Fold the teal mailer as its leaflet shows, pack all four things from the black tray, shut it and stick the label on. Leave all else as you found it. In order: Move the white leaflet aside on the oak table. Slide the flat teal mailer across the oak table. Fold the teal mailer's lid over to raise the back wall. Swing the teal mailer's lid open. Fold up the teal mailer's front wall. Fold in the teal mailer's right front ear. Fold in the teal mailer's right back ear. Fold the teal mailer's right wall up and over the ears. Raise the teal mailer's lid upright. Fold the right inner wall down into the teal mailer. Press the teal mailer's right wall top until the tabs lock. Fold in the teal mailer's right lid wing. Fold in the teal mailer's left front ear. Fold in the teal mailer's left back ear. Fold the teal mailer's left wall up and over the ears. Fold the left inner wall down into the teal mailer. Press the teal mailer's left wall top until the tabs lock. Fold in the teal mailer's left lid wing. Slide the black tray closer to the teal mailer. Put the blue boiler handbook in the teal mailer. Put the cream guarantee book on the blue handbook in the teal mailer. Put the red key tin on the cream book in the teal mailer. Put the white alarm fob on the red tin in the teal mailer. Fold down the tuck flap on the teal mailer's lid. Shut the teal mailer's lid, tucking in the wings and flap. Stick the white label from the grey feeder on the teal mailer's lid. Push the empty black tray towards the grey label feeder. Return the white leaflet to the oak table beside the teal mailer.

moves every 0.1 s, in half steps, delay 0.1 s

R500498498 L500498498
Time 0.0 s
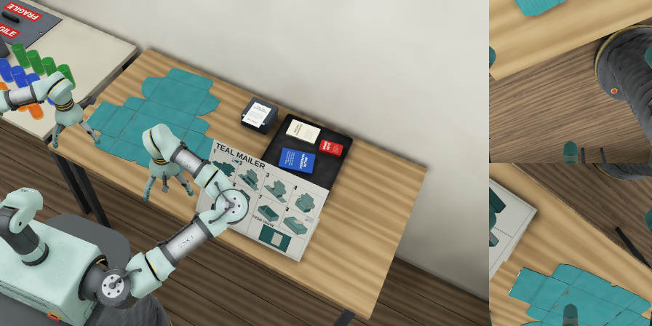C556 R449818440500600500407500536142t500418647i571541647m429541647e501778397 L363822493500600500593500463142t500582647i571459647m429459647e298775468

E490499
E466498
E432496
E399494
E378493
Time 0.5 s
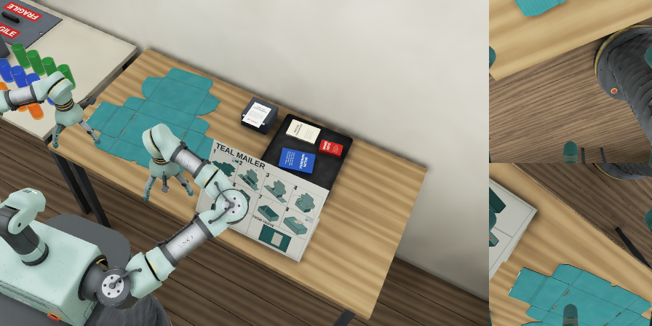C556 R449818440500600500407500536142t500418647i571541647m429541647e501778398 L363822493500600500593500463142t500582647i571459647m429459647e298776468

E374493
E388494
E419495
hold
hold
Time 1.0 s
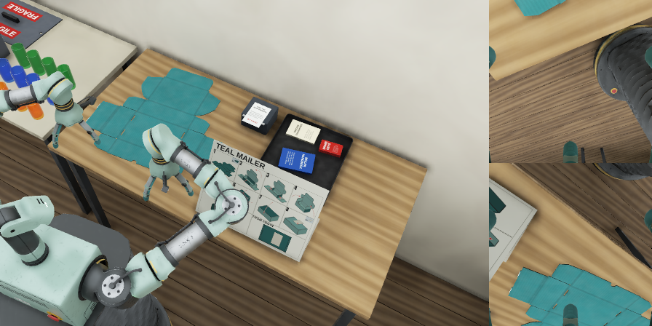C556 R449818440500600500407500536142t500418647i571541647m429541647e501778398 L363823493500600500593500463142t500582647i571459647m429459647e298776468

hold
hold
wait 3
R499494497 L499494497
R499486497e499490502 L499486497e504490501
R499474497e499478502 L499474497e504478501
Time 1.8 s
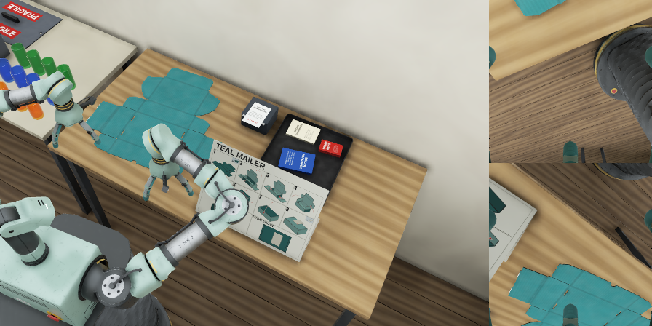C556 R449818440500600500407500536142t500418647i571541647m429541647e501778398 L363822493500600500593500463142t500582647i571459647m429459647e298776468

R499458497e499464502 L499458497e506462502
R499444497e499450502 L499444497e506450502
R499434497e499440502 L499432497e506440502
R499432497e499436502 L499430497e506438502
R499432497e499436502 L499430497e506436502
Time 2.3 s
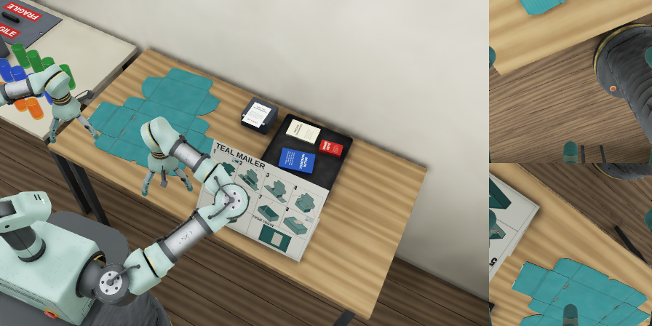C556 R449811440500600500407500536142t500418647i571541647m429541647e501771397 L363815493500600500593500463142t500582647i571459647m429459647e298768468

R499434497e499438502 L499434497e506438502
R499440497e499442502 L501440498e506442502
R499444497e499446502 L501444498e505446503
R499444497e499446502 L499442497e505446503
R501440498e499444502 L499440497e505444503
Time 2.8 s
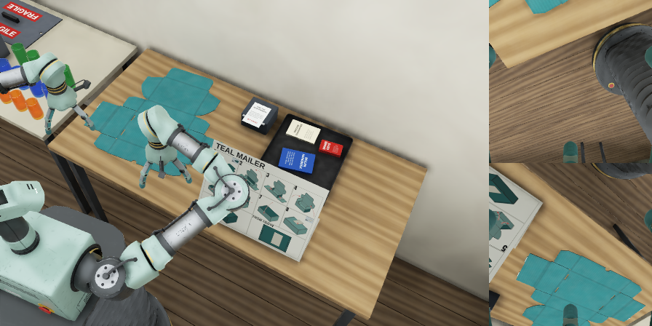C556 R449798440500600500407500536142t500418647i571541647m429541647e500759397 L363802493500600500593500463142t500582647i571459647m429459647e298757468

R501438498e499442502 L499438497e503442502
R499438497e499442502 L499438497e505442503
R499436497e499440502 L499436497e506440502
R499440497e499444502 L499438497e506442502
R499442497e499446502 L499442497e506446502
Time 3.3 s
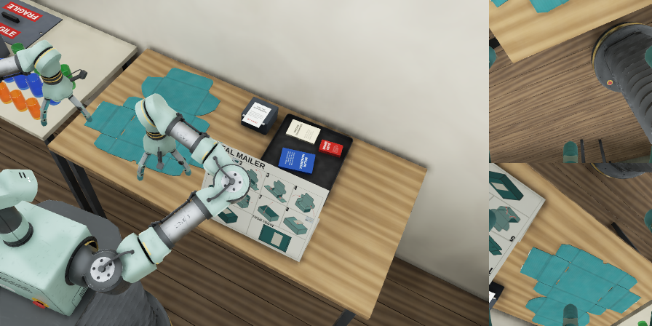C556 R449787440500600500407500536142t500418647i571541647m429541647e501748397 L363791493500600500593500463142t500582647i571459647m429459647e298746468

R499446497e498450503 L499446497e505448503
R499444497e498446503 L499444497e505446503
R499446497e501446503 L499444497e505446503
R499452497e501452503 L499452497e504450505
R499466497e501466503 L499466497
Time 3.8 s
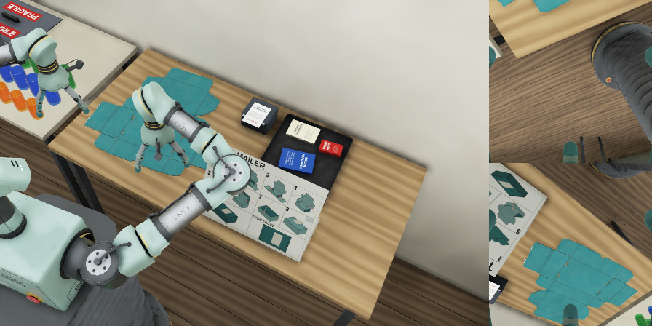C556 R449776440500600500407500536142t500418647i571541647m429541647e501738397 L363780493500600500593500463142t500582647i571459647m429459647e298735468

hold
hold
hold
hold
R540502505500508500500
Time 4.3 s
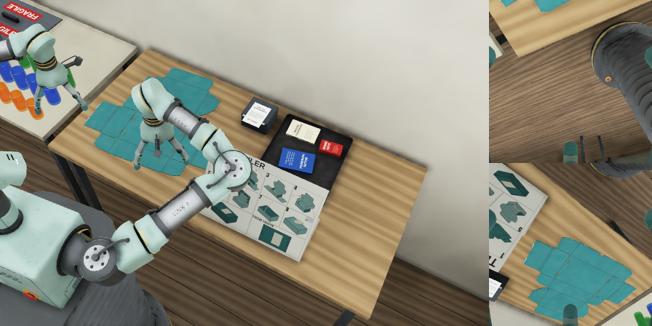C556 R449774440500600500407500536142t500418647i571541647m429541647e501734397 L363778493500600500593500463142t500582647i571459647m429459647e298731468

R580508511500518500500
R619514518500526500500
R635516519500528500500
R641518521501530498500
R641518521501530498500
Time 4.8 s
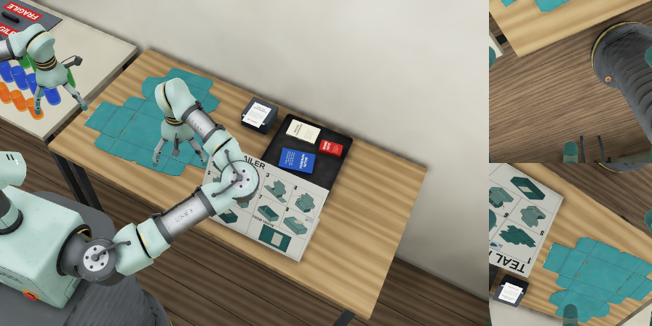C556 R465776444500600499412500547142t500418647i571541647m429541647e506735391 L363778493500600500593500463142t500582647i571459647m429459647e298731468

R640518523501530498500
R638518521501530498500
R638518521501530498500
R638518521501530498500
R641518521501530498500
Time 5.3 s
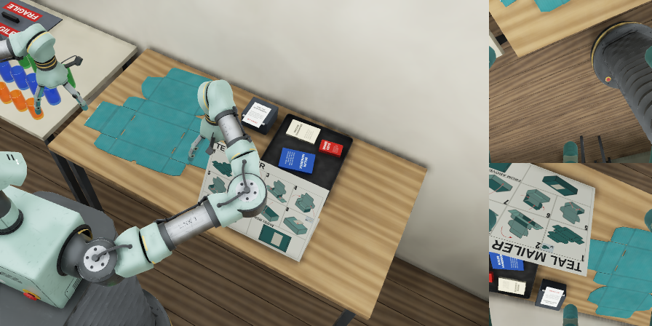C556 R492780448500600500423500564142t500418647i571541647m429541647e510736382 L363778493500600500593500463142t500582647i571459647m429459647e298731468

R640518523501530498500
R640518523501530498500
R638518521501530498500
R635518522501528498500
R629516520501528498500
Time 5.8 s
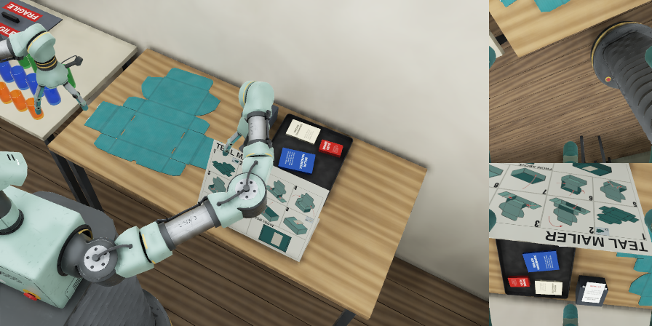C556 R518784453499600500437500577142t500418647i571541647m429541647e510738383 L363777493500600500593500463142t500582647i571459647m429459647e298731468

R596512515
R556506507
R522500500499506497500
hold
hold
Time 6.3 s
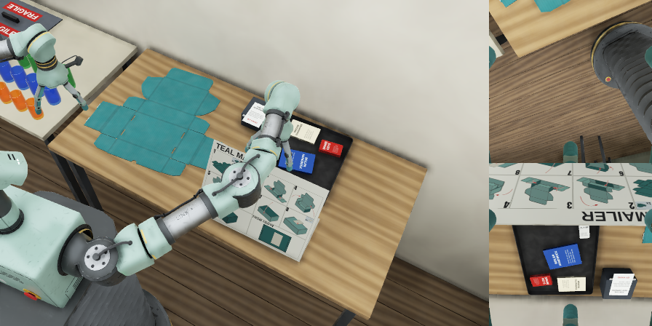C556 R533786456499600500445500584142t500418647i571541647m429541647e506738390 L364778493500600500593500463142t500582647i571459647m429459647e298731468

hold
R496506495500470500500t500503500i498499500m502499500
R495514494500438500500t500504501i495497502m505497502
R494522491500410500500t500503500i498499500m502499500
R494524491502398501500t500503501i496498501m504498501
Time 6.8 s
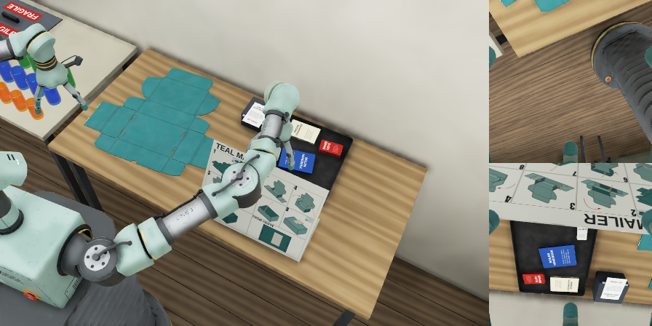C556 R533787455500600500433500574141t500421647i568539648m432539648e506738390 L363777493500600500593500463142t500582647i571459647m429459647e298731468

R492524490502394501500t500508502i489494503m511494503
R493524488500394500500t500503499i498499499m502499499
R493524488500394500500i500500498m500500498
R492524490500394500500t500500498i502501497m498501497
R494524491500394500500t500503500i499499499m501499499
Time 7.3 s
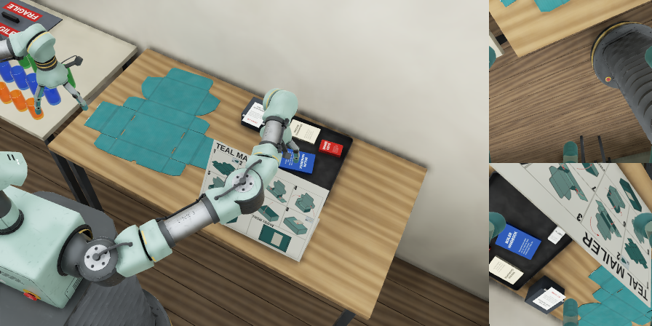C556 R533793454500600500401500514130t500426647i563536647m437536647e508740387 L363777493500600500593500463142t500582647i571459647m429459647e298731468

R492524490500394500500t500505500i497498500m503498500
R495524489500394500500t500505500i496497500m504497500
R493526488500394500500i496498500m504498500
R494526491500394500500t500502500i496498500m504498500
R492526490500396500500t500506500i496498500m504498500
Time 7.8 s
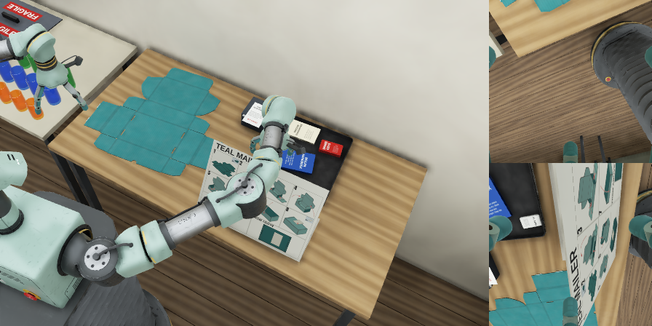C556 R532798453500600500415500448119t500433647i558534647m442534647e510741385 L363777493500600500593500463142t500582647i571459647m429459647e298731468

R494524491500408500500t500502500i496498500m504498500
R496522492502426501500t500505500i496498500m504498500
R496520495502452501500t500502500i496498500m504497500
R496518495t500506500i496497500m504497500
R497516498i496497500m504497500
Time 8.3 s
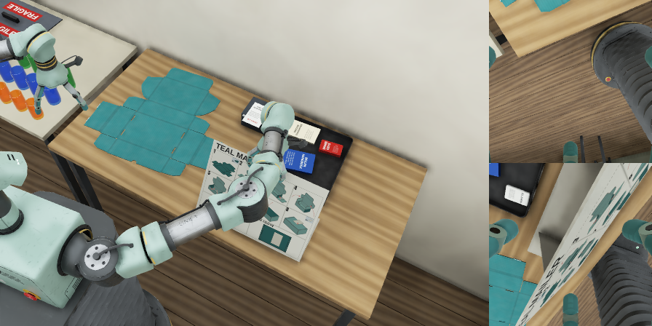C556 R532802452500600500450500413107t500438647i553531647m447531647e511743383 L363777493500600500593500463142t500582647i571459647m429459647e298731468

R497516498t500506500i496497500m505498500
R497516498t500507500i495498500m505498500
R497516498t500505500i495498500m505498500
R497516498t500501500i495498500m504497500
R497516498t500504500i496497500m504497500
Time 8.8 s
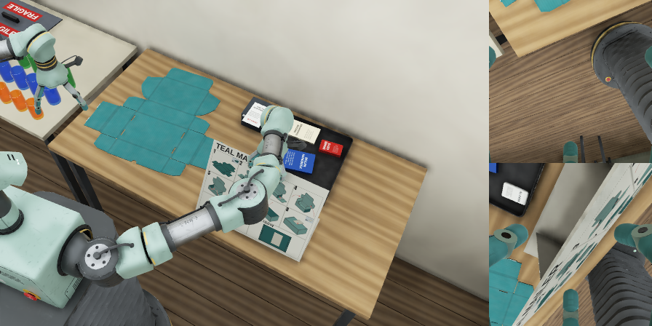C556 R531807452500600500454500411090t500447647i546527647m454527647e511745383 L363777493500600500593500463142t500582647i571459647m429459647e298731468

R497516498t500502500i496497500m504497500
R497516498t500504500i496497500m504498500
R497516498t500505500i496498500m504498500
R497518498i496498500m504498500
R498518496t500505500i496498500m504498500
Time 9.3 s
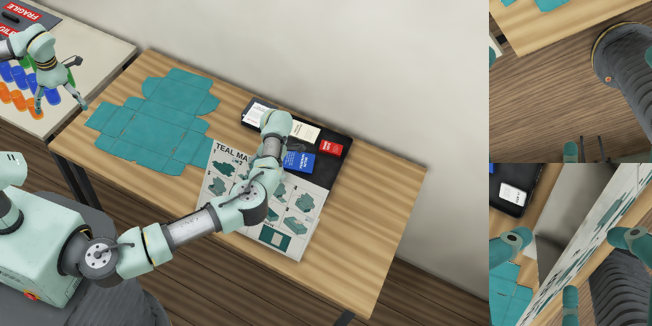C556 R531810452499600500454500411077t500453647i540523647m460523647e511747383 L363777493500600500593500463142t500582647i571459647m429459647e298731468

R498516496t500505500i496498500m504498500
Rt500505500i496498500m504497500
R497504498t500505500i496498500m504498500
Rt500505499i493496499m507496499
Rt500502500i498499500m501499500
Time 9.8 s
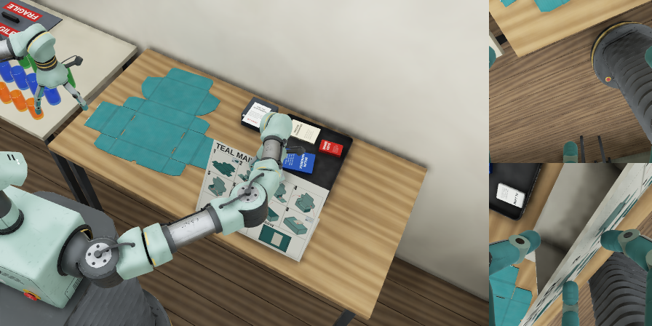C556 R531813451499600500454500411064t500460647i534520647m466520647e511748383 L363777493500600500593500463142t500582647i571459647m429459647e298731468

hold
Rt500502500i500500501m501500500
Rt500504499i494497499m506497499
Rt500502500i499499500m502499500
Rt500506499i492495498m507496498
Rt500502501i500500501m500500501
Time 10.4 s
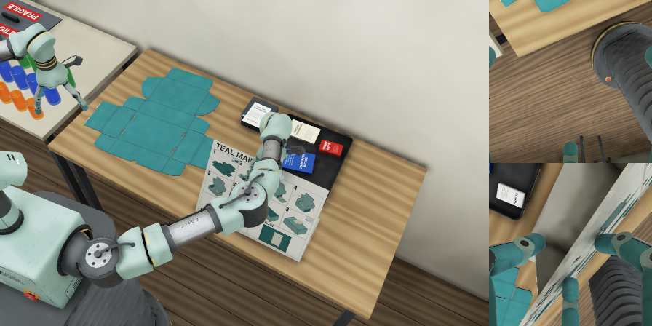C556 R531813452499600500454500411053t500465646i530517646m470517646e511748383 L363777493500600500593500463142t500582647i571459647m429459647e298731468

Rt500503499i495497499m505497499
Rt500501501i500500501m500500501
Rt500504499i494497498m505497499
Rt500501501i499499501m501499501
Rt500502500i497498500m502499500
Rt500508498i490494497m510494497
Rt500515495i482489492m518489492
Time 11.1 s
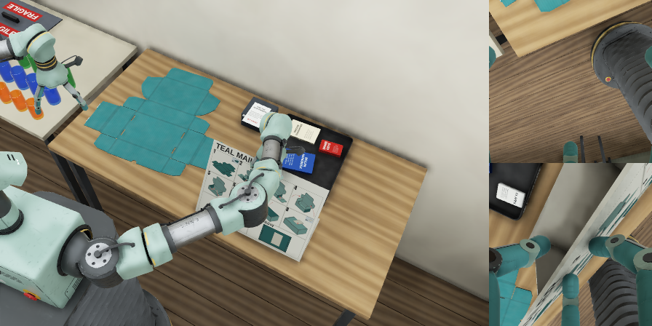C556 R531813451499600500454500411042t500470646i524514646m475514646e511748383 L363777493500600500593500463142t500582647i571459647m429459647e298731468

R498498499
Rt500509497i489493495m511493495
Rt500494504i511506506m490506506
Rt500492505i514507508m487507508
Rt500492504i510505506m490505506
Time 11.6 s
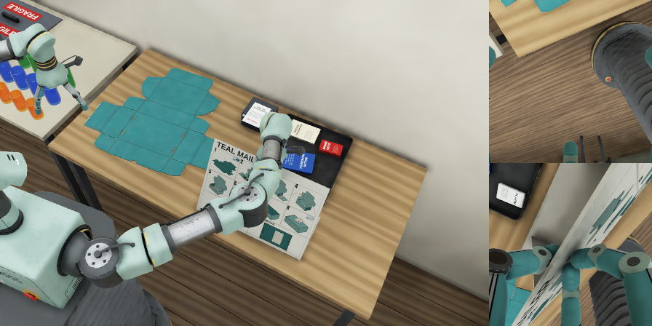C556 R531813452499600500454500411010t500483643i509506641m490506641e511748383 L363777493500600500593500463142t500582647i571459647m429459647e298731468

Rt500504499i494496498m506496498
Rt500503500i499499500m501499500
Rt500506498i493496497m507496497
Rt500509497i489494495m510494495
Rt500513494i483491491m516491491
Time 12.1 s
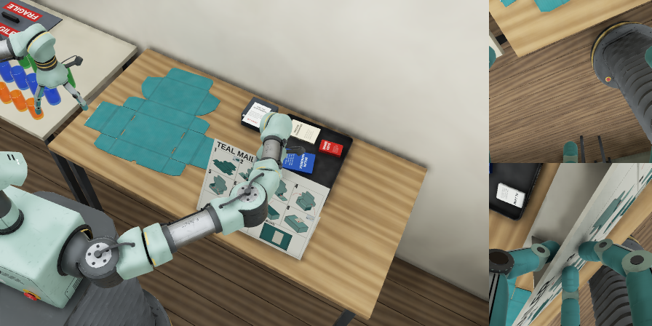C556 R531813452499600500454500411020t500481646i515508645m485508645e511749383 L363777493500600500593500463142t500582647i571459647m429459647e298731468

Rt500512494i485491491m515491491
Rt500509496i492494495m509494495
Rt500510496i492494495m509494495
Rt500512495i490493494m510493494
Rt500513494i489492493m511493493
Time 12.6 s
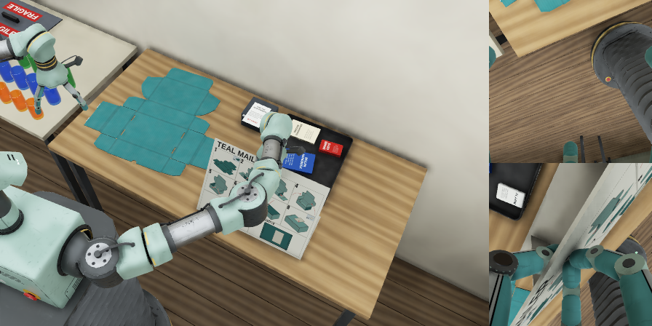C556 R531813452499600500454500411003t500486644i506505641m494505641e511748383 L363777493500600500593500463142t500582647i571459647m429459647e298731468

Rm511492493
Rt500513493i488492492
Rm512492492
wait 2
R498498496
R496496495
R497492493
R496490492
R497488491
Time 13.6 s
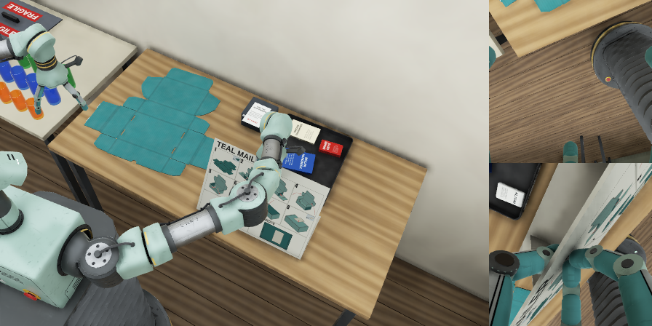C556 R531813452499600500454499411003t500486645i505504642m494504642e511748383 L363777493500600500593500463142t500582647i571459647m429459647e298731468

R497488491t500514493
R496486492
hold
hold
hold
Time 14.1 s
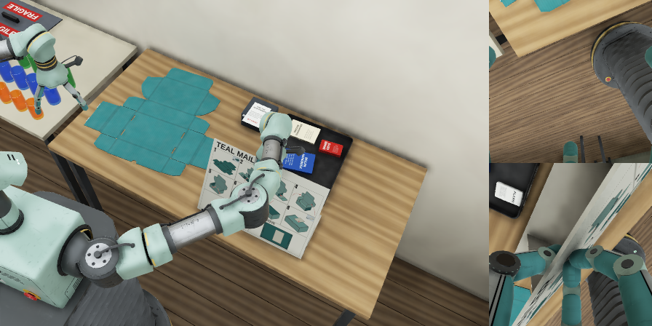C556 R531811450499600500454499411002t500487645i505505642m494505642e512747382 L363777493500600500593500463142t500582647i571459647m429459647e298731468

hold
hold
hold
hold
hold
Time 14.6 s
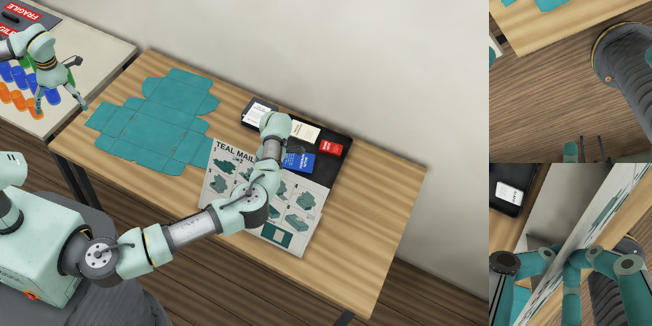C556 R531811450499600500454500411002t500487645i505505642m494505642e512747382 L363777493500600500593500463142t500582647i571459647m429459647e298731468

R496494495
R495494494
hold
hold
hold
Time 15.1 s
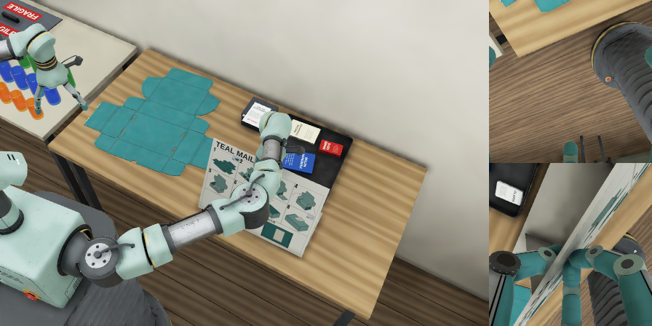C556 R531811450499600500454500411002t500487644i505505642m494505642e512747381 L363777493500600500593500463142t500582647i571459647m429459647e298731468

hold
R492488490
R490480483
R486474478
R484470474
R481466470
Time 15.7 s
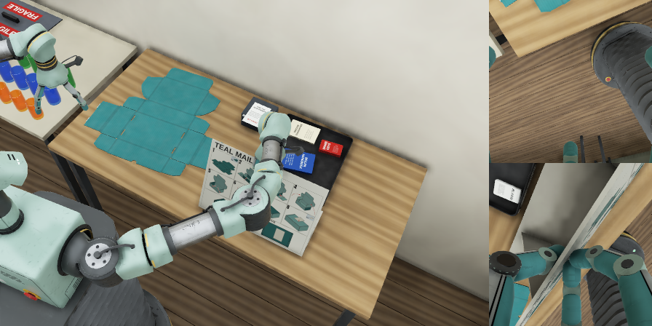C556 R530809448499600500454500411002t500488644i505505642m494505642e513746379 L364777493500600500593500463142t500582647i571459647m429459647e298731468

R479462466m512491492
R478460461
R476458457i487492492
R474456456i487492491m513492491
R473456455t500512494
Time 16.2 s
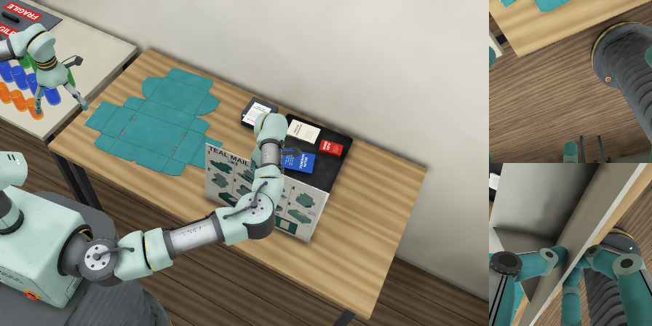C556 R527803442500600500454500411000t500489644i506503642m495504642e515743372 L363777493500600500593500463142t500582647i571459647m429459647e298731468

R474456456i487492491m513492491
R476460457
R481470468t500513493
R487480479i486491491m514492491
hold
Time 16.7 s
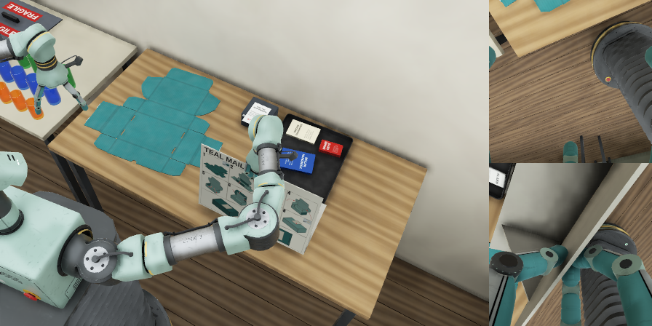C556 R522796434500600500454500411000t500489645i505504643m494504643e517740363 L363777493500600500593500463142t500582647i571459647m429459647e298731468

Ri486491490
Rt500513493m514491490
hold
hold
B503494499
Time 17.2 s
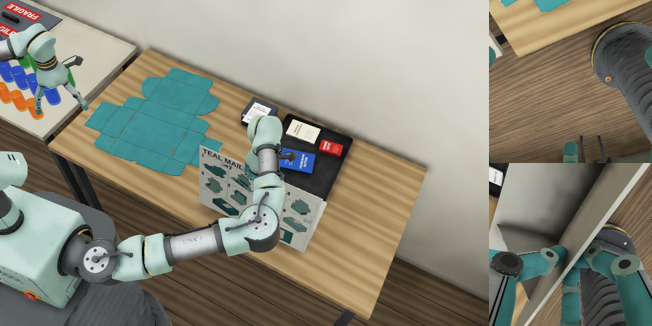C556 R522795433499600500454500411000t500489645i505504643m495504643e517740362 L364777493500600500593500463142t500582647i571459647m429459647e298731468

B508485496
B514473493
B520463490
B525453488
B528447486
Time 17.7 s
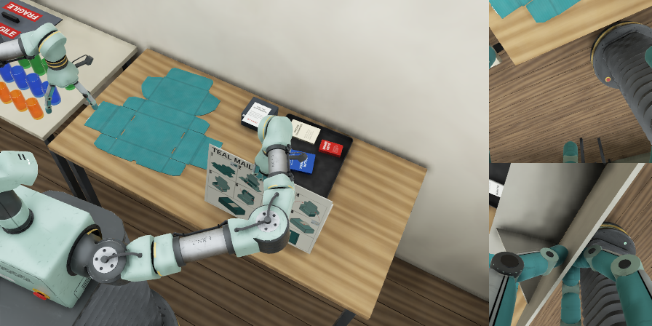C556 R532794432500600500453500412000t500489645i505504643m495504643e528740362 L375778494501600500592499462142t500582647i571459647m429459647e311731471

B530442485
B532440484
Ri485491490 B532439484
B530442485
B528446486
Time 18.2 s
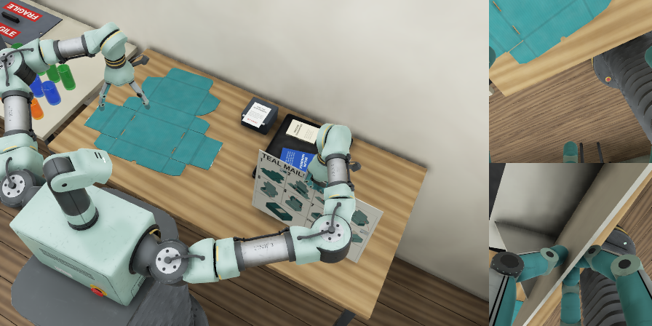C556 R571795427499600500448500415000t500489645i505504643m494503643e561740356 L417777497500600500590500457142t500582647i571459647m429459647e350731477

B525452488
Rt500514492m515491490 B521460490
B515471492
B510482495
Ri485491489
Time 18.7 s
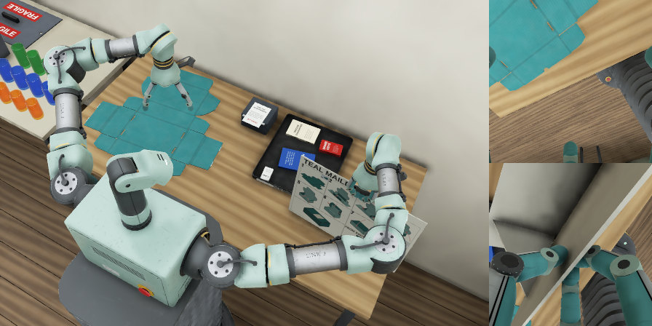C556 R601796421499600500444500417000t500489645i505503644m494503643e587740351 L450777498499600500588501453142t500582647i571459647m429459647e380731480

hold
hold
hold
hold
R508502497500500500500
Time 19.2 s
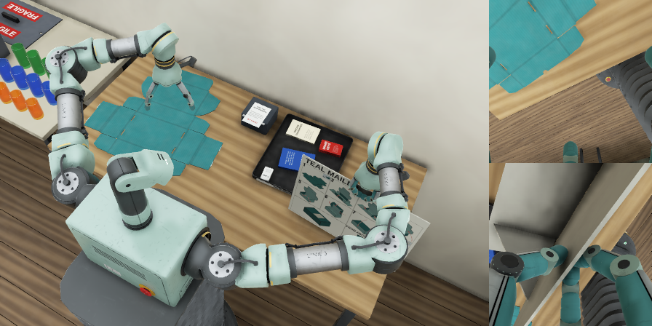C556 R600795421500600500444500417000t500489645i505503644m495503643e589740351 L449777498500600500588500453142t500582647i571459647m429459647e382731481

R503498499
hold
hold
hold
hold
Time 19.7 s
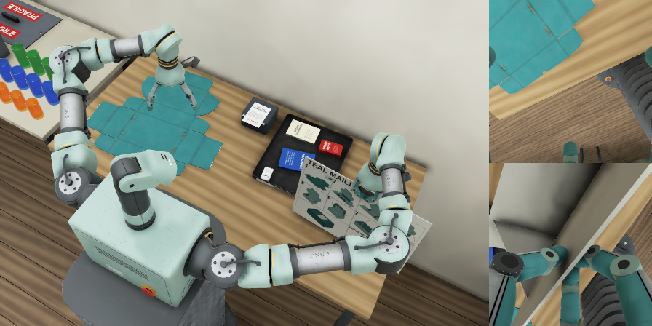C556 R602796421500600500444500417000t500489645i505503644m495503643e589740351 L451777498500600500588500453142t500582647i571459647m429459647e383731481

hold
hold
R500490500500510500500
R499484502500522500500
R500478504501532498500
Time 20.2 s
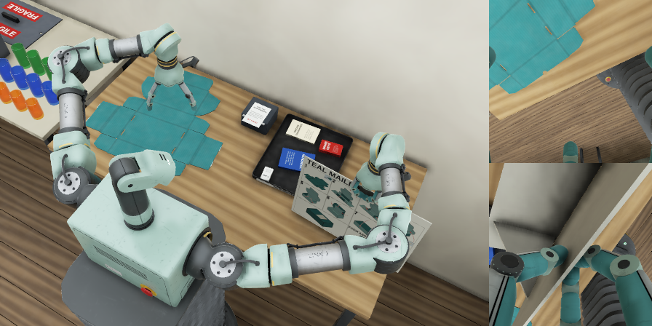C556 R602795421500600500444500417000t500489645i505503644m495503643e589740351 L451777498500600500588500453142t500582647i571459647m429459647e383731481

R499476506501536498500
R499476506501538498500
R499478506500538500500
R502478505500538500500
R501480507500538500500
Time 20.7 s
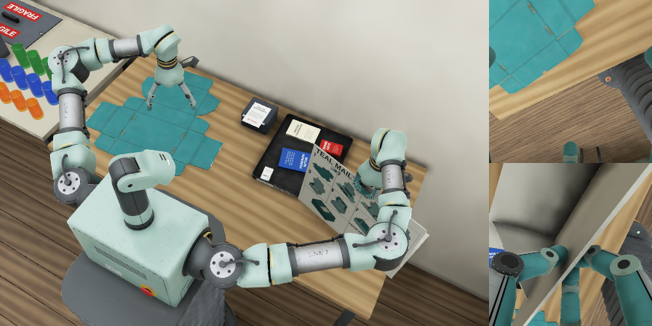C556 R602792422500600500427500432000t500489645i505503644m495503643e588739353 L451777498500600500588500453142t500582647i571459647m429459647e383731481

R501484507501542498500
R499488511501544498500
R499492511501548498500
R499494511500548500500
R499496511500548500500
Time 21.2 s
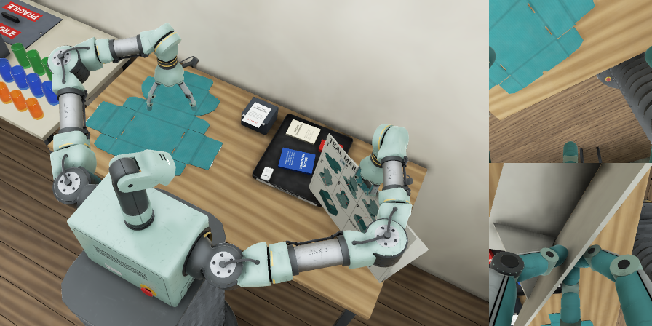C556 R603790424500600500411500454000t500489645i505503644m495503643e588738355 L451777498500600500588500453142t500582647i571459647m429459647e383731481

R499496511500548500500
R499496511500548500500
R499494511501550498500
R498494512501550498500
R498494512501550498500
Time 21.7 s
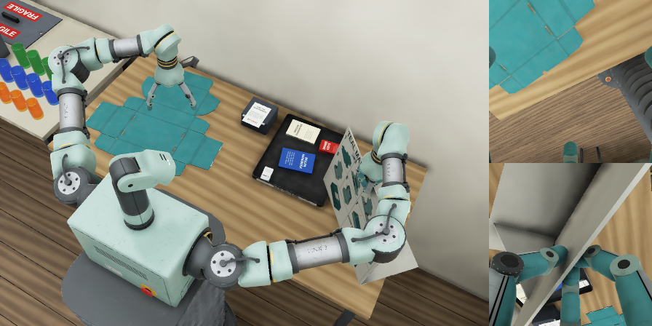C556 R603790426500600500401500485000t500489645i505503644m495503643e588739357 L451777498500600500588500453142t500582647i571459647m429459647e383731481

R499496511500548500500
R499500511500546500500
R500506509500540500500
R499512506500536500500
R499518506501532498500
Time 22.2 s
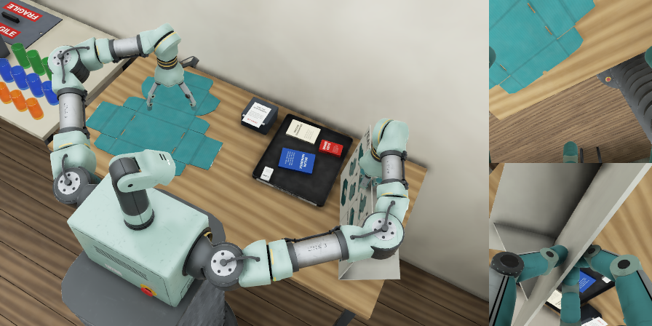C556 R604790429500600500401500513000t500489645i505503644m495503643e588740360 L451777498500600500588500453142t500582647i571459647m429459647e383731481

R498520504501532498500
R498522504501530498500
R498522504500530500500
R498522504500530500500
R497520505500528500500
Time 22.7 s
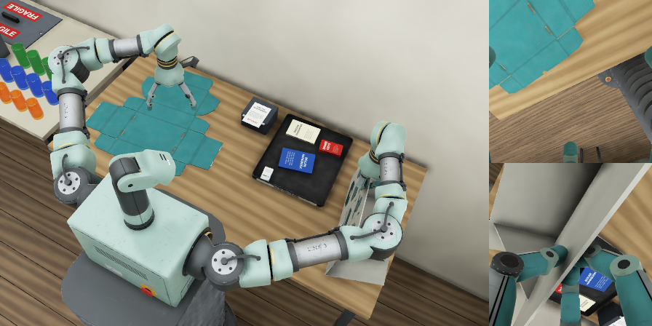C556 R604795430500600500407500536000t500489645i505503644m495503643e588744361 L451777498500600500588500453142t500582647i571459647m429459647e383731481

R496514503500522500500
hold
hold
hold
hold
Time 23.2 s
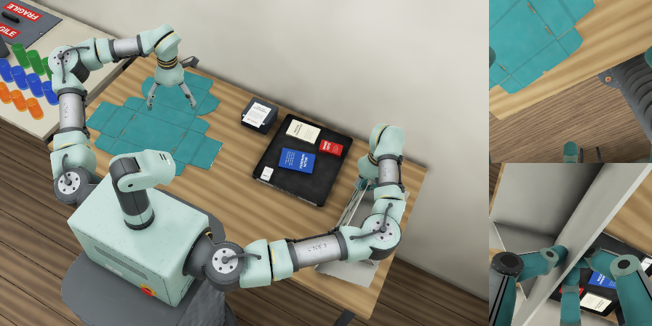C556 R604799431500600500412500548000t500489645i505503644m494503643e588746362 L451777498500600500588500453142t500582647i571459647m429459647e383731481

hold
R499506497
R499516497
R499524497
R499524497
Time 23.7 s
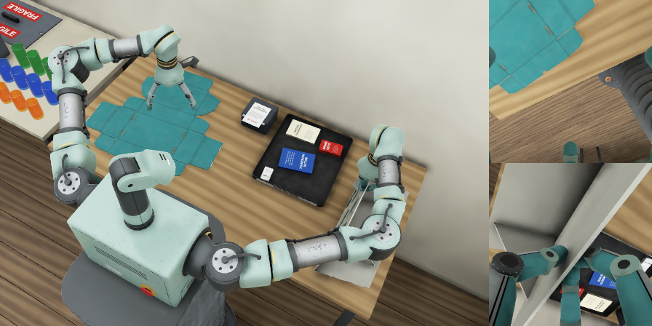C556 R604800431500600500412500548000t500489645i505503644m495503643e588746361 L451777498500600500588500453142t500582647i571459647m429459647e383731481

R500522496
R504518493
R513514489
R524510483
R534510477
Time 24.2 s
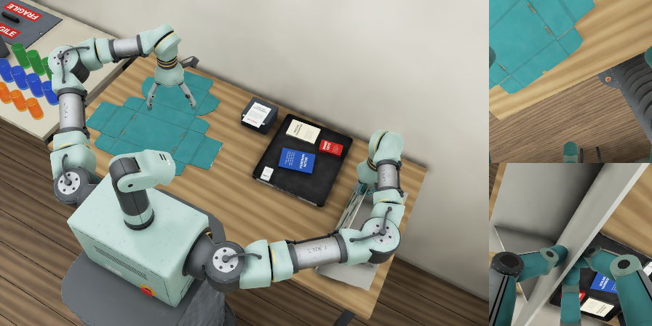C556 R605804430500600500412500548000t500489645i505503644m495503643e588749361 L451777498500600500588500453142t500582647i571459647m429459647e383731481

R540512476
R546514472
R547516471498500499500
R550518470
R547518471
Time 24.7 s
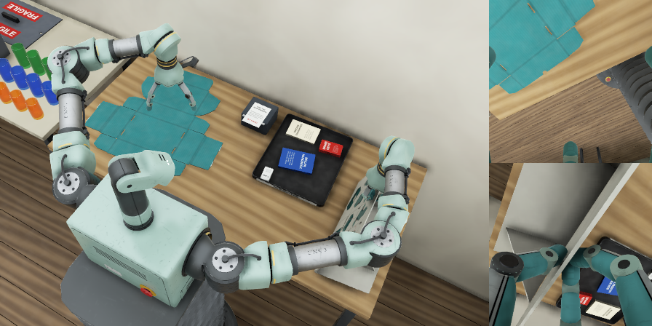C556 R613806426500600501412499548000t500488645i505503643m495503643e589750359 L451777498500600500588500453142t500582647i571459647m429459647e383731481

R544520471
R543520473
R538518475
R532518478
R525516482
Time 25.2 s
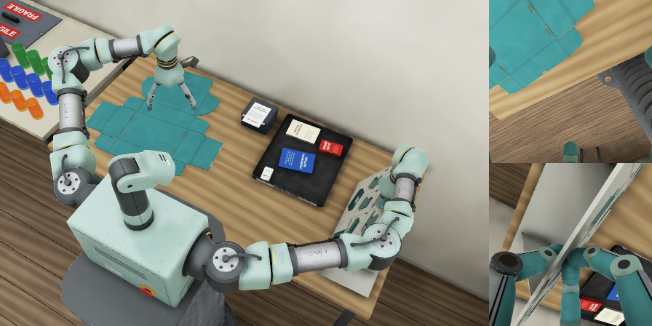C556 R622810421499600500412499548001t500487646i505503643m495503643e589751358 L451777498500600500588500453142t500582647i571459647m429459647e383731481

R523514483t500517491
R522514484
R521512486
R515510490
hold
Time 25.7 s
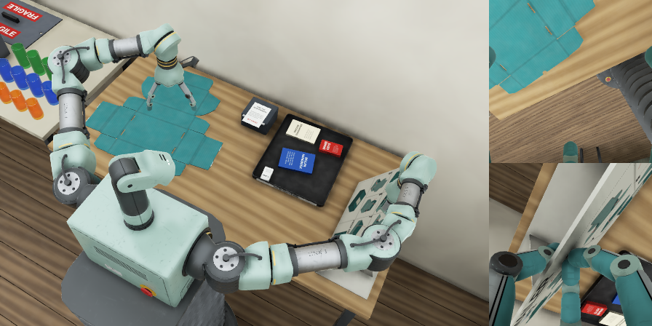C556 R627812418499600501412499548002t500486647i505504643m495504643e589752358 L451777498500600500588500453142t500582647i571459647m429459647e383731481

hold
hold
hold
R503504495 L499502511500488496500t500496500i496502500m504502500
R503506495 L499504524500476491500t500488500i489506500m511506500
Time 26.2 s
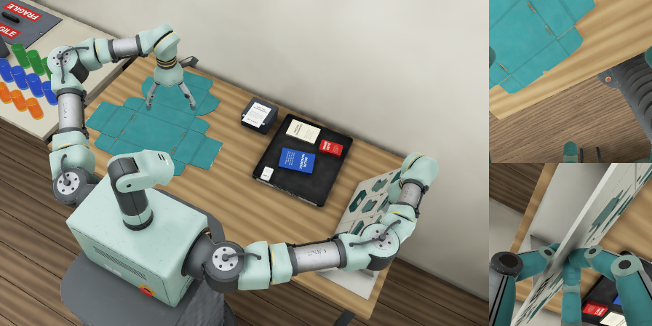C556 R628812418499600501412499548002t500486646i505504643m495504643e589752358 L451777498500600500588500453142t500582647i571459647m429459647e383731481

Rt500513493i490493493m510493493 L497508537500464487500t500488500i490506500m510506500
R500504496t500504498i501499500m499499500 L496508541501460485500t500491500i491506500m509506500
Rt500498500i508503503m492503503 L498508542502460483500t500494500i491506500m509506500
R500502496t500495500i510504503m490504503 L498510542501460485500t500495500i490505500m510505500
Rt500494500i511504503m489504503 L498508542502458483500t500495500i490505500m510505500
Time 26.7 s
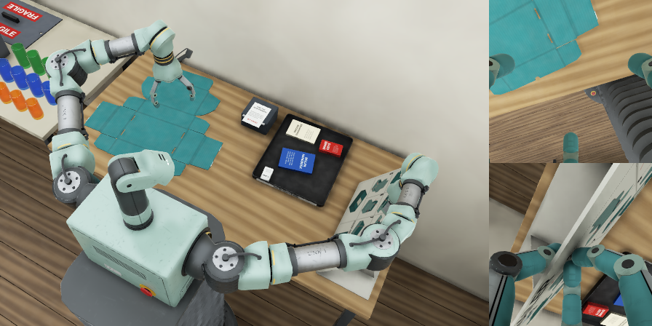C556 R628813418499600500412499548009t500485646i509507645m491507645e589753358 L451779505509600501596492474112t500566647i555469647m445469647e381735481

Ri510503502m490503502 L496510541501458485500t500493500i490505500m510505500
Rt500496500i510503501m490503501 L496508541502458483500t500492500i491506500m509506500
Rt500496500i509502500m491503500 L496510541501458485500t500492500i496502500m504502500
R496494498t500496501i505502500m495502500 L496510543502458483500t500492500i496502500m504502500
R496492498t500495501i502502500 L496512543501458485500t500492500
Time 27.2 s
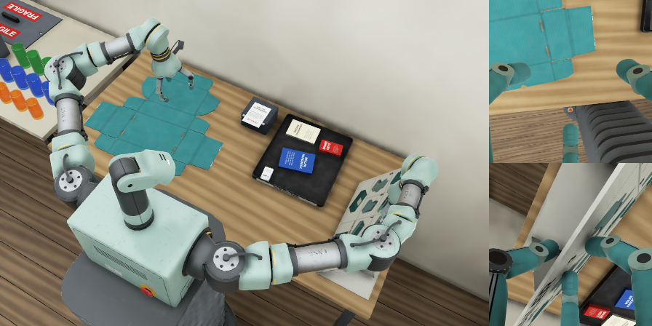C556 R628813417500600500412500548034t500478646i523512647m477512647e589753358 L451781513518598505598482500087t500555647i543475647m457475647e378740481

R496486498t500496500m500501500 L496510543502460483500t500500499i495503499m505503499
R496480498t500496500i501501500m499501500 L496510541502460483500t500489498i482511496m518511496
R498476499t500496500i502501500m498502500 L496508541502460483500t500496500i496503500m504503500
R496472498i502502500 L496510541501458485500t500498501i505497501m495497501
R496472498t500496500i503502500m497502500 L496510543501458485500
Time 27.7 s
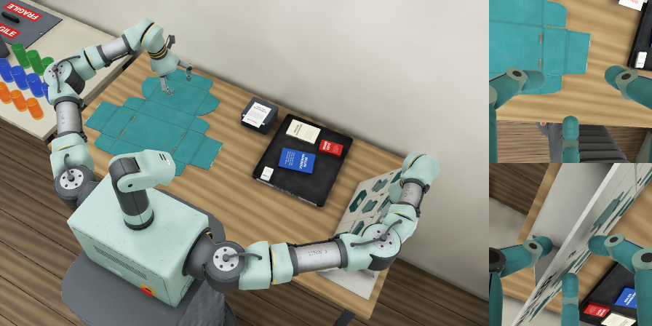C556 R628811417500600500412500548042t500471647i525514647m475514647e589752358 L451784522526596512592472526064t500545646i533481646m467481646e376745482

R496472498 L498510542499458484500t500501500
R498472499t500495500i504502500m496503500 L497510544500458482500
R494468499t500498500i502501500m498502500 L496510541502458483500
R477448501t500494500i505503500m495503500 L496510541502458483500
R459426505t500498500i503502500m497501500 L496510541501458485500
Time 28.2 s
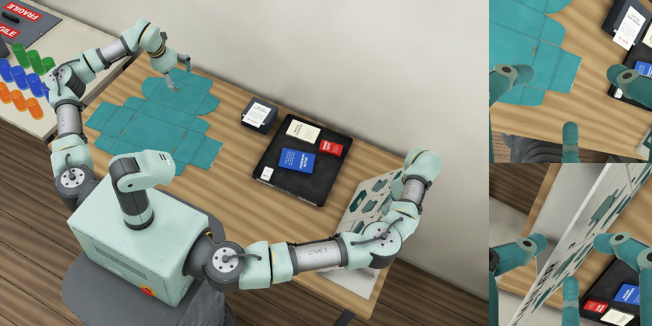C556 R628806417500600500412500548052t500466647i529517647m471517647e589749358 L451786531531593520578463550077t500547647i540477647m460477647e375749482

R439422526504498500500t500490499i509505499m491505499 L496510541502460483500
R427436549509498500500t500484499i514508499m485508499 L496510541501460485500
R418464579513496500500 L498510542502460483500
R415486602518496500500t500492500i508505500m492505500 L498510542501458485500
R413502615520496501500 L498510542502458483500
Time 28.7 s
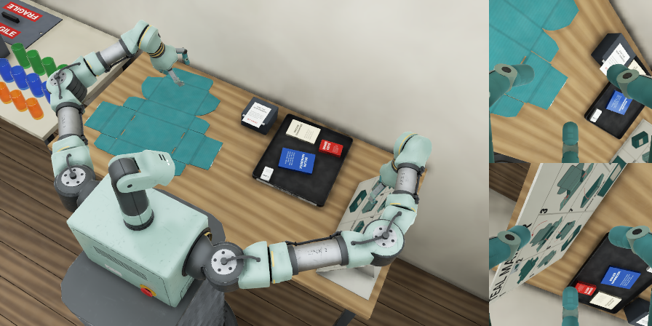C556 R619795423500600503412499547083t500450646i542524647m457524646e589744357 L451788538534590528561456566077t500547647i540477647m460477647e375753482

R413508619521494500500 L498510542501458485500
R413510619522494500500 L499510540502458483500
R413510619522494500500 L499510540502458483500
R413512619522494500500 L499510540502458483500
R412510621522496500500 L499510540501460485500
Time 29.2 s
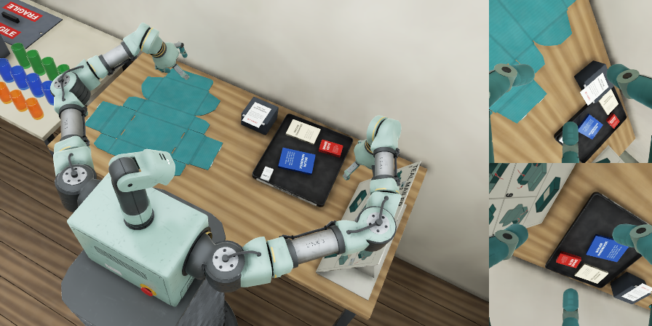C556 R603797446500599516410493544089t500447646i545526647m454527647e587748368 L451790547534586538535451580077t500547647i540477647m460477647e377757482

R412510621522496500500 L499510540501460485500
R412512621522496500500 L498510542501458485500
R412512621522494500500 L499508540502458483500
R413512619522494500500 L501508541502458483500
R414510620522494500500 L499508540502458483500
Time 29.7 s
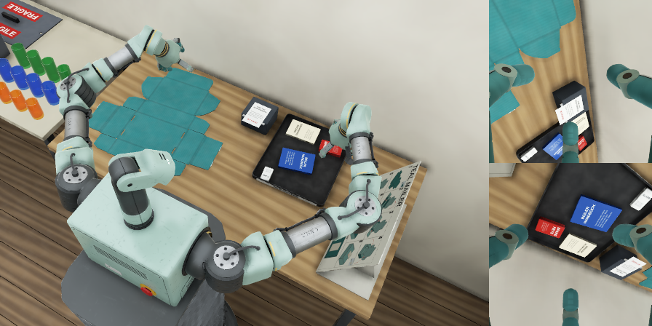C556 R585799472499595531409486539089t500447646i545526647m454527647e582753382 L451793556530582549504448585077t500547647i540477647m460477647e380761483

R414510620522494500500 L499508540501458485500
R414510620522496500500 L502510539501460485500
R413512619522494500500 L502510539501460485500
R413512619522496500500 L502510539501458485500e544502507
R414512617522494500500 L501508541501458485500e545498505
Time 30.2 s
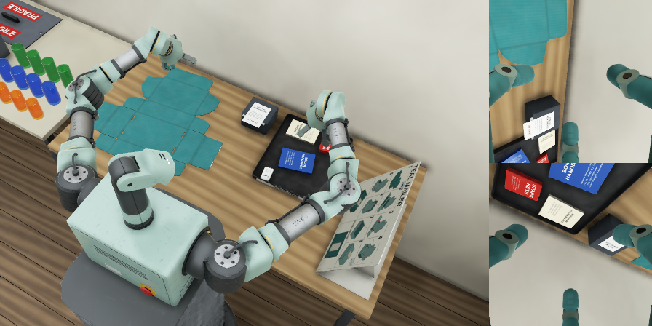C556 R570802494497591542408481534089t500447646i545526647m454527647e572758398 L451795564525579556479448583077t500547647i540477647m460477647e385763484

R414512617523496499500 L499508540501458485500e547488509
R414510617523494499500 L501508541502458483500e550488508
R414510617522496498500 L500508538502458483500e552484509
R418510613521496500500 L503506538503460486500e556488505
R439506581 L499504527501472489500e544490503
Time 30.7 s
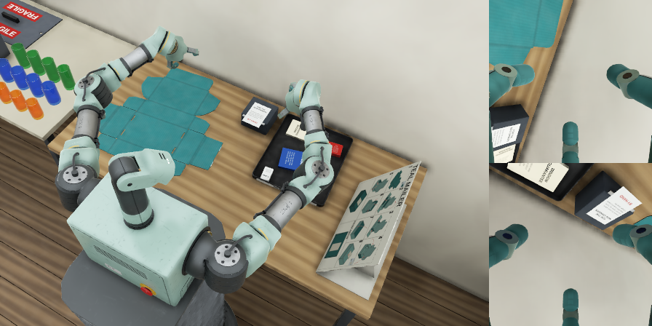C556 R553804520496583555407477527090t500447646i545526647m454527647e556762414 L451797573516577562450452572077t500547647i540477647m460477647e392762485

R462504546509498500500
R485500515
hold
L503494495502498501500
L503496495
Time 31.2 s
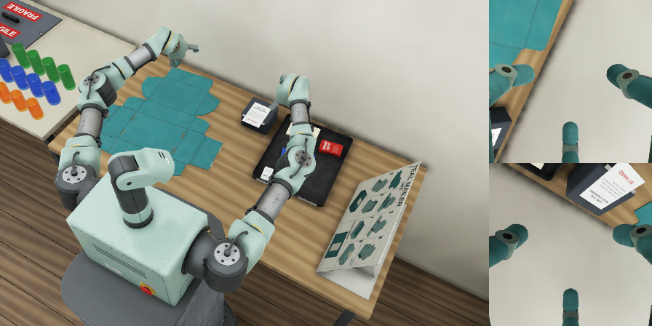C556 R547805528495580559406476525090t500447646i545526647m454527647e545762422 L451798576513576564441454567077t500547647i540477647m460477647e396760485

hold
L500498496500500500500
hold
hold
R501496489
R502496488
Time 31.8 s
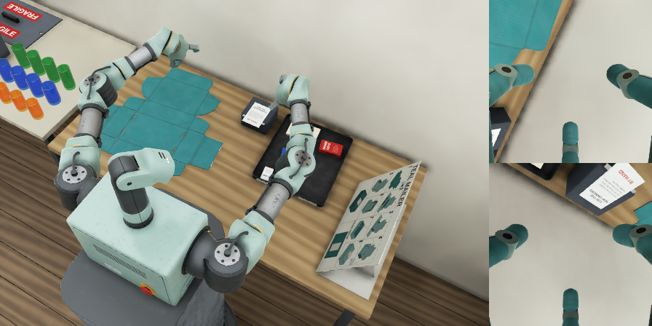C556 R546805529495580560406476525090t500447646i545526647m454527647e545762422 L451798576513576564441454566077t500547647i540477647m460477647e396760485

hold
hold
hold
hold
B500501500
B497506500
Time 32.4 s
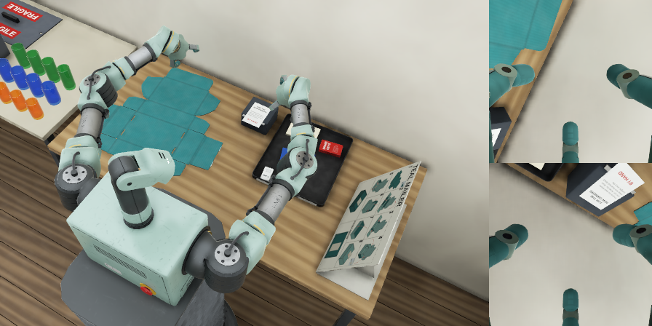C556 R547805528495580560406476525090t500447646i545526647m454527647e546763422 L451798576513576564441454566077t500547647i540477647m460477647e396760485

B493517500
B489529500
R488492493501500498500 B485540501
B481548501
R488494496 B478555501
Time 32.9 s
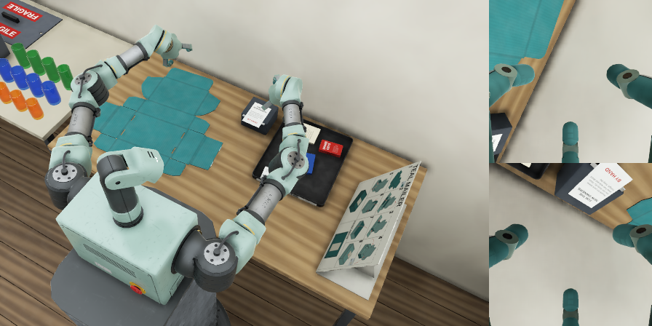C556 R540806528494580560406475525090t500447646i545526647m454527647e535763423 L445798577512576564441453566077t500547647i540477647m460477647e385760487

B477560501
B476562501
B477561501
B477558501
B479554502
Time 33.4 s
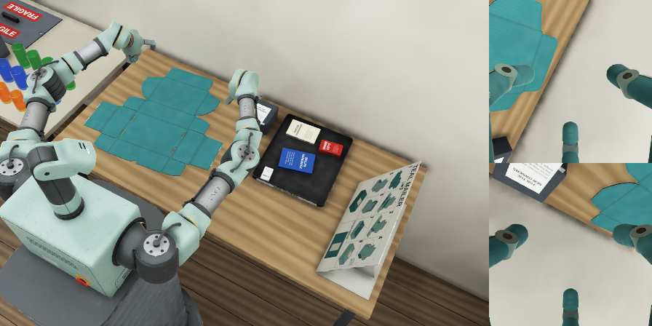C556 R506805533495580560406476524090t500447646i545526647m454527647e503763427 L410798581512576564441454566077t500547647i540477647m460477647e353760490

B482547501
B486537501
B489527500
B494515500
hold
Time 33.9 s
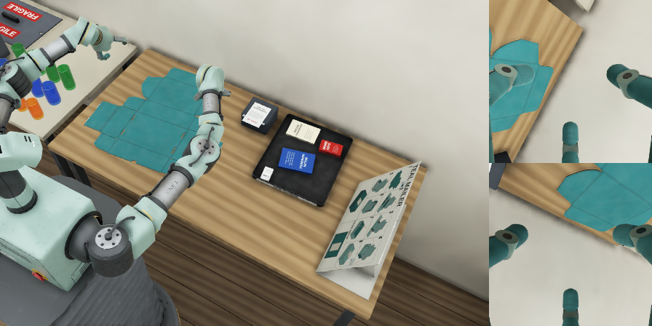C556 R478805536495580560406476524090t500447646i545526647m454527647e479763429 L382798584512576564440454566077t500547647i540477647m460477647e329760493

hold
hold
hold
hold
hold
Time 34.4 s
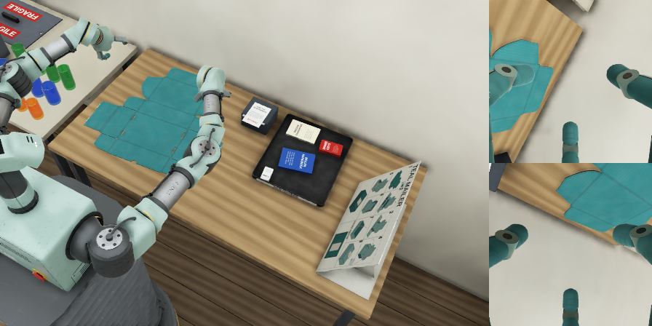C556 R479806536494580560406475524090t500447646i545526647m454527647e478763430 L383798584512576564441453566077t500547647i540477647m460477647e328760493

hold
hold
hold
L503496495 E502501
E517503
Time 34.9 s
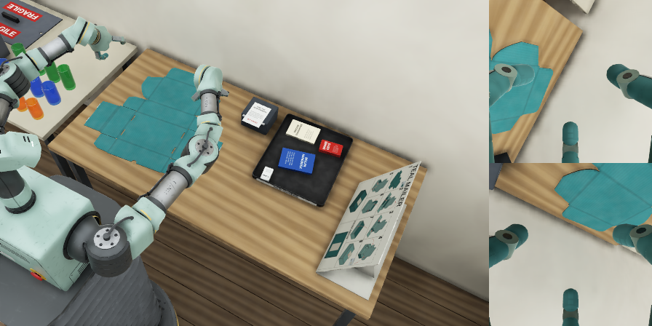C556 R477805536495580560406476524090t500447646i545526647m454527647e478763430 L381798584512576564440454566077t500547647i540477647m460477647e327760493

E545508
R497496494 E579513
E604517
E611518
E597516
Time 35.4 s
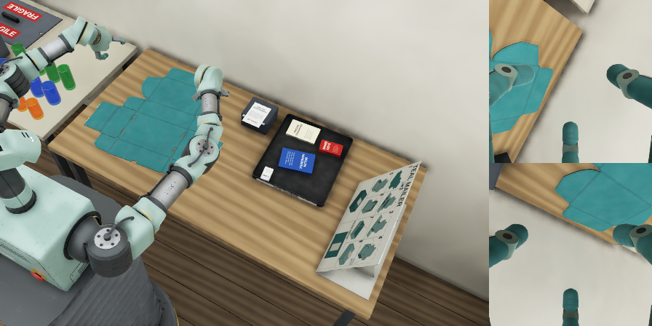C556 R477805536495580560406476524090t500447646i545526647m454527647e478763430 L381798584512576564441454566077t500547647i540477647m460477647e327760493

E565511
hold
hold
hold
hold
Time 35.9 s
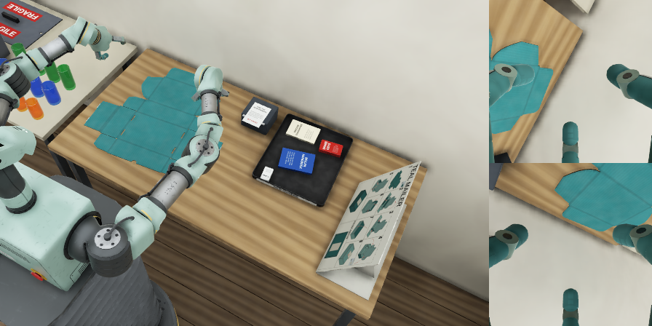C556 R477805536494580560406476524090t500447646i545526647m454527647e478763430 L381798584512576564441454566077t500547647i540477647m460477647e327760493

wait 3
R499502494 L500500496
R499512494e488514506 L500510496e514516502
R499526494e488528506 L500524496e514530502
R499540494e488544508 L500540496e514546502
R499554494e488556506 L502554495e514560502
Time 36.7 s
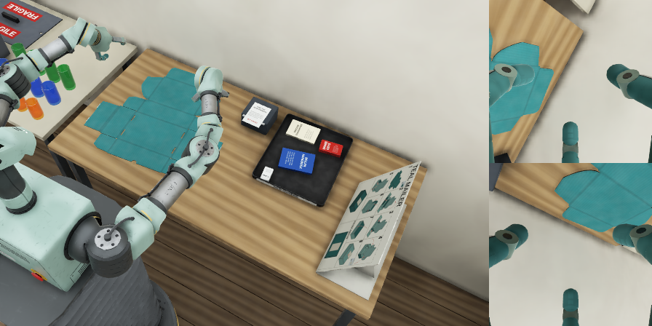C556 R478806536495580560406476524090t500447646i545526647m454527647e478764430 L381799584512576564441454566077t500547647i540477647m460477647e327762493

R499566494e488562506 L503566496e513566500
R499562494e488560506 L502560495e513562500
R499554494e488554506 L500554496e513556500
R501544493e488548506 L500544496e512550501
R499542494e488546508 L500542496e512548501
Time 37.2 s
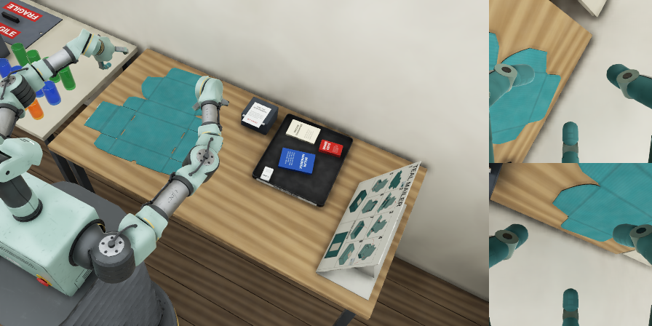C556 R477819536495580560406476524090t500447646i545526647m454527647e477775430 L381811584512576564441454566077t500547647i540477647m460477647e327773493

R499548494e488550508 L500546496e513552502
R499552494e488556508 L500552496e514558502
R500554496e490556507 L500552496e513558500
R500554496e489556506 L501554497e513560500
R499556494e490558507 L500554496e513562500
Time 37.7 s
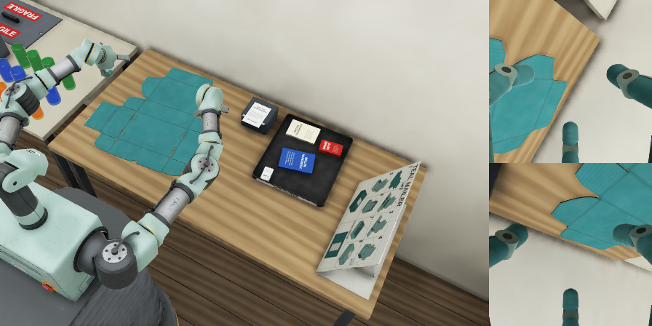C556 R477827536495580560406476524090t500447646i545526647m454527647e477785430 L381820584512576564441454566077t500547647i540477647m460477647e327783493

R501552493e489558506 L500552496e512560501
R501550493e489554506 L500548496e512556501
R501548493e489550506 L502546495e512552501
R499544494e490546507 L500542496e512548501
R499546494e490550507 L500546496e512552501
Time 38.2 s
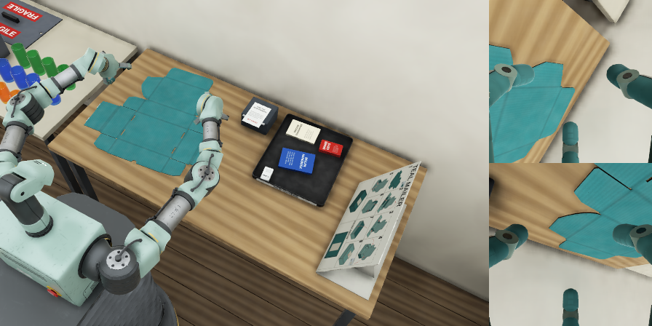C556 R477839536494580560406476524090t500447646i545526647m454527647e477796430 L381832584512576564441454566077t500547647i540477647m460477647e327793493

R500548496e488552508 L501550497e512554501
R500554496e488558508 L501556497e513560500
R500558496e488560506 L501556497e513562500
R499554494e489556506 L502552495e513560502
R499544494e491550505 L500542496e512552501
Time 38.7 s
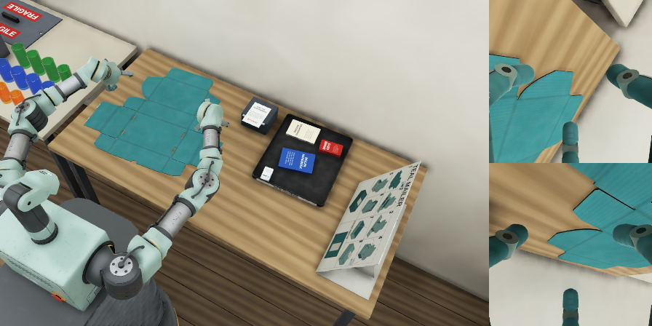C556 R478849536495580560406476524090t500447646i545526647m454527647e477806430 L381842584512576564441454566077t500547647i540477647m460477647e327803493

R499532494e492540506 L500532496e512544501
Re492526506 L500518496
hold
hold
hold
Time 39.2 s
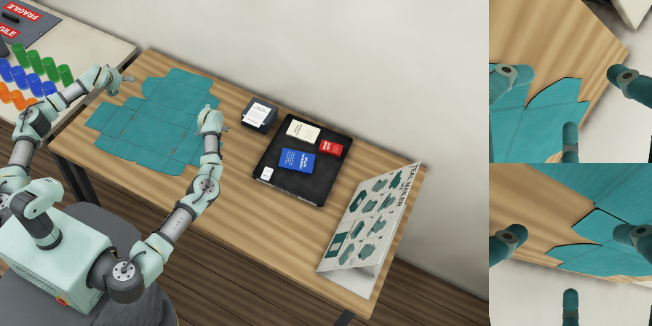C556 R477856536495580560406476524090t500447646i545526647m454527647e478813430 L381849584512576564441454566077t500547647i540477647m460477647e327811493

hold
hold
Rt500511503i497498502m503498503
Rt500533505i488495506m511493506
Rt500555500i476490508m522486508
Rt500566485i471488506m527484506
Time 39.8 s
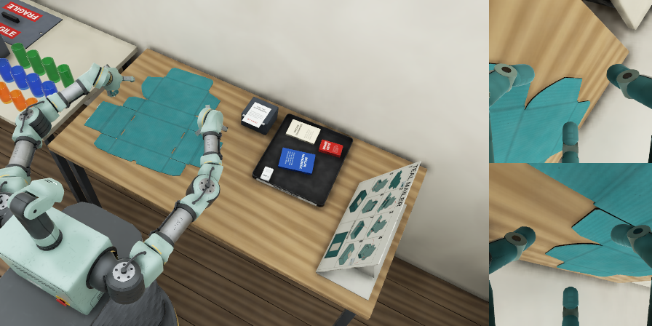C556 R477856536495580560406476524076t500460650i543525649m457525650e478813430 L381849584512576564441454566077t500547647i540477647m460477647e327811493

Rt500552479
hold
Rt500511493
Rt500500501i496497497m504498497
Rt500491506i495495487m505497487
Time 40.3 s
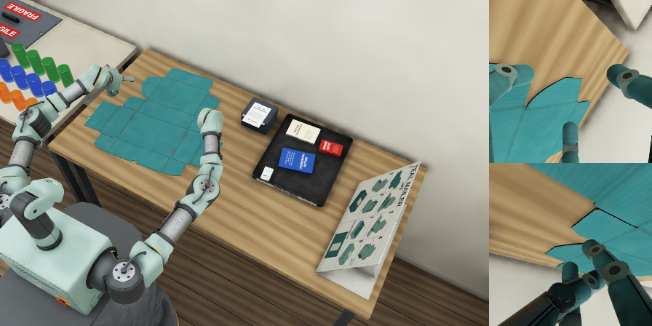C556 R477856536495580560406476524031t500530633i515514656m482510656e478813430 L381849584512576564441454566077t500547647i540477647m460477647e327811493

Rt500480511i498494469m504498469
Rt500476511i506499462m496503460
Rt500480508i509503471m492505468
hold
Rt500491503i502503492m497503496
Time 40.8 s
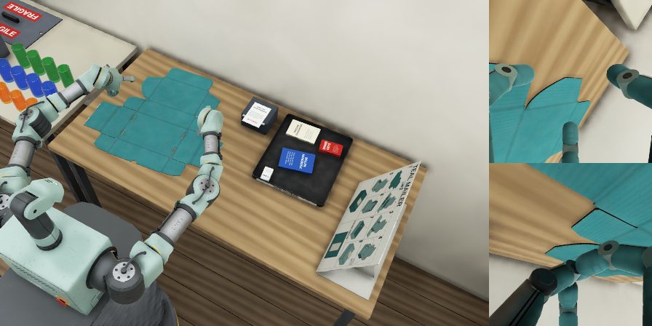C556 R477856536495580560406476524016t500516640i515506623m485506622e478813430 L381849584512576564441454566077t500547647i540477647m460477647e327811493

Rt500496501m499501498
Ri501501497
Le511488503
Le508482503
Le506468503
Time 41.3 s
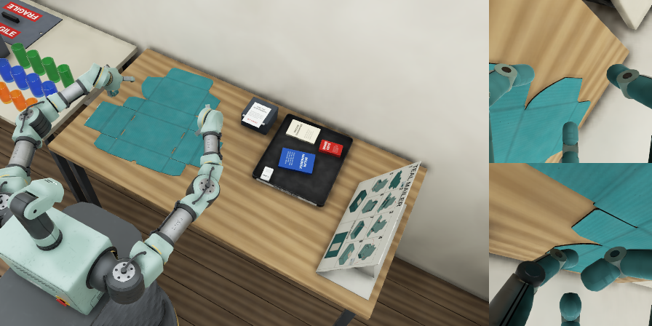C556 R477856536495580560406476524009t500500647i516510609m484509609e478813430 L381849584512576564441454566077t500547647i540477647m460477647e327811493

Le505470502
Le505466502
hold
Le510480502
hold
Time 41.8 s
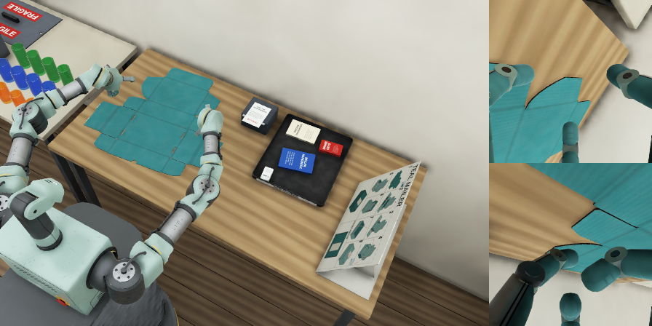C556 R477856536495580560406476524009t500500647i516510608m484509609e478813430 L381849584512576564441454566077t500547647i540477647m460477647e327805493

hold
hold
hold
R500502496 L501500497
R500520496 L503520496
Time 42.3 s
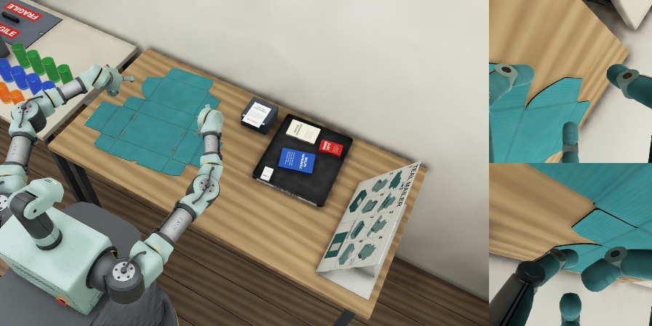C556 R477856536495580560406476524009t500500647i516510608m484509609e478813430 L381849584512576564441454566077t500547647i540477647m460477647e326803493

R500542496 L503542496
R500562496 L504560495
R502570495 L504566495
R501560493 L503558494
R498548492 L503546492
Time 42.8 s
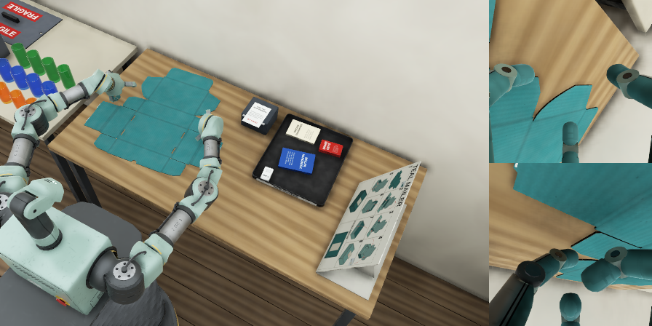C556 R478865536494580560406476524009t500500647i516510608m484509609e476817430 L382858584512576564441454566077t500547647i540477647m460477647e327807493

R497534490 L500534491
R497526490 L500526491
R497516490 L498516492
hold
Li502499500
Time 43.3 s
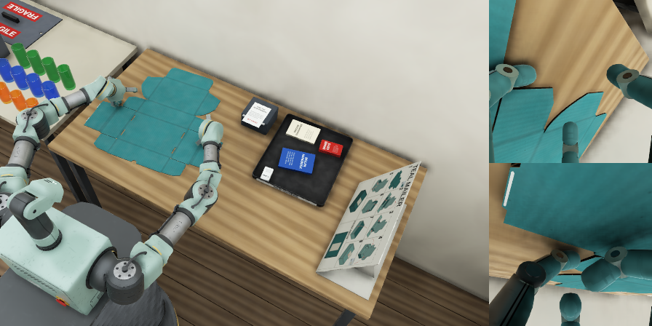C556 R478870536495580560406476524011t500502645i516510608m484509609e476821429 L382864583512576564441454566076t500547647i539478646m460477647e327811493

Rt500496502 Li503498500
Rt500496503 Li504497501
Rt500495503 Li505497501
R495506491t500494504 L500502496i505496501
R492504480 L494498485i506496501
R488502464t500493504 L490496472i506495501
R492502437498502501500 L496496453497502499500i507494501
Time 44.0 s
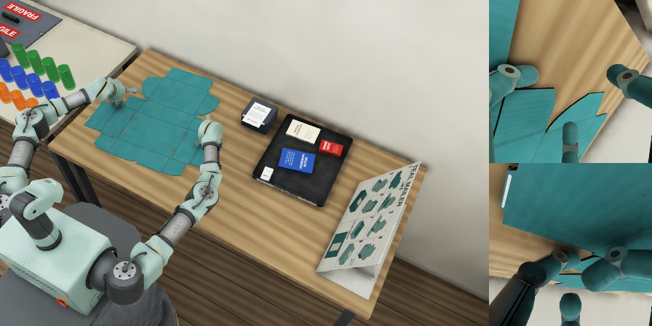C556 R477870535495579561406475524011t500502646i516510608m484509609e476822429 L382864582512576564441454566075t500547647i538479646m460477647e327812493

R502502413t500493504 L505496436496504500500i508494501
R512502397498504501500 L519498425491506500500
R520504391498506501500t500493503 L528500415489506501500i508494500
R522504390498506501500 L534502413488508499500
R522506390498508501500 L535504412487508500500i506494500
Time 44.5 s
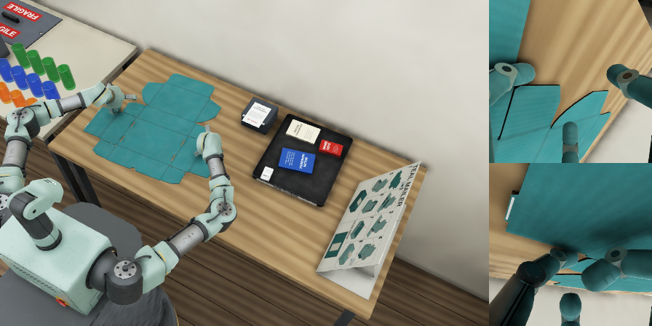C556 R477870522495579561406475525009t500500647i516510608m484509609e492826416 L383863572514577562442456569077t500547647i541477647m460477647e320810492

R522504390 L535504412487508500500
R521506388497506499500 L535504412487508500500
R521506388497506499500t500496502 L534504410486508498500e498488501
R522506390497508499500 L534504410486508498500e504490503
R522506390498508501500 L534504410486508498500i505493500
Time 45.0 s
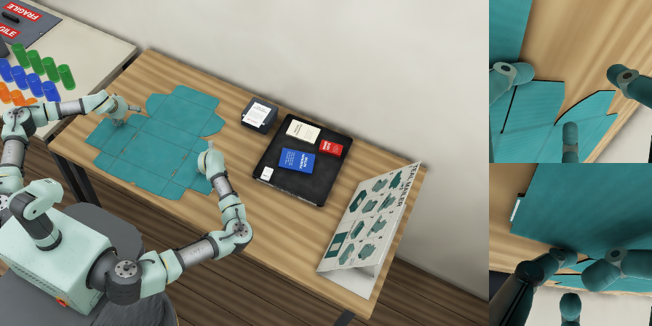C556 R482870500499579561408476529010t500499647i516510608m484509609e505828399 L390864555517582554446462575078t500547647i542477647m460477647e317808492

R522504390 L535506412487508500500i504493500
R522504390498506501500 L537504411487508500500
R522504390498506501500 L537506411487508500500
R521504388498508501500 L536506409484508499500
R520504391 L534506410486508498500
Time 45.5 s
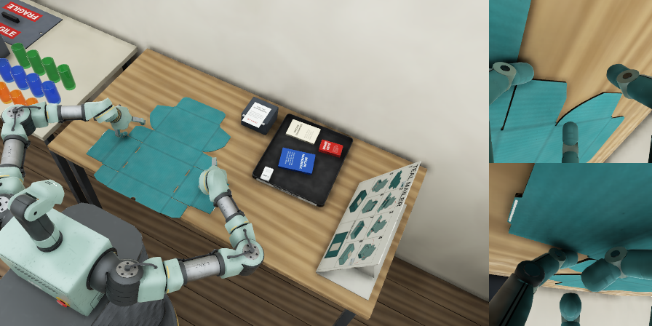C556 R486870481501579561409475533010t500500647i516510608m484509609e513829382 L397864539520586546450468581078t500547647i542477646m460477647e317806492

R520504391496508502500 L530504415487508500500i503492501
R517504394e520484408 L524504420488506499500
R507504409t500496503 L510504432
R493504425497504499500 L497504443
R482504439 L485504454i504495500
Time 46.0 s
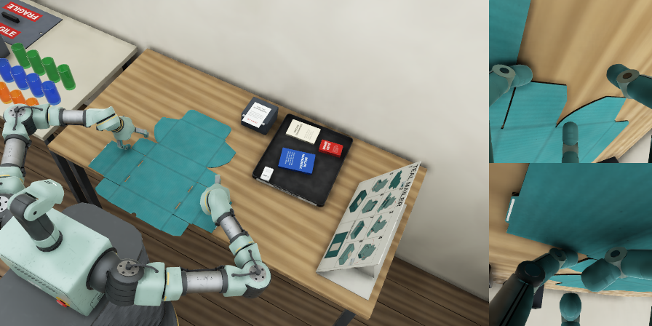C556 R489870464503579561411475537009t500500647i516510608m484509609e518827364 L402865526522589539454474585078t500547647i541474647m460477647e319806492

R476506449 L481504458i504496500
R481506463t500496502 L482504469i505497500
R488504477 L488500481
R496492493 L498488496i506498500
R504480507497500504500 L505474502498500501500
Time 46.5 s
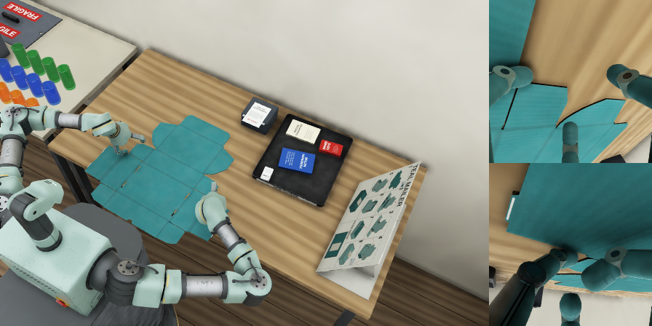C556 R486870455504579561411475538009t500500647i516510608m484509609e519827358 L399865519522590538454475585078t500547647i540474647m460477647e316806492

R515474524500500509500t500496501 L515466477491500505500
R523470540503502519500t500499500 L523466441484498508500i500502500
R528474553505504527500t500503498 L532472405479496511500i497504500
R532478562507506535500 L535478385474496516500
R536482569508508537500e493512531 L536480378473496517500i497502500
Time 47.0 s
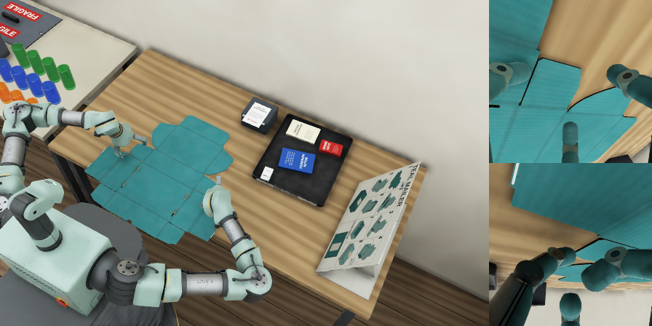C556 R489866461497579561414467539010t500498648i516510608m484509609e519826360 L403860510518593531454480586079t500547647i543475647m460477647e320802492

R539484570509508538500e492512533 L537482375471496517500
R538484573510508540500t500501500 L534482374470494516500
R538482573510508540500 L536482373472494515500
R537484571510506540500 L535482372472496515500
R537484571510506540500 L537486375472496515500
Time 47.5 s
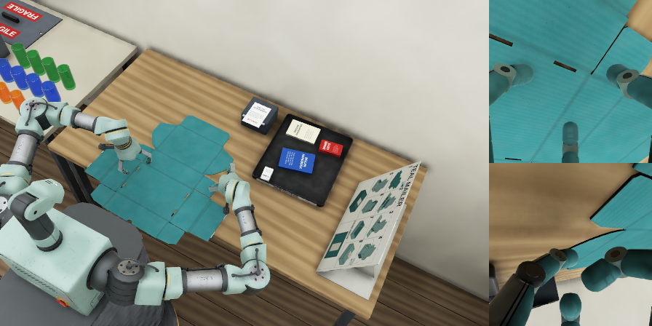C556 R496863475480573565427444540009t500500647i516510608m484509609e517828366 L410857487508599514452491587078t500547647i541476647m460477647e335798493

R537484571510508540500 L547496386475496513500
R537484571508508541500 L560512399480496510500
R536484574507508539500 L577530415
R533486568508508537500 L585542429
R524488551508506528500 L565536451
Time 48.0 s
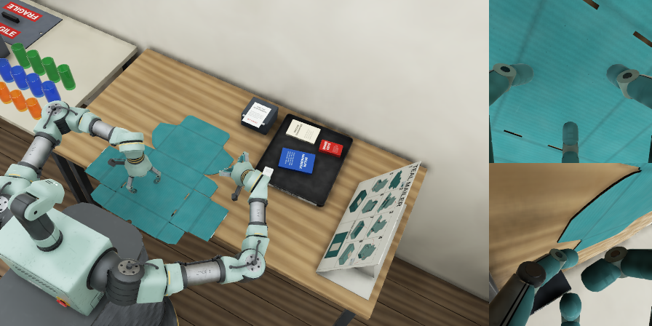C556 R503861489465562570447425540009t500500647i516510608m484509609e514832377 L420859466500600501451499587078t500547647i541476647m460477647e353800491

L539522471
hold
R497496504501500502500
hold
R497498499
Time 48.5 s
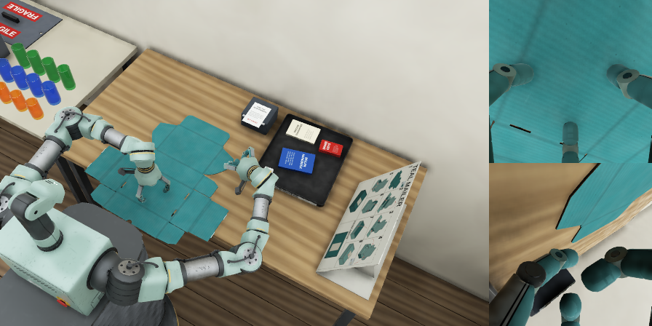C556 R506860494461557572455420539009t500500647i516510608m484509609e511833383 L427863461500600500450500587078t500547647i541476647m460477647e363804489

hold
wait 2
R496496500 L496496500
R495496503 L493494499
R496496505
hold
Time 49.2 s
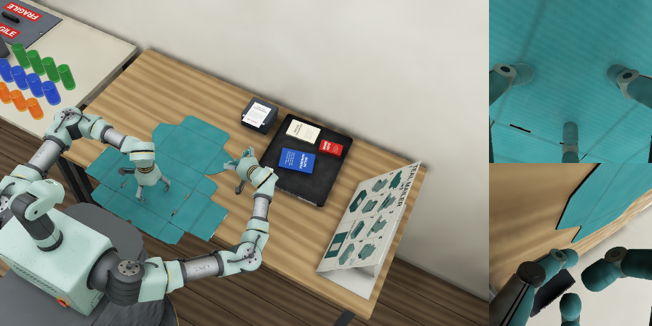C556 R505860494461557572455420539009t500500647i516510608m484509609e511833383 L427863461500600500450500587078t500547647i541476647m460477647e362804489

hold
hold
L497502499
R497498499 L494518501
R497500499 L492536502500498500500
R500504500 L490542503
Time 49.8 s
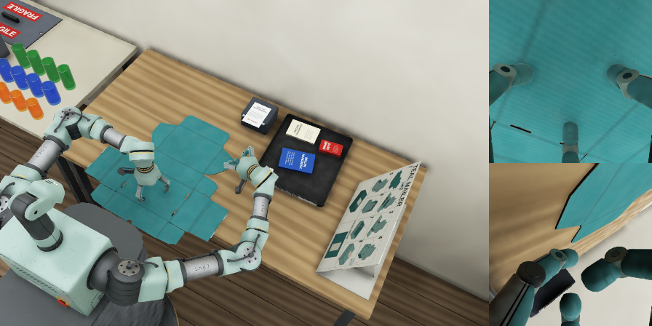C556 R505860495461557572455420539009t500500647i516510608m484509609e511833384 L427863461500600500450500587078t500547647i541476647m460477647e362804489

R500504500 L492538502
R500504500 L495524498505500497500
R500504500 L496510497512500492500
L495502496515500490500
R500504500 L495500496519500488500
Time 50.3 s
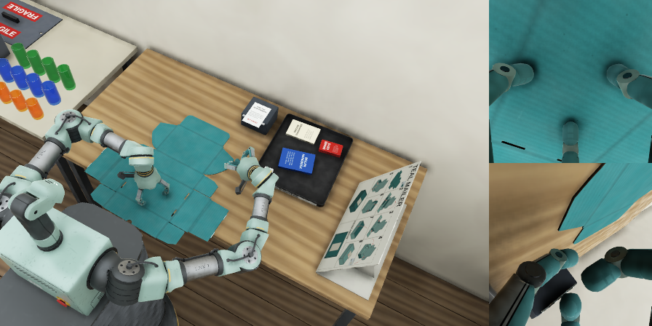C556 R506861495461557572455420539009t500500647i516510608m484509609e511834384 L426869462501600502450499587078t500547647i541476646m460477647e361808489

R498504501500498500500 L495500496520500490500
R500506500 L495500496521500489500m499499500
R500504500 L495500496521500489500
R500504500 L495500496520500490500i499500501
L496500497516500492500
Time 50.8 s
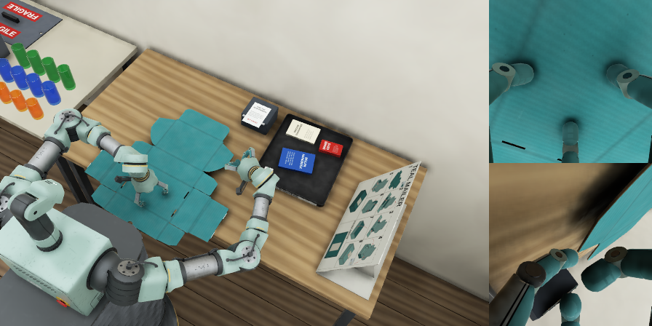C556 R506862495460557572455419539009t500500647i516510608m484509609e510834385 L426868461508599513450492586078t500547647i541476646m460477647e361806489

R496500500
R482498509
R466498518
R454498524 L498504501i499500502m498500500
R450494526
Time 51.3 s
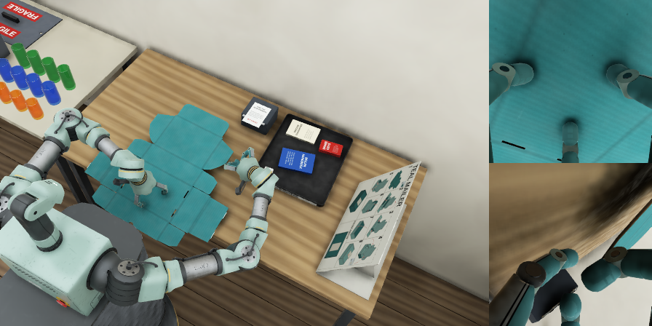C556 R505863496460557572455419539009t500500647i516510608m484509609e510835386 L425868461511598519449489585078t500547647i541476646m460476647e361806489

R458486519
R466478513 Li498500501
R473478509
R472484510
R469490514
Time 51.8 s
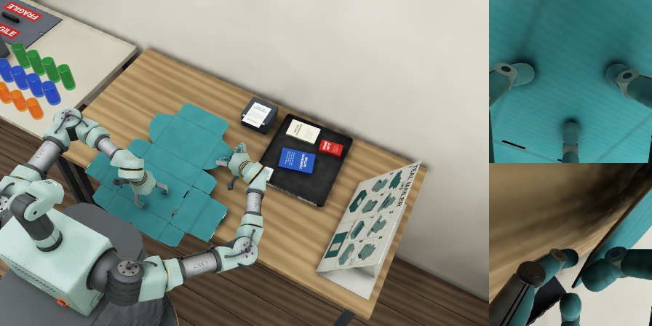C556 R498862500460557572455420539009t500500647i516510608m484509609e508835388 L425868461511598519449489586078t500547647i541476647m459476646e361805489

R468494517 L498506501502500499500
R474494511502496495500 L499508503496500502500
R483494507503492489500 L500510504491500505500
R491492500507488483500 L501514506486500507500i499499500
R495492498508486480500 L501516506484500508500
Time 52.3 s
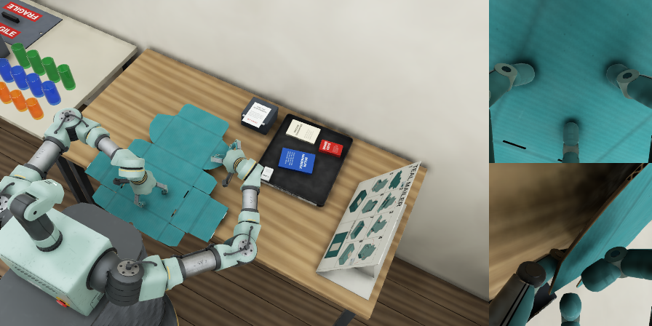C556 R493860502460557572454420538009t500500647i516510608m484509609e508834390 L425868461510598518450490586078t500547647i541477647m459477646e361806489

R495492496508484480500 L501516506483500511500
R496492497506484481500t500500499 L501518506483498511500m500499501
R496492497506484481500 L501520506483498511500
R495488496508484480500t500501499 L500520504483498511500
R490468485514482475500t500502499 L499520503488500508500
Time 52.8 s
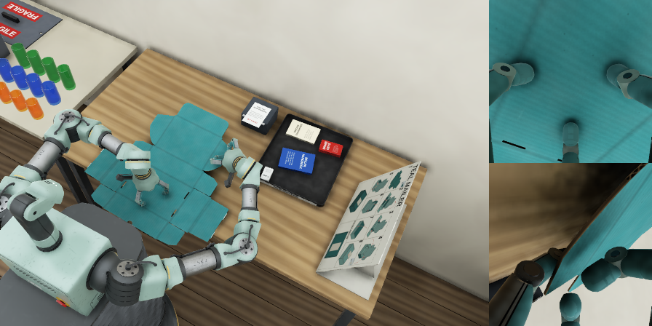C556 R492859502460559570440425529010t500499647i516510608m484509609e508833391 L426869462504600505450497586078t500547646i541477646m459477646e361808489

R484444474521480471500
R480422465527480466500t500503499
R476412458526478464500t500504498 Li498499501
R469408449520478460500 Lm499499502
R462404436512478462500t500504498 Lt500501501i497498501
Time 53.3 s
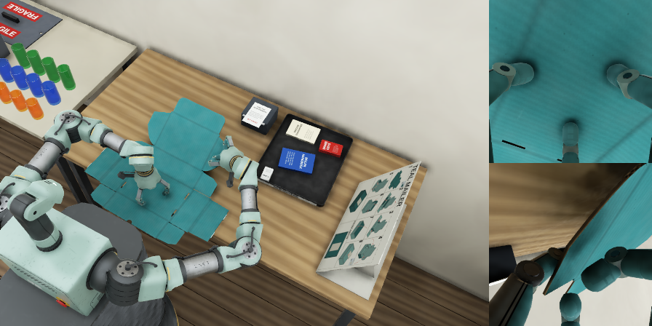C556 R490850498463557573424436511010t500498647i516510608m484509609e512830385 L426869462501600500450500587078t500547646i542477646m459477646e361808489

R459408425504480469500
R458414414501478479500t500504498
R459426404498476492500 Lt500501500
R460438397494474505500
R458456389490472516500 Lm498498501
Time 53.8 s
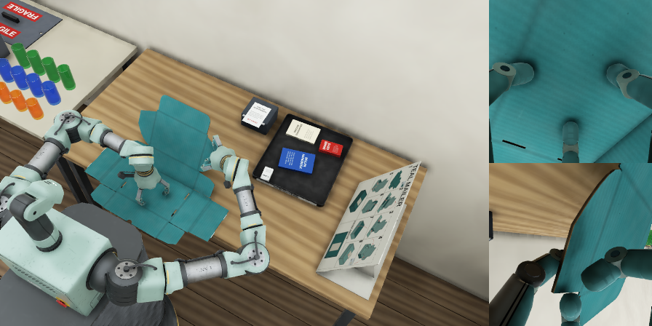C556 R483834484463560571413451497010t500500647i516510608m484509609e517820376 L426869462501600500450501587078t500547647i542477646m460477647e361808489

R454472386485470523500
R451486384482468525500 Li496498501
R455492395481470524500
R476494449490484512500t500501499
R505496513501502497500
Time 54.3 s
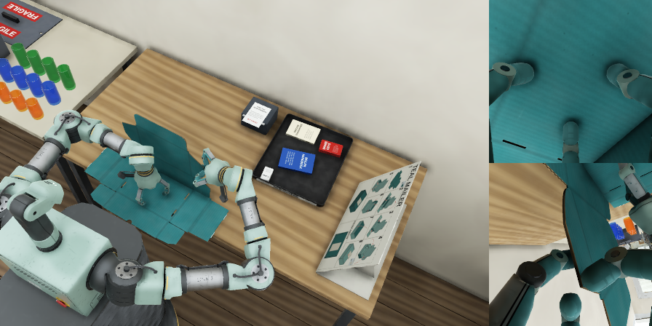C556 R475828465446560559420441487010t500502646i516510608m484509609e520818364 L426869462501600499450501587078t500547647i542477646m459477647e361808489

R526498568512518485500t500501500 Li496497501m498497501
R538502595517526480500t500500501
R538514604516528478500
R537526607512528480500t500499500
R537540605510526484500 Lt500501499
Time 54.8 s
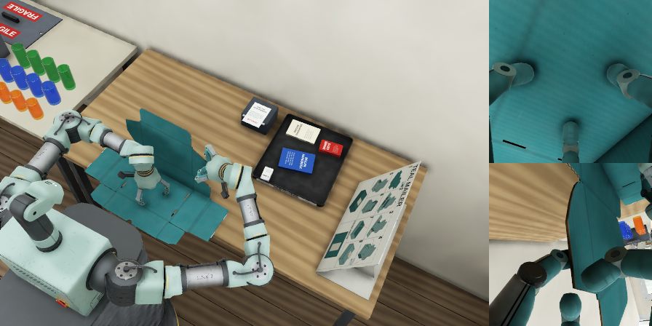C556 R478829471452560564417445489010t500501647i516510608m484509609e519818369 L426869462501600499450501587078t500547647i541477646m459477647e361808489

R536550601506526490500
R537562593504524503500 Li495497501
R536570583501522515500 Lt500499500m498497500
R528556558502516517500 Lt500499501
R517536532
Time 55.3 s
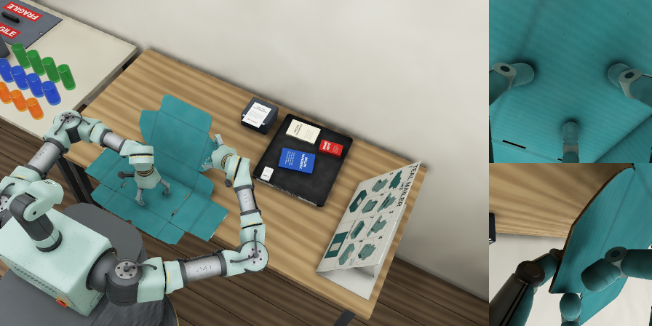C556 R486838490465559572414448501009t500500646i516510608m484509609e515823380 L426869462501600499450501587079t500548646i541476646m459477647e361809489

Lm498497501
hold
hold
hold
hold
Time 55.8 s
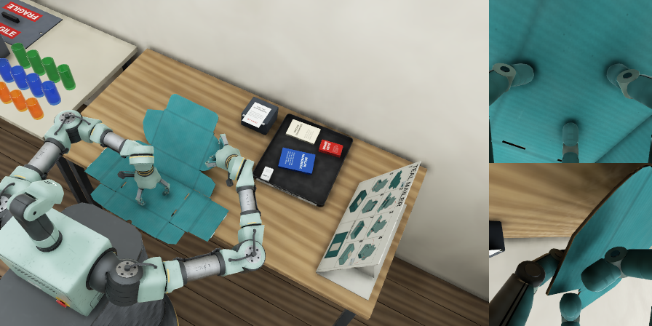C556 R488843494465557574417444504009t500500646i516510608m484509609e514826382 L426869462500600499450501587079t500547647i541476646m459476646e361808489

hold
R498498501
R499500503
hold
hold
R498498501 Lm499497502
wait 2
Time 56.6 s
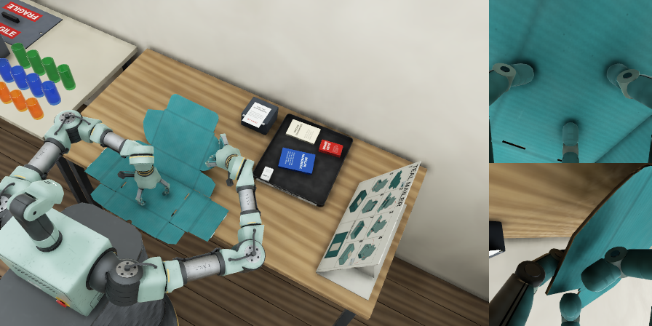C556 R488843494465557574417444504009t500500646i516510608m484509609e514827382 L426869462500600499450501587079t500547647i541476646m459476646e361808489

L497498499
Rt500500501 L495478503t500496500i494501501m503501501
L477468516501492502500t500488500i489506500m510506500
L452464534501482502500t500488500i490508500
Rt500500499 L422468554502472499500t500487500i490508499m511507499
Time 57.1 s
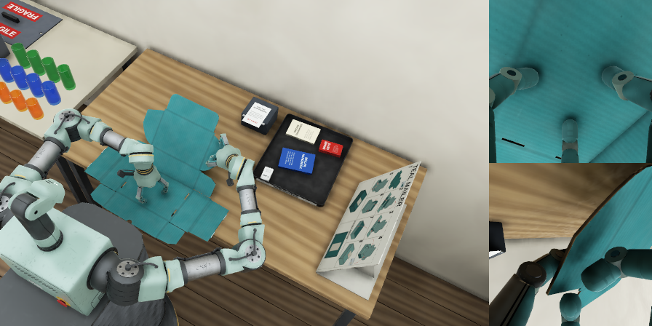C556 R488843495465557574417444504009t500500647i516510608m484509609e514827382 L425867463500600500449500586064t500539647i534479647m465479647e360807490

L399480570502466499500t500494499i493505498m508505498
L387488581500462500500t500482494i478513491m523513491
L382492586500460500500t500498500i499501500m502501500
L382492586500458500500t500490497i489507496m511506496
L381492587500458500500t500506503i508496504m493496504
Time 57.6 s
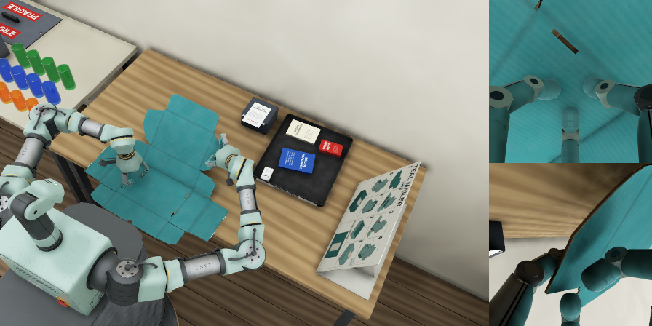C556 R488843494465557574417444504009t500500646i516510608m484509609e514827382 L406864477500600500431500572030t500524645i519489644m481489644e340805493

L381494587501458502500
L381496584501460502500t500506502
L392506574501468502500
Rt500501500 L405518561
L423530547500490500500
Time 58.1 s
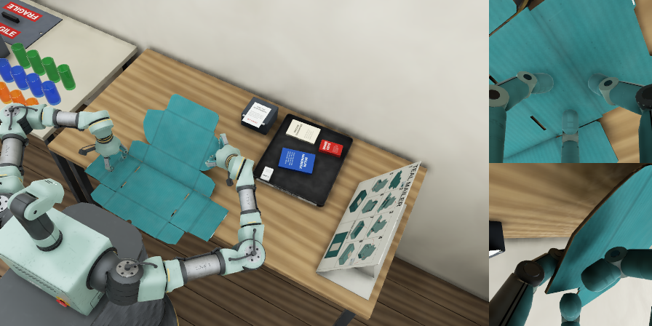C556 R488843494465557574417444504009t500500646i516510608m484509609e514827382 L387863492500600500416500554040t500528647i524486647m476486647e316805492

L439536534
L459538521
R496492493499498498500 L479536511
R486470473499494489500 L490526503
R475444448499488480500
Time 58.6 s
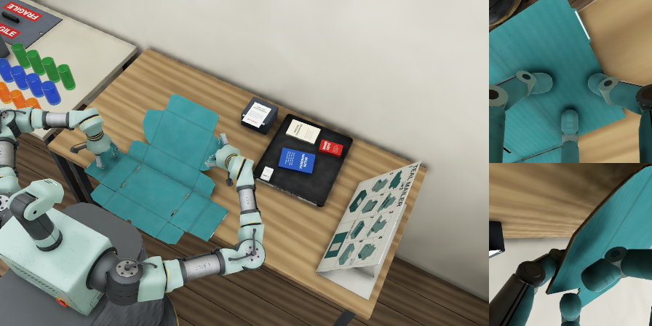C556 R488843494465557574417444504009t500500647i516510608m484509609e514826382 L376869499500600500413500550040t500528646i525486646m476485646e306808489

R466430425500484482500
R459430409497478490500
R458440398495476503500
R457450392493472513500 Lt500501501m499502501
R454464386490470521500
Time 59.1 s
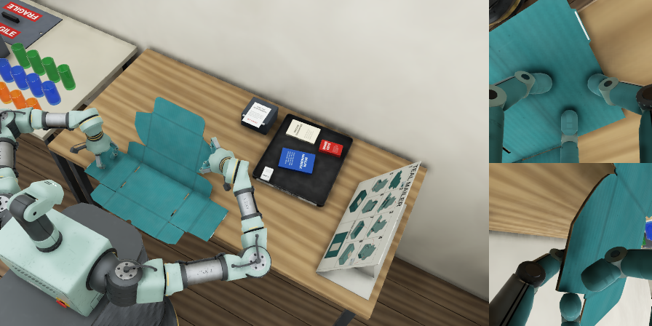C556 R482831479460561569414450494009t500500647i516510608m484509609e518820375 L376869499501600500413500550041t500528646i525485646m476485646e306808489

R452478385488468524500 Lm498502501
R450492391481468524500 Lt500502501
R451500401473470521500 Li500501502
R452508412464472517500
R455512422456474511500 Lm498503501
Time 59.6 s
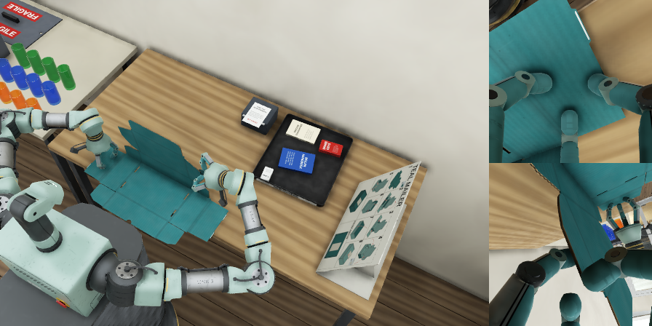C556 R473829458440560553424437485009t500500647i516510608m484509609e520818363 L376869499500600500413500550040t500528646i525486646m476485646e306808489

R458518432453474509500
R463522442450476508500 Lt500502501i500501502
R467528450450476508500 Lm497503501
R467532458450478508500
R464538483454480506500
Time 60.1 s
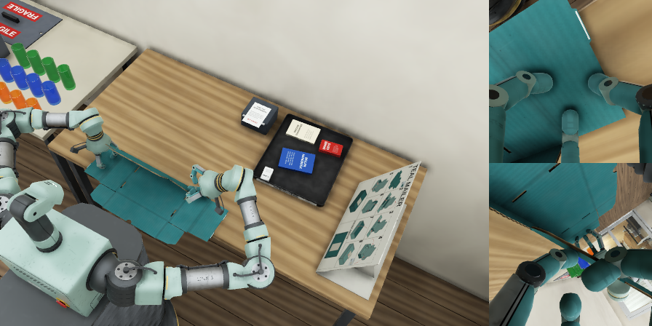C556 R466833445430567523430429494009t500500647i516510608m484509609e520816366 L376869499500600500414500550040t500528647i525486647m476486647e306808489

R462546513459482503500
R460554544467484501500
R458562562476488501500t500499500 Lm498501501
R462566569485492501500
R464570570493494499500t500498501 Lt500502501m498500501
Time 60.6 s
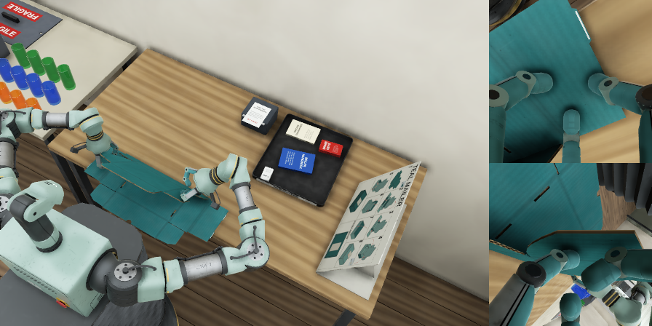C556 R459843448427568499432427503010t500502646i516510608m484509609e516817380 L376869499500600500413501550040t500528647i525486647m475487647e306808489

R477572568
R487574566501498497500 Lm498499501
R496572558502500495500t500497502
R498566548
R497550529501502493500 Lt500503501m498499501
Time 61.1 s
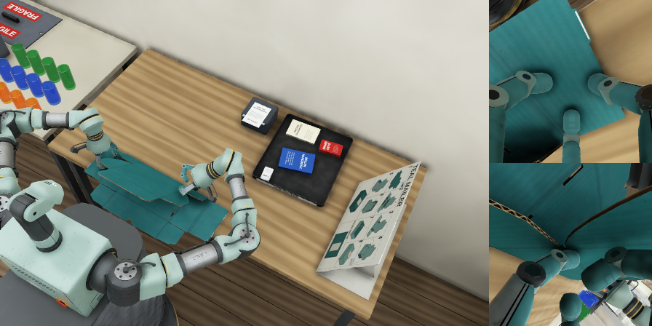C556 R456856460427568496432427503010t500501646i516510608m484509609e510822393 L376869499500600500413501550040t500528647i525486647m475487647e306808489

R494534510 Lm498498501
R491524496501500493500t500495503
R490518489t500493504
R495504498501500497500t500491505
R501488506499500503500 Li500500501m499497501
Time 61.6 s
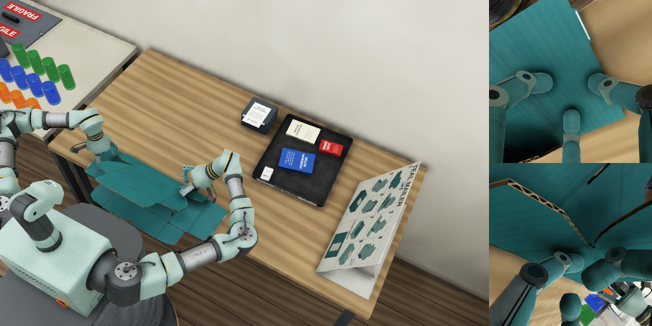C556 R456862463429571497429429503014t500507643i516510608m484509609e508824396 L376869499500600500413501550040t500528647i525486647m475487647e306808489

R499466494498500505500t500488507
R497444472499500507500t500487507
R497426447t500489505 Lt500504501
R504416430 Li500501501
R515410420501502502500t500497501 Lm498497501
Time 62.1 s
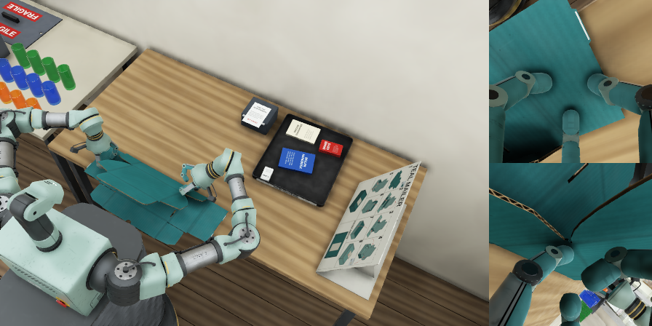C556 R456856460427569496431427503013t500495649i516510608m484509609e510823393 L376869499501600500413501550040t500528646i525485647m475486646e306808489

R526410419504506500500
R536410418516510501500
R544414425530516500500t500501500
R543428457541518497500 Lm499496501
R537444494546520494500t500503499 Lt500505501
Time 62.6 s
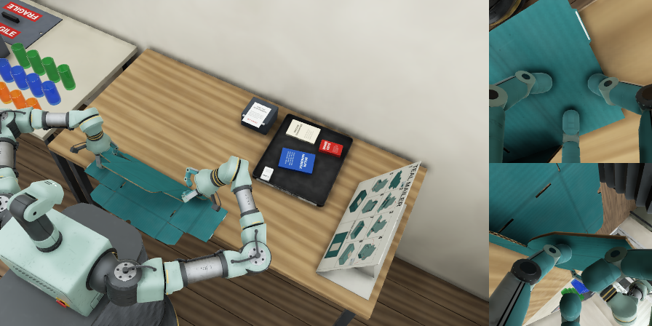C556 R461839446427568504432427502014t500493650i516510608m484509609e518817377 L376869499501600500413501550040t500528646i525486646m475487646e306808489

R530456527548520493500t500504498
R528464544548522493500t500505498
R530468559547524491500t500505498
R535474567547526491500t500505498
R539480579545526488500
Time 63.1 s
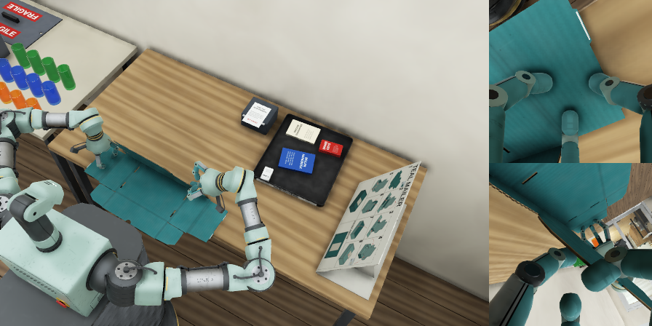C556 R469830450434564538428432488010t500499647i516510608m484509609e520816364 L376869499501600500413500550041t500529646i525486646m475485646e306808489

R541486587540528486500t500502498 Lt500503502
R544490599530528480500t500501499
R545498605522530477500t500499500 Li500501502
R549506603515528477500 Lm498499502
R557516588511526478500
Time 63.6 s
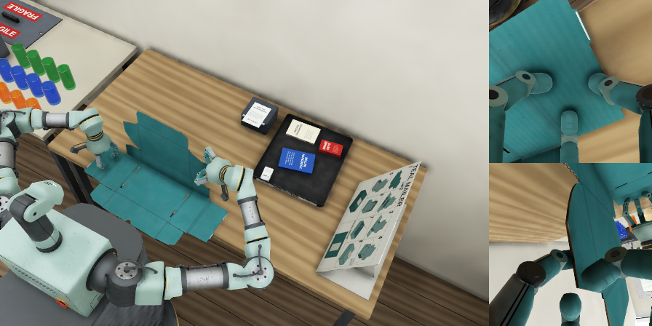C556 R478828468449560562418443488010t500501646i516510608m484509609e520818367 L376869499500600500413500550041t500528647i525486647m476484647e306808489

R575516549t500499501
R590514508504512491500 L496518500m498499501
R580508481 L496508500t500503501
R559504470501504497500 L496496500m498500501
R536500470 L496482500
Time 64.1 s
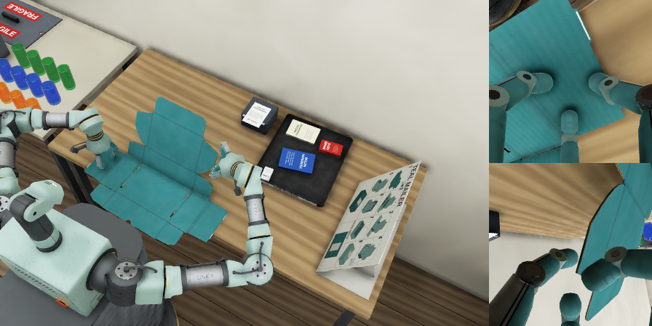C556 R492831475461560569413450494009t500500647i516510608m484509609e519818369 L376869499500600500413500550041t500529647i524486647m476485647e306808489

R522498473 L496472500
R513496477 L496472497t500499499i500501500m500501500
Lt500497499i500500499m501501499
hold
Li500499499
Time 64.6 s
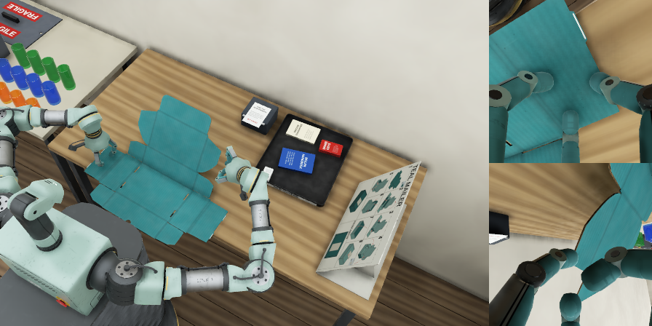C556 R497831471461561569413451495009t500500647i516510608m484509609e520818363 L375866499500600500413500550042t500529647i524487648m475486647e305806489

L500496500
hold
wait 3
R498496496 L501498497
hold
hold
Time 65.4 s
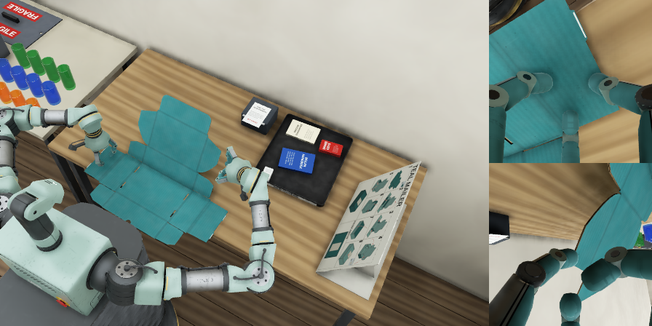C556 R497831471461561569413451495009t500500647i516510608m484509609e520818363 L375865499500600500413500550041t500529647i524486647m475486647e305805489

hold
R499498498
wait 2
B496502498
B485508493
B471514486
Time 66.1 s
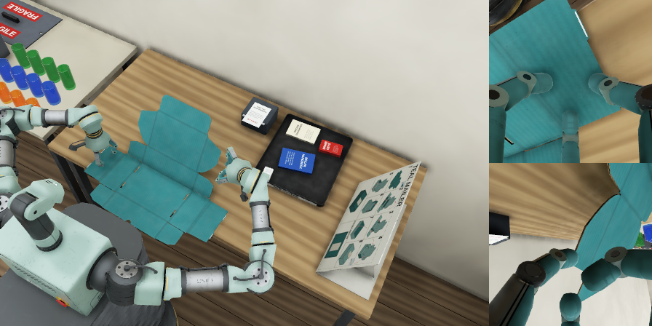C556 R497832470461561569413451495009t500500647i516510608m484509609e520818362 L376866499500600500414500550041t500529647i524486647m475486647e305805489

B463519481
B464518482
B473514487
hold
hold
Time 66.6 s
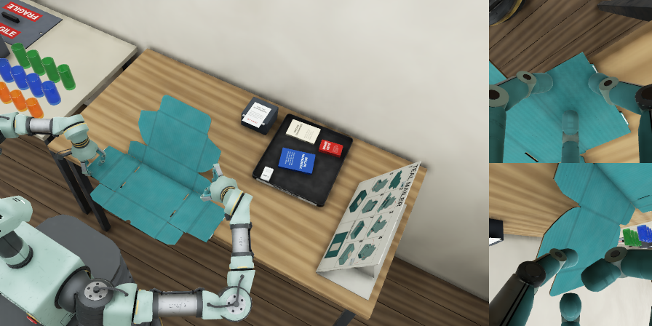C556 R485830452466561572413452499009t500500647i516510608m484509609e505818344 L366865487501600501416500555041t500529647i524486647m475486647e298805482

hold
hold
hold
hold
hold
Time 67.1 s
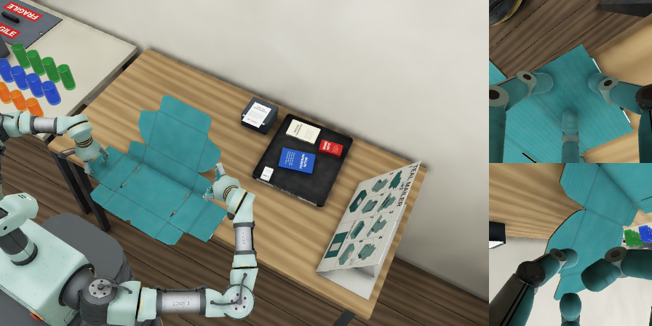C556 R488831453465561571413451500009t500500647i516510608m484509609e505818344 L368865488500600500416500555041t500529647i524486647m475486647e298805482

hold
hold
hold
hold
hold
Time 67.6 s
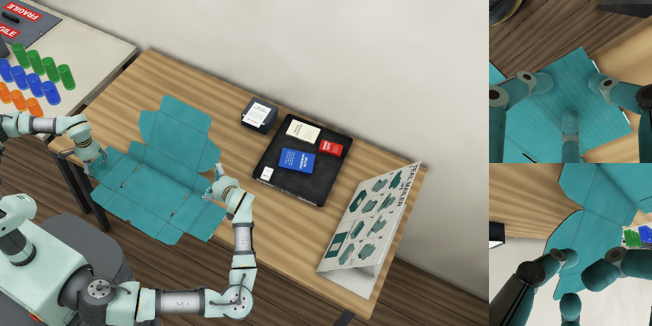C556 R488832453465561571413451500009t500500647i516510608m484509609e505818344 L368866488500600500416500555041t500529647i524486647m475486647e298805482

hold
hold
R483504459 L529492494500486500500t500494500i495503500m505503500
R465510421 L562486491500472500500
R445518391499500505500 L590480486500458500500t500498499i499501499m502501499
R434526385494498513500 L602478484500452500500t500492497i490505496m510505496
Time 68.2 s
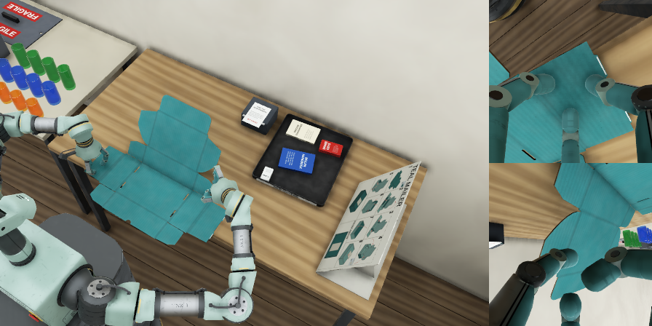C556 R486832450466561571413451500009t500500647i516510608m484509609e505818340 L371865488500600500414500551033t500524647i521488647m478488647e301806483

R423534402489496525500 L605478482500450500500t500499500i499501500m501501500
R413542417484494535500 L606478483502450499500
R405548431480494544500 L605478484502450499500
R403552434477492548500 L605478484502452499500
R402552437478492550500 L603484481499460498500
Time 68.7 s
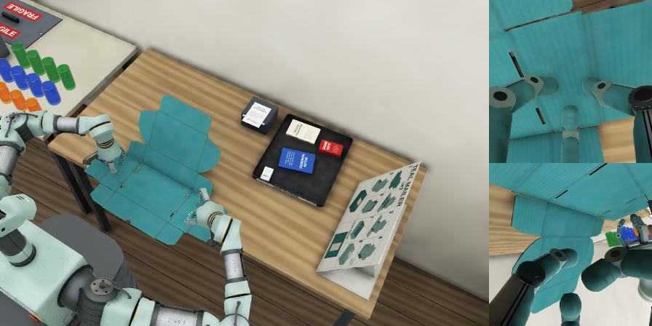C556 R472839431455559567421438502009t500500647i516510608m484509609e503819323 L391861485500600500402499521028t500522647i519489646m481489646e321806485

R404552436478494550500 L601494478499470498500
R402552437478494550500 L597504471
R400554438479494547500 L594512467
R397562447484494535500 L593518465502496499500
R393572461488496523500 L592520464
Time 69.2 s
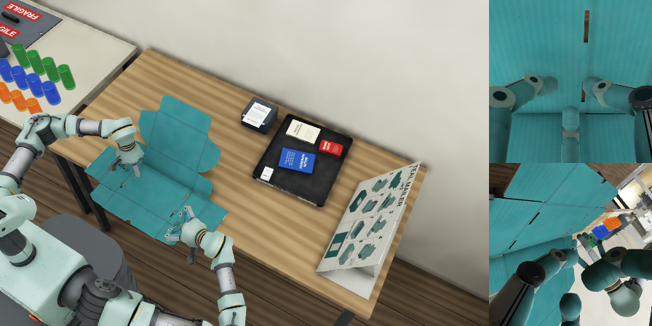C556 R453849419434550557445417510009t500500647i516510608m484509609e501822316 L410860481500600499400500502028t500522647i519489647m481489647e340807483

R390582472 L592522464
R392584478 L588520464
R417562486 L565514473
R448536491
hold
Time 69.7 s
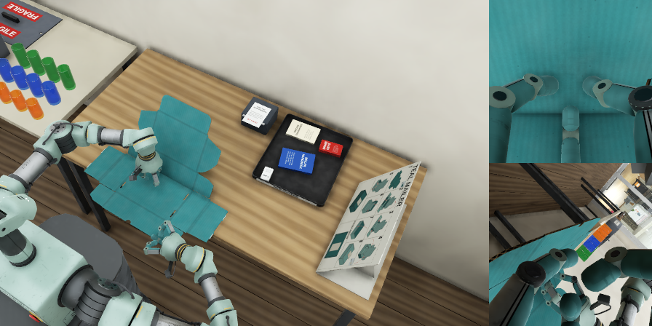C556 R434864413429546553454412513009t500500647i516510608m484509609e499830316 L427865475500600500400500501028t500522647i519489647m481489647e357809478

R489502497500500500500
hold
hold
R497520502 L499508498
R493542504 L499520498
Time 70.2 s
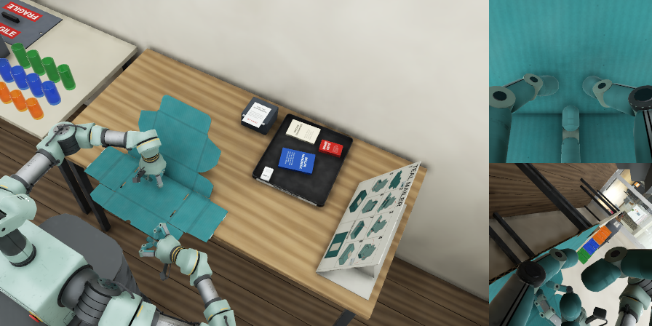C556 R431866413429545553454412513009t500500647i516510608m484509609e499832316 L429865474500600500400500501028t500522647i519489647m481489647e359809477

R488562507 L499526498
R488566507 L497524499
R496548516 L497520499
R506528526 L497518499
R517508536 L497518499
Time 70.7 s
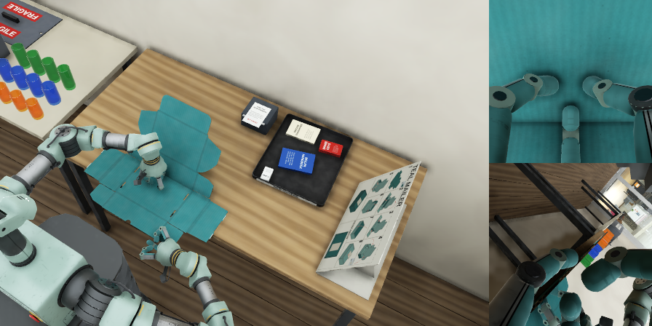C556 R430876414428545553454412513009t500500647i516510608m484509609e497838318 L430869474500600500400500501028t500522647i519489646m481489646e359812477

R521500539 L497522499i500499500
R516498530 L497524499m500499500
R508496518498500501500
R503488510494500510500 Li500499501
R502476503487502522500 Lt500498499i497501499m504502499
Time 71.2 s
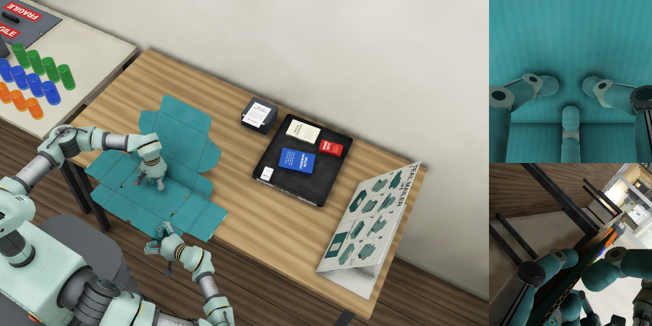C556 R433877420428545553454412513009t500500647i516510608m484510608e497841323 L430869474500600501400500501029t500522646i519489646m480489646e359812477

R501466502481504527500 Lt500493498i491505497m509505497
R502456503477502528500 Lt500488495i485508493m515508493
R503448510475502524500 Lt500485494i483510491m517510490
R507438517475502520500 Lt500505504i508495504m492495504
R513430525473504514500t500503498 Lt500513507
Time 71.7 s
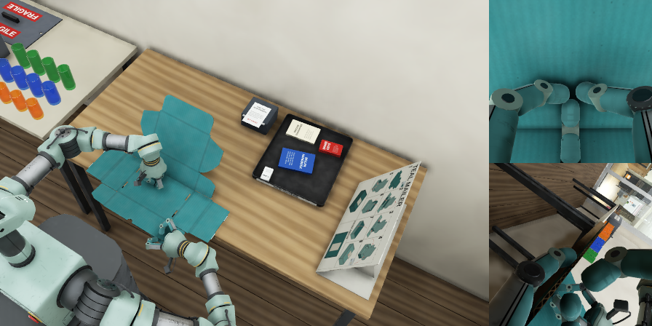C556 R433872420424541550466409522010t500498648i516510608m484510608e497840324 L429870474499600500400499501007t500515642i509495641m491495641e360813476

R517424536472506507500t500505497 Lt500517508
R526428552471510498500t500507496 Lt500517507i512493505m489493505
R533438567470514492500t500508496 Lt500517507i512492505m489492505
R539454574470518485500t500508496 Lt500518507i512492505m488492505
R542470582468518482500t500508496 Lt500519507i511492505m488492505
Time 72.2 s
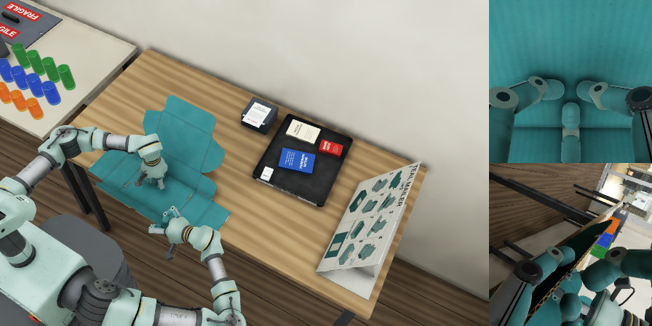C556 R436860425422544545473412540012t500496648i516510608m484510608e500835333 L430870474501600501400501501016t500516643i514492644m486492644e360813476

R542486582468518477500 Lt500519506i511493505m489493504
R540500579467518476500 Lt500519506m490493504
R533510567470516476500 Lt500519505i510494504
R525518550475512478500 Lt500518505i510494504
R516520535482508481500
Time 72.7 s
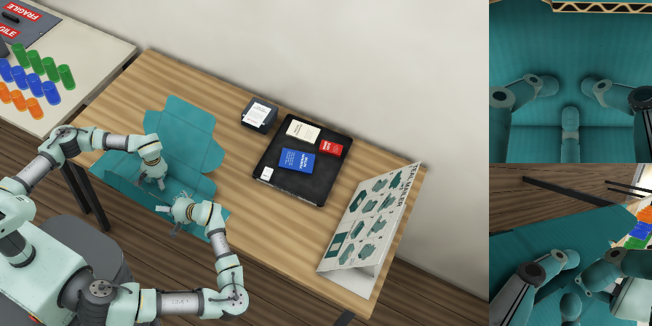C556 R444857440434563541469428562011t500502646i516510608m484509608e502828350 L431869474501600501400501501029t500522646i519489646m480488647e360813476

R511522522488506484500t500501499e499482533 Lt500516504
R505522513492504486500 Lm494496502
R503522510493502488500t500499501 Lm494497502
Rt500497502 Lt500513504i508495503m496497502
Lt500512504m497498502
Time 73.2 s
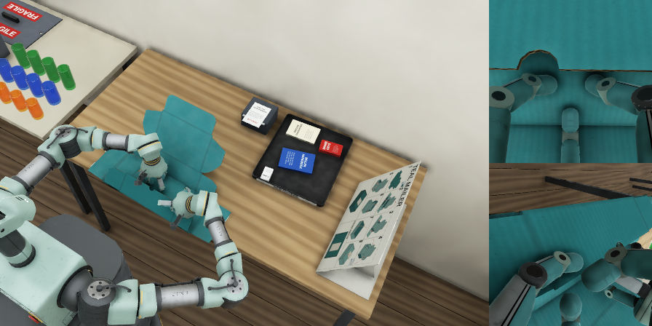C556 R447861444442573537464437569013t500506643i516510608m484509608e502825356 L430869474501600501400501501034t500525647i520488647m477487647e360812476

Lt500511503
R500506504t500493504 Lt500510503i507495503m498499502
R501496502502500503500 Li507496503
R498484497508500509500t500491505 Lt500509503m499499501
R492474482515498517500t500490506 Lt500508503m500500501
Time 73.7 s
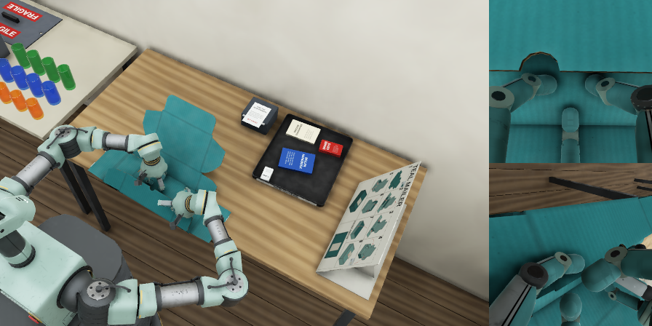C556 R447862444443574536463438570014t500507642i516510608m484509608e502824357 L431869474501600501400501501034t500525647i521488647m478487648e360812476

R484470465524494521500t500490506 Lt500507502i506496502
R474474448530488524500t500492505 Lm501501500
R467482436533486525500t500494503 Lt500506502i505496502
R459494427534484522500t500497501 Lt500505502m502501500
R458504425530486519500 Lt500504502i505497502
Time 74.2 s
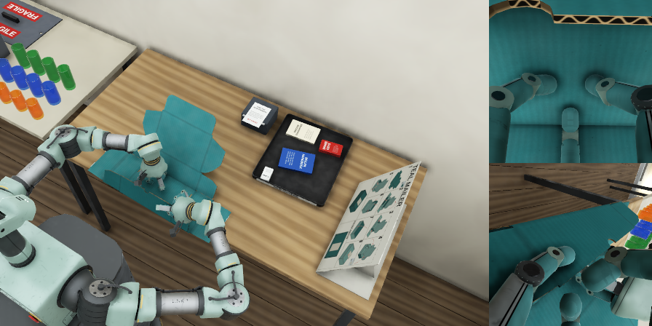C556 R444857440434562542469427560012t500496649i516510608m484509608e502828347 L431869474501600501400501501034t500525647i521488647m478487648e360812477

R466506443522488513500t500501500 Lm503502500
Rt500504498 Lt500503502i504497502
Rt500505498 Lt500503501m504503499
Rt500504498
Lt500502501i503498502m505504499
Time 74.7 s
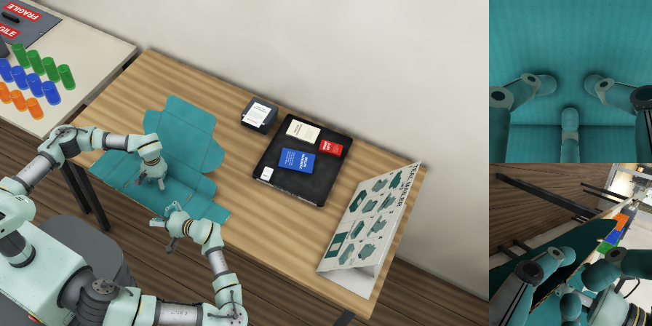C556 R438857429425548545473415545011t500498648i516510608m484509608e501832335 L430869474501600501400501501033t500524647i521488647m478487648e359812477

hold
Li503499502
Lt500502501m499499500
Li503500502
R499500503 Lt500501501i502500502
Li502501502m499499500
hold
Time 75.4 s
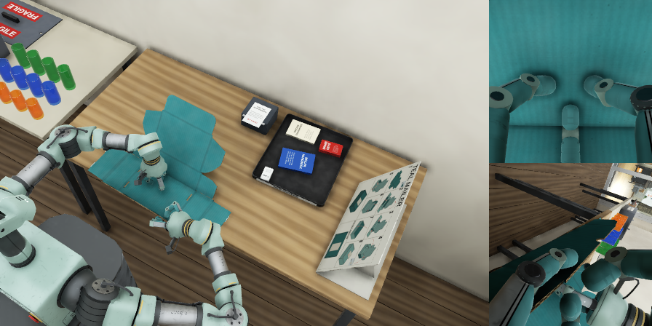C556 R438857428424548545473415545010t500500647i516510608m484509608e501832335 L430869474501600500400501501030t500524647i521487647m482489647e359812477

hold
Lt500500501i502502502m499500500
Li501502502
hold
R501500497499500498500 L492520498501504502500t500503501i504501502m498498500
R504500495495500496500 L492514498501514502500i504501501
R508500490493502492500 L491506496501522502500t500506500i507500501m496498500
R509500488490502492500 L489498497501528502500t500507500
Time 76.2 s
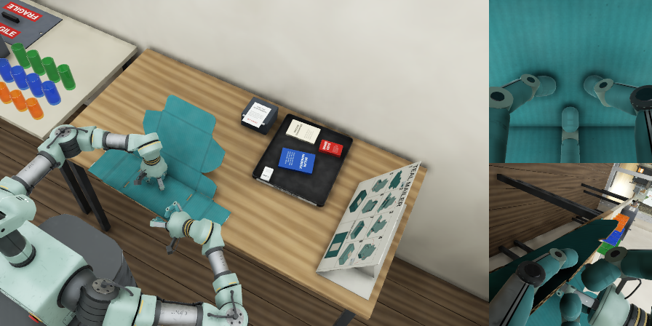C556 R438857428425549544472416546010t500500647i516510608m484509608e501832335 L430869474500600500400500504032t500524647i520486647m479488646e360812477

R508500486489502490500 L488490495500532500500t500510501i511499502m495497501
R508500486489500490500 L488482495500534500500t500508501i512499502m494496501
R510500485489500490500 L490474494500534500500i512497501m495497500
R510500485491500489500 L492470495500534500500t500500499i504497500
R511500487491500489500 L492470495500534500500t500501500i500497499m496498500
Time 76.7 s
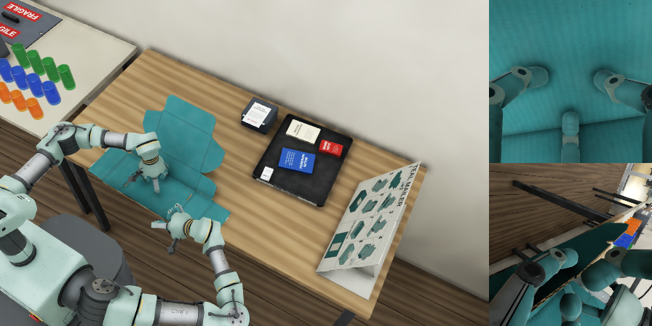C556 R441858426428556541467421552010t500500647i516510608m484509608e502829334 L429867473500600500403500525052t500534647i533485648m472484647e358810477

R511500487489500490500 L492472495500534500500t500501500i498498499
R509500488489500490500 L493472497500534500500t500504500i501498499m496498500
R511500487489500490500 L493472497500532500500m497498500
R510500485489502490500 L493470497500532500500t500505500i503498500m496497500
R510500485489502490500 L493472497500532500500
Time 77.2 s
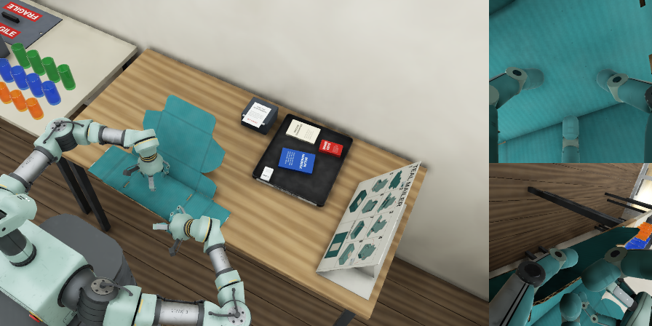C556 R443859423432563537462427557010t500500647i516510608m484509608e503826334 L428862472500600500411500545059t500537647i533482647m468481647e358805478

R511500487491502489500 L493472497500534500500t500505500i504497500m496497500
R509500488489500490500 L492472495500534500500
R511500487491500489500 L492472495500534500500t500505500i505497500m495498500
R508502486489500490500 L492472495500532500500
R510502485489500490500 L493472497500532500500t500505500i505497500m495498500
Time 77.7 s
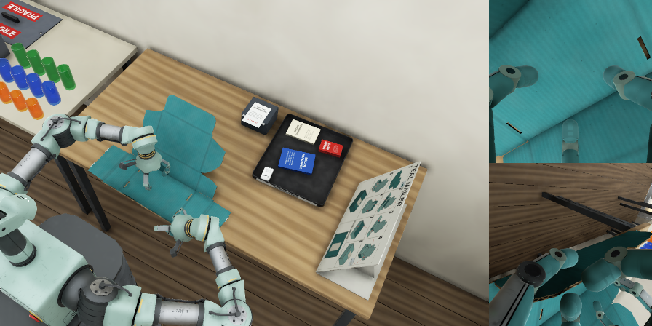C556 R446859421437570533458433561010t500500647i516510608m484509608e504823334 L427857472500600500423500563072t500544647i538478647m462478647e357800478

R510500485489500490500 L493472497500532500500i503498500
R511500487489500490500 L493472497499534498500t500505500i504497500m496497500
R509500488491500489500 L492472495499534498500i503498500m497498500
R509500488489500490500 L492472495500534500500t500505500i505498500m496497500
R508500486489500490500 L492472495500532500500
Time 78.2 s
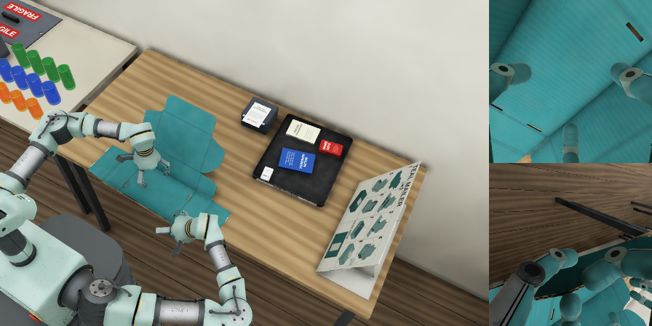C556 R448860418441575529455439565010t500500647i516510608m484509608e504821335 L426853472500600500437500577083t500550647i543475647m457475647e356796478

R511500487489502490500 L493472497500532500500t500505500i505498500m495497500
R511500487491502489500 L493472497500532500500t500503500i503498500
R511502487491502489500 L493482497500528500500
R508502486489500490500 L493498497
R508500486489500490500 L496516498
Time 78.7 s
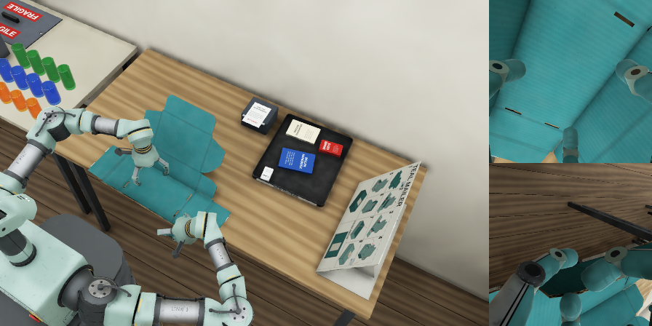C556 R451861416447581524451447570010t500500647i516510608m484509608e505819335 L426848471500600500456500590095t500556647i548473647m452472647e355791478

R509500488489500490500 L497526499
R511500487489500490500 L497532499
R511500487489500490500 L497532499
R509500488490500492500 L497532499
R508500490492500491500 L497532499
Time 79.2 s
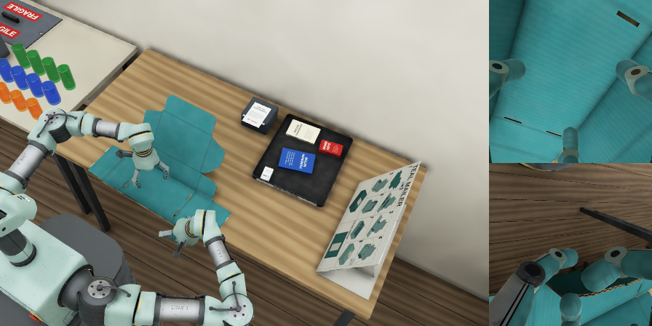C556 R453862413452586518448456573010t500500647i516510608m484509608e505817336 L426853471500600500458500591095t500556647i548472647m452472647e355794478

R508500498493500492500 L497532499
R505500509 L497532499
R503500517 L497534499
R502500522 L497534499
R501498525 L497532499
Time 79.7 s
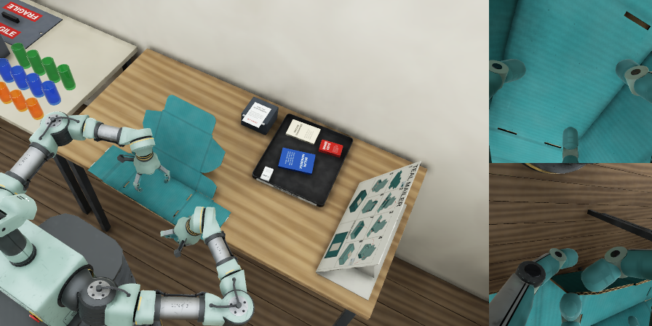C556 R455862414455588515447460575010t500500647i516510608m484509608e505817339 L426860471500600500458500591095t500556647i548472647m452472647e355799479

R501498525 L496532498
R501498521 L496534498
R499498514 L497534499
L497536499
L497536499
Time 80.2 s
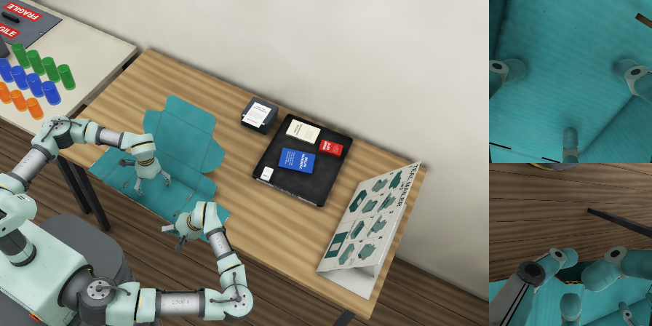C556 R455862418455588515447460575010t500500647i516510608m484509608e505817343 L425867471500600500458500591095t500556647i548472647m452472647e355803479

R502494508 L497530499
R511486522 L497520499
R517480541499496498500
R522472561498494497500
R515468577495492496500
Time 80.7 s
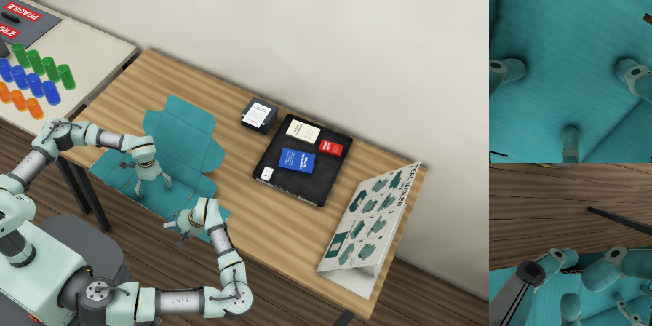C556 R457861421455588515446460574010t500500647i516510608m484509608e505817345 L426869471501600499458501591095t500556647i549473646m452472646e355806479

R501468588495490496500
R480470591494490494500 Li499499501
R457474588491488493500t500502498
R436480573489490493500t500503498
R419488555487492494500
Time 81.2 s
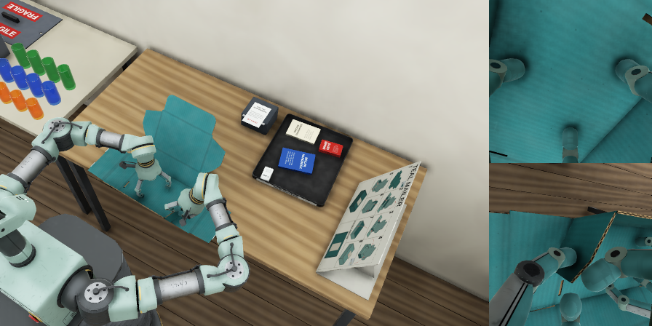C556 R457856435457590509441464572010t500498648i516510608m484509608e502813364 L426869471501600499458501591095t500556647i549473646m452472646e355806479

R410498532486494497500 Lt500501500i499499501m498500501
R407508511487494498500t500503499
R413516494487494498500 Li499498501
R419524481490494499500t500502499
R448516482 Lt500501499
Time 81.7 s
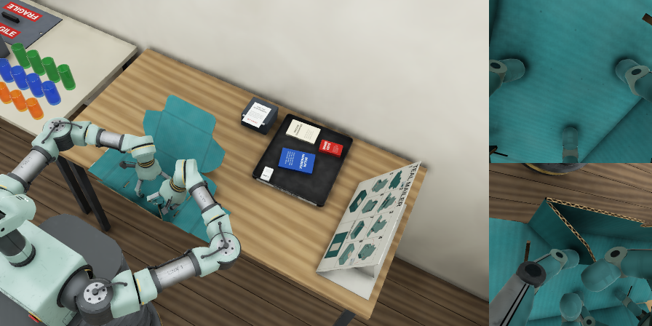C556 R440856441459591498436473572010t500501646i516510608m484509608e496812380 L426869471501600499458501591095t500556647i549472646m452472646e355806479

R490502499500500500500
R532486511504502500500
R560478518507504500500t500499500 Lt500500501
R574478512510504501500t500498501
R580482501510506501500 Li499498502
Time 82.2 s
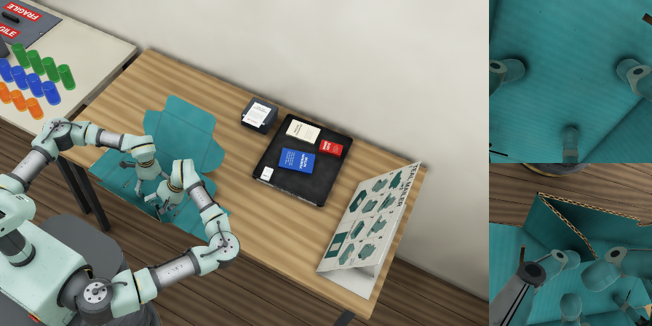C556 R440856442460591499436473572010t500502645i516510608m484509608e495813381 L426869471501600499458502591096t500557646i549472646m452472646e355806479

R582488489511506503500 Lt500499500m497500501
R577496473511506503500
R563500469511504503500 L496518498503500501500
R539502475 Li499498501
hold
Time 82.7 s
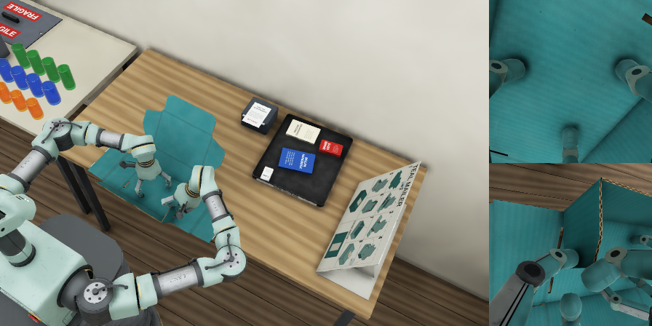C556 R455855439458591507439466572010t500500646i516510608m484509608e500812370 L426869471501600499458501591095t500556647i548472647m452472647e355806479

Lm497500500
hold
R500498500 Li499498501
hold
R506490487500502500500 Lt500501500
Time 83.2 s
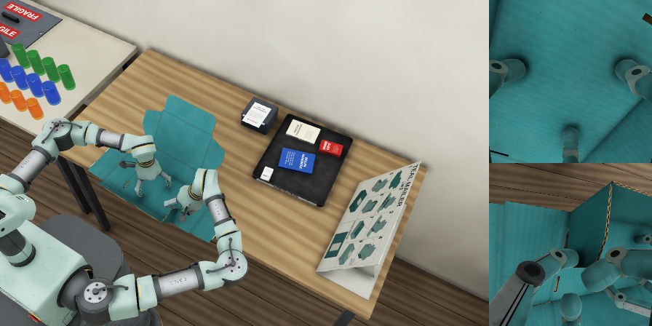C556 R456855438458590508439465571010t500500646i516510608m484509608e501812367 L426869471500600499458501591095t500555646i548472647m452472646e355806479

R515478466501502502500 Lm497499500
R532470460505498501500
R550474475513492499500
R569484506522482498500 Lm497499501
R581496538528474497500
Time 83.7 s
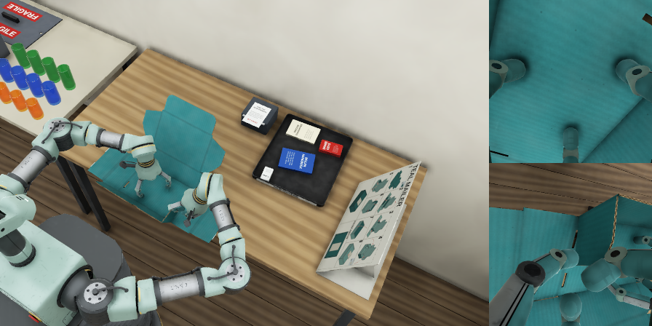C556 R461852433458590511438463569010t500500646i516510608m484509608e503811361 L426869471500600499458501591095t500556646i548472647m452472646e355806479

R591506563532468495500
R597510573535466493500 Li499497500
R598512579535466493500
R601512580538466494500
R594520579536468495500
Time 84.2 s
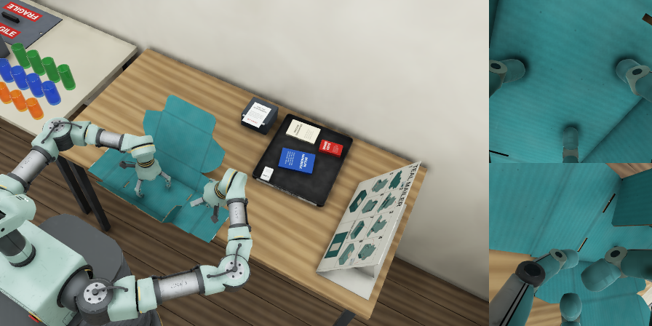C556 R479853445457588521425452546010t500500646i516510608m484509608e503810362 L425869471501600499458501591096t500556646i548472646m452472647e355806479

R583532581533472497500
R563548579526480501500
R542560579520488507500 Li499498501
R518558566518494515500
R495544550520498525500
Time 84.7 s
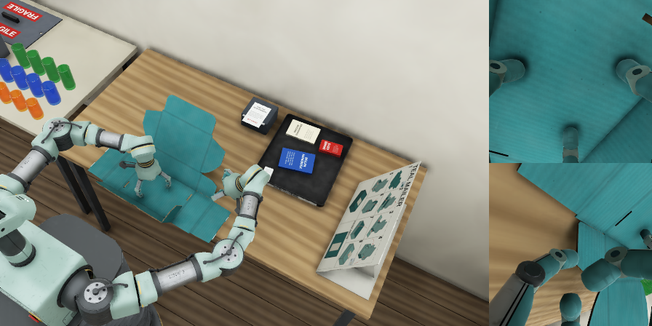C556 R492859459453583529420446525010t500500646i516510608m484509608e498813375 L425869471501600499458501591096t500556646i548472646m452472647e355806479

R475526533523500535500 Lt500500501i499498502
R467512522526502540500
R462502511522502538500
R462488495516502530500 Lm496499500
R460476480506500526500 Lt500500499
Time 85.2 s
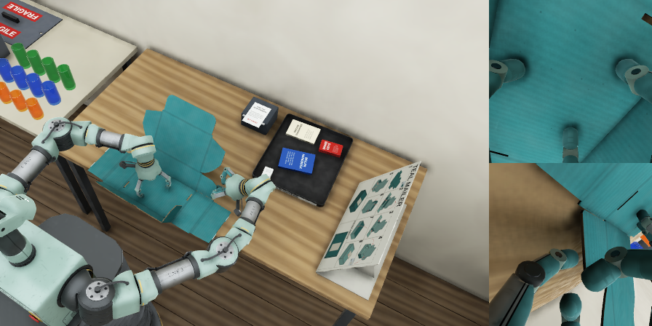C556 R488864467435565540435426515010t500500646i516510608m484509608e494822381 L426869471500600499458501591096t500556647i548472647m452472647e355806479

R457464463501500530500
R448458459494506534500 Lm496498500
R442460460486516531500
R437464472483528526500
R437470484484538516500 Li499497501
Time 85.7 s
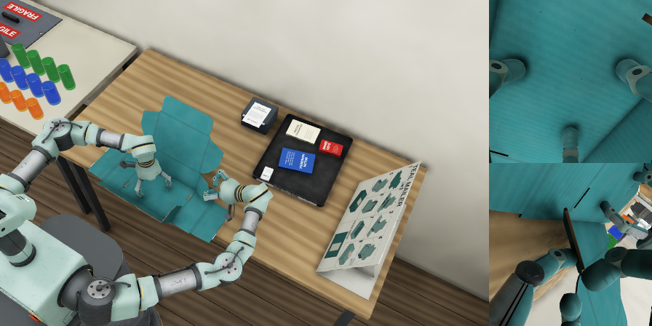C556 R479858461426552542451415519010t500499647i516510608m484509608e497827372 L426869471500600499458501591096t500556646i548472647m452472646e355806479

R440476494487546513500
R443480499488550507500
R445484505492548498500t500502499
R446484511494540485500 Li500497501
R450488518500530472500
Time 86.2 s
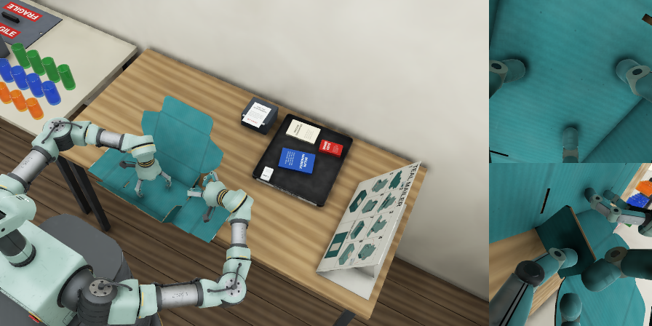C556 R469855460438553558463415539010t500499647i516510608m484509608e500831357 L425869471500600499458501591096t500556646i548472647m452472646e355806479

R456490524508518463500
R461494528515510459500
R465498530520502456500e500484523
R467502531522494454500t500501500e497488527
R473504532524488453500e495492531
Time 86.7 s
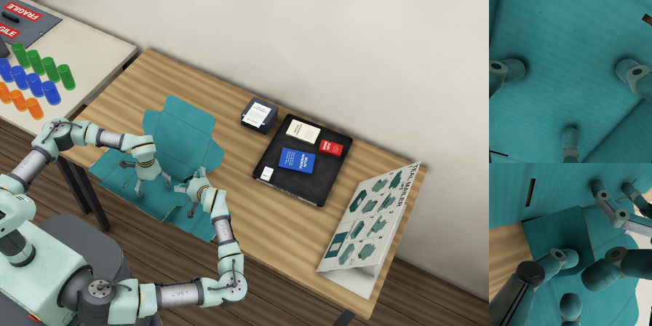C556 R462854465459562567448424538009t500500646i516510608m484509608e501828357 L425869471500600499458502591096t500556646i548472647m452472646e355806479

R477508535522484454500e493494535 Lm496499501
R480512537522482454500
R485516537519482454500 Li500497500
R487520538518482452500
R490522538518482452500
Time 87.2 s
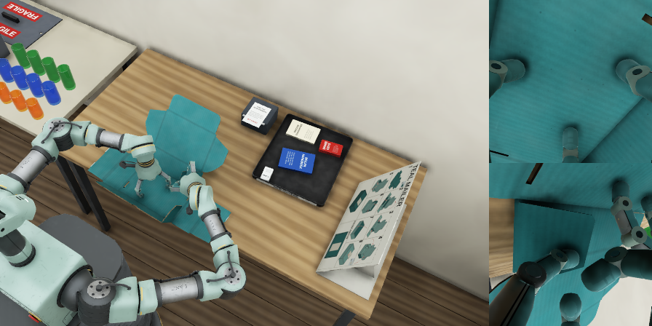C556 R459856472470562573424439521010t500501646i516510608m484509608e500826363 L425869471501600499458501591096t500556646i548472646m452472647e355806479

R492524537518484452500t500499500
hold
R499502505502498492500 Li500498501
R501488486494506517500 Lt500500501
R504480472487512533500t500499501
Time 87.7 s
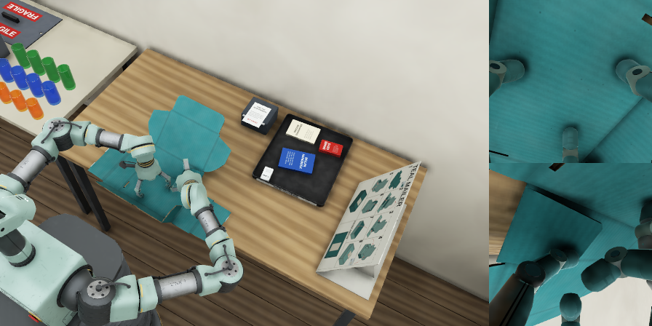C556 R458860477478562576411456510010t500501646i516510608m484509608e498827368 L425869471501600499458501591096t500556646i548472646m452472647e355806479

R506478466485514541500 Li500498502
R506478466484514544500
R507480465483516545500
R510482466482516543500t500499500
R516484467481518542500
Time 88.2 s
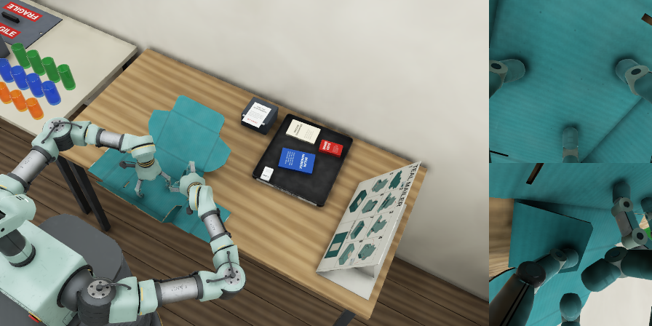C556 R459856471469562572427436523009t500500647i516510608m484509608e499827363 L425869471501600499458501591096t500556647i548472647m452472647e355806479

R517486469481516542500
R519490470478514541500t500501500 Lt500500499
R524492470476508542500t500501500
R527494470479502543500 Lm496498500
R530498473484494544500
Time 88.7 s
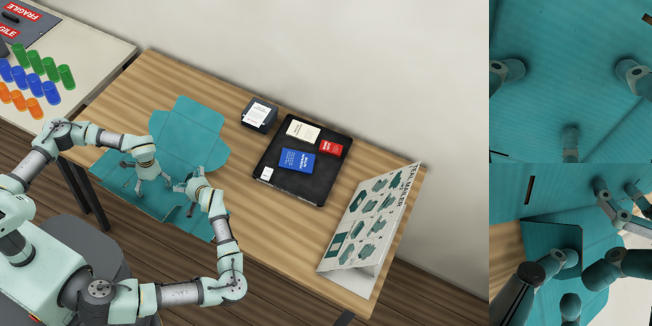C556 R462854465458562567450423539009t500500647i516510608m484509608e501827358 L425869471501600499458501591096t500556646i548472647m452472647e355806479

R536502474491486540500
R544504476499478533500 Li501498501
R540502481503476524500
hold
R511496496504490507500
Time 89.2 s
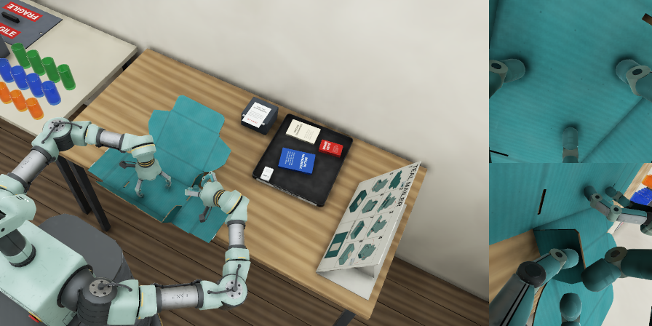C556 R469855460440554559464416540009t500500647i516510608m484509608e500830355 L426869471501600499458502591096t500556646i548472647m452472647e355806479

Li500498500
hold
Lm495498500
hold
R499500494499498494500 L497504499i500498501
R501502486496494486500 L497482499
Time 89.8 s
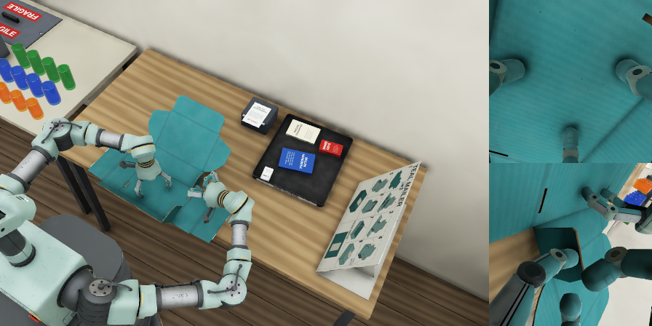C556 R470854459436551557465414537009t500500647i516510608m484509608e500830356 L426869471501600499458501591096t500556646i549472646m452472646e355806479

R503502477496490477500 L495466496t500503500i503496501m493497500
R503500470495486473500 L494456490m494498500
R503500466494486471500 L492452486t500504501i504499500m498499500
R502500464495486468500 L488458484502498499500m501500500
R503502466493486469500 L488462484500498500500t500504500i504500499m500499500
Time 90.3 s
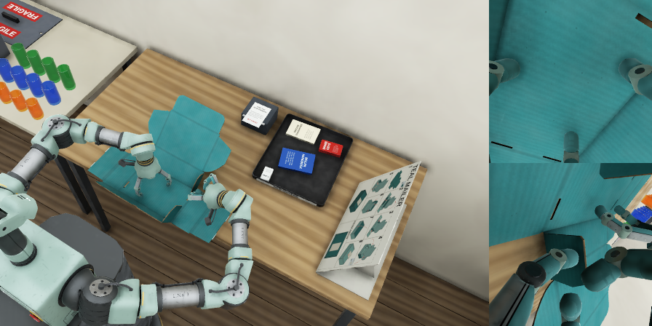C556 R471855456439560552452420536009t500500647i516510608m484509608e502826355 L425865470500600500458500591105t500559646i551469647m445469647e355802479

R504502467493486469500 L489464486
R502502468493484469500 L489464486500498500500t500505500i504498500m497498500
R502500468495484468500 L488466484
R501502467495484468500 L488464484500498500500t500505500i504498500m496497500
R501502467495486468500 L488464484m497498500
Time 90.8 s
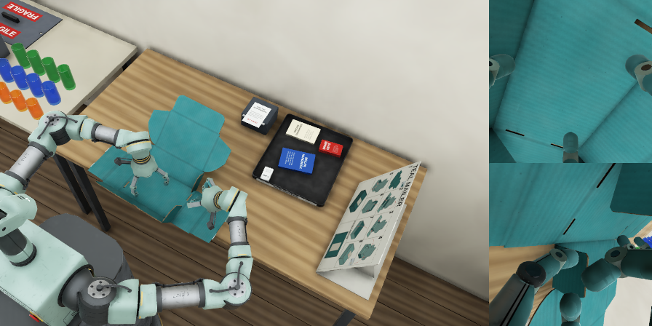C556 R472857449448573544434433534009t500500647i516510608m484509608e503821353 L423858467500600500457500590115t500565647i557467647m444468647e354798479

R499506470494488471500 L488464484500498500500t500504500i504498500m496497500
R494514478495490475500 L488466484t500503500i503498500
R487524489495492484500 L488466484500498500500t500505500i504497500m496498500
R479538501 L489466486
R476544510 L488466484t500504500i504497500m496498500
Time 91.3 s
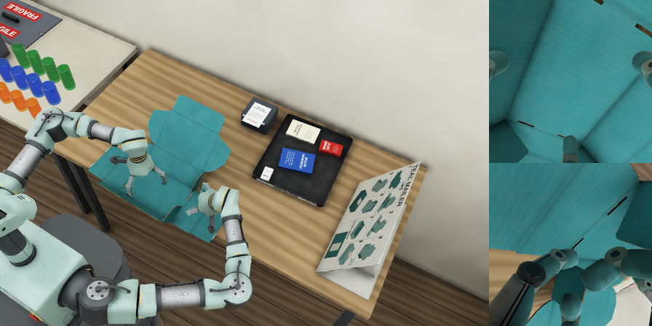C556 R473859444459583538420447530009t500500647i516510608m484509608e504817352 L422852465500600500456500590127t500572647i562465647m439464647e353794479

R475546513 L488464484500498500500
R478542511 L480470470i502499500m498499500
R487536505 L466482446
R492530502e497510507 L458508434
R496524500 L463538441
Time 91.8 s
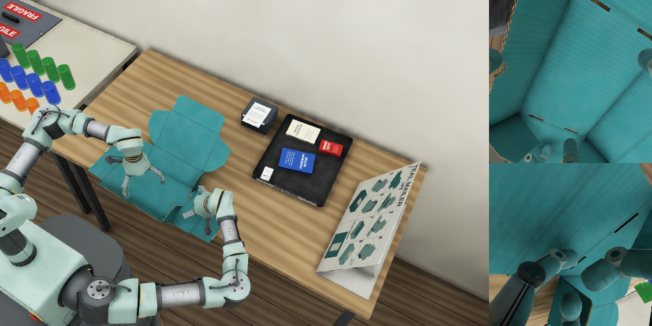C556 R469868446460584537419448529009t500500647i516510608m484509608e503821354 L419846460500600500455500589136t500576647i566462647m434462647e351791479

R497518499 L474562460
L486574480
Rt500497501 L496570498
R495506499499500498500 L504558511
Rt500494503 L511542522
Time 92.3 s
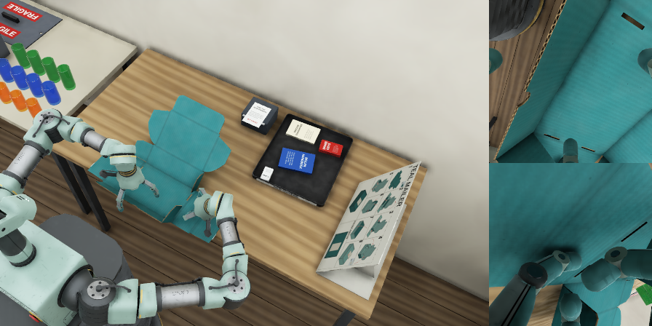C556 R469870446460584537419448529012t500504644i516510608m484509608e503822354 L415856453500600500455500589136t500576647i566462647m434462647e350798481

Rt500493504 L515532529
Rt500492504 L517526532
Rt500492505 L517524532
Rt500491505 L517522532
Rt500490505 L515522529
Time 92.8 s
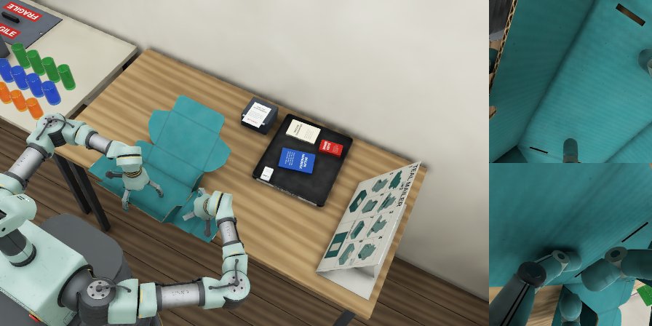C556 R469870446460584537419449529012t500504644i516510608m484509608e503821354 L418864458500600500455500589136t500576647i566462647m434462647e351803480

Rt500490506 L514522527
Rt500489506 L511524522
Rt500489506 L508526518i498501501
Rt500488506 L506532515i497502501
L503528510
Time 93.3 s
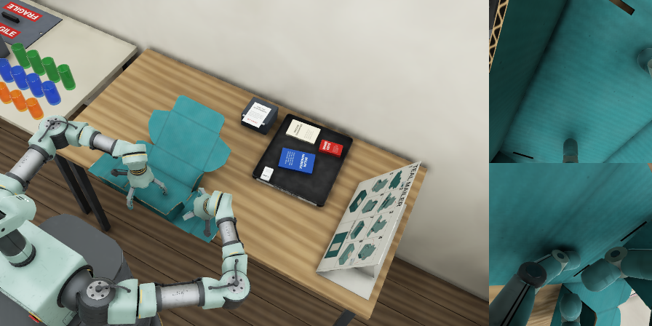C556 R469870446460584538419449529011t500503645i516510608m484509608e503821354 L420868462500600500455500589137t500576647i568461646m434462647e352805480

Rt500487506 Li497502501
L499514503
Rt500487506
Rt500487506 Li498501501
Lm499501500
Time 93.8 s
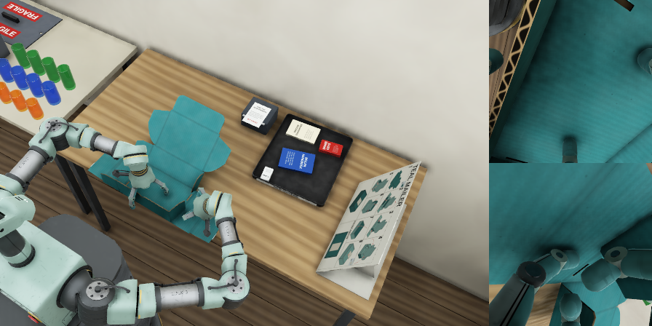C556 R469870446460584538419449529010t500501646i516510608m484509608e503821355 L421870463501600501455500589135t500576647i565462647m435461647e352806480

Rt500486506 Li499501501
R497500499 Lm498501500
R497482499t500486507
R511466484
R536456458
R556454430501502502500t500491503 Lm498502500
R565458413506502506500t500505498
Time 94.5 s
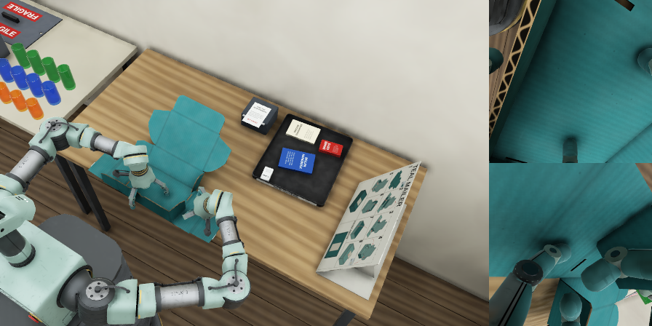C556 R470867444460584537419449529016t500490652i516510608m484509608e503819353 L421870463501600501455499589136t500576646i566462647m434461646e352806480

R560468406510506513500t500511495 Li498500501
R551482405516508523500t500511495
R540494407521512532500
R534500408524514537500
R532502409527516538500 Lm500501501
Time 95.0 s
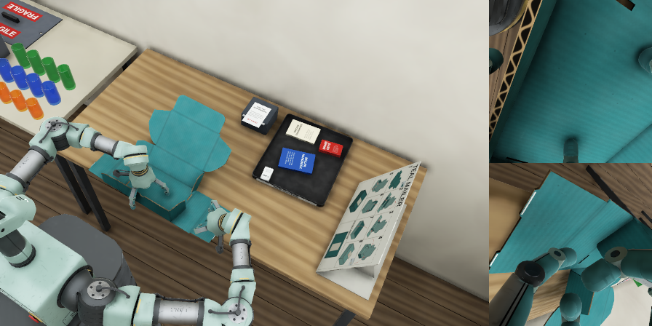C556 R481861428454577544426440528010t500499647i516510608m484509608e505817331 L421870463501600501455500589137t500577646i566462647m434462646e352806480

R532502409527518538500
R533510418525516534500
R529526432520514530500 Li499501500
R526552457516510523500 Lt500499501m500501500
R520582486
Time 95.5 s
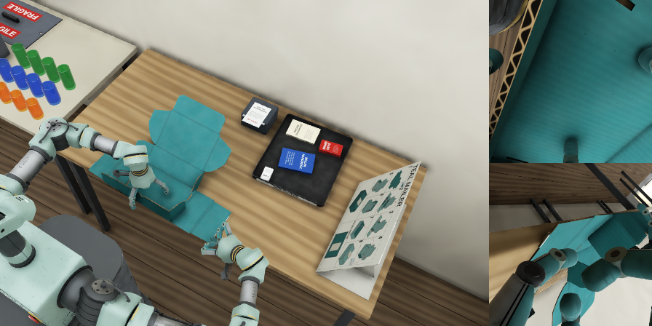C556 R486862413444558559443421524010t500499647i516510608m484509608e501815310 L421870463501600501455500589136t500576646i565462647m434462647e352807480

R505586513
R482564529
R462534539 Li499500500
R451512543 Lm500501500
R452492538 Lt500498500i500499500
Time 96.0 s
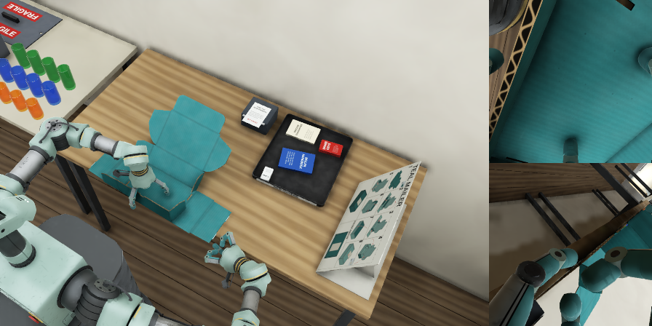C556 R487875413442550564451416521010t500499647i516510608m484509608e500821312 L421870463501600501455499589136t500576647i565463647m434462647e352806480

R467468527502500496500
R480446517501496495500
R489428513501492495500
R490416518500488496500
R485410525498484497500t500501499 L496512500m501501501
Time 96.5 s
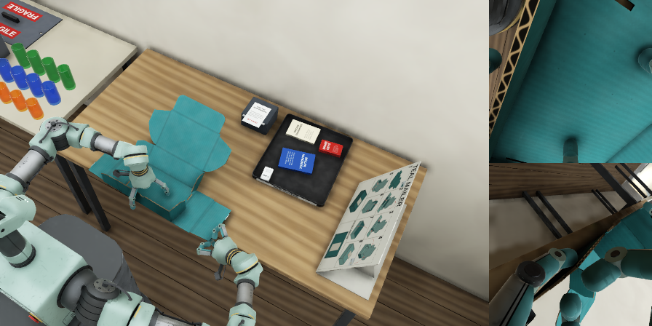C556 R481870418442551564449416520010t500499647i516510608m484509608e501821314 L421870463501600501455499589137t500576646i566461646m434462646e352806480

R478408534496482498500 Li498501501
R467406543495482499500t500502499
R457410549497480495500 Lm503500501
R446416553506480490500 Lt500497501i497502501m504499501
R436428557513478483500t500502499e512486567 Lm506499501
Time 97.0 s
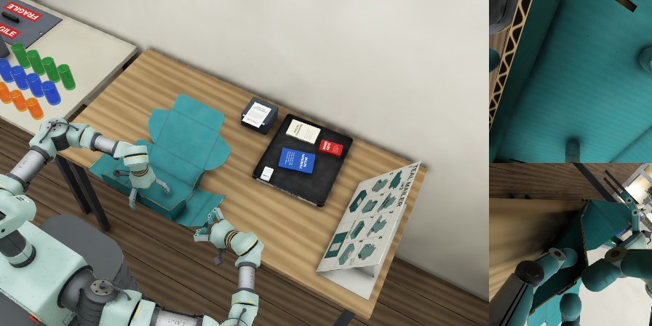C556 R477854424436553556445418516010t500499647i516510608m484509608e503818321 L421870463501600502455499589139t500577646i567460646m431464646e352807480

R427438557517478478500e509490567 Li498502501m506499501
R424452557517478474500 Lm506499502
R421464554510480471500 Li499502501m507499502
R422476549508480470500 Lt500497501
R428484543508480467500 Lm508499502
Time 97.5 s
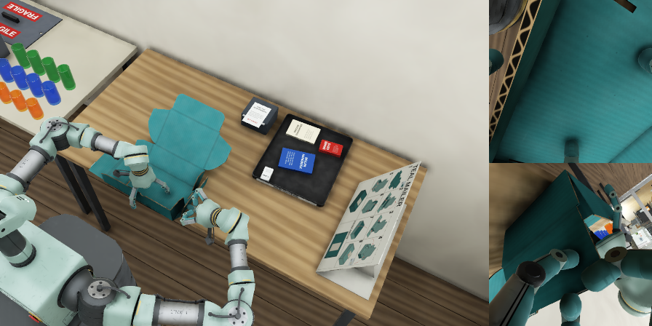C556 R464843434436557552433425500010t500501646i516510608m484509608e505817334 L421870464501600502454499589137t500576646i565462647m432462646e352806480

R436490538510476466500
R447494532515474466500 Lm508500502
R455498527516470465500t500499500 Lt500497501m509500502
R459500522519468465500t500499501
R465502519519466465500 Li501500500
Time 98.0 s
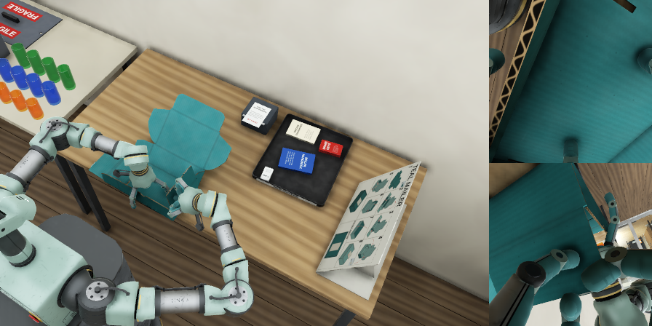C556 R453841441442567547420442484010t500501646i516510608m484509608e505814347 L421870464501600502454499589136t500576646i565463647m432461646e352806480

R469504518520464467500t500499501 Lm509501502
R472506516521464469500 Li500499500
R476510514519462470500 Li500499500
R477512512520462472500
R478514511520462472500 Lt500497502m509502503
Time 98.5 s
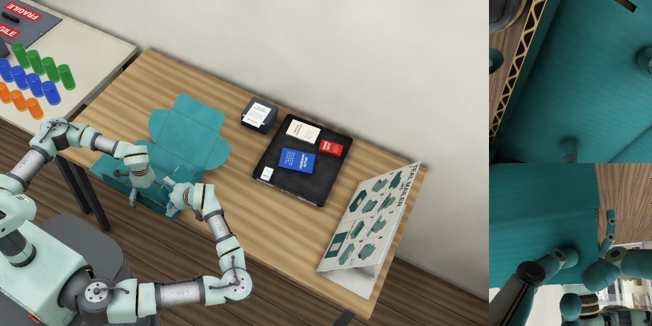C556 R448842444447573543416464459009t500500647i516510608m484509608e504812354 L421870464501600502454499589136t500576646i565462647m434461646e352806480

R480518510521462473500
R482520508521460473500
R485518506519466477500 Lt500497501
R490512506
L492504498t500497500m507503502
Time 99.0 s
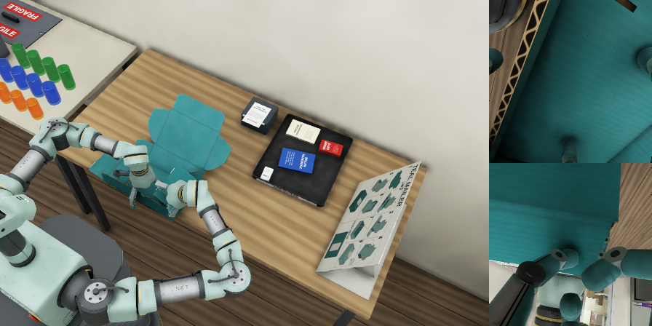C556 R445845446450577541425485436010t500501646i516510608m484509608e503812359 L421870464501600502454499589136t500576647i566462647m435461647e352806480

L486488497
R496502500t500498501 L484470496
L481448495500502500500
Rt500496502 L484436496507502491500t500501500m500501500e481470507
L489436497519502482500t500502499m495499498e473476509
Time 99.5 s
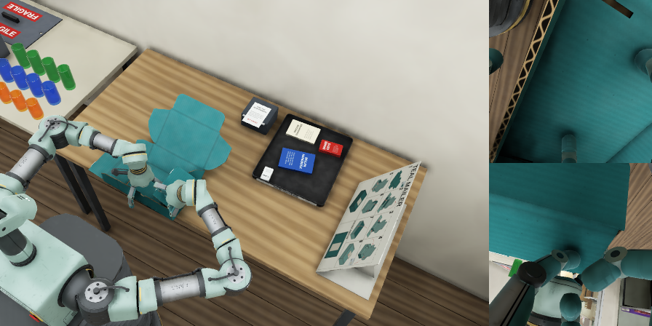C556 R445846446451577540428490432011t500502646i516510608m484509608e503812360 L420868464501600501455499589131t500574647i566462647m440463648e351804480

L491442501528504472500t500502499m494498498e462478511
Rt500497502 L496446505533504466500e464482510
Rt500497502 L492446507534504463500e453476511
L487440513536504462500e451478511
Rt500496502 L483438510536504462500m499500500e450474509
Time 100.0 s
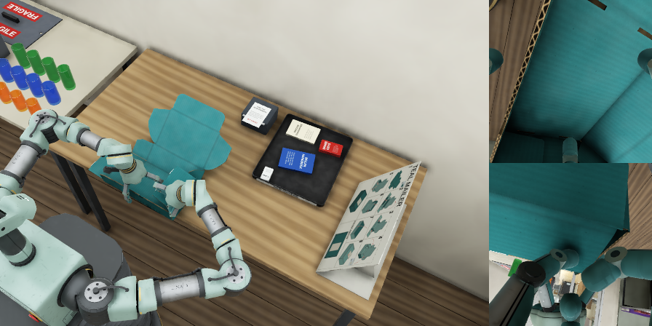C556 R445846446451577540428490432010t500501646i516510608m484509608e503811360 L419856464517597517456492589135t500576646i566462647m435462647e344799482

L486440504534502463500
L499452491528502469500
L521472481520500479500
L535490477510500489500
L540504481500500500500
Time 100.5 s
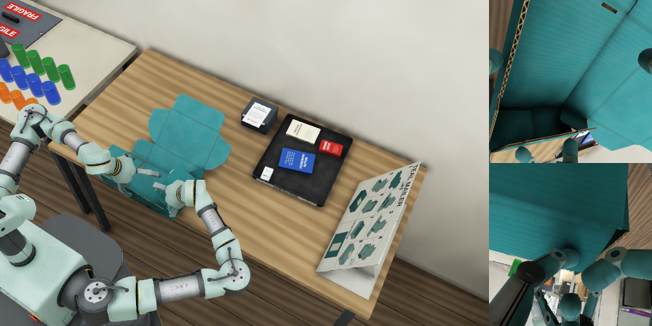C556 R444846446451577540428490432009t500500647i516510608m484509608e503812360 L418847466536587535455484588136t500576646i566462647m434462647e338795483

L538512489492500507500
L533516497488500512500
L528516500484500516500
L521516504480500521500
L515512505480500521500
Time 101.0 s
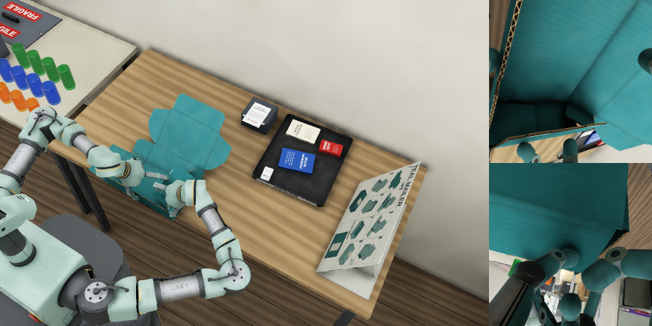C556 R445846446451577540428490432009t500500647i516510608m484509608e503812360 L426848463534588533455485588137t500576646i567462647m434462647e346796482

hold
Li498501500
Li497501500
hold
Rt500499501
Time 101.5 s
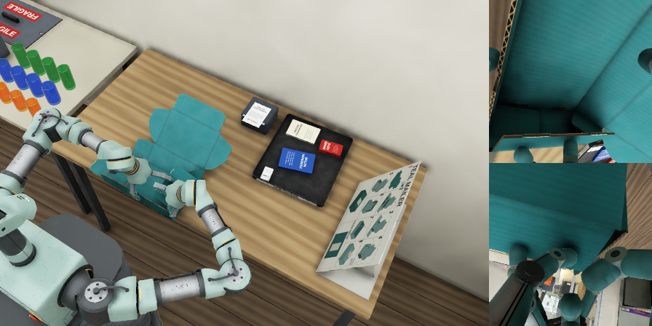C556 R445846446451577540428489432010t500499647i516510608m484509608e503812360 L428850464526593525456488589137t500576646i567462646m434462647e350796481

Rt500499500
hold
Rt500499500
Rt500501500 Li498501501m501500500
L498500501
hold
Li497501501
hold
Rt500501500
hold
R499496498
R506488494
R519478489t500500499 Li497501502m502500501
R553468487
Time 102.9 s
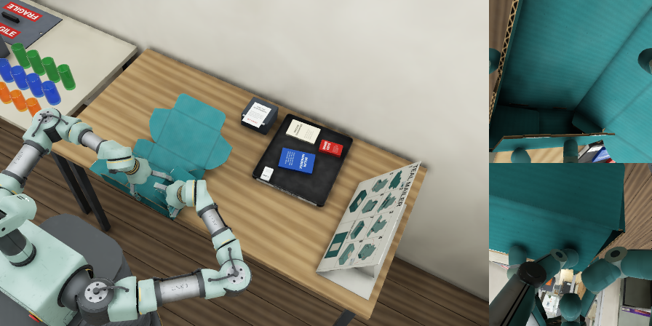C556 R445846446451577540428489432009t500500647i516510608m484509608e503812359 L428850464526593525456489589136t500576646i566462646m434462646e350797481

R587464486
R610464490499504503500
R616466499499508505500
R602476519498520513500 Li497501500
R586486540497530518500
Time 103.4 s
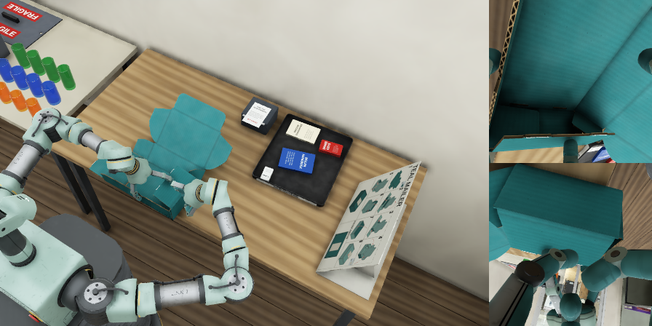C556 R462840444450576541426488433009t500500646i516510608m484509608e505808353 L428850464526593525456489589136t500576646i566462647m434462647e349797481

R574494554497538523500 Lm503500501
R568498560496542525500 Li498501500
R566498563496544528500
R566498563496544528500
R564498564496544528500
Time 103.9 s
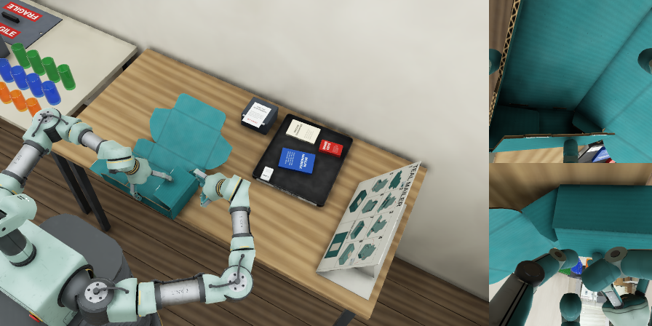C556 R477839455450570551415474453009t500500646i516510608m484509608e504810354 L428850464526593525456489589136t500576646i565462646m434462647e349797481

R564498564497544527500
R563498563497544527500 Li499501501m504500501
R563498563497544527500
R563500563496544528500
R564498564496544528500
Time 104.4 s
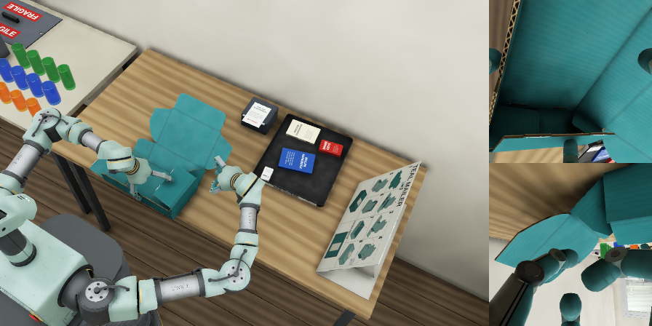C556 R488839466454563562412459476009t500500646i516510608m484509608e503813361 L428850464526593525456489589136t500576646i566462647m434462647e349797481

R564498564495544526500
R563500563496544525500
R557514564496538521500
R549532564499530517500
R534552566
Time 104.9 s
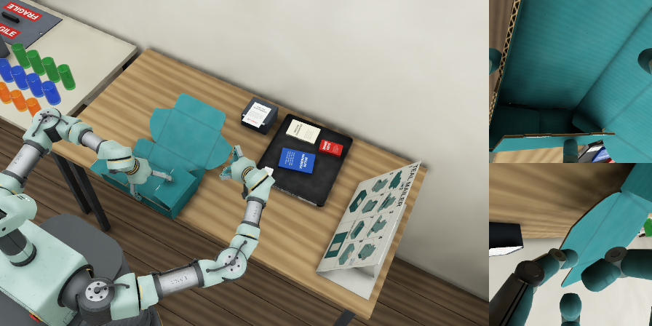C556 R501840479462557572418443502009t500500646i516510608m484509608e500815370 L428850464526593525456489589136t500576646i566462647m434462647e349797481

R514558564
R474544562 Li499501500m504500500
R439518555
R431486529500498493500
R442462500500496488500 Lm504500501
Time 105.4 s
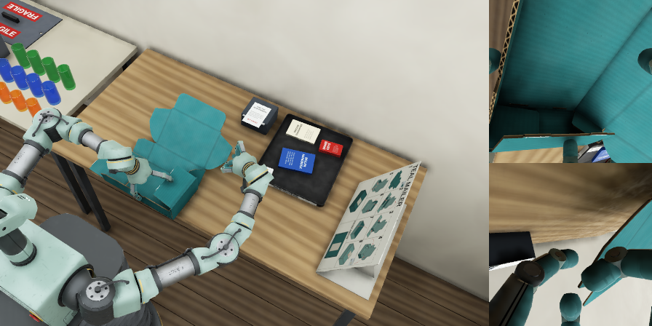C556 R501849492465556575421439508009t500500646i516510608m484509608e493818382 L428851464526593525456489589136t500576646i566462647m434462646e349797481

R458444472502492485500
R464438454501490483500
R461432442501486483500t500501500
R457428435501484486500 Li498501500
R453434428498482489500e526460450
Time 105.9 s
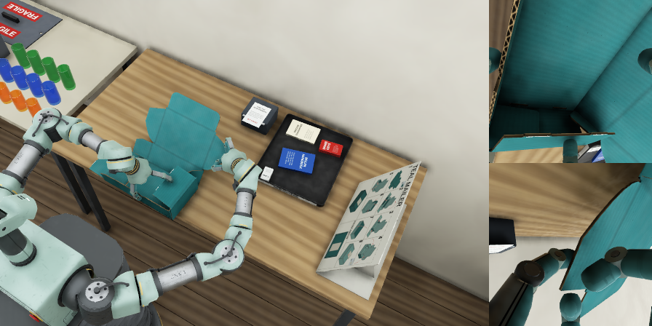C556 R493839487466559574415447503009t500500647i516510608m484509608e497814376 L428850464526593525456489589136t500576646i566463646m435462646e350797481

R453442425497480495500e522466450
R452452424495480503500e518474452 Li498500501m503500502
R455462424494478510500
R455472429495480515500
R458480434495480515500
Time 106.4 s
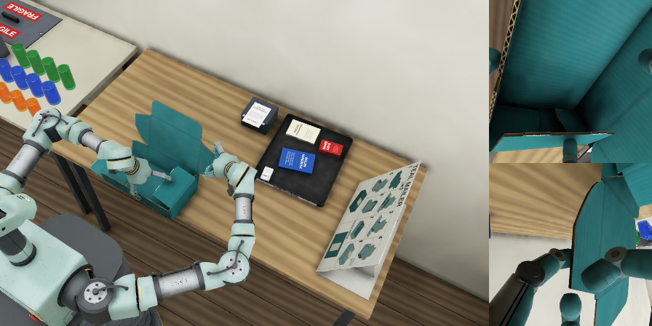C556 R485829473458560568415448494009t500500647i516510608m484509608e502808365 L428850464526593525456489589135t500576646i566462646m435462647e349796481

R462486439495482515500
R465490444494484513500 L497500499m502500500
R476494459494488510500 L496508500499500503500
R483496475497492507500 L494518501499500505500m501500500
L495528503498500508500
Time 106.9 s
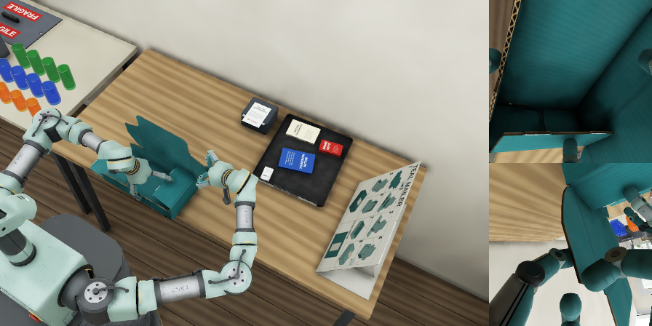C556 R478827462446558561421440487009t500500647i516510608m484509608e504809358 L428851464526594525456488589135t500576646i566462647m435462647e349797481

L495532503494498510500
L496534498490492511500i501500500
L497530490485488509500i501500500
L496524489486488508500m500501500
Lm501502500
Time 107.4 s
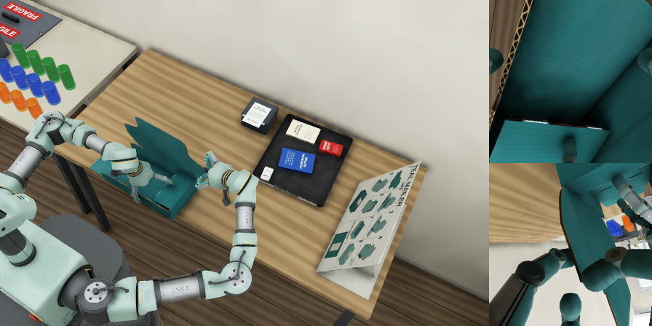C556 R478827461445558560422440486009t500500647i516510608m484509608e504809358 L427857463520596520454491588136t500576646i566462647m434461646e351800480

hold
Lm503503501
hold
Rt500501499
Lm504502502
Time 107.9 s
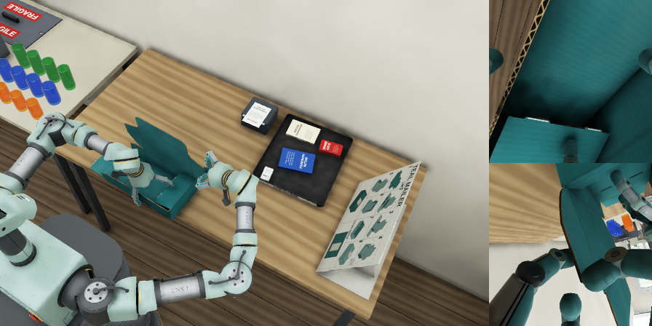C556 R478827461445558560422439486009t500500647i516510608m484509608e504809358 L427858463518597518452493587137t500576646i566462647m433462646e352801480

hold
R496496498 Lm504502502
R496494498t500501500 Lm504502501
hold
hold
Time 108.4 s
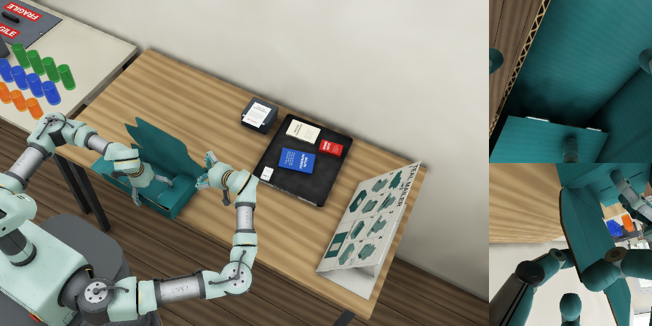C556 R478827461445558560422439486009t500500646i516510608m484509608e504809357 L427858463518597518452493587136t500576646i566462647m434463647e352801480

hold
Lm502500501
hold
hold
R521498511502506496500 Lm502499500
R543498518503510493500
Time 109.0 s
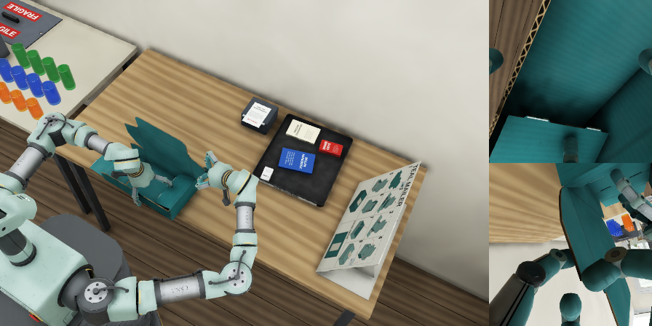C556 R478827461445558560422440486009t500500647i516510608m484509608e504809357 L427858463518597518452493587135t500576646i566462647m435463647e352801480

R563504500
R561514469t500499500 Lm501499500
R532540437
R494564420499500498500 Lm501499500
R453580433495494496500
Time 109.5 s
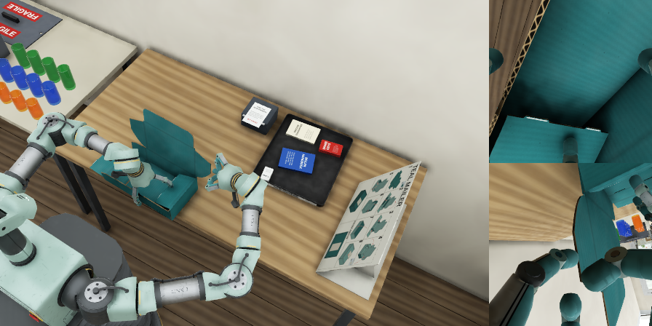C556 R487829460449559563419442489009t500500646i516510608m484509608e504809354 L427858463518597518452493587135t500576646i566462647m435463647e352801480

R427584455492486491500
R411584479487480487500 Lm500499500
R405584489484476484500
R405584493484476484500 Lm500499500
R411578495485476486500
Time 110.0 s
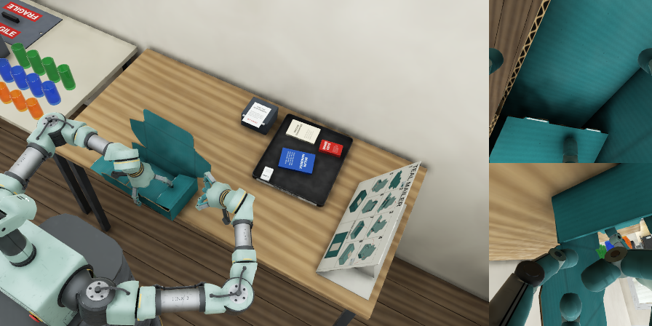C556 R476845451448565555417446485009t500500647i516510608m484509608e505815348 L427858463518597518452493587135t500576646i566462647m435462647e352801480

R431566497489482490500
R450552502
R468540505
R477534504 L499500498500498500500
R484522505 L504508491492490502500
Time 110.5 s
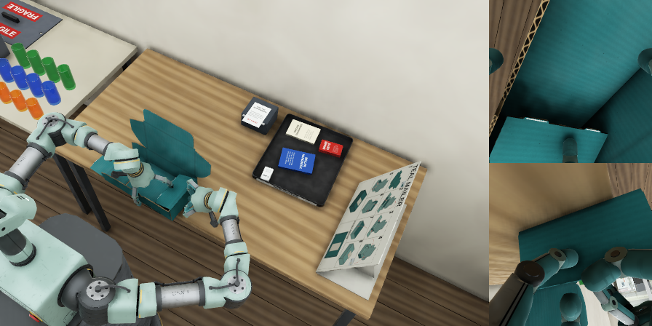C556 R463858450446572545416450480009t500500647i516510608m484509608e503818354 L427858463518597518452493587135t500576646i566462647m435462647e352801480

L509518483484480505500
L512526477476472507500
L512532474475468508500
L516530472477466509500
L518526468481468507500
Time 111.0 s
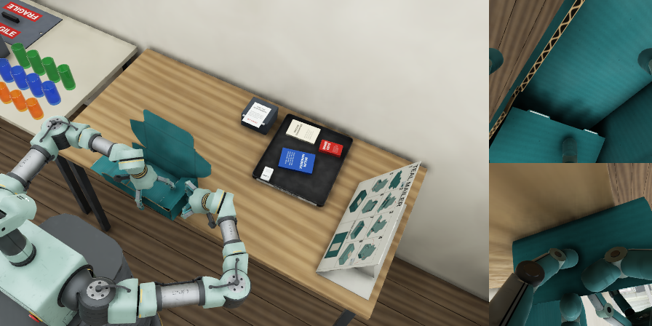C556 R462861451446572545416450480009t500500646i516510608m484509608e503820355 L428861460514599510442500581136t500576646i566462647m435461646e355805479

L521522464484468507500
R496498500 L521520462485472506500
R494498501 L522516466489476504500
Rt500500501 L522510471493482504500
R492500502 L520506474495488503500m500499500
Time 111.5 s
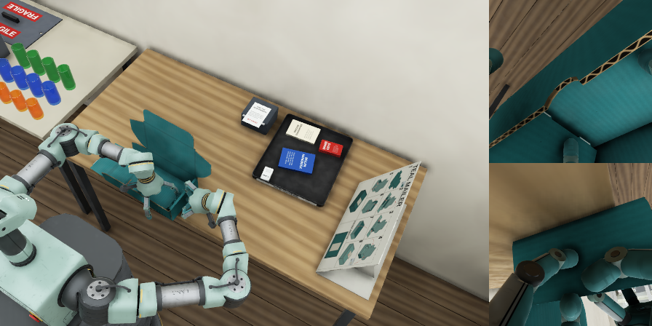C556 R462862451447572545416450480009t500500646i516510608m484509608e503820355 L432866453508600501427505568136t500576646i566462647m434463646e361811476

R490500503 L519502477497490502500
R490502503 L520498479
R490502503 L523496480497496499500m501496500
R489502504 L523496480m500495500
R487504505 L522496482m501489499
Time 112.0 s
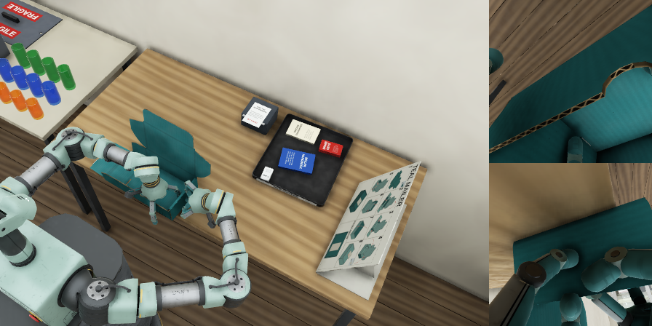C556 R461862451447572545416450480010t500500647i516510608m484509608e503820355 L436867449507600500421506561133t500576646i566462647m434470647e366812473

R485504506 L522496482498504501500m500485499
Rt500499500 L520496483m499481498
R483504507 L517496485498506501500m498478497
Lm497475496
Lm496474496
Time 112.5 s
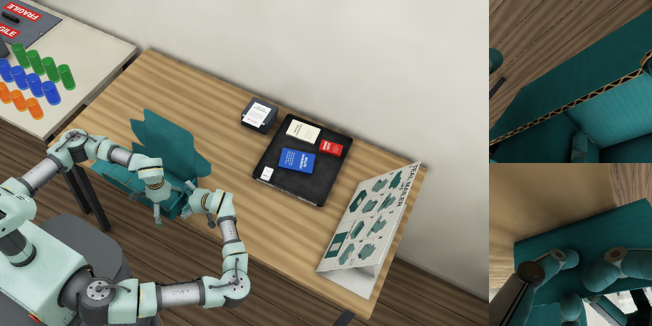C556 R462862451447572545416450480010t500501646i516510608m484509608e503820355 L440866447507600500419506559131t500576646i566462647m436477648e369812471

Lm495473495
Lm495473494
Rt500498502 Lm495475493
Lm495478493
L505498492m495477492
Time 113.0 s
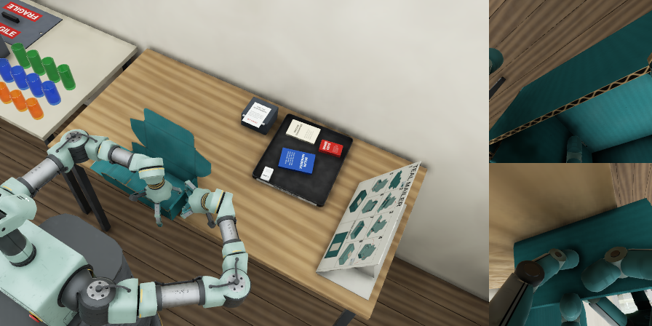C556 R461862451447572545416450480010t500501646i516510608m484509608e503820355 L440866447507600499419506558134t500576646i566462647m434467648e369812471

Rt500498502 L507504491m495477492
L507510491m495476492
Rt500498502 L507516491m496476492
Rt500498502 L508522493m496475492
hold
R486506504 L505514492m497475492
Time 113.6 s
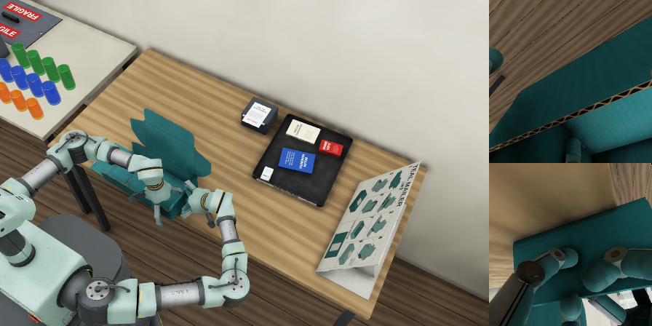C556 R461862451447572545415450480010t500500647i516510608m484509608e503820355 L439867447508600499418507557135t500576646i566462647m433466647e369813471

R493506500 L493510500m498474492
R500504496t500500501 L477506509m498474492
R508504490 L464504517m498474493
R515496486 L454502525t500504500m499477493
R511470479 L456500528498518497500m499482494
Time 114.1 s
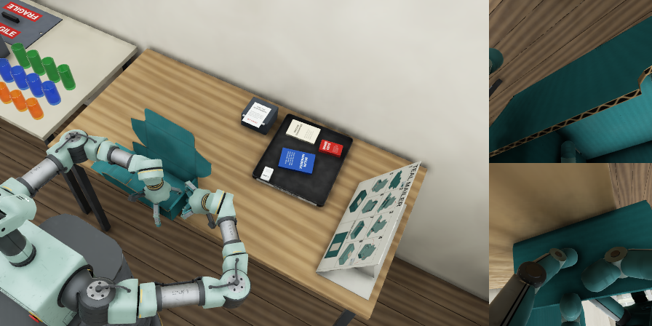C556 R462862451447572545416450480010t500499648i516510608m484509608e503820355 L437869448505600500419504558137t500573647i566462647m434455645e368813472

R501442474499500498500t500501499 L460498531499524498500t500504500m499490496
R492428475499494491500 L465498530500528500500t500503500m500498499
R485428479500488484500t500501499 L467496531500530500500m502513505
R486442488501476471500t500500499 L469496530501530502500m502519506
R485456495502468460500 L469494530501530502500m502517505
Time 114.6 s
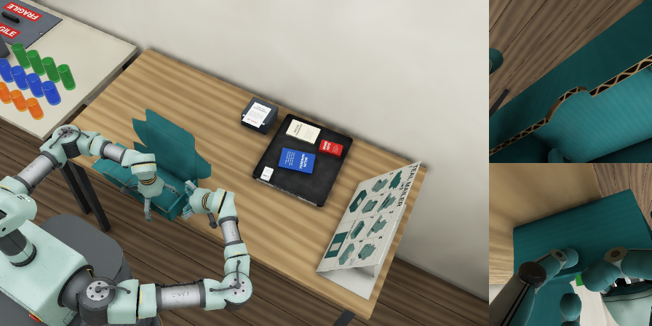C556 R463855447447573544415451479009t500500647i516510608m484509608e504816352 L431869453505600499426504567142t500577647i566462647m434439640e361812476

R485468502502462452500 L471494529502530503500t500499500m501511503
R484472505502460448500 L471494529502530503500t500498500m499507502
R484474505502458448500 L471494529502528503500m499504501
R484474505502458448500e485434558 L472494528500528504500
R486476504502458448500 L472494528502528503500
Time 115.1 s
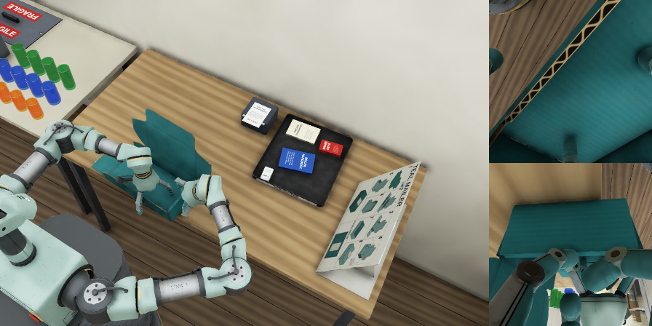C556 R461849446460585535412475460009t500500646i516510608m484509608e504806360 L426868459503600499441502580136t500576647i566462647m434461647e356809479

R486476504502458448500 L474496527502528503500
R484478505503460450500 L479504519502520503500
R481482507503462454500 L487512513
R474498511501474467500 L493520504
R470514516 L497522502500502500500
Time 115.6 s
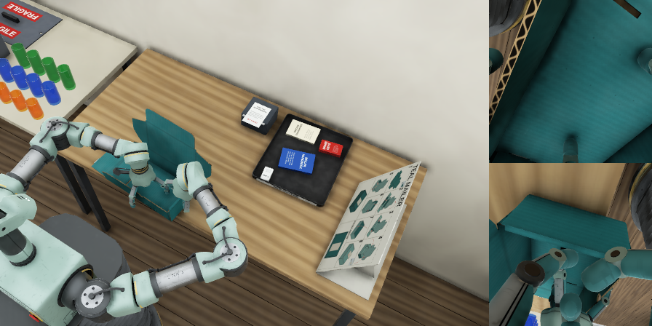C556 R459845447482594528423504437009t500500646i516510608m484509608e501794368 L421868464500600500455500589136t500576647i566462647m434462647e352806480

R475524513499494491500 L498520501
R482528508
R493528504
R497524502
R498522501
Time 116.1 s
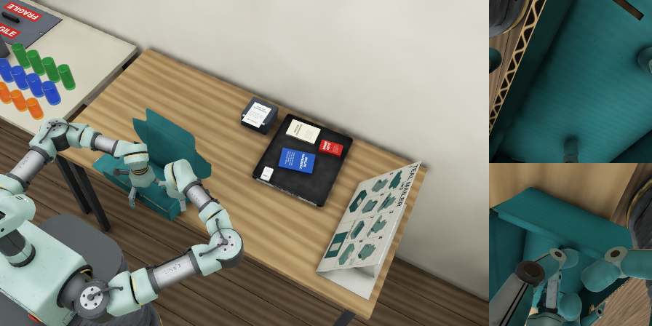C556 R455848449490596527430513430009t500500646i516510608m484509608e498793374 L421870464501600500456500590137t500576647i567462646m434462647e352807480

R498522501 Li499501500
R499528498t500499501 Li498501500
R498532497 Lm501500500
R498532497
hold
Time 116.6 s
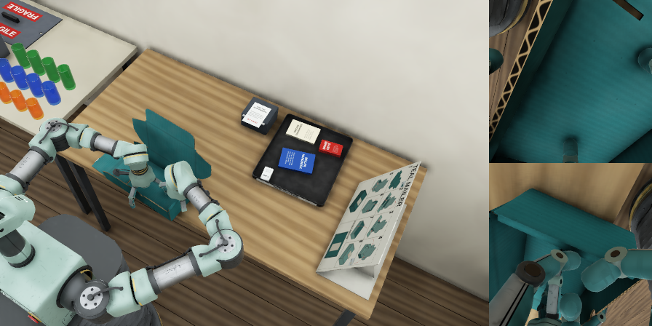C556 R455850450491595529430514430011t500503644i516510608m484509608e498795374 L421870464501600501456499590136t500576647i565462646m434462647e352808480

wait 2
Rt500495504
Li501500500
R495526491t500494505
R495516491t500493505
R494504490496502500500t500493506 Li500499501m500501501
R496492489496504500500t500492506
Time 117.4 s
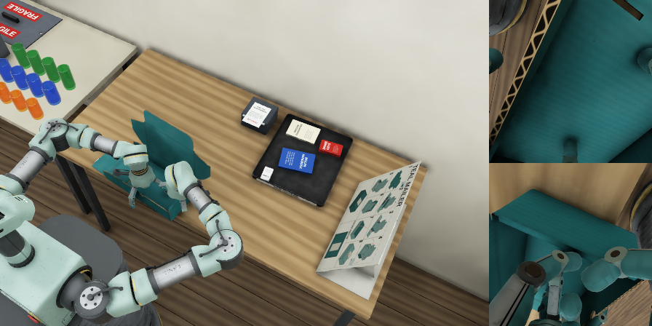C556 R455850450491595529430514430012t500504644i516510608m484509608e498795374 L421870464501600502456499590136t500576647i566462646m434461646e352808480

R500480488498506501500t500492506 Lm500502501
R523464480498506501500t500493504
R548448471499506503500t500493503
R565446473501508513500t500502498
R570458481504514526500t500506496
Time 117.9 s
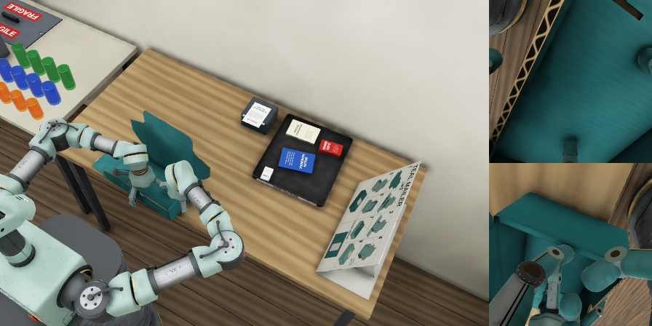C556 R457846447491596528428513432013t500494651i516510608m484509608e499793371 L421870464501600502456499590136t500576647i566461647m434461647e352808480

R568476497506522541500 Lt500499500
R563488509507528551500 Li500501499
R561494517507530559500 Lm500502500
R558498519508532560500 Lt500499501
R556498520508532560500
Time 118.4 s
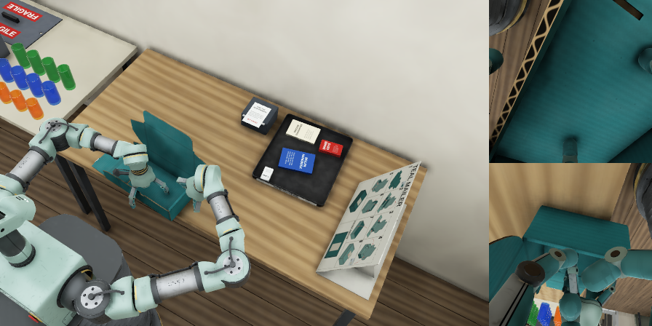C556 R470841446472590533418495443010t500500647i516510608m484509608e503797360 L421870464502600501456499590136t500576646i565462647m434462647e352808480

R556500520508534560500
R554500521508534560500
R556500520509534562500 Lm500503501
R555500523508532560500
R556500527508530556500
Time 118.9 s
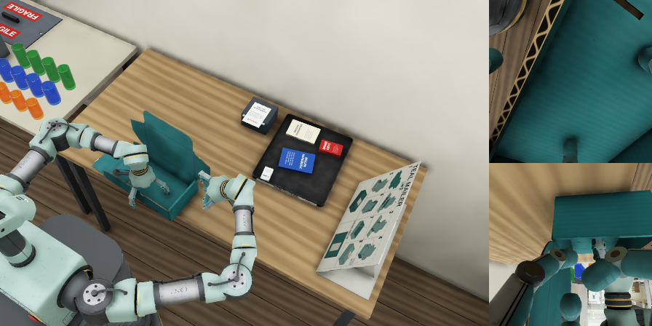C556 R480840451447572546416464460010t500500647i516510608m484509608e505808354 L421870464501600502456499590136t500576647i566462646m435462646e352808480

R553496550506522541500 Lt500498501
R545492571
R509490578 Lm499503501
R471490568
R441492526502500499500
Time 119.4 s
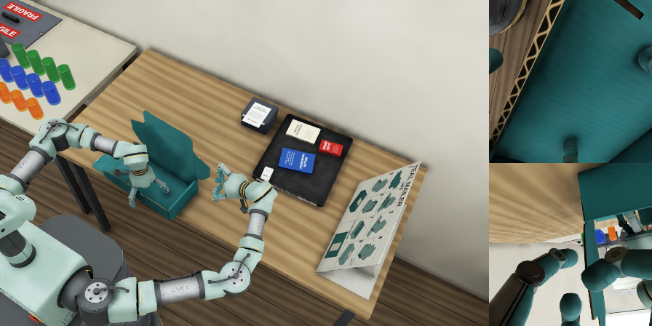C556 R489840459438555556423444469009t500500647i516510608m484509608e503813361 L421870464501600502456499590136t500577647i566462646m435462646e352808480

R428492480505498497500
R423494448508494493500 Lt500498500
R419496439511492491500
R409496452512494488500e511502440
R400496473512500486500 Lm501503501
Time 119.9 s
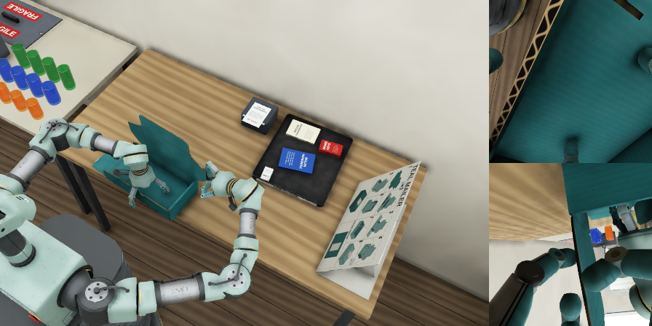C556 R477838459438555556422447466010t500499647i516510608m484509608e504815357 L421870464502600502456499590137t500576646i566462646m433462647e352808480

R394496502514510480500t500503499
R396496525515520477500
R413496542512530474500t500504498 Lt500497501
R430494551511534472500
R450492557509536469500 Lm502502500
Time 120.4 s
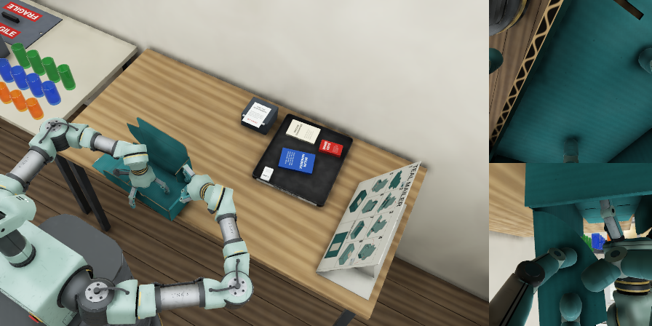C556 R462839458448557563415459467010t500498648i516510608m484509608e504813352 L421870464502600501456499590137t500576646i566462646m433462647e352808480

R464492561507536465500
R479494566505534462500 Lm502502501
R486494562504530463500 Lm503502501
R493494532503516482500 Lt500497502m504502502
R499496494502500503500t500499501
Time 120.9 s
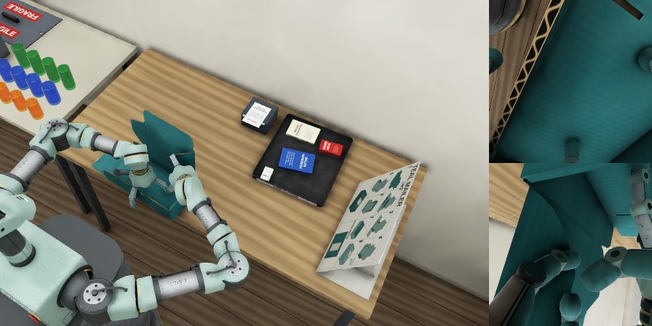C556 R454838470479563575402482487011t500502645i516510608m484509608e502808365 L421870465501600502456499590137t500576646i566462646m432463646e352807480

R506496464502484522500t500498501 Lt500496502m505501502
R511498447499476533500
R519498447497468534500t500497501 Lm506501502
R526498450496466533500t500497501 Lt500496501
R537498453494466529500t500498501 Lm507500502
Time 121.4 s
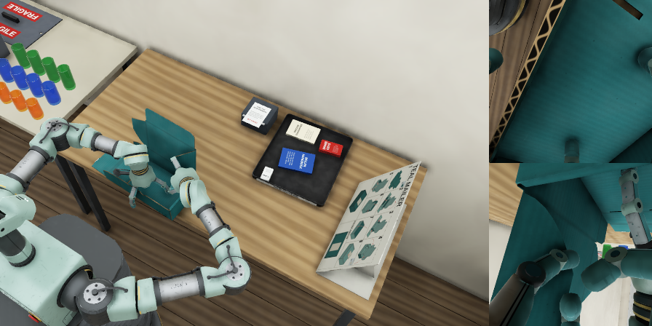C556 R454838466470561574405475483010t500501646i516510608m484509608e503810359 L421870465501600502456499590137t500576647i566462646m432463646e352807480

R547496454493468527500t500498501
R565496452493474523500
R574494452494480517500t500499501 Lt500496500m507500502
R561496462497486511500
R537496476t500501500 Lm508501502
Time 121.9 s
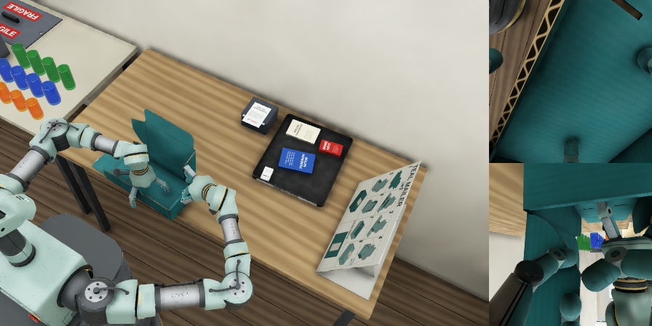C556 R464838456445556562417456466010t500499647i516510608m484509608e505813350 L421870465501600502455499589137t500576647i566462646m433462646e352807480

L495512496
hold
Lm508501502
hold
R498498497 L495508496t500497502m509501503
R496494477e503488482 L495492496
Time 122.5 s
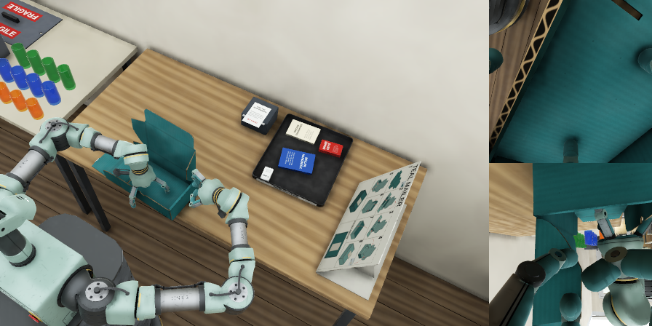C556 R469838453441555560419454463010t500500647i516510608m484509608e505813348 L421870465502600502455499589137t500576646i566462646m433462646e352807480

R492490456e504486460 L495470496
R491484438e505486441 L494434494t500497501
R489482427499500498500 L493398492t500499500m505502501
R494480431493502497500 L492372491t500502499m496500498
R498482441487504494500 L486366492t500503499m494499498
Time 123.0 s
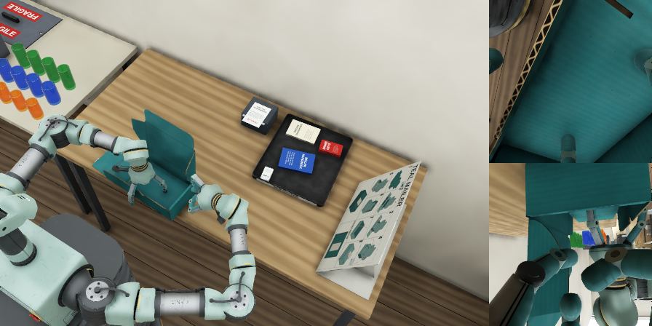C556 R468837445442555560419454463010t500500647i516510608m484509608e506811340 L421863464500600500456500590130t500573648i566462646m441463649e352803480

R503482454483508491500 L463384508m494499498
R503484461479508489500 L435408524
R505484465477510488500 L404434543
R503484466477510488500 L387450553m499500500
R506484466475510489500 L380458557497498499500
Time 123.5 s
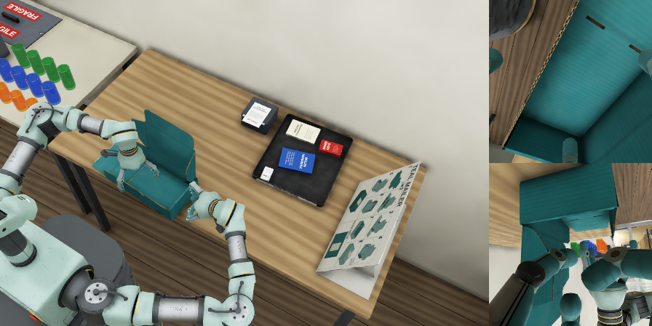C556 R469834436447564556415455471010t500500647i516510608m484509608e506806333 L414843466500600500456500590135t500576647i566462646m435462647e344789481

R506484466477510488500 L386466554496492500500
R507482465476510487500 L402476547489482497500
R506484466476510487500 L423486539484470496500
R506484466474510488500 L436492533480462493500
R506484466475510489500 L444496531477458493500
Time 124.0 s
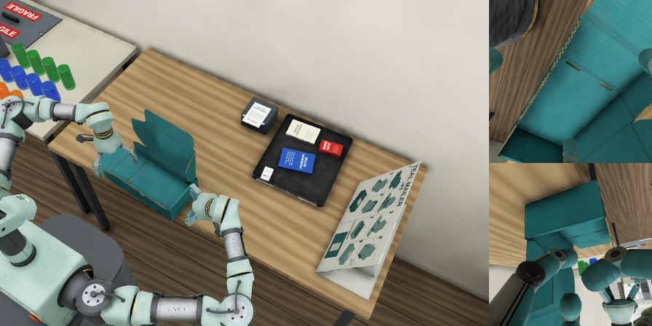C556 R471832429456576548411458484010t500500647i516510608m484509608e506801332 L394837476502600496450504586136t500576647i566462646m434462647e323787484

R506484466475510489500 L446498530476456491500
R506484466477508488500 L447498529474454492500
R506484466476508487500 L446498527474454492500
R506484466476508487500 L446498527474454492500
R506484466476510487500 L446498527476454491500
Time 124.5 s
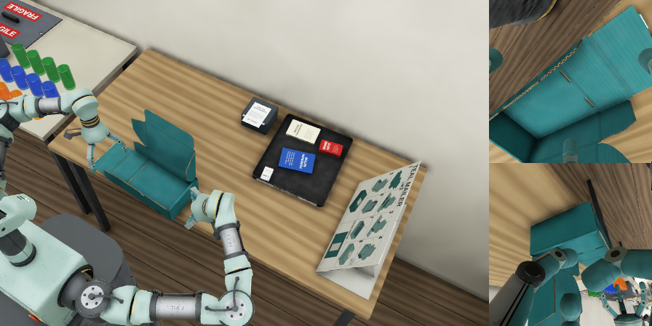C556 R473830423465585538407464495010t500500647i516510608m484509608e506796333 L384837482510598482428520567136t500576647i566462646m434462647e310792484

R507484468476510487500 L448498526476454491500
R507484468477510488500 L448498526476456491500
R506484466475510489500 L448498526473456490500
R507486465475510489500 L446498527473456490500
R507484468477510488500 L450498525476456491500
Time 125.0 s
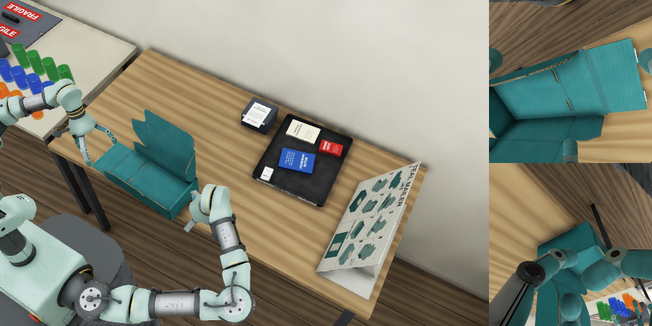C556 R475828416474593526404471507010t500500647i516510608m484509608e505792335 L375836487523593471414533539136t500576647i566462646m434462647e297798482

R505488476483506491500 L462498518483468494500
R501492486490504494500
L490498503
hold
hold
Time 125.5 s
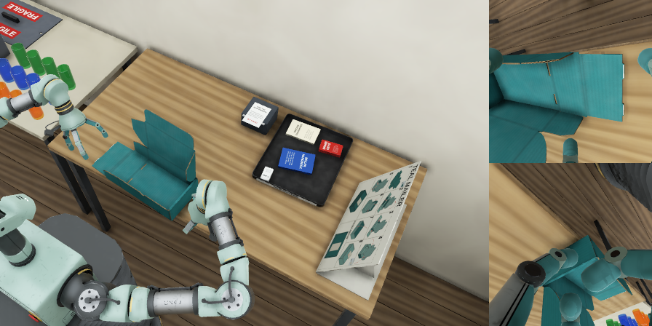C556 R476826412480596517404477514010t500500647i516510608m484509608e505788337 L369836490532588466410540517136t500576647i566462646m434462647e289802479

hold
hold
hold
R501498497 L501496497
hold
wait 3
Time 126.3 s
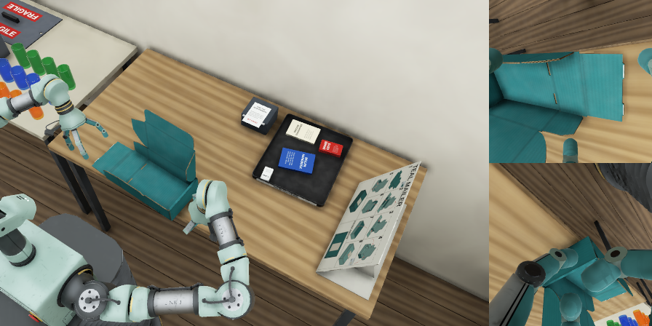C556 R476826412480597516404477514010t500500647i516510608m484509608e505788337 L369836490532588466410540517136t500576647i566462646m434462647e289802479

hold
Rt500488504i503501511m497502511
Rt500463508i517510531m482510531
Rt500442505i540523537m460523537
Rt500439497i548527524m452527524
Ri533519508m467519508
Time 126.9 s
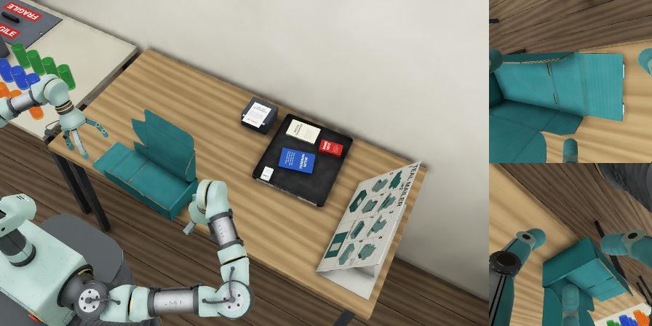C556 R476826412480597516404477514083t500452655i544525645m456525645e505788337 L369836490532588466410540517136t500576647i566462646m434462647e289802479

Rt500476493i518510499m482511499
hold
hold
Lt500499500i500500501
Lt500483506i495502503m506504503
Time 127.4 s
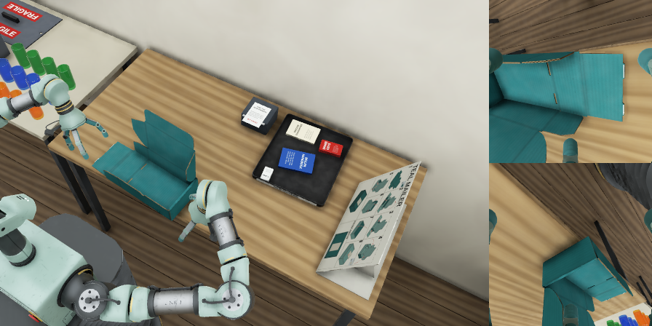C556 R476826412480597516404477514142t500419647i571541647m429541647e505788337 L369836490532588466410540517136t500576647i566462646m434462647e289802479

Lt500454509i477511509m523514509
Lt500429502i463517510m536522509
Lt500417482i453523504m543525505
Lt500437475i470514502m530518501
Lm514508500
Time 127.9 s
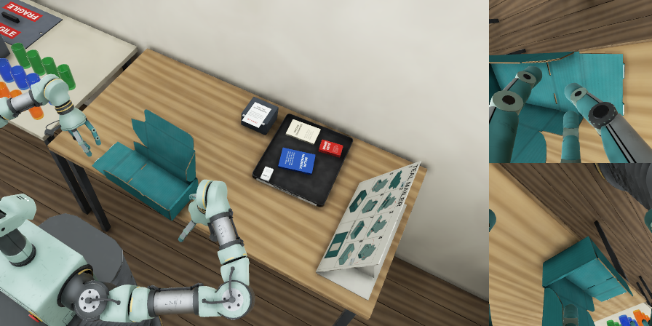C556 R476826412480597516404477514142t500418647i571541647m429541647e505788337 L369836490532588466410540517034t500489646i526481657m472485657e289802479

Lt500494496i493503499m507504499
Lt500504503i493505496m506503496
Lt500511507i492507485m508504485
Lt500522512i498506467m504502467
Lt500521509i506501460m496497460
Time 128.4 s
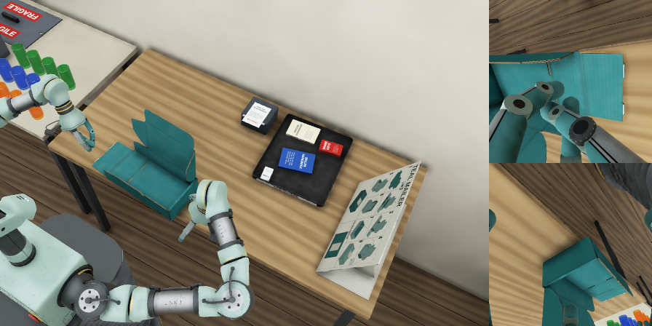C556 R476826412480597516404477514142t500418647i571541647m429541647e505788337 L369836490532588466410540517019t500476637i510490651m488494651e289802479

Lt500518507i508497469m492495470
Li499498482
Lt500507502i503497497m497497497
Li502498497m499499497
L500498500502500499500
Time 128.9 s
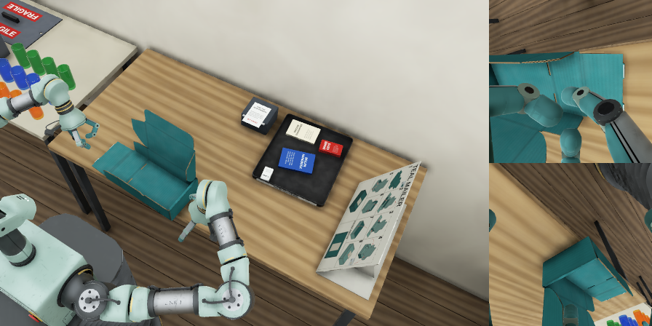C556 R476826412480597516404477514142t500418647i571541647m429541647e505788337 L369836490532588466410540517009t500499647i516491611m483491611e289802479

L512506516516504495500m500500498
L526514536530508492500
L540522551542510489500
L544526558547512486500
L546526561550512487500
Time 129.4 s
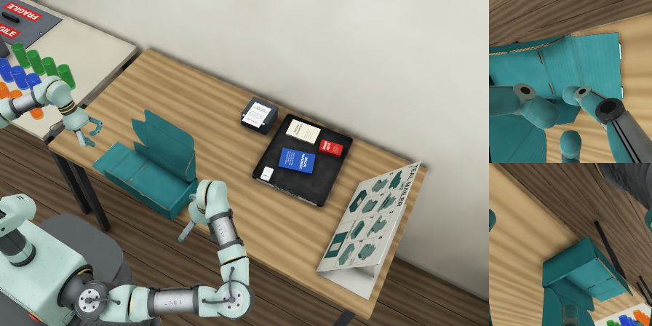C556 R476826412480597516404477514142t500418647i571541647m429541647e505788337 L373839496535591478412540526010t500500647i517490608m484491608e290802480

L546526561552514485500
L547526563552514485500
L547528563552514485500
L547528563552514486500
L547528563552514486500
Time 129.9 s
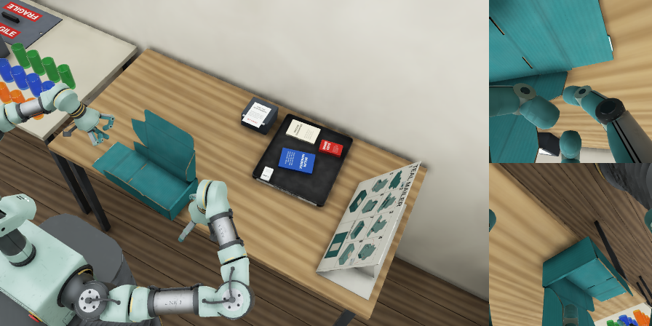C556 R476826412480597516404477514142t500418647i571541647m429541647e505788337 L381844507542591502418537544010t500500647i517490608m484491608e293806481

L545528564552514486500
L546530559549512485500
L549546539538510489500
L551564516525506492500
L554580496
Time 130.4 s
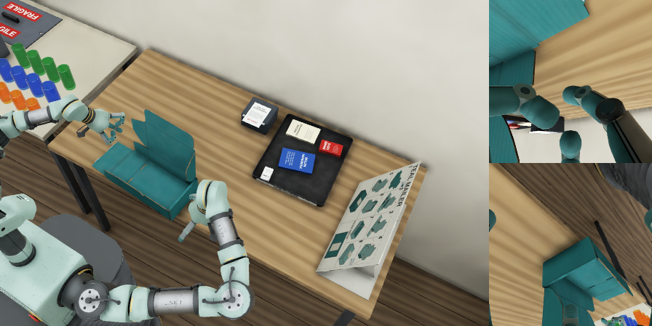C556 R476826412480597516404477514142t500418647i571541647m429541647e505788337 L392851520551582527426526562010t500500647i517490608m484491608e295812481

L552588485
L544580483
L530568484
L516552488
L506540490
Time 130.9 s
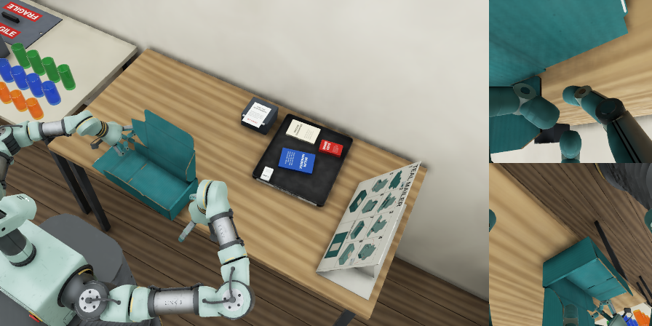C556 R476826412480597516404477514142t500418647i571541647m429541647e505788337 L400866519552580530427524564010t500500647i517490608m484491608e301822481

L494524485
L487512478
L481502472
L478502467
L475502466
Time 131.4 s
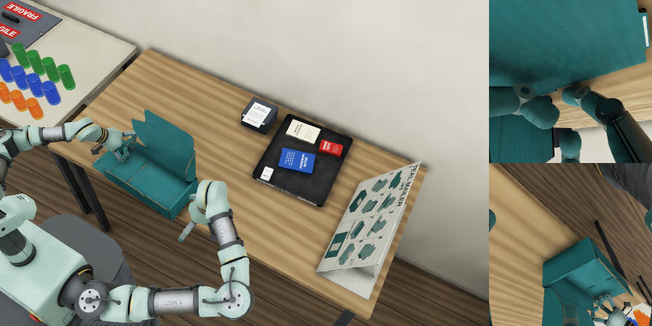C556 R476826412480597516404477514142t500418647i571541647m429541647e505788337 L399870515553580530427524564010t500499646i517490608m484491608e300825480

L475500466
L476500463t500502501
L478498467
L485482479e488484500
L490462492t500503501
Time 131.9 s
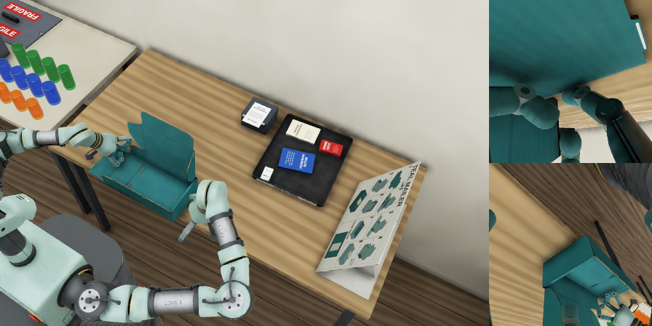C556 R476826412480597516404477514142t500418647i571541647m429541647e505788337 L395870510553579530427524564010t500499646i517490608m484491608e295826479

L476434503
L451416508t500499500
L424402510t500499500
L415398509
L431422506
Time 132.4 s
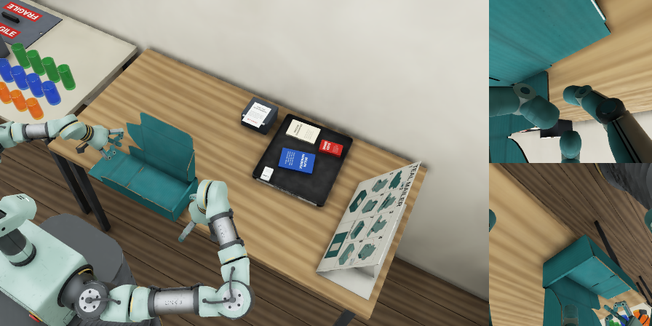C556 R476826412480597516404477514142t500418647i571541647m429541647e505788337 L388858510553580530427524564010t500500647i517490608m484491608e289819478

L457452502
hold
hold
hold
L499496498
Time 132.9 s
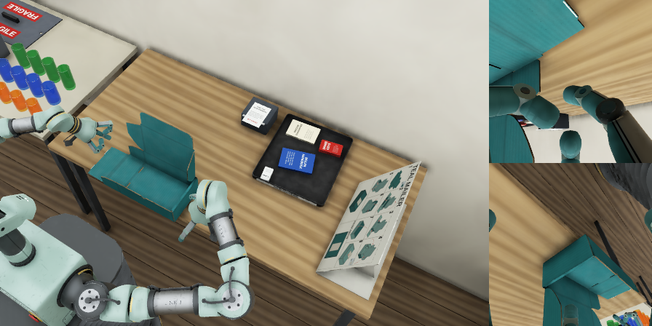C556 R476826412480597516404477514142t500418647i571541647m429541647e505788337 L381850511553580530427524564010t500500647i517490608m484491608e282814476

R494498501499500498500t500504500i497498500m503498500 L499496494498500501500
R471508526496494493500t500505500i496498500m504497500 L498500473488496503500
R444518554493488488500 L494504447474490506500
R421528579490484483500i498499501m502499501 L494508427463486508500
R408532592488482479500t500508502i490494503m510494503 L491510419457484509500
R405532594488482479500t500501501i497498501m503498501 L491510415457484509500
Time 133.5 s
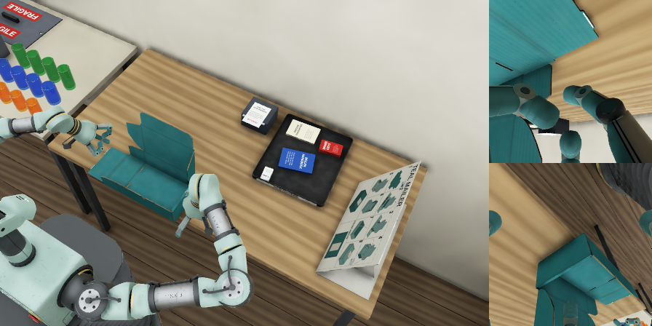C556 R472828416483598514402481511138t500423647i567539647m433538647e504786346 L381851506550583525425528560010t500500647i517490608m484491608e283813476

R403532595488480479500t500507502i489494502m511494502 L492510412457484509500
R405532594488480479500t500500499i501501499m499501499e435476662 L491510410455484510500
R405534594489482481500t500508500i492496501m508496501e425478656 L491510410455484510500e513500506
R404538589491486485500t500495498i508505497m492504497e422492644 L492510412455484510500
R402542586e423508629 L492510412455484510500
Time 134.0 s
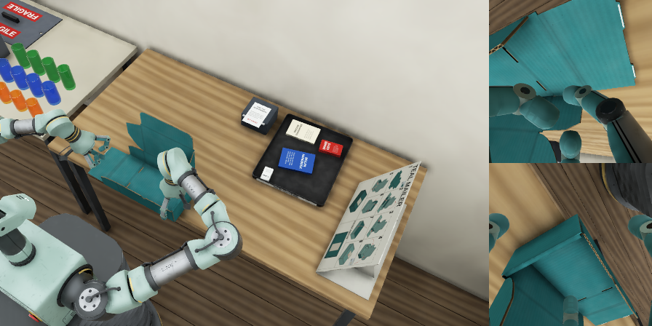C556 R455834434495600503400495500122t500429648i559534649m441534649e495782377 L379853490543590505417537542010t500500647i517490608m484491608e285813477

R404548580 L492512412455486510500
R411554574 L493512409455486510500
R436576552 L494512411455486510500
R463600531 L495512417458484511500
R487620513 L513516448467488508500
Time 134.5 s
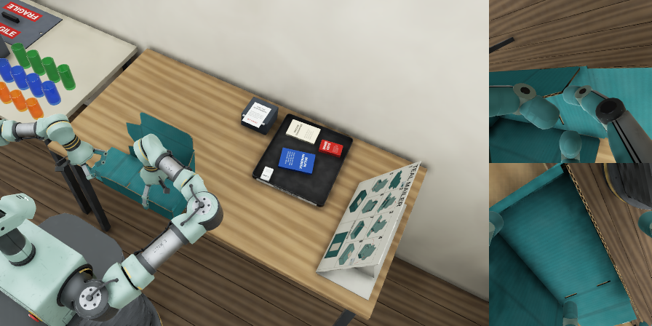C556 R436845451500600499400500495136t500424647i566538647m434538647e482785398 L377856471537591481411541520010t500500647i517490608m484491608e286815477

R499626505 L532520483
R503604501 L534516506
R503578501
R503554501
R501540502 L505498501500500500500
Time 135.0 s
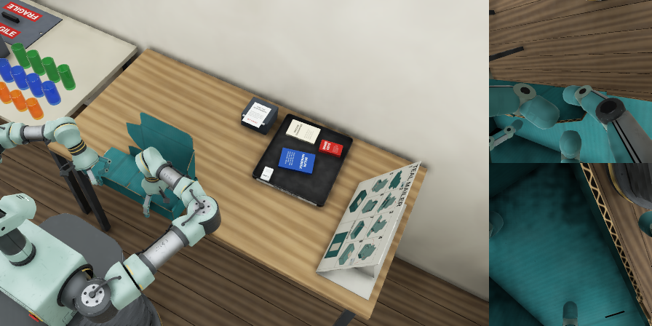C556 R434866454500600500400500495136t500424647i566538647m434538647e481799402 L381860466536588469409540509010t500500647i517490608m484491608e290819479

R502526499 L510496513
R502516499 L519496528501502502500
L535496547499506503500
Rm499501500 L550496556500508504500
L568494555501510506500
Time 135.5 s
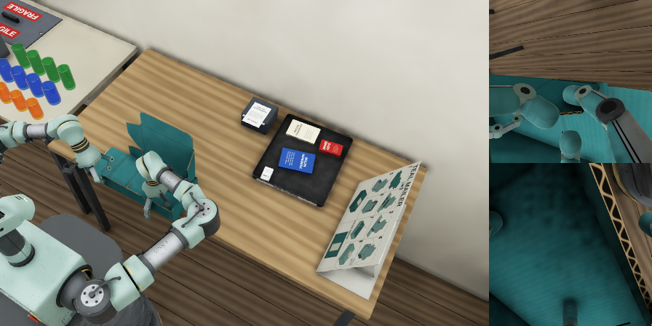C556 R434870454501600502400501495136t500424646i566538647m434538646e481802402 L383859470535588469409540510010t500500647i517490608m484491608e294819480

L582494544502510508500
L594494525503510510500t500499499
Rm499501501 L600494504502510511500
L597494480501510513500
L588496457499508514500t500498499
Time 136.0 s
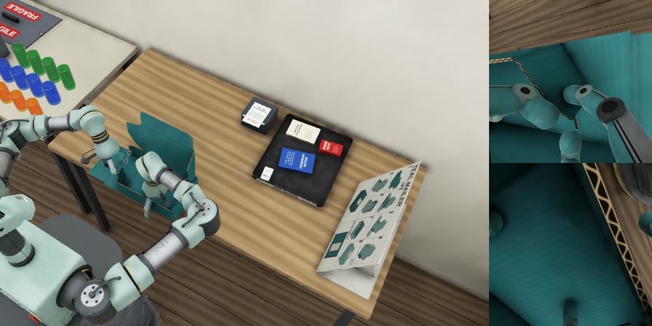C556 R434870454501600502400501495136t500424646i566538647m435538646e481802401 L397859477528590467408535516010t500501647i517490608m484491608e312816484

L570498438497506514500
Rm498500500 L551500425495506512500t500498499
R501514497494498501500 L533500422494504510500t500498499
Rm498500499 L520500428495504508500
L508500467498502504500
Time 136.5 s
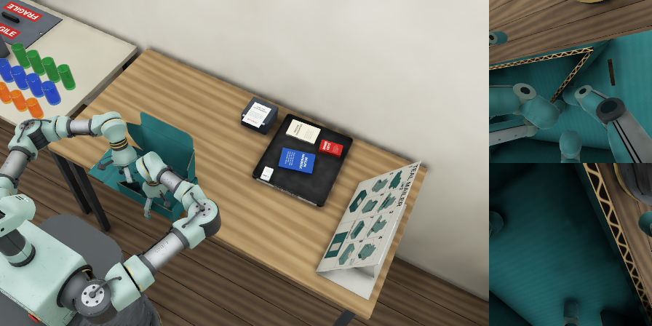C556 R434870454501600502400501495136t500424646i566538647m435538647e481802401 L410859467519592464406527520010t500500646i517490608m484491608e329814484

L498498513501500497500t500499500
Rm498501500 L488496551503496493500
Rt500499501 L478496569504496491500
L466496569504496491500
L453498563504496491500t500501501
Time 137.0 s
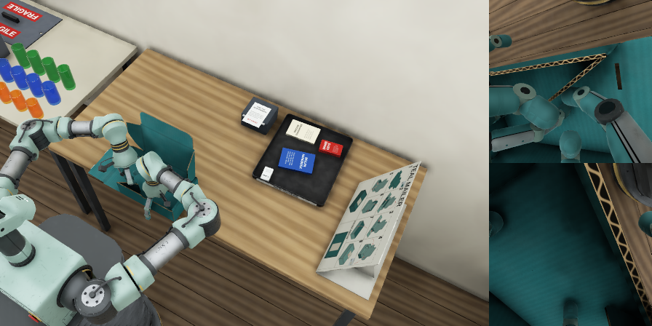C556 R434870454501600502400501495137t500424647i566538647m433538647e481802402 L410859468520591465406528520011t500498646i517490608m484491608e329815484

L442498551504494491500
L435500539503494489500t500501500
Rm501499500 L447500524
hold
hold
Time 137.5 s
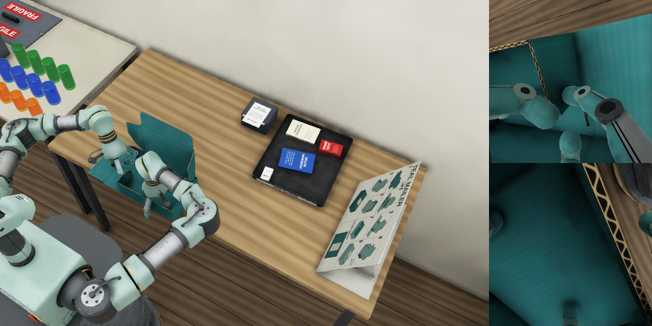C556 R434870454501600502400501495138t500423647i566538647m432539646e481802402 L400859478527591467407534517010t500500647i517490608m484491608e316815484

Rt500501499m502499500
hold
hold
Rm503498501
Rt500501501m503498502
Rm504498502 L502498499
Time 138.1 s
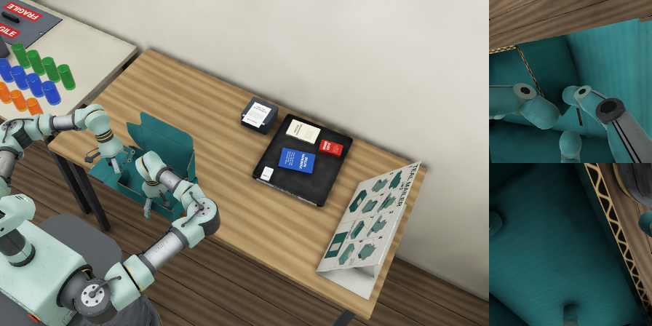C556 R434870454501600502400501495138t500423646i566538647m432539645e481802402 L398859478528590467408534517010t500500646i517490608m484491608e314815484

Rm504497503 L503498501
hold
Rm505497502
Rm505497502
hold
Rt500502501
Rm505496502
Rm506496502 L488488500
L466472502501498497500
L452462512503502493500
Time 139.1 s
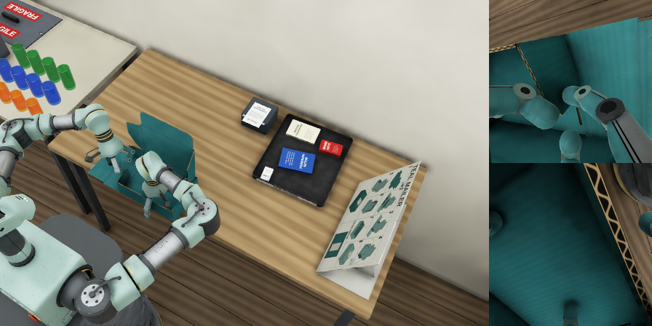C556 R434870454501600502400501495138t500423646i566538647m433539646e481802402 L398858479527590467408534517010t500500646i517490608m484491608e314815484

L451464527507508489500
Rt500502501m507495502 L461476544513518483500
L476490561517526478500
Rt500503502m507495503 L486500571520532474500
L492506577522534471500
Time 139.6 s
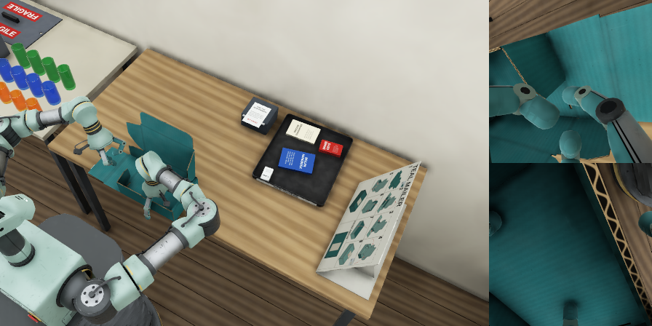C556 R434870454501600502400501495138t500423646i566538647m433539646e481802402 L390854486533590471413541527010t500500646i517490608m484491608e305813483

Rm508495503 L493508579522534471500
L494508580524534470500
Rt500503500 L502510582521532473500
Rt500504500 L515514584518528475500
Rm508494503 L533520583512520477500
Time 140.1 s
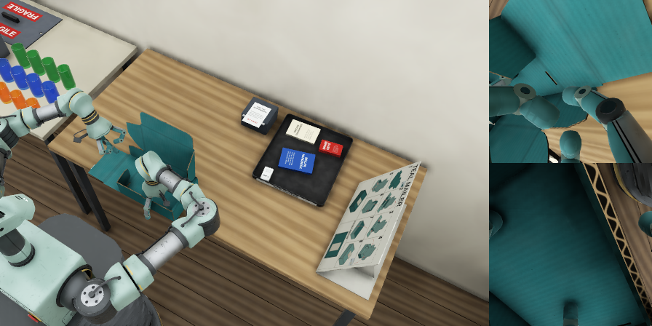C556 R434870454501600502400501495138t500423647i566538647m433539646e481802402 L389855499543586474429550549010t500500646i517490608m484491608e302814483

L550524580504512479500
L556524560495506475500
Rm509493503 L553518531486502469500
L546514503482500462500
L538510486479498457500
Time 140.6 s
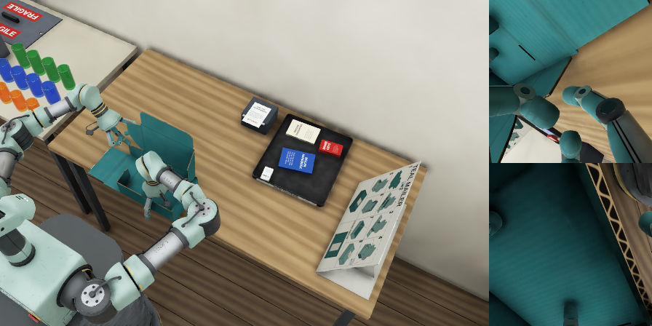C556 R434870454501600502400501495138t500423646i566538647m433539646e481802402 L398859513554579471443560556010t500500646i517490608m484491608e313817484

L529506474479498461500
L513502462481498472500
Rt500505502m509492503 L497498448480500482500
L484498433475500485500
L485498423471496490500
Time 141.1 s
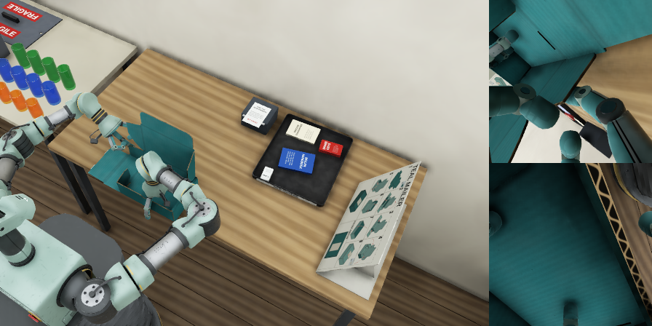C556 R434870455501600502400501495138t500423646i566538647m433539646e481802402 L403860507570559461458579545010t500500646i517490608m484491608e311827482

Rm510492503 L491498419466484494500
L502498422469474502500
L512496430475462505500
L520496439482454506500
L526496445488450507500
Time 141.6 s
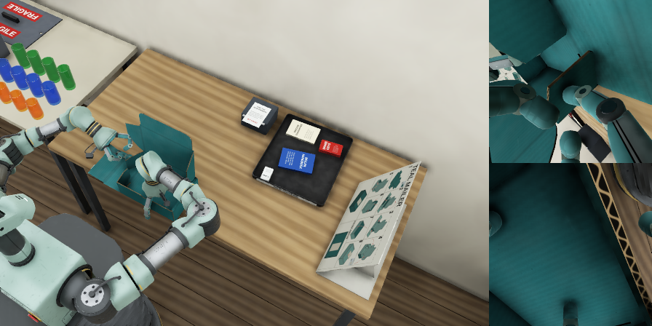C556 R434870455501600502400501495137t500423647i566538647m434538647e481802402 L402860494576551460456586526010t500500647i517490608m484491608e300835477

Rt500506501 L531494451498452508500
L535492456511460514500
L539492463524470516500
Rt500506502m510492503 L540492469536480514500
L541494475544490507500
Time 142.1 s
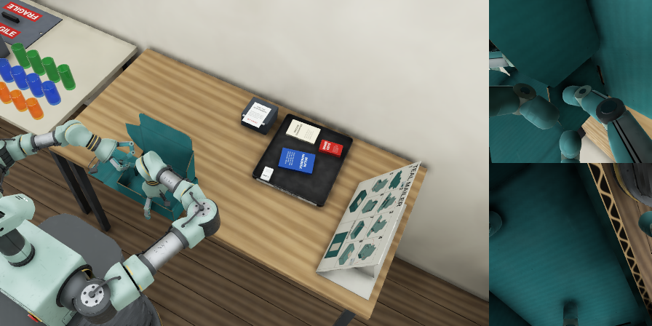C556 R434870455501600502400501495137t500423646i566538647m434538647e481802402 L408860486580558485443581514010t500500646i517490608m484491608e294835475

Rt500506502m510492503 L543494482549498504500
L543494486550506503500
Rt500506502 L543494491552512502500
L542498496550516503500
L541498503551518504500
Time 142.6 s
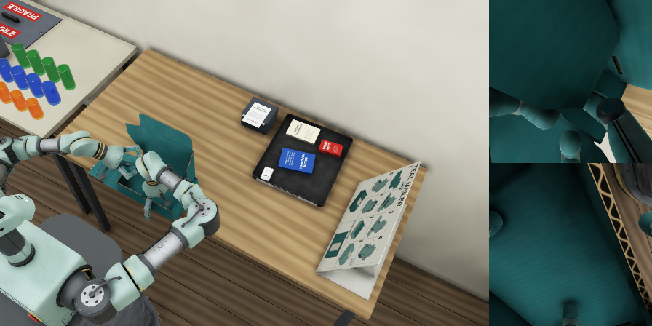C556 R434870455501600502400501495136t500424647i566538647m434538647e481802402 L415859483579562504442572538010t500500647i517490608m484491608e299833478

L540500509551518507500
L539498512551518507500
Rm509492503 L539500514550516510500e546478515
L540500516550516510500
Rt500506501
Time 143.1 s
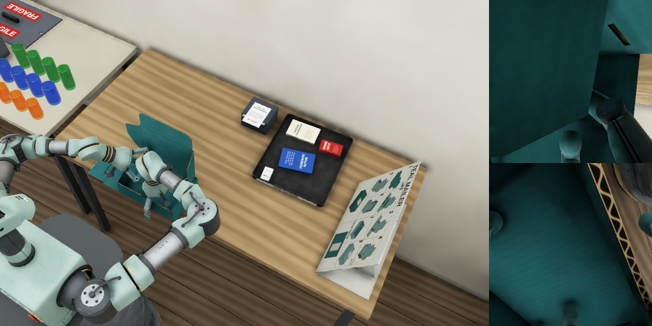C556 R434870455501600502400501495136t500424647i566538647m434538647e481802402 L422859485577562514445554563010t500500647i517490608m484491608e307831480

L508498502508502502500t500500501
L486498492482494497500
L473496486465488493500
Rm508493503 L466496483457486491500
L465496484453484491500
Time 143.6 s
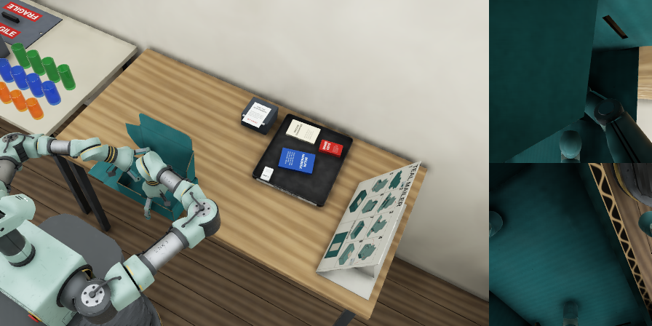C556 R434870455501600502400501495136t500424646i566538647m434538647e481802402 L423859486577562515445552566010t500499647i517490608m484491608e309830480

L465496488454484493500
L464498491453484495500
Rt500507502 L465498495453484495500t500501499
L464498498454484497500
L464498503452486498500
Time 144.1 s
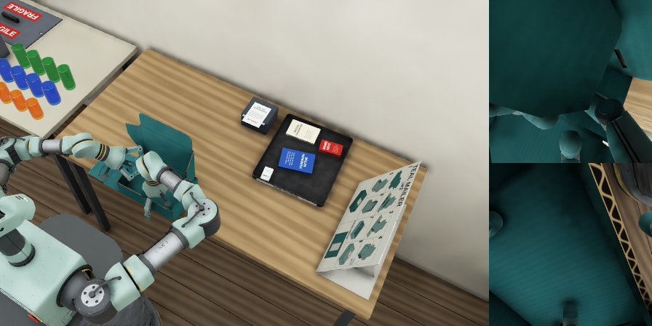C556 R434870455501600502400501495136t500424646i566538647m434538647e481802402 L417859484578562506442569543010t500500647i517490608m484491608e301833478

L463500508452490498500
L463500513451498496500
L464502517455506492500t500499500
L462500522462514487500
L462500530470522485500
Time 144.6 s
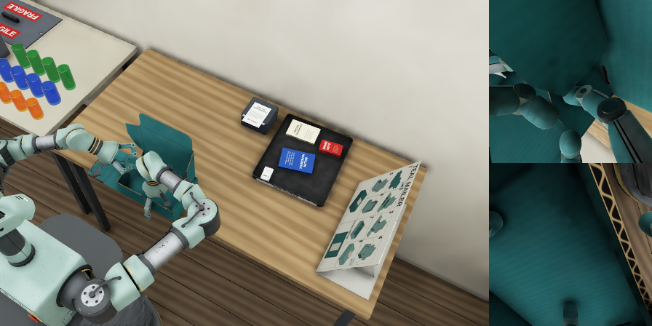C556 R434870455501600502400501495136t500424646i566538647m434538647e481802402 L409860485580559488443580515010t500500646i517490608m484491608e295834476

L465498528480524486500
hold
Rm507493502
hold
L500498500
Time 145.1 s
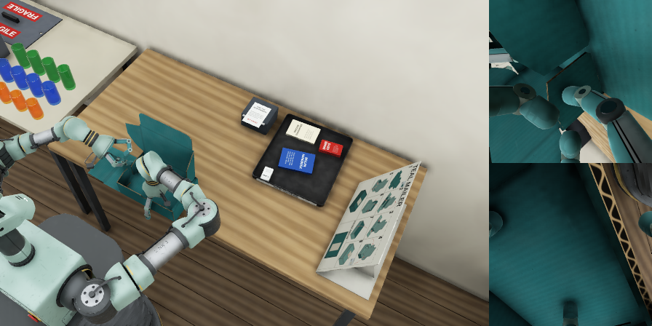C556 R434870455501600502400501495136t500424646i566538647m434538647e481802402 L404859489582551473450586512010t500500646i517490608m484491608e293836474

hold
Rt500507503
Rm507493503
L479490501
L441478507
L402474507503500498500
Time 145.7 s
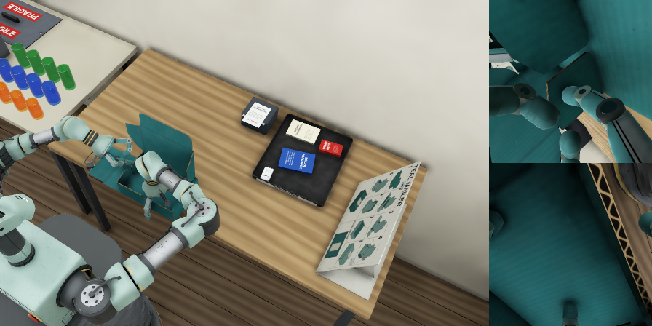C556 R434870455501600502400501495136t500424647i566538647m434538647e481802402 L403859489582551473450586512010t500500646i517490608m484491608e292836474

Rt500506501 L375482502510502497500
L363498493515502494500
Rm507494502 L360508483519502493500
L358516480522502494500
L358518477522502494500
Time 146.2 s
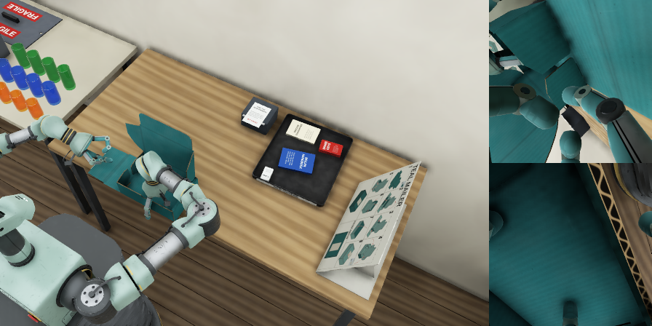C556 R434870455501600502400501495136t500424647i566538647m434538647e481802402 L384857490582551475452586516010t500500646i517490608m484491608e273831467

L368526481522502494500
Rt500507501 L381536484519502493500
Rm506494503 L415560494516502495500
L455590506
L496594509
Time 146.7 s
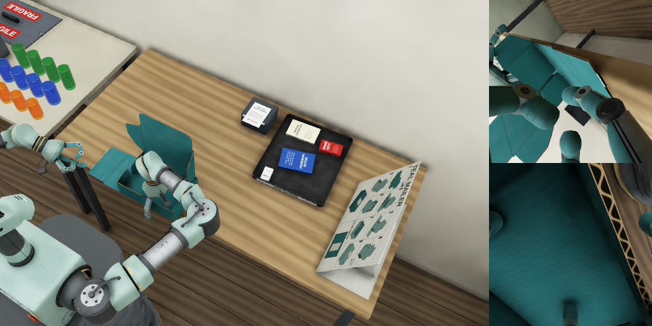C556 R434870455501600502400501495136t500424646i566538647m434538647e481802402 L357863487585550482456585529010t500500646i517490608m484491608e254821453

L529570502
L551536488
Rm506494502 L562512479
L555492479503500501500
L539470484504502500500
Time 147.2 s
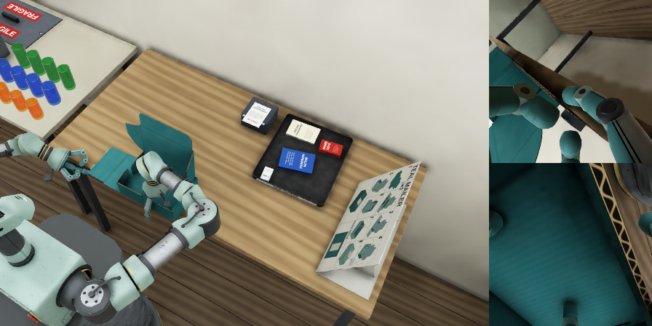C556 R434870455501600502400501495136t500424646i566538647m434538647e481802401 L361876487585550483457585531010t500500646i517490608m484491608e257829454

L523446491505504501500
L516428495505508501500
Rt500506502 L519418500504512502500
L528410500502516503500
Rm506495502 L540408497500518504500
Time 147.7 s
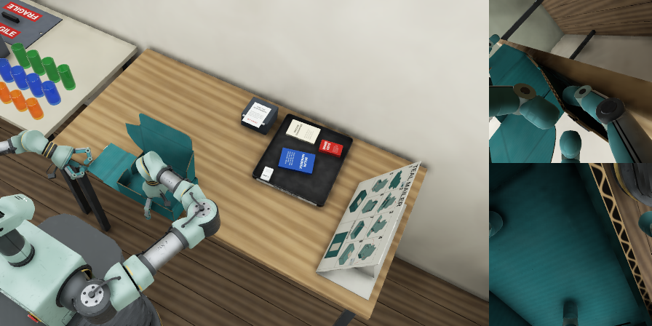C556 R434870455501600502400501495136t500424646i566538647m434538647e481802401 L366867485584551481457583535010t500500647i517490608m484491608e259827457

Rm506495502 L551406493499518505500e552488548
L565410487503520505500
L572418480510520501500
L580428474520522498500
Rt500507502 L586438468526522496500t500499500
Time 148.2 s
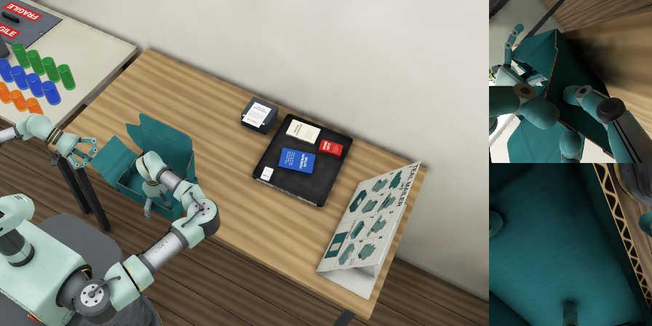C556 R434870455501600502400501495136t500424646i566538646m434538647e481802401 L375850483580554472460582542010t500500647i517490608m484491608e268825465

L588450464530522499500
Ri500499500 L588464460531520505500
L582474458533518508500
L574484461532520511500
L563488465535522507500
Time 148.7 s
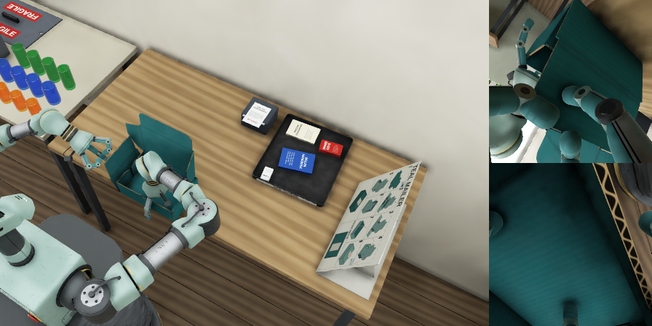C556 R434870455501600502400501495136t500424647i566538646m434538647e481802402 L391842477575559471466572561010t500499647i517490608m484491608e282824474

Rm505495501 L553494471535526505500t500501500
L545498473537530504500
Rm505495502 L540500477539532503500
Ri500501500 L534502480539534500500
L529504483538536498500
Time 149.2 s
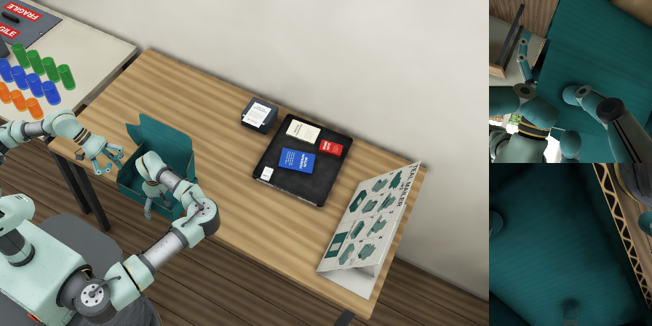C556 R434870455501600502400501495136t500424647i566538646m434538646e481802402 L401841472568568474476554580010t500501647i517490608m484491608e294821479

L526508485537536496500
L524510486536538497500t500499500
Ri500500501 L522512487536538497500
L521514488536538497500t500499500
Rt500506502 L517518490535538496500
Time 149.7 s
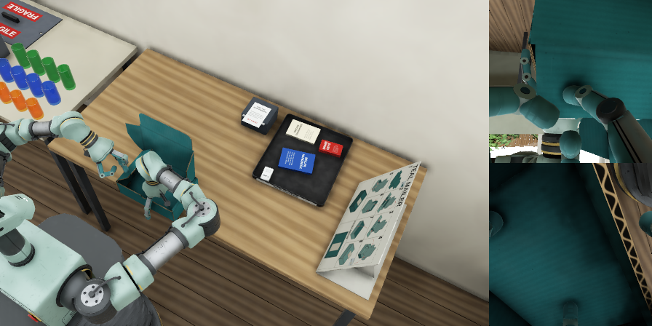C556 R434870455501600502400501495137t500424647i566539646m434538646e481802402 L405843469563574476497533594010t500500647i517490608m484491608e301818482

Ri499499500 L517520490535538496500
L514518492527532495500
Ri499499500 L510512494520522498500
R502504492
R505488488m505496503
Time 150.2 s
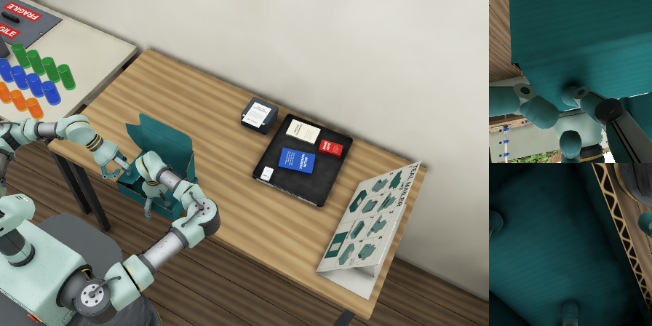C556 R434870455501600502400501495136t500424647i566538647m434538646e481802402 L408846468560577478520513597011t500499646i517490608m484491608e304817483

R507470484497500502500 Lt500502501
R508450482501500502500
R506436487511500498500t500499499m501499500 Lt500504502
R505436492525498495500t500496498m497503498
R507440500536496490500t500495499m496504498 Lt500504502
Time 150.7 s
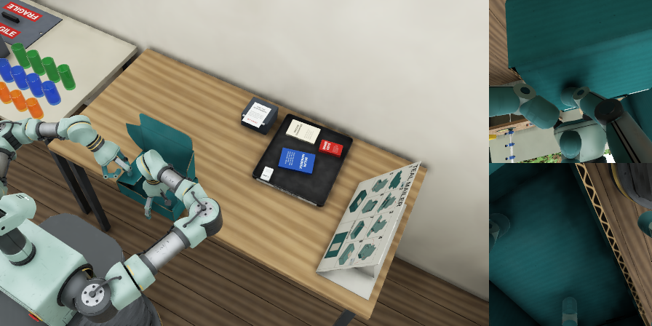C556 R435865453501600502400501494129t500429648i566538647m438534649e482798400 L408846468560577478522511597011t500498646i517490608m484491608e305817483

R509446504544494488500
R514446503548494488500t500498500 L501500497t500504502
R521442499550496487500
R520438495551496488500
R510440494548498488500
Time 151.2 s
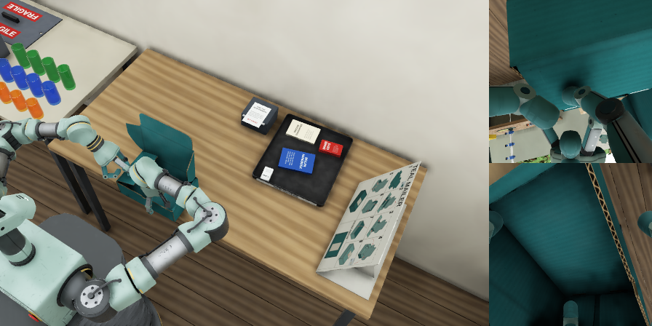C556 R438854454507596529401510493136t500424647i566538647m435538647e488793393 L408846468560577478522511597010t500499646i517490608m484491608e305817483

R492452498541498490500 Lt500504502
R473472509529500494500
R462490518515500498500
R461504525502500499500
R470512527491500501500
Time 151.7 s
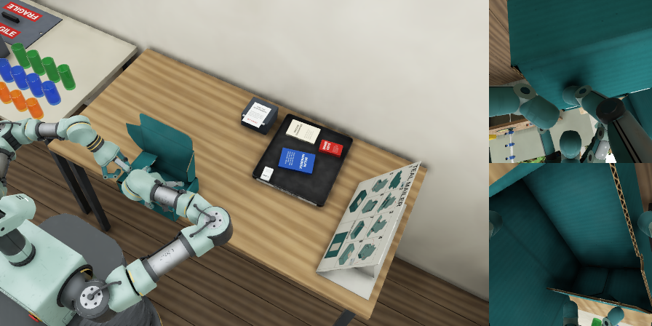C556 R436846455512585551402517495136t500424647i566538647m435538647e489791390 L408846468560577478522511597010t500500647i517490608m484491608e305817483

R479516527483500503500
R487516524478500506500
R493514520472500507500
R498512515472500507500i499500500 Lt500503502
hold
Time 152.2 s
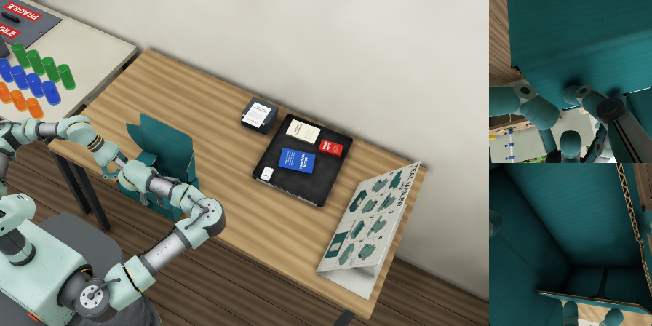C556 R432849460511589544401515494137t500424647i567538647m435538647e484792397 L408846468560577478522511597010t500501647i517490608m484491608e305817483

hold
Lt500501500
Lt500499500
Lt500498499
hold
L496492500t500498499
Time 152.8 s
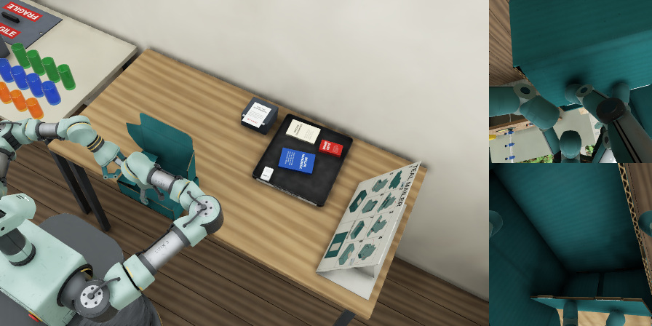C556 R432850461508593535401512493137t500423647i566538647m434538647e483792398 L408846468560577478522511597011t500502648i517490608m484491608e305817483

L487484505
Rm500500499 L479480512494492501500
L475484520483482503500
L474490527473470505500
L473496530466464506500
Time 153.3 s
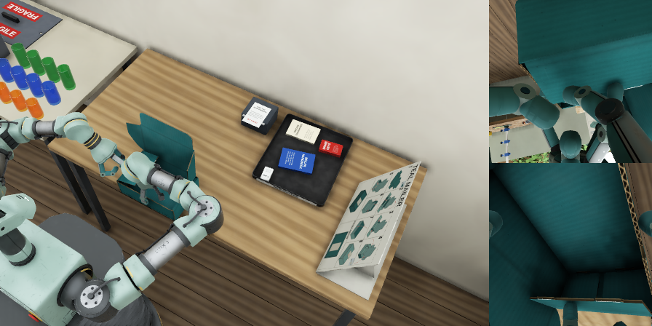C556 R432850461508593535401512493137t500423647i566538647m433538646e483792398 L406844469560577478519514597010t500500647i517490608m484491608e302816482

Rm501500501 L474500531465462507500
Rm502499501 L473500530465460507500
R499498498 L473500530465460507500
L473502530465460507500
L479510531468464505500
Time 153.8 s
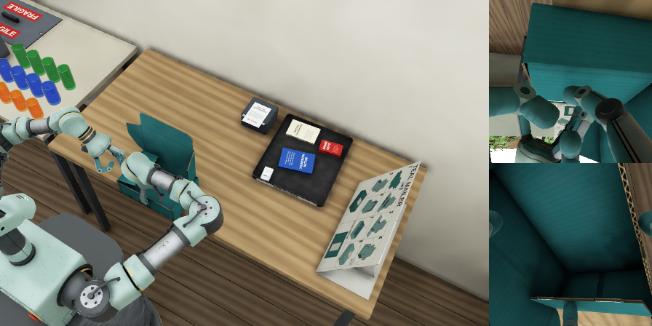C556 R432850461508593535401512493137t500423647i566538647m433538646e483792398 L401844476563574475491538592010t500500647i517490608m484491608e297818481

Rm502500501 L492524533474470504500
L505542532483480503500
L518560534
R503504498m502500501 L523564526
R505512497497500499500 L519554517
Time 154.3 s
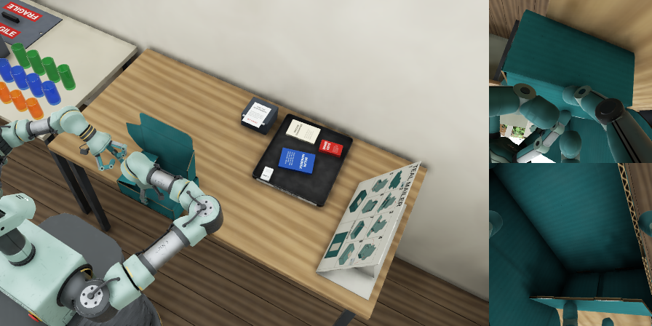C556 R432850461509593535401512493137t500423647i566538647m434538646e483792398 L400851483565572475476550583010t500500647i517490608m484491608e295822479

R504520495493502500500m502500501 L515542505
R501528495489506502500 L511530498
R496532493486508504500 L509528495
R493536492483510507500 L508526493
R488536491482514508500 L506522494
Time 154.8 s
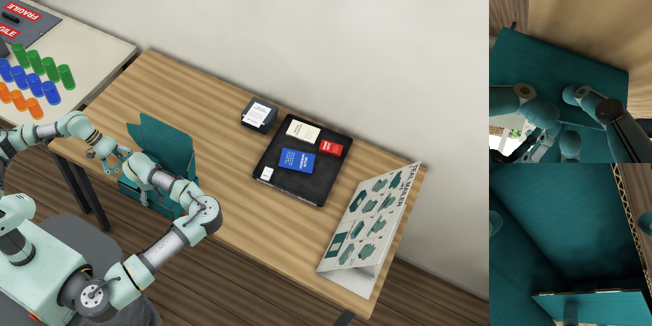C556 R432854461508595531401511494136t500423647i566538647m435538647e482794399 L403859484565572475476550583010t500500647i517490608m484491608e297826479

R480536491480522514500
R471534490479530515500
R465532488480534517500 L502500496
R462530490480534517500
R458528492483534515500
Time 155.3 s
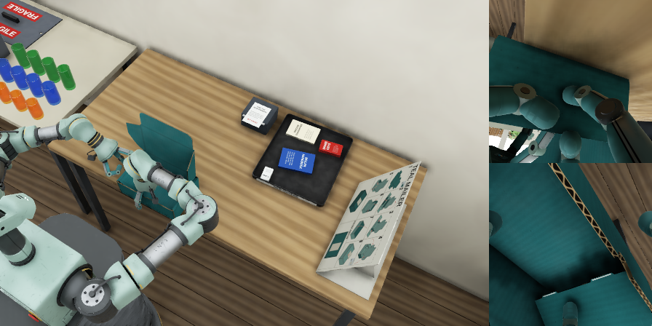C556 R428861459503599517401501510137t500423647i566538647m433538647e480800403 L403862484565572476476550583010t500500647i517490608m484491608e298828479

R457524495485532514500
R455522499486530511500 Lt500500499
R458518499489526509500m503501500 L504498495
R460512503492520507500
R465508504493516504500 L506500494
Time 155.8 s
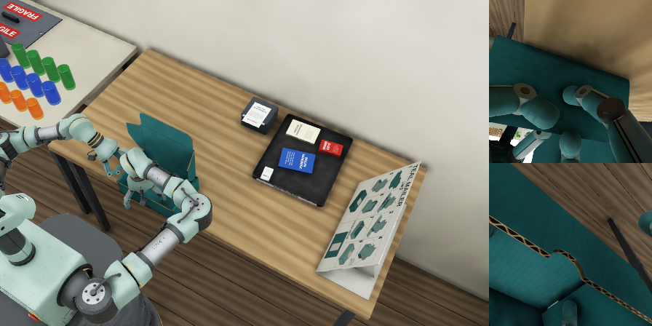C556 R420866459497600508405495530136t500423647i566538647m435536647e475806407 L403862484565572476476550583010t500500646i517490608m484491608e298828479

R469504507495512503500m501503500 L506500494
R470500508497508502500 L508500493
R470498508499506503500 Lt500500501
R469498511499502503500m498508499 L508502493
R471498510m496510498 L509502492
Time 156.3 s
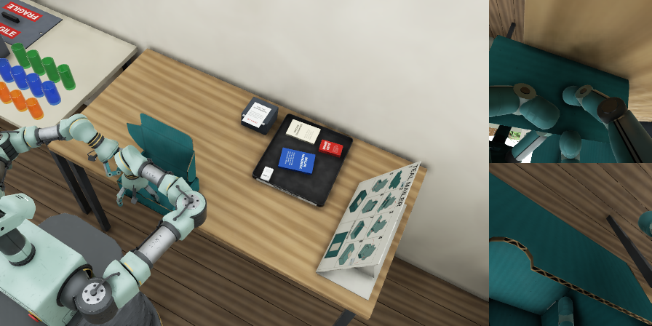C556 R415867460496600506408494538132t500424647i566538647m437529648e470807411 L404862483565572476476550583010t500500646i517490608m484491608e298828479

R474496511m495515498 L511504491
R474496511m494520497 L513504490
R477496512m493525496 L514504489t500500501
Rm491529495
Rm490531494
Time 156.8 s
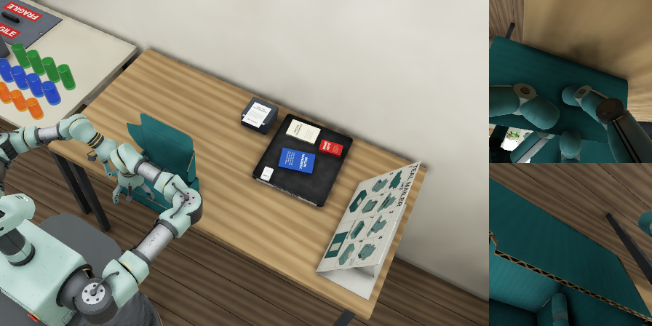C556 R411866462496600506409494542129t500424647i566538647m438519648e467807413 L403862484565572476475549583010t500499646i517490608m484491608e298828479

Rm488533492
Rm488532491 Lt500501501
Rm489529490 L512504488
Rm490527490
R490498503m491528489
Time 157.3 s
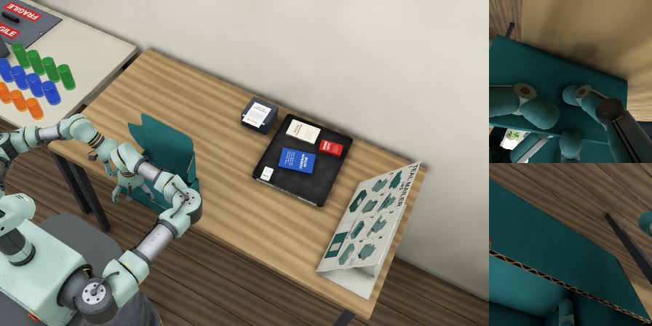C556 R411867462495600505410494542135t500424647i566538647m433532648e467808413 L404862484565572477475549583010t500500647i517490608m484491608e298828479

R489504504
R489512504m491529488
R489518504m491529488
R489520504m491529488
R489516504m492529488
R497510499m493529489 L508506490t500497499
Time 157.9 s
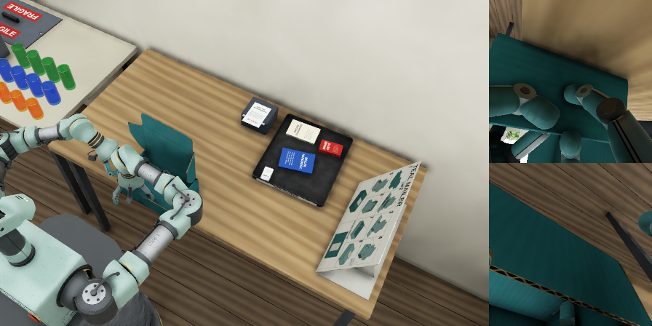C556 R411868462496600506410493543137t500423647i566538647m432535646e467809413 L404862484565572477475549583011t500502648i517490608m484491608e298828479

R511508491t500501500m494530489 L499506494
R528506484m494530489 L490506499t500496498
R540502477m495529489 L481504504t500496498
R544500476499484503500t500496499 L478484502
R545500478501478502500m495515492 L477456493
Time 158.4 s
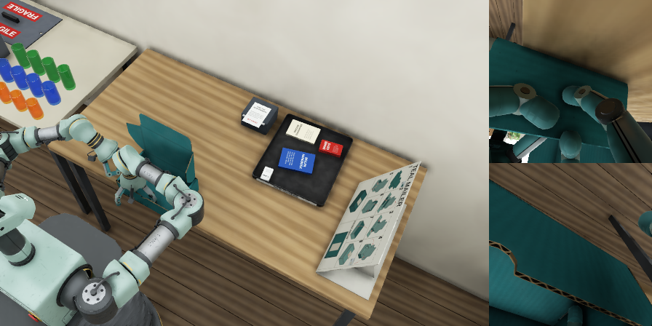C556 R414868460497600504409496542139t500427647i566538647m433550643e469808412 L403863484565572476476550583010t500499646i517490608m484491608e297829478

R544498483501474502500t500496499m496506496 L481432483504502502500t500501500
R543496486500470500500m500499501 L485426479510508506500
R541496487499470498500t500498500m504485507 L492434479520518509500
R540494488499470498500t500499500m505479509 L500450484530528515500
R541494490498470497500t500501501m504481507 L506462487537536520500
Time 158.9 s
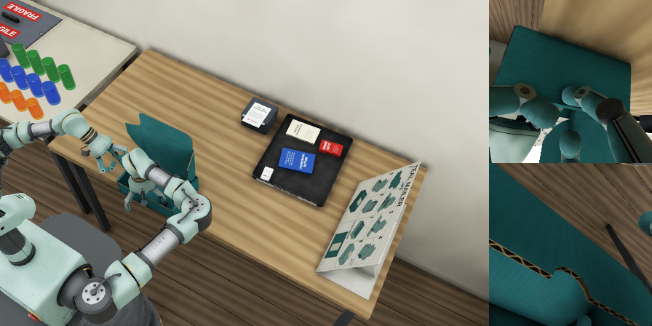C556 R422869457497600503404496527142t500422646i566538647m430558640e475807407 L399853482563574477478546586010t500499646i517490608m483490608e295823479

R539494491498472497500t500502500m503488503 L509472488544540523500
R538496489498472497500t500502500 L510474489547542524500
R538494489498472497500m501498501 L512474488548542525500
R538494489498470497500 L510474489548542525500
R540494488498470497500 L512474488548542525500
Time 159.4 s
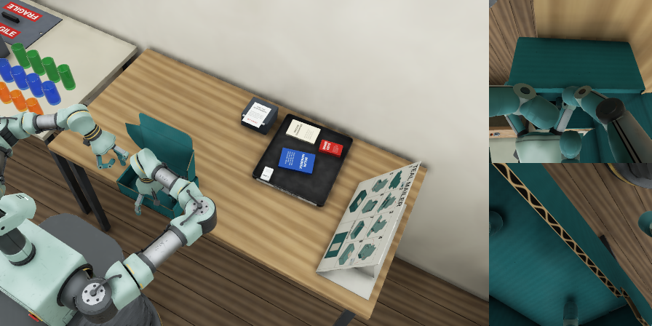C556 R429868456498600501400498509136t500424646i566538647m434538646e478804404 L400848481547587485497519598010t500499646i517490608m483490608e304811483

R533500490498476497500 L512478488547542524500
R523508491 L513480487544540523500
R511516496499492498500 L517490485536532518500
R503520498 L524506481
R501520497 L525520483
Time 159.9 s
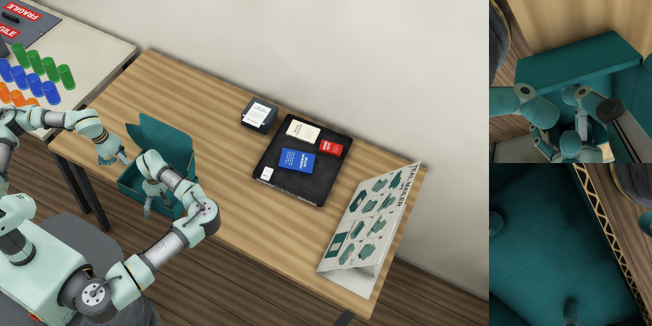C556 R434869454500600500400500495136t500424646i566538647m434538647e481802402 L402845479531595501522491597010t500499646i517490608m483490608e314799485

L521526488
L512528493
L505526497
Rt500500501 L502524499
L500522500
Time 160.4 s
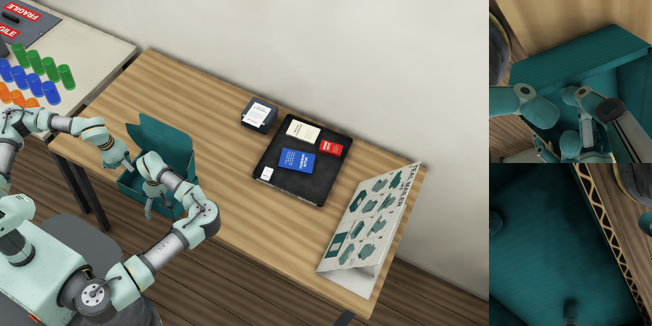C556 R435870454500600502400501494137t500424646i566538647m434538647e481803401 L405849477529596505526487596010t500499646i517490608m483490608e319800485

L499522498t500501501
L499528498t500502502e500510500
L498530497
Lt500504503
Lt500506504
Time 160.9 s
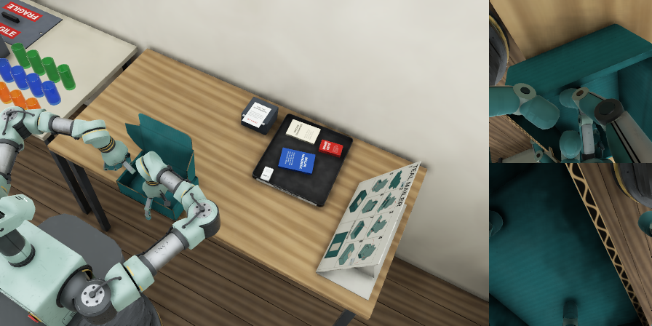C556 R435870454501600502400501494137t500424647i566538647m434538647e481803402 L406851477530595505526486595012t500497645i517490608m483490608e319801485

Lt500507504
Rm501499500 Lt500507504
L492510502t500508504
Lt500509505
L493502504t500509505
L491492505t500510505
L492480507
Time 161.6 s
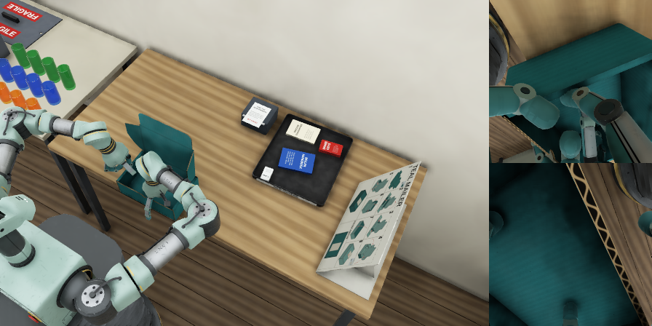C556 R435870454501600502400502494137t500424647i566538647m433538646e481803402 L406852476530595505527487595011t500497645i517490608m483490608e319801485

Rt500500499 L493468509t500510505
R501512497 L482454517
Rm504498502 L460444531t500505502
L447444543493496497500
Rt500501501m505498502 L446452553484490489500t500495497
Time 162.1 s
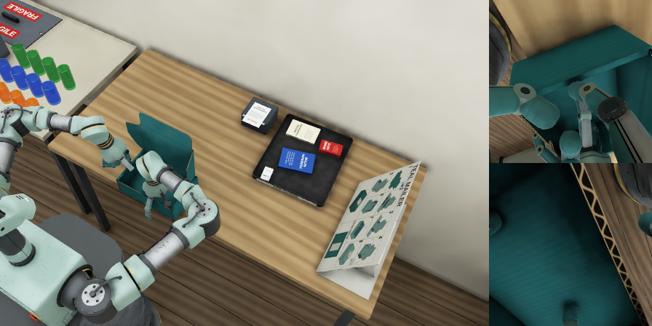C556 R435870455501600502400501494139t500423646i566538647m432539645e481803402 L405848478529596505526487596014t500506650i517490608m483490608e317798485

L458468558473482481500t500493497
Rm506498502 L473482560463476473500t500494497
Rt500502501 L484492559456472468500
Rm506497502 L489496560452470466500
Rm506497503 L491498559449468465500
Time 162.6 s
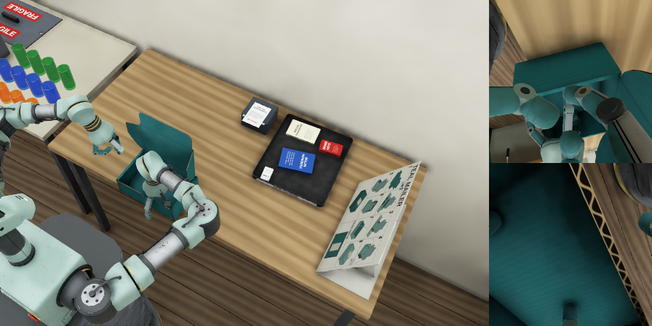C556 R435870455501600502400501494138t500423646i566538647m432539646e481803402 L396841489540591492515502599010t500500647i517490608m483490608e305801484

Rt500503502m507497503 L491498559449468465500
L493498558449466465500
L493500558449466465500
L495500559451466464500
Rt500504501m508496502 L495500559451468464500
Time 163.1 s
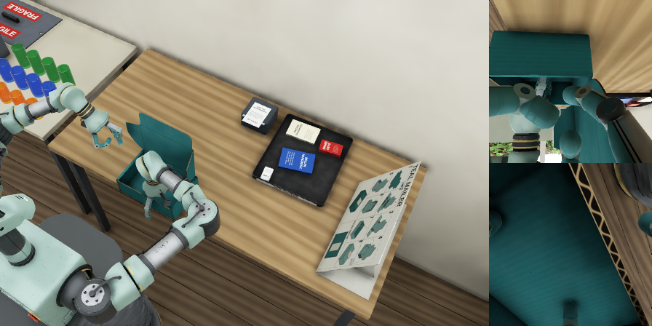C556 R435870455501600502400501494138t500423647i566538647m433539646e481803402 L395841500563574475498533594010t500500647i517490608m483490608e298812482

L508498565459474471500
L531494575
L555490561487492489500
L574488526495496496500
Rt500505500m509495503 L564490478
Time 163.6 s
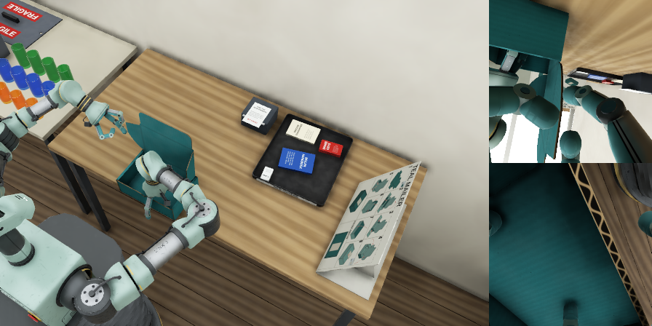C556 R435870455501600502400501495138t500423647i566538647m433539646e481803402 L398840513578555470492556583010t500500647i517490608m483490608e302818482

L531492439504500500500
L500492414508504498500
Rt500504501m509494503 L483494401511508496500
L490496397516506495500
Rm510494503 L510496396519502496500
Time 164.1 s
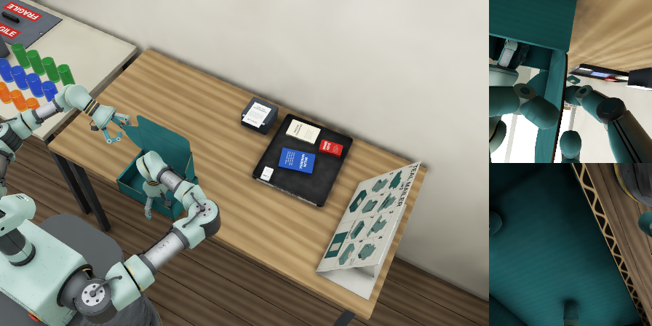C556 R435870455501600502400501494138t500423646i566538647m433539646e481803402 L404839504579555471494554584010t500501647i517490608m483490608e301820482

Rt500505502m509494503 L537496401521494497500
Rm509494503 L564496411524486497500t500497499
Rm509494503 L575496430527476498500t500496498
Rt500505502 L578494451529468502500t500495498
L575494474533464504500
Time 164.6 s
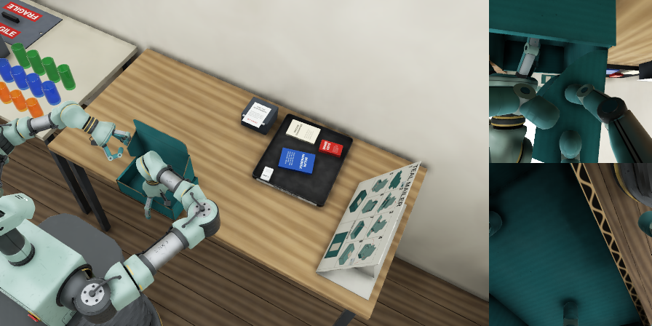C556 R434870455501600502400501494137t500423646i566538647m434539646e481803401 L410839488580557483490542590011t500502648i517490608m483490608e297821480

Rt500505502m509493503 L571494490535464507500
L569494506537464511500
Rm510493503 L567494516538466513500
L548494514527476510500t500501500
L513494502505494501500t500502501
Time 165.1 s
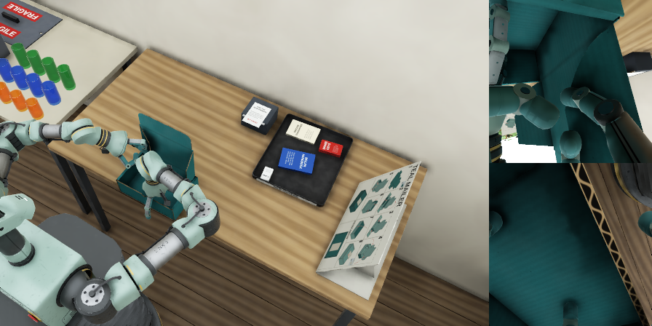C556 R434870455501600502400501494137t500423647i566538647m433538646e481803402 L422839486578561510470523593012t500497646i517490608m483490608e309817483

Rt500505501 L477496493486510492500
Rt500505501 L454498485474522488500t500502501
L444498489469528486500t500503501
L443498494470534488500
L442498504470534492500
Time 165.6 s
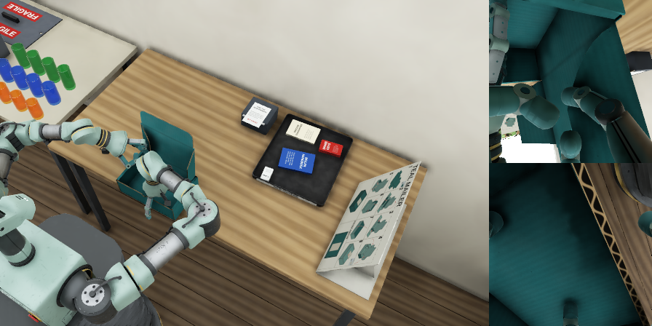C556 R435870455501600502400501494136t500424647i566538647m435538647e481803402 L421838486579560508472525593011t500499646i517490608m483490608e306819483

L438498513473534493500t500502501
Rm508494503 L432496526476530495500
L422496541479524496500t500501501
L429494542485516498500t500499500
L450496530
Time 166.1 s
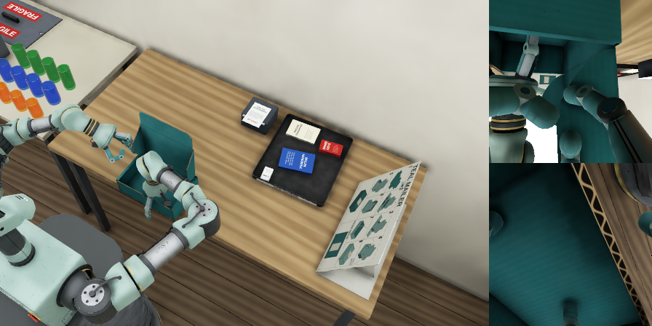C556 R435870455501600502400501494136t500424647i566538647m435538647e481803401 L409839488581556481492542590011t500501647i517490608m483490608e295821480

hold
Rm507494503
hold
hold
hold
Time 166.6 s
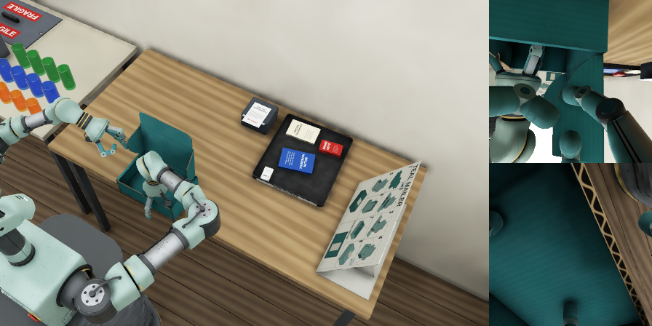C556 R435870455501600502400501494136t500424647i566538647m435538647e481803401 L402838492580555476495546589010t500500647i517490608m483490608e292821479

R501508497 L465498477
R500500500 L427498455
R499494503494502501500m506494502 L393494438501500502500
R492490507t500504501 L377490438501502506500
R475490517 L371478458504504511500
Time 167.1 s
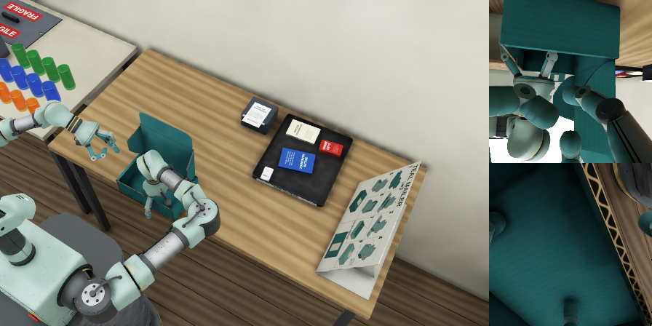C556 R435869455500600501400500494132t500427647i566538647m437537648e481803402 L392838487580555476495546589010t500500647i517490608m483490608e283820475

R458492527t500499500m502497501 L367468479505506520500
R466494537t500496499m500500499 L365458499508508525500
R486496543m496504498 L364452506508508530500
R509496546m495505498 L362452510508508530500
R522498545 L364450511508508530500
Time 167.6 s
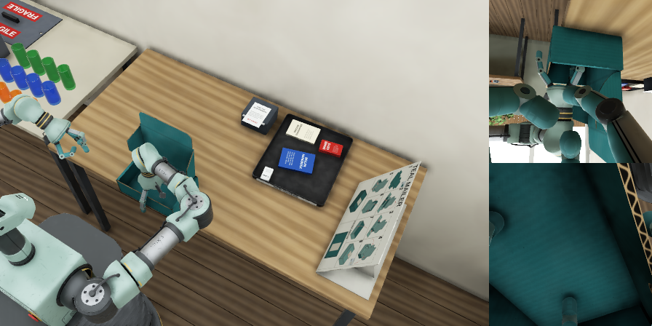C556 R430868461500600499400500495133t500424647i566538647m438535648e475802407 L366833484571566476492541591010t500500647i517490608m483490608e266811466

R527498545m497502499 L363450512507508531500
R526498543 L363450512507508531500
R519498533 L363452512508508533500
R512490516 L369454510508508530500
R504458491 L404464506506506522500
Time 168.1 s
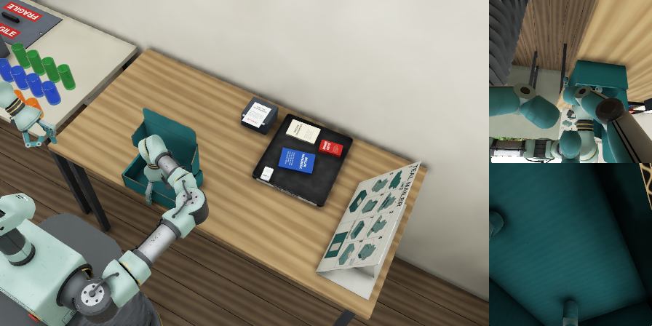C556 R434868469500600499400500495136t500424647i566538647m434538647e471802410 L342825487557579477490535593010t500500647i517490608m483490608e257803459

R500420469
R504386460
R513370460t500505500i496498500m504498500
R531378454t500513500i490494500m510494500
R547392442i490494500m510494500
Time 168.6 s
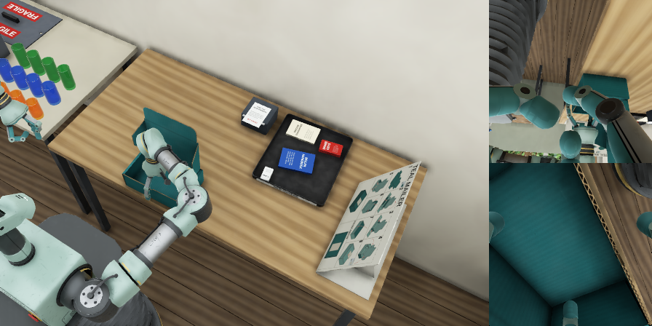C556 R435852465500600500400500495130t500427647i563537647m437536647e474793407 L330821488549584477489532594010t500500647i517490608m483490608e255801457

R567412425t500508500i490494500m510494500
R580428411t500504500i490494500m510494500
R589438403t500504500i490494500m510494500
R592444401t500505500i490494500m510494500
R598456407500494500500t500507500i490494500m510494500
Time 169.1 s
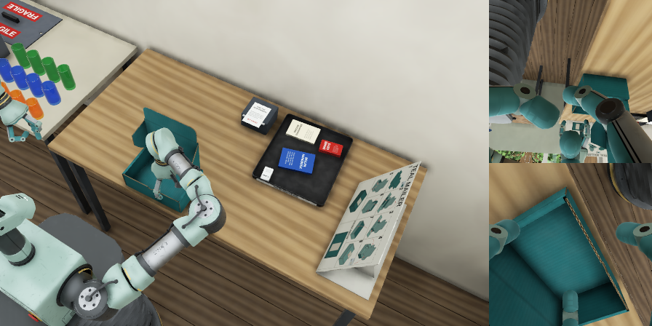C556 R448837451500600500400500495096t500440647i547527647m453527647e485782393 L330821488548585477489532594010t500500647i517490608m483490608e255801457

R605470414500488500500t500509500i490494500m510494500 L499498498
R615492427500478500500t500509500i491495500m509495500
R623512436500470500500t500509500i496498500m505498500
R630526444500464500500t500511500i497498500m503498500
R633532449499460498500t500501499i497498499m503498499
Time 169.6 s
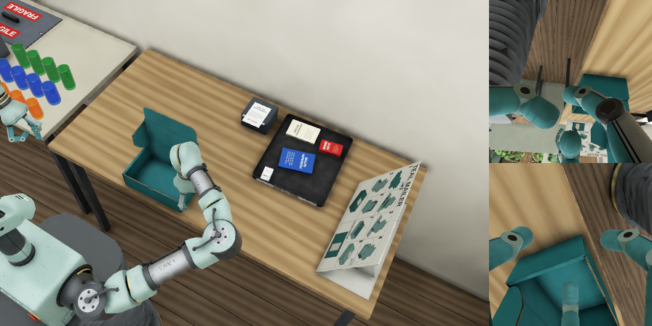C556 R469834437500600500401500484069t500453647i535520647m465520647e496779373 L330821488548585477489532594010t500500647i517490608m483490608e255801457

R634534451499460498500t500506498i488493497m511494497
R634534451499460498500t500502500i498499500m502499500
R634534451500460500500t500509499i493496498m508496498
R635534450500458500500t500503501i505503501m495503501
R635534450500458500500m495503501
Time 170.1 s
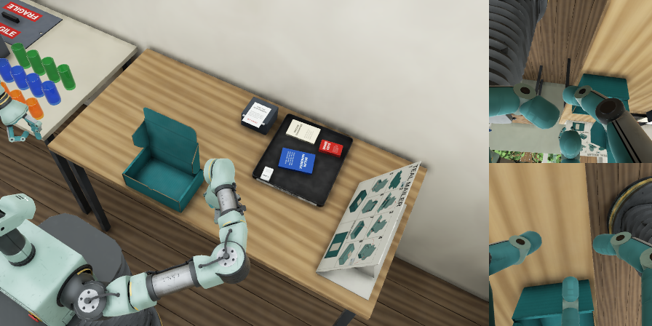C556 R494841428500600500409500459051t500462646i528516645m473516645e501783359 L330821488548585477489532594010t500500647i517490608m483490608e255801457

R627534452499460498500
R594524463501470497500t500499500
hold
hold
hold
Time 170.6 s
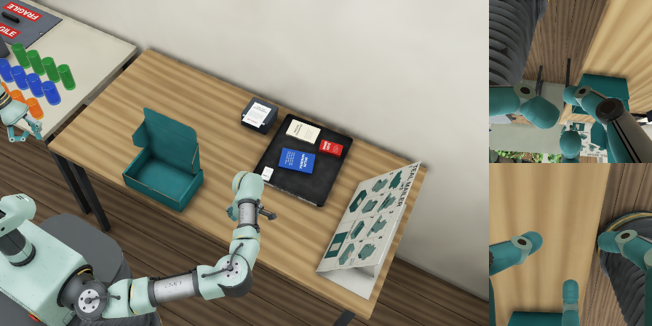C556 R513846421500600500419500441060t500461646i533519646m467519646e503786351 L330821488548585477489531594010t500500647i517490608m483490608e255801457

hold
R501498497500500500500
hold
hold
R499498498
B501495504
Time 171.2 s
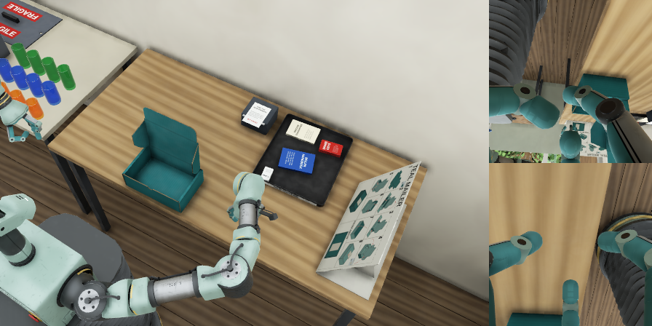C556 R514846421500600500420500440061t500461646i533519646m467519646e504786351 L330821488548585477489531594010t500500647i517490608m483490608e255801457

B504486511
B507474520
B510464528
B513454534
B516447540
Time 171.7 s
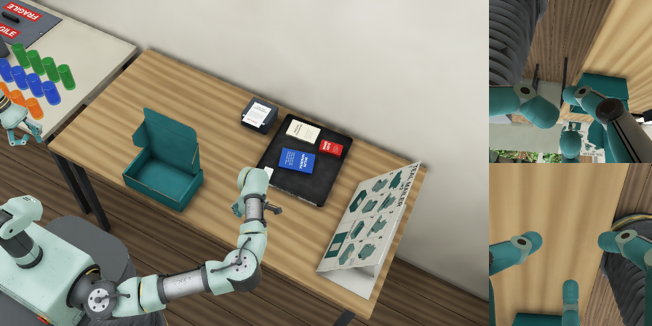C556 R517845425501600500422500437061t500461646i533519646m467519646e513786355 L331822485550584479485532594010t500500647i517490608m483490608e260801449

B518441546
B520436550
B521433552
B521432553
B521433552
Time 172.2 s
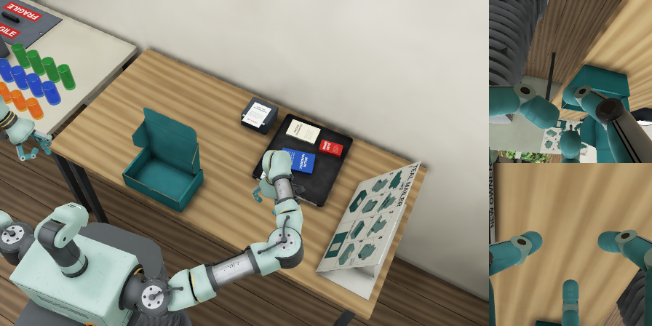C556 R537846444500600500434500425061t500461646i533519646m467519646e542786374 L343821471552584488469532590010t500500647i517490608m483490608e277801425

B520435550
B519439547
B517444543
B515451538
B512460531
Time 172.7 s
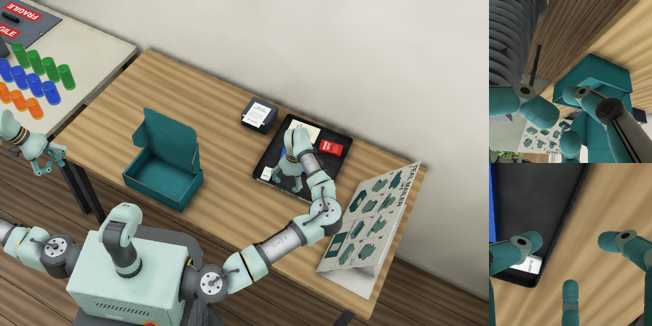C556 R554846467500600500448500414061t500461646i533519646m467519646e570786398 L358821459553585498454531583010t500500647i517490608m483490608e300801402

B508470523
B505481515
B502491507
hold
hold
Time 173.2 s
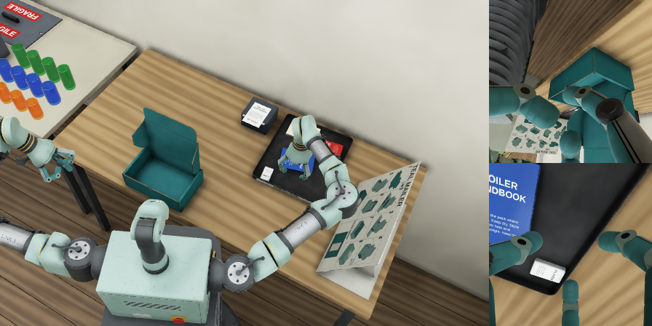C556 R559846477500600500455500411061t500461646i533519646m467519646e581786410 L364821455553585502448531579010t500500647i517490608m483490608e311801393

hold
hold
hold
E493500
E473500
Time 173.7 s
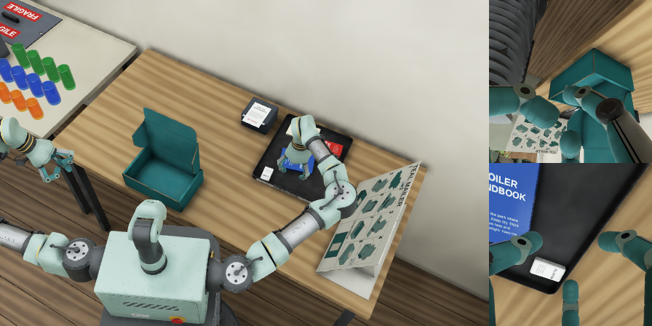C556 R559846477500600500455500411061t500461646i533519646m467519646e581786410 L364821455553585501448531579010t500500647i517490608m483490608e311801394

E447500
E432500
E438500
hold
hold
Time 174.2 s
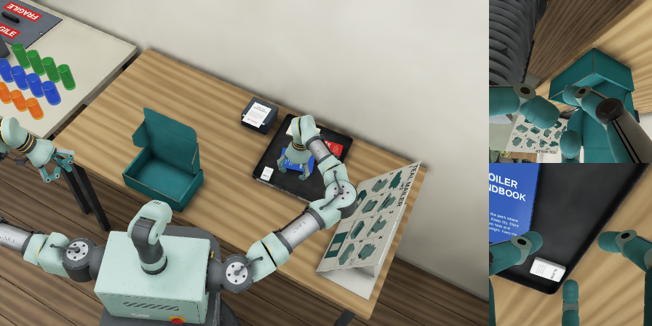C556 R558846477500600500455500411061t500461646i533519646m467519646e581786410 L364821455553585501448531579010t500500647i517490608m483490608e311801394

hold
hold
hold
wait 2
R500526500
R500556500
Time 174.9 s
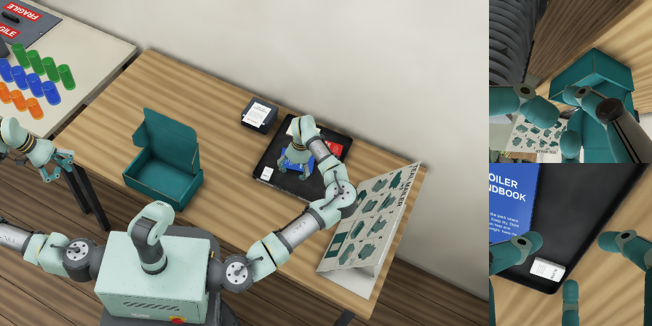C556 R558846477500600500455500411061t500461646i533519646m467519646e581786410 L364821455553585501448531579010t500500647i517490608m483490608e311801394

R501582502
R503590501
R502578499
R501560497
R499544498
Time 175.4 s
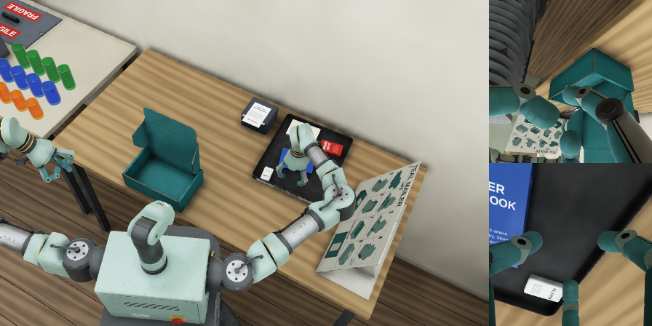C556 R559859478500600500455500411061t500461646i533519646m467519646e581793411 L364821455553585501448531579010t500500647i517490608m483490608e311801394

R499536498
R499532498
R499530498
R497522493
R494512485
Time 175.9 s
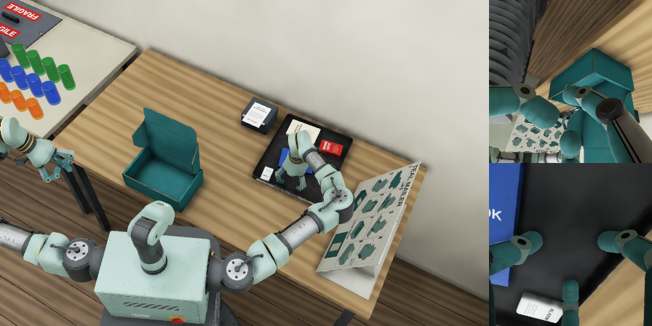C556 R558867478500600500455500411061t500461646i533519646m467519646e581797412 L364821455553585501448531579010t500500647i517490608m483490608e311801394

R492502479
R490498474
R486498469
R482498460
R476498449
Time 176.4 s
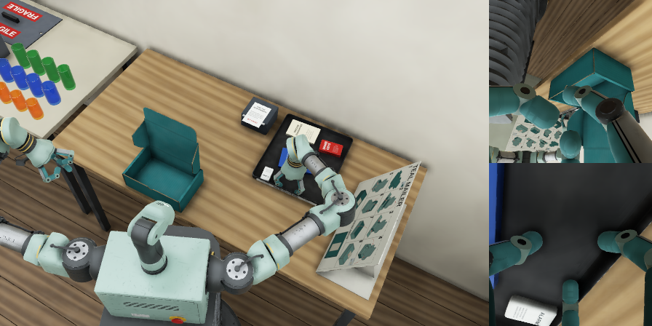C556 R557869475500600500455500411060t500461646i533518646m467519646e583798410 L364821455553585501448531579010t500500647i517490608m483490608e311801394

R472498438
R467498431i500502501
R465498428
R465498426
R465498426
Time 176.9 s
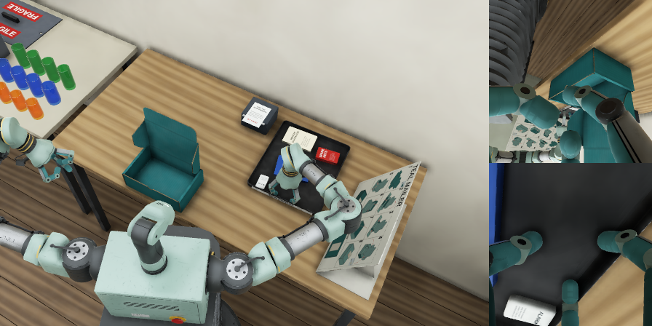C556 R552869464501600500455500411061t500461646i533519647m467519646e586798404 L364821455553585501448531579010t500500647i517490608m483490608e311801394

R465498426
R463498426
R465498428
R465498428i501501500
R466498429m500501500
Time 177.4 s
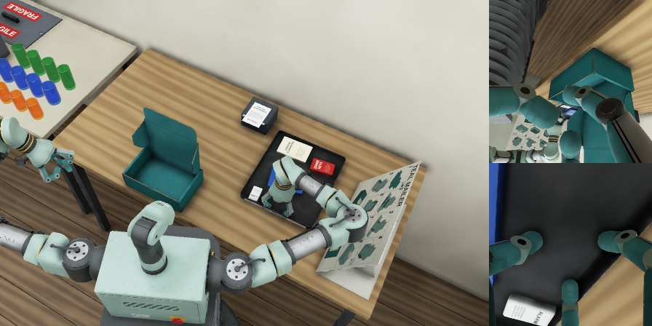C556 R546869452501600500455500411061t500461646i533519647m467519646e590799397 L364821455553585501448531579010t500500647i517490608m483490608e311801394

R468498433
R471498443e509498484
R476500449m500502500e505500490
R479498457e503498492
R483498462e503500492
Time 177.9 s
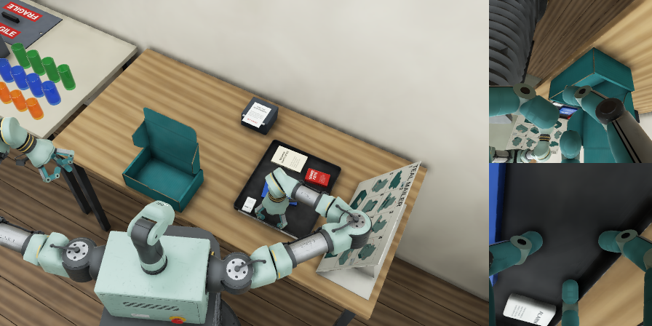C556 R539869439500600500455500411061t500461646i534519647m467519646e591799393 L364821455553585501448531579010t500500647i517490608m483490608e311801394

R490494474i500501499m499502501
R496490489
R502478499i499500500m499501501
R503468503i500499500
R504454505501498502500
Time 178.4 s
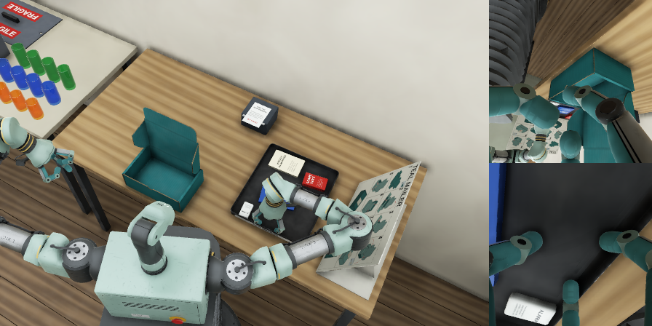C556 R537868434500600500455500411062t500461646i534520646m466520647e592799392 L364821455553585501448531579010t500500647i517490608m483490608e311801394

R504448509501500502500t500496500i504502500m497501499
R510448537500510500500t500487500i511506500m490505499
R519452570500522500500t500480500i518510500m483509499
R525456598500532500500t500475500i522513500m478512500
R526458612500536500500t500481500i519511500m481511500
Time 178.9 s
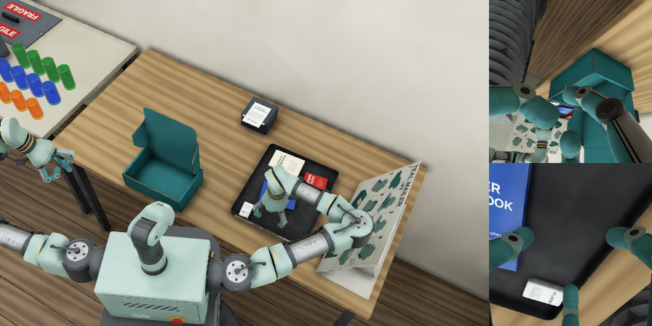C556 R538859439500600500452500412085t500449647i543525647m457525647e591795393 L364821455553585501448531579010t500500647i517490608m483490608e311801394

R528458616500538500500t500487500
R528460609500536500500e464476563
R521470582502528499500e471478548
hold
hold
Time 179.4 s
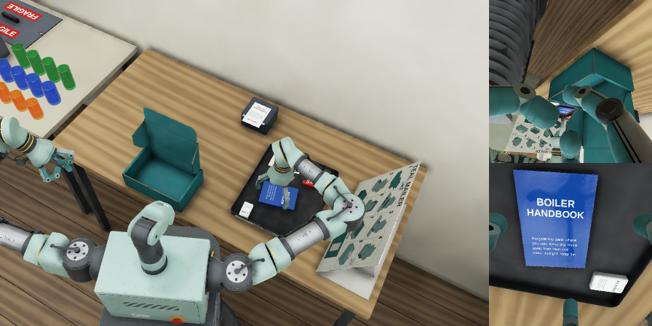C556 R543852460500600499433499426127t500428647i562536647m438536647e586791404 L364821455553585501448531579010t500500647i517490608m483490608e311801394

Rt500501500
hold
hold
R499526503500500500500
R497554503
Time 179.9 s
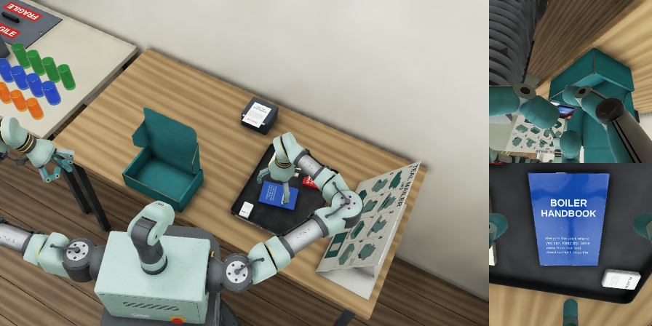C556 R544851463500600500430500428127t500428647i562536647m438536647e585790405 L364821455553585501448531579010t500500647i517490608m483490608e311801394

R498580505500502500500
R498586505
R500574504
R499554503
R500538500
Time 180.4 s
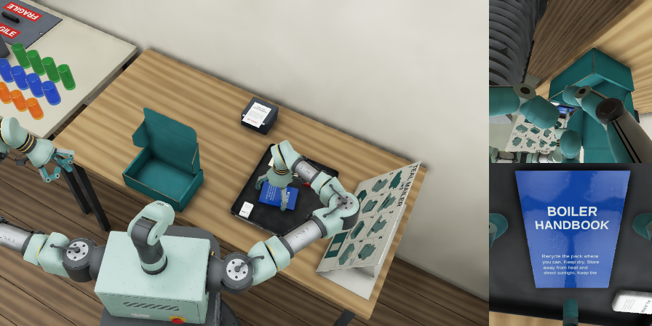C556 R543865464500600500430500429127t500428647i562536647m438536647e584797407 L364821455553585501448531579010t500500647i517490608m483490608e311801394

R499528498
hold
hold
hold
Rt500504500i496498500m503498500
Rt500505500i495498500
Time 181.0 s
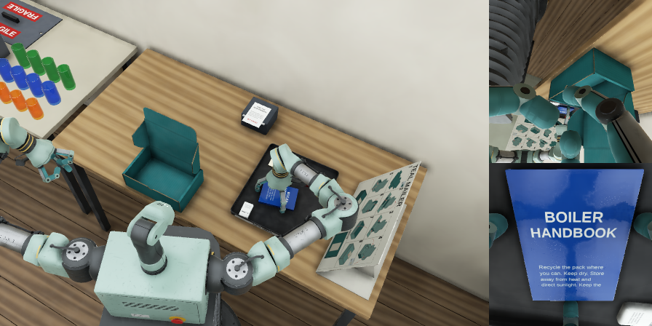C556 R543869464500600500430500429127t500429647i563536646m438536647e584799407 L364821455553585501448531579010t500500647i517490608m483490608e311801394

Rm504497500
Rt500503500i494497501m505497500
Rt500503500i494497501
Ri494497501m505497501
Rt500497500i494497501m506497501
Rt500497500i494497501
Ri494497501
Ri494497501m505497501
Ri499499500m505497500
hold
Rm505497500
Rm506497501
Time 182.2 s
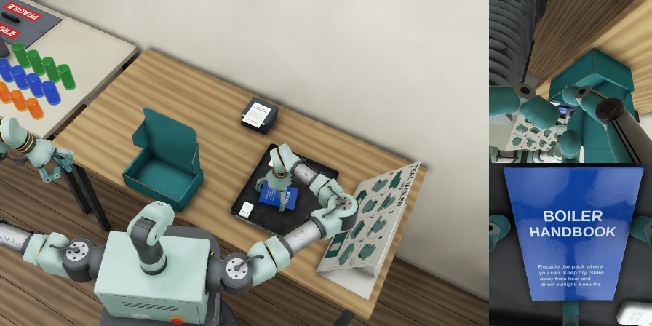C556 R543869464500600500430500429117t500431647i558533646m445532646e584799408 L364821455553585501448531579010t500500647i517490608m483490608e311801394

Ri499499501m506496501
hold
hold
Rm505497501
Rm505497500
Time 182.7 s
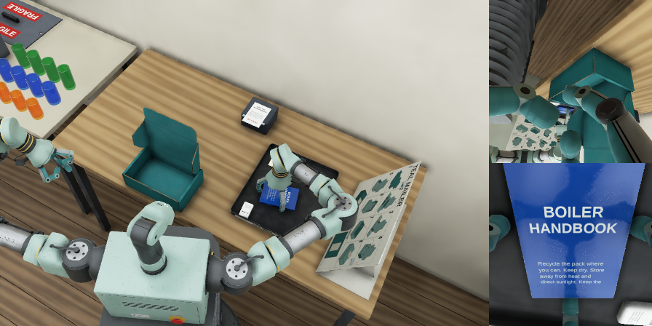C556 R543869464500600500430500429116t500430647i558533646m447530646e584799408 L364821455553585501448531579010t500500647i517490608m483490608e311801394

hold
Rt500504500i497499500m502499500
Rt500509501i491495502m507496501
Rt500513501i485491502m513492501
Rt500514501i481489501m517490500
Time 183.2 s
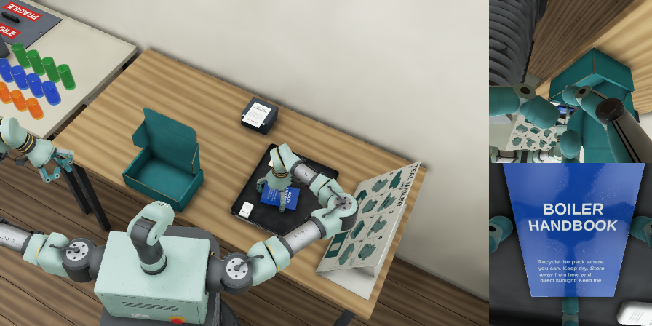C556 R543869464500600500430500429111t500435647i558533646m449529646e584799408 L364821455553585501448531579010t500500647i517490608m483490608e311801394

R504504499t500510500
R504494499t500510500i483490500m514492499
R504482499
R503466497
R501448497t500510500m514493499
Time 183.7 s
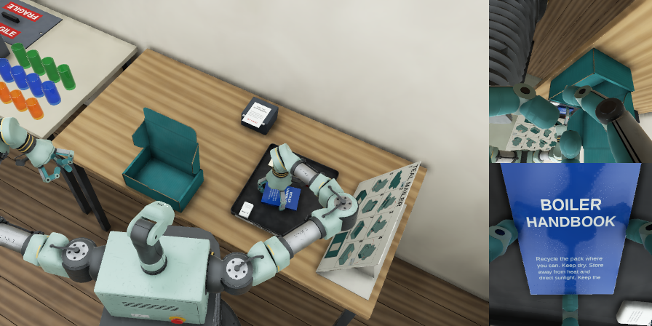C556 R543869464500600500430500429101t500440647i553531647m453526647e584799407 L364821455553585501448532579010t500500647i517490608m483490608e311801394

R501428497
R499418498
R499432498
hold
R501480497
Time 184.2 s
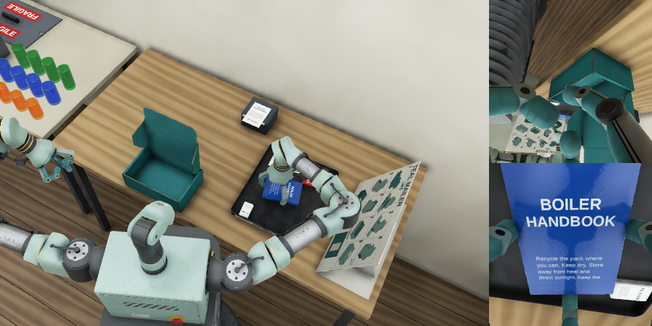C556 R543857464500600500430500429101t500439647i553531647m453526647e584794406 L364821455553585501448531579010t500500647i517490608m483490608e311801394

hold
hold
hold
R463480482500510500500
R424464465500522500500i485489500
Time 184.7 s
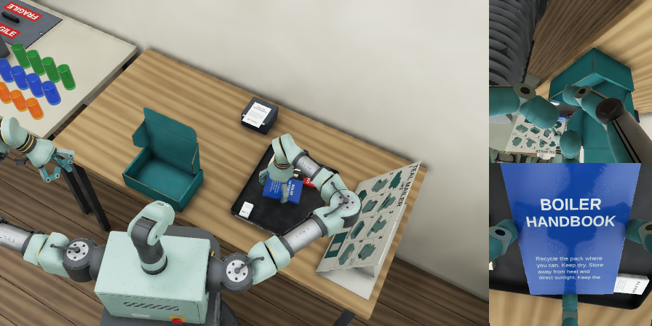C556 R543855464500600500430500429101t500439647i553531647m453526647e584793406 L364821455553585501448531579010t500500647i517490608m483490608e311801394

R391448450500530500500
R377442443500534500500
R372440442500536500500e459468550
R372442442500536500500
R369456446498532501500
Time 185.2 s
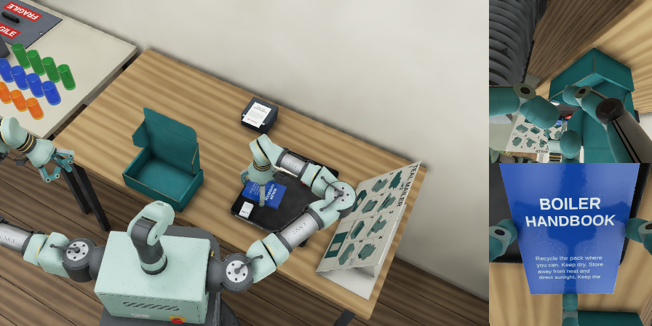C556 R523846455500600501417501444101t500439647i554530647m454526647e580789412 L364821455553585501448531579010t500500647i517490608m483490608e311801394

R366470447498530501500
R361486451498526501500
R359496452500526500500
R357500453501524502500
R356502455501522502500
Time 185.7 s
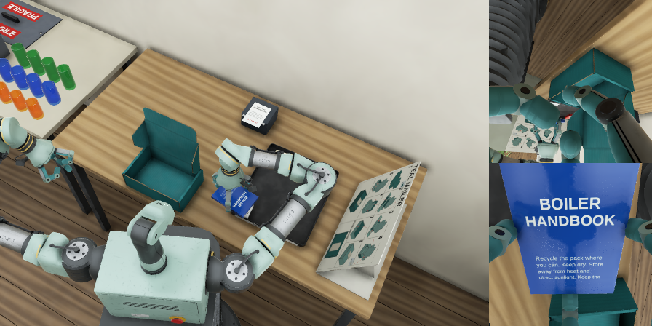C556 R497842446501600500408501460101t500439647i554530647m454526647e566786426 L364821455553585501448532579010t500500647i517490608m483490608e311801394

R357502470499520503500
R358500489499516503500
R360500516
R362498537
R364498553
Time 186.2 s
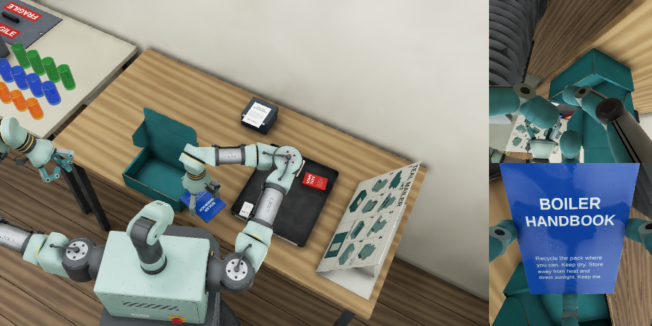C556 R473842443500600500405500470101t500439647i554530647m454526647e542788442 L364821455553585501448531579010t500500647i517490608m483490608e311801394

R368498564500498500500
R380500577502490499500
R392500591503478501500
R406502605503464501500
R419508613501456502500
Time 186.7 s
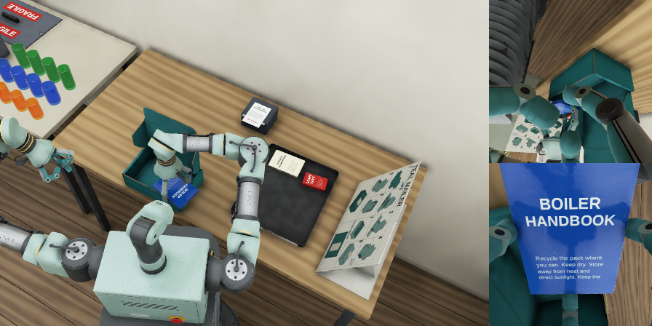C556 R448843456501600499405500467101t500439647i554530647m454526647e518786448 L364821455553585501448531579010t500500647i517490608m483490608e311801394

R438526606501462502500
R456548590503472501500
R475570563
R491584538
R499592520
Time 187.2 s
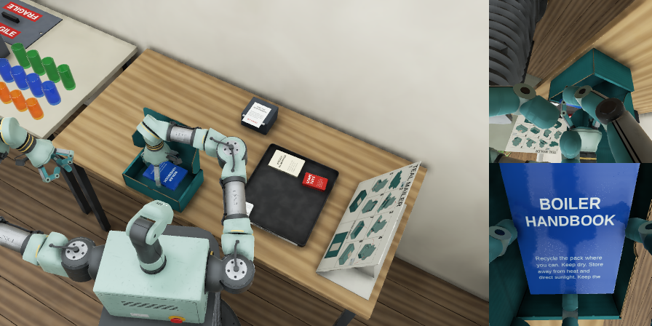C556 R435850475500600500415500447101t500439647i554530647m454526647e501788449 L364821455553585501448531579010t500500647i517490608m483490608e311801394

R504592509
R503580503
R502562499
R503544497
R501530497t500508500i489492500m509494499
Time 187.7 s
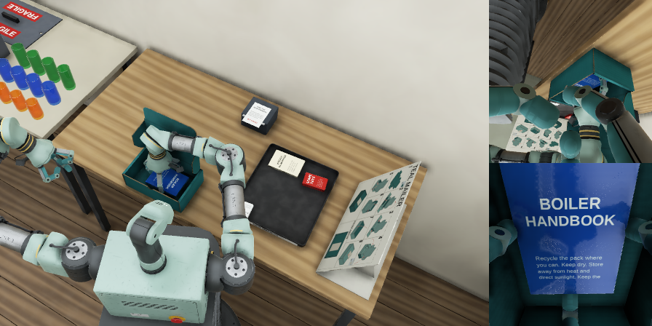C556 R435866477500600500415500447101t500439647i554530647m454526647e500799450 L364821455553585501448531579010t500500647i517490608m483490608e311801394

R503518497t500503500i496497500m503498500
Rt500499500i501500500m499501500
Rt500498500i502501500m498502500
Rt500497500i503502500m497502500
R501502497t500496500i504502500m496503500
Rt500493500i509506500m485509500
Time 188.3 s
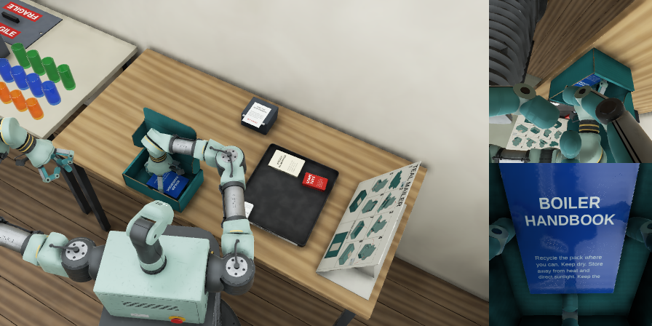C556 R435869477500600500415500447105t500436647i556531647m453527647e500802451 L364821455553585501448531579010t500500647i517490608m483490608e311801394

Rt500496500i510507500m483510500
Rm484510499
Ri499500500m490507498
Ri496498500m498502499
Ri497499500m503498500
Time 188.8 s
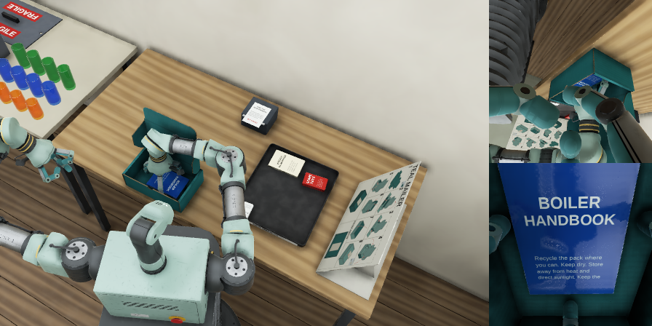C556 R435869477500600500415500447130t500431647i565537647m436537647e500802451 L364821455553585501448532579010t500500647i517490608m483490608e311801394

Rm503498501
Rt500507500i493496502m507496502
Rt500512501i487493503m512493503
Rt500514501i483490503m516490503
hold
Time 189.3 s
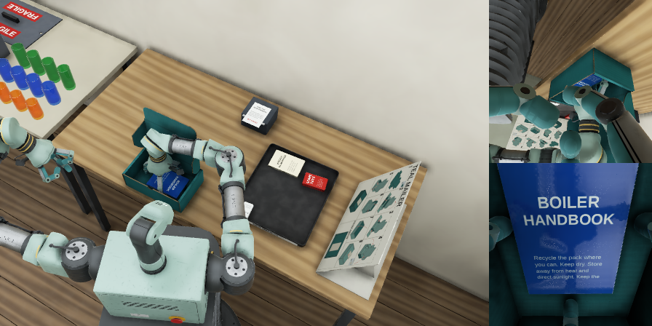C556 R435869477500600500415500447121t500435647i561535647m439535647e500802450 L364821455553585501448531579010t500500647i517490608m483490608e311801394

R504500499t500506500i487493501m511493501
R504484499t500503500i492495501m505497501
R504460499t500497499i500498500m497502499
R505424492t500497500i503498500m493504499
R504392481t500497500i505499499m494504499
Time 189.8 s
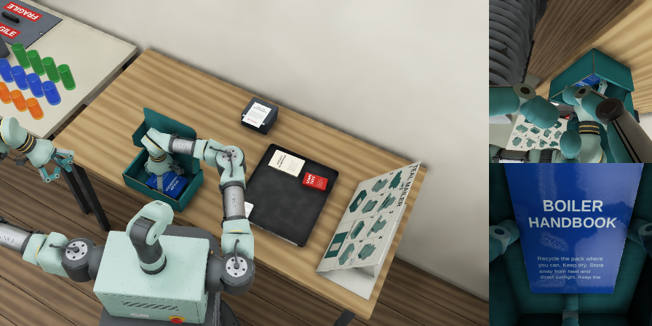C556 R435868477500600500415500447106t500440647i554533648m449530649e500801450 L364821455553585501448532579010t500500647i517490608m483490608e311801394

R504372473t500502500i501499499m499501499
R510370464500502500500t500493500i503503499m497502499
R525398443498514501500t500493499
R527436447498516501500
R523470459
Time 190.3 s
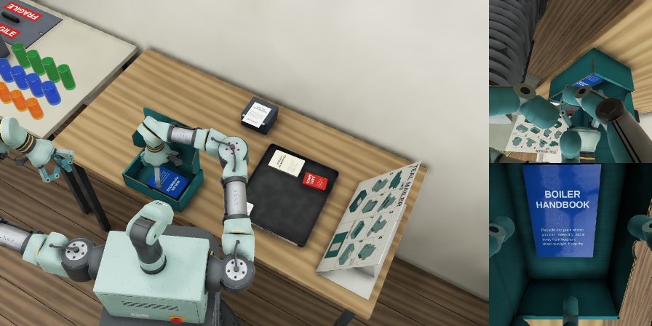C556 R436847473500600501415500448119t500433647i559533647m441534647e503787449 L364821455553585501448531579010t500500647i517490608m483490608e311801394

hold
hold
hold
hold
R534492444500522500500
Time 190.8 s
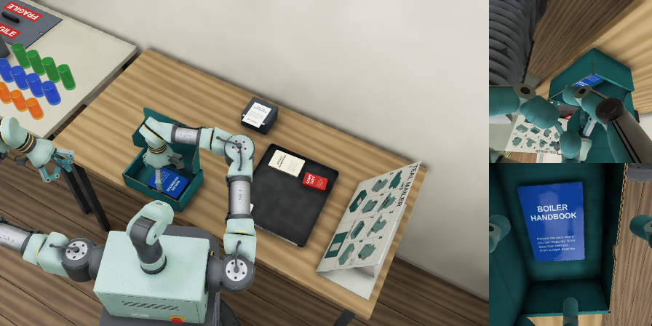C556 R439843468500600500412500453122t500431646i560534647m440535647e507785449 L364821455553585501448532579010t500500647i517490608m483490608e311801394

R567488397500540500500 L500496496
R600488375502540499500
R619492387
R628496409500514500500
R632498425t500504501i497499500m503498500
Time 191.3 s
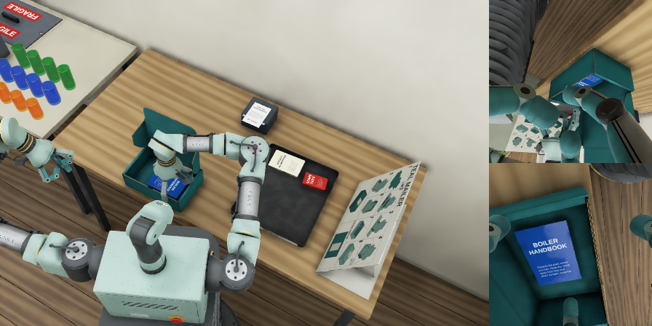C556 R450842453500600501405500469122t500431646i560534647m440535647e520785448 L364821455553585501448531579010t500500647i517490608m483490608e311801394

R634500437497502499500t500507501
R635500450t500510501i492496501m508495501
R630500486499494498500t500499500i499499500m501500500 L501498497
R624500527500490500500t500502500i494497501m505497501
R620502561500486500500t500497499i502501499m498501499
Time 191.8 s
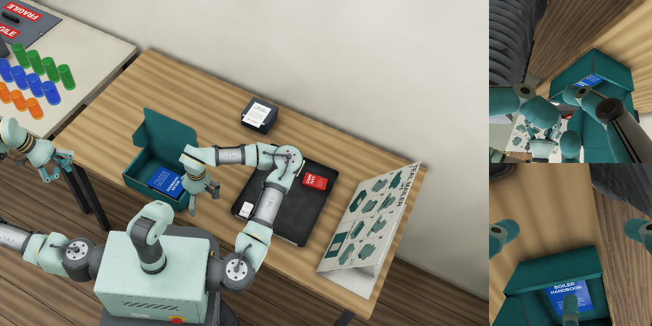C556 R475842442500600501404500471109t500438647i554532647m446531647e545786440 L363821455553584501448532579010t500500647i517490608m483490608e311801394

R619502580500486500500
R619502585499486498500
R620502587499486498500
R620502587500484500500
R620502587502484499500
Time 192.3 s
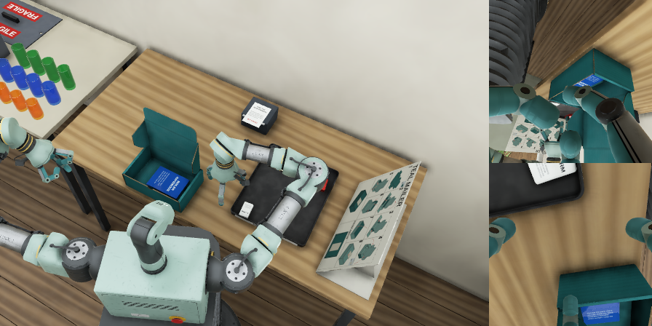C556 R497843456500600500407500462113t500436646i556533647m444532647e562786430 L363821455553585501448532579010t500500647i517490608m483490608e311801393

R620502587502484499500
R620502587502484499500
R620502587502484499500
R618502587502484499500
R618500587502486499500
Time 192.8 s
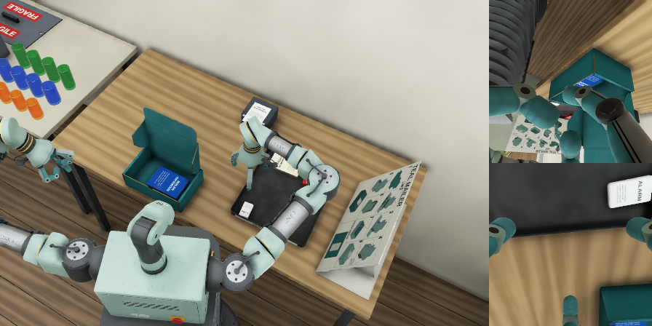C556 R517844471500600500411499454114t500436646i556533647m444532647e569785423 L363821455553585501448531579010t500500647i517490608m483490608e311801393

R617502585502486499500
R617502585502486499500
R614506582502484499500
R594526566
R568544547501490497500
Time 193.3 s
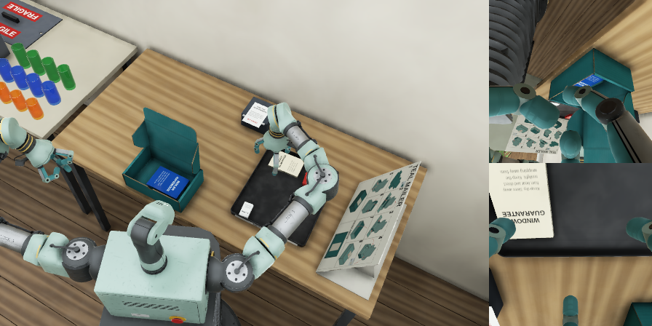C556 R541845490499600500417499445114t500436646i556533647m444532647e568786424 L363821455553585501448531579010t500500647i517490608m483490608e311801393

R539542523
R519528510
hold
hold
hold
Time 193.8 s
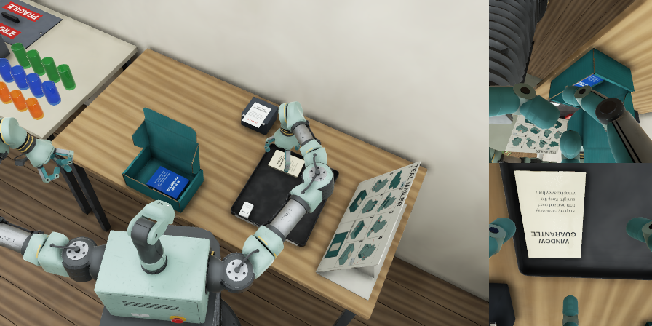C556 R549851496500600500419500441114t500436646i556533647m444532647e566789427 L363821455553585501448531579010t500500647i517490608m483490608e311801393

hold
R496516512492502512500
R490532525483502524500
R486548531480504531500
R486552531481502529500
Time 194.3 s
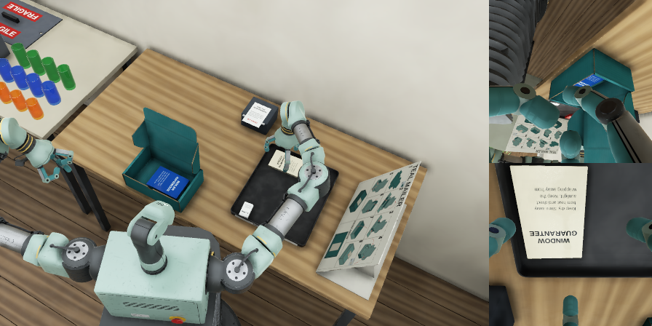C556 R549854498494600495419492442114t500436646i556533647m444532647e564791430 L363821455553585502448531579010t500500647i517490608m483490608e311801393

R490550519486502520500
R495544508
R498534501
R500526496
R498516490
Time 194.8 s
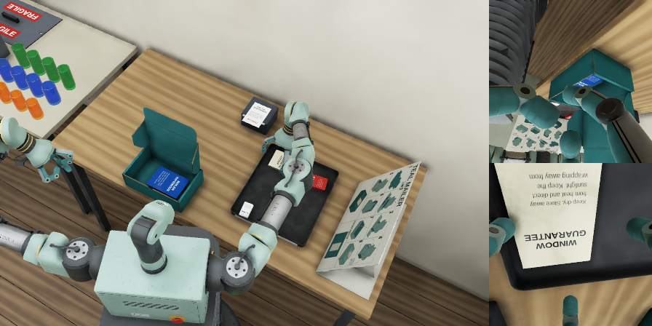C556 R547863501483598488420479444114t500436646i556533647m444532647e553799438 L363821455553585501448531579010t500500647i517490608m483490608e311801393

R494510485
R492504479
R492502475
R492502473
R492502473t500501501
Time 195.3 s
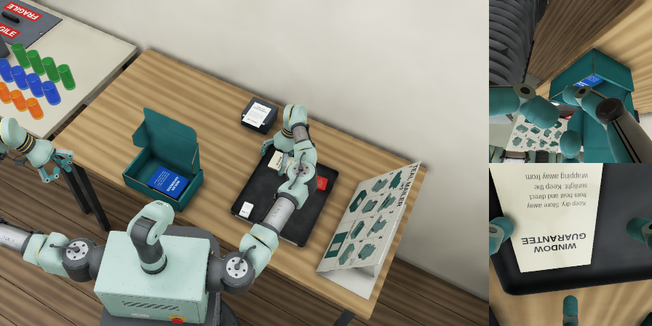C556 R546864500484598488420480444114t500434646i556533647m444532647e556799436 L363821455553585501448531579010t500500647i517490608m483490608e311801393

R492502473
R490498474t500502501
R494486479
R497470486t500503501
R505458492505500496500t500503500
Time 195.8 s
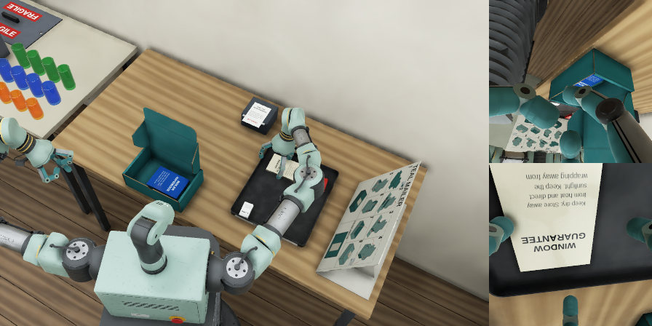C556 R544863496484598488420480444114t500434647i556533647m444532647e561798432 L363821455553585501448532579010t500500647i517490608m483490608e311801393

R516454496510500487500t500501500
R527456498518500476500t500499499
R535462501523500470500
R529472502518500474500t500499500
hold
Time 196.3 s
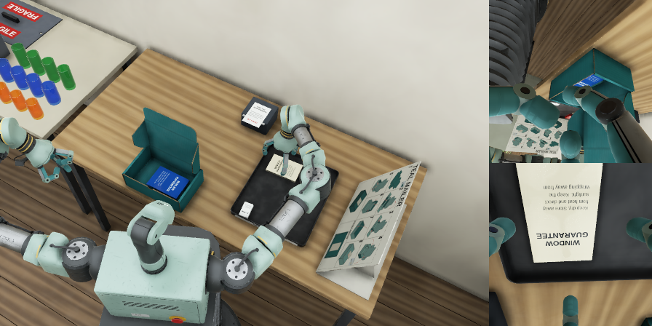C556 R548856496495600497418494443114t500435646i556533647m444532647e565793429 L363821455553585501448531579010t500500647i517490608m483490608e311801393

hold
hold
hold
hold
R501522497
R502546499
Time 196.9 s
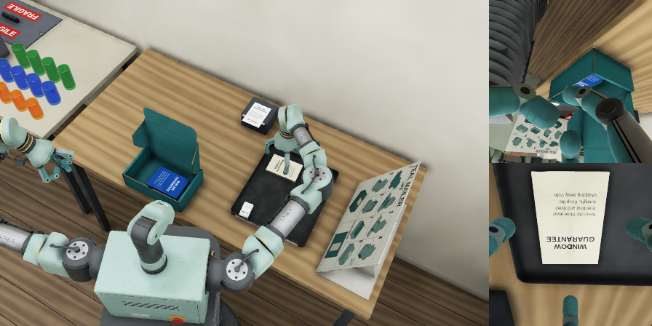C556 R549855496500600500418500443114t500435647i556533647m444532647e566791427 L363821455553585501448532579010t500500647i517490608m483490608e311801393

R504566500
R504568500
R503556501502502499500
R502542499
R502528499
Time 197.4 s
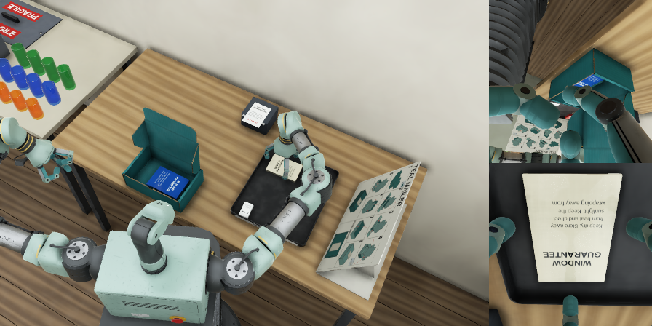C556 R550864497500600500418500443114t500435647i556533647m444532647e566797428 L363821455553585501448531579010t500500647i517490608m483490608e311801393

R501522497
R501514497
hold
hold
Rt500504500i496497500m504498500
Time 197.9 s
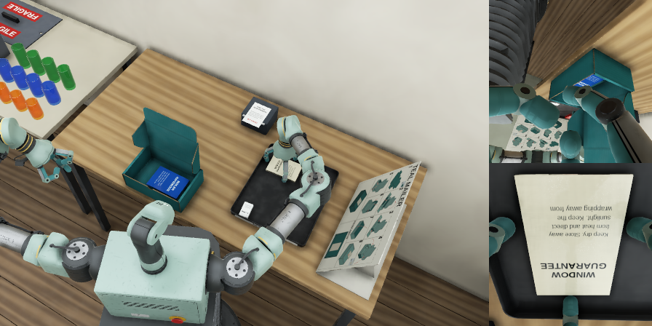C556 R550869497500600500418500443114t500435647i557533646m444532646e566800428 L363821455553585501448531579010t500500647i517490608m483490608e311801393

Rt500505500i495497500m505497500
hold
Rt500502500i494497501m506497501
Ri494497501m506497501
R501502497500500500500t500502500i494497501
Rt500502500m505497500
Rt500503500i495497500
R503504497m505497500
Rt500503500i495497500m505497500
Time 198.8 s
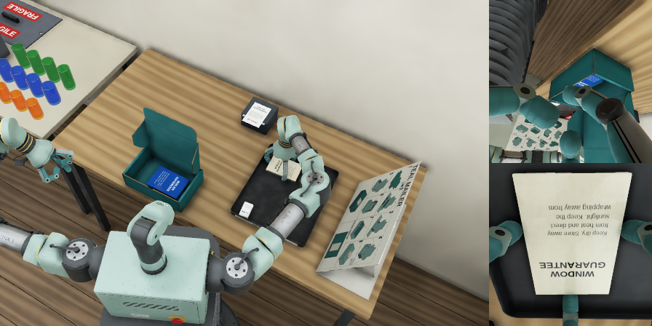C556 R550869497500600500418500443101t500442647i552530646m450529646e566800429 L363821455553585501448532579010t500500647i517490608m483490608e311801393

Ri494497501
Rt500499500i498499501m502499501
Rt500503500i492495501m507496501
Rt500508500i487492500m513493500
R501502497t500511500i483490499m517491499
R503492497
R503480497
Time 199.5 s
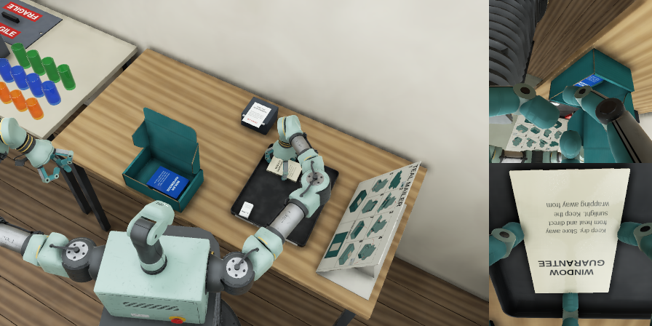C556 R550869497500600500418500443094t500444647i548528646m454527647e566800428 L363821455553585501448531579010t500500647i517490608m483490608e311801393

R503464497t500510499m514492498
R501448497t500511499
R499428498m513493499
R499418498
R499432498
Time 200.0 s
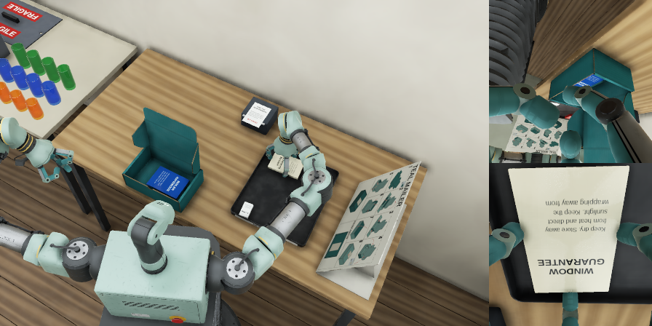C556 R550861497500600500418500443093t500444647i548528647m455526647e567796428 L363821455553585501448531579010t500500647i517490608m483490608e311801393

hold
R501480497
hold
hold
hold
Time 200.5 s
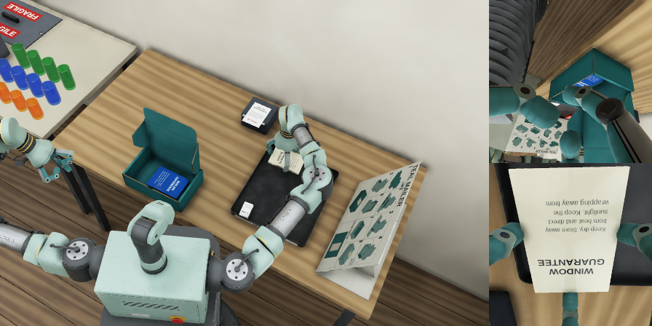C556 R550855497500600500418500443093t500444647i548528647m455526647e566791428 L363821455553585501448531579010t500500647i517490608m483490608e311801393

hold
Ri486490499m513492499
R501498497
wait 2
R471486470500504500500
R440472444500510500500
R413460420500514500500
R400456408500516500500
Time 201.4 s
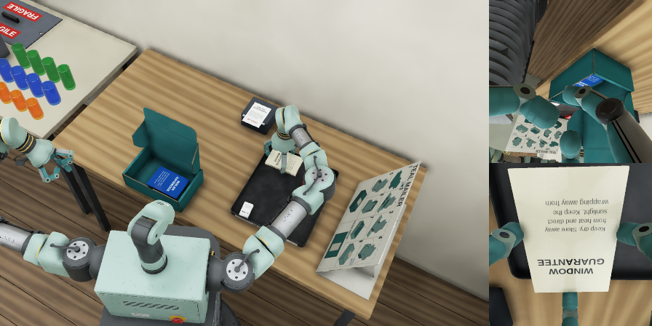C556 R545853493500600500416500445093t500444647i548527647m455525647e568791426 L364821455553585501448532579010t500500647i517490608m483490608e311801393

R397454405500516500500
R395454406500516500500
R397454405498516501500
R395456406498516501500i486489499m512493499
R393466406498516501500
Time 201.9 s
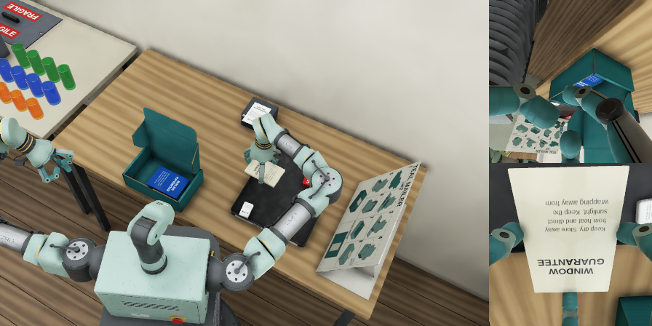C556 R525845476501600501411501455093t500444647i548527647m455525647e571786422 L363821455553585501448532579010t500500647i517490608m483490608e311801393

R390476410500514500500
R386488411500512500500
R383494415499512503500
R381498415499512503500
R381500415499512503500
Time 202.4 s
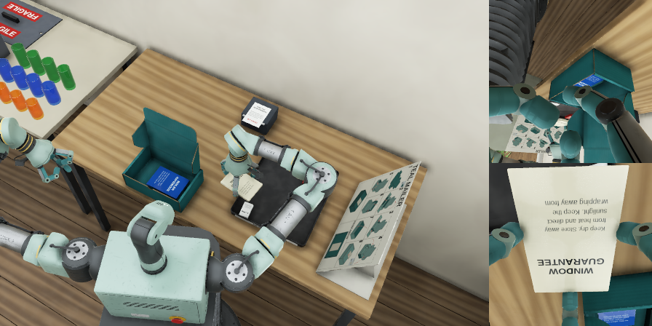C556 R504841459501600501407501463093t500444647i548527647m455525647e567785425 L363821455553585501448532579010t500500647i517490608m483490608e311801393

R380502413498512501500e422500558
R380502418500510500500e413504562
R380502433500510500500e398502563
R377500455
R374500491
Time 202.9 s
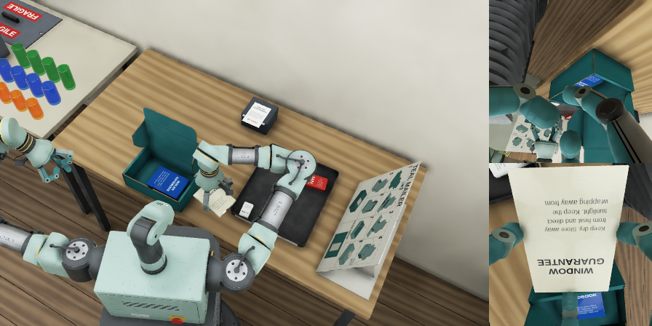C556 R481842445501600501405501469093t500444647i548527647m455525647e552785436 L363821455553585501448532579010t500500647i517490608m483490608e311801393

R371498520
R369498544499502503500
R372498558
R379498571501494502500i487489499m511492499
R388500582501484502500
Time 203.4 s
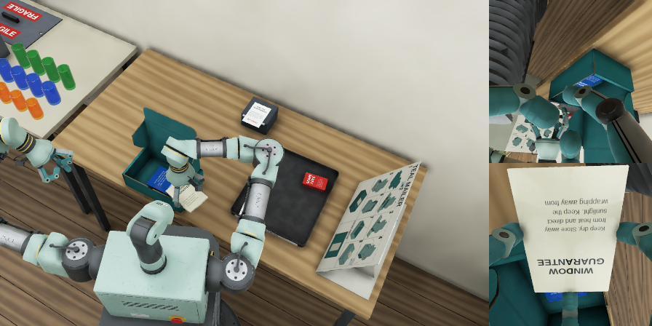C556 R459842449501600500404500471093t500444646i548527647m455525647e529785446 L363821455553585501448532579010t500500647i517490608m483490608e311801394

R400502595503470501500
R412506605503460501500
R428518603503460501500
R446534594503468501500
R466556571503478501500
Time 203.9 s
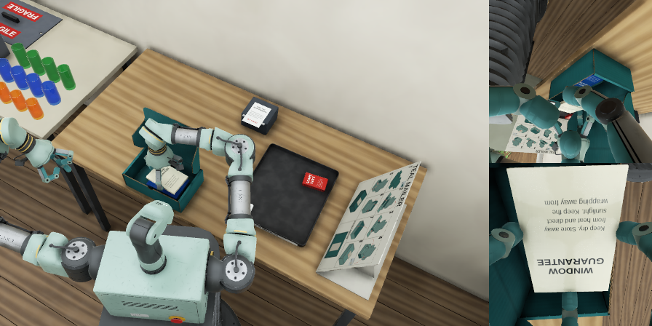C556 R439843466500600500411500455093t500444646i548526647m455525647e507784449 L363821455553585501448531579010t500500647i517490608m483490608e311801394

R483574550
R495586530
R500586517
R502574506500500500500
R503558501
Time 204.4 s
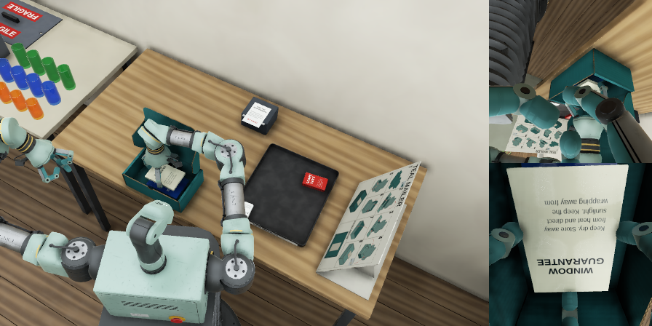C556 R435857477500600500415500447093t500444646i548526647m455525647e500793450 L363821455553585501448531579010t500500647i517490608m483490608e311801394

R502540499
R501530497t500509500i490492499m508494499
Rt500503500i497497500m503498500
R503508497t500499500i501500500m499500500
Rt500498500i502501500m498501500
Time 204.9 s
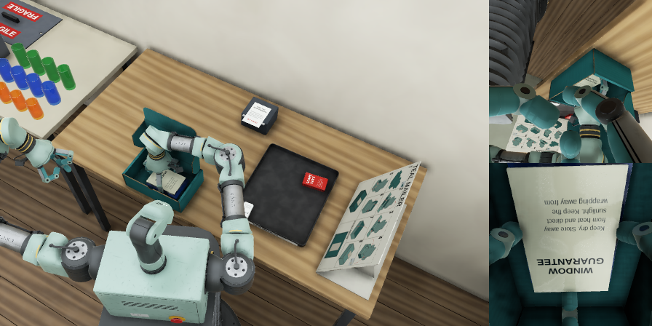C556 R435866477500600500415500447094t500442646i549527646m454525647e499799450 L363821455553585501448531579010t500500647i517490608m483490608e311801394

Rt500497500i503502500m497502500
Rt500496500i503502500m496502500
Rt500496500i504503500m493504500
Rt500498500i502502500m495504500
Ri501502500
Rt500501500
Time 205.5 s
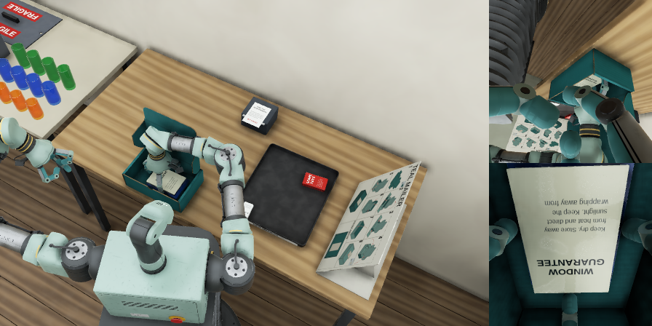C556 R435866477500600500415500447108t500437647i554530647m447530647e500799450 L363821455553585501448532579010t500500647i517490608m483490608e311801394

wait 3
R501476497
R502452495
R502418489
R507396478
R511386463500504500500
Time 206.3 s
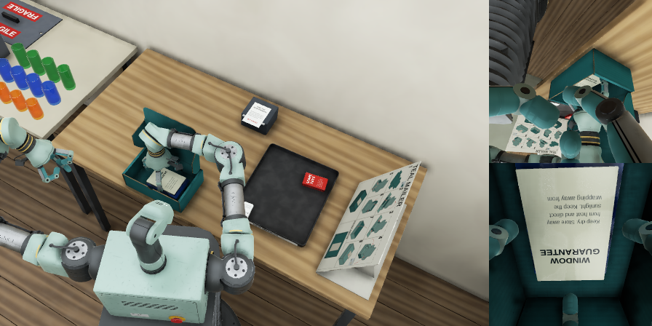C556 R435859477500600500415500447107t500438646i554531647m447530647e500796450 L363821455553585501448532579010t500500647i517490608m483490608e311801394

R522390446500512500500
R542418421500524500500
R560448401500536500500
R581474389500540500500
R595486390500538500500
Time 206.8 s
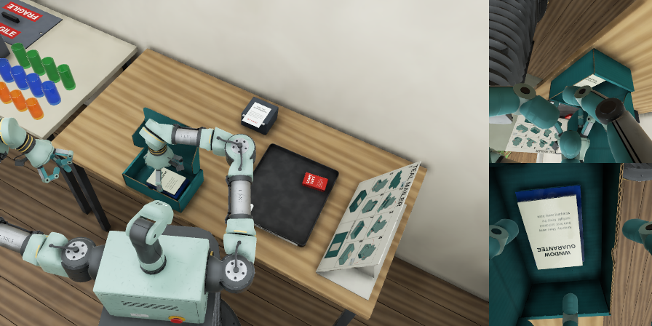C556 R441843465500600501409500458107t500438646i554531647m447530647e508784449 L363821455553584501448532579010t500500647i517490608m483490608e311801394

R607492400
R620496411
R629496422498506501500
R635498433t500505500i496498500m503498500
R638498451497500499500t500512500i489494500m510495500
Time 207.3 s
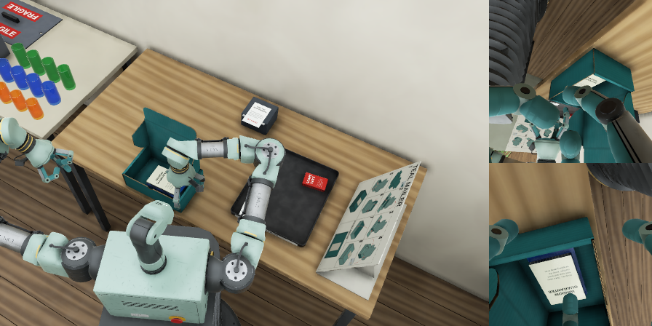C556 R461842447500600501404500471107t500438646i554531647m447530647e529784446 L363821455553584501448532579010t500500647i517490608m483490608e311801394

R638500470499496498500t500508500i495497500m505498500
R639500498499492498500t500502500i496498500m504498500
R640502523500488500500t500496500i497498500m502499500
R640502540500486500500t500499500i496498500m504498500
R641502548500484500500t500502500m503498500
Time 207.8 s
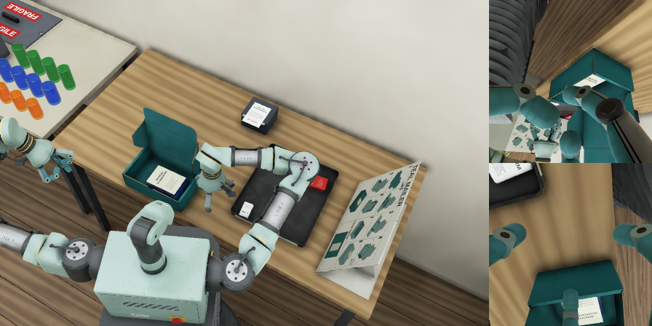C556 R487842445500600501406500467091t500445647i545526647m454527647e555785435 L363821455553584501448532579010t500500647i517490608m483490608e311801393

R642500550499484498500t500505500
R642500550499484498500t500505500m501499500
R642502550499484498500i494496500m506496500
R642502550500484500500i500499500m501500500
R642502550502482499500i501501500
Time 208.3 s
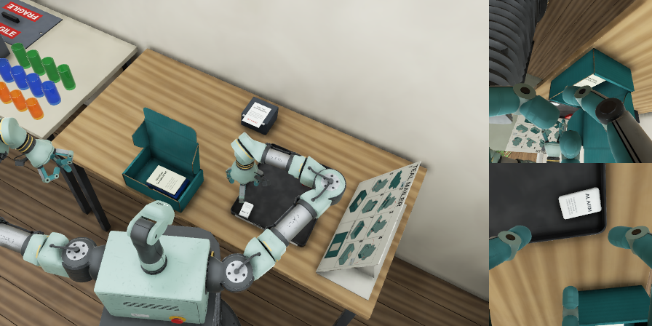C556 R514843455500600500410500457080t500450647i540523647m459524647e573785420 L363821455553585501448532579010t500500647i517490608m483490608e311801393

R642502550502482499500m498501500
R642502550502482499500
R642502550502484499500
R640502551500484500500
R640502551501484497500
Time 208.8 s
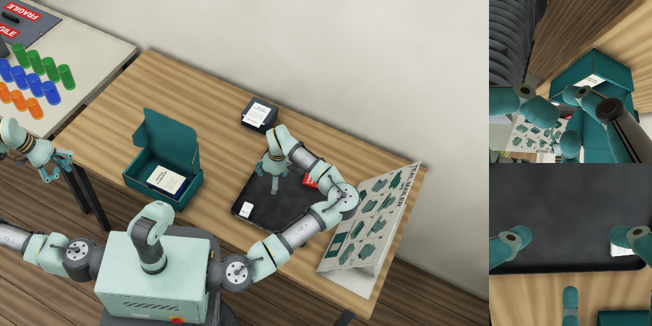C556 R537844464499600500414499449082t500451647i542525647m458524647e582786409 L363821455553585501448531579010t500500647i517490608m483490608e311801393

R640500551501484497500
R640500551501484497500
R639500549502484499500
R634506547500484500500
R611524538502486499500
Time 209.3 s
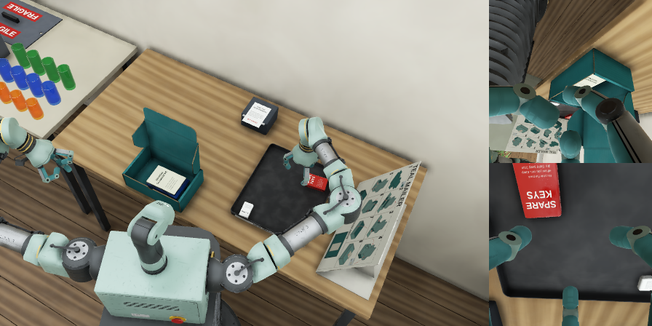C556 R566844475499600500420500439082t500451647i542525647m458524647e583786406 L364821455553585501448531579010t500500647i517490608m483490608e311801393

R579544527
R546542514501494497500
hold
R509510501
hold
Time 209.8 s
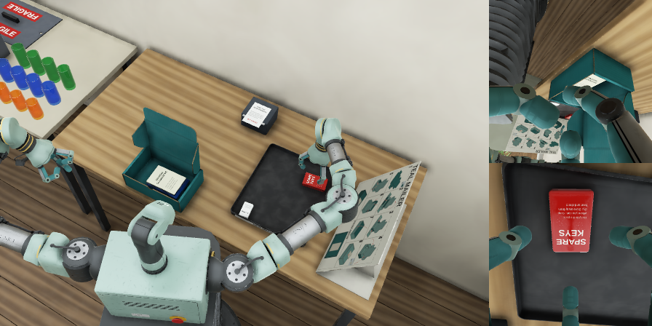C556 R579851480500600500424500435082t500451647i542525647m458524647e582789409 L364821455553585501448531579010t500500647i517490608m483490608e311801393

hold
hold
R499526498t500499500i501500500m499501500
R499554498
R499580498500502500500
R499586498
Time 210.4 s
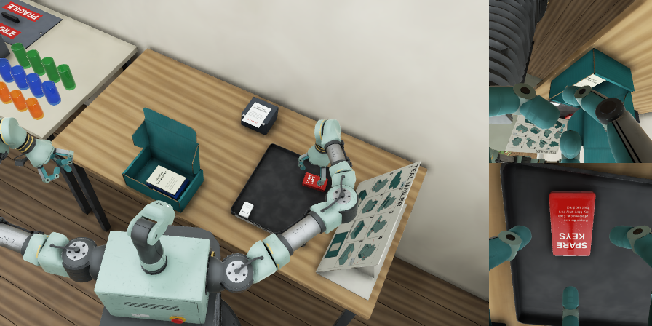C556 R579854480500600500424500435083t500450647i543525647m457525647e582791409 L363821455553585501448531579010t500500647i517490608m483490608e311801393

R499574498
R499554498
R499538498
R499526498
R501518497
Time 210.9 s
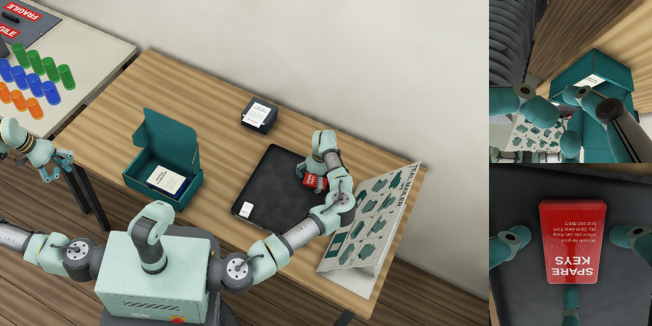C556 R579867480500600500423500436084t500450647i543525647m457525647e583798410 L364821455553585501448531579010t500500647i517490608m483490608e311801393

hold
Rm499500500
R501504497500500500500t500504500i496498500m503498500
Rt500505500m504497500
Rt500505500
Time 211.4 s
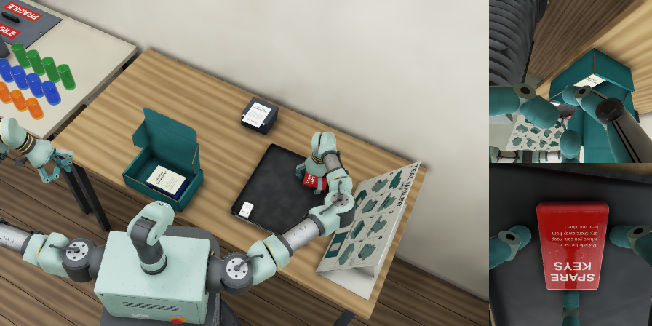C556 R579869480500600500423500436084t500450647i543525646m457525646e582799410 L363821455553585502448531579010t500500647i517490608m483490608e311801393

R501504497t500505500i495498500m504497500
Rt500505500i495498500m504497500
Rt500505500i496498500m504498500
Rt500505500i496498500m504498500
Rt500505500i496498500m504498500
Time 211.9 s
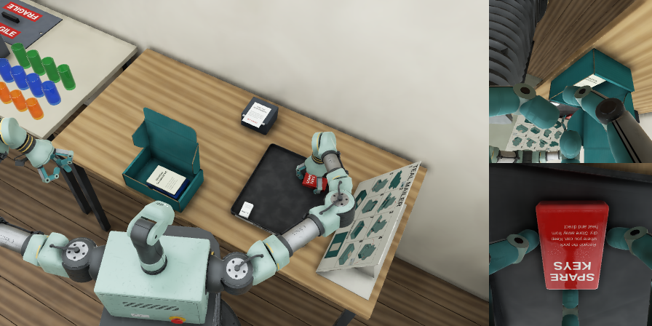C556 R579869480500600500423500436073t500459647i540523646m460523646e582799410 L363821455553585501448531579010t500500647i517490608m483490608e311801394

Rt500505500m504498500
Rt500505500i496498501
Rt500502500i496497501m504498501
Ri499499500m501499500
Rt500505498i494496499m506496499
Rt500510497i488493497m511494497
R501502497t500512497i485491497m515492497
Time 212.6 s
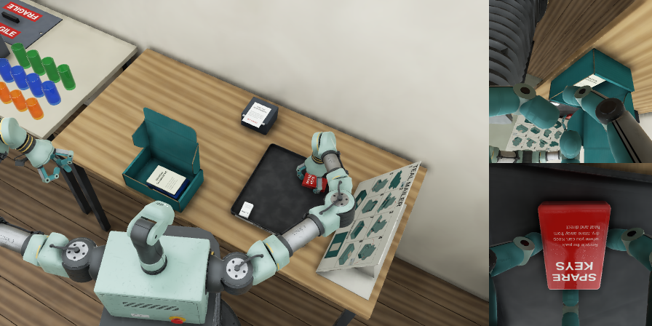C556 R579869480500600500423500436065t500464647i538522646m463521646e582799410 L363821455553585501448531579010t500500647i517490608m483490608e311801394

R501492497m514492497
R501478497
R501464497
R501448497
R501430497
R499418498
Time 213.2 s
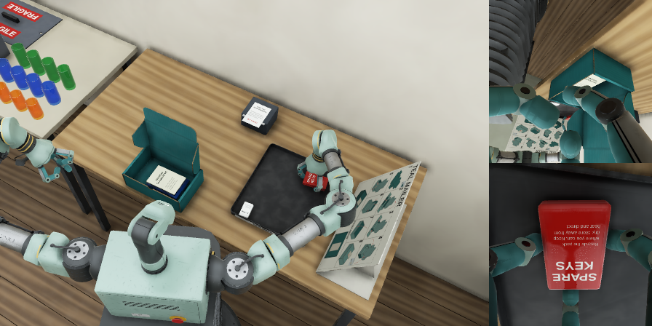C556 R579866480500600500423500436062t500465646i537521646m465520646e583797410 L364821455553585501448531579010t500500647i517490608m483490608e311801393

R499432498
R499456498
hold
hold
R499494498
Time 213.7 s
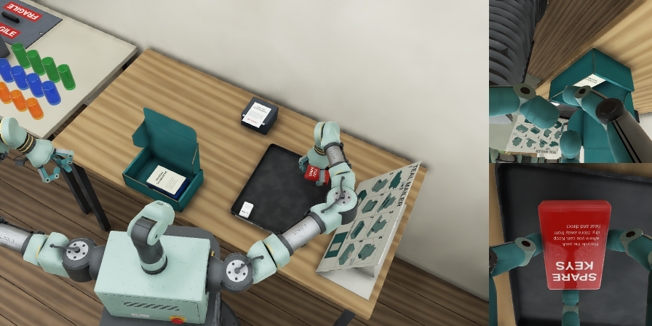C556 R579855480500600500423500436062t500465646i537521646m465520646e582792409 L363821455553585501448531579010t500500647i517490608m483490608e311801393

hold
R493494494
R460486481500506500500
R424476465500512500500
R391466452500516500500
R376460445500518500500e506476483
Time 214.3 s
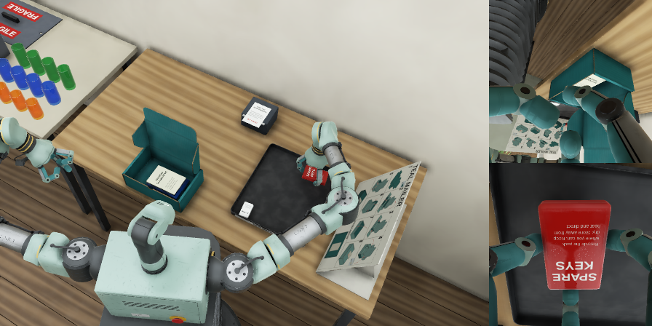C556 R575854478500600500422500437062t500465646i537521646m465520646e583791408 L364821455553585501448531579010t500500647i517490608m483490608e311801393

R370460441500518500500e501476491
R370460441500518500500
R369460439498518501500
R370460441499520503500
R370460441499520503500
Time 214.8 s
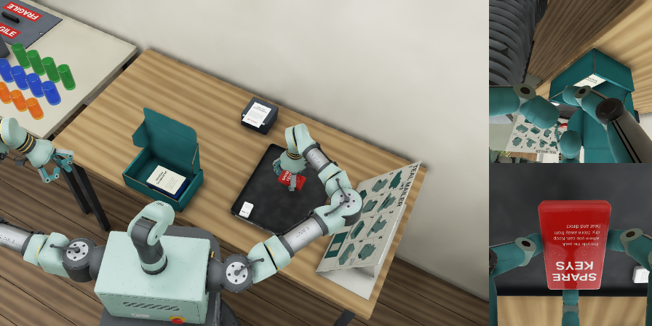C556 R551847468501600501415501447062t500465646i537521646m465520646e584787405 L363821455553585501448531579010t500500647i517490608m483490608e311801394

R370464441501518502500
R367476444500516500500
R366486447500514500500
R362496449498514501500
R362500449498512501500
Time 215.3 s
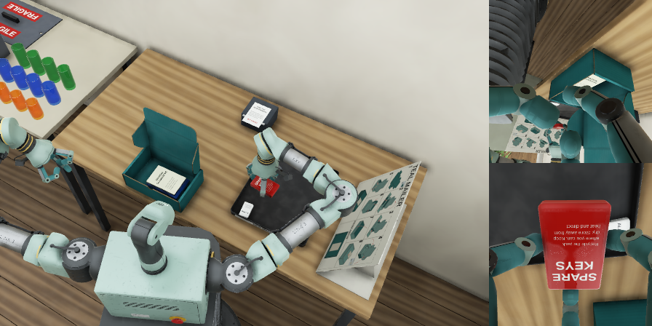C556 R529841459500600501410501456062t500465646i537521646m465520646e579785412 L363821455553585501448531579010t500500647i517490608m483490608e311801394

R362502449498512501500
R363500450501512502500
R363500450501512502500i486490496
R361500451501512502500
R361500451499512503500
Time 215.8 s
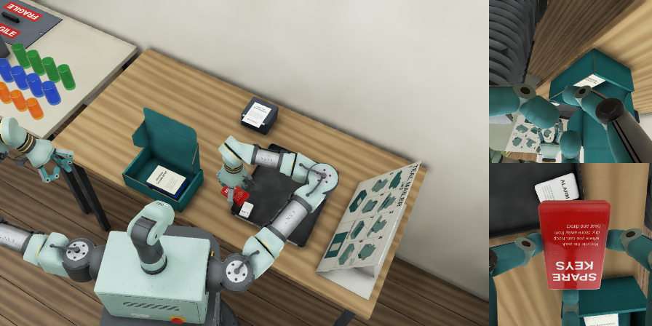C556 R502841450501600500407501464062t500465646i537521646m465520646e566785426 L363821455553585501448531579010t500500647i517490608m483490608e311801394

R361500457498512501500
R365500484
R366500514
R367498539
R368498553
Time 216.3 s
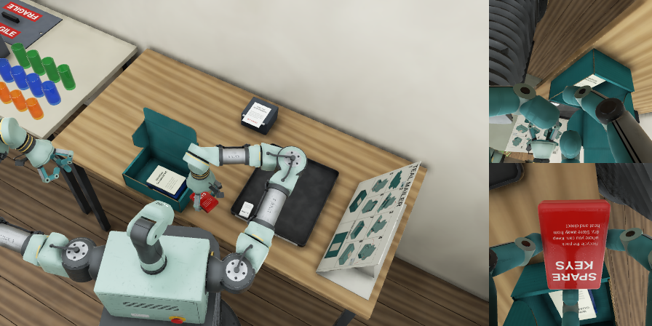C556 R473842444501600500404501470062t500465647i537521646m465520646e543786441 L363821455553585501448531579010t500500647i517490608m483490608e311801394

R370498563
R375498570501496502500
R389500584503482501500
R402504596503468501500
R416510604503458501500
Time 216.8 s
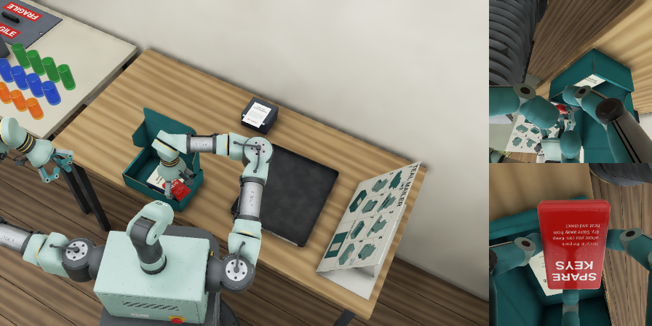C556 R451842454501600499405500470062t500465647i537521646m465520646e518785448 L363821455553585501448531579010t500500647i517490608m483490608e311801394

R428518603501458502500
R448538587501468502500
R469560568
R487580544
R499586524
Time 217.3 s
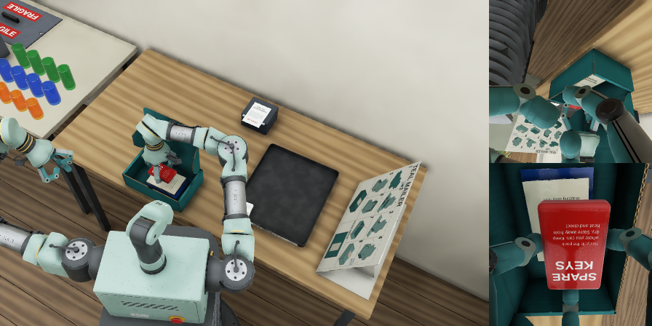C556 R436846473501600499414500449062t500465647i537521646m465520646e501787449 L363821455553585501448531579010t500500647i517490608m483490608e311801394

R502576510
R503558503
R502542499
R502528499t500508498i489493498m509495498
R501518497t500503499i496498499m503498499
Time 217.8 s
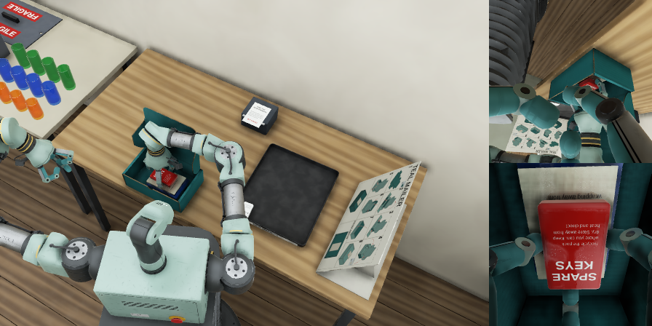C556 R435861477500600500415500447062t500465647i537521646m465520646e500796450 L363821455553585501448531579010t500500647i517490608m483490608e311801394

Rt500499500i501500500m499500500
Rt500498500i502501500m498501500
Rt500497500i503501500m497502500
Rt500496500i503502500m496502500
Rt500492500i504502500m496503500
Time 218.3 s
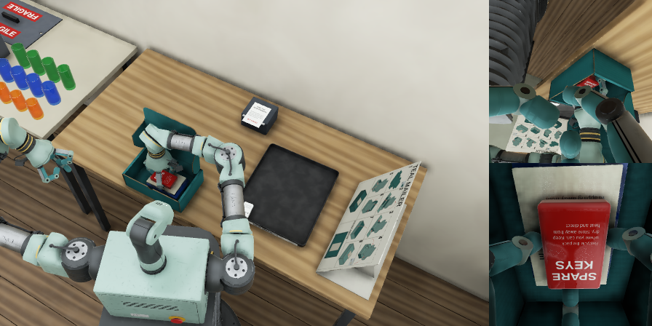C556 R435864477500600500415500447068t500462647i539522646m463521646e500797450 L363821455553585501448531579010t500500647i517490608m483490608e311801394

Rt500492500i504502501m496502501
Rt500493500i503502501m496502501
Rt500498500i503502501
Rt500501500m501500500
Rt500502500i503502500m503499500
Rm503498500
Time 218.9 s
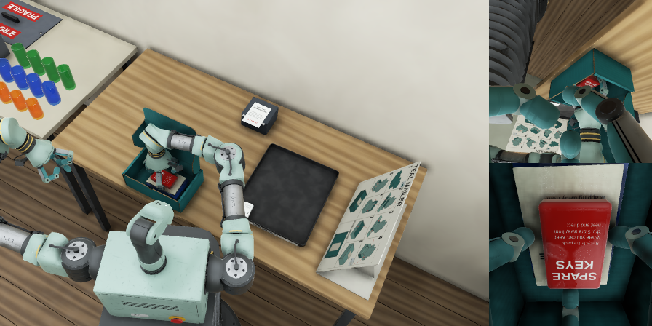C556 R435864477500600499415500447079t500454647i542524647m459524647e500798450 L363821455553585501448532579010t500500647i517490608m483490608e311801394

hold
hold
Ri497499501
R503488497t500504500i495498500m505497499
R503468497t500508499i489494499m510494498
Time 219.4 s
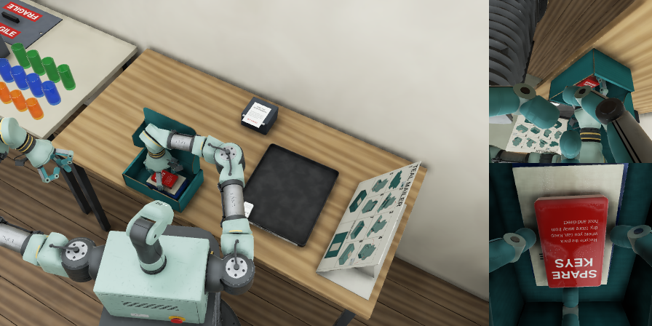C556 R435864477500600499415500447078t500455647i543525646m461523647e499798450 L363821455553585501448532579010t500500647i517490608m483490608e311801394

R503440492t500512498i485491498m516491497
R504410483t500497500i500500501m497502500
R509396469503504501500t500493501i504502501m492505502
R520396452502508499500t500493501i504502500m491506501
R537416430500520500500t500497500m496502500
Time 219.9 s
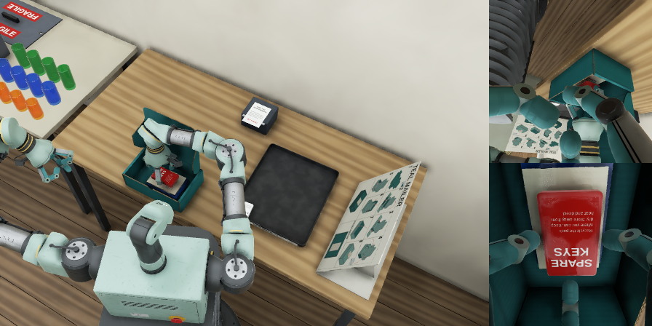C556 R435853476500600500415500447068t500457646i537521647m465520646e501790450 L363821455553585501448532579010t500500647i517490608m483490608e311801394

R555444410500532500500t500501500i501500500m499500500
R574468398500538500500t500501500
R588484395500538500500i499500500m501500500
R602490403500530500500
R612494412
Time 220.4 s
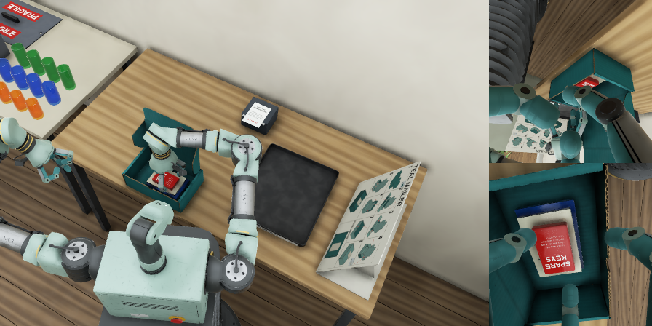C556 R443843462500600501408500461074t500455647i539522647m461522647e514784448 L363821455553584501448532579010t500500647i517490608m483490608e311801394

R620496421
R627498429
R627500440497498499500t500501500i499499500m501499500
R622500450497492499500t500505499i494496499m506496499
R609500466497480499500t500503500i497498500m503498500
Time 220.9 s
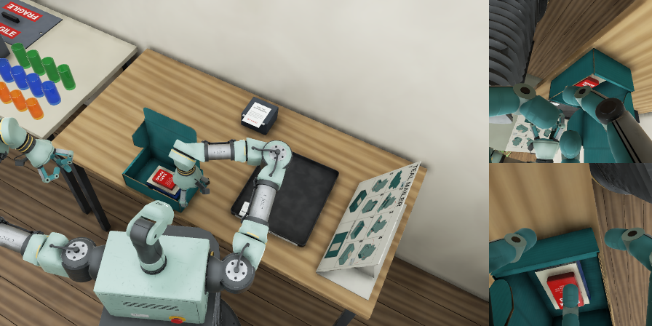C556 R467842446500600501404500471073t500456647i538522647m461522647e537785443 L363821455553584501448532579010t500500647i517490608m483490608e311801394

R592500483500468500500t500503500i496498500m504498500
R578502496500458500500t500507499i492495499m508495499
R571502505500452500500t500502500i497498500m503498500
R568502508499450498500t500499500i502501500m498501500
R568502510499448498500
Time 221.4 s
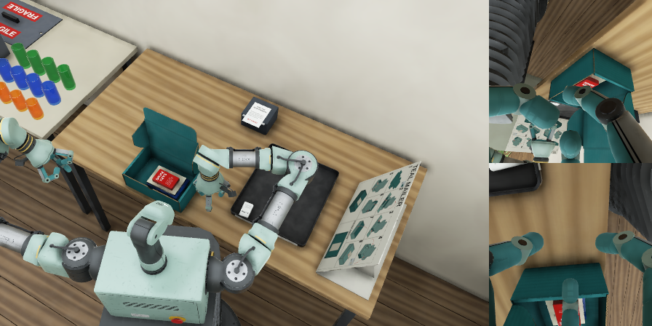C556 R484843442500600501412500453055t500463646i530517646m470517646e554785435 L363821455553585501448532579010t500500647i517490608m483490608e311801394

R566502509500448500500
R566502509500448500500
R566502509500448500500
R568502510500448500500
R566502511500448500500
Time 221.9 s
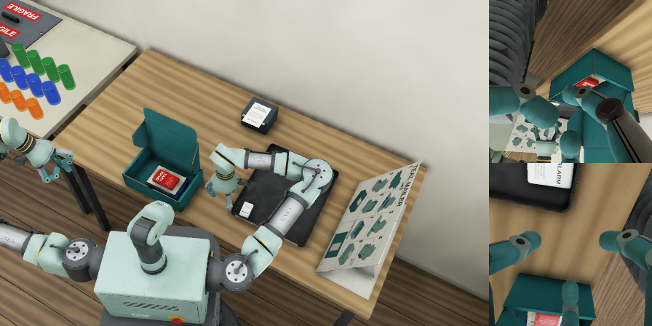C556 R497843445500600500433500426063t500460646i534520646m466520646e565784427 L363821455553585501448532579010t500500647i517490608m483490608e311801394

R568502510500448500500
R566504509500448500500
R568504508502448499500
R559516507502454499500
R545536506502464499500
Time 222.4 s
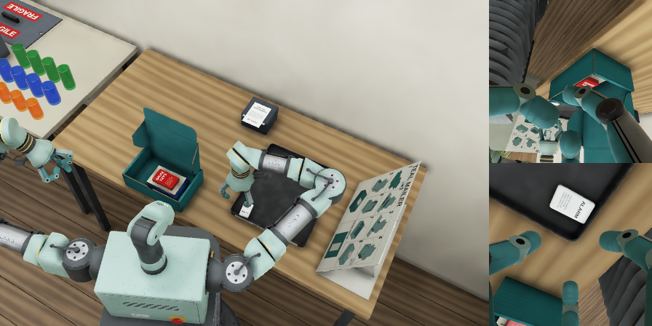C556 R509844447500600500461500408063t500460646i534520646m466520646e573783418 L363821455553585501448532579010t500500647i517490608m483490608e311801394

R529546504500478500500
hold
hold
R504506499
hold
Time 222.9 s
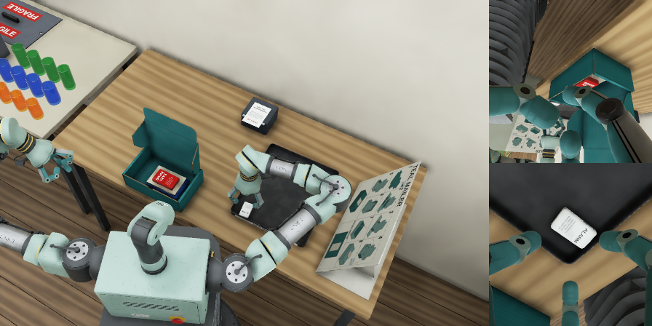C556 R515850448500600500476500403063t500460646i534520646m466520646e577787415 L363821455553585501448532579010t500500647i517490608m483490608e311801394

hold
hold
R502526499500504500500t500501500i498499500m502499500
R504554499500508500500t500505499i493496499m507496499
R504580499500510500500t500502500i498499500m502499500
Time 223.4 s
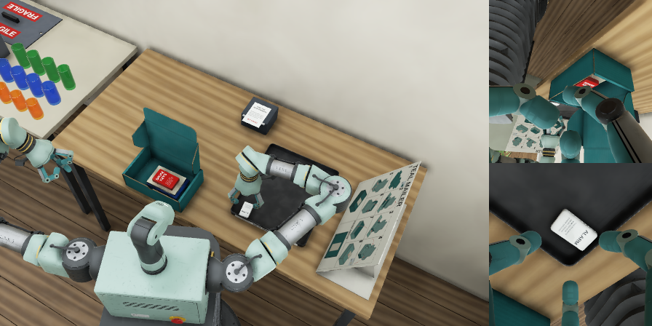C556 R515852448500600500476500403061t500461646i533519646m467519646e577787415 L363821455553585501448531579010t500500647i517490608m483490608e311801394

R506586500500512500500t500506500i493496499m507496499
R504574499t500498501i503502501m497502501
R504554499
R502538499
R502528499t500499500
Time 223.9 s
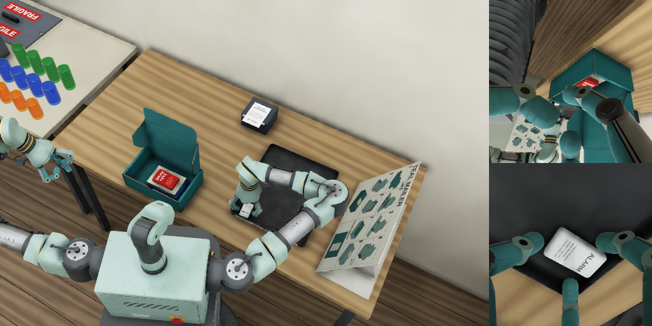C556 R516866448500600499470499405059t500462647i532518647m468518646e577796417 L363821455553585501448532579010t500500647i517490608m483490608e311801394

R501518497
Re497500503
Rt500504500i496498500m504498500
Rt500505500
Rt500505500m504498500
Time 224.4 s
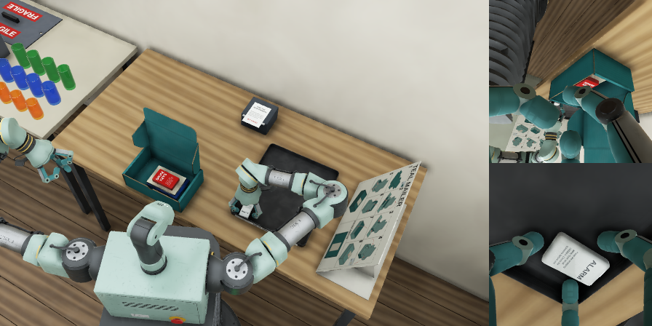C556 R515869448500600500470500405058t500464647i532518646m468518646e577797417 L363821455553585501448531579010t500500647i517490608m483490608e311801394

Rt500505500i496498500m504498500
Rt500505500i496498500m504498500
Rt500505500i496498500m504498500
Rt500505500i496498500m504498500
Rt500505500i496498500m504498500
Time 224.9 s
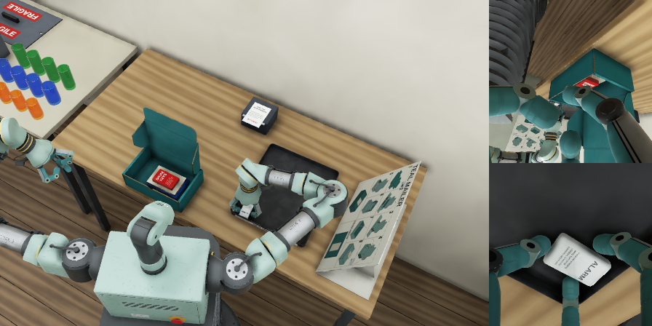C556 R515869448500600500470500405046t500470647i528516646m473516646e577797417 L363821455553585501448532579010t500500647i517490608m483490608e311801394

Rt500505500i496498500m503498500
Rt500500499i497498500m501499500
Ri496497500m499500500
Rt500504499i497498499m503498499
R501504497t500510497i492496497m509496497
Rt500513496i488494495m515493495
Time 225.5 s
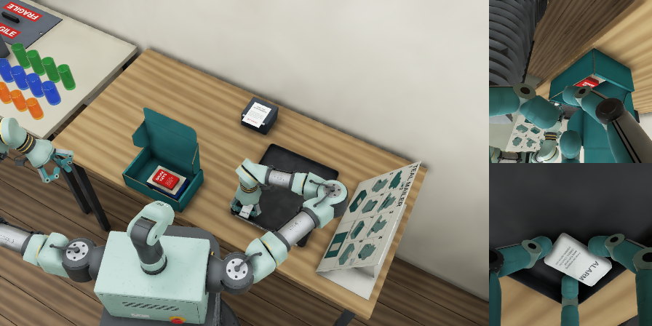C556 R516869448500600500470500405041t500472646i524514646m474514646e577797417 L363821455553585501448531579010t500500647i517490608m483490608e311801394

R501502497t500512496i488493495
R500492496
R502478495500500500500
R500462496
R501448497
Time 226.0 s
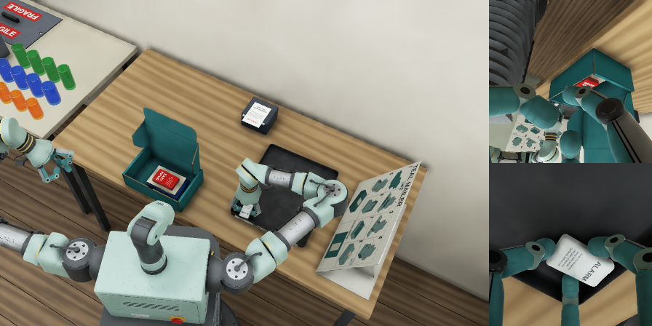C556 R516868448500600500470500405037t500475646i524514646m477513646e577797417 L363821455553585501448532579010t500500647i517490608m483490608e311801394

R501430497
R501420497
R501432497
hold
hold
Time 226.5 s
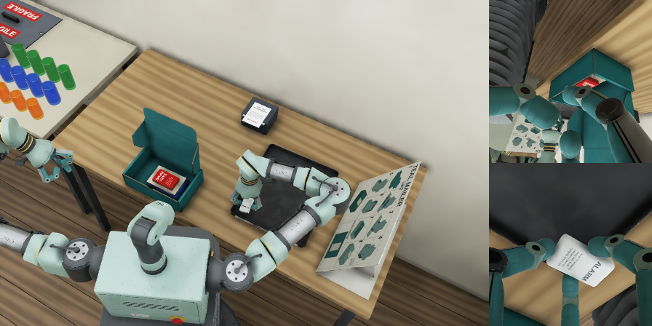C556 R516857448500600500470500405037t500475646i524514646m477513646e578790415 L363821455553585501448531579010t500500647i517490608m483490608e311801393

hold
hold
hold
R485484495500516500500
R469472491500532500500
R456460485500546500500
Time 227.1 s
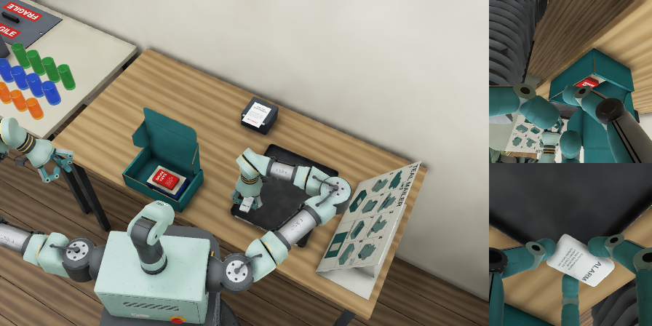C556 R515854448500600500469500405037t500475646i524514646m477513646e577789415 L363821455553585501448531579010t500500647i517490608m483490608e311801394

R450456483500552500500
R449454484500554500500t500509497i487493495m513495495
R448452482500554500500
R449452484500554500500
R444454483500554500500
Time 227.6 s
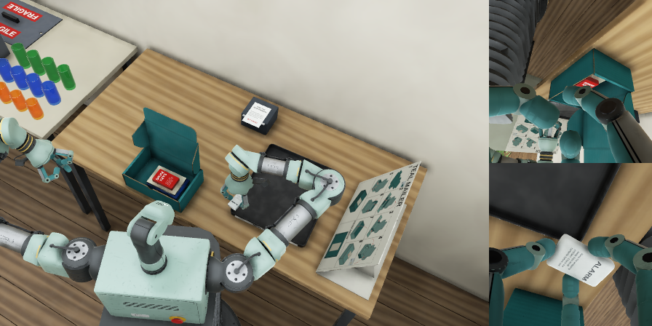C556 R506847446500600500440500420037t500475646i524514646m477514646e572786421 L363821455553585501448532579010t500500647i517490608m483490608e311801394

R432468486501556502500
R420482486501556502500e433490554
R407494487500556500500e418498564
R399500488500554500500
R394502492498550501500
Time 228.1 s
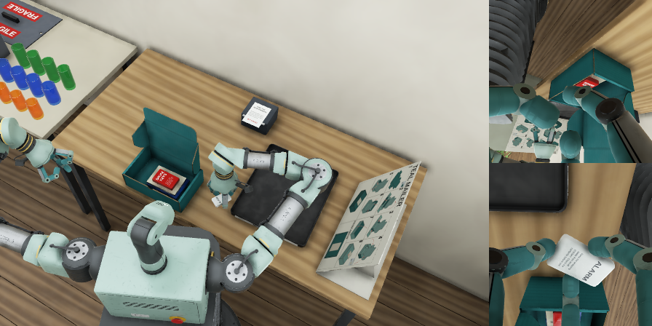C556 R493841443500600500416501446037t500475646i524514646m477514646e562783429 L363821455553585501448531579010t500500647i517490608m483490608e311801394

R389504500499546503500
R382502518501532502500
R374500534
R370498551
R369498560501504502500
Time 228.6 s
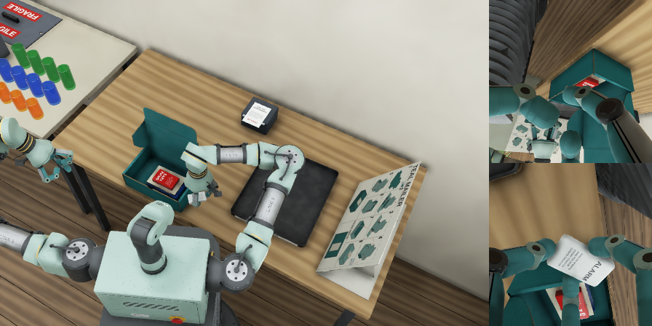C556 R471842445500600500405500470037t500475646i524514646m477514646e541785442 L363821455553585501448531579010t500500647i517490608m483490608e311801394

R380498562501506502500
R395498560501512502500
R422500554501526502500
R447500546500538500500
R466502539502548499500
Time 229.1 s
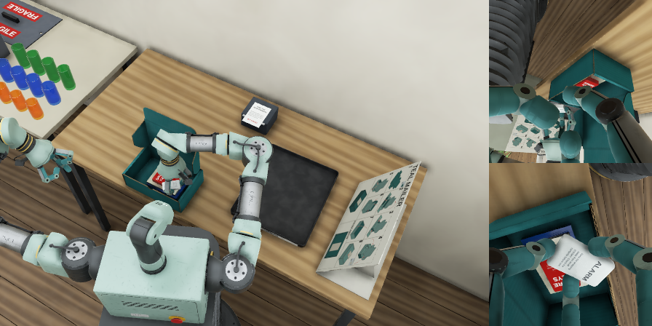C556 R449842456500600500403500476037t500475646i524514646m477514646e519785448 L363821455553585501448532579010t500500647i517490608m483490608e311801394

R476500537502552499500
R480502536503554501500
R480500536501554502500
R480502536501554502500
R480502536501554502500i486493494m514496495
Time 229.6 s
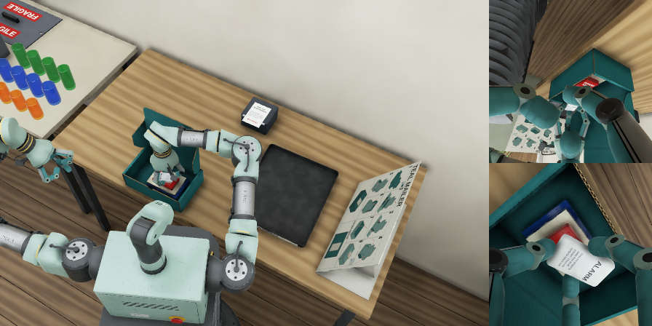C556 R443843464500600500400500509037t500475646i524514646m477514646e512786449 L363821455553585501448531579010t500500647i517490608m483490608e311801394

R481514540502546499500
R482530541502538499500
R487554539
R492570533
R499570524
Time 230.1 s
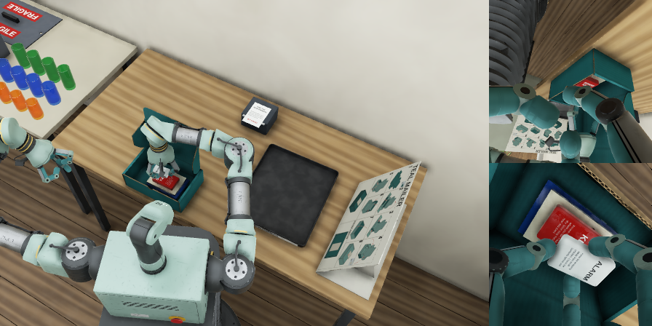C556 R439847472500600500407500537037t500476646i524514646m477515646e506790450 L363821455553585501448531579010t500500647i517490608m483490608e311801394

R501560513501502502500
R502542506
R502530499t500506498i488495496m510496496
R502516499500500500500t500502499i496498499m503499499
R501508497t500499500i501500500m499500500
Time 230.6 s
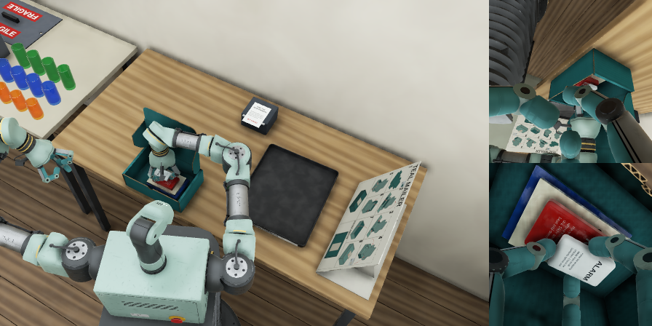C556 R439858475500600500408500539037t500476646i524514646m477515646e505798451 L363821455553585501448531579010t500500647i517490608m483490608e311801394

Rt500498500i502501500m498501500
Rt500497500i503502500m498502500
Rt500496500i504502500m497502500
Rt500492500i506504500m494503500
Ri507504501
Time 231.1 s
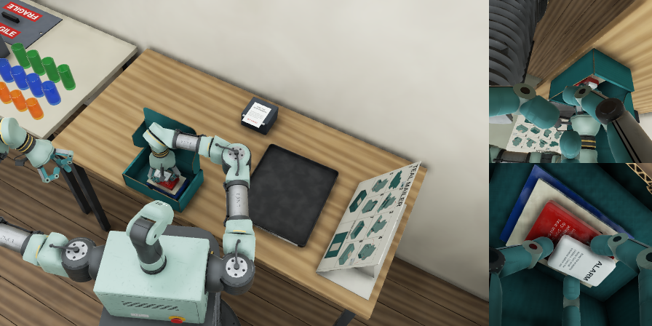C556 R439859475500600500408500539044t500472646i527515646m474516646e505798451 L363821455553585501448531579010t500500647i517490608m483490608e311801394

Ri507504501m494502501
Rm498500501
Ri505503501
Rm501499500
hold
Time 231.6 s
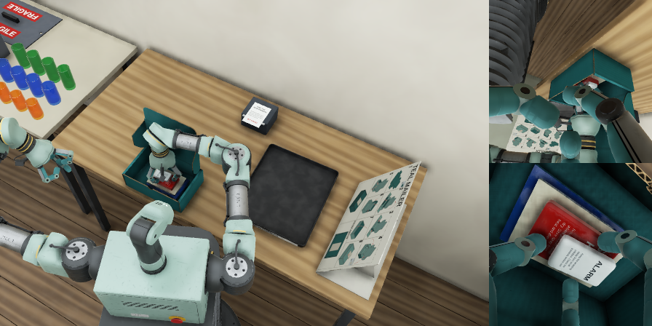C556 R439859475500600500408500539057t500465646i533519646m468518647e505798451 L363821455553585501448531579010t500500647i517490608m483490608e311801394

hold
Rt500499501i496498500
R501488497i495497500
R501468497
R503442490
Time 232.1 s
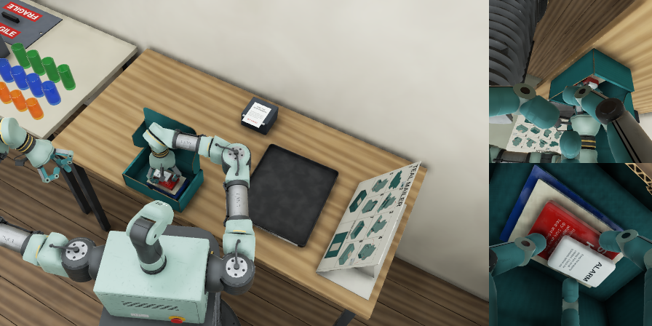C556 R439859475500600500408500539057t500465647i533519647m469518647e505798451 L363821455553585501448532579010t500500647i517490608m483490608e311801394

R505414479
R508410467500494500500
R514424458500482500500
R519450456500468500500
R522470457500458500500
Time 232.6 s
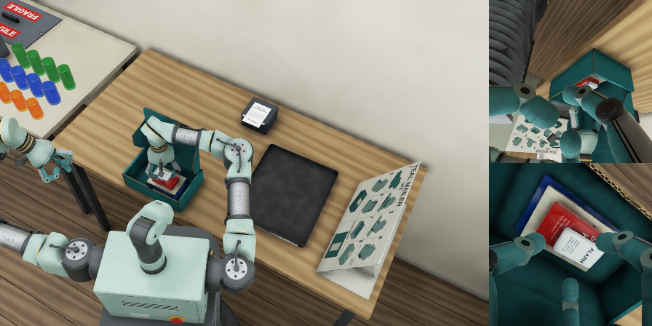C556 R439846472500600500407500536056t500464647i531518647m469518647e506790450 L363821455553585501448532579010t500500647i517490608m483490608e311801394

R523484459500452500500
R523490459500450500500
R525494458500448500500
R525494458500448500500
R525494460500448500500
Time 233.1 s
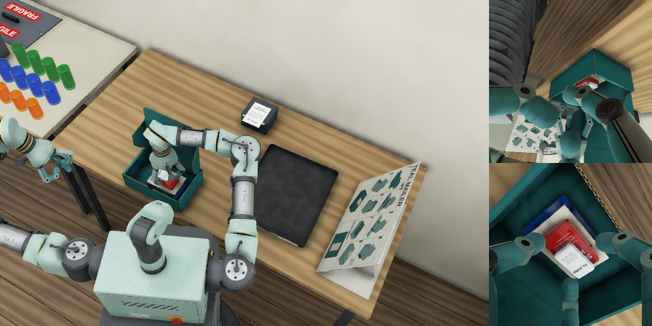C556 R443843464500600501400500508056t500464647i531518647m469518647e512786449 L363821455553585501448532579010t500500647i517490608m483490608e311801394

R523494461500448500500
R535496457500454500500
R557496448500466500500
R583496442498478501500
R606496435
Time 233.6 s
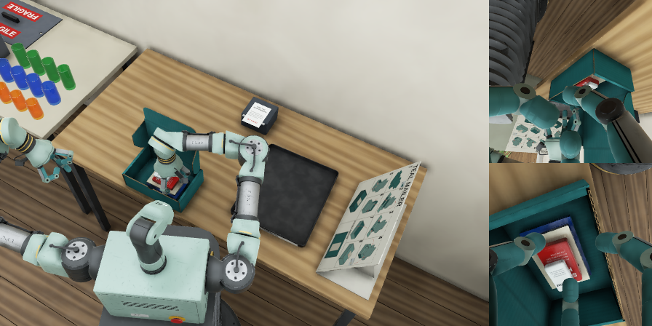C556 R448842458500600501402500478055t500464647i531518647m469518647e519784448 L363821455553585501448532579010t500500647i517490608m483490608e311801394

R620496434
R627498435
R630492449501498502500t500497500i502501500m498501500
R631482468500496506500
R632468492503494514500i502501500
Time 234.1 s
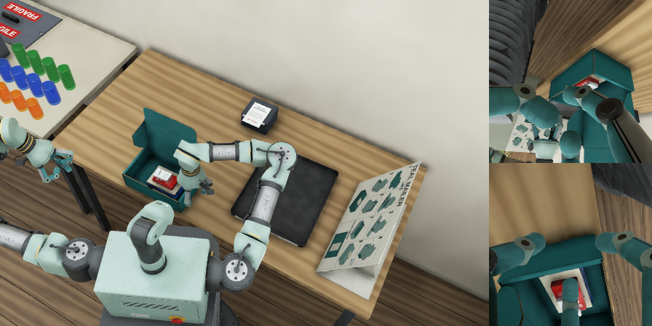C556 R470842445499600500404499471056t500464647i531518647m469518647e541785442 L363821455553585501448532579010t500500647i517490608m483490608e311801394

R631458511504492520500m499501500
R632450526503492525500
R631446533504490526500
R632444535505490528500
R632444535505490528500
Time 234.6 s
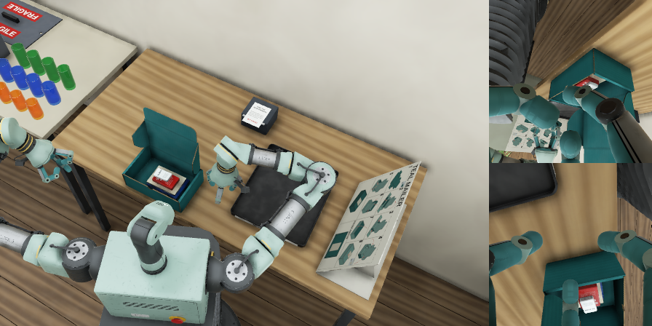C556 R494835447487599502407488467061t500461647i533519647m467519647e568786424 L363821455553585501448531579010t500500647i517490608m483490608e311801394

R630444537505490528500
R632444537505490528500
R632444537505490528500
R632444537505488528500
R610454530505490524500
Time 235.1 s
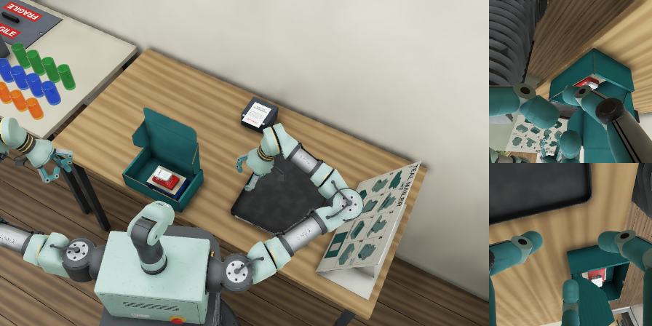C556 R516825454470595503412473461061t500461647i533519647m467519647e584788405 L363821455553585501448532579010t500500647i517490608m483490608e311801394

R574468519
hold
hold
R504496499501500502500
hold
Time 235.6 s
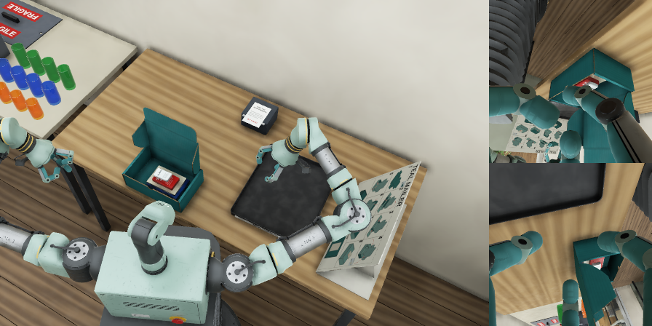C556 R532819459458591503418464456061t500461647i533519647m467519647e588789398 L364821455553585501448531579010t500500647i517490608m483490608e311801394

hold
hold
B500503498
R499498498 B498510492
B497522482
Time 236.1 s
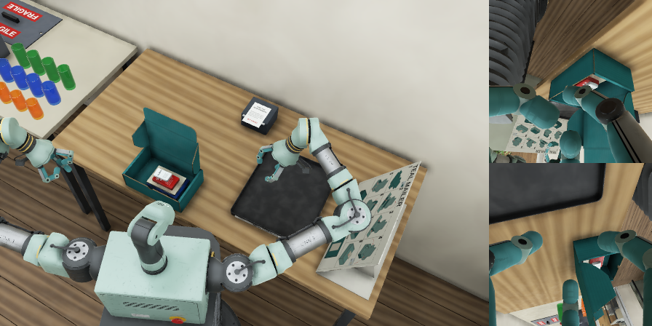C556 R532819459457590503418463456061t500461647i533519647m467519647e588789398 L364821455553585501448531579010t500500647i517490608m483490608e311801394

B495535473
B494546464
B493555458
B493562452
B493566448
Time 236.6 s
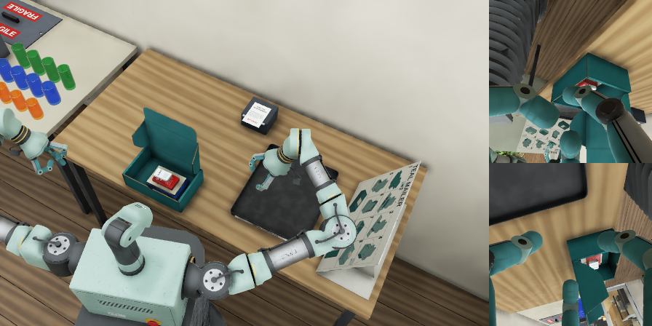C556 R524818449458590507414463465061t500461647i533519647m467519647e573789383 L356821462553585496456531584010t500500647i517490608m483490608e297801407

B493568445
B493568446
B493567448
B493562451
B493555456
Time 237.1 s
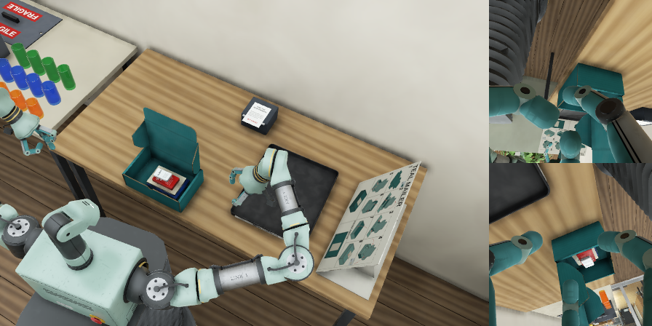C556 R506818434460590515409463481061t500461647i533519647m467519647e542789360 L343821479552585486473531591010t500500647i517490608m483490608e275801436

B494546463
B495536472
B497525480
B499513490
hold
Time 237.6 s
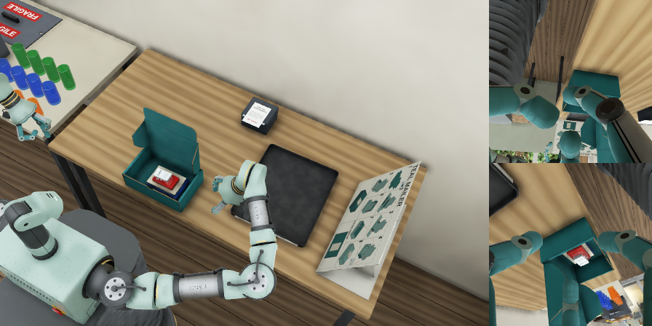C556 R493818427462591520407463492061t500461647i533519647m467519647e520789348 L337822491550584480484532593010t500500647i517490608m483490608e264801456

hold
hold
hold
hold
hold
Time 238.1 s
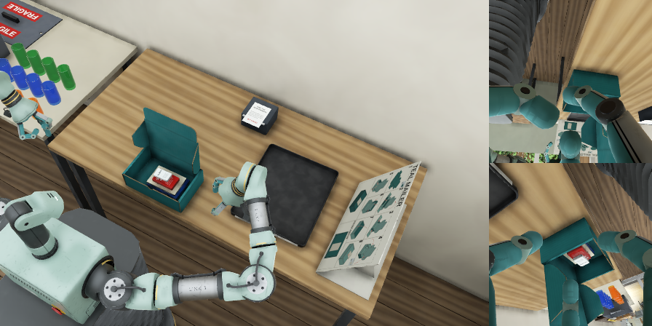C556 R493819426462590520407463493061t500461647i533519647m467519647e519789348 L337821491549585480485531594010t500500647i517490608m483490608e264801457

hold
hold
hold
Lt500507503i501499507m499499507
Lt500530508i511494526m489493526
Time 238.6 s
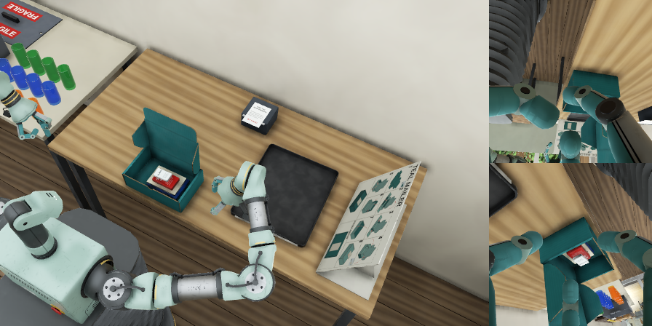C556 R492819426462590520407463493061t500461647i533519647m467519647e519789348 L337821492549585480485531594010t500500647i517490608m483490608e264801457

Lt500555506i533481537m466481537
Lt500562499i548473528m452473528
Lt500550493i541476512m459476512
Lt500529492m477487500
Lm492495498
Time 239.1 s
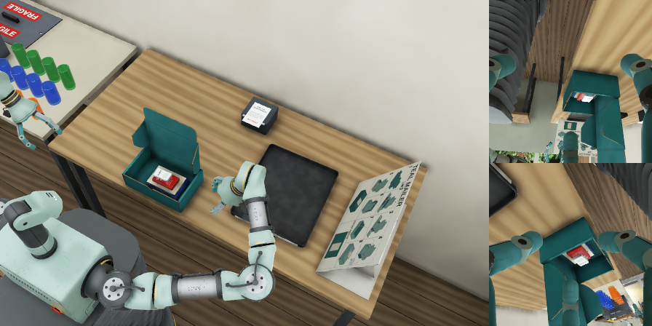C556 R492818426462590520407463493061t500461647i533519647m467519647e519789348 L337821492549585480485531594112t500562653i556468648m444468648e264801457

Li502499499
Rt500503500i498499500m502499500 Lt500499500i499501500m501500500
R499492510506500508500t500511500i491495500m509495500 L520492503504510496500t500486500i492505500m509505500
R497486528513500518500t500513500i489494500m511494500 L548486511510524490500i490506500m511506500
R495480545519500530500t500505500i493496500m507496500 L575480518515536484500t500490499i491505499m509506499
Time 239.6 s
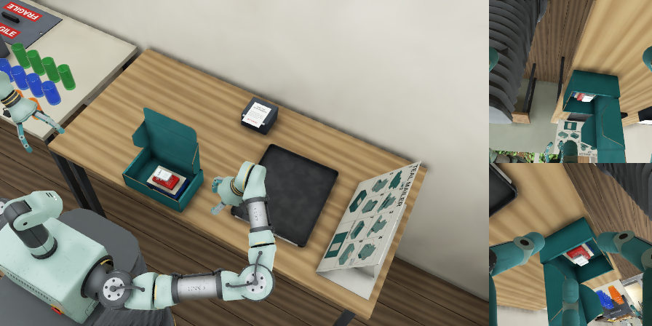C556 R492818427462590520408463493054t500466647i530518647m469518647e519789348 L337821492549584479486531594139t500577647i567461647m433461647e264801457

R493478555521500535500t500505498i494496498m506497498 L591478522520544483500t500495499i491505499m509506499
R493478558523500537500t500503500i497498500m503498500 L598476523521546481500t500496500i490506500m510506500
R492476559524500538500t500505498i495497498m505497498 L598474523521546481500t500495500i490506500m511506500
R492476559524500538500t500500501i500500501m499500501 L598474523520546480500t500494500i489506500m511506500
R492476559526500539500t500502500i498499500m502499500 L596474522520548480500t500492500i490506500m511506500
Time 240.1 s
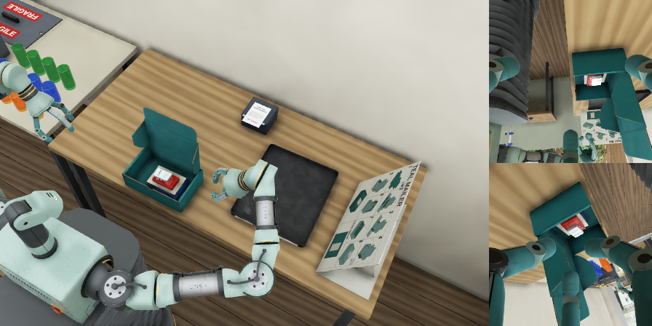C556 R491815437444577531417445487032t500476646i521512646m479512646e519793352 L353818496552582475514521597104t500563647i551471647m450471646e276801468

R492476559526500539500t500499501i501501501m499501501 L598476524521548479500t500492500i490506500m511506500
R492476559524500538500m500500501 L598476524521548479500t500492500i490506500m511506500
R492476559524500538500t500499500 L598476523521546479500t500491500i490506500m510506500
R492476559524500538500 L598474524521546481500t500491500i491505500m504502500
R492478559524500538500 L598474523521546481500t500488500i496502500m504502500
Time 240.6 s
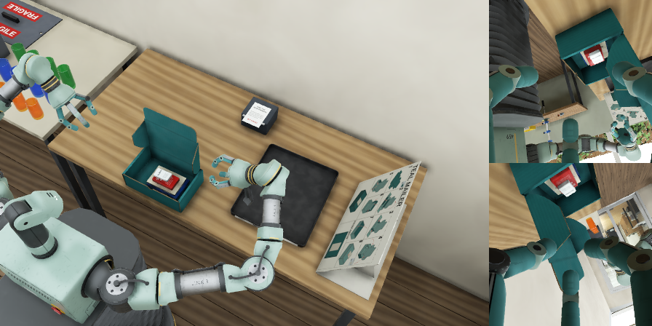C556 R489810449427555541433429477032t500476647i520512647m479512647e519799359 L372813501554578469545504589072t500551646i536479647m466480646e292800479

R492478559524500538500 L599474522521546481500t500488500i497502500
R492478559524502538500 L599474522521546479500t500499500i497502500m503502500
R490478561524502538500 L599474522521548479500t500492498i485508496m514508496
R483482565521500532500 L598474523521548479500t500496500i499500500m500501500
R475490568517500525500 L598474523521548481500t500489498i490506497m510506497
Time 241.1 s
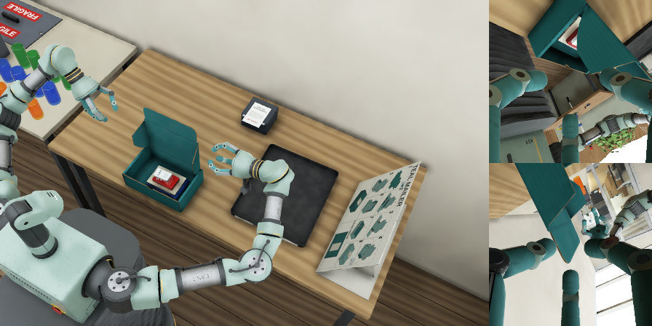C556 R487805461417529548452420465032t500476646i521512647m479512647e517807367 L391809505553576463569486571051t500539646i527485646m473484646e311795486

R465496572 L598474523521546481500t500500501i507496502m494496502
R458504574 L595476524521546481500i506497501
R464504560 L576480517517536483500m493496502
R473502538 L545484508511524489500
hold
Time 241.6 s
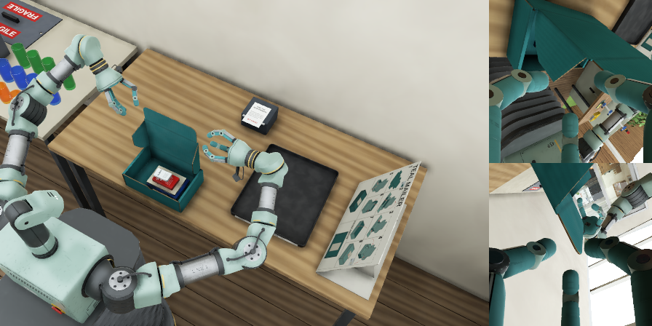C556 R482804473414516549461417459032t500476646i521512647m479512647e513812379 L407805510550575457584471546050t500534646i528484646m472483646e335786487

L504494499
hold
hold
hold
hold
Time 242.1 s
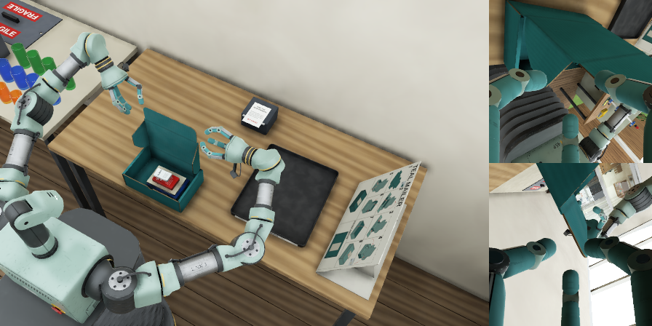C556 R480805477414516549461418459032t500476646i521512647m479512647e513812381 L412804511549575456586466539053t500535647i530483646m470483647e339784486

hold
L496498496
L494500494
R496496499
hold
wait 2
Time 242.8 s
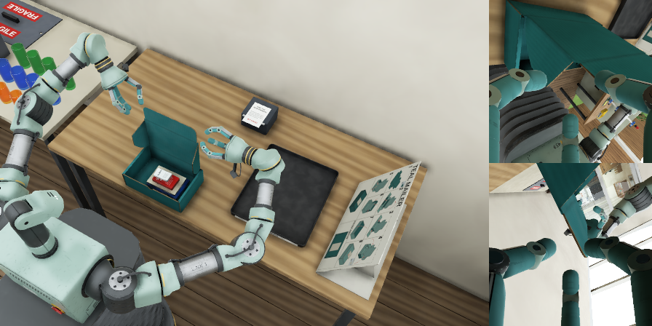C556 R480805477414516549461417459032t500476646i521512647m479512647e513812381 L411804511550575456586466539053t500535647i530483646m470483647e338784487

hold
R483500506497500503500
R469502514494500503500
R458506520493500504500
R453506521
R453506521
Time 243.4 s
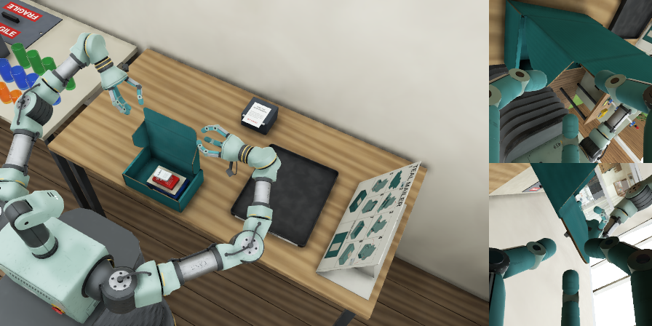C556 R477805479414515549462416461032t500476646i521512647m479512647e512812383 L411804511550575456586466539053t500535647i530483646m470483647e338784487

R456504521501500499500
R466502517513498493500
R480498511525496486500
R492494506537494480500
R494492503539492477500
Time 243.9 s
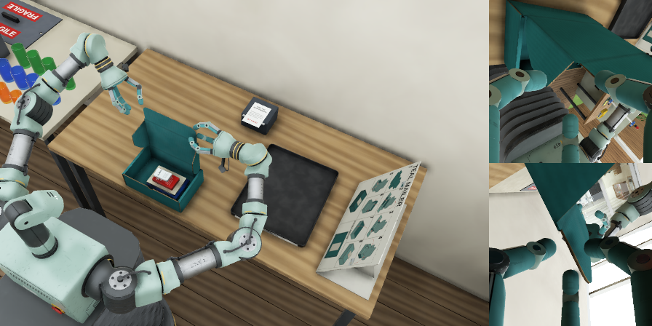C556 R470806483414516549460420455032t500476646i521512647m479512647e510814386 L411804511550575456586466539053t500535647i530483646m470483647e338784487

R496492501542492477500
R497492503542492477500
R499492501544492476500
R499490501542494474500
R497492497541494476500
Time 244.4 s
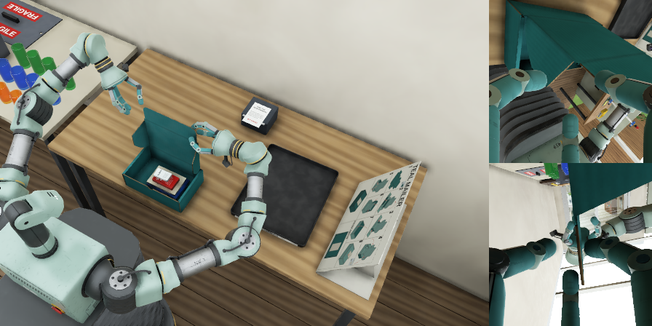C556 R470805484414515549452442434032t500476646i521512647m479512647e509814387 L411804511550575456586466539053t500535647i530483646m470483647e338784487

R496494496538494476500
R493494493537492477500
R493494493535492476500
R491496492535492476500m500500499
R491496492535492476500m501501499
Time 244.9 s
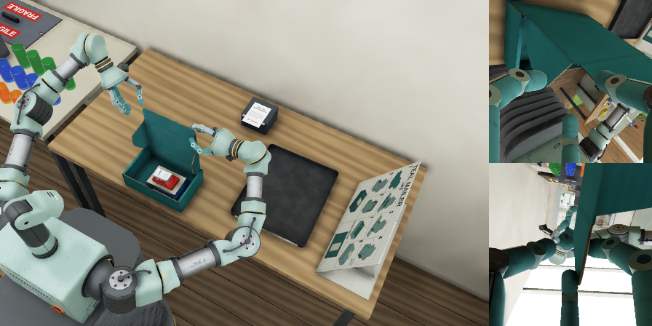C556 R469805484414516549449465421033t500476646i521513647m479511647e509815388 L411804511550575456586466539053t500535647i530483646m470483647e338784487

R491498489535492476500i500498499
R490500487534492474500i500497499
R490502487534492474500i500495499m502503500
R489502489532492473500m502504500
R489504489532492473500i500493499m503505500
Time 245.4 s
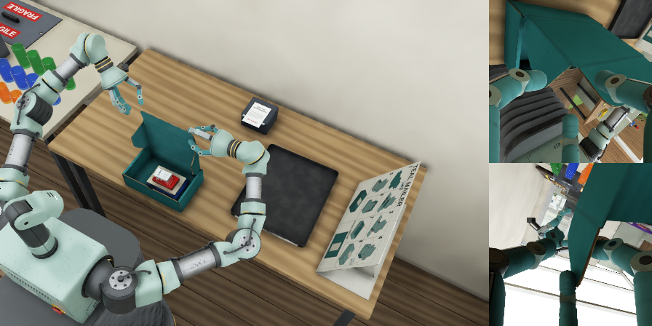C556 R468804481414519548450495413034t500476646i521516647m477509646e510815387 L411804510550575456586466539053t500535647i530483646m470483647e338784487

R489506489532492473500
R489506489534492472500i500492499
R487508490532490470500i500491499m504506501
R487510490532490470500i500490499m505507501
R489512492532490470500
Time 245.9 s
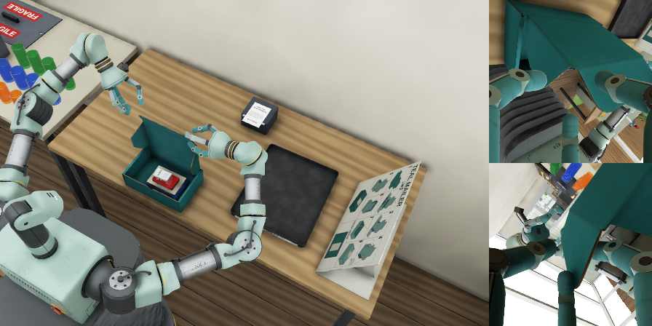C556 R466805479415523548457521412034t500476646i519517647m476508646e510815385 L411804510550575456586466539053t500535647i530483646m470483647e338784487

R489512492532490470500i501489499m506508501
R491512494528490474500i502489499
R493508499513496487500i503489499m507509500
R497504503492504503500m507509499
R500502506476510516500
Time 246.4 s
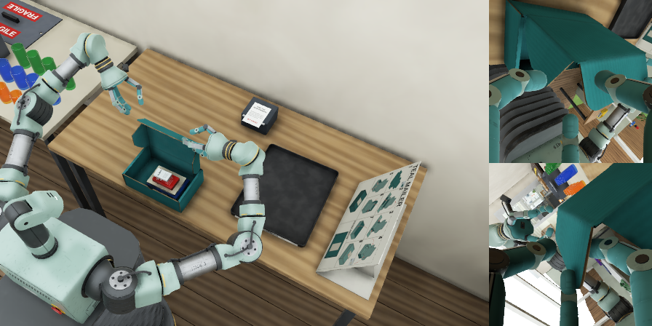C556 R465806478416528547466540415031t500476646i520511647m479511647e511815384 L411804510550575456586466539053t500535647i530483646m470483647e338784487

R503502506466514523500m505508499
R503500506461514526500
R504502504459514527500i501495498
R504500504459514527500
R503502503459512527500i500497499m503504499
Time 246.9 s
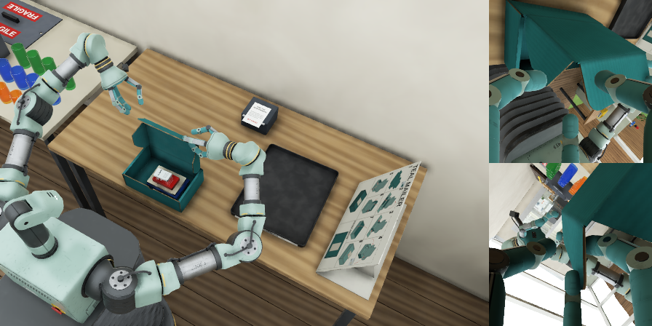C556 R466806479416526547455515412032t500476646i522508646m480515647e511815385 L411804511550575456586466539053t500535647i530483646m470483647e338784487

R504502501459512527500
R504502501458512526500
R503500500458512526500i500499500m504501499
R503500500458512526500m504500499
R503500500459512527500
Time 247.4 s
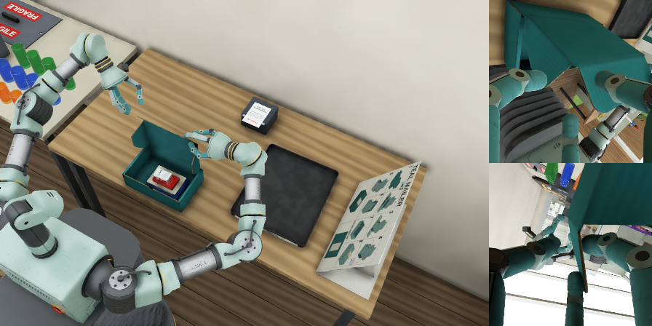C556 R467807480415524547448483416033t500476646i522507646m481518646e511815385 L411804511550575456586466539053t500535647i530483646m470483647e338784487

R503500500459512527500i498503500m502497500
R501498499459512527500i498505501m501496500
R501496499461510526500m498495500
R499490499468500527500t500505498i493499498m503493498
R496484496478488528500t500503500i497499500m500497500
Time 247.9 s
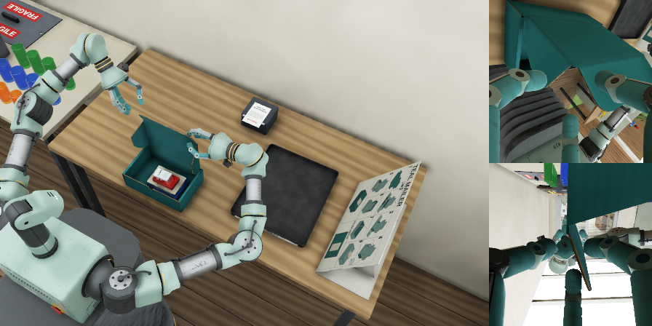C556 R467807480415522548448456427031t500476646i521511647m483514646e511814384 L411804511550575456586466539053t500535647i530483646m470483647e338784487

R491478494485476530500t500504499i494497498m505496498
R489474494492470531500t500511496i486492493m513491493
R490478493494474525500t500500501i500499500m499500500
R491484494497482517500t500506498i492495496m507496497
R494488494t500513494i484491490m515492491
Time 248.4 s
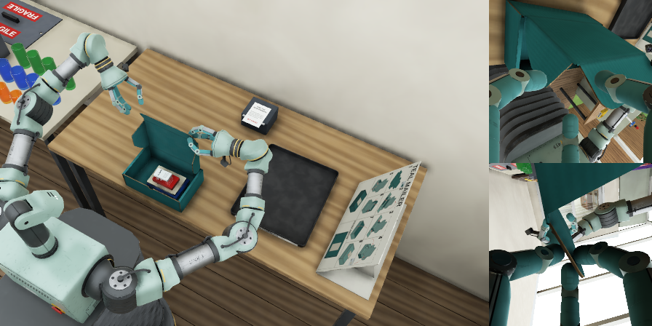C556 R466804479406509533469439428012t500483645i512506644m489506643e507814391 L411804511550575456586466539053t500535647i530483646m470483647e338784487

Rt500519489i477487484m522487485
Rt500492504i507505504m492507505
Ri507506505m492509506
Rt500500501i495499498m503502500
R497498497t500515493i481490488m519490489
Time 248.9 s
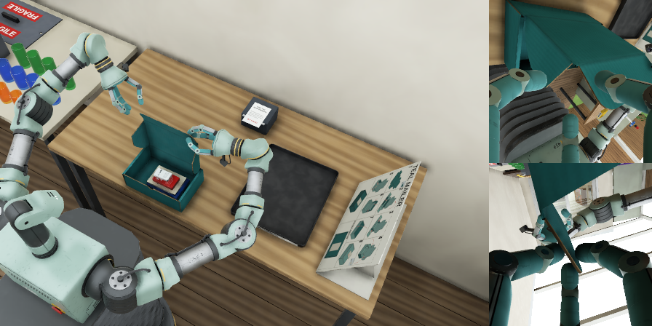C556 R466803479405507531472438427015t500483646i513507646m488507645e506814393 L411804511550575456586466539053t500535647i530483646m470483647e338784487

Rt500522487i473485479m527485479
Rt500517489i475486480m524488481 L499498496
R499500496i476486481
Rt500516490m523490482
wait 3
R499500496
hold
hold
R499498496
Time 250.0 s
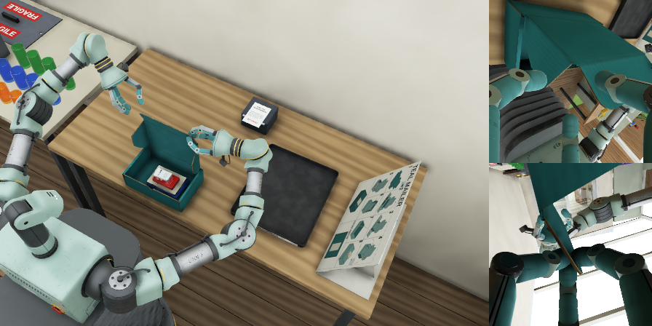C556 R466803479405507531472438427000t500492642i508505643m493501642e506814393 L411804511550575456586466539053t500535647i530483646m470483647e338784487

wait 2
R497500494513496493500 L504500493
R496500490527494487500 L508504491
R494502489538492481500 L513506490
R494502489544490479500 L516508490
R493504487542490474500 L517508489
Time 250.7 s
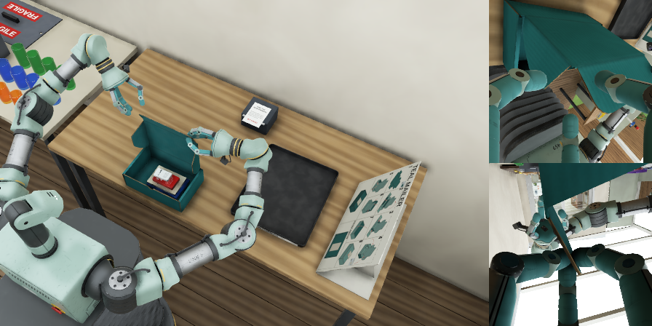C556 R465803478405509529470449419000t500492642i507505643m493500642e506814393 L413805510550575456586466539053t500535647i530483646m470483647e339785487

R491506486542488471500i477485480 L517508489
R491508483539488469500 L516508490
R491510483541488467500 L516506490500498500500
R491512483539488466500 L517506491
R491514483539488466500i478484481 L517508491
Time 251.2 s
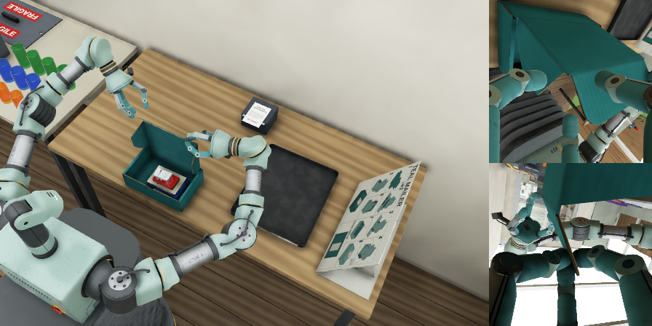C556 R464804475405518526470478407000t500492642i506506643m492499642e507813393 L416806509550575456586466539053t500535647i530483646m470483647e340787487

R491514483539488466500i478483481m525492482 L517508489
R490516484539490466500 L515508487
R491518486538492464500t500516490i478483480 L513508484499500501500
R493520487538494464500 L513508484
R493522490538494464500i478482480m526493482 L511506483496500501500
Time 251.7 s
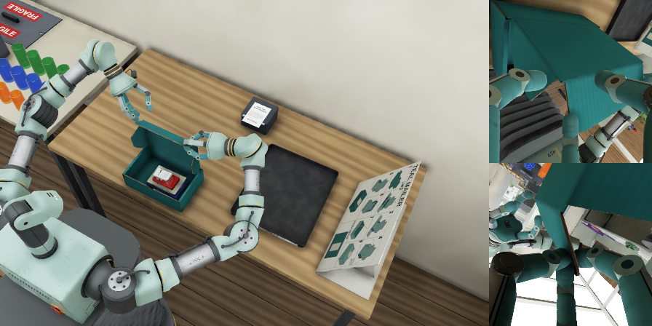C556 R462807472409531527475509404001t500492642i506506644m492498642e508811390 L419808507550575456586467540053t500535647i530483646m470483647e342788487

R493522490539496463500 L511506483
R493522490539496463500i478482479 L511506483
R493522490538496464500 L510508484496500501500
R494518492528496474500i477481478m526494482 L506512486494500503500
L501518487492500506500
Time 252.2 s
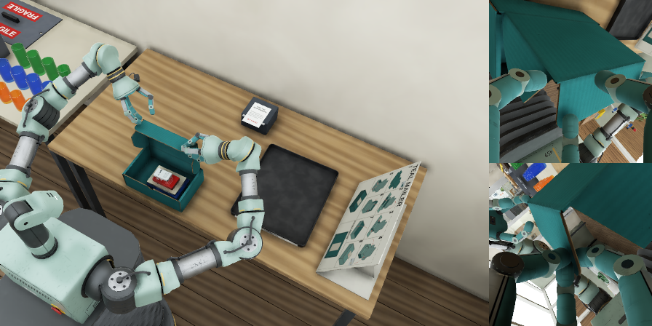C556 R462810471416542534482538409001t500492642i507506644m492498642e511810385 L421810504549574454586469541053t500535647i530483646m470483647e342790487

L497522489489500506500
L496522490489500506500
R497502500497502497500 L496516493
R499500501494502500500i477480477
R499498501492504500500 L499506496499500501500m500498500
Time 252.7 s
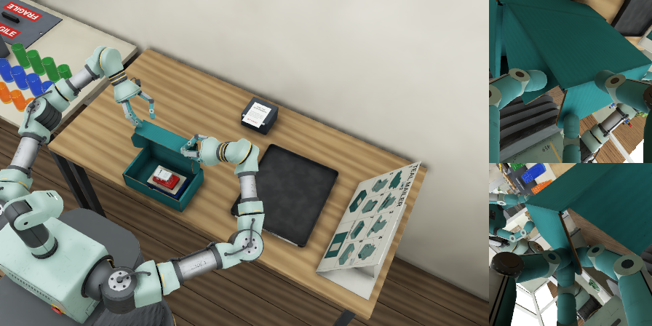C556 R461811471418544536485543411001t500492642i507506645m492499642e512811384 L421813503547573450587474542053t500535647i530483646m470484646e343792487

R497498500492504503500t500513493i480485484m520495488
R497498500493504501500t500504498i493494496m507498497 Lm501498500
R497498500493504501500t500499500i500501500m499500500
R497496500493504501500t500499500i501501500m498501500 Lm502498500
R497496500492504503500t500502499i499499499m500500499 Lm502498501
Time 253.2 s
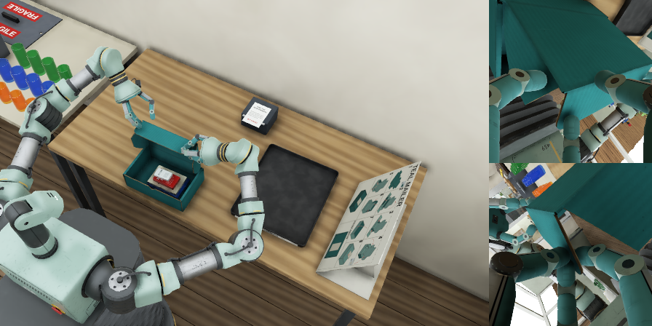C556 R462812471418544536481539410004t500490643i509508646m491500642e512811384 L421813502546572449587475543054t500535647i530483646m468483646e344792487

R496494499492504503500t500501499i500499499m500500499 Lm503498501
R497494497492504503500t500498500i503500500m498501500
R499494499492504503500t500492502i509503500m493505502 Lm505499500
Rt500490503i511503500m492507503
R499496499496502501500t500491503i508503501m493508503 Lm506500499
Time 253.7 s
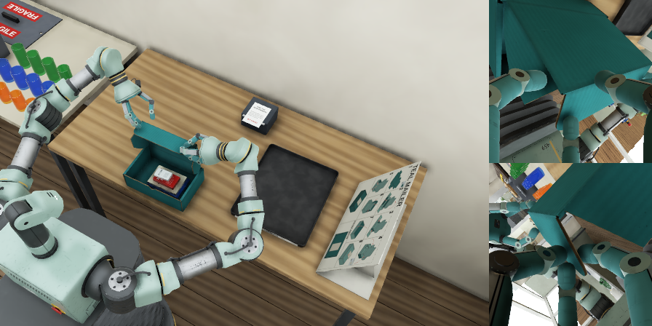C556 R461811471418545536478533408014t500486644i514510645m487503643e511810384 L421813502546572448587475543055t500535647i530483646m467481647e344792487

R500496497i503501501 Lm507500499
R510492493t500497501m497504502
R521484487 Lm508501499
R531480483
R535476481 Lm509501498
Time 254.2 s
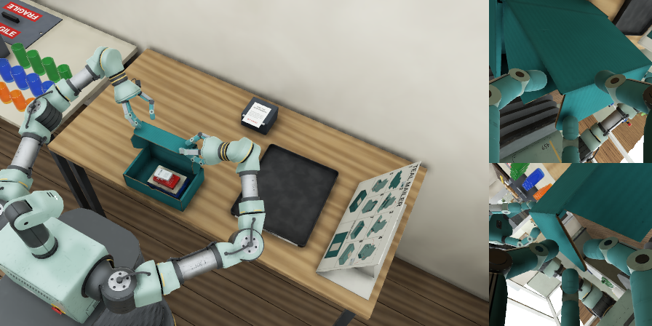C556 R463810470418545536477532408028t500478646i519511646m481511646e512809384 L421813502546572448587475543055t500535647i530483646m467481647e344792487

R538476481 Lm509501498
R537478486499498499500t500495500i504502500m496502500 Lm509501498
R531490497497490489500t500487500i511506500m489506500 L499508499499500501500
R524502510497482477500m490506500 L499510499497500503500
R517512523496476467500 L497514500494500503500
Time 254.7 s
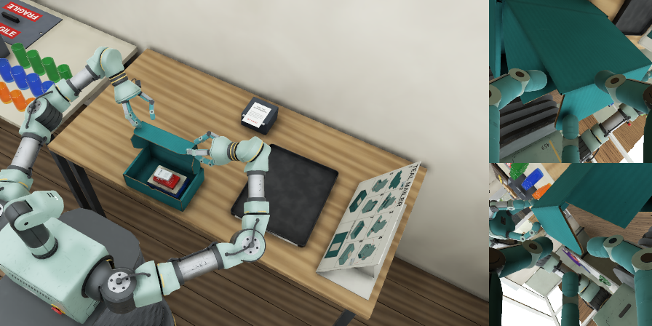C556 R470807467418546535479532408038t500472646i523514646m477513647e513806382 L421813502546572448587475543053t500535647i530483646m470483646e344792487

R516518527494472463500 L497516500494500503500
R514520528493470462500 L497516500496500504500
R511520528493470462500 L497516497496500504500m508500499
R503520528491474469500 L496514496
R492522526490480476500 L496514493497500503500
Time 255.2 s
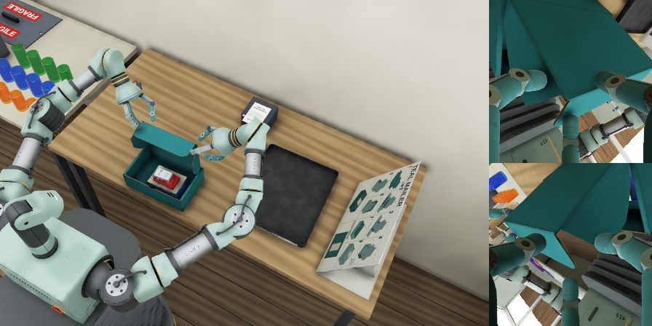C556 R474811472427566517505530405054t500465646i530517646m470517647e506794394 L421815502544571445588479543053t500535647i530483646m470483646e345793487

R475524526486486489500 L496514493
R461528523482492499500 L496514493497500503500m508500499
R458528512482496504500 L496514493
R463530500486500506500 L494514494
R476522493 L494512494
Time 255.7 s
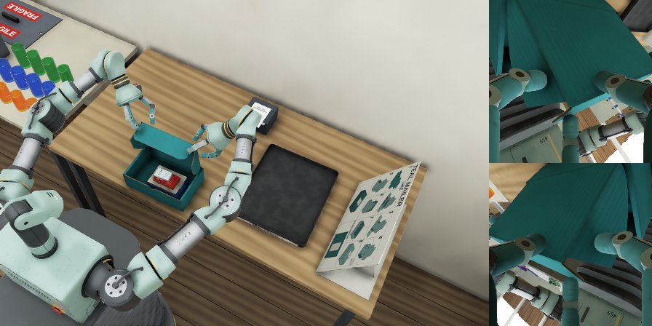C556 R469817477429571504514520403054t500465646i530517646m470517647e496789406 L420818501543570443588482544053t500535647i530483646m469483647e345794487

L496508496500498500500
hold
hold
L499502499501500501500
hold
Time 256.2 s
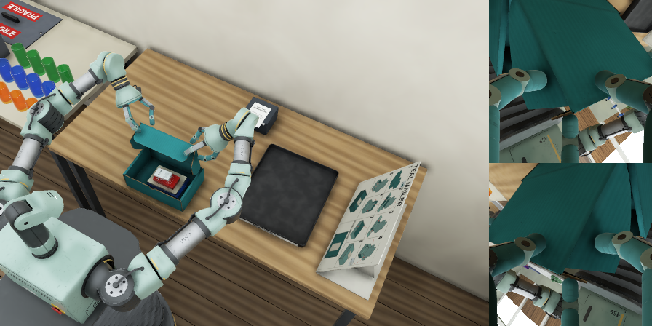C556 R468819476428570503513518402054t500465646i530517646m469517647e497792406 L420819500543569442588482545053t500535647i530483646m471482647e344795488

Rm502500499 Lm507501499
R497498497
Rm502500500
hold
Lm506501499
Lm505501499
Rm502500500
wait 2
Lm504500498
hold
Lm504500499
R497502497 L497504497
R496512496497498500500 L494514494499498501500
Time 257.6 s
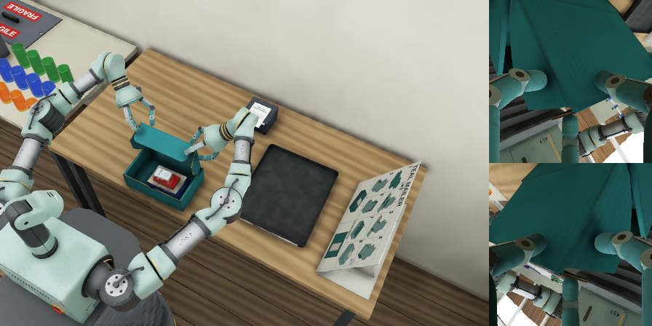C556 R467819476428570503513518402054t500465646i530517646m470517647e497792406 L420819500543570442588483544053t500535647i530483646m471483646e345795488

R496522496494496503500 L493524490496496501500m504500499
R494532497492496503500 L491532489494496503500
R496534499490496504500m502499499 L493536490490496504500m504500500
R497534500489496506500m503499499 L496536496489496506500
R497528500490498504500 L497530497m503499500
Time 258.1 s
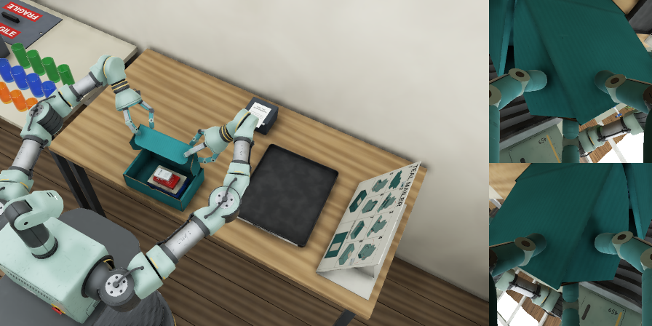C556 R467822476427569500515515402055t500465646i530517646m469518647e495793408 L419822499543569441587485546052t500535647i530483646m471483646e343799488

R496510496500500500500 L499512496500500500500
R491492492510500496500 L499494490510500496500m503500500
R486480489517500491500m504499500 L501480484516500493500
R480478489517500491500 L504478479518500493500
R475480494516500493500m503499500 L511480477516500493500
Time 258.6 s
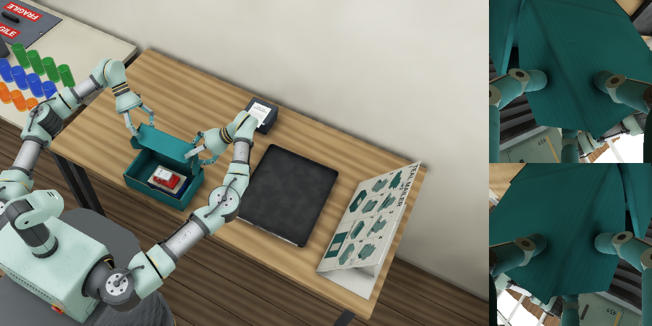C556 R467825476427568498516514402054t500465646i530517646m470518646e496795408 L419825499543568441587485547052t500535647i530483646m471482646e341801488

R476486499511500494500 L513486482513500493500m500501500
R480490500 L511490486
Ri497498500m501498500 Lm499501500
Rm500498500
Rt500501500 Lt500499500i497502500m499501500
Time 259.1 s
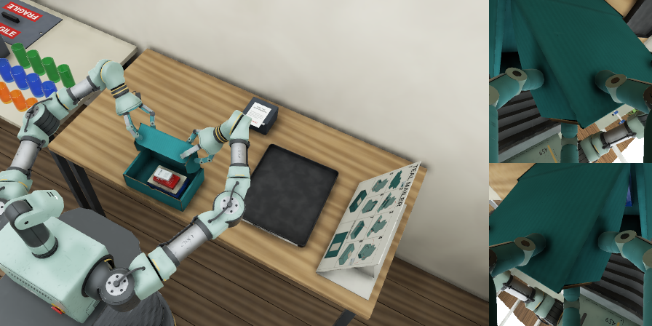C556 R463823476430571503517520404055t500465646i533519647m472518646e498795404 L421823496546571447586479546054t500535647i532481647m472482646e338801488

Ri495497499 L500496494m499501500
Rm500498500 Li496503500
Ri495496499 Li496503499
Ri495496499
Ri495496499 Li496503499
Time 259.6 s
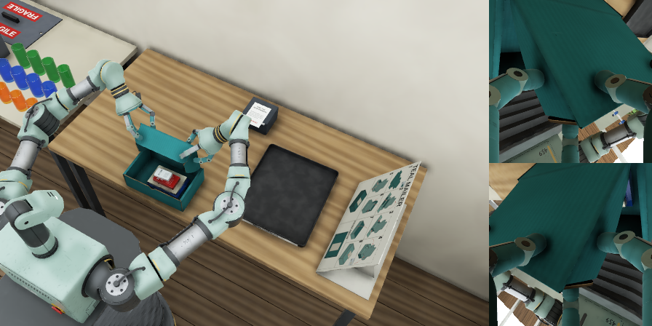C556 R463822476430571503517521404055t500465646i531519647m470517647e498795404 L421822496546571447586478546055t500535647i531481647m470483647e338801488

Li496503499m500501500
Rt500501501
Ri496496499 Li496504499
hold
Lm500501500
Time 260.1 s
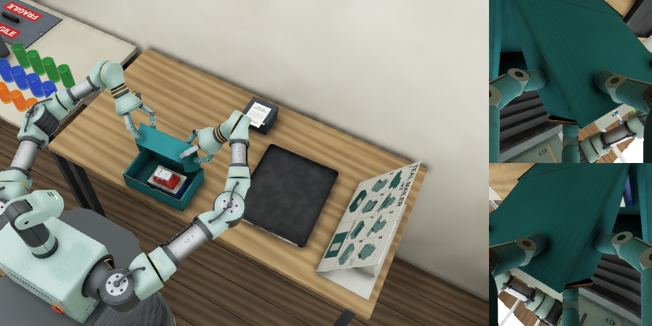C556 R463822476430571503517521404053t500465647i530518647m470517647e499795404 L421822496546571447586478546054t500535647i530482647m470483647e338801488

hold
Rt500501499i496496498
R491502489508500497500 L496500487508500497500i497503498
R484508473523500489500t500500499i497496498m501498500 L489508472521500490500
R477514461537500483500 L480514458537500483500m500500501
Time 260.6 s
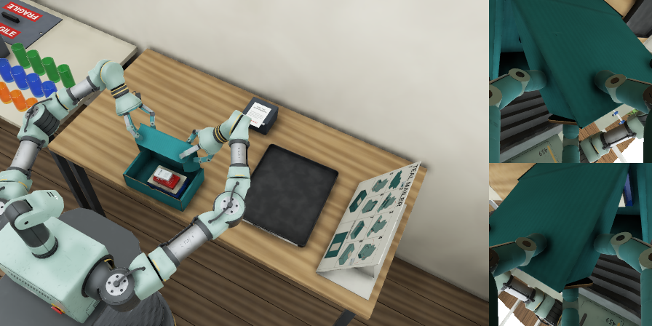C556 R463822476430571503516521404053t500465647i529517647m470517647e499795404 L421822496546571447586478546053t500535647i530483647m470483647e338801488

R473520451545500477500 L474520446544500479500i498503499m500499500e417556496
R471524446548500477500i499497500 L474524444548500477500
R471528446551500477500t500501500i500498500 L474528444549500476500t500499499i499502500m501500500
R471534449551500477500 L476534448549500476500
R474538452551500477500i500498500m502499500 L476538451549502476500m501500500
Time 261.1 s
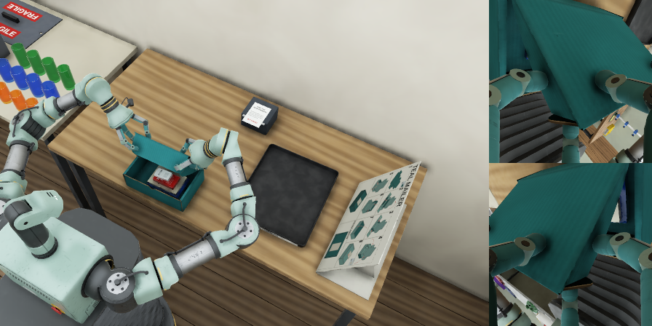C556 R460826469439576521520540411052t500465646i528516646m469517647e510802388 L418826489554576465583459539053t500535647i529484646m469483647e323810488

R474542455551498477500i501499501 L479542453548502474500t500498500i500501501
R477544458549498476500m502500500 L479544456548502474500
R479548462549498476500 L481548459548502474500
R481550465549500476500t500501500i501499500m502500499 L483550463549502476500i501501500
R483554469551500477500 L486554466549500476500
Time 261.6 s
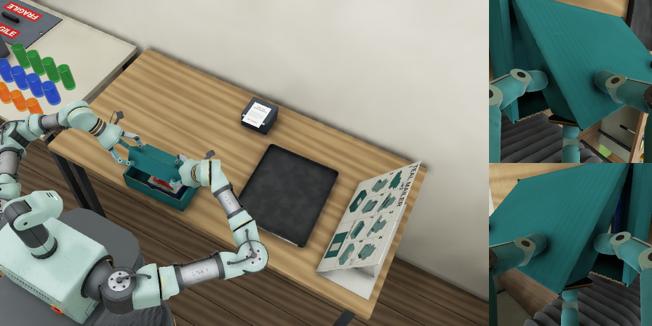C556 R456834460452573548530565430053t500465646i529517647m470517647e516811373 L414834480568573492573435520053t500535646i529483647m469483647e309819484

R484556470551500477500i501499500 L486556469549500476500
R486546475542498480500 L489546475541502479500i501501500m502500499
R489530483 L493530482528502486500
Rt500502500
Lt500498500i499501500
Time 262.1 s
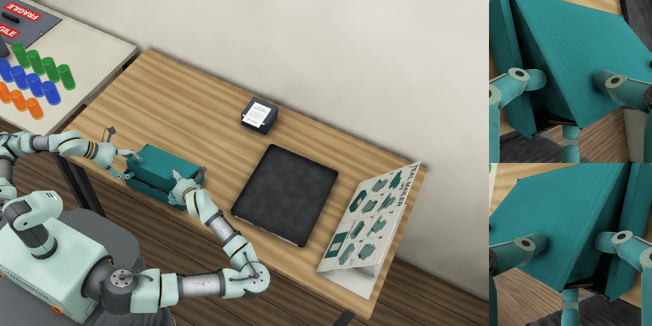C556 R453844456461562568540578451055t500465647i531517647m469518646e517820360 L411844476578562512563422498055t500535646i531483647m469482647e300829478

Rm502499500 Li499501500
hold
Ri498498499
R500498494m503498500 L494498497m503502500
R501502487i497498499 L487500493i498501500
R503504480 L480502492t500499500
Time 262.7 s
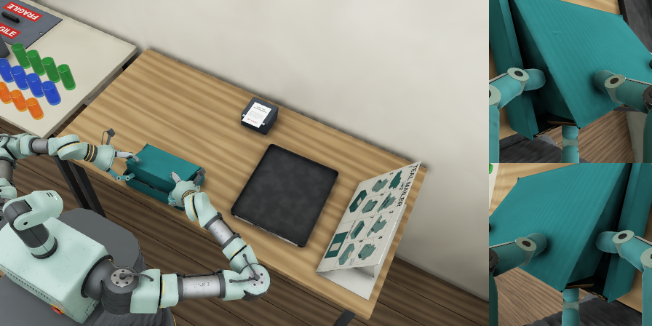C556 R453845455462561569541578453055t500465647i532518647m469518647e517821360 L411845476578561513562421496055t500534647i531482647m469482646e299829478

R506504475 L477504489i498502499m503502499
R507504473t500502499 L474506489
R508506474i498499500 L474506489i499500499
R507508473i500501500m499501500 L474508489i500499500m499499500
R507508473 L474508489
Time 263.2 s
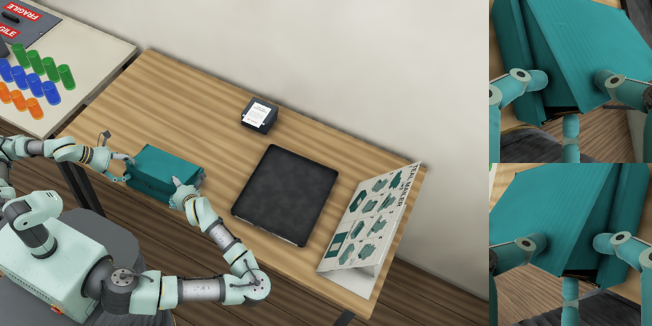C556 R454846452462561569541578453051t500465647i529516646m472516647e518821355 L408846474578561513562421496051t500535647i529484646m472484646e295830476

R506510475 L476512490
R507518479i501501500 L477518492i501500500
R507526482m499500500 L480526494t500498499
R506532486 L484532496
R504534490 L490534499
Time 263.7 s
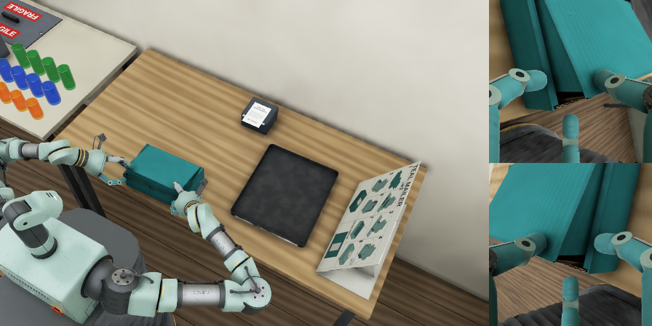C556 R456848448462561569541578453053t500465646i530517646m471517647e518822350 L404848473578561513562421496053t500535647i530483646m471483646e290830473

R503536494 L494536497
R501538496 L496538499
R500538497 L499538499t500499500
R499532499 L499532499
R499520499 L499520499
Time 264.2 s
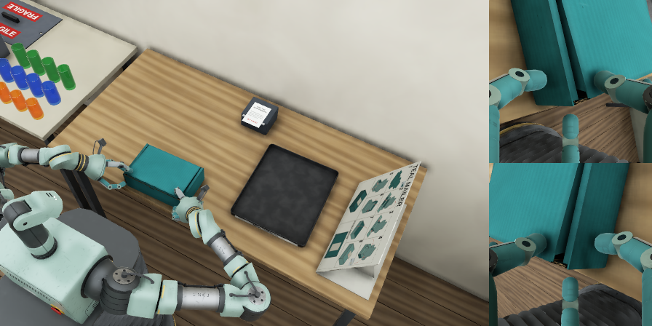C556 R456856446462561569541578453053t500466646i530518646m470517647e517825347 L402856472578561513562421496052t500534646i530483646m471483646e287833470

Lt500500499
Lt500500499
Lt500501500
Lt500500501
Rt500501500
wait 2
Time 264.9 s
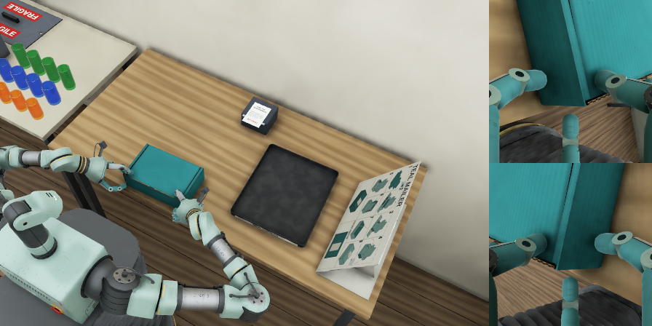C556 R456858446462561569541578453053t500466646i530518646m470517647e517826347 L402858472578561513562421496053t500535647i530483646m471483646e287835469

R501500501 L501496501
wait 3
Rt500500501
hold
hold
R501484499t500501500 L497484500
R507470496t500501499 L493470501
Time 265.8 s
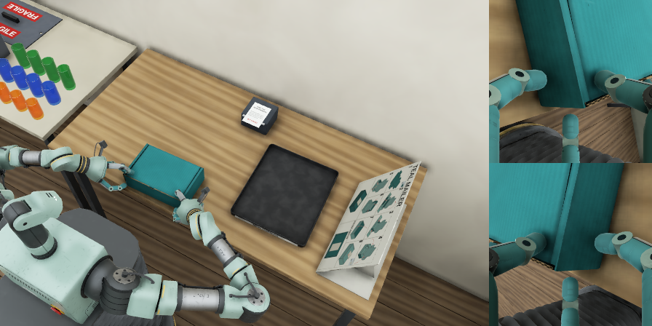C556 R457859446462561569541578453054t500465647i530518646m470517647e517826347 L402858473578561513562421496053t500535647i530483646m471483646e287835470

R520452491 L480452511
R537440483 L463442520
R556432477t500499500 L446432531
R575426473 L432426540
R583422470 L424422549
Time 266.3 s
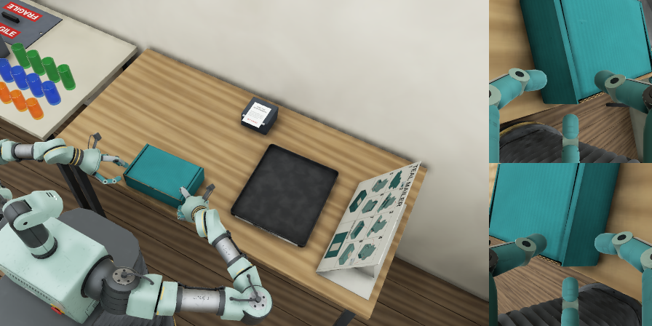C556 R463850444462562569541578453053t500466646i530518646m470517647e518821343 L397849476578561513562422496053t500534647i530483646m471483646e283829469

R586424470 L424424549
R562442477 L442442536
R537464486 L466464520
hold
L494494503
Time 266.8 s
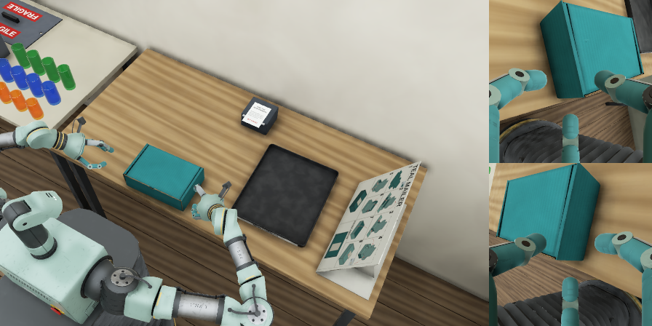C556 R475839440462561569541578453053t500465646i530518646m470517647e519813333 L386838483578561513562421496053t500534647i530483646m471483646e272817464

hold
hold
B501500500
B509499500
B521498500
B532498500
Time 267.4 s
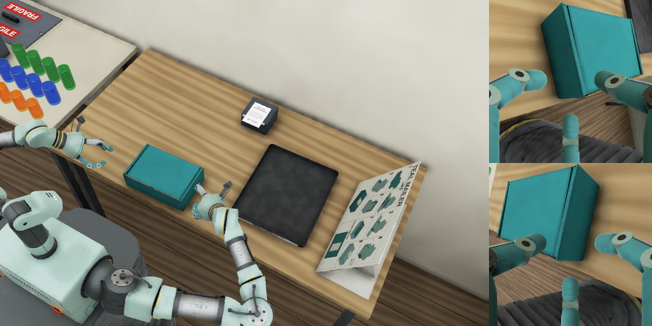C556 R476838440462561569541578453053t500465646i530518646m470517647e519812334 L386838484578561513562421496053t500534647i530483646m471483646e272817464

B535498500
R503502503500500500500 B528498500
R497496494
hold
hold
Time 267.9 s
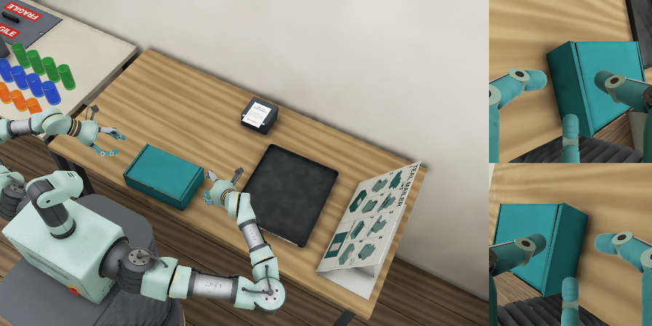C556 R485840454461562569541578453053t500465646i530518646m470517647e527812345 L395839498578561512562422497053t500534647i530483646m471483646e279817476

hold
hold
hold
hold
hold
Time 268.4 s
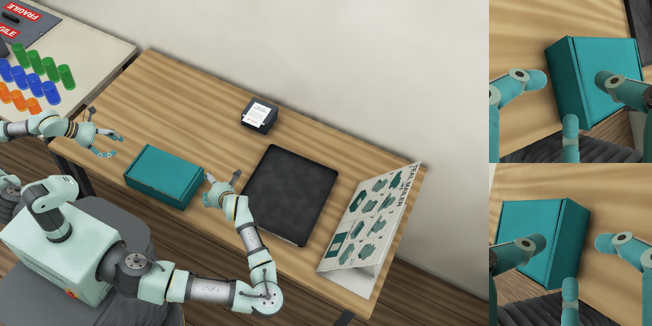C556 R483839452462561569541578453053t500465646i530518646m470517647e526812345 L393838496578561513562421496053t500534647i530483646m471483646e279817475

hold
hold
hold
hold
hold
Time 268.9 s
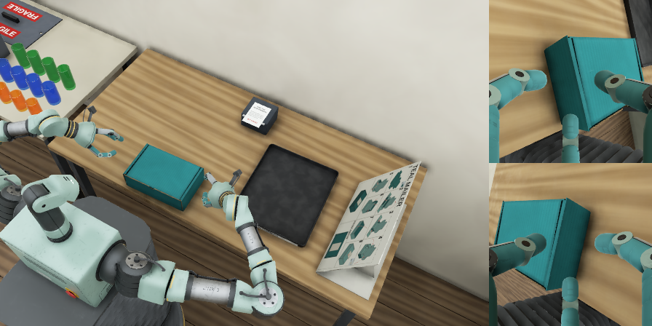C556 R483839452462561569541578453053t500465646i530518646m470517647e526812344 L393838496578561513562421496053t500534647i530483646m471483646e279817475

R494494503501498501500
R487490507506496506500
R480486517509494511500
R473482527513492515500e502508524
R469474537516490521500e503506531
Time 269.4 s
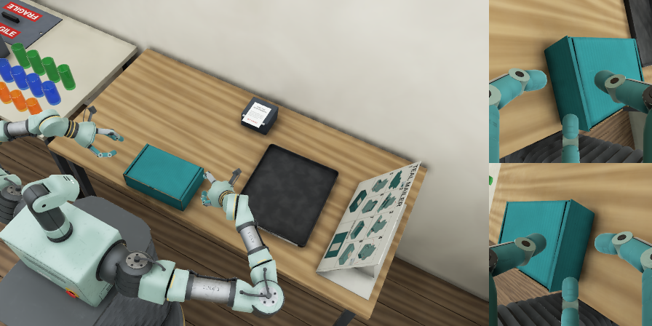C556 R482838453460560570541579455053t500465646i530518646m470517647e526813345 L393838496578561513562421496053t500534647i530483646m471483646e279817475

R463466545519488524500e503504542
R462458555523490528500e503510545
R465450567528492531500e502510555
R472444577531496534500e502508558
R481442585534502537500e500508562
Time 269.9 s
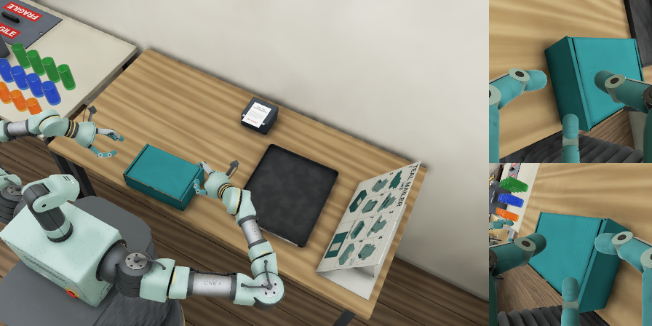C556 R475831462447543573529590468053t500465646i530518646m470517647e527814352 L393838496578561513562421496053t500534647i530483646m471483646e279817475

R495442593533510538500e499506566
R509444602531518537500e496508572
R525450609528528534500e495506574
R540462613526536531500e492506576
R554476616520542525500
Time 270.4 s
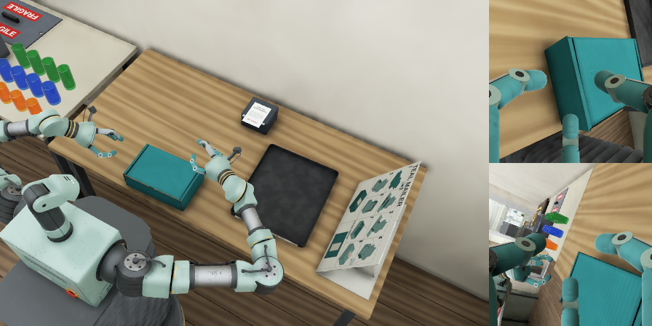C556 R474821478443516581508599486054t500465646i530518646m470517647e527815364 L393838496578561513562421496053t500534647i530483646m471483646e279817475

R569492613513548521500
R578506608507554516500e485498578
R584522600500556511500e483494576
R587536591493558504500e482496572
R587552580486556500500e481494571
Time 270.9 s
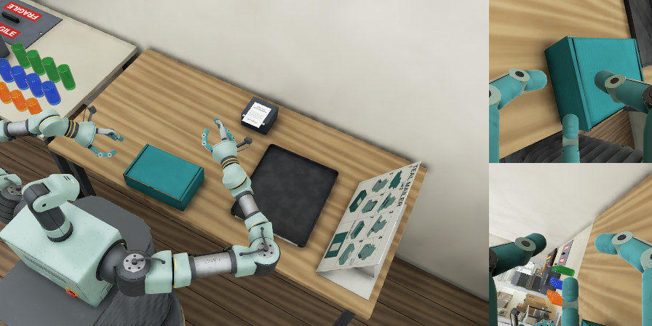C556 R487818502470499595489599498054t500465646i530518646m470517647e524815378 L393838496578561513562421496053t500534647i530483646m471483646e279817475

R584558566480554494500e481492565
R578562552477550492500
R571560539476546490500
R562556528474540489500e482488550
R554550519476534490500
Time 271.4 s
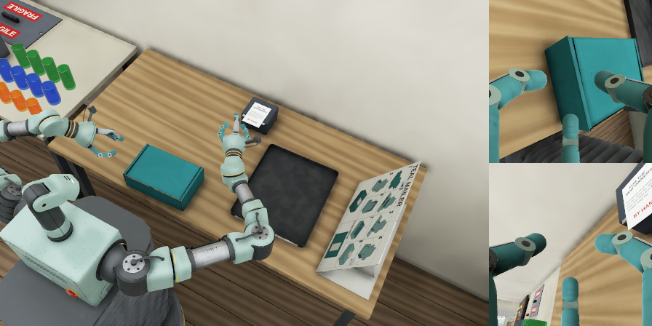C556 R504829516504510599490599490054t500465646i530518646m470517647e521813390 L393838496578561513562421496053t500534647i530483646m471483646e279817475

R544542512479528490500
R535534507483522492500
R524526504487516493500
R514514500490510496500
R507506499
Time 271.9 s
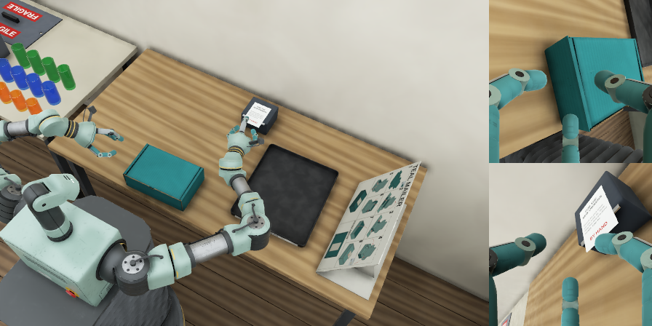C556 R513838519523522595493597479054t500465646i530518646m470517647e519811396 L393838496578561513562421496053t500534647i530483646m471483646e279817475

hold
hold
hold
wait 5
R503516508t500506500i495497500m506497500 L527492530497492506500t500493500i495503501m505503501
R506536520t500512500i490494500m510494500 L554486562493484510500t500497500i498501500m501501500
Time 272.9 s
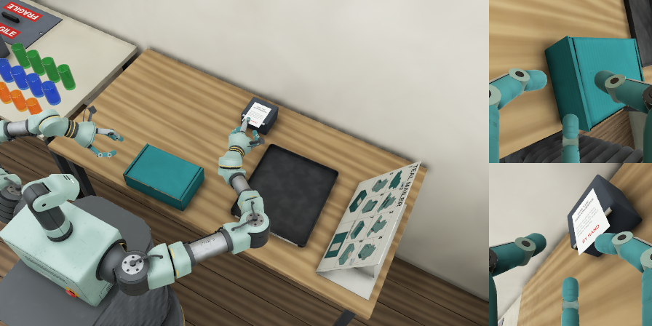C556 R514839519525525594494597476054t500465646i530518646m470517647e518810397 L393838496578561513562421496053t500534647i530483646m471483646e279817475

R509556531t500503500i498499500m502499500 L580480590489476514500t500491498i489506497m510506497
R512560534t500507498i490494497m510494496 L591478601487472516500t500496500i497502500m503502500
R507546527t500503500i498498500m504498500 L593476603487470518500t500496501i497502501m503501501
R504524513503500500500i497498501 L593476603489470517500t500498500i498501501m502501501
Rt500505498i494496498m506497498 L592474603489470517500t500492497i490505496m509505496
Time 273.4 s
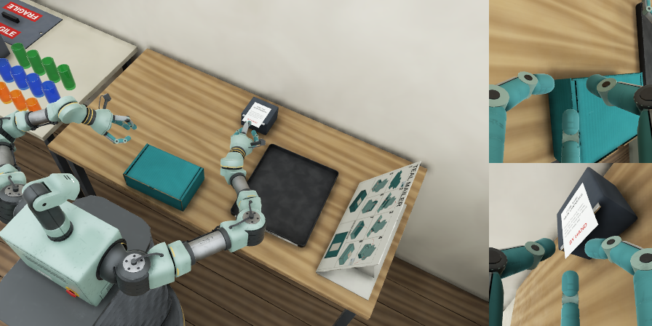C556 R515848524525525594494597476031t500476646i520512645m480511645e515817402 L405836511571568518567427510037t500526647i523487646m477487646e298819488

Rt500516493i480489490m519489489 L591476604489470517500t500481492i477513488m522513488
Rt500499501i501501501m499501501 L593476606490470518500t500498499i496502499m503502499
Rt500494503i507504504 L593478606489470520500t500508503i508495504m492496504
L593476606490470518500m488493507
L587478600489472517500
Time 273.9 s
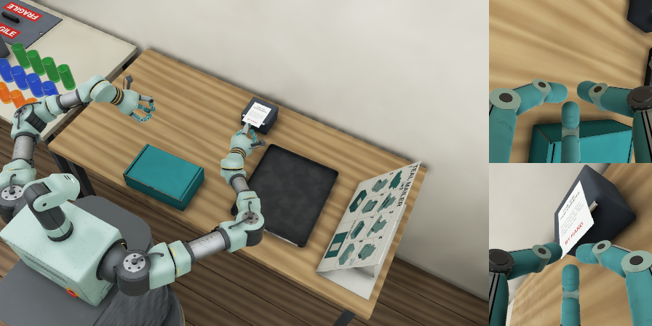C556 R516850525525524594494597477021t500480645i516509645m485509645e515818402 L423833532558577525572437529018t500519644i513492643m486492643e325812499

Rm498501500 L563482573493478513500
L537488542
hold
hold
hold
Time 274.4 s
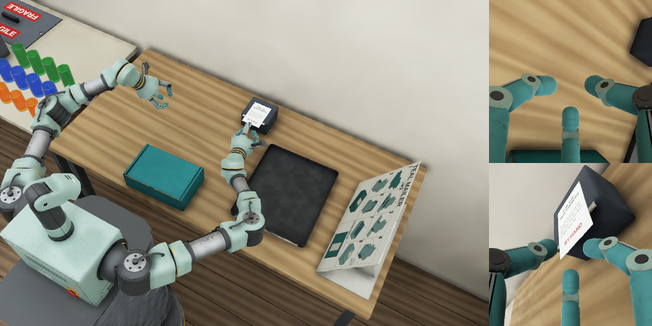C556 R516850525525524594493597477030t500477646i520511647m480512646e515818402 L434830545548583527572445541032t500524646i520488646m479488647e345803500

hold
R501506516
R504516533500498500500
R506524545
R507524549
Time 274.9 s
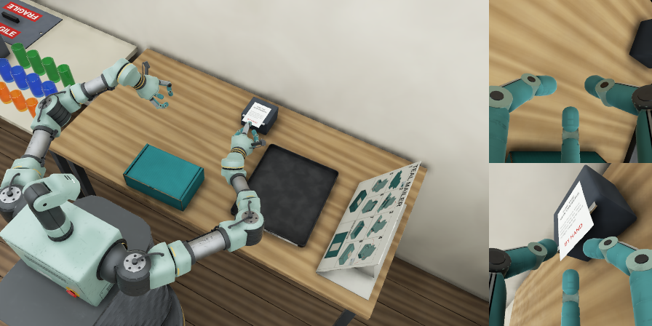C556 R516850526525524594493597477030t500477646i520511647m480512646e514819403 L434830545548583528572444541032t500524646i520488646m479488647e345803500

R507520544500498500500
R506514537
R504510530 L497496497
R506506525
R504502518
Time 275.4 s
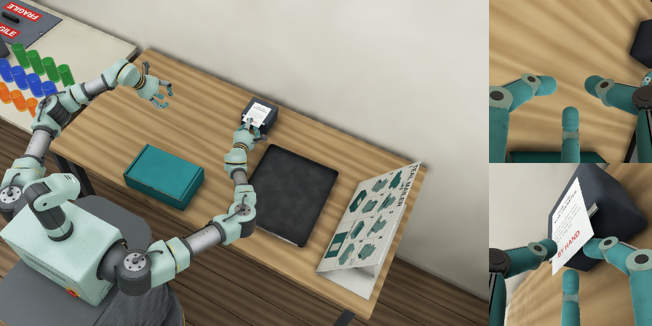C556 R518855535524524594494597477030t500477646i520511647m480512646e508822411 L434830545548583528572444541032t500524646i520488646m479488647e345803500

R501500510
hold
Rt500502500i498499500m502499500
Rt500504499i494497498m505497498
R499494499t500502500i498499500m502499500
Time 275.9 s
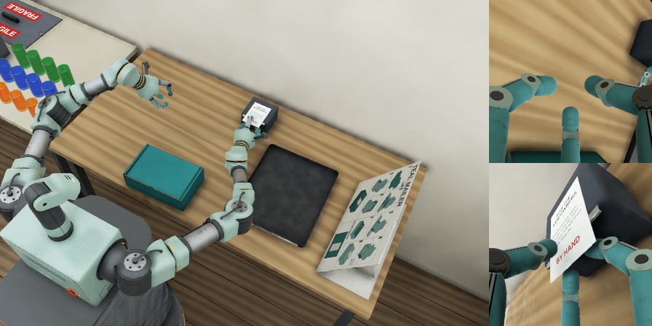C556 R518855538524524594494597477029t500477646i519511647m480511646e506822413 L434830545548583528572444541032t500524646i520488646m479488647e345803500

Rt500504498i494496497m506497497
Rt500502501i499499501m501499501
Rt500501500i497498499m502499500
Rt500506498i491495496m508495497
Rt500502499i498499499m502499499
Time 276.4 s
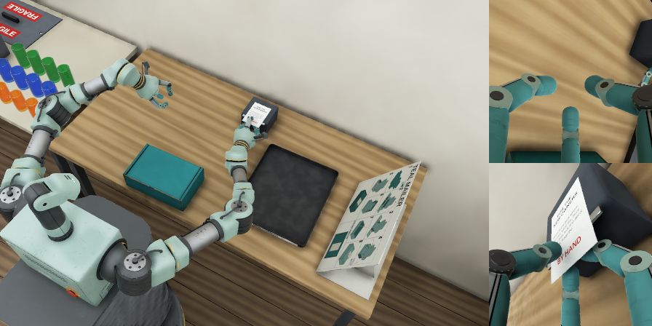C556 R518855538524524594494597477019t500482646i514508646m485509646e506822414 L434830545548583528572444541032t500524646i520488646m479488647e345803500

Rt500505498i494497497m506497497
Rt500497501i504502502m497502502
R499494496t500502499i497498499m503498499
Rt500499502i504503503m497502503
Rt500501500i499499500m501499500
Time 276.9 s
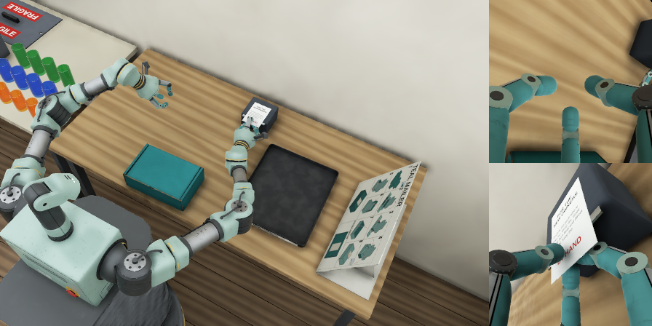C556 R518855538524524594494597477010t500485645i510506644m489507644e506822414 L434830545548583528572444541032t500524646i520488646m479488647e345803500

Rt500507497i491495495m509495495
Rt500501500i499500500m501499500
R499496499t500503500i497498499m503498499
Rt500507497i491495495m509495495
Rt500512494i486492491m515491490
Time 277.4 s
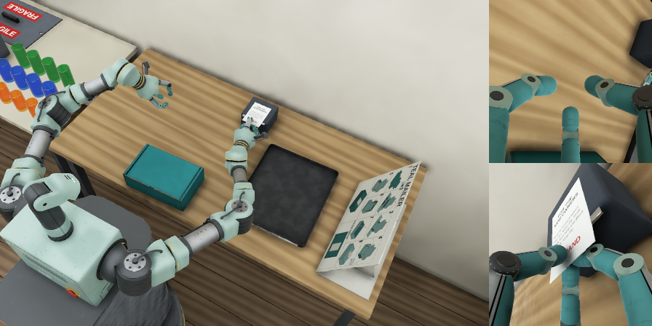C556 R518855538524524594494597477004t500488645i507504643m492505644e506822413 L434830545548583528572444541032t500524646i520488646m479488647e345803500

hold
hold
Rt500510495i487493492m513493492
R497496497
hold
R499494499t500511494
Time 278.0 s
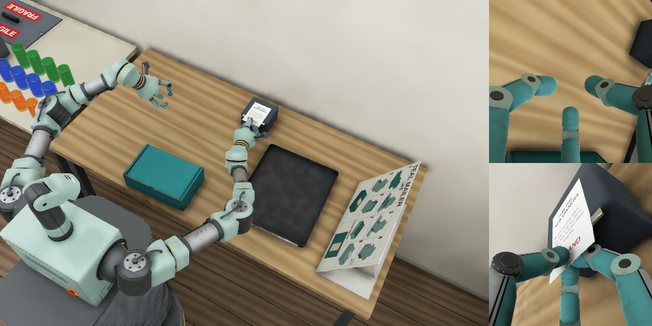C556 R518855538524524594494597477000t500490644i506503643m494502643e506822414 L434830545548583528572444541032t500524646i520488646m479488647e345803500

Ri486493491m514493491
R499494499
R499488499
R499482499
R499474499
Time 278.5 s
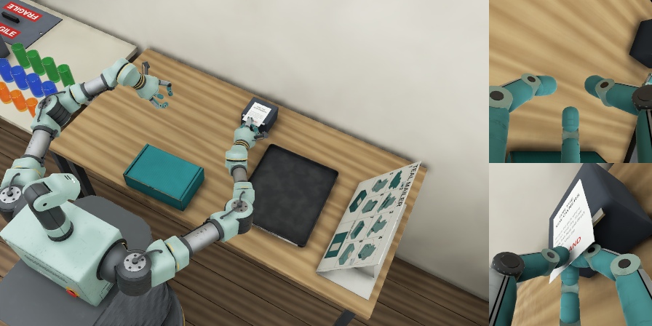C556 R518854538524524594494597477000t500491644i506503643m495502643e506821414 L434830545548583528572444541032t500524646i520488646m479488647e345803500

R500468500
R500460503
R501456504
R503450508
R506442511
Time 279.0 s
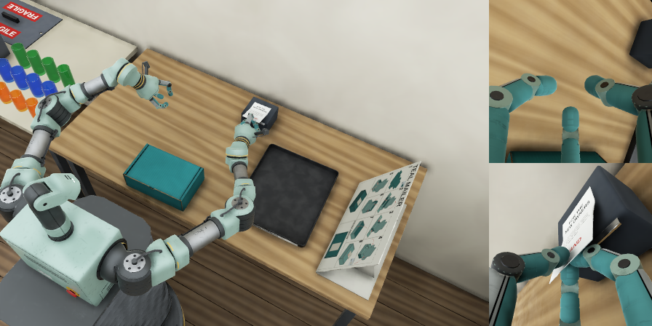C556 R519849539524524594494597477000t500491644i505503643m495502643e507817414 L434830545548583528572444541032t500524646i520488646m479488647e345803500

R509438514
R504434513
R479446482
R449460441
R425476408500502500500
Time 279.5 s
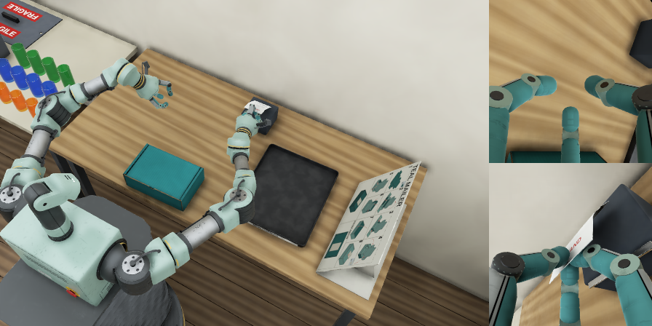C556 R519838541524524594494597477000t500491644i505503643m495502643e507808416 L434830546548583528572444541032t500524646i520488646m479488647e345803500

R412480390
R407484386500502500500
R406486385
R405486386500502500500
R405486386
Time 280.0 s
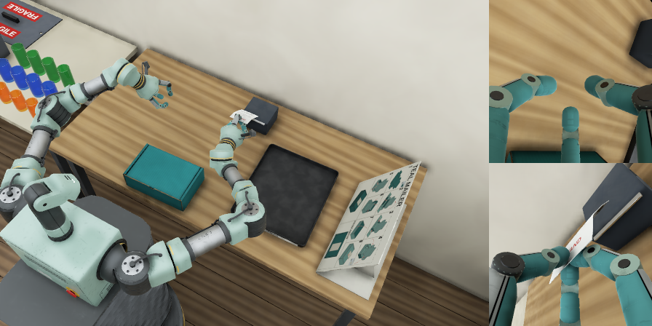C556 R504835522525524594493597477000t500491644i505503643m495502643e516807403 L434830545548583528572444541032t500524646i520488646m479488647e345803500

R405486386500502500500
R406486385
R406486385500502500500
R409488390
R432490418
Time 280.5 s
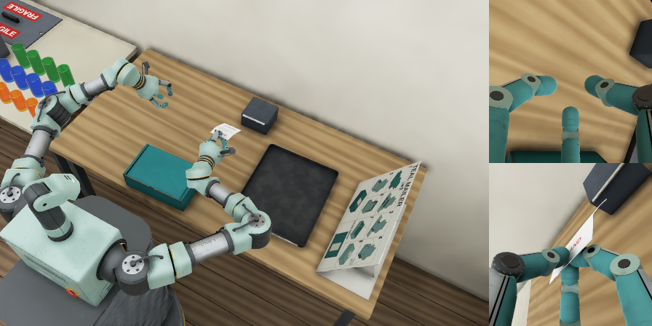C556 R487833501526524594493597477000t500491644i505503643m495502643e519809395 L434830545548583528572444541032t500524646i520488646m479488647e345803500

hold
R481496479
hold
hold
hold
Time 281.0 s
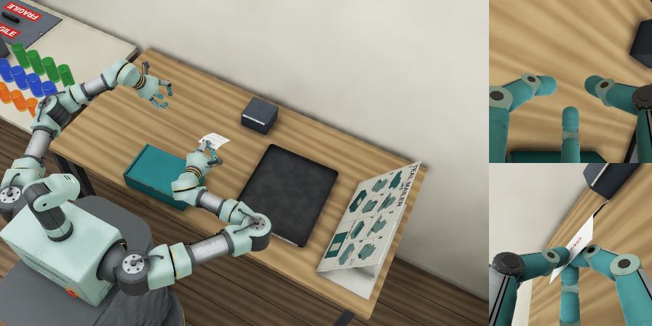C556 R478832491526524593493597477000t500491644i505503643m495502643e519811395 L434830545548583528572444541032t500524646i520488646m479488647e345803500

B499500500
B492498501
B480495503
B465492505
B452489507
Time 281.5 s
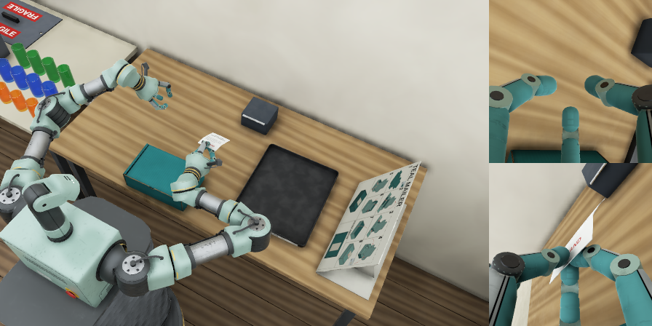C556 R478833490526525593493597476000t500491644i505503643m495502643e518811392 L434831545548583528572445542032t500524646i520488646m479488647e343803497

B443487508
B439486509
B440487509
B445487508
B454489507
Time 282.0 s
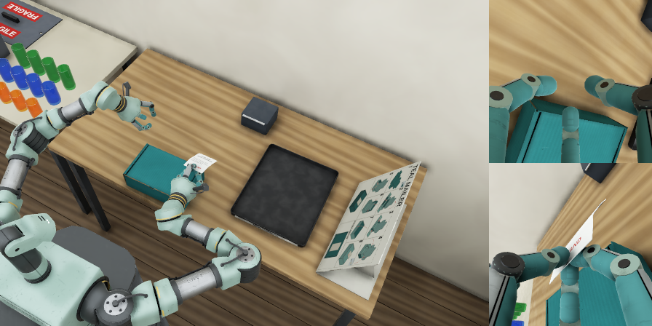C556 R466831462523524594494597477000t500491644i505503643m495502643e510811368 L420829515547583530571444543032t500524646i520488646m479488647e332803468

B465492505
B480496503
hold
hold
hold
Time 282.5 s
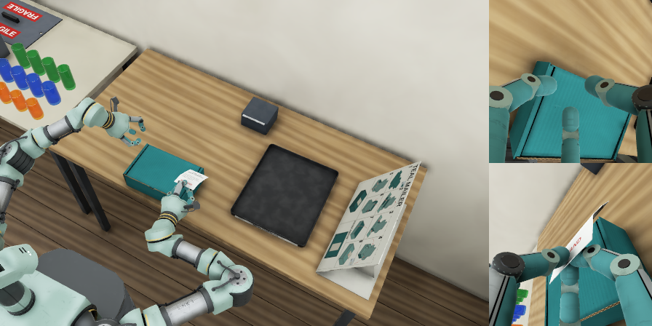C556 R461831448522524595494597477000t500491644i505503643m495502643e506811355 L414829500547583531570444544032t500524646i520488646m479488647e328803452

hold
hold
hold
hold
hold
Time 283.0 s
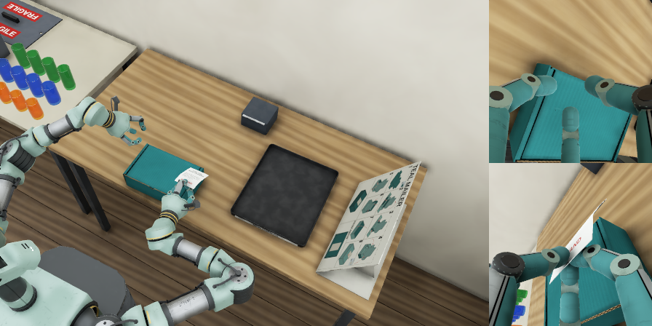C556 R461832449522524595494597477000t500491644i505503643m495502643e506811355 L414830501547583530570444545032t500524646i520488646m479488647e327803452

hold
hold
hold
R462502518 L517500489
R427506542 L536506486
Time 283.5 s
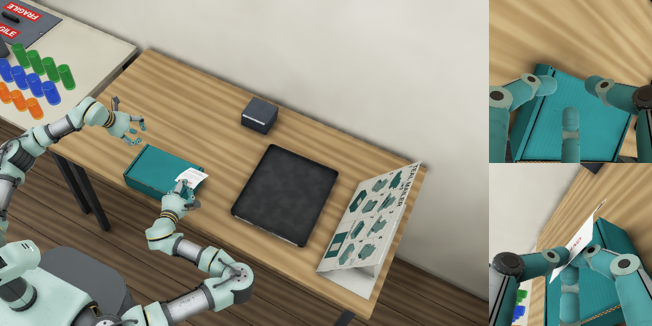C556 R461832449522524595494597477000t500491644i505503643m495502643e506811355 L414830501547583530570444545032t500524646i520488646m479488647e327803452

R394512565500502500500 L555512480500502500500
R381514574 L562514479
R375514574 L563514477
R381510569e396522606 L562510476501502499500
R409508549 L545506481
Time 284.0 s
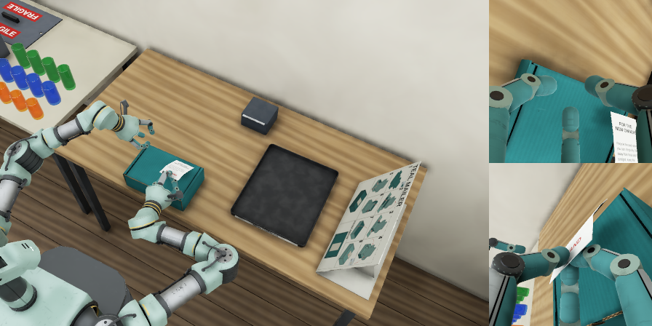C556 R447834459522524594494597476000t500491644i505503643m495502643e493816373 L422832499547583530570445544032t500524646i520488646m479488647e334804452

hold
hold
hold
hold
L500498497
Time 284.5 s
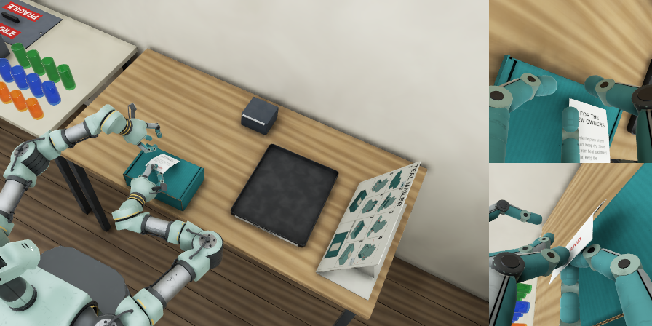C556 R433836466523524594494597477000t500491644i505503643m495502643e484818383 L429833497547583530570444544032t500524646i520488646m479488647e339804452

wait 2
R500518497 L519510485
R500536497 L537520472
R500548497497500500500 L555532460
R499546496493500501500 L563534456
R499538496490500501500 L564536455
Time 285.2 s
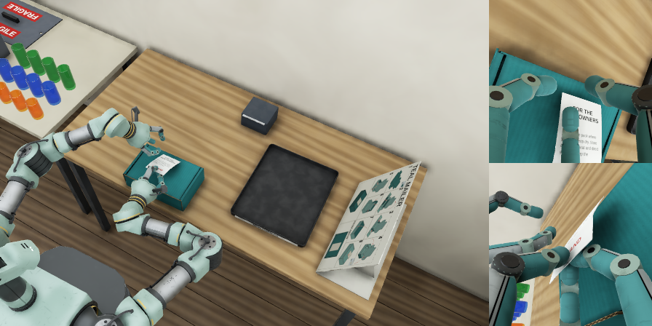C556 R433839467523524594494597477000t500491644i505503643m495502643e483821382 L432836495548583530570444544032t500524646i520488646m479488647e342806451

R497532494489500502500 L560536456
R499522496491500502500 L542538466
R497512497 L526538478
L510534491
L503528494
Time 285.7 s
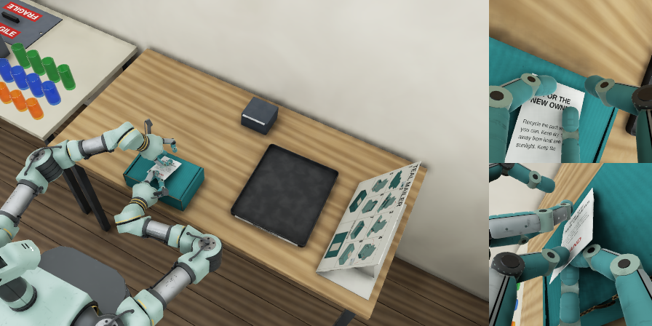C556 R433846466522530593493595471000t500491644i505503643m495502643e483823382 L443844487547583530570444544032t500524646i520488646m479488647e349810449

L499524496
L497520497
L499512499
hold
hold
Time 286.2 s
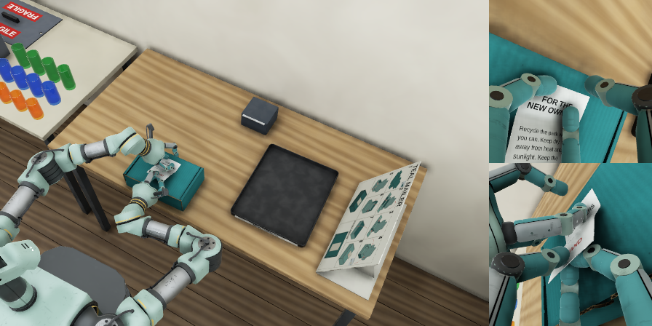C556 R433847466522531593493595470000t500491644i505503643m494502643e483823382 L444848486548583530570444544032t500524646i520488646m480489647e349813449

Li501499501
hold
Lm499498500
Rt500508496i489494493m511495493
Rt500503499i496498498m504498498 Li502498502
Rt500499500i501500500m499500500 Lm500497501
Rt500498500i502501500m498501500
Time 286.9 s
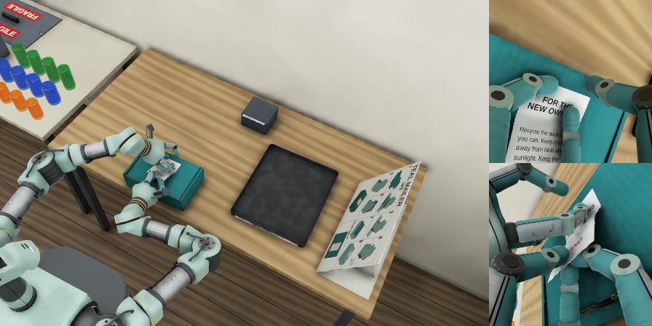C556 R433847466522530593493595470000t500490645i506503643m494502643e483823382 L444849487548583530570444544031t500524646i520489646m479489646e349813449

Rt500497500i503502500m498501500
Rt500498499 Li502497502
Rt500499499 Li503497502m499497501
Rt500501500 Li503496502
Rt500501500i503501501
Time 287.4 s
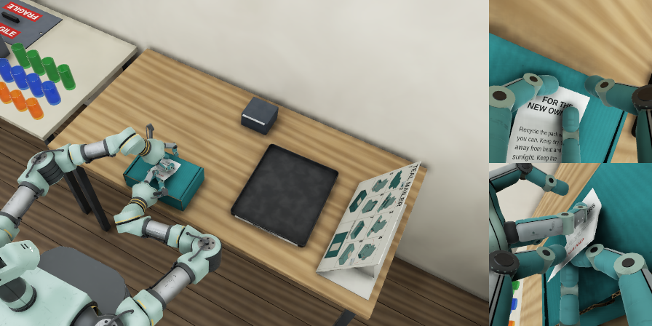C556 R432847466522530593493595470005t500487644i507504643m491504644e483823382 L444848487548583530570444543031t500524646i520489647m479489646e349813449

Lm499497501
hold
Ri503501501
Li504495501
Ri503501501 Lm499496501
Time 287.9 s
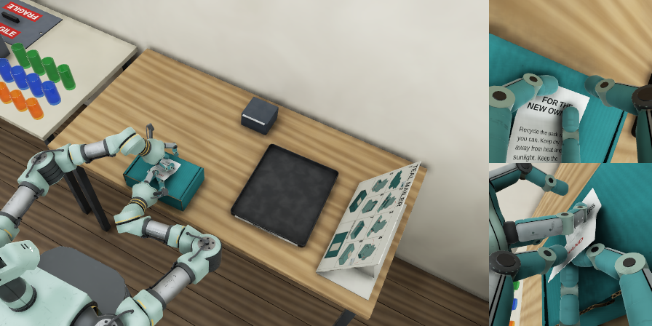C556 R433847466522530593493595470004t500488644i508505643m491504644e483823382 L444848487548583530570444543031t500524646i520489647m479488646e349813449

hold
R500496494i503501501m498501500 Li504495502
R494496479t500499501m498502501
R490494463t500498501i502501501m497503501
R492494450500496500500t500497502i503502502m496503502
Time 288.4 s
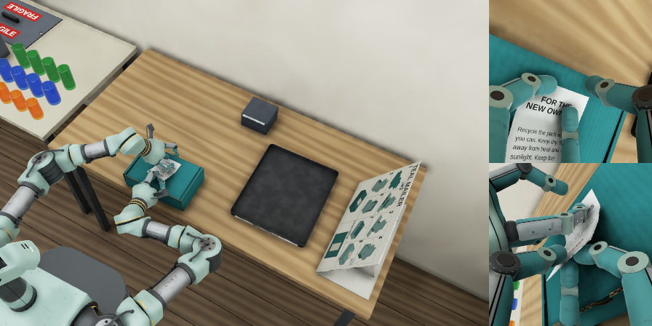C556 R433846465522530593493595470008t500487644i511506644m490504644e483823382 L444848487548583530570444543032t500524646i521488646m480488646e349813449

R502490446500490500500t500497501i503502502
R523488449500476500500t500497501m497502501 Li504495502m498497501
R544484454500466500500i502501501m498502501
R558482457500456500500 Lm497497501
R564480460500452500500i501501501
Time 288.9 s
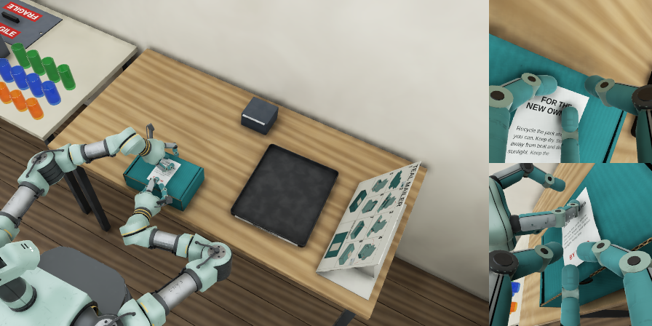C556 R435845456512530595496595470017t500483646i514508646m486508646e491822375 L444848487548582530570443543032t500524646i521488646m480488646e349813449

R565480462500450500500
R565478462500450500500 Lm497497502
R564480460500448500500 Lm497498502
R564480460500448500500
R565480462500448500500
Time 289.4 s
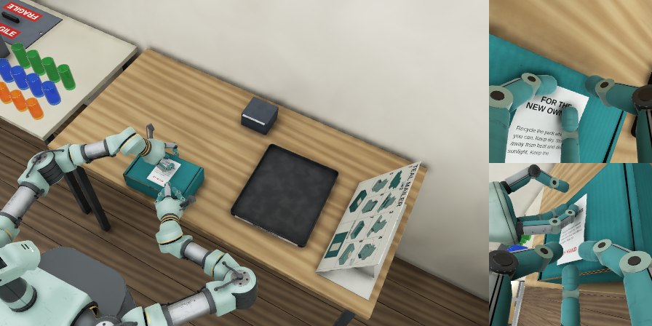C556 R447842449482531593506595470018t500483646i515509647m485509646e508809351 L444848487548583530570444543032t500524646i521488646m480488647e349813449

R561480463500450500500 Li504495502
R545484472499464501500 L496500498
R525488480499478501500 L496496496m496498501
L495490494
R499496496 L491486490i504495502m496498501
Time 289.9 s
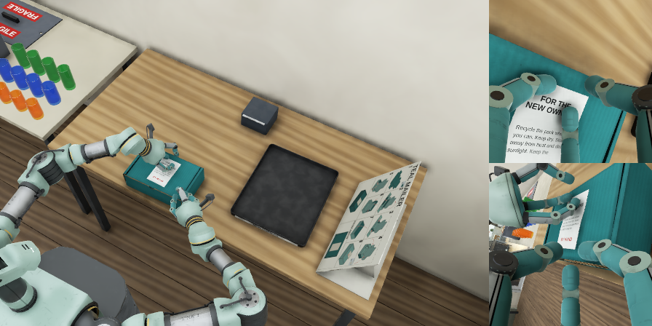C556 R456839443459531586513595472018t500483646i515509647m485509646e514801335 L444848486548583530570444543033t500524646i522488647m479487647e349813449

L483488472m499499501
L476492457i502497501m502501499
L479504459i499501500m503502499
L484514474i497504498
L491516487i496504498
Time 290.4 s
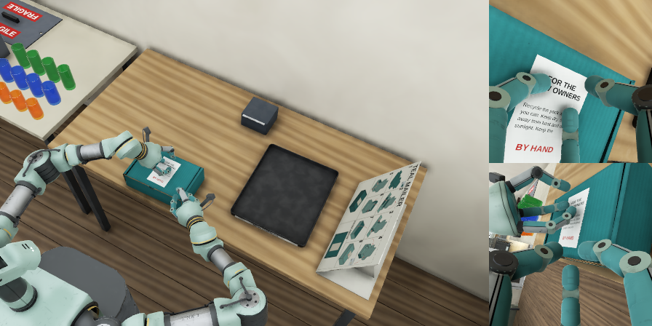C556 R457839443458531585514595472018t500483646i515509647m485509646e514800334 L441847481547583530570444544036t500524646i524484648m478487647e346813450

L495510494
L496500496i498500500
L496492496
L495486494
L493482490e503498500
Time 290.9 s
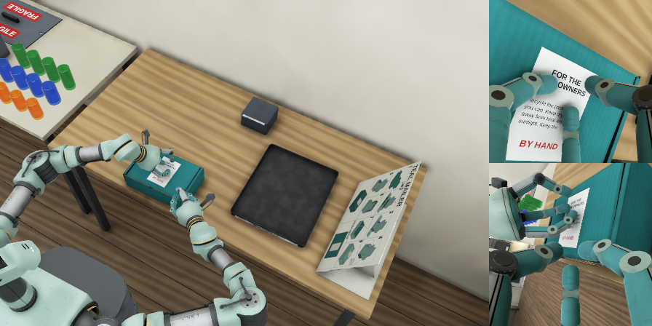C556 R457839443458531585513595472018t500483646i515509647m485509646e514800334 L441848480547583530570444544031t500524646i521489647m480489647e344814450

L484486474e493506501
L478492458e483510502
L479506459
L486514473
L492516488
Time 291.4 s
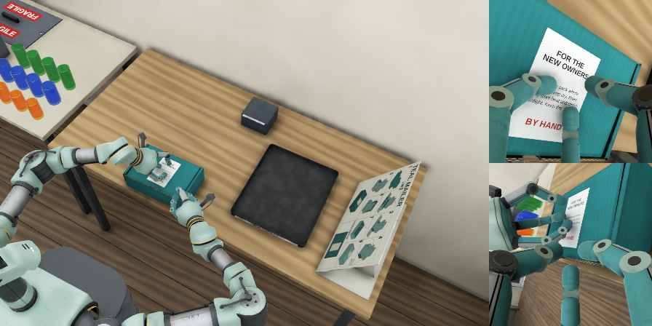C556 R456839443458531585514595472018t500483646i515509647m485509646e514800334 L438847475547583530570444544032t500524646i520488647m480488647e342814450

L496508496
L496498496
L496492496i501499500
L496486493
L493482490
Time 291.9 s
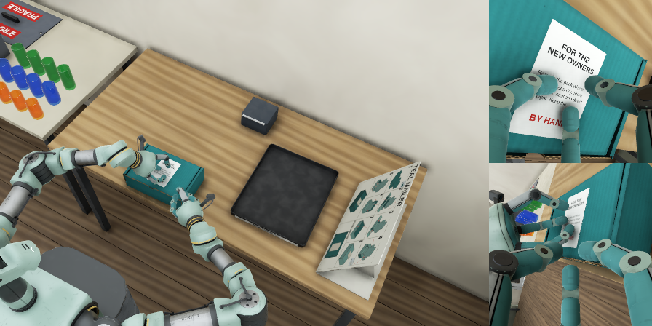C556 R457839443458531585514595472018t500483646i515509647m485509646e514800334 L437849474547583530570444544032t500524646i521489647m480488647e341816450

L486484473
L478492458
L478504461
L484514474
L491516487
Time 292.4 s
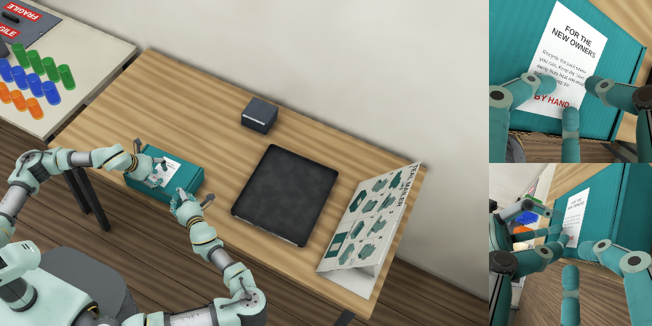C556 R456839443458531585514595472018t500483646i515509647m485509646e514800334 L435847468548583530570444543032t500524646i521488647m480488647e339815451

hold
L497504497
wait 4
R496496501 Li499498500m499498500
Li499498501
hold
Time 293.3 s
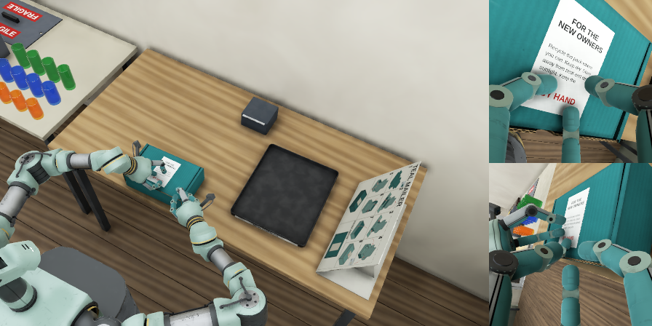C556 R456839443458531585514595472018t500483646i515509647m485509646e514800334 L434849468547583530570444544032t500524646i521489646m480489646e338816451

hold
Li500497501
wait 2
R495498491488516508500t500491500i507504500m492504500 L499486499
R492500483475532515500t500483500i515508500m485508500 L496470498i500496501
R490502474462546521500t500477500i521512500m479512500 L482450501
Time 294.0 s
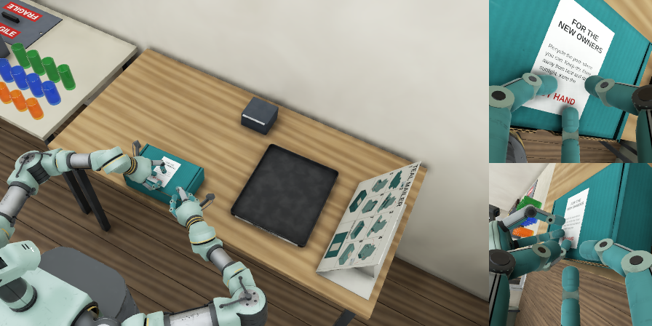C556 R456839443460532586511595470027t500478646i518511647m482511646e514800335 L434849468547583530570444544032t500524646i520488647m479488646e338816451

R490502471458554522500t500482500i517510500m483510500 L463434504i500500499m500501500
R489504470457556524500 L436424507i501502499
R490504471455558522500t500496500 L410420509
R491504470455558522500 L389426504500504500500
R493502471455558522500 L377438496500508500500
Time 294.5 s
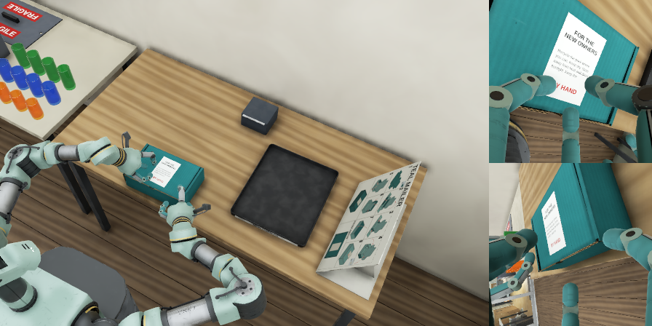C556 R455840439481549585485584449071t500456646i537522647m463522647e512790339 L427838469547583530570444544033t500524646i521487646m479488646e332809452

R493502471455556522500e459422559 L368456483500512500500
R493502471455556522500 L362470474500514500500
R494502473457556524500 L360478469499516501500
R491502473457558524500 L358484467499516501500
R486506467455558525500 L358484467499518501500
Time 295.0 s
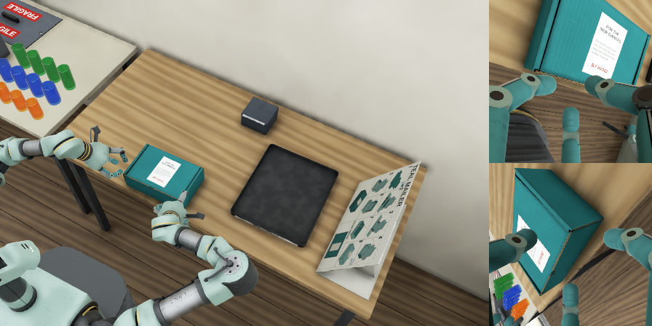C556 R455842433503572569449560439072t500456646i538522647m462522646e505776349 L400829466550583526573444538033t500524646i521488646m479488646e308805450

R478508458454558524500 L358486467500518500500
R464512443454558524500 L358484467500518500500
R452516430457558524500 L359484464500518500500
R445520420457558524500 L359484464499518501500
R441522415457556524500 L360484466499518501500
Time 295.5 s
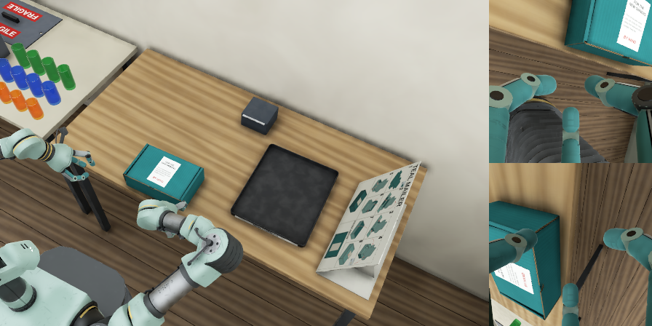C556 R450845423511590543420533450072t500456646i538522647m462522646e495763358 L374827460553583521577444529033t500524646i521488646m479488646e281805440

R441524413455556525500 L360484466499516501500
R441524413455556525500 L361484464500516500500
R441524413455558525500 L361484464500518500500
R443522417457554524500 L368484466500518500500
R457516439468540518500 L403488475
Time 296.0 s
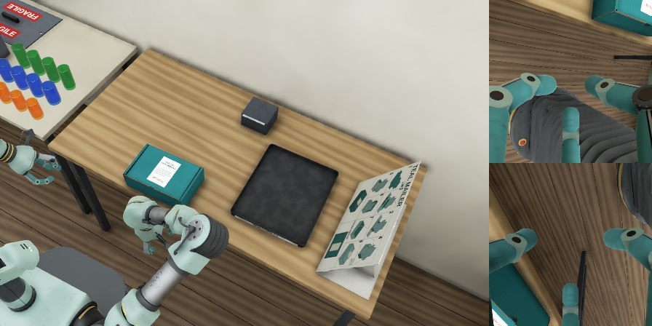C556 R438850407506599512403508478072t500456646i538522647m462522646e486756365 L347824454554583514580444520033t500524646i521488646m479488646e258803420

L443490485
R491502484491510505500
R499500493
L500498497
hold
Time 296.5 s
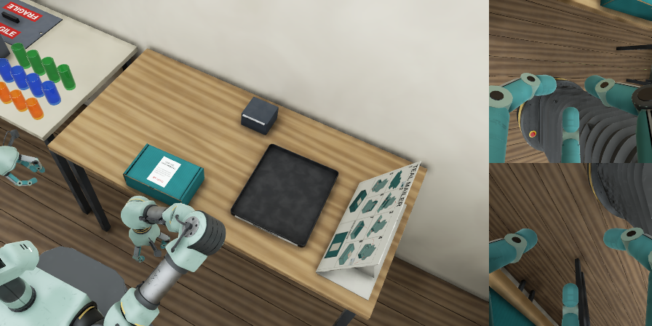C556 R434852400500600500400500491072t500456646i538522647m462522646e484756367 L337823451555583512581444517033t500524646i521488646m479488646e250800409

hold
hold
R503498497 L502498496
hold
R504500496
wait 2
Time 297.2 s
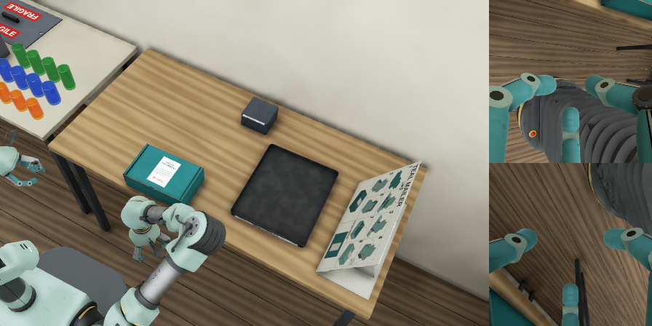C556 R434852400500600500400500491072t500456646i538522647m462522646e484756367 L337824451555583512581444517033t500524646i521488646m479488646e250800409

R500498497
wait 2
B501498500
B506492499
B513484499
B520475498
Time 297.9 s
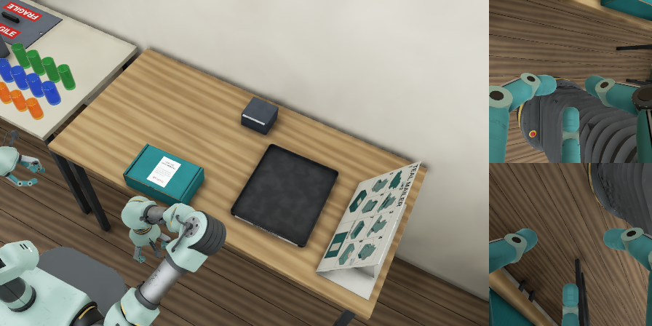C556 R435852400501600500400501491072t500456646i538522647m462522646e486757367 L338824451555583512581444517033t500524646i521488646m479488646e251800410

B525466497
B531459496
B536453496
B539449496
B541445496
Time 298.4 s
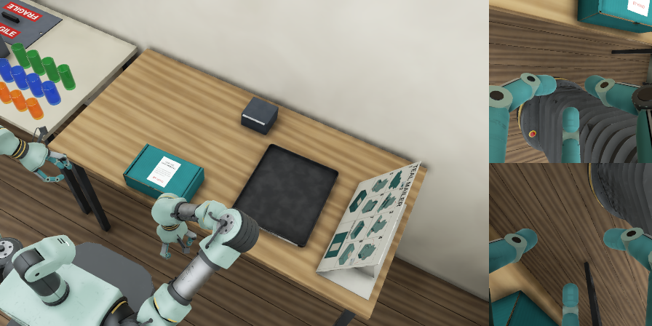C556 R458852404500600500400500492072t500456646i538522647m462522646e508757370 L362823456555583511581444516033t500524646i521488646m479488646e274800416

B543444496
B544443495
B543444495
B540447495
B537451496
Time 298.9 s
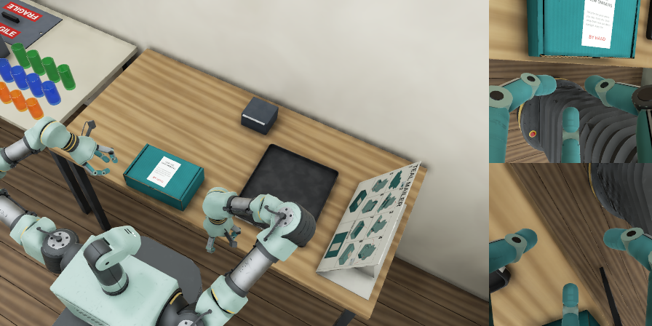C556 R495852410500600500400500494072t500456646i538522647m462522646e544757375 L399824464555583510582444515033t500524646i521488646m479488646e310800424

B533456497
B529463497
B523470497
B516479498
B509487499
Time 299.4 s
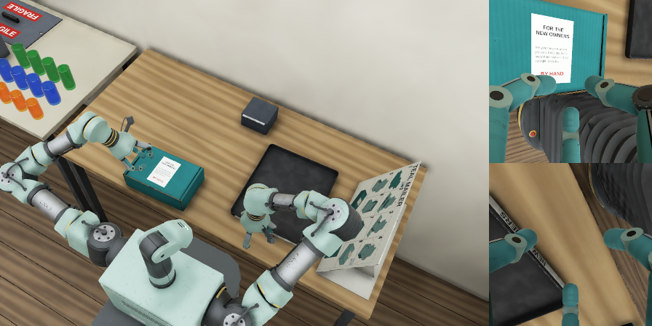C556 R522852414500600500400500495072t500456646i538522647m462522646e570756378 L428823469555583510582444514033t500524646i521488646m479488646e338800430

hold
hold
hold
hold
hold
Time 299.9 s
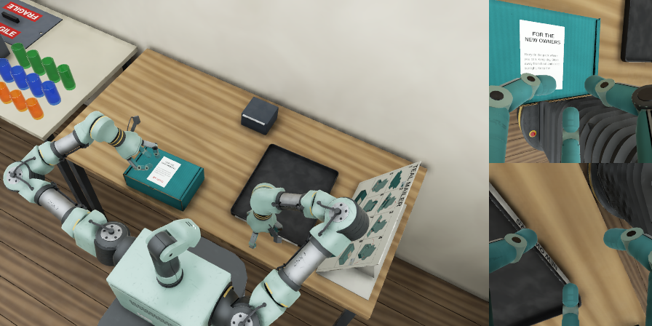C556 R525852414500600500400500495072t500456646i538522647m462522646e574756379 L431823469555583510582444514033t500524646i521488646m479488646e342800431

hold
hold
hold
hold
hold
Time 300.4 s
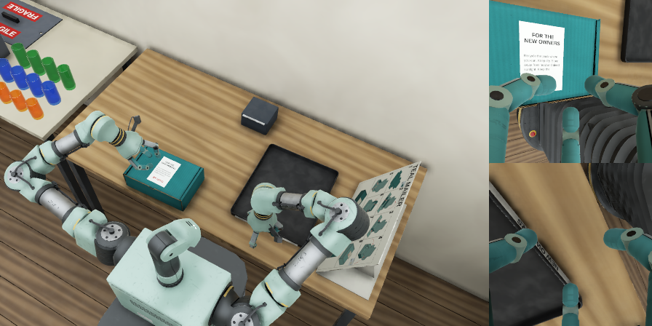C556 R526852414500600500400500495072t500456646i538522647m462522646e575756379 L431824469555583509582444514033t500524646i521488646m479488646e342800431

hold
R503524497
R506550497500498500500
R506566497
R506566497
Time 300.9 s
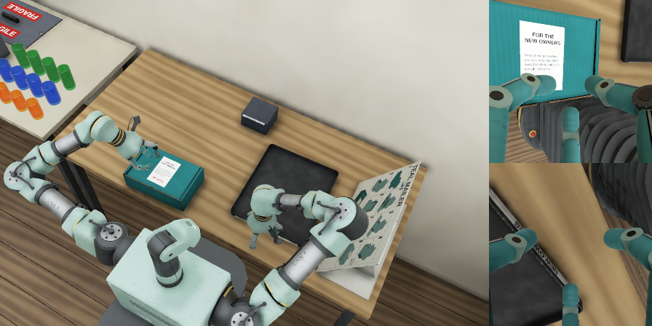C556 R526856414500600500400500495072t500456646i538522647m462522646e575758380 L431824469555583509582444514033t500524646i521488646m479488646e342800431

R504556499
R503546500
R503538500
R503534500
R507524507
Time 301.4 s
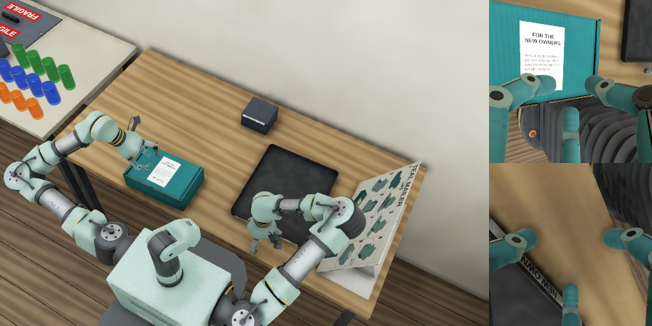C556 R527866415500600500400500494072t500456646i538522647m462522646e576766385 L431824469555583509582444514033t500524646i521488646m479488646e342800431

R510514516
R513504521
R516500527
R518498533
R524498544
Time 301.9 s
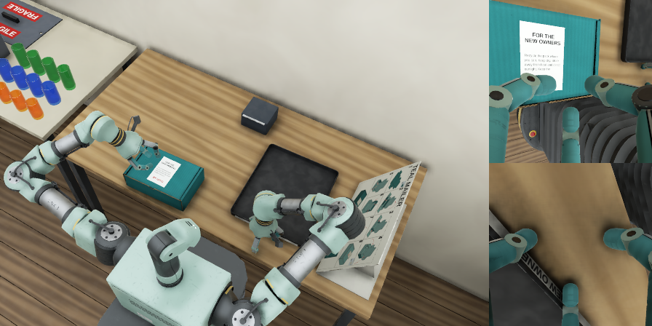C556 R528869418500600500400500494072t500456646i538522647m462522646e577770386 L431824469555583509582444514033t500524646i521488646m479488646e342800431

R530498555
R535498566
R538498572m499499500
R540498576
R540498576
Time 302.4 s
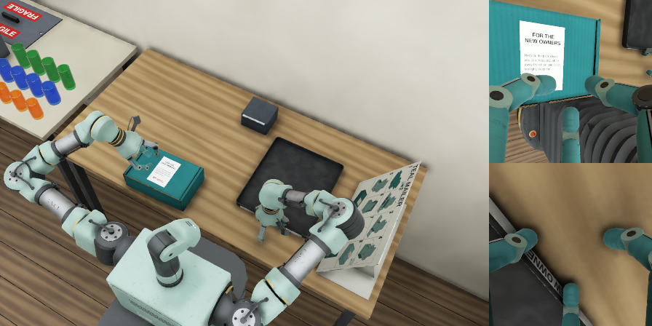C556 R535869430500600500400500494072t500456646i538522647m462522646e577772387 L431824469555583509582444514033t500524646i521488646m479488646e342800431

R541498578m499500500
R540498576
R540498576
R540496576
R540498574e479528530
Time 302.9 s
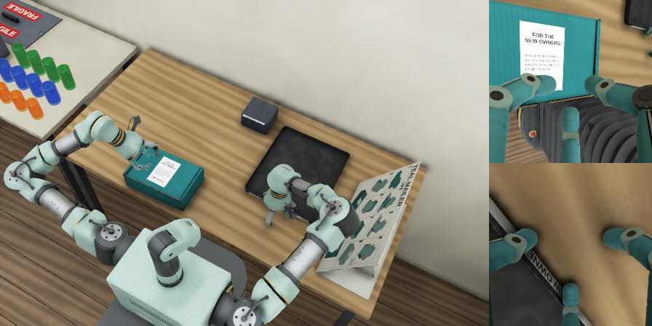C556 R542869445500600499400500494072t500456646i538522647m462522646e576778391 L431824469555583509582444514033t500524646i521488646m479488646e342800431

R535498564
R527498552
R524496544
R518496535
R511492520
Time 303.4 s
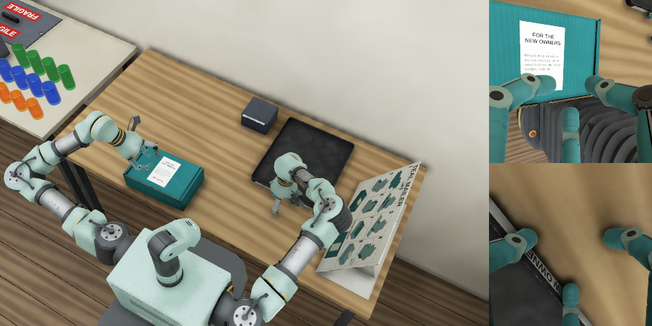C556 R548869456500600500400500494072t500456646i538522647m462522646e572782396 L431824469555583509582444514033t500524646i521488646m479488646e342800431

R503486503
R496480487t500499500
R493476482
R494482483
hold
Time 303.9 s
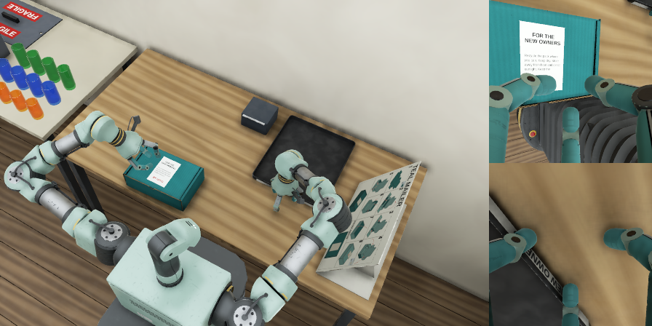C556 R548867457500600500400500494072t500456646i538522647m462522646e572782396 L431824469555583509582444514033t500524646i521488646m479488646e342800431

hold
hold
hold
R500494497 L500494497
R500486497e497492503 L500488497e503490503
R500476497e497480503 L500476497e503478503
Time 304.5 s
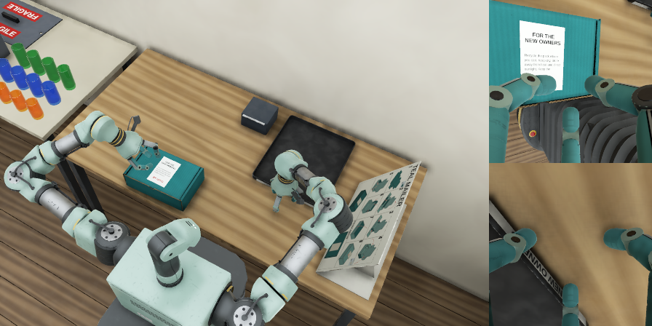C556 R548866456500600500400500494072t500455646i538522647m462522646e572781395 L431823469555583509582444514033t500524646i521488646m479488646e342800431

R500462497e497466503 L501462496e503464503
R500450497e497456503 L501448496e504454504
R500438497e499448501 L501438496e504450507
R500432497e499442501 L500432497e506446508
R500430497e499440501 L501430499e504442507
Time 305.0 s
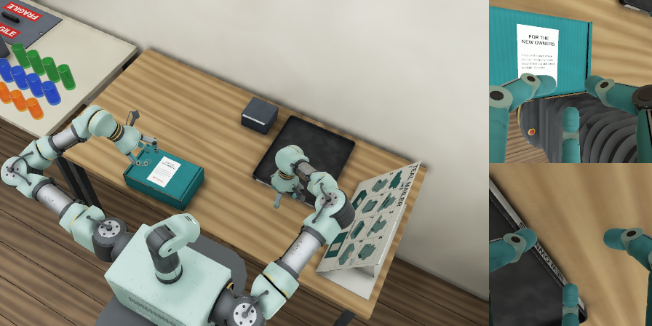C556 R547858456500600500400500494072t500455646i538522647m462522646e572774395 L431816469555583510582444514033t500524646i521488646m479488646e342794431

R501432496e499440501 L500430497e504438507
R501434496e499442501 L501434499e503440506
R503440497e497446503 L500438497e504442504
R501442499e497448503 L500442497e504446504
R501446499e499450504 L501444496e503446503
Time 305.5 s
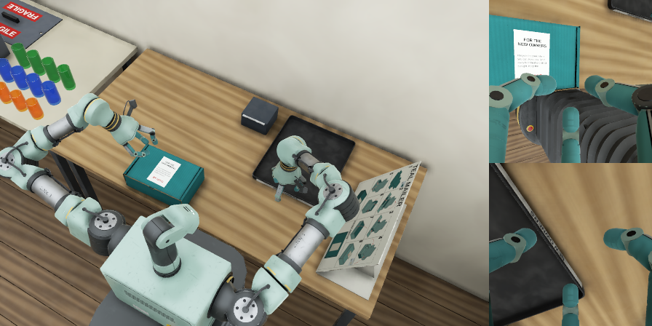C556 R548846456500600500400500494072t500455646i538522647m462522646e572762395 L431803469555583509582444514033t500524646i521488646m479488646e342783432

R500442497e499448504 L500442497e503444503
R500440497e499444504 L501438496e503440503
R500436497e499442504 L500436497e503438503
R500432497e497438503 L501432496e503436506
R500434497e497440503 L500432497e504436504
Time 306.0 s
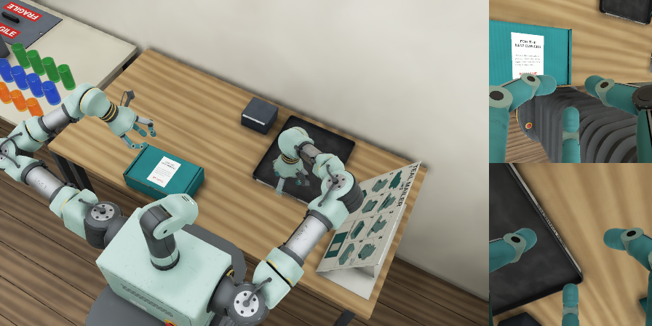C556 R548835456500600500400500494072t500455646i538522647m462522646e572751395 L431792469555583509582444514033t500524646i521488646m479488646e342772432

R500436497e497442503 L501434496e503438506
R501438496e497444503 L503438497e504440504
R501440496e497446503 L503440497e503444506
R501442496e497448503 L500442497e503446506
R500444497e499452504 L500444497e504448504
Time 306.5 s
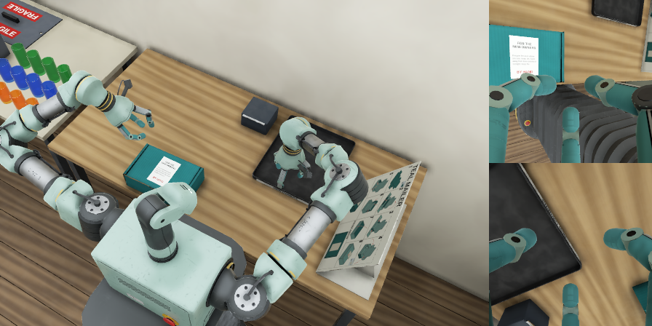C556 R548823456500600500400500494072t500455646i538522647m462522646e572739395 L431781469555583510582444514033t500524646i521488646m479488646e342760432

R500442497e499450504 L500442497e503446503
R500444497e499450504 L500444497e501442501
R501450496e497452506 L501450496e500442500
R501464496e497464506 L501462496e500454500
R501478496e497478506 L501476496e501470501
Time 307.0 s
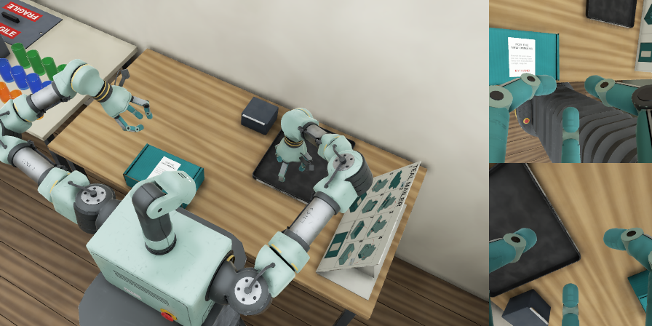C556 R548813456500600500400500494072t500455646i538522647m462522646e572729395 L431771470555583509582444514033t500524646i521488646m479488646e342750431

hold
hold
hold
hold
R538484482501510501500t500493500i507504500m493504500
R576474466501520501500t500489500i510506500m490506500
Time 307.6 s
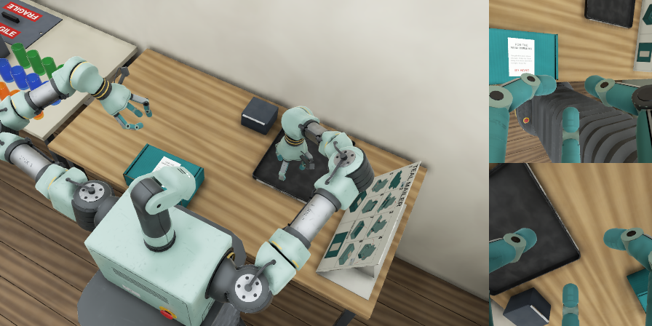C556 R548812456500600500400500494072t500455646i538522647m462522646e572726395 L431769470555583509582444514033t500524646i521488646m479488646e342746431

R612466450501528501500e565498432
R626462442500532500500e568500424
R630462441500534500500
R630462441500534500500
R629462442500534500500
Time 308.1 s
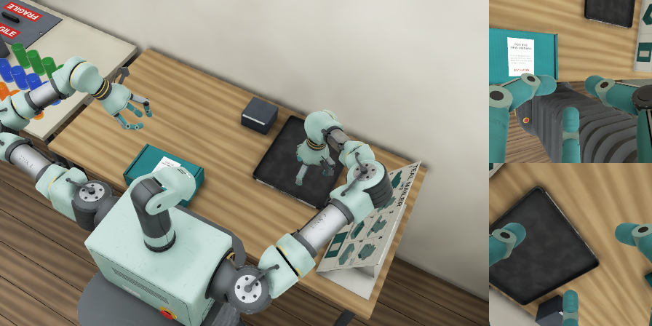C556 R566807449500600500401500510094t500445646i548528647m452528646e583725383 L431769469555583509582444514033t500524646i521488646m479488646e342746431

R629462442500534500500e548508429
R629462442500534500500e542510432
R630462441500534500500
R630464441500534500500
R629464442500532500500
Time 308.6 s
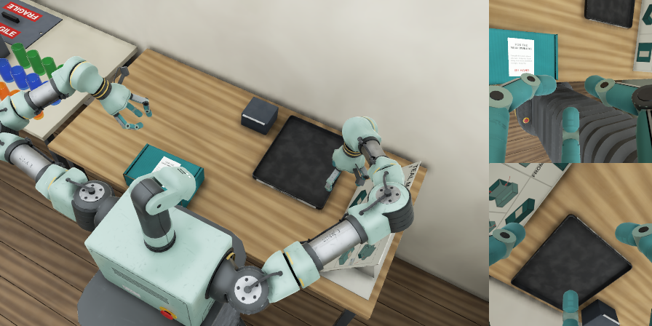C556 R590800438499600500405499532095t500445646i548528647m452528646e592725369 L431769470555583509582444514033t500524646i521488646m479488646e342746431

R623472442500528500500e524518456
R616484443499520499500e521526465
R607498443499512499500
R602506443
R598512442
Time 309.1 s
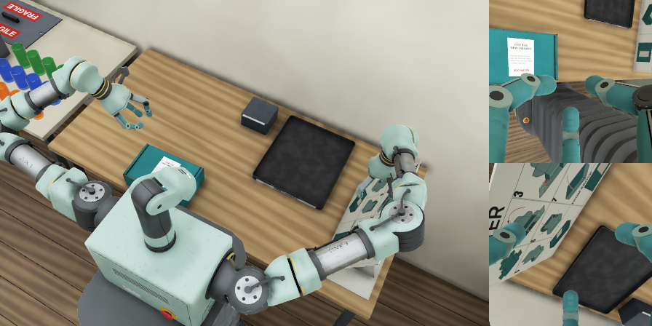C556 R613796428499600500412499547095t500445646i548528647m452528646e597728359 L431769469555583510582444514033t500524646i521488646m479488646e342745431

R591514443
R565510458
R538506473
hold
hold
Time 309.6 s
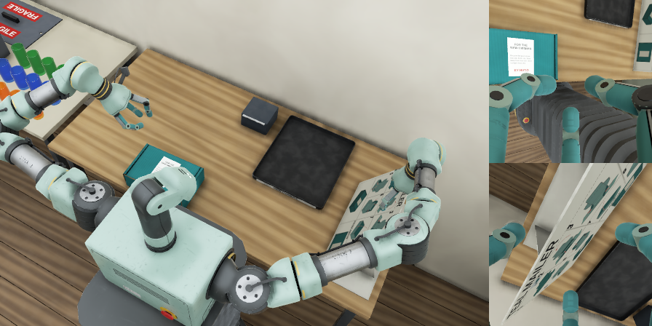C556 R628798419500600500412500548095t500445646i548528647m452528646e600732355 L432769469555583510582444514033t500524646i521488646m479488646e342745431

hold
hold
hold
hold
R500516497t500501500i499500500m501499500
R501532496t500503500i497498500m503498500
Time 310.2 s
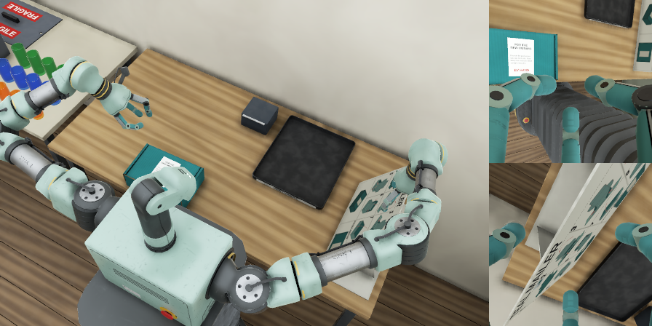C556 R629798419500600500412500548095t500445646i548528647m452528646e600733355 L431769469555583509582444514033t500524646i521488646m479488646e342745431

R501538496t500506500i495497500m506496500
R503534497t500503500i498499500m503498500
R500526497t500503500i496497500m505497500
R500522497t500508500i489493499m511494499
R499520496t500502500i498499500m502499500
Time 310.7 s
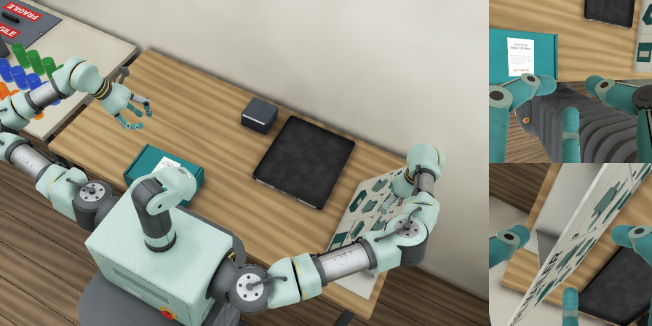C556 R630804419500600500412500548085t500449646i544525647m457525646e600736355 L431769469555583509582444514033t500524646i521488646m479488646e342745431

R499520496t500508499i492495499m509495499
R499520496t500501500i501501500m499501501
R499520499t500503500i499499500m501500500
R499518499
R499518499t500504500i497499500m502499500e497508511
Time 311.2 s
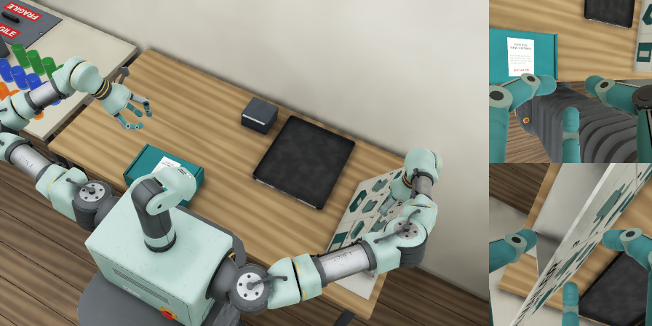C556 R629809419500600500412500548070t500456646i537521646m464521646e600738355 L431769469555583510582444514033t500524646i521488646m479488646e342745431

R499520499i494497499m505497499e496506510
R500518497i498499500m502499500
R500514497t500506499i493496499m507496499
Rt500500501i501501501m499500501
Rt500499501m498501501
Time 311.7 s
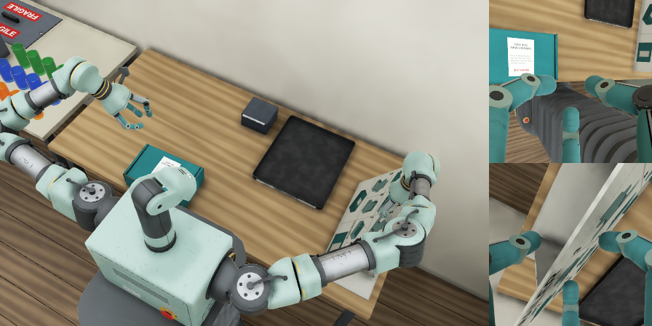C556 R630813419500600500412500548060t500461646i533519646m468519646e600739356 L431769469555583509582444514033t500524646i521488646m479488646e342746431

Rt500500501i500500501m500500501
Rt500502500i499499500m501500500
Rt500504500i497498500m503498500
Rt500505499i494496499m506496499
Rt500502500i498499500m502499500
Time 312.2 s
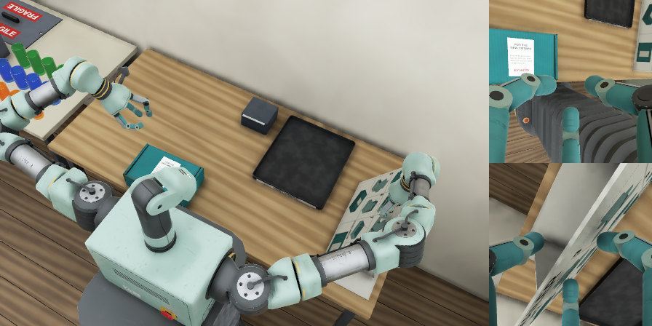C556 R630813419500600500412500548058t500463647i532519647m468519647e600740356 L431769469555583510582444514033t500524646i521488646m479488646e342746431

hold
Rt500501500i499500500m500500501
Rt500505498i493496498m506496498
Rt500504500i497498500m503498500
Rt500503500i497498499m504498499
Rt500508498i490494497m510494497
Rt500502500i497498500m503499500
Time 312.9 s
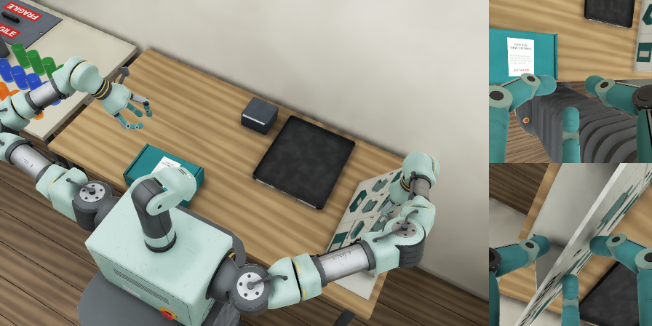C556 R630813419500600500412500548044t500469646i525515646m474515646e600740356 L431769469555583509582444514033t500524646i521488646m479488646e342746431

Rt500506499i492495498m508496498
Rt500499501i501501501m499500501
Rt500505499i494496498m506496498
Rt500499501i502501502m498501502
Rt500505498i494497498m506497498
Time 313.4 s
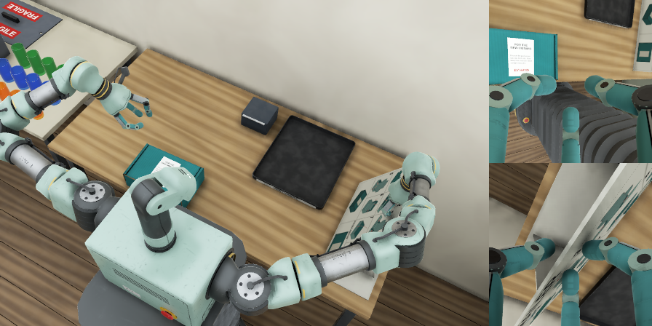C556 R630813419500600500412500548029t500475645i518511645m482511645e600740356 L431769469555583509582444514033t500524646i521488646m479488646e342746431

Rt500511496i487492494m513492494
Rt500512495i485491492m515491492
Rt500510496i488492493m512492493
Rt500508497i491494495m509494495
hold
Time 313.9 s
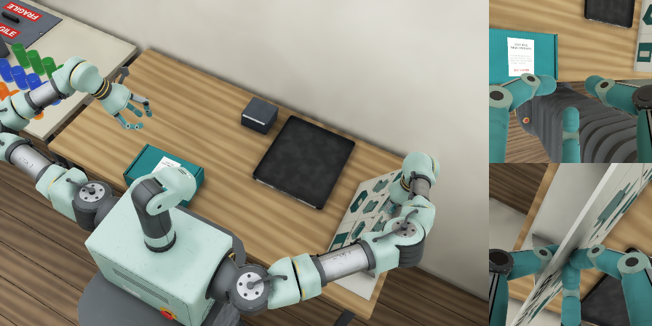C556 R630813419500600500412500548005t500485642i506504640m494504640e600740356 L431769469555583509582444514033t500524646i521488646m479488646e342746431

Rt500509497i492494496m508495496
Rt500510496i491494495m509494495
hold
Rt500511495i490494494m510494494
hold
Ri490493494m510493494
Rt500511495
hold
R497500497t500512494m511493493
R496498499i489493493
R494494500
R493492501
R493490501t500513494
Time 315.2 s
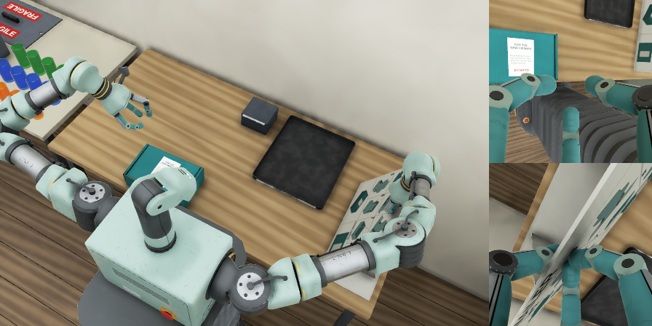C556 R630813419500600500412500548003t500485644i505504641m494504641e600739356 L431769469555583509582444514033t500524646i521488646m479488646e342746431

R492488503
R490486501
R487480504m512492493
R482476507
R479470510i488492492m512492492
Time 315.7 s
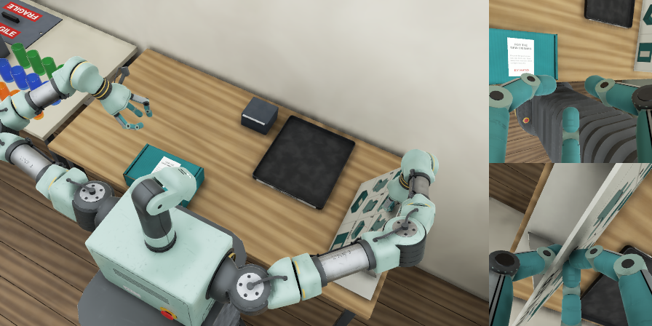C556 R628811420500600500412500548002t500487644i505504642m494505642e600738356 L431769469555583509582444514033t500524646i521488646m479488646e342746431

R475466511t500513493
R470462513m512492491
R465458516
R462454518t500512494
R458452520m513492491
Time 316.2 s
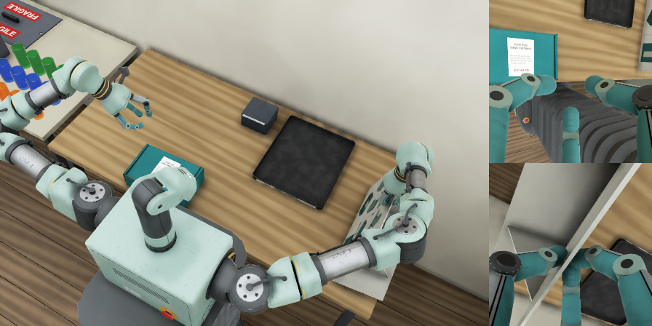C556 R623805423500600500412500548001t500489644i505504642m494504642e600735356 L431769469555583509582444514033t500524646i521488646m479488646e342746431

R458450520
R456450521i487492491
R456450521
R458452520t500511494m513492491
R470464513
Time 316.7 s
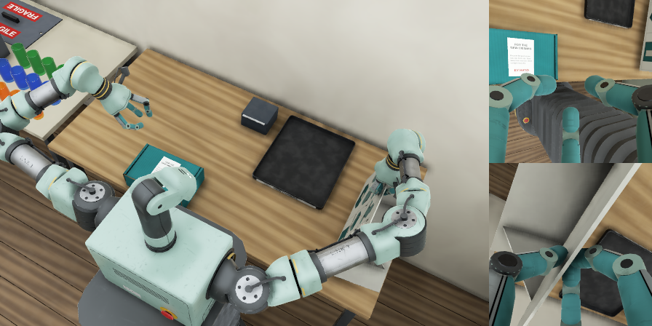C556 R615796427500600500412500548001t500489644i505504642m495504642e598730358 L431769469555583509582444514033t500524646i521488646m479488646e342746431

R483476506
hold
hold
Rt500512494
hold
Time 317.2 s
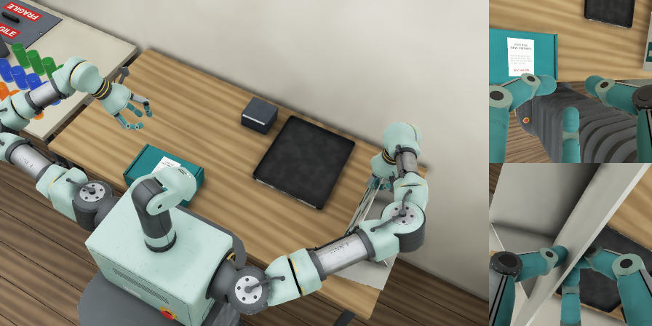C556 R612793429500600500412500548000t500489644i505504642m494503642e597727359 L431769469555583509582444514033t500524646i521488646m479488646e342746431

hold
Ri486491491m514491491
R497496497
hold
Rt500513493m515491490
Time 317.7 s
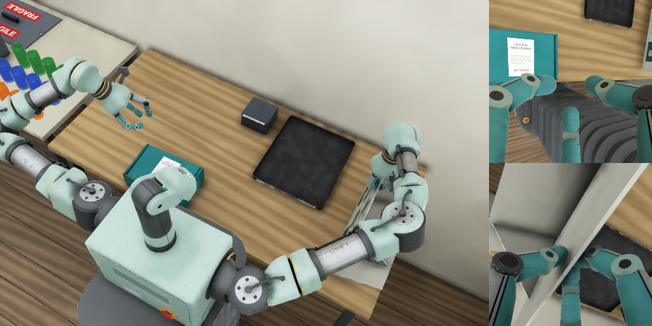C556 R612793429500600500412500548000t500489645i505503643m495503643e597727359 L431769469555583509582444514033t500524646i521488646m479488646e342746431

Ri485491490
hold
hold
R479490499500490500500t500514492
R459486501500480500500e494486506
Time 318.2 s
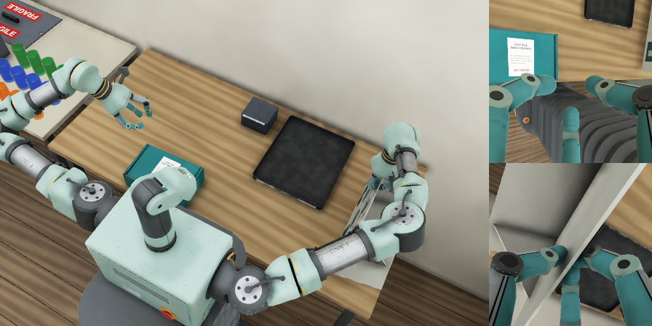C556 R612793429500600500412500548000t500489645i505503643m495503643e597727359 L431769469555583509582444514033t500524646i521488646m479488646e342746431

R441482503501470499500
R432480503501464499500
R431480501500462500500
R431482501500462500500
R429484503500460500500
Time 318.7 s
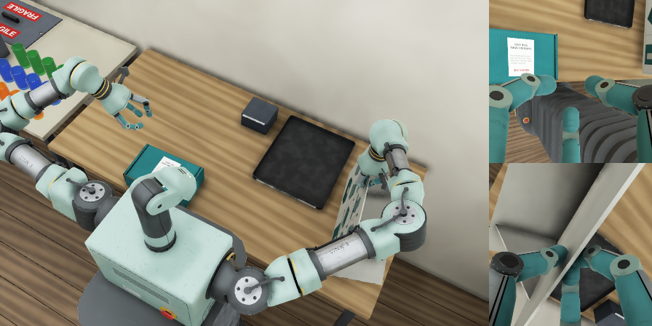C556 R601791430500600500405500530000t500489645i505503643m495503643e597725359 L431769469555583509582444514033t500524646i521488646m479488646e342745431

R425486501500460500500
R418490500500456500500
R414492499500454500500
R409494497500452500500
R408496496500452500500
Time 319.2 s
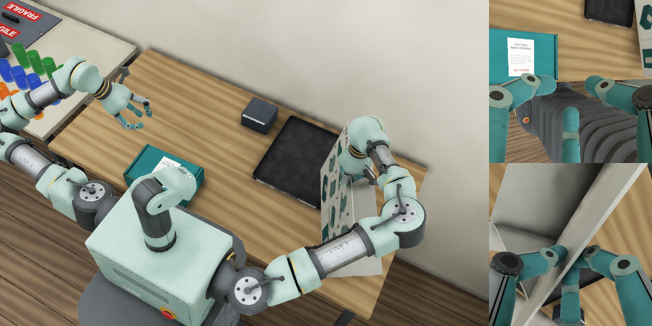C556 R588789430500600500400500506000t500489645i505503643m495503643e596723360 L431769469555583509582444514033t500524646i521488646m479488646e342745431

R408496496500452500500
R408496496500452500500
R409496497500452500500e484494533
R409496497500452500500e482492535
R409496497500450500500
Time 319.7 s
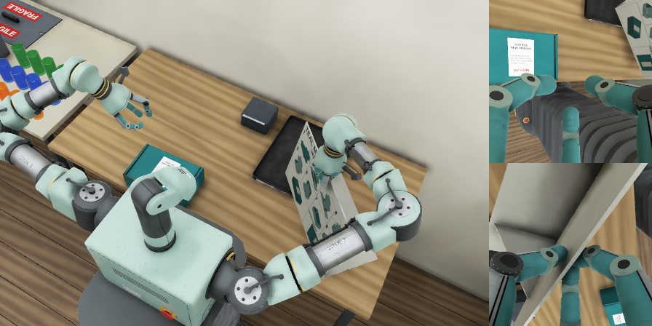C556 R569789430500600500404500471000t500489645i505503643m495503643e594723364 L431769469555583509582444514033t500524646i521488646m479488646e342745431

R408496496500450500500
R408496496499452501500
R409496494500452503500
R414500493500456503500
R418502492501458501500
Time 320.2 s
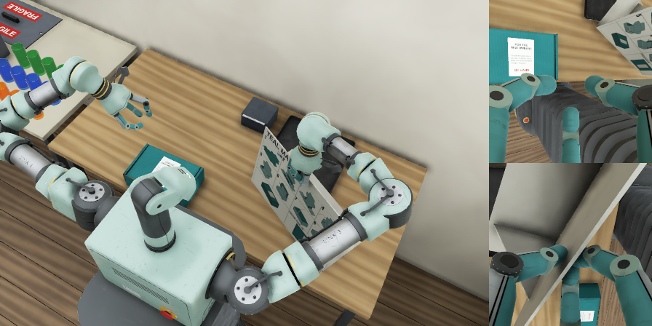C556 R552789430500600500418499443000t500489645i505503643m495503643e590721370 L431769470555583509582444514033t500524646i521488646m479488646e342745431

R421506489500460500500
R422506487500462500500
R422506487500462500500
R424506486501464501500
R424506486501462501500
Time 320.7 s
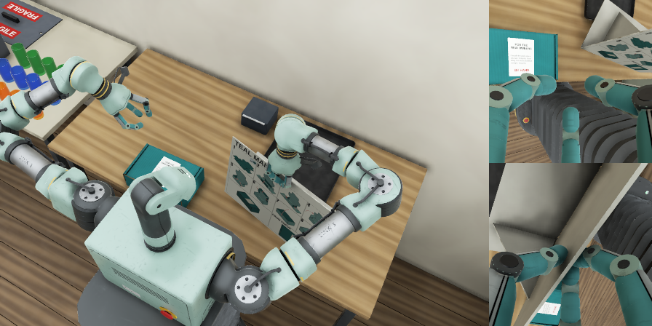C556 R538791429500600499434499425000t500489645i505503643m495503643e586722378 L431769470555583509582444514033t500524646i521488646m479488646e342745431

R425508487503464500500
R435512489501470499500
R446518492500478500500
R460526494500486500500
R472530497
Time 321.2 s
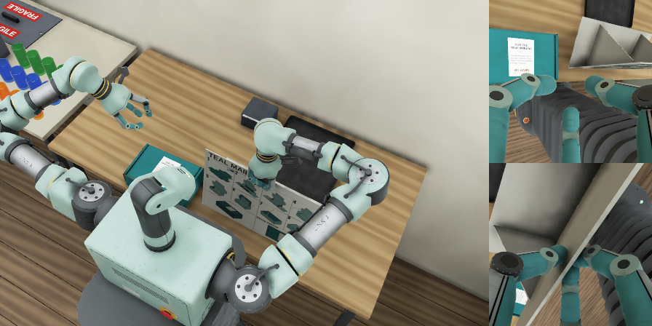C556 R524794427500600500452500412000t500489645i505503643m495503643e581723386 L431769470555583509582444514033t500524646i521488646m479488646e342745431

R482522499
R492512497
hold
hold
hold
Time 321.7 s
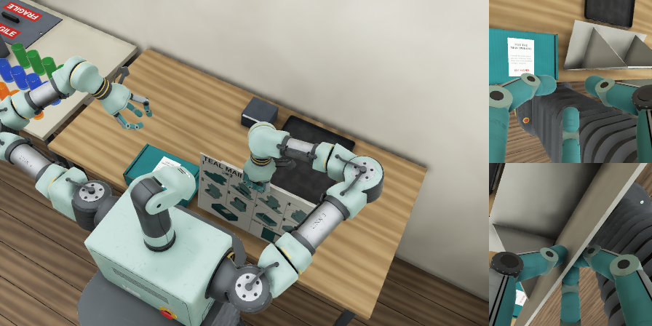C556 R521798427499600500454499411000t500489645i505503643m495503643e579726389 L431769470555583509582444514033t500524646i521488646m479488646e342746431

hold
R500496497
hold
hold
R503496497
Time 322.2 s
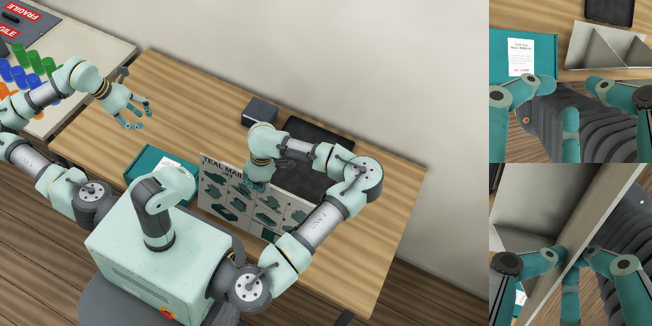C556 R521798427499600500454499411000t500489645i505503643m495503643e579726389 L431769470555583509582444514033t500524646i521488646m479488646e342745431

hold
hold
hold
hold
R500508497
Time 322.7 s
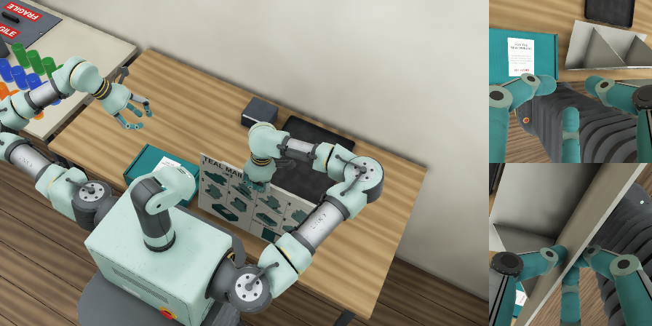C556 R521798427499600500454499411000t500489645i505503643m495503643e579726389 L431769470555583509582444514033t500524646i521488646m479488646e342745431

R500520497
R500528497
R501528499
R504522501
R507518510
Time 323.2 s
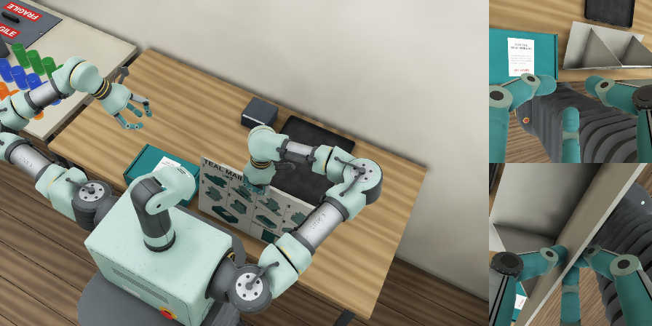C556 R521802428500600500454499411000t500489645i505503643m495503643e579729390 L431769470555583509582444514033t500524646i521488646m479488646e342745431

R514514520
R518510530
R523508540
R525512545
R528514548
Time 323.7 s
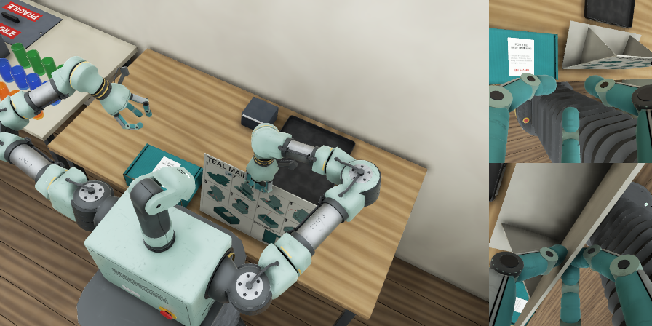C556 R523804432499600500454499411000t500488645i505503643m495503643e579733390 L431769469555583510582444514033t500524646i521488646m479488646e342745431

R528516551
R528518548
R527520547
R524520541
R521518538
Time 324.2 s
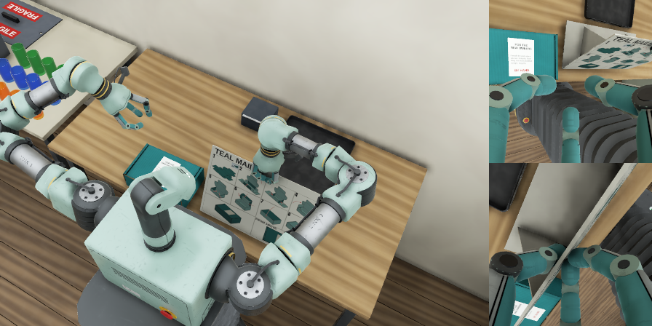C556 R529808443499600499454499411001t500487646i505503643m495503643e578737393 L431769470555583509582444514033t500524646i521488646m479488646e342745431

R518518533
R516516527
R516516524t500517491
R513514521
R508512514
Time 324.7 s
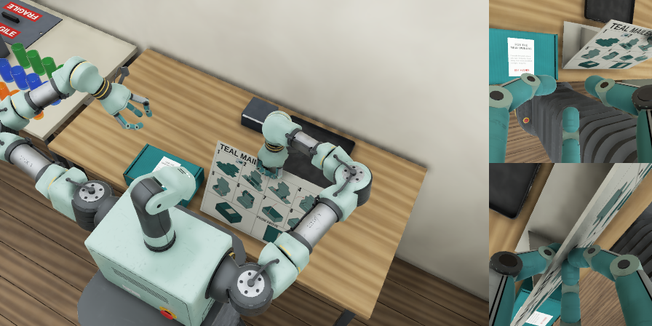C556 R532811449499600499454499411002t500486647i505503643m495503643e576741395 L431769469555583509582444514033t500524646i521488646m479488646e342745431

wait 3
R500502497
hold
hold
R500500497
R500502497
Rt500514493i490494493m510494493
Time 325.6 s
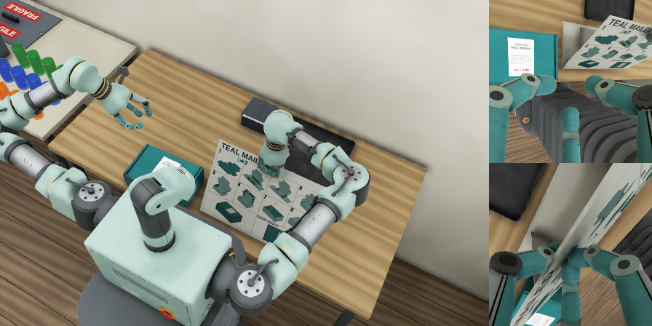C556 R533812451499600499454498411002t500486647i505504643m495503643e576742396 L431769469555583509582444514033t500524646i521488646m479488646e342745431

R500500497t500505498i501500500m500500499
Rt500499500i508504503m493504503
Rm492504504
Rt500498500i508503503m493503503
Rt500496499i506503501m494503501
Rt500497500
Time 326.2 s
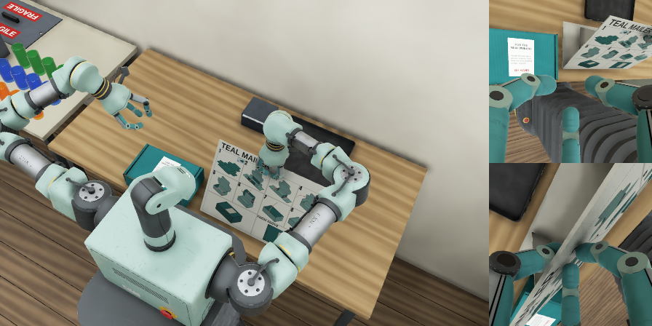C556 R533812451499600500454499411015t500484647i513508646m487508647e576742395 L431769470555583509582444514033t500524646i521488646m479488646e342746431

Ri502501500m498501500
hold
R501496499t500498500i502501500m498501500
hold
Rm498501500
hold
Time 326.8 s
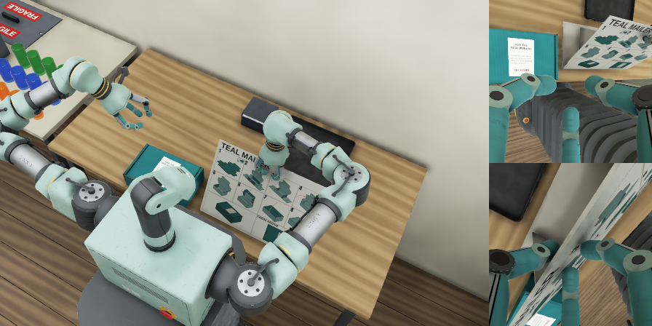C556 R533812451500600500454500411025t500479647i517510646m482510647e576742395 L431769470555583509582444514033t500524646i521488646m479488646e342745431

R501496496t500497500i503502500m497502500
hold
R501496496m498501500
hold
R500496497t500497500i503501500m497501500
R500492497
R500486497t500496500i503502500m497502500
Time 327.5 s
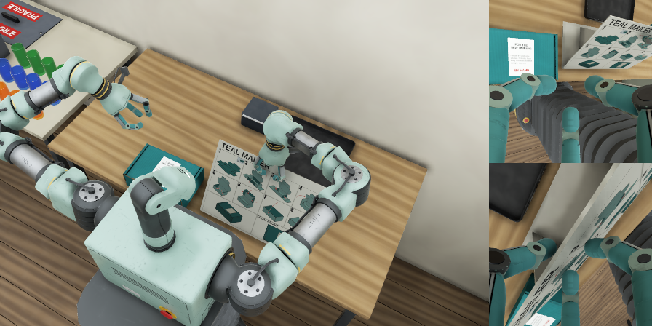C556 R533812451500600500454500411034t500475647i522512646m478512647e576742395 L431769470555583509582444514033t500524646i521488646m479488646e342745431

R500480497t500497500i503502500m497502500
R500476497t500496500i503502500m497502500
R501474496t500496500i504502500m496502500
R501474496t500496500i503502500m497502500
R501474496t500496500i504502500m496502500
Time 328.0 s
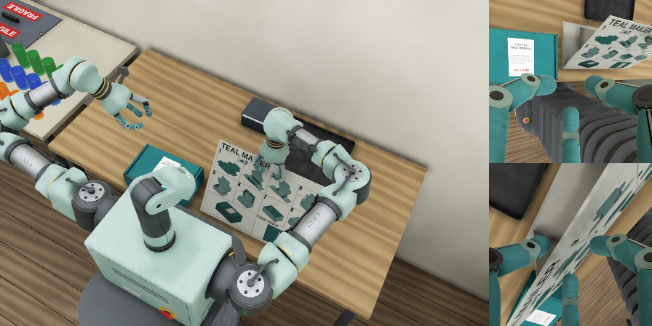C556 R533808451500600500454500411045t500469647i526515646m474515647e576740395 L431769470555583509582444514033t500524646i521488646m479488646e342745431

R501472496t500497500i503502500m497502500
R500462489t500491500i508505500m492505500
R501448479t500497500i503502500m497502500
R506428460500502500500t500490500i509505500m491505500
R516414442500506500500t500488500i511506500m489506500
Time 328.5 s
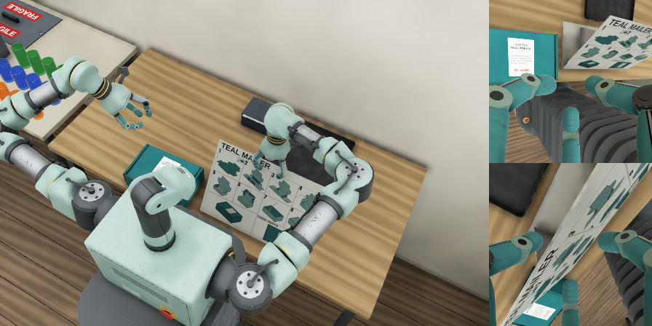C556 R533802450500600500454500411060t500462647i533519647m467519647e576736394 L431769470555583509582444514033t500524646i521488646m479488646e342745431

R538422419500512500500
R558438402500518500500
R576456390500522500500
R583464385499524501500
R585468384499524501500e562472378
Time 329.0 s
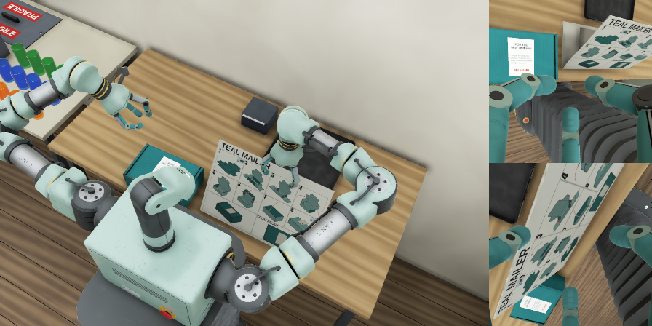C556 R542790434500600501446500416084t500450647i543525647m457525647e585725381 L431769469555583509582444514033t500524646i521488646m479488646e342745431

R585468384499526501500e558476371
R585468384499526499500
R585468384499526499500
R585468384499526499500
R582472390499524501500
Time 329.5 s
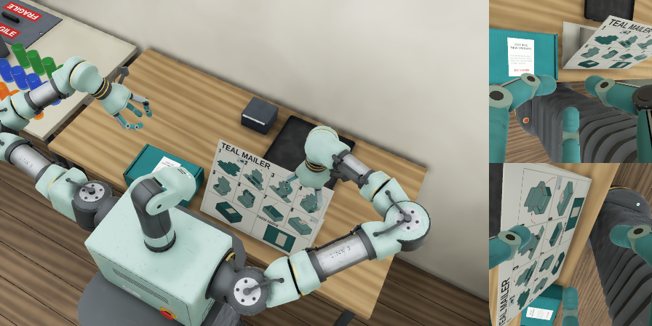C556 R558784413500600501433500426084t500450647i543525647m457525647e596721356 L431769469555583509582444514033t500524646i521488646m479488646e342746431

R561478417499518501500
hold
hold
R504496493
hold
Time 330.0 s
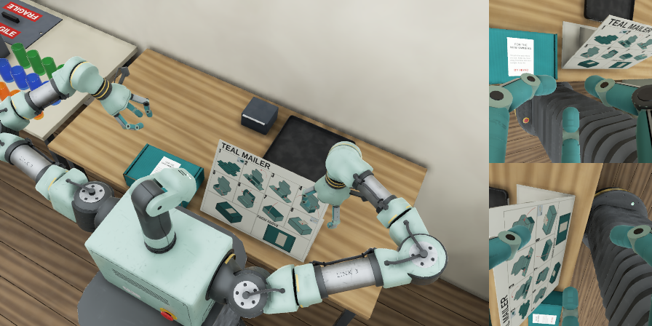C556 R567781401499600500426499432084t500450647i543525647m457525647e600722338 L432769469555583510582444514033t500524646i521488646m479488646e342746431

hold
hold
hold
hold
hold
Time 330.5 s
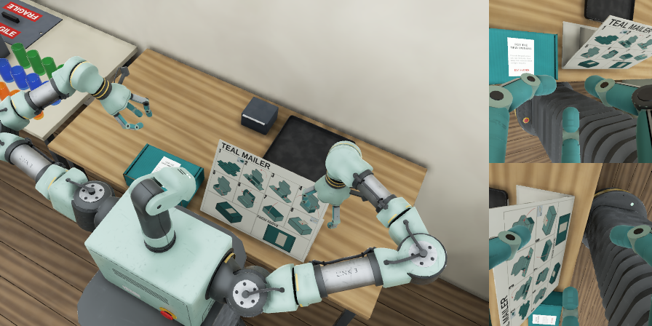C556 R567781401499600500426499433084t500450647i543525647m457525647e600722338 L431769469555583509582444514033t500524646i521488646m479488646e342746431

hold
hold
hold
hold
hold
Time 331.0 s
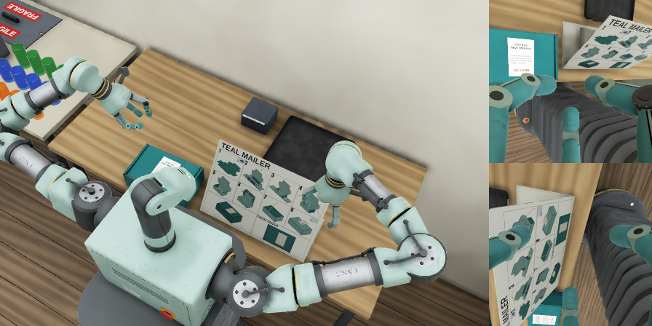C556 R567781401499600500426499432084t500450647i543525647m457525647e600722338 L431769469555583509582444514033t500524646i521488646m479488646e342746431

hold
hold
hold
hold
hold
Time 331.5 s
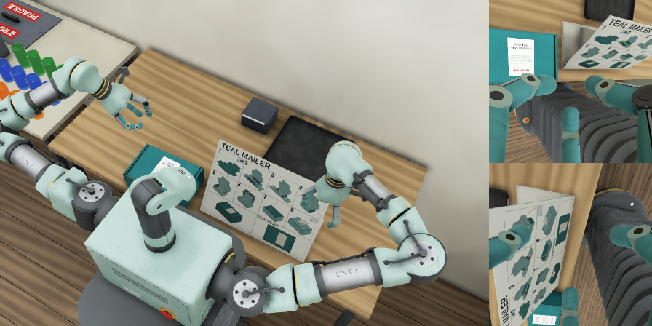C556 R567781401499600500426499432084t500450647i543525647m457525647e600722338 L431769469555583509582444514033t500524646i521488646m479488646e342746431

done
